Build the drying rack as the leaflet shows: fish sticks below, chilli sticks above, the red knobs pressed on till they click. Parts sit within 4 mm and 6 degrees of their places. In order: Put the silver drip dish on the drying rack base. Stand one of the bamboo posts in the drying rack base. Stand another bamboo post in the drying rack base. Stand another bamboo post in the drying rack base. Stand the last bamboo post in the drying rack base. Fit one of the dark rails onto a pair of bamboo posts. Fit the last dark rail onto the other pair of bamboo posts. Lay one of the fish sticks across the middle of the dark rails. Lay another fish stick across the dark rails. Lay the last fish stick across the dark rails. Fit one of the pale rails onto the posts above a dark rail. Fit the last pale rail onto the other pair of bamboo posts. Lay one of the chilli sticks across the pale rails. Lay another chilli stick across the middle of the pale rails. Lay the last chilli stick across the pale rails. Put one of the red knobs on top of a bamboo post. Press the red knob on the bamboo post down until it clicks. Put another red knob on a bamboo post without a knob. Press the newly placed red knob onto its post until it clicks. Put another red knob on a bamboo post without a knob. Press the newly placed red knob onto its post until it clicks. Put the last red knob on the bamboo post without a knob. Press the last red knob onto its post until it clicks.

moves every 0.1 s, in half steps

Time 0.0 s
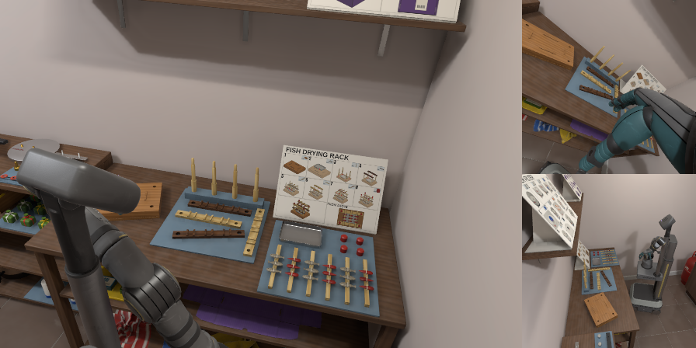C532 R411648427500600500551500586081t513490603i518589604m503590605e458640367

R504498501
R504496501
R504488501e500488500
R502476500e500476500
R502460500e502458500
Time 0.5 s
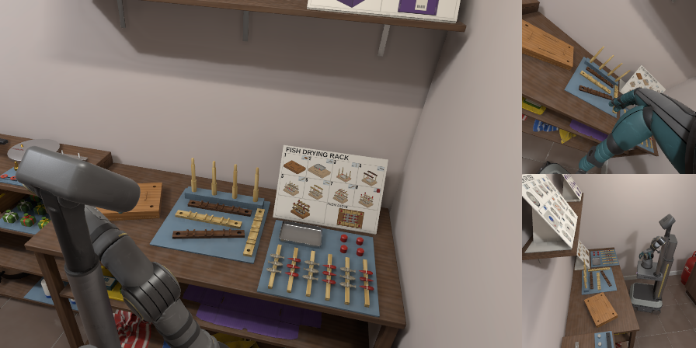C532 R411646427500600500551500586081t513490603i518589604m503590605e458638368

R502448500e500450500
R504436501e494448503
R504432501e490450504
R504436501e494450503
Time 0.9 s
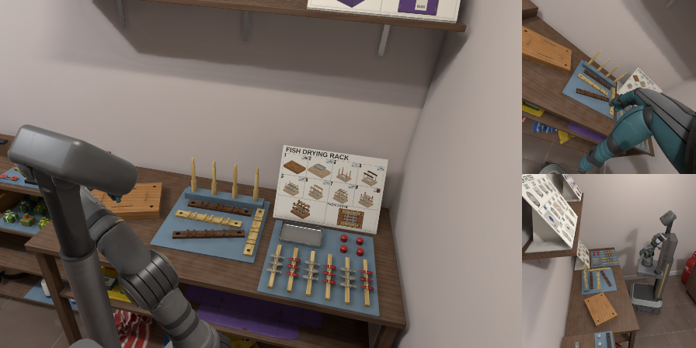C532 R411636427500600500551500586081t513490603i518589604m503590605e458630368

R502442502e498448500
R502446500e500446500
R504446499e500446500
R504448499e502448500
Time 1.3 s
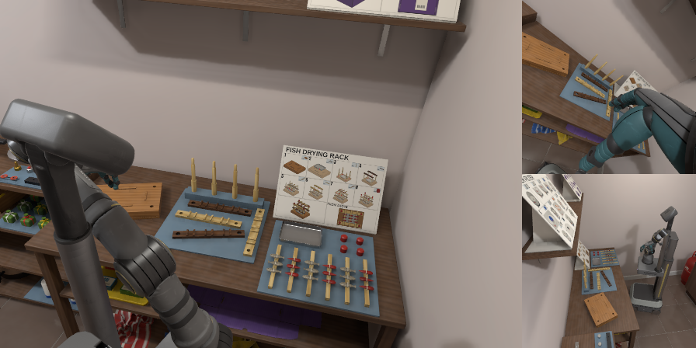C532 R411627427500600500551500586081t513490603i518589604m503590605e457621368

R504446501e500448500
R504446501e500448500
R502448502e500446500
R504446501e500446500
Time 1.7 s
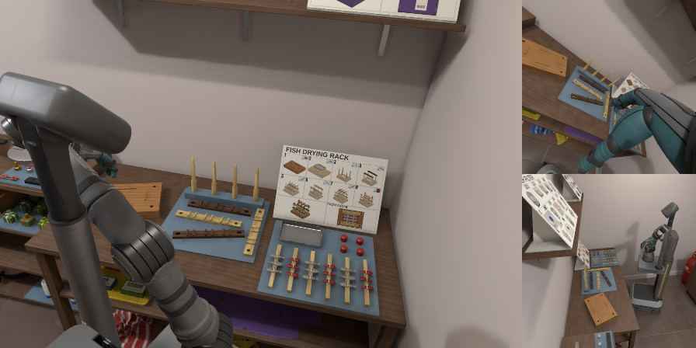C532 R411618427500600500551500586081t513490603i518589604m503590605e457612368

R504446501e500446500
R504444501e500448500
R502448500e500448500
R502448500e502448500
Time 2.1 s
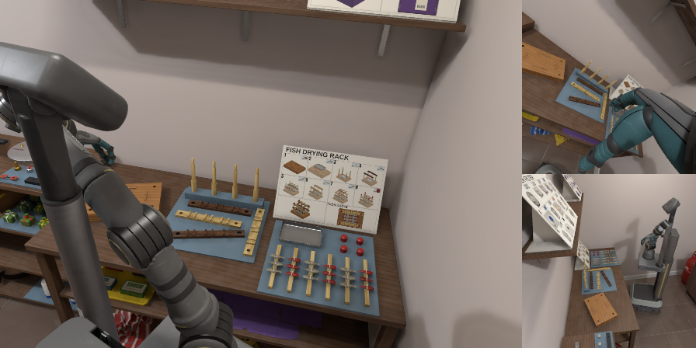C532 R411609427500600500551500586081t513490603i518589604m503590605e457603368

R504448501e502446500
R504452501e506444497
R504462501e509446495
R504474499e507462495
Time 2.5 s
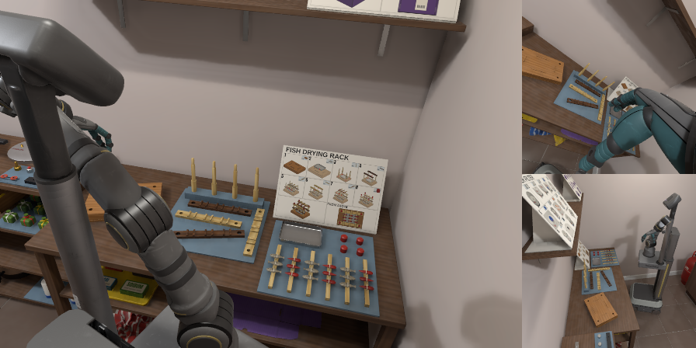C532 R411601427500600500551500586081t513490603i518589604m503590605e458594368

hold
hold
R504498501
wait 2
Rt500499500i500501500
Rt500495498i500506497m500503498
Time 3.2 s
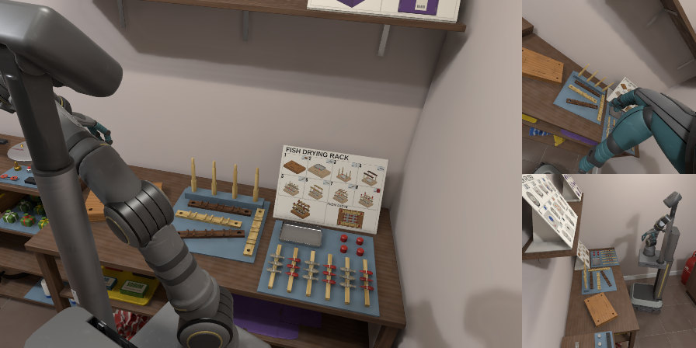C532 R411600427500600500551500586081t513489603i518589604m503590605e458592367

Rt500488494i500514492m500510494
Rt499484490i500519488m500515491
Rt499484488i500518487m500515490
Rm500512491
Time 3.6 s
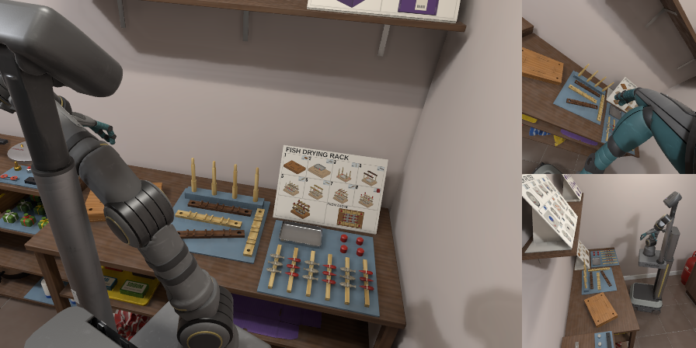C532 R411600427500600500551500586081t512472593i518607594m503605596e458592367

hold
hold
Rt501499499
Rm500501499 B501502503
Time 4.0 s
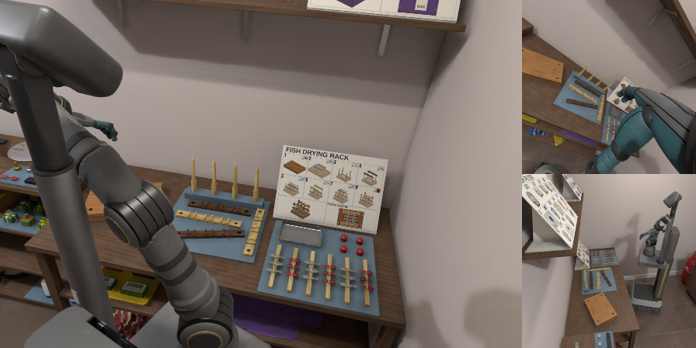C532 R411600427500600500551500586081t512469590i518610590m503610591e458592367

B506508515
B514516533
B521525550
B525532561
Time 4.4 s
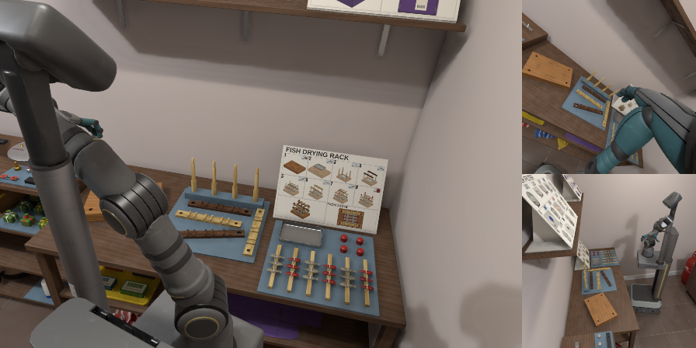C532 R400600429500600500542500591081t512469589i518610590m503611591e455592373

B527536568
B527536568
B524533563
B520526551
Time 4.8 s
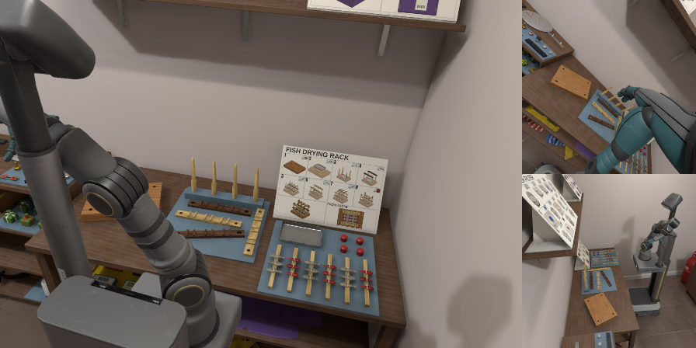C532 R379600429500600500524500597081t512469589i518610590m503611591e443592384

B514518535
hold
hold
hold
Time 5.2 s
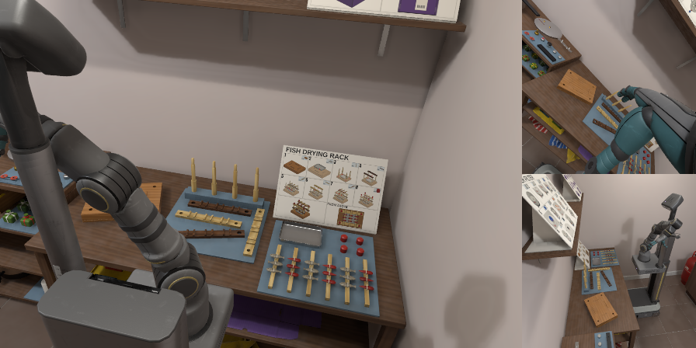C532 R375600428500600500520500598081t512469589i518610590m503611591e440592388

hold
hold
hold
hold
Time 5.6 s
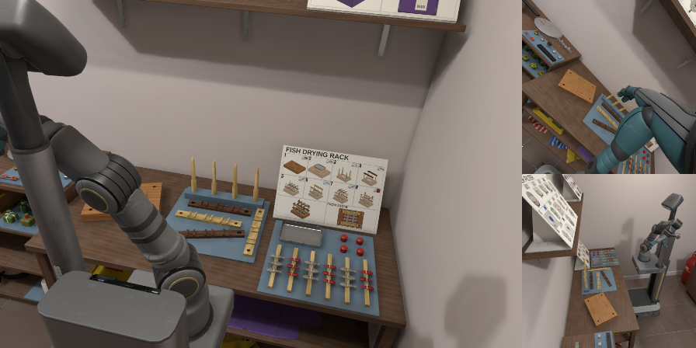C532 R375600428500600500520500598081t512469589i518610590m503611591e439592387

hold
R504504516
R506516550504502497500
R516534601507504493500
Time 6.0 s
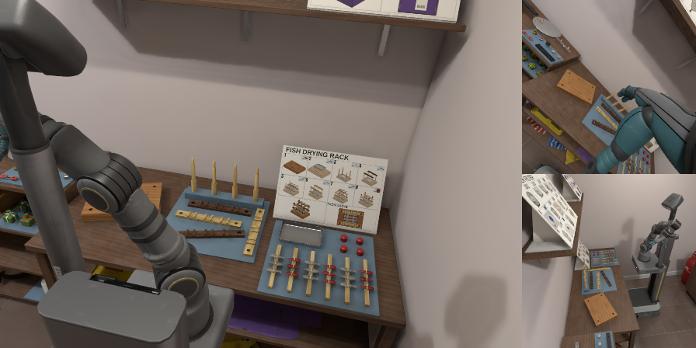C532 R375601432501600501521499598081t512469589i518610590m503611591e440592388

R532554657510508488500
R562578707512508484500
R604602743513508480500
R655626757510506474500
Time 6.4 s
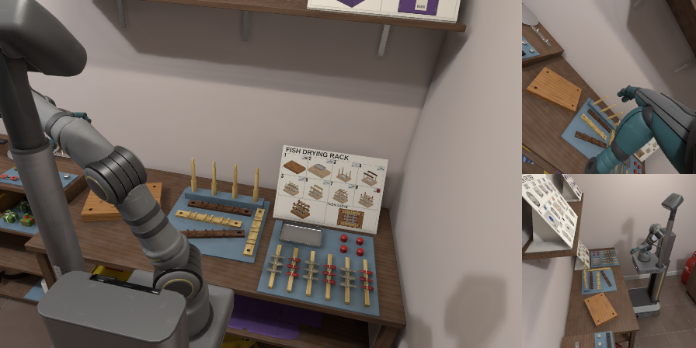C532 R387615467512599507525490596081t512469589i518610590m503611591e440591394

R706644747506504473500
R750660716500500472500
R777668666494498475500
R782670608489496479500
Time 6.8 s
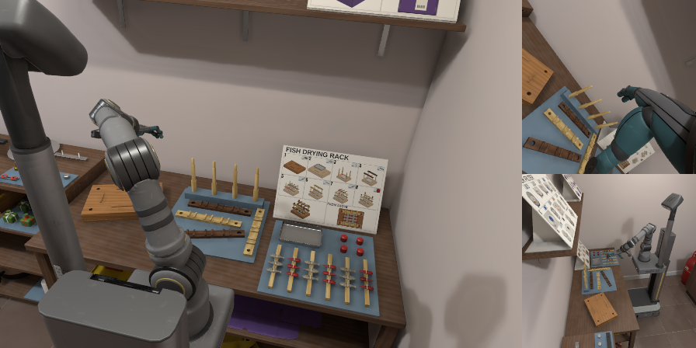C532 R429642501528596505524488596081t512469589i518610590m503611591e446590402

R765662552486494486500
R732646509485494492500
R687622481487494496500e541494516
R637592469490496500500
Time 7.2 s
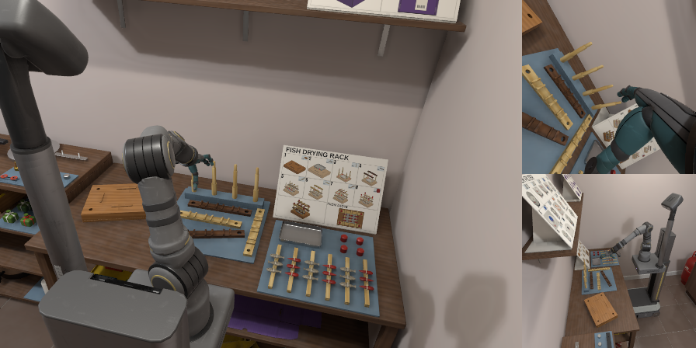C532 R467666503533594498520495598081t512469589i518610590m503611591e452589406

R587560472
R544530483
R517510493498500500500
hold
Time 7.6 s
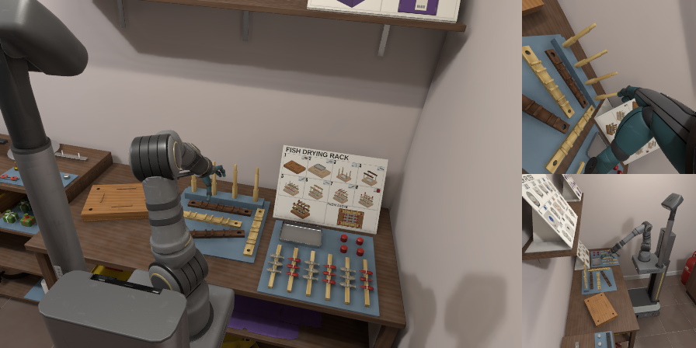C532 R474671499532594496520498598081t512469589i518610590m503611591e455589407

hold
hold
R525510506501500504500t500502502i500496503m500498502
R552522512501500508500t500503502i500497502m500499500
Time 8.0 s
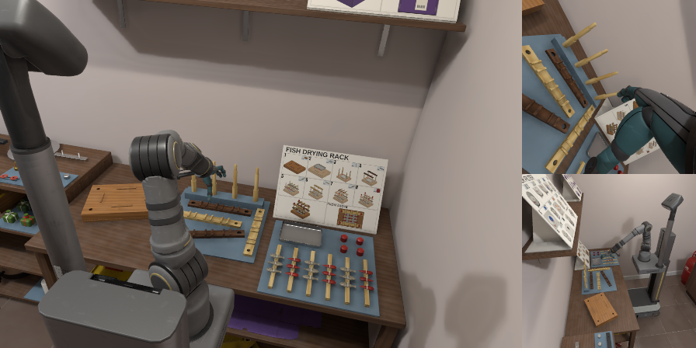C532 R476672500532595496520498598081t512470590i518609591m503610592e455589407

R586540519502500510500t500510506i500491505m500496502
R603552523504500512500t500503503i500498502m500497503
R613560525504500514500t500506504i500494503m500497502
R617564524504500514500t500496498i500502499m500500501
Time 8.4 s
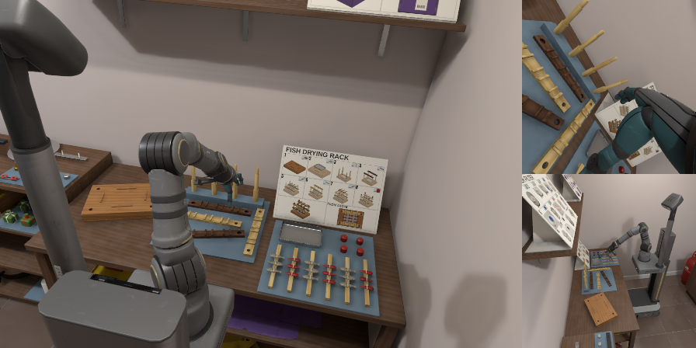C532 R492681503525597497520498598081t512476595i518603595m503606594e458591415

R617566524504500514500t500501501i500497502m500498501
R617568524504498514500t500496498i500503499m500500501
R617570524504498514500t500501501i500499501m500499501
R619570526504500514500t500498498i500502498
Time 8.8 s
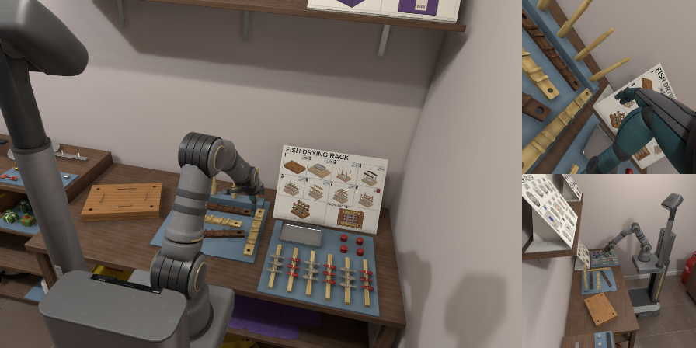C532 R512693507518598498519498598081t513474594i518604595m503606595e475596425

R617572526506500515500t500499499
R617572526506500515500i500502499
R619574524506500515500e632590506
R619574524504500514500
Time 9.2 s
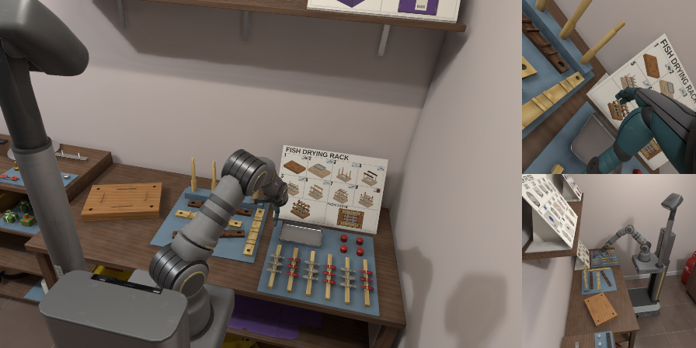C532 R532705511510600501520497598081t513473593i518606593m503606595e499608428

R613574525504498514500
R607572524504498514500
R592566520504498512500
R573556515503500508500
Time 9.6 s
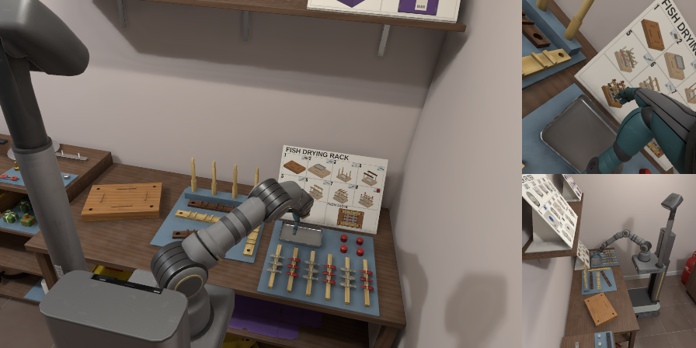C532 R550717515502600503520497598081t513473593i518606594m503606595e514627428

R544538509503500504500
hold
R504506501
hold
hold
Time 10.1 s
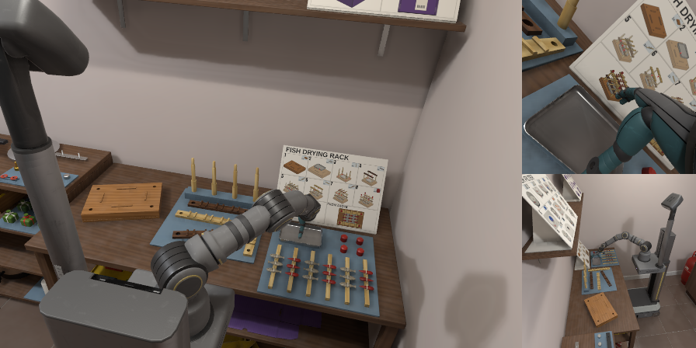C532 R553721516501600504520496598081t513473593i518606594m503606595e517635429

hold
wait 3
R502520502
R506542501
R506556501
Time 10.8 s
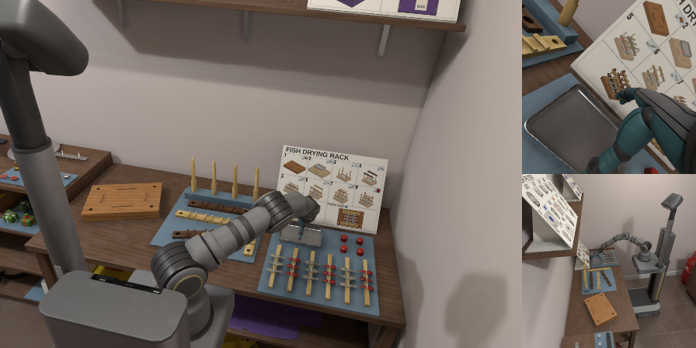C532 R554724516501600504520496598081t513473593i518606594m503606595e518638429

R504552499
R500534500
hold
hold
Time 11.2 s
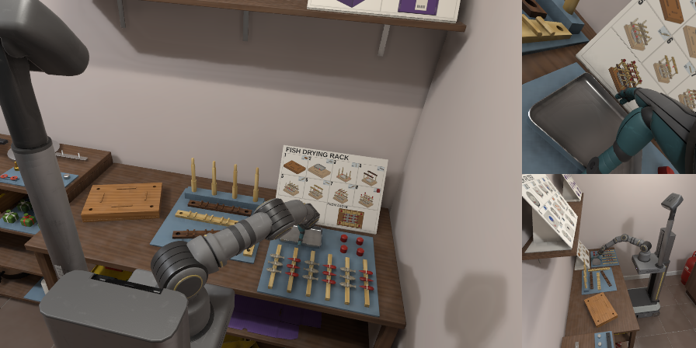C532 R554731516501600504520496598081t513473593i518606594m503606595e518643430

hold
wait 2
Rt500505503i500494504m500495503
hold
Ri500494504m500495504
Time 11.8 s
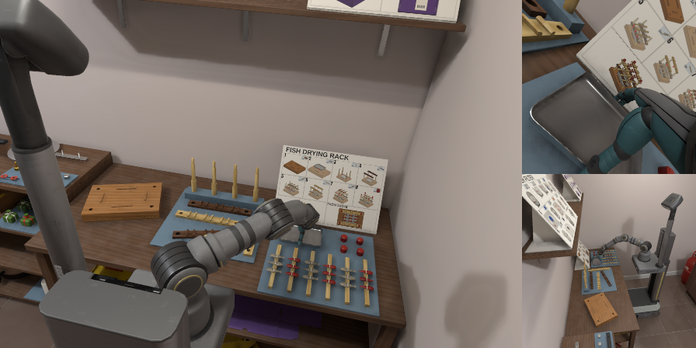C532 R554731516501600504520496598081t513476595i518601597m503602597e518643430

R500500500t500497498i500495503m500496503
Ri500501500m500496503
Rt500497498i500499500m500499500
Rt500505503i500496502m500499500
Rt501512507i500491504m500496501
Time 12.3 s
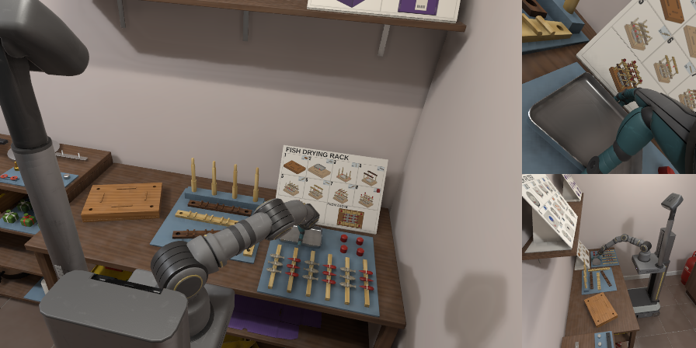C532 R554731516501600504520496598081t513475594i518599598m503599599e518643430

Rt501516508i500488504m500494501
Ri500488504
Rt500514506i499487505m500493502
hold
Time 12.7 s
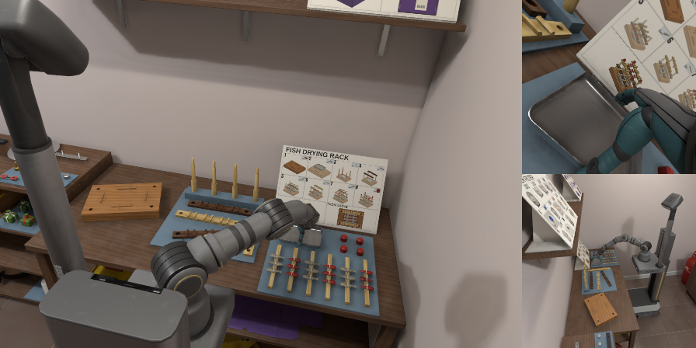C532 R554731516501600504520496598081t513478597i518598599m503598600e518643430

hold
Ri500486505m500492502
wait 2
R500496500t499511504
R500490500
R500472500
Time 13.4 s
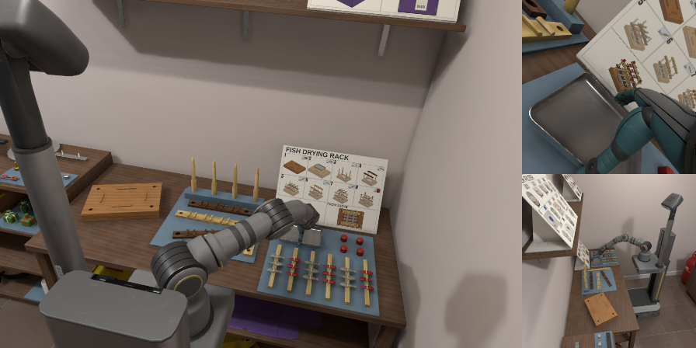C532 R554730516501600504520496598081t513480598i518598599m503598600e518643430

R500448500t498510504
R500432500
R500426500
R500438500t499509503i500485505m501491502
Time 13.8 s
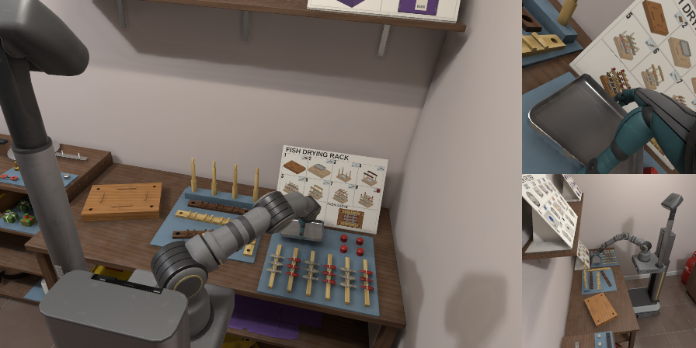C532 R554721516501600504520496598081t512479598i518598599m503598600e517636429

hold
R500484500
hold
hold
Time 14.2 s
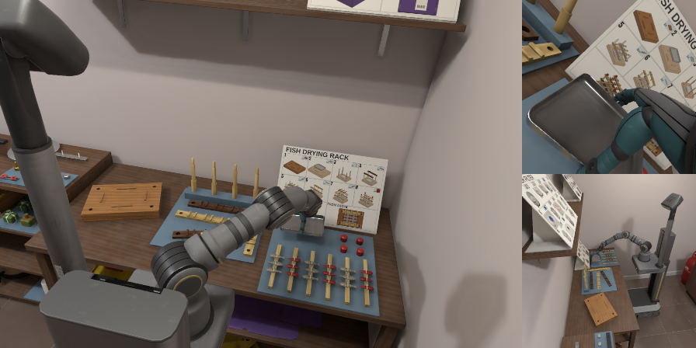C532 R554716516501600504520496598081t513480598i519598599m504598600e517633428

Rt499507503i499485505m500490503
B500501500
B500508500
B499521501
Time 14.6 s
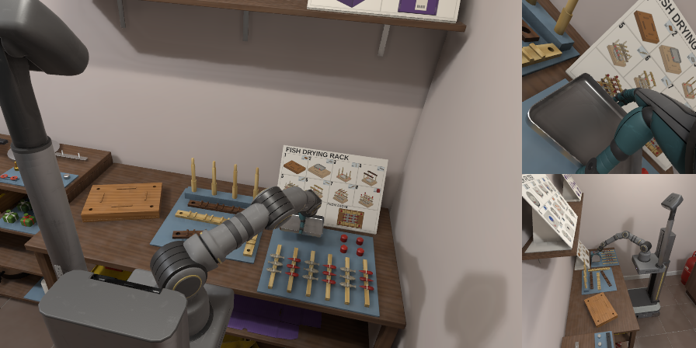C532 R553716516501600504520496598081t513479598i518598599m504598601e516633428

B499537501
B499550501
B499558501
B498561501
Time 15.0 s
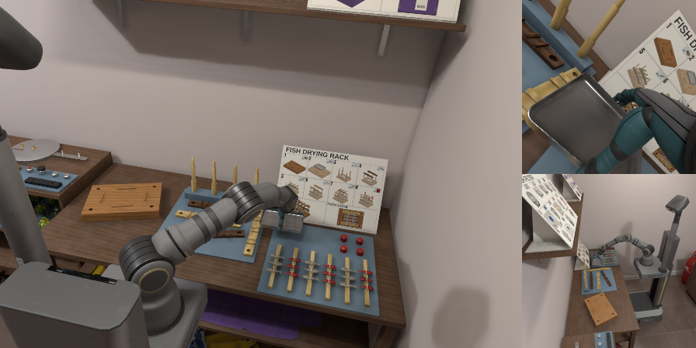C532 R532716520501600504519496598081t513479598i518598599m504598601e498633432

B498561501
B499555501
R500498500t498507502i499484505 B499545501
B499531501
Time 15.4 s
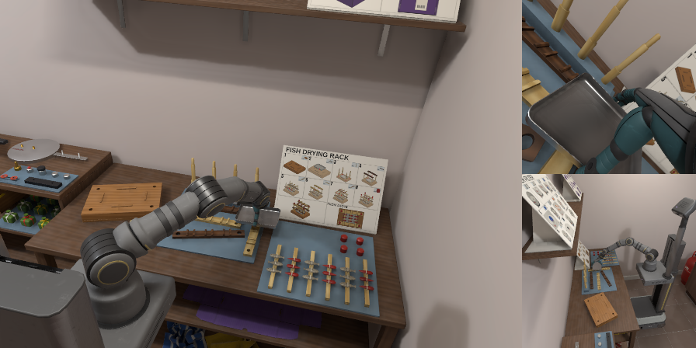C532 R510716524501600503519496598081t514479598i518598599m504598601e476633436

B499516500
hold
hold
hold
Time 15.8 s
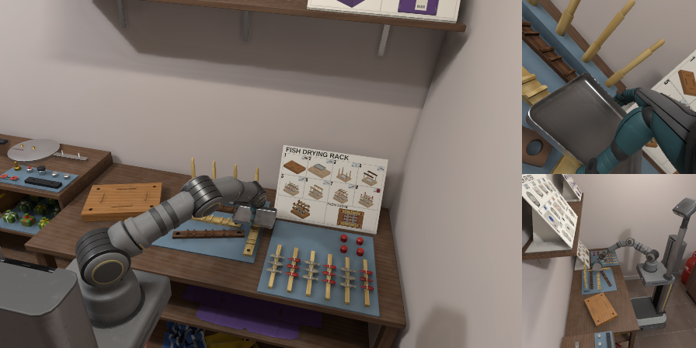C532 R509716524501600504519496598081t514480598i518598599m504598601e472633436

hold
R476494504500498500500
R451490510500496500500
R418486517500494500500
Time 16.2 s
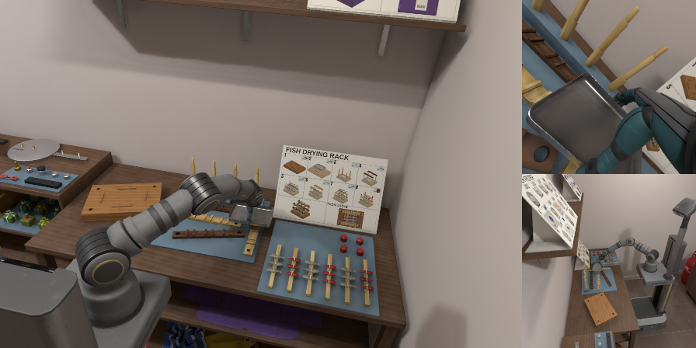C532 R504715525501600504518496598081t513480598i518598599m504598601e471631437

R394486520500492500500i499483505m500489502
R376488523500490500500
R368490524500490500500
R365490527500490500500
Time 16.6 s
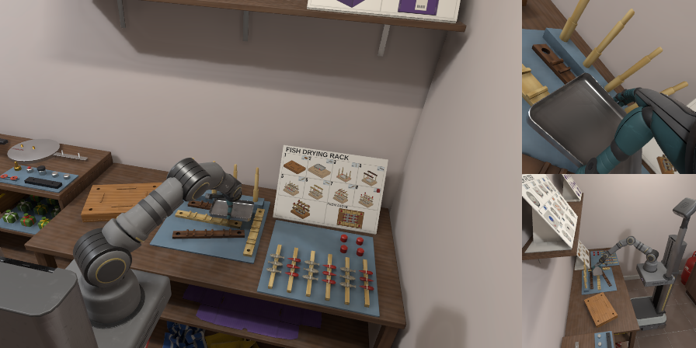C532 R484714530501600504513496599081t513480598i518598599m504598601e464623440

R365492527498490500500
R365492527498490502500
R364492525498488502500i500482506
R365494527500490502500
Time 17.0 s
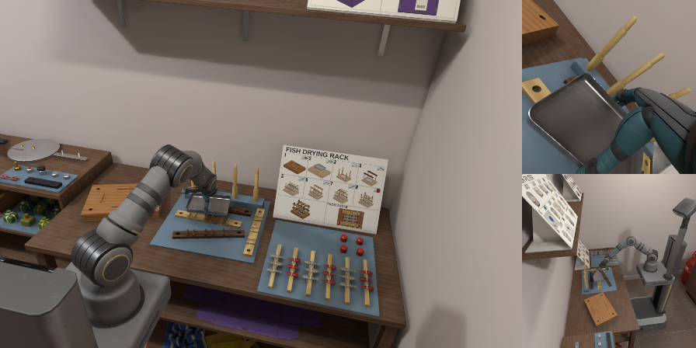C532 R461713534500600503507497600081t513480598i518598599m504598601e453617446

R363494527500490500500
R363496527500490500500
R365494527500490500500
R364496525500490500500
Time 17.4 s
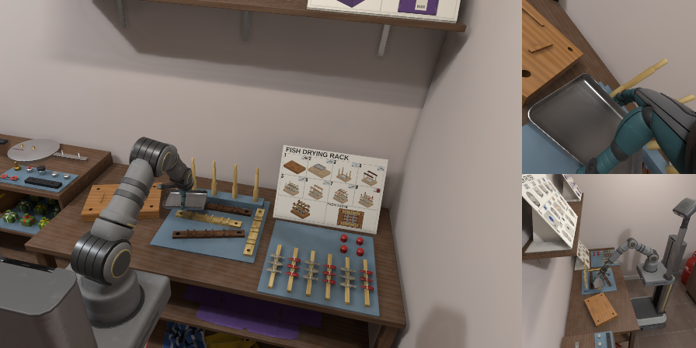C532 R437712540500600503501497600081t513480598i519598599m504598601e438615452

R365496527500490500500
R365498527500488500500
R365498527500488500500
R364500525502490500500
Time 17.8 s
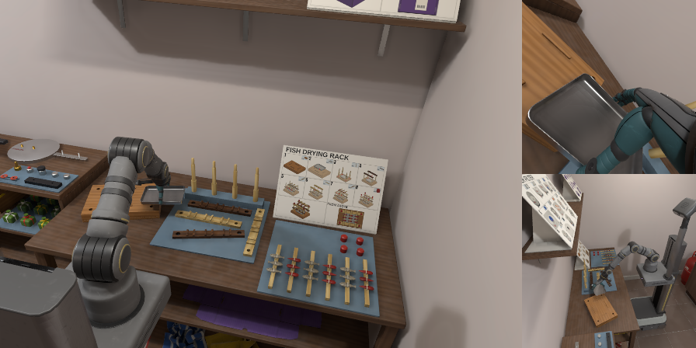C532 R414712545500600503494497600081t513480598i519598599m504598601e423617456

R365500527502490500500
R364504525502490500500
R367506527500490500500
R372510524500490500500
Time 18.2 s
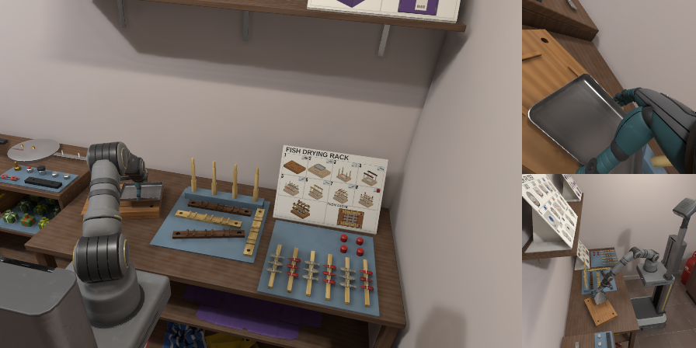C532 R391713550500600503489497599081t513480598i519598599m504598601e408622457

R382512522500490500500
R406518519
R431520513502494500500
R463516508i499481506m500489503
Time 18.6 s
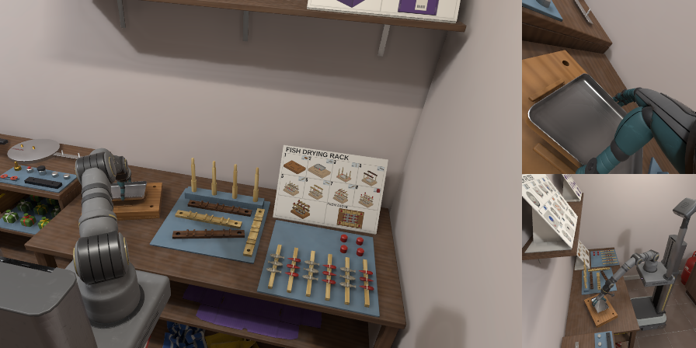C532 R375717553500600503484497599081t513480598i519598599m504598601e398632459

hold
R498500500
R502498500500500502500
hold
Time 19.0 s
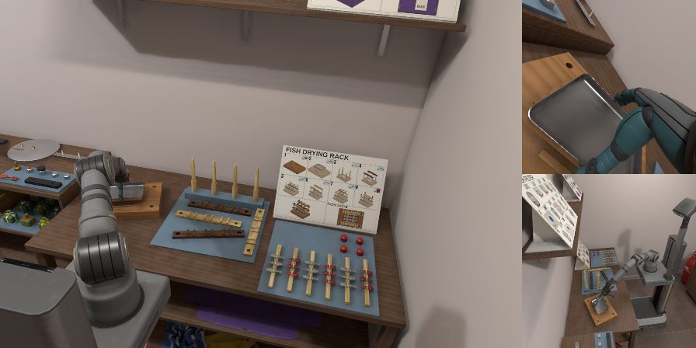C532 R374717553500600504484496599081t513480598i518598599m504598601e397634459

hold
R500508500503500504500
R500516500503500506500
R500524500
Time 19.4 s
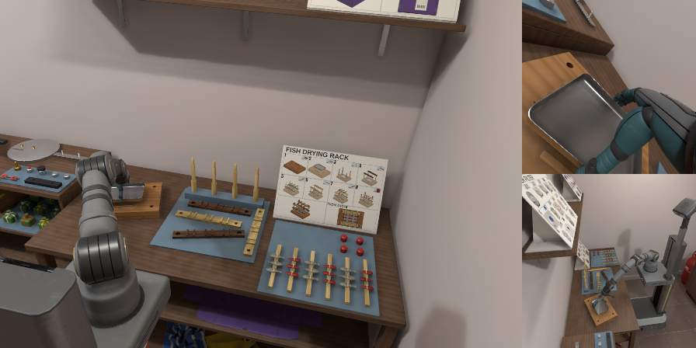C532 R374719553498600505484495599081t513480598i518598599m504598601e398635459

R500522500
R502516500
hold
hold
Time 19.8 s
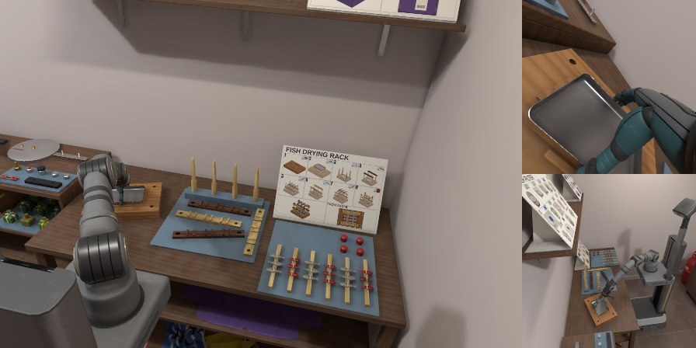C532 R374722553497600505484495599081t513480598i518598599m504598601e398637460

R502498500
hold
Rt497505503i499485505m500491502
Rt500502501i500495502m500497501
Rt500500499i500501500m500501500
Rt501500499i500502499m500502499
Rt499498498i500501498m500502498
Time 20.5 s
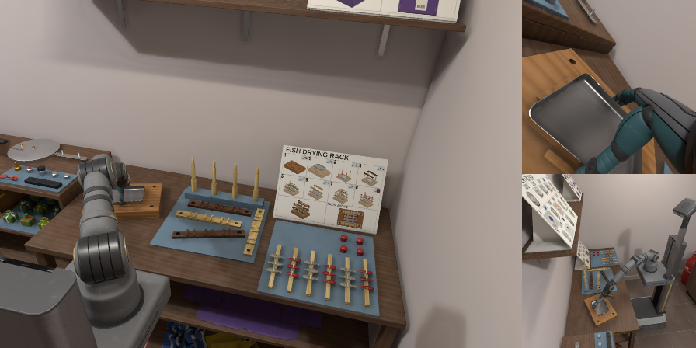C532 R374722553497600505484495599081t514479597i519600598m504600601e398637460

Rt498497498i500501498m500502498
Rt499494495i500506495m500506494
Ri500507495m500506495
Rt501497498i499504497
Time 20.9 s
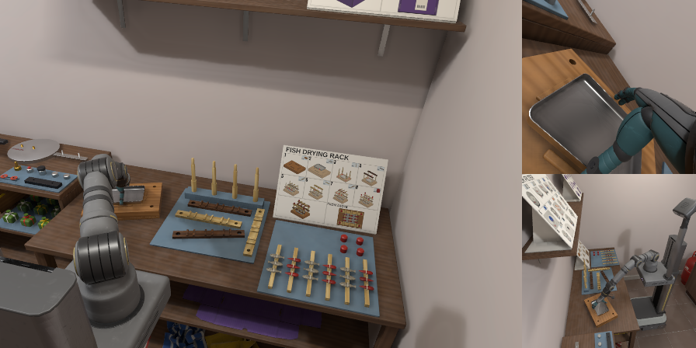C532 R374722553497600505484495599081t512473593i519605594m504605596e398637460

Rm500501499
R502496500
R502482500
R502466500
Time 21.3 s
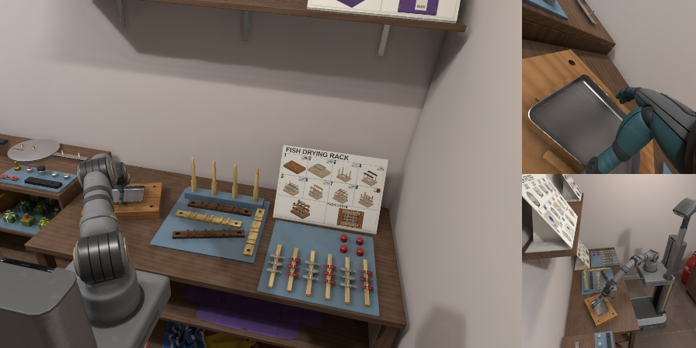C532 R374721553497600505484495599081t513473593i518606593m504606595e398636460

R502452500
R502448500
R502462500
hold
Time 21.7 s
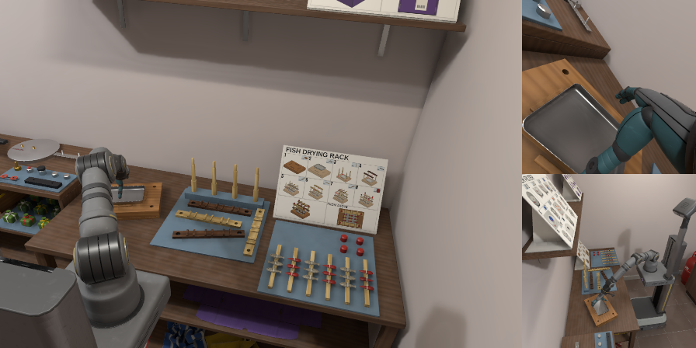C532 R374713553497600505484495599081t513472593i518606593m504606595e399631458

hold
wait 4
R504498497
hold
hold
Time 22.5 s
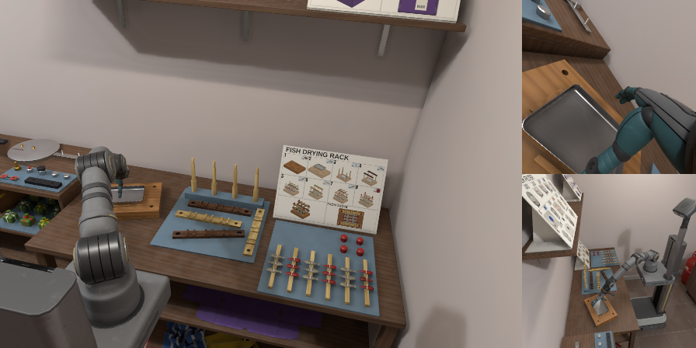C532 R374713553497600505484495599081t513472593i518606593m504606595e399631458

hold
hold
Rt499502501i499498502m499494502
Rt500506505i497492506m499468504
Rt501511508i496487509m500441488
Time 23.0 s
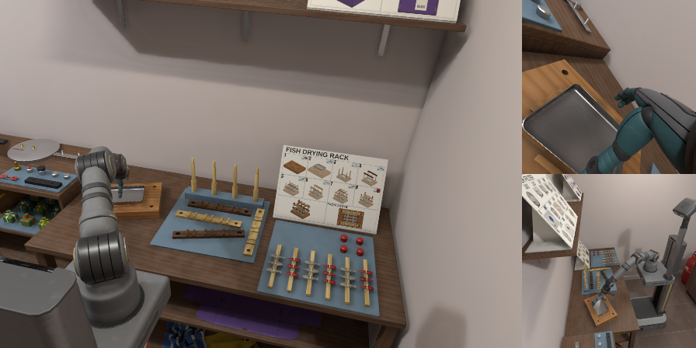C532 R374713553497600505484495599081t513476596i516602597m503588599e399631458

Rt500515509i496485509m502441472
Rt501512506m502462469
Rt500507503m502485477
Rt500503501
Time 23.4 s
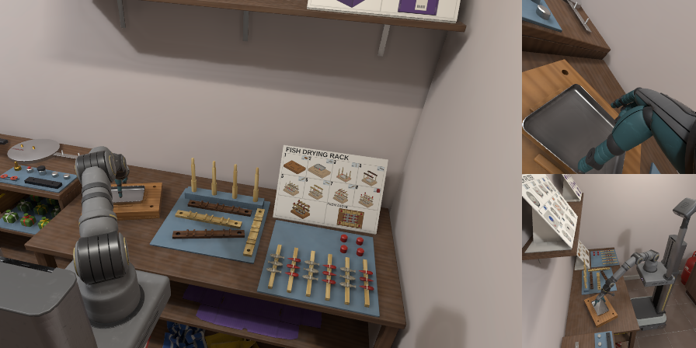C532 R374713553497600505484495599062t514489603i513589604m505537566e399631458

Rm500499494
R506496501500502502500t499508502i500497501
R519484505501506506500t499513501i500492501
R538468510500512514500t499516501i500489501
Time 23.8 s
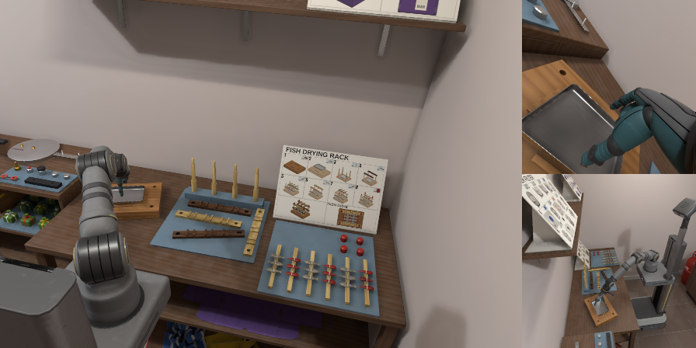C532 R375712554496600505486494599050t513498605i513583605m505537562e399630458

R559454515501518522500t500512500i500488500
R573446517505522530500t500511500i500487500
R582446518507526533500t500512500i500487500
R584448519511528533500t500506500i500487500
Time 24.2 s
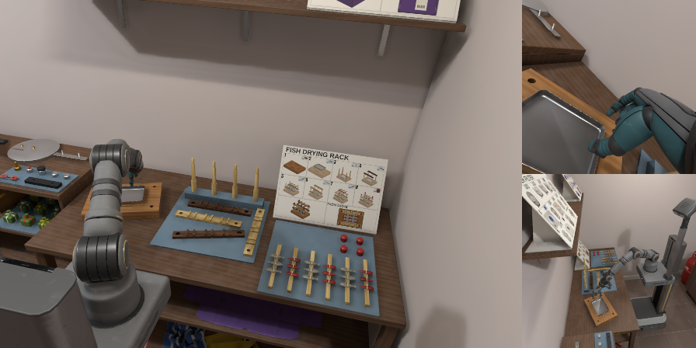C532 R387703556480598510500490600027t513512605i513568605m505537562e409624458

R582448520513528532500t500504500i500495500
R582450518515528530500t500502500i500495500
R582452518515526530500
R584454517515526530500t500503500
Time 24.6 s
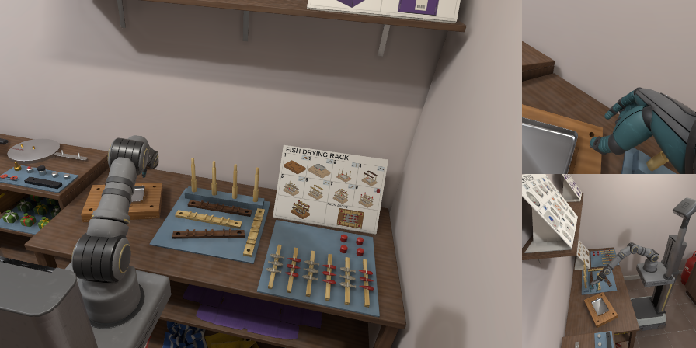C532 R400695560466591522519483597022t513515605i513562605m505537562e422619457

R584454519513526532500t500503500i500497500
R586454519511526533500t501512498i501489498m500500498
R586456521509526533500t500502500i500498500m500499500
R586458521507526533500i500502500m500500501
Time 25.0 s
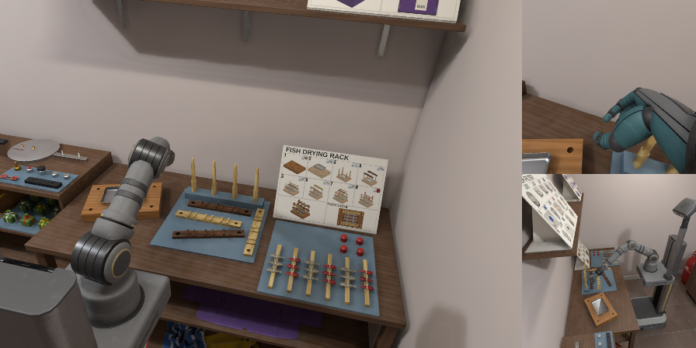C532 R414687563454582534537482591012t513521604i513556605m505536561e436618454

R589460523506524536500
R589460523504524538500
R590464520506522538500
R588468521506524538500
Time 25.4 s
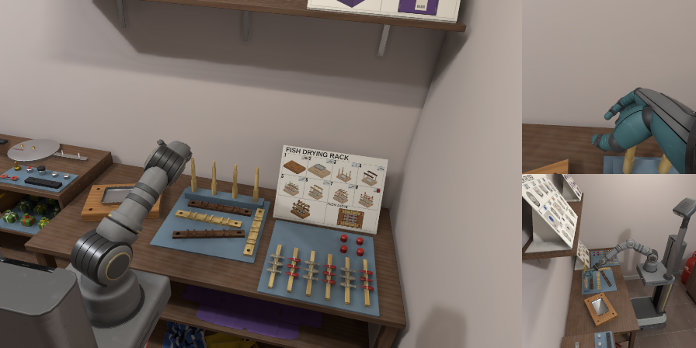C532 R428680567443570544552489585017t513519605i513560605m505537563e447621452

R586476521509524535500
R580486520511522533500
R567504516512520524500
R550518510511514517500
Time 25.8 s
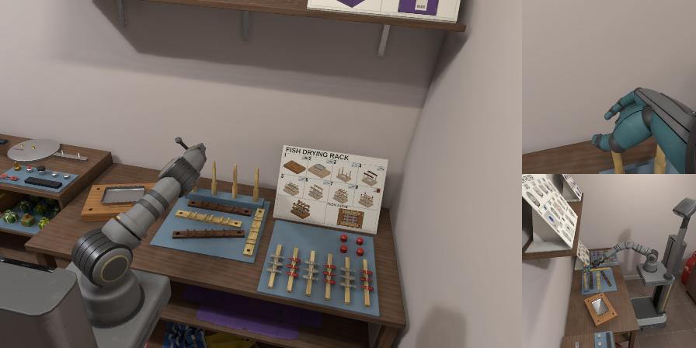C532 R441678571438556555564495577018t513519605i513560605m505537563e456628450

R529520506507510509500
hold
hold
hold
hold
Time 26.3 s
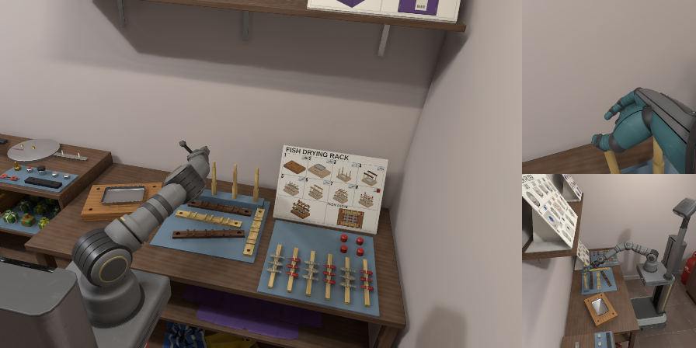C532 R444680571439553559567494574018t513519605i513560605m505537563e460633450

hold
hold
R498500500
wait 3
R500518498500498502500
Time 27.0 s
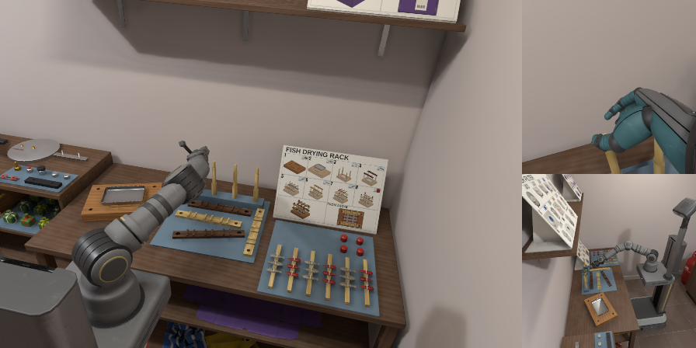C532 R444681571439553559567494574018t513519605i513560605m505537563e459633450

R499536496
R501556496
R502560498
R502556500
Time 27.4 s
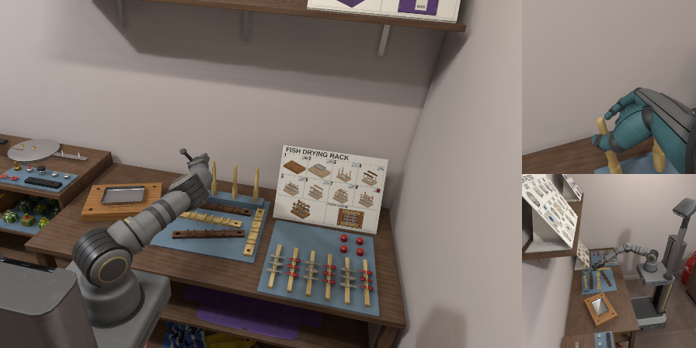C532 R444689571438553558566495575018t513519605i513560605m505537563e462640450

R500546500
R500528500
R500514498
hold
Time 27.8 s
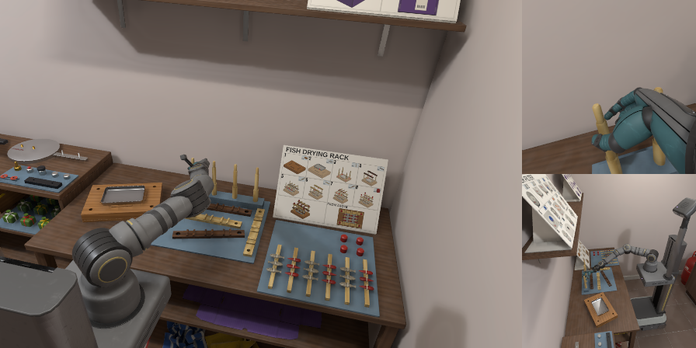C532 R444694571438552558566495575018t513519605i513560605m505537563e463645450

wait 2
Rt500504500i499498500
Rt500506500i499496500
hold
Rt500505500i500496500
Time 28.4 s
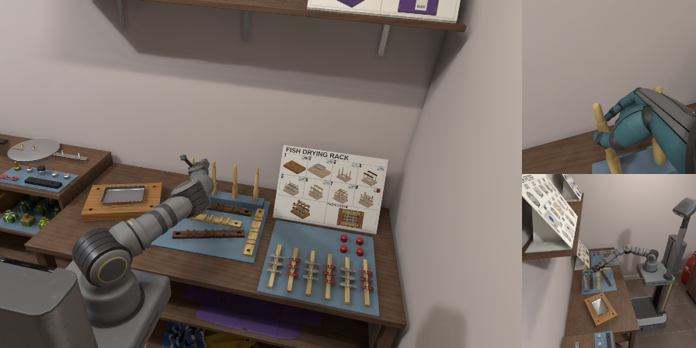C532 R443694571438552558566495575012t513523605i512558605m505537563e463645450

Rt500504500i500496500
Rt500505500i500496500
Rt500505500i500496500
Rt500505500i501495500
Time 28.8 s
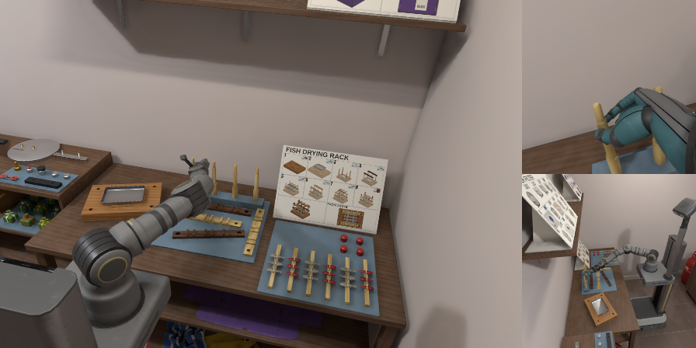C532 R443694571438552558566495575005t513528605i513554605m505537563e463645450

Rt500502499i500498499
Rt500505498i501495498m500500498
Rm500500497
R500492500t500507498i501494499
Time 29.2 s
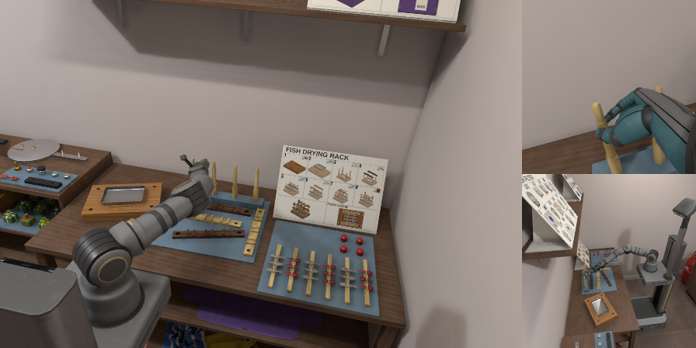C532 R443694571438552558566495575004t513528604i513553605m505537561e463645450

R500482500m500500497
R500462500m500500497
R498446500
R484438498
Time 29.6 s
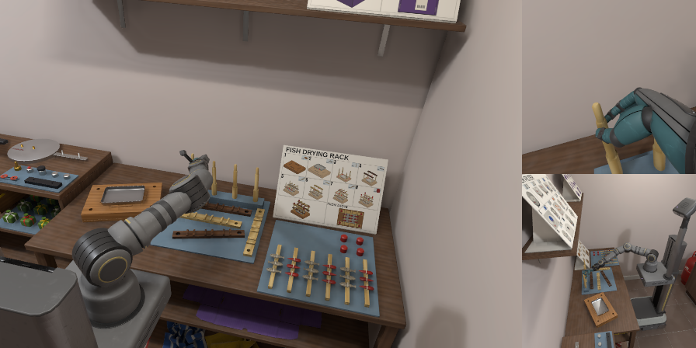C532 R443688571438552558566495575004t512529604i513553605m505537558e462641450

R461440496m500500498
R428450493
R402458493
R379468490498500500500
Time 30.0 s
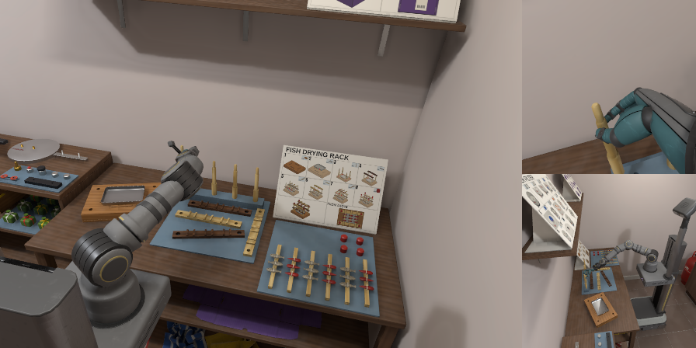C532 R431680570438552558566495575004t512529604i513553605m505537556e457631450

R371474490
R365478489e436462518
R365480491t502506498e434472518
R365484491
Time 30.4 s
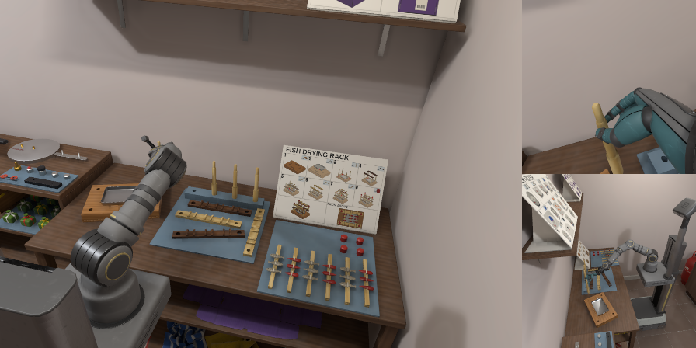C532 R408676569438553558566495575004t513529604i513553605m505537556e447624453

R365488489
R363490489
R365494489
R365496489
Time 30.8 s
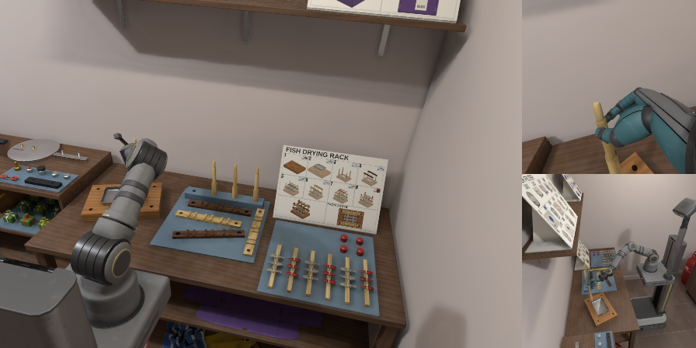C532 R385675568438553558566495575004t513529604i513553605m505537556e434621457

R365500489
R365502489
R367506490e422534516
R375512489e424542516
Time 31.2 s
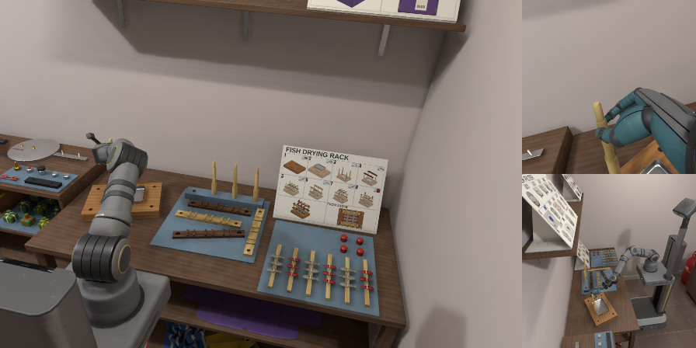C532 R362676566438553558566495575004t513529604i513553606m505537556e420625460

R387518491e429548511
R408524492
R428528493
R453530495
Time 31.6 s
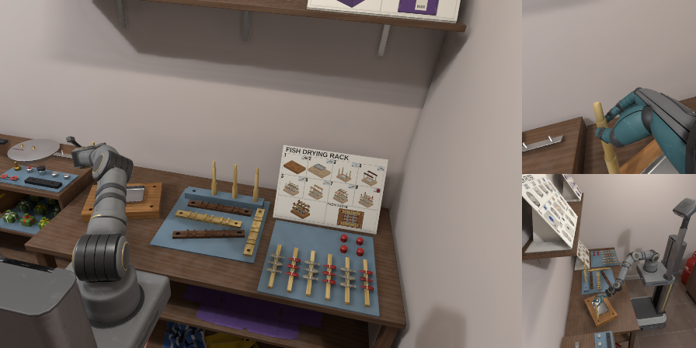C532 R346680565438553558566495575004t513529604i513553606m505537556e409633462

R471526496
R488518498
R496510499
hold
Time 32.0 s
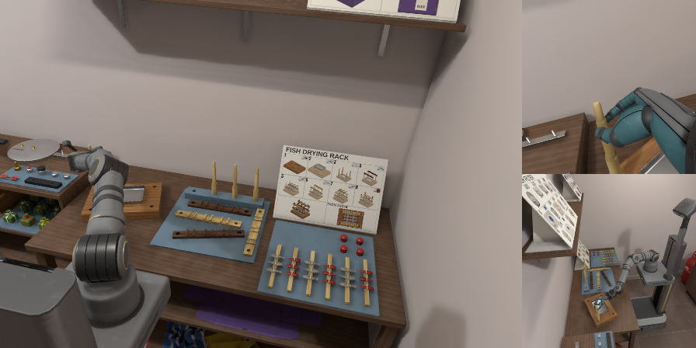C532 R343683565438553558566495575004t513529604i513553606m505537556e405636462

hold
hold
hold
hold
R504498499
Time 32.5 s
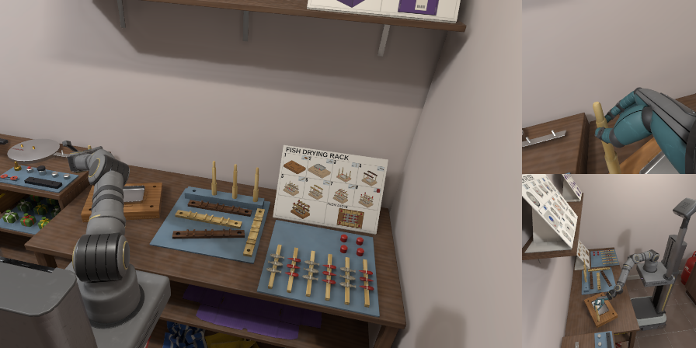C532 R343684565438553558566495575004t513529604i513553606m505537556e405636462

R506498499
hold
Rt500505499i500493498
hold
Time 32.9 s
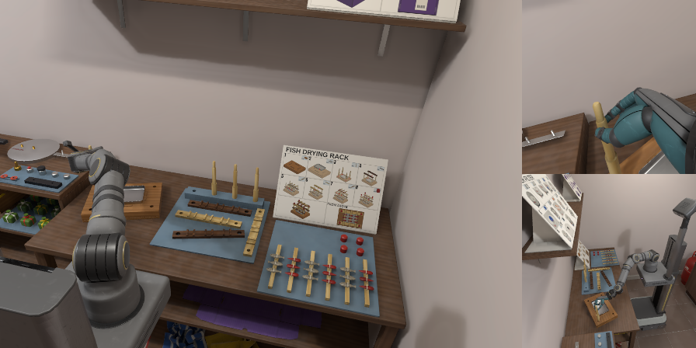C532 R343684565438553558566495575004t513529604i513553605m505537556e406636462

R502496500
hold
R502498500
R502502502
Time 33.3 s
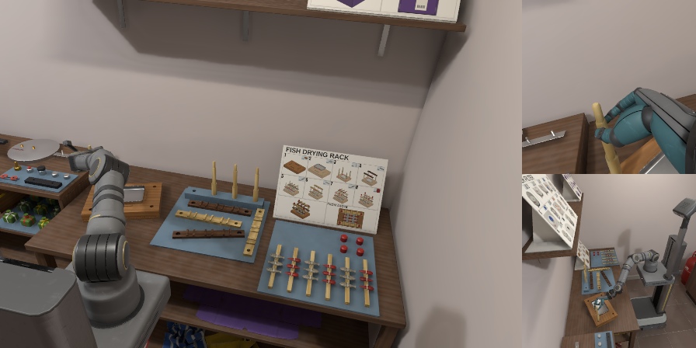C532 R343683565438553558566495575004t513528605i513552605m505537556e406636462

R505506503
R505506503
R505508503
R504508501
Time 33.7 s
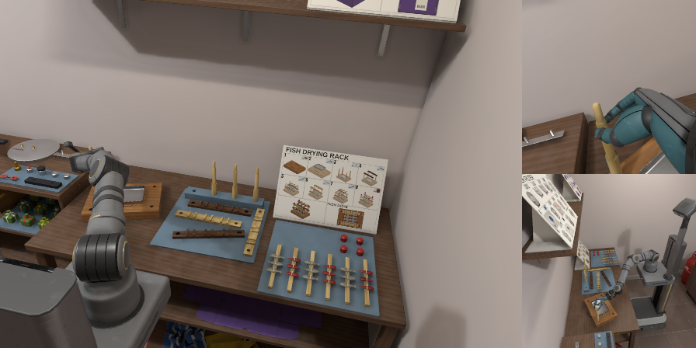C532 R344685566438553558566495575004t513528605i513552605m505537556e405637462

R504510501
R504514501
R504514499
R502510500
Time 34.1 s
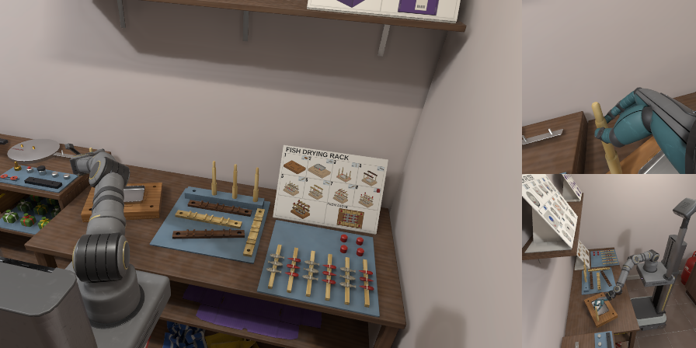C532 R344687566438553558566495575004t514528605i513552605m505537556e405639462

hold
hold
hold
R502494500
R502488500
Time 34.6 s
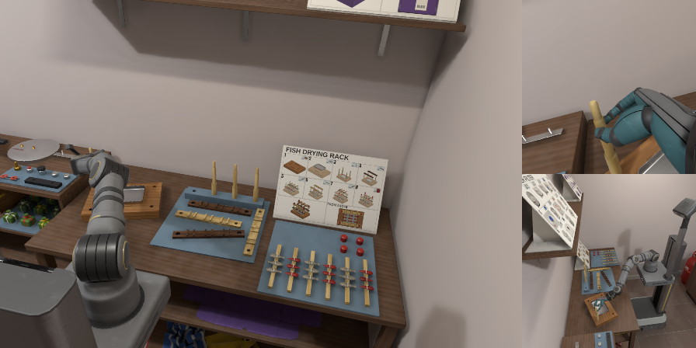C532 R344687566438553558566495575003t514529605i513552605m505537556e405639462

R502486500
hold
hold
R502496500
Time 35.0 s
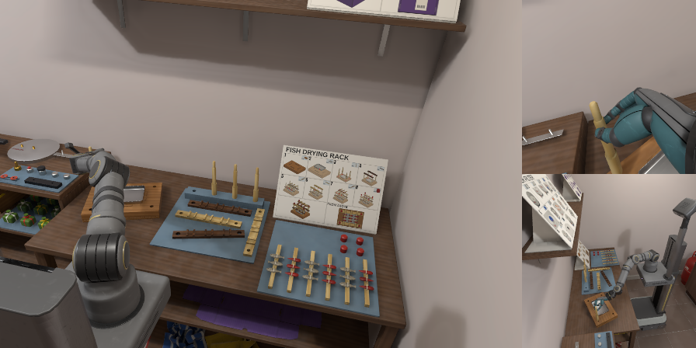C532 R344686566438553558566495575003t513529605i513552605m505537556e405638462

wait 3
R500498498
R499500496
R497500494
R497500494
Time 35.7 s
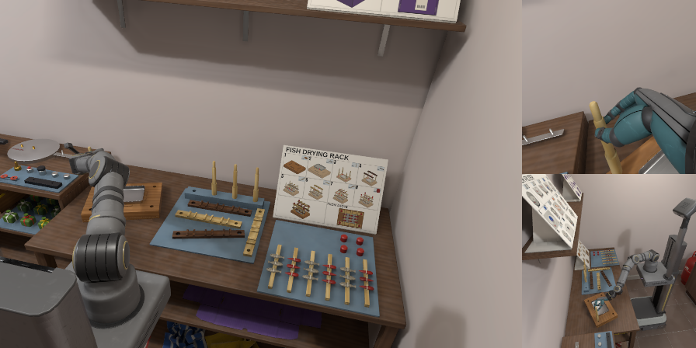C532 R343686565438553558566495575003t513529605i513552605m505537556e405638462

R497500494
R499508496
R500514498
R502514500
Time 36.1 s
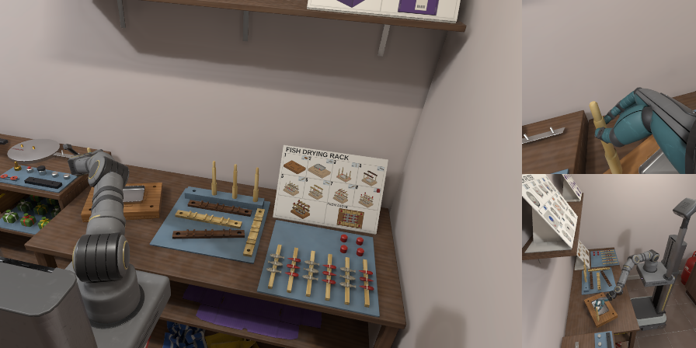C532 R343687565438553558566495575003t513529605i513552605m505537556e405638462

hold
hold
hold
R504506497
R505516495
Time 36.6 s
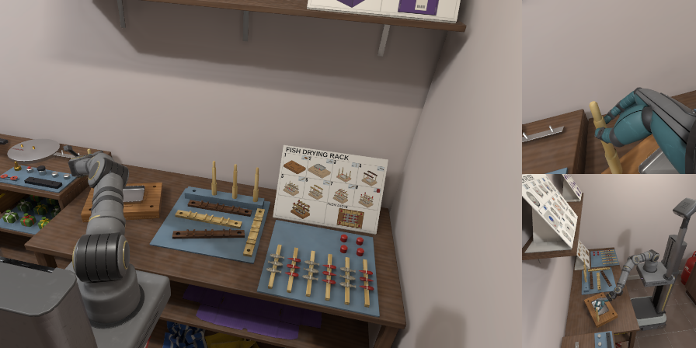C532 R343688565438553558566495575003t513529605i513552605m505537556e404639462

R507524495
R507524495
R506522497
R504520499
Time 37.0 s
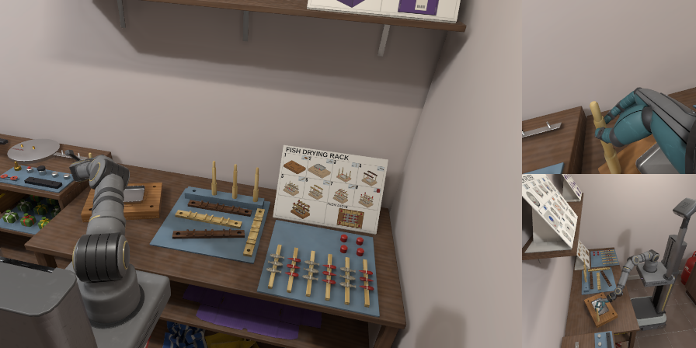C532 R344693564438553558566495575003t513529605i513552605m505537556e405640463

R504514499
hold
hold
hold
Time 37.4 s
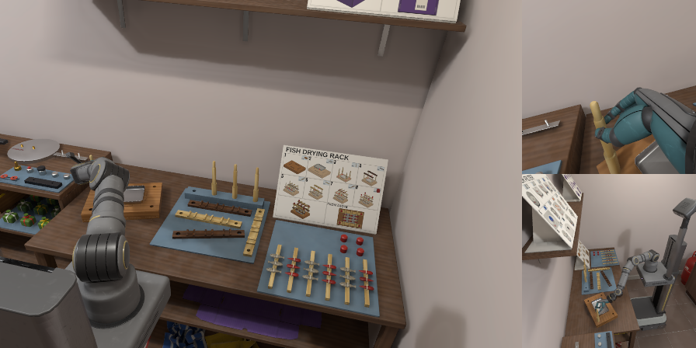C532 R344695564438553558566495575004t513528605i513552605m505537556e405642463

hold
Rt500503499i500497499
Rt499500500i500499500
Rt500499500i500501500
Rt500498500i500502500
Rt500498500i500503500
Rt500497500i500503500
Rt500491500i500507500m500500502
Ri500505500m500499504
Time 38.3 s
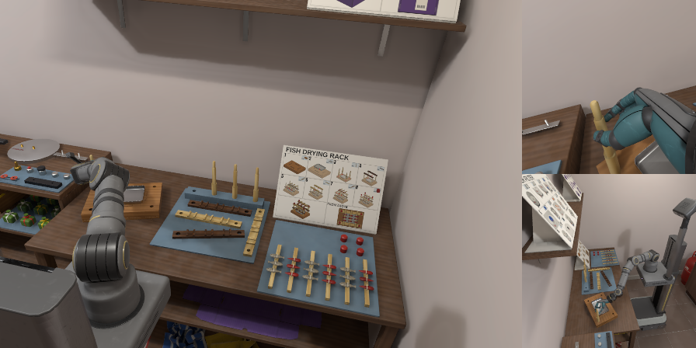C532 R344695564438553558566495575013t513522605i513558605m505537557e405642463

Ri500504500
Rm500500504
Rm500500503
hold
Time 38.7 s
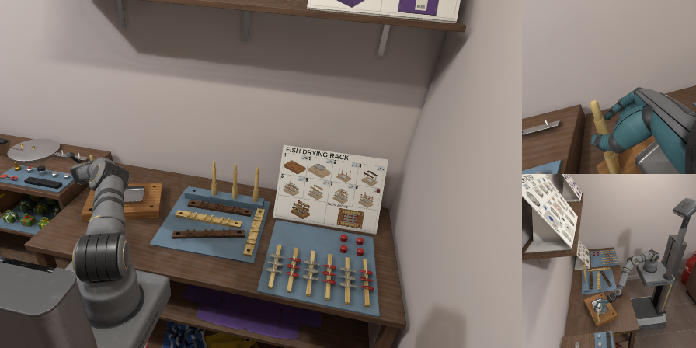C532 R344695564438553558566495575018t513518605i513560605m505536561e405642463

R502484500
R502458500
R504434499
R510422500
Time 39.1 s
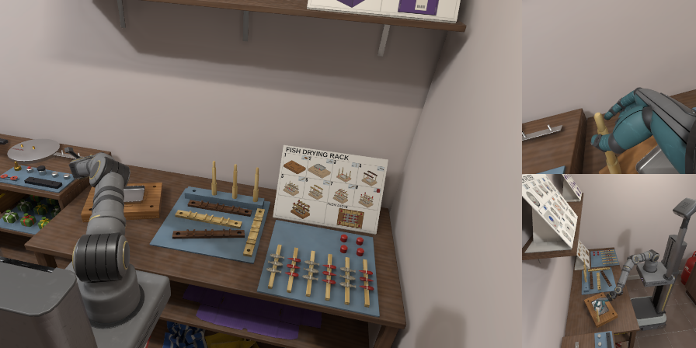C532 R344688564438553558566495575018t513518605i513561605m505536562e405638462

R531428501498502498500
R559444503496502501500
R594460504494502503500
R620472504491500509500e590446490
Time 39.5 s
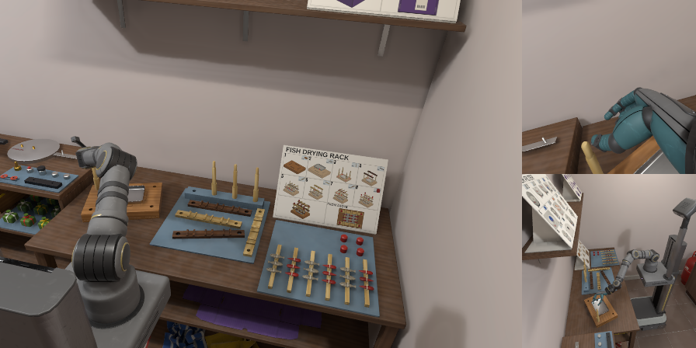C532 R354679565438553558567497574018t513518605i513561605m505536562e412629461

R636478505490500514500e601452486
R643484506489498518500
R645488506489496520500
R645490506489496522500
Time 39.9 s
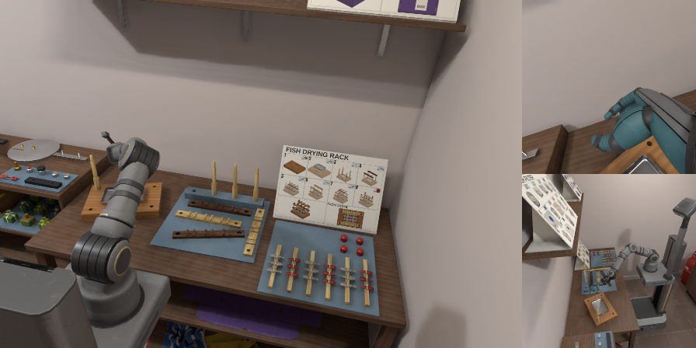C532 R378676565432550554566509575018t513518605i513561605m505536562e429622458

R646492504491498518500
R645492506492500513500
R642494504493502505500
R643494506494506499500
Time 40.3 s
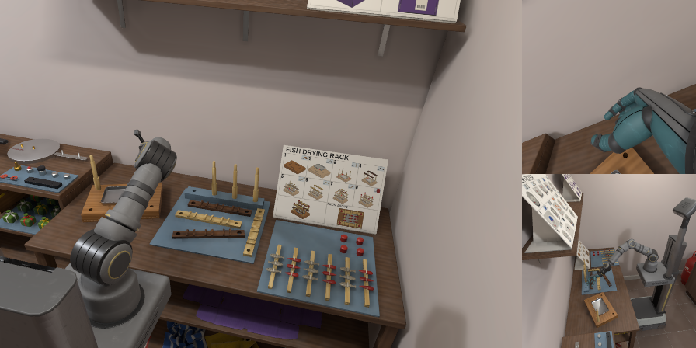C532 R402675566429548552565517574018t513518605i513561605m505536562e441619453

R640498505492510489500
R640498505493514481500
R638498503494516475500
R640498503495518468500
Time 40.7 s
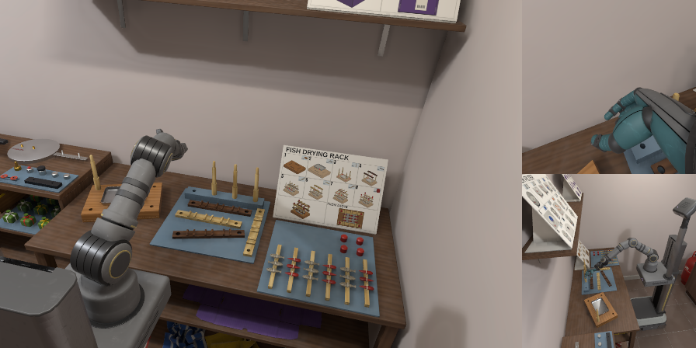C532 R426675566438557555572512568018t513518605i513561605m505536562e439614451

R640500505495520466500
R638502505493520465500
R634504505493518467500
R630510504493516471500
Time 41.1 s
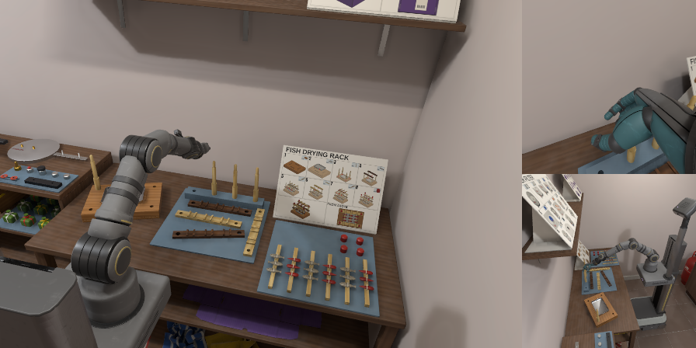C532 R450676567457569558580500560018t513518605i513561605m505536562e432614452

R614518503494514477500
R591526502496510484500
R561524503
R533516501499504496500
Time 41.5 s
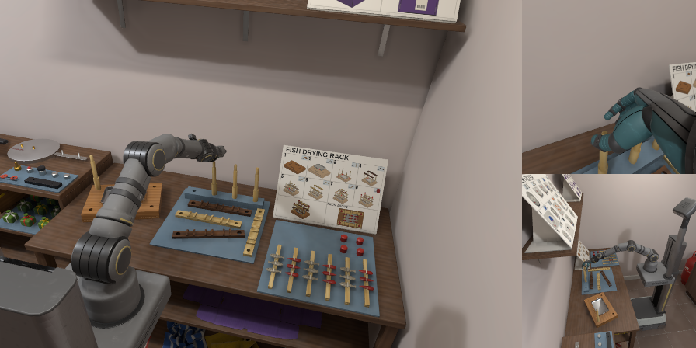C532 R465680567466574558583495556018t513518605i513561605m505536562e433619456

hold
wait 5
R500500500
hold
hold
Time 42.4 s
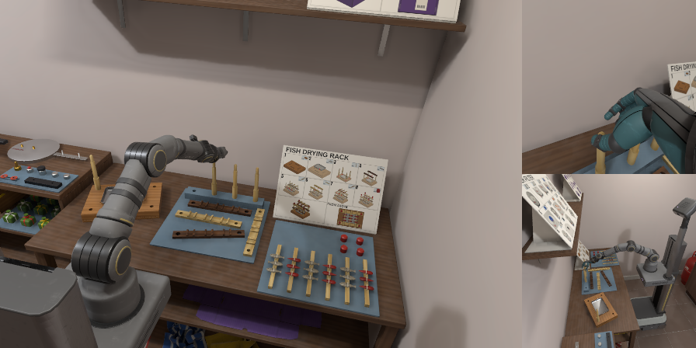C532 R465681567467574558583494555018t513518605i513561605m505536562e434620456

R498518500
R498536498498500502500
R498554498
R500560500
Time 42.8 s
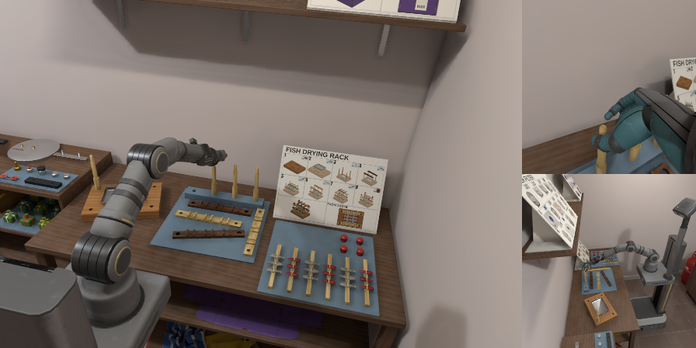C532 R465685567466574558583495555018t513518605i513561605m505536562e435622457

R500556500
R502546500
R500526500
R500512500
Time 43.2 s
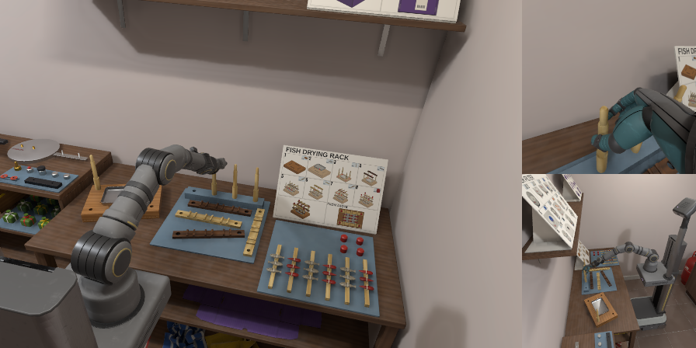C532 R465694567466574558583495555018t513518605i513561605m505536562e440626457

hold
hold
hold
Rt500506500i500495500
hold
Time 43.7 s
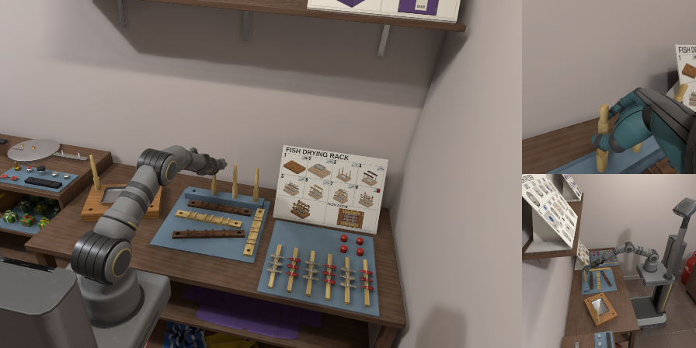C532 R465694567466574558583495555015t513520605i513559605m505536562e440626457

Rt500506500i500495500
Rt500505500i500495500
Rt500504500i500495500
Rt500505500i500495500
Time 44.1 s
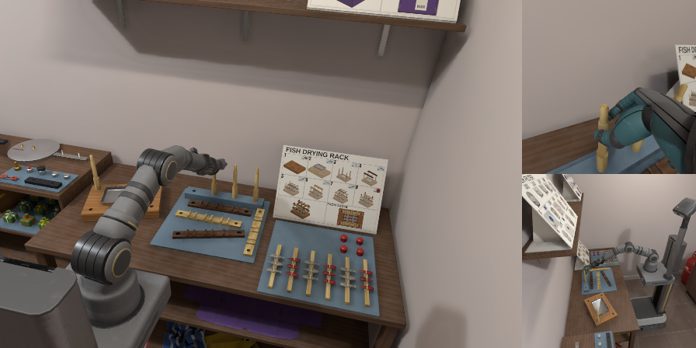C532 R465694567466574558583495555006t513526605i513553606m505536562e440626457

Rt499505500i500494500
Rt500501499i500498499
Rt500505498i501494498m500500499
Rm500500497
R502496500t501507498i501494498
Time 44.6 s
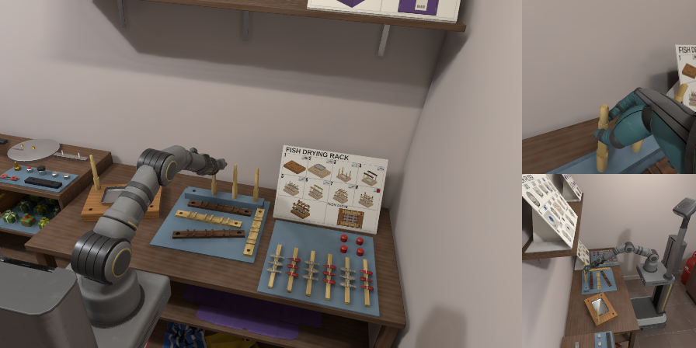C532 R465694567466574558583495555004t513527604i513551605m505536560e440626457

R502488498m500500497
R502472500m500500497
R500454498
R490440502
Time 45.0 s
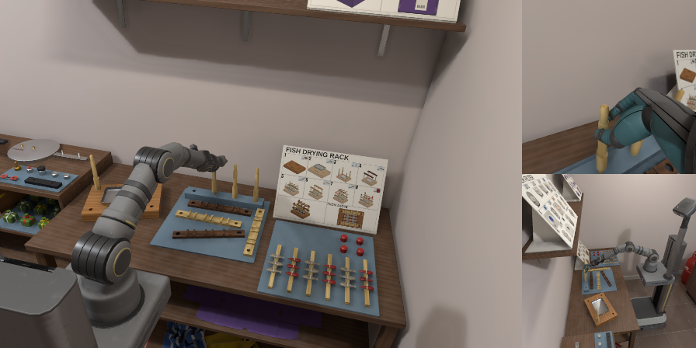C532 R465689567466574558583495555004t513527604i513551605m505537557e438624457

R476438502
R448444504m500501499
R418456507
R392468509
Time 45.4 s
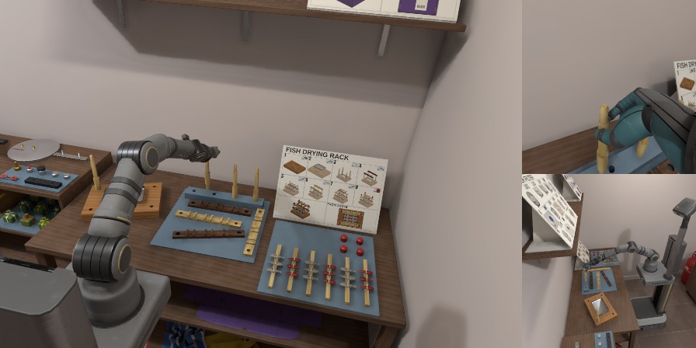C532 R455681568466574558583495555005t513527604i513551605m505537556e428619457

R376476511
R368482512
R366488513
R364494511
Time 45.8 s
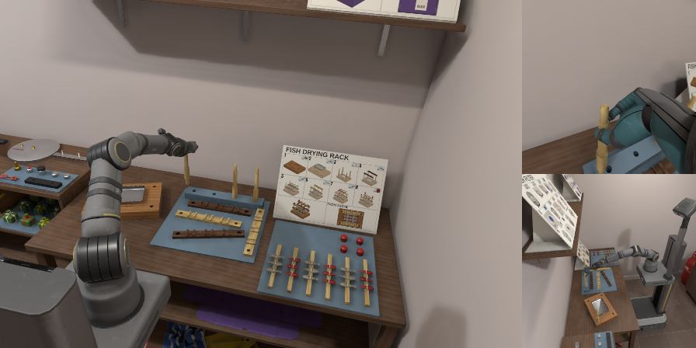C532 R433678571466574558583496555005t513527604i513551605m505537556e410620456

R366498513
R370502512502500498500e401558487
R380508510e417560487
R396512508e434560490
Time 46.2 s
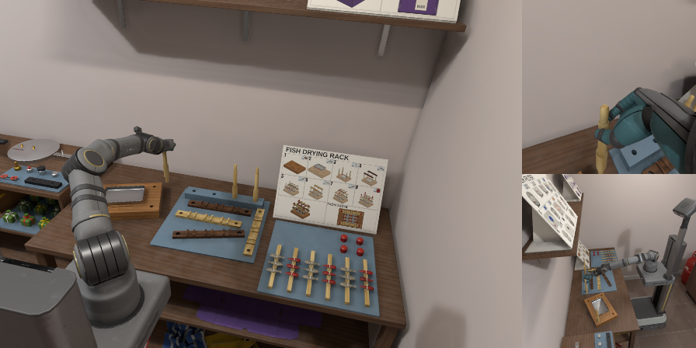C532 R412678573466574558583495555005t513527604i513551605m505537556e393628455

R414516507
R436520506
R456522505
R476520502
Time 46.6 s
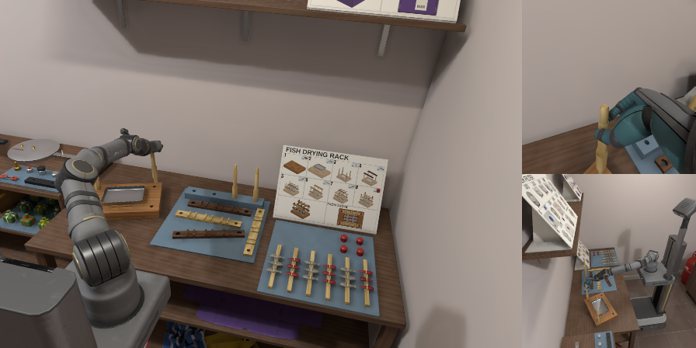C532 R400682574467574558583494555005t513527604i513551605m505537556e387636454

hold
hold
R502500500
hold
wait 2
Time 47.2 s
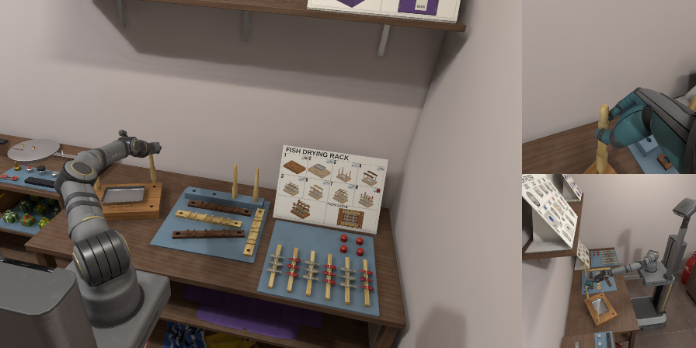C532 R399683574467574558583494555005t513527604i513551605m505537556e386638454

hold
R504498499
hold
hold
R504498499
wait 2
R502502500
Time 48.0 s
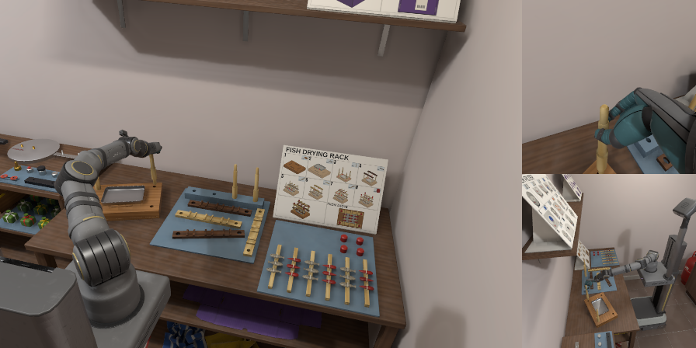C532 R400683574467574558583494555005t513527604i513551605m505537556e386637454

R500504500
R498508500
R498508498
R498508498
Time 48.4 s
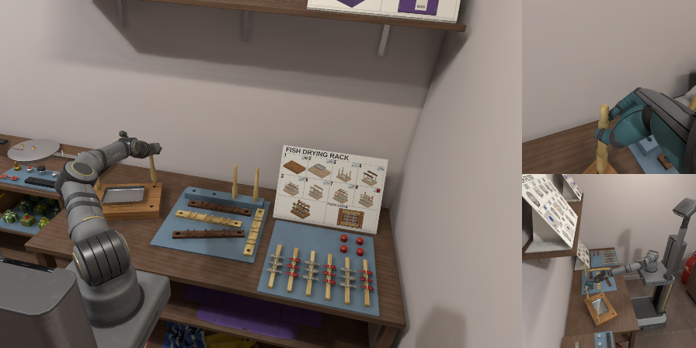C532 R399684574467574558583494555005t513527604i513551605m505537556e386638454

R498508498
R500514500
R502516500
R502514500
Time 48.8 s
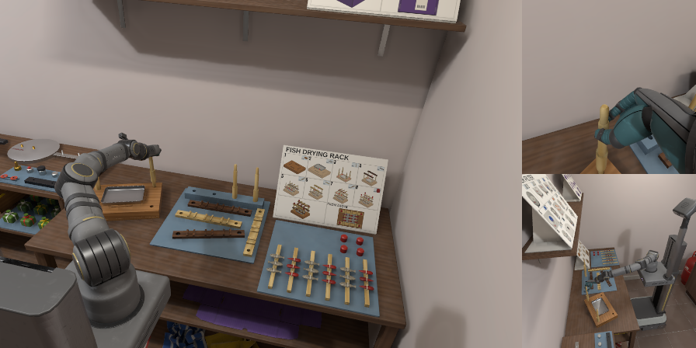C532 R399687574467574558583494555005t513527604i513551605m505537556e386639454

hold
hold
hold
R504512501
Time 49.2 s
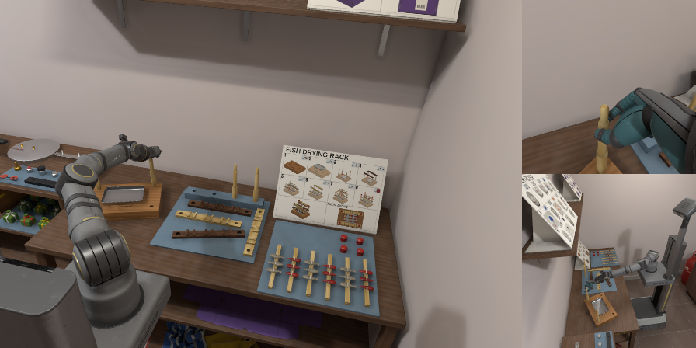C532 R399688574467574558583494555005t513527604i513551605m505537556e386640454

R504526501
R505536503
R504534501
R502522502
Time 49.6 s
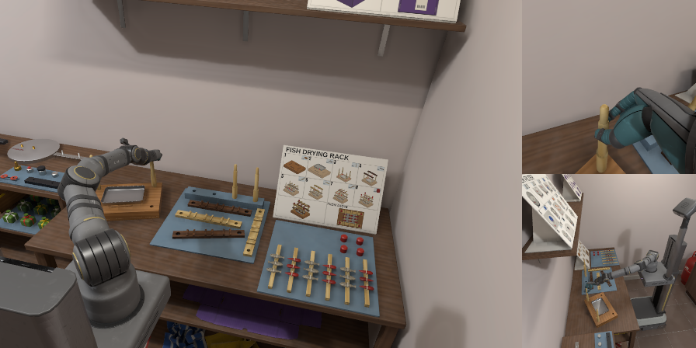C532 R399693575467574558583494555005t513527604i513551605m505537556e386643455

R502510500
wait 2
Rt500503499i500497499
Rt499500500i500499500
Rt500499500i500501500
Rt500498500i500502500
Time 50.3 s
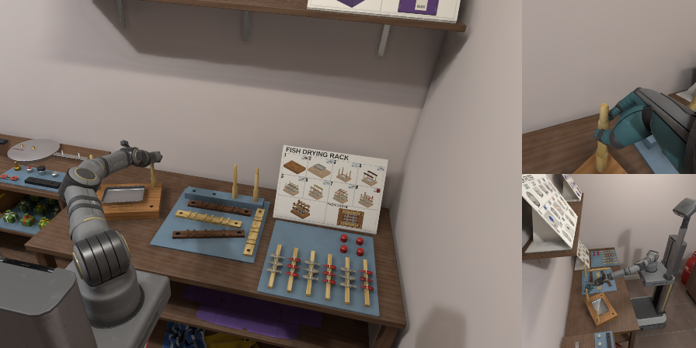C532 R399694575467574558583494555006t513526604i513552605m505537556e386644455

Rt500498500i500502500
Rt500497500i500503500
Rt500493500i500507500m500500502
Rm500499503
Rm500499504
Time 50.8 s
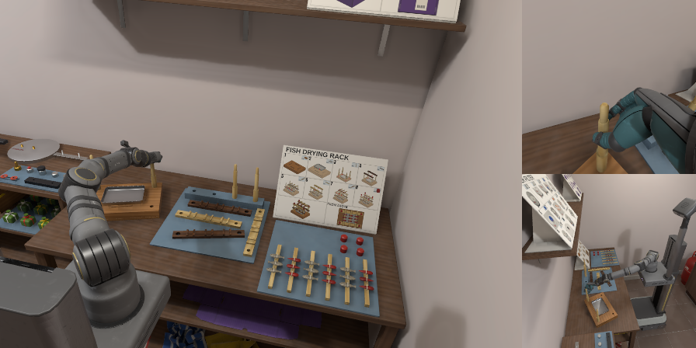C532 R399694575467574558583494555015t513520604i513558605m505537558e386644455

Rm500499503
Rm500500503
hold
R502486500
R502462500m500500501
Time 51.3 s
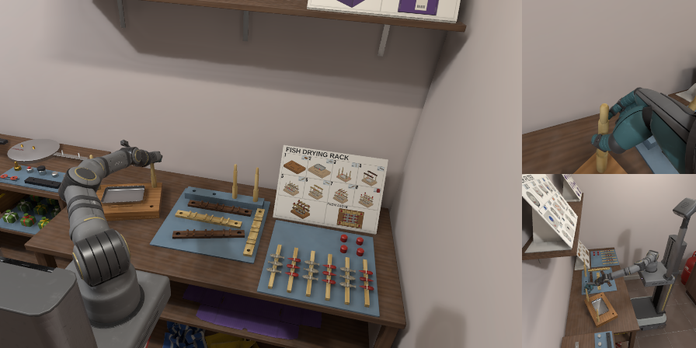C532 R399693575467574558583494555018t513518604i513560605m505537562e386643455

R504436499
R506418499
R520418497502500500500
R543430493506502499500
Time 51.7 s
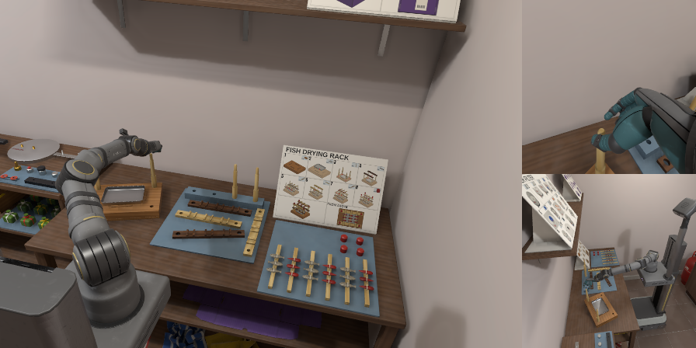C532 R401680574467574558583494555017t513518604i513560605m505536562e387637454

R575446488514504496500
R603460486521506495500
R621472483529510491500
R632484479533512489500
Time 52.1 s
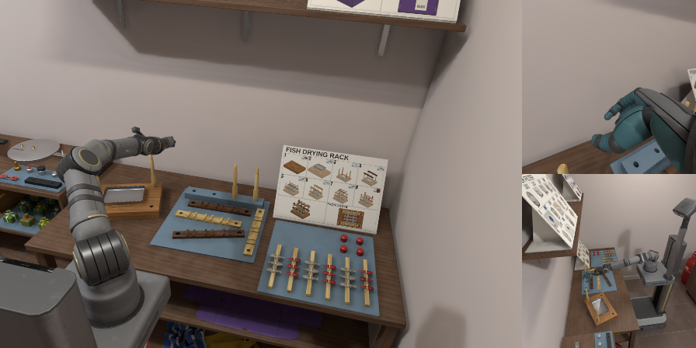C532 R418674572472567569585484551017t513518604i513560605m505536562e391626453

R632490479533512489500
R630492480527508490500
R629494482519504495500
R629496484508500499500
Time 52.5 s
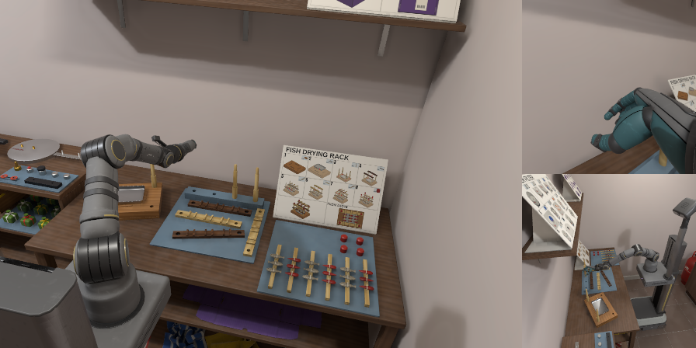C532 R440672569479558579586472543017t513518604i513560605m505536562e408617454

R631502486494496503500
R634504487483494507500
R636508487471492511500
R636510487465490511500
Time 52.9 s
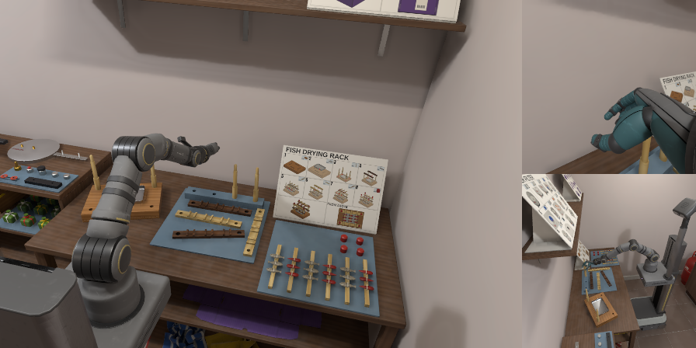C532 R462674567474564572585480548018t513518604i513560605m505536562e427614454

R633512485467490511500
R629516486471490509500
R613522486479494507500
R589530488487496506500
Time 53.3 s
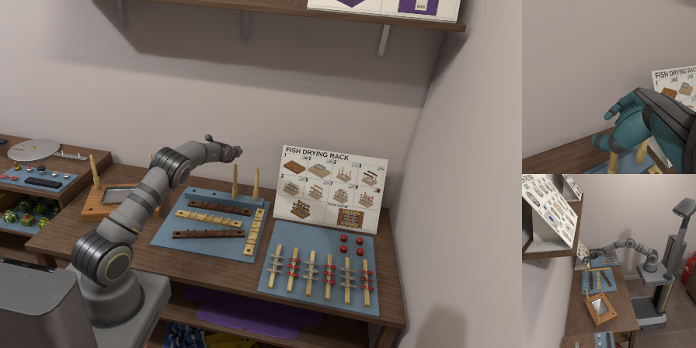C532 R482678564467574559584493555018t513518604i513560605m505536562e451621450

R557528491
hold
hold
R500502500
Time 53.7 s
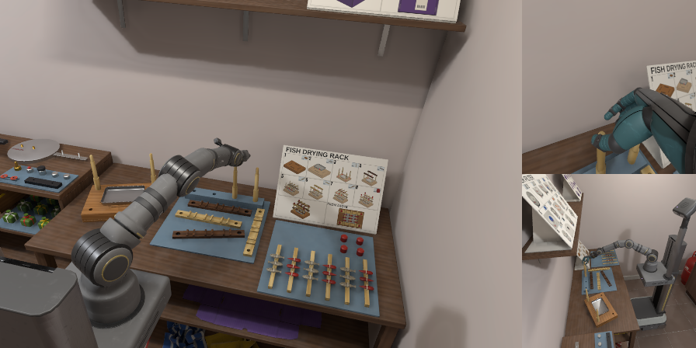C532 R488680563466574558583495555018t513518604i513560605m505536562e456627449

hold
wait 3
R496500501
hold
hold
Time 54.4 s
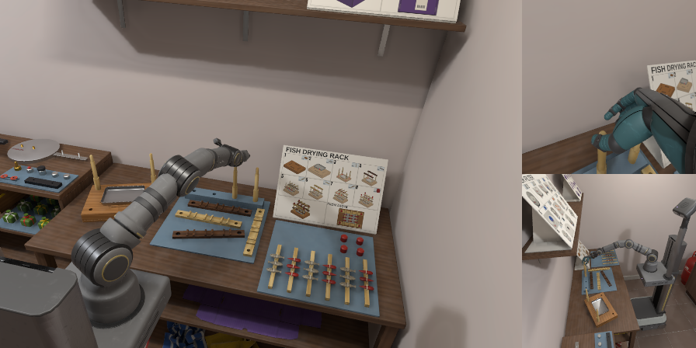C532 R487681563466574558583495555018t513518604i513560605m505536562e456627449

hold
hold
R502518500
R502536500498498498500
R502554500
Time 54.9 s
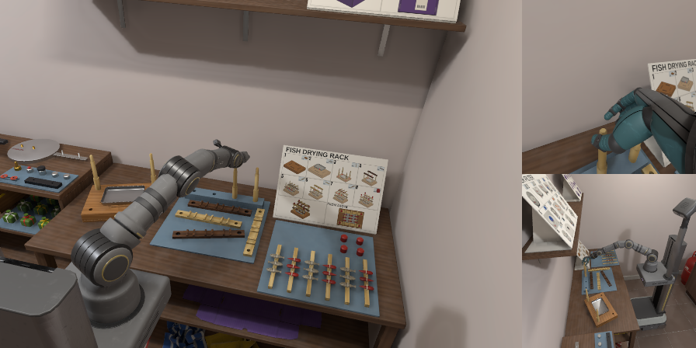C532 R487683563466574558583495555018t513518604i513560605m505536562e456628450

R502558500
R500554500
R500546500
R500528498
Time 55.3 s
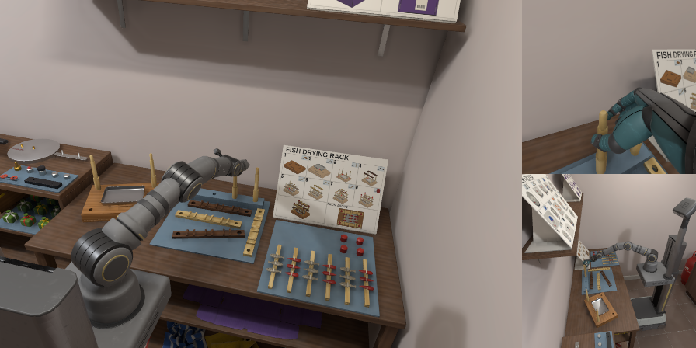C532 R487692563466575557583495556018t513518604i513560605m505536562e457633451

hold
hold
R500500500
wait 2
Rt500503500i500498500
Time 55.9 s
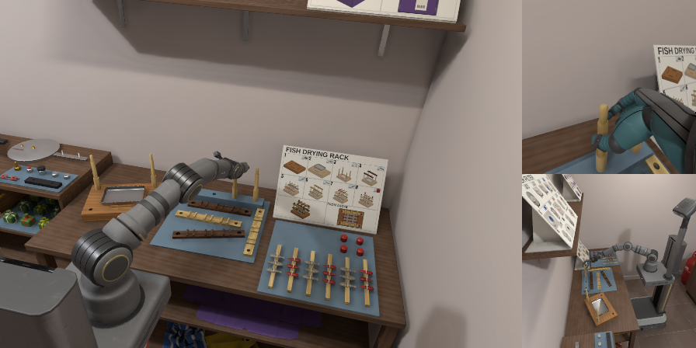C532 R487694563466575557583495556017t513518604i513560605m505536562e458634451

Rt500505500i500495500
hold
Rt500504500i500495500
Rt500504500i500495500
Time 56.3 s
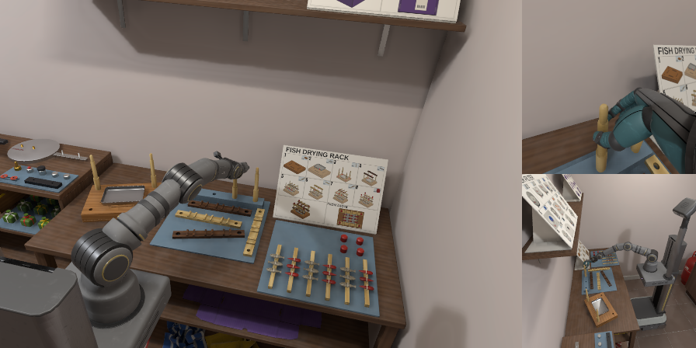C532 R487694563466575557583495556010t513523604i513555605m505536562e458634451

Rt499504500i500495500
Rt499504500i500495500
Rt499504500i500495500
Rt500502499i500497499
Rt501505498i501494498m500500498
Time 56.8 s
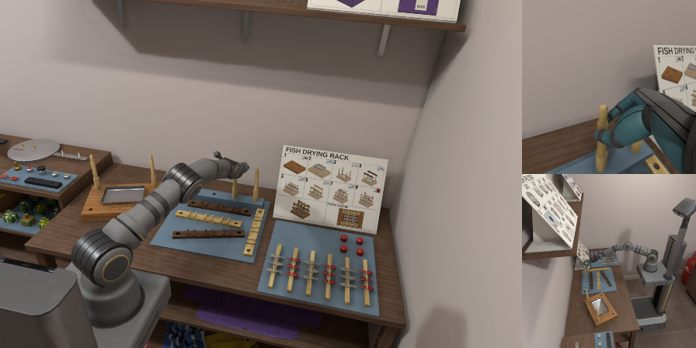C532 R487694563466575557583495556005t513526605i513551606m505536562e458634451

Ri501495498m500500497
R500492500t501507498i501494498
R502482500m500500497
R502464500m500500497
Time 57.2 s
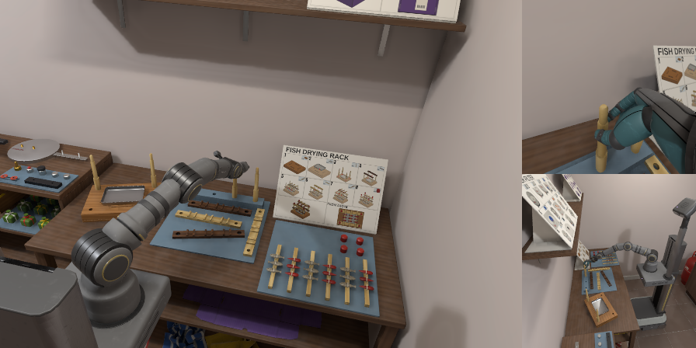C532 R487693563466575557583495556005t513526604i513550605m506537559e457633451

R498448498
R485440496
R468442491
R440452481m500500499
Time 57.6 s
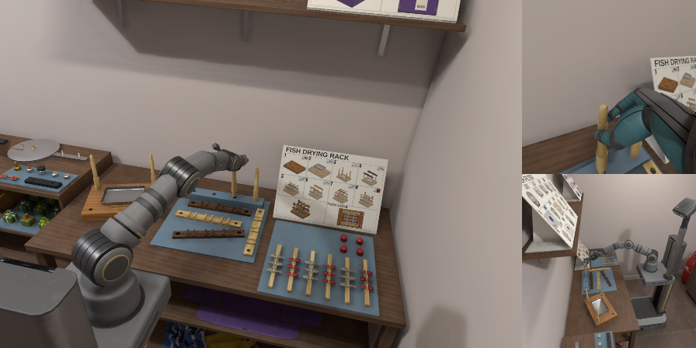C532 R485685562466575557583495556005t513526604i513550605m506537557e456627450

R413462473
R392472466
R381478464
R377484462
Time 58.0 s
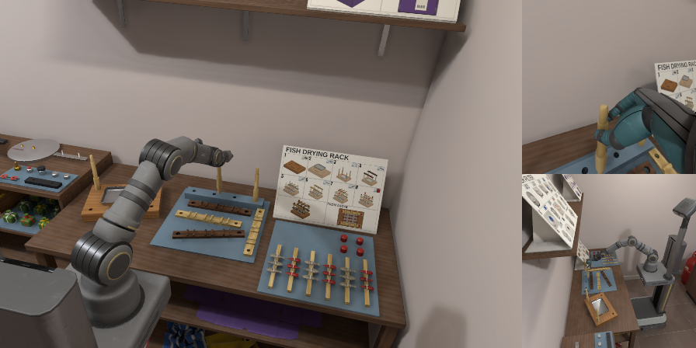C532 R469679558466574558583495556005t513526604i513550605m506537556e444613447

R375486461
R375490461
R373494463500502500500
R373498463
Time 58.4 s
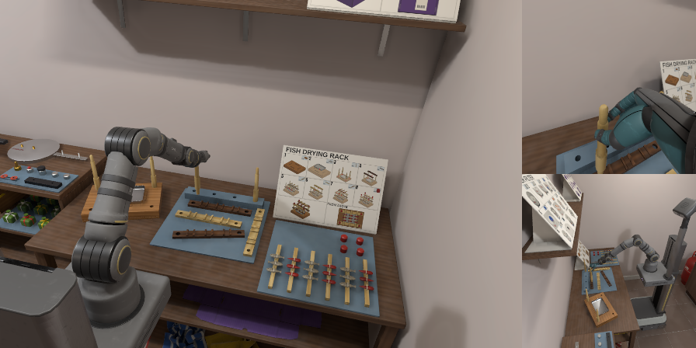C532 R447678551466574558583495556005t513526604i513550605m506537556e425604445

R373498463
R375502463
R377504462
R383510465
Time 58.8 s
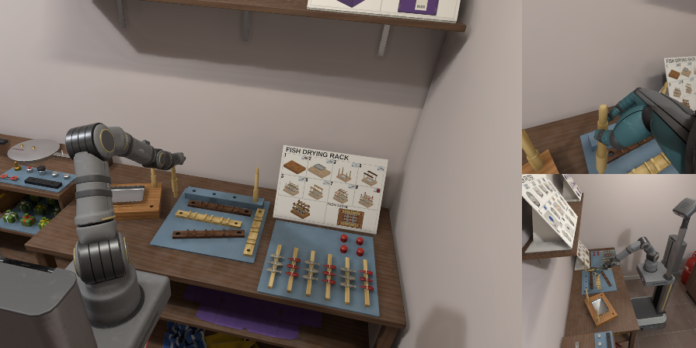C532 R426678545466574558583495555005t513526604i513550605m506537556e406602440

R396512470
R413514475
R430516480
R449520486
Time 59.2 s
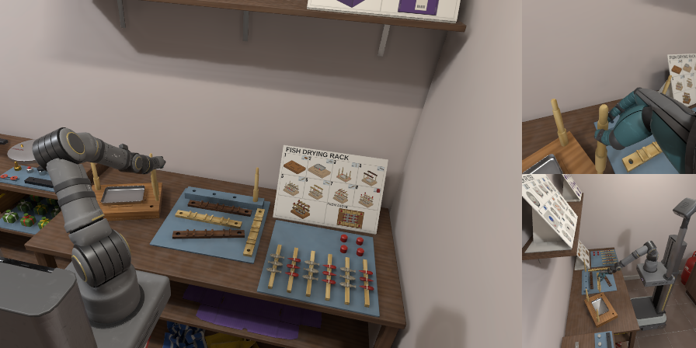C532 R410680541467574558583495555005t513526604i513550605m506537556e391604434

R468520491
R485516494
R495510497
hold
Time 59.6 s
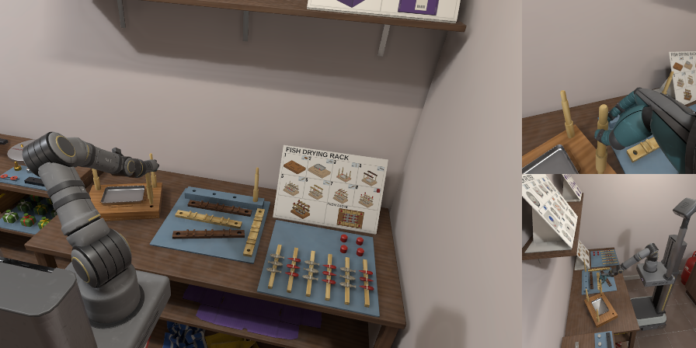C532 R405683540467574558583494555005t513526604i513550605m506537556e387607434

hold
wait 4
R504498501
hold
hold
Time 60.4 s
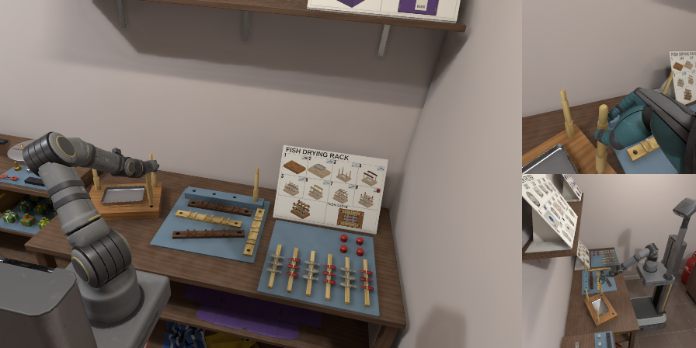C532 R405683540467574558583494555005t513526604i513550605m506537556e387607434

R502500500
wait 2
R502502500
R502506500
R502508500
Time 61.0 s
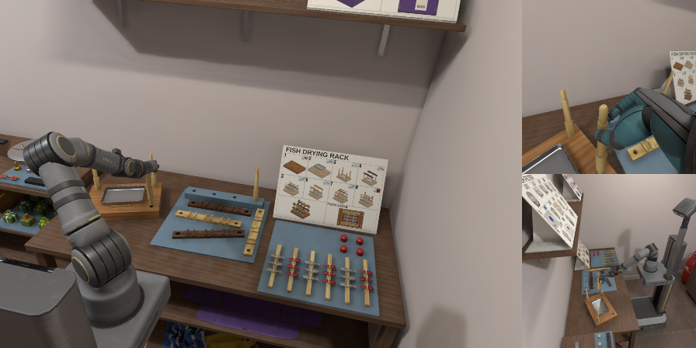C532 R405684540467574558583495555005t513526604i513550605m506537556e387607434

R500508500
R500508500
R500510498
R502514498
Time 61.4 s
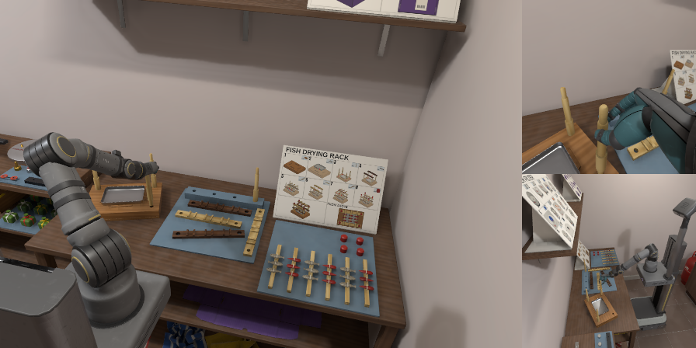C532 R405685540467574558583494555005t513526604i513550605m506537556e386608435

R502518500
R502514500
hold
hold
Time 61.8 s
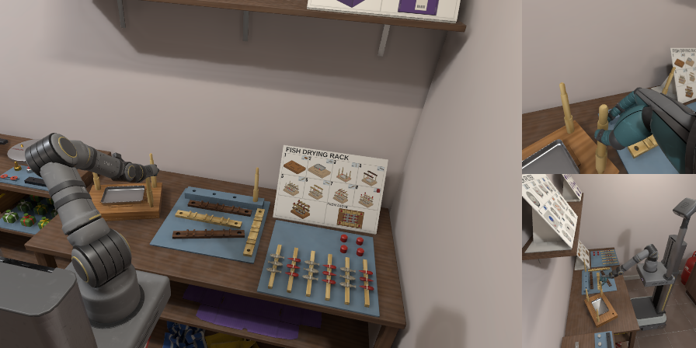C532 R405688540467574558583494555005t513526604i513550605m506537556e386608436

R502500500
hold
R502502502
R502512502
R503524504
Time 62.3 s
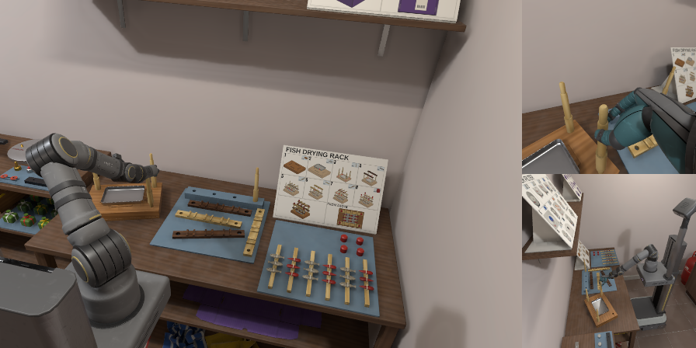C532 R405689540467574558583494555005t513526604i513550605m506537556e386609436

R503532504e495520517
R505532503e495520517
R502522502
hold
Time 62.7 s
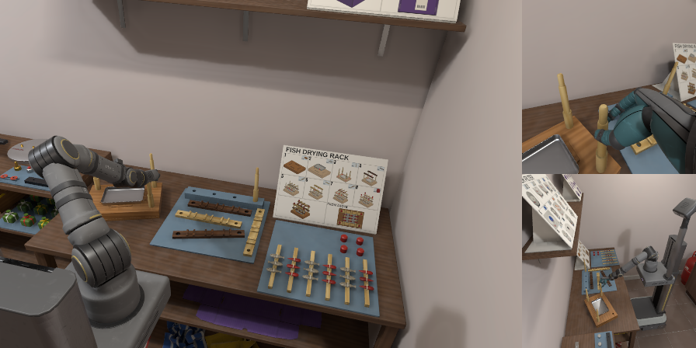C532 R405694540467574558583494555005t513526604i513550605m506537556e386612439

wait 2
Rt500503499i500497499
Rt499500500i500499500
Rt500499500i500501500
Rt500498500i500502500
Rt500498500i500502500
Rt500497500i500503500
Rt500494500i500508500m500500502
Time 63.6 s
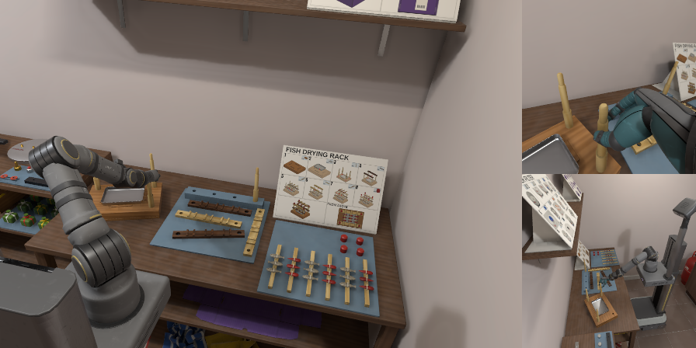C532 R405694540467574558583495555009t513524604i513553605m506537556e386612439

Rm500501503
Rm500501503
Rm500500504
hold
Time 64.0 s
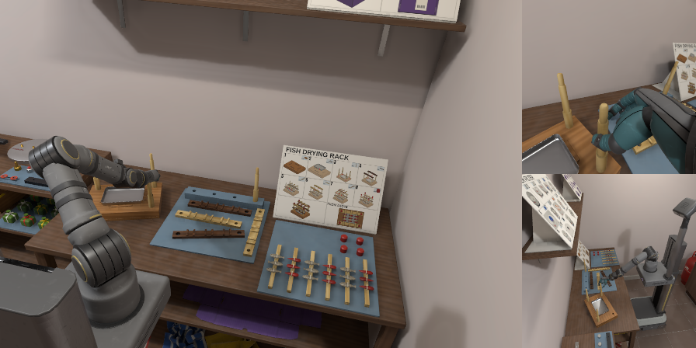C532 R405694540467574558583494555017t513519604i513560605m506537560e386612439

hold
R502486500
R502460500m500500501
R504434499
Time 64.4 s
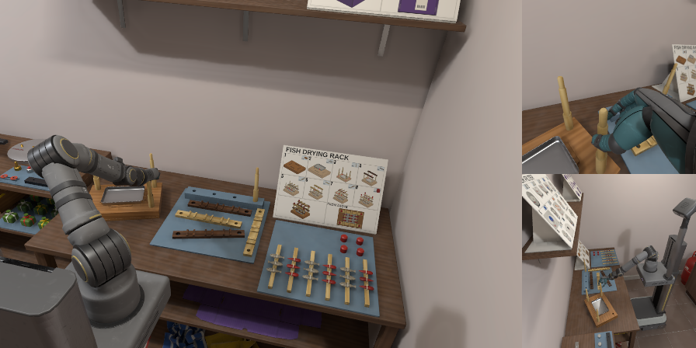C532 R405691540467574558583494555017t513518604i513560605m506537562e386611438

R506418501
R525420504500502502500
R552432510500504502500
R584446517500506500500
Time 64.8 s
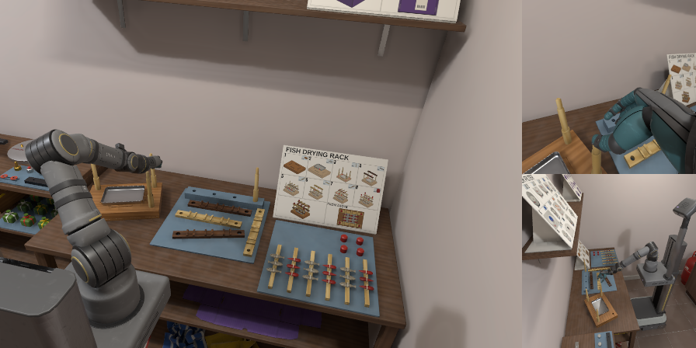C532 R410678541467574558584495554018t513518604i513560605m506537562e389605433

R611460521498508498500
R625470525495508497500
R636478526493510497500
R638484527493510497500
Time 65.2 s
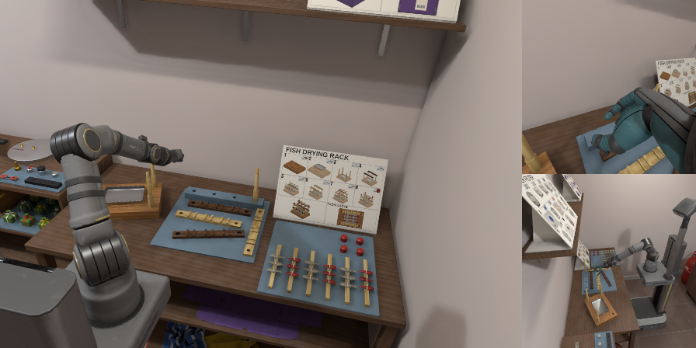C532 R431673545471576558587495550018t513518604i513560605m506537562e401601437

R637490525495510497500
R637494525498510498500
R637498525502510502500
R637500525507510505500
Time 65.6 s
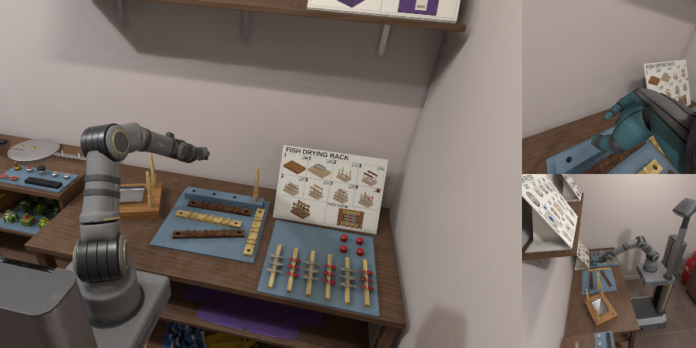C532 R454672549475577558589495545018t513518604i513560605m506537562e415602443

R637504525513508506500
R637506523517508507500
R639510523524508510500
R639512523526510512500
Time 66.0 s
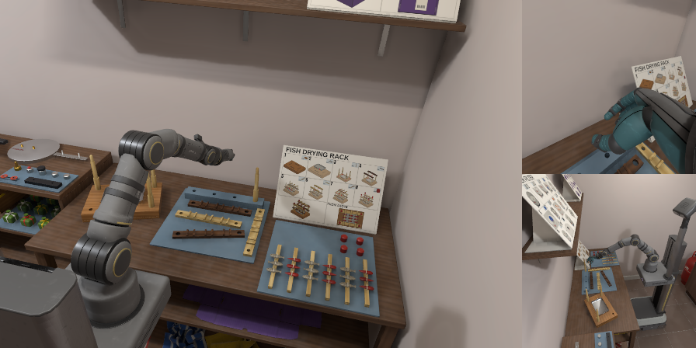C532 R477674553475570567592495540018t513518604i513560605m506537562e435607446

R639516523528510512500
R633518522528510512500
R629524521526508510500
R612528519522508509500
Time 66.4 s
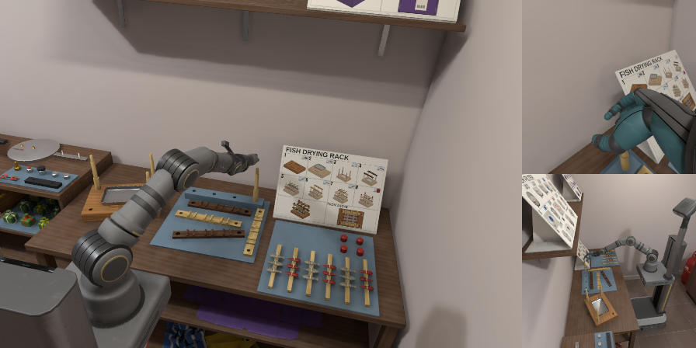C532 R500676557474557578594495534018t513518604i513560605m506537562e456620445

R589534515515506506500
R558530509509504503500
R529522504
hold
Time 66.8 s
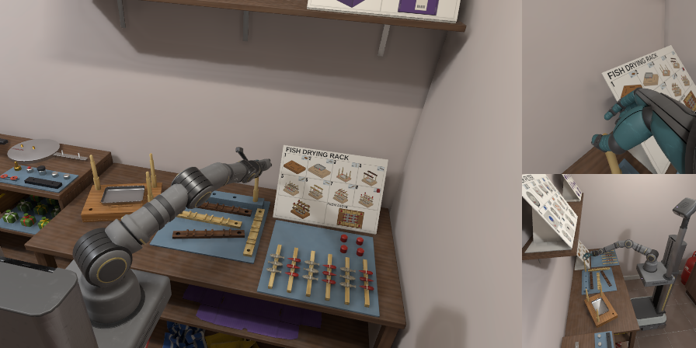C532 R510681559475553581595495532018t513518604i513560605m506537562e465632444

hold
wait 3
R498498500
R496498501
hold
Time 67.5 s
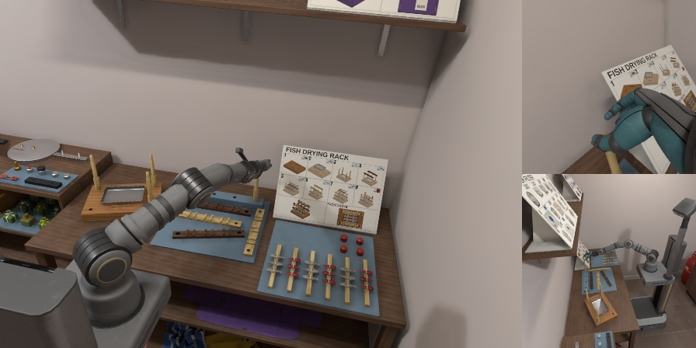C532 R510681559475553581595495532018t513518604i513560605m506537562e465632445

R498500500
hold
hold
R500518498
R500538498
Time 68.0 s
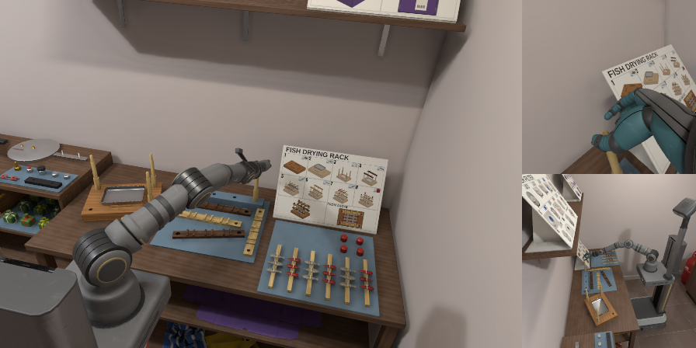C532 R509682559475553581595495532018t513518604i513560605m506537562e465633445

R500556498
R500560500
R500554500
R500544500
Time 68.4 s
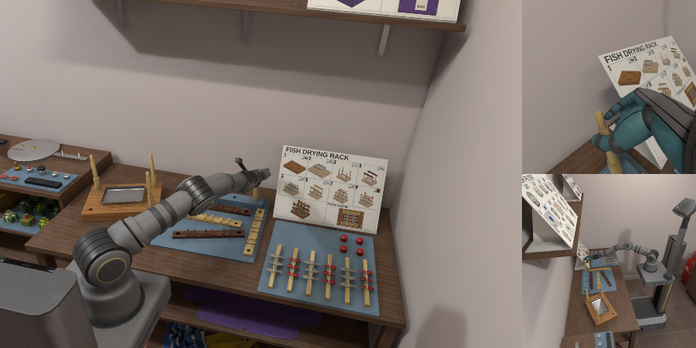C532 R509692558475553581595495532018t513518604i513560605m506537562e467639445

R500528500
hold
hold
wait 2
Rt500504500i500495500
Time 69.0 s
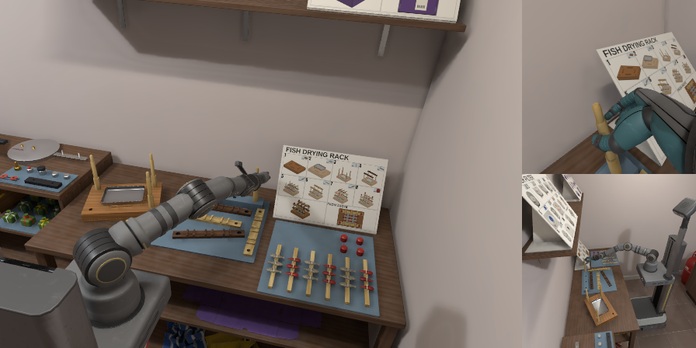C532 R509695558475553581595495532018t513518604i513560605m506537562e467642445

hold
Ri500495500
Rt500503500i500495500
Rt500503500i500495500
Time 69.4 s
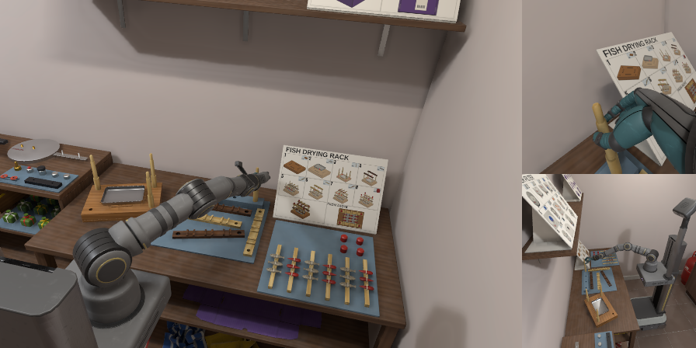C532 R509695558475553581595495532011t513522604i513555605m506537562e467642445

Rt500503500i500495500
Rt499503500i500494500
Rt500503500i501494500
Rt500501500i500497499
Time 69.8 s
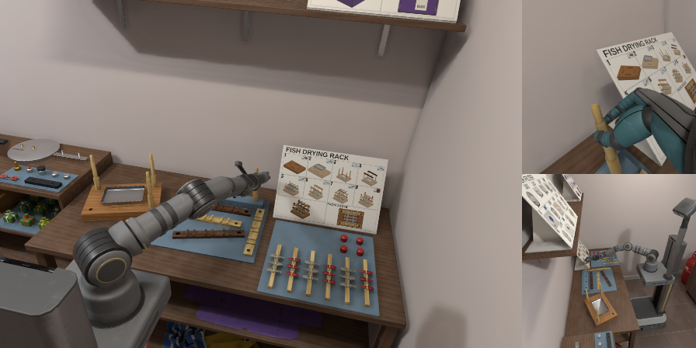C532 R509695558475553581595495532007t513524604i513550606m506537562e467642445

Rt501505499i501495498m500500498
R500496500m500500497
R500488500t500508498i501494498
R500472500m500500497
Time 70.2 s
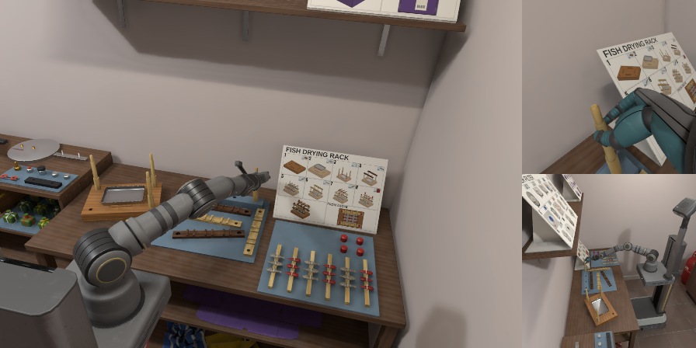C532 R509694558475553581595495532006t513524604i513549605m506537560e467641445

R500452500m500500497
R498440488t501506499
R497438470
R482446452500498500500m500500498
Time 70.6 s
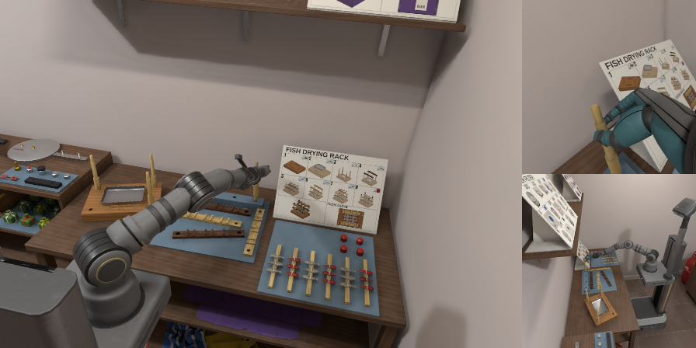C532 R509686557475553581595495532006t513525605i513549605m506537557e466634443

R459454444500494500500e500414449
R425466445500490500500e489412453
R395474449500488500500e475414459
R378482454500488500500
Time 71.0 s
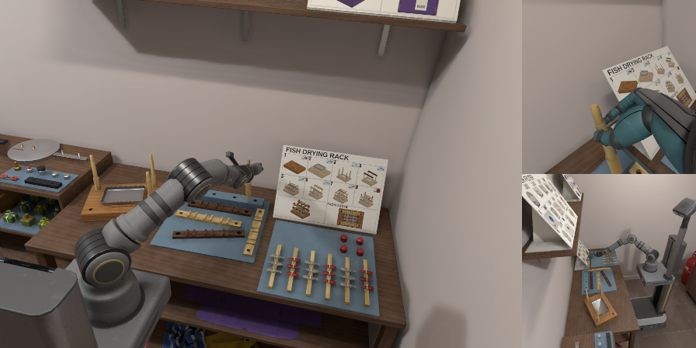C532 R499679548472553580593495535006t513525605i513549605m506537556e465619436

R368488460500486500500
R365492464500486500500
R364492469500486500500
R364494470500486500500
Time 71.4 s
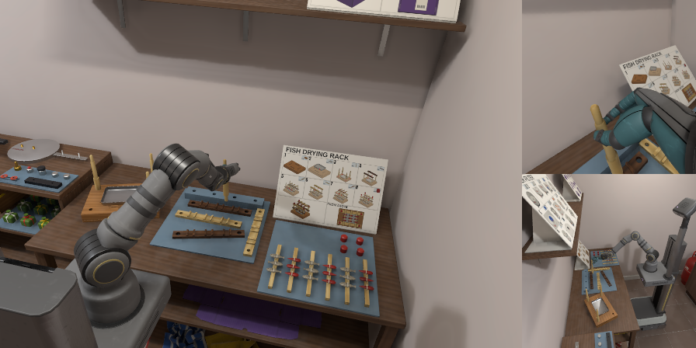C532 R476677542467552579591494542006t513525605i513549605m506537556e458608432

R364494470498486500500
R364496470498486500500
R364496472498486500500
R364496472500486500500
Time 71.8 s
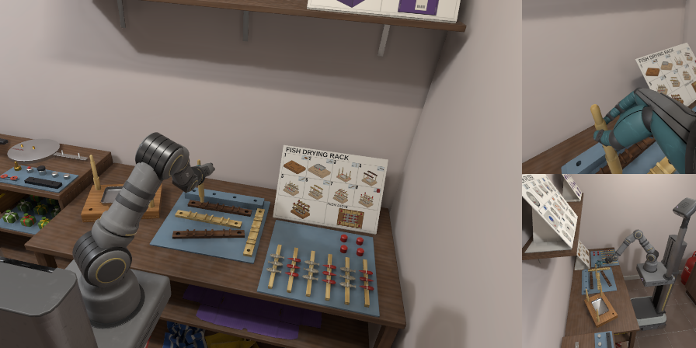C532 R453676537461553575587495549006t513525605i513549605m506537556e449601431

R364496474500486500500
R364496474500486500500
R364498474500486500500
R367498476500486500500
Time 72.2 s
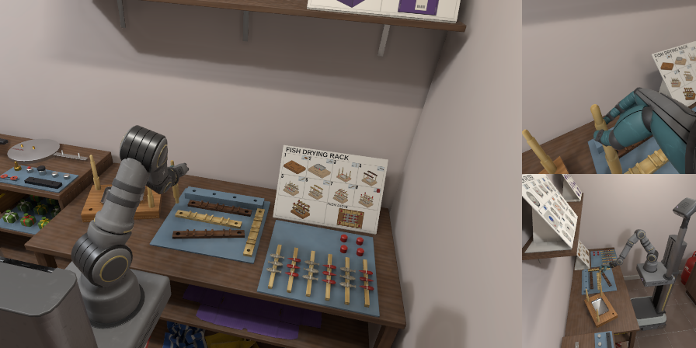C532 R429676533455553572583494555006t513525605i513549605m506537556e441597431

R367498476500486500500
R367498476500486500500
R365500476500486500500
R365500478500488500500
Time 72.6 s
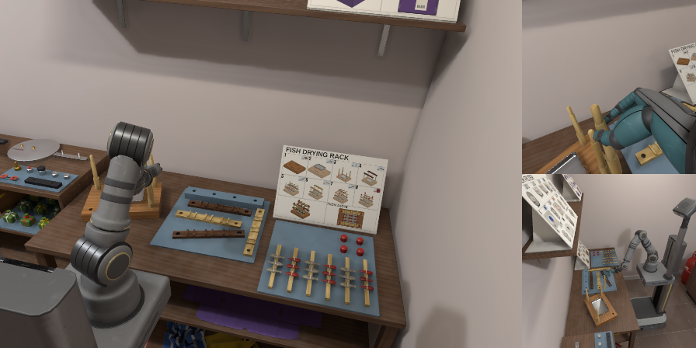C532 R406676529450553569578494562006t513525605i513549605m506537556e433596433

R365502478500488500500e467510525
R363500481500486500500
R365502480500486500500
R364504485500486502500
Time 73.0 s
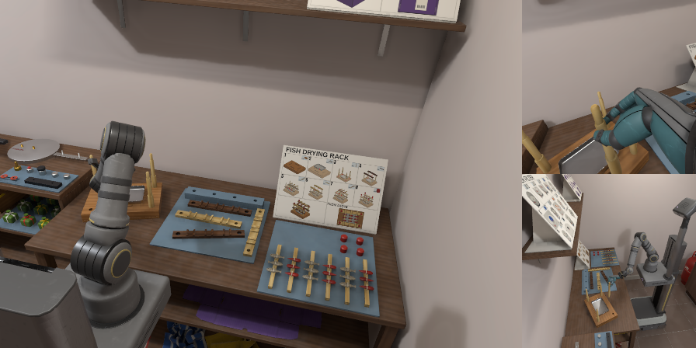C532 R383676526445553565573494568006t513525605i513549605m506537556e427598438

R364506487500488502500
R369508492500488502500
R380512498500488500500t500507498i501495499
R400518509500490500500
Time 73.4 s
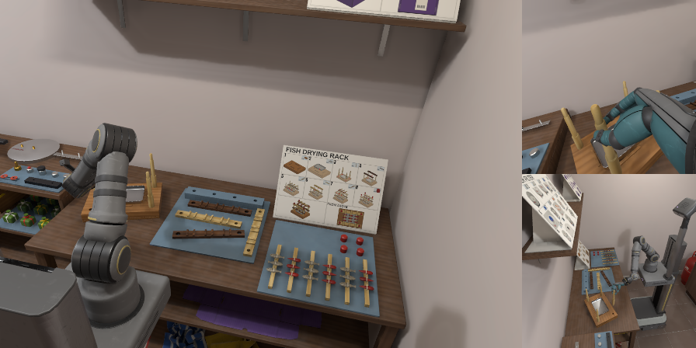C532 R360677524440553561569494573006t513525605i513549605m506537556e419604445

R424526522500492500500
R450528530
R474526530
R490518524
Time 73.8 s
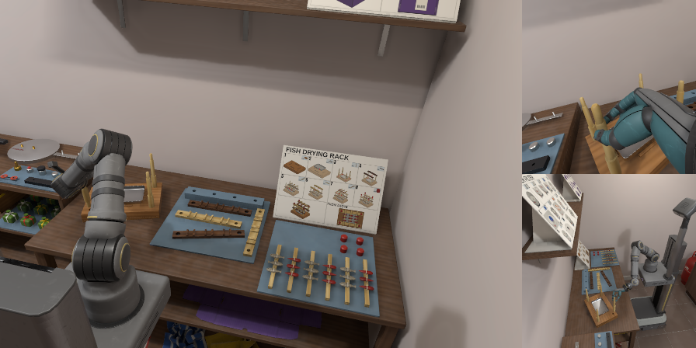C532 R349682529439553559566494575005t513526604i513550606m506537556e414611451

R498510514
R501502508
hold
hold
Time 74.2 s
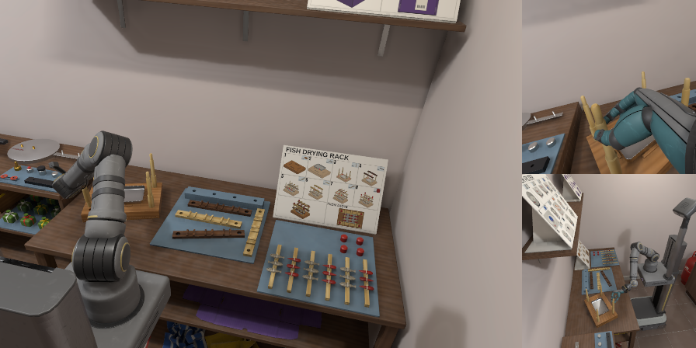C532 R348684530438553558566494575005t513526604i513550606m506537556e414613452

hold
hold
hold
R506498499
hold
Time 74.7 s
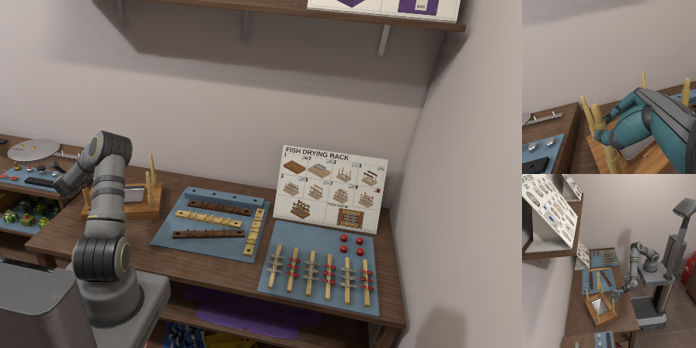C532 R349684530438553559566494575005t513526604i513550606m506537556e414613452

hold
hold
R502498500
hold
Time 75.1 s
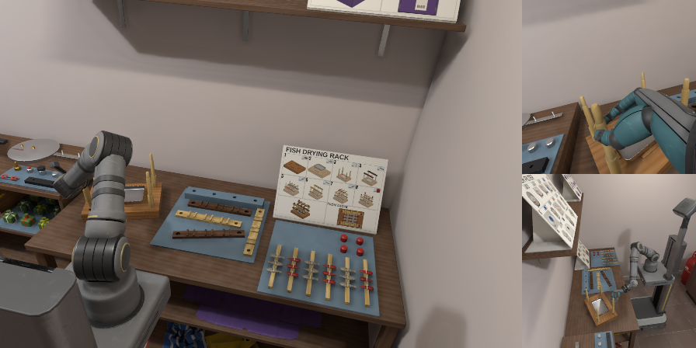C532 R349683530438553559566494575005t513526604i513550606m506537556e414612452

hold
R502502500
R502506498
R502508498
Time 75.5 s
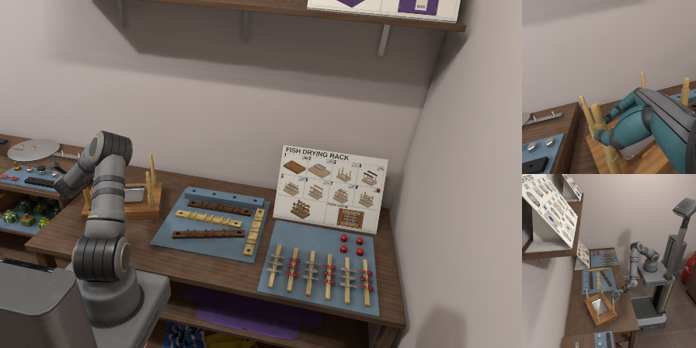C532 R349684530438553559566494575005t513526604i513550606m506537556e414613452

R502508498
R502508498
R502510500
R502514500
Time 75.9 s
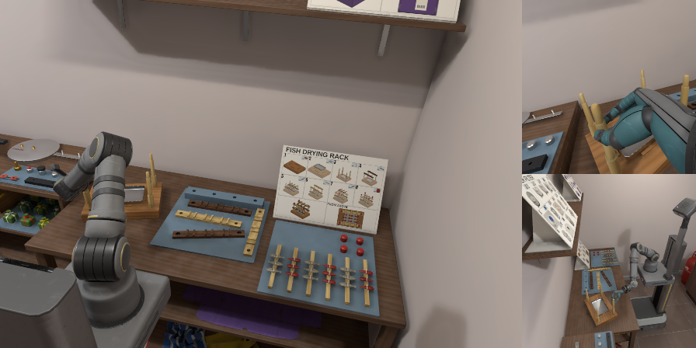C532 R349686530438553559566494575005t513526604i513550606m506537556e413614453

R502516500
R502514500
hold
hold
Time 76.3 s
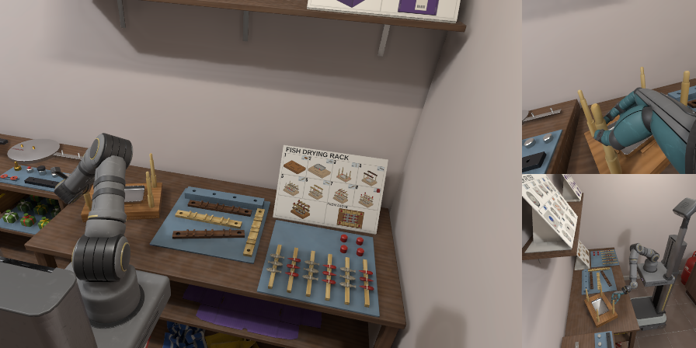C532 R349688530438553559566494575005t513526604i513550606m506537556e413615454

hold
R502510502
R503522504
R505532505
R505532503
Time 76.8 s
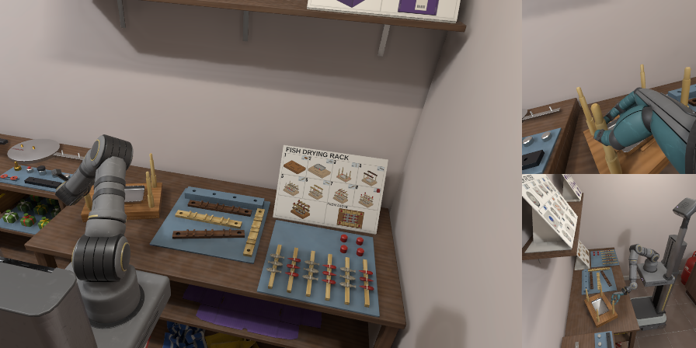C532 R349691531438553559566494575005t513526604i513550606m506537556e413617455

R504522501
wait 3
Rt501503499i500496499
Rt500499500i500499500
Ri500501500
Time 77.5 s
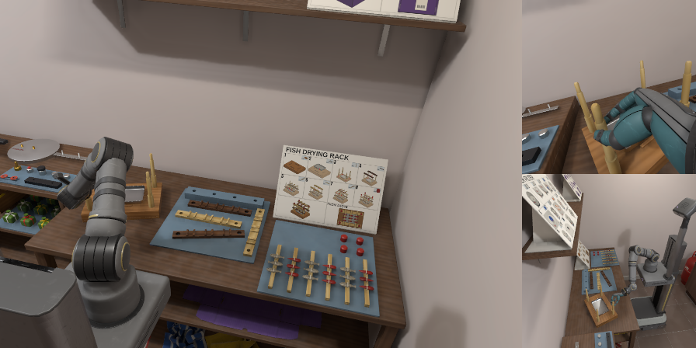C532 R349694531438553559566494575007t513525604i513550606m506537556e412619456

Rt500499500i500502500
Rt500498500i500503500
Rt500497500i500503500
Rt500492500i500510499m500500502
Rt500494500i500508499m500500504
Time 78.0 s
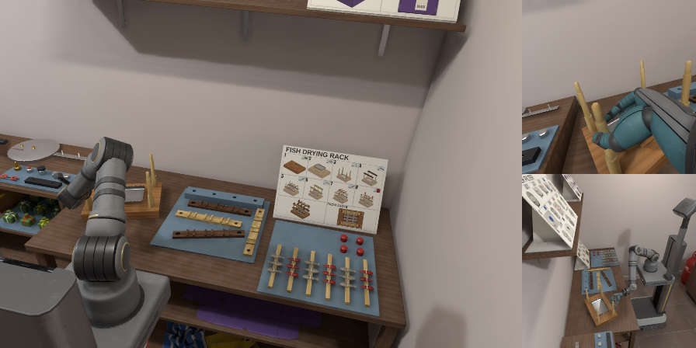C532 R349694531438553559566494575015t513519604i513557606m506537557e412619456

Rt500497500
Rm499500504
R502484500m499500503
R502458500e512478488
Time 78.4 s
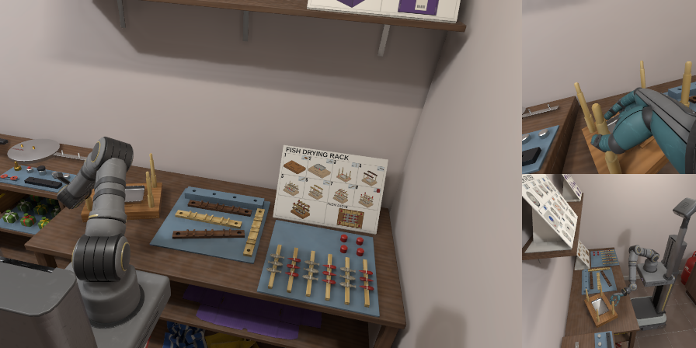C532 R349693531438553559566494575018t513518604i513561605m505537561e412619456

R502432500
R502418500m500500501
R500428500
R500454500
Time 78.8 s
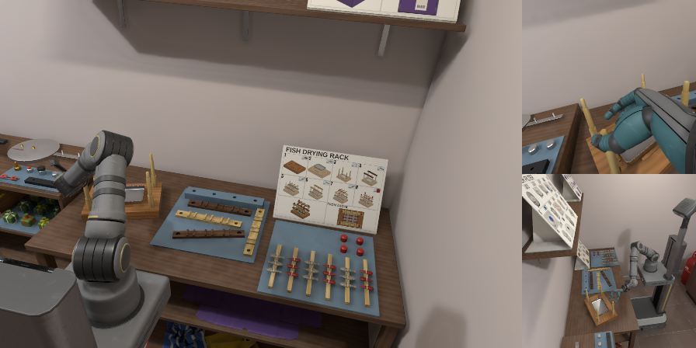C532 R349681531438553559566494575018t513518604i513561605m505537562e415612452

hold
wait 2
Ri499500500
Rt500497501i500504501m500500504
Rt499488502i501512502m499503518
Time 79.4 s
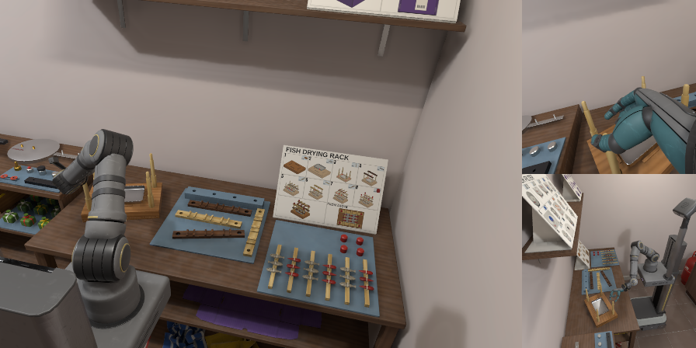C532 R349680531438553559566494575019t513517605i513562605m505536563e415611451

Rt500479501i503520501m499521536
Rt500476498i502522498m499541537
Rt500482497i502516497m500549525
Ri503508498m499531510
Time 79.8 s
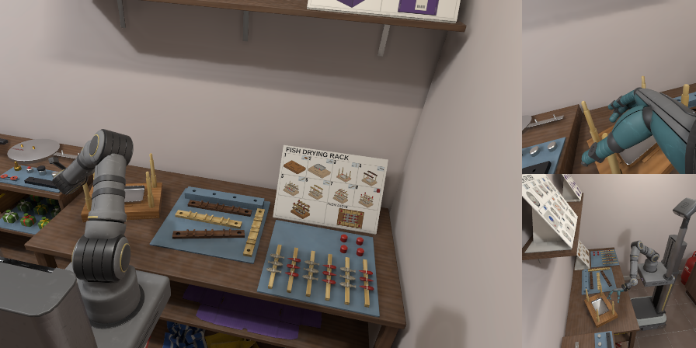C532 R349680531438553559566494575072t513494605i515585605m504571604e415611451

Ri502504499m500519501
hold
R506496499t500503501i500497501m500499499
R521482503497498496500t500508501i500491501m500490499
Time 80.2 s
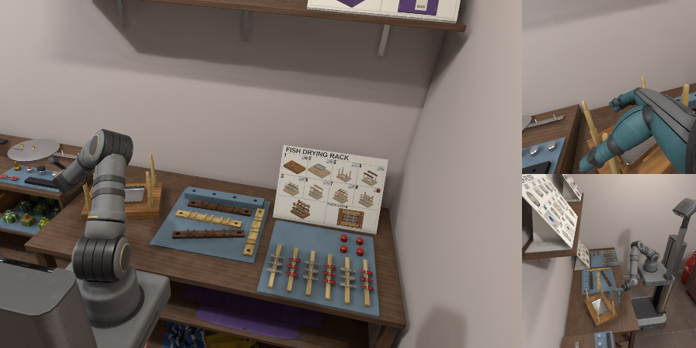C532 R349680531438553559566494575081t512490603i517589604m504588606e415611451

R544466507493496493500t500511501i500488501m500489500
R579460514490492489500t500513500i500489500m500488500
R608466520488488486500t500511500i500490500m500488500
R631480522487484484500t500511500i500489500m500489500
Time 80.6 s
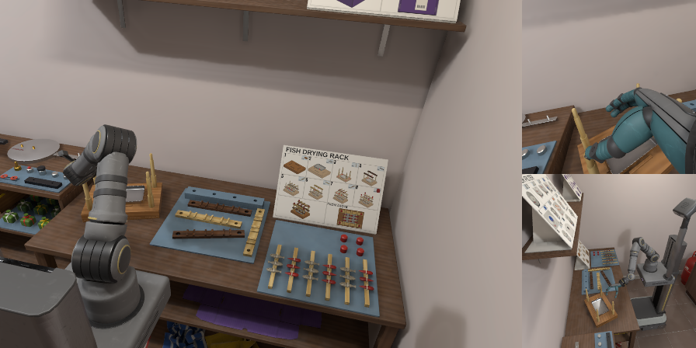C532 R360675532439558554563494578057t512504604i517574606m504573605e421604445

R639490523487484484500t500506500i500496500m500498500
R641500523487484484500t501518498i500490499m500495499
R641506523490484485500t500503500i500498500m500498500
R641512525489484483500t501510499i500492499m500494499
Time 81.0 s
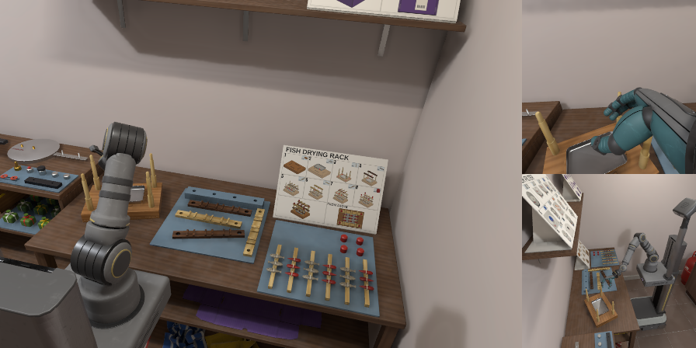C532 R383674536440568543554494584035t513517604i517564605m504566605e430599438

R641514525489484483500t500495500i500502500m500500501
R641518525489484481500t500496500m500501500
R639522523489484479500
R637526523488484476500
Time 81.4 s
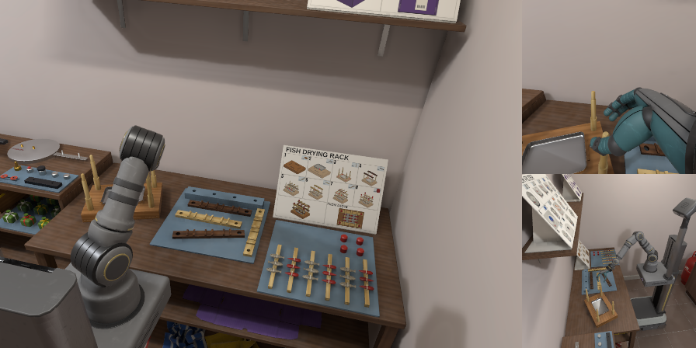C532 R407677539444576533546495589040t513514604i517566605m504566605e440601437

R635530524488484472500
R633534524487486468500
R631540522486486464500
R627544523486486462500
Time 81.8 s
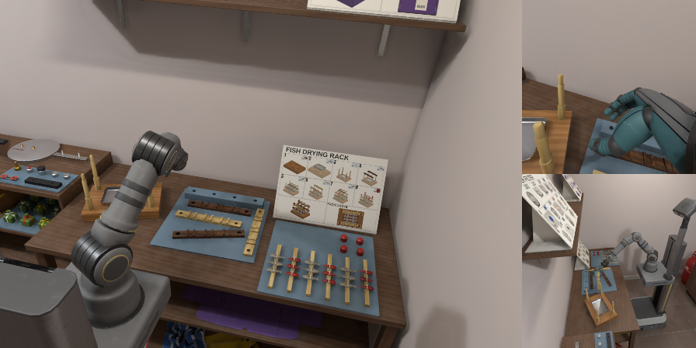C532 R430684542456587522536495593041t513513604i517566605m504566605e445605439

R625550521486486460500
R621556522487486457500
R616564520487488457500
R610574519490488459500
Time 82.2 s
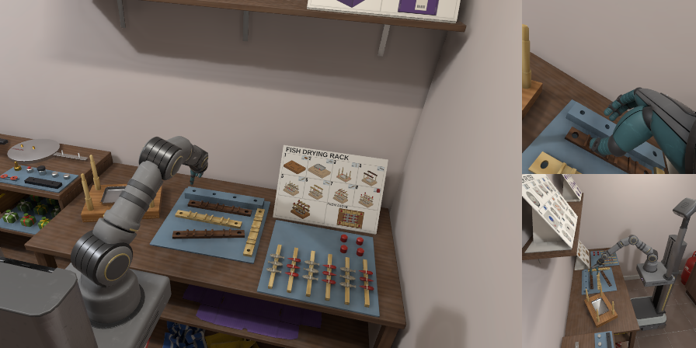C532 R452693545477597511527495596041t513513604i517566605m504566605e447613446

R602584519492490461500
R587596515495490466500
R571602511496492472500
R546596507497494482500
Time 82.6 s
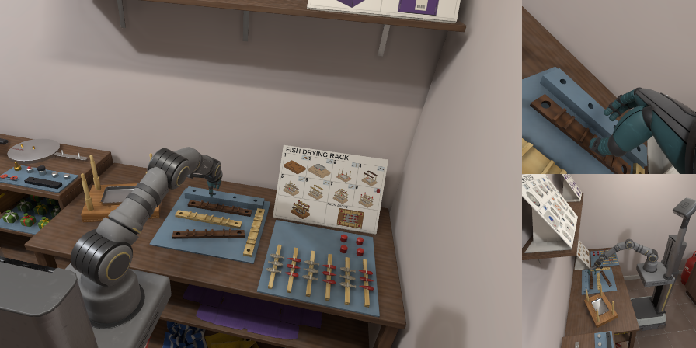C532 R468709547496600505520496598041t513513604i517566605m504566605e449625453

R527578504
R510550502501500496500
hold
hold
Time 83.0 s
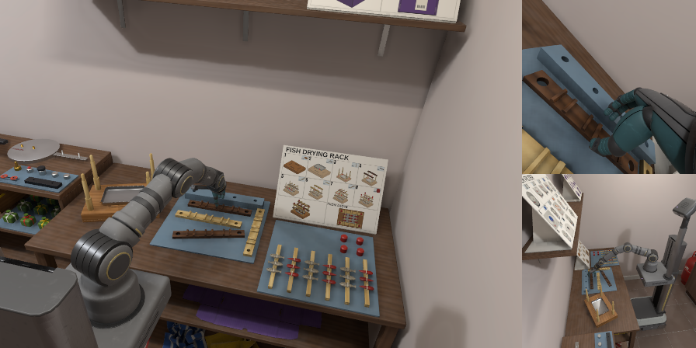C532 R472719548501600505518495598041t513513604i517566605m504566605e450633455

hold
hold
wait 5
R496518490
R493536481500498498500
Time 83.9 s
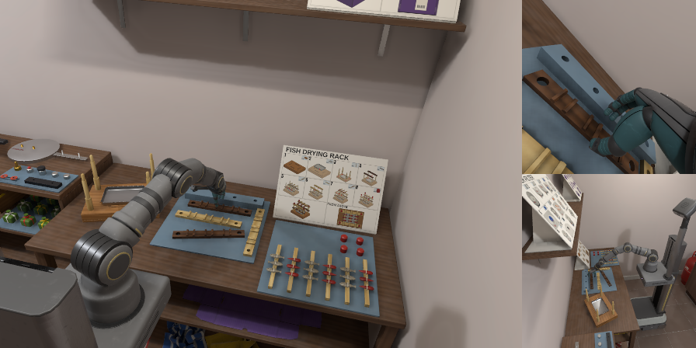C532 R471720548501600505519495598041t513513604i517566605m504566605e450633455

R493548479
R496542484
R498526486
R497512482
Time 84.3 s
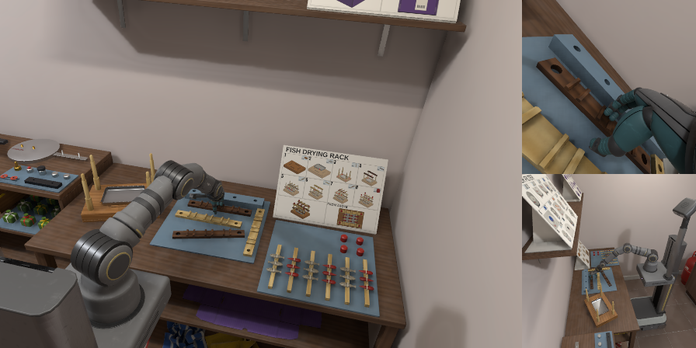C532 R470727545502600505518494598041t513513604i517567605m504567605e451634456

R496508474
R496504472i501498500
R497496478i502497500
R499486492i502496500m499498500
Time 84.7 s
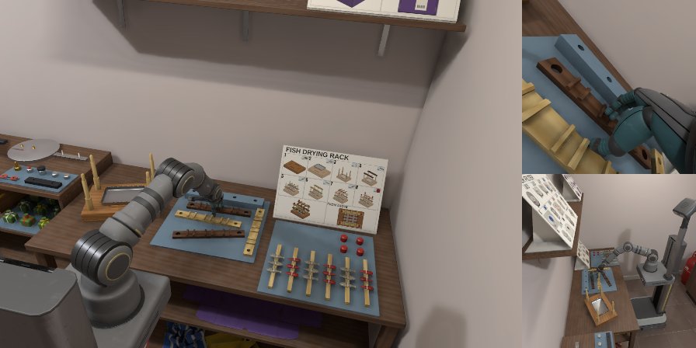C532 R470727541502600506518494598043t513513604i517568605m504568605e452631454

R506484523m498498501
R510486551i500499500m499499500
R510494549
Ri499501500
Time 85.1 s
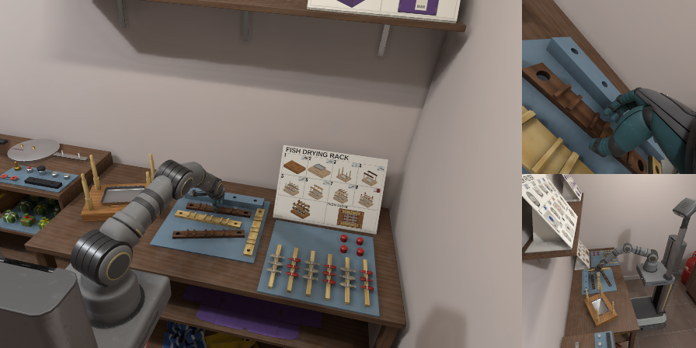C532 R471725547502600505518495598040t513512604i518565605m503566605e451635456

hold
hold
R500498500
R500500500
R500510500500496502500
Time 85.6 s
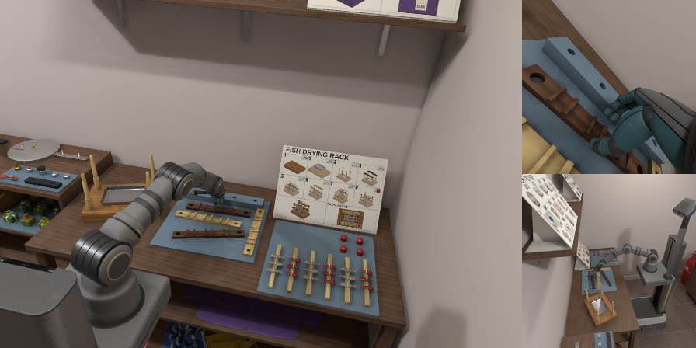C532 R471725548502600505518495598041t513512604i518566605m503566605e450636456

R500522500500494502500
R502530500502494502500
R502528500
R502520500
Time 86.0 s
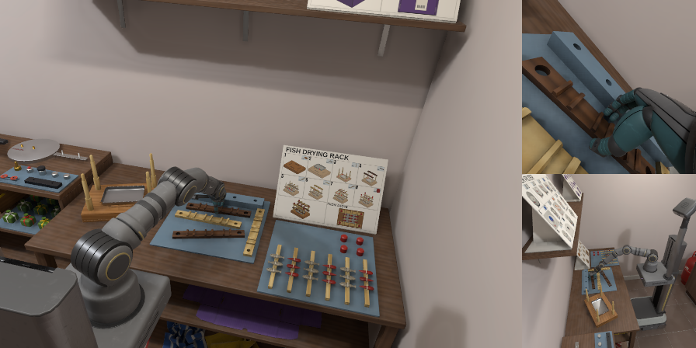C532 R471729548501600506515494599041t513512604i518566605m503566605e453640456

hold
hold
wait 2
Rt500505500i500495500m501495500
hold
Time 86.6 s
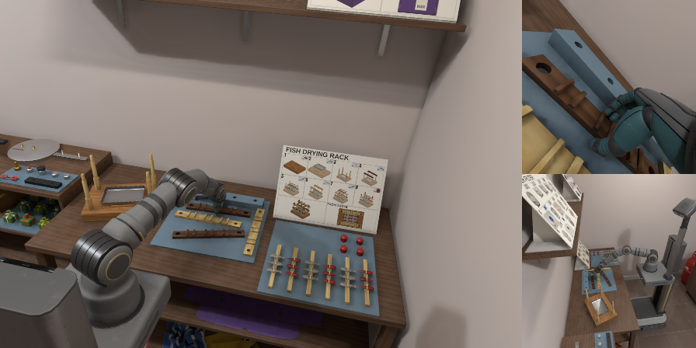C532 R471730548501600506515494599039t513513604i517565605m503565605e453641456

Ri500495500
Rt500504500i500495500m500496500
Rt500503500i500495500m500496500
Rt500501500i500499500
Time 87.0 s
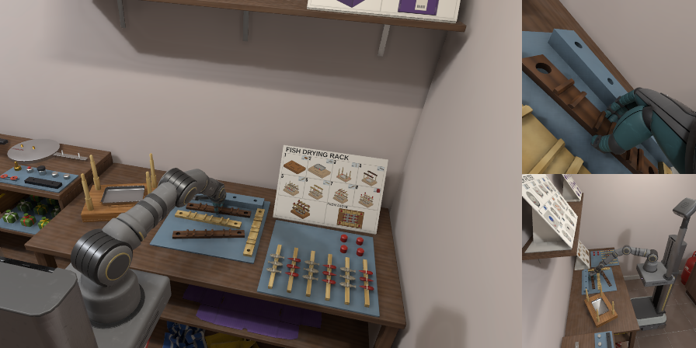C532 R471730548501600506515494599030t513517604i517559605m504559605e453641456

Rt500503500i500499500m500501500
Rt500506499i500498499m500500499
R500496500i500497499
R500488500t500507499i500495499m500497500
R498472502
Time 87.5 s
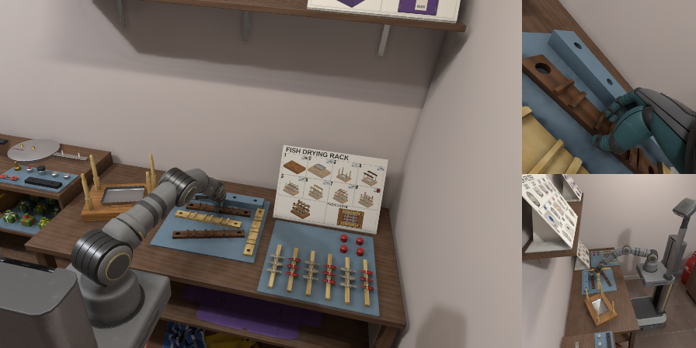C532 R471729548501600506515494599029t512518604i518559605m504560605e453641456

R497454507t501506499m500497500
R490430512500498500500
R478406518
R463390520498496500500
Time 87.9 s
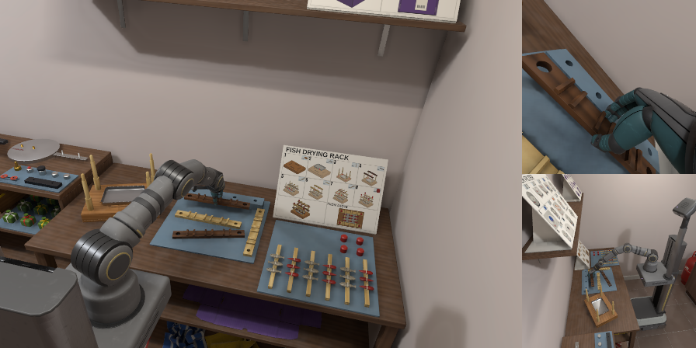C532 R469717550501600506514494599029t513518604i518559605m504559605e451634456

R446384518498496500500
R431388515498494500500
R416394509500492500500
R406406505500490500500
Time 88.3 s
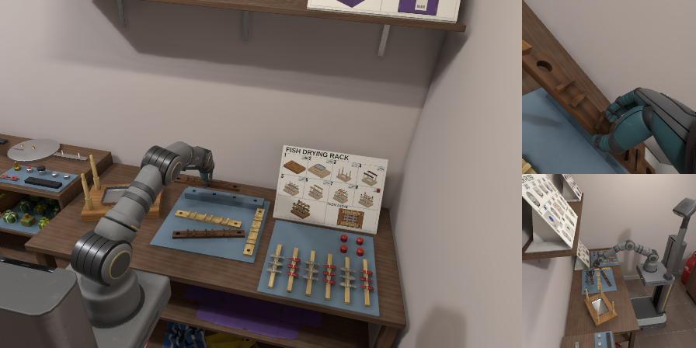C532 R457699553500600505510495599029t513518604i518559605m504559605e444623454

R395414500500490500500
R388424497500490500500
R384432494500490500500
R379442490498488500500
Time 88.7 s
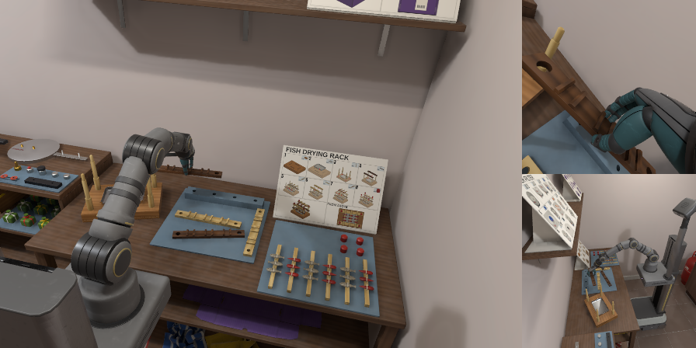C532 R438686553500600506504494600029t513518604i518559605m504559605e434613451

R377448487498488500500
R374454483498488502500
R373460479500488502500
R373468477500488500500
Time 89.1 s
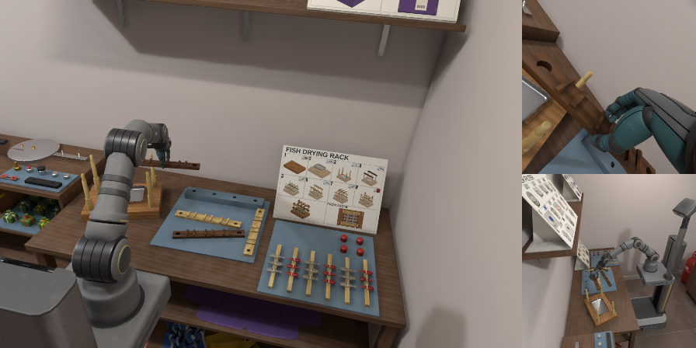C532 R416678550499600505497495600029t513518604i518559605m504559605e425607448

R370474474500486500500
R370478472500486500500
R370486468498486500500
R375492461498488500500
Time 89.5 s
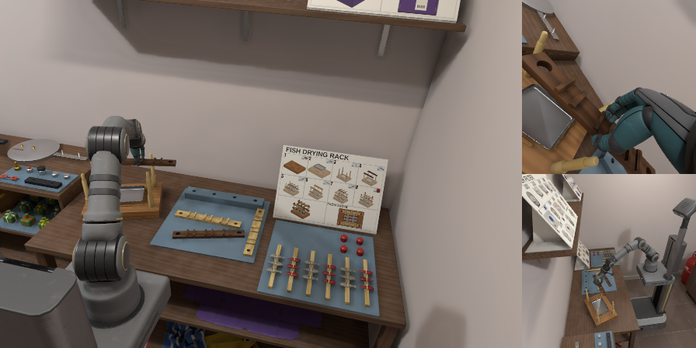C532 R394675546499600505489495599029t513518604i518559605m504559605e416604445

R382502456498488500500
R404510452500490502500
R430518452
R459518460500496500500
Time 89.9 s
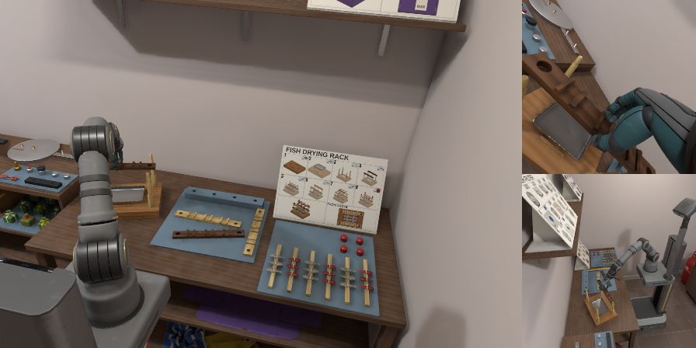C532 R378677538499600505484495599029t513518604i518559605m504559605e408603442

R482512474
R496506488
R501502496
hold
hold
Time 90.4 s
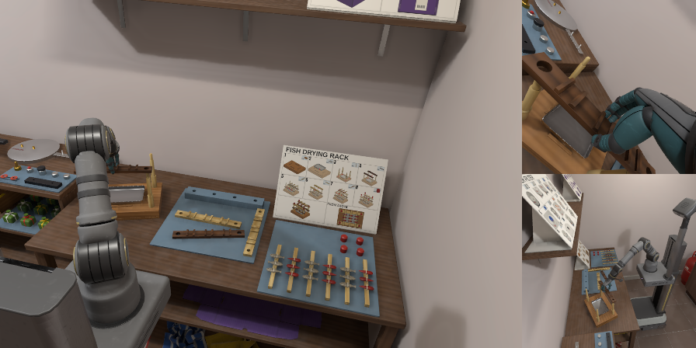C532 R376679536499600505484495599029t513518604i518559605m504559605e407602440

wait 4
R504498499
hold
hold
hold
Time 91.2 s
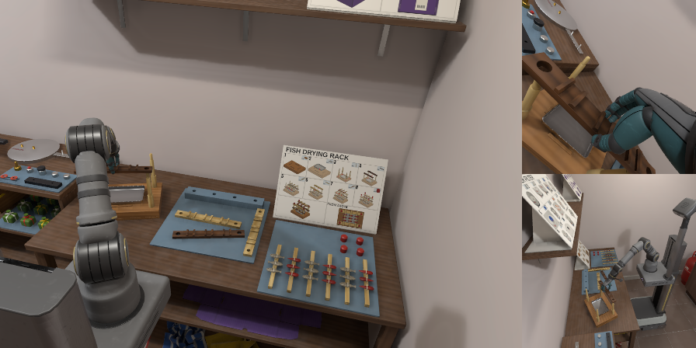C532 R376679536499600505484495599029t513518604i518559605m504559605e407602440

R501508504502500498500
R501516504501500494500
R501530504501500494500
R502538502
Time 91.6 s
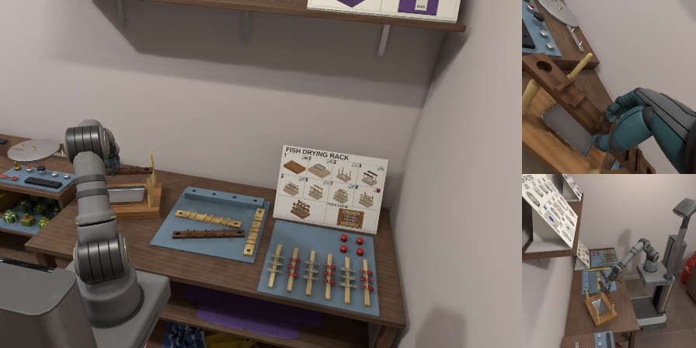C532 R376682536502600505484495599029t513518604i518559605m504559605e405603441

R502540500
R502538500
R502532500
R502526500
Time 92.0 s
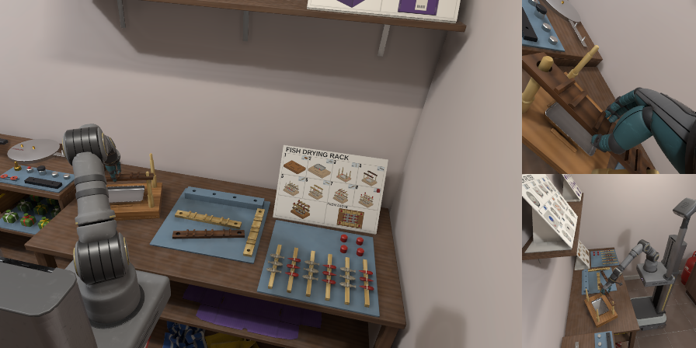C532 R376689536502600505484495599029t513518604i518559605m504559605e403605443

R502516500
hold
hold
hold
R502514500
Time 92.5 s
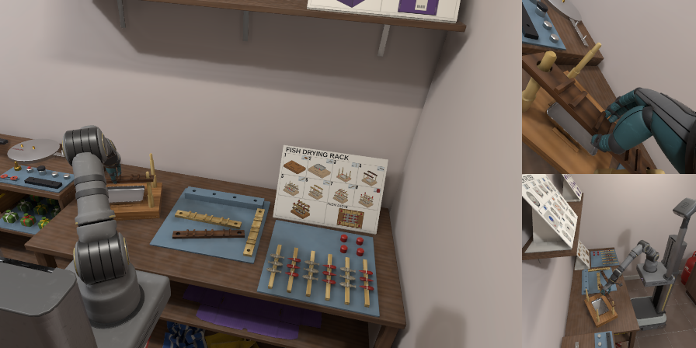C532 R376690536502600505484495599029t513518604i518559605m504559605e403606443

R502530500
R502550500
R502558500500502500500
R502564500t499506499i500497500m500497499
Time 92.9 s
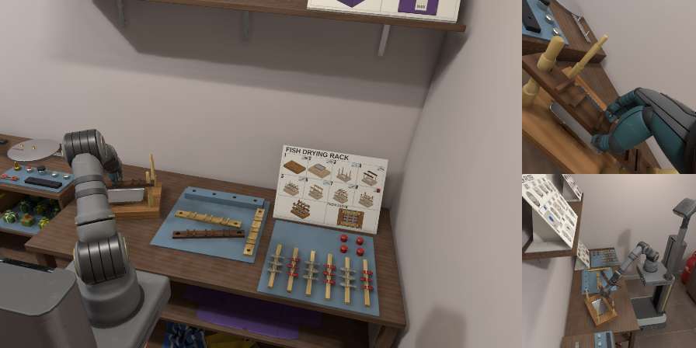C532 R376697536502600505484495599029t513518604i518559605m504559605e401609445

R502562500
R502554500
R502540500
R502524500
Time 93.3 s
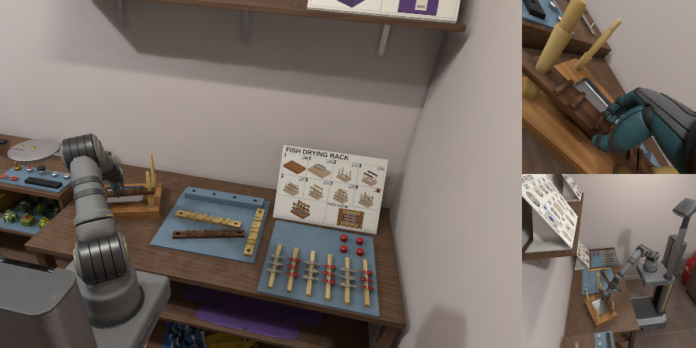C532 R376707536502600505484496599029t512518604i518559606m504559605e398613448

hold
hold
hold
Rt500503500i500498500m500499500
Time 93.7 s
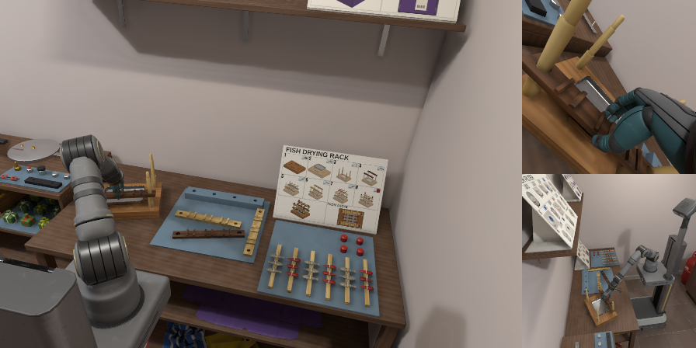C532 R376708536502600505484495599028t512518604i518559606m504559605e397614449

Rt501500500i500500501m500500501
Rt500499500i500501500m500501500
Rt500498500i500502500m500502500
Rt500498500i500503499m500503499
Rt500497500i500503500m500503500
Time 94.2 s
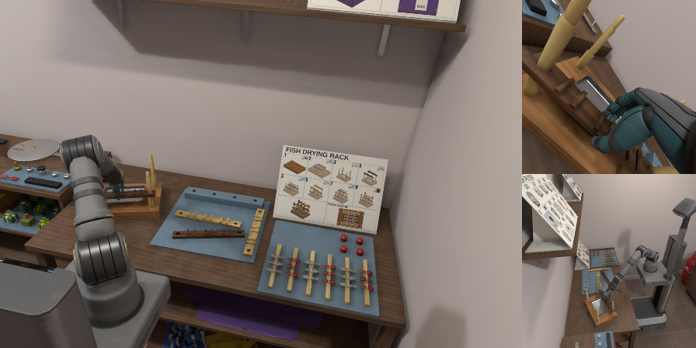C532 R376708536502600505484495599033t512516605i518561606m504561605e397614449

Rt500496500i500506500m500505500
Rt500497500i500505500
Ri500503499
hold
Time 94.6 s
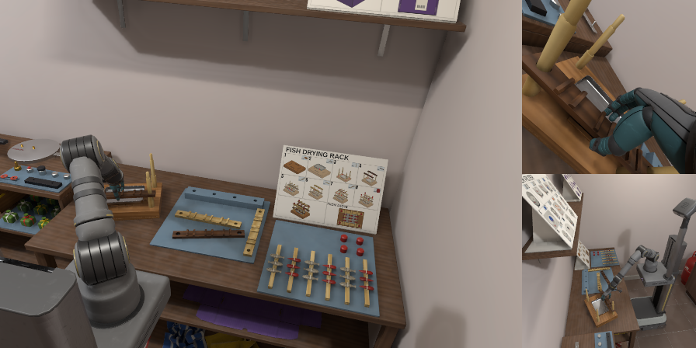C532 R376708536502600505484495599041t512513605i518566606m504566606e397614449

R502484500
R502460500
R502426500
R502396500
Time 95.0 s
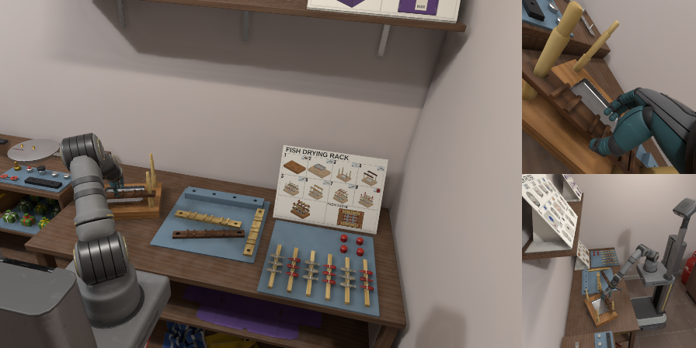C532 R376703536502600505484495599041t512512605i518566605m504566606e399611447

R502378500
R502368500
R502374500
R502386500
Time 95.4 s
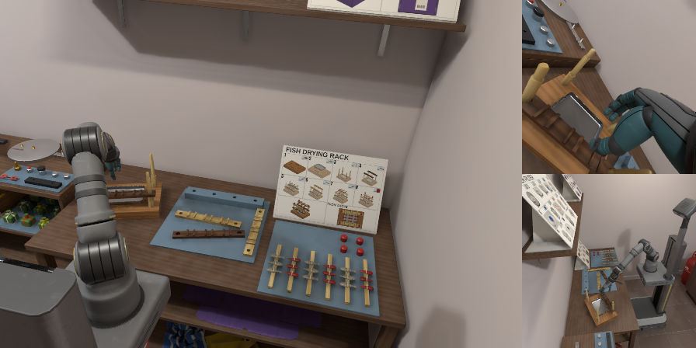C532 R376682536502600505484495599041t512512605i518566605m504566606e404603441

R502416500
R502452500
R502480500
hold
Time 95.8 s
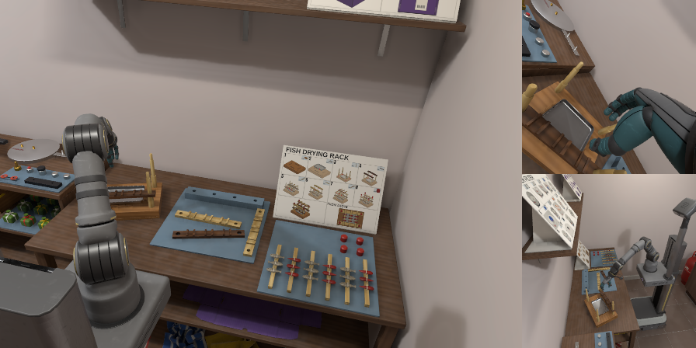C532 R376671536502600505484495599041t512512605i518566605m504566606e406600438

hold
hold
B500504500
B500515500
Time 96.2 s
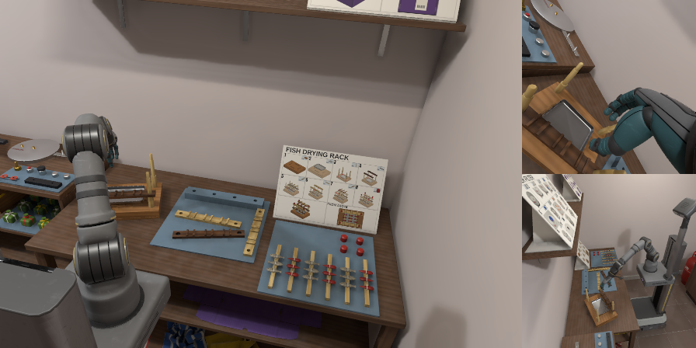C532 R376671536502600505484495599041t512512605i518566605m504566606e406600438

B500531500
B500545499
B501555499
B501559499
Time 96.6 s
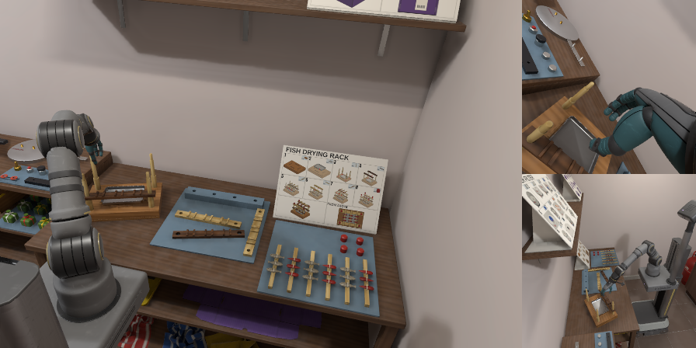C532 R357671540502600505485495599041t512512605i518566605m504566606e390600442

B500557499
B500549499
B500537500
B500521500
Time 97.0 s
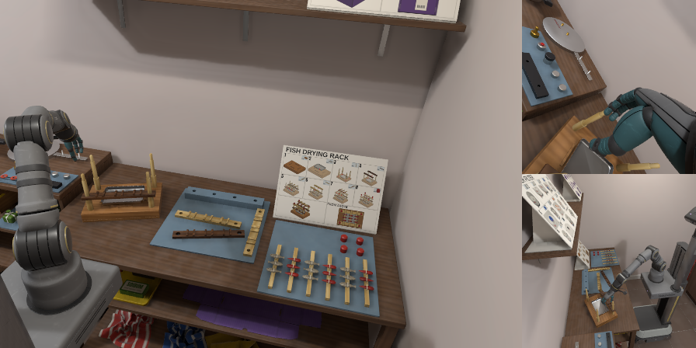C532 R339671544503600505485495599041t512512605i518566605m504566606e371600446

hold
hold
hold
hold
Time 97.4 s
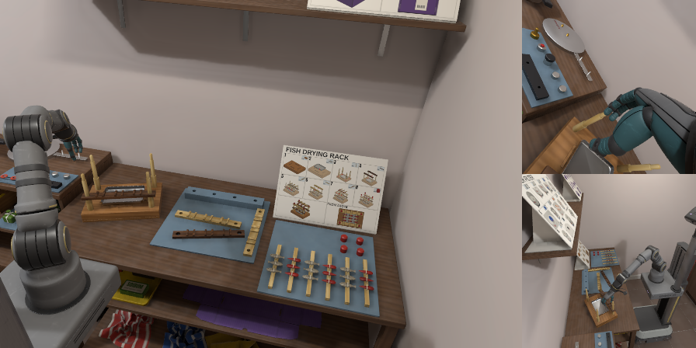C532 R339671544502600505485495599041t512512605i518566605m504566606e369600446

hold
hold
R506500497
R519502479
R538508460
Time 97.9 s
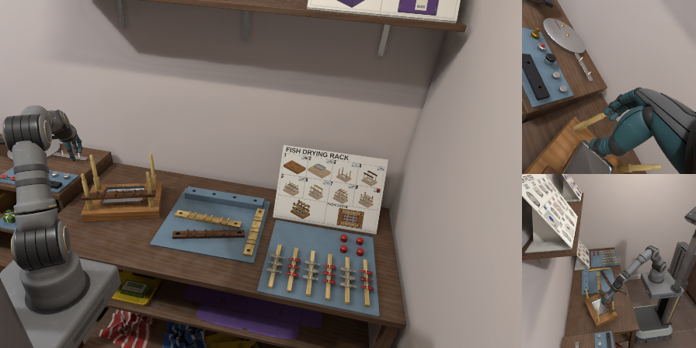C532 R340671544502600505485495599041t512512605i518566605m504566606e369600445

R568518445
R594528443500502500500
R615538446
R624542448498502502500
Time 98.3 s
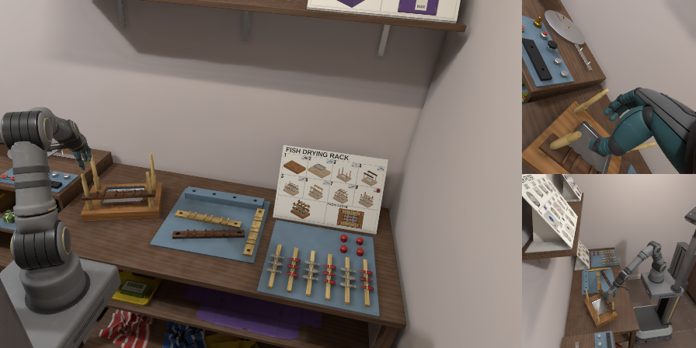C532 R353676534502600506485495599041t512512605i518566605m504566606e375594438

R628544452498502502500
R629544456
R629546458
R629546460498502500500
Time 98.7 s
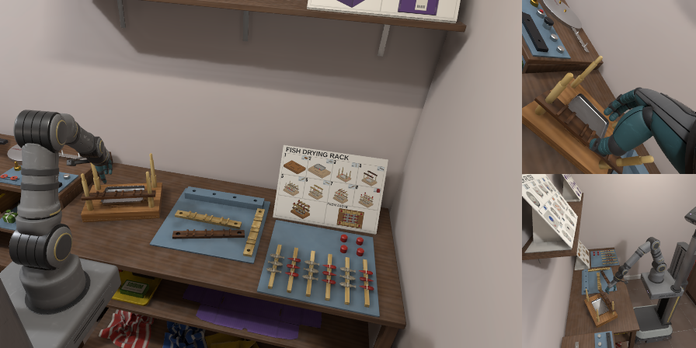C532 R374683526501600505486495599041t512512605i518566605m504566606e386592435

R632548461
R632548465
R633546467500502502500
R633546467
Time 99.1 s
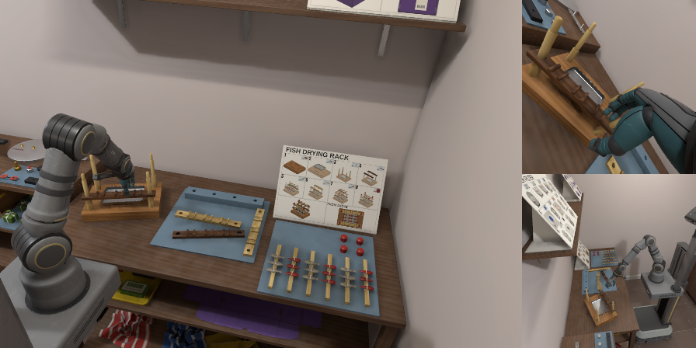C532 R396692519501600505487496599041t512512605i518566605m504566606e403594433

R633546467500504502500
R633548469
R633548471
R632550474500502500500
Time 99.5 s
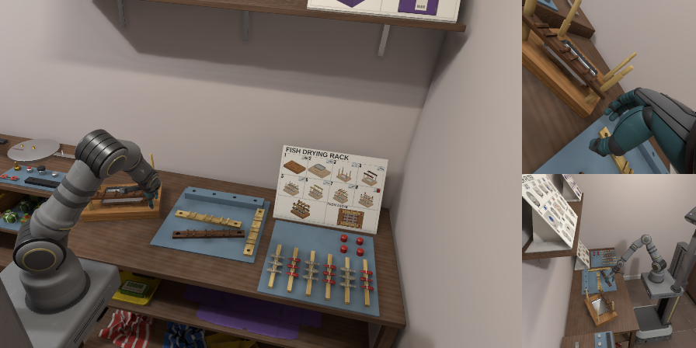C532 R418700514500600505488495599041t512512605i518566605m504566606e421602427

R634550475
R632550478500502502500
R632550479
R631550484500504502500
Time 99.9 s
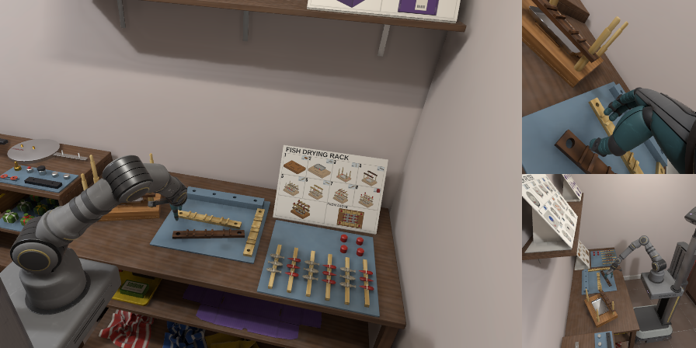C532 R440708510500600505489495599041t512512605i518566605m504566606e435614421

R626550491
R619550498
R599542509
R573534517
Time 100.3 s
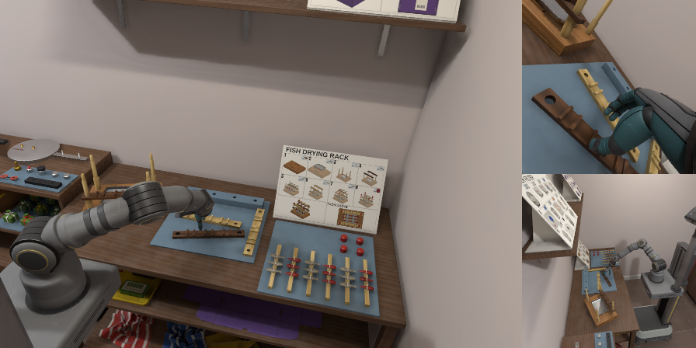C532 R461716508499600505491495599041t512512605i518566605m504566606e443628419

R543520516
hold
R505502503
R500498502
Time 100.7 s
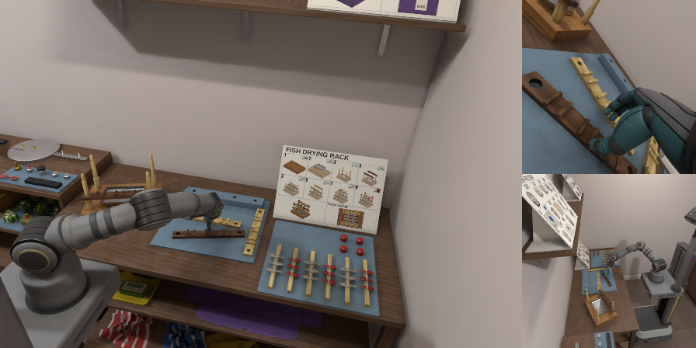C532 R466719510499600505491495599041t512512605i518566605m504566606e445633421

hold
R498502500
R496524503500502500500
R494546503
R494560503
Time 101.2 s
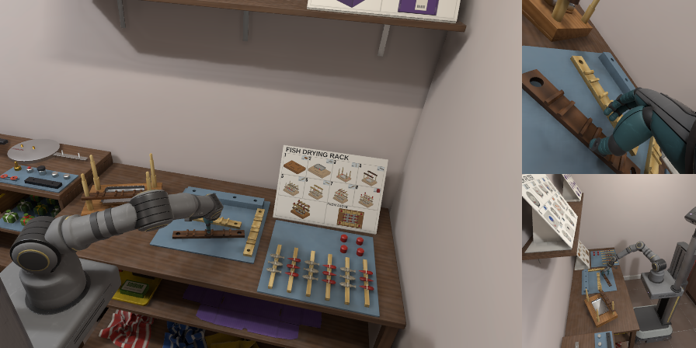C532 R466722510499600505491495599041t512512605i518566605m504566606e445635422

R496558503
R498540500
R500520500502500498500
hold
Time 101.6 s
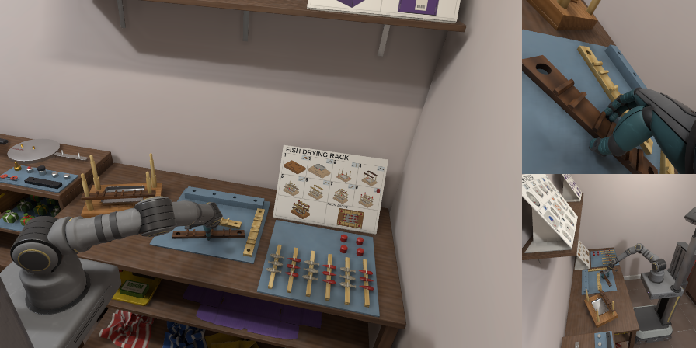C532 R466730511499600505491495599041t512512605i518566605m504566606e446640423

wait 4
R498500502
hold
hold
R498500500
hold
hold
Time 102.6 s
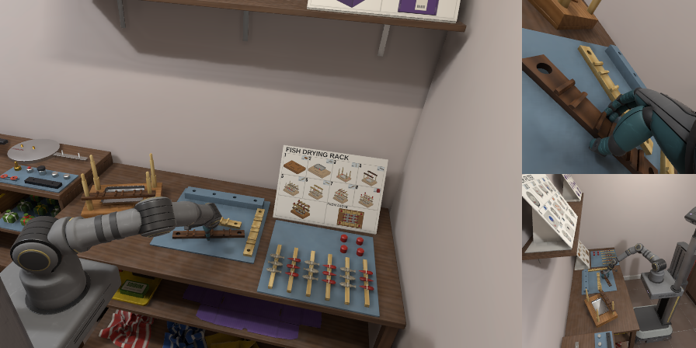C532 R465730511500600506491494599041t512512605i518566605m504566606e446640423

hold
Rt501506500i500495500m500495500
hold
Rt500506500m500495500
Rt500505500i500496500m500494500
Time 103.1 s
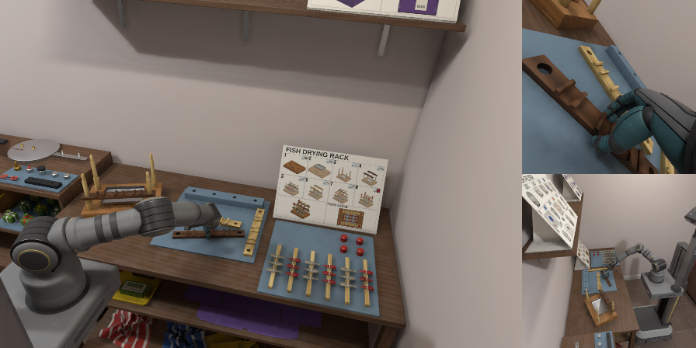C532 R465730511500600506491494599032t513517605i518562605m504562606e446640423

Rt500504500i500496500
Rt500499500m500499500
Rt500503499i500499500m500499499
Rt500507499i500498500m500498499
R500496500
R500488500t500508499m500497499
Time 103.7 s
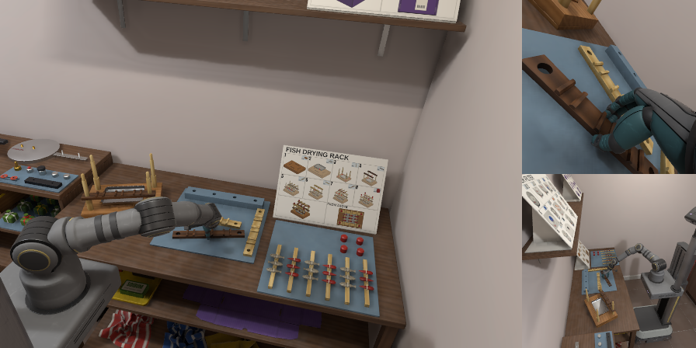C532 R465730511500600506491494599029t513518605i518560605m504560606e446640423

R498470502i500497499m500496499
R498448502
R493422505
R485400508
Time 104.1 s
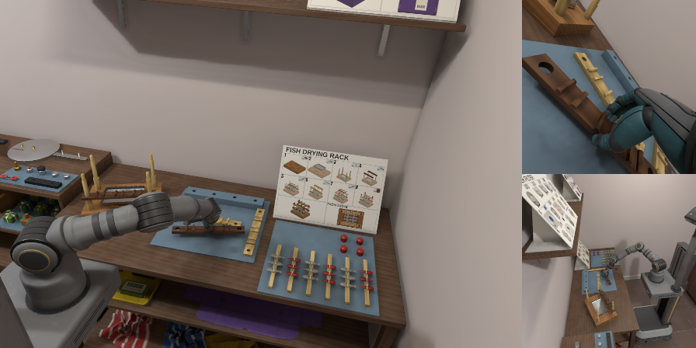C532 R465723511500600506491494599028t513519605i518560605m504560606e445634422

R472384516
R460378527
R443380535498498500500
R430386543
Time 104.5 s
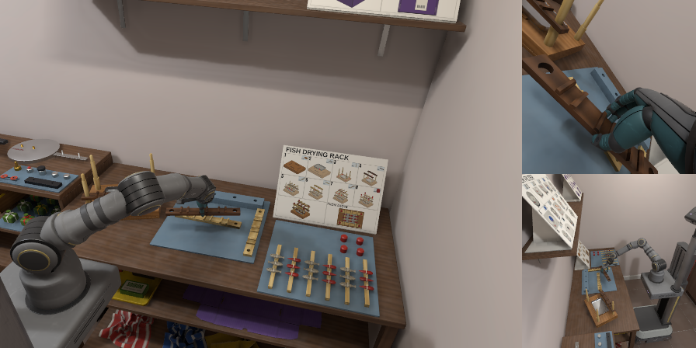C532 R459703515500600506491494599028t513519605i518560605m504560606e439620422

R417398549
R409410555500498502500
R402422560
R397432565500496502500
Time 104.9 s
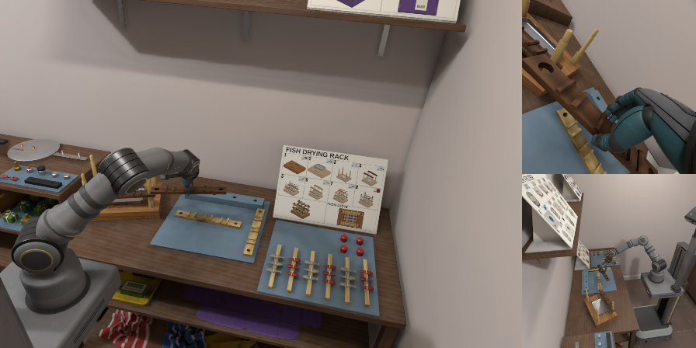C532 R444687524500600505490495599028t513519605i518560605m504560606e429609427

R393440567
R389448568
R387456570500498500500
R385464570e447492551
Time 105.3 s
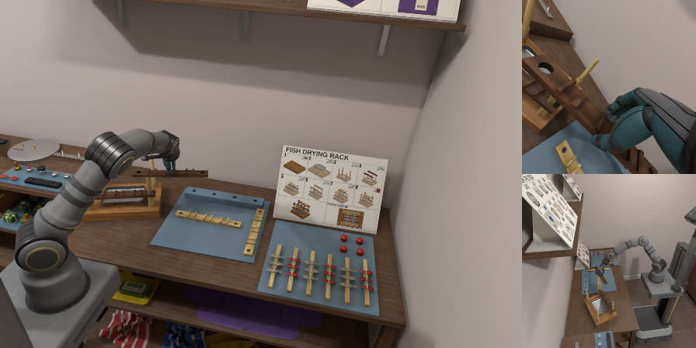C532 R426678536499600505489495599028t513519605i518560605m504560606e419604435

R384472573500496500500
R381478571
R381484571502496500500
R381488571
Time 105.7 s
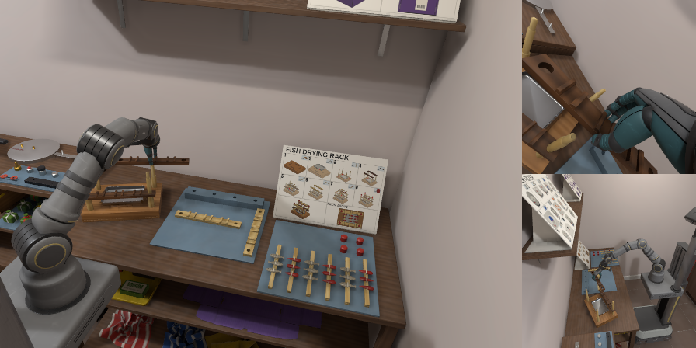C532 R406674548499600505487495599028t513519605i518560605m504560606e411605445

R382494573502498500500
R382498573500498500500
R383506571
R389514568500496500500
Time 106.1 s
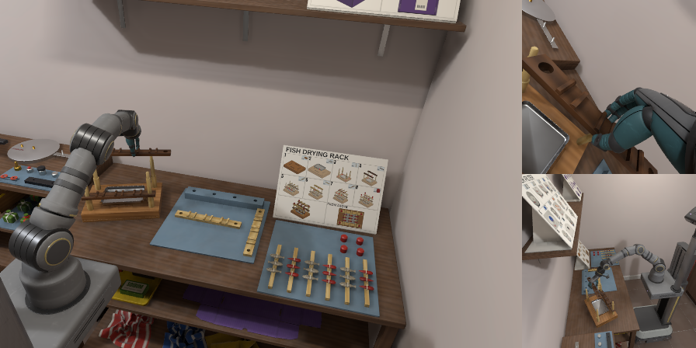C532 R386673561499600504486495599028t513519605i518560605m504560606e400611457

R402522560
R422528546
R448526530
R474518516
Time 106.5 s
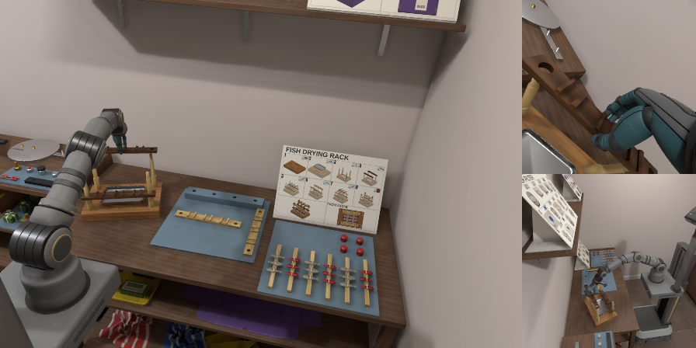C532 R372678570499600504484496599028t513519605i518560605m504560606e391621465

hold
hold
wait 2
R502498500
R502504500
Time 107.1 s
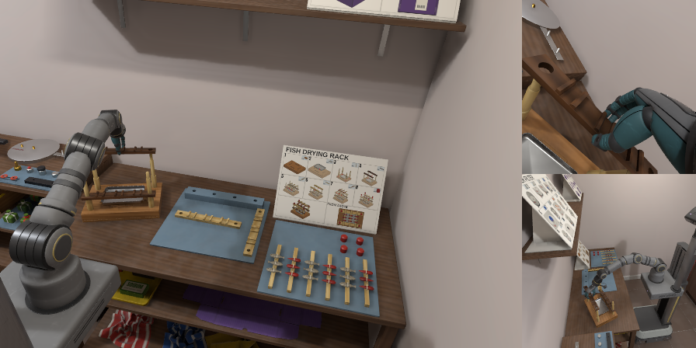C532 R370679571499600505484495599028t513519605i518560605m504560606e390622466

R502516500500498498500
R500530498499498496500
R500538498
R500538498
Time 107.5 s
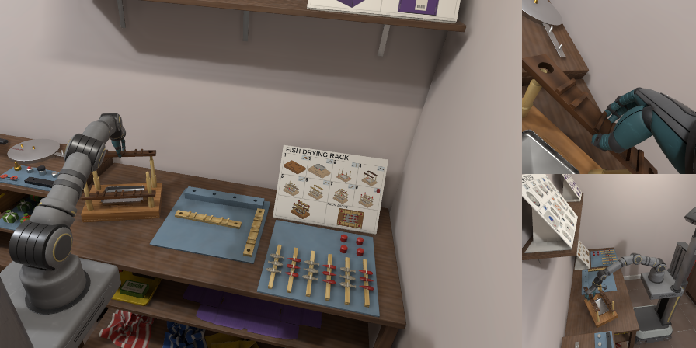C532 R370683571501600504483496598028t513519605i518560605m504560606e389624467

R502536500
R502532500
R502526500
R502518498
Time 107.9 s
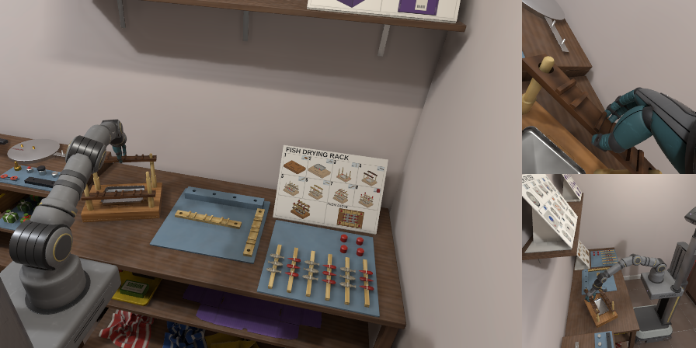C532 R370689571501600504483496598028t513519605i518560605m504560606e389626468

hold
hold
R502498500
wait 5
R504498499
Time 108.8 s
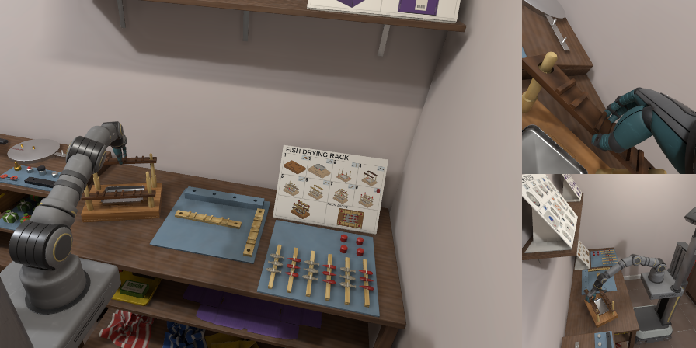C532 R370690571501600504483496598028t513519605i518560605m504560606e389626468

hold
hold
hold
R500520498
R498544498
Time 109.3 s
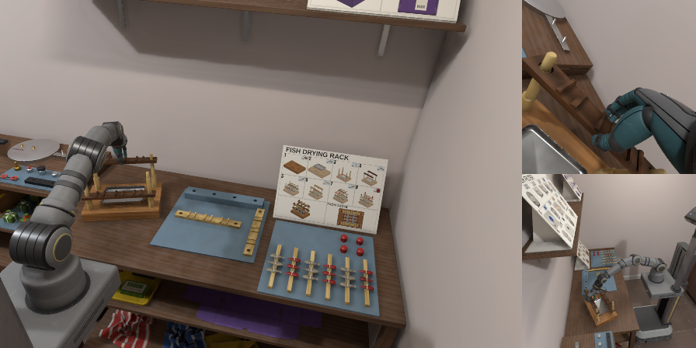C532 R371691571501600505483496598028t513519605i518560605m504560606e390626468

R498570498
R500578500
R502574500
R502560500
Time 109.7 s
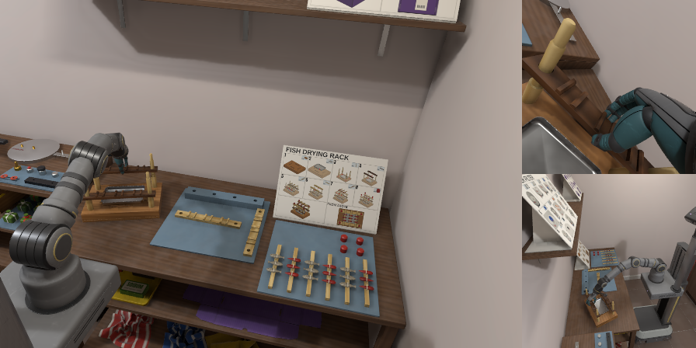C532 R370703570501600504483496599028t513519605i518560605m504560606e389631470

R500538500
hold
hold
hold
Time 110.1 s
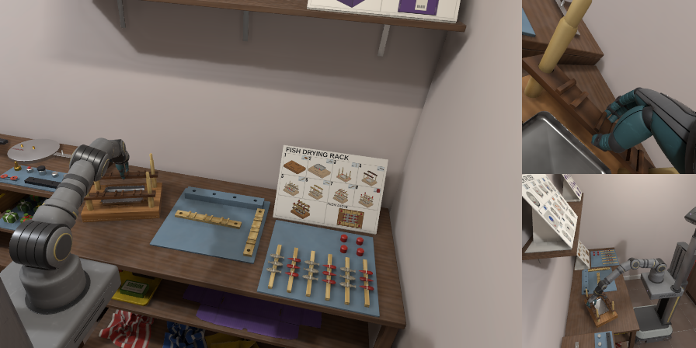C532 R370708571501600504483496598028t513519605i518560605m504560606e389634471

hold
Rt500503500i500498500m500498500
Rt500499500i500499500m500499500
Ri500501500m500501500
Rt500499500i500502500m500502500
Rt500498500i500503500m500503500
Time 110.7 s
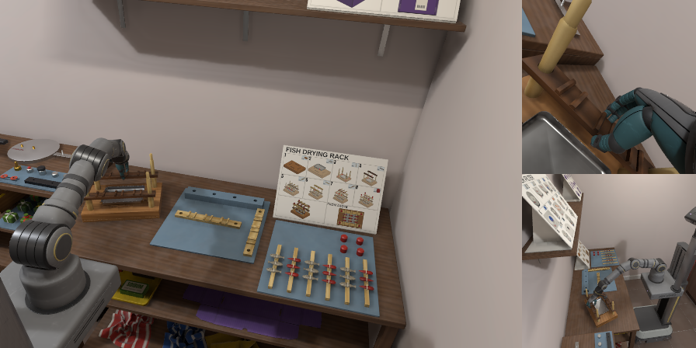C532 R370708571501600504483496598031t513517605i518561605m504561606e389634471

Rt500497500i500503500m500503500
Rt500495500i500504500m500505500
hold
hold
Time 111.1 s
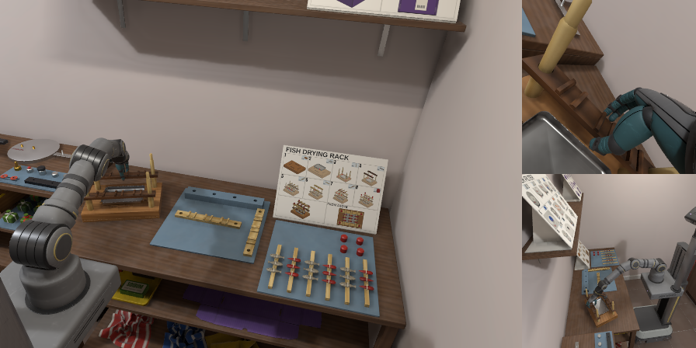C532 R370708571501600504483496598041t512512605i518565605m504566606e389634471

Rt500499499i500501500m500501499
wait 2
R502490500
R502474500
R502456500
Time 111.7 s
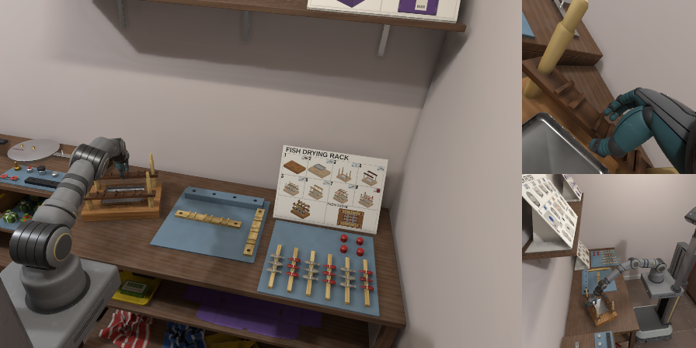C532 R370706571501600504483496598041t512512604i518566605m504566605e389633471

R502444498
R502450498
hold
hold
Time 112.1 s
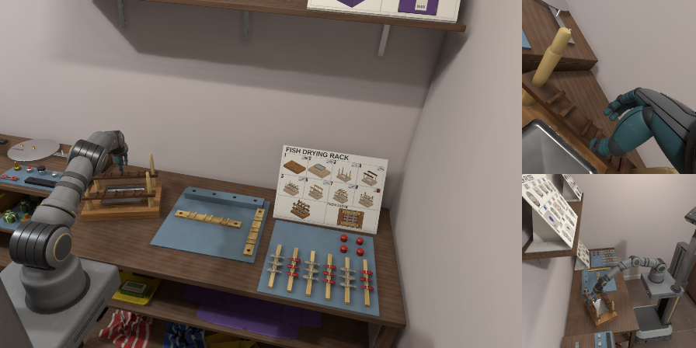C532 R370699570501600505483496598041t512512604i518566605m504566605e389629469

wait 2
Rt500500501i499502501m500499500
Rt500495501i499507501m500491497
Rt500487501i497515500m501476482
Rt500481499i496519498m501472466
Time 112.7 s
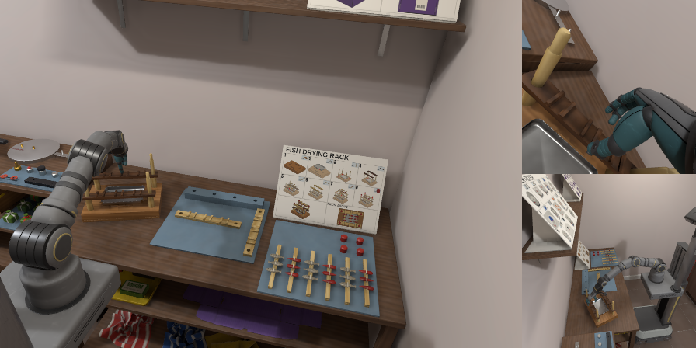C532 R370699570501600504483496598046t512504605i516576606m505550595e389629469

Rt500482498i496516497m501482467
Ri498510498m501493475
Ri499504499m501498491
Rm500499494
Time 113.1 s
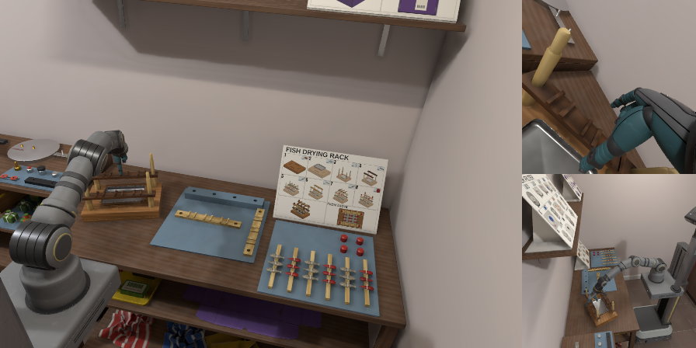C532 R370699570501600504483496598061t512490603i513589604m505537565e389629469

hold
hold
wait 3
R510474502500502500500t500506501i499495501
R525448504500504502500t500512501i499487501
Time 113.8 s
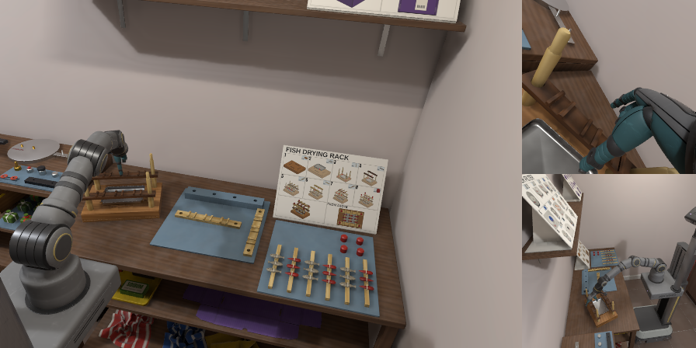C532 R371698570501600504483496599059t512491603i513588604m505537562e389629469

R554426498500514502500t501516501i500483501
R580426483498522502500t500513500i500486500
R604436468498530502500t500512500i500487500
R618450453499536504500t500514500i500487500
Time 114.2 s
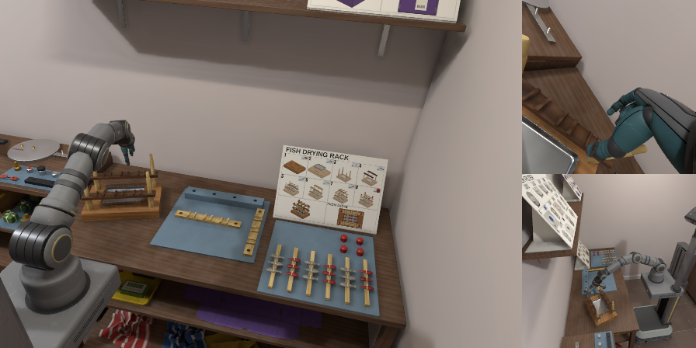C532 R382686569500600504494496600034t513507604i513570605m505537562e393621465

R625466444501540504500t500514500i500488500e536432448
R626478440501542504500t500511500i500495500
R626490436501542504500t500502500i500496500
R627496434501542504500t500502500i500497500
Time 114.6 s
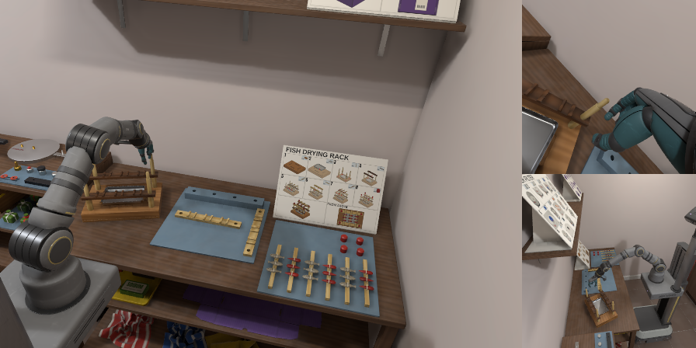C532 R403682559499600505518495598016t513520605i513560605m505537562e398610456

R625502432501542504500t500502500
R625504432501542504500t501515496i502486496m500500498
R623508430501542504500t500502500i500499500m501500500
R623512430501542504500t501511497i501490497m500500499
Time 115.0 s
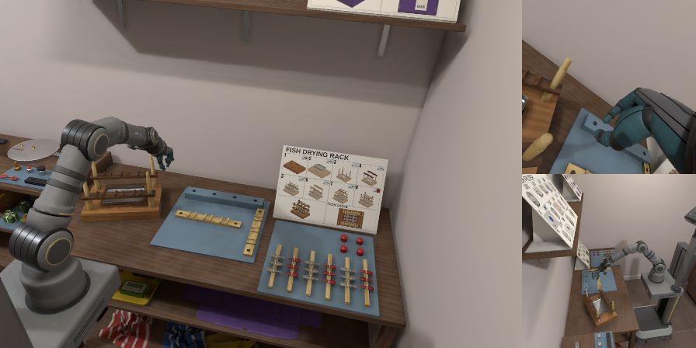C532 R424683547497600507542495591003t513528603i514551603m505537561e400604449

R621516429501542504500t500494502i499506502m500500501
R622518428500542502500
R621518429500542502500
R620520427502540502500
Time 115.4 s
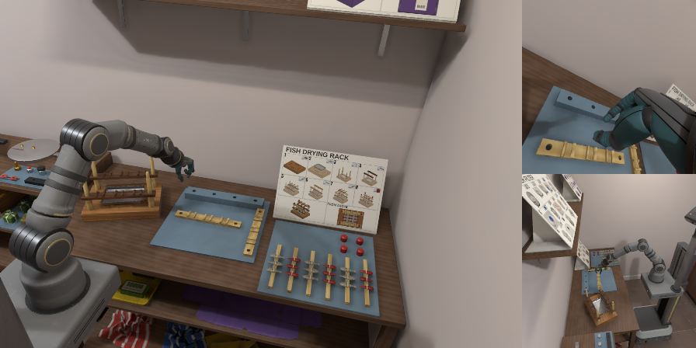C532 R444685534497600508563495578011t513523605i513556605m505537562e402602446

R618524427502540502500
R618526425502540502500
R616528425502542502500
R618528425502542502500
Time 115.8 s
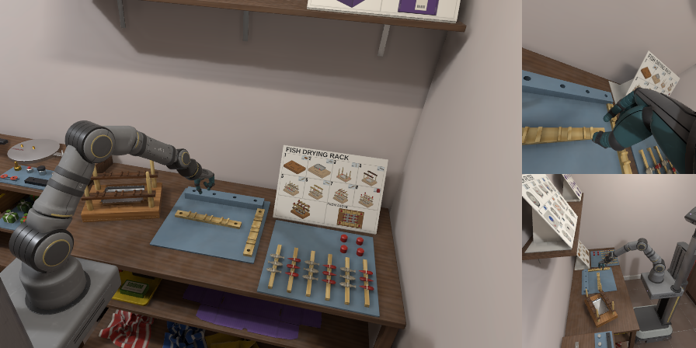C532 R464690521498599510579495561012t513522605i513556605m505537562e406603445

R616530425504542501500
R616532423504540501500
R614534424504540501500
R614534424504540501500
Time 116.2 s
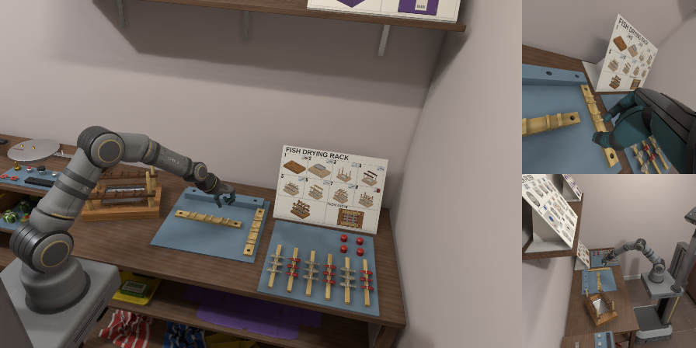C532 R483695508499599513592495540012t513522605i513556605m505537562e412607446

R611538422502542500500
R609538422504540499500
R607540423504540499500
R607542421504540499500
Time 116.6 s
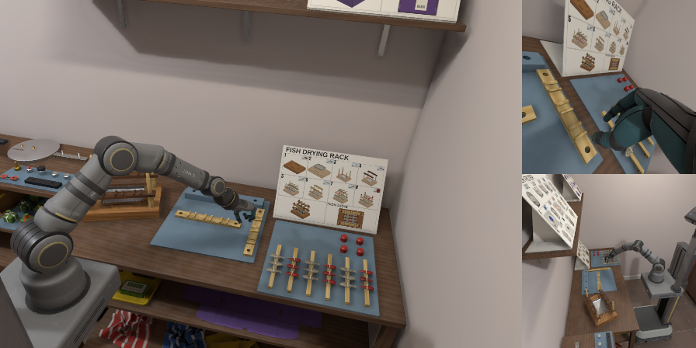C532 R502702495502599515598495517012t513522605i513556605m505537562e419614447

R605546419504540499500
R601550418504538499500
R592554417504536499500
R581556421504534497500
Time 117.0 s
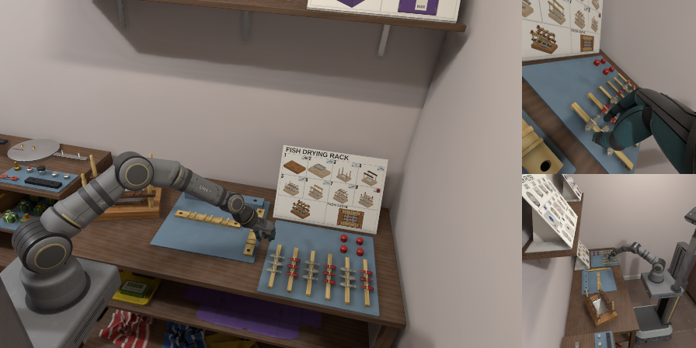C532 R519710481505599516600496494012t513522605i513556605m505537562e428625447

R558554430502526498500
R534548446502518498500
R515532465
hold
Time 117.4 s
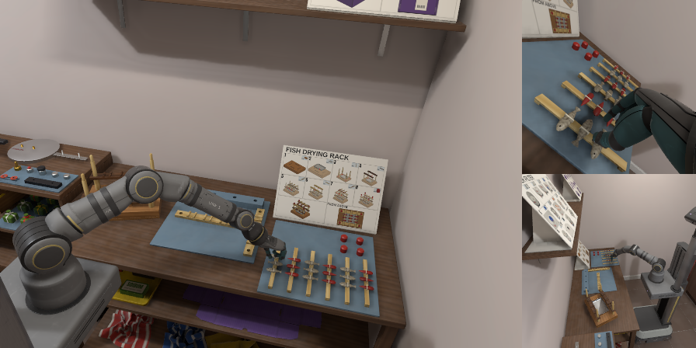C532 R527718471508598517598495482012t513522605i513556605m505537562e433633446

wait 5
R498500502
hold
hold
hold
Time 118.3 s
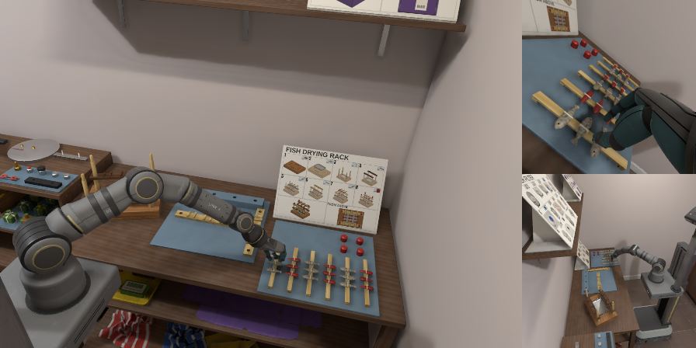C532 R527719470508598517598495481012t513522605i513556605m505537562e433633446

R500522502498502500500
R501544504
R499560504498504500500
R501556504500502500500
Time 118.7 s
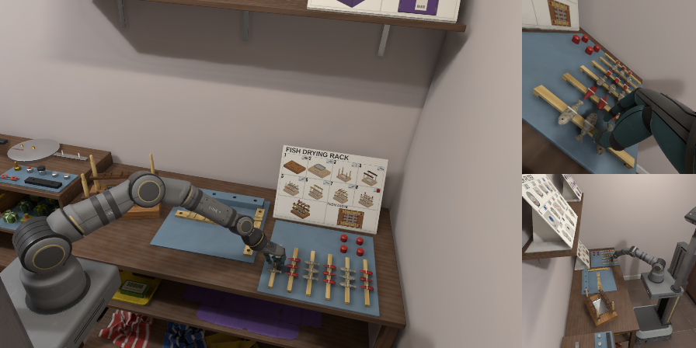C532 R527725471508598516598495480012t513522605i513556605m505537562e434638447

R500538502
R500518500
hold
hold
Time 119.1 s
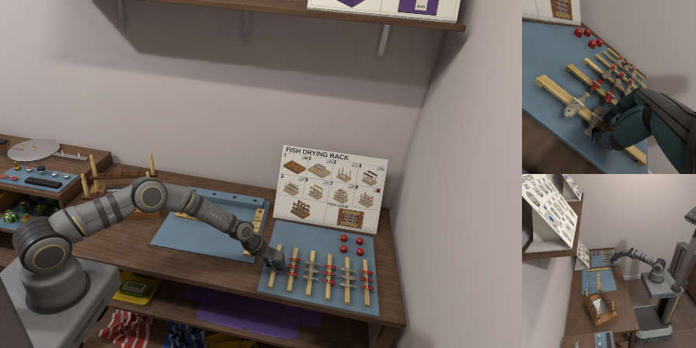C532 R527730471508598516598495480012t513522605i513556605m505537562e434642448

hold
Rt500505500i500498500
Rt500507500i500496500
Ri500496500
Rt499506499i500495500
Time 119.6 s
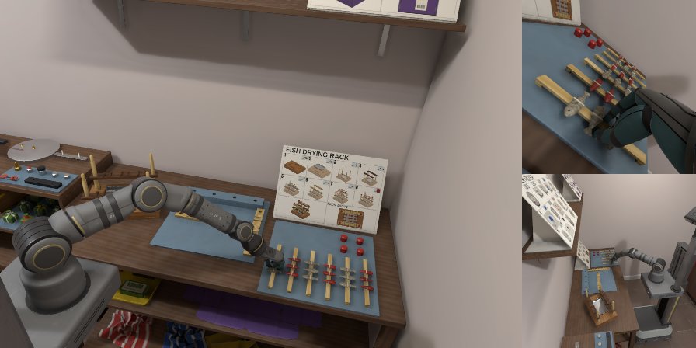C532 R527730471508598516598495480005t513527605i513553605m505537562e434642448

Rt499506499i500495500
Rt500502499i500498499
Rt501506498i501495498m500500499
Rt501507498i501493498m500500497
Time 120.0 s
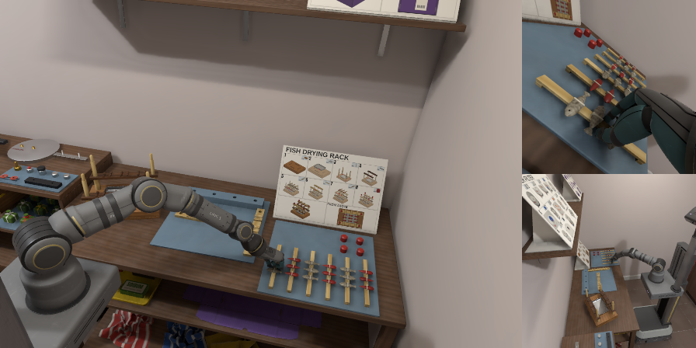C532 R527730471508598516598495480003t513529605i513552605m505537562e434642448

R500498500
R500492500m500500497
R498482502i501494498m500500497
R489466506
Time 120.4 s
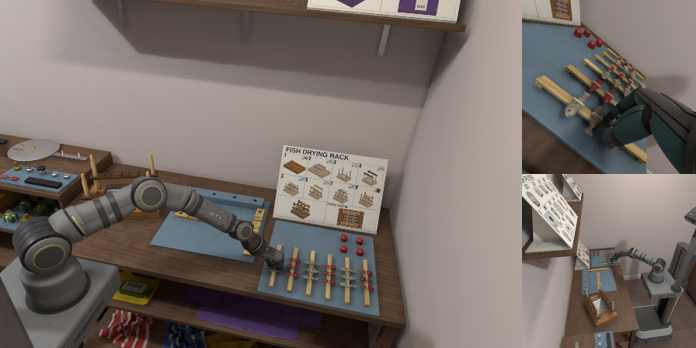C532 R527729471508598516598495480003t513529605i513552605m505537558e434641448

R474450514500498500500
R447438526500496500500m500500497
R423432538500494500500
R404430549500494500500
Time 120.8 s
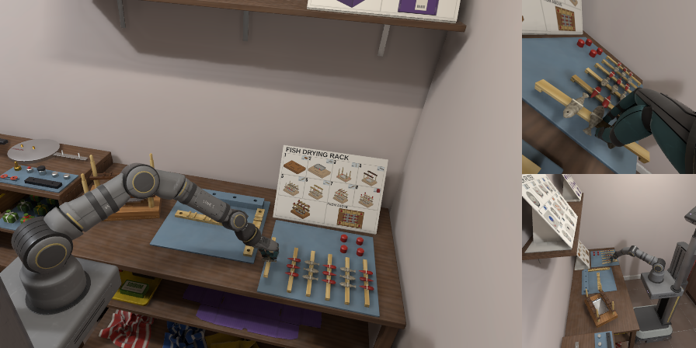C532 R520720474508598516598495482003t513529605i513552605m505537555e428630451

R395430553500494500500e413418526
R389434556498494500500
R387436556498492502500
R385438556498492502500
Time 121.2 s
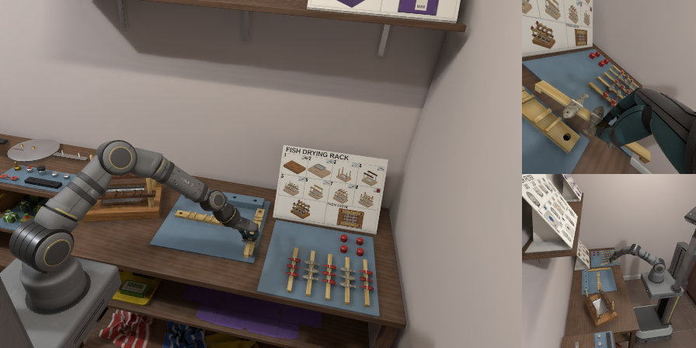C532 R502708484508598516599494486002t513529605i513552605m505537555e412618455

R385440556500492502500
R385442556500492500500
R386444558500492500500
R386446558498492500500
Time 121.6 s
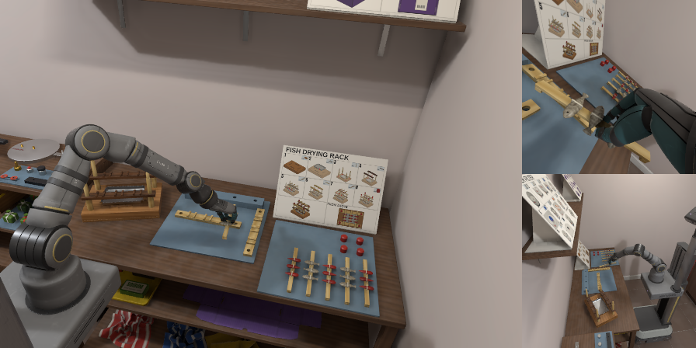C532 R483698493507598517599494490002t513529605i513552605m505537555e396609456

R384448559498492500500
R384450559498492500500
R384452559500492502500
R384454559500492502500
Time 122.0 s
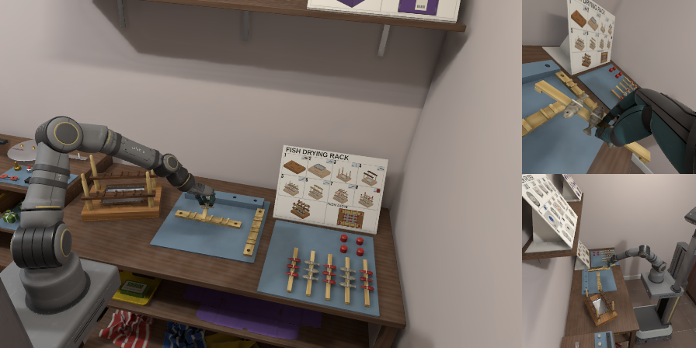C532 R463689504506598517600494495002t513529605i513552605m505537555e381604453

R384456559500492500500
R382458559500492500500
R382460559498492500500
R382462559500492500500e460492478
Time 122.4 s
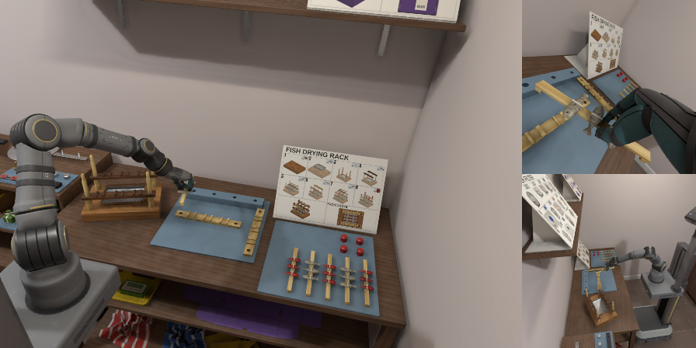C532 R443682514506598518600494500002t513529605i513552605m505537555e370602449

R380464561500492500500e463496483
R380468561500492500500
R380472561500492502500
R378478561500492502500
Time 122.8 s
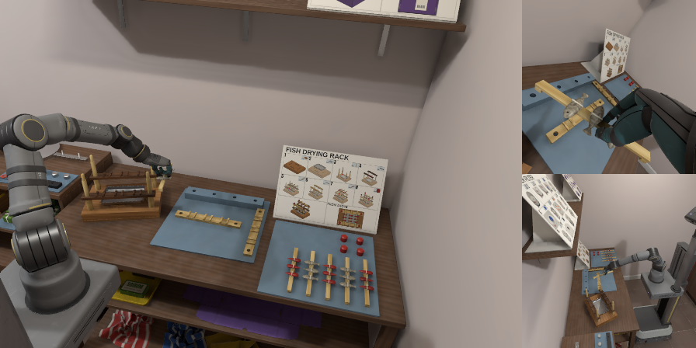C532 R423676524505598518600494504002t513529605i513552605m505537555e364602447

R378484561500492502500
R378490561500492500500
R378498561500490500500
R378510561500490500500
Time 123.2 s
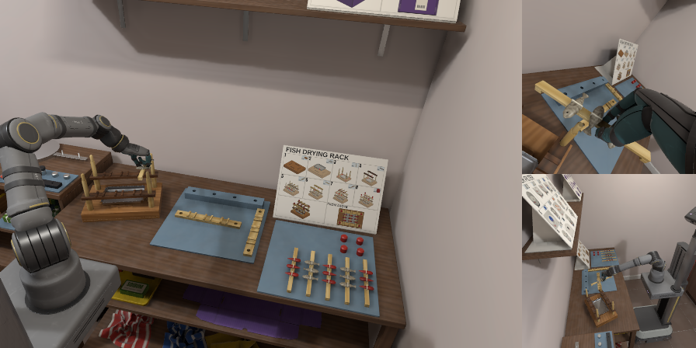C532 R402674535504598518599494509002t513529605i513552605m505537555e358607449

R382526559500490500500
R389546556500492500500
R400566550500494502500
R421586541500494502500
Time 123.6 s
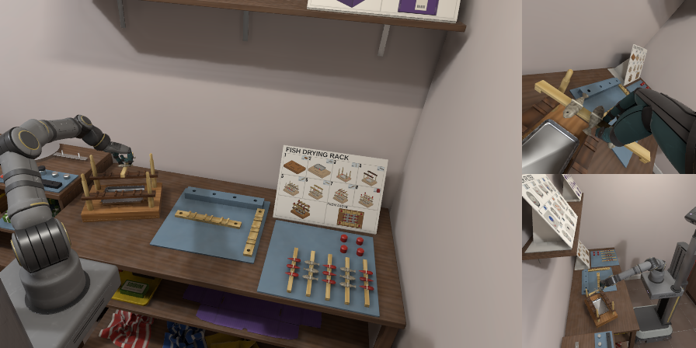C532 R382681545504598518599494514002t513529605i513552605m505537555e353617455

R442596529
R468590517
R485572508
R496546503
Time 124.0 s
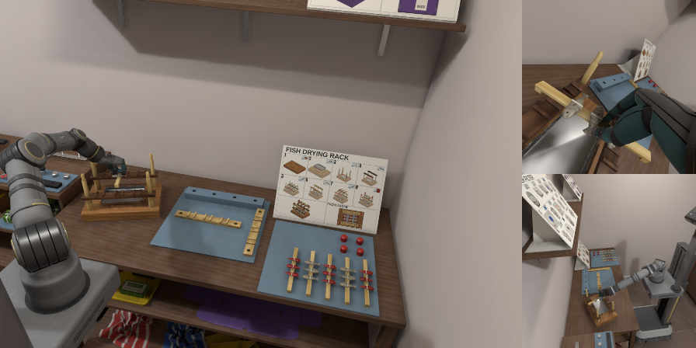C532 R374696549503598518599495515002t513529605i513552605m505537555e351627460

hold
hold
R502500500
hold
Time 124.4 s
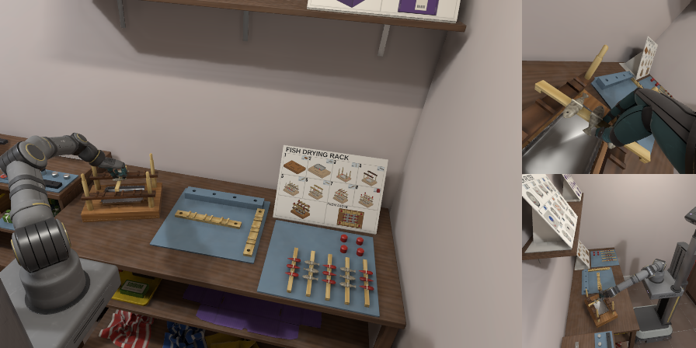C532 R374699549502598518599495516002t513529605i513552605m505537555e350629460

hold
hold
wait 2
R504500497
Rt502507498
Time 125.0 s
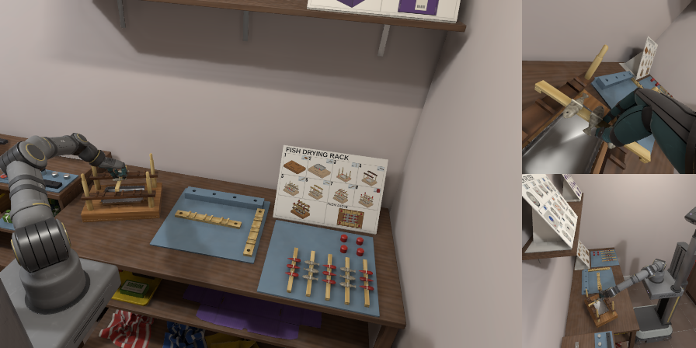C532 R374699549502598518599495516002t513529605i513552605m505537555e350629460

hold
R504498499
hold
hold
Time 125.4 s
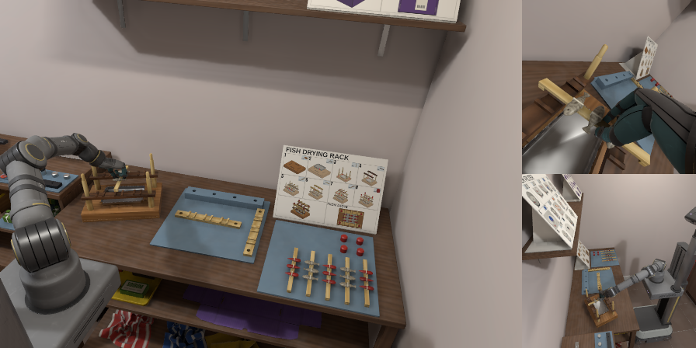C532 R375699549502598518599495516002t514529605i513552605m505537555e350629460

R500504500501496496500
R498510500501492494500
R498520500501492494500
R500526500
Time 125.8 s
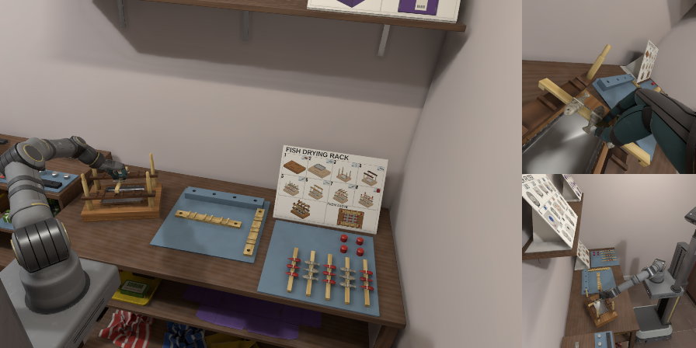C532 R374701549505598518598492519002t514529605i513552605m505537555e349629460

R500528500
R502526498500498500500
R502518498
hold
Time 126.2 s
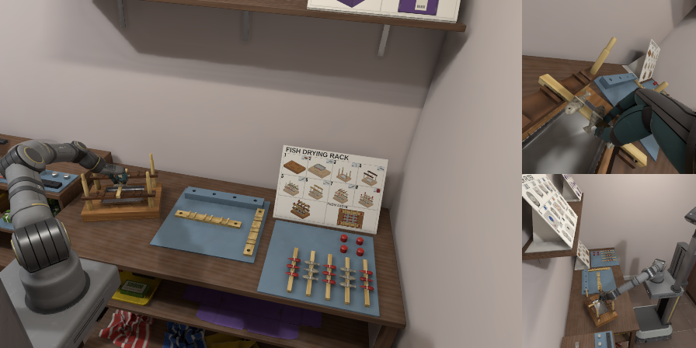C532 R374705549505598518598491520002t514529605i513552605m505537555e349632460

hold
hold
R502502500
R500506500500502500500t500507498
hold
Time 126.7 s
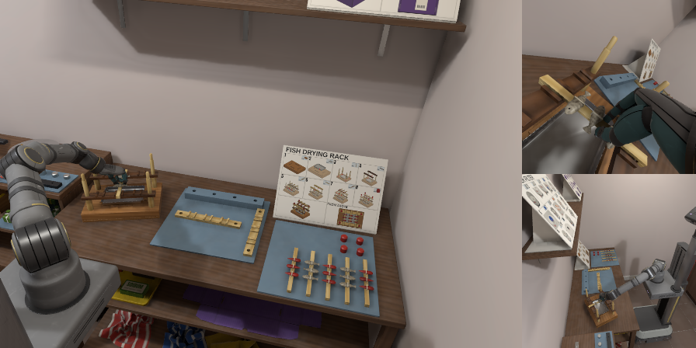C532 R374706549505598518598491520002t514529605i513552605m505537555e349632460

hold
R502500500
hold
hold
Rt500503499i501497499
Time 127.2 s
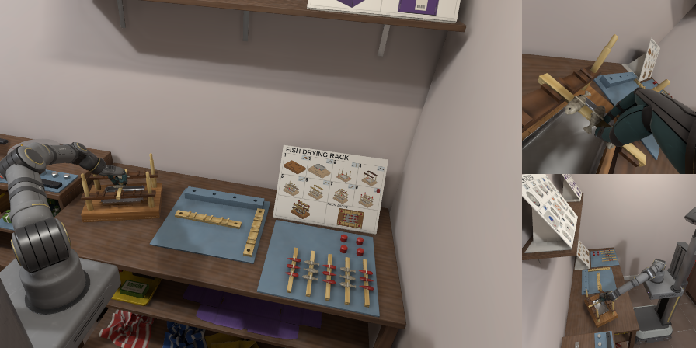C532 R374707549505598518598491519002t514529605i513552605m505537555e348633460

Rt501500500i500499500
Rt500499500i500501500
Rt500498500i500502500
Rt500498500i500502500
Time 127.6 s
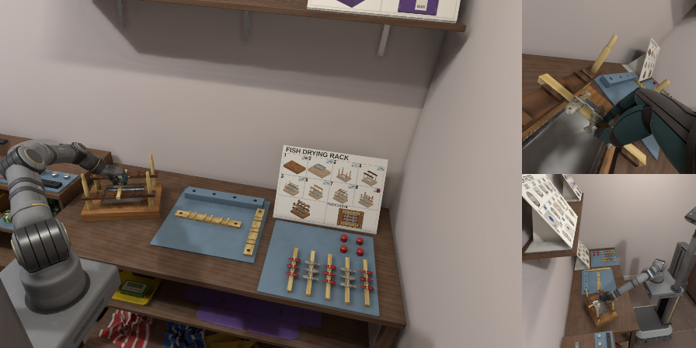C532 R374707549505598518598491519005t514527605i513554605m505537555e348633460

Rt500497500i500503500
Rt500495500i500503500m500500501
Ri500502500m500500504
Rt499497500m500500505
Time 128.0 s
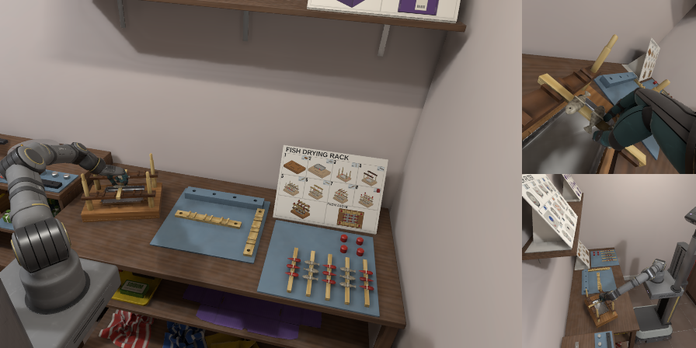C532 R374707549505598518598491519011t514523605i513557605m505537557e348633460

Rm500500505
R502486500m500500504
R502462500m500500502
R502430500m500500502
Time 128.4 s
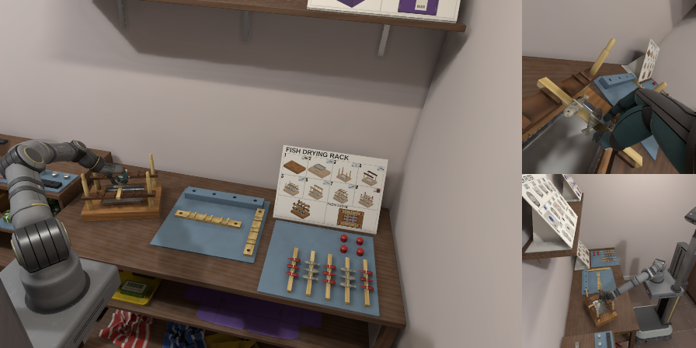C532 R374703549505598518598491519012t513522605i513557605m505537561e349632460

R502402500
R504384499
R504376499
R504380499
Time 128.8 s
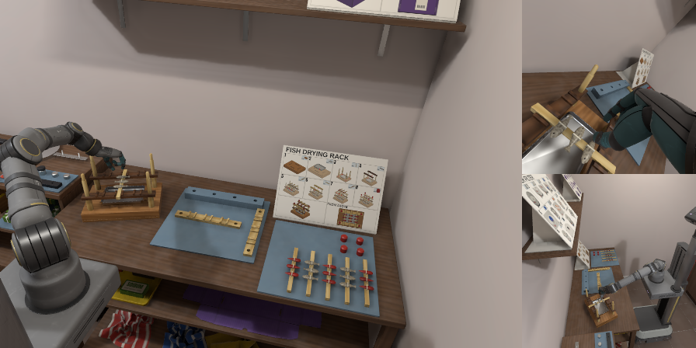C532 R374684549505598519598491519012t513522605i513557605m505537562e350623457

R502394500
R502420500
R502454500
hold
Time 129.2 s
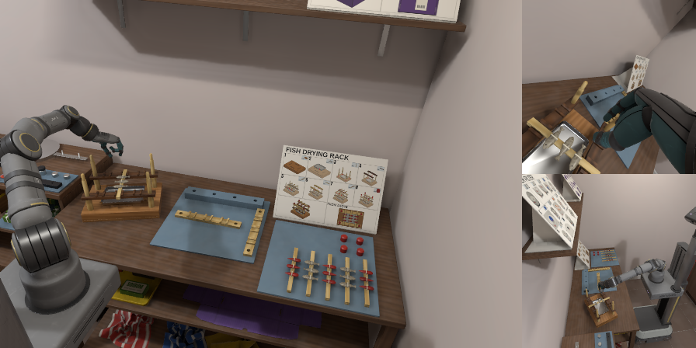C532 R374672549505598519598491519012t513522605i513557605m505537562e352618455

hold
hold
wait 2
B500496500
B500484500
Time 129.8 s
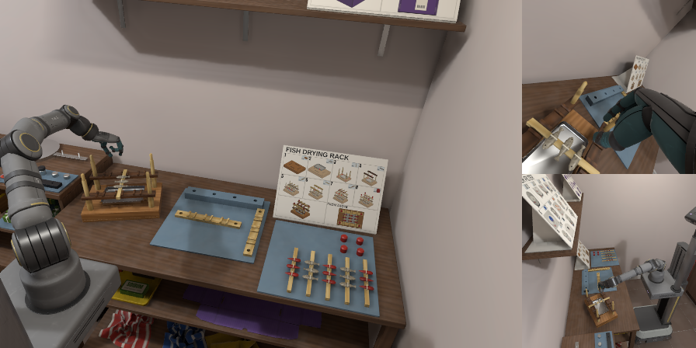C532 R374672549505598518598491519012t513522605i513557605m505537562e353618455

B501467501
B501454501
B501450501
B501456501
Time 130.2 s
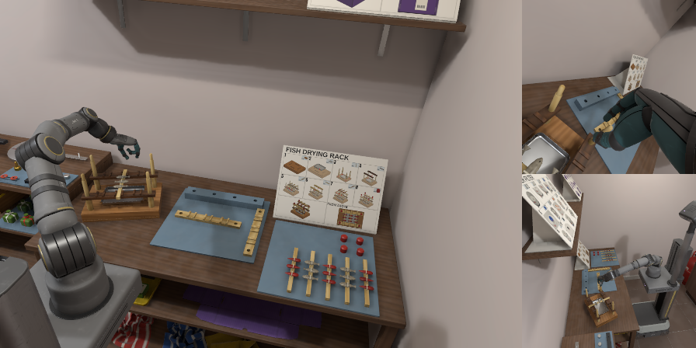C532 R393671546505598518598492519012t513522605i513557605m505537562e369618452

B501469501
B500485500
hold
hold
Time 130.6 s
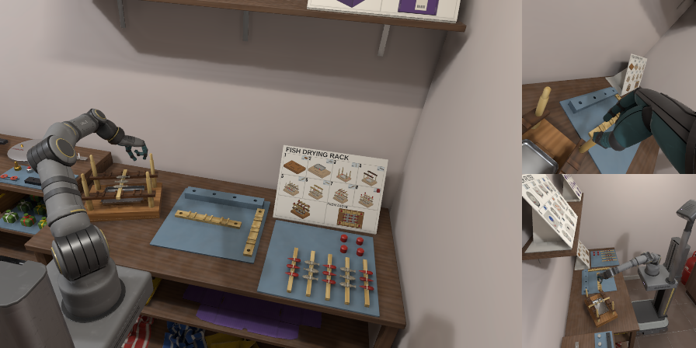C532 R397672545505598518598491520012t513522605i513557605m505537562e377618450

hold
hold
hold
hold
R524502488500502500500
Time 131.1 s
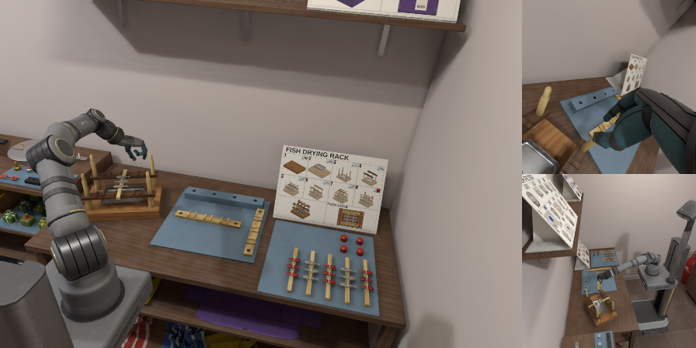C532 R397672545505598518598491520012t513522605i513557605m505537562e376618450

R551506476502504502500
R583514461502506502500
R602520452502506502500
R615526444502508502500
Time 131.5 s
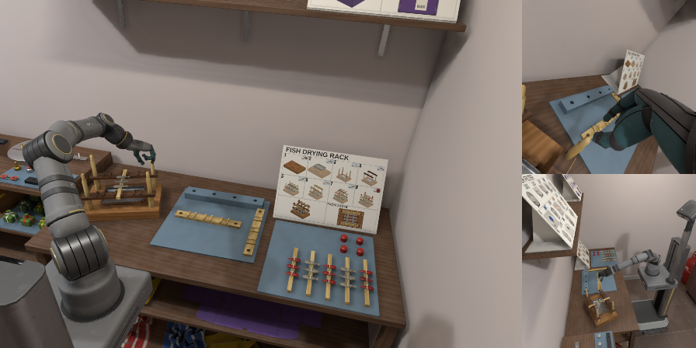C532 R408674539505598519598492517012t513522605i513557605m505537562e378612447

R620530441504508501500
R622532441504508501500
R620532441504508501500
R620532441502508500500
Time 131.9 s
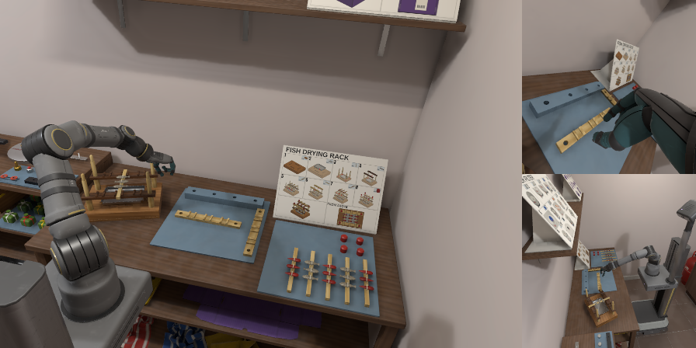C532 R428679529505598522599492512012t513522605i513557605m505537562e381606443

R620532441502510502500
R620534441502510502500
R623532443504510501500
R621532443504508499500
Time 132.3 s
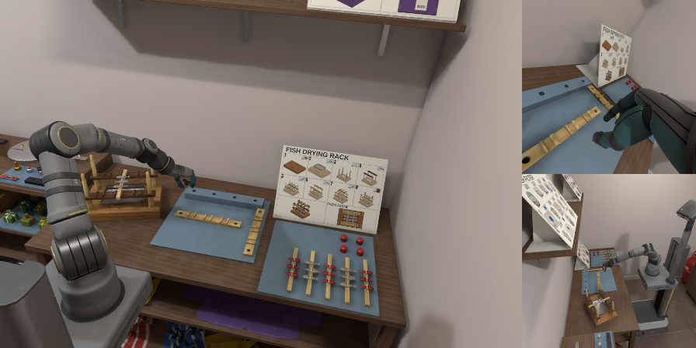C532 R449685519505597523600493507012t513522605i513557605m505537562e386604444

R621534443504508499500
R620534441504508499500
R620534441504508501500
R620534441504508501500
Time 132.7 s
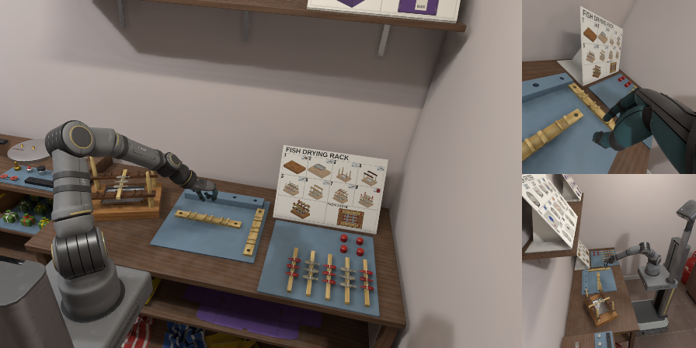C532 R469690509506597525600493502012t513522605i513557605m505537562e394605447

R620534441504508501500
R620534441504508499500
R619534443504508499500
R619534443504508499500
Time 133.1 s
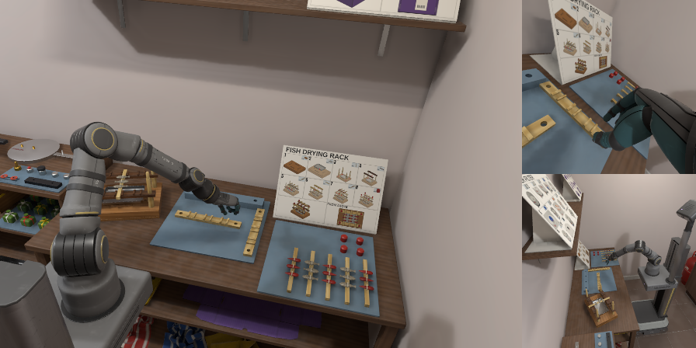C532 R489697499507596527600493497012t513522605i513557605m505537562e407606451

R619534443504508501500
R620536441504508501500
R620536441504508501500
R620536441504508499500
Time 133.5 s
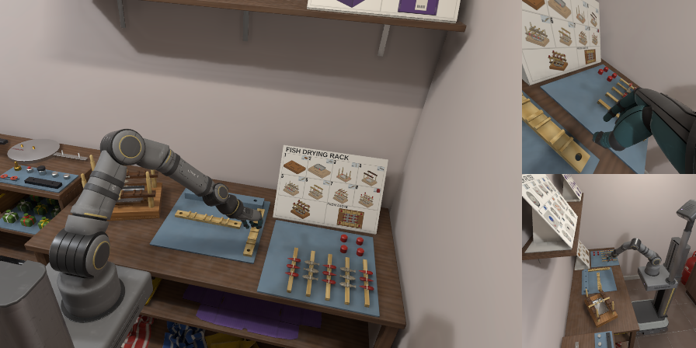C532 R509703489508596528600494492012t513522605i513557605m505537562e424610451

R618536441504508499500
R618536441504510499500
R619534443504508499500
R618536441504508499500
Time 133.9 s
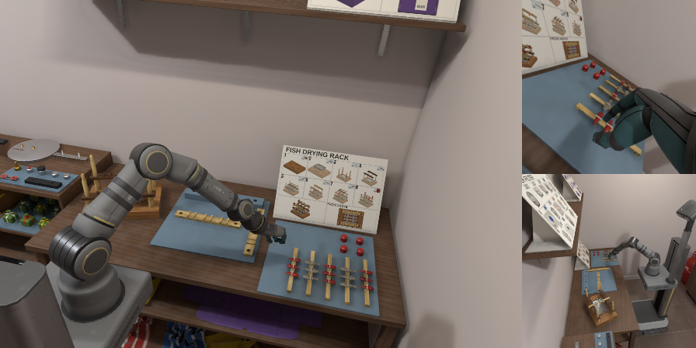C532 R529709479509595530599494487012t513522605i513557605m505537562e442616446

R616536441506508499500
R613536444506508499500
R605536449504508499500
R589532458504506499500
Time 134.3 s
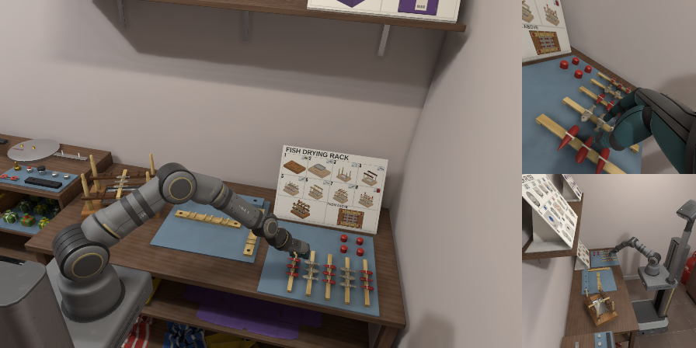C532 R548715469511594532598495483012t513522605i513557605m505537562e458626437

R570528467
R541516479502502500500
R519508491
hold
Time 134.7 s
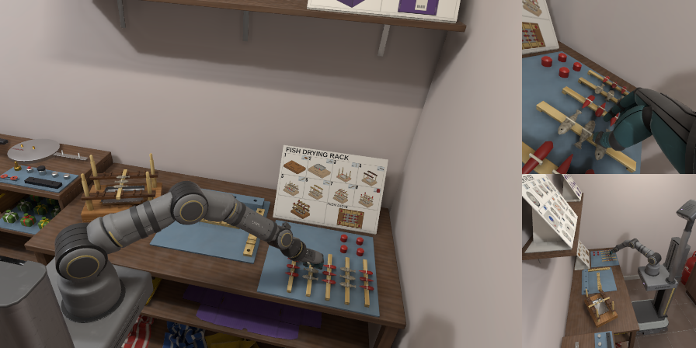C532 R558719464511594533598495481012t513522605i513557605m505537562e464634430

hold
hold
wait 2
R496500503
hold
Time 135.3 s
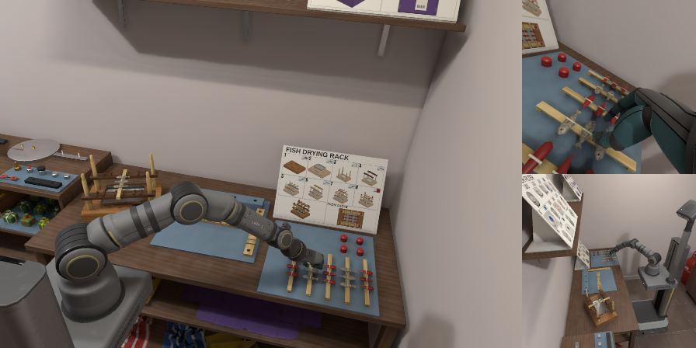C532 R557719464511594533598495481012t513522605i513557605m505537562e464634431

hold
hold
R500522500500502500500
R500544500
R498558500
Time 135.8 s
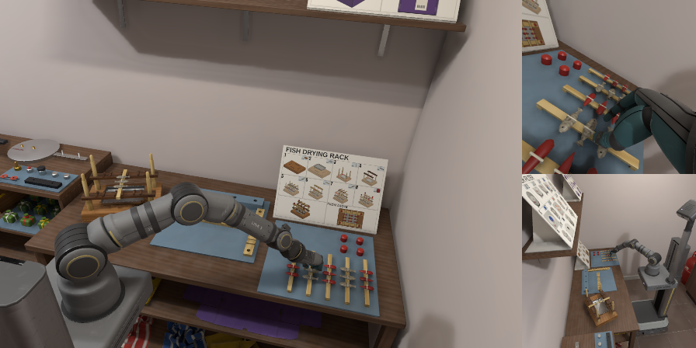C532 R557722464511594533598495480012t513522605i513557605m505537562e464636432

R500554500
R498536500
R500518500
hold
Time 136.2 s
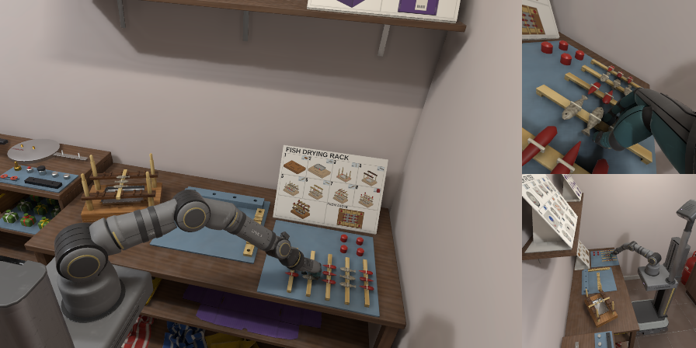C532 R557729464511594533598495480012t513522605i513557605m505537562e465642433

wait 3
Rt500504500i500497500
Rt500506500i500495500
hold
Rt500506500i500495500
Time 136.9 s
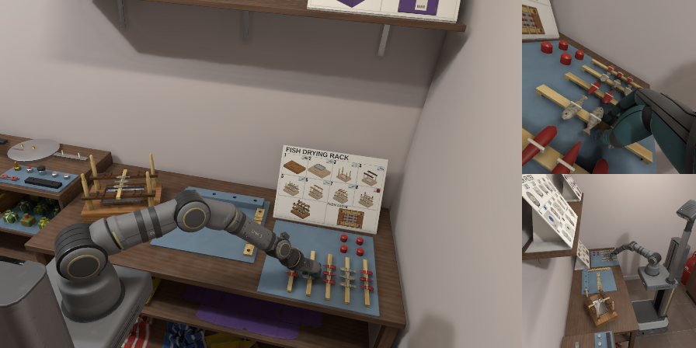C532 R557729464512594533598495480005t513527605i513553606m505537562e465642433

Rt500505500i500495500
Rt500502499i500498499
Rt500506498i501494498m500500499
Rt500507497i501493497m500500497
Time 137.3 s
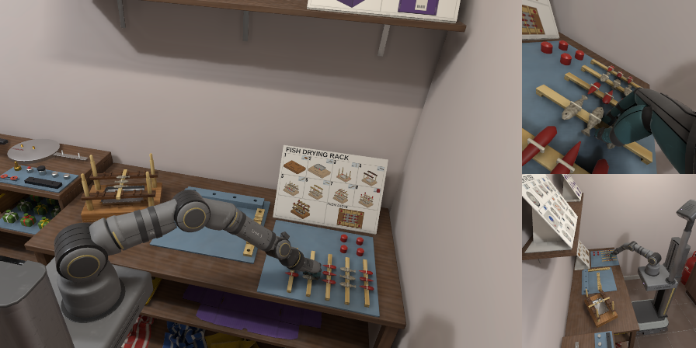C532 R557729464512594533598495480003t513528605i513551605m505537562e465642433

Rt500508498i501492498
R500490500m500500497
R498480500t501508498i501493498m500500497
R492460503
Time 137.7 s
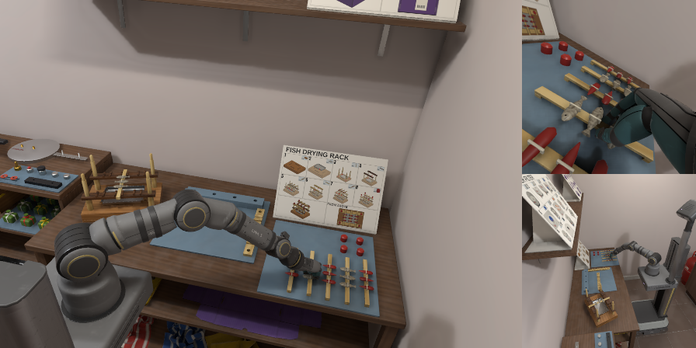C532 R557728464512594533598495480003t512528605i513551605m506537559e465641433

R481444509
R457432523500498500500m500500497
R429432537500496500500
R403434551500494500500
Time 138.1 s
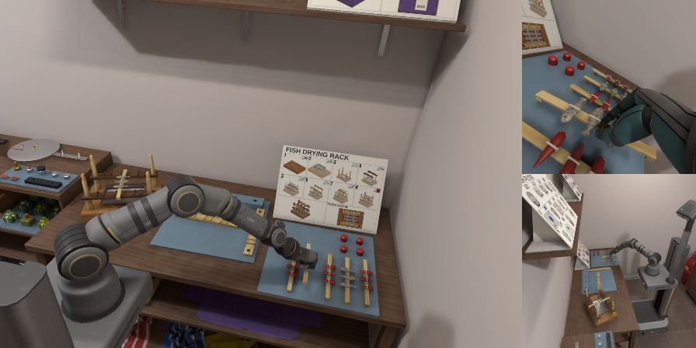C532 R551718467512594533598495481003t513528605i513551605m506537556e460630436

R390438558498492500500
R384440559498492500500
R382442559498492500500
R380444561500492500500
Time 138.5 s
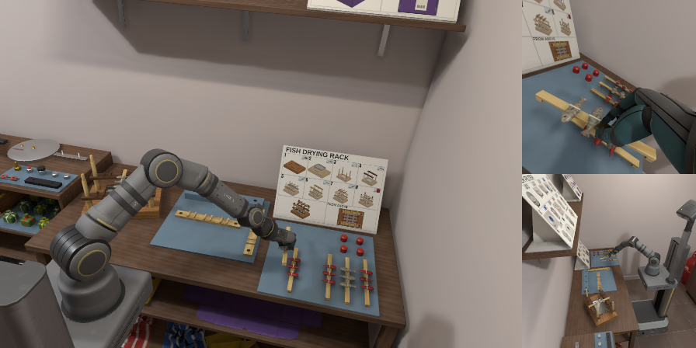C532 R533708477511594533599494485003t513528605i513551605m506537555e444616444

R380446561500492502500
R380448563500492502500
R380448561498492502500
R378448563498494500500
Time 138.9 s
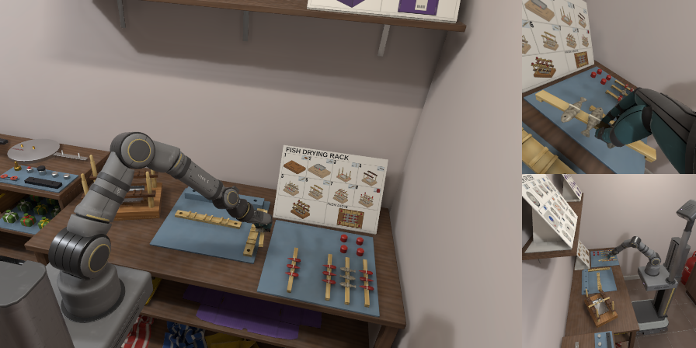C532 R513699488509594534599494490003t513528605i513551605m506537555e427608448

R378448563498492500500e396468496
R378450563500492500500e401472489
R378452561500492500500e410476480
R378452561500492500500e413480477
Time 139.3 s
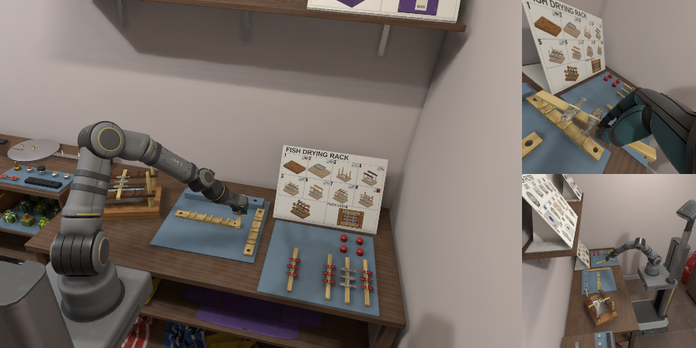C532 R492690498507594534600494494003t513528605i513551605m506537555e409603447

R380452561498492500500
R380452563
R380454563500494500500
R378456563500492500500
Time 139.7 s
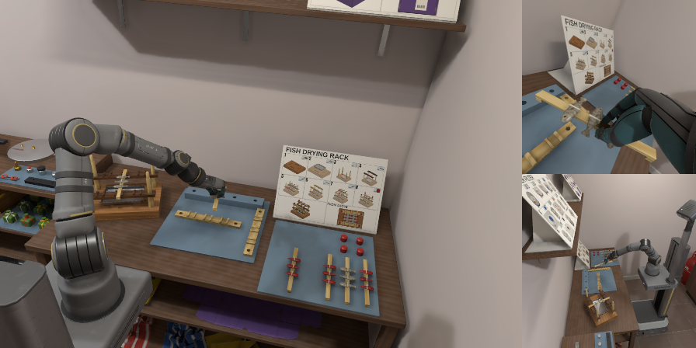C532 R472682509506594534600494498003t513528605i513551605m506537555e396600443

R378456561500492500500
R380458561500492502500
R380460561500492502500
R378462563500492500500
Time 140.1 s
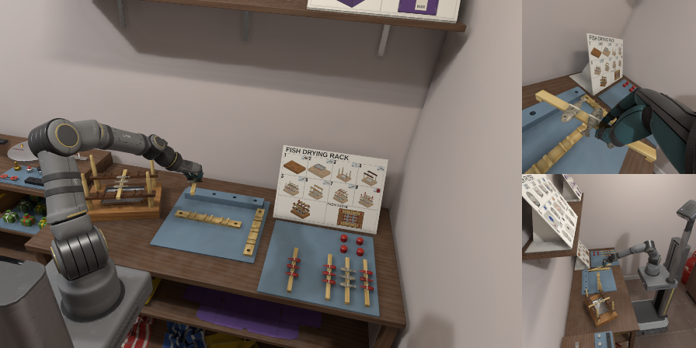C532 R451675520504594535600494502003t513528605i513551605m506537555e388600439

R378462563500492500500
R376464564500492500500
R378468563500492500500
R376472564500492500500
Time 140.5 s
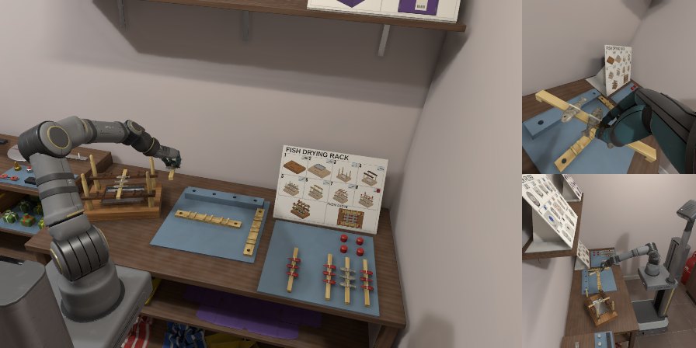C532 R430669531503594535600494507003t513528605i513551605m506537555e382603439

R376478564500492500500
R374488564500492502500
R376500564500490502500
R384522560
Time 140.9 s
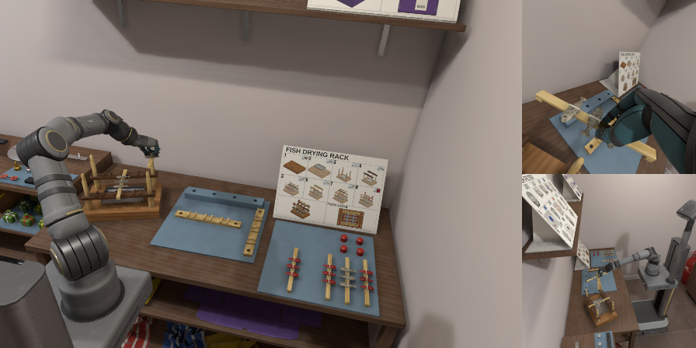C532 R408666542501594535599494512003t513528605i513551605m506537555e377609444

R397546554500492500500
R420578543500494500500
R442602531
R466618517
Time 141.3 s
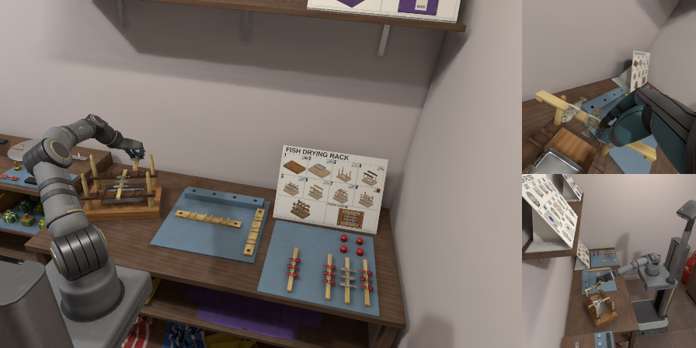C532 R393677551501594534599494515003t513528605i513551605m506537555e373622451

R483620509
R494604503
R500582500500498502500
R502548500
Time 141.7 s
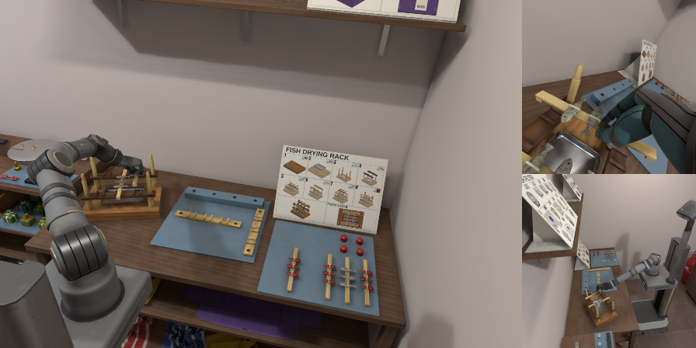C532 R390696552500594534599494516003t513528605i513551605m506537555e371631454

R502524500
hold
hold
hold
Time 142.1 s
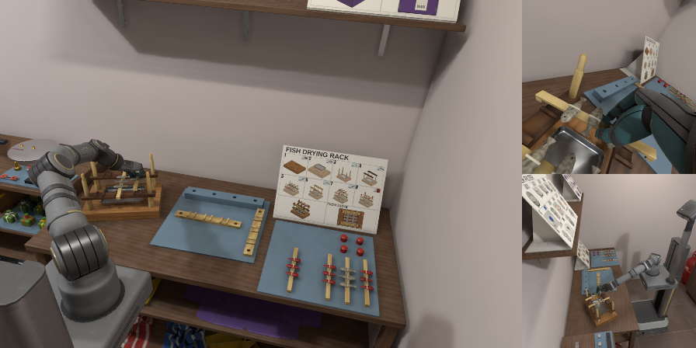C532 R390699552499594534599495516003t513528605i513551605m506537555e371632455

hold
hold
R504498499
R506498499
hold
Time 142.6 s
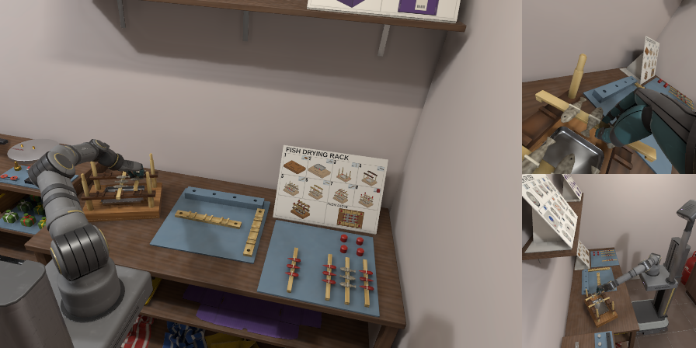C532 R391699552499594534599495516003t513528605i513551605m506537555e371632455

hold
hold
R502508498500502500500
R502518498
R502526498
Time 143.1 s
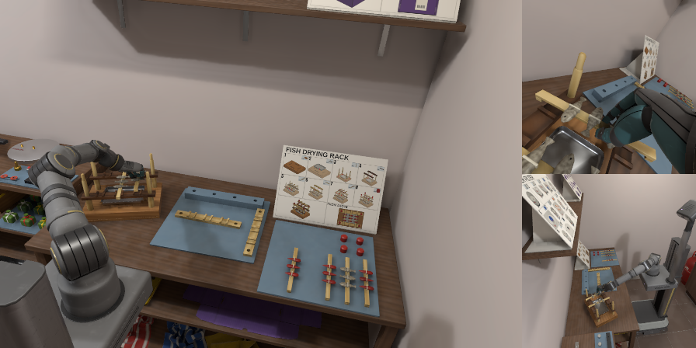C532 R391700552500594534599495515003t513528605i513551605m506537555e371633455

R502526500
R504522499
R504520497
hold
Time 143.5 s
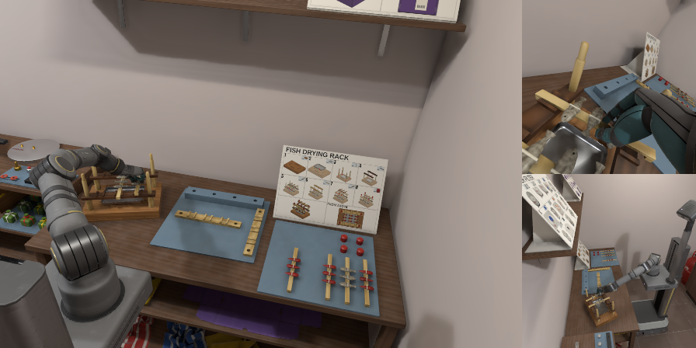C532 R391704552500594534599495515003t513528605i513551605m506537555e371635456

R502506498
hold
hold
hold
R502502502
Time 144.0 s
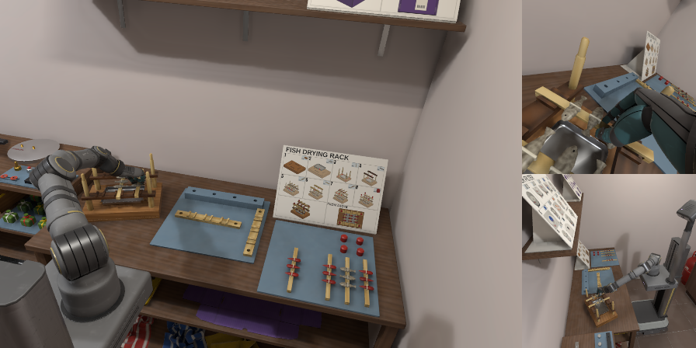C532 R391705551500594534599495515003t513528605i513551605m506537555e371636456

R502506502500502500500
hold
R502504500
hold
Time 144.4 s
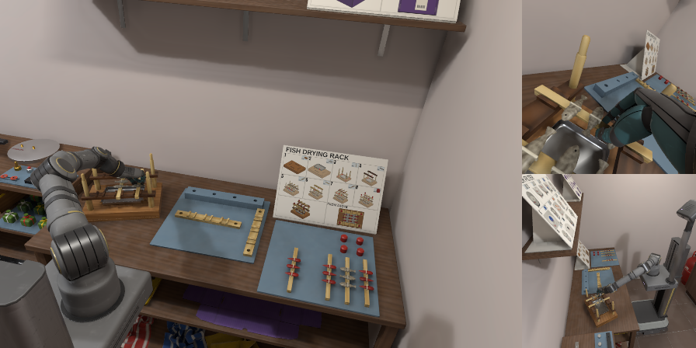C532 R391706552500594534599494514003t513528605i513551605m506537555e371637456

hold
Rt502506498i501495498
Rt500502500i500498500
Rt500499500i500501500
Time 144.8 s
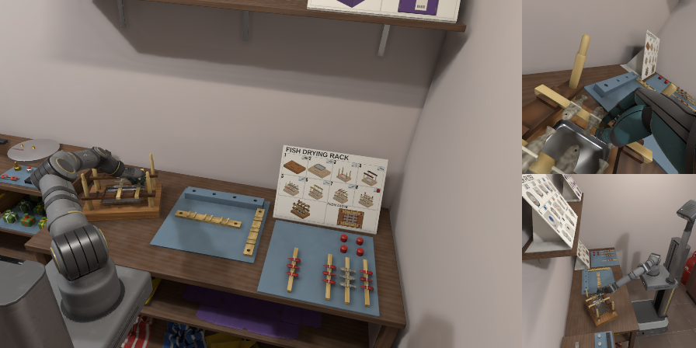C532 R391706552500594534599494514003t513528605i513551605m506537555e371637456

Rt500498500i500501500
Rt500498500i500502500
Rt500497500i500502500
Rt500495500i500505500m500500501
Ri500503500m500500504
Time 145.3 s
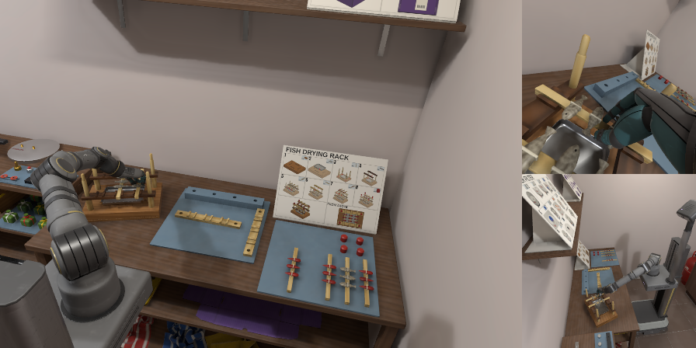C532 R391706552500594534599494514008t513525605i513554606m506537555e371637456

hold
Rm500500504
R502496500m500501503
R502474500m500500502
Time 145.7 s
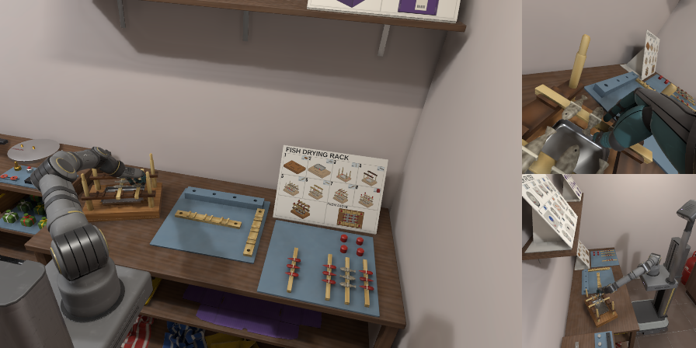C532 R391706552500594534599494514012t513522605i513556606m506537560e371637456

R502448500m500500502
R502414500
R502392500m500500502
R502378500
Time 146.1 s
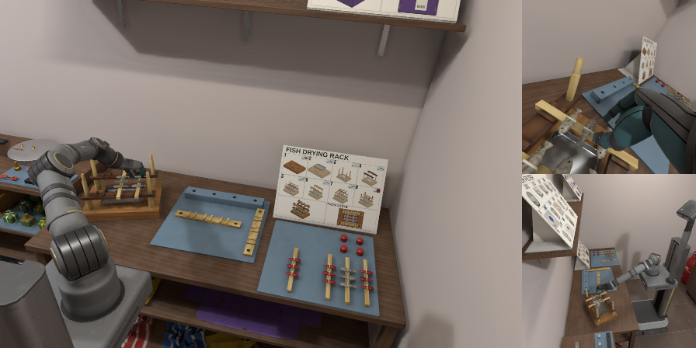C532 R391695552500594534599494514012t513522605i513556606m506537562e371630454

R502376500
R502386500
R502404500
R502438500
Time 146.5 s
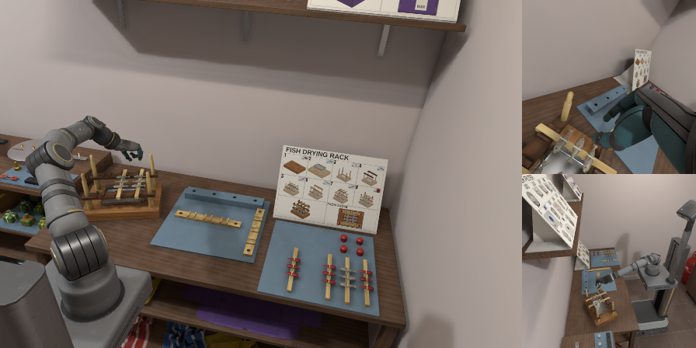C532 R391675552500594534599495514012t513522605i513556606m506537562e374622452

hold
hold
hold
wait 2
B500499500
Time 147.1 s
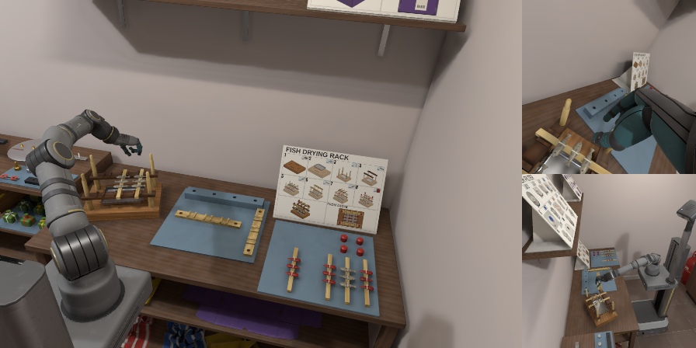C532 R391672552500594534599494514012t513522605i513556606m506537562e375621452

B500492500
B499478500
B499462500
B499449499
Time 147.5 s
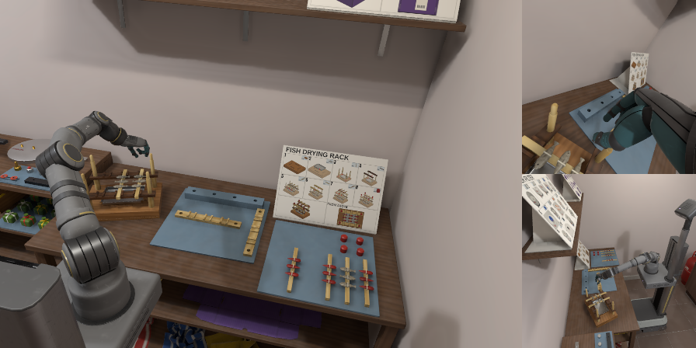C532 R401671549500594534599494514012t513522605i513556606m506537562e382621450

B499442499
B499439499
B499442499
R500498500 B499450499
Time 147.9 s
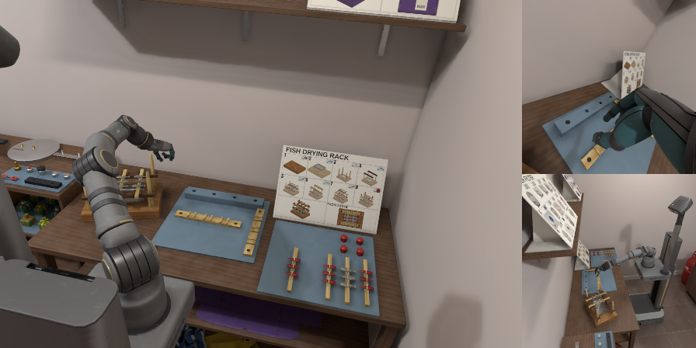C532 R425671544500594534599495514012t513522605i513556606m506537562e406621445

B499463500
B499479500
hold
hold
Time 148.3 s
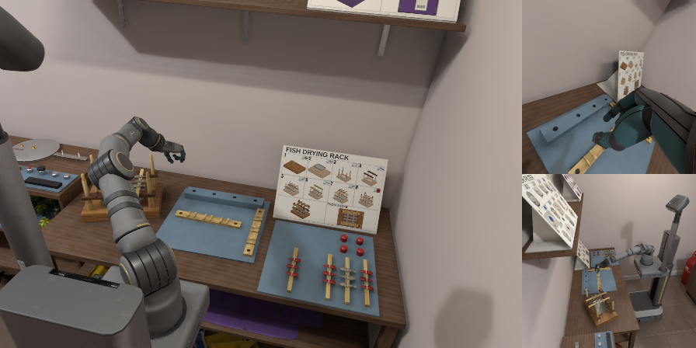C532 R433671542500594534599495514012t513522605i513556606m506537562e416621442

hold
hold
hold
R526502488500502500500
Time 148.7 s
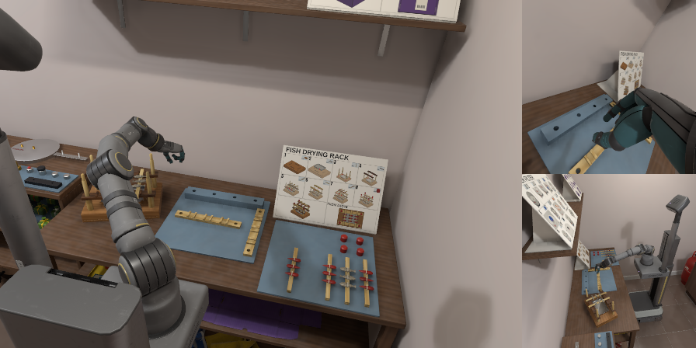C532 R432671542500594534599494514012t513522605i513556606m506537562e415621442

R553508476498504500500
R587516460498506500500
R606522451496506501500
R619528445496506501500
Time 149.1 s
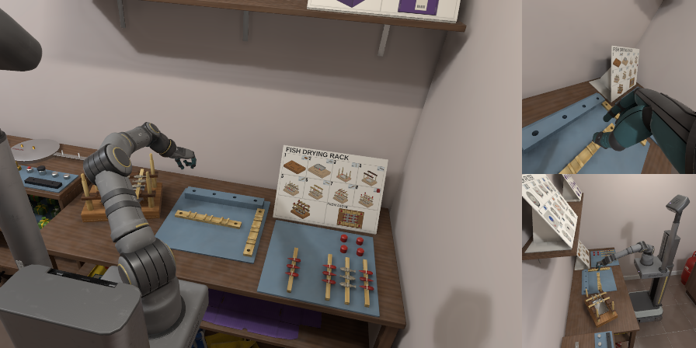C532 R446674536501594533599495511012t513522605i513556606m506537562e416615439

R627530442496508499500
R627534442496508499500
R629534442496508499500
R627534442496508501500
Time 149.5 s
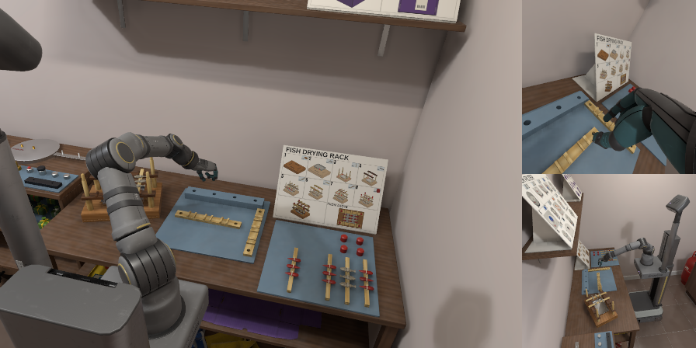C532 R467680526503595531600495507012t513522605i513556606m506537562e420610436

R628534440496510501500
R627536442496508501500
R627536442496508499500
R627536442496508499500
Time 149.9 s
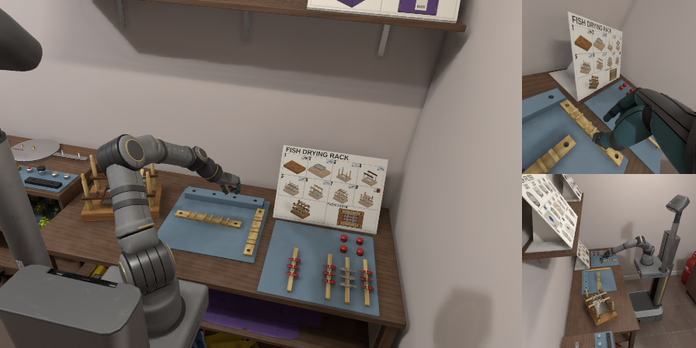C532 R489686515504596528600495502012t513522605i513556606m506537562e426607437

R625536442496508499500
R625536442496508501500
R625536442496508501500
R627536442496508501500
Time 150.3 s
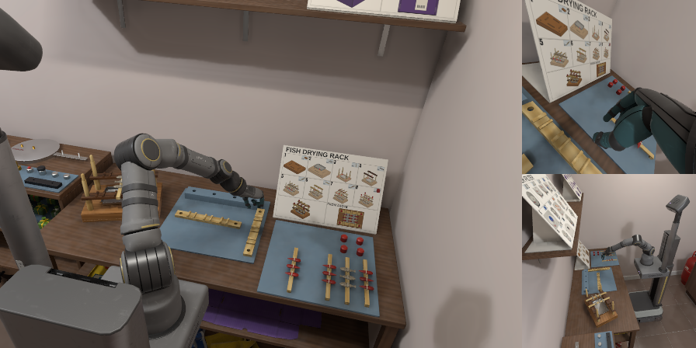C532 R510693505505596526600495498012t513522605i513556606m506537562e435608441

R627536442496508501500
R625536442496508501500
R625536442496508501500
R625538442496508499500
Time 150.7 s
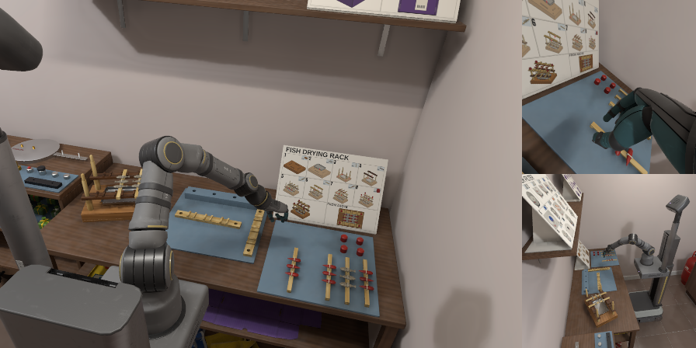C532 R531699495506597523600495493012t513522605i513556606m506537562e448610445

R625538442498508498500
R625538442498508498500
R625538442498508500500
R627538444496508501500
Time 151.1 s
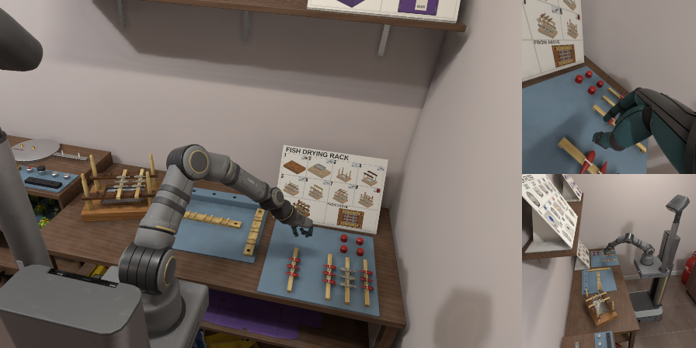C532 R552706485507598521599495489012t513522605i513556606m506537562e463615446

R625538442496508501500
R625538442496508501500
R623538443498508500500
R621540445498508500500
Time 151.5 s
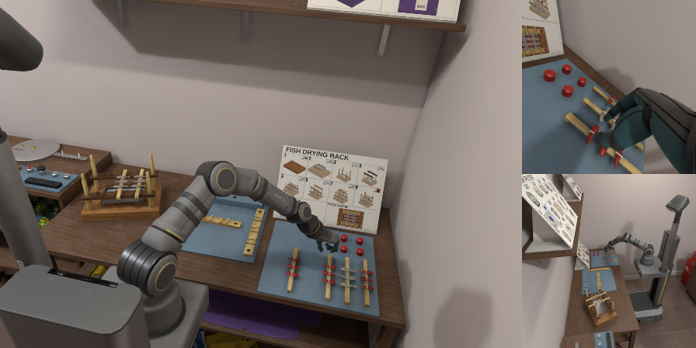C532 R573712475508598518599495484012t513522605i513556606m506537562e481623443

R613538448498508500500
R594536455498506498500
R572530467498504498500
R544518481
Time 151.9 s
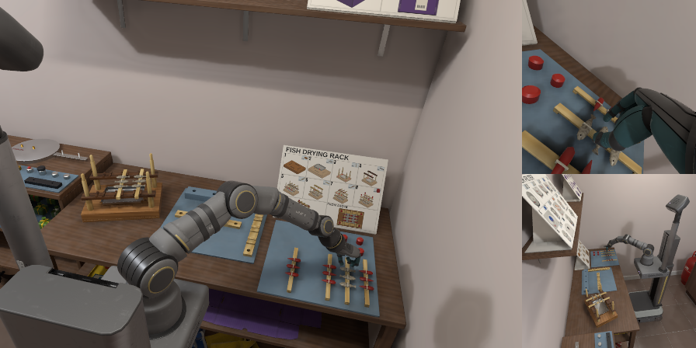C532 R588719467508598516598495480012t513522605i513556606m506537562e494634437

hold
hold
R500500500
hold
hold
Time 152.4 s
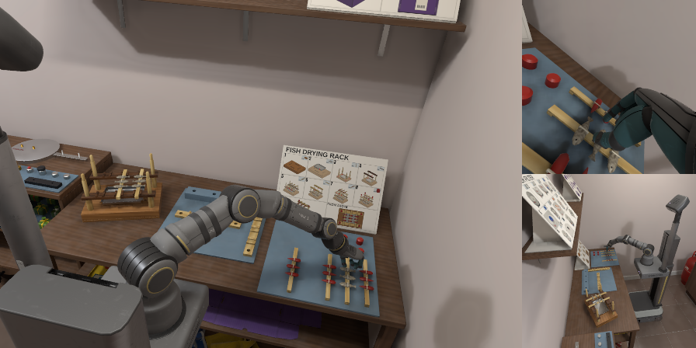C532 R590719466509598516598495480012t513522605i513556606m506537562e496637436

hold
R498498502
hold
R498498502
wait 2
R498524500
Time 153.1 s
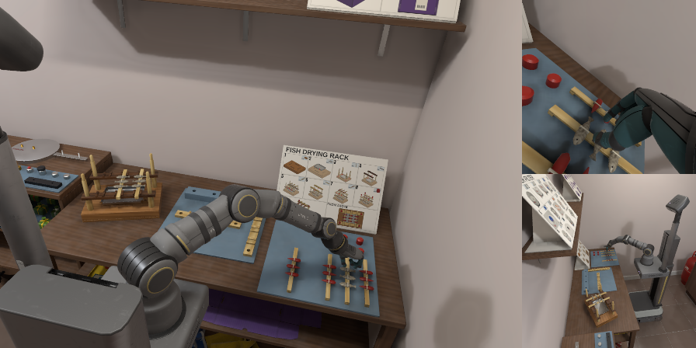C532 R590719467509598516598495480012t513522605i513556606m506537562e496637436

R496546503500502502500
R496562503
R498556500
R500538498
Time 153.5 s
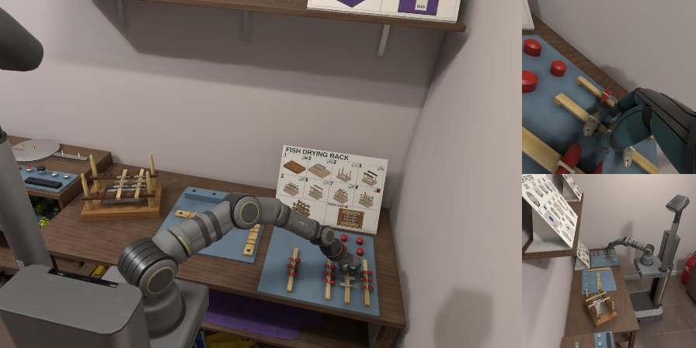C532 R589728467508598516598496480012t513522605i513556606m506537562e497643437

hold
hold
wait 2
Rt500506500i500494500
hold
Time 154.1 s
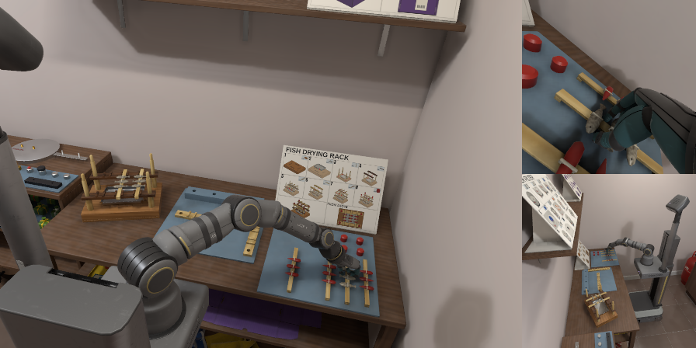C532 R589730467508598516598496480011t513523605i513556606m506537562e497645437

Rt500506500i500494500
Rt500506500i501493500
Rt500502499i500497499
Rt500506498i501494498m500500499
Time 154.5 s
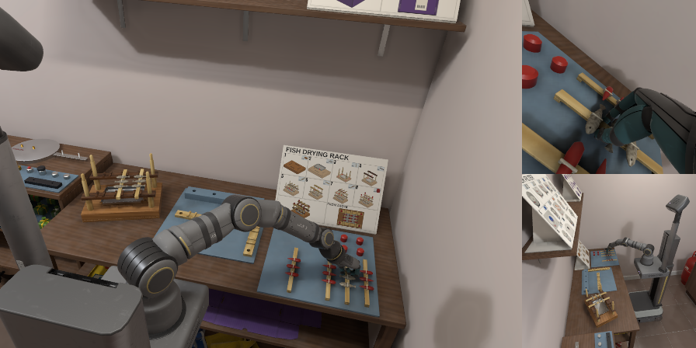C532 R589730467508598516598496480004t513527605i513550606m506537563e497645437

Rt501508497i501492497m500500497
Rt501509497
R498496502m500500497
R500490500m500500497
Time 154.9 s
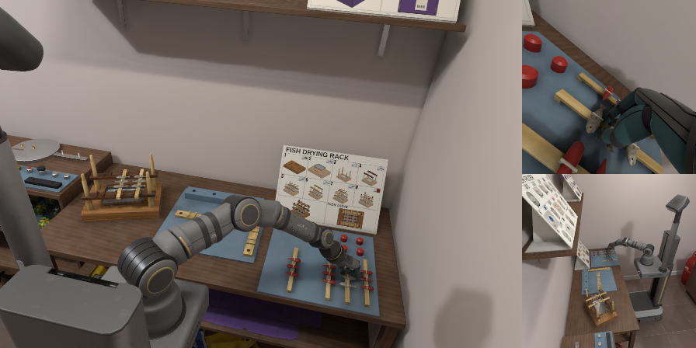C532 R589730467508598516598496480003t513528604i513550606m506537559e497645437

R500478500i501492497
R500462500
R498446500m500500497
R498428502
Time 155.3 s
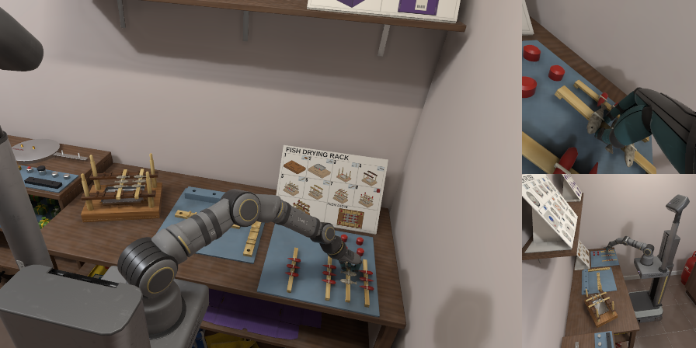C532 R589723467508598516598496480003t513528604i513550605m506537556e496641437

R500424500
R500428500
R500446500e498462486
R500468500
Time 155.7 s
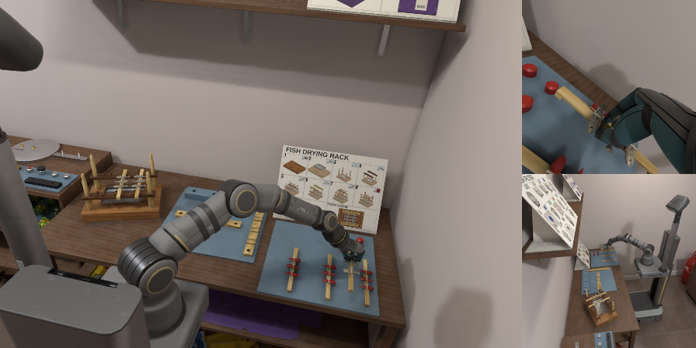C532 R589712467508598516598495480003t513528604i513550605m506537555e495632436

hold
hold
hold
hold
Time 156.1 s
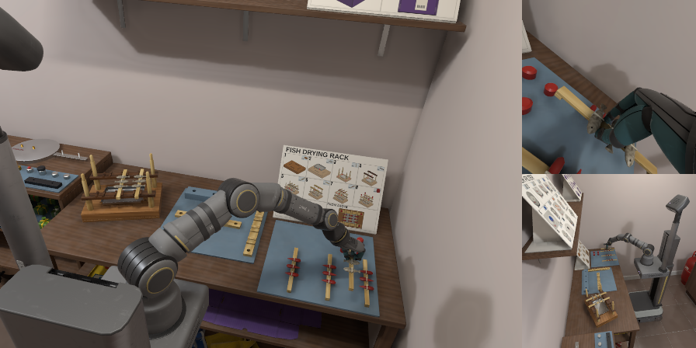C532 R589711467508598516598496480003t513528604i513550605m506537555e495631435

B500506500
B500515500
B501528500
B501539501
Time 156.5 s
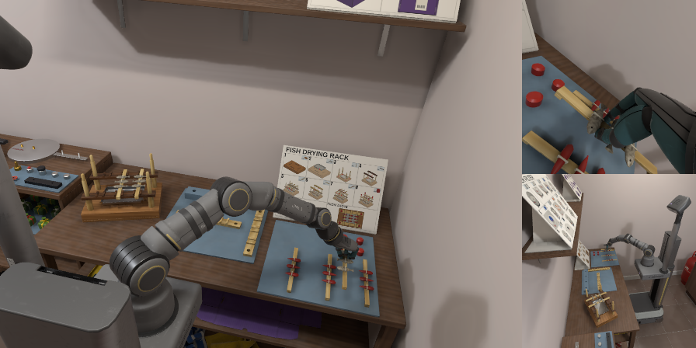C532 R582711468508598516598496480003t513528604i513550605m506537555e490631436

B501549501
B501556501
B501563501
B501568501
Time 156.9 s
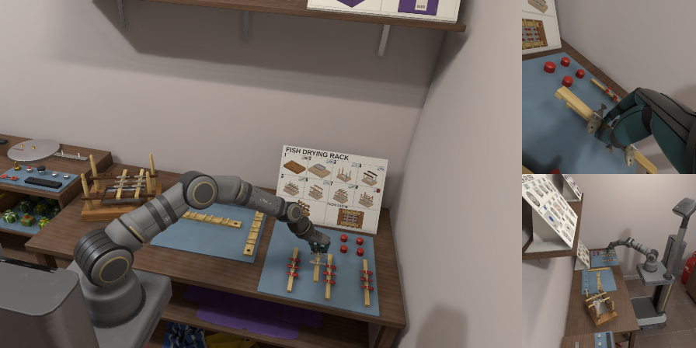C532 R559711474508598516598496480003t513528604i513550605m506537555e468631441

B501571501
B502572501
B502570501
B501566501
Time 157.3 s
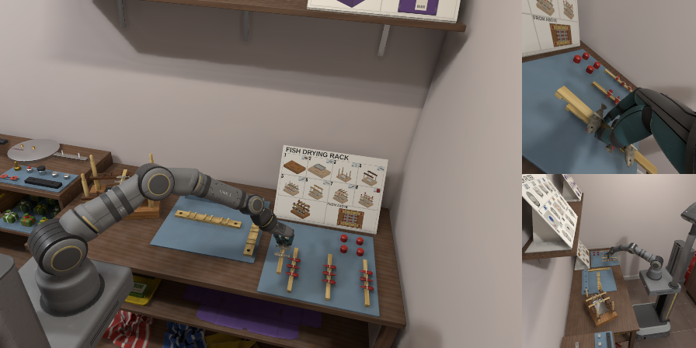C532 R530711481508598516598495480003t513528604i513550605m506537555e440631447

B501560501
B501553501
B501544501
B500533500
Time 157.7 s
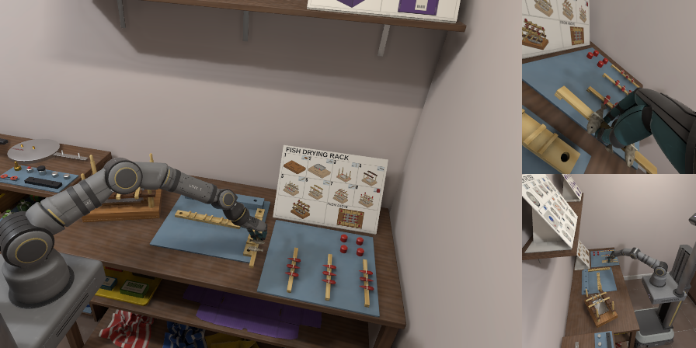C532 R510711486508598516598495480003t513528604i513550605m506537555e418631452

B500522500
B500510500
hold
hold
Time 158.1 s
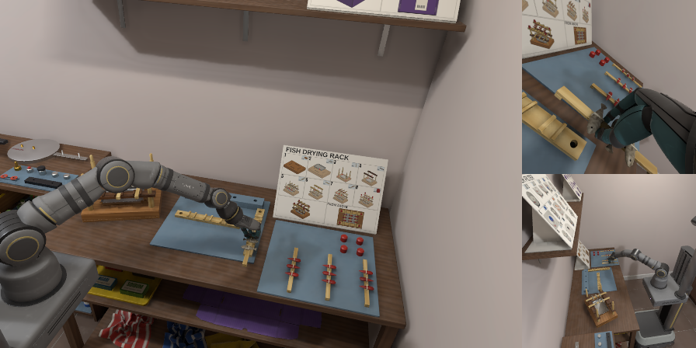C532 R507711486508598516598496480003t513528604i513550605m506537555e412631453

hold
hold
R487480506
R472462512500498500500
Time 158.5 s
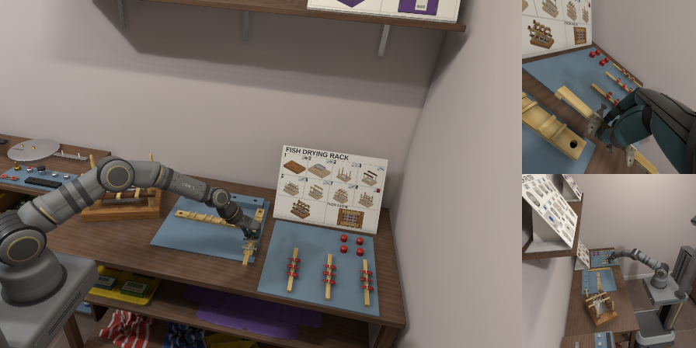C532 R506710487508598516598495480003t513528604i513550605m506537555e412630453

R443444525500496500500
R420438535500494500500
R402438544500494500500
R390440549498492500500
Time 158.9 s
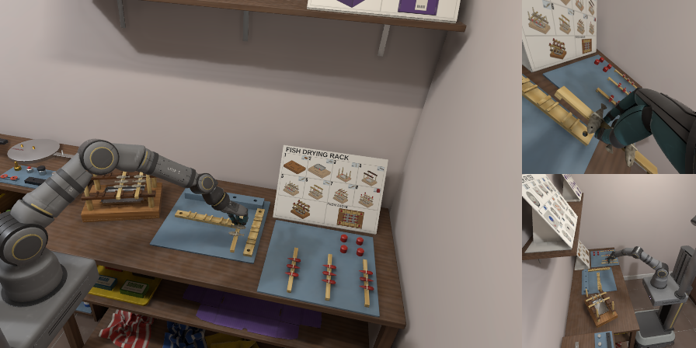C532 R493700493508598517599495484003t513528604i513550605m506537555e403619456

R384446550498492500500
R381448553498492500500
R381452553500492500500
R379456553500492502500
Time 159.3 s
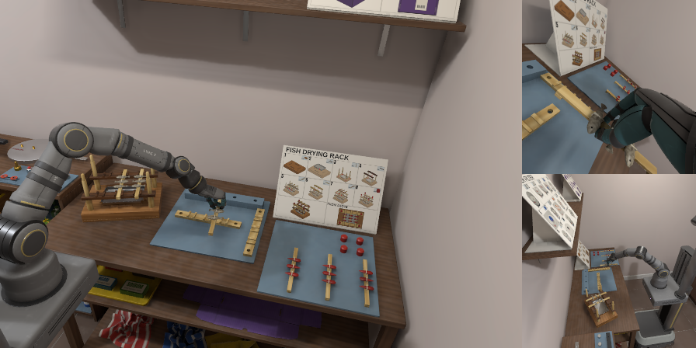C532 R473691502507598517599495489003t513528604i513550605m506537555e387609458

R379460553500492502500
R379462553498492502500
R379462555498492500500
R379464555498492500500
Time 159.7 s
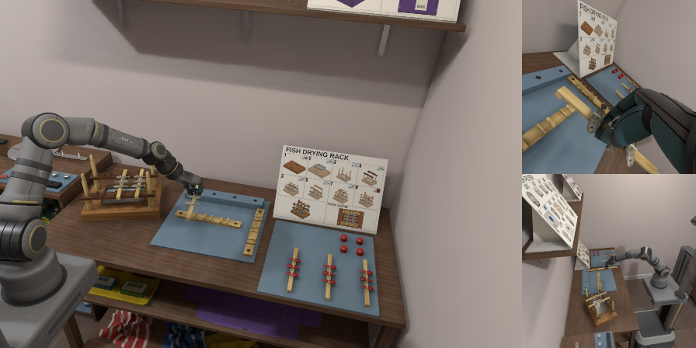C532 R452684511506598517600495493003t513528604i513550605m506537555e373604456

R379466555500492500500
R377470555500492500500e446484480
R377474554500492500500
R377476554498492500500
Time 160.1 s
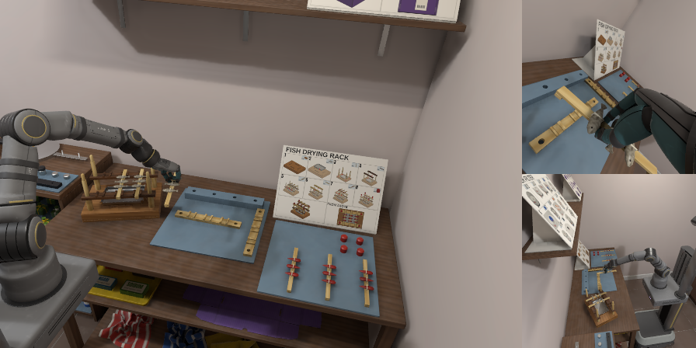C532 R431679521506598518600495498003t513528604i513550605m506537555e363601453

R377478555498492500500
R375480556498492500500
R375482556500492500500
R375486556500492500500
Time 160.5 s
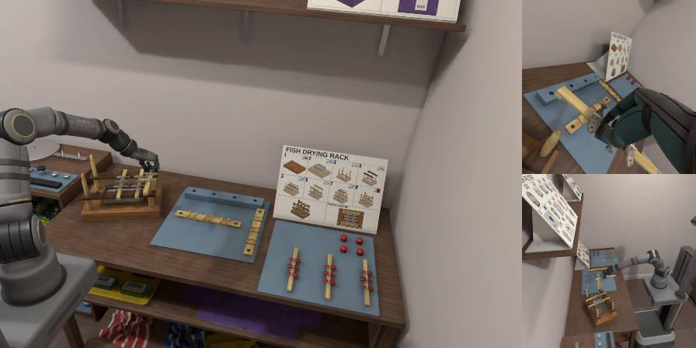C532 R410676531505598517600494503003t513528604i513550605m506537555e355601452

R377490555500492500500
R375496558500490502500
R375502556500490502500
R377508555500490500500
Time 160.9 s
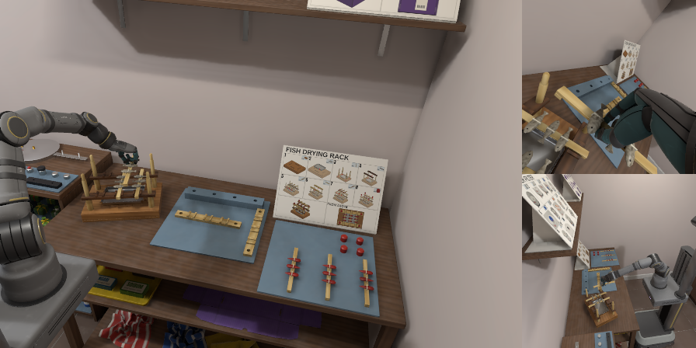C532 R389675541504598518600495508003t513528604i513550605m506537555e349604454

R377516555500492500500
R379528555500492500500
R385542552500492500500
R392558547500492500500
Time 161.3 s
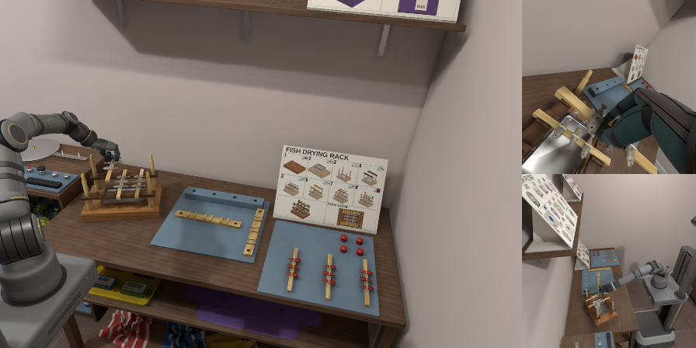C532 R369681550504598517599494513003t513528604i513550605m506537555e342613460

R411576540
R432588531502494502500
R458584519
R479570509
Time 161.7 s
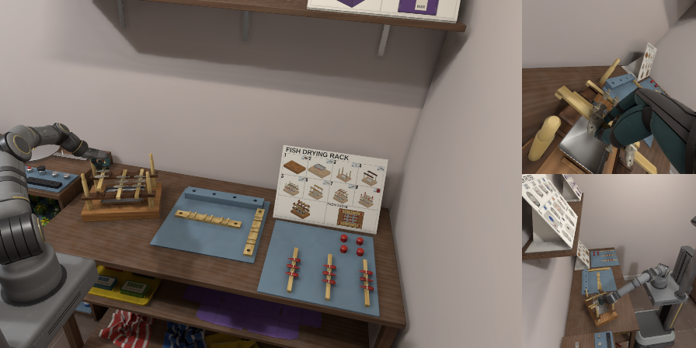C532 R357695556503598518599494515003t513528604i513550605m506537555e338625466

R492544503
hold
R502506502
R502500500
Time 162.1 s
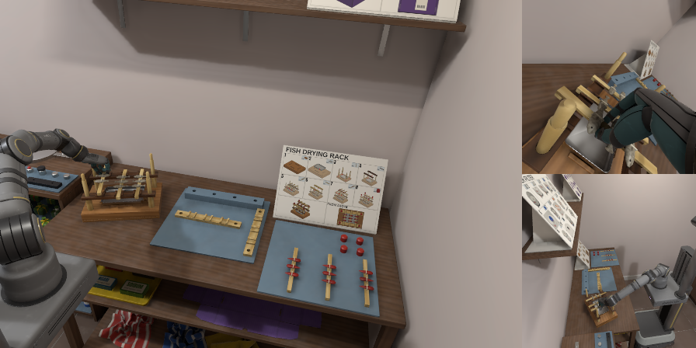C532 R356699556503598518599494516003t513528604i513550605m506537555e337629467

hold
hold
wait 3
R504498497
hold
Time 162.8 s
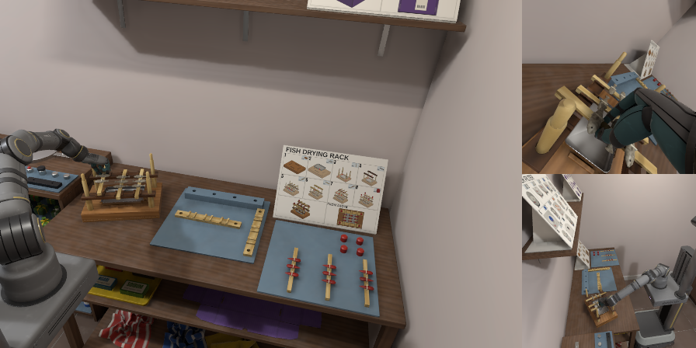C532 R356699556503598518599495516003t513528604i513550605m506537555e337628467

hold
hold
R501506496499500504500
R501514492497500509500
R503522491498500510500
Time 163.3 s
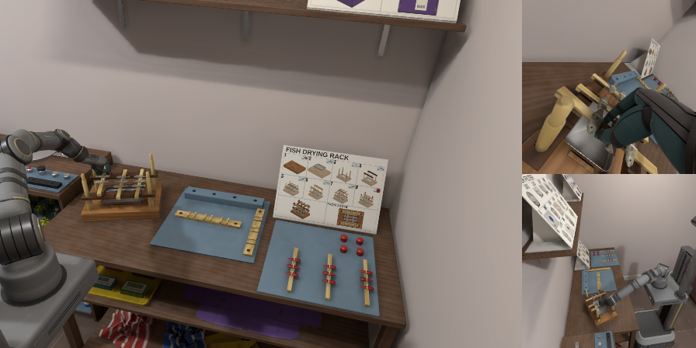C532 R356700555501598518599496516003t513528604i513550605m506537555e338628467

R503526495
R504528497
R502526500
R502518500
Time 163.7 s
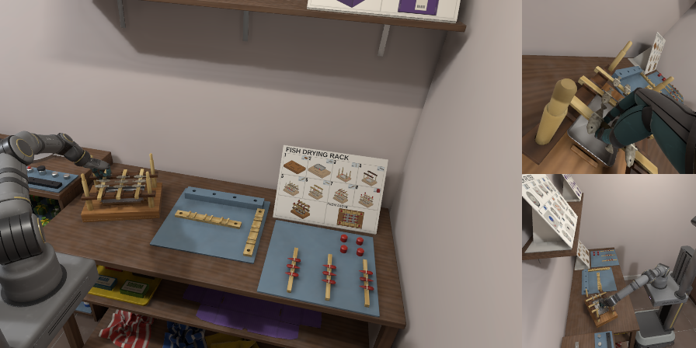C532 R356705554498598517599499516003t513528604i513550605m506537555e338629467

hold
R502502500
hold
hold
R502502500
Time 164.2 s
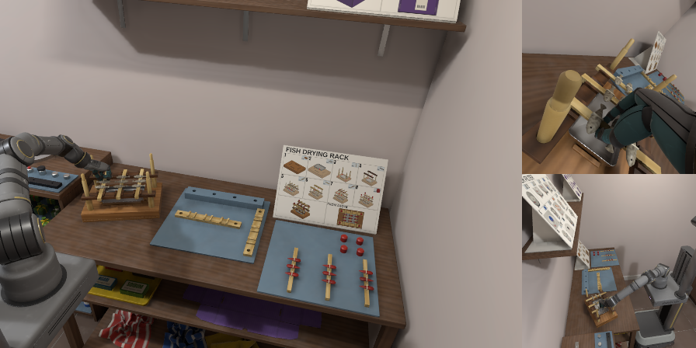C532 R356706554498598517599499516003t513528604i513550605m506537555e338630467

R500506502
hold
hold
R502500500
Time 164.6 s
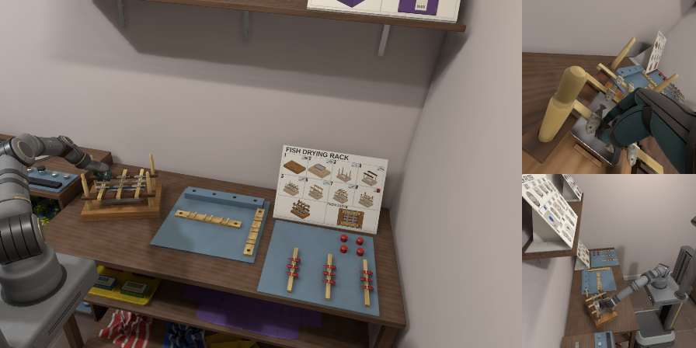C532 R356707555498598517599499516003t513528604i513550605m506537555e338630468

hold
hold
Rt501504499i501496499
Rt500501500i500500501
Rt500499500i500501500
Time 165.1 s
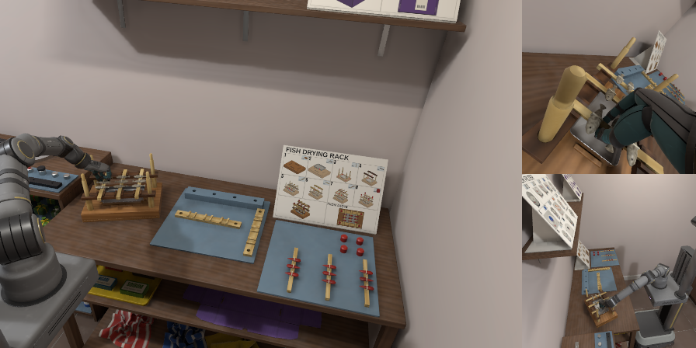C532 R356707555498598517599499516004t513527604i513551606m506537555e338630468

Rt500498500i500501500
Rt500498500i500502499
Rt500497500i500503500
Rt500496500i499505500m500500502
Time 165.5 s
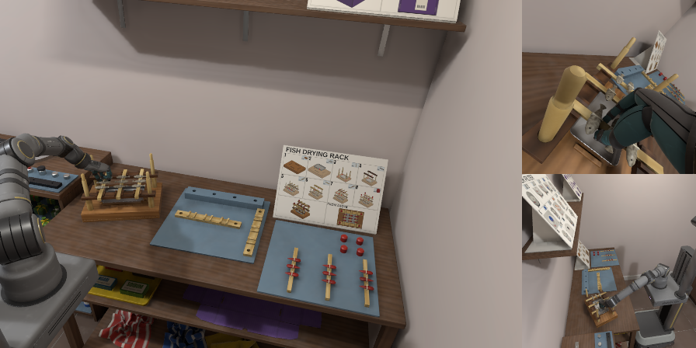C532 R356707555498598517599499516007t513525605i513553605m506537555e338630468

Rt500497500m500501503
Rm500500504
Ri500501500
R502488500m499500502
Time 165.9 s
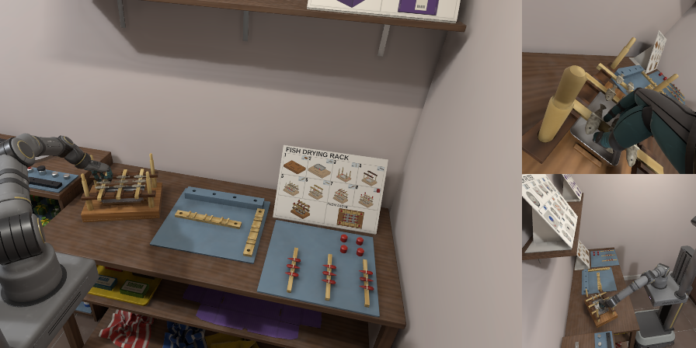C532 R356707555498598517599499516012t513522605i512557606m506537559e338630468

R502472500m499500502
R502454500
R502444498m500500502
R502448500
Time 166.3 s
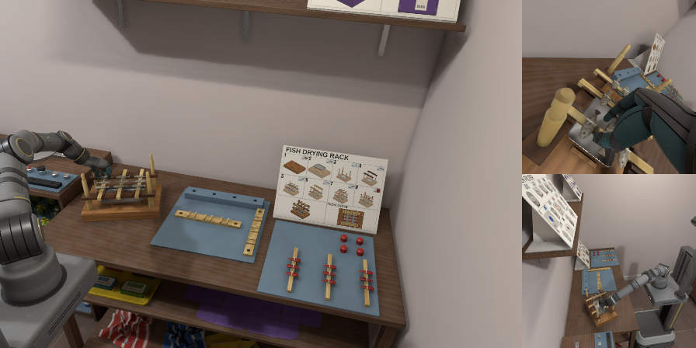C532 R356701555498598517599499516012t513522605i513557606m505537560e338627467

hold
R502486500m500500501
hold
hold
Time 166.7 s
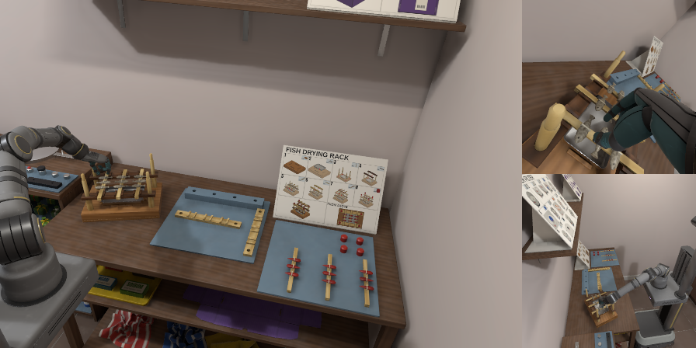C532 R356697555498598517599499516012t513522605i513557606m505537562e339625466

hold
Rt500499500i500501500m500500501
Rt500492501i500509501m500500509
Rt500481502i500521501m499512530
Rt500472500i503525500m498531540
Rt500475497i502523497m497549533
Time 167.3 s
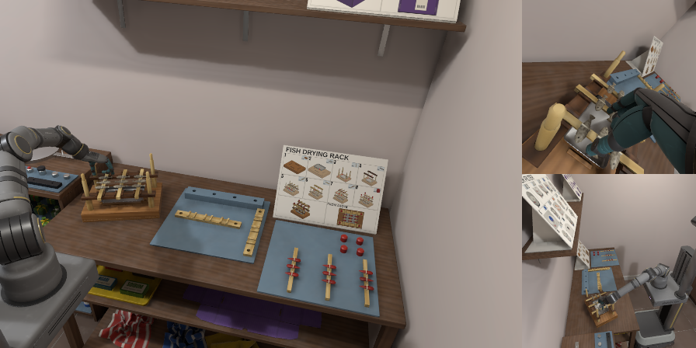C532 R356697555498598517599499516052t513501606i514579607m504553597e339625466

Rt500484497m499544516
Ri503507498m500524502
Ri503503499m501511499
hold
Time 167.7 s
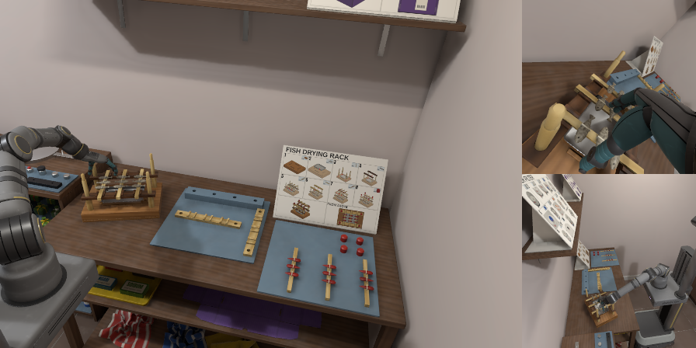C532 R356697555498598517599499516081t512490603i517588605m503588605e339625466

hold
hold
R505484477500498500500t500505501i500496500m500494500
R509468454498496500500t500510501i500490500m500488500
R531458428498486502500t500514501i500491500m500488500
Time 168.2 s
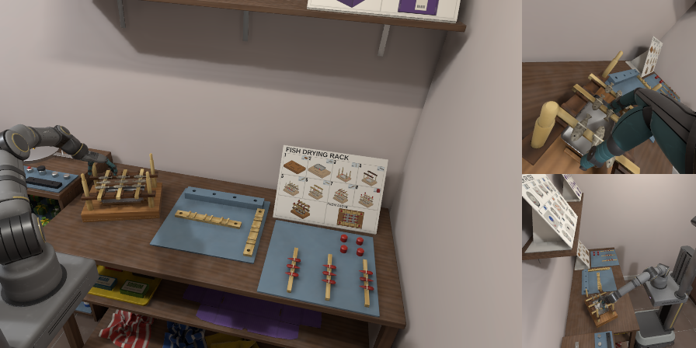C532 R357695552498598517599499517076t513494604i517581607m504584605e338621463

R556462416495478505500t500513500m500488500
R588478414493468505500t500511500i500493499m500488500
R605494419491462507500t500505500i500490500m500489500
R621508429489460508500t501509500i500494500m500497500
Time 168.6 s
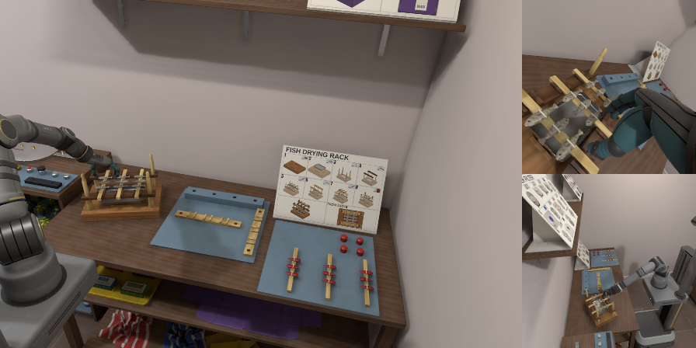C532 R368690538492599514595503533049t513508605i517571606m504569605e343605452

R626518438489458508500t500502500i501500500m500499500
R629524448489456506500i500499500m500499500
R633528455488456504500t500512498i500490498m500493499
R634532463490456502500t500501500i500498500m500498500
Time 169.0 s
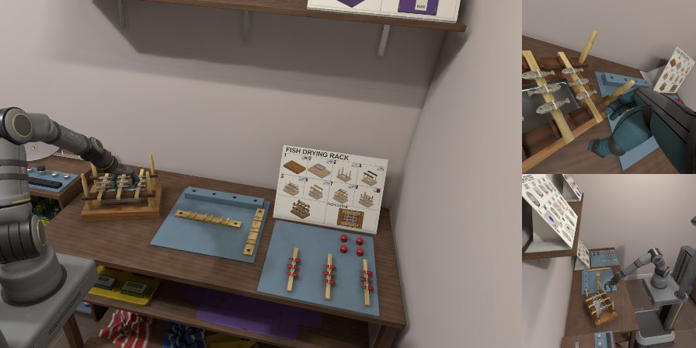C532 R389694527486599504583509555042t513512604i518566605m504567605e358598449

R635534469492456499500t500506500i500496500m500497500
R633538473495458497500t500495500i500503500m500502500
R634538477499458494500t500497500
R635542481503458491500i500502500
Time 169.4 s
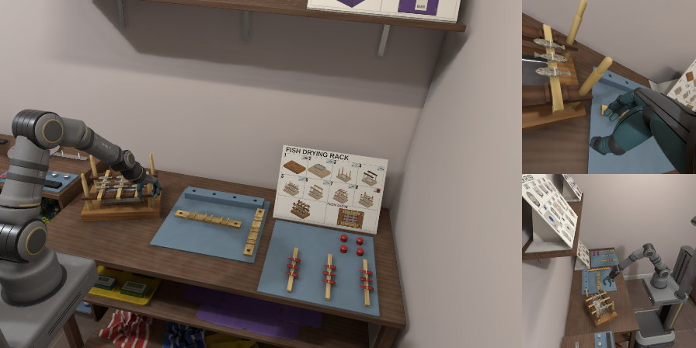C532 R411700522487599497567511574039t513514604i518565605m504566605e377599450

R633544485504458489500
R634546491508458489500
R633546498510458488500
R633546508512460488500
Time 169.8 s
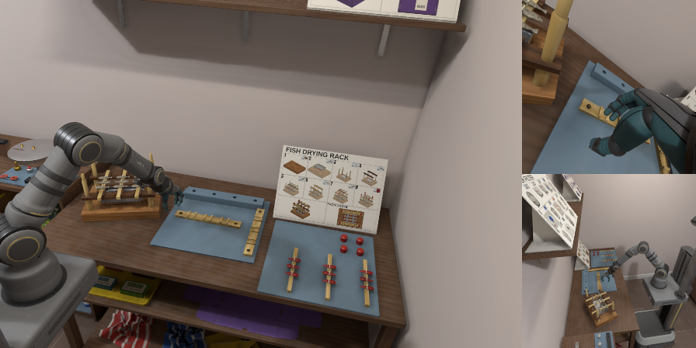C532 R433708520495600498547504588041t513513604i518566605m504566605e401607445

R630546518513462490500
R623544534511464490500
R612542545509470493500
R587534551507478495500
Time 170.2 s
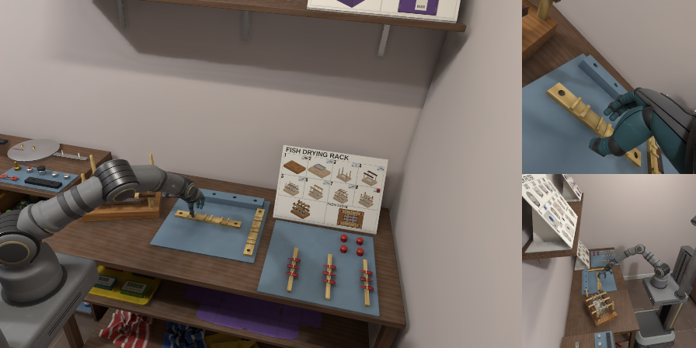C532 R455715525500600503527497596041t513513604i518566605m504566605e422628438

R559528552504488497500
R528516536
R509510521
hold
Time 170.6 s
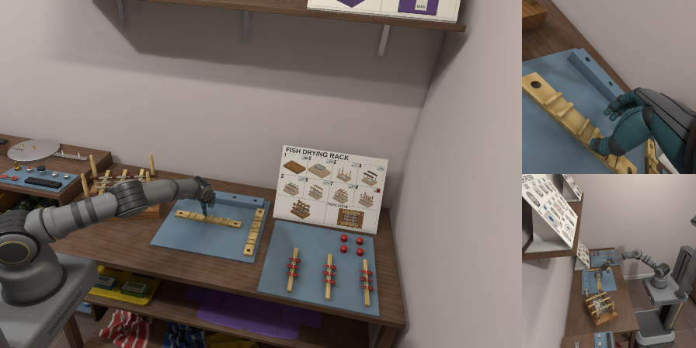C532 R462719532501600505522495598041t513513604i518566605m504566605e424641441

hold
hold
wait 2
R498500500
R496500501
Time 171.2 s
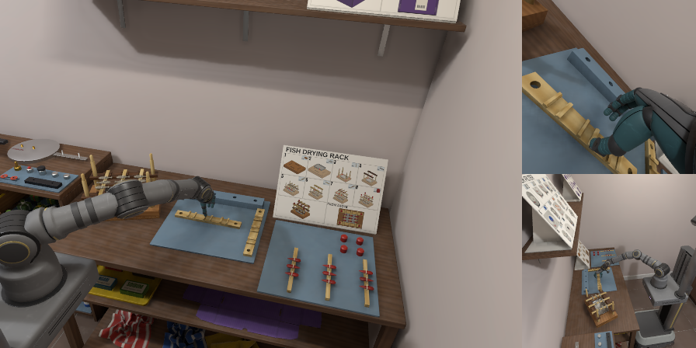C532 R462719532501600505522495598041t513513604i518566605m504566605e424641441

hold
hold
hold
R500524500500498500500
R500548502
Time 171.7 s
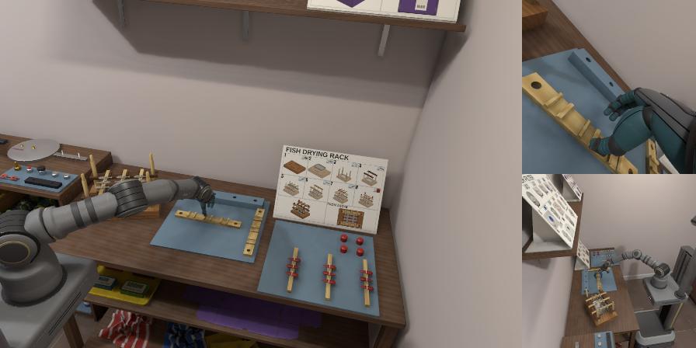C532 R462720532501600505521495598041t513513604i518566605m504566605e424642441

R500564502
R500560502
R500538500
R500518500
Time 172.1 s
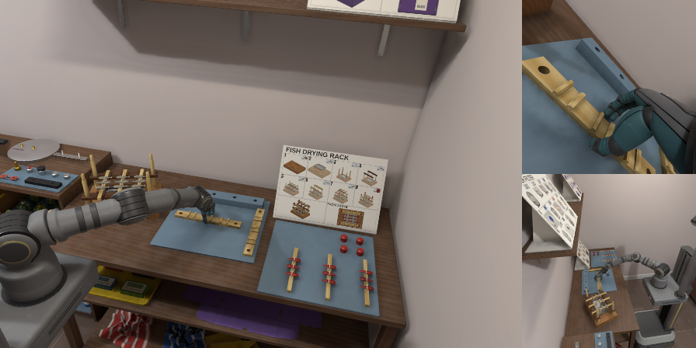C532 R462730532501600505521495598041t513513604i518566605m504566605e424649443

hold
R500500500
hold
Rt500503500i500497500m500498500
Rt500505500i500495500m500492500
Rt500505500i500495500m500495500
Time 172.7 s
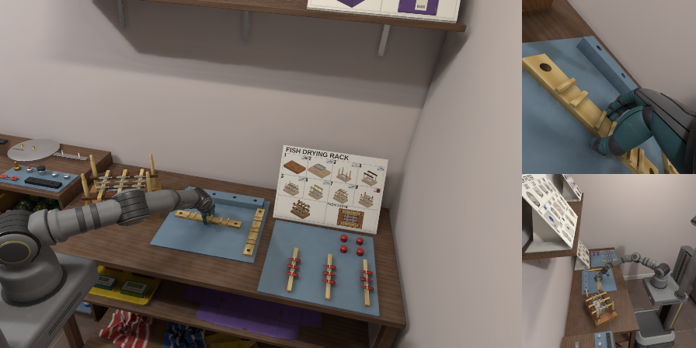C532 R462730532501600505521495598037t513515604i517564605m504564605e424650443

Rt500505500i500495500m500495500
Rt500504500i500495500m500495500
Rt500501500m500496500
Rt500503500i500498500m500500499
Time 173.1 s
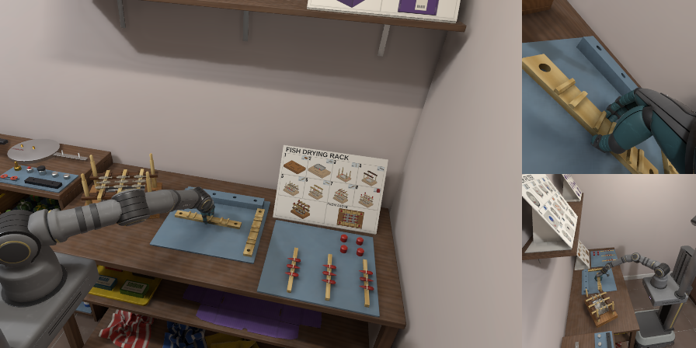C532 R462730532501600505521495598029t513517605i518559606m504559605e424650443

Rt500506499i500498499m500500499
hold
R500492500t500508499i500496499m500498500
R500482502m500497500
R500462510t501506499e501486496
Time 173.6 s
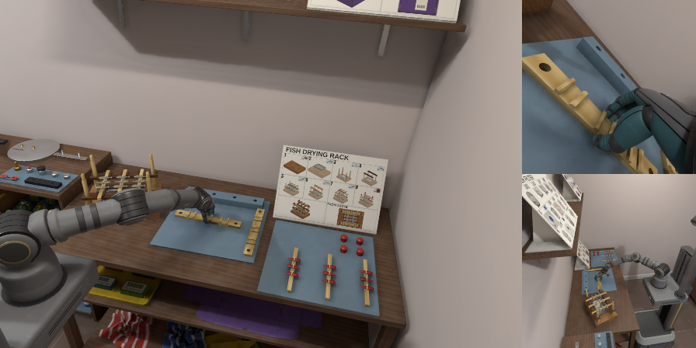C532 R462729532501600505521495598029t513519605i518560605m504560605e424649443

R495444519500498500500e498478500
R483420533
R468404543500494500500
R447398553500492500500
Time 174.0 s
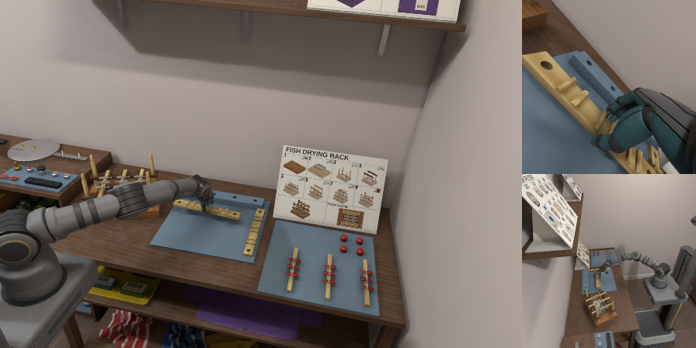C532 R460718537501600505519495598029t513518605i518559605m504559605e423643444

R432398555500490500500
R417404555500490502500
R409410555500490502500
R403416553500488502500
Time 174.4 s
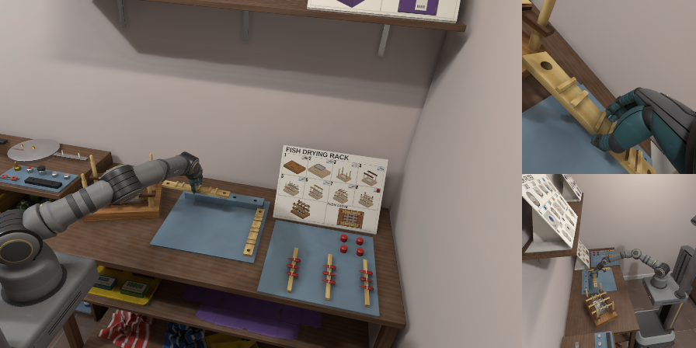C532 R447701546500600505514495599028t513518605i518559605m504559605e418633448

R399422552500488500500
R395426551500486500500
R390430549500488500500
R388434550500486500500
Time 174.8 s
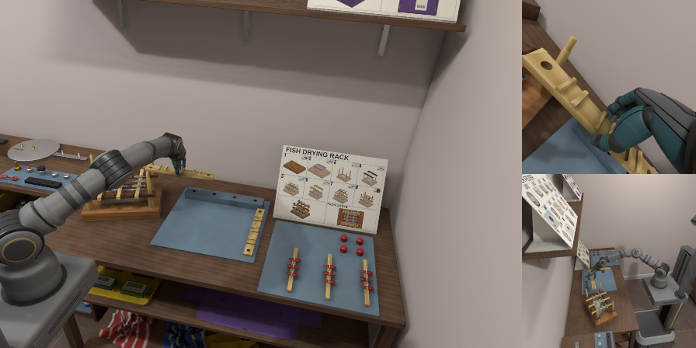C532 R430689556500600505506495600028t513518605i518559605m504559605e411626453

R384438548500486500500
R384444546500486500500
R379448543500486502500
R377452541502486500500e452494530
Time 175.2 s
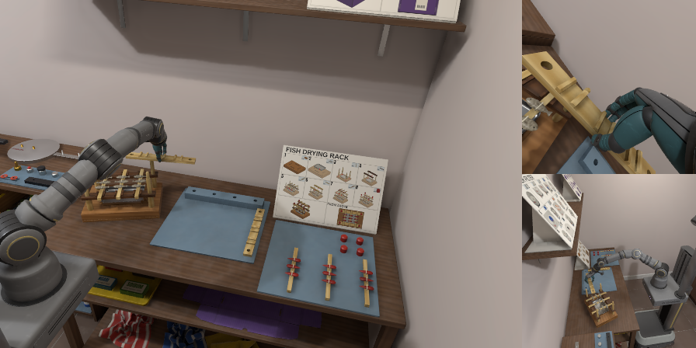C532 R410679564500600505498495600028t513518605i518559605m504559605e402622459

R375458540500486500500e448500532
R372466536500486500500
R371476532500486500500
R376494521502486500500t499507498
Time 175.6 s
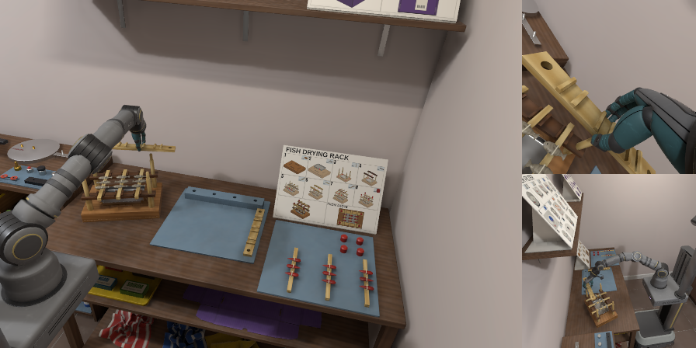C532 R389673571499600505490495599028t513518605i518559605m504559605e393622464

R388510511502488500500
R415528497
R441538487500494502500
R470532486
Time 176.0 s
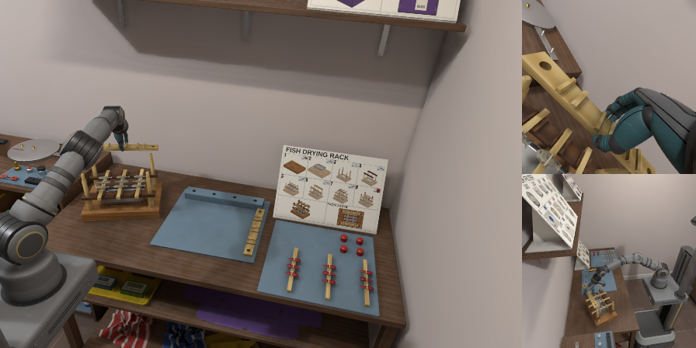C532 R372676572499600505484495599028t512519604i518559605m504560605e388621466

hold
R499506496500500500500
R502500498
Rt501506499
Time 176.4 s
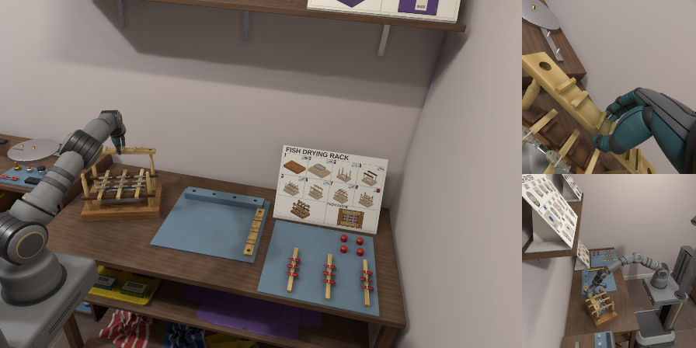C532 R370679571499600505484494599028t512518604i518559605m504560605e388621466

hold
hold
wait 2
R502498498
R504498497
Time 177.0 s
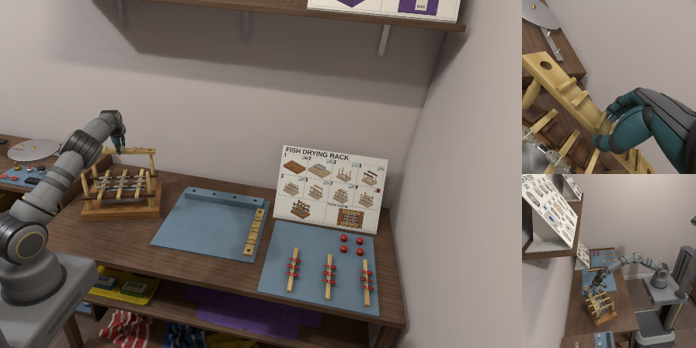C532 R371679570499600505484494599028t513518604i518559605m504560605e388621466

hold
R502498500
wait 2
R500504500499500496500
R498508500501500494500
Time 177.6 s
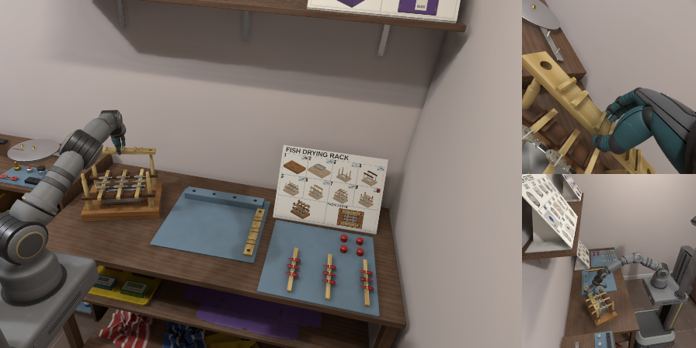C532 R371679570499600505484495599028t513518604i518559605m504560605e388620466

R498514500501500492500
R498516500
R500518500
R500518500500500498500
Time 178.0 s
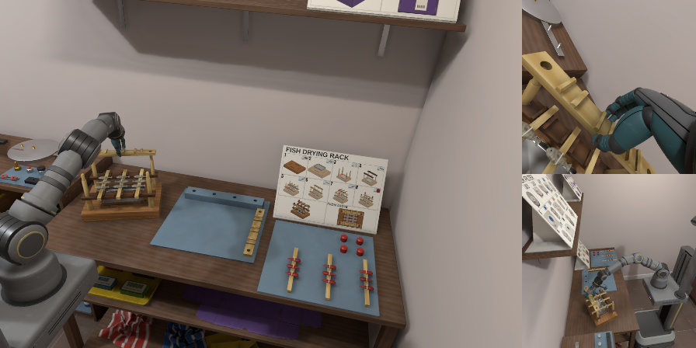C532 R370682571503600506484495599028t513518604i518559605m504560605e387621466

R500512500
hold
hold
hold
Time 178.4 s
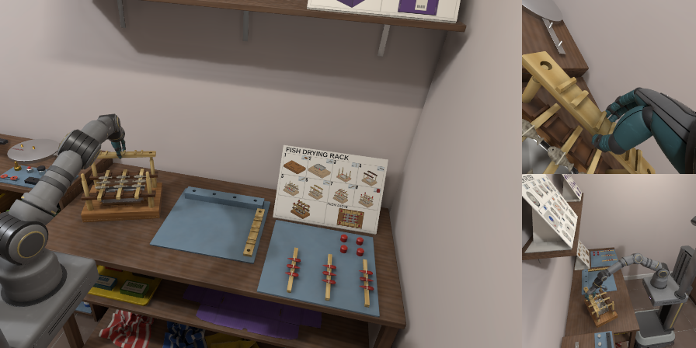C532 R370683571504600505483495599028t513518604i518559605m504560605e386621467

R502510498
R502522498
R502528498502500502500
R502526500
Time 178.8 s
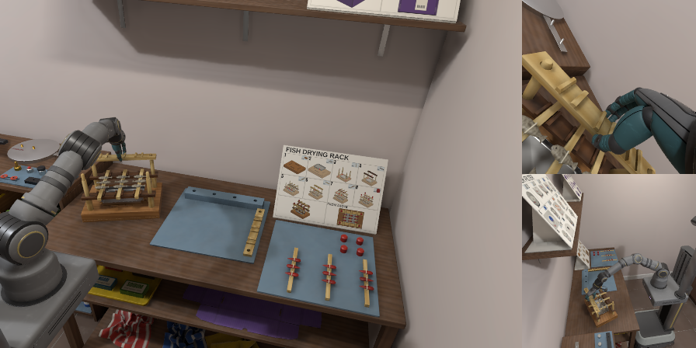C532 R370687571503600506483495598028t513518604i518559605m504560605e387622467

R502516500
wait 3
Rt500503500i500498500m500498500
Rt500499500i500499500m500499500
Ri500501500m500501500
Rt500499500i500502500m500502500
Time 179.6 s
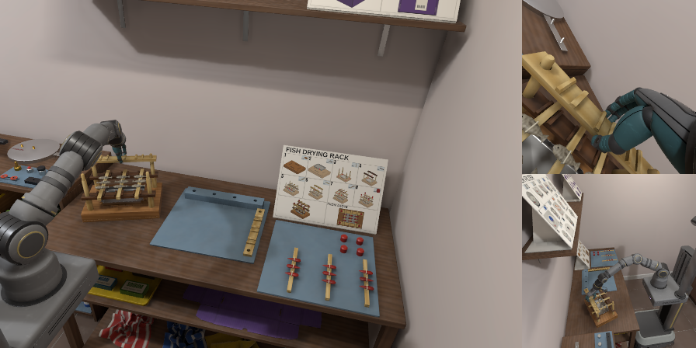C532 R371688571503600506483494598031t513517604i518560605m504561606e387622467

Rt500498500i500503500m500503500
Rt500497500i500503500m500503500
Rt500496500i500504500m500505500
Ri500504500
hold
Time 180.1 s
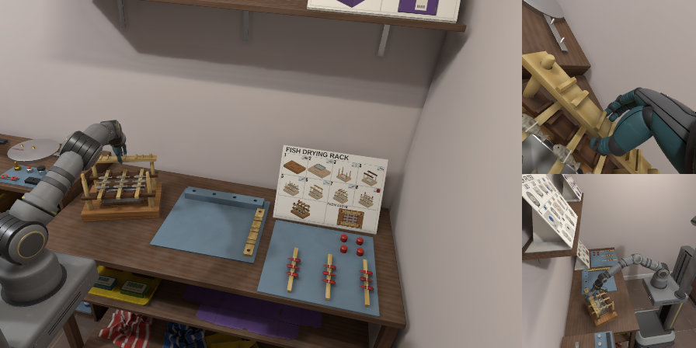C532 R371688571503600506483494598040t512513604i518566605m503566606e387622467

hold
R500490500
R500472500
R500450500
R502432498
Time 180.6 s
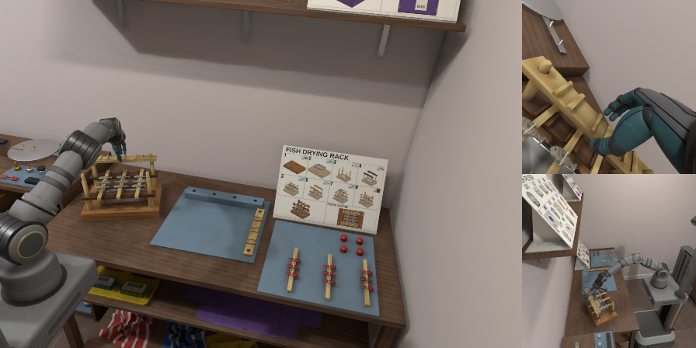C532 R370685571503600507483494598041t512513604i518566605m503566606e387621467

R502426498
R502428498
R500444500
R500466500
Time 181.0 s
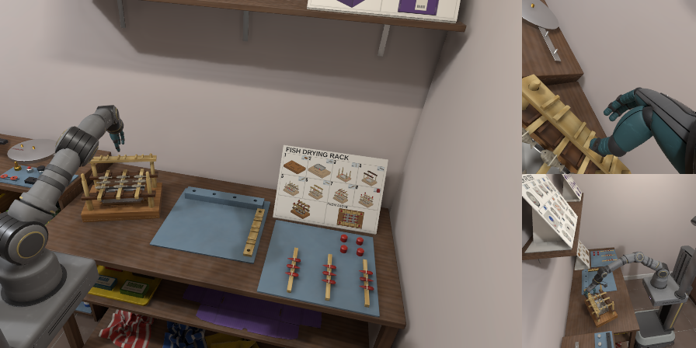C532 R370673570503600507483494598041t512513604i518566605m503566606e386618465

hold
hold
hold
hold
B500495500
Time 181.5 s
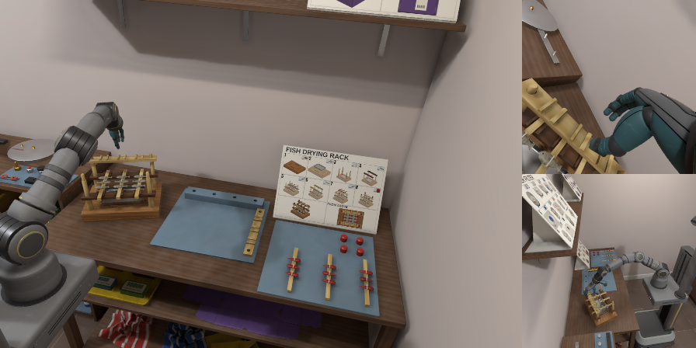C532 R370671571503600506483494598041t512513604i518566605m503566606e386617465

B500485500
B499473499
B499461499
B499452499
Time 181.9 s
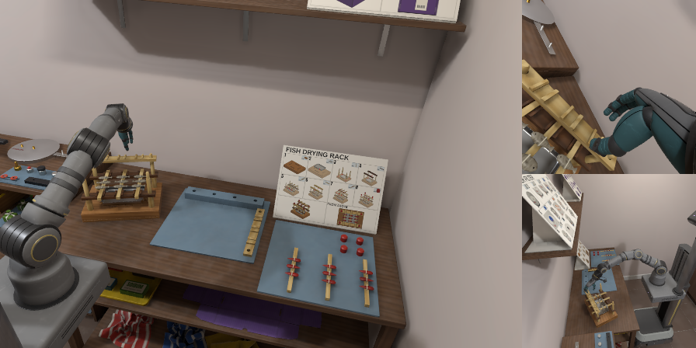C532 R382671568503600506484494598041t512513604i518566605m503566606e395617462

B499443499
B498437498
B498432498
B498429498
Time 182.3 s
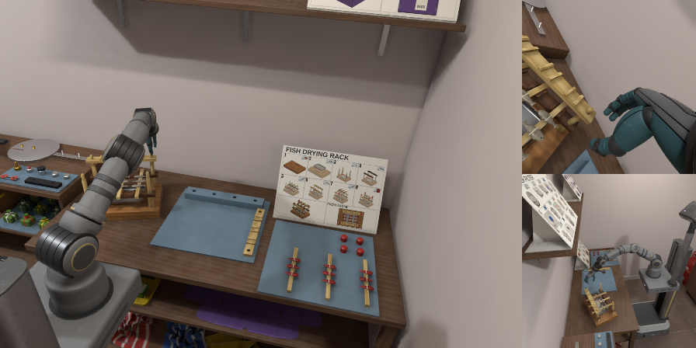C532 R408671562503600506484494599041t512513604i518566605m503566606e420617457

B499428499
B499429499
B499433498
B498438498
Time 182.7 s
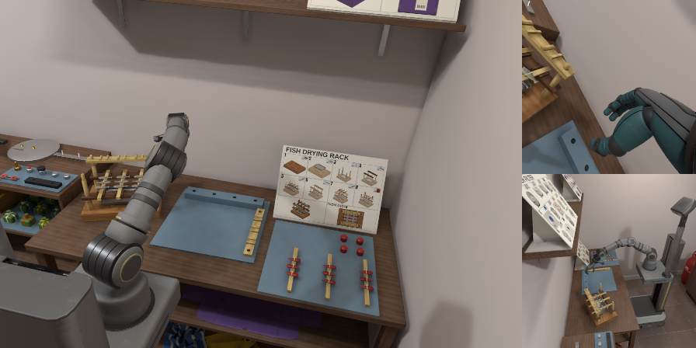C532 R437671556503600506485494599041t512513604i518566605m503566606e448617451

B498444499
B499452499
B499463499
B500474499
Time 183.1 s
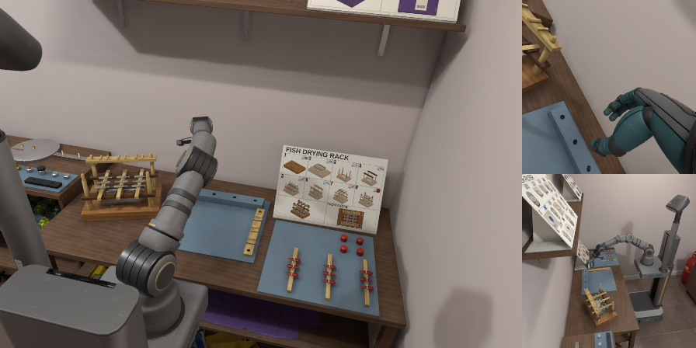C532 R455671552503600506485494599041t512513604i518566605m503566606e467617446

B500486500
hold
hold
hold
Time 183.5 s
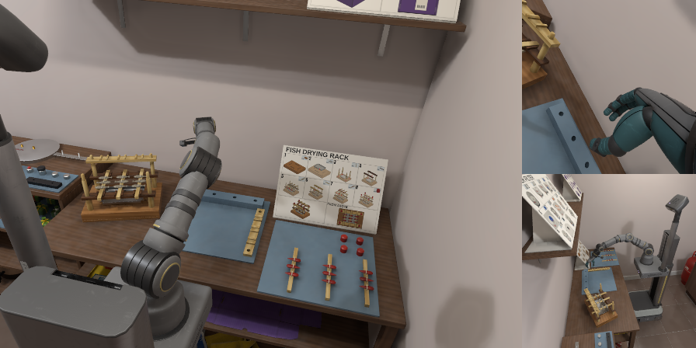C532 R457671551503600506485494599041t512513604i518566605m503566606e471617445

hold
hold
R509504495500510500500
R519510489500518502500
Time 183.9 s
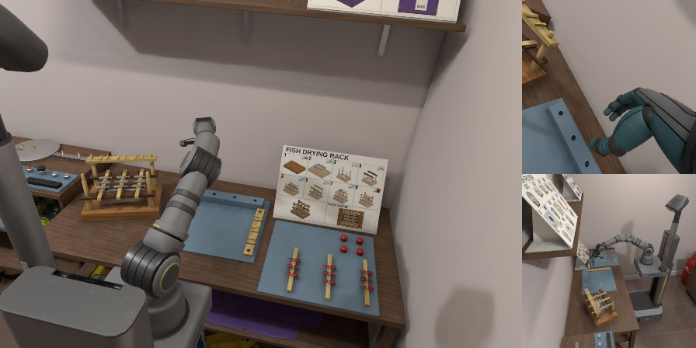C532 R457672551503600506487494599041t512513604i518566605m503566606e471617445

R531518481501530504500
R539524478499538506500
R544532473499544508500
R544534473500544510500
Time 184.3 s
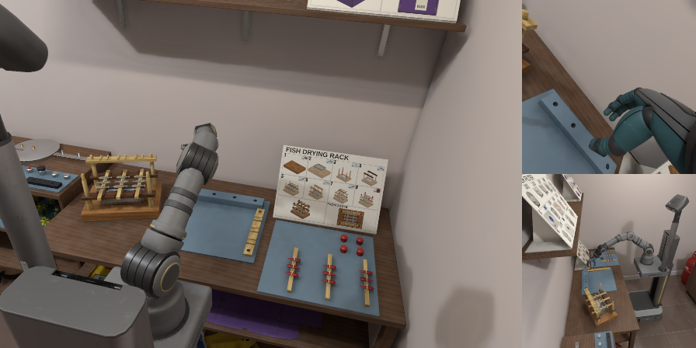C532 R464676547501600506509494599041t512513604i518566605m503566606e469613442

R544536473502544512500
R546536473502544512500
R546536473504544512500
R546536473504544512500
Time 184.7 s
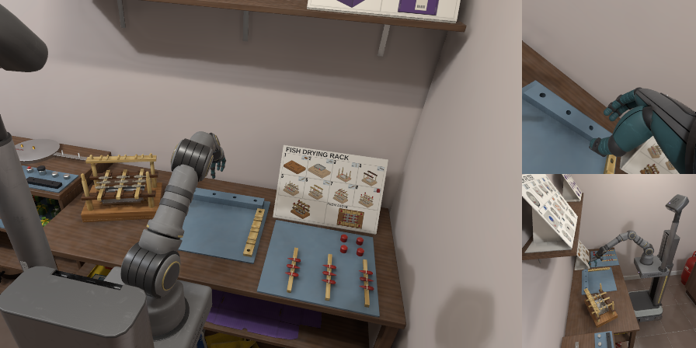C532 R471683542495600508535494593041t512513604i518566605m503566606e467609440

R544536473506546511500
R546538473506546511500
R546538473505546509500
R546538473503546508500
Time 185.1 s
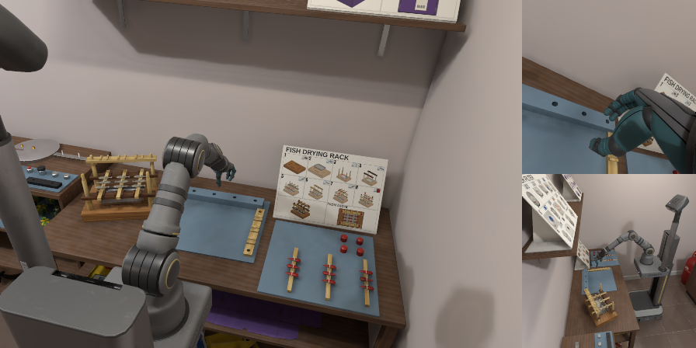C532 R478689538492599513559494581041t512513604i518566605m503566606e462607440

R544538473503546504500
R544540471500548502500
R546540473500548498500
R546540473497548496500e477520520
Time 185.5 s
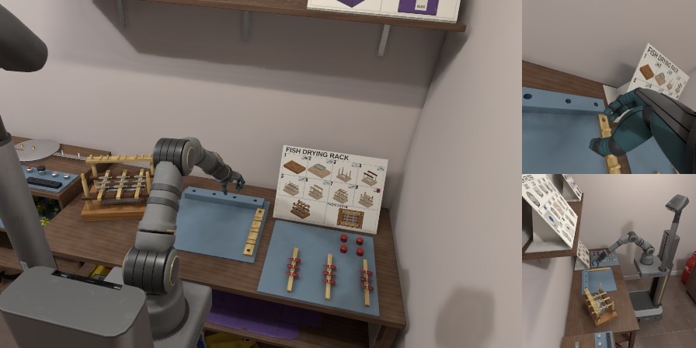C532 R486696533494599516579495561041t512513604i518566605m503566606e456609443

R545538475495546495500e483526523
R544540473493546495500
R542540473491546495500
R545540475489546496500
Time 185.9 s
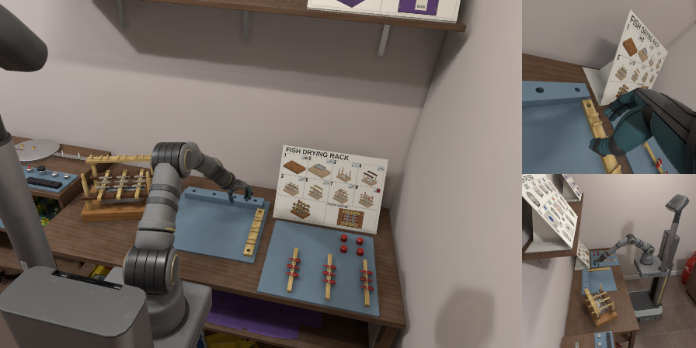C532 R494703528501599512592495538041t512513604i518566605m503566606e453613447

R545540475487546496500
R545542475487546496500
R543542475490546498500
R545542475490546498500
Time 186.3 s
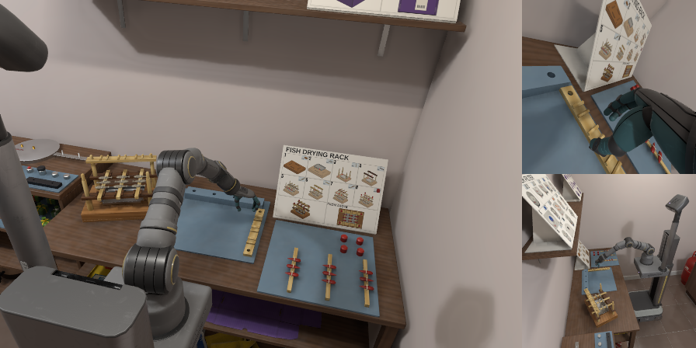C532 R501710524505600505599495512041t512513604i518566605m503566606e454622451

R545542475492546499500
R543542475494544499500
R535538478496536501500
R528532484498528500500
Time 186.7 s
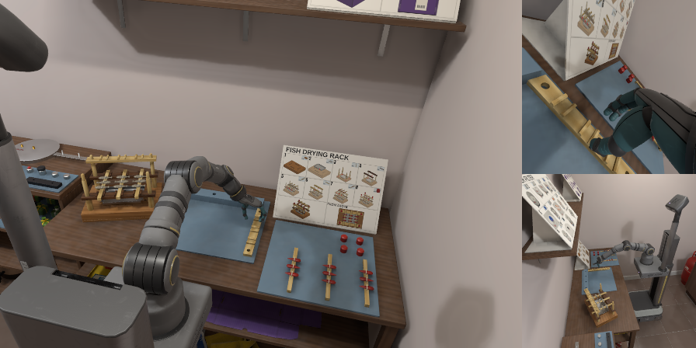C532 R508717520505600500599495488041t512513604i518566605m503566606e458631455

R517520489500518500500
hold
R504502497
hold
hold
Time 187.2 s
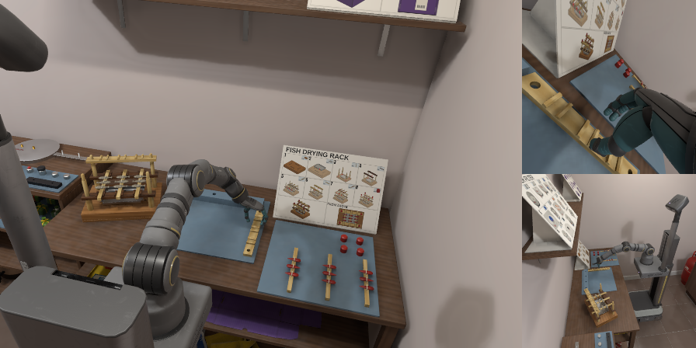C532 R509719519505600499598495482041t512513604i518566605m503566606e459635456

R502522502
R502546502
R502564502
R500560502
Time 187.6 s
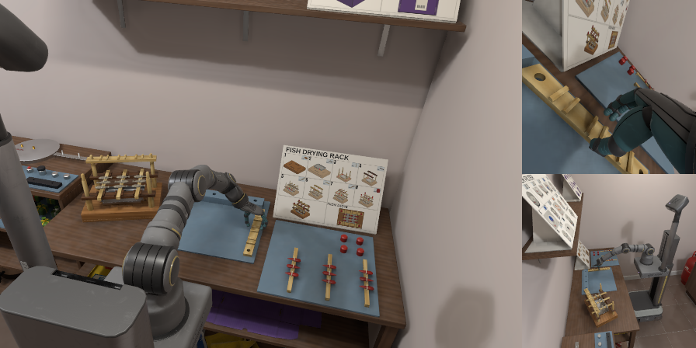C532 R509726519505600499598495482041t512513604i518566605m503566606e460640457

R500540500
hold
hold
hold
Rt500504500i500497500m500496500
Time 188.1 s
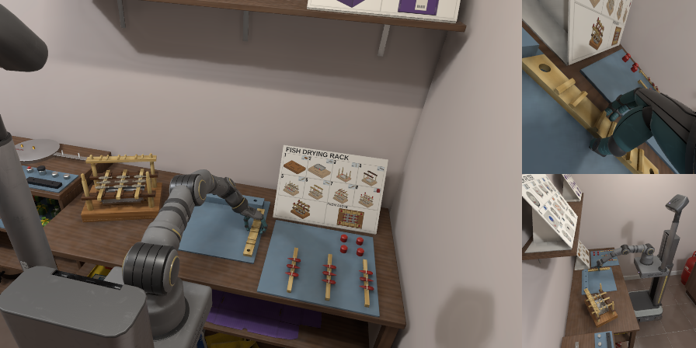C532 R509730519505600499598494482041t512513604i518566605m503566606e460644458

Rt500506500i500495500m500494500
Ri500495500
Rt500504500i500495500m500494500
R500500500498500500500t500504500i500495500m500495500
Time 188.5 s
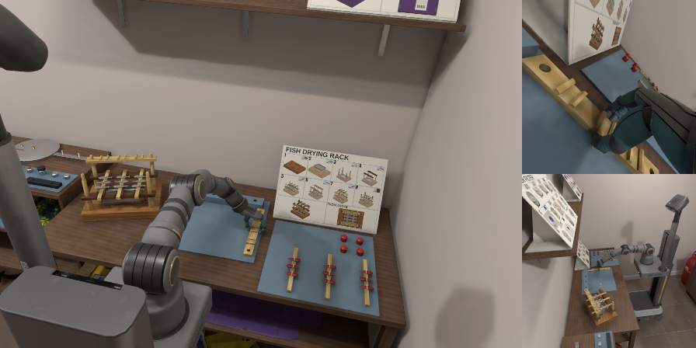C532 R509730519505600499598495482031t513518604i518561605m504561606e460644458

Rt500502500i500498500m500499499
Rt501506499i500497499m500499499
Ri500498499
R502498500t501507499i500496499m500496499
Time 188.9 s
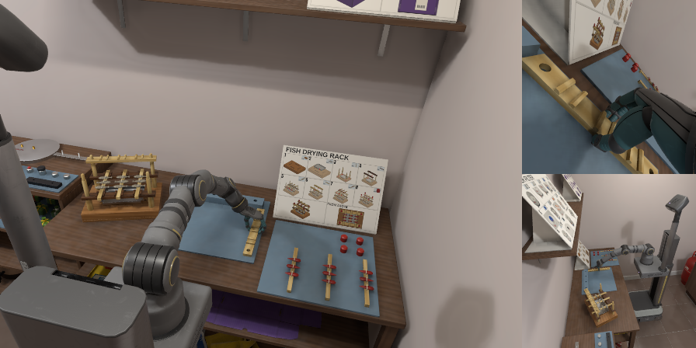C532 R509730519505600499598495482029t513518604i518560605m503560605e460644458

R502490500
R499484496
R491478479500496500500
R475476459500492500500
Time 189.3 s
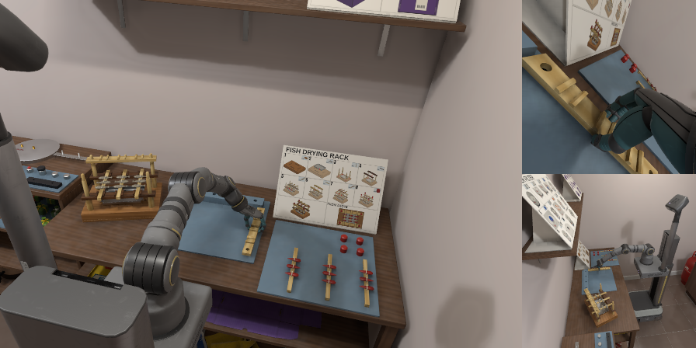C532 R508728518505600499598494483028t513518604i518559605m503559605e459642457

R449468445500480500500
R420458442500472500500
R401450449500462500500e434392456
R388446459500458498500e435404449
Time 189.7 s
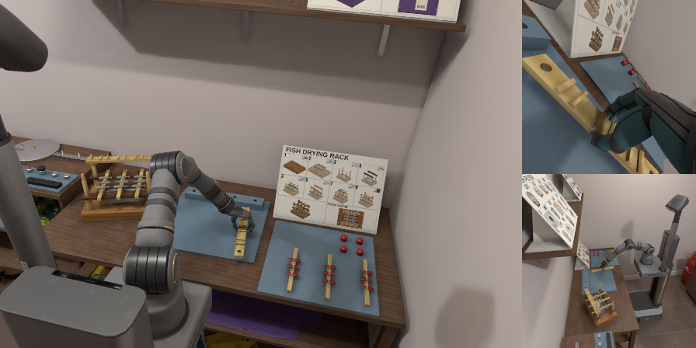C532 R495721509506600500600494500028t513518604i518559605m503559605e450624453

R386446471500456498500
R384446482499454496500
R385446488499454496500
R387448491499454496500
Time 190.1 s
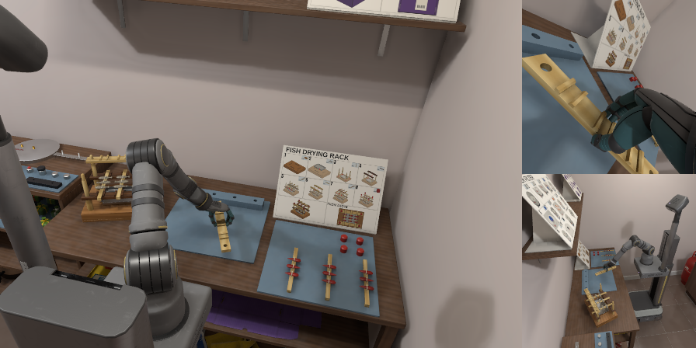C532 R475712506508600502596492527028t513518604i518559605m503559605e439611443

R388448495500456498500t499507499
R389450499500456498500
R389450503500454498500
R389452505500454498500
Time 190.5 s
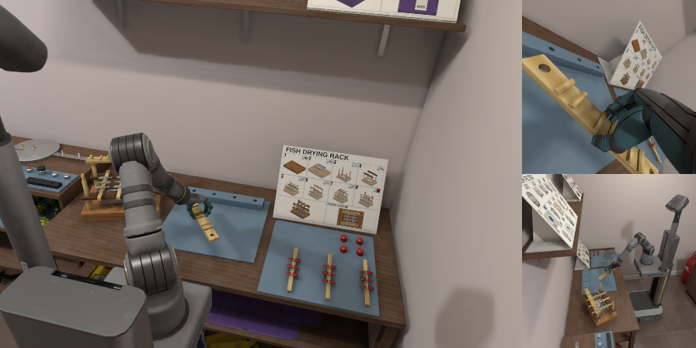C532 R456703506509599505585490551028t512518605i518559605m503559605e434603434

R390452507500454500500
R390452509500454500500
R390452511500454500500
R391452513500454500500
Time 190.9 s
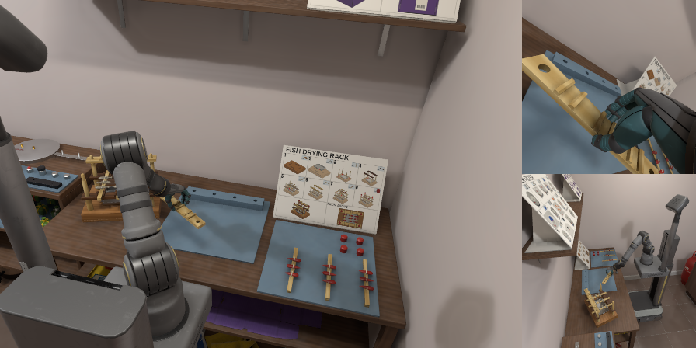C532 R437695508508599507568490572028t512518605i518559605m503559605e432599428

R391454517498454502500
R392454519498456502500
R392456521498456502500
R392456523498454502500
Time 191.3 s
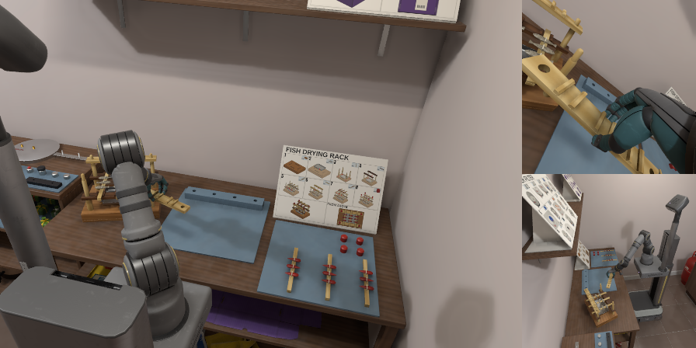C532 R418688511505600508547491588028t512518605i518559605m503559605e431597425

R393458527496454503500
R395460530496454503500
R396462534496454503500
R395462539496454503500
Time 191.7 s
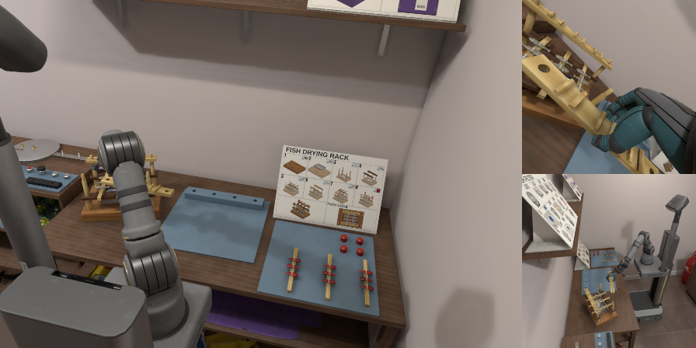C532 R400681517502600506522493597028t512518605i518559605m503559605e431599427

R396464545498454500500
R397470552498454500500
R405480563498456500500
R414490572498460502500
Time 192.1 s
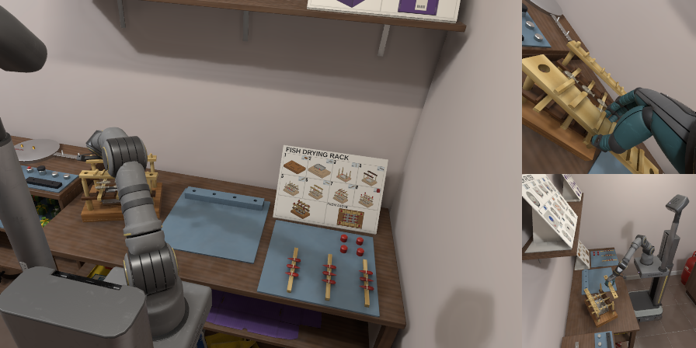C532 R382677526501600505495495600028t512518605i518559605m503559605e429605435

R438504572498470502500
R466512566500482502500
R487512545
R498508525502496502500
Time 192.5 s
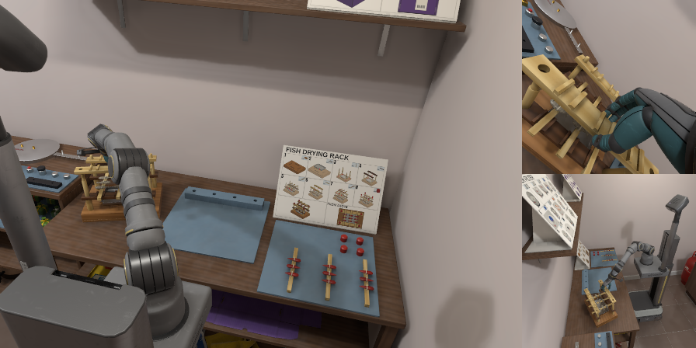C532 R376678536500600504485496599028t512518605i518559605m503559605e427618444

hold
hold
hold
Rt501507499m500498500
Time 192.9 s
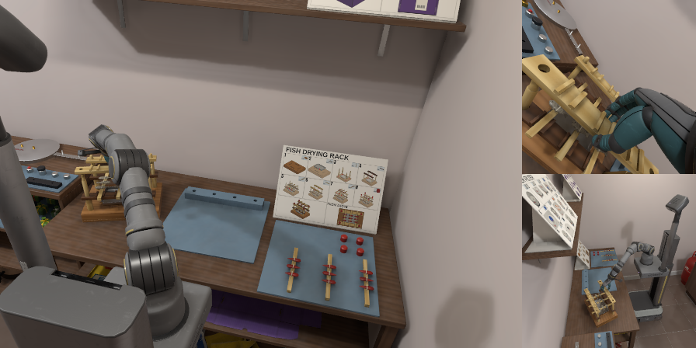C532 R376679537500600505484495599028t512518605i518559605m503559605e427619445

hold
hold
R502504498496500501500
R504510497494502501500
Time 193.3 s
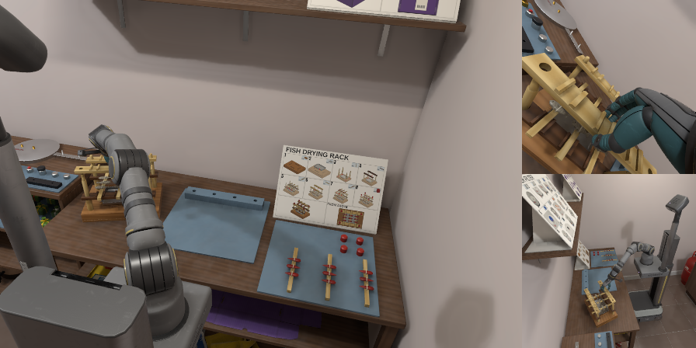C532 R376679537500600504484496599028t512518605i518559605m503560606e427619445

R504516497
R504516497
R502516498498500500500
R502514500
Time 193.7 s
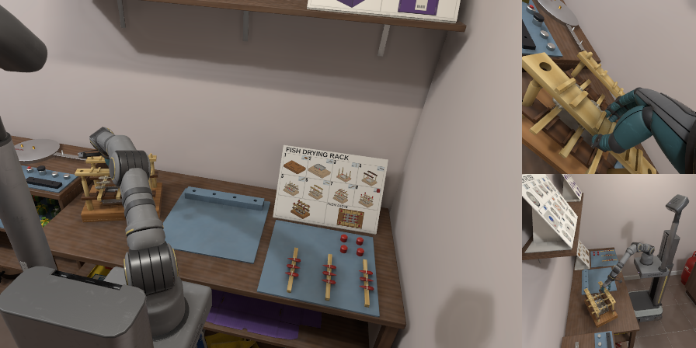C532 R376682536500600502485498599028t512518605i518559605m503560606e427620446

R502510500
hold
hold
hold
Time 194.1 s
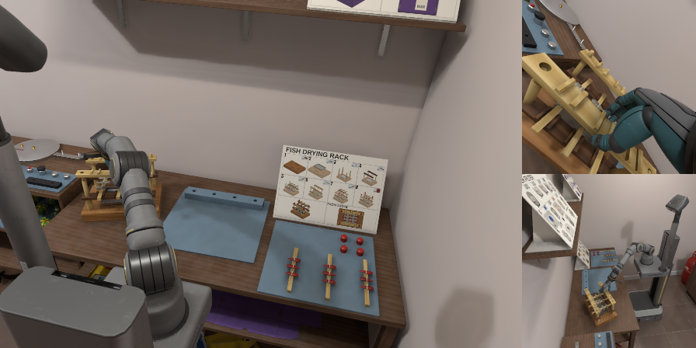C532 R376683536500600502485498599028t512518605i518559605m503560606e427621446

R502492500502500498500
R500484500503500495500
R500478498505498493500
R500480498503498491500
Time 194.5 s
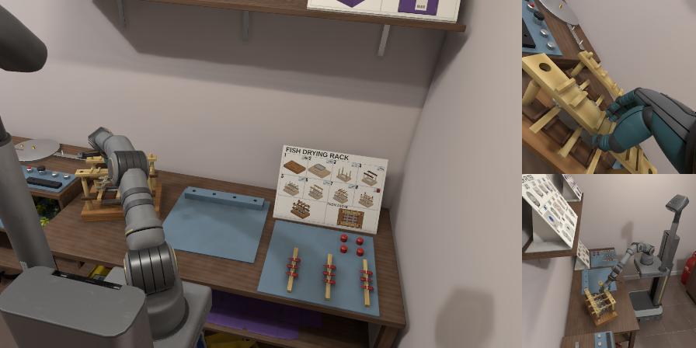C532 R376681536502600504484497599028t513518605i518559605m503560606e426621446

R502486498
hold
hold
hold
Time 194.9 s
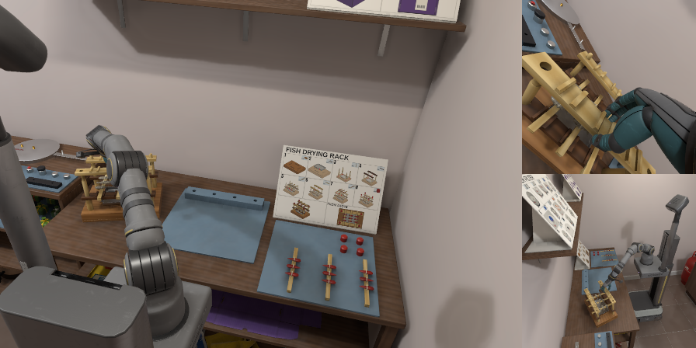C532 R376680536504600504484497599028t513518605i518559605m503560606e425621445

R502504500500500502500
R504510499501500504500
R504514501
R504514501501500506500
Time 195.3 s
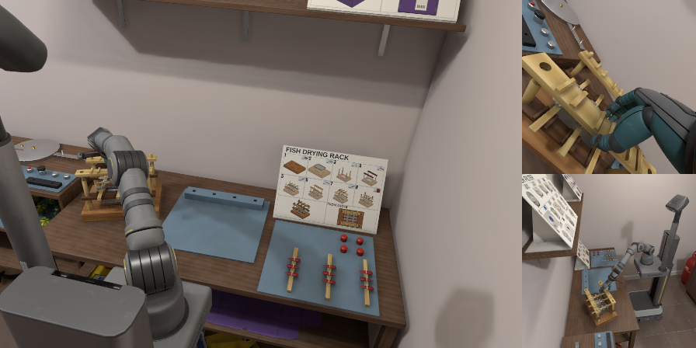C532 R376682536503600504484497599028t513518605i518559605m503560606e426620445

hold
hold
R502500500
hold
hold
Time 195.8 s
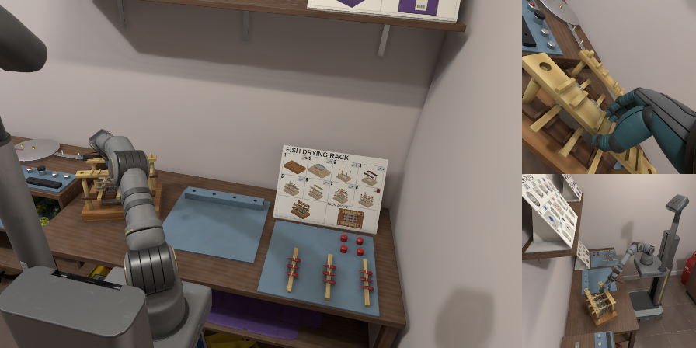C532 R376683536501600504484496599028t513518605i518559605m503560606e426620445

R502510498498500498500
R500520498
R500528498
R500526500
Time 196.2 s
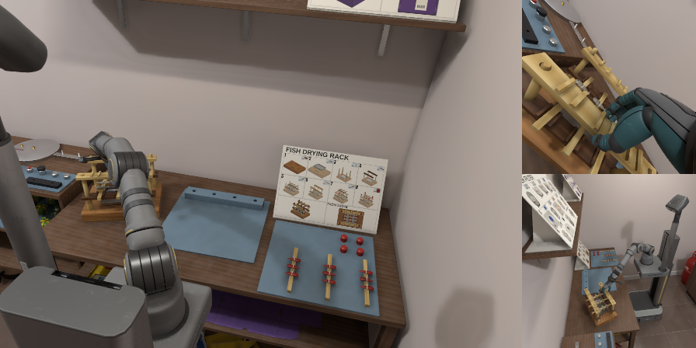C532 R376686536502600503484497599028t513518605i518559605m503560606e425622446

R502516500
hold
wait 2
R502500500
hold
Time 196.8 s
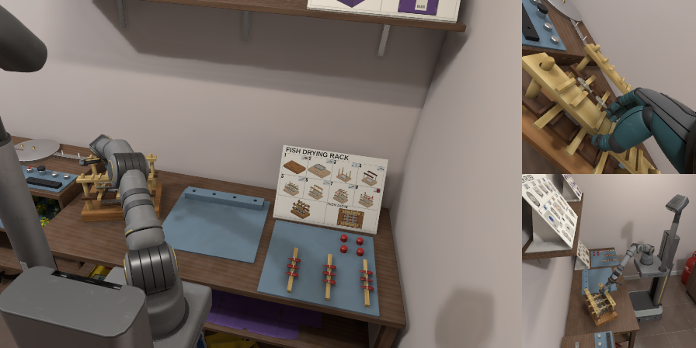C532 R376688536502600503484497599028t513518605i518559605m503560606e425622446

R504502499
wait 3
Rt501505499i500498500
Rt500502500i500499500m500499500
Rt500499500i500501500m500501500
Rt500498500i500501500m500502500
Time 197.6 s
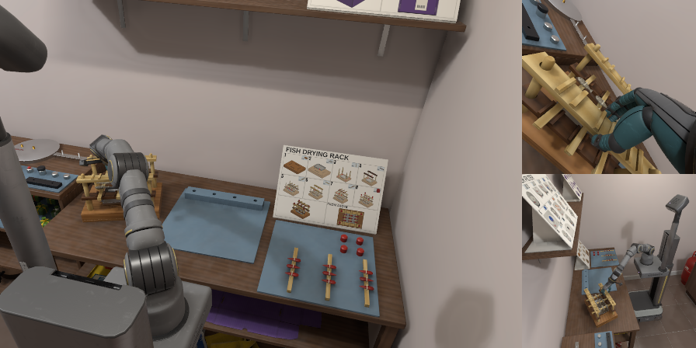C532 R376688536502600503484497599030t513518605i518560605m503560606e425622446

Rt500498500i500502500m500502500
Rt500497500i500503500m500503500
Rt500495500i500505500m500506500
Rt500496500
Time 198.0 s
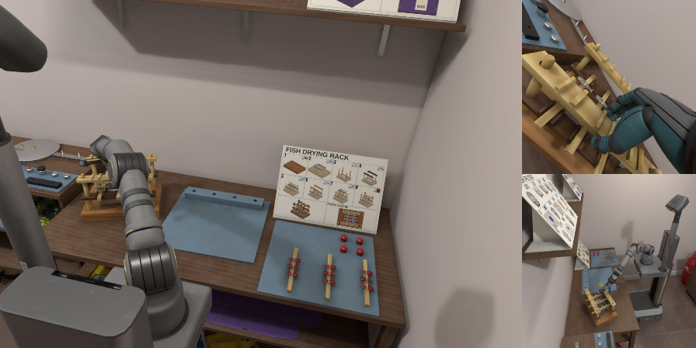C532 R376689536502600503484497599036t512515605i518563605m503564606e425622446

Rm500503499
hold
R502496500
R502482500
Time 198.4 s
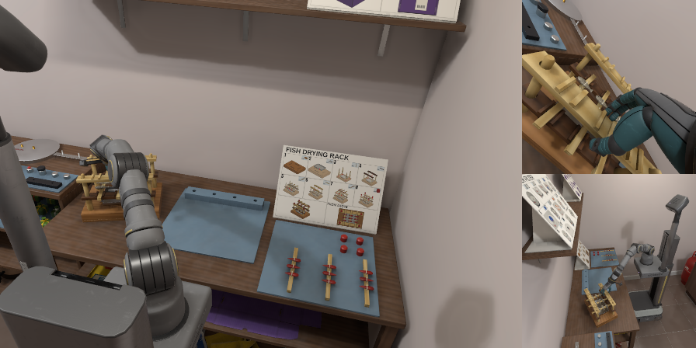C532 R376688536502600503484497599041t512512605i518566605m503567605e425622446

R502464500
R502448500
R502444500
R502460500
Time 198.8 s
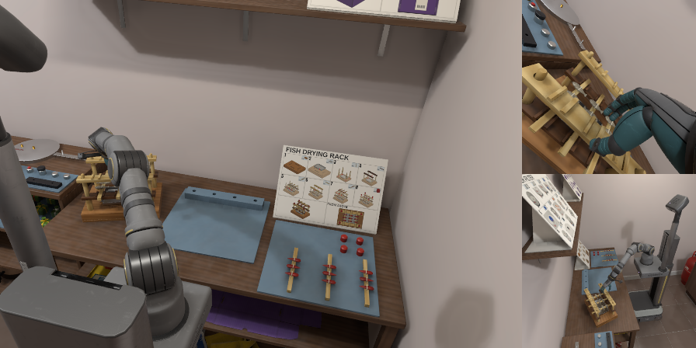C532 R376681536502600503484497599041t512512605i518566605m503567605e426620445

R502478500
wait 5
R502498500
hold
hold
Ri499502500m500499500
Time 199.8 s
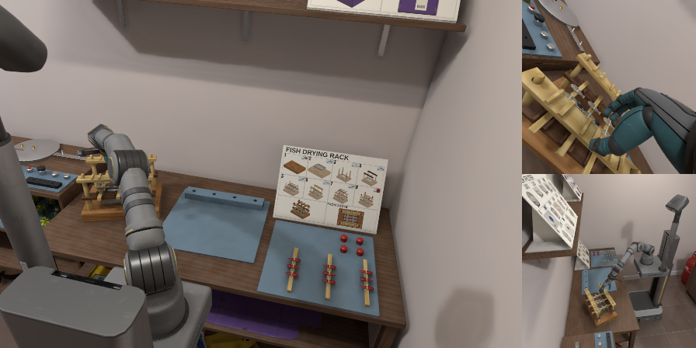C532 R376679536502600503484497599041t512512605i518566605m503567605e426620445

Rt500495501i499507501m500491497
Rt500487501i497515501m501476482
R502498500t500481499i496517499m502472466
Rt500482497i496516497m501481466
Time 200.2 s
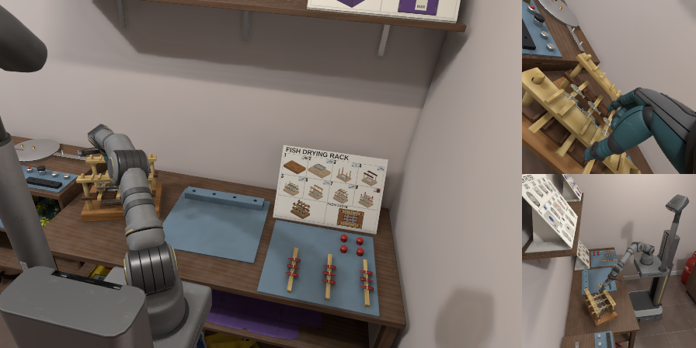C532 R376679536502600503484497599050t512498605i515582606m504540581e426620445

Rm501492477
Rt500494499m501498488
hold
Rm500500497
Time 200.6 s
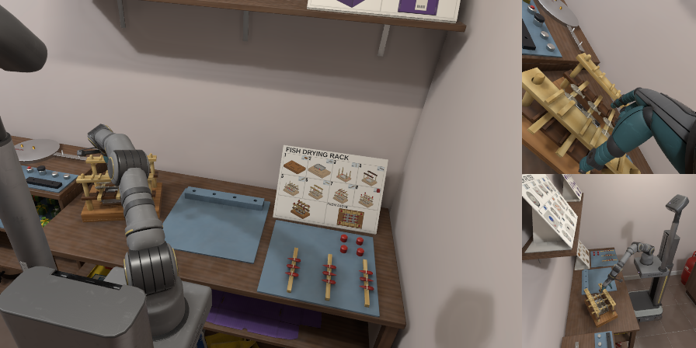C532 R376679536502600503484497599061t512489603i513589604m505536563e426620445

hold
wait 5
R525494492500506500500t501507501i500492501
R552490484500514502500t501513501i500487501e530456483
R587492472499522504500t500516501i500484501
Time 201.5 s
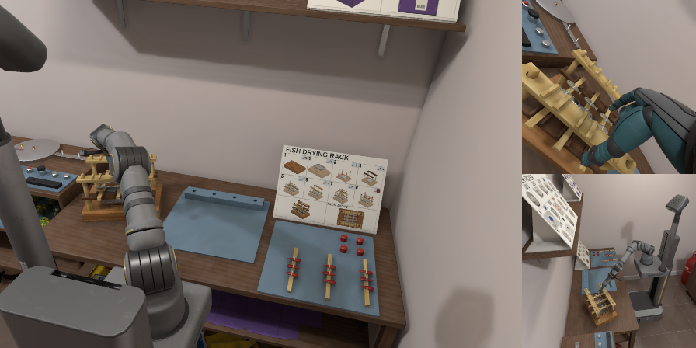C532 R381678535502600503488497599047t513498604i513579605m505536563e428617444

R610498463497526505500t500513500i500486500
R623506459497528505500t500513500i500486500
R631512457497530505500t500514500i500487500
R633516457495532507500t500513500i500488500
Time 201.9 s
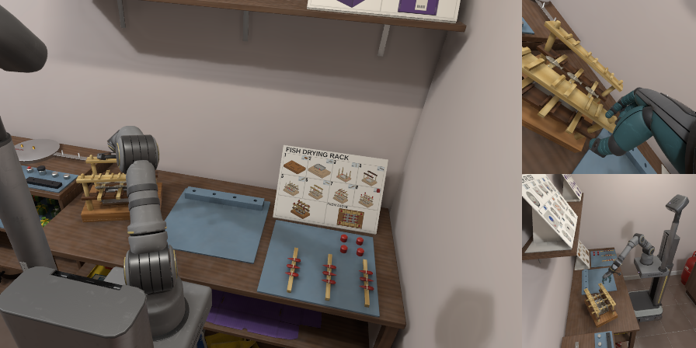C532 R401679528499600502505498600023t513514605i513563605m505536563e436605437

R635516457495532507500t500510500i500496500
R633518457493532507500t500502500i500496500
R633518457493532505500t500502500
R631520457493532507500t500502499i500496499m500500499
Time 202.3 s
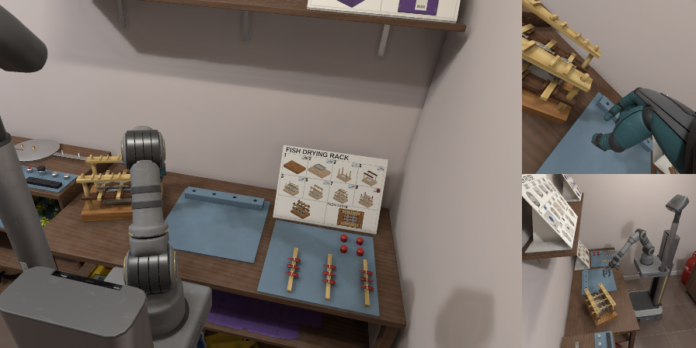C532 R423683520495600499523502597015t513520605i513558605m505536563e442597429

R633520457495532507500t501514496i502486496m500500498
R631520457495532507500t500502500i500498500m500500499
R631522457495532507500t501510498i501492498m500500499
R631522455495530507500t501515495i502487495m500500497
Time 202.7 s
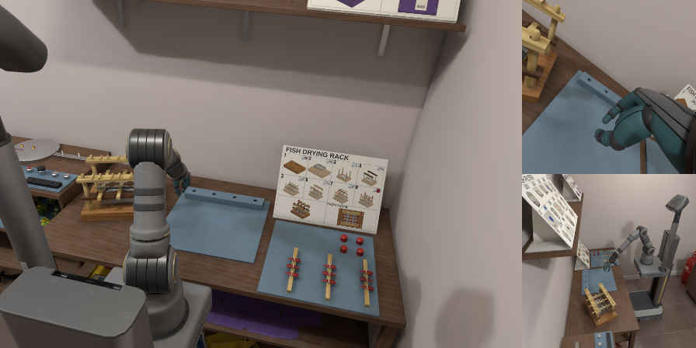C532 R445686512490599499541505591002t514529603i514550603m505536561e447594424

R631522455495530507500t499495501i499505501m500500501
R633522455497530509500i498510503
R631522457499532508500t499488503m500500502
R631524457499532506500m500500501
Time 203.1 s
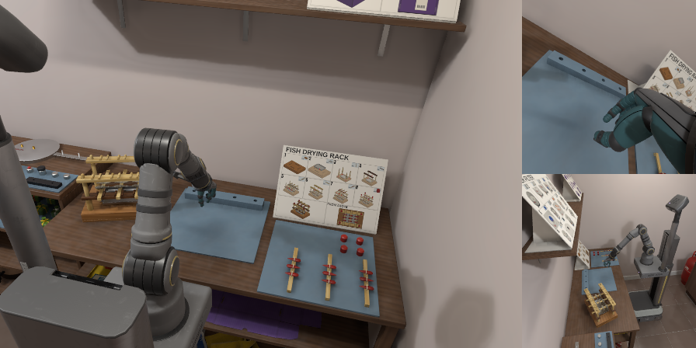C532 R467690504485599500556509582010t513523604i513556605m505536562e453592421

R631522457501532506500
R631524457501532506500
R631524455503532506500
R631524455505532503500
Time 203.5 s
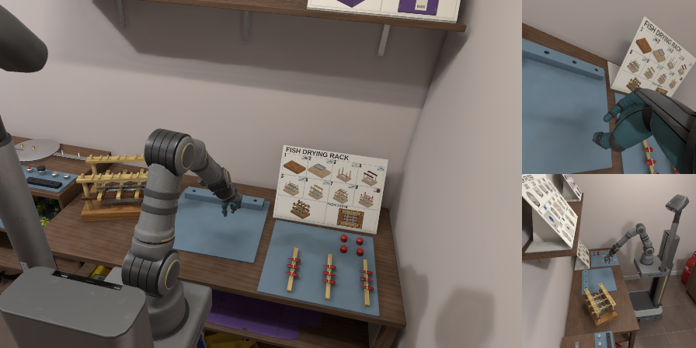C532 R488694497481598504570510571012t513522604i513556605m505536562e459593421

R629524456504532501500
R629524456506532501500
R629524456506532501500
R631524455508532501500
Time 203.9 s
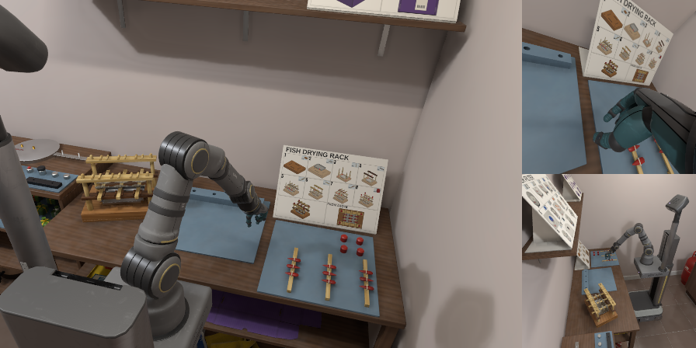C532 R510698489482598511582509556012t513522604i513556605m505536562e466595421

R631524455508532499500
R629524456508532497500
R629526456508532497500
R627526456507532495500
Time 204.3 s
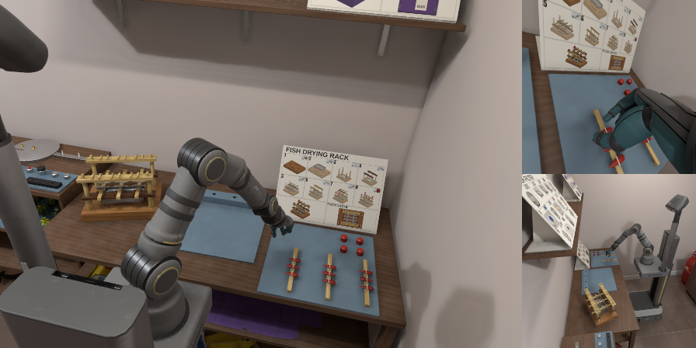C532 R532703482485597518591506540012t513522604i513556605m505536562e476599422

R629526456507532495500
R626526454507532495500
R626526454509532495500
R627526456509532493500
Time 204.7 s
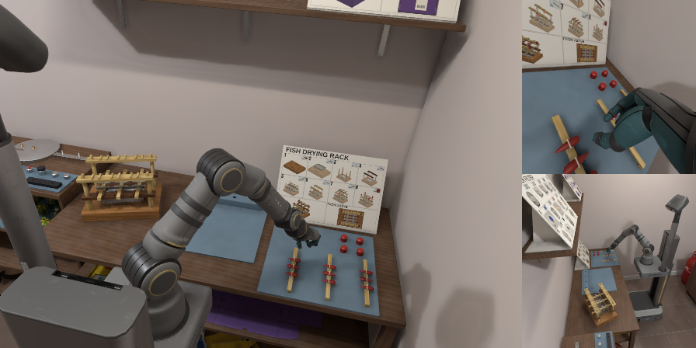C532 R554707474492596525597502523012t513522604i513556605m505536562e486605423

R627526456507532493500
R627526456507532493500
R627528456507532493500
R625528456507532493500
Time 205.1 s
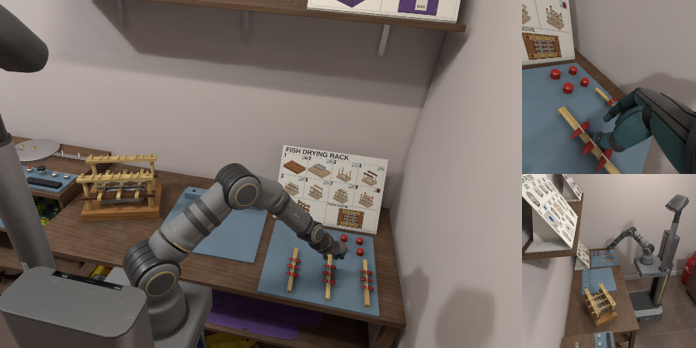C532 R575712466500596529600498504012t513522604i513556605m505536562e495615424

R623528459505532493500
R621528459505530495500
R614528462505528495500
R596526467506524497500e544582481
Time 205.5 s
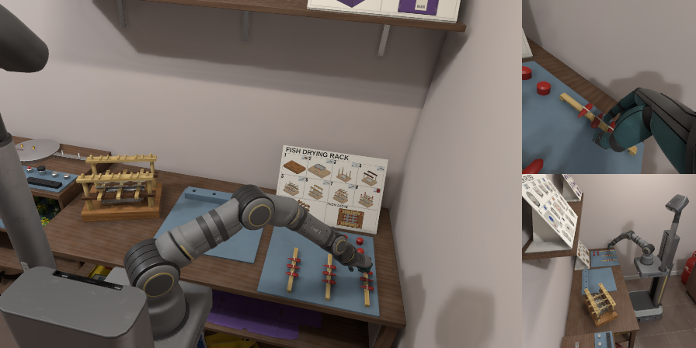C532 R596717459508595532599496487012t513522604i513556605m505536562e504628423

R573520477504520497500
R545512487
hold
hold
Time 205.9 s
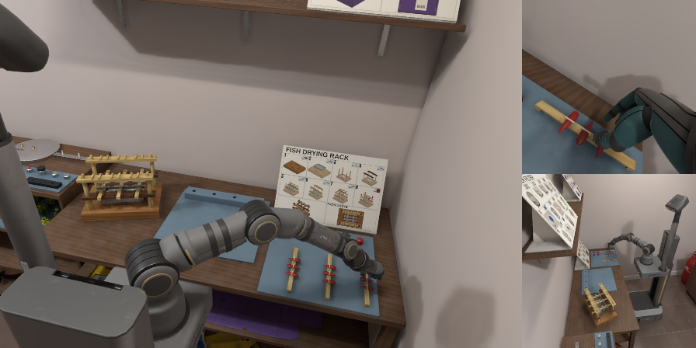C532 R604719456511594532598496480012t513522604i513556605m505536562e508638420

R500500500
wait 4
R498500502
hold
hold
hold
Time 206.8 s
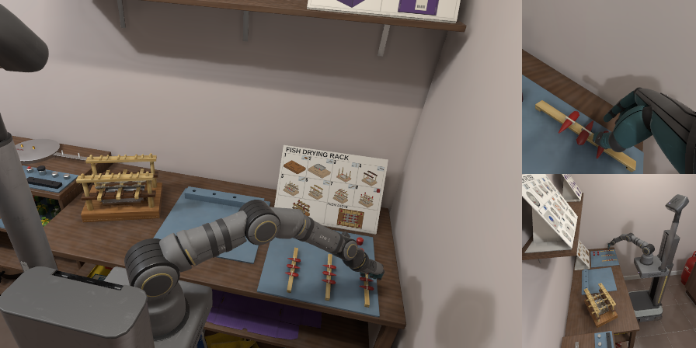C532 R603719456511594532598495480012t513522604i513556605m505536562e508638421

R498522502502500498500
R498544502
R498558502
R498554502
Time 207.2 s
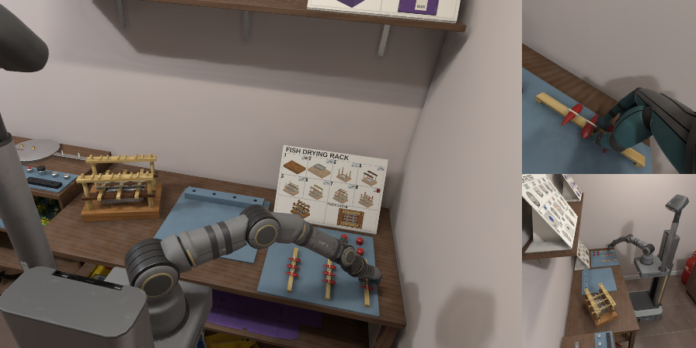C532 R603726457512594533598495480012t513522604i513556605m505536562e509642422

R498536502
hold
hold
hold
Rt500503500i500498500
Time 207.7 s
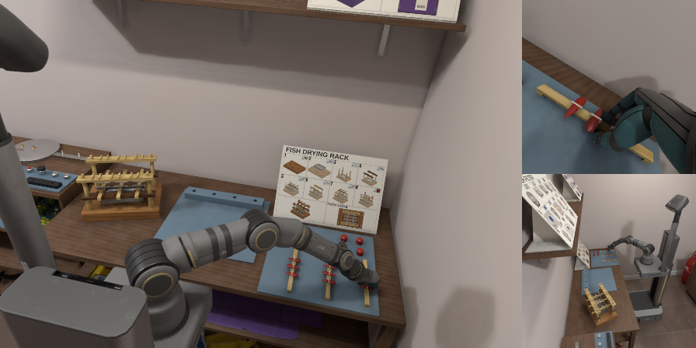C532 R603730457512594533598495480012t513522604i513556605m505536562e509646422

Rt500505500i500496500
Ri500495500
Rt500504500i500495500
Rt500504500i501495500
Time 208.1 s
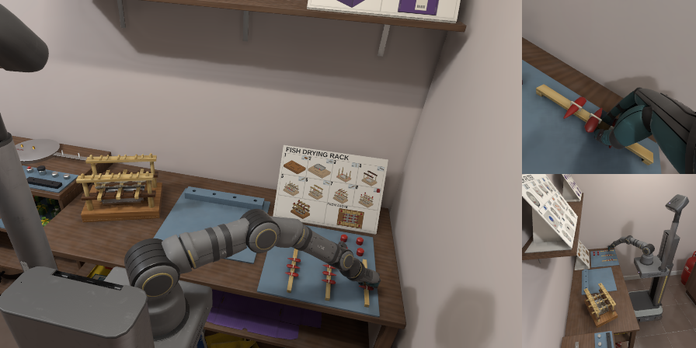C532 R603730457512594533598495480005t513527604i513552606m505536562e509646422

Rt500504500
Rt500502499i500497499
R500500500t501506498i501493498m500500498
R500498500m500500497
R500494500t500507498i501492498
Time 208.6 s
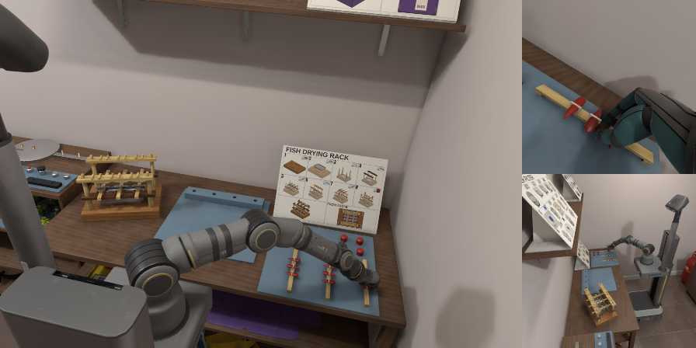C532 R603730457512594533598495480003t513527604i513550606m505536560e509646422

R500486500t500507498i501493498m500500497
R500474500m500500497
R500462500
R500446500
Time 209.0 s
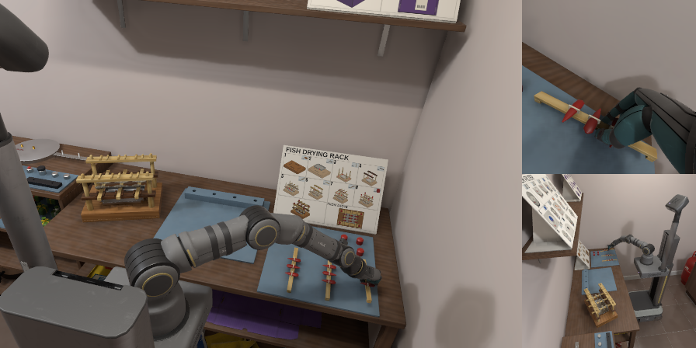C532 R603725457512594533598495480003t513528604i513550606m505537557e509643422

R500434500t501507498m500500497
R498434500
R498444500
R498464502
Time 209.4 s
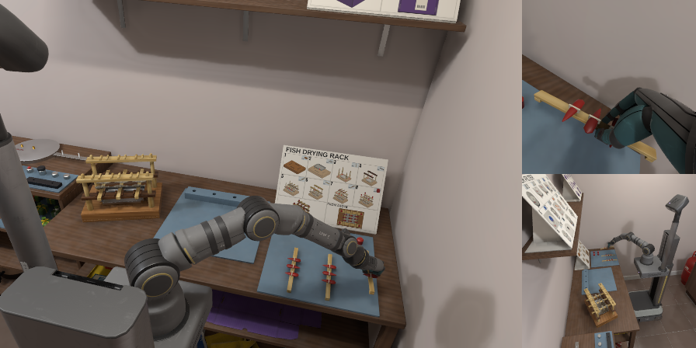C532 R603715457512594533598495480003t513528604i513550606m505537555e507635421

hold
R500494500
hold
R500498500
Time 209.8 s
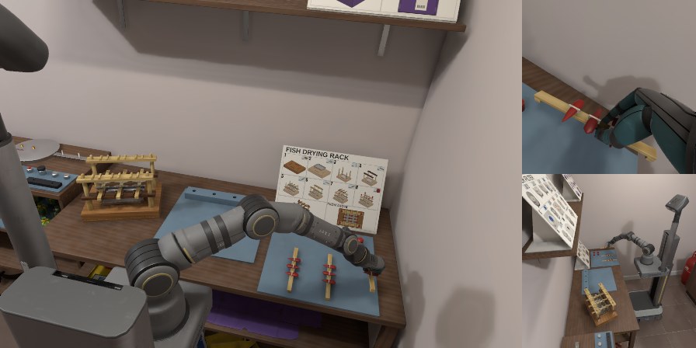C532 R603714457512594533598495480003t513528604i513550606m505537555e507634421

hold
B500507500
B500519501
B500534501
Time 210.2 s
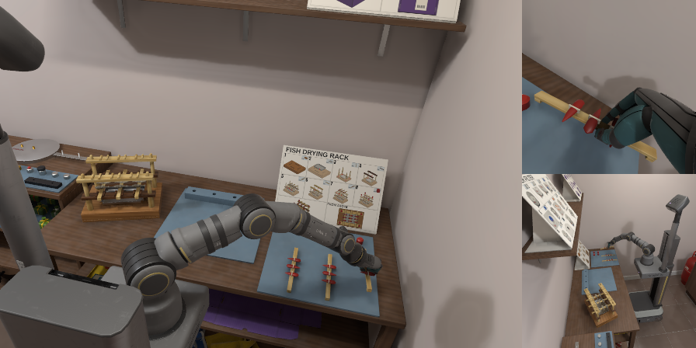C532 R599714458511594533598495480003t513528604i513550606m505537555e504634421

B500547502
B500557502
B500563502
B500566502
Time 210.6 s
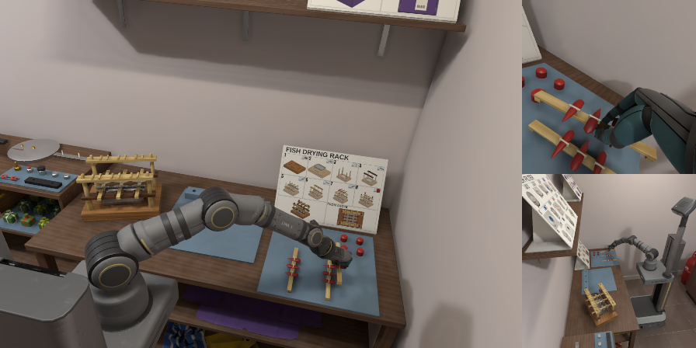C532 R575714463512594533598495481003t513528604i513550606m505537555e483634426

B500565502
B500560502
B500551502
B500539501
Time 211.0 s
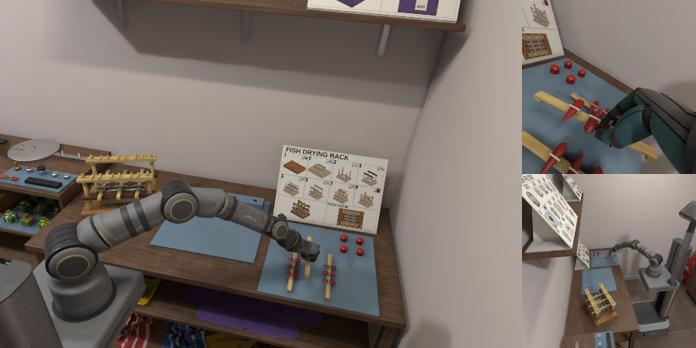C532 R552713469512594533598494481003t513528604i513550606m505537555e459634431

B500526501
hold
hold
hold
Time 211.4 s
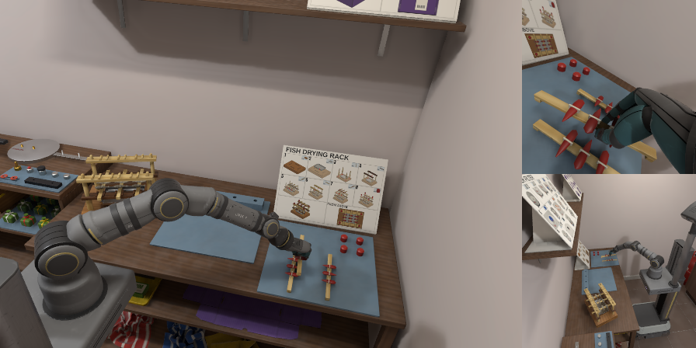C532 R548714470511594533598495481003t513528604i513550606m505537555e452634433

hold
hold
hold
hold
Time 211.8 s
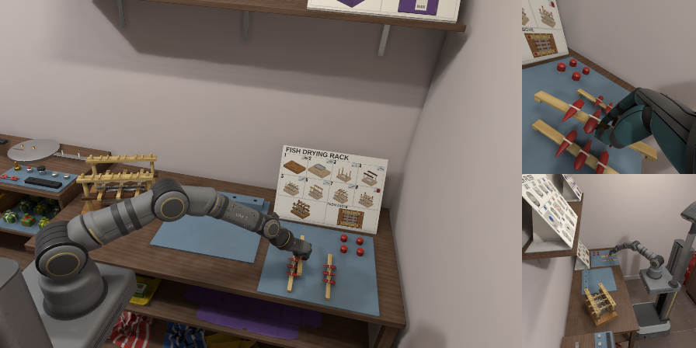C532 R548714470511594533598495481003t513528604i513550606m505537555e452634433

R479490507
R454478517500498500500
R422466532500496500500
R401460538500494500500
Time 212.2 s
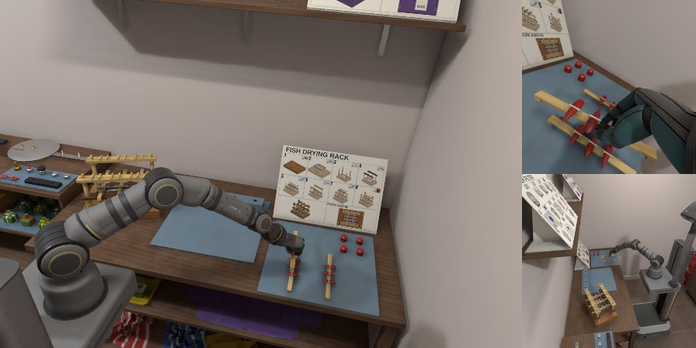C532 R540710473511594533598494483003t513528604i513550606m505537555e448628436

R385458544500494500500
R378456547498494500500
R374456550498494502500
R372456550498494502500
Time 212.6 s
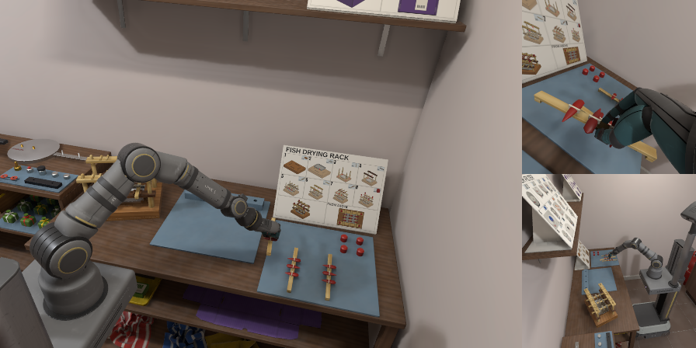C532 R520703482510594534599494486003t513528604i513550606m505537555e433615444

R372458548500494502500
R372458548500494500500
R372460550498492500500
R372460550498492500500t502507499m500501499
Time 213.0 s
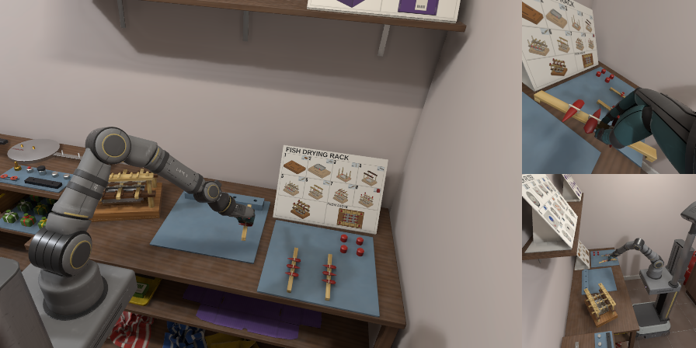C532 R498696490509594534599494490003t513528604i513550606m505537555e414606448

R372462550
R372462550500494502500
R370464550500494502500
R370464550498492500500
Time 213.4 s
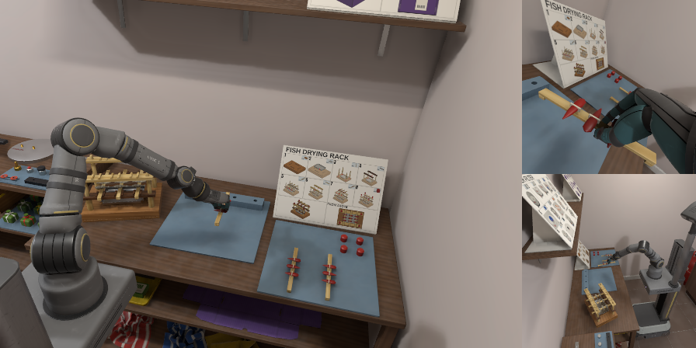C532 R477689499507594535600495494004t514527605i513550606m505538554e395602448

R372464550498492500500
R372464552e414492467
R372464552500494500500e423494463
R372466550500494500500e430498464
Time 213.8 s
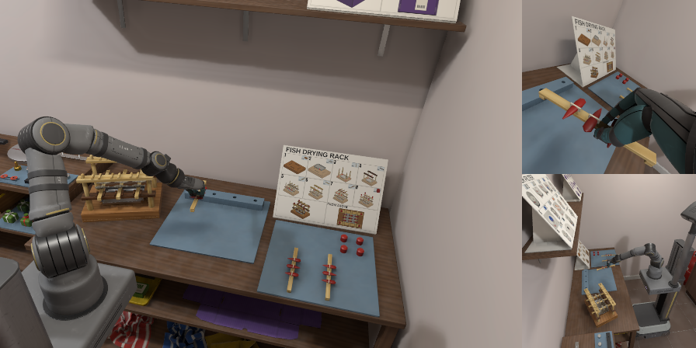C532 R455683508506594534600494498004t514527605i513550606m505538554e380601443

R372466550500492500500
R372468550500492500500
R372470550500492500500
R372470550500494500500
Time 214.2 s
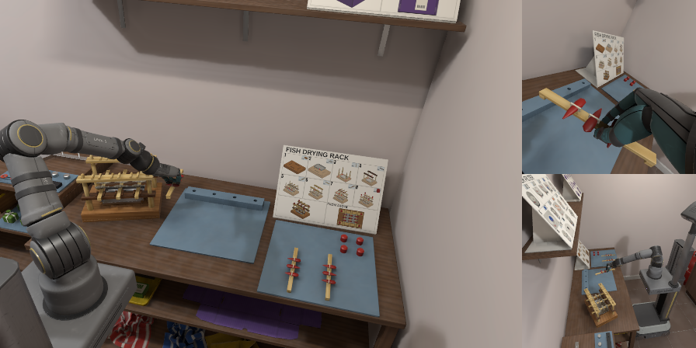C532 R433678516505594535600494502004t514527605i513550606m505538554e369602438

R372472550498494502500
R372472552498494502500
R372474550498492500500
R372476550500492500500
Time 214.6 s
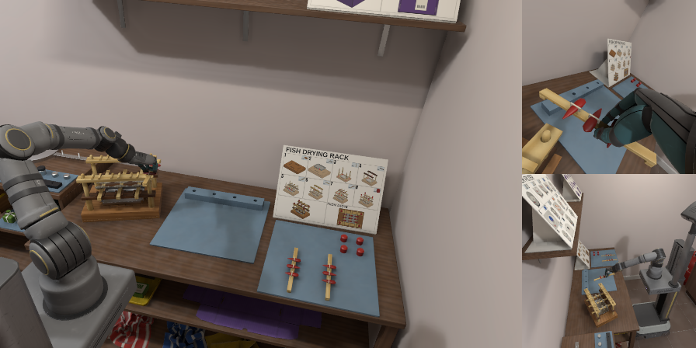C532 R411673525503594534600494506004t514527605i513550606m505538554e362604435

R372478550500492500500t500507498
R371482552500492502500
R372484552500492500500
R370488550
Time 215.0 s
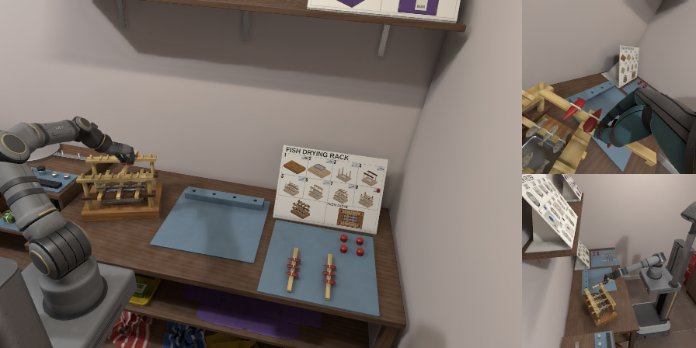C532 R389670534502594534599494510004t514528605i513550606m505538554e357609436

R370494550500494500500
R372502550500492502500
R380514547500492502500
R393528543
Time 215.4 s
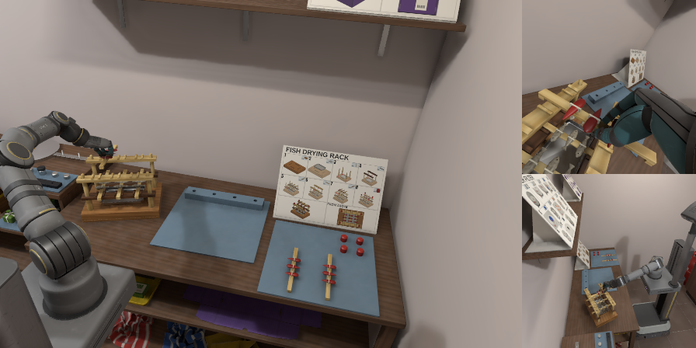C532 R367671543501594534599494514004t514528605i513550606m505538554e354619443

R420540533500494502500
R449546522
R475534510
R490520504
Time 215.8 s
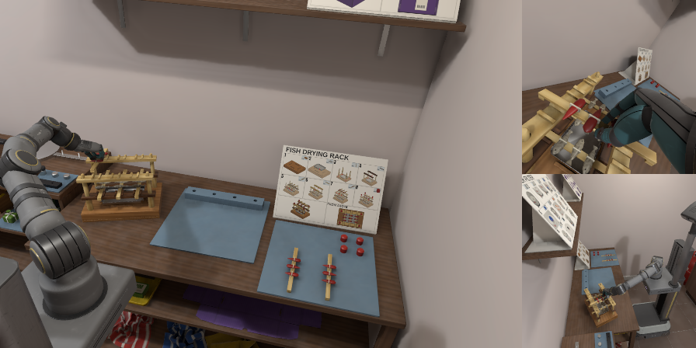C532 R358678547499594534599495516004t514528605i513550606m505538554e353628448

hold
hold
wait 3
R504498499
R504496499
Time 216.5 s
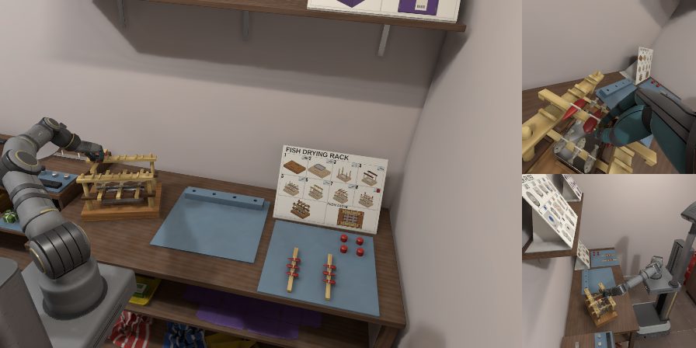C532 R358678547499594534599495516004t514528605i513550606m505538554e353628448

hold
hold
hold
R504504497501498504500
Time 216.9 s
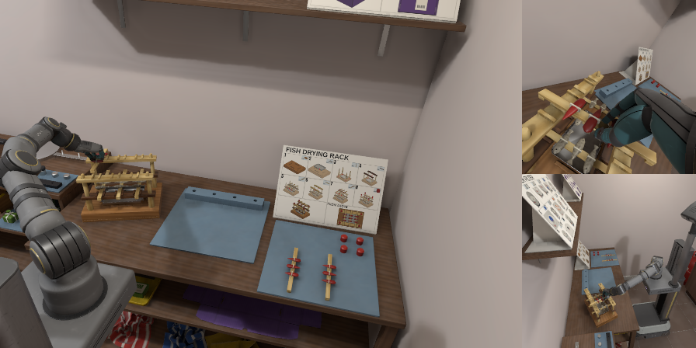C532 R358678547499594534599495516004t514528605i513550606m505538554e353628448

R504510497499494506500t499507498
R503516495499494508500
R501520496499494508500
R502524498
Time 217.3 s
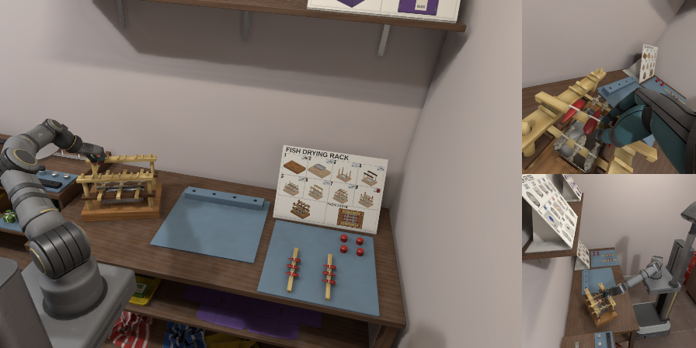C532 R358680546495594534598499519004t512528605i513550606m505538554e353626447

R502526498
R502524500
R502522498
R502514498
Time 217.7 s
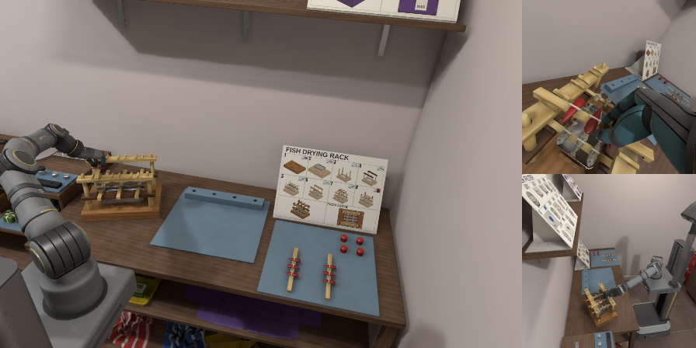C532 R358685546493594534598500520004t512528605i513550606m505538554e352627447

hold
hold
hold
R502500500
R502498500498502500500t502507498
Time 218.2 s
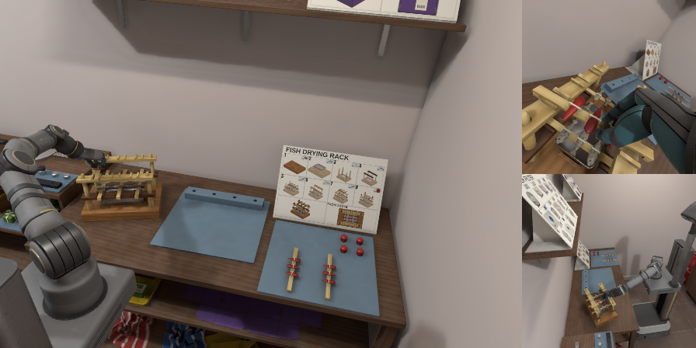C532 R358685546493594534598500520003t512528605i513550606m505538554e352627447

R502498500498504500500
hold
R502500502500504500500
R502498502500506500500
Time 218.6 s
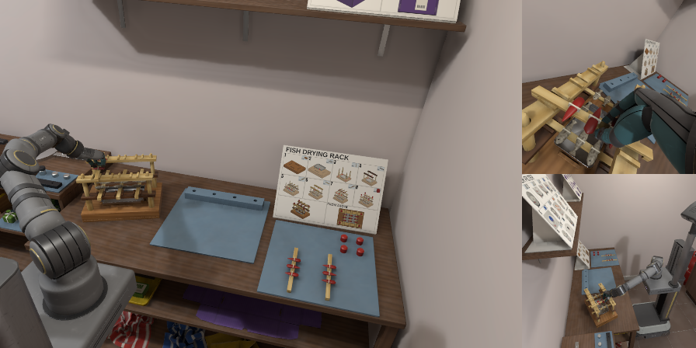C532 R358685546494594534598500517004t513528605i513550606m505538554e352627447

R500498502
R500500500500506500500
hold
R502500500500504500500
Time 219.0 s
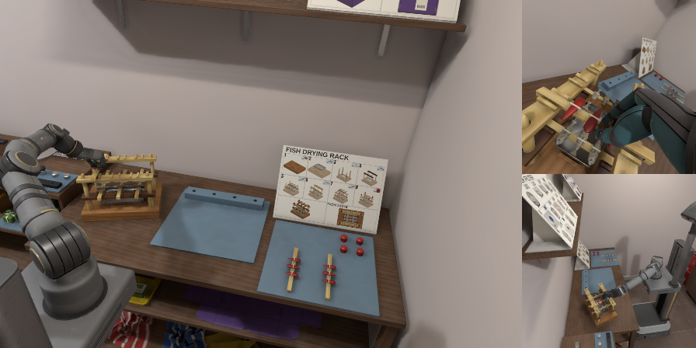C532 R358685546495594534599500514004t513527605i513550606m505538554e353629448

R502504500500504500500
R502508500
R502508500
hold
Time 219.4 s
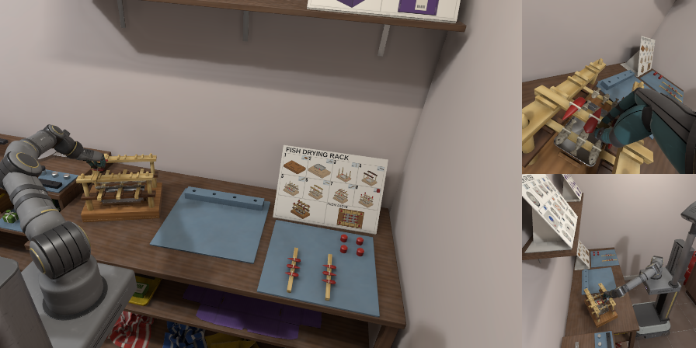C532 R358686546496594534599500513004t513527605i513550606m505538554e353630449

hold
hold
R502502500
R502504500500498500500
hold
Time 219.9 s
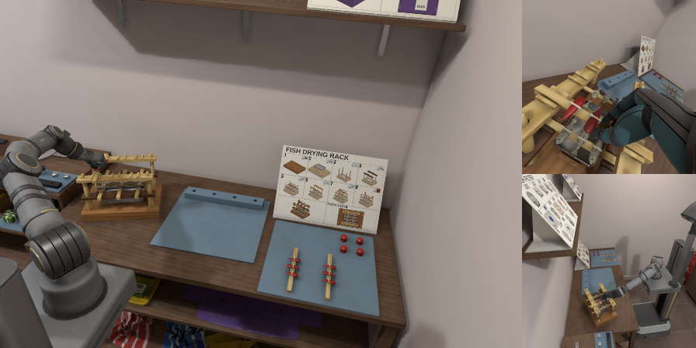C532 R358687546496594534599500513004t513527605i513550606m505538554e352630449

R502502500
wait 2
Rt500504499i500497499
Rt499500500i500499500
Rt500499500i500501500
Rt500498500i500502500
Rt500498500i500502500
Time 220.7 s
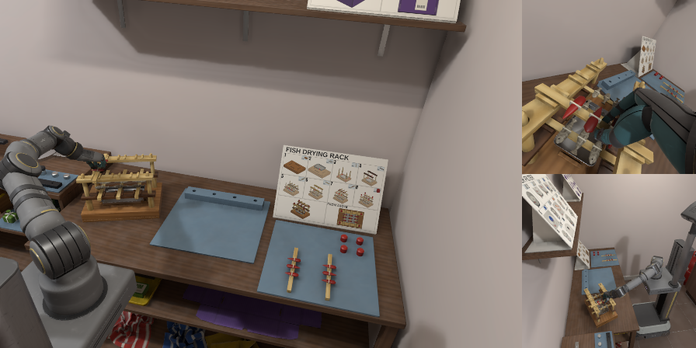C532 R358687546496594534599500514006t513526605i513552606m505538554e352630449

Rt500497500i499503500
Rt500496500i500505500m500500502
Rm500501503
Rm500499506
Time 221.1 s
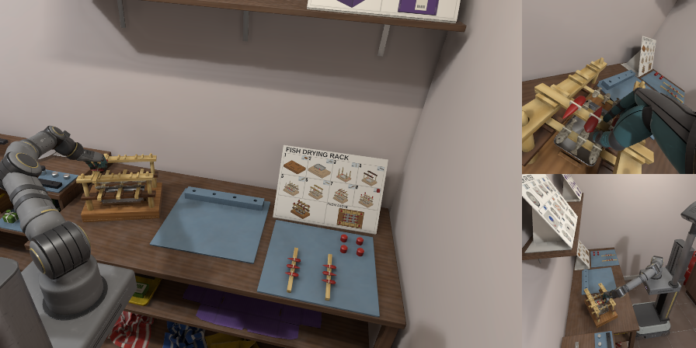C532 R358687546496594534599500514013t513522605i513556606m505538556e352630449

Rm500500504
Rm500498504
Rm500499503
R504486499
R504462499m500500502
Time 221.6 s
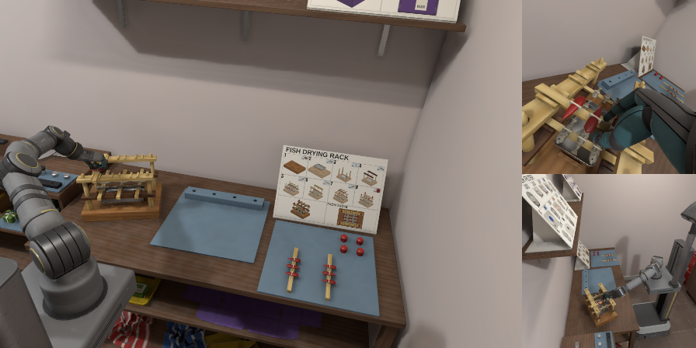C532 R358687546496594534599500514012t513522605i513557606m506536561e352630449

R519444493
R540444484500502500500
R572458471498504500500
R599476460498506500500
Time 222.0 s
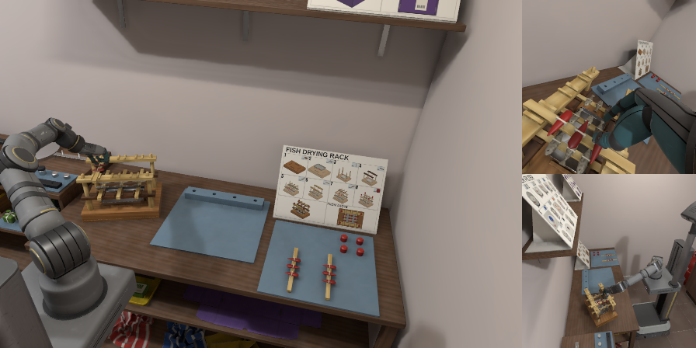C532 R363678544496594534599500513012t513522605i513557606m506536562e353623445

R620490453496506499500
R628502448496506499500
R631508447496508499500
R633514447496508499500
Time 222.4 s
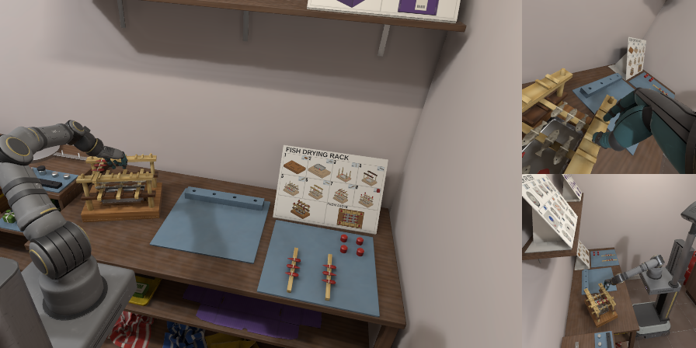C532 R383678535497595532600500510012t513522605i513557606m506536562e356613439

R633518447495508497500
R633520447495508497500
R631522447496508499500
R631524447496508499500
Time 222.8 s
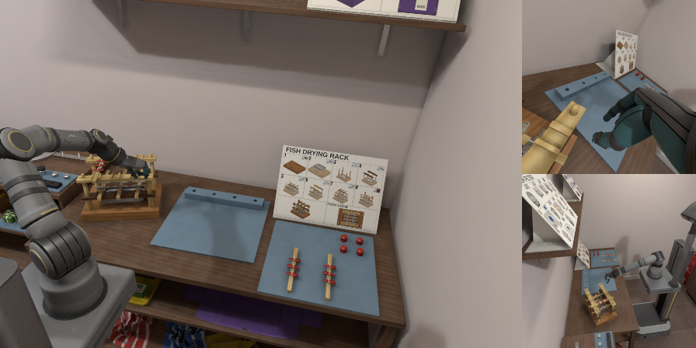C532 R406681526500595530600499505012t513522605i513557606m506536562e361607438

R631526447496506499500
R631526447498506498500
R631528447498508498500
R629528448498508498500
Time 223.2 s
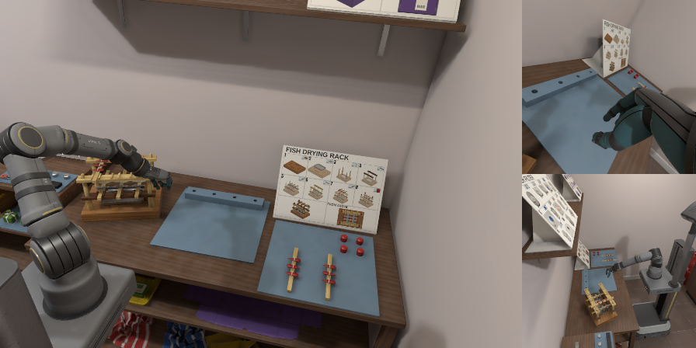C532 R428685516501596528600498501012t513522605i513557606m506536562e367604440

R629530448496508499500
R629530448496506499500
R629532448496506499500
R629532448496508499500
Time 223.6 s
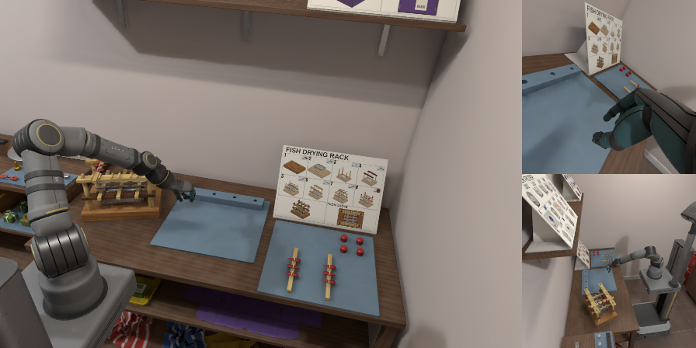C532 R450691507503597526600498497012t513522605i513557606m506536562e377604446

R630532450498508498500
R628532450498508498500
R628534448498506498500
R628534448496506499500
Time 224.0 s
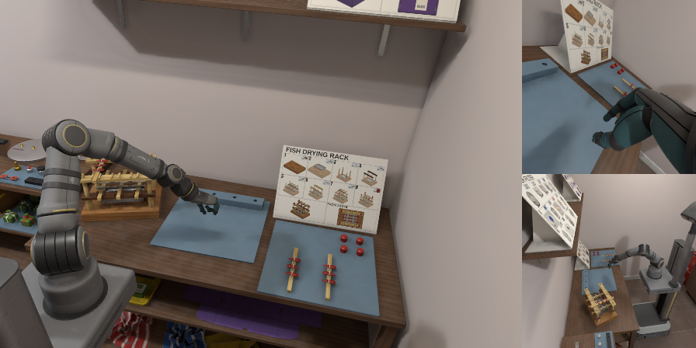C532 R471697498505597524600497493012t513522605i513557606m506536562e390606451

R629534448498506498500
R629534448498508500500
R628536448498508500500
R628536450496508499500
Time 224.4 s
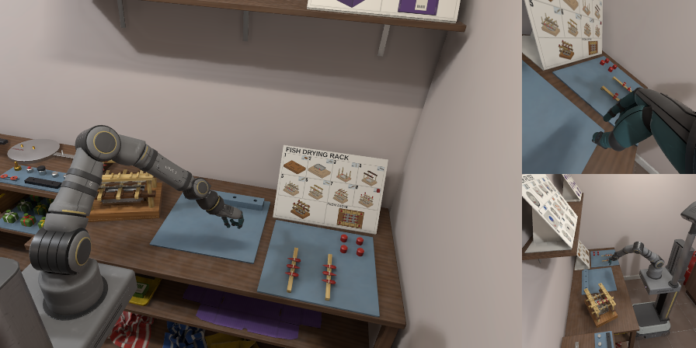C532 R493703489506597522599497489012t513522605i513557606m506536562e408610454

R628538450496506499500
R628538448496506499500
R628538448498506498500
R626538448498506498500
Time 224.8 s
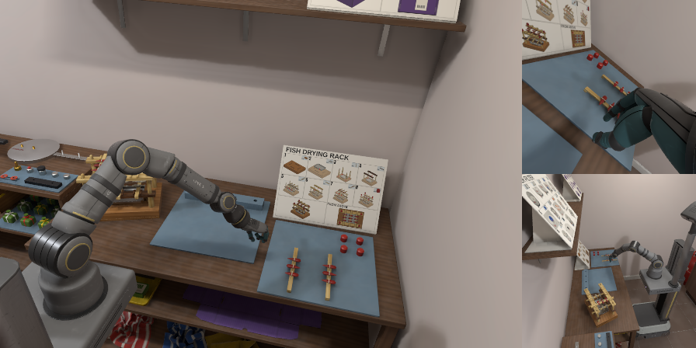C532 R515709480507598519599496485012t513522605i513557606m506536562e426617452

R624540450498506498500
R620540451498506498500
R606538455498506498500
R588532464
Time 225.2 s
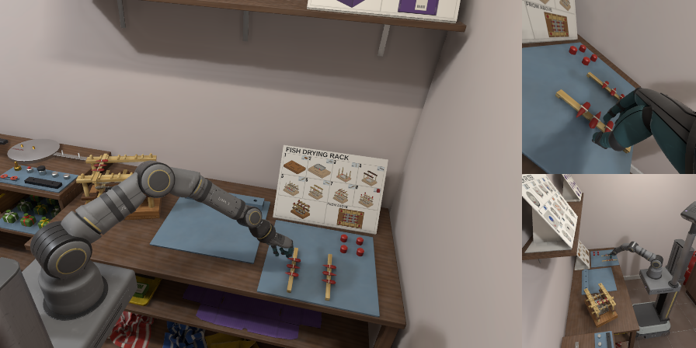C532 R535716471508598517598496482012t513522605i513557606m506536562e442629445

R559522477500504498500
R531512489
hold
R502502500500500500500
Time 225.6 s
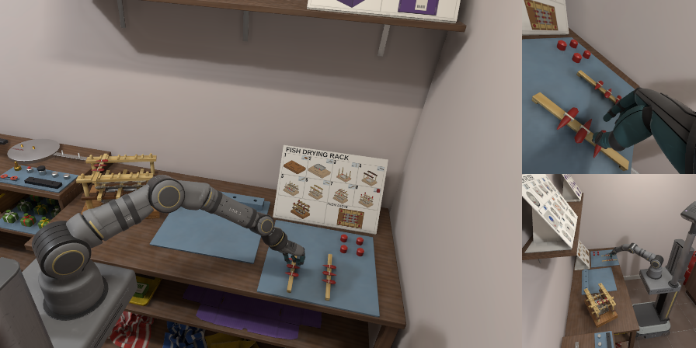C532 R542719468508598516598495480012t513522605i513557606m506536562e447636442

hold
hold
R498498502
hold
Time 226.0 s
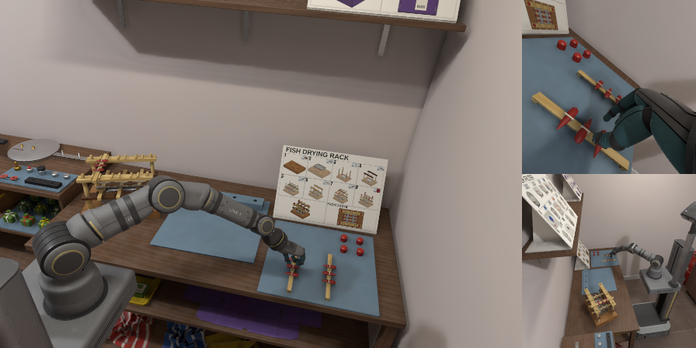C532 R543719468508598516598495480012t513522605i513557606m506536562e447636442

R498502502
R498522502
R496542501498500498500
R496554501
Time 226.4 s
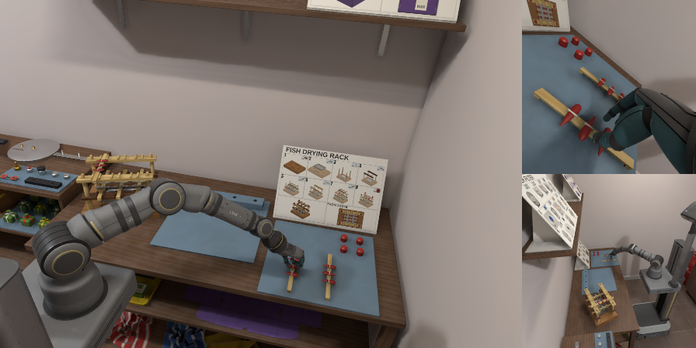C532 R542724468508598516598495480012t513522605i513557606m506536562e448638443

R498552500
R498536500
R500518500
hold
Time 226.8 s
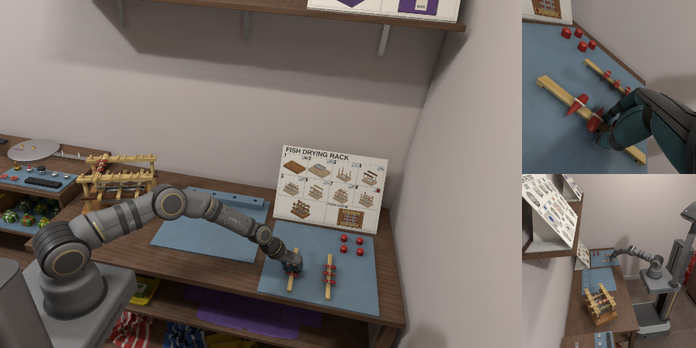C532 R542729468509598515598494480012t513522605i513557606m506536562e448644443

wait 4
R498500500
R496500501
hold
hold
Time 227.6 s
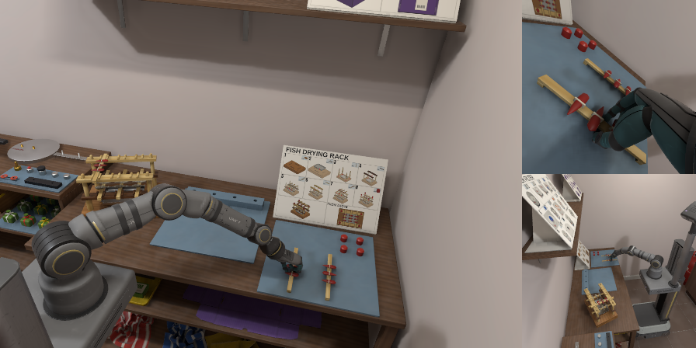C532 R542730468509598516598494480012t513522605i513557606m506536562e448644444

hold
Rt500504500i500496500
R500500500t500506500i500494500
Rt500506500i500494500
Rt499506500i500493500
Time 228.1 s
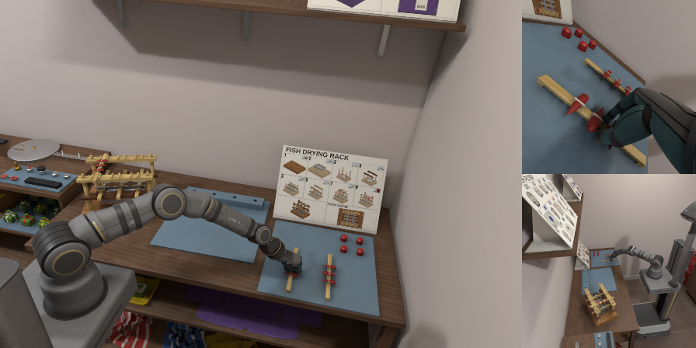C532 R542730468509598515598494480005t513527605i513552606m506536562e448644444

Rt499506500i500493500
Rt500503499i501496499
Rt501507497i502492496m500500498
Rt501508497m500500497
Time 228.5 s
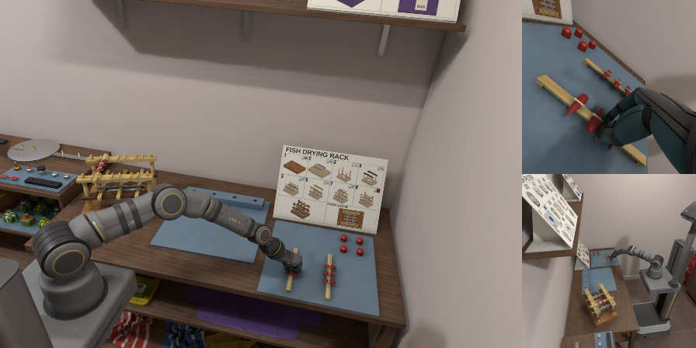C532 R542730468509598515598494480003t513527605i514550606m506536561e448644444

R500498500t501511497i501490497
R500490500t501510498i501491498m500500497
R498480502m500500497
R489464506
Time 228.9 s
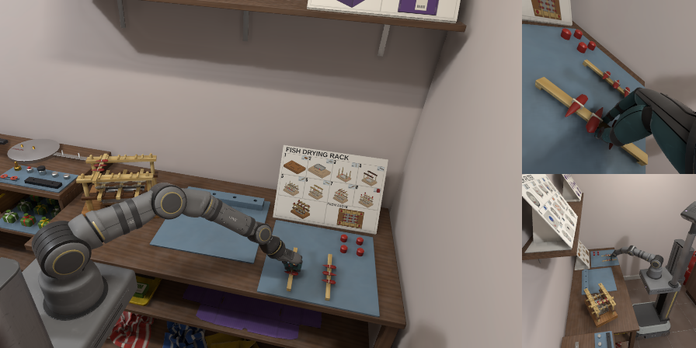C532 R542728468509598515598494480003t513528605i513550606m506536558e448643444

R476448512500498500500i501490497m500500497
R447436524500496500500
R423432536500494500500
R400434548500494502500
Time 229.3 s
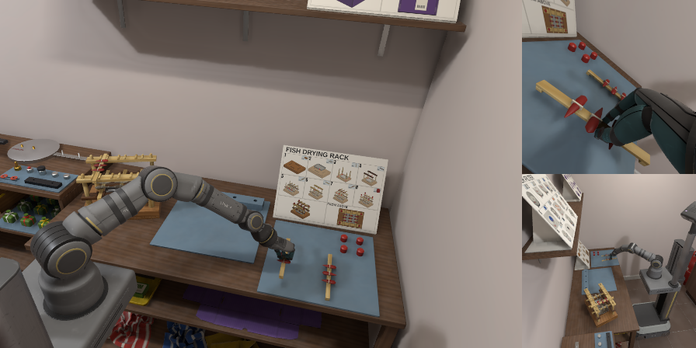C532 R533718472509598516598494482003t513528605i513550606m506536555e442632447

R391438551500494502500t501510497m500501499
R385442554500494502500
R381446555500494500500
R379448555498492500500
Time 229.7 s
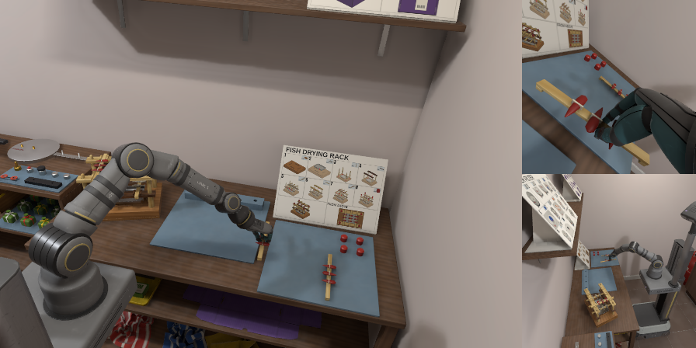C532 R514708482508598517599494486003t513528605i513550606m506537555e426619453

R379450555498492500500
R379452555498492502500e403454501
R379454557500494502500e404458495
R379454557500494502500
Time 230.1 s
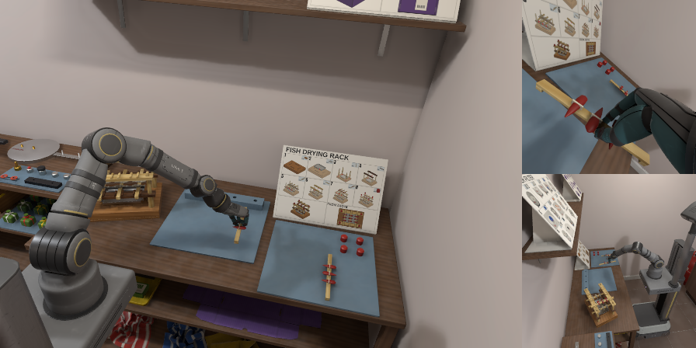C532 R493700491507598517599495490003t513528605i513550606m506537555e409611454

R379456557500492500500
R379456557498492500500
R379458557498492500500
R379458557498492500500
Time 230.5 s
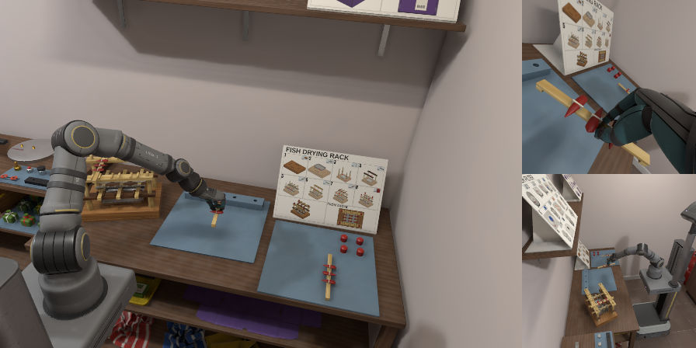C532 R473692501506598517600494495003t513528605i513550606m506537555e393606452

R379460557500492500500
R377462557500492502500
R377464557500492502500
R379464557500492502500
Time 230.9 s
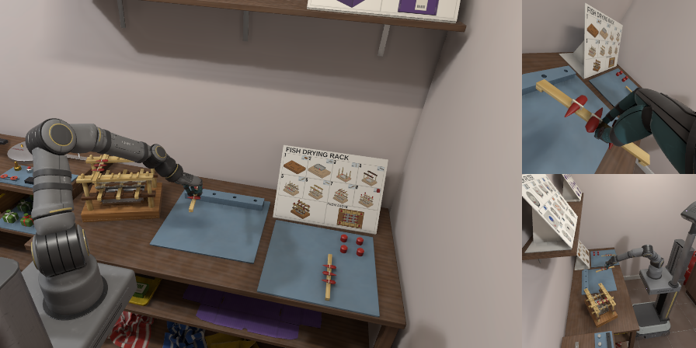C532 R452686511505598518600495500003t513528605i513550606m506537555e381604448

R379464557500492500500
R379466557500494500500
R377468557500492500500
R377470557
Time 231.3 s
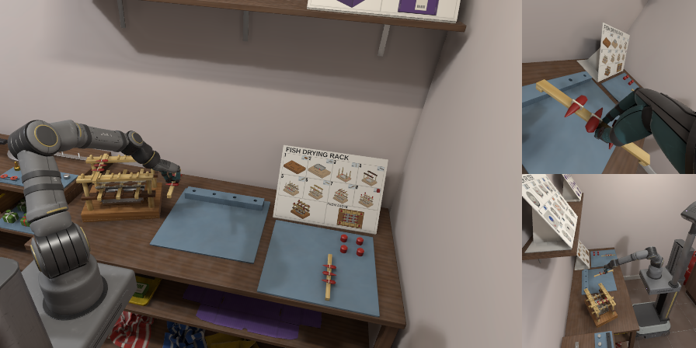C532 R431680521505598518600494504003t513528605i513550606m506537555e373605444

R377470557500492502500
R377472557498492500500
R377474557498492500500
R377478557500492500500
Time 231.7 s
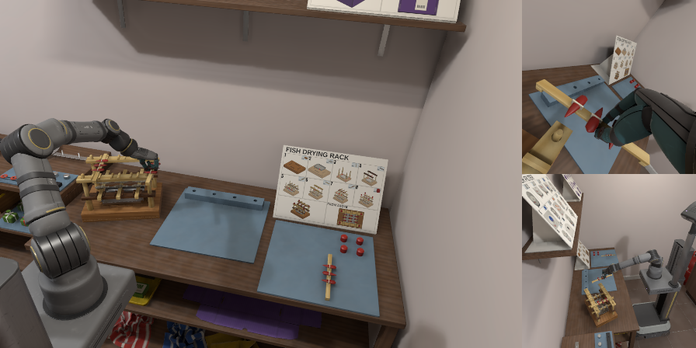C532 R410675532504598517600494508003t513528605i513550606m506537555e367608445

R377480557500492502500
R378484559500492502500
R378488559500492502500
R381500557500492500500
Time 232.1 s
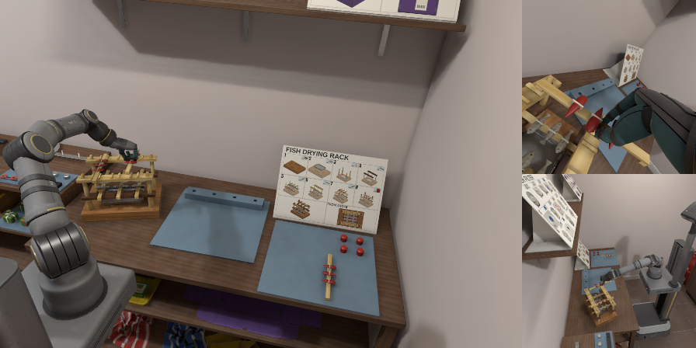C532 R389673542503598518599495513003t513528605i513550606m506537555e364615449

R391510551500492500500
R417524539500494502500
R443530527502496502500
R472526514
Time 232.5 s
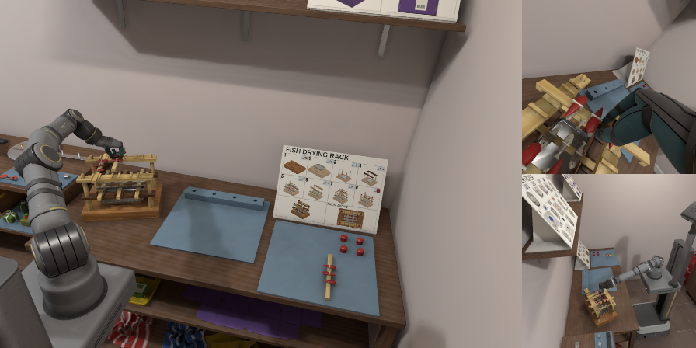C532 R375677548502598518599495516003t513528605i513550606m506537555e363627456

R489516506
hold
R500500500
hold
hold
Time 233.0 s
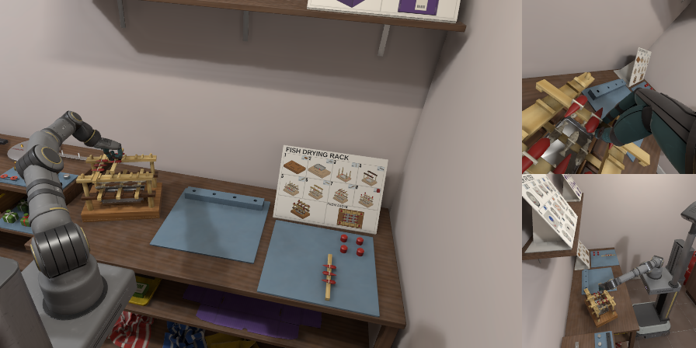C532 R374678549502598518599495516003t513528605i513550606m506537555e363629457

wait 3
R504498499
R506498499
hold
hold
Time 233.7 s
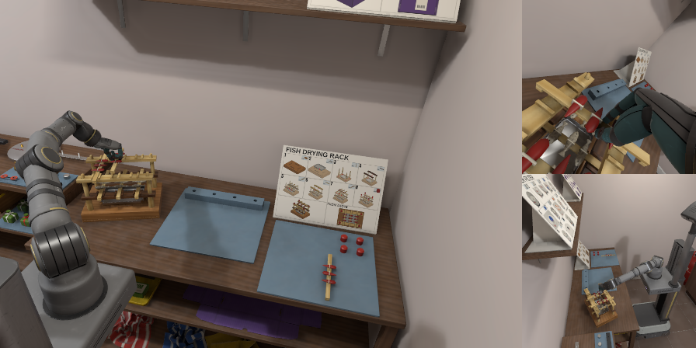C532 R374678549502598518599495516003t513528605i513550606m506537555e363629457

hold
R500512500499498496500
R500524502501498494500
R500530502
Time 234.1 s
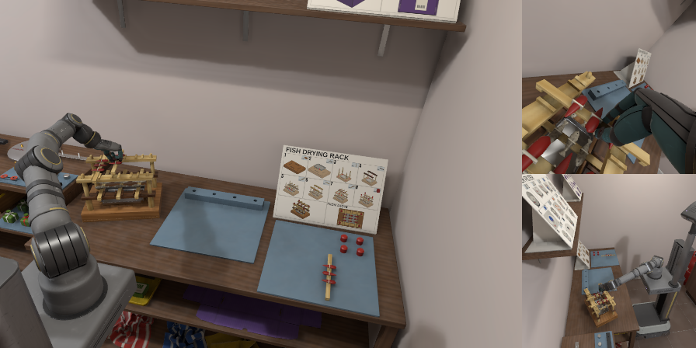C532 R374681549504598518598493517003t513528605i513550606m506537555e363630457

R502528502
R502526500
R502522498500498500500
R502514498
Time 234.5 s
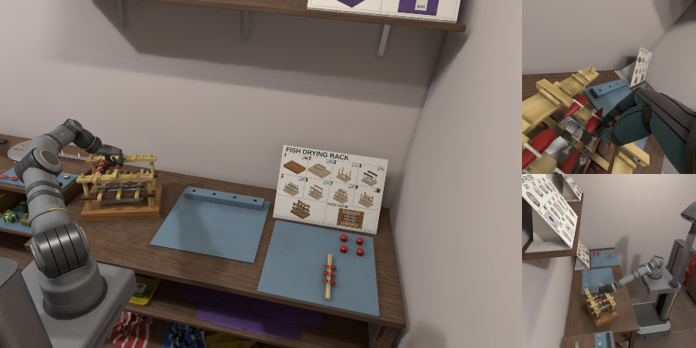C532 R374685549505598519598492517003t513528605i513550606m506537555e362631457

hold
hold
hold
R502502500
R502506500
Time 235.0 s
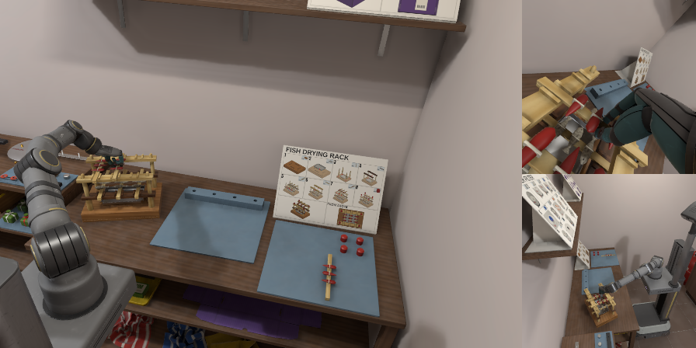C532 R374686549505598519598492518003t513528605i513550606m506537555e361631457

R502506500500502500500
hold
hold
R502500500
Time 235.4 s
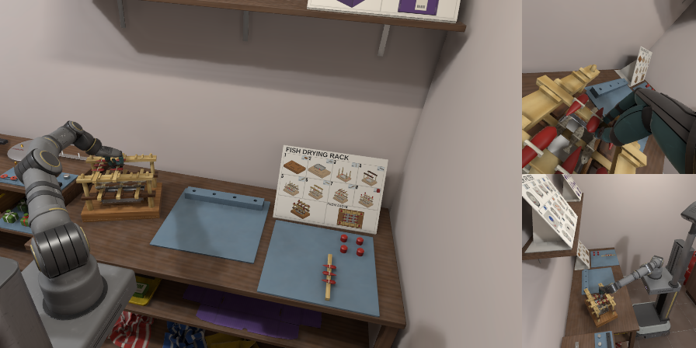C532 R374686549505598519598492517003t513528605i513550606m506537555e361632457

hold
Rt501507498i501493498
Rt500502499i500497499
Rt500499500i500501500
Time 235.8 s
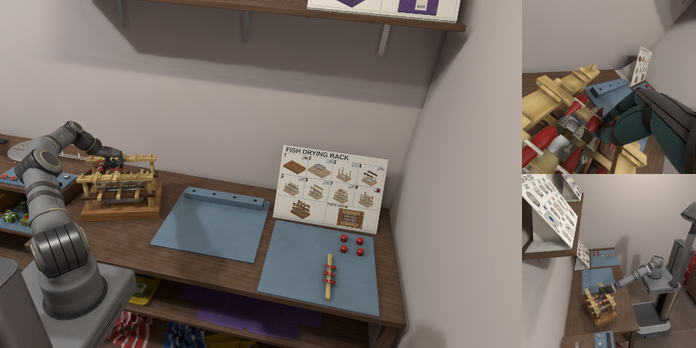C532 R374687549505598519598492517004t513527605i513550606m506537555e361632457

Rt500499500i500501500
Rt500498500i500502500
Rt500498500i500502500
Rt500495499i499506499m500500501
Rm500500502
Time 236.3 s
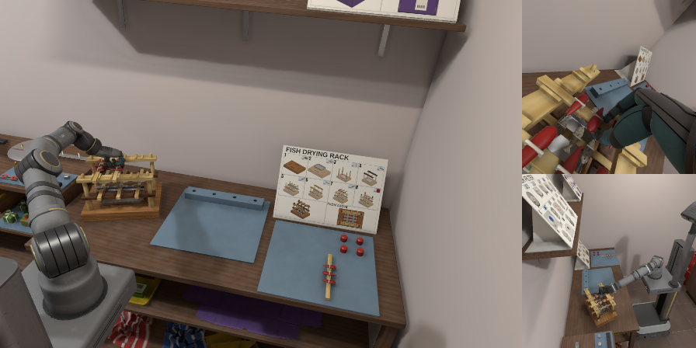C532 R374687549505598519598492517010t513524605i513555606m506537555e361632457

Ri500504499m500498504
Rt500499500i500501500m500498504
R502494500m500499504
R502472500
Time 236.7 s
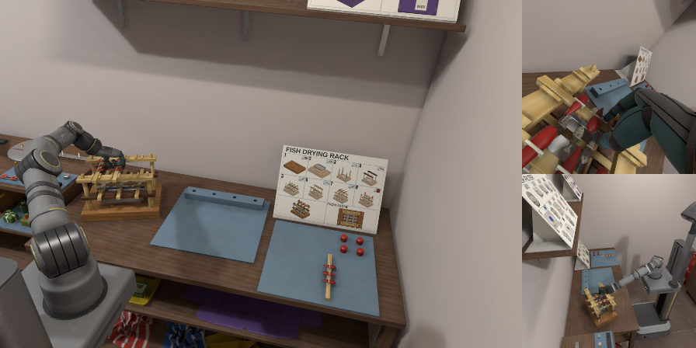C532 R374686549505598519598492517012t513522604i513557606m506535560e361632457

R502444500
R502420500m500500502
R502414500
R504438499m499501501
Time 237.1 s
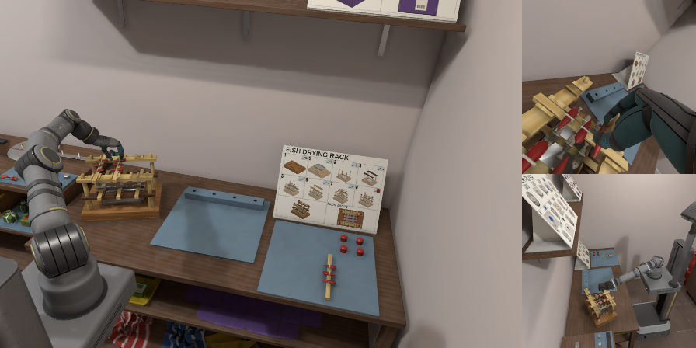C532 R374674549505598519598492517012t513522604i513557606m506536561e363629456

R504466499m499501501
hold
hold
hold
B500499500
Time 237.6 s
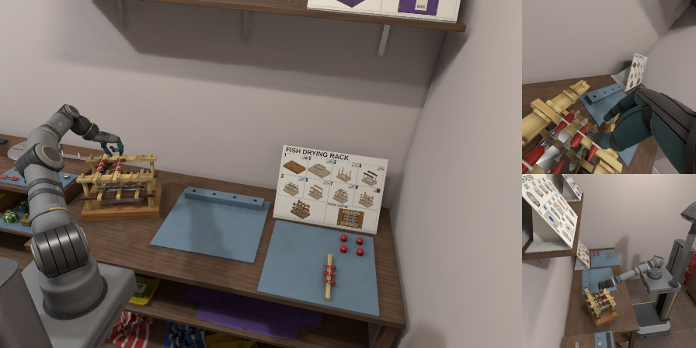C532 R374672549505598519598492517012t513522604i513557606m505536562e364628457

B500491500
B501476500
B501460500
B502452500
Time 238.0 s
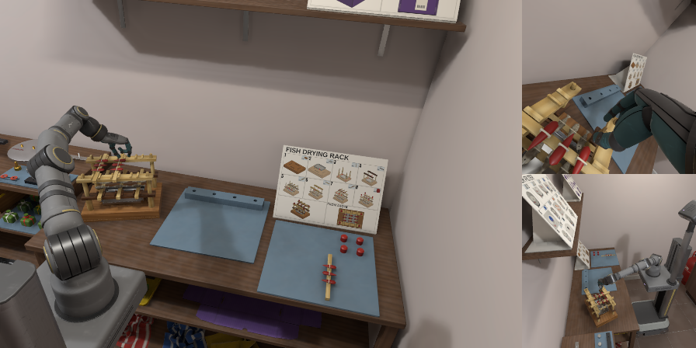C532 R385672547505598518598492517012t513522604i513557606m505536562e372627455

R504498499 B501454500
B501466500
B500483500
hold
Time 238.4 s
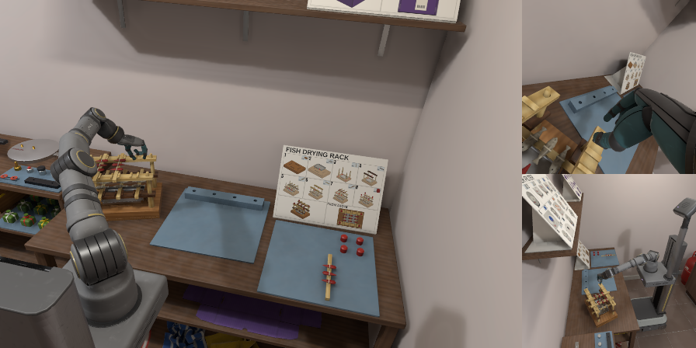C532 R397671545505598519598492517012t513522604i513557606m505536562e386628453

hold
hold
hold
R527502490
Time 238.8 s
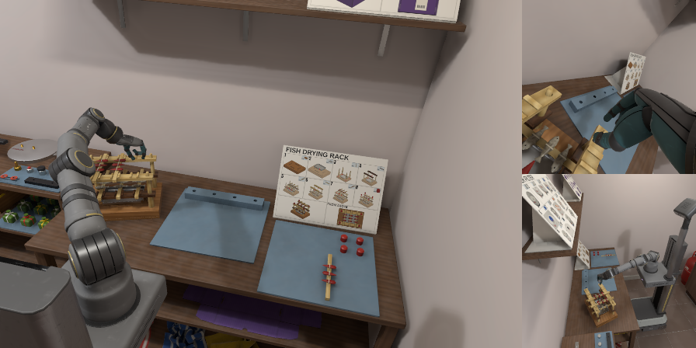C532 R396672545505598519598492517012t513522604i513557606m505536562e386628453

R553506476502502500500
R585512461502506502500
R605518449502506502500
R619524445502508502500
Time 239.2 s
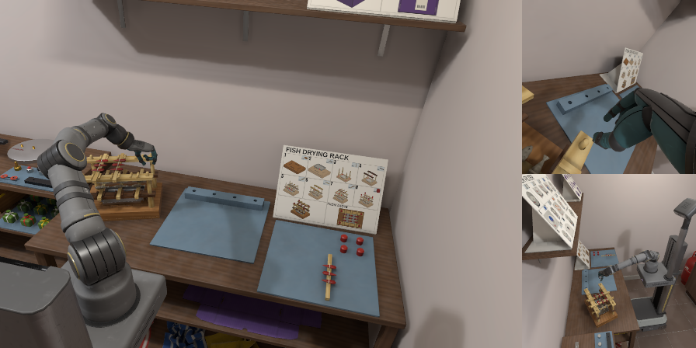C532 R410674539505598520599492514012t513522604i513557606m505536562e385619447

R625528442502508502500
R627530442504508501500
R627530442502508502500
R625530442502508500500
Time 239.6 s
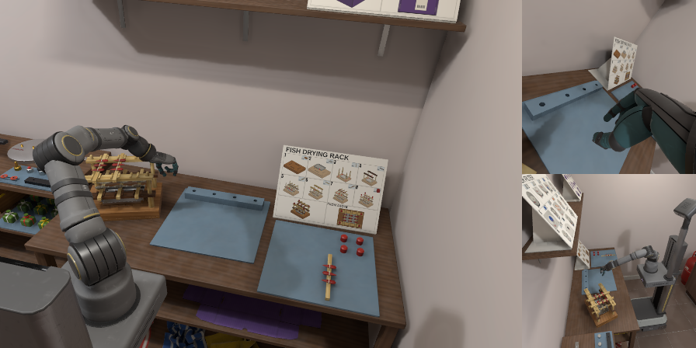C532 R431679529505598522599493510012t513522604i513557606m505536562e387610441

R625530442502508500500
R625530442504508499500
R627530442504506501500
R627530442504506501500
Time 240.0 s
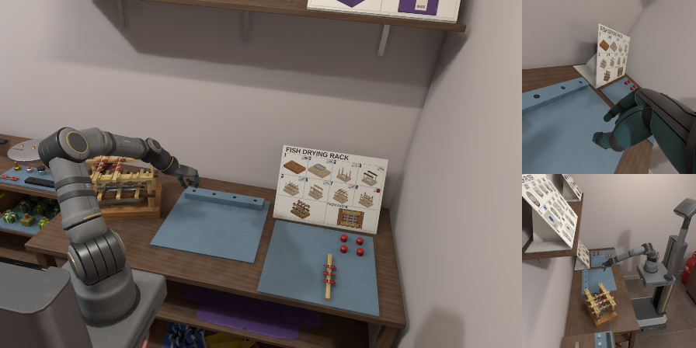C532 R452684519505597524600493506012t513522604i513557606m505536562e392607441

R627532442502506502500
R625532442502508500500
R625532442502508500500
R625532442504508499500
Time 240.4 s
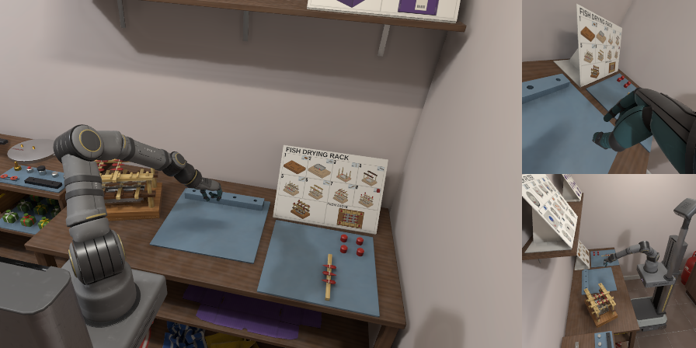C532 R473690509506597524600493501012t513522604i513557606m505536562e399606444

R625532442504508501500
R625532442504508501500
R623532443504508499500
R625532444504506499500
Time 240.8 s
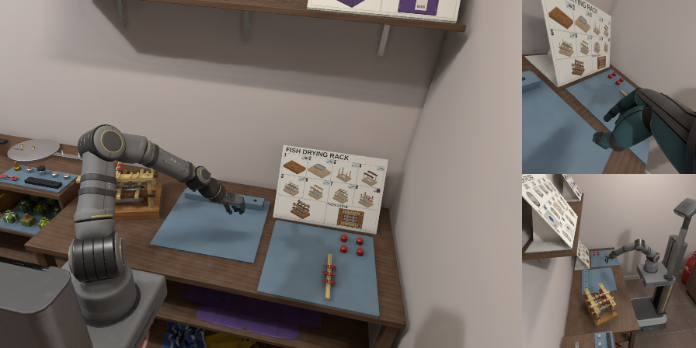C532 R494696499507596526600494497012t513522604i513557606m505536562e411606448

R625532444504506499500
R625532442504506501500
R623532443504508499500
R623532443504508499500
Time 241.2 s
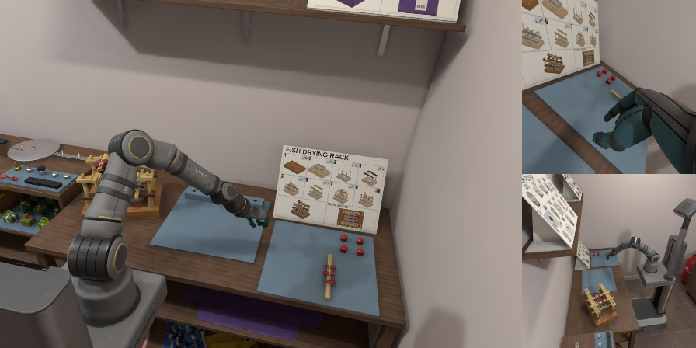C532 R515701489508596528600494493012t513522604i513557606m505536562e428609449

R623532443504508499500
R625534442504506501500
R625532442504506501500
R625534442504508499500
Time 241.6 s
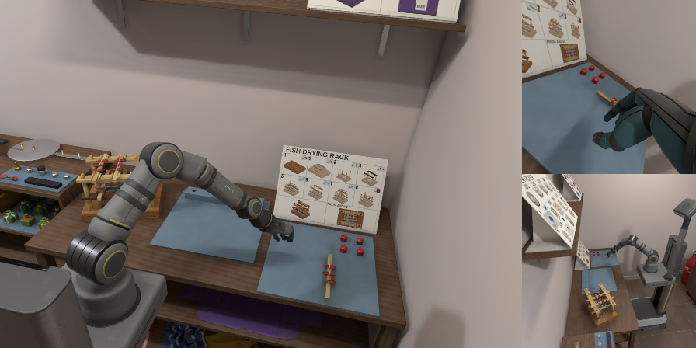C532 R535707479508595530599495489012t513522604i513557606m505536562e446613446

R623534443504508499500
R621534443504508499500
R621534445504506499500
R619534447504506499500
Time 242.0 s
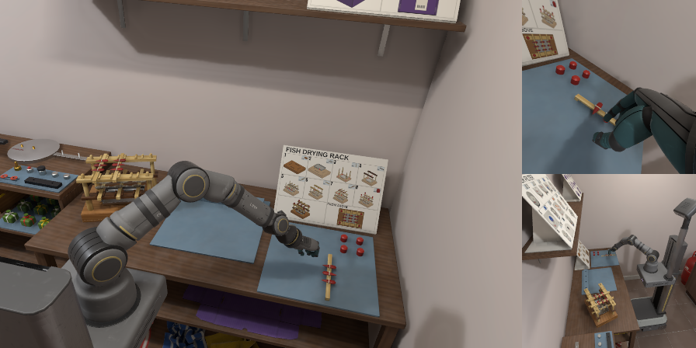C532 R556713470510595531599495484012t513522604i513557606m505536562e464622437

R612534450504506499500
R595532457504506499500
R572526467
R543516479
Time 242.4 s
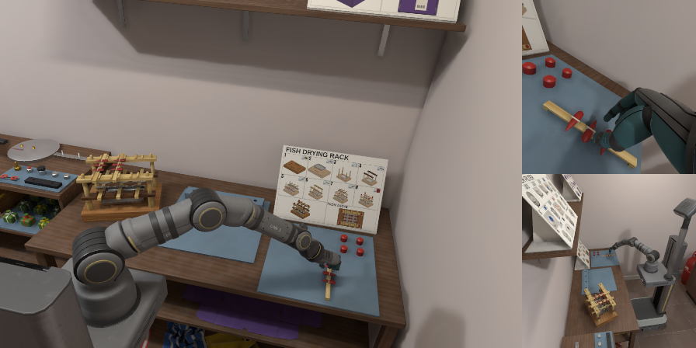C532 R572718462511594532598495481012t513522604i513557606m505536562e476636427

R519508491
hold
hold
hold
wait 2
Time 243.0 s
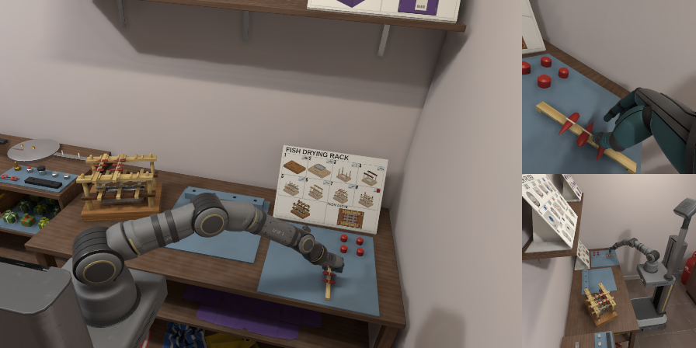C532 R573719461511594533598495481012t513522604i513557606m505536562e477639426

R496500503
hold
hold
hold
R498522500500502500500
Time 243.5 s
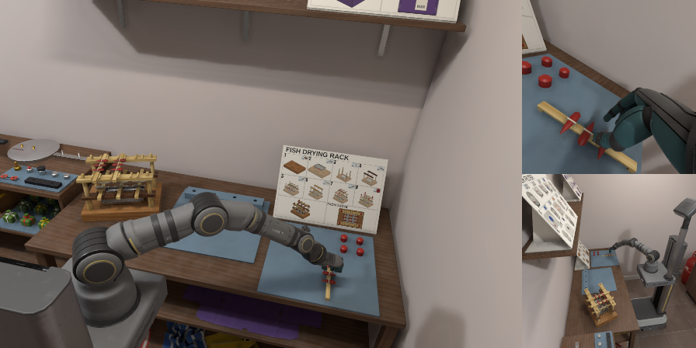C532 R573719462511594533598495481012t513522604i513557606m505536562e477638426

R498544500
R498560500502502498500
R498556500502502498500
R500538500
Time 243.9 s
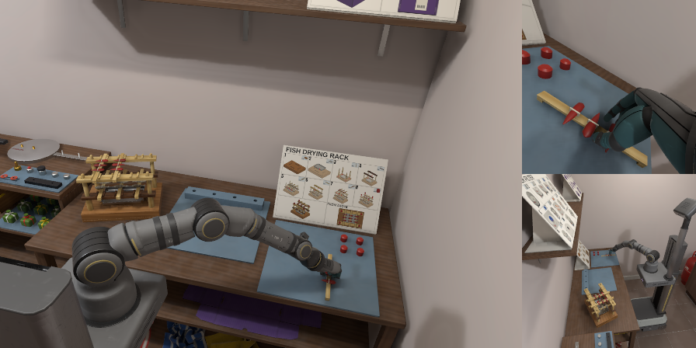C532 R572727462512594533598495480012t513522604i513557606m505536562e477644428

hold
hold
hold
hold
Rt500505500i500494500
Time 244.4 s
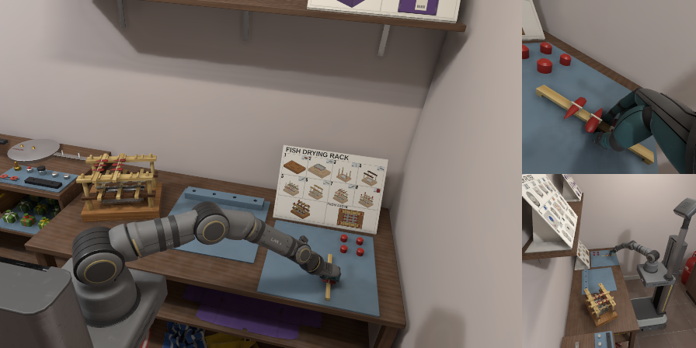C532 R572730461512594533598494479012t513522604i513557606m505536562e477647428

hold
Rt500505500i501494500
Rt500505500i501493500
Rt500504500i501494500
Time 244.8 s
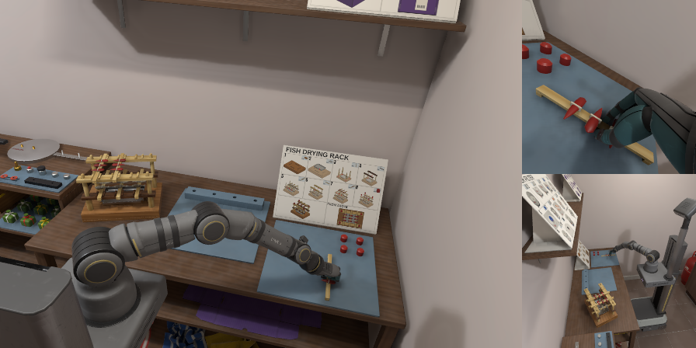C532 R573730461512594533598494479004t513527605i513551606m505536562e477647428

Rt500502500i500497499
Rt500506498i501493497m500500499
Rt500507498i501493497m500500497
R498496500t500509497i501491497
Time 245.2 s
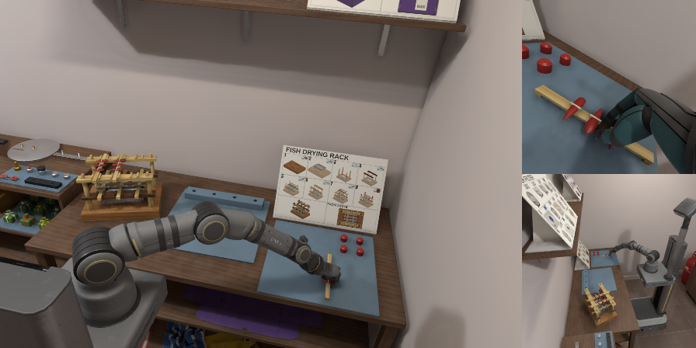C532 R572730461512594533598494479003t513527605i513549605m505537561e477647428

R500488500
R493474505t501509498m500500497
R479458511500498500500
R455448523
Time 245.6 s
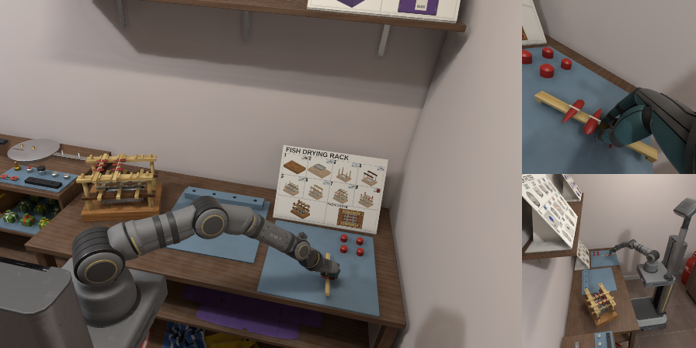C532 R571725462512594533598494480003t512527605i513549606m505537558e477643429

R427444536498496500500m500500497
R402444548498494502500
R387446554498494502500
R381448555500494502500
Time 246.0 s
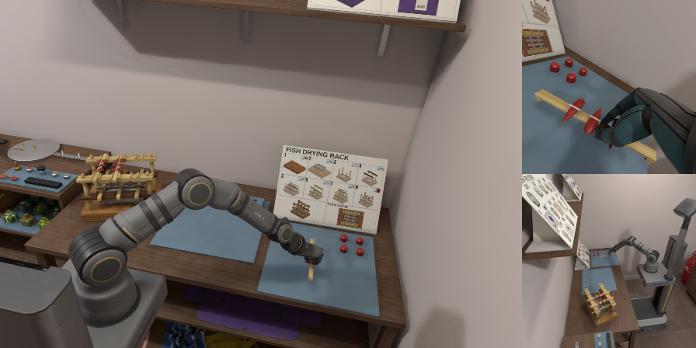C532 R555716470511594533598494483003t513527605i513549606m505537555e467627437

R379450557500494500500
R380450559500492500500
R378452559498492500500
R378454559498492502500
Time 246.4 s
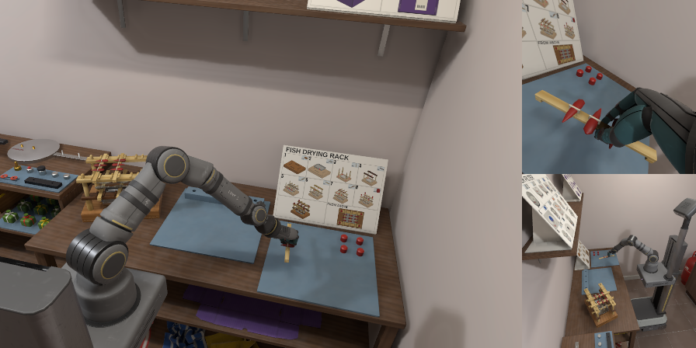C532 R535708480510594534599494487003t513527605i513549606m505537555e450616445

R376456560498494502500
R378458559500494502500
R378458559500494500500
R378458559500492500500
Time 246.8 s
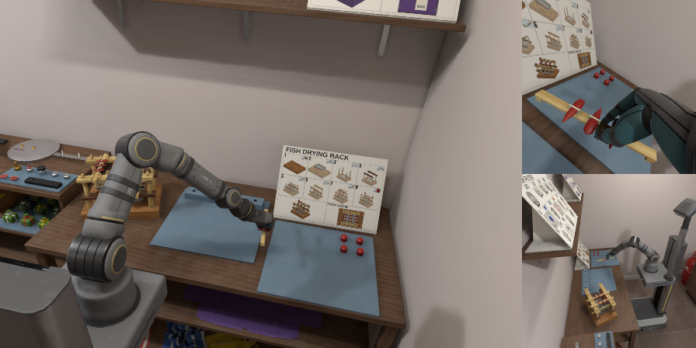C532 R514700490508594534599495491003t513527605i513549606m505537555e432609449

R376458562498492500500
R376460560498492500500e399482487
R378462559498494500500e404486482
R380462559500494500500e411490477
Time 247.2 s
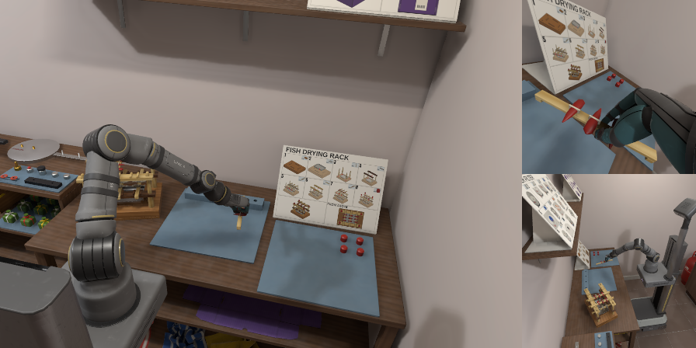C532 R493694501507594534600494495003t513527605i513549606m505537555e414606448

R380462559500494500500
R378462559500492500500
R378464559500492500500
R378464559500492502500
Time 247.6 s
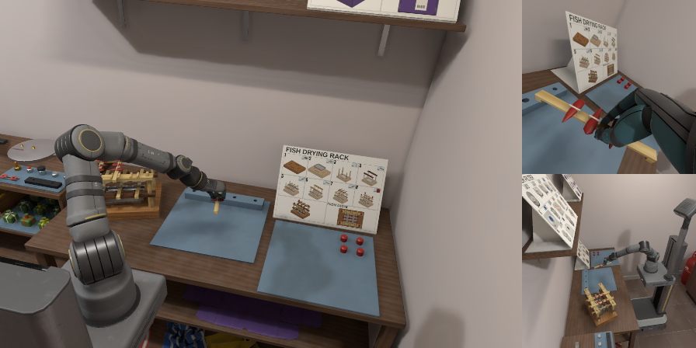C532 R472687511506594534600494500003t513527605i513549606m505537555e400605444

R378466559498492502500
R378466561498492500500
R376468562500492500500
R376470562500492500500
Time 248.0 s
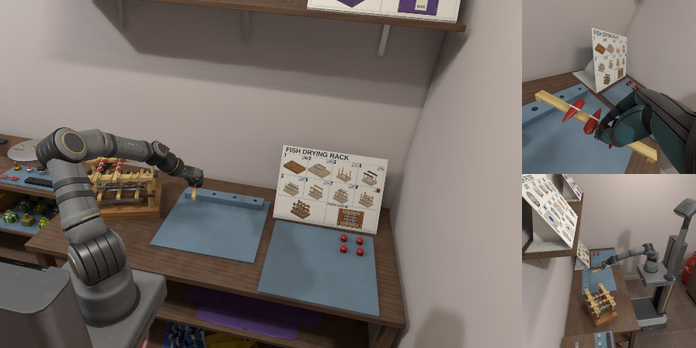C532 R451682522504594534600494504003t513527605i513549606m505537555e391607440

R376470560
R378470559500494500500
R378472559500492500500
R376474560500492500500
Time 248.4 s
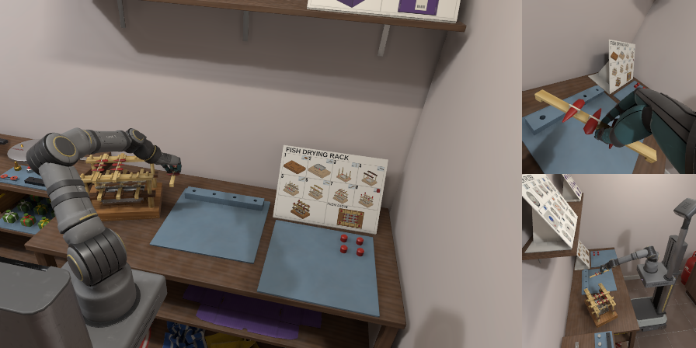C532 R430677532503594534600494508003t513527605i513549606m505537555e385610439

R378478559500492502500
R376482562500492502500
R376484562500492502500
R380492559500492500500
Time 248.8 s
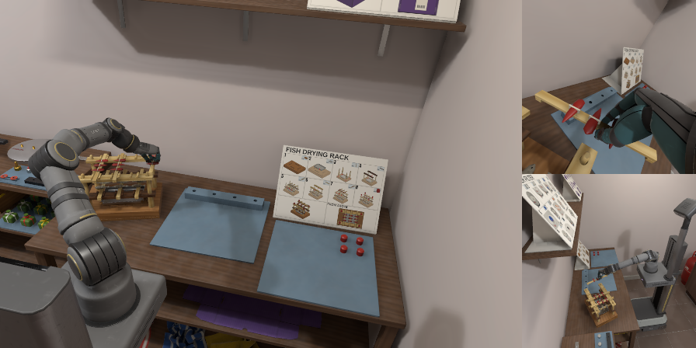C532 R409674543501594534599495512003t513527605i513549606m505537555e382617443

R383500557500492500500
R402514548t502509497i501493498m500501499
R427526536500494502500
R457530523
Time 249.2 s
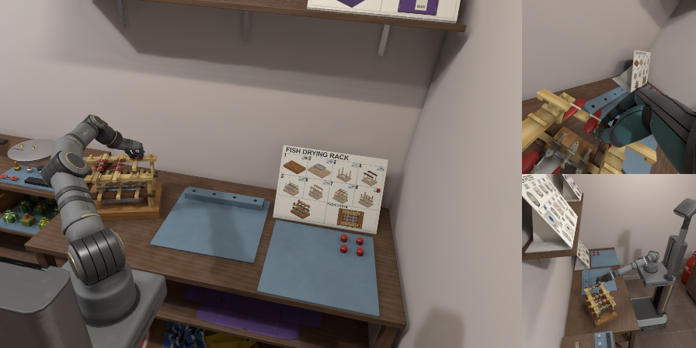C532 R393676551500594533599494516003t513528605i513550606m505538554e382629451

R479520511
hold
hold
hold
hold
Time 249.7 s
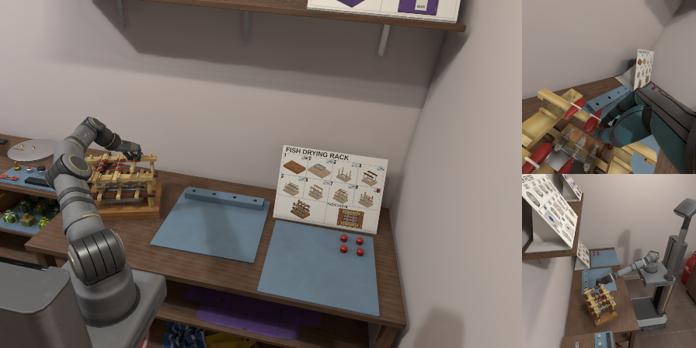C532 R391678552499594534599495516003t514528604i513550606m505538554e383632453

hold
R504500499
R506498499
hold
hold
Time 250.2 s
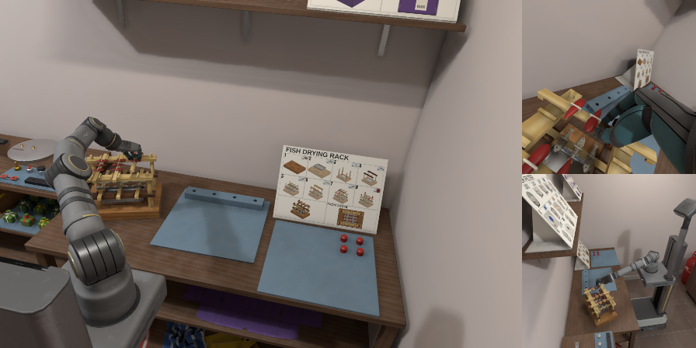C532 R391678552499594534599495516003t514528604i513550606m505538554e383632452

hold
hold
R502512500500500502500
R500524500499500506500
R500532500
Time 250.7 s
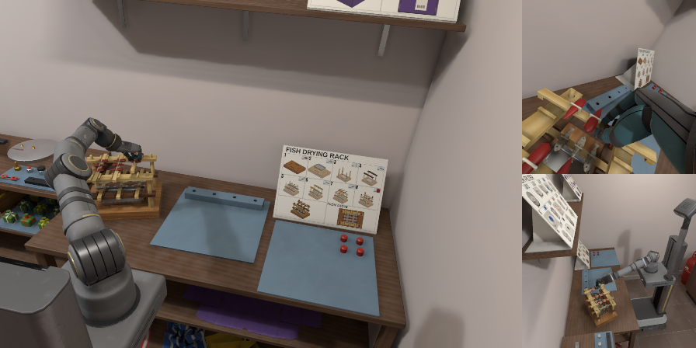C532 R391680552498594534599496516003t514528604i513550606m505538554e383632452

R502528500
R504524499
R502520500
R502514500
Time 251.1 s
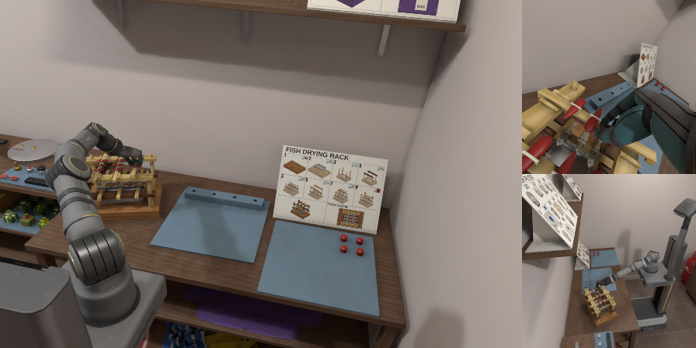C532 R391685552497594533599498516003t514528604i513550606m505538554e383633453

Rt500508498i502491498
hold
hold
hold
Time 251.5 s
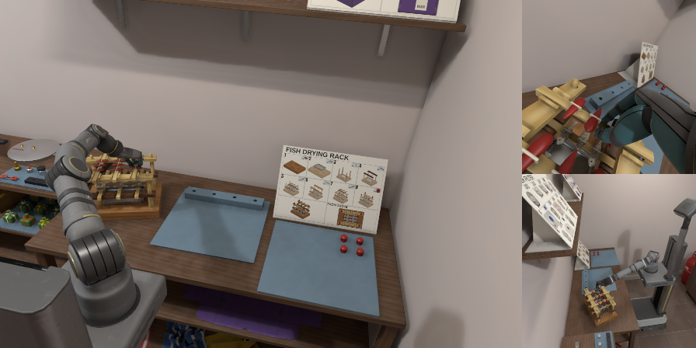C532 R391686552497594533599498516003t513528605i514550606m505538554e382634453

R502504500
R502506500500502500500
R502506500
hold
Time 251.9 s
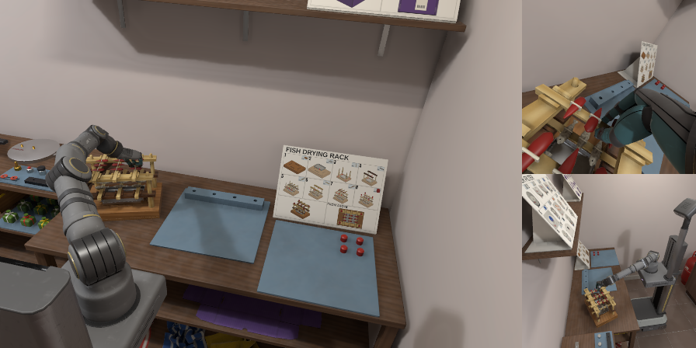C532 R391687552497594533599498516003t513528605i514550606m505538554e382634453

hold
R502500500t500506498i500493498
Rt500502499i500498499
Rt500499500i500501500
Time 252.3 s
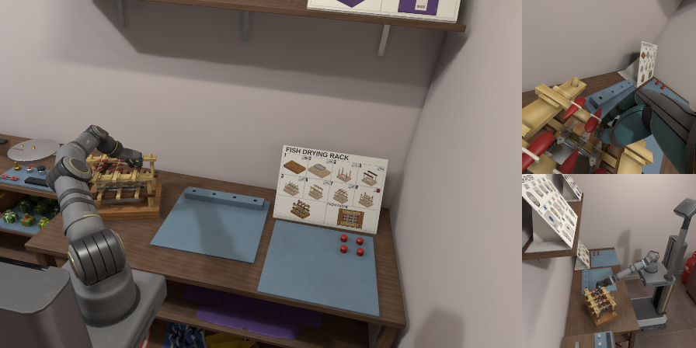C532 R391687552497594533599498516004t513527605i514550606m505538554e382634453

Rt500499500i500502500
Rt500498500i500502500
Rt500498500i500502500
Rt500495500i500506500m500500501
Ri500506499m500498503
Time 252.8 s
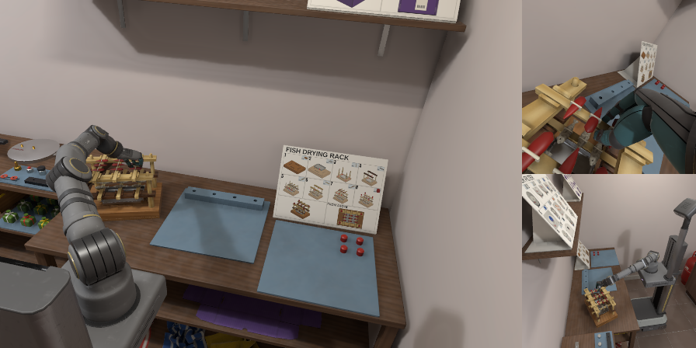C532 R391687552497594533599498516009t513524605i514554606m505538554e382635453

Rt500497500i499504499m500499503
Rt500499500i499501499m500498504
R502494500m500499503
R502472500m500499503
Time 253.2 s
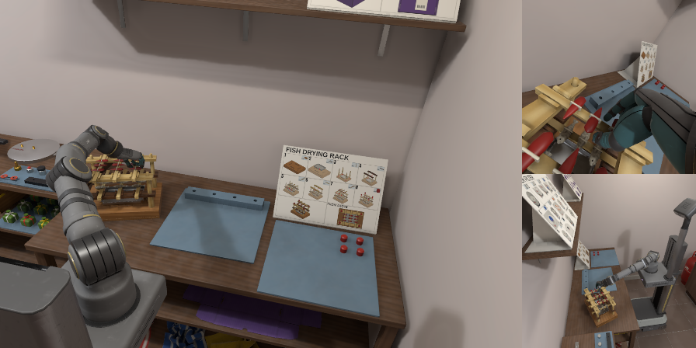C532 R391687552497594533599498516012t513521605i513557605m505536559e382634453

R502444500
R502420500m500500502
R502416500
R502438500
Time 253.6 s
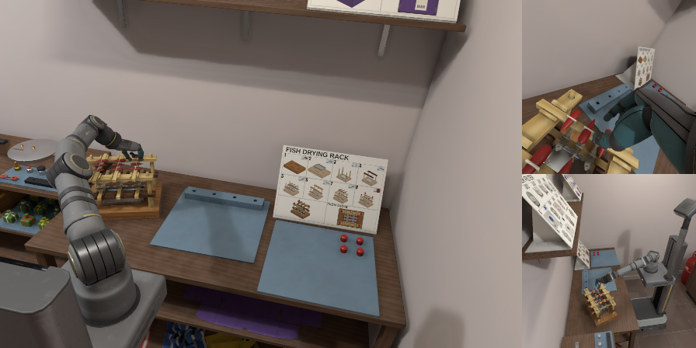C532 R391676552497594533599498516012t513521605i513557605m505535561e384631453

R502466500m500501501
hold
Rm500501501
Rm500501501
hold
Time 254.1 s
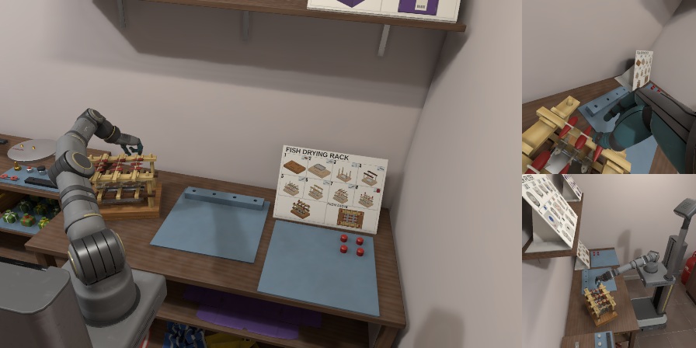C532 R391672552497594533599498516013t513521605i513557605m505536562e385630453

Rt500497500i500504501m500500504
Rt499487502i500514502m499504519
Rt500476501i502524501m498523537
Rt500472498i503523499m498544538
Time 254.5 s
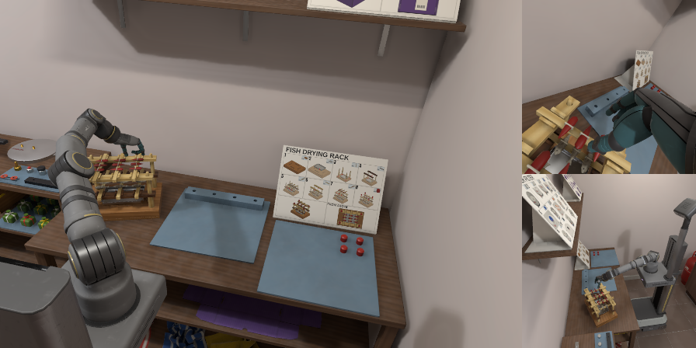C532 R391672552497594533599498516043t512505607i514575607m504545590e385630453

Rt500479497i502518497m499545525
Ri503510497m500534507
Rm500518500
Rm500508499
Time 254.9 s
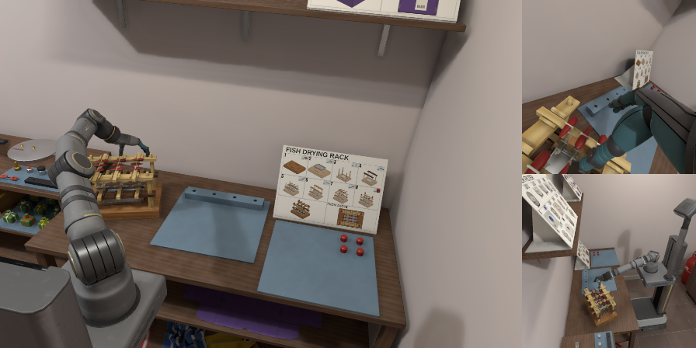C532 R391672552497594533599498516081t512490603i517586605m503588605e385630453

hold
Ri501503499 B500498500
B500490500
B500478500
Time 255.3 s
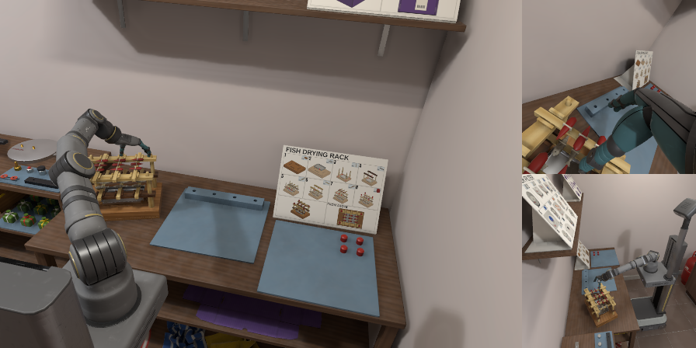C532 R393672552497594533599497516081t512489603i518587605m503589605e386630453

B500464500
B499452500
B499442499
B499436499
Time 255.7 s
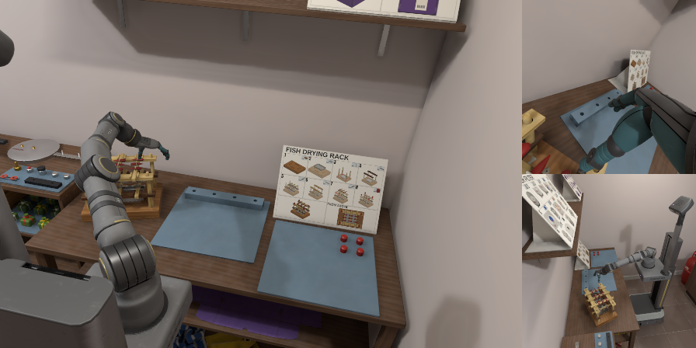C532 R413672547497594533599498515081t512489603i518587605m503589605e404630449

B500433499
B500432500
B500435500
B500440500
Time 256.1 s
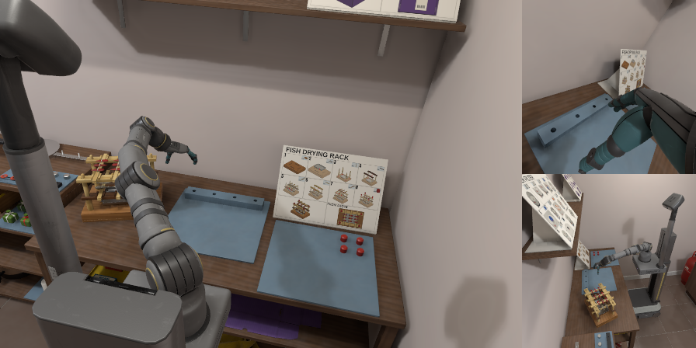C532 R440672542497594533599498515081t512489603i518587605m503589605e430630444

B500449499
B500460500
B499473500
B499486500
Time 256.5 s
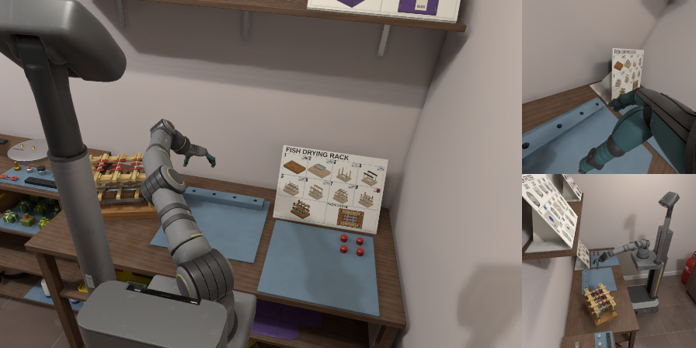C532 R455672539497594533599498515081t512489603i518587605m503589605e447630440

hold
hold
hold
hold
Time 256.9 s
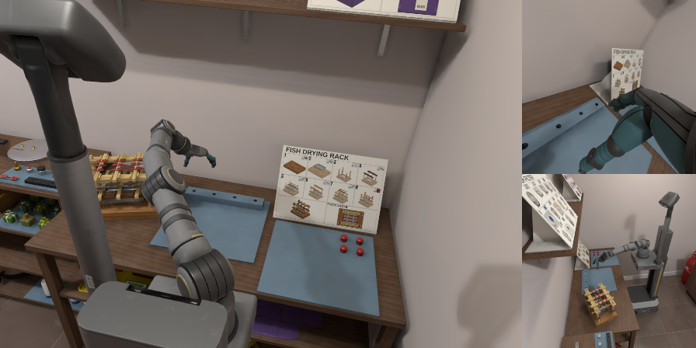C532 R455672539497594533599498515081t512489603i518588605m503589605e448630440

hold
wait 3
R527502494498498500500t500509501i500496500m500496500
R556508485498496498500t500514501i500491500m500490500
R589516476495494497500t500516501i500489500m500488500
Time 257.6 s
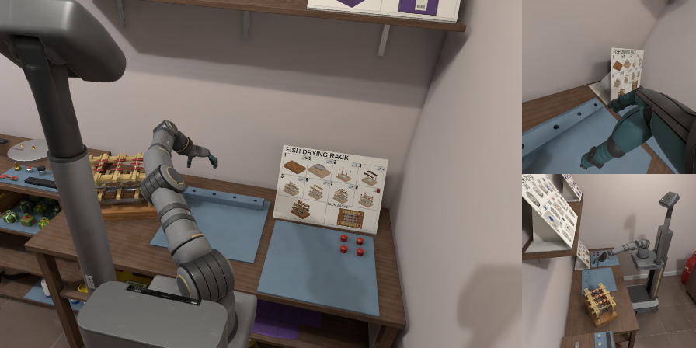C532 R458672538497594533599498516075t512496604i518583606m503586605e448627439

R609524469493492497500t500513500m500488500
R622532467493490495500t500513500i500492499m500488500
R630534466493490495500t500507500i500488500m500488500
R632536463493490495500i500499500m500499500
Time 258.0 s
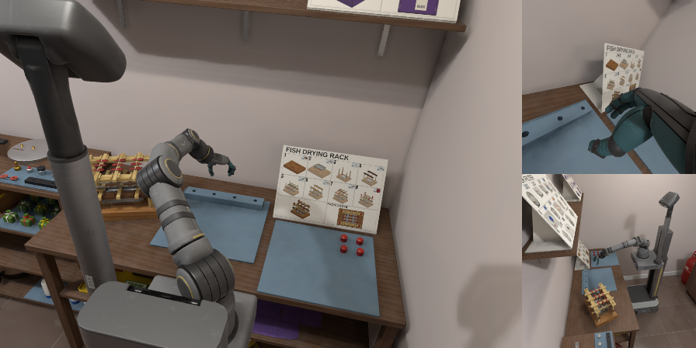C532 R477677533498596529598496522046t512512604i518571605m503570605e449618434

R632536463491492495500t501512499i500494500m500498500
R632536463493492495500t500501500i500498500m500498500
R630536466493490493500t500501500i500495500m500495500
R630538466493490493500i500497500m500495500
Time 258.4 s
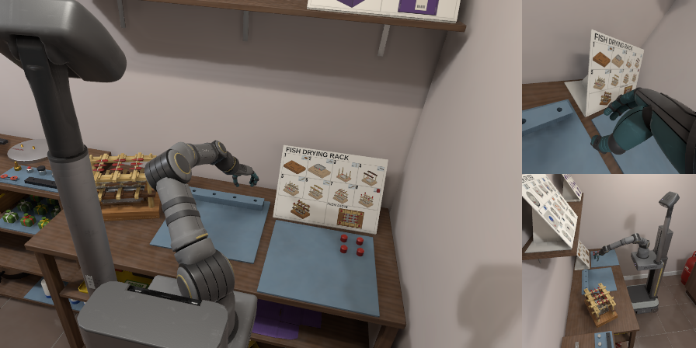C532 R499683526499597525596494527038t513516604i518566605m503567605e455613434

R630538466493490493500t501511498i500493499m500497499
R630538464493492495500t500499500i500499500m500498500
R630538464493490495500
R630538464493490495500
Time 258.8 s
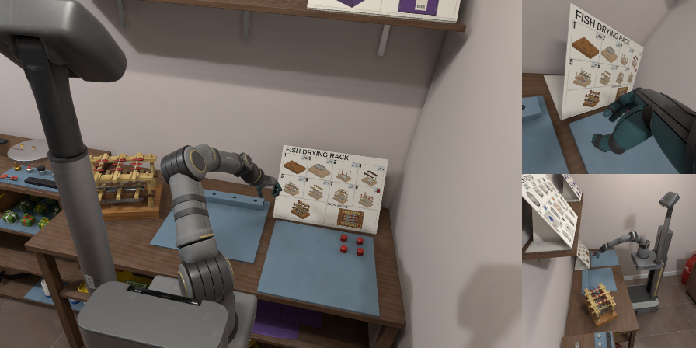C532 R521690520501598521594492533034t513517604i518563605m503564605e464612437

R630540466493490495500
R630540466495490495500
R630540466495490493500
R630540466495490493500
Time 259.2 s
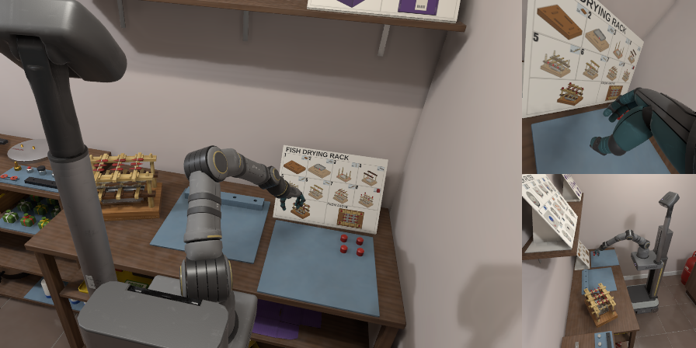C532 R543697513503599517592490539037t513515604i518564605m503564605e477613440

R630540466495490493500
R630540466495492495500
R628540464495492493500
R628538464495490493500
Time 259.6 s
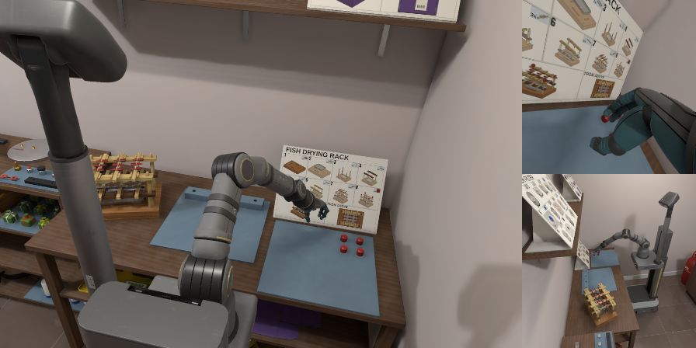C532 R565704507506599513589488544037t513514604i518564605m503564605e494617442

R628540464495490493500
R630540466495490495500
R628542466497490494500
R622542467497490492500
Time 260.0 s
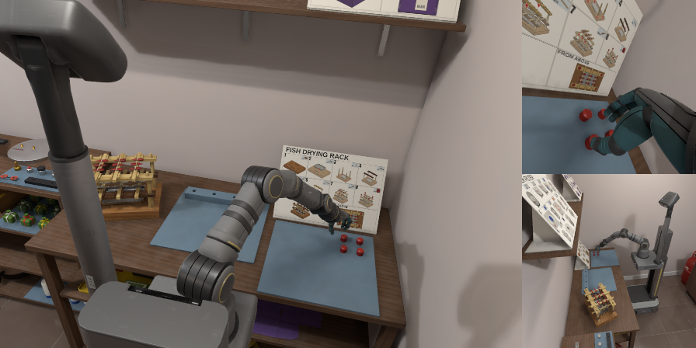C532 R587711501509599510586487550037t513514604i518564605m503564605e512624438

R614540468497492492500
R597536475497492494500
R576530480497494496500
R547520487
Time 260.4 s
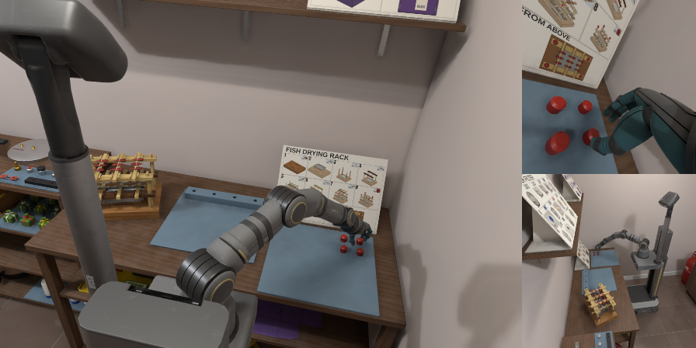C532 R604718496512599508583485554037t513514604i518564605m503564605e526636432

hold
hold
hold
hold
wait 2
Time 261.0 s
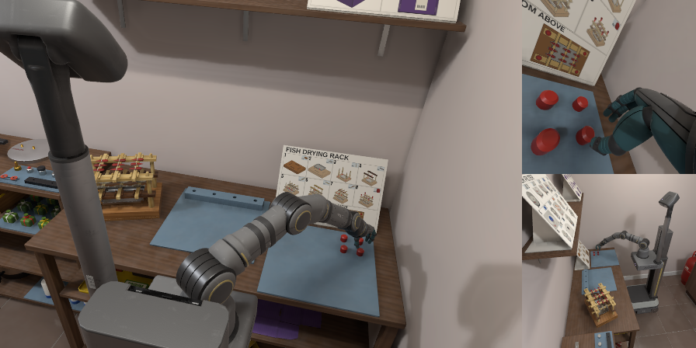C532 R607719495513599508582485555037t513514604i518564605m503564605e528638431

R498500502
hold
hold
R498500500
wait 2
R500520500
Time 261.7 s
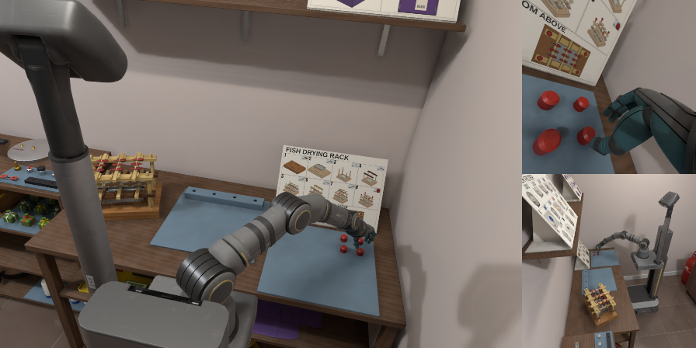C532 R607719495513599508582485555037t513514604i518564605m503564605e528638431

R502542500502500498500
R502558500
R502554500
R500534502
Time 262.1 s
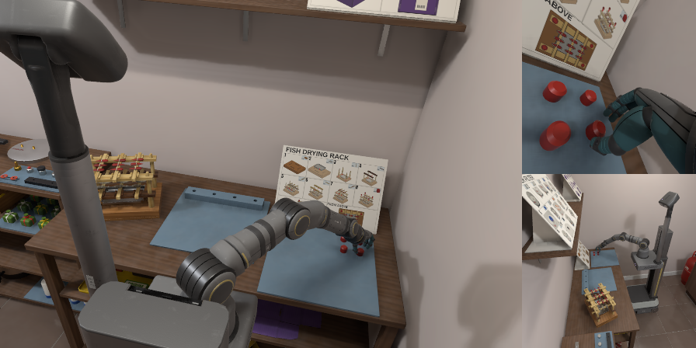C532 R607727495513599509582484554037t513514604i518564605m503564605e529644432

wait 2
R500500500
hold
Rt500502500i500497500m500497500
Rt500504500i500495500m500495500
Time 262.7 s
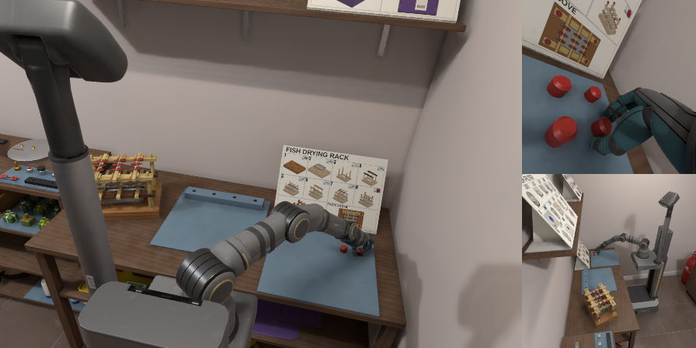C532 R607729495513599509582484555036t513515604i518564605m503563605e529646432

Ri500495500m500495500
Rt500504500i500495500m500495500
Rt500504500i500496500m500496500
Rt500504500i500497500
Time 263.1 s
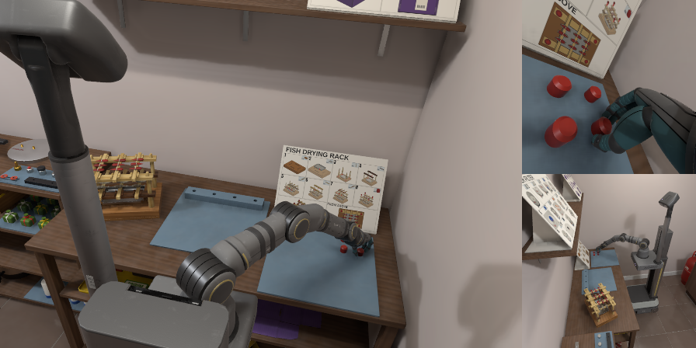C532 R607729495514599509582484555026t513519604i518557605m503557605e529646432

Rt500504500
Ri500497500m500499500
Rt501506498i500494498m500498499
Rt500504499i500495499
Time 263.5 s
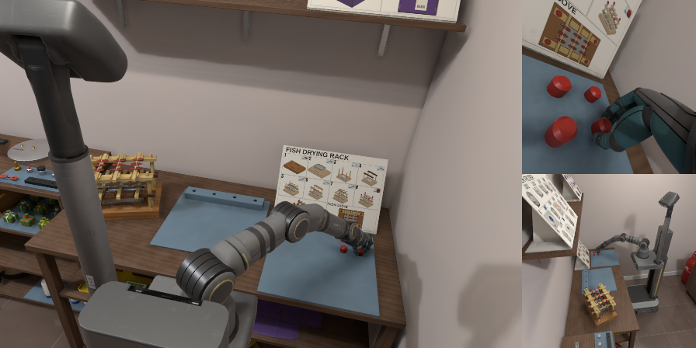C532 R607729495513599509582484555021t513522604i518555605m503555605e529646432

R500498500t500505499i500495499m500497500
R500490500t500506499i500495499
R496480501t501507499m500498500
R484464502500498500500
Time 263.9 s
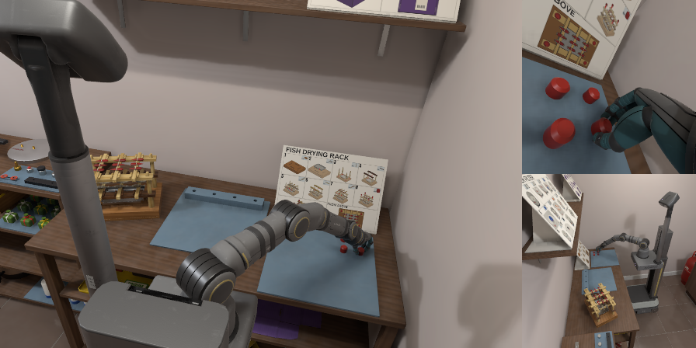C532 R607727495514599509582484555020t513522604i518555605m503554605e529645432

R469448507500494500500t501505499i499496499
R439438511500490500500t500503499i499497499m500499499
R412432518498484500500
R388436523498480500500i500498500
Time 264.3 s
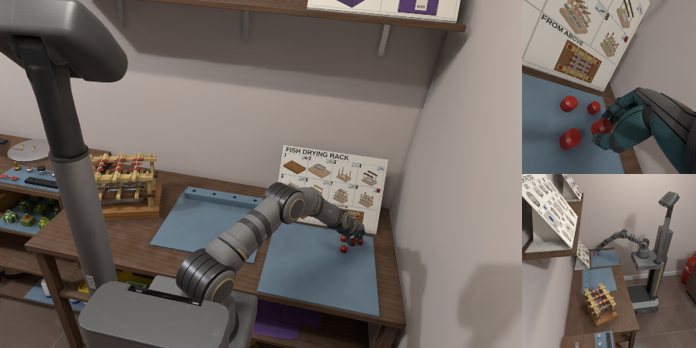C532 R596717498513599510578483560021t513521604i517555605m503554605e524632433

R376440525498478502500t501505499
R370446526500476502500t501508499i500495499
R367450527500476502500
R365454527498474500500m500498500
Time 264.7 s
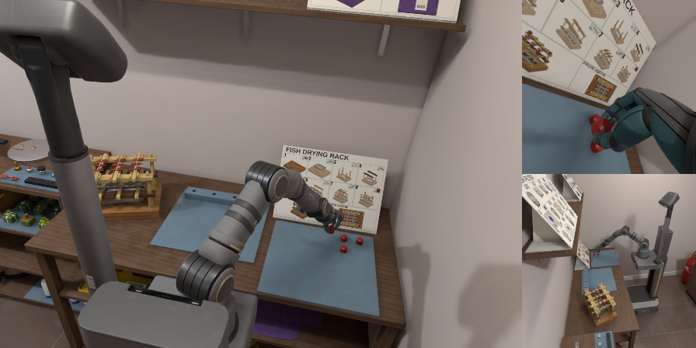C532 R575708502512599512570483570020t513522604i518555606m503554605e512617434

R365458529498474500500t500505499
R367460527498474500500t500503499i500496499m500499500
R365462529500474502500i500497499
R365462527498476502500t500502500
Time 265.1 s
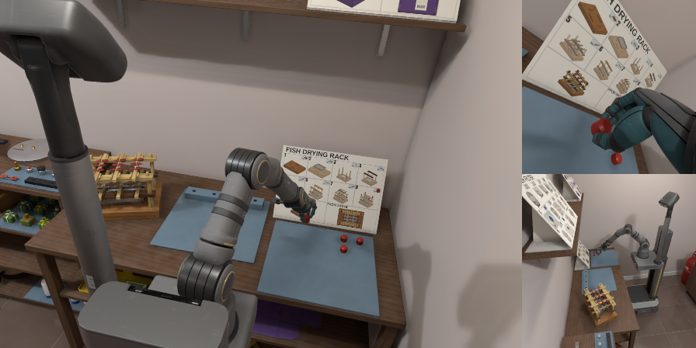C532 R552701508510599513558483580021t513521604i518555605m503554605e500608433

R365464529498476502500i500498500
R365466529498476500500t500502500
R365466529500474500500i500499500
R365468527500474500500
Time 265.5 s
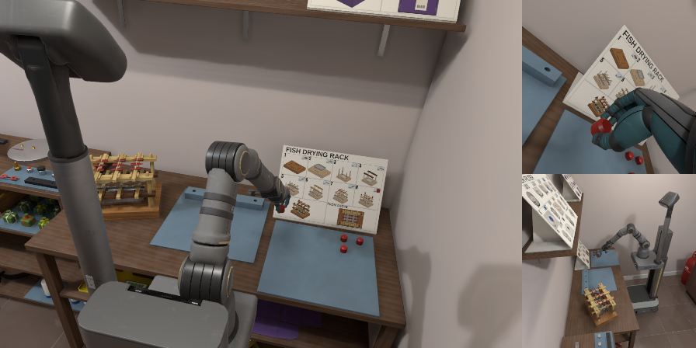C532 R529695513508599514546484587021t513520605i518555606m503554605e489602430

R365470527500474502500
R365470527498474502500
R365470529498474500500t500502499
R365470529500474500500
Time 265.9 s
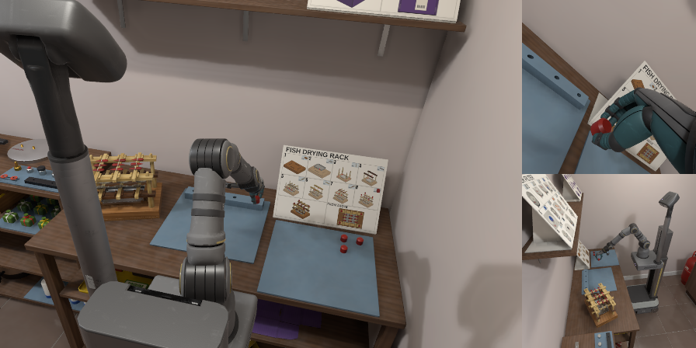C532 R506690518506599514532485593022t513520605i518555606m503554605e480599427

R365472529500474500500
R365472527500476502500
R365474527500476502500t500504500i500498499
R365474527500474502500t501505499i499497499
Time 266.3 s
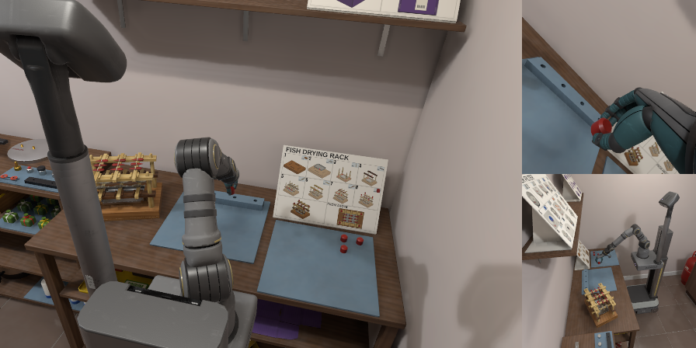C532 R482686523503599515519484597021t513520604i518555605m503554605e472599426

R365476529500474500500t501506499
R365476529500474500500t501505499
R365476529500474500500t500504500
R365476527500474500500t500503500e478518516
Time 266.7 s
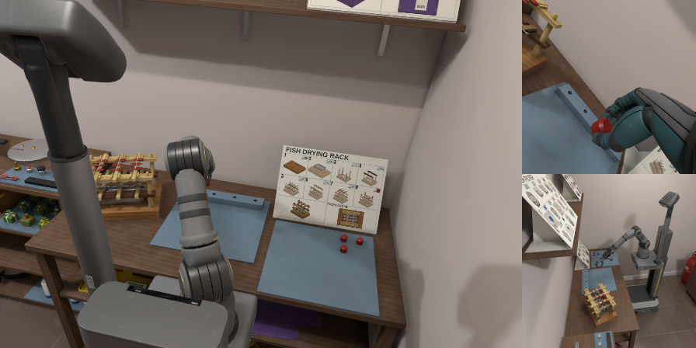C532 R459682528501599515503485599021t513521605i517555605m503554605e467601427

R365476529500474500500
R365478529500474502500i500498500
R365480529500474502500t500502499
R365482527500474502500
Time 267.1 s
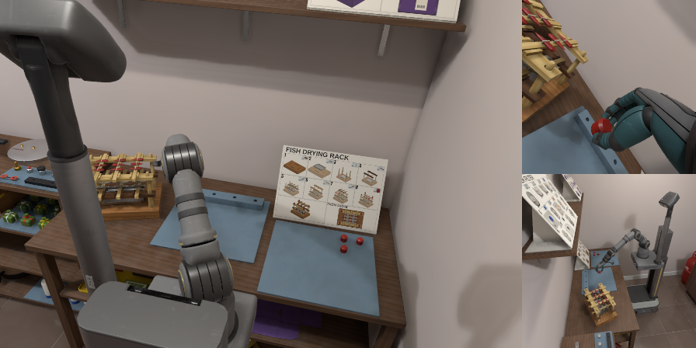C532 R436678534498599515488485598021t513521605i517555606m503554605e463605431

R365484527500474500500
R367488527500476502500
R375492528502476502500
R394500522502480502500
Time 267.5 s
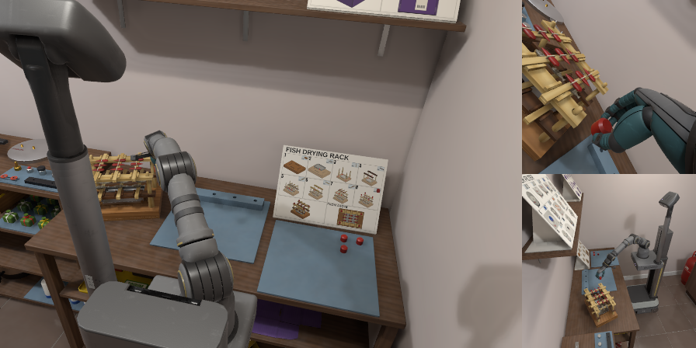C532 R413677539496599514474485596022t513520604i517555606m503554605e457616437

R420504518502484502500t500503500
R451506510
R479504505
R494502501500498500500
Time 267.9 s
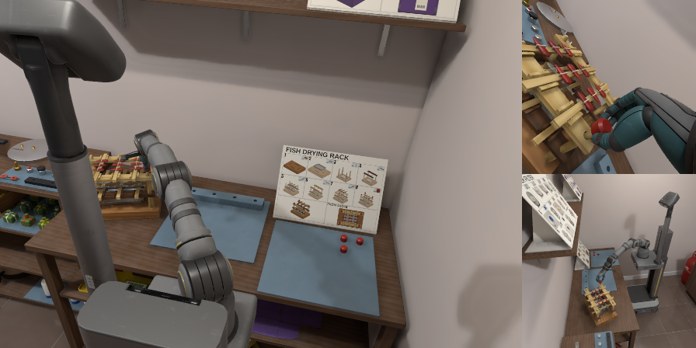C532 R405678541495599515470485594021t513520605i517555606m503554605e454625441

hold
Rt499502499
hold
hold
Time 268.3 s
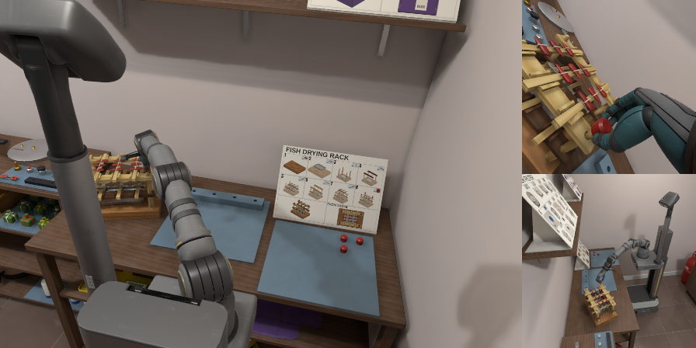C532 R404678541496599514469485594022t512520604i517555606m503554605e454625441

Rt500502500
Rt501503500
R504496499t501505500i500497499
Rt501504500
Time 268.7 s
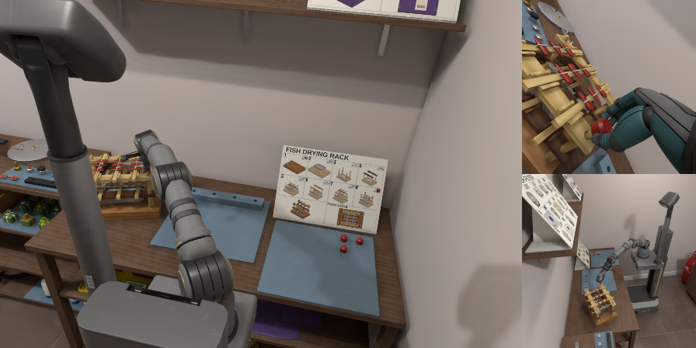C532 R405678541496599514469485594021t512521605i517554606m503554605e454625441

Ri500498499
Rt500502499
hold
hold
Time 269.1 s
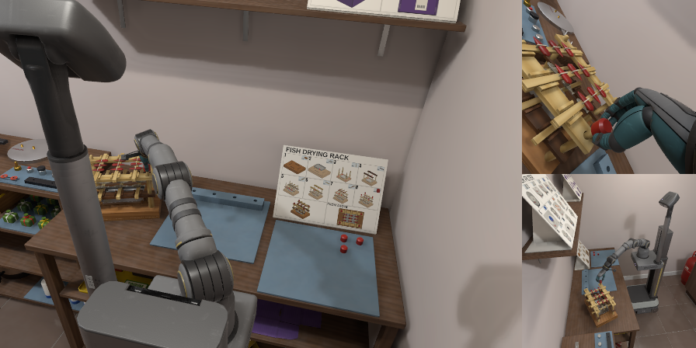C532 R405678541496599514469485594021t512520604i518555605m503554605e454625441

R502508500t500502500i500499500
R502518500t500505500i500497500
R502524502t501506499
R502524502
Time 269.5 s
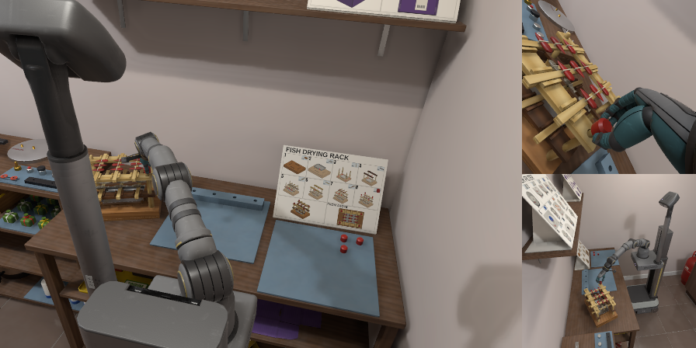C532 R405681541496599514469485594021t513521605i518555606m503554605e454626441

R502520500m500499500
R502520500t500503500
hold
R502506500t500502500i500497499
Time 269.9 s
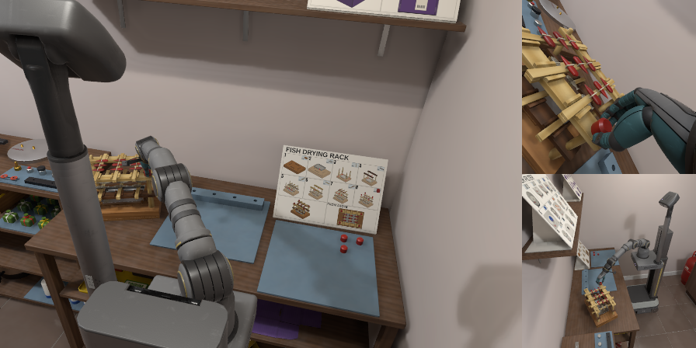C532 R405684541496599514469485594021t513521605i518555606m503554605e453627442

hold
Ri500498499
hold
Rt500502500i500499500
Rt500501500m500499500
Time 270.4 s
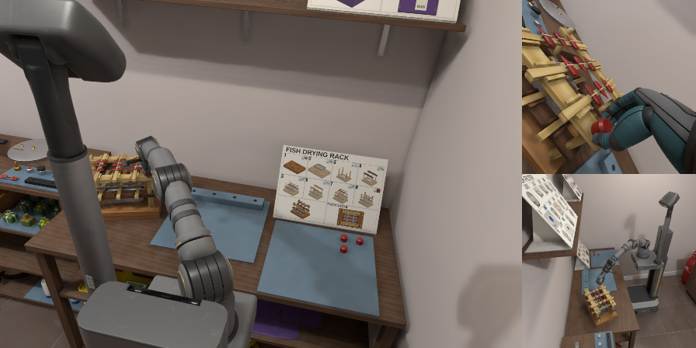C532 R405684541496599514469485594021t513521605i518555606m503554605e453627442

Rt500499500i500501500m500501500
Rt500498500i500501500m500502500
Rt500498500i500502500m500503500
Rt500497500i500503500m500503500
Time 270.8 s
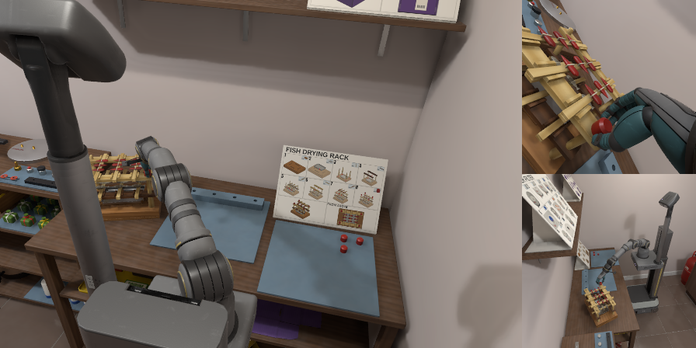C532 R405684541496599514469485594025t513519605i518557606m503556605e453627442

Rt500495500i500507500m500506500
Rt500497500m500506500
hold
hold
hold
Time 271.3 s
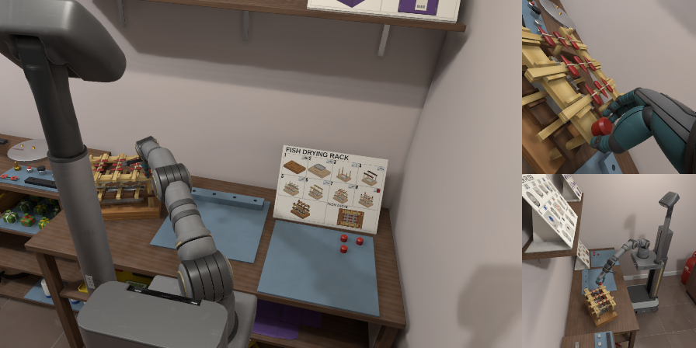C532 R405684541496599514469485594035t512516605i518563606m503563605e453627442

hold
R502496500
R502486500i500499500
R504472499502500502500
R502462502
R501462506505500503500
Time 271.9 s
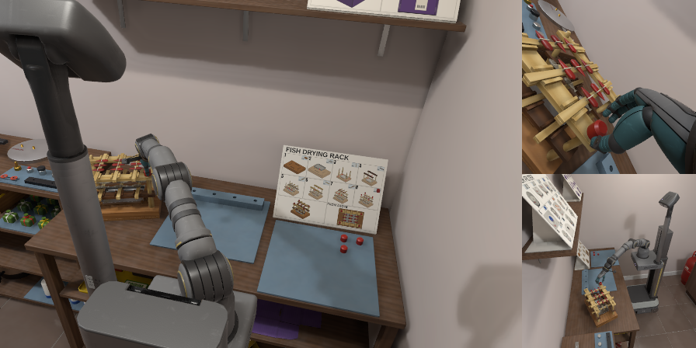C532 R405680541495599515469484594035t512515605i518562606m503563605e454625441

R497470517509500505500
R494482525515500506500
R492496526515500504500
R493504521513500504500
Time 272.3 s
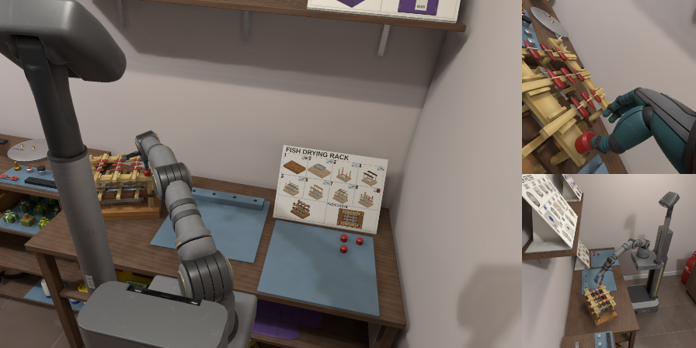C532 R404677544493597522470477592035t512515605i518562606m503563605e453627442

R498512512
R501516506
R502520500
R502526500
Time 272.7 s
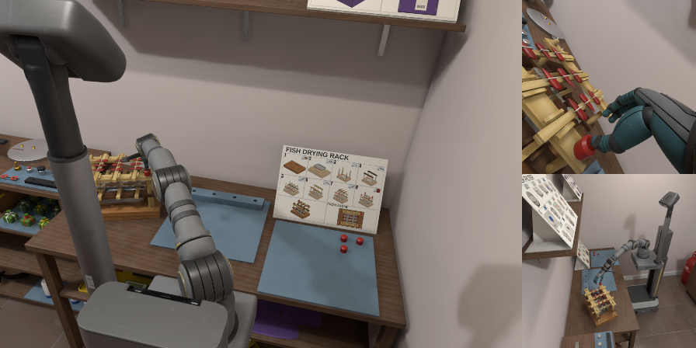C532 R403678546491596525470474592032t513518605i518562606m503563605e453628442

R502534500t500498500
R502538502t500496500
R502538502t499493501
R503532504t499490502
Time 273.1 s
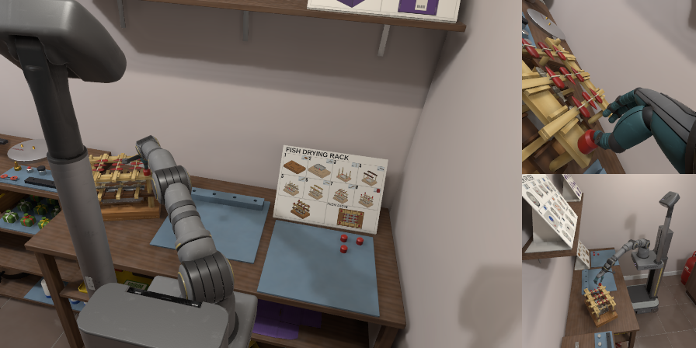C532 R403679545491596525470473591026t514524603i518562606m503563605e453629442

R503514504t498488502
R503496504t498486502
R502486500498500498500t498485502
R505480493495500497500t498486502
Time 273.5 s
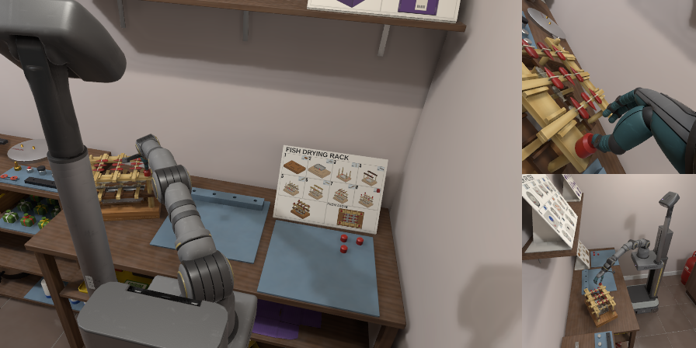C532 R403678546492597524470475592034t513516604i518562606m503563605e453628442

R507486483491500495500t499491501
R512492474487500496500t500500501
R510506474485500496500t501506500
R509516480489500496500t501508500
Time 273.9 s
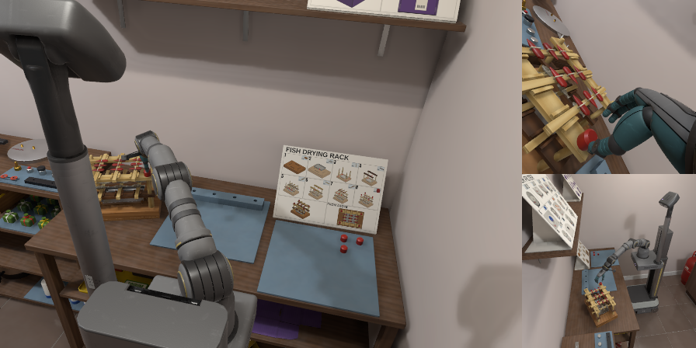C532 R404677542494598518469481593040t512510605i518562606m503563605e454625441

R506524489493500497500t501506499
R503528495
R504528497
R504526499
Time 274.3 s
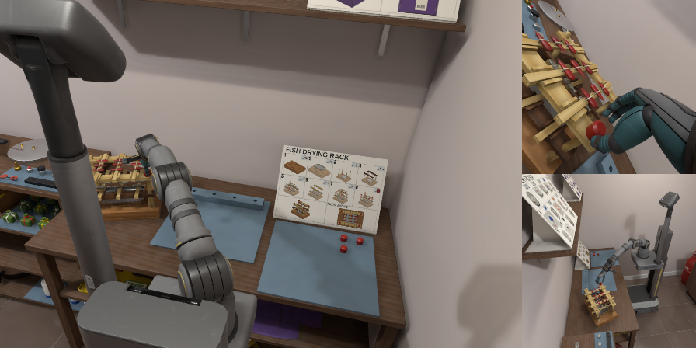C532 R405682541495599515469484594034t513516605i518562606m503563605e454626441

R502520500
hold
hold
hold
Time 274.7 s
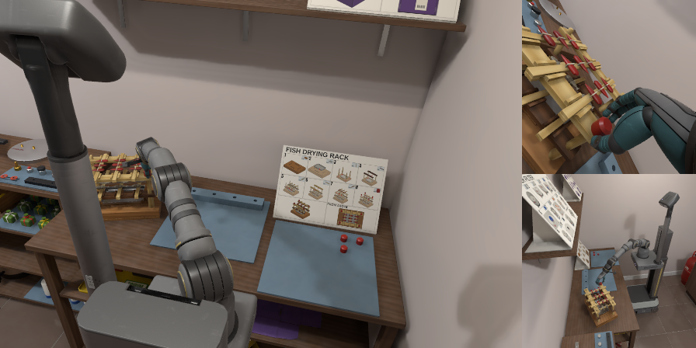C532 R405684541495599515469484594034t513516604i518562606m503563605e453626441

Rt500502500i500496500m500497500
Rt500504500i500493500m500494500
Rt500504500
Rt500504500m500495500
Rt500501500m500499500
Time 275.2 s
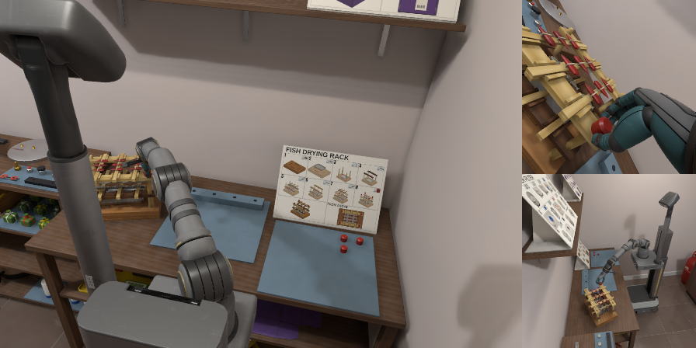C532 R405684541495599515469484594024t513520605i518556606m503556606e453626441

Rt500504499i499495498m500498499
Rt500505499i499494498
R502496500t500504499i500496499
R502492500t500504499i500496499
R502490500t500505499
R502490500
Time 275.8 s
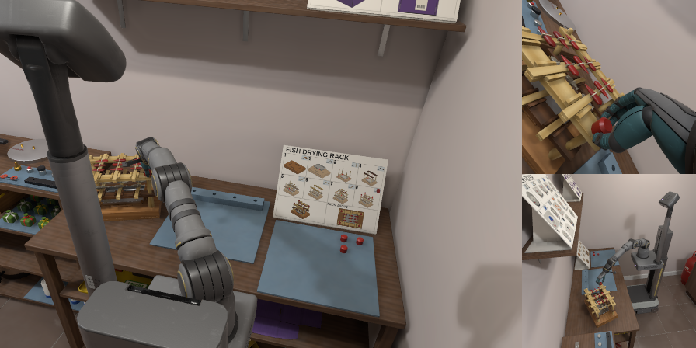C532 R405684541495599515469484594021t513521604i518555605m503555605e453626441

Ri500495499
Rt501505499m500499500
hold
Rt501506499
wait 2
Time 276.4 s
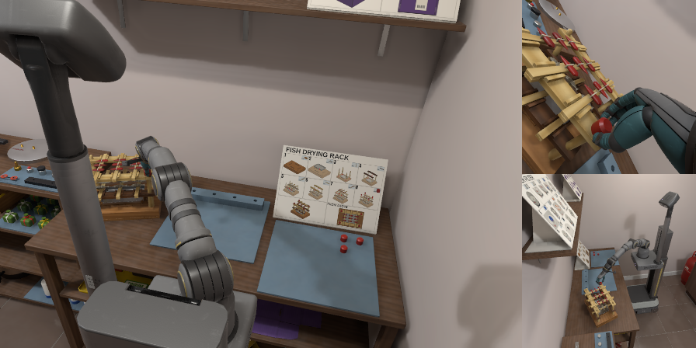C532 R405683541495599515469484594021t513521604i518554605m503555605e453626441

R502500500t501505499
R502502500t500504499
R502504500i499496499
R504504499
hold
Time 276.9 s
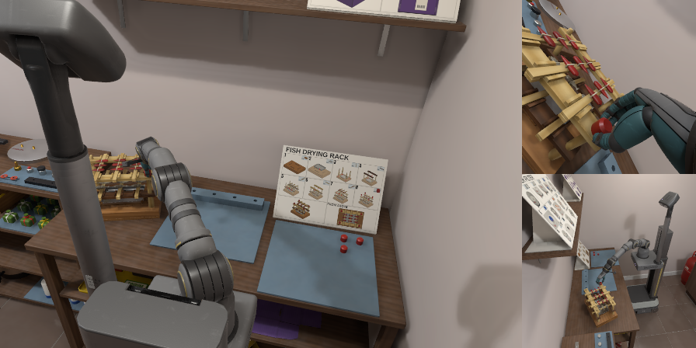C532 R405684541495599515469484594021t513521604i518554605m503554605e453626441

Rt501504499
hold
Rt501505499
hold
Rt501504499
Rt500501500i500499500
Rt500499500i500501500m500501500
Rt500498500i500501500m500502500
Rt500498500i500502500m500503500
Rt500497500i500503500m500503500
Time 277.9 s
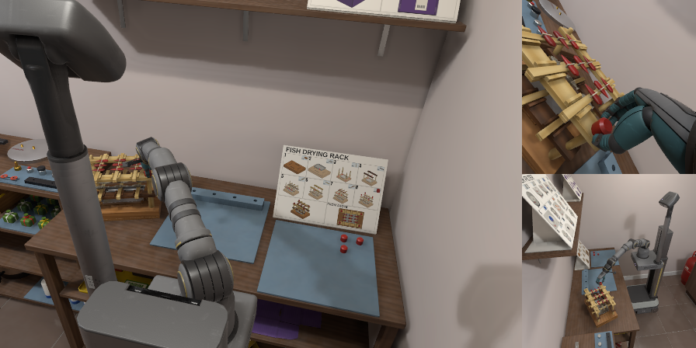C532 R405684541495599515469484594025t512519604i518556606m503556605e453626441

Rt500494500i500507500m500507500
Rt500496500i500507499
Rm500505500
Ri500503500
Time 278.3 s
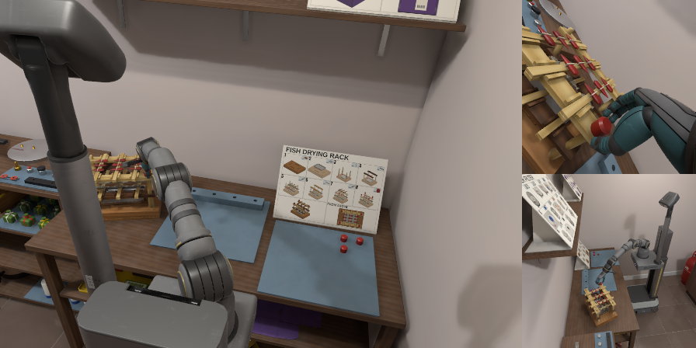C532 R405684541495599515469484594036t512515604i518563605m503563605e453626441

R502496500
R504478499
R510458496500502500500
R531456493498504500500
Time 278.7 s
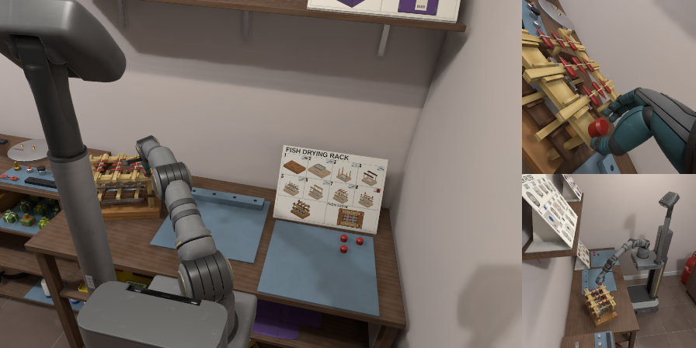C532 R405682541495599515469484594037t512514604i518564605m503564605e454625441

R559470487498508500500
R590490482496510501500
R612502477496514499500
R628510474494514499500
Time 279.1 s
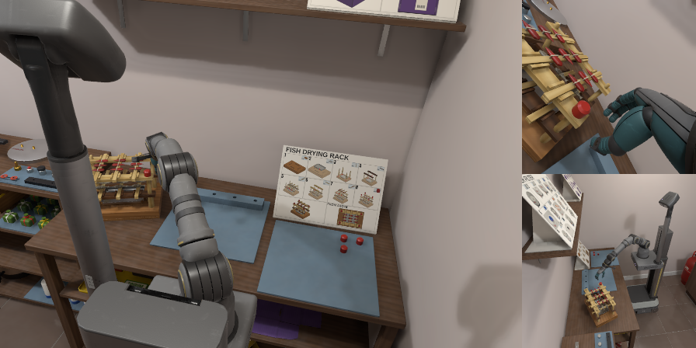C532 R418678538496599514474485595037t512514604i518564605m503564605e459615437

R631514472491516497500
R633516473491516497500
R633518471490516498500
R635520473490516498500
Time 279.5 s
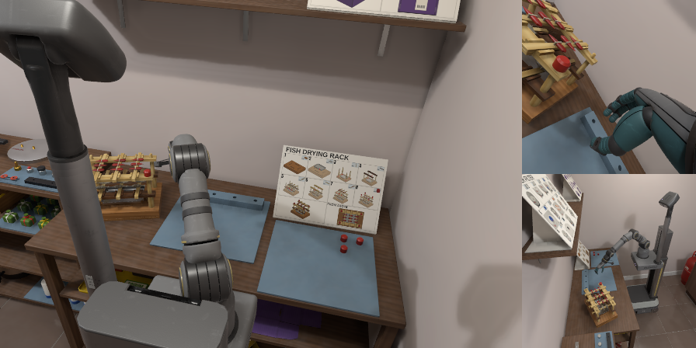C532 R440681533498599510483490598037t512514604i518564605m503564605e468606433

R633522473488516498500
R633522473488516498500
R633524473488516498500
R633524473490516500500
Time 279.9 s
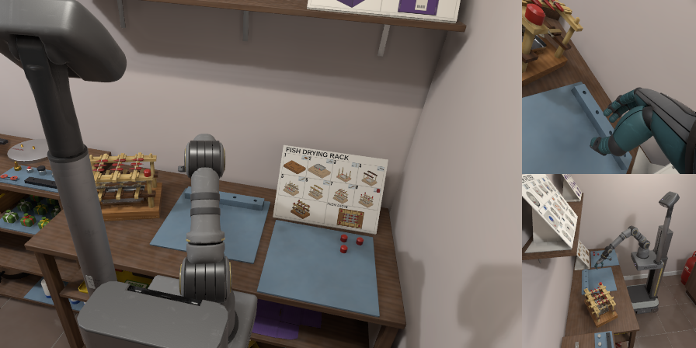C532 R462685528500600503492496600037t512514604i518564605m503564605e477603431

R633524473490516500500
R633524473492516499500
R633524473492516499500
R633526473494516499500
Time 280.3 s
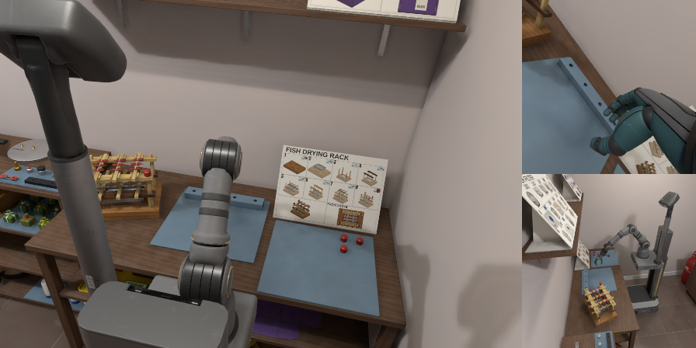C532 R485689523500600499502501600037t512514604i518564605m503564605e486602430

R633528471496516501500
R633528471498516500500
R631528472498516500500
R632528474500514500500
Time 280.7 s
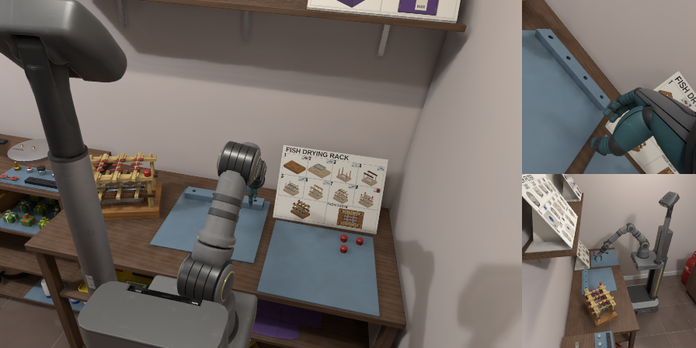C532 R507694517499600497511504599037t512514604i518564605m503564605e497603428

R632528474502514500500
R633530471504516499500
R631530472504516499500
R631530472506516497500
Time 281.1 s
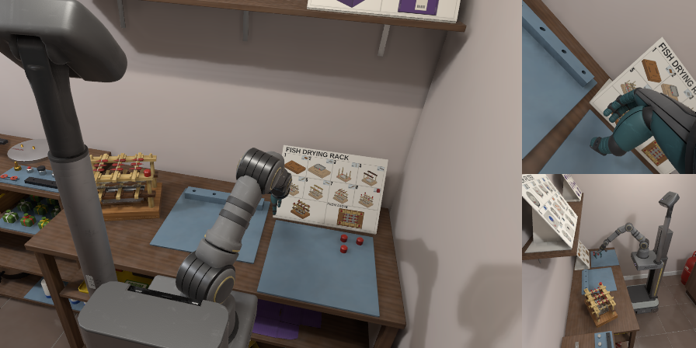C532 R529699513499600498520502598037t512514604i518564605m503564605e508606426

R631530472506516497500
R631532472506516497500
R631532472506516499500
R629534472506516499500
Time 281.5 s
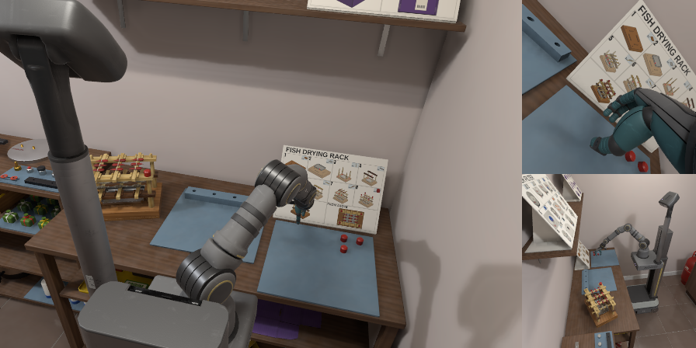C532 R552705508500600501529499596037t512514604i518564605m503564605e520612423

R629536472506516499500
R629538472506516497500
R627538472506514497500
R623540473504514497500
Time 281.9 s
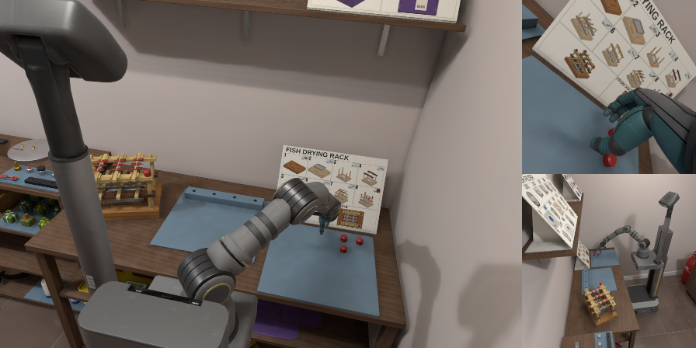C532 R573711503501600504537496593037t512514604i518564605m503564605e530623420

R615540474502514498500
R594540479500512498500
R569536485500510500500
R539524492
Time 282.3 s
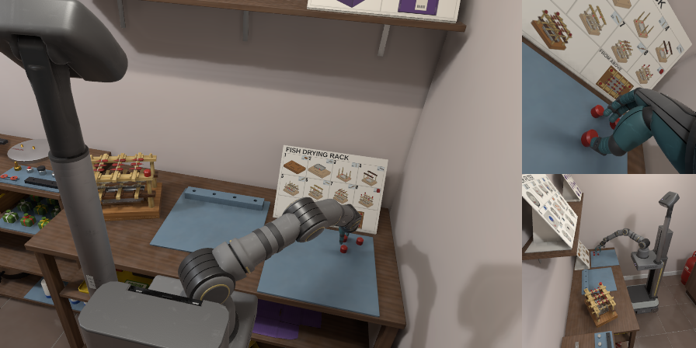C532 R591718498502600504544495590037t512514604i518564605m503564605e536635419

R518512497
hold
R500500500
hold
hold
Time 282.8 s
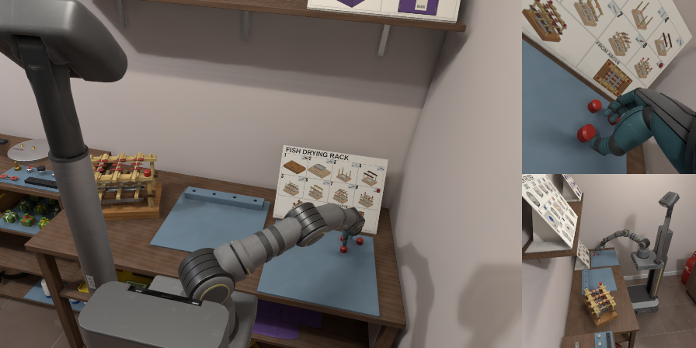C532 R593719498502600505545495589037t512514604i518564605m503564605e536637420

hold
R498500502
hold
hold
R498500500
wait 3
R500520500500498498500
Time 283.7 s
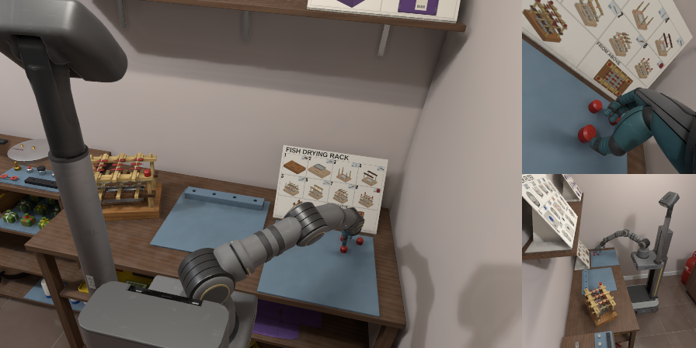C532 R593720498502600505545495589037t512514604i518564605m503564605e536637420

R500542500
R498556500
R500550502
R498534500502500500500
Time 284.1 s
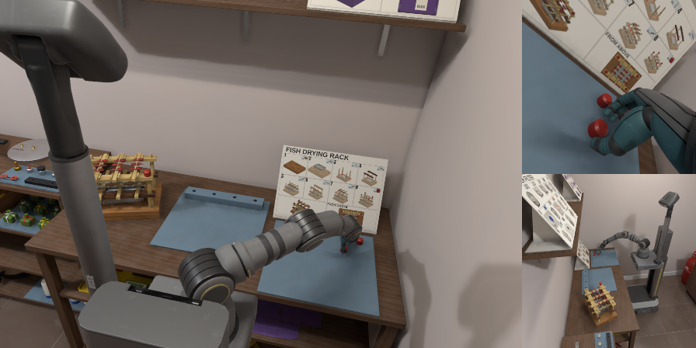C532 R593728498503600504544495590037t512514604i518564605m503564605e537643420

R500516500
hold
hold
Rt500503500i500497500m500498500
Rt500505500i500495500m500496500
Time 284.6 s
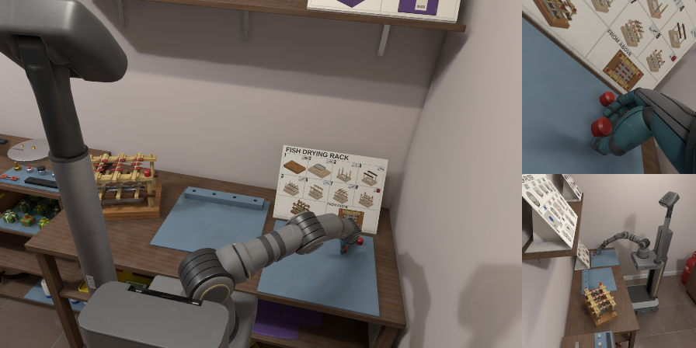C532 R593729498503600505544494589035t512515604i518563605m503563605e537645420

Ri500495500
Rt500504500i500495500m500496500
Rt500504500i500495500m500496500
Rm500496500
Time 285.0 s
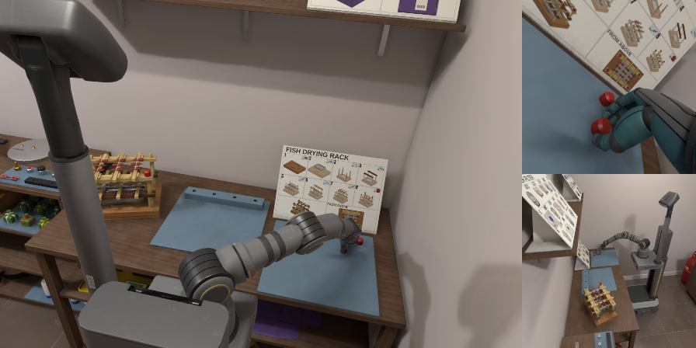C532 R593729498503600505544494589024t513520604i518557605m503558605e537645420

Rt500499500i500499500m500501500
Rt500503499i500497499m501500500
Rt501507499i500495499m500499500
Rt501505499i500496499
Rt500503500m500499500
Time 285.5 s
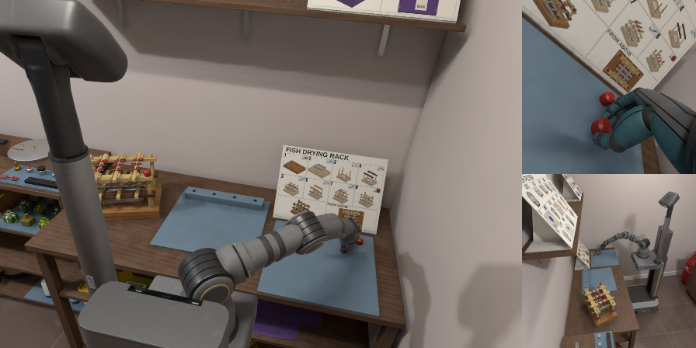C532 R593729498503600505544494589021t513522604i518556605m503556605e537645420

R500494500t500503500i500495499m500499500
R500484500
R500466500t501505499
R500452500
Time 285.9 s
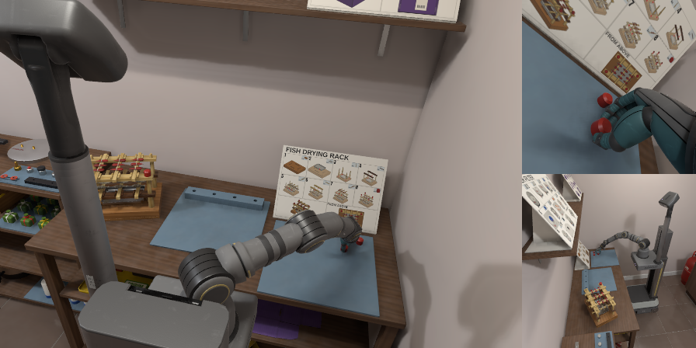C532 R593727498503600505544494589021t512521605i518555605m503556605e537643420

R500442500
R498444500t501504499
R498460500
hold
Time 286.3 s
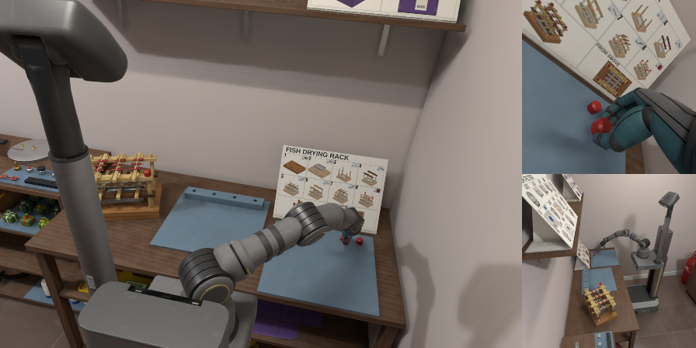C532 R593718498503600505544494589021t513522604i518555605m503555605e536636419

R500492502
hold
hold
R500500500
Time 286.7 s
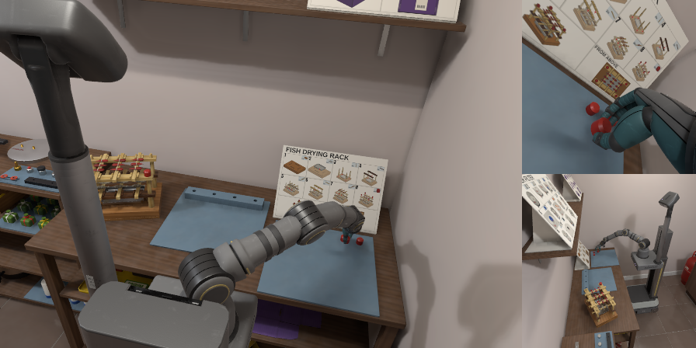C532 R593717498503600505544494589021t513522604i518555605m503555605e536636419

B500505500
B500513500
B500523500
B500533500
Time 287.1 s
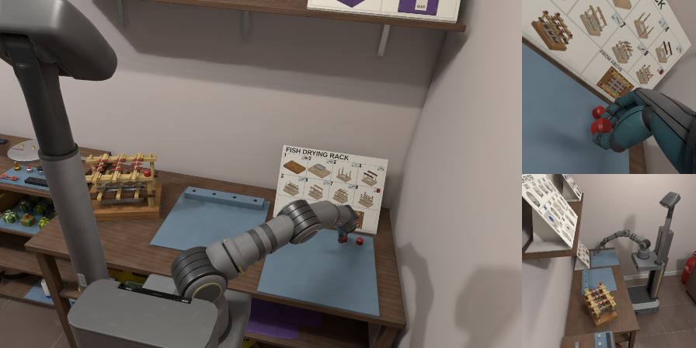C532 R587717499502600505544494589021t513522604i518555605m503555605e532636420

B501543500
B501551500
B501558500
B500564500
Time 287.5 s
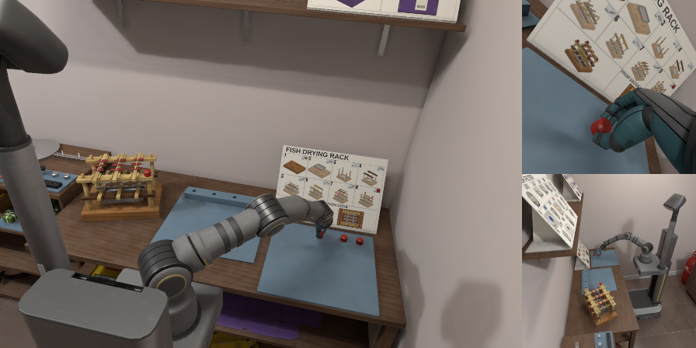C532 R566717504503600505544494589021t513522604i518555605m503555605e513636424

B500568500
B500572500
B501574500
B501574500
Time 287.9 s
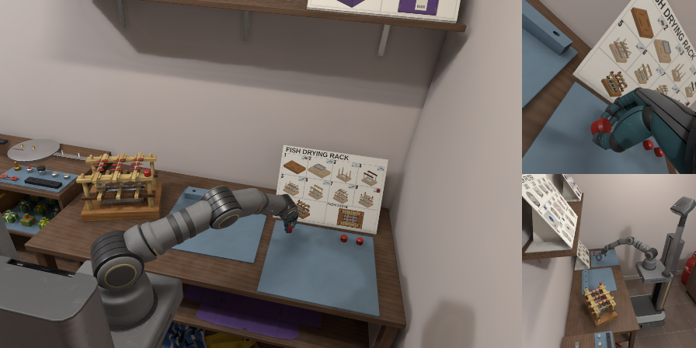C532 R537717510503600505544494589021t513522604i518555605m503555605e484636430

B501573500
B501571500
B501568500
B500562500
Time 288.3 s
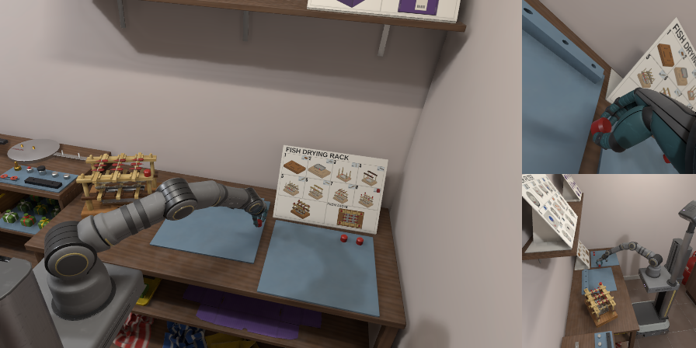C532 R509717516503600505544494589021t513522604i518555605m503555605e456636436

B500556499
B500548499
B501540500
B501530500
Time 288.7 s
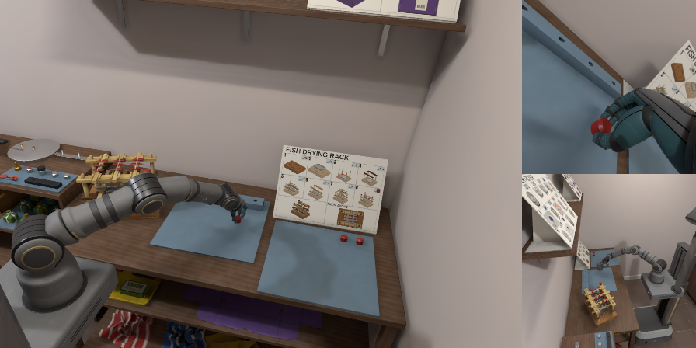C532 R491717520503600505544494589021t513522604i518555605m503555605e436636440

B500520500
B500510500
hold
hold
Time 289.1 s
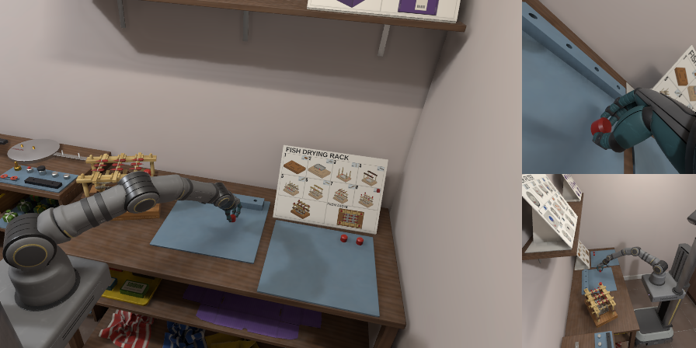C532 R488717521503600505544494589021t513522604i518555605m503555605e431636441

hold
hold
R496476501
R492452503
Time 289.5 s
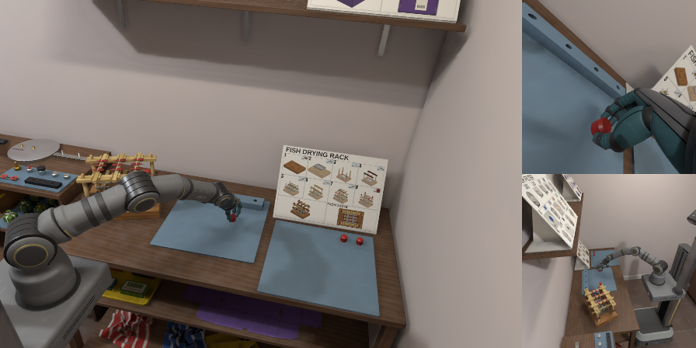C532 R487716521503600505544494589021t513522604i518555605m503555605e431635441

R479420507
R461404512500498500500
R440396517500496500500
R422400522
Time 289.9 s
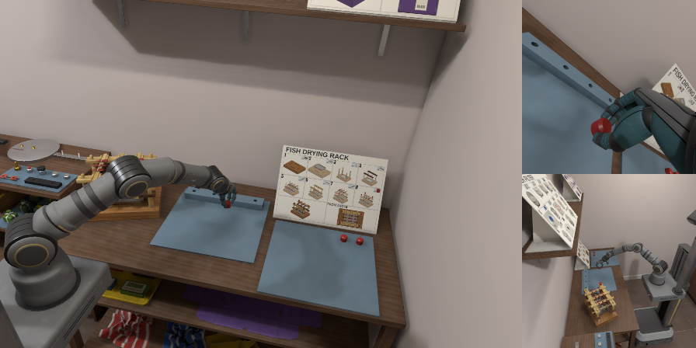C532 R481700523503600506543494590021t513522604i518555605m503555605e427623440

R407410527498494500500
R395422530t502506499m500499500
R388432534498494502500i499495499
R384440536500494502500t502507499i499494499
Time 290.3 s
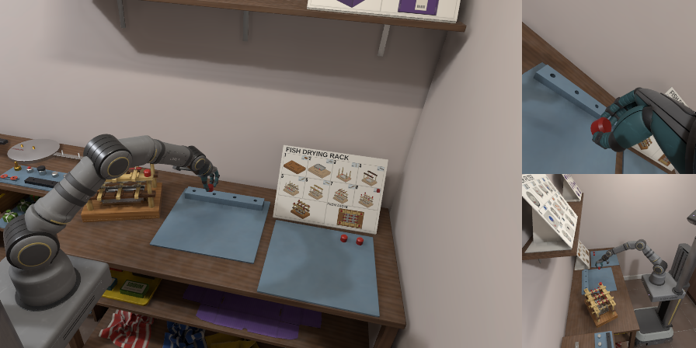C532 R463687528503600505541494591021t514522604i518555605m503555605e416610441

R380448537500492502500m500499500
R378456537t500507499
R376462537498494500500t500505499i500495499
R374466538498494500500t500504499i500496499
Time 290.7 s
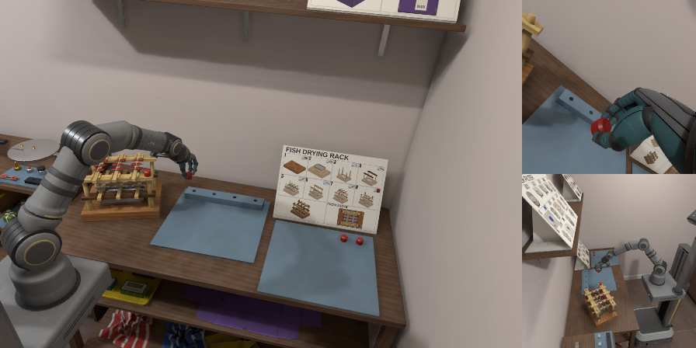C532 R443679535502600505537494593020t513522605i518555606m503555605e404602443

R374470538500492500500t500503499m500501500
R372474538500492500500t500502499i500497499
R372478538500492500500t500502500
R372480538
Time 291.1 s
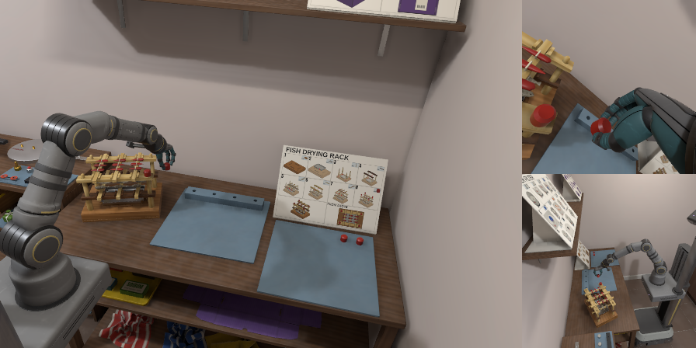C532 R421675542502600505533494594022t513521604i518555606m503556605e393599445

R372484538500494500500t500504499i500496499m500499500
R373484540500494502500t500505499
R373488540500492502500t500504499i500497499
R372492538498492500500
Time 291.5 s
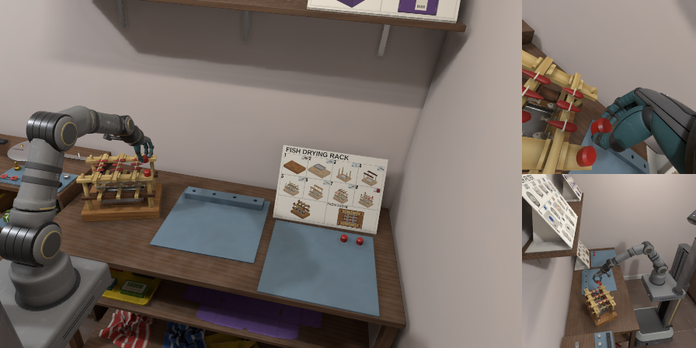C532 R399673549501600505530495595021t513521604i518555605m503555605e383598448

R370494538500492500500
R370496538500494500500
R370500538500494500500
R371502540500494500500t501504499
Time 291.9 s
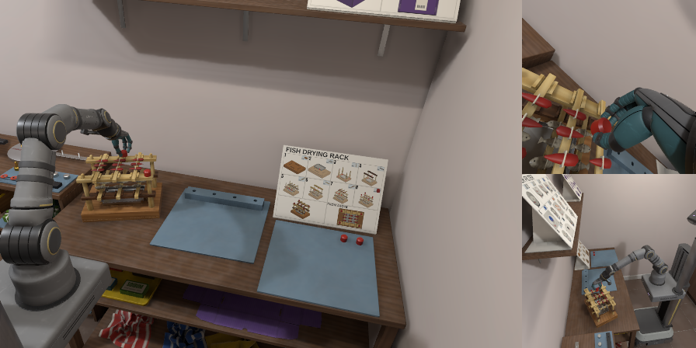C532 R377672556502600505526495596021t513521604i518555605m503555605e374601452

R373504540500494500500
R374506538502494500500
R378512537502492500500t501505499i499496499
R386516534t501506499i499495499
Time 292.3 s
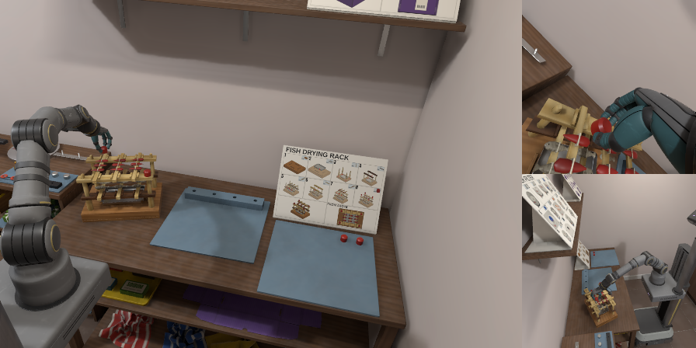C532 R356674563502600505522495597021t513522604i518555605m503555605e365608458

R405522529500494502500
R428524521500496502500
R457518513
R481510505t500504499i500496499
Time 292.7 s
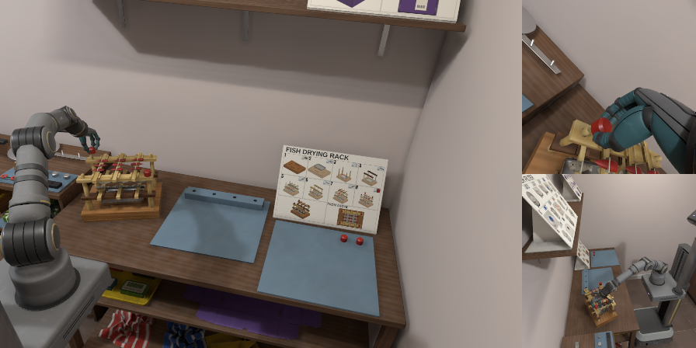C532 R344677566501600505520495598020t513522604i518555606m503555605e359616463

hold
R502500500t500503500
R502500500
hold
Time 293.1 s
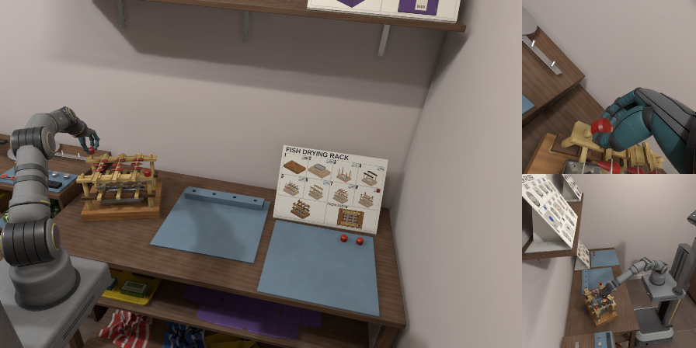C532 R343678566501600505520495598021t513521605i518555605m503555605e359617463

Ri500497499
Rt500503499i500498500
Rt500502499m500501500
hold
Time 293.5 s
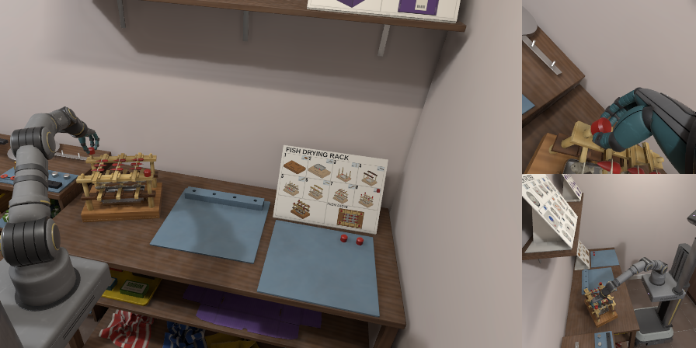C532 R343678566501600505520495598022t513521604i518556606m503555605e359617463

R504498497
hold
Rt500503500i500497499
Rt500504500i500496499m500499500
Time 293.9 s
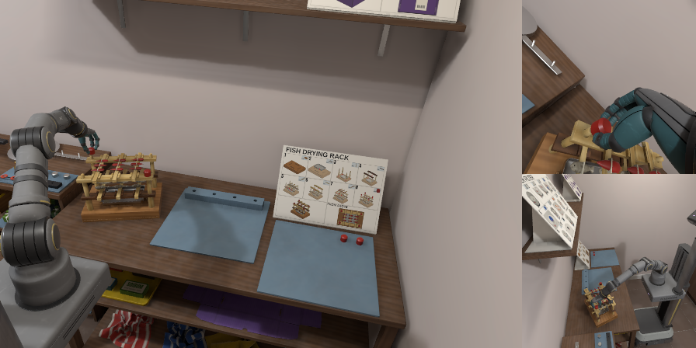C532 R343678566501600505520495598022t512521604i518555606m503556605e359617463

hold
hold
R498508500t501503499i499497499
R496516501i499498499
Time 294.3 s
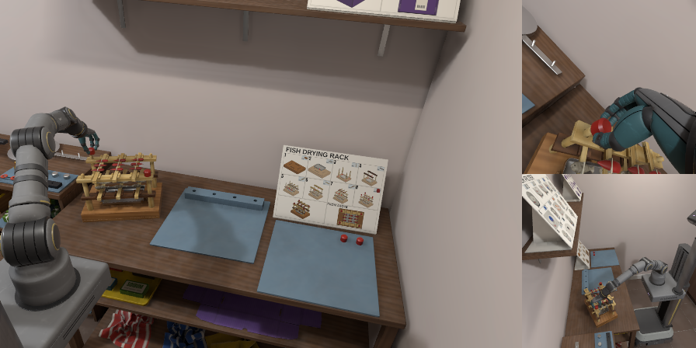C532 R343678566501600505520495598021t512521605i518555606m503555605e359617463

R494524499t501502499
R498522498
R500522500t501504500i500497500
R504518499t501507499i500495499
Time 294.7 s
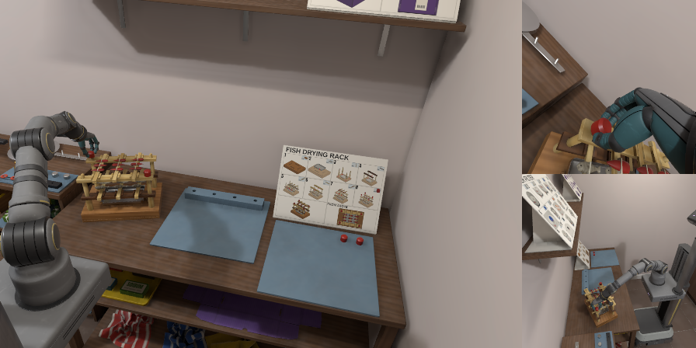C532 R342682566501600505520495598021t513521605i517555606m503555605e358618463

R504514499t501508499i500494499m500499500
Rt500507499
Rt500505499i500496499
Rt500503499
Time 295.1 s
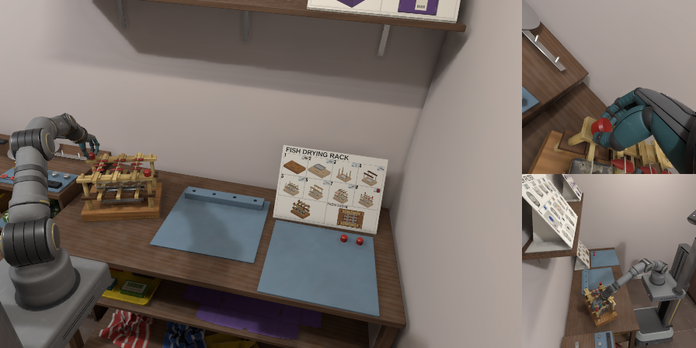C532 R342684566501600505520495598020t513522605i518555606m503555605e358619463

Ri500497499
Rt500502500
Rt500501500i500499500m500501500
Rt500500501i500501500
Rt500499500i500502500m500502500
Rt500499500i500502500m500502500
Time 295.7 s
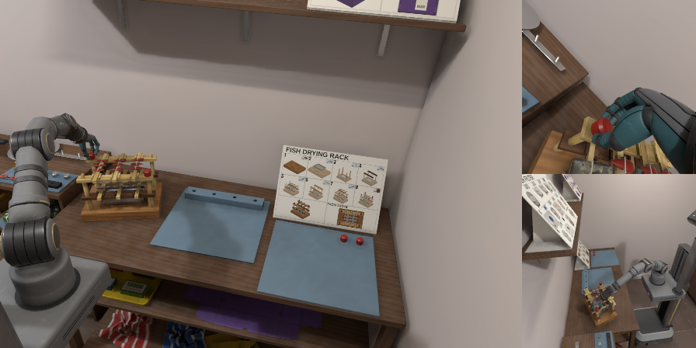C532 R343684566501600505520495598023t513520605i518556606m503556605e358619464

Rt500498499i500503500m500503500
Rt500495500i500507500m500506500
Ri500506500m500506500
Rt500497500
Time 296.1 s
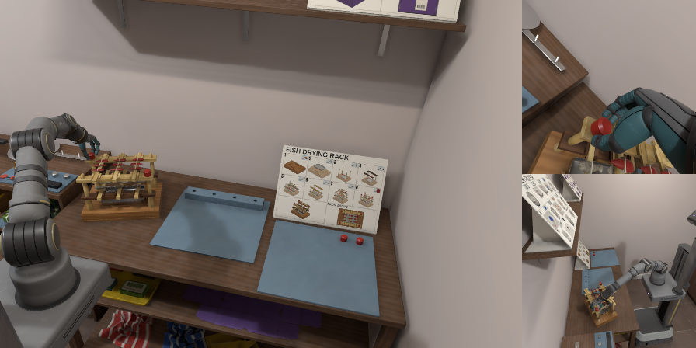C532 R343684566501600505520495598032t512517605i518562606m503561605e358619464

Ri500501500
R502496500
R502488500
R502476498
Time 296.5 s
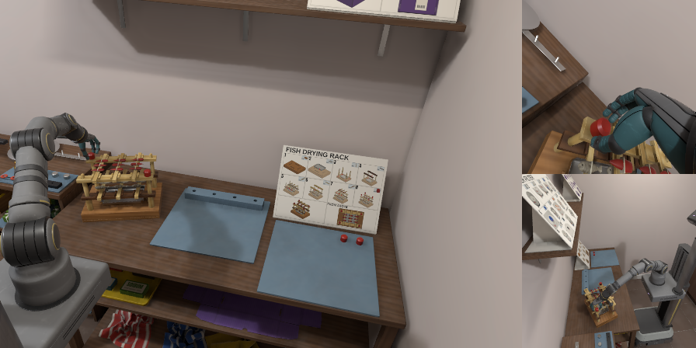C532 R343683566501600505520495598035t512516605i518563606m503563605e358618463

R502468502
R503466508
R505474519
R506484527
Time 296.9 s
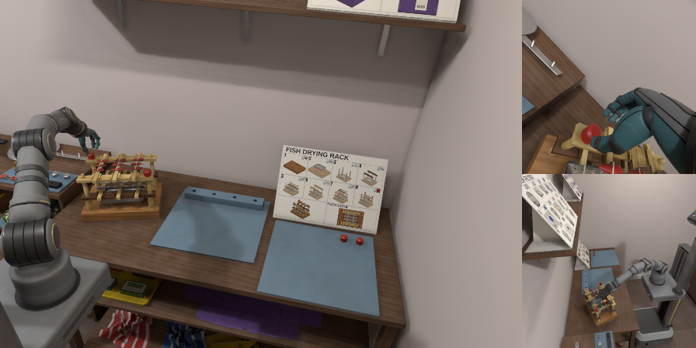C532 R343678568501600505520495598035t512516605i518563606m503563605e359618464

R507496529
R508506523
R506514513
R503518506
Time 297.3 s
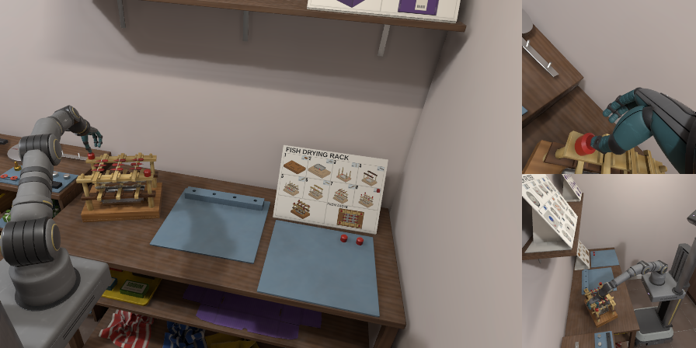C532 R344679572501600505520495598035t512516605i518563606m503563605e359624467

R500520502
R502524500
R502532500
R502538502
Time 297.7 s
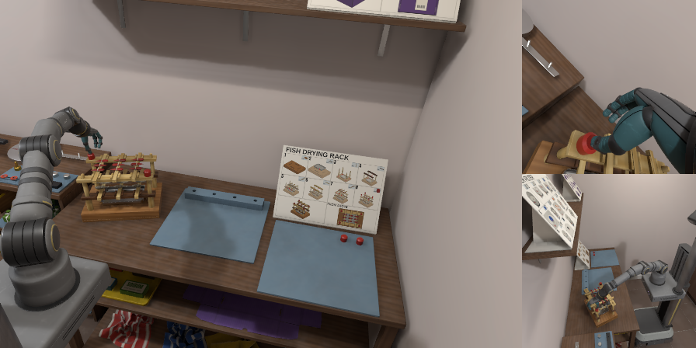C532 R343680571500600506520495598035t513516604i518563606m503563605e359625467

R502538502
R503536504t500500501
R503518504
R503500504
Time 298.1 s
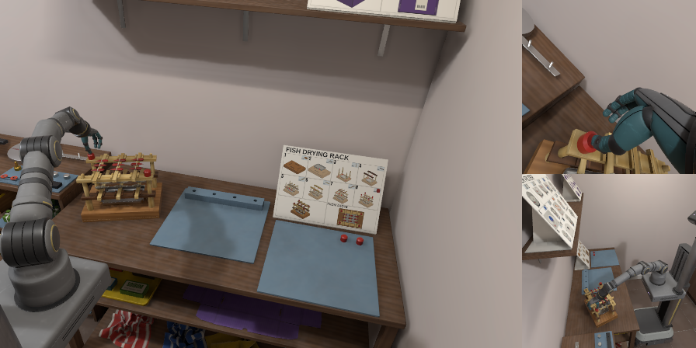C532 R343680571500600504520496598033t513517604i518563606m503563605e360625468

R502490500
R501482492t500499501
R497482480
R495490470
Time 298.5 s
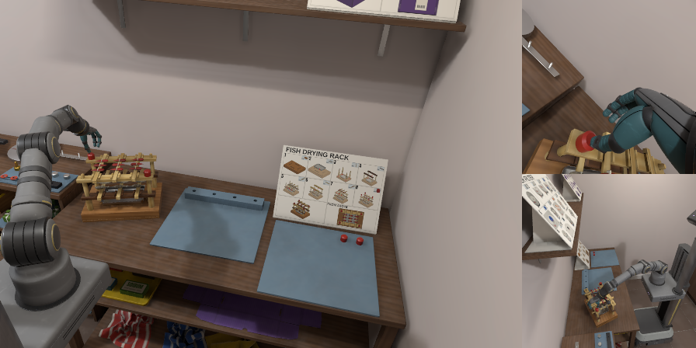C532 R343678570501600505520495598035t513516605i518563606m503563605e359622466

R495504470t500500499
R498514476
R500522486
R501526494
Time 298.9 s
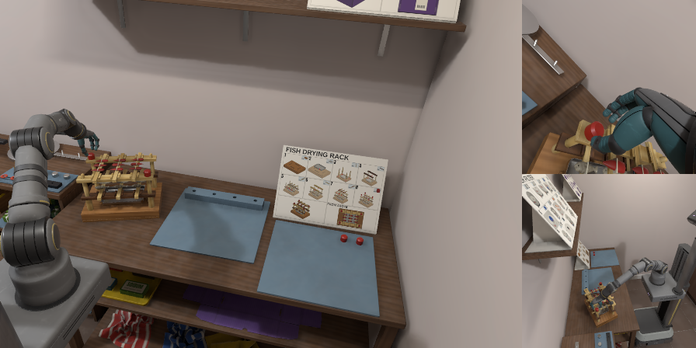C532 R342680566501600505520495598035t513516604i518563606m503563605e358617463

R504526499
R502524500
R502516500
hold
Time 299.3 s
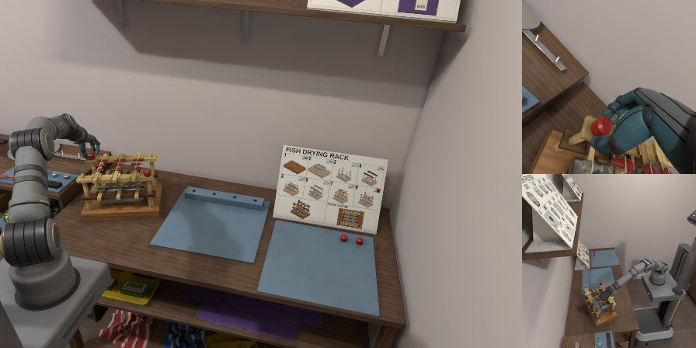C532 R342684566501600505520495598035t513516604i518563606m503563605e358618463

hold
hold
Rt500502500i500496500m500497500
Rt500504500i500494500m500495500
Rt500504500i500494500m500495500
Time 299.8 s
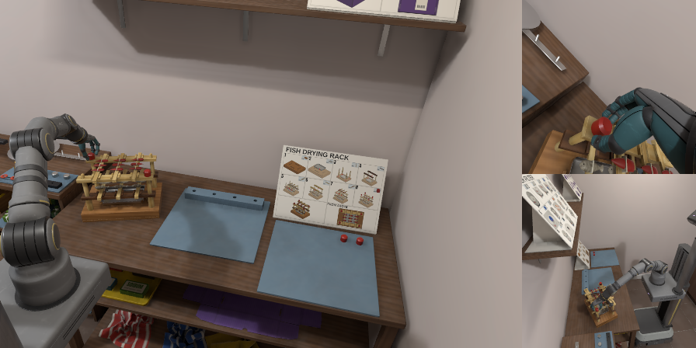C532 R342684566501600505520495598029t513518604i518559606m503560605e358618463

Rt500504500i500495500m500495500
Rt500504500
hold
Ri500496499
Rt500506499i499493498m500498499
Rt500502499i499495498m500500499
R502496500t500504499i500495499m500498500
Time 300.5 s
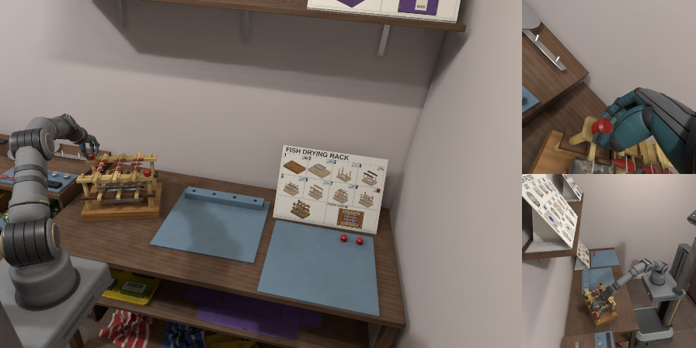C532 R342684566501600505520495598021t512521604i518554605m503555604e358618463

R502494500
R502490500t501506499
R502490500
Rt501505499
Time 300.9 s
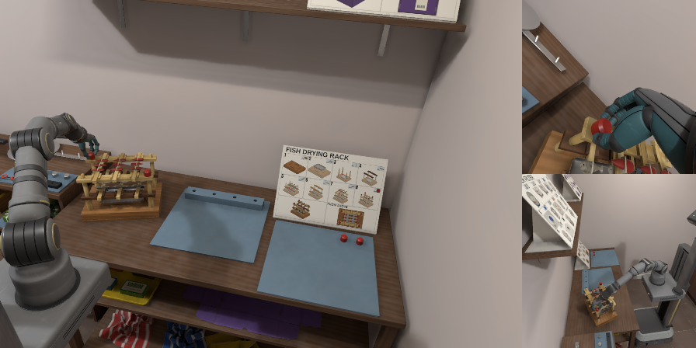C532 R342683566501600505520495598021t513521604i518554606m503554605e358618463

Rt501504499
hold
Ri499497499
Rt501503500
Ri499498500
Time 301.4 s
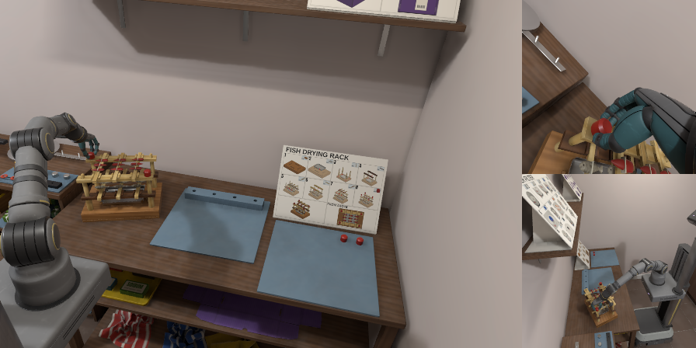C532 R342683566501600505520495598021t513521604i518554605m503554605e358618463

R502500500t501502500
R502502500
R502504500
R502504500t500502500m500501500
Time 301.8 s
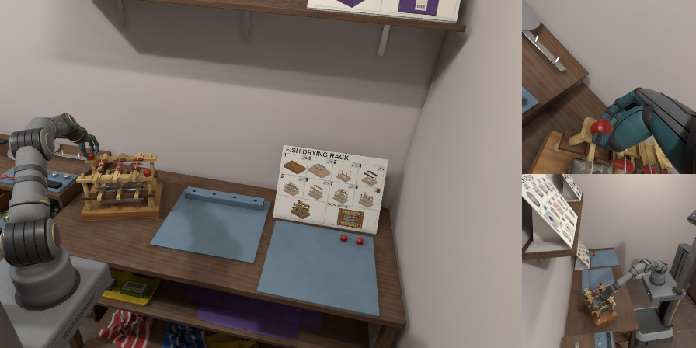C532 R342683566501600505520495598021t513520605i518554606m503554605e358618463

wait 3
Rt500501500i500499500
Rt500499500i501500500
Ri500501500m500501500
Rt500498500i500502500m500502500
Rt500497500i499503500m500503500
Rt500497500i500503500m500503500
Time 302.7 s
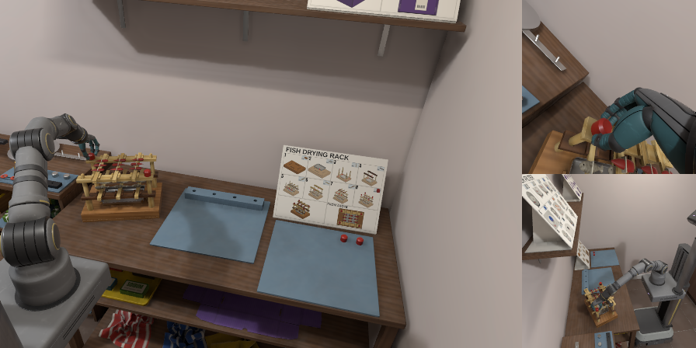C532 R342684566501600505520495598026t513518605i518556606m503557605e358619463

Rt500494500i500509500m500508500
Rt500497500i500507499
hold
hold
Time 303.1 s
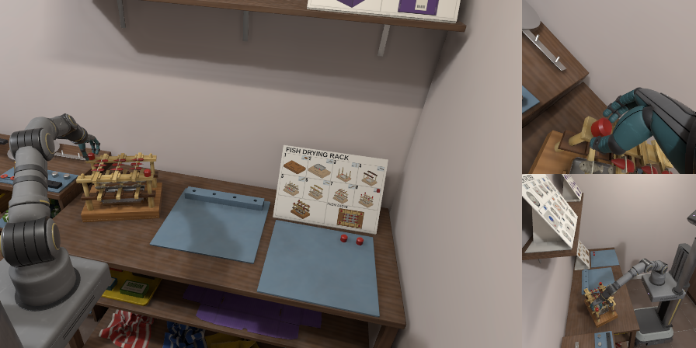C532 R342684566501600505520495598037t513514605i518564605m503564605e358619463

hold
hold
R502484500
R502458500
R502430500
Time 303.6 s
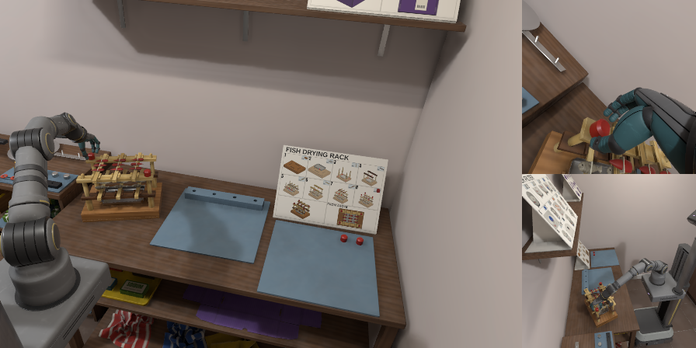C532 R342682566501600505520495598038t513514605i517564605m503565605e358618463

R504414497
R504426497
R502452498
R502480500
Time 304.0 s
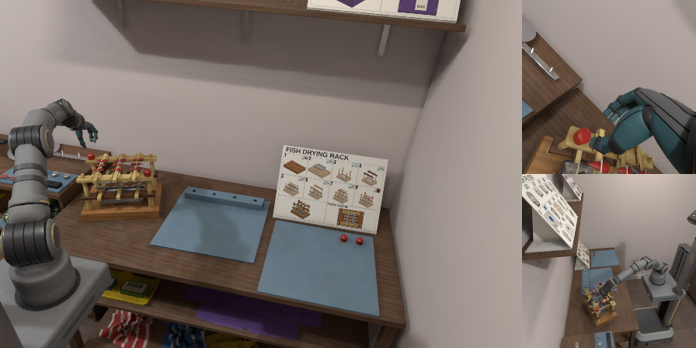C532 R343670566501600505520495598038t513514605i517564605m503565605e359615462

hold
hold
hold
B500499500
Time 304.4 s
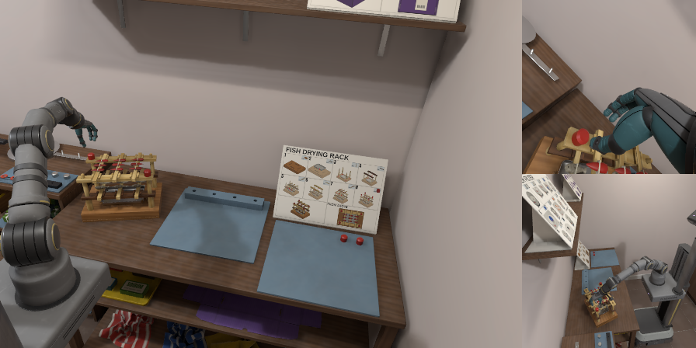C532 R343669566501600505520495598038t513514605i517564605m503565605e359615462

B500494500
B500486500
B500478500
B500470500
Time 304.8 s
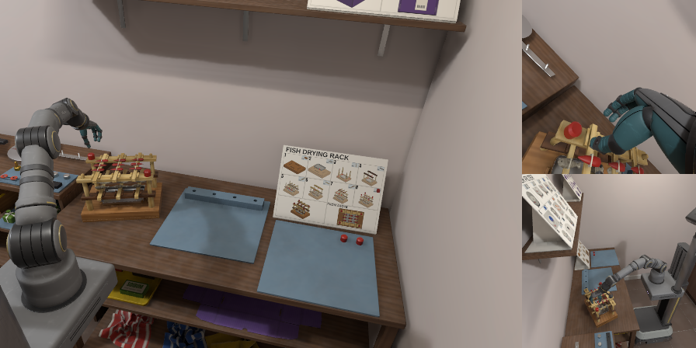C532 R349669565501600505520495598038t513514605i517564605m503565605e364615461

B500463500
B500456500
B500450501
B500444501
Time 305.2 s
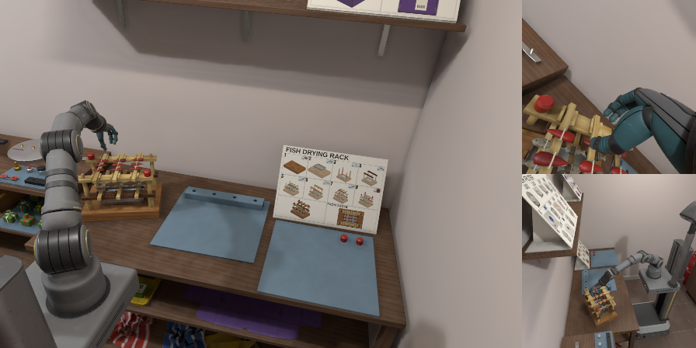C532 R366669561501600505520495598038t513514605i517564605m503565605e381615457

B500439500
B499434500
B499431500
B500427501
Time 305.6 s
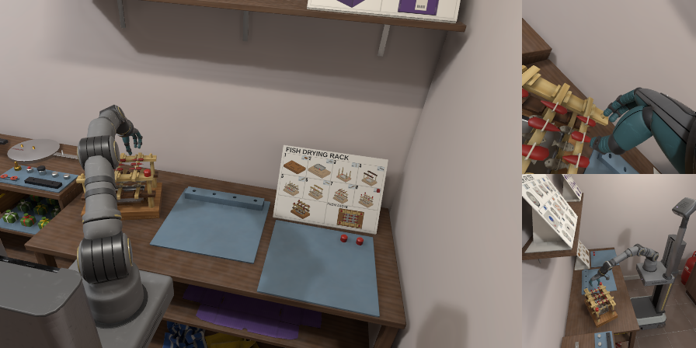C532 R393669555501600505520495598038t513514605i517564605m503565605e406615452

B500425501
B500423501
B500423500
B500423500
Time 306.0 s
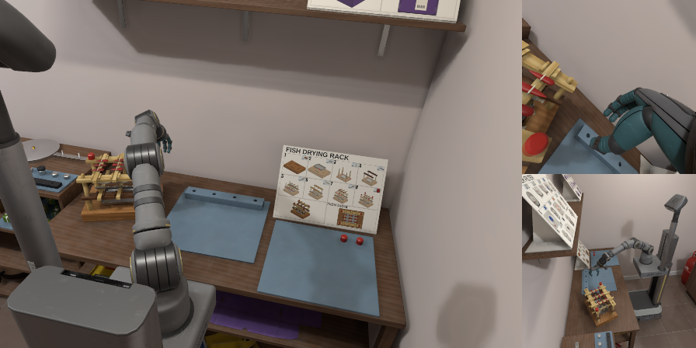C532 R423669549501600505520495598038t513514605i517564605m503565605e436615446

B500423500
B500425501
B500427501
B499431500
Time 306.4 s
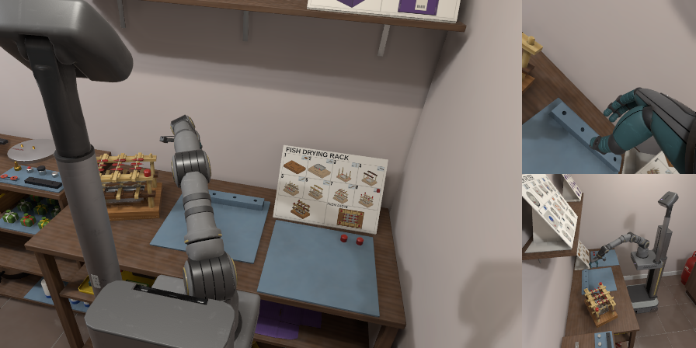C532 R452669543501600505520495598038t513514605i517564605m503565605e466615440

B499435500
B500440500
B500445501
B500450500
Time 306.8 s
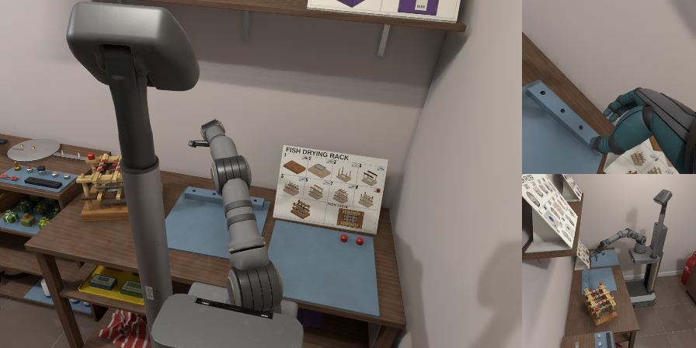C532 R476669538501600505519495598038t513514605i517564605m503565605e490615435

B500457500
B500464500
B500471501
B500479500
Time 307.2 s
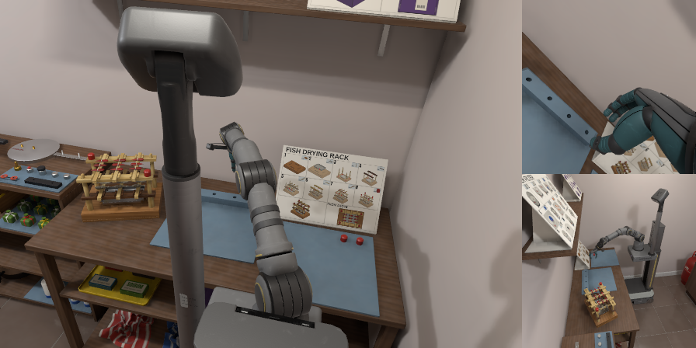C532 R489669536501600505519495598038t513514605i517564605m503565605e506615432

B500487500
hold
hold
hold
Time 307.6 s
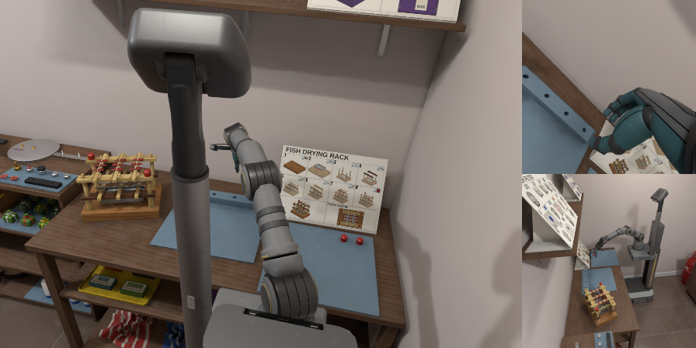C532 R491669535501600505519495598038t513514605i517564605m503565605e509615431

R527506494
R557514489
R592526482
R612536479
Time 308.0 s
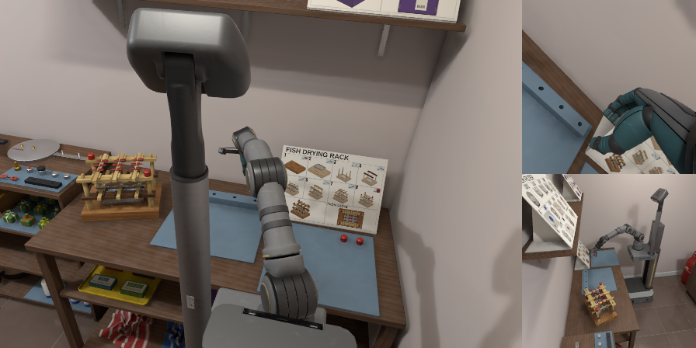C532 R501672533501600505519495598038t513514605i517564605m503565605e512611429

R626544476
R630548474
R632550474
R632550474
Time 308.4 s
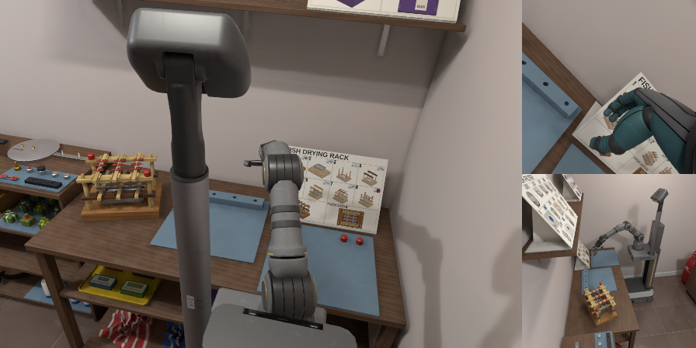C532 R522680529501600505519495598038t513514605i517564605m503565605e521607427

R632550476
R632552476
R632554474
R630554474
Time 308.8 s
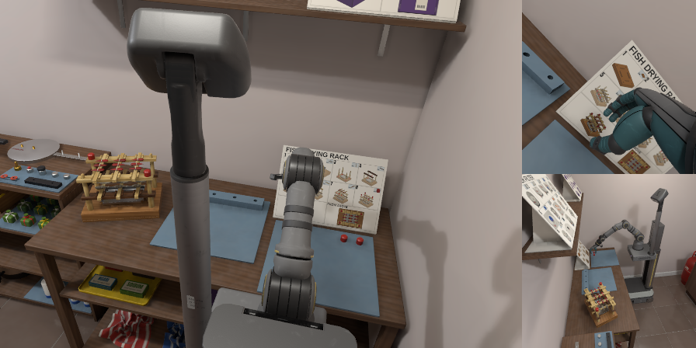C532 R544689524501600505519495598038t513514605i517564605m503565605e532607427

R630552474
R630552474
R630554474
R630554476
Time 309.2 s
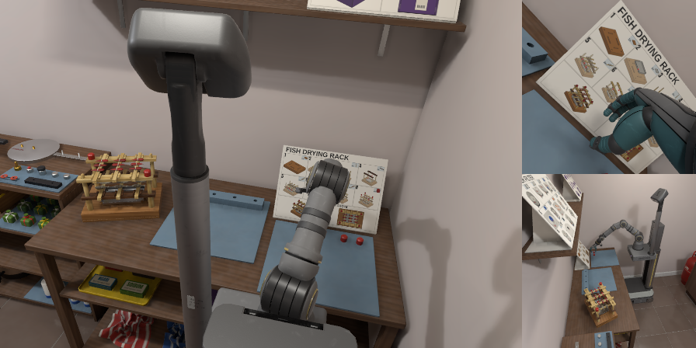C532 R566698520501600505519495598038t513514605i517564605m503565605e547611426

R630556476
R630554476
R628556474500502500500
R628556474
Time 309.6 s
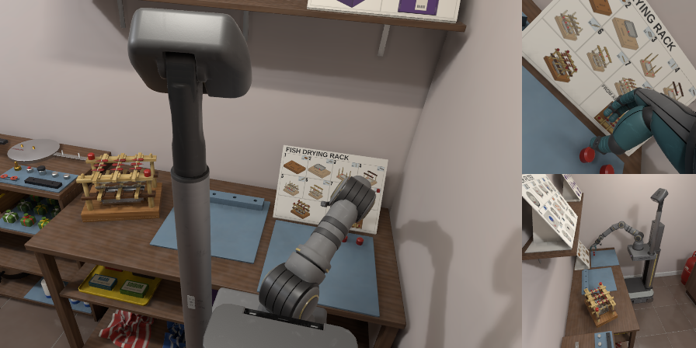C532 R588708515501600505520495598038t513514605i517564605m503565605e563620423

R624556477
R616554478
R598548481
R574540484
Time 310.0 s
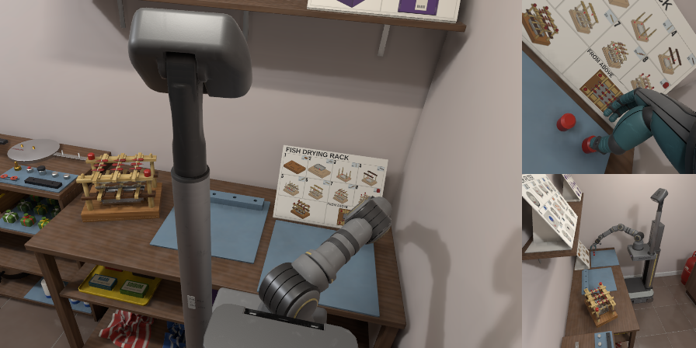C532 R607717511501600505520495598038t513514605i517564605m503565605e574633420

R545526491
hold
hold
hold
hold
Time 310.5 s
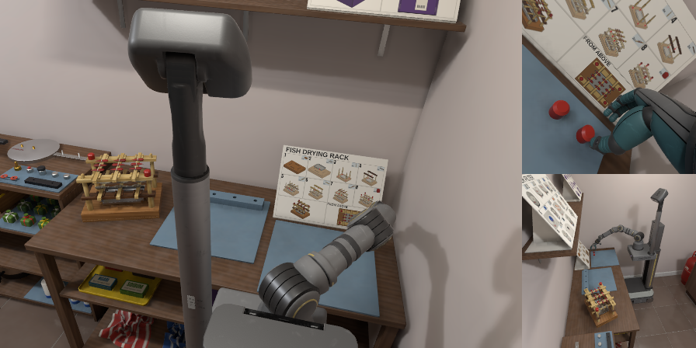C532 R611719510501600505520495598038t513514605i517564605m503565605e576639419

R498520498
R495542497502500500500
R495556497
R498552498
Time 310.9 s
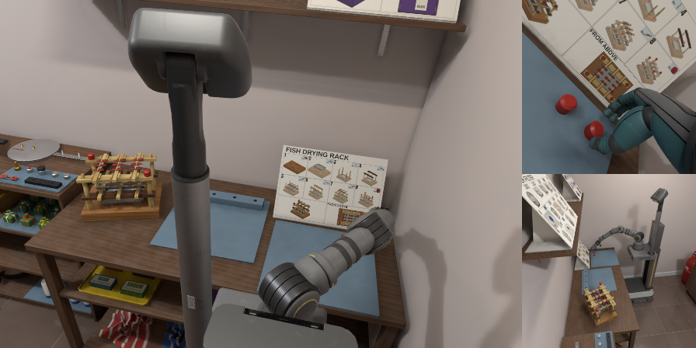C532 R610726510501600506520494598038t513514605i517564605m503565605e577642420

R498534500
R500518500
hold
hold
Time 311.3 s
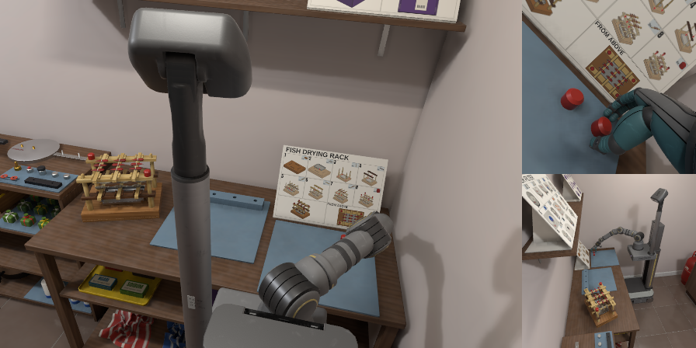C532 R610729510501600506520494598038t513514605i517564605m503565605e577645420

hold
Rt500506500i500498500m500497500
Rt500508500i500495500m500495500
Rm500495500
Rt500505500i500495500m500495500
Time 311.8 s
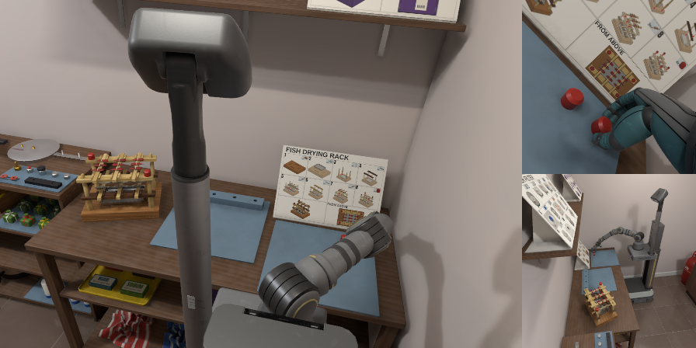C532 R610729510501600506520494598026t513521605i517560605m503560605e577645420

Ri500495500m500495500
Rt500503499i500499500m500499500
Rt500507498i500497499m500499499
Rt501511497i500495499m500498499
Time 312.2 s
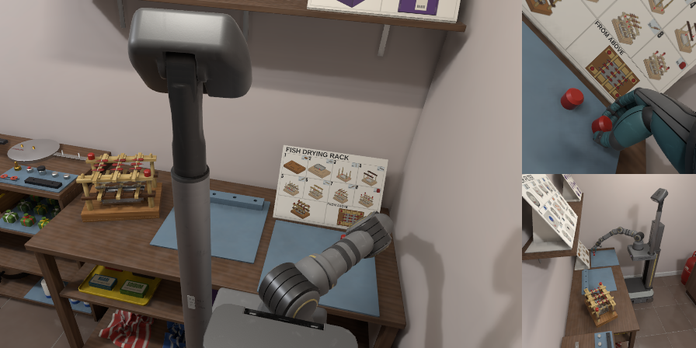C532 R610729510501600506520494598021t513524604i518559605m503557605e577645420

R498498500i500494498
R498494500i500493498
R500486500i500492498m501497499
R500472500
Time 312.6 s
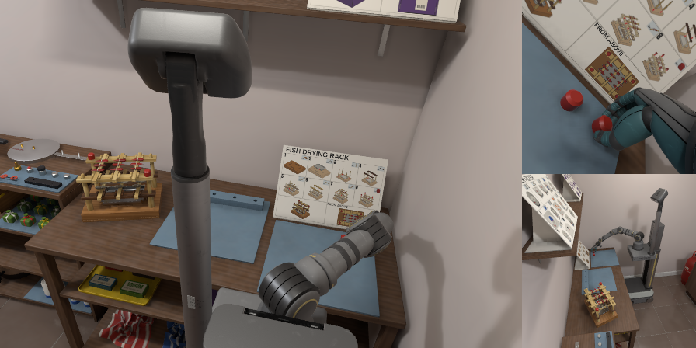C532 R610728510501600506520494598020t513525604i518558605m503556605e577644420

R502458500
R500442500
R500432500
R500430500
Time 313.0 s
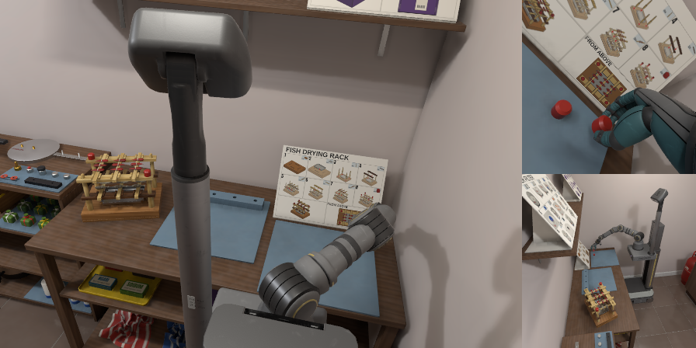C532 R610719510501600506520494598020t513525604i518558605m504556605e576638419

R500440500
R500462500
hold
R500494500
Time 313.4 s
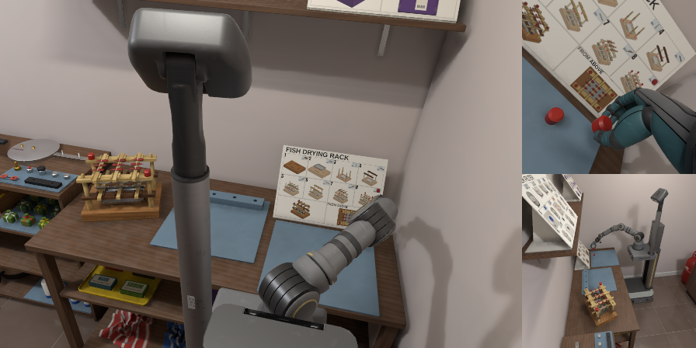C532 R610712510501600506520494598020t513525604i518558605m504556605e576633418

hold
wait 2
B500505500
Rt502509498 B500514500
B500525499
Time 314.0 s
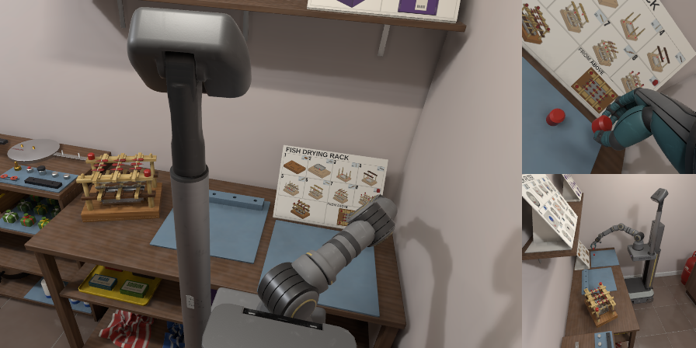C532 R609712510501600506520494598020t513525604i518558605m504556605e573633418

B500536499
B500546499
B501555499
B501562498
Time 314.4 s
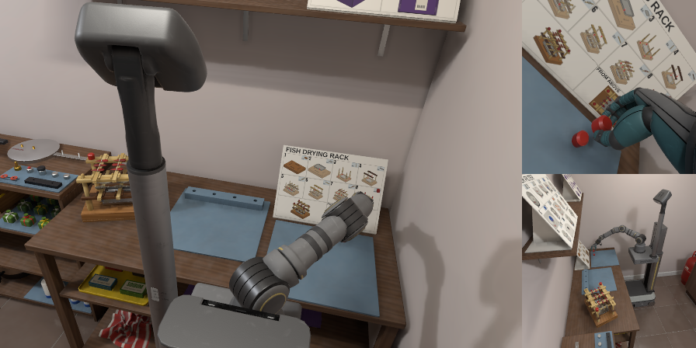C532 R592712513501600506521494598020t513525604i518558605m504556605e557633422

Rt501508498i499494499m500499500 B501567498
B500570498
Rt501507498 B500572498
B500573498
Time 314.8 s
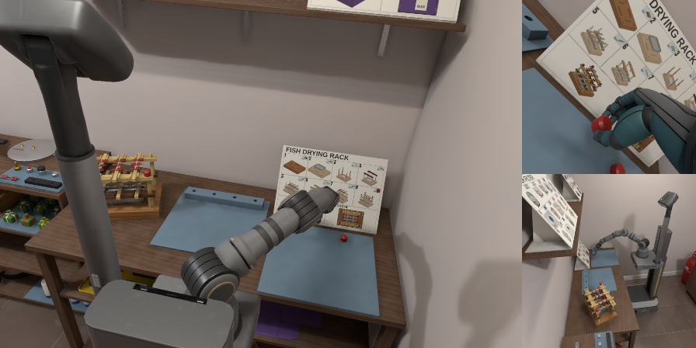C532 R565712519501600506521494598020t513525604i518558605m504557605e530633427

Rt501506498i500495499 B501572498
B501568498
B500562498
Rt501508498i499494498m500498499 B500556498
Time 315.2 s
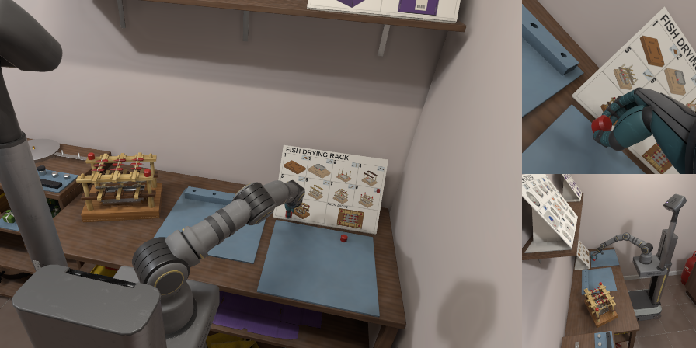C532 R538712524501600506522494597020t514524604i518558605m504556605e503633432

Rt501509498i499493498 B500548499
B500539499
B500528499
B500517499
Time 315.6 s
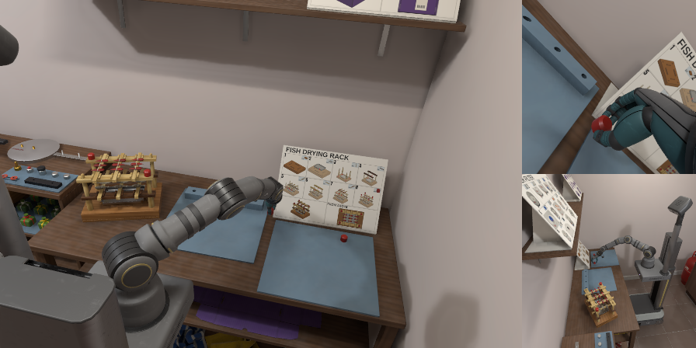C532 R523712527502600506522494597020t514525604i518558605m504556605e487633436

hold
hold
hold
hold
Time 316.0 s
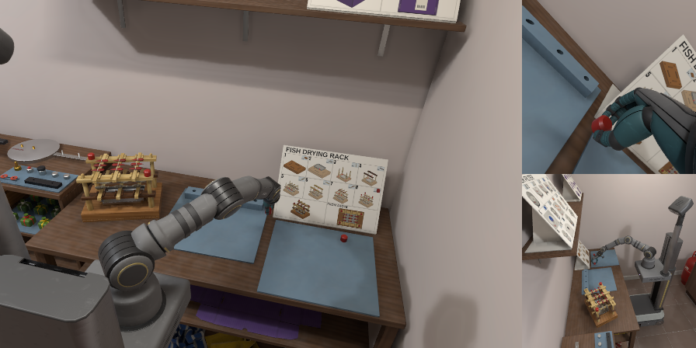C532 R522712527501600506522494597020t514525604i518558605m504556605e485633436

hold
R484486488
R464474477500498500500
R430462468500496500500
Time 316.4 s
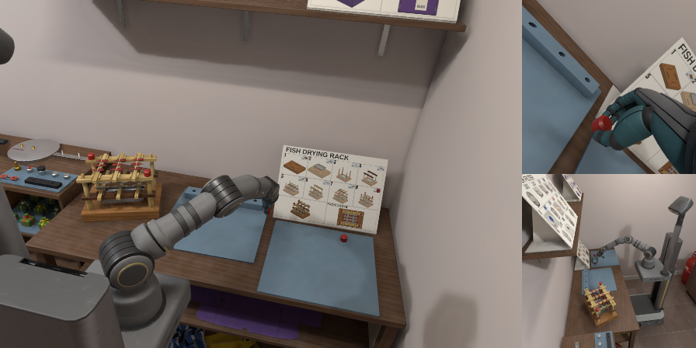C532 R519711526501600506522494597020t514525604i518558605m504556605e485630435

R402458469
R379458476500494500500
R368458482498494500500
R364460485498492500500
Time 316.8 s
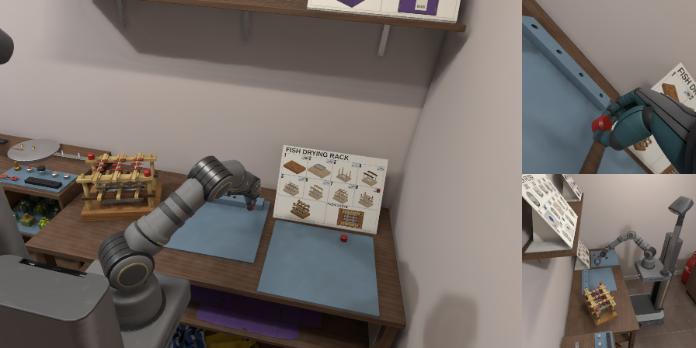C532 R501704522502600506519494598020t514525604i518558605m504556605e477614432

R362462487498494502500
R361464491498494502500
R361466493498494502500
R362466495500494500500
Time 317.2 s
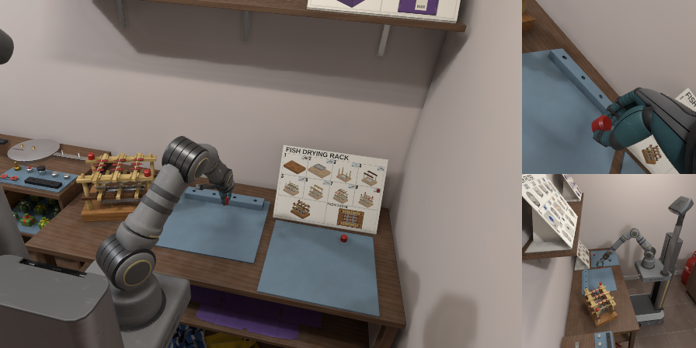C532 R477697521501600506515494599020t514525604i518558605m504556605e463603432

R362466495500492500500
R360466497
R362468499498494500500
R360470499498494500500
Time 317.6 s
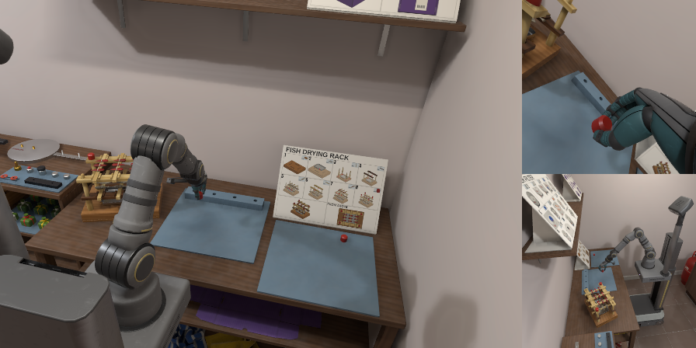C532 R454692520501600506512494599020t514525604i518558605m504556605e445596432

R361470501498492500500
R359470502500492500500
R359472504500492500500
R359472504500494500500
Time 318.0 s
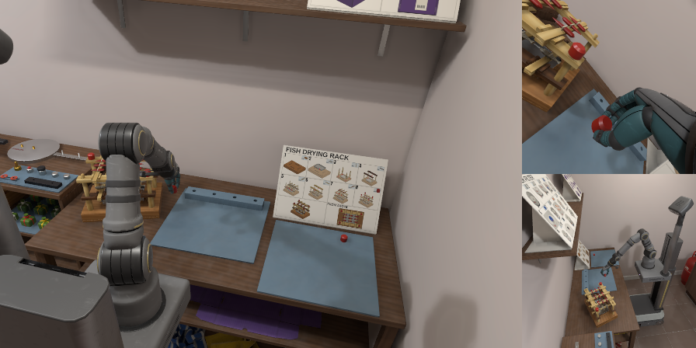C532 R430687521501600505508495600020t514525604i517558605m504556605e429594430

R359472504500494500500t500509498
R359474504500494500500
R359474506500492500500
R360476508500492500500
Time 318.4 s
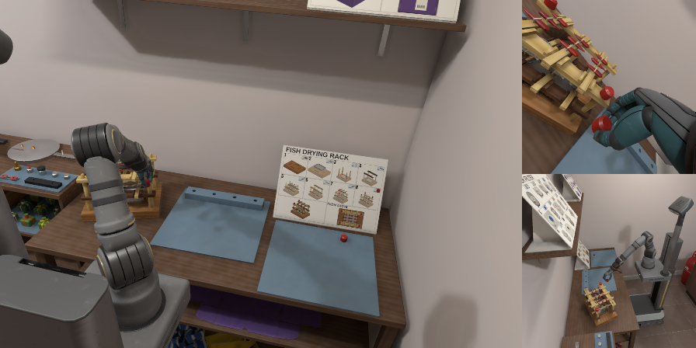C532 R406683522500600505504495600020t513525604i517558605m504556605e416595427

R360476510500492500500
R360478510500492500500
R360478512500494502500
R360480514500494502500t500507498i500494499
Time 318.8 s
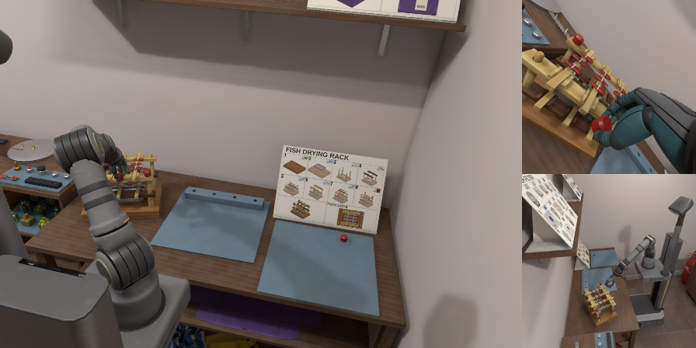C532 R382679524500600505500495600020t513525604i517558605m504556605e406600428

R361482517500494502500m500499500
R366486521502492500500
R374492526
R397500530500494502500
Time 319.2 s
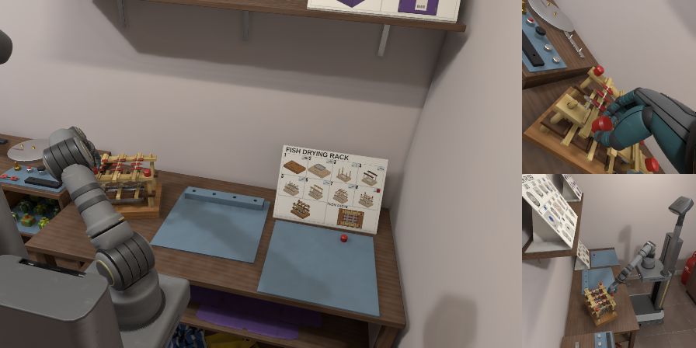C532 R359676528501600505496495600020t512524604i518558605m503556605e397609432

R426506534500496502500i500495499
R460508527t501506499
R482504515
R495502505
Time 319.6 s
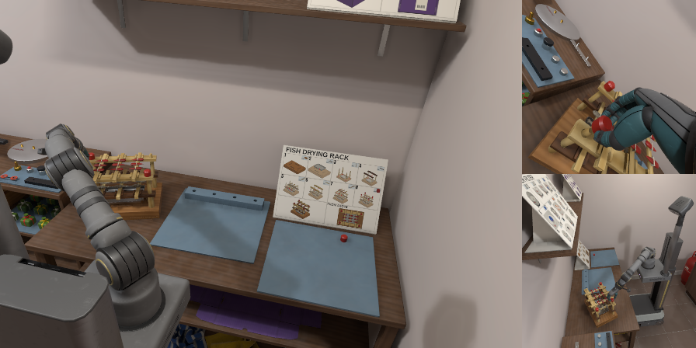C532 R349678532500600505495495600020t512524604i518558605m503556605e393619438

hold
Rt501505499i499496499m500499500
hold
Rt501504499i499497499
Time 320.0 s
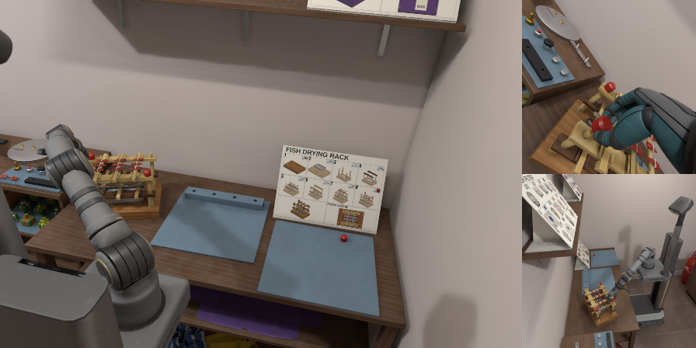C532 R348678533500600505495495600021t513524605i518558605m503557605e393619438

Rt501503499
R501506494m500500499
R502514488t501504499
R500522488t501507498i500495499m500499499
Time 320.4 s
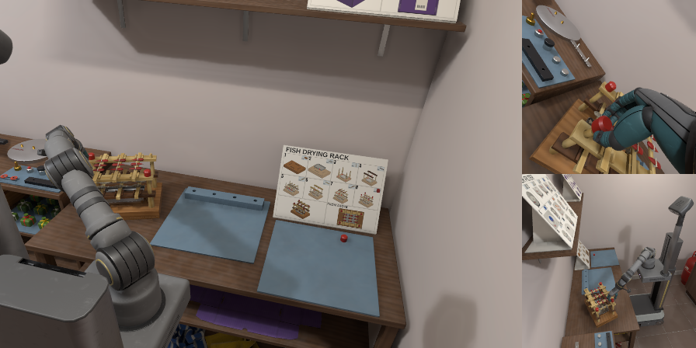C532 R348679532500600505495495600021t513524604i517558605m503557604e393618437

R501522492t501510498i500493499m500498500
R502522498
R504520499
R504514501i500492498m500498499
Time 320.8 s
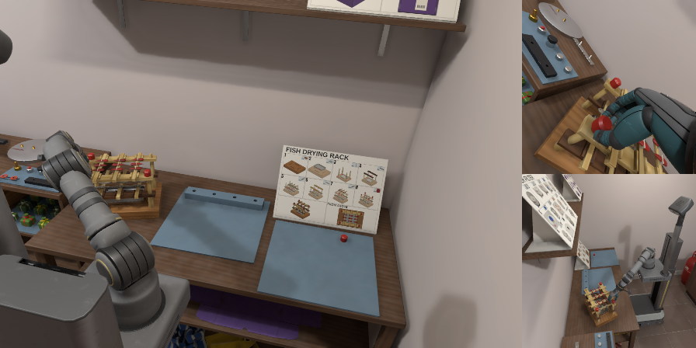C532 R348683531500600505495495600020t513525605i518558605m503556605e392619437

R502506502t501507498i500494498
Rt500504499i500496499m500499500
Rt500503499
Rm500500501
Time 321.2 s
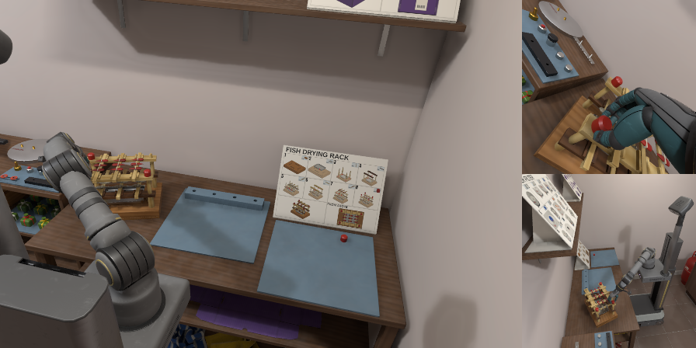C532 R348684531500600505495495600021t513524605i518558605m503556605e392619437

Ri500497499
Rt500501500i500499500
Rt500499500i500501500m500500499
Ri500501500m500501499
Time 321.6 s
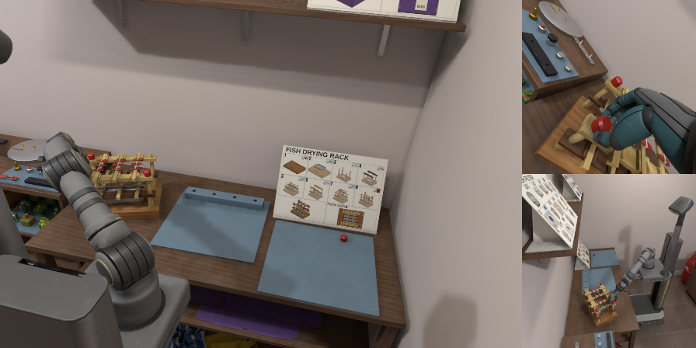C532 R348684531500600505495495600022t513523605i518558605m503556605e392619437

Rt500498500i500502500m500503500
Rt500498500i500503500m500503500
Rt500494500i500505500m500505500
Ri500503500
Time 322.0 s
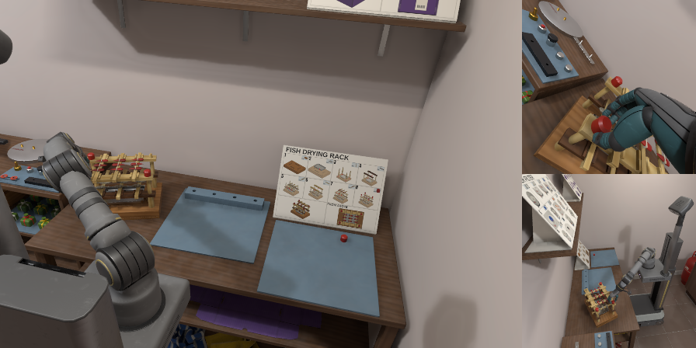C532 R348684531500600505495495600028t513520605i518562605m503560605e392619437

Ri499501500
hold
R502498500
R500488502
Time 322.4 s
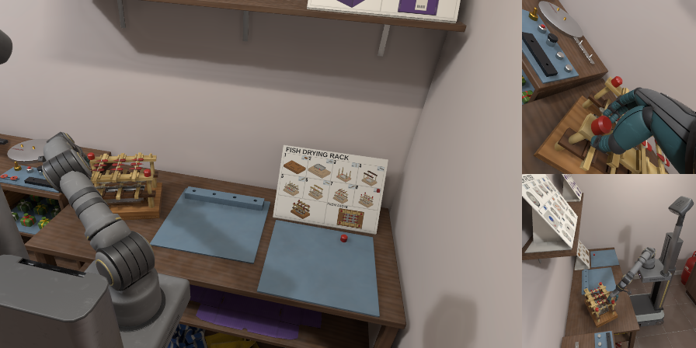C532 R348684531500600505495495600033t513516605i517563605m503562605e392619437

R498476502
R499466506
R500466510
R501474520
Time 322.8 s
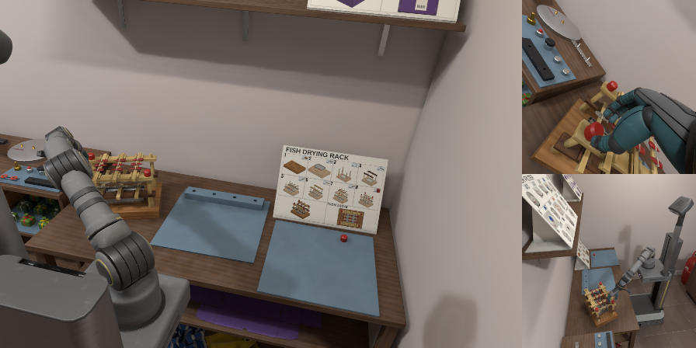C532 R348679532500600505495495600034t513516605i517563605m503562605e393619437

R500484528
R501496530
R500508526
R500514516
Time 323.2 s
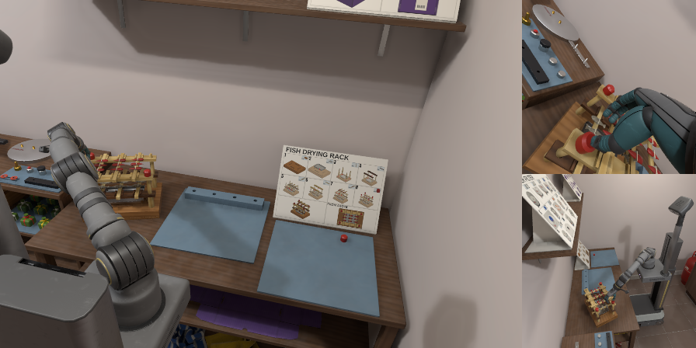C532 R348678537500600505495495600034t513516605i517563605m503562605e394624442

R501518508
R502518502
R502524500
R502532500
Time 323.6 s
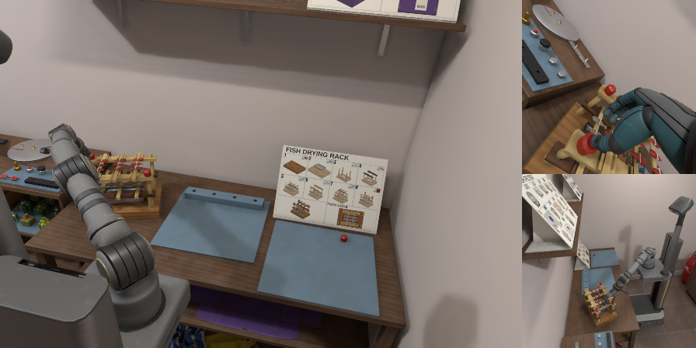C532 R347680537499600506494494600033t513517604i517563605m503562605e394625443

R502538502
R504538501
R505536503t500498500
R503518504t499496501
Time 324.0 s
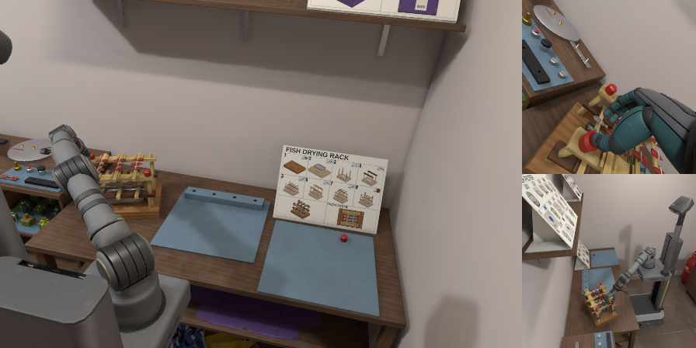C532 R348680537499600505494495600030t513520603i517563605m503562605e394626443

R503500504
R502488500t499493502
R503482491
R505482477
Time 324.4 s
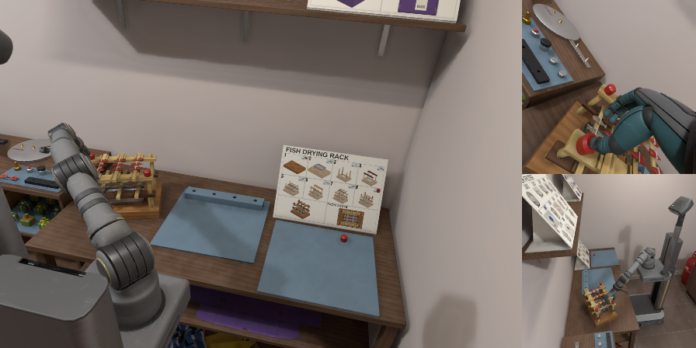C532 R348678536500600505495495600036t512514605i517563605m503562605e394625442

R505488469t500501500
R505502469t500502500
R505514477
R502522488
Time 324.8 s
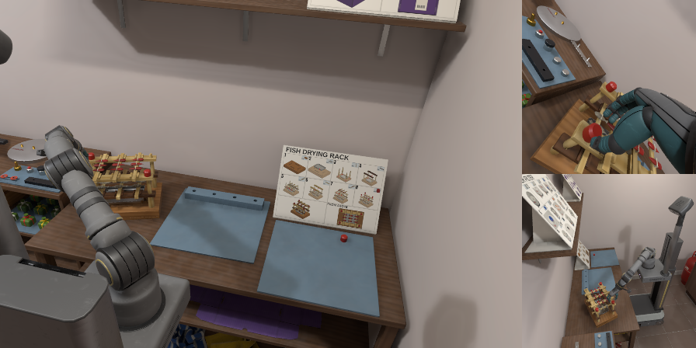C532 R348679532500600506495494600035t513515605i517563605m503562605e393619438

R501526496
R502528498
R502524500
R502516500
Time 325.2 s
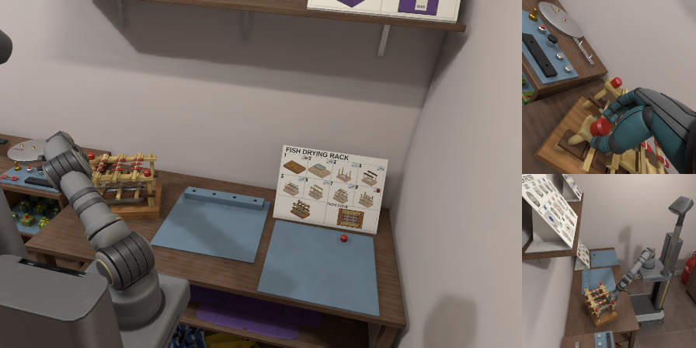C532 R348683531500600505495495600034t513515605i517563605m503562605e392620437

hold
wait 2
Rt500504499i500498500m500498500
Rt500506499i500496500m500496500
Rt500505500i500496500
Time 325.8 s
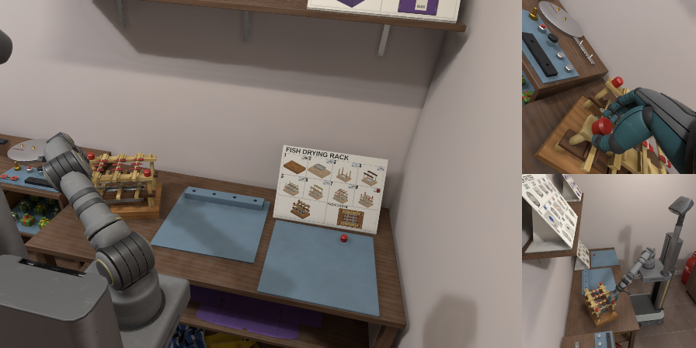C532 R348684531500600505495495600028t513519604i517560605m503560605e392620437

Rt500504500i500496500m500496500
Rt500503500i500496500m500497500
Ri500498500m500499500
Rt501506499i500496499m500498500
Rt501507499
Rt500504499
R502496500
R502494500t500505499
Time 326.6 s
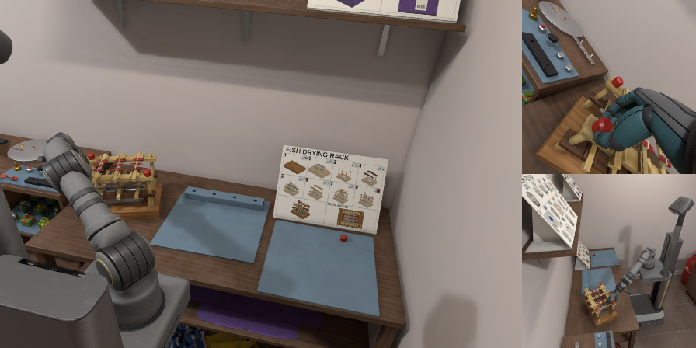C532 R348684531500600505495495600021t513522604i518556605m503556605e392620437

R502492500i500496499m500498499
R502490500t500507498
Ri500495499
hold
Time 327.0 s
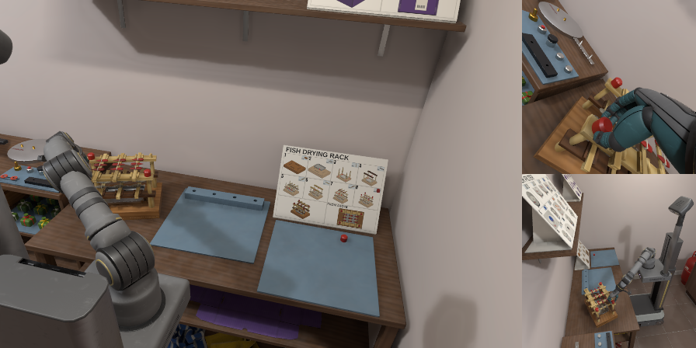C532 R348683531500600505495495600020t513523604i518556605m503556605e392620437

Rm501497500
hold
hold
R502500500
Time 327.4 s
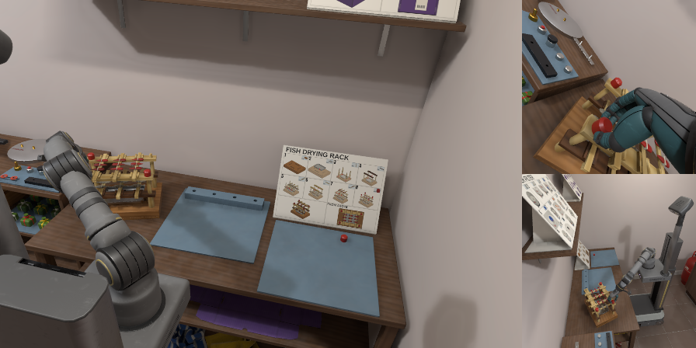C532 R348683531500600505495495600020t513523604i518556605m504556605e392620437

R502502500
R502504500
R502504500
hold
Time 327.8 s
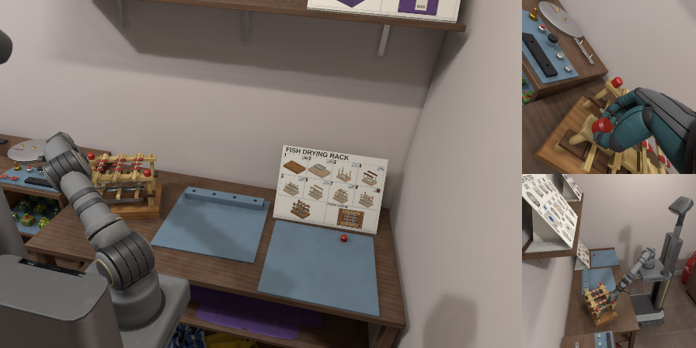C532 R348684531500600505495495600020t513523604i518556605m504556605e392620437

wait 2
Rt501505499i500497499m500498499
Rt500502500i500499500m500499500
Rt500499500i500501500m500501500
Rt500499500m500502500
Rt500498500i500502500m500502500
Rt500498500i500503500m500503500
Rt500494500i500506500m500507500
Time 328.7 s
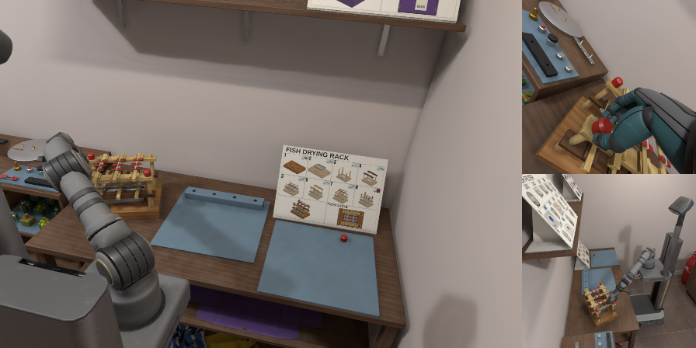C532 R348684531500600505495495600025t512520604i518558605m504558606e392620437

Rt500495500
Rt500496500i500504500
Rt500498500
R502496500
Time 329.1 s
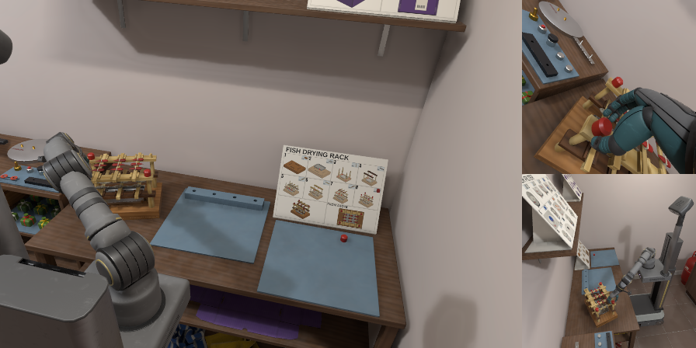C532 R348684531500600505495495600036t512515604i518563605m504564605e392620437

R502472500
R502444500
R504420501
R504416499
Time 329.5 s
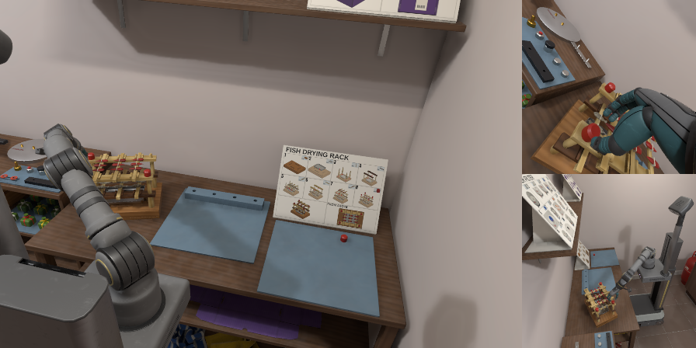C532 R348675531500600505495495600036t512515604i518564605m504564605e393618437

R502438500
R502466500
hold
hold
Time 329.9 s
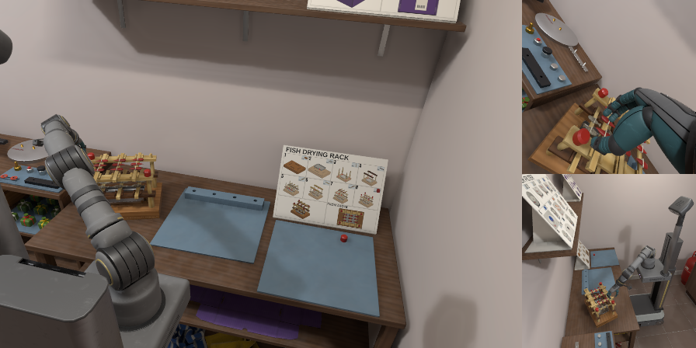C532 R348669531500600505494495600036t512515604i518564605m504564605e395616437

hold
hold
B500494500
B499483500
B499469500
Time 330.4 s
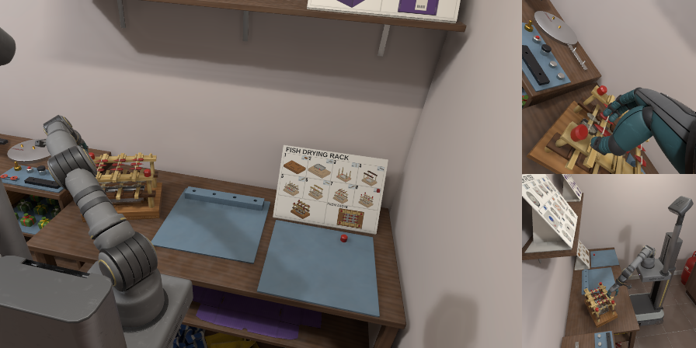C532 R351669530500600505494495600036t512515604i518564605m504564605e397616436

B499457501
B498447501
B498439501
B498434501
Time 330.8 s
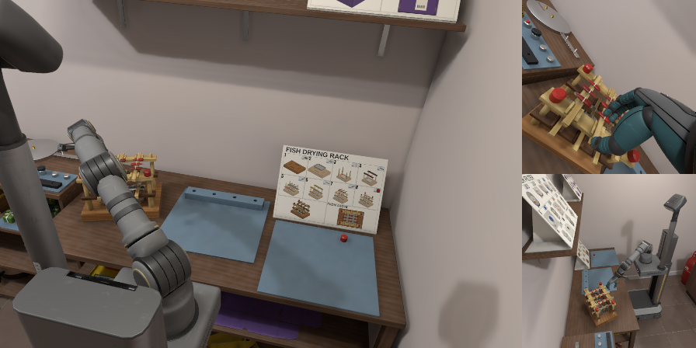C532 R373669525500600505494495600036t512515604i518564605m504564605e417616431

B498431501
B497431501
B498434500
B498439500
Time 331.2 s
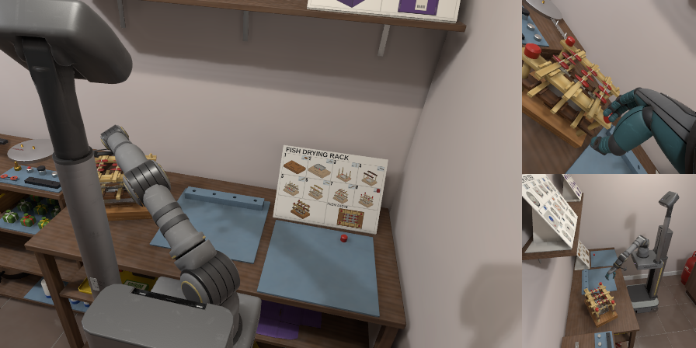C532 R400669518500600505494495600036t512515604i518564605m504564605e443616424

B498447501
B498457501
B499469500
B500482500
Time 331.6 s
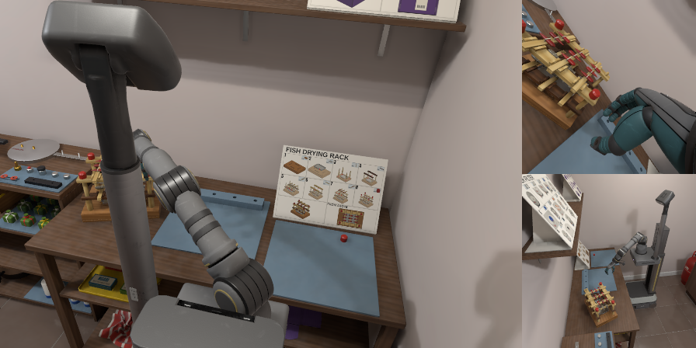C532 R415669514499600505494495600036t512515604i518564605m504564605e461616420

hold
hold
hold
hold
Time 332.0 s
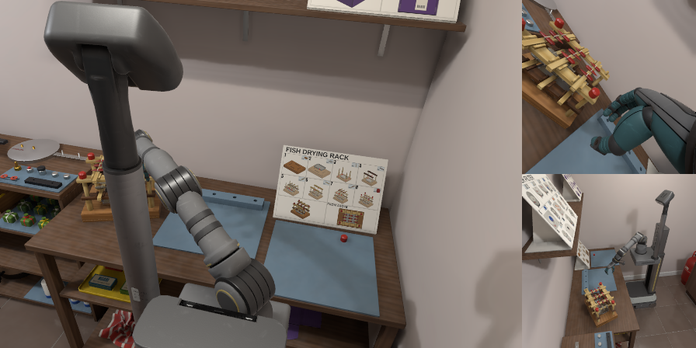C532 R415669514500600505494495600036t512515604i518564605m504564605e463616420

hold
R528502500500502500500
R557508499500504500500
R593514500500506500500
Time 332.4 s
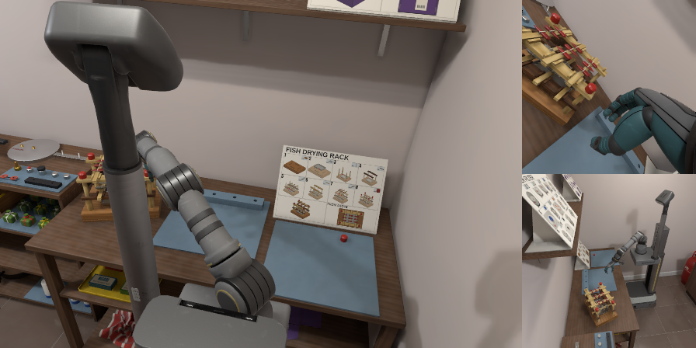C532 R420670514500600506495494600036t512515604i518564605m504564605e464614419

R615522500498508500500
R628528500498508500500
R634532502496510501500
R636532501496510501500
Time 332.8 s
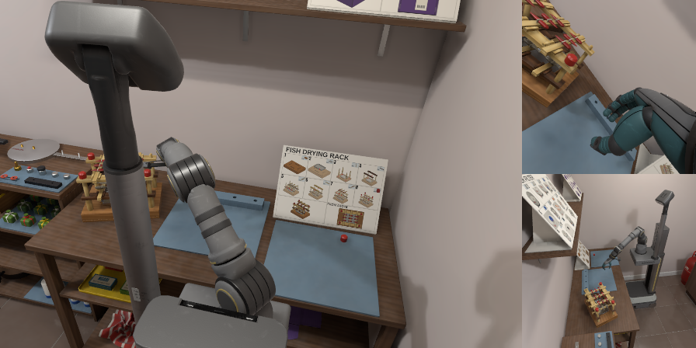C532 R442675514500600505500495600036t512515604i518564605m504564605e471606416

R636532501494510499500
R636534501492510499500
R636534501492510499500
R636534501492510501500
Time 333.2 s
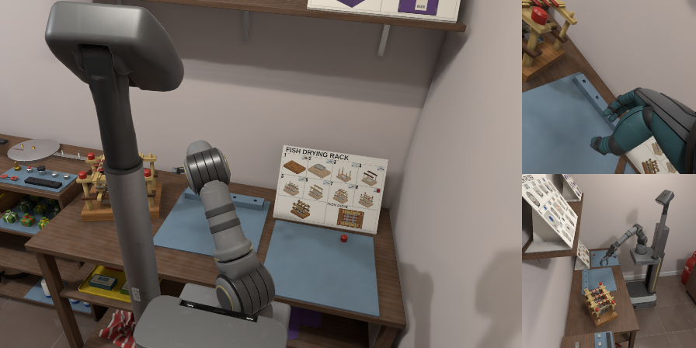C532 R464681513500600500506500600036t512515604i518564605m504564605e479601417

R636534501494510501500
R636534501494508501500
R636536501496508499500
R636536501496510499500
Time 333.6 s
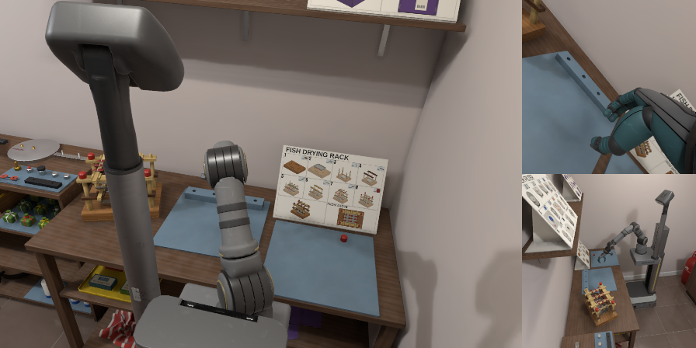C532 R487687513500600497511503599036t512515604i518564605m504564605e489600420

R636536501498510500500
R636536501500510500500
R635536499502510500500
R634536500502510500500
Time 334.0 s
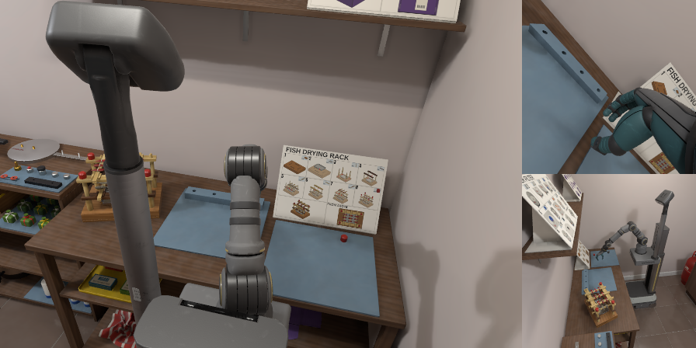C532 R510693513499600497517503598036t512515604i518564605m504564605e499601423

R634536500504510499500
R635536499506508499500
R635536499508508499500
R635536499510510498500
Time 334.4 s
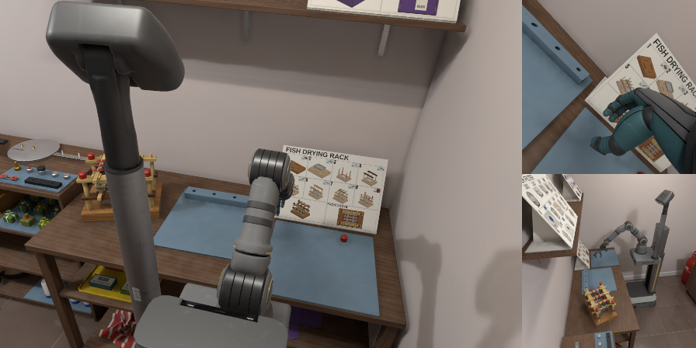C532 R533699513500600500522500598036t512515604i518564605m504564605e513604426

R634538500512510498500
R634538500512510498500
R633538498512510496500
R634538500512510496500
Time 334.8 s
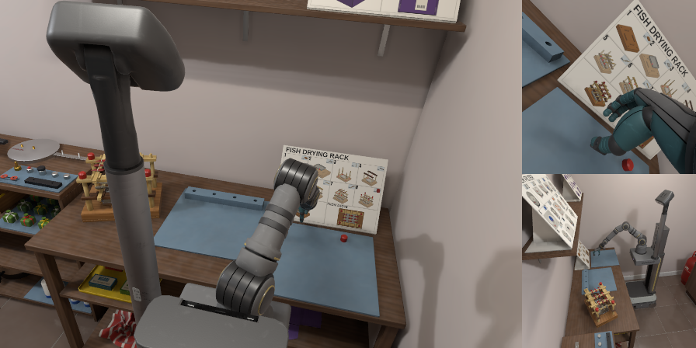C532 R555706512502600506528493596036t512515604i518564605m504564605e528611426

R632538500512510496500
R632540500510508498500
R631540498510508498500
R629540498508508497500
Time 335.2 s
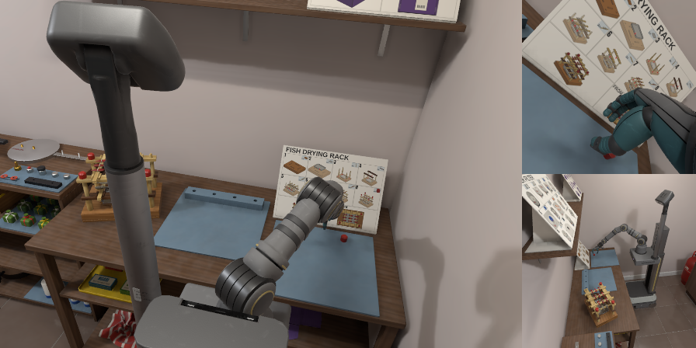C532 R578713512504599512532488594036t512515604i518564605m504564605e543622424

R621538497508508497500
R601534499506508497500
R577528500
R547518501502504500500
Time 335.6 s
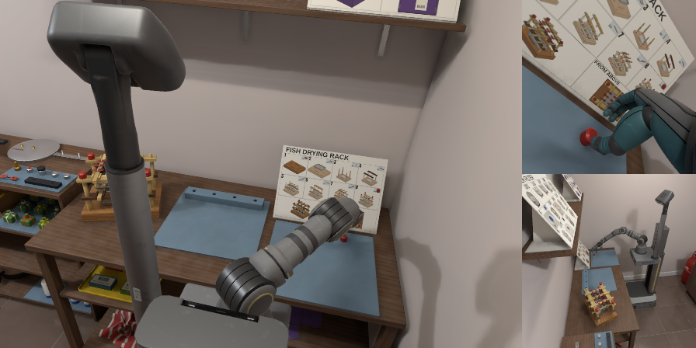C532 R594718512505599514536485592036t512515604i518564605m504564605e552634422

hold
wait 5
R498500500
hold
hold
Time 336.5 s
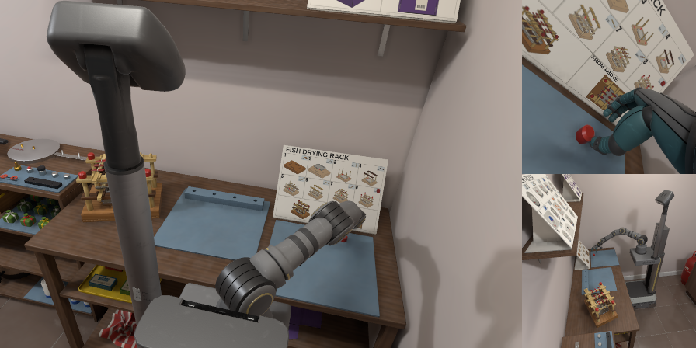C532 R596719512505599515537485592036t512515604i518564605m504564605e553637422

R496522503
R497542505500500498500
R497558507
R499552504
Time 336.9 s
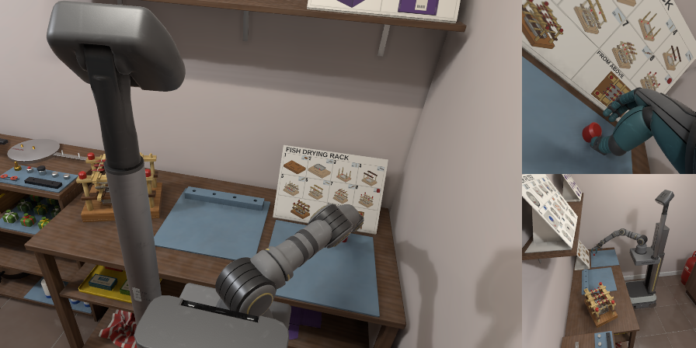C532 R595725513506599514536485592036t512515604i518564605m504564605e553641423

R498536502
hold
R500504500
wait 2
Rt500505500i500495500m500495500
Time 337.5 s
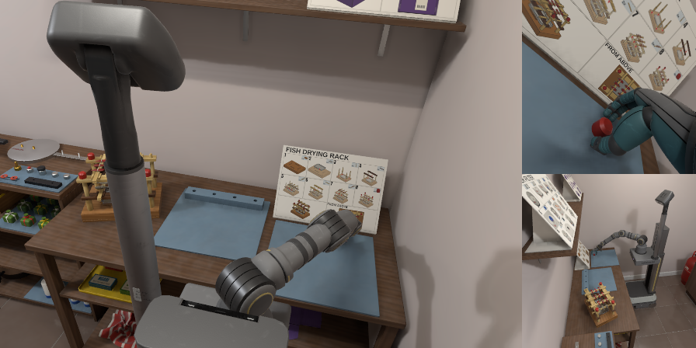C532 R595729513506599514536484592036t512515604i518564605m504564605e553645424

hold
Rm500495500
Rt500504500i500496500m500495500
Rt500503500i500496500
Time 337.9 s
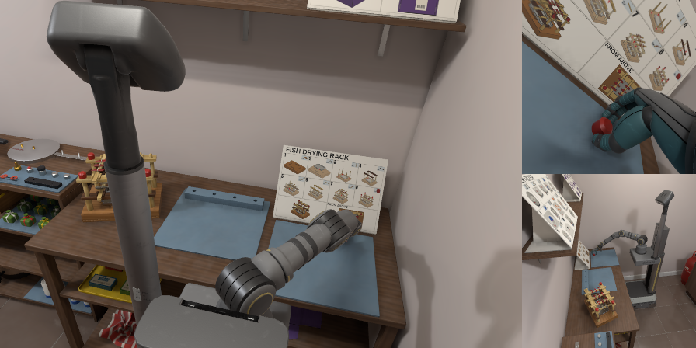C532 R595729513506599514536484592026t512520604i518558605m504559605e553645424

Rt500501500i500499500m500499500
Rt501505499i500497499m500498499
Rt501509498i499495499m500497499
R500496500t501510498i499494499
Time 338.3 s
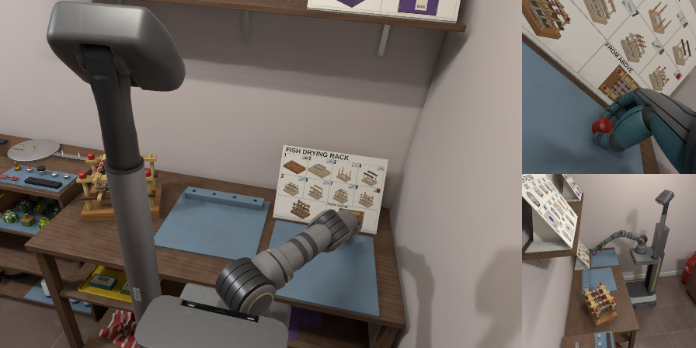C532 R595729513506599514536484592021t513523604i518556605m504556605e553645424

R500490500t500507498m500497499
R500476500t500508499i500494499m500496499
R500458500t500508498
R500446500
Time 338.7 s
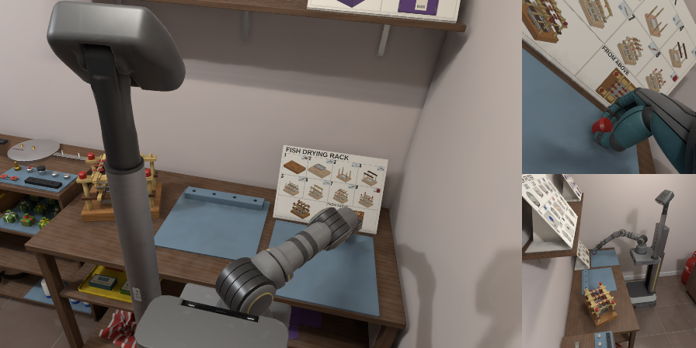C532 R595726513506599514536484592020t512523604i518555605m504555605e552642423

R500440500t501507498m500497499
R500450500t501505499i500497499m500498499
Rt500504499
R500488500t500503499i500498499
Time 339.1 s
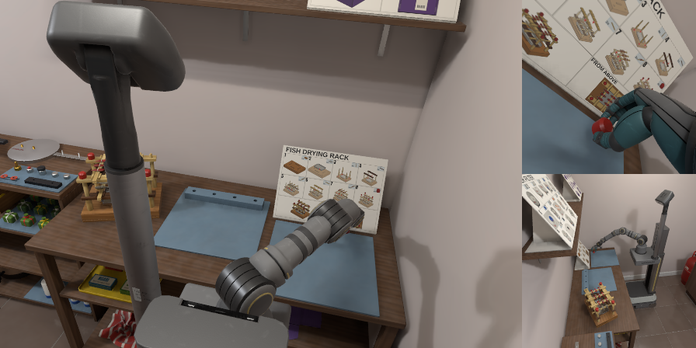C532 R595718513506599515536484592020t513523604i518555605m503555605e552636422

Rm500499500
Rt500505499
Rt501509498i499496499m500498499
Rt501510498i499494499m500497499 B500502500
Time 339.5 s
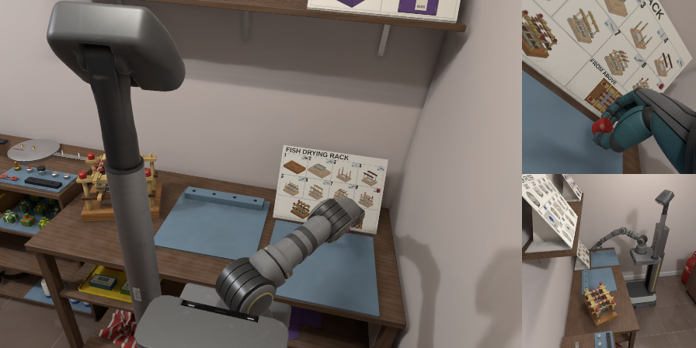C532 R595717513506599514536484592020t512523604i518555605m503556605e552636422

Rt501510498 B500508500
Rm500496499 B500517500
Rt500508498m500497499 B501527500
Rt500506499i500495499 B501536500
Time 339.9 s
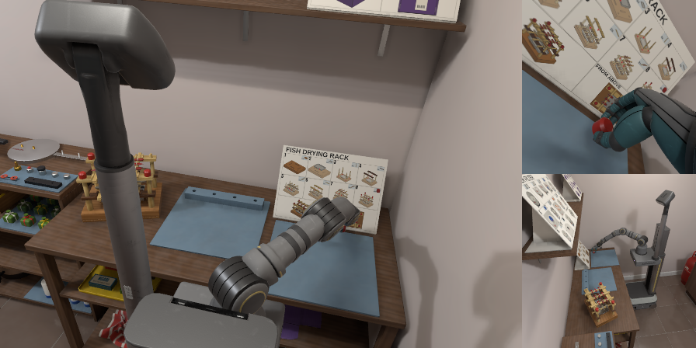C532 R590717514506599514536484592020t513523604i517555605m503555605e546636424

Rt500505499i500497499m501498500 B501545499
Rt500503499 B501552499
Rt500503499i500498499m500499500 B501559500
Rt500502500i500499500 B501564500
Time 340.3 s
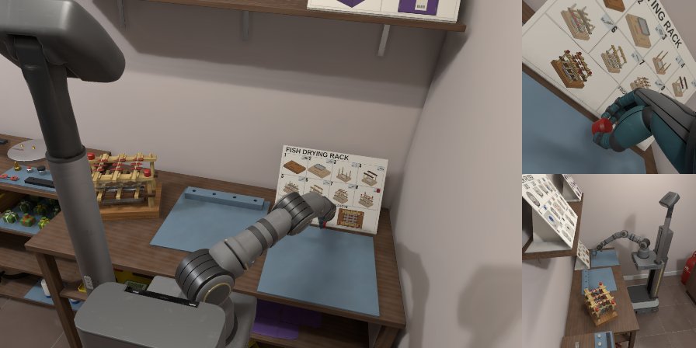C532 R570717519506599514537484592021t512522604i518555605m504555606e526636428

B501569499
Rt500505499i500498499 B501572499
B501575500
Rt500504499i500497499m500498499 B501575500
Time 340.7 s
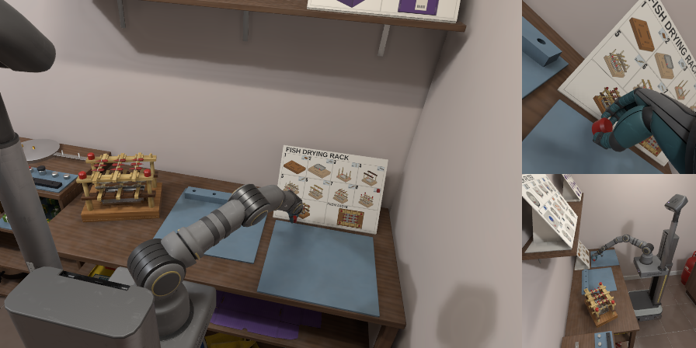C532 R542717525506599514537484592021t512522604i518555605m503556605e498636435

B501575499
Rt500506499i500496500m501497499 B501573499
Rt501508498i500496499 B501570499
B501565500
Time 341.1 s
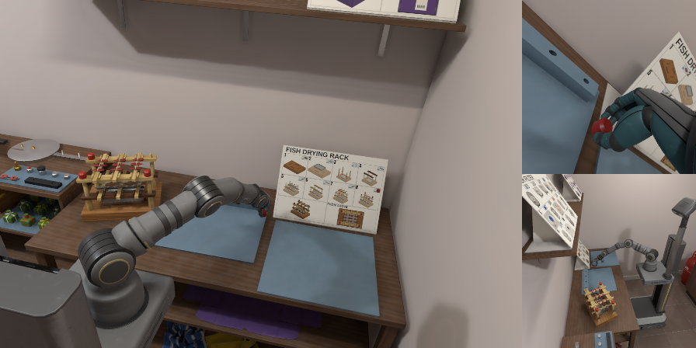C532 R513717531506599514537484592020t512522604i518555605m504555605e469636441

Rt500506499 B501560500
Rt500505499 B501553500
Ri499497500 B501546499
B501538499
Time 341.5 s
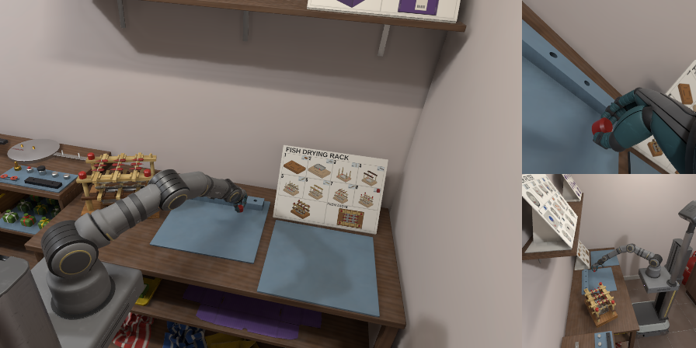C532 R492717536506599514537484592020t512522604i518555605m504555605e448636446

Rt501505499m500498500 B501529500
Rt501504500i500498500 B500520500
Rt501503500 B500510500
Ri500499499m500499499
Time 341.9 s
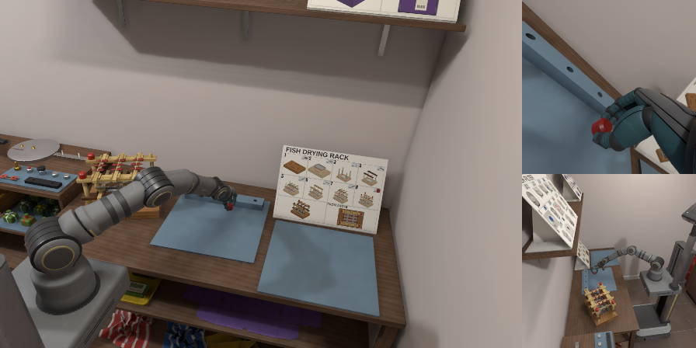C532 R483717538506599514537484592021t513522605i518555606m504555606e439636448

Rt500502499
hold
Ri500499500m500499500
Rt500504499i500498500
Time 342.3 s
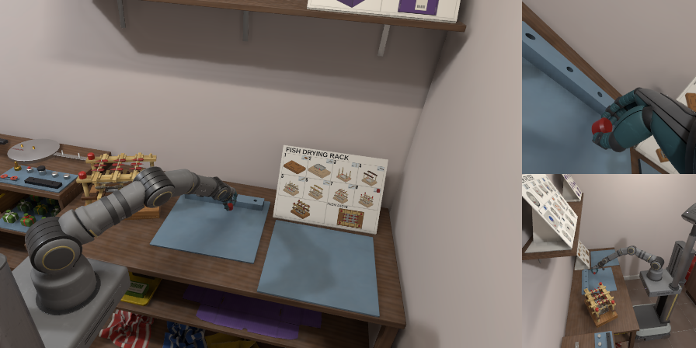C532 R483717538506599514537484592021t513521604i518556605m504555605e439636448

Rt500508498i500496499m500497499
Ri500495499
Rt500507499m500497499
hold
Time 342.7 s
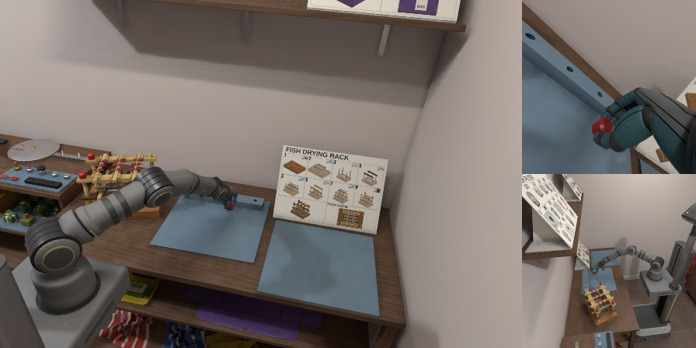C532 R483717538506599514537484592020t512522604i518555605m504555605e439636448

Rt500506499i499497499
Rt500505499
Rt500504500i500498500m500498500
R494496503t500503500i500499500m500499500
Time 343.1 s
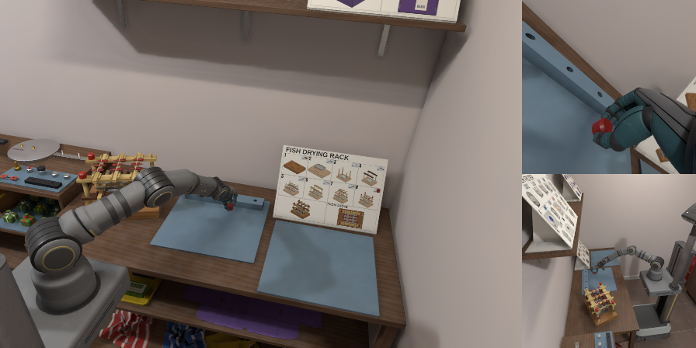C532 R483717538506599514537484592020t512522605i518555605m503555605e439636448

R479484509500496500500
R460468516500494500500t500502499
R435452526500490500500
R416444535500488500500
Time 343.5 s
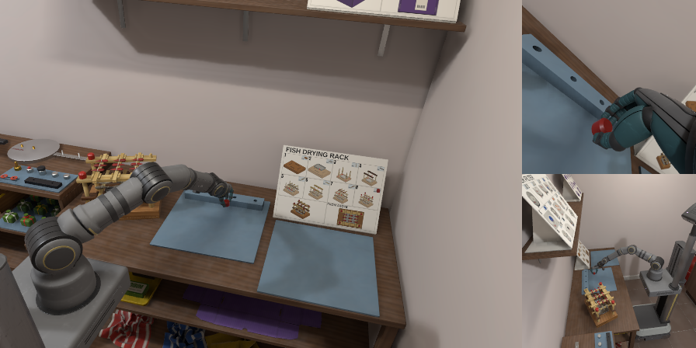C532 R478713541506599515534484593021t512522605i518555605m503555606e437632449

R401440542500484500500i500499500
R394438545500484500500
R390438545500484500500
R390438545500484502500t501502500
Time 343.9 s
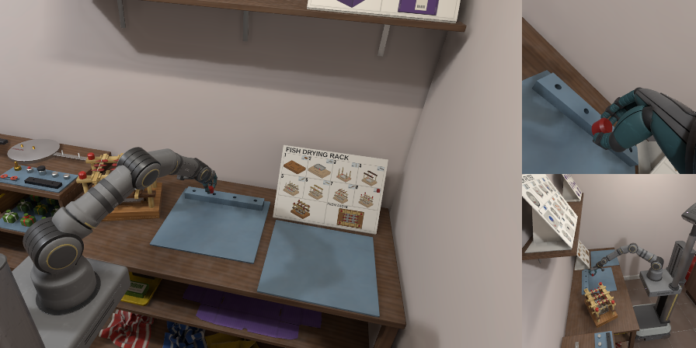C532 R460703548505599515526484595021t512522604i518555606m503555606e429623452

R392440545500484502500
R390440547500482502500
R390442547498482500500
R388442548500482500500
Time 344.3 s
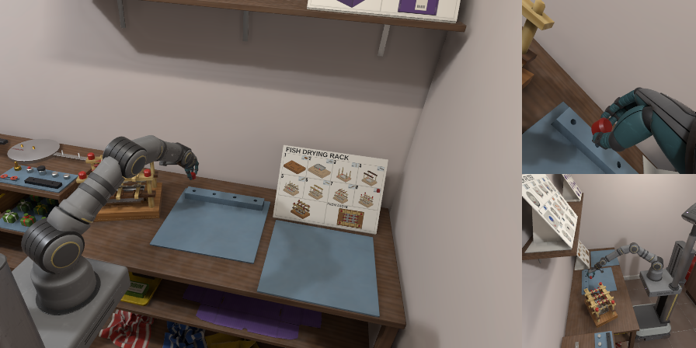C532 R442693557503599516516484597021t513521605i518555606m503555606e420618455

R388442548500482500500
R388444548500484500500
R388446548500484500500
R388450548500484500500
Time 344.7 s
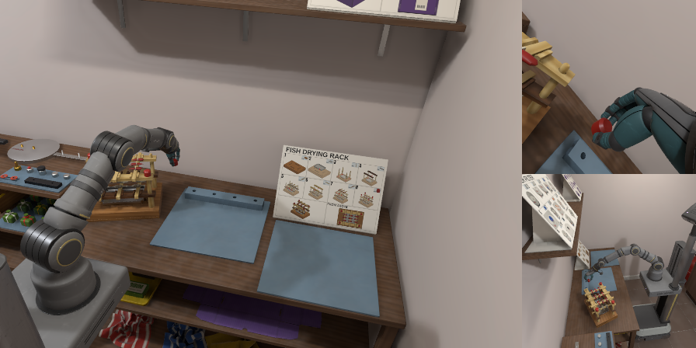C532 R423684565501599515507485599021t513521605i518555606m503555606e411616459

R390456545500482502500
R399464542500484502500
R416480535500486500500
R437492526502490500500
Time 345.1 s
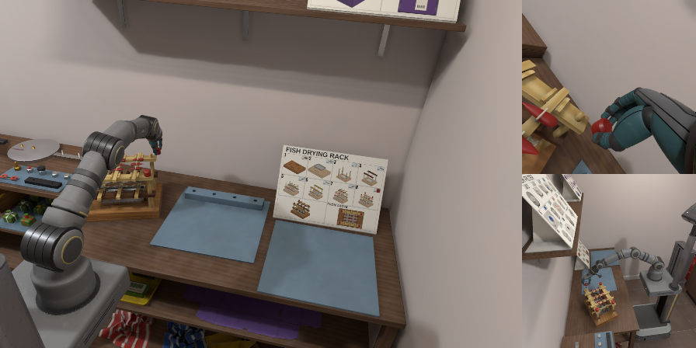C532 R405677573499599515497485599021t513521605i518555606m503555606e403619463

R462502516
R483502507
hold
hold
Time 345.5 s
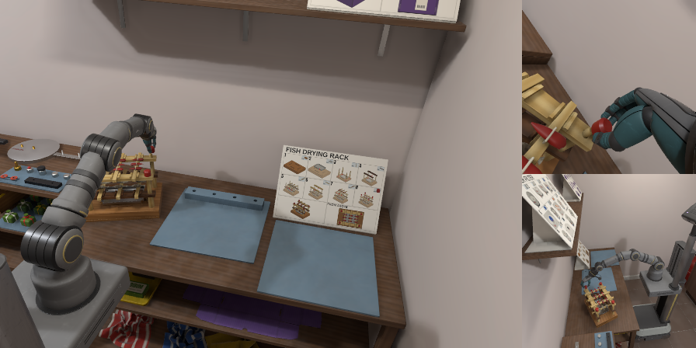C532 R400678575499599516495484599021t513521605i518555606m503555606e401621465

hold
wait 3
R504500499
hold
hold
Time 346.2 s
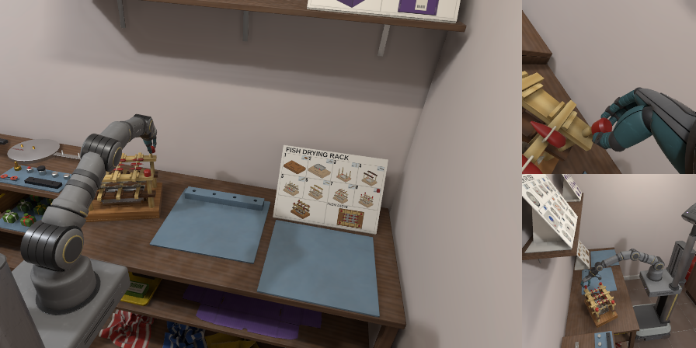C532 R401678575499599516495484599021t513521605i518555606m503555606e402621465

hold
R494506499
R488514500
R488520500
R494522499
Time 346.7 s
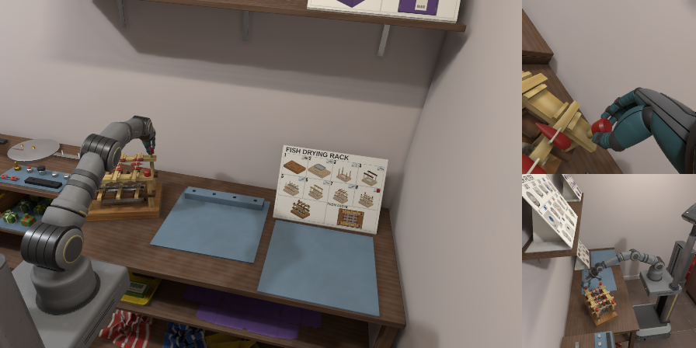C532 R399680575499599516495484599021t513521605i518555606m503555606e401622465

R500520498
R502520500
R502514500
hold
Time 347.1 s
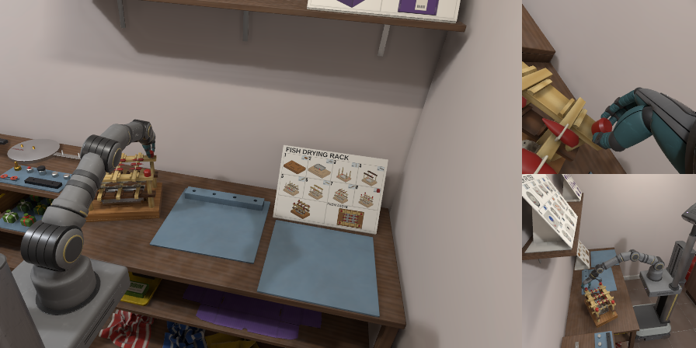C532 R399683575499599516495484599021t513521605i518555606m503555606e401623465

hold
hold
Rt500501500i500499500
Ri500499500m500499500
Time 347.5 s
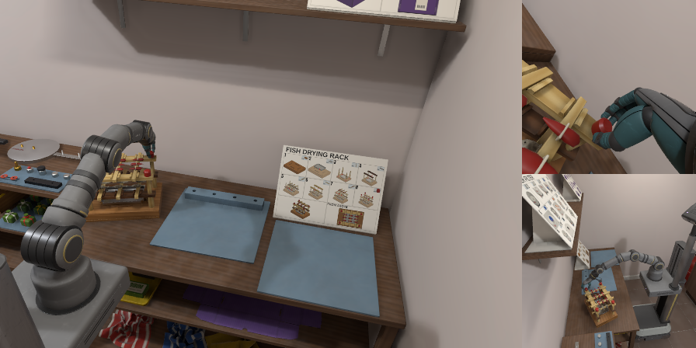C532 R399683575499599516495484599022t513521605i518556606m503555606e401623466

Rt500499500i500501500m500501500
Rt500499500i500502500m500502500
Rt500498500i500503500m500503500
Rt500497500i500503500m500503500
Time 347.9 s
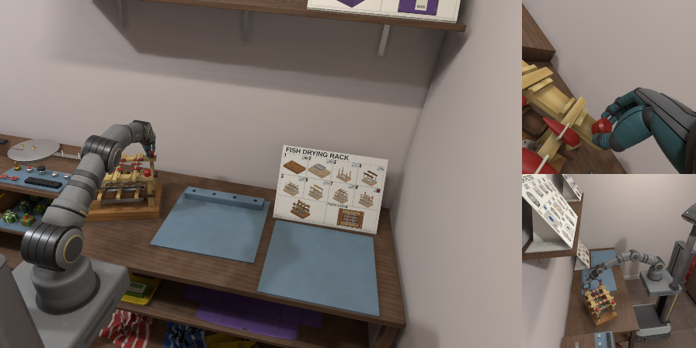C532 R399683575499599516495484599024t513520605i518557606m503557606e401623466

Rt500494500i500506500m500506500
Rt500496500
Rt500498500
hold
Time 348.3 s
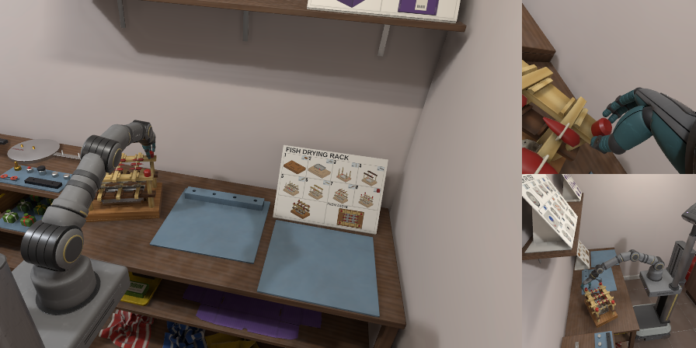C532 R399683575499599516495484599035t512516605i518563606m503563606e401623466

R502498500498500500500
R502486500
R504474499
R502462502i500499500
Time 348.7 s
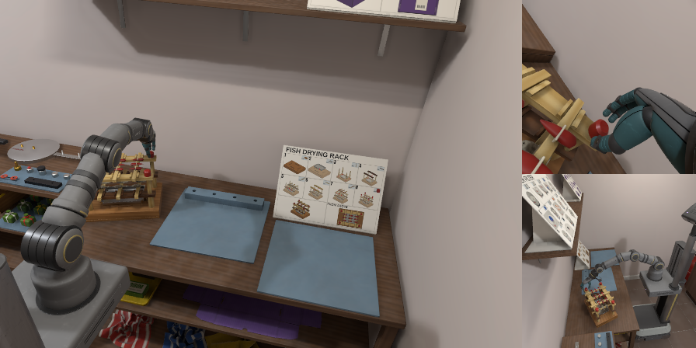C532 R399681575499599515495485599035t512516605i518563606m503563606e401623465

R503462508502500500500
R501472518504500499500
R500482528508500501500
R498496529508500501500
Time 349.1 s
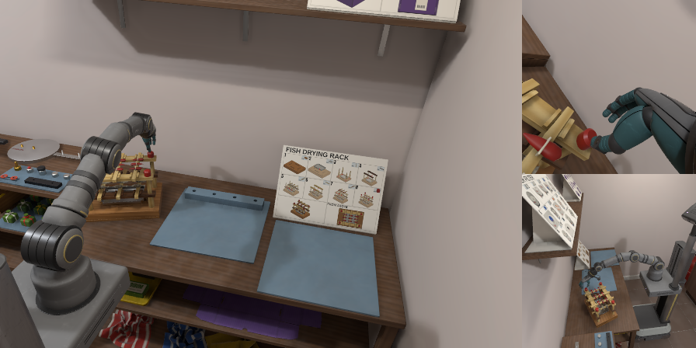C532 R399677578499598518495482598034t512516605i518562606m503563606e400624466

R499504522
R500514512504500499500
R501518506
R500520502
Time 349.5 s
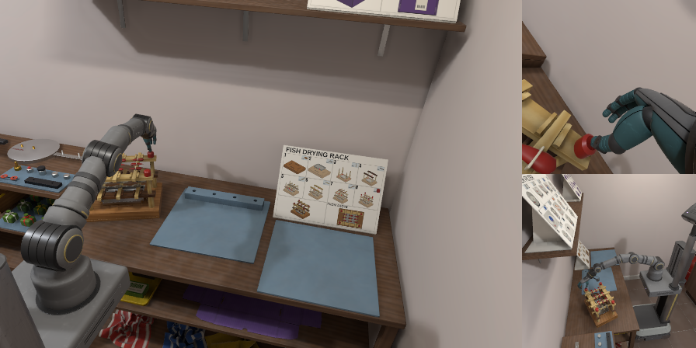C532 R399678581499598520495480598034t512516605i518562606m503563606e400628468

R502524500
R502532500t500499500
R502538500
R502538502t500495501
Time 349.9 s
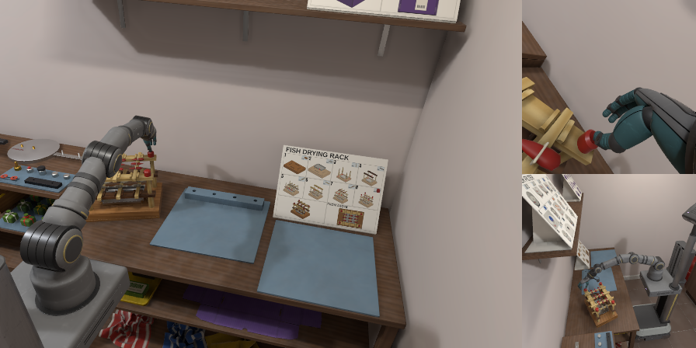C532 R399679580499598521495479598026t513524603i518562606m503563606e400629468

R502532502t499491501
R501514504t499488502
R500494502t498485503
R502484498498500500500t498483503
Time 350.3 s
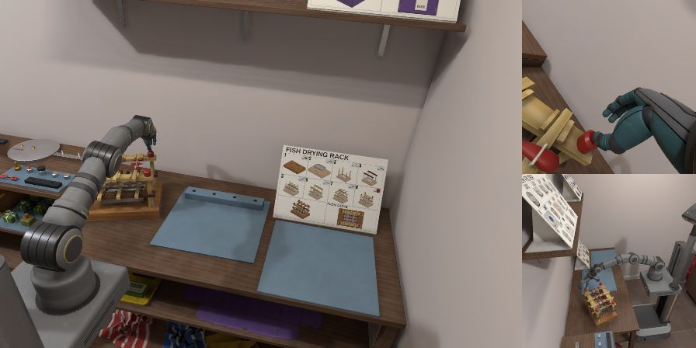C532 R399679581499598520495480598031t513518604i518562606m503563606e400629468

R502480490498500500500t499485502
R503484479496500501500t500491501
R504490471494500499500t500501500
R504504471492500499500t501506500
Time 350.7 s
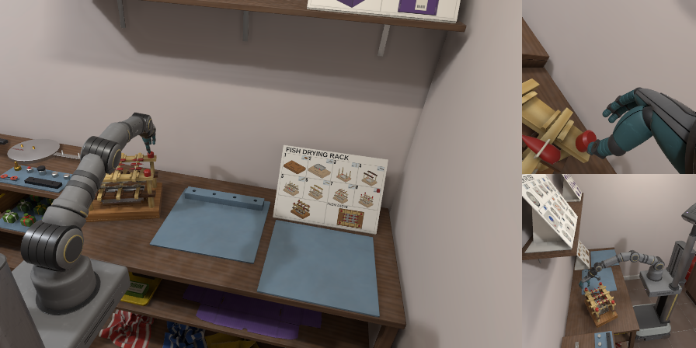C532 R399677577499598517495483598041t512509605i518562606m503563606e400624466

R503516477t501508499
R502524488
R501528494498500500500
R502528498
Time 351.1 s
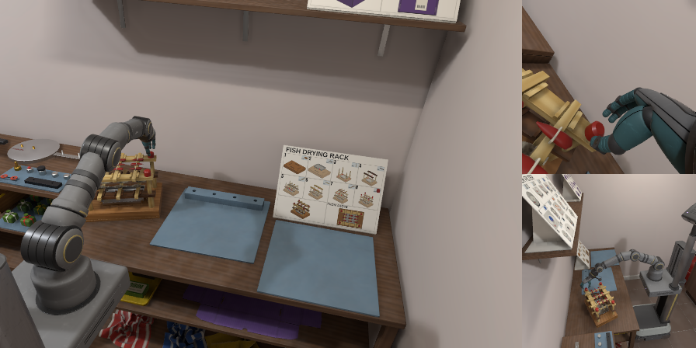C532 R399681575499599515495485599034t513516604i518562606m503563606e401622465

R502528500
R502520500
hold
hold
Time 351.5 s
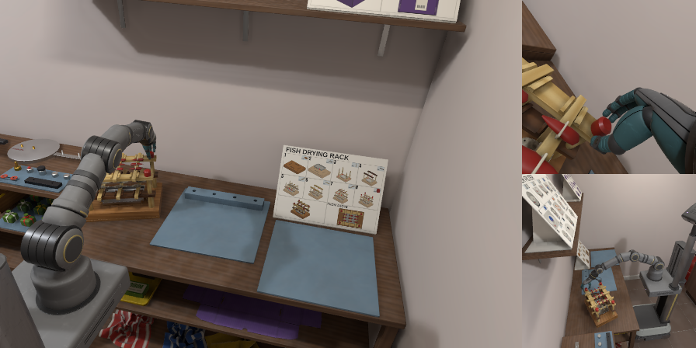C532 R399684575499599515495485599034t513516604i518562606m503563606e401623466

hold
Rt500502500i500495499m500496499
Rt500504500i500493499m500494499
Ri500494500m500494500
Rt500504500m500496500
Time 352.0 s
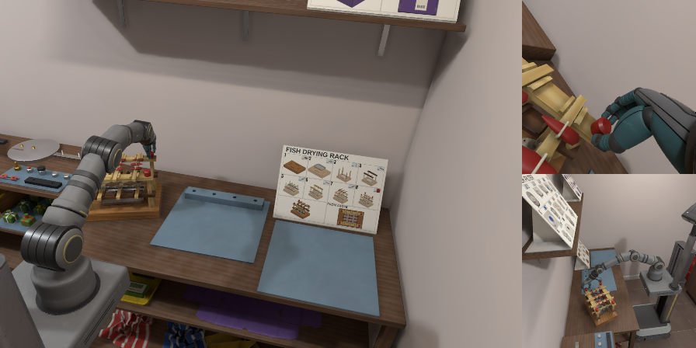C532 R399684575499599515495485599025t513519604i518556605m503557605e401623466

Rt499504500
Rt500501500i500498500
Rt500504499i499496499m500498499
Rt500503499
Rt500504499i500495499m500498500
R500496500
R500494500
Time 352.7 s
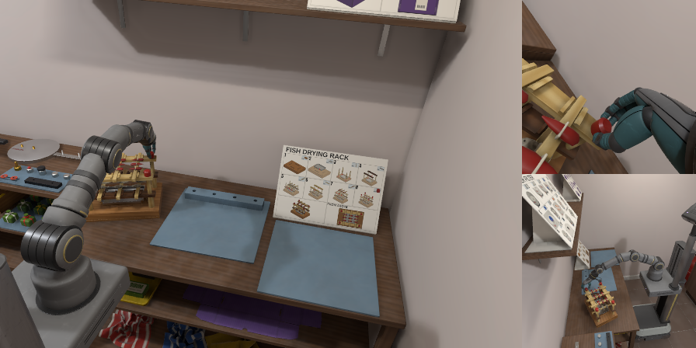C532 R399684575499599515495485599021t513521604i518555606m503554605e401623466

R500492500
R502490500i499497499
hold
hold
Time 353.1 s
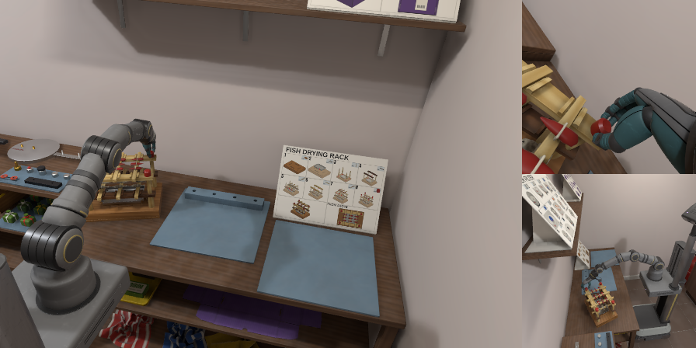C532 R399683575499599515495485599021t513521604i518555605m503554605e401623466

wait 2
R500502498
R500504498
R502506498
R502504500
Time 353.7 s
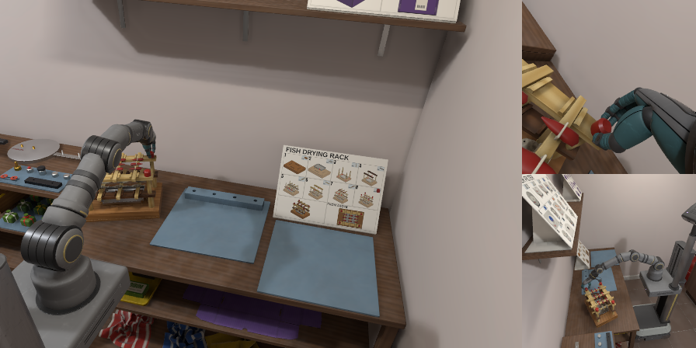C532 R399684575499599515495485599021t513521604i517555605m503554605e401623466

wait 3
Rt500502500i500499500
Rt500499500i500499500
Ri500501500m500501500
Rt500498500i500502500m500502500
Rt500498500i500503500m500503500
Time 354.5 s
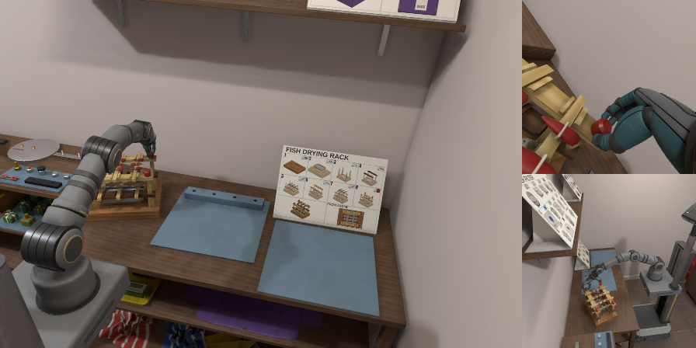C532 R399684575499599515495485599024t512519604i518556606m503555605e401624466

Rt500497500i500503500m500504500
Rt500492500i500510500m500510500
Rt500492500i500510500m500510500
Rt500495500m500508500
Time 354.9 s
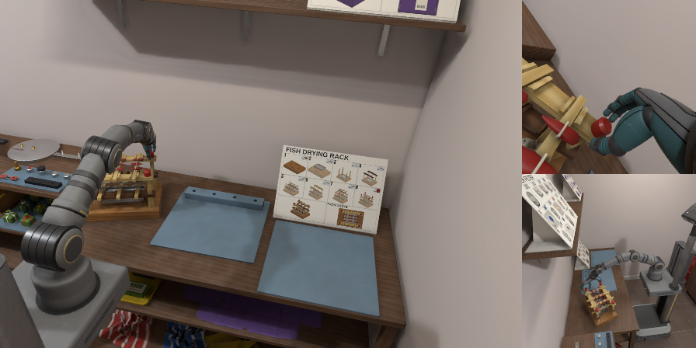C532 R399684575499599515495485599041t512512604i518566606m503565605e401624466

hold
hold
hold
R502484498
R499458496
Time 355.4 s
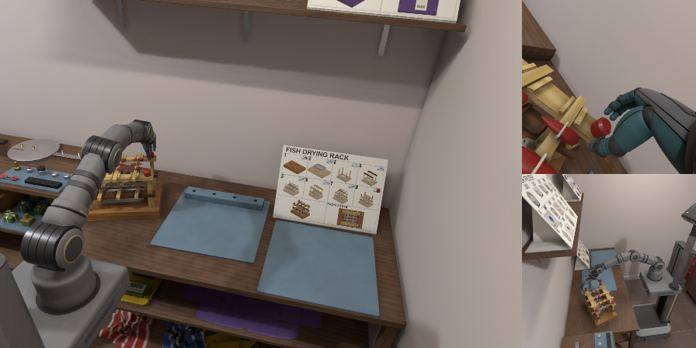C532 R399683575499599515495485599044t512511604i518568606m503567605e401623466

R498424490
R497394480
R496376472
R497370468
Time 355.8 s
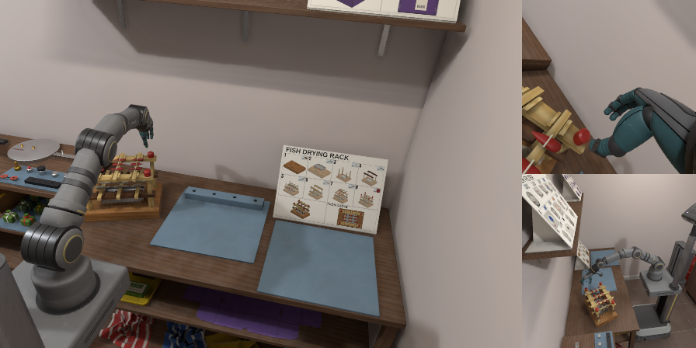C532 R398666572499599515495485599044t512511604i518568606m503567605e400616462

R495382470
R498402474
R497432482
R500462490
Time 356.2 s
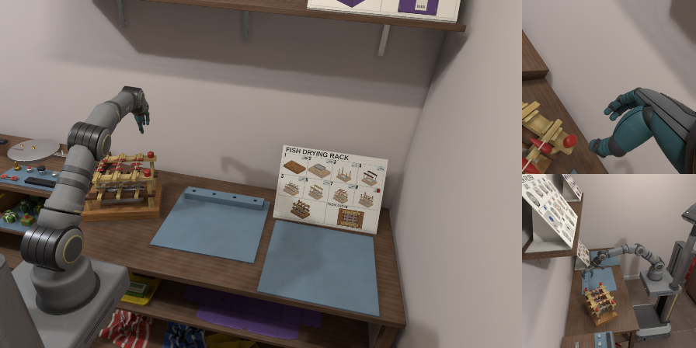C532 R398650568499599515495485599044t512511604i518568606m503567605e399609457

hold
hold
hold
hold
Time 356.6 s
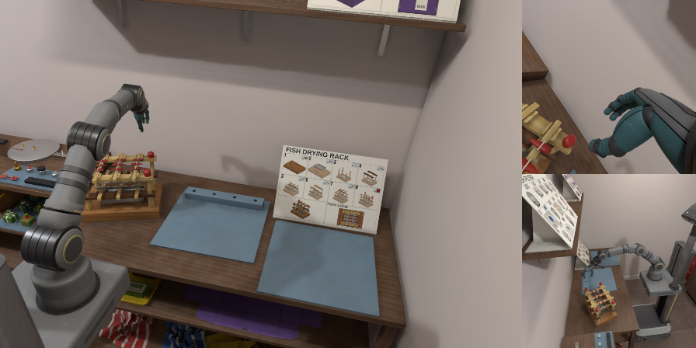C532 R398649568499599515495485599044t512511604i518568606m503567605e399609456

hold
hold
hold
hold
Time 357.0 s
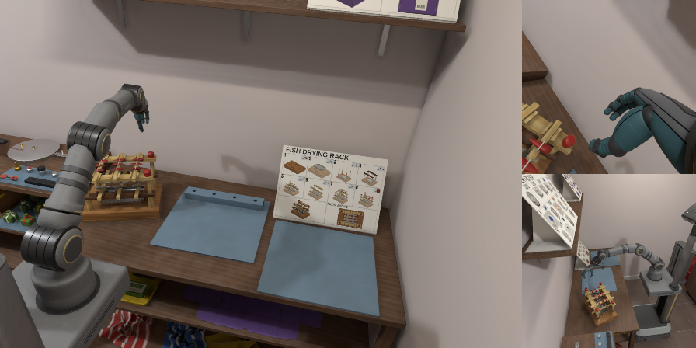C532 R398649568499599515495485599044t512511604i518568606m503567605e399609456

done
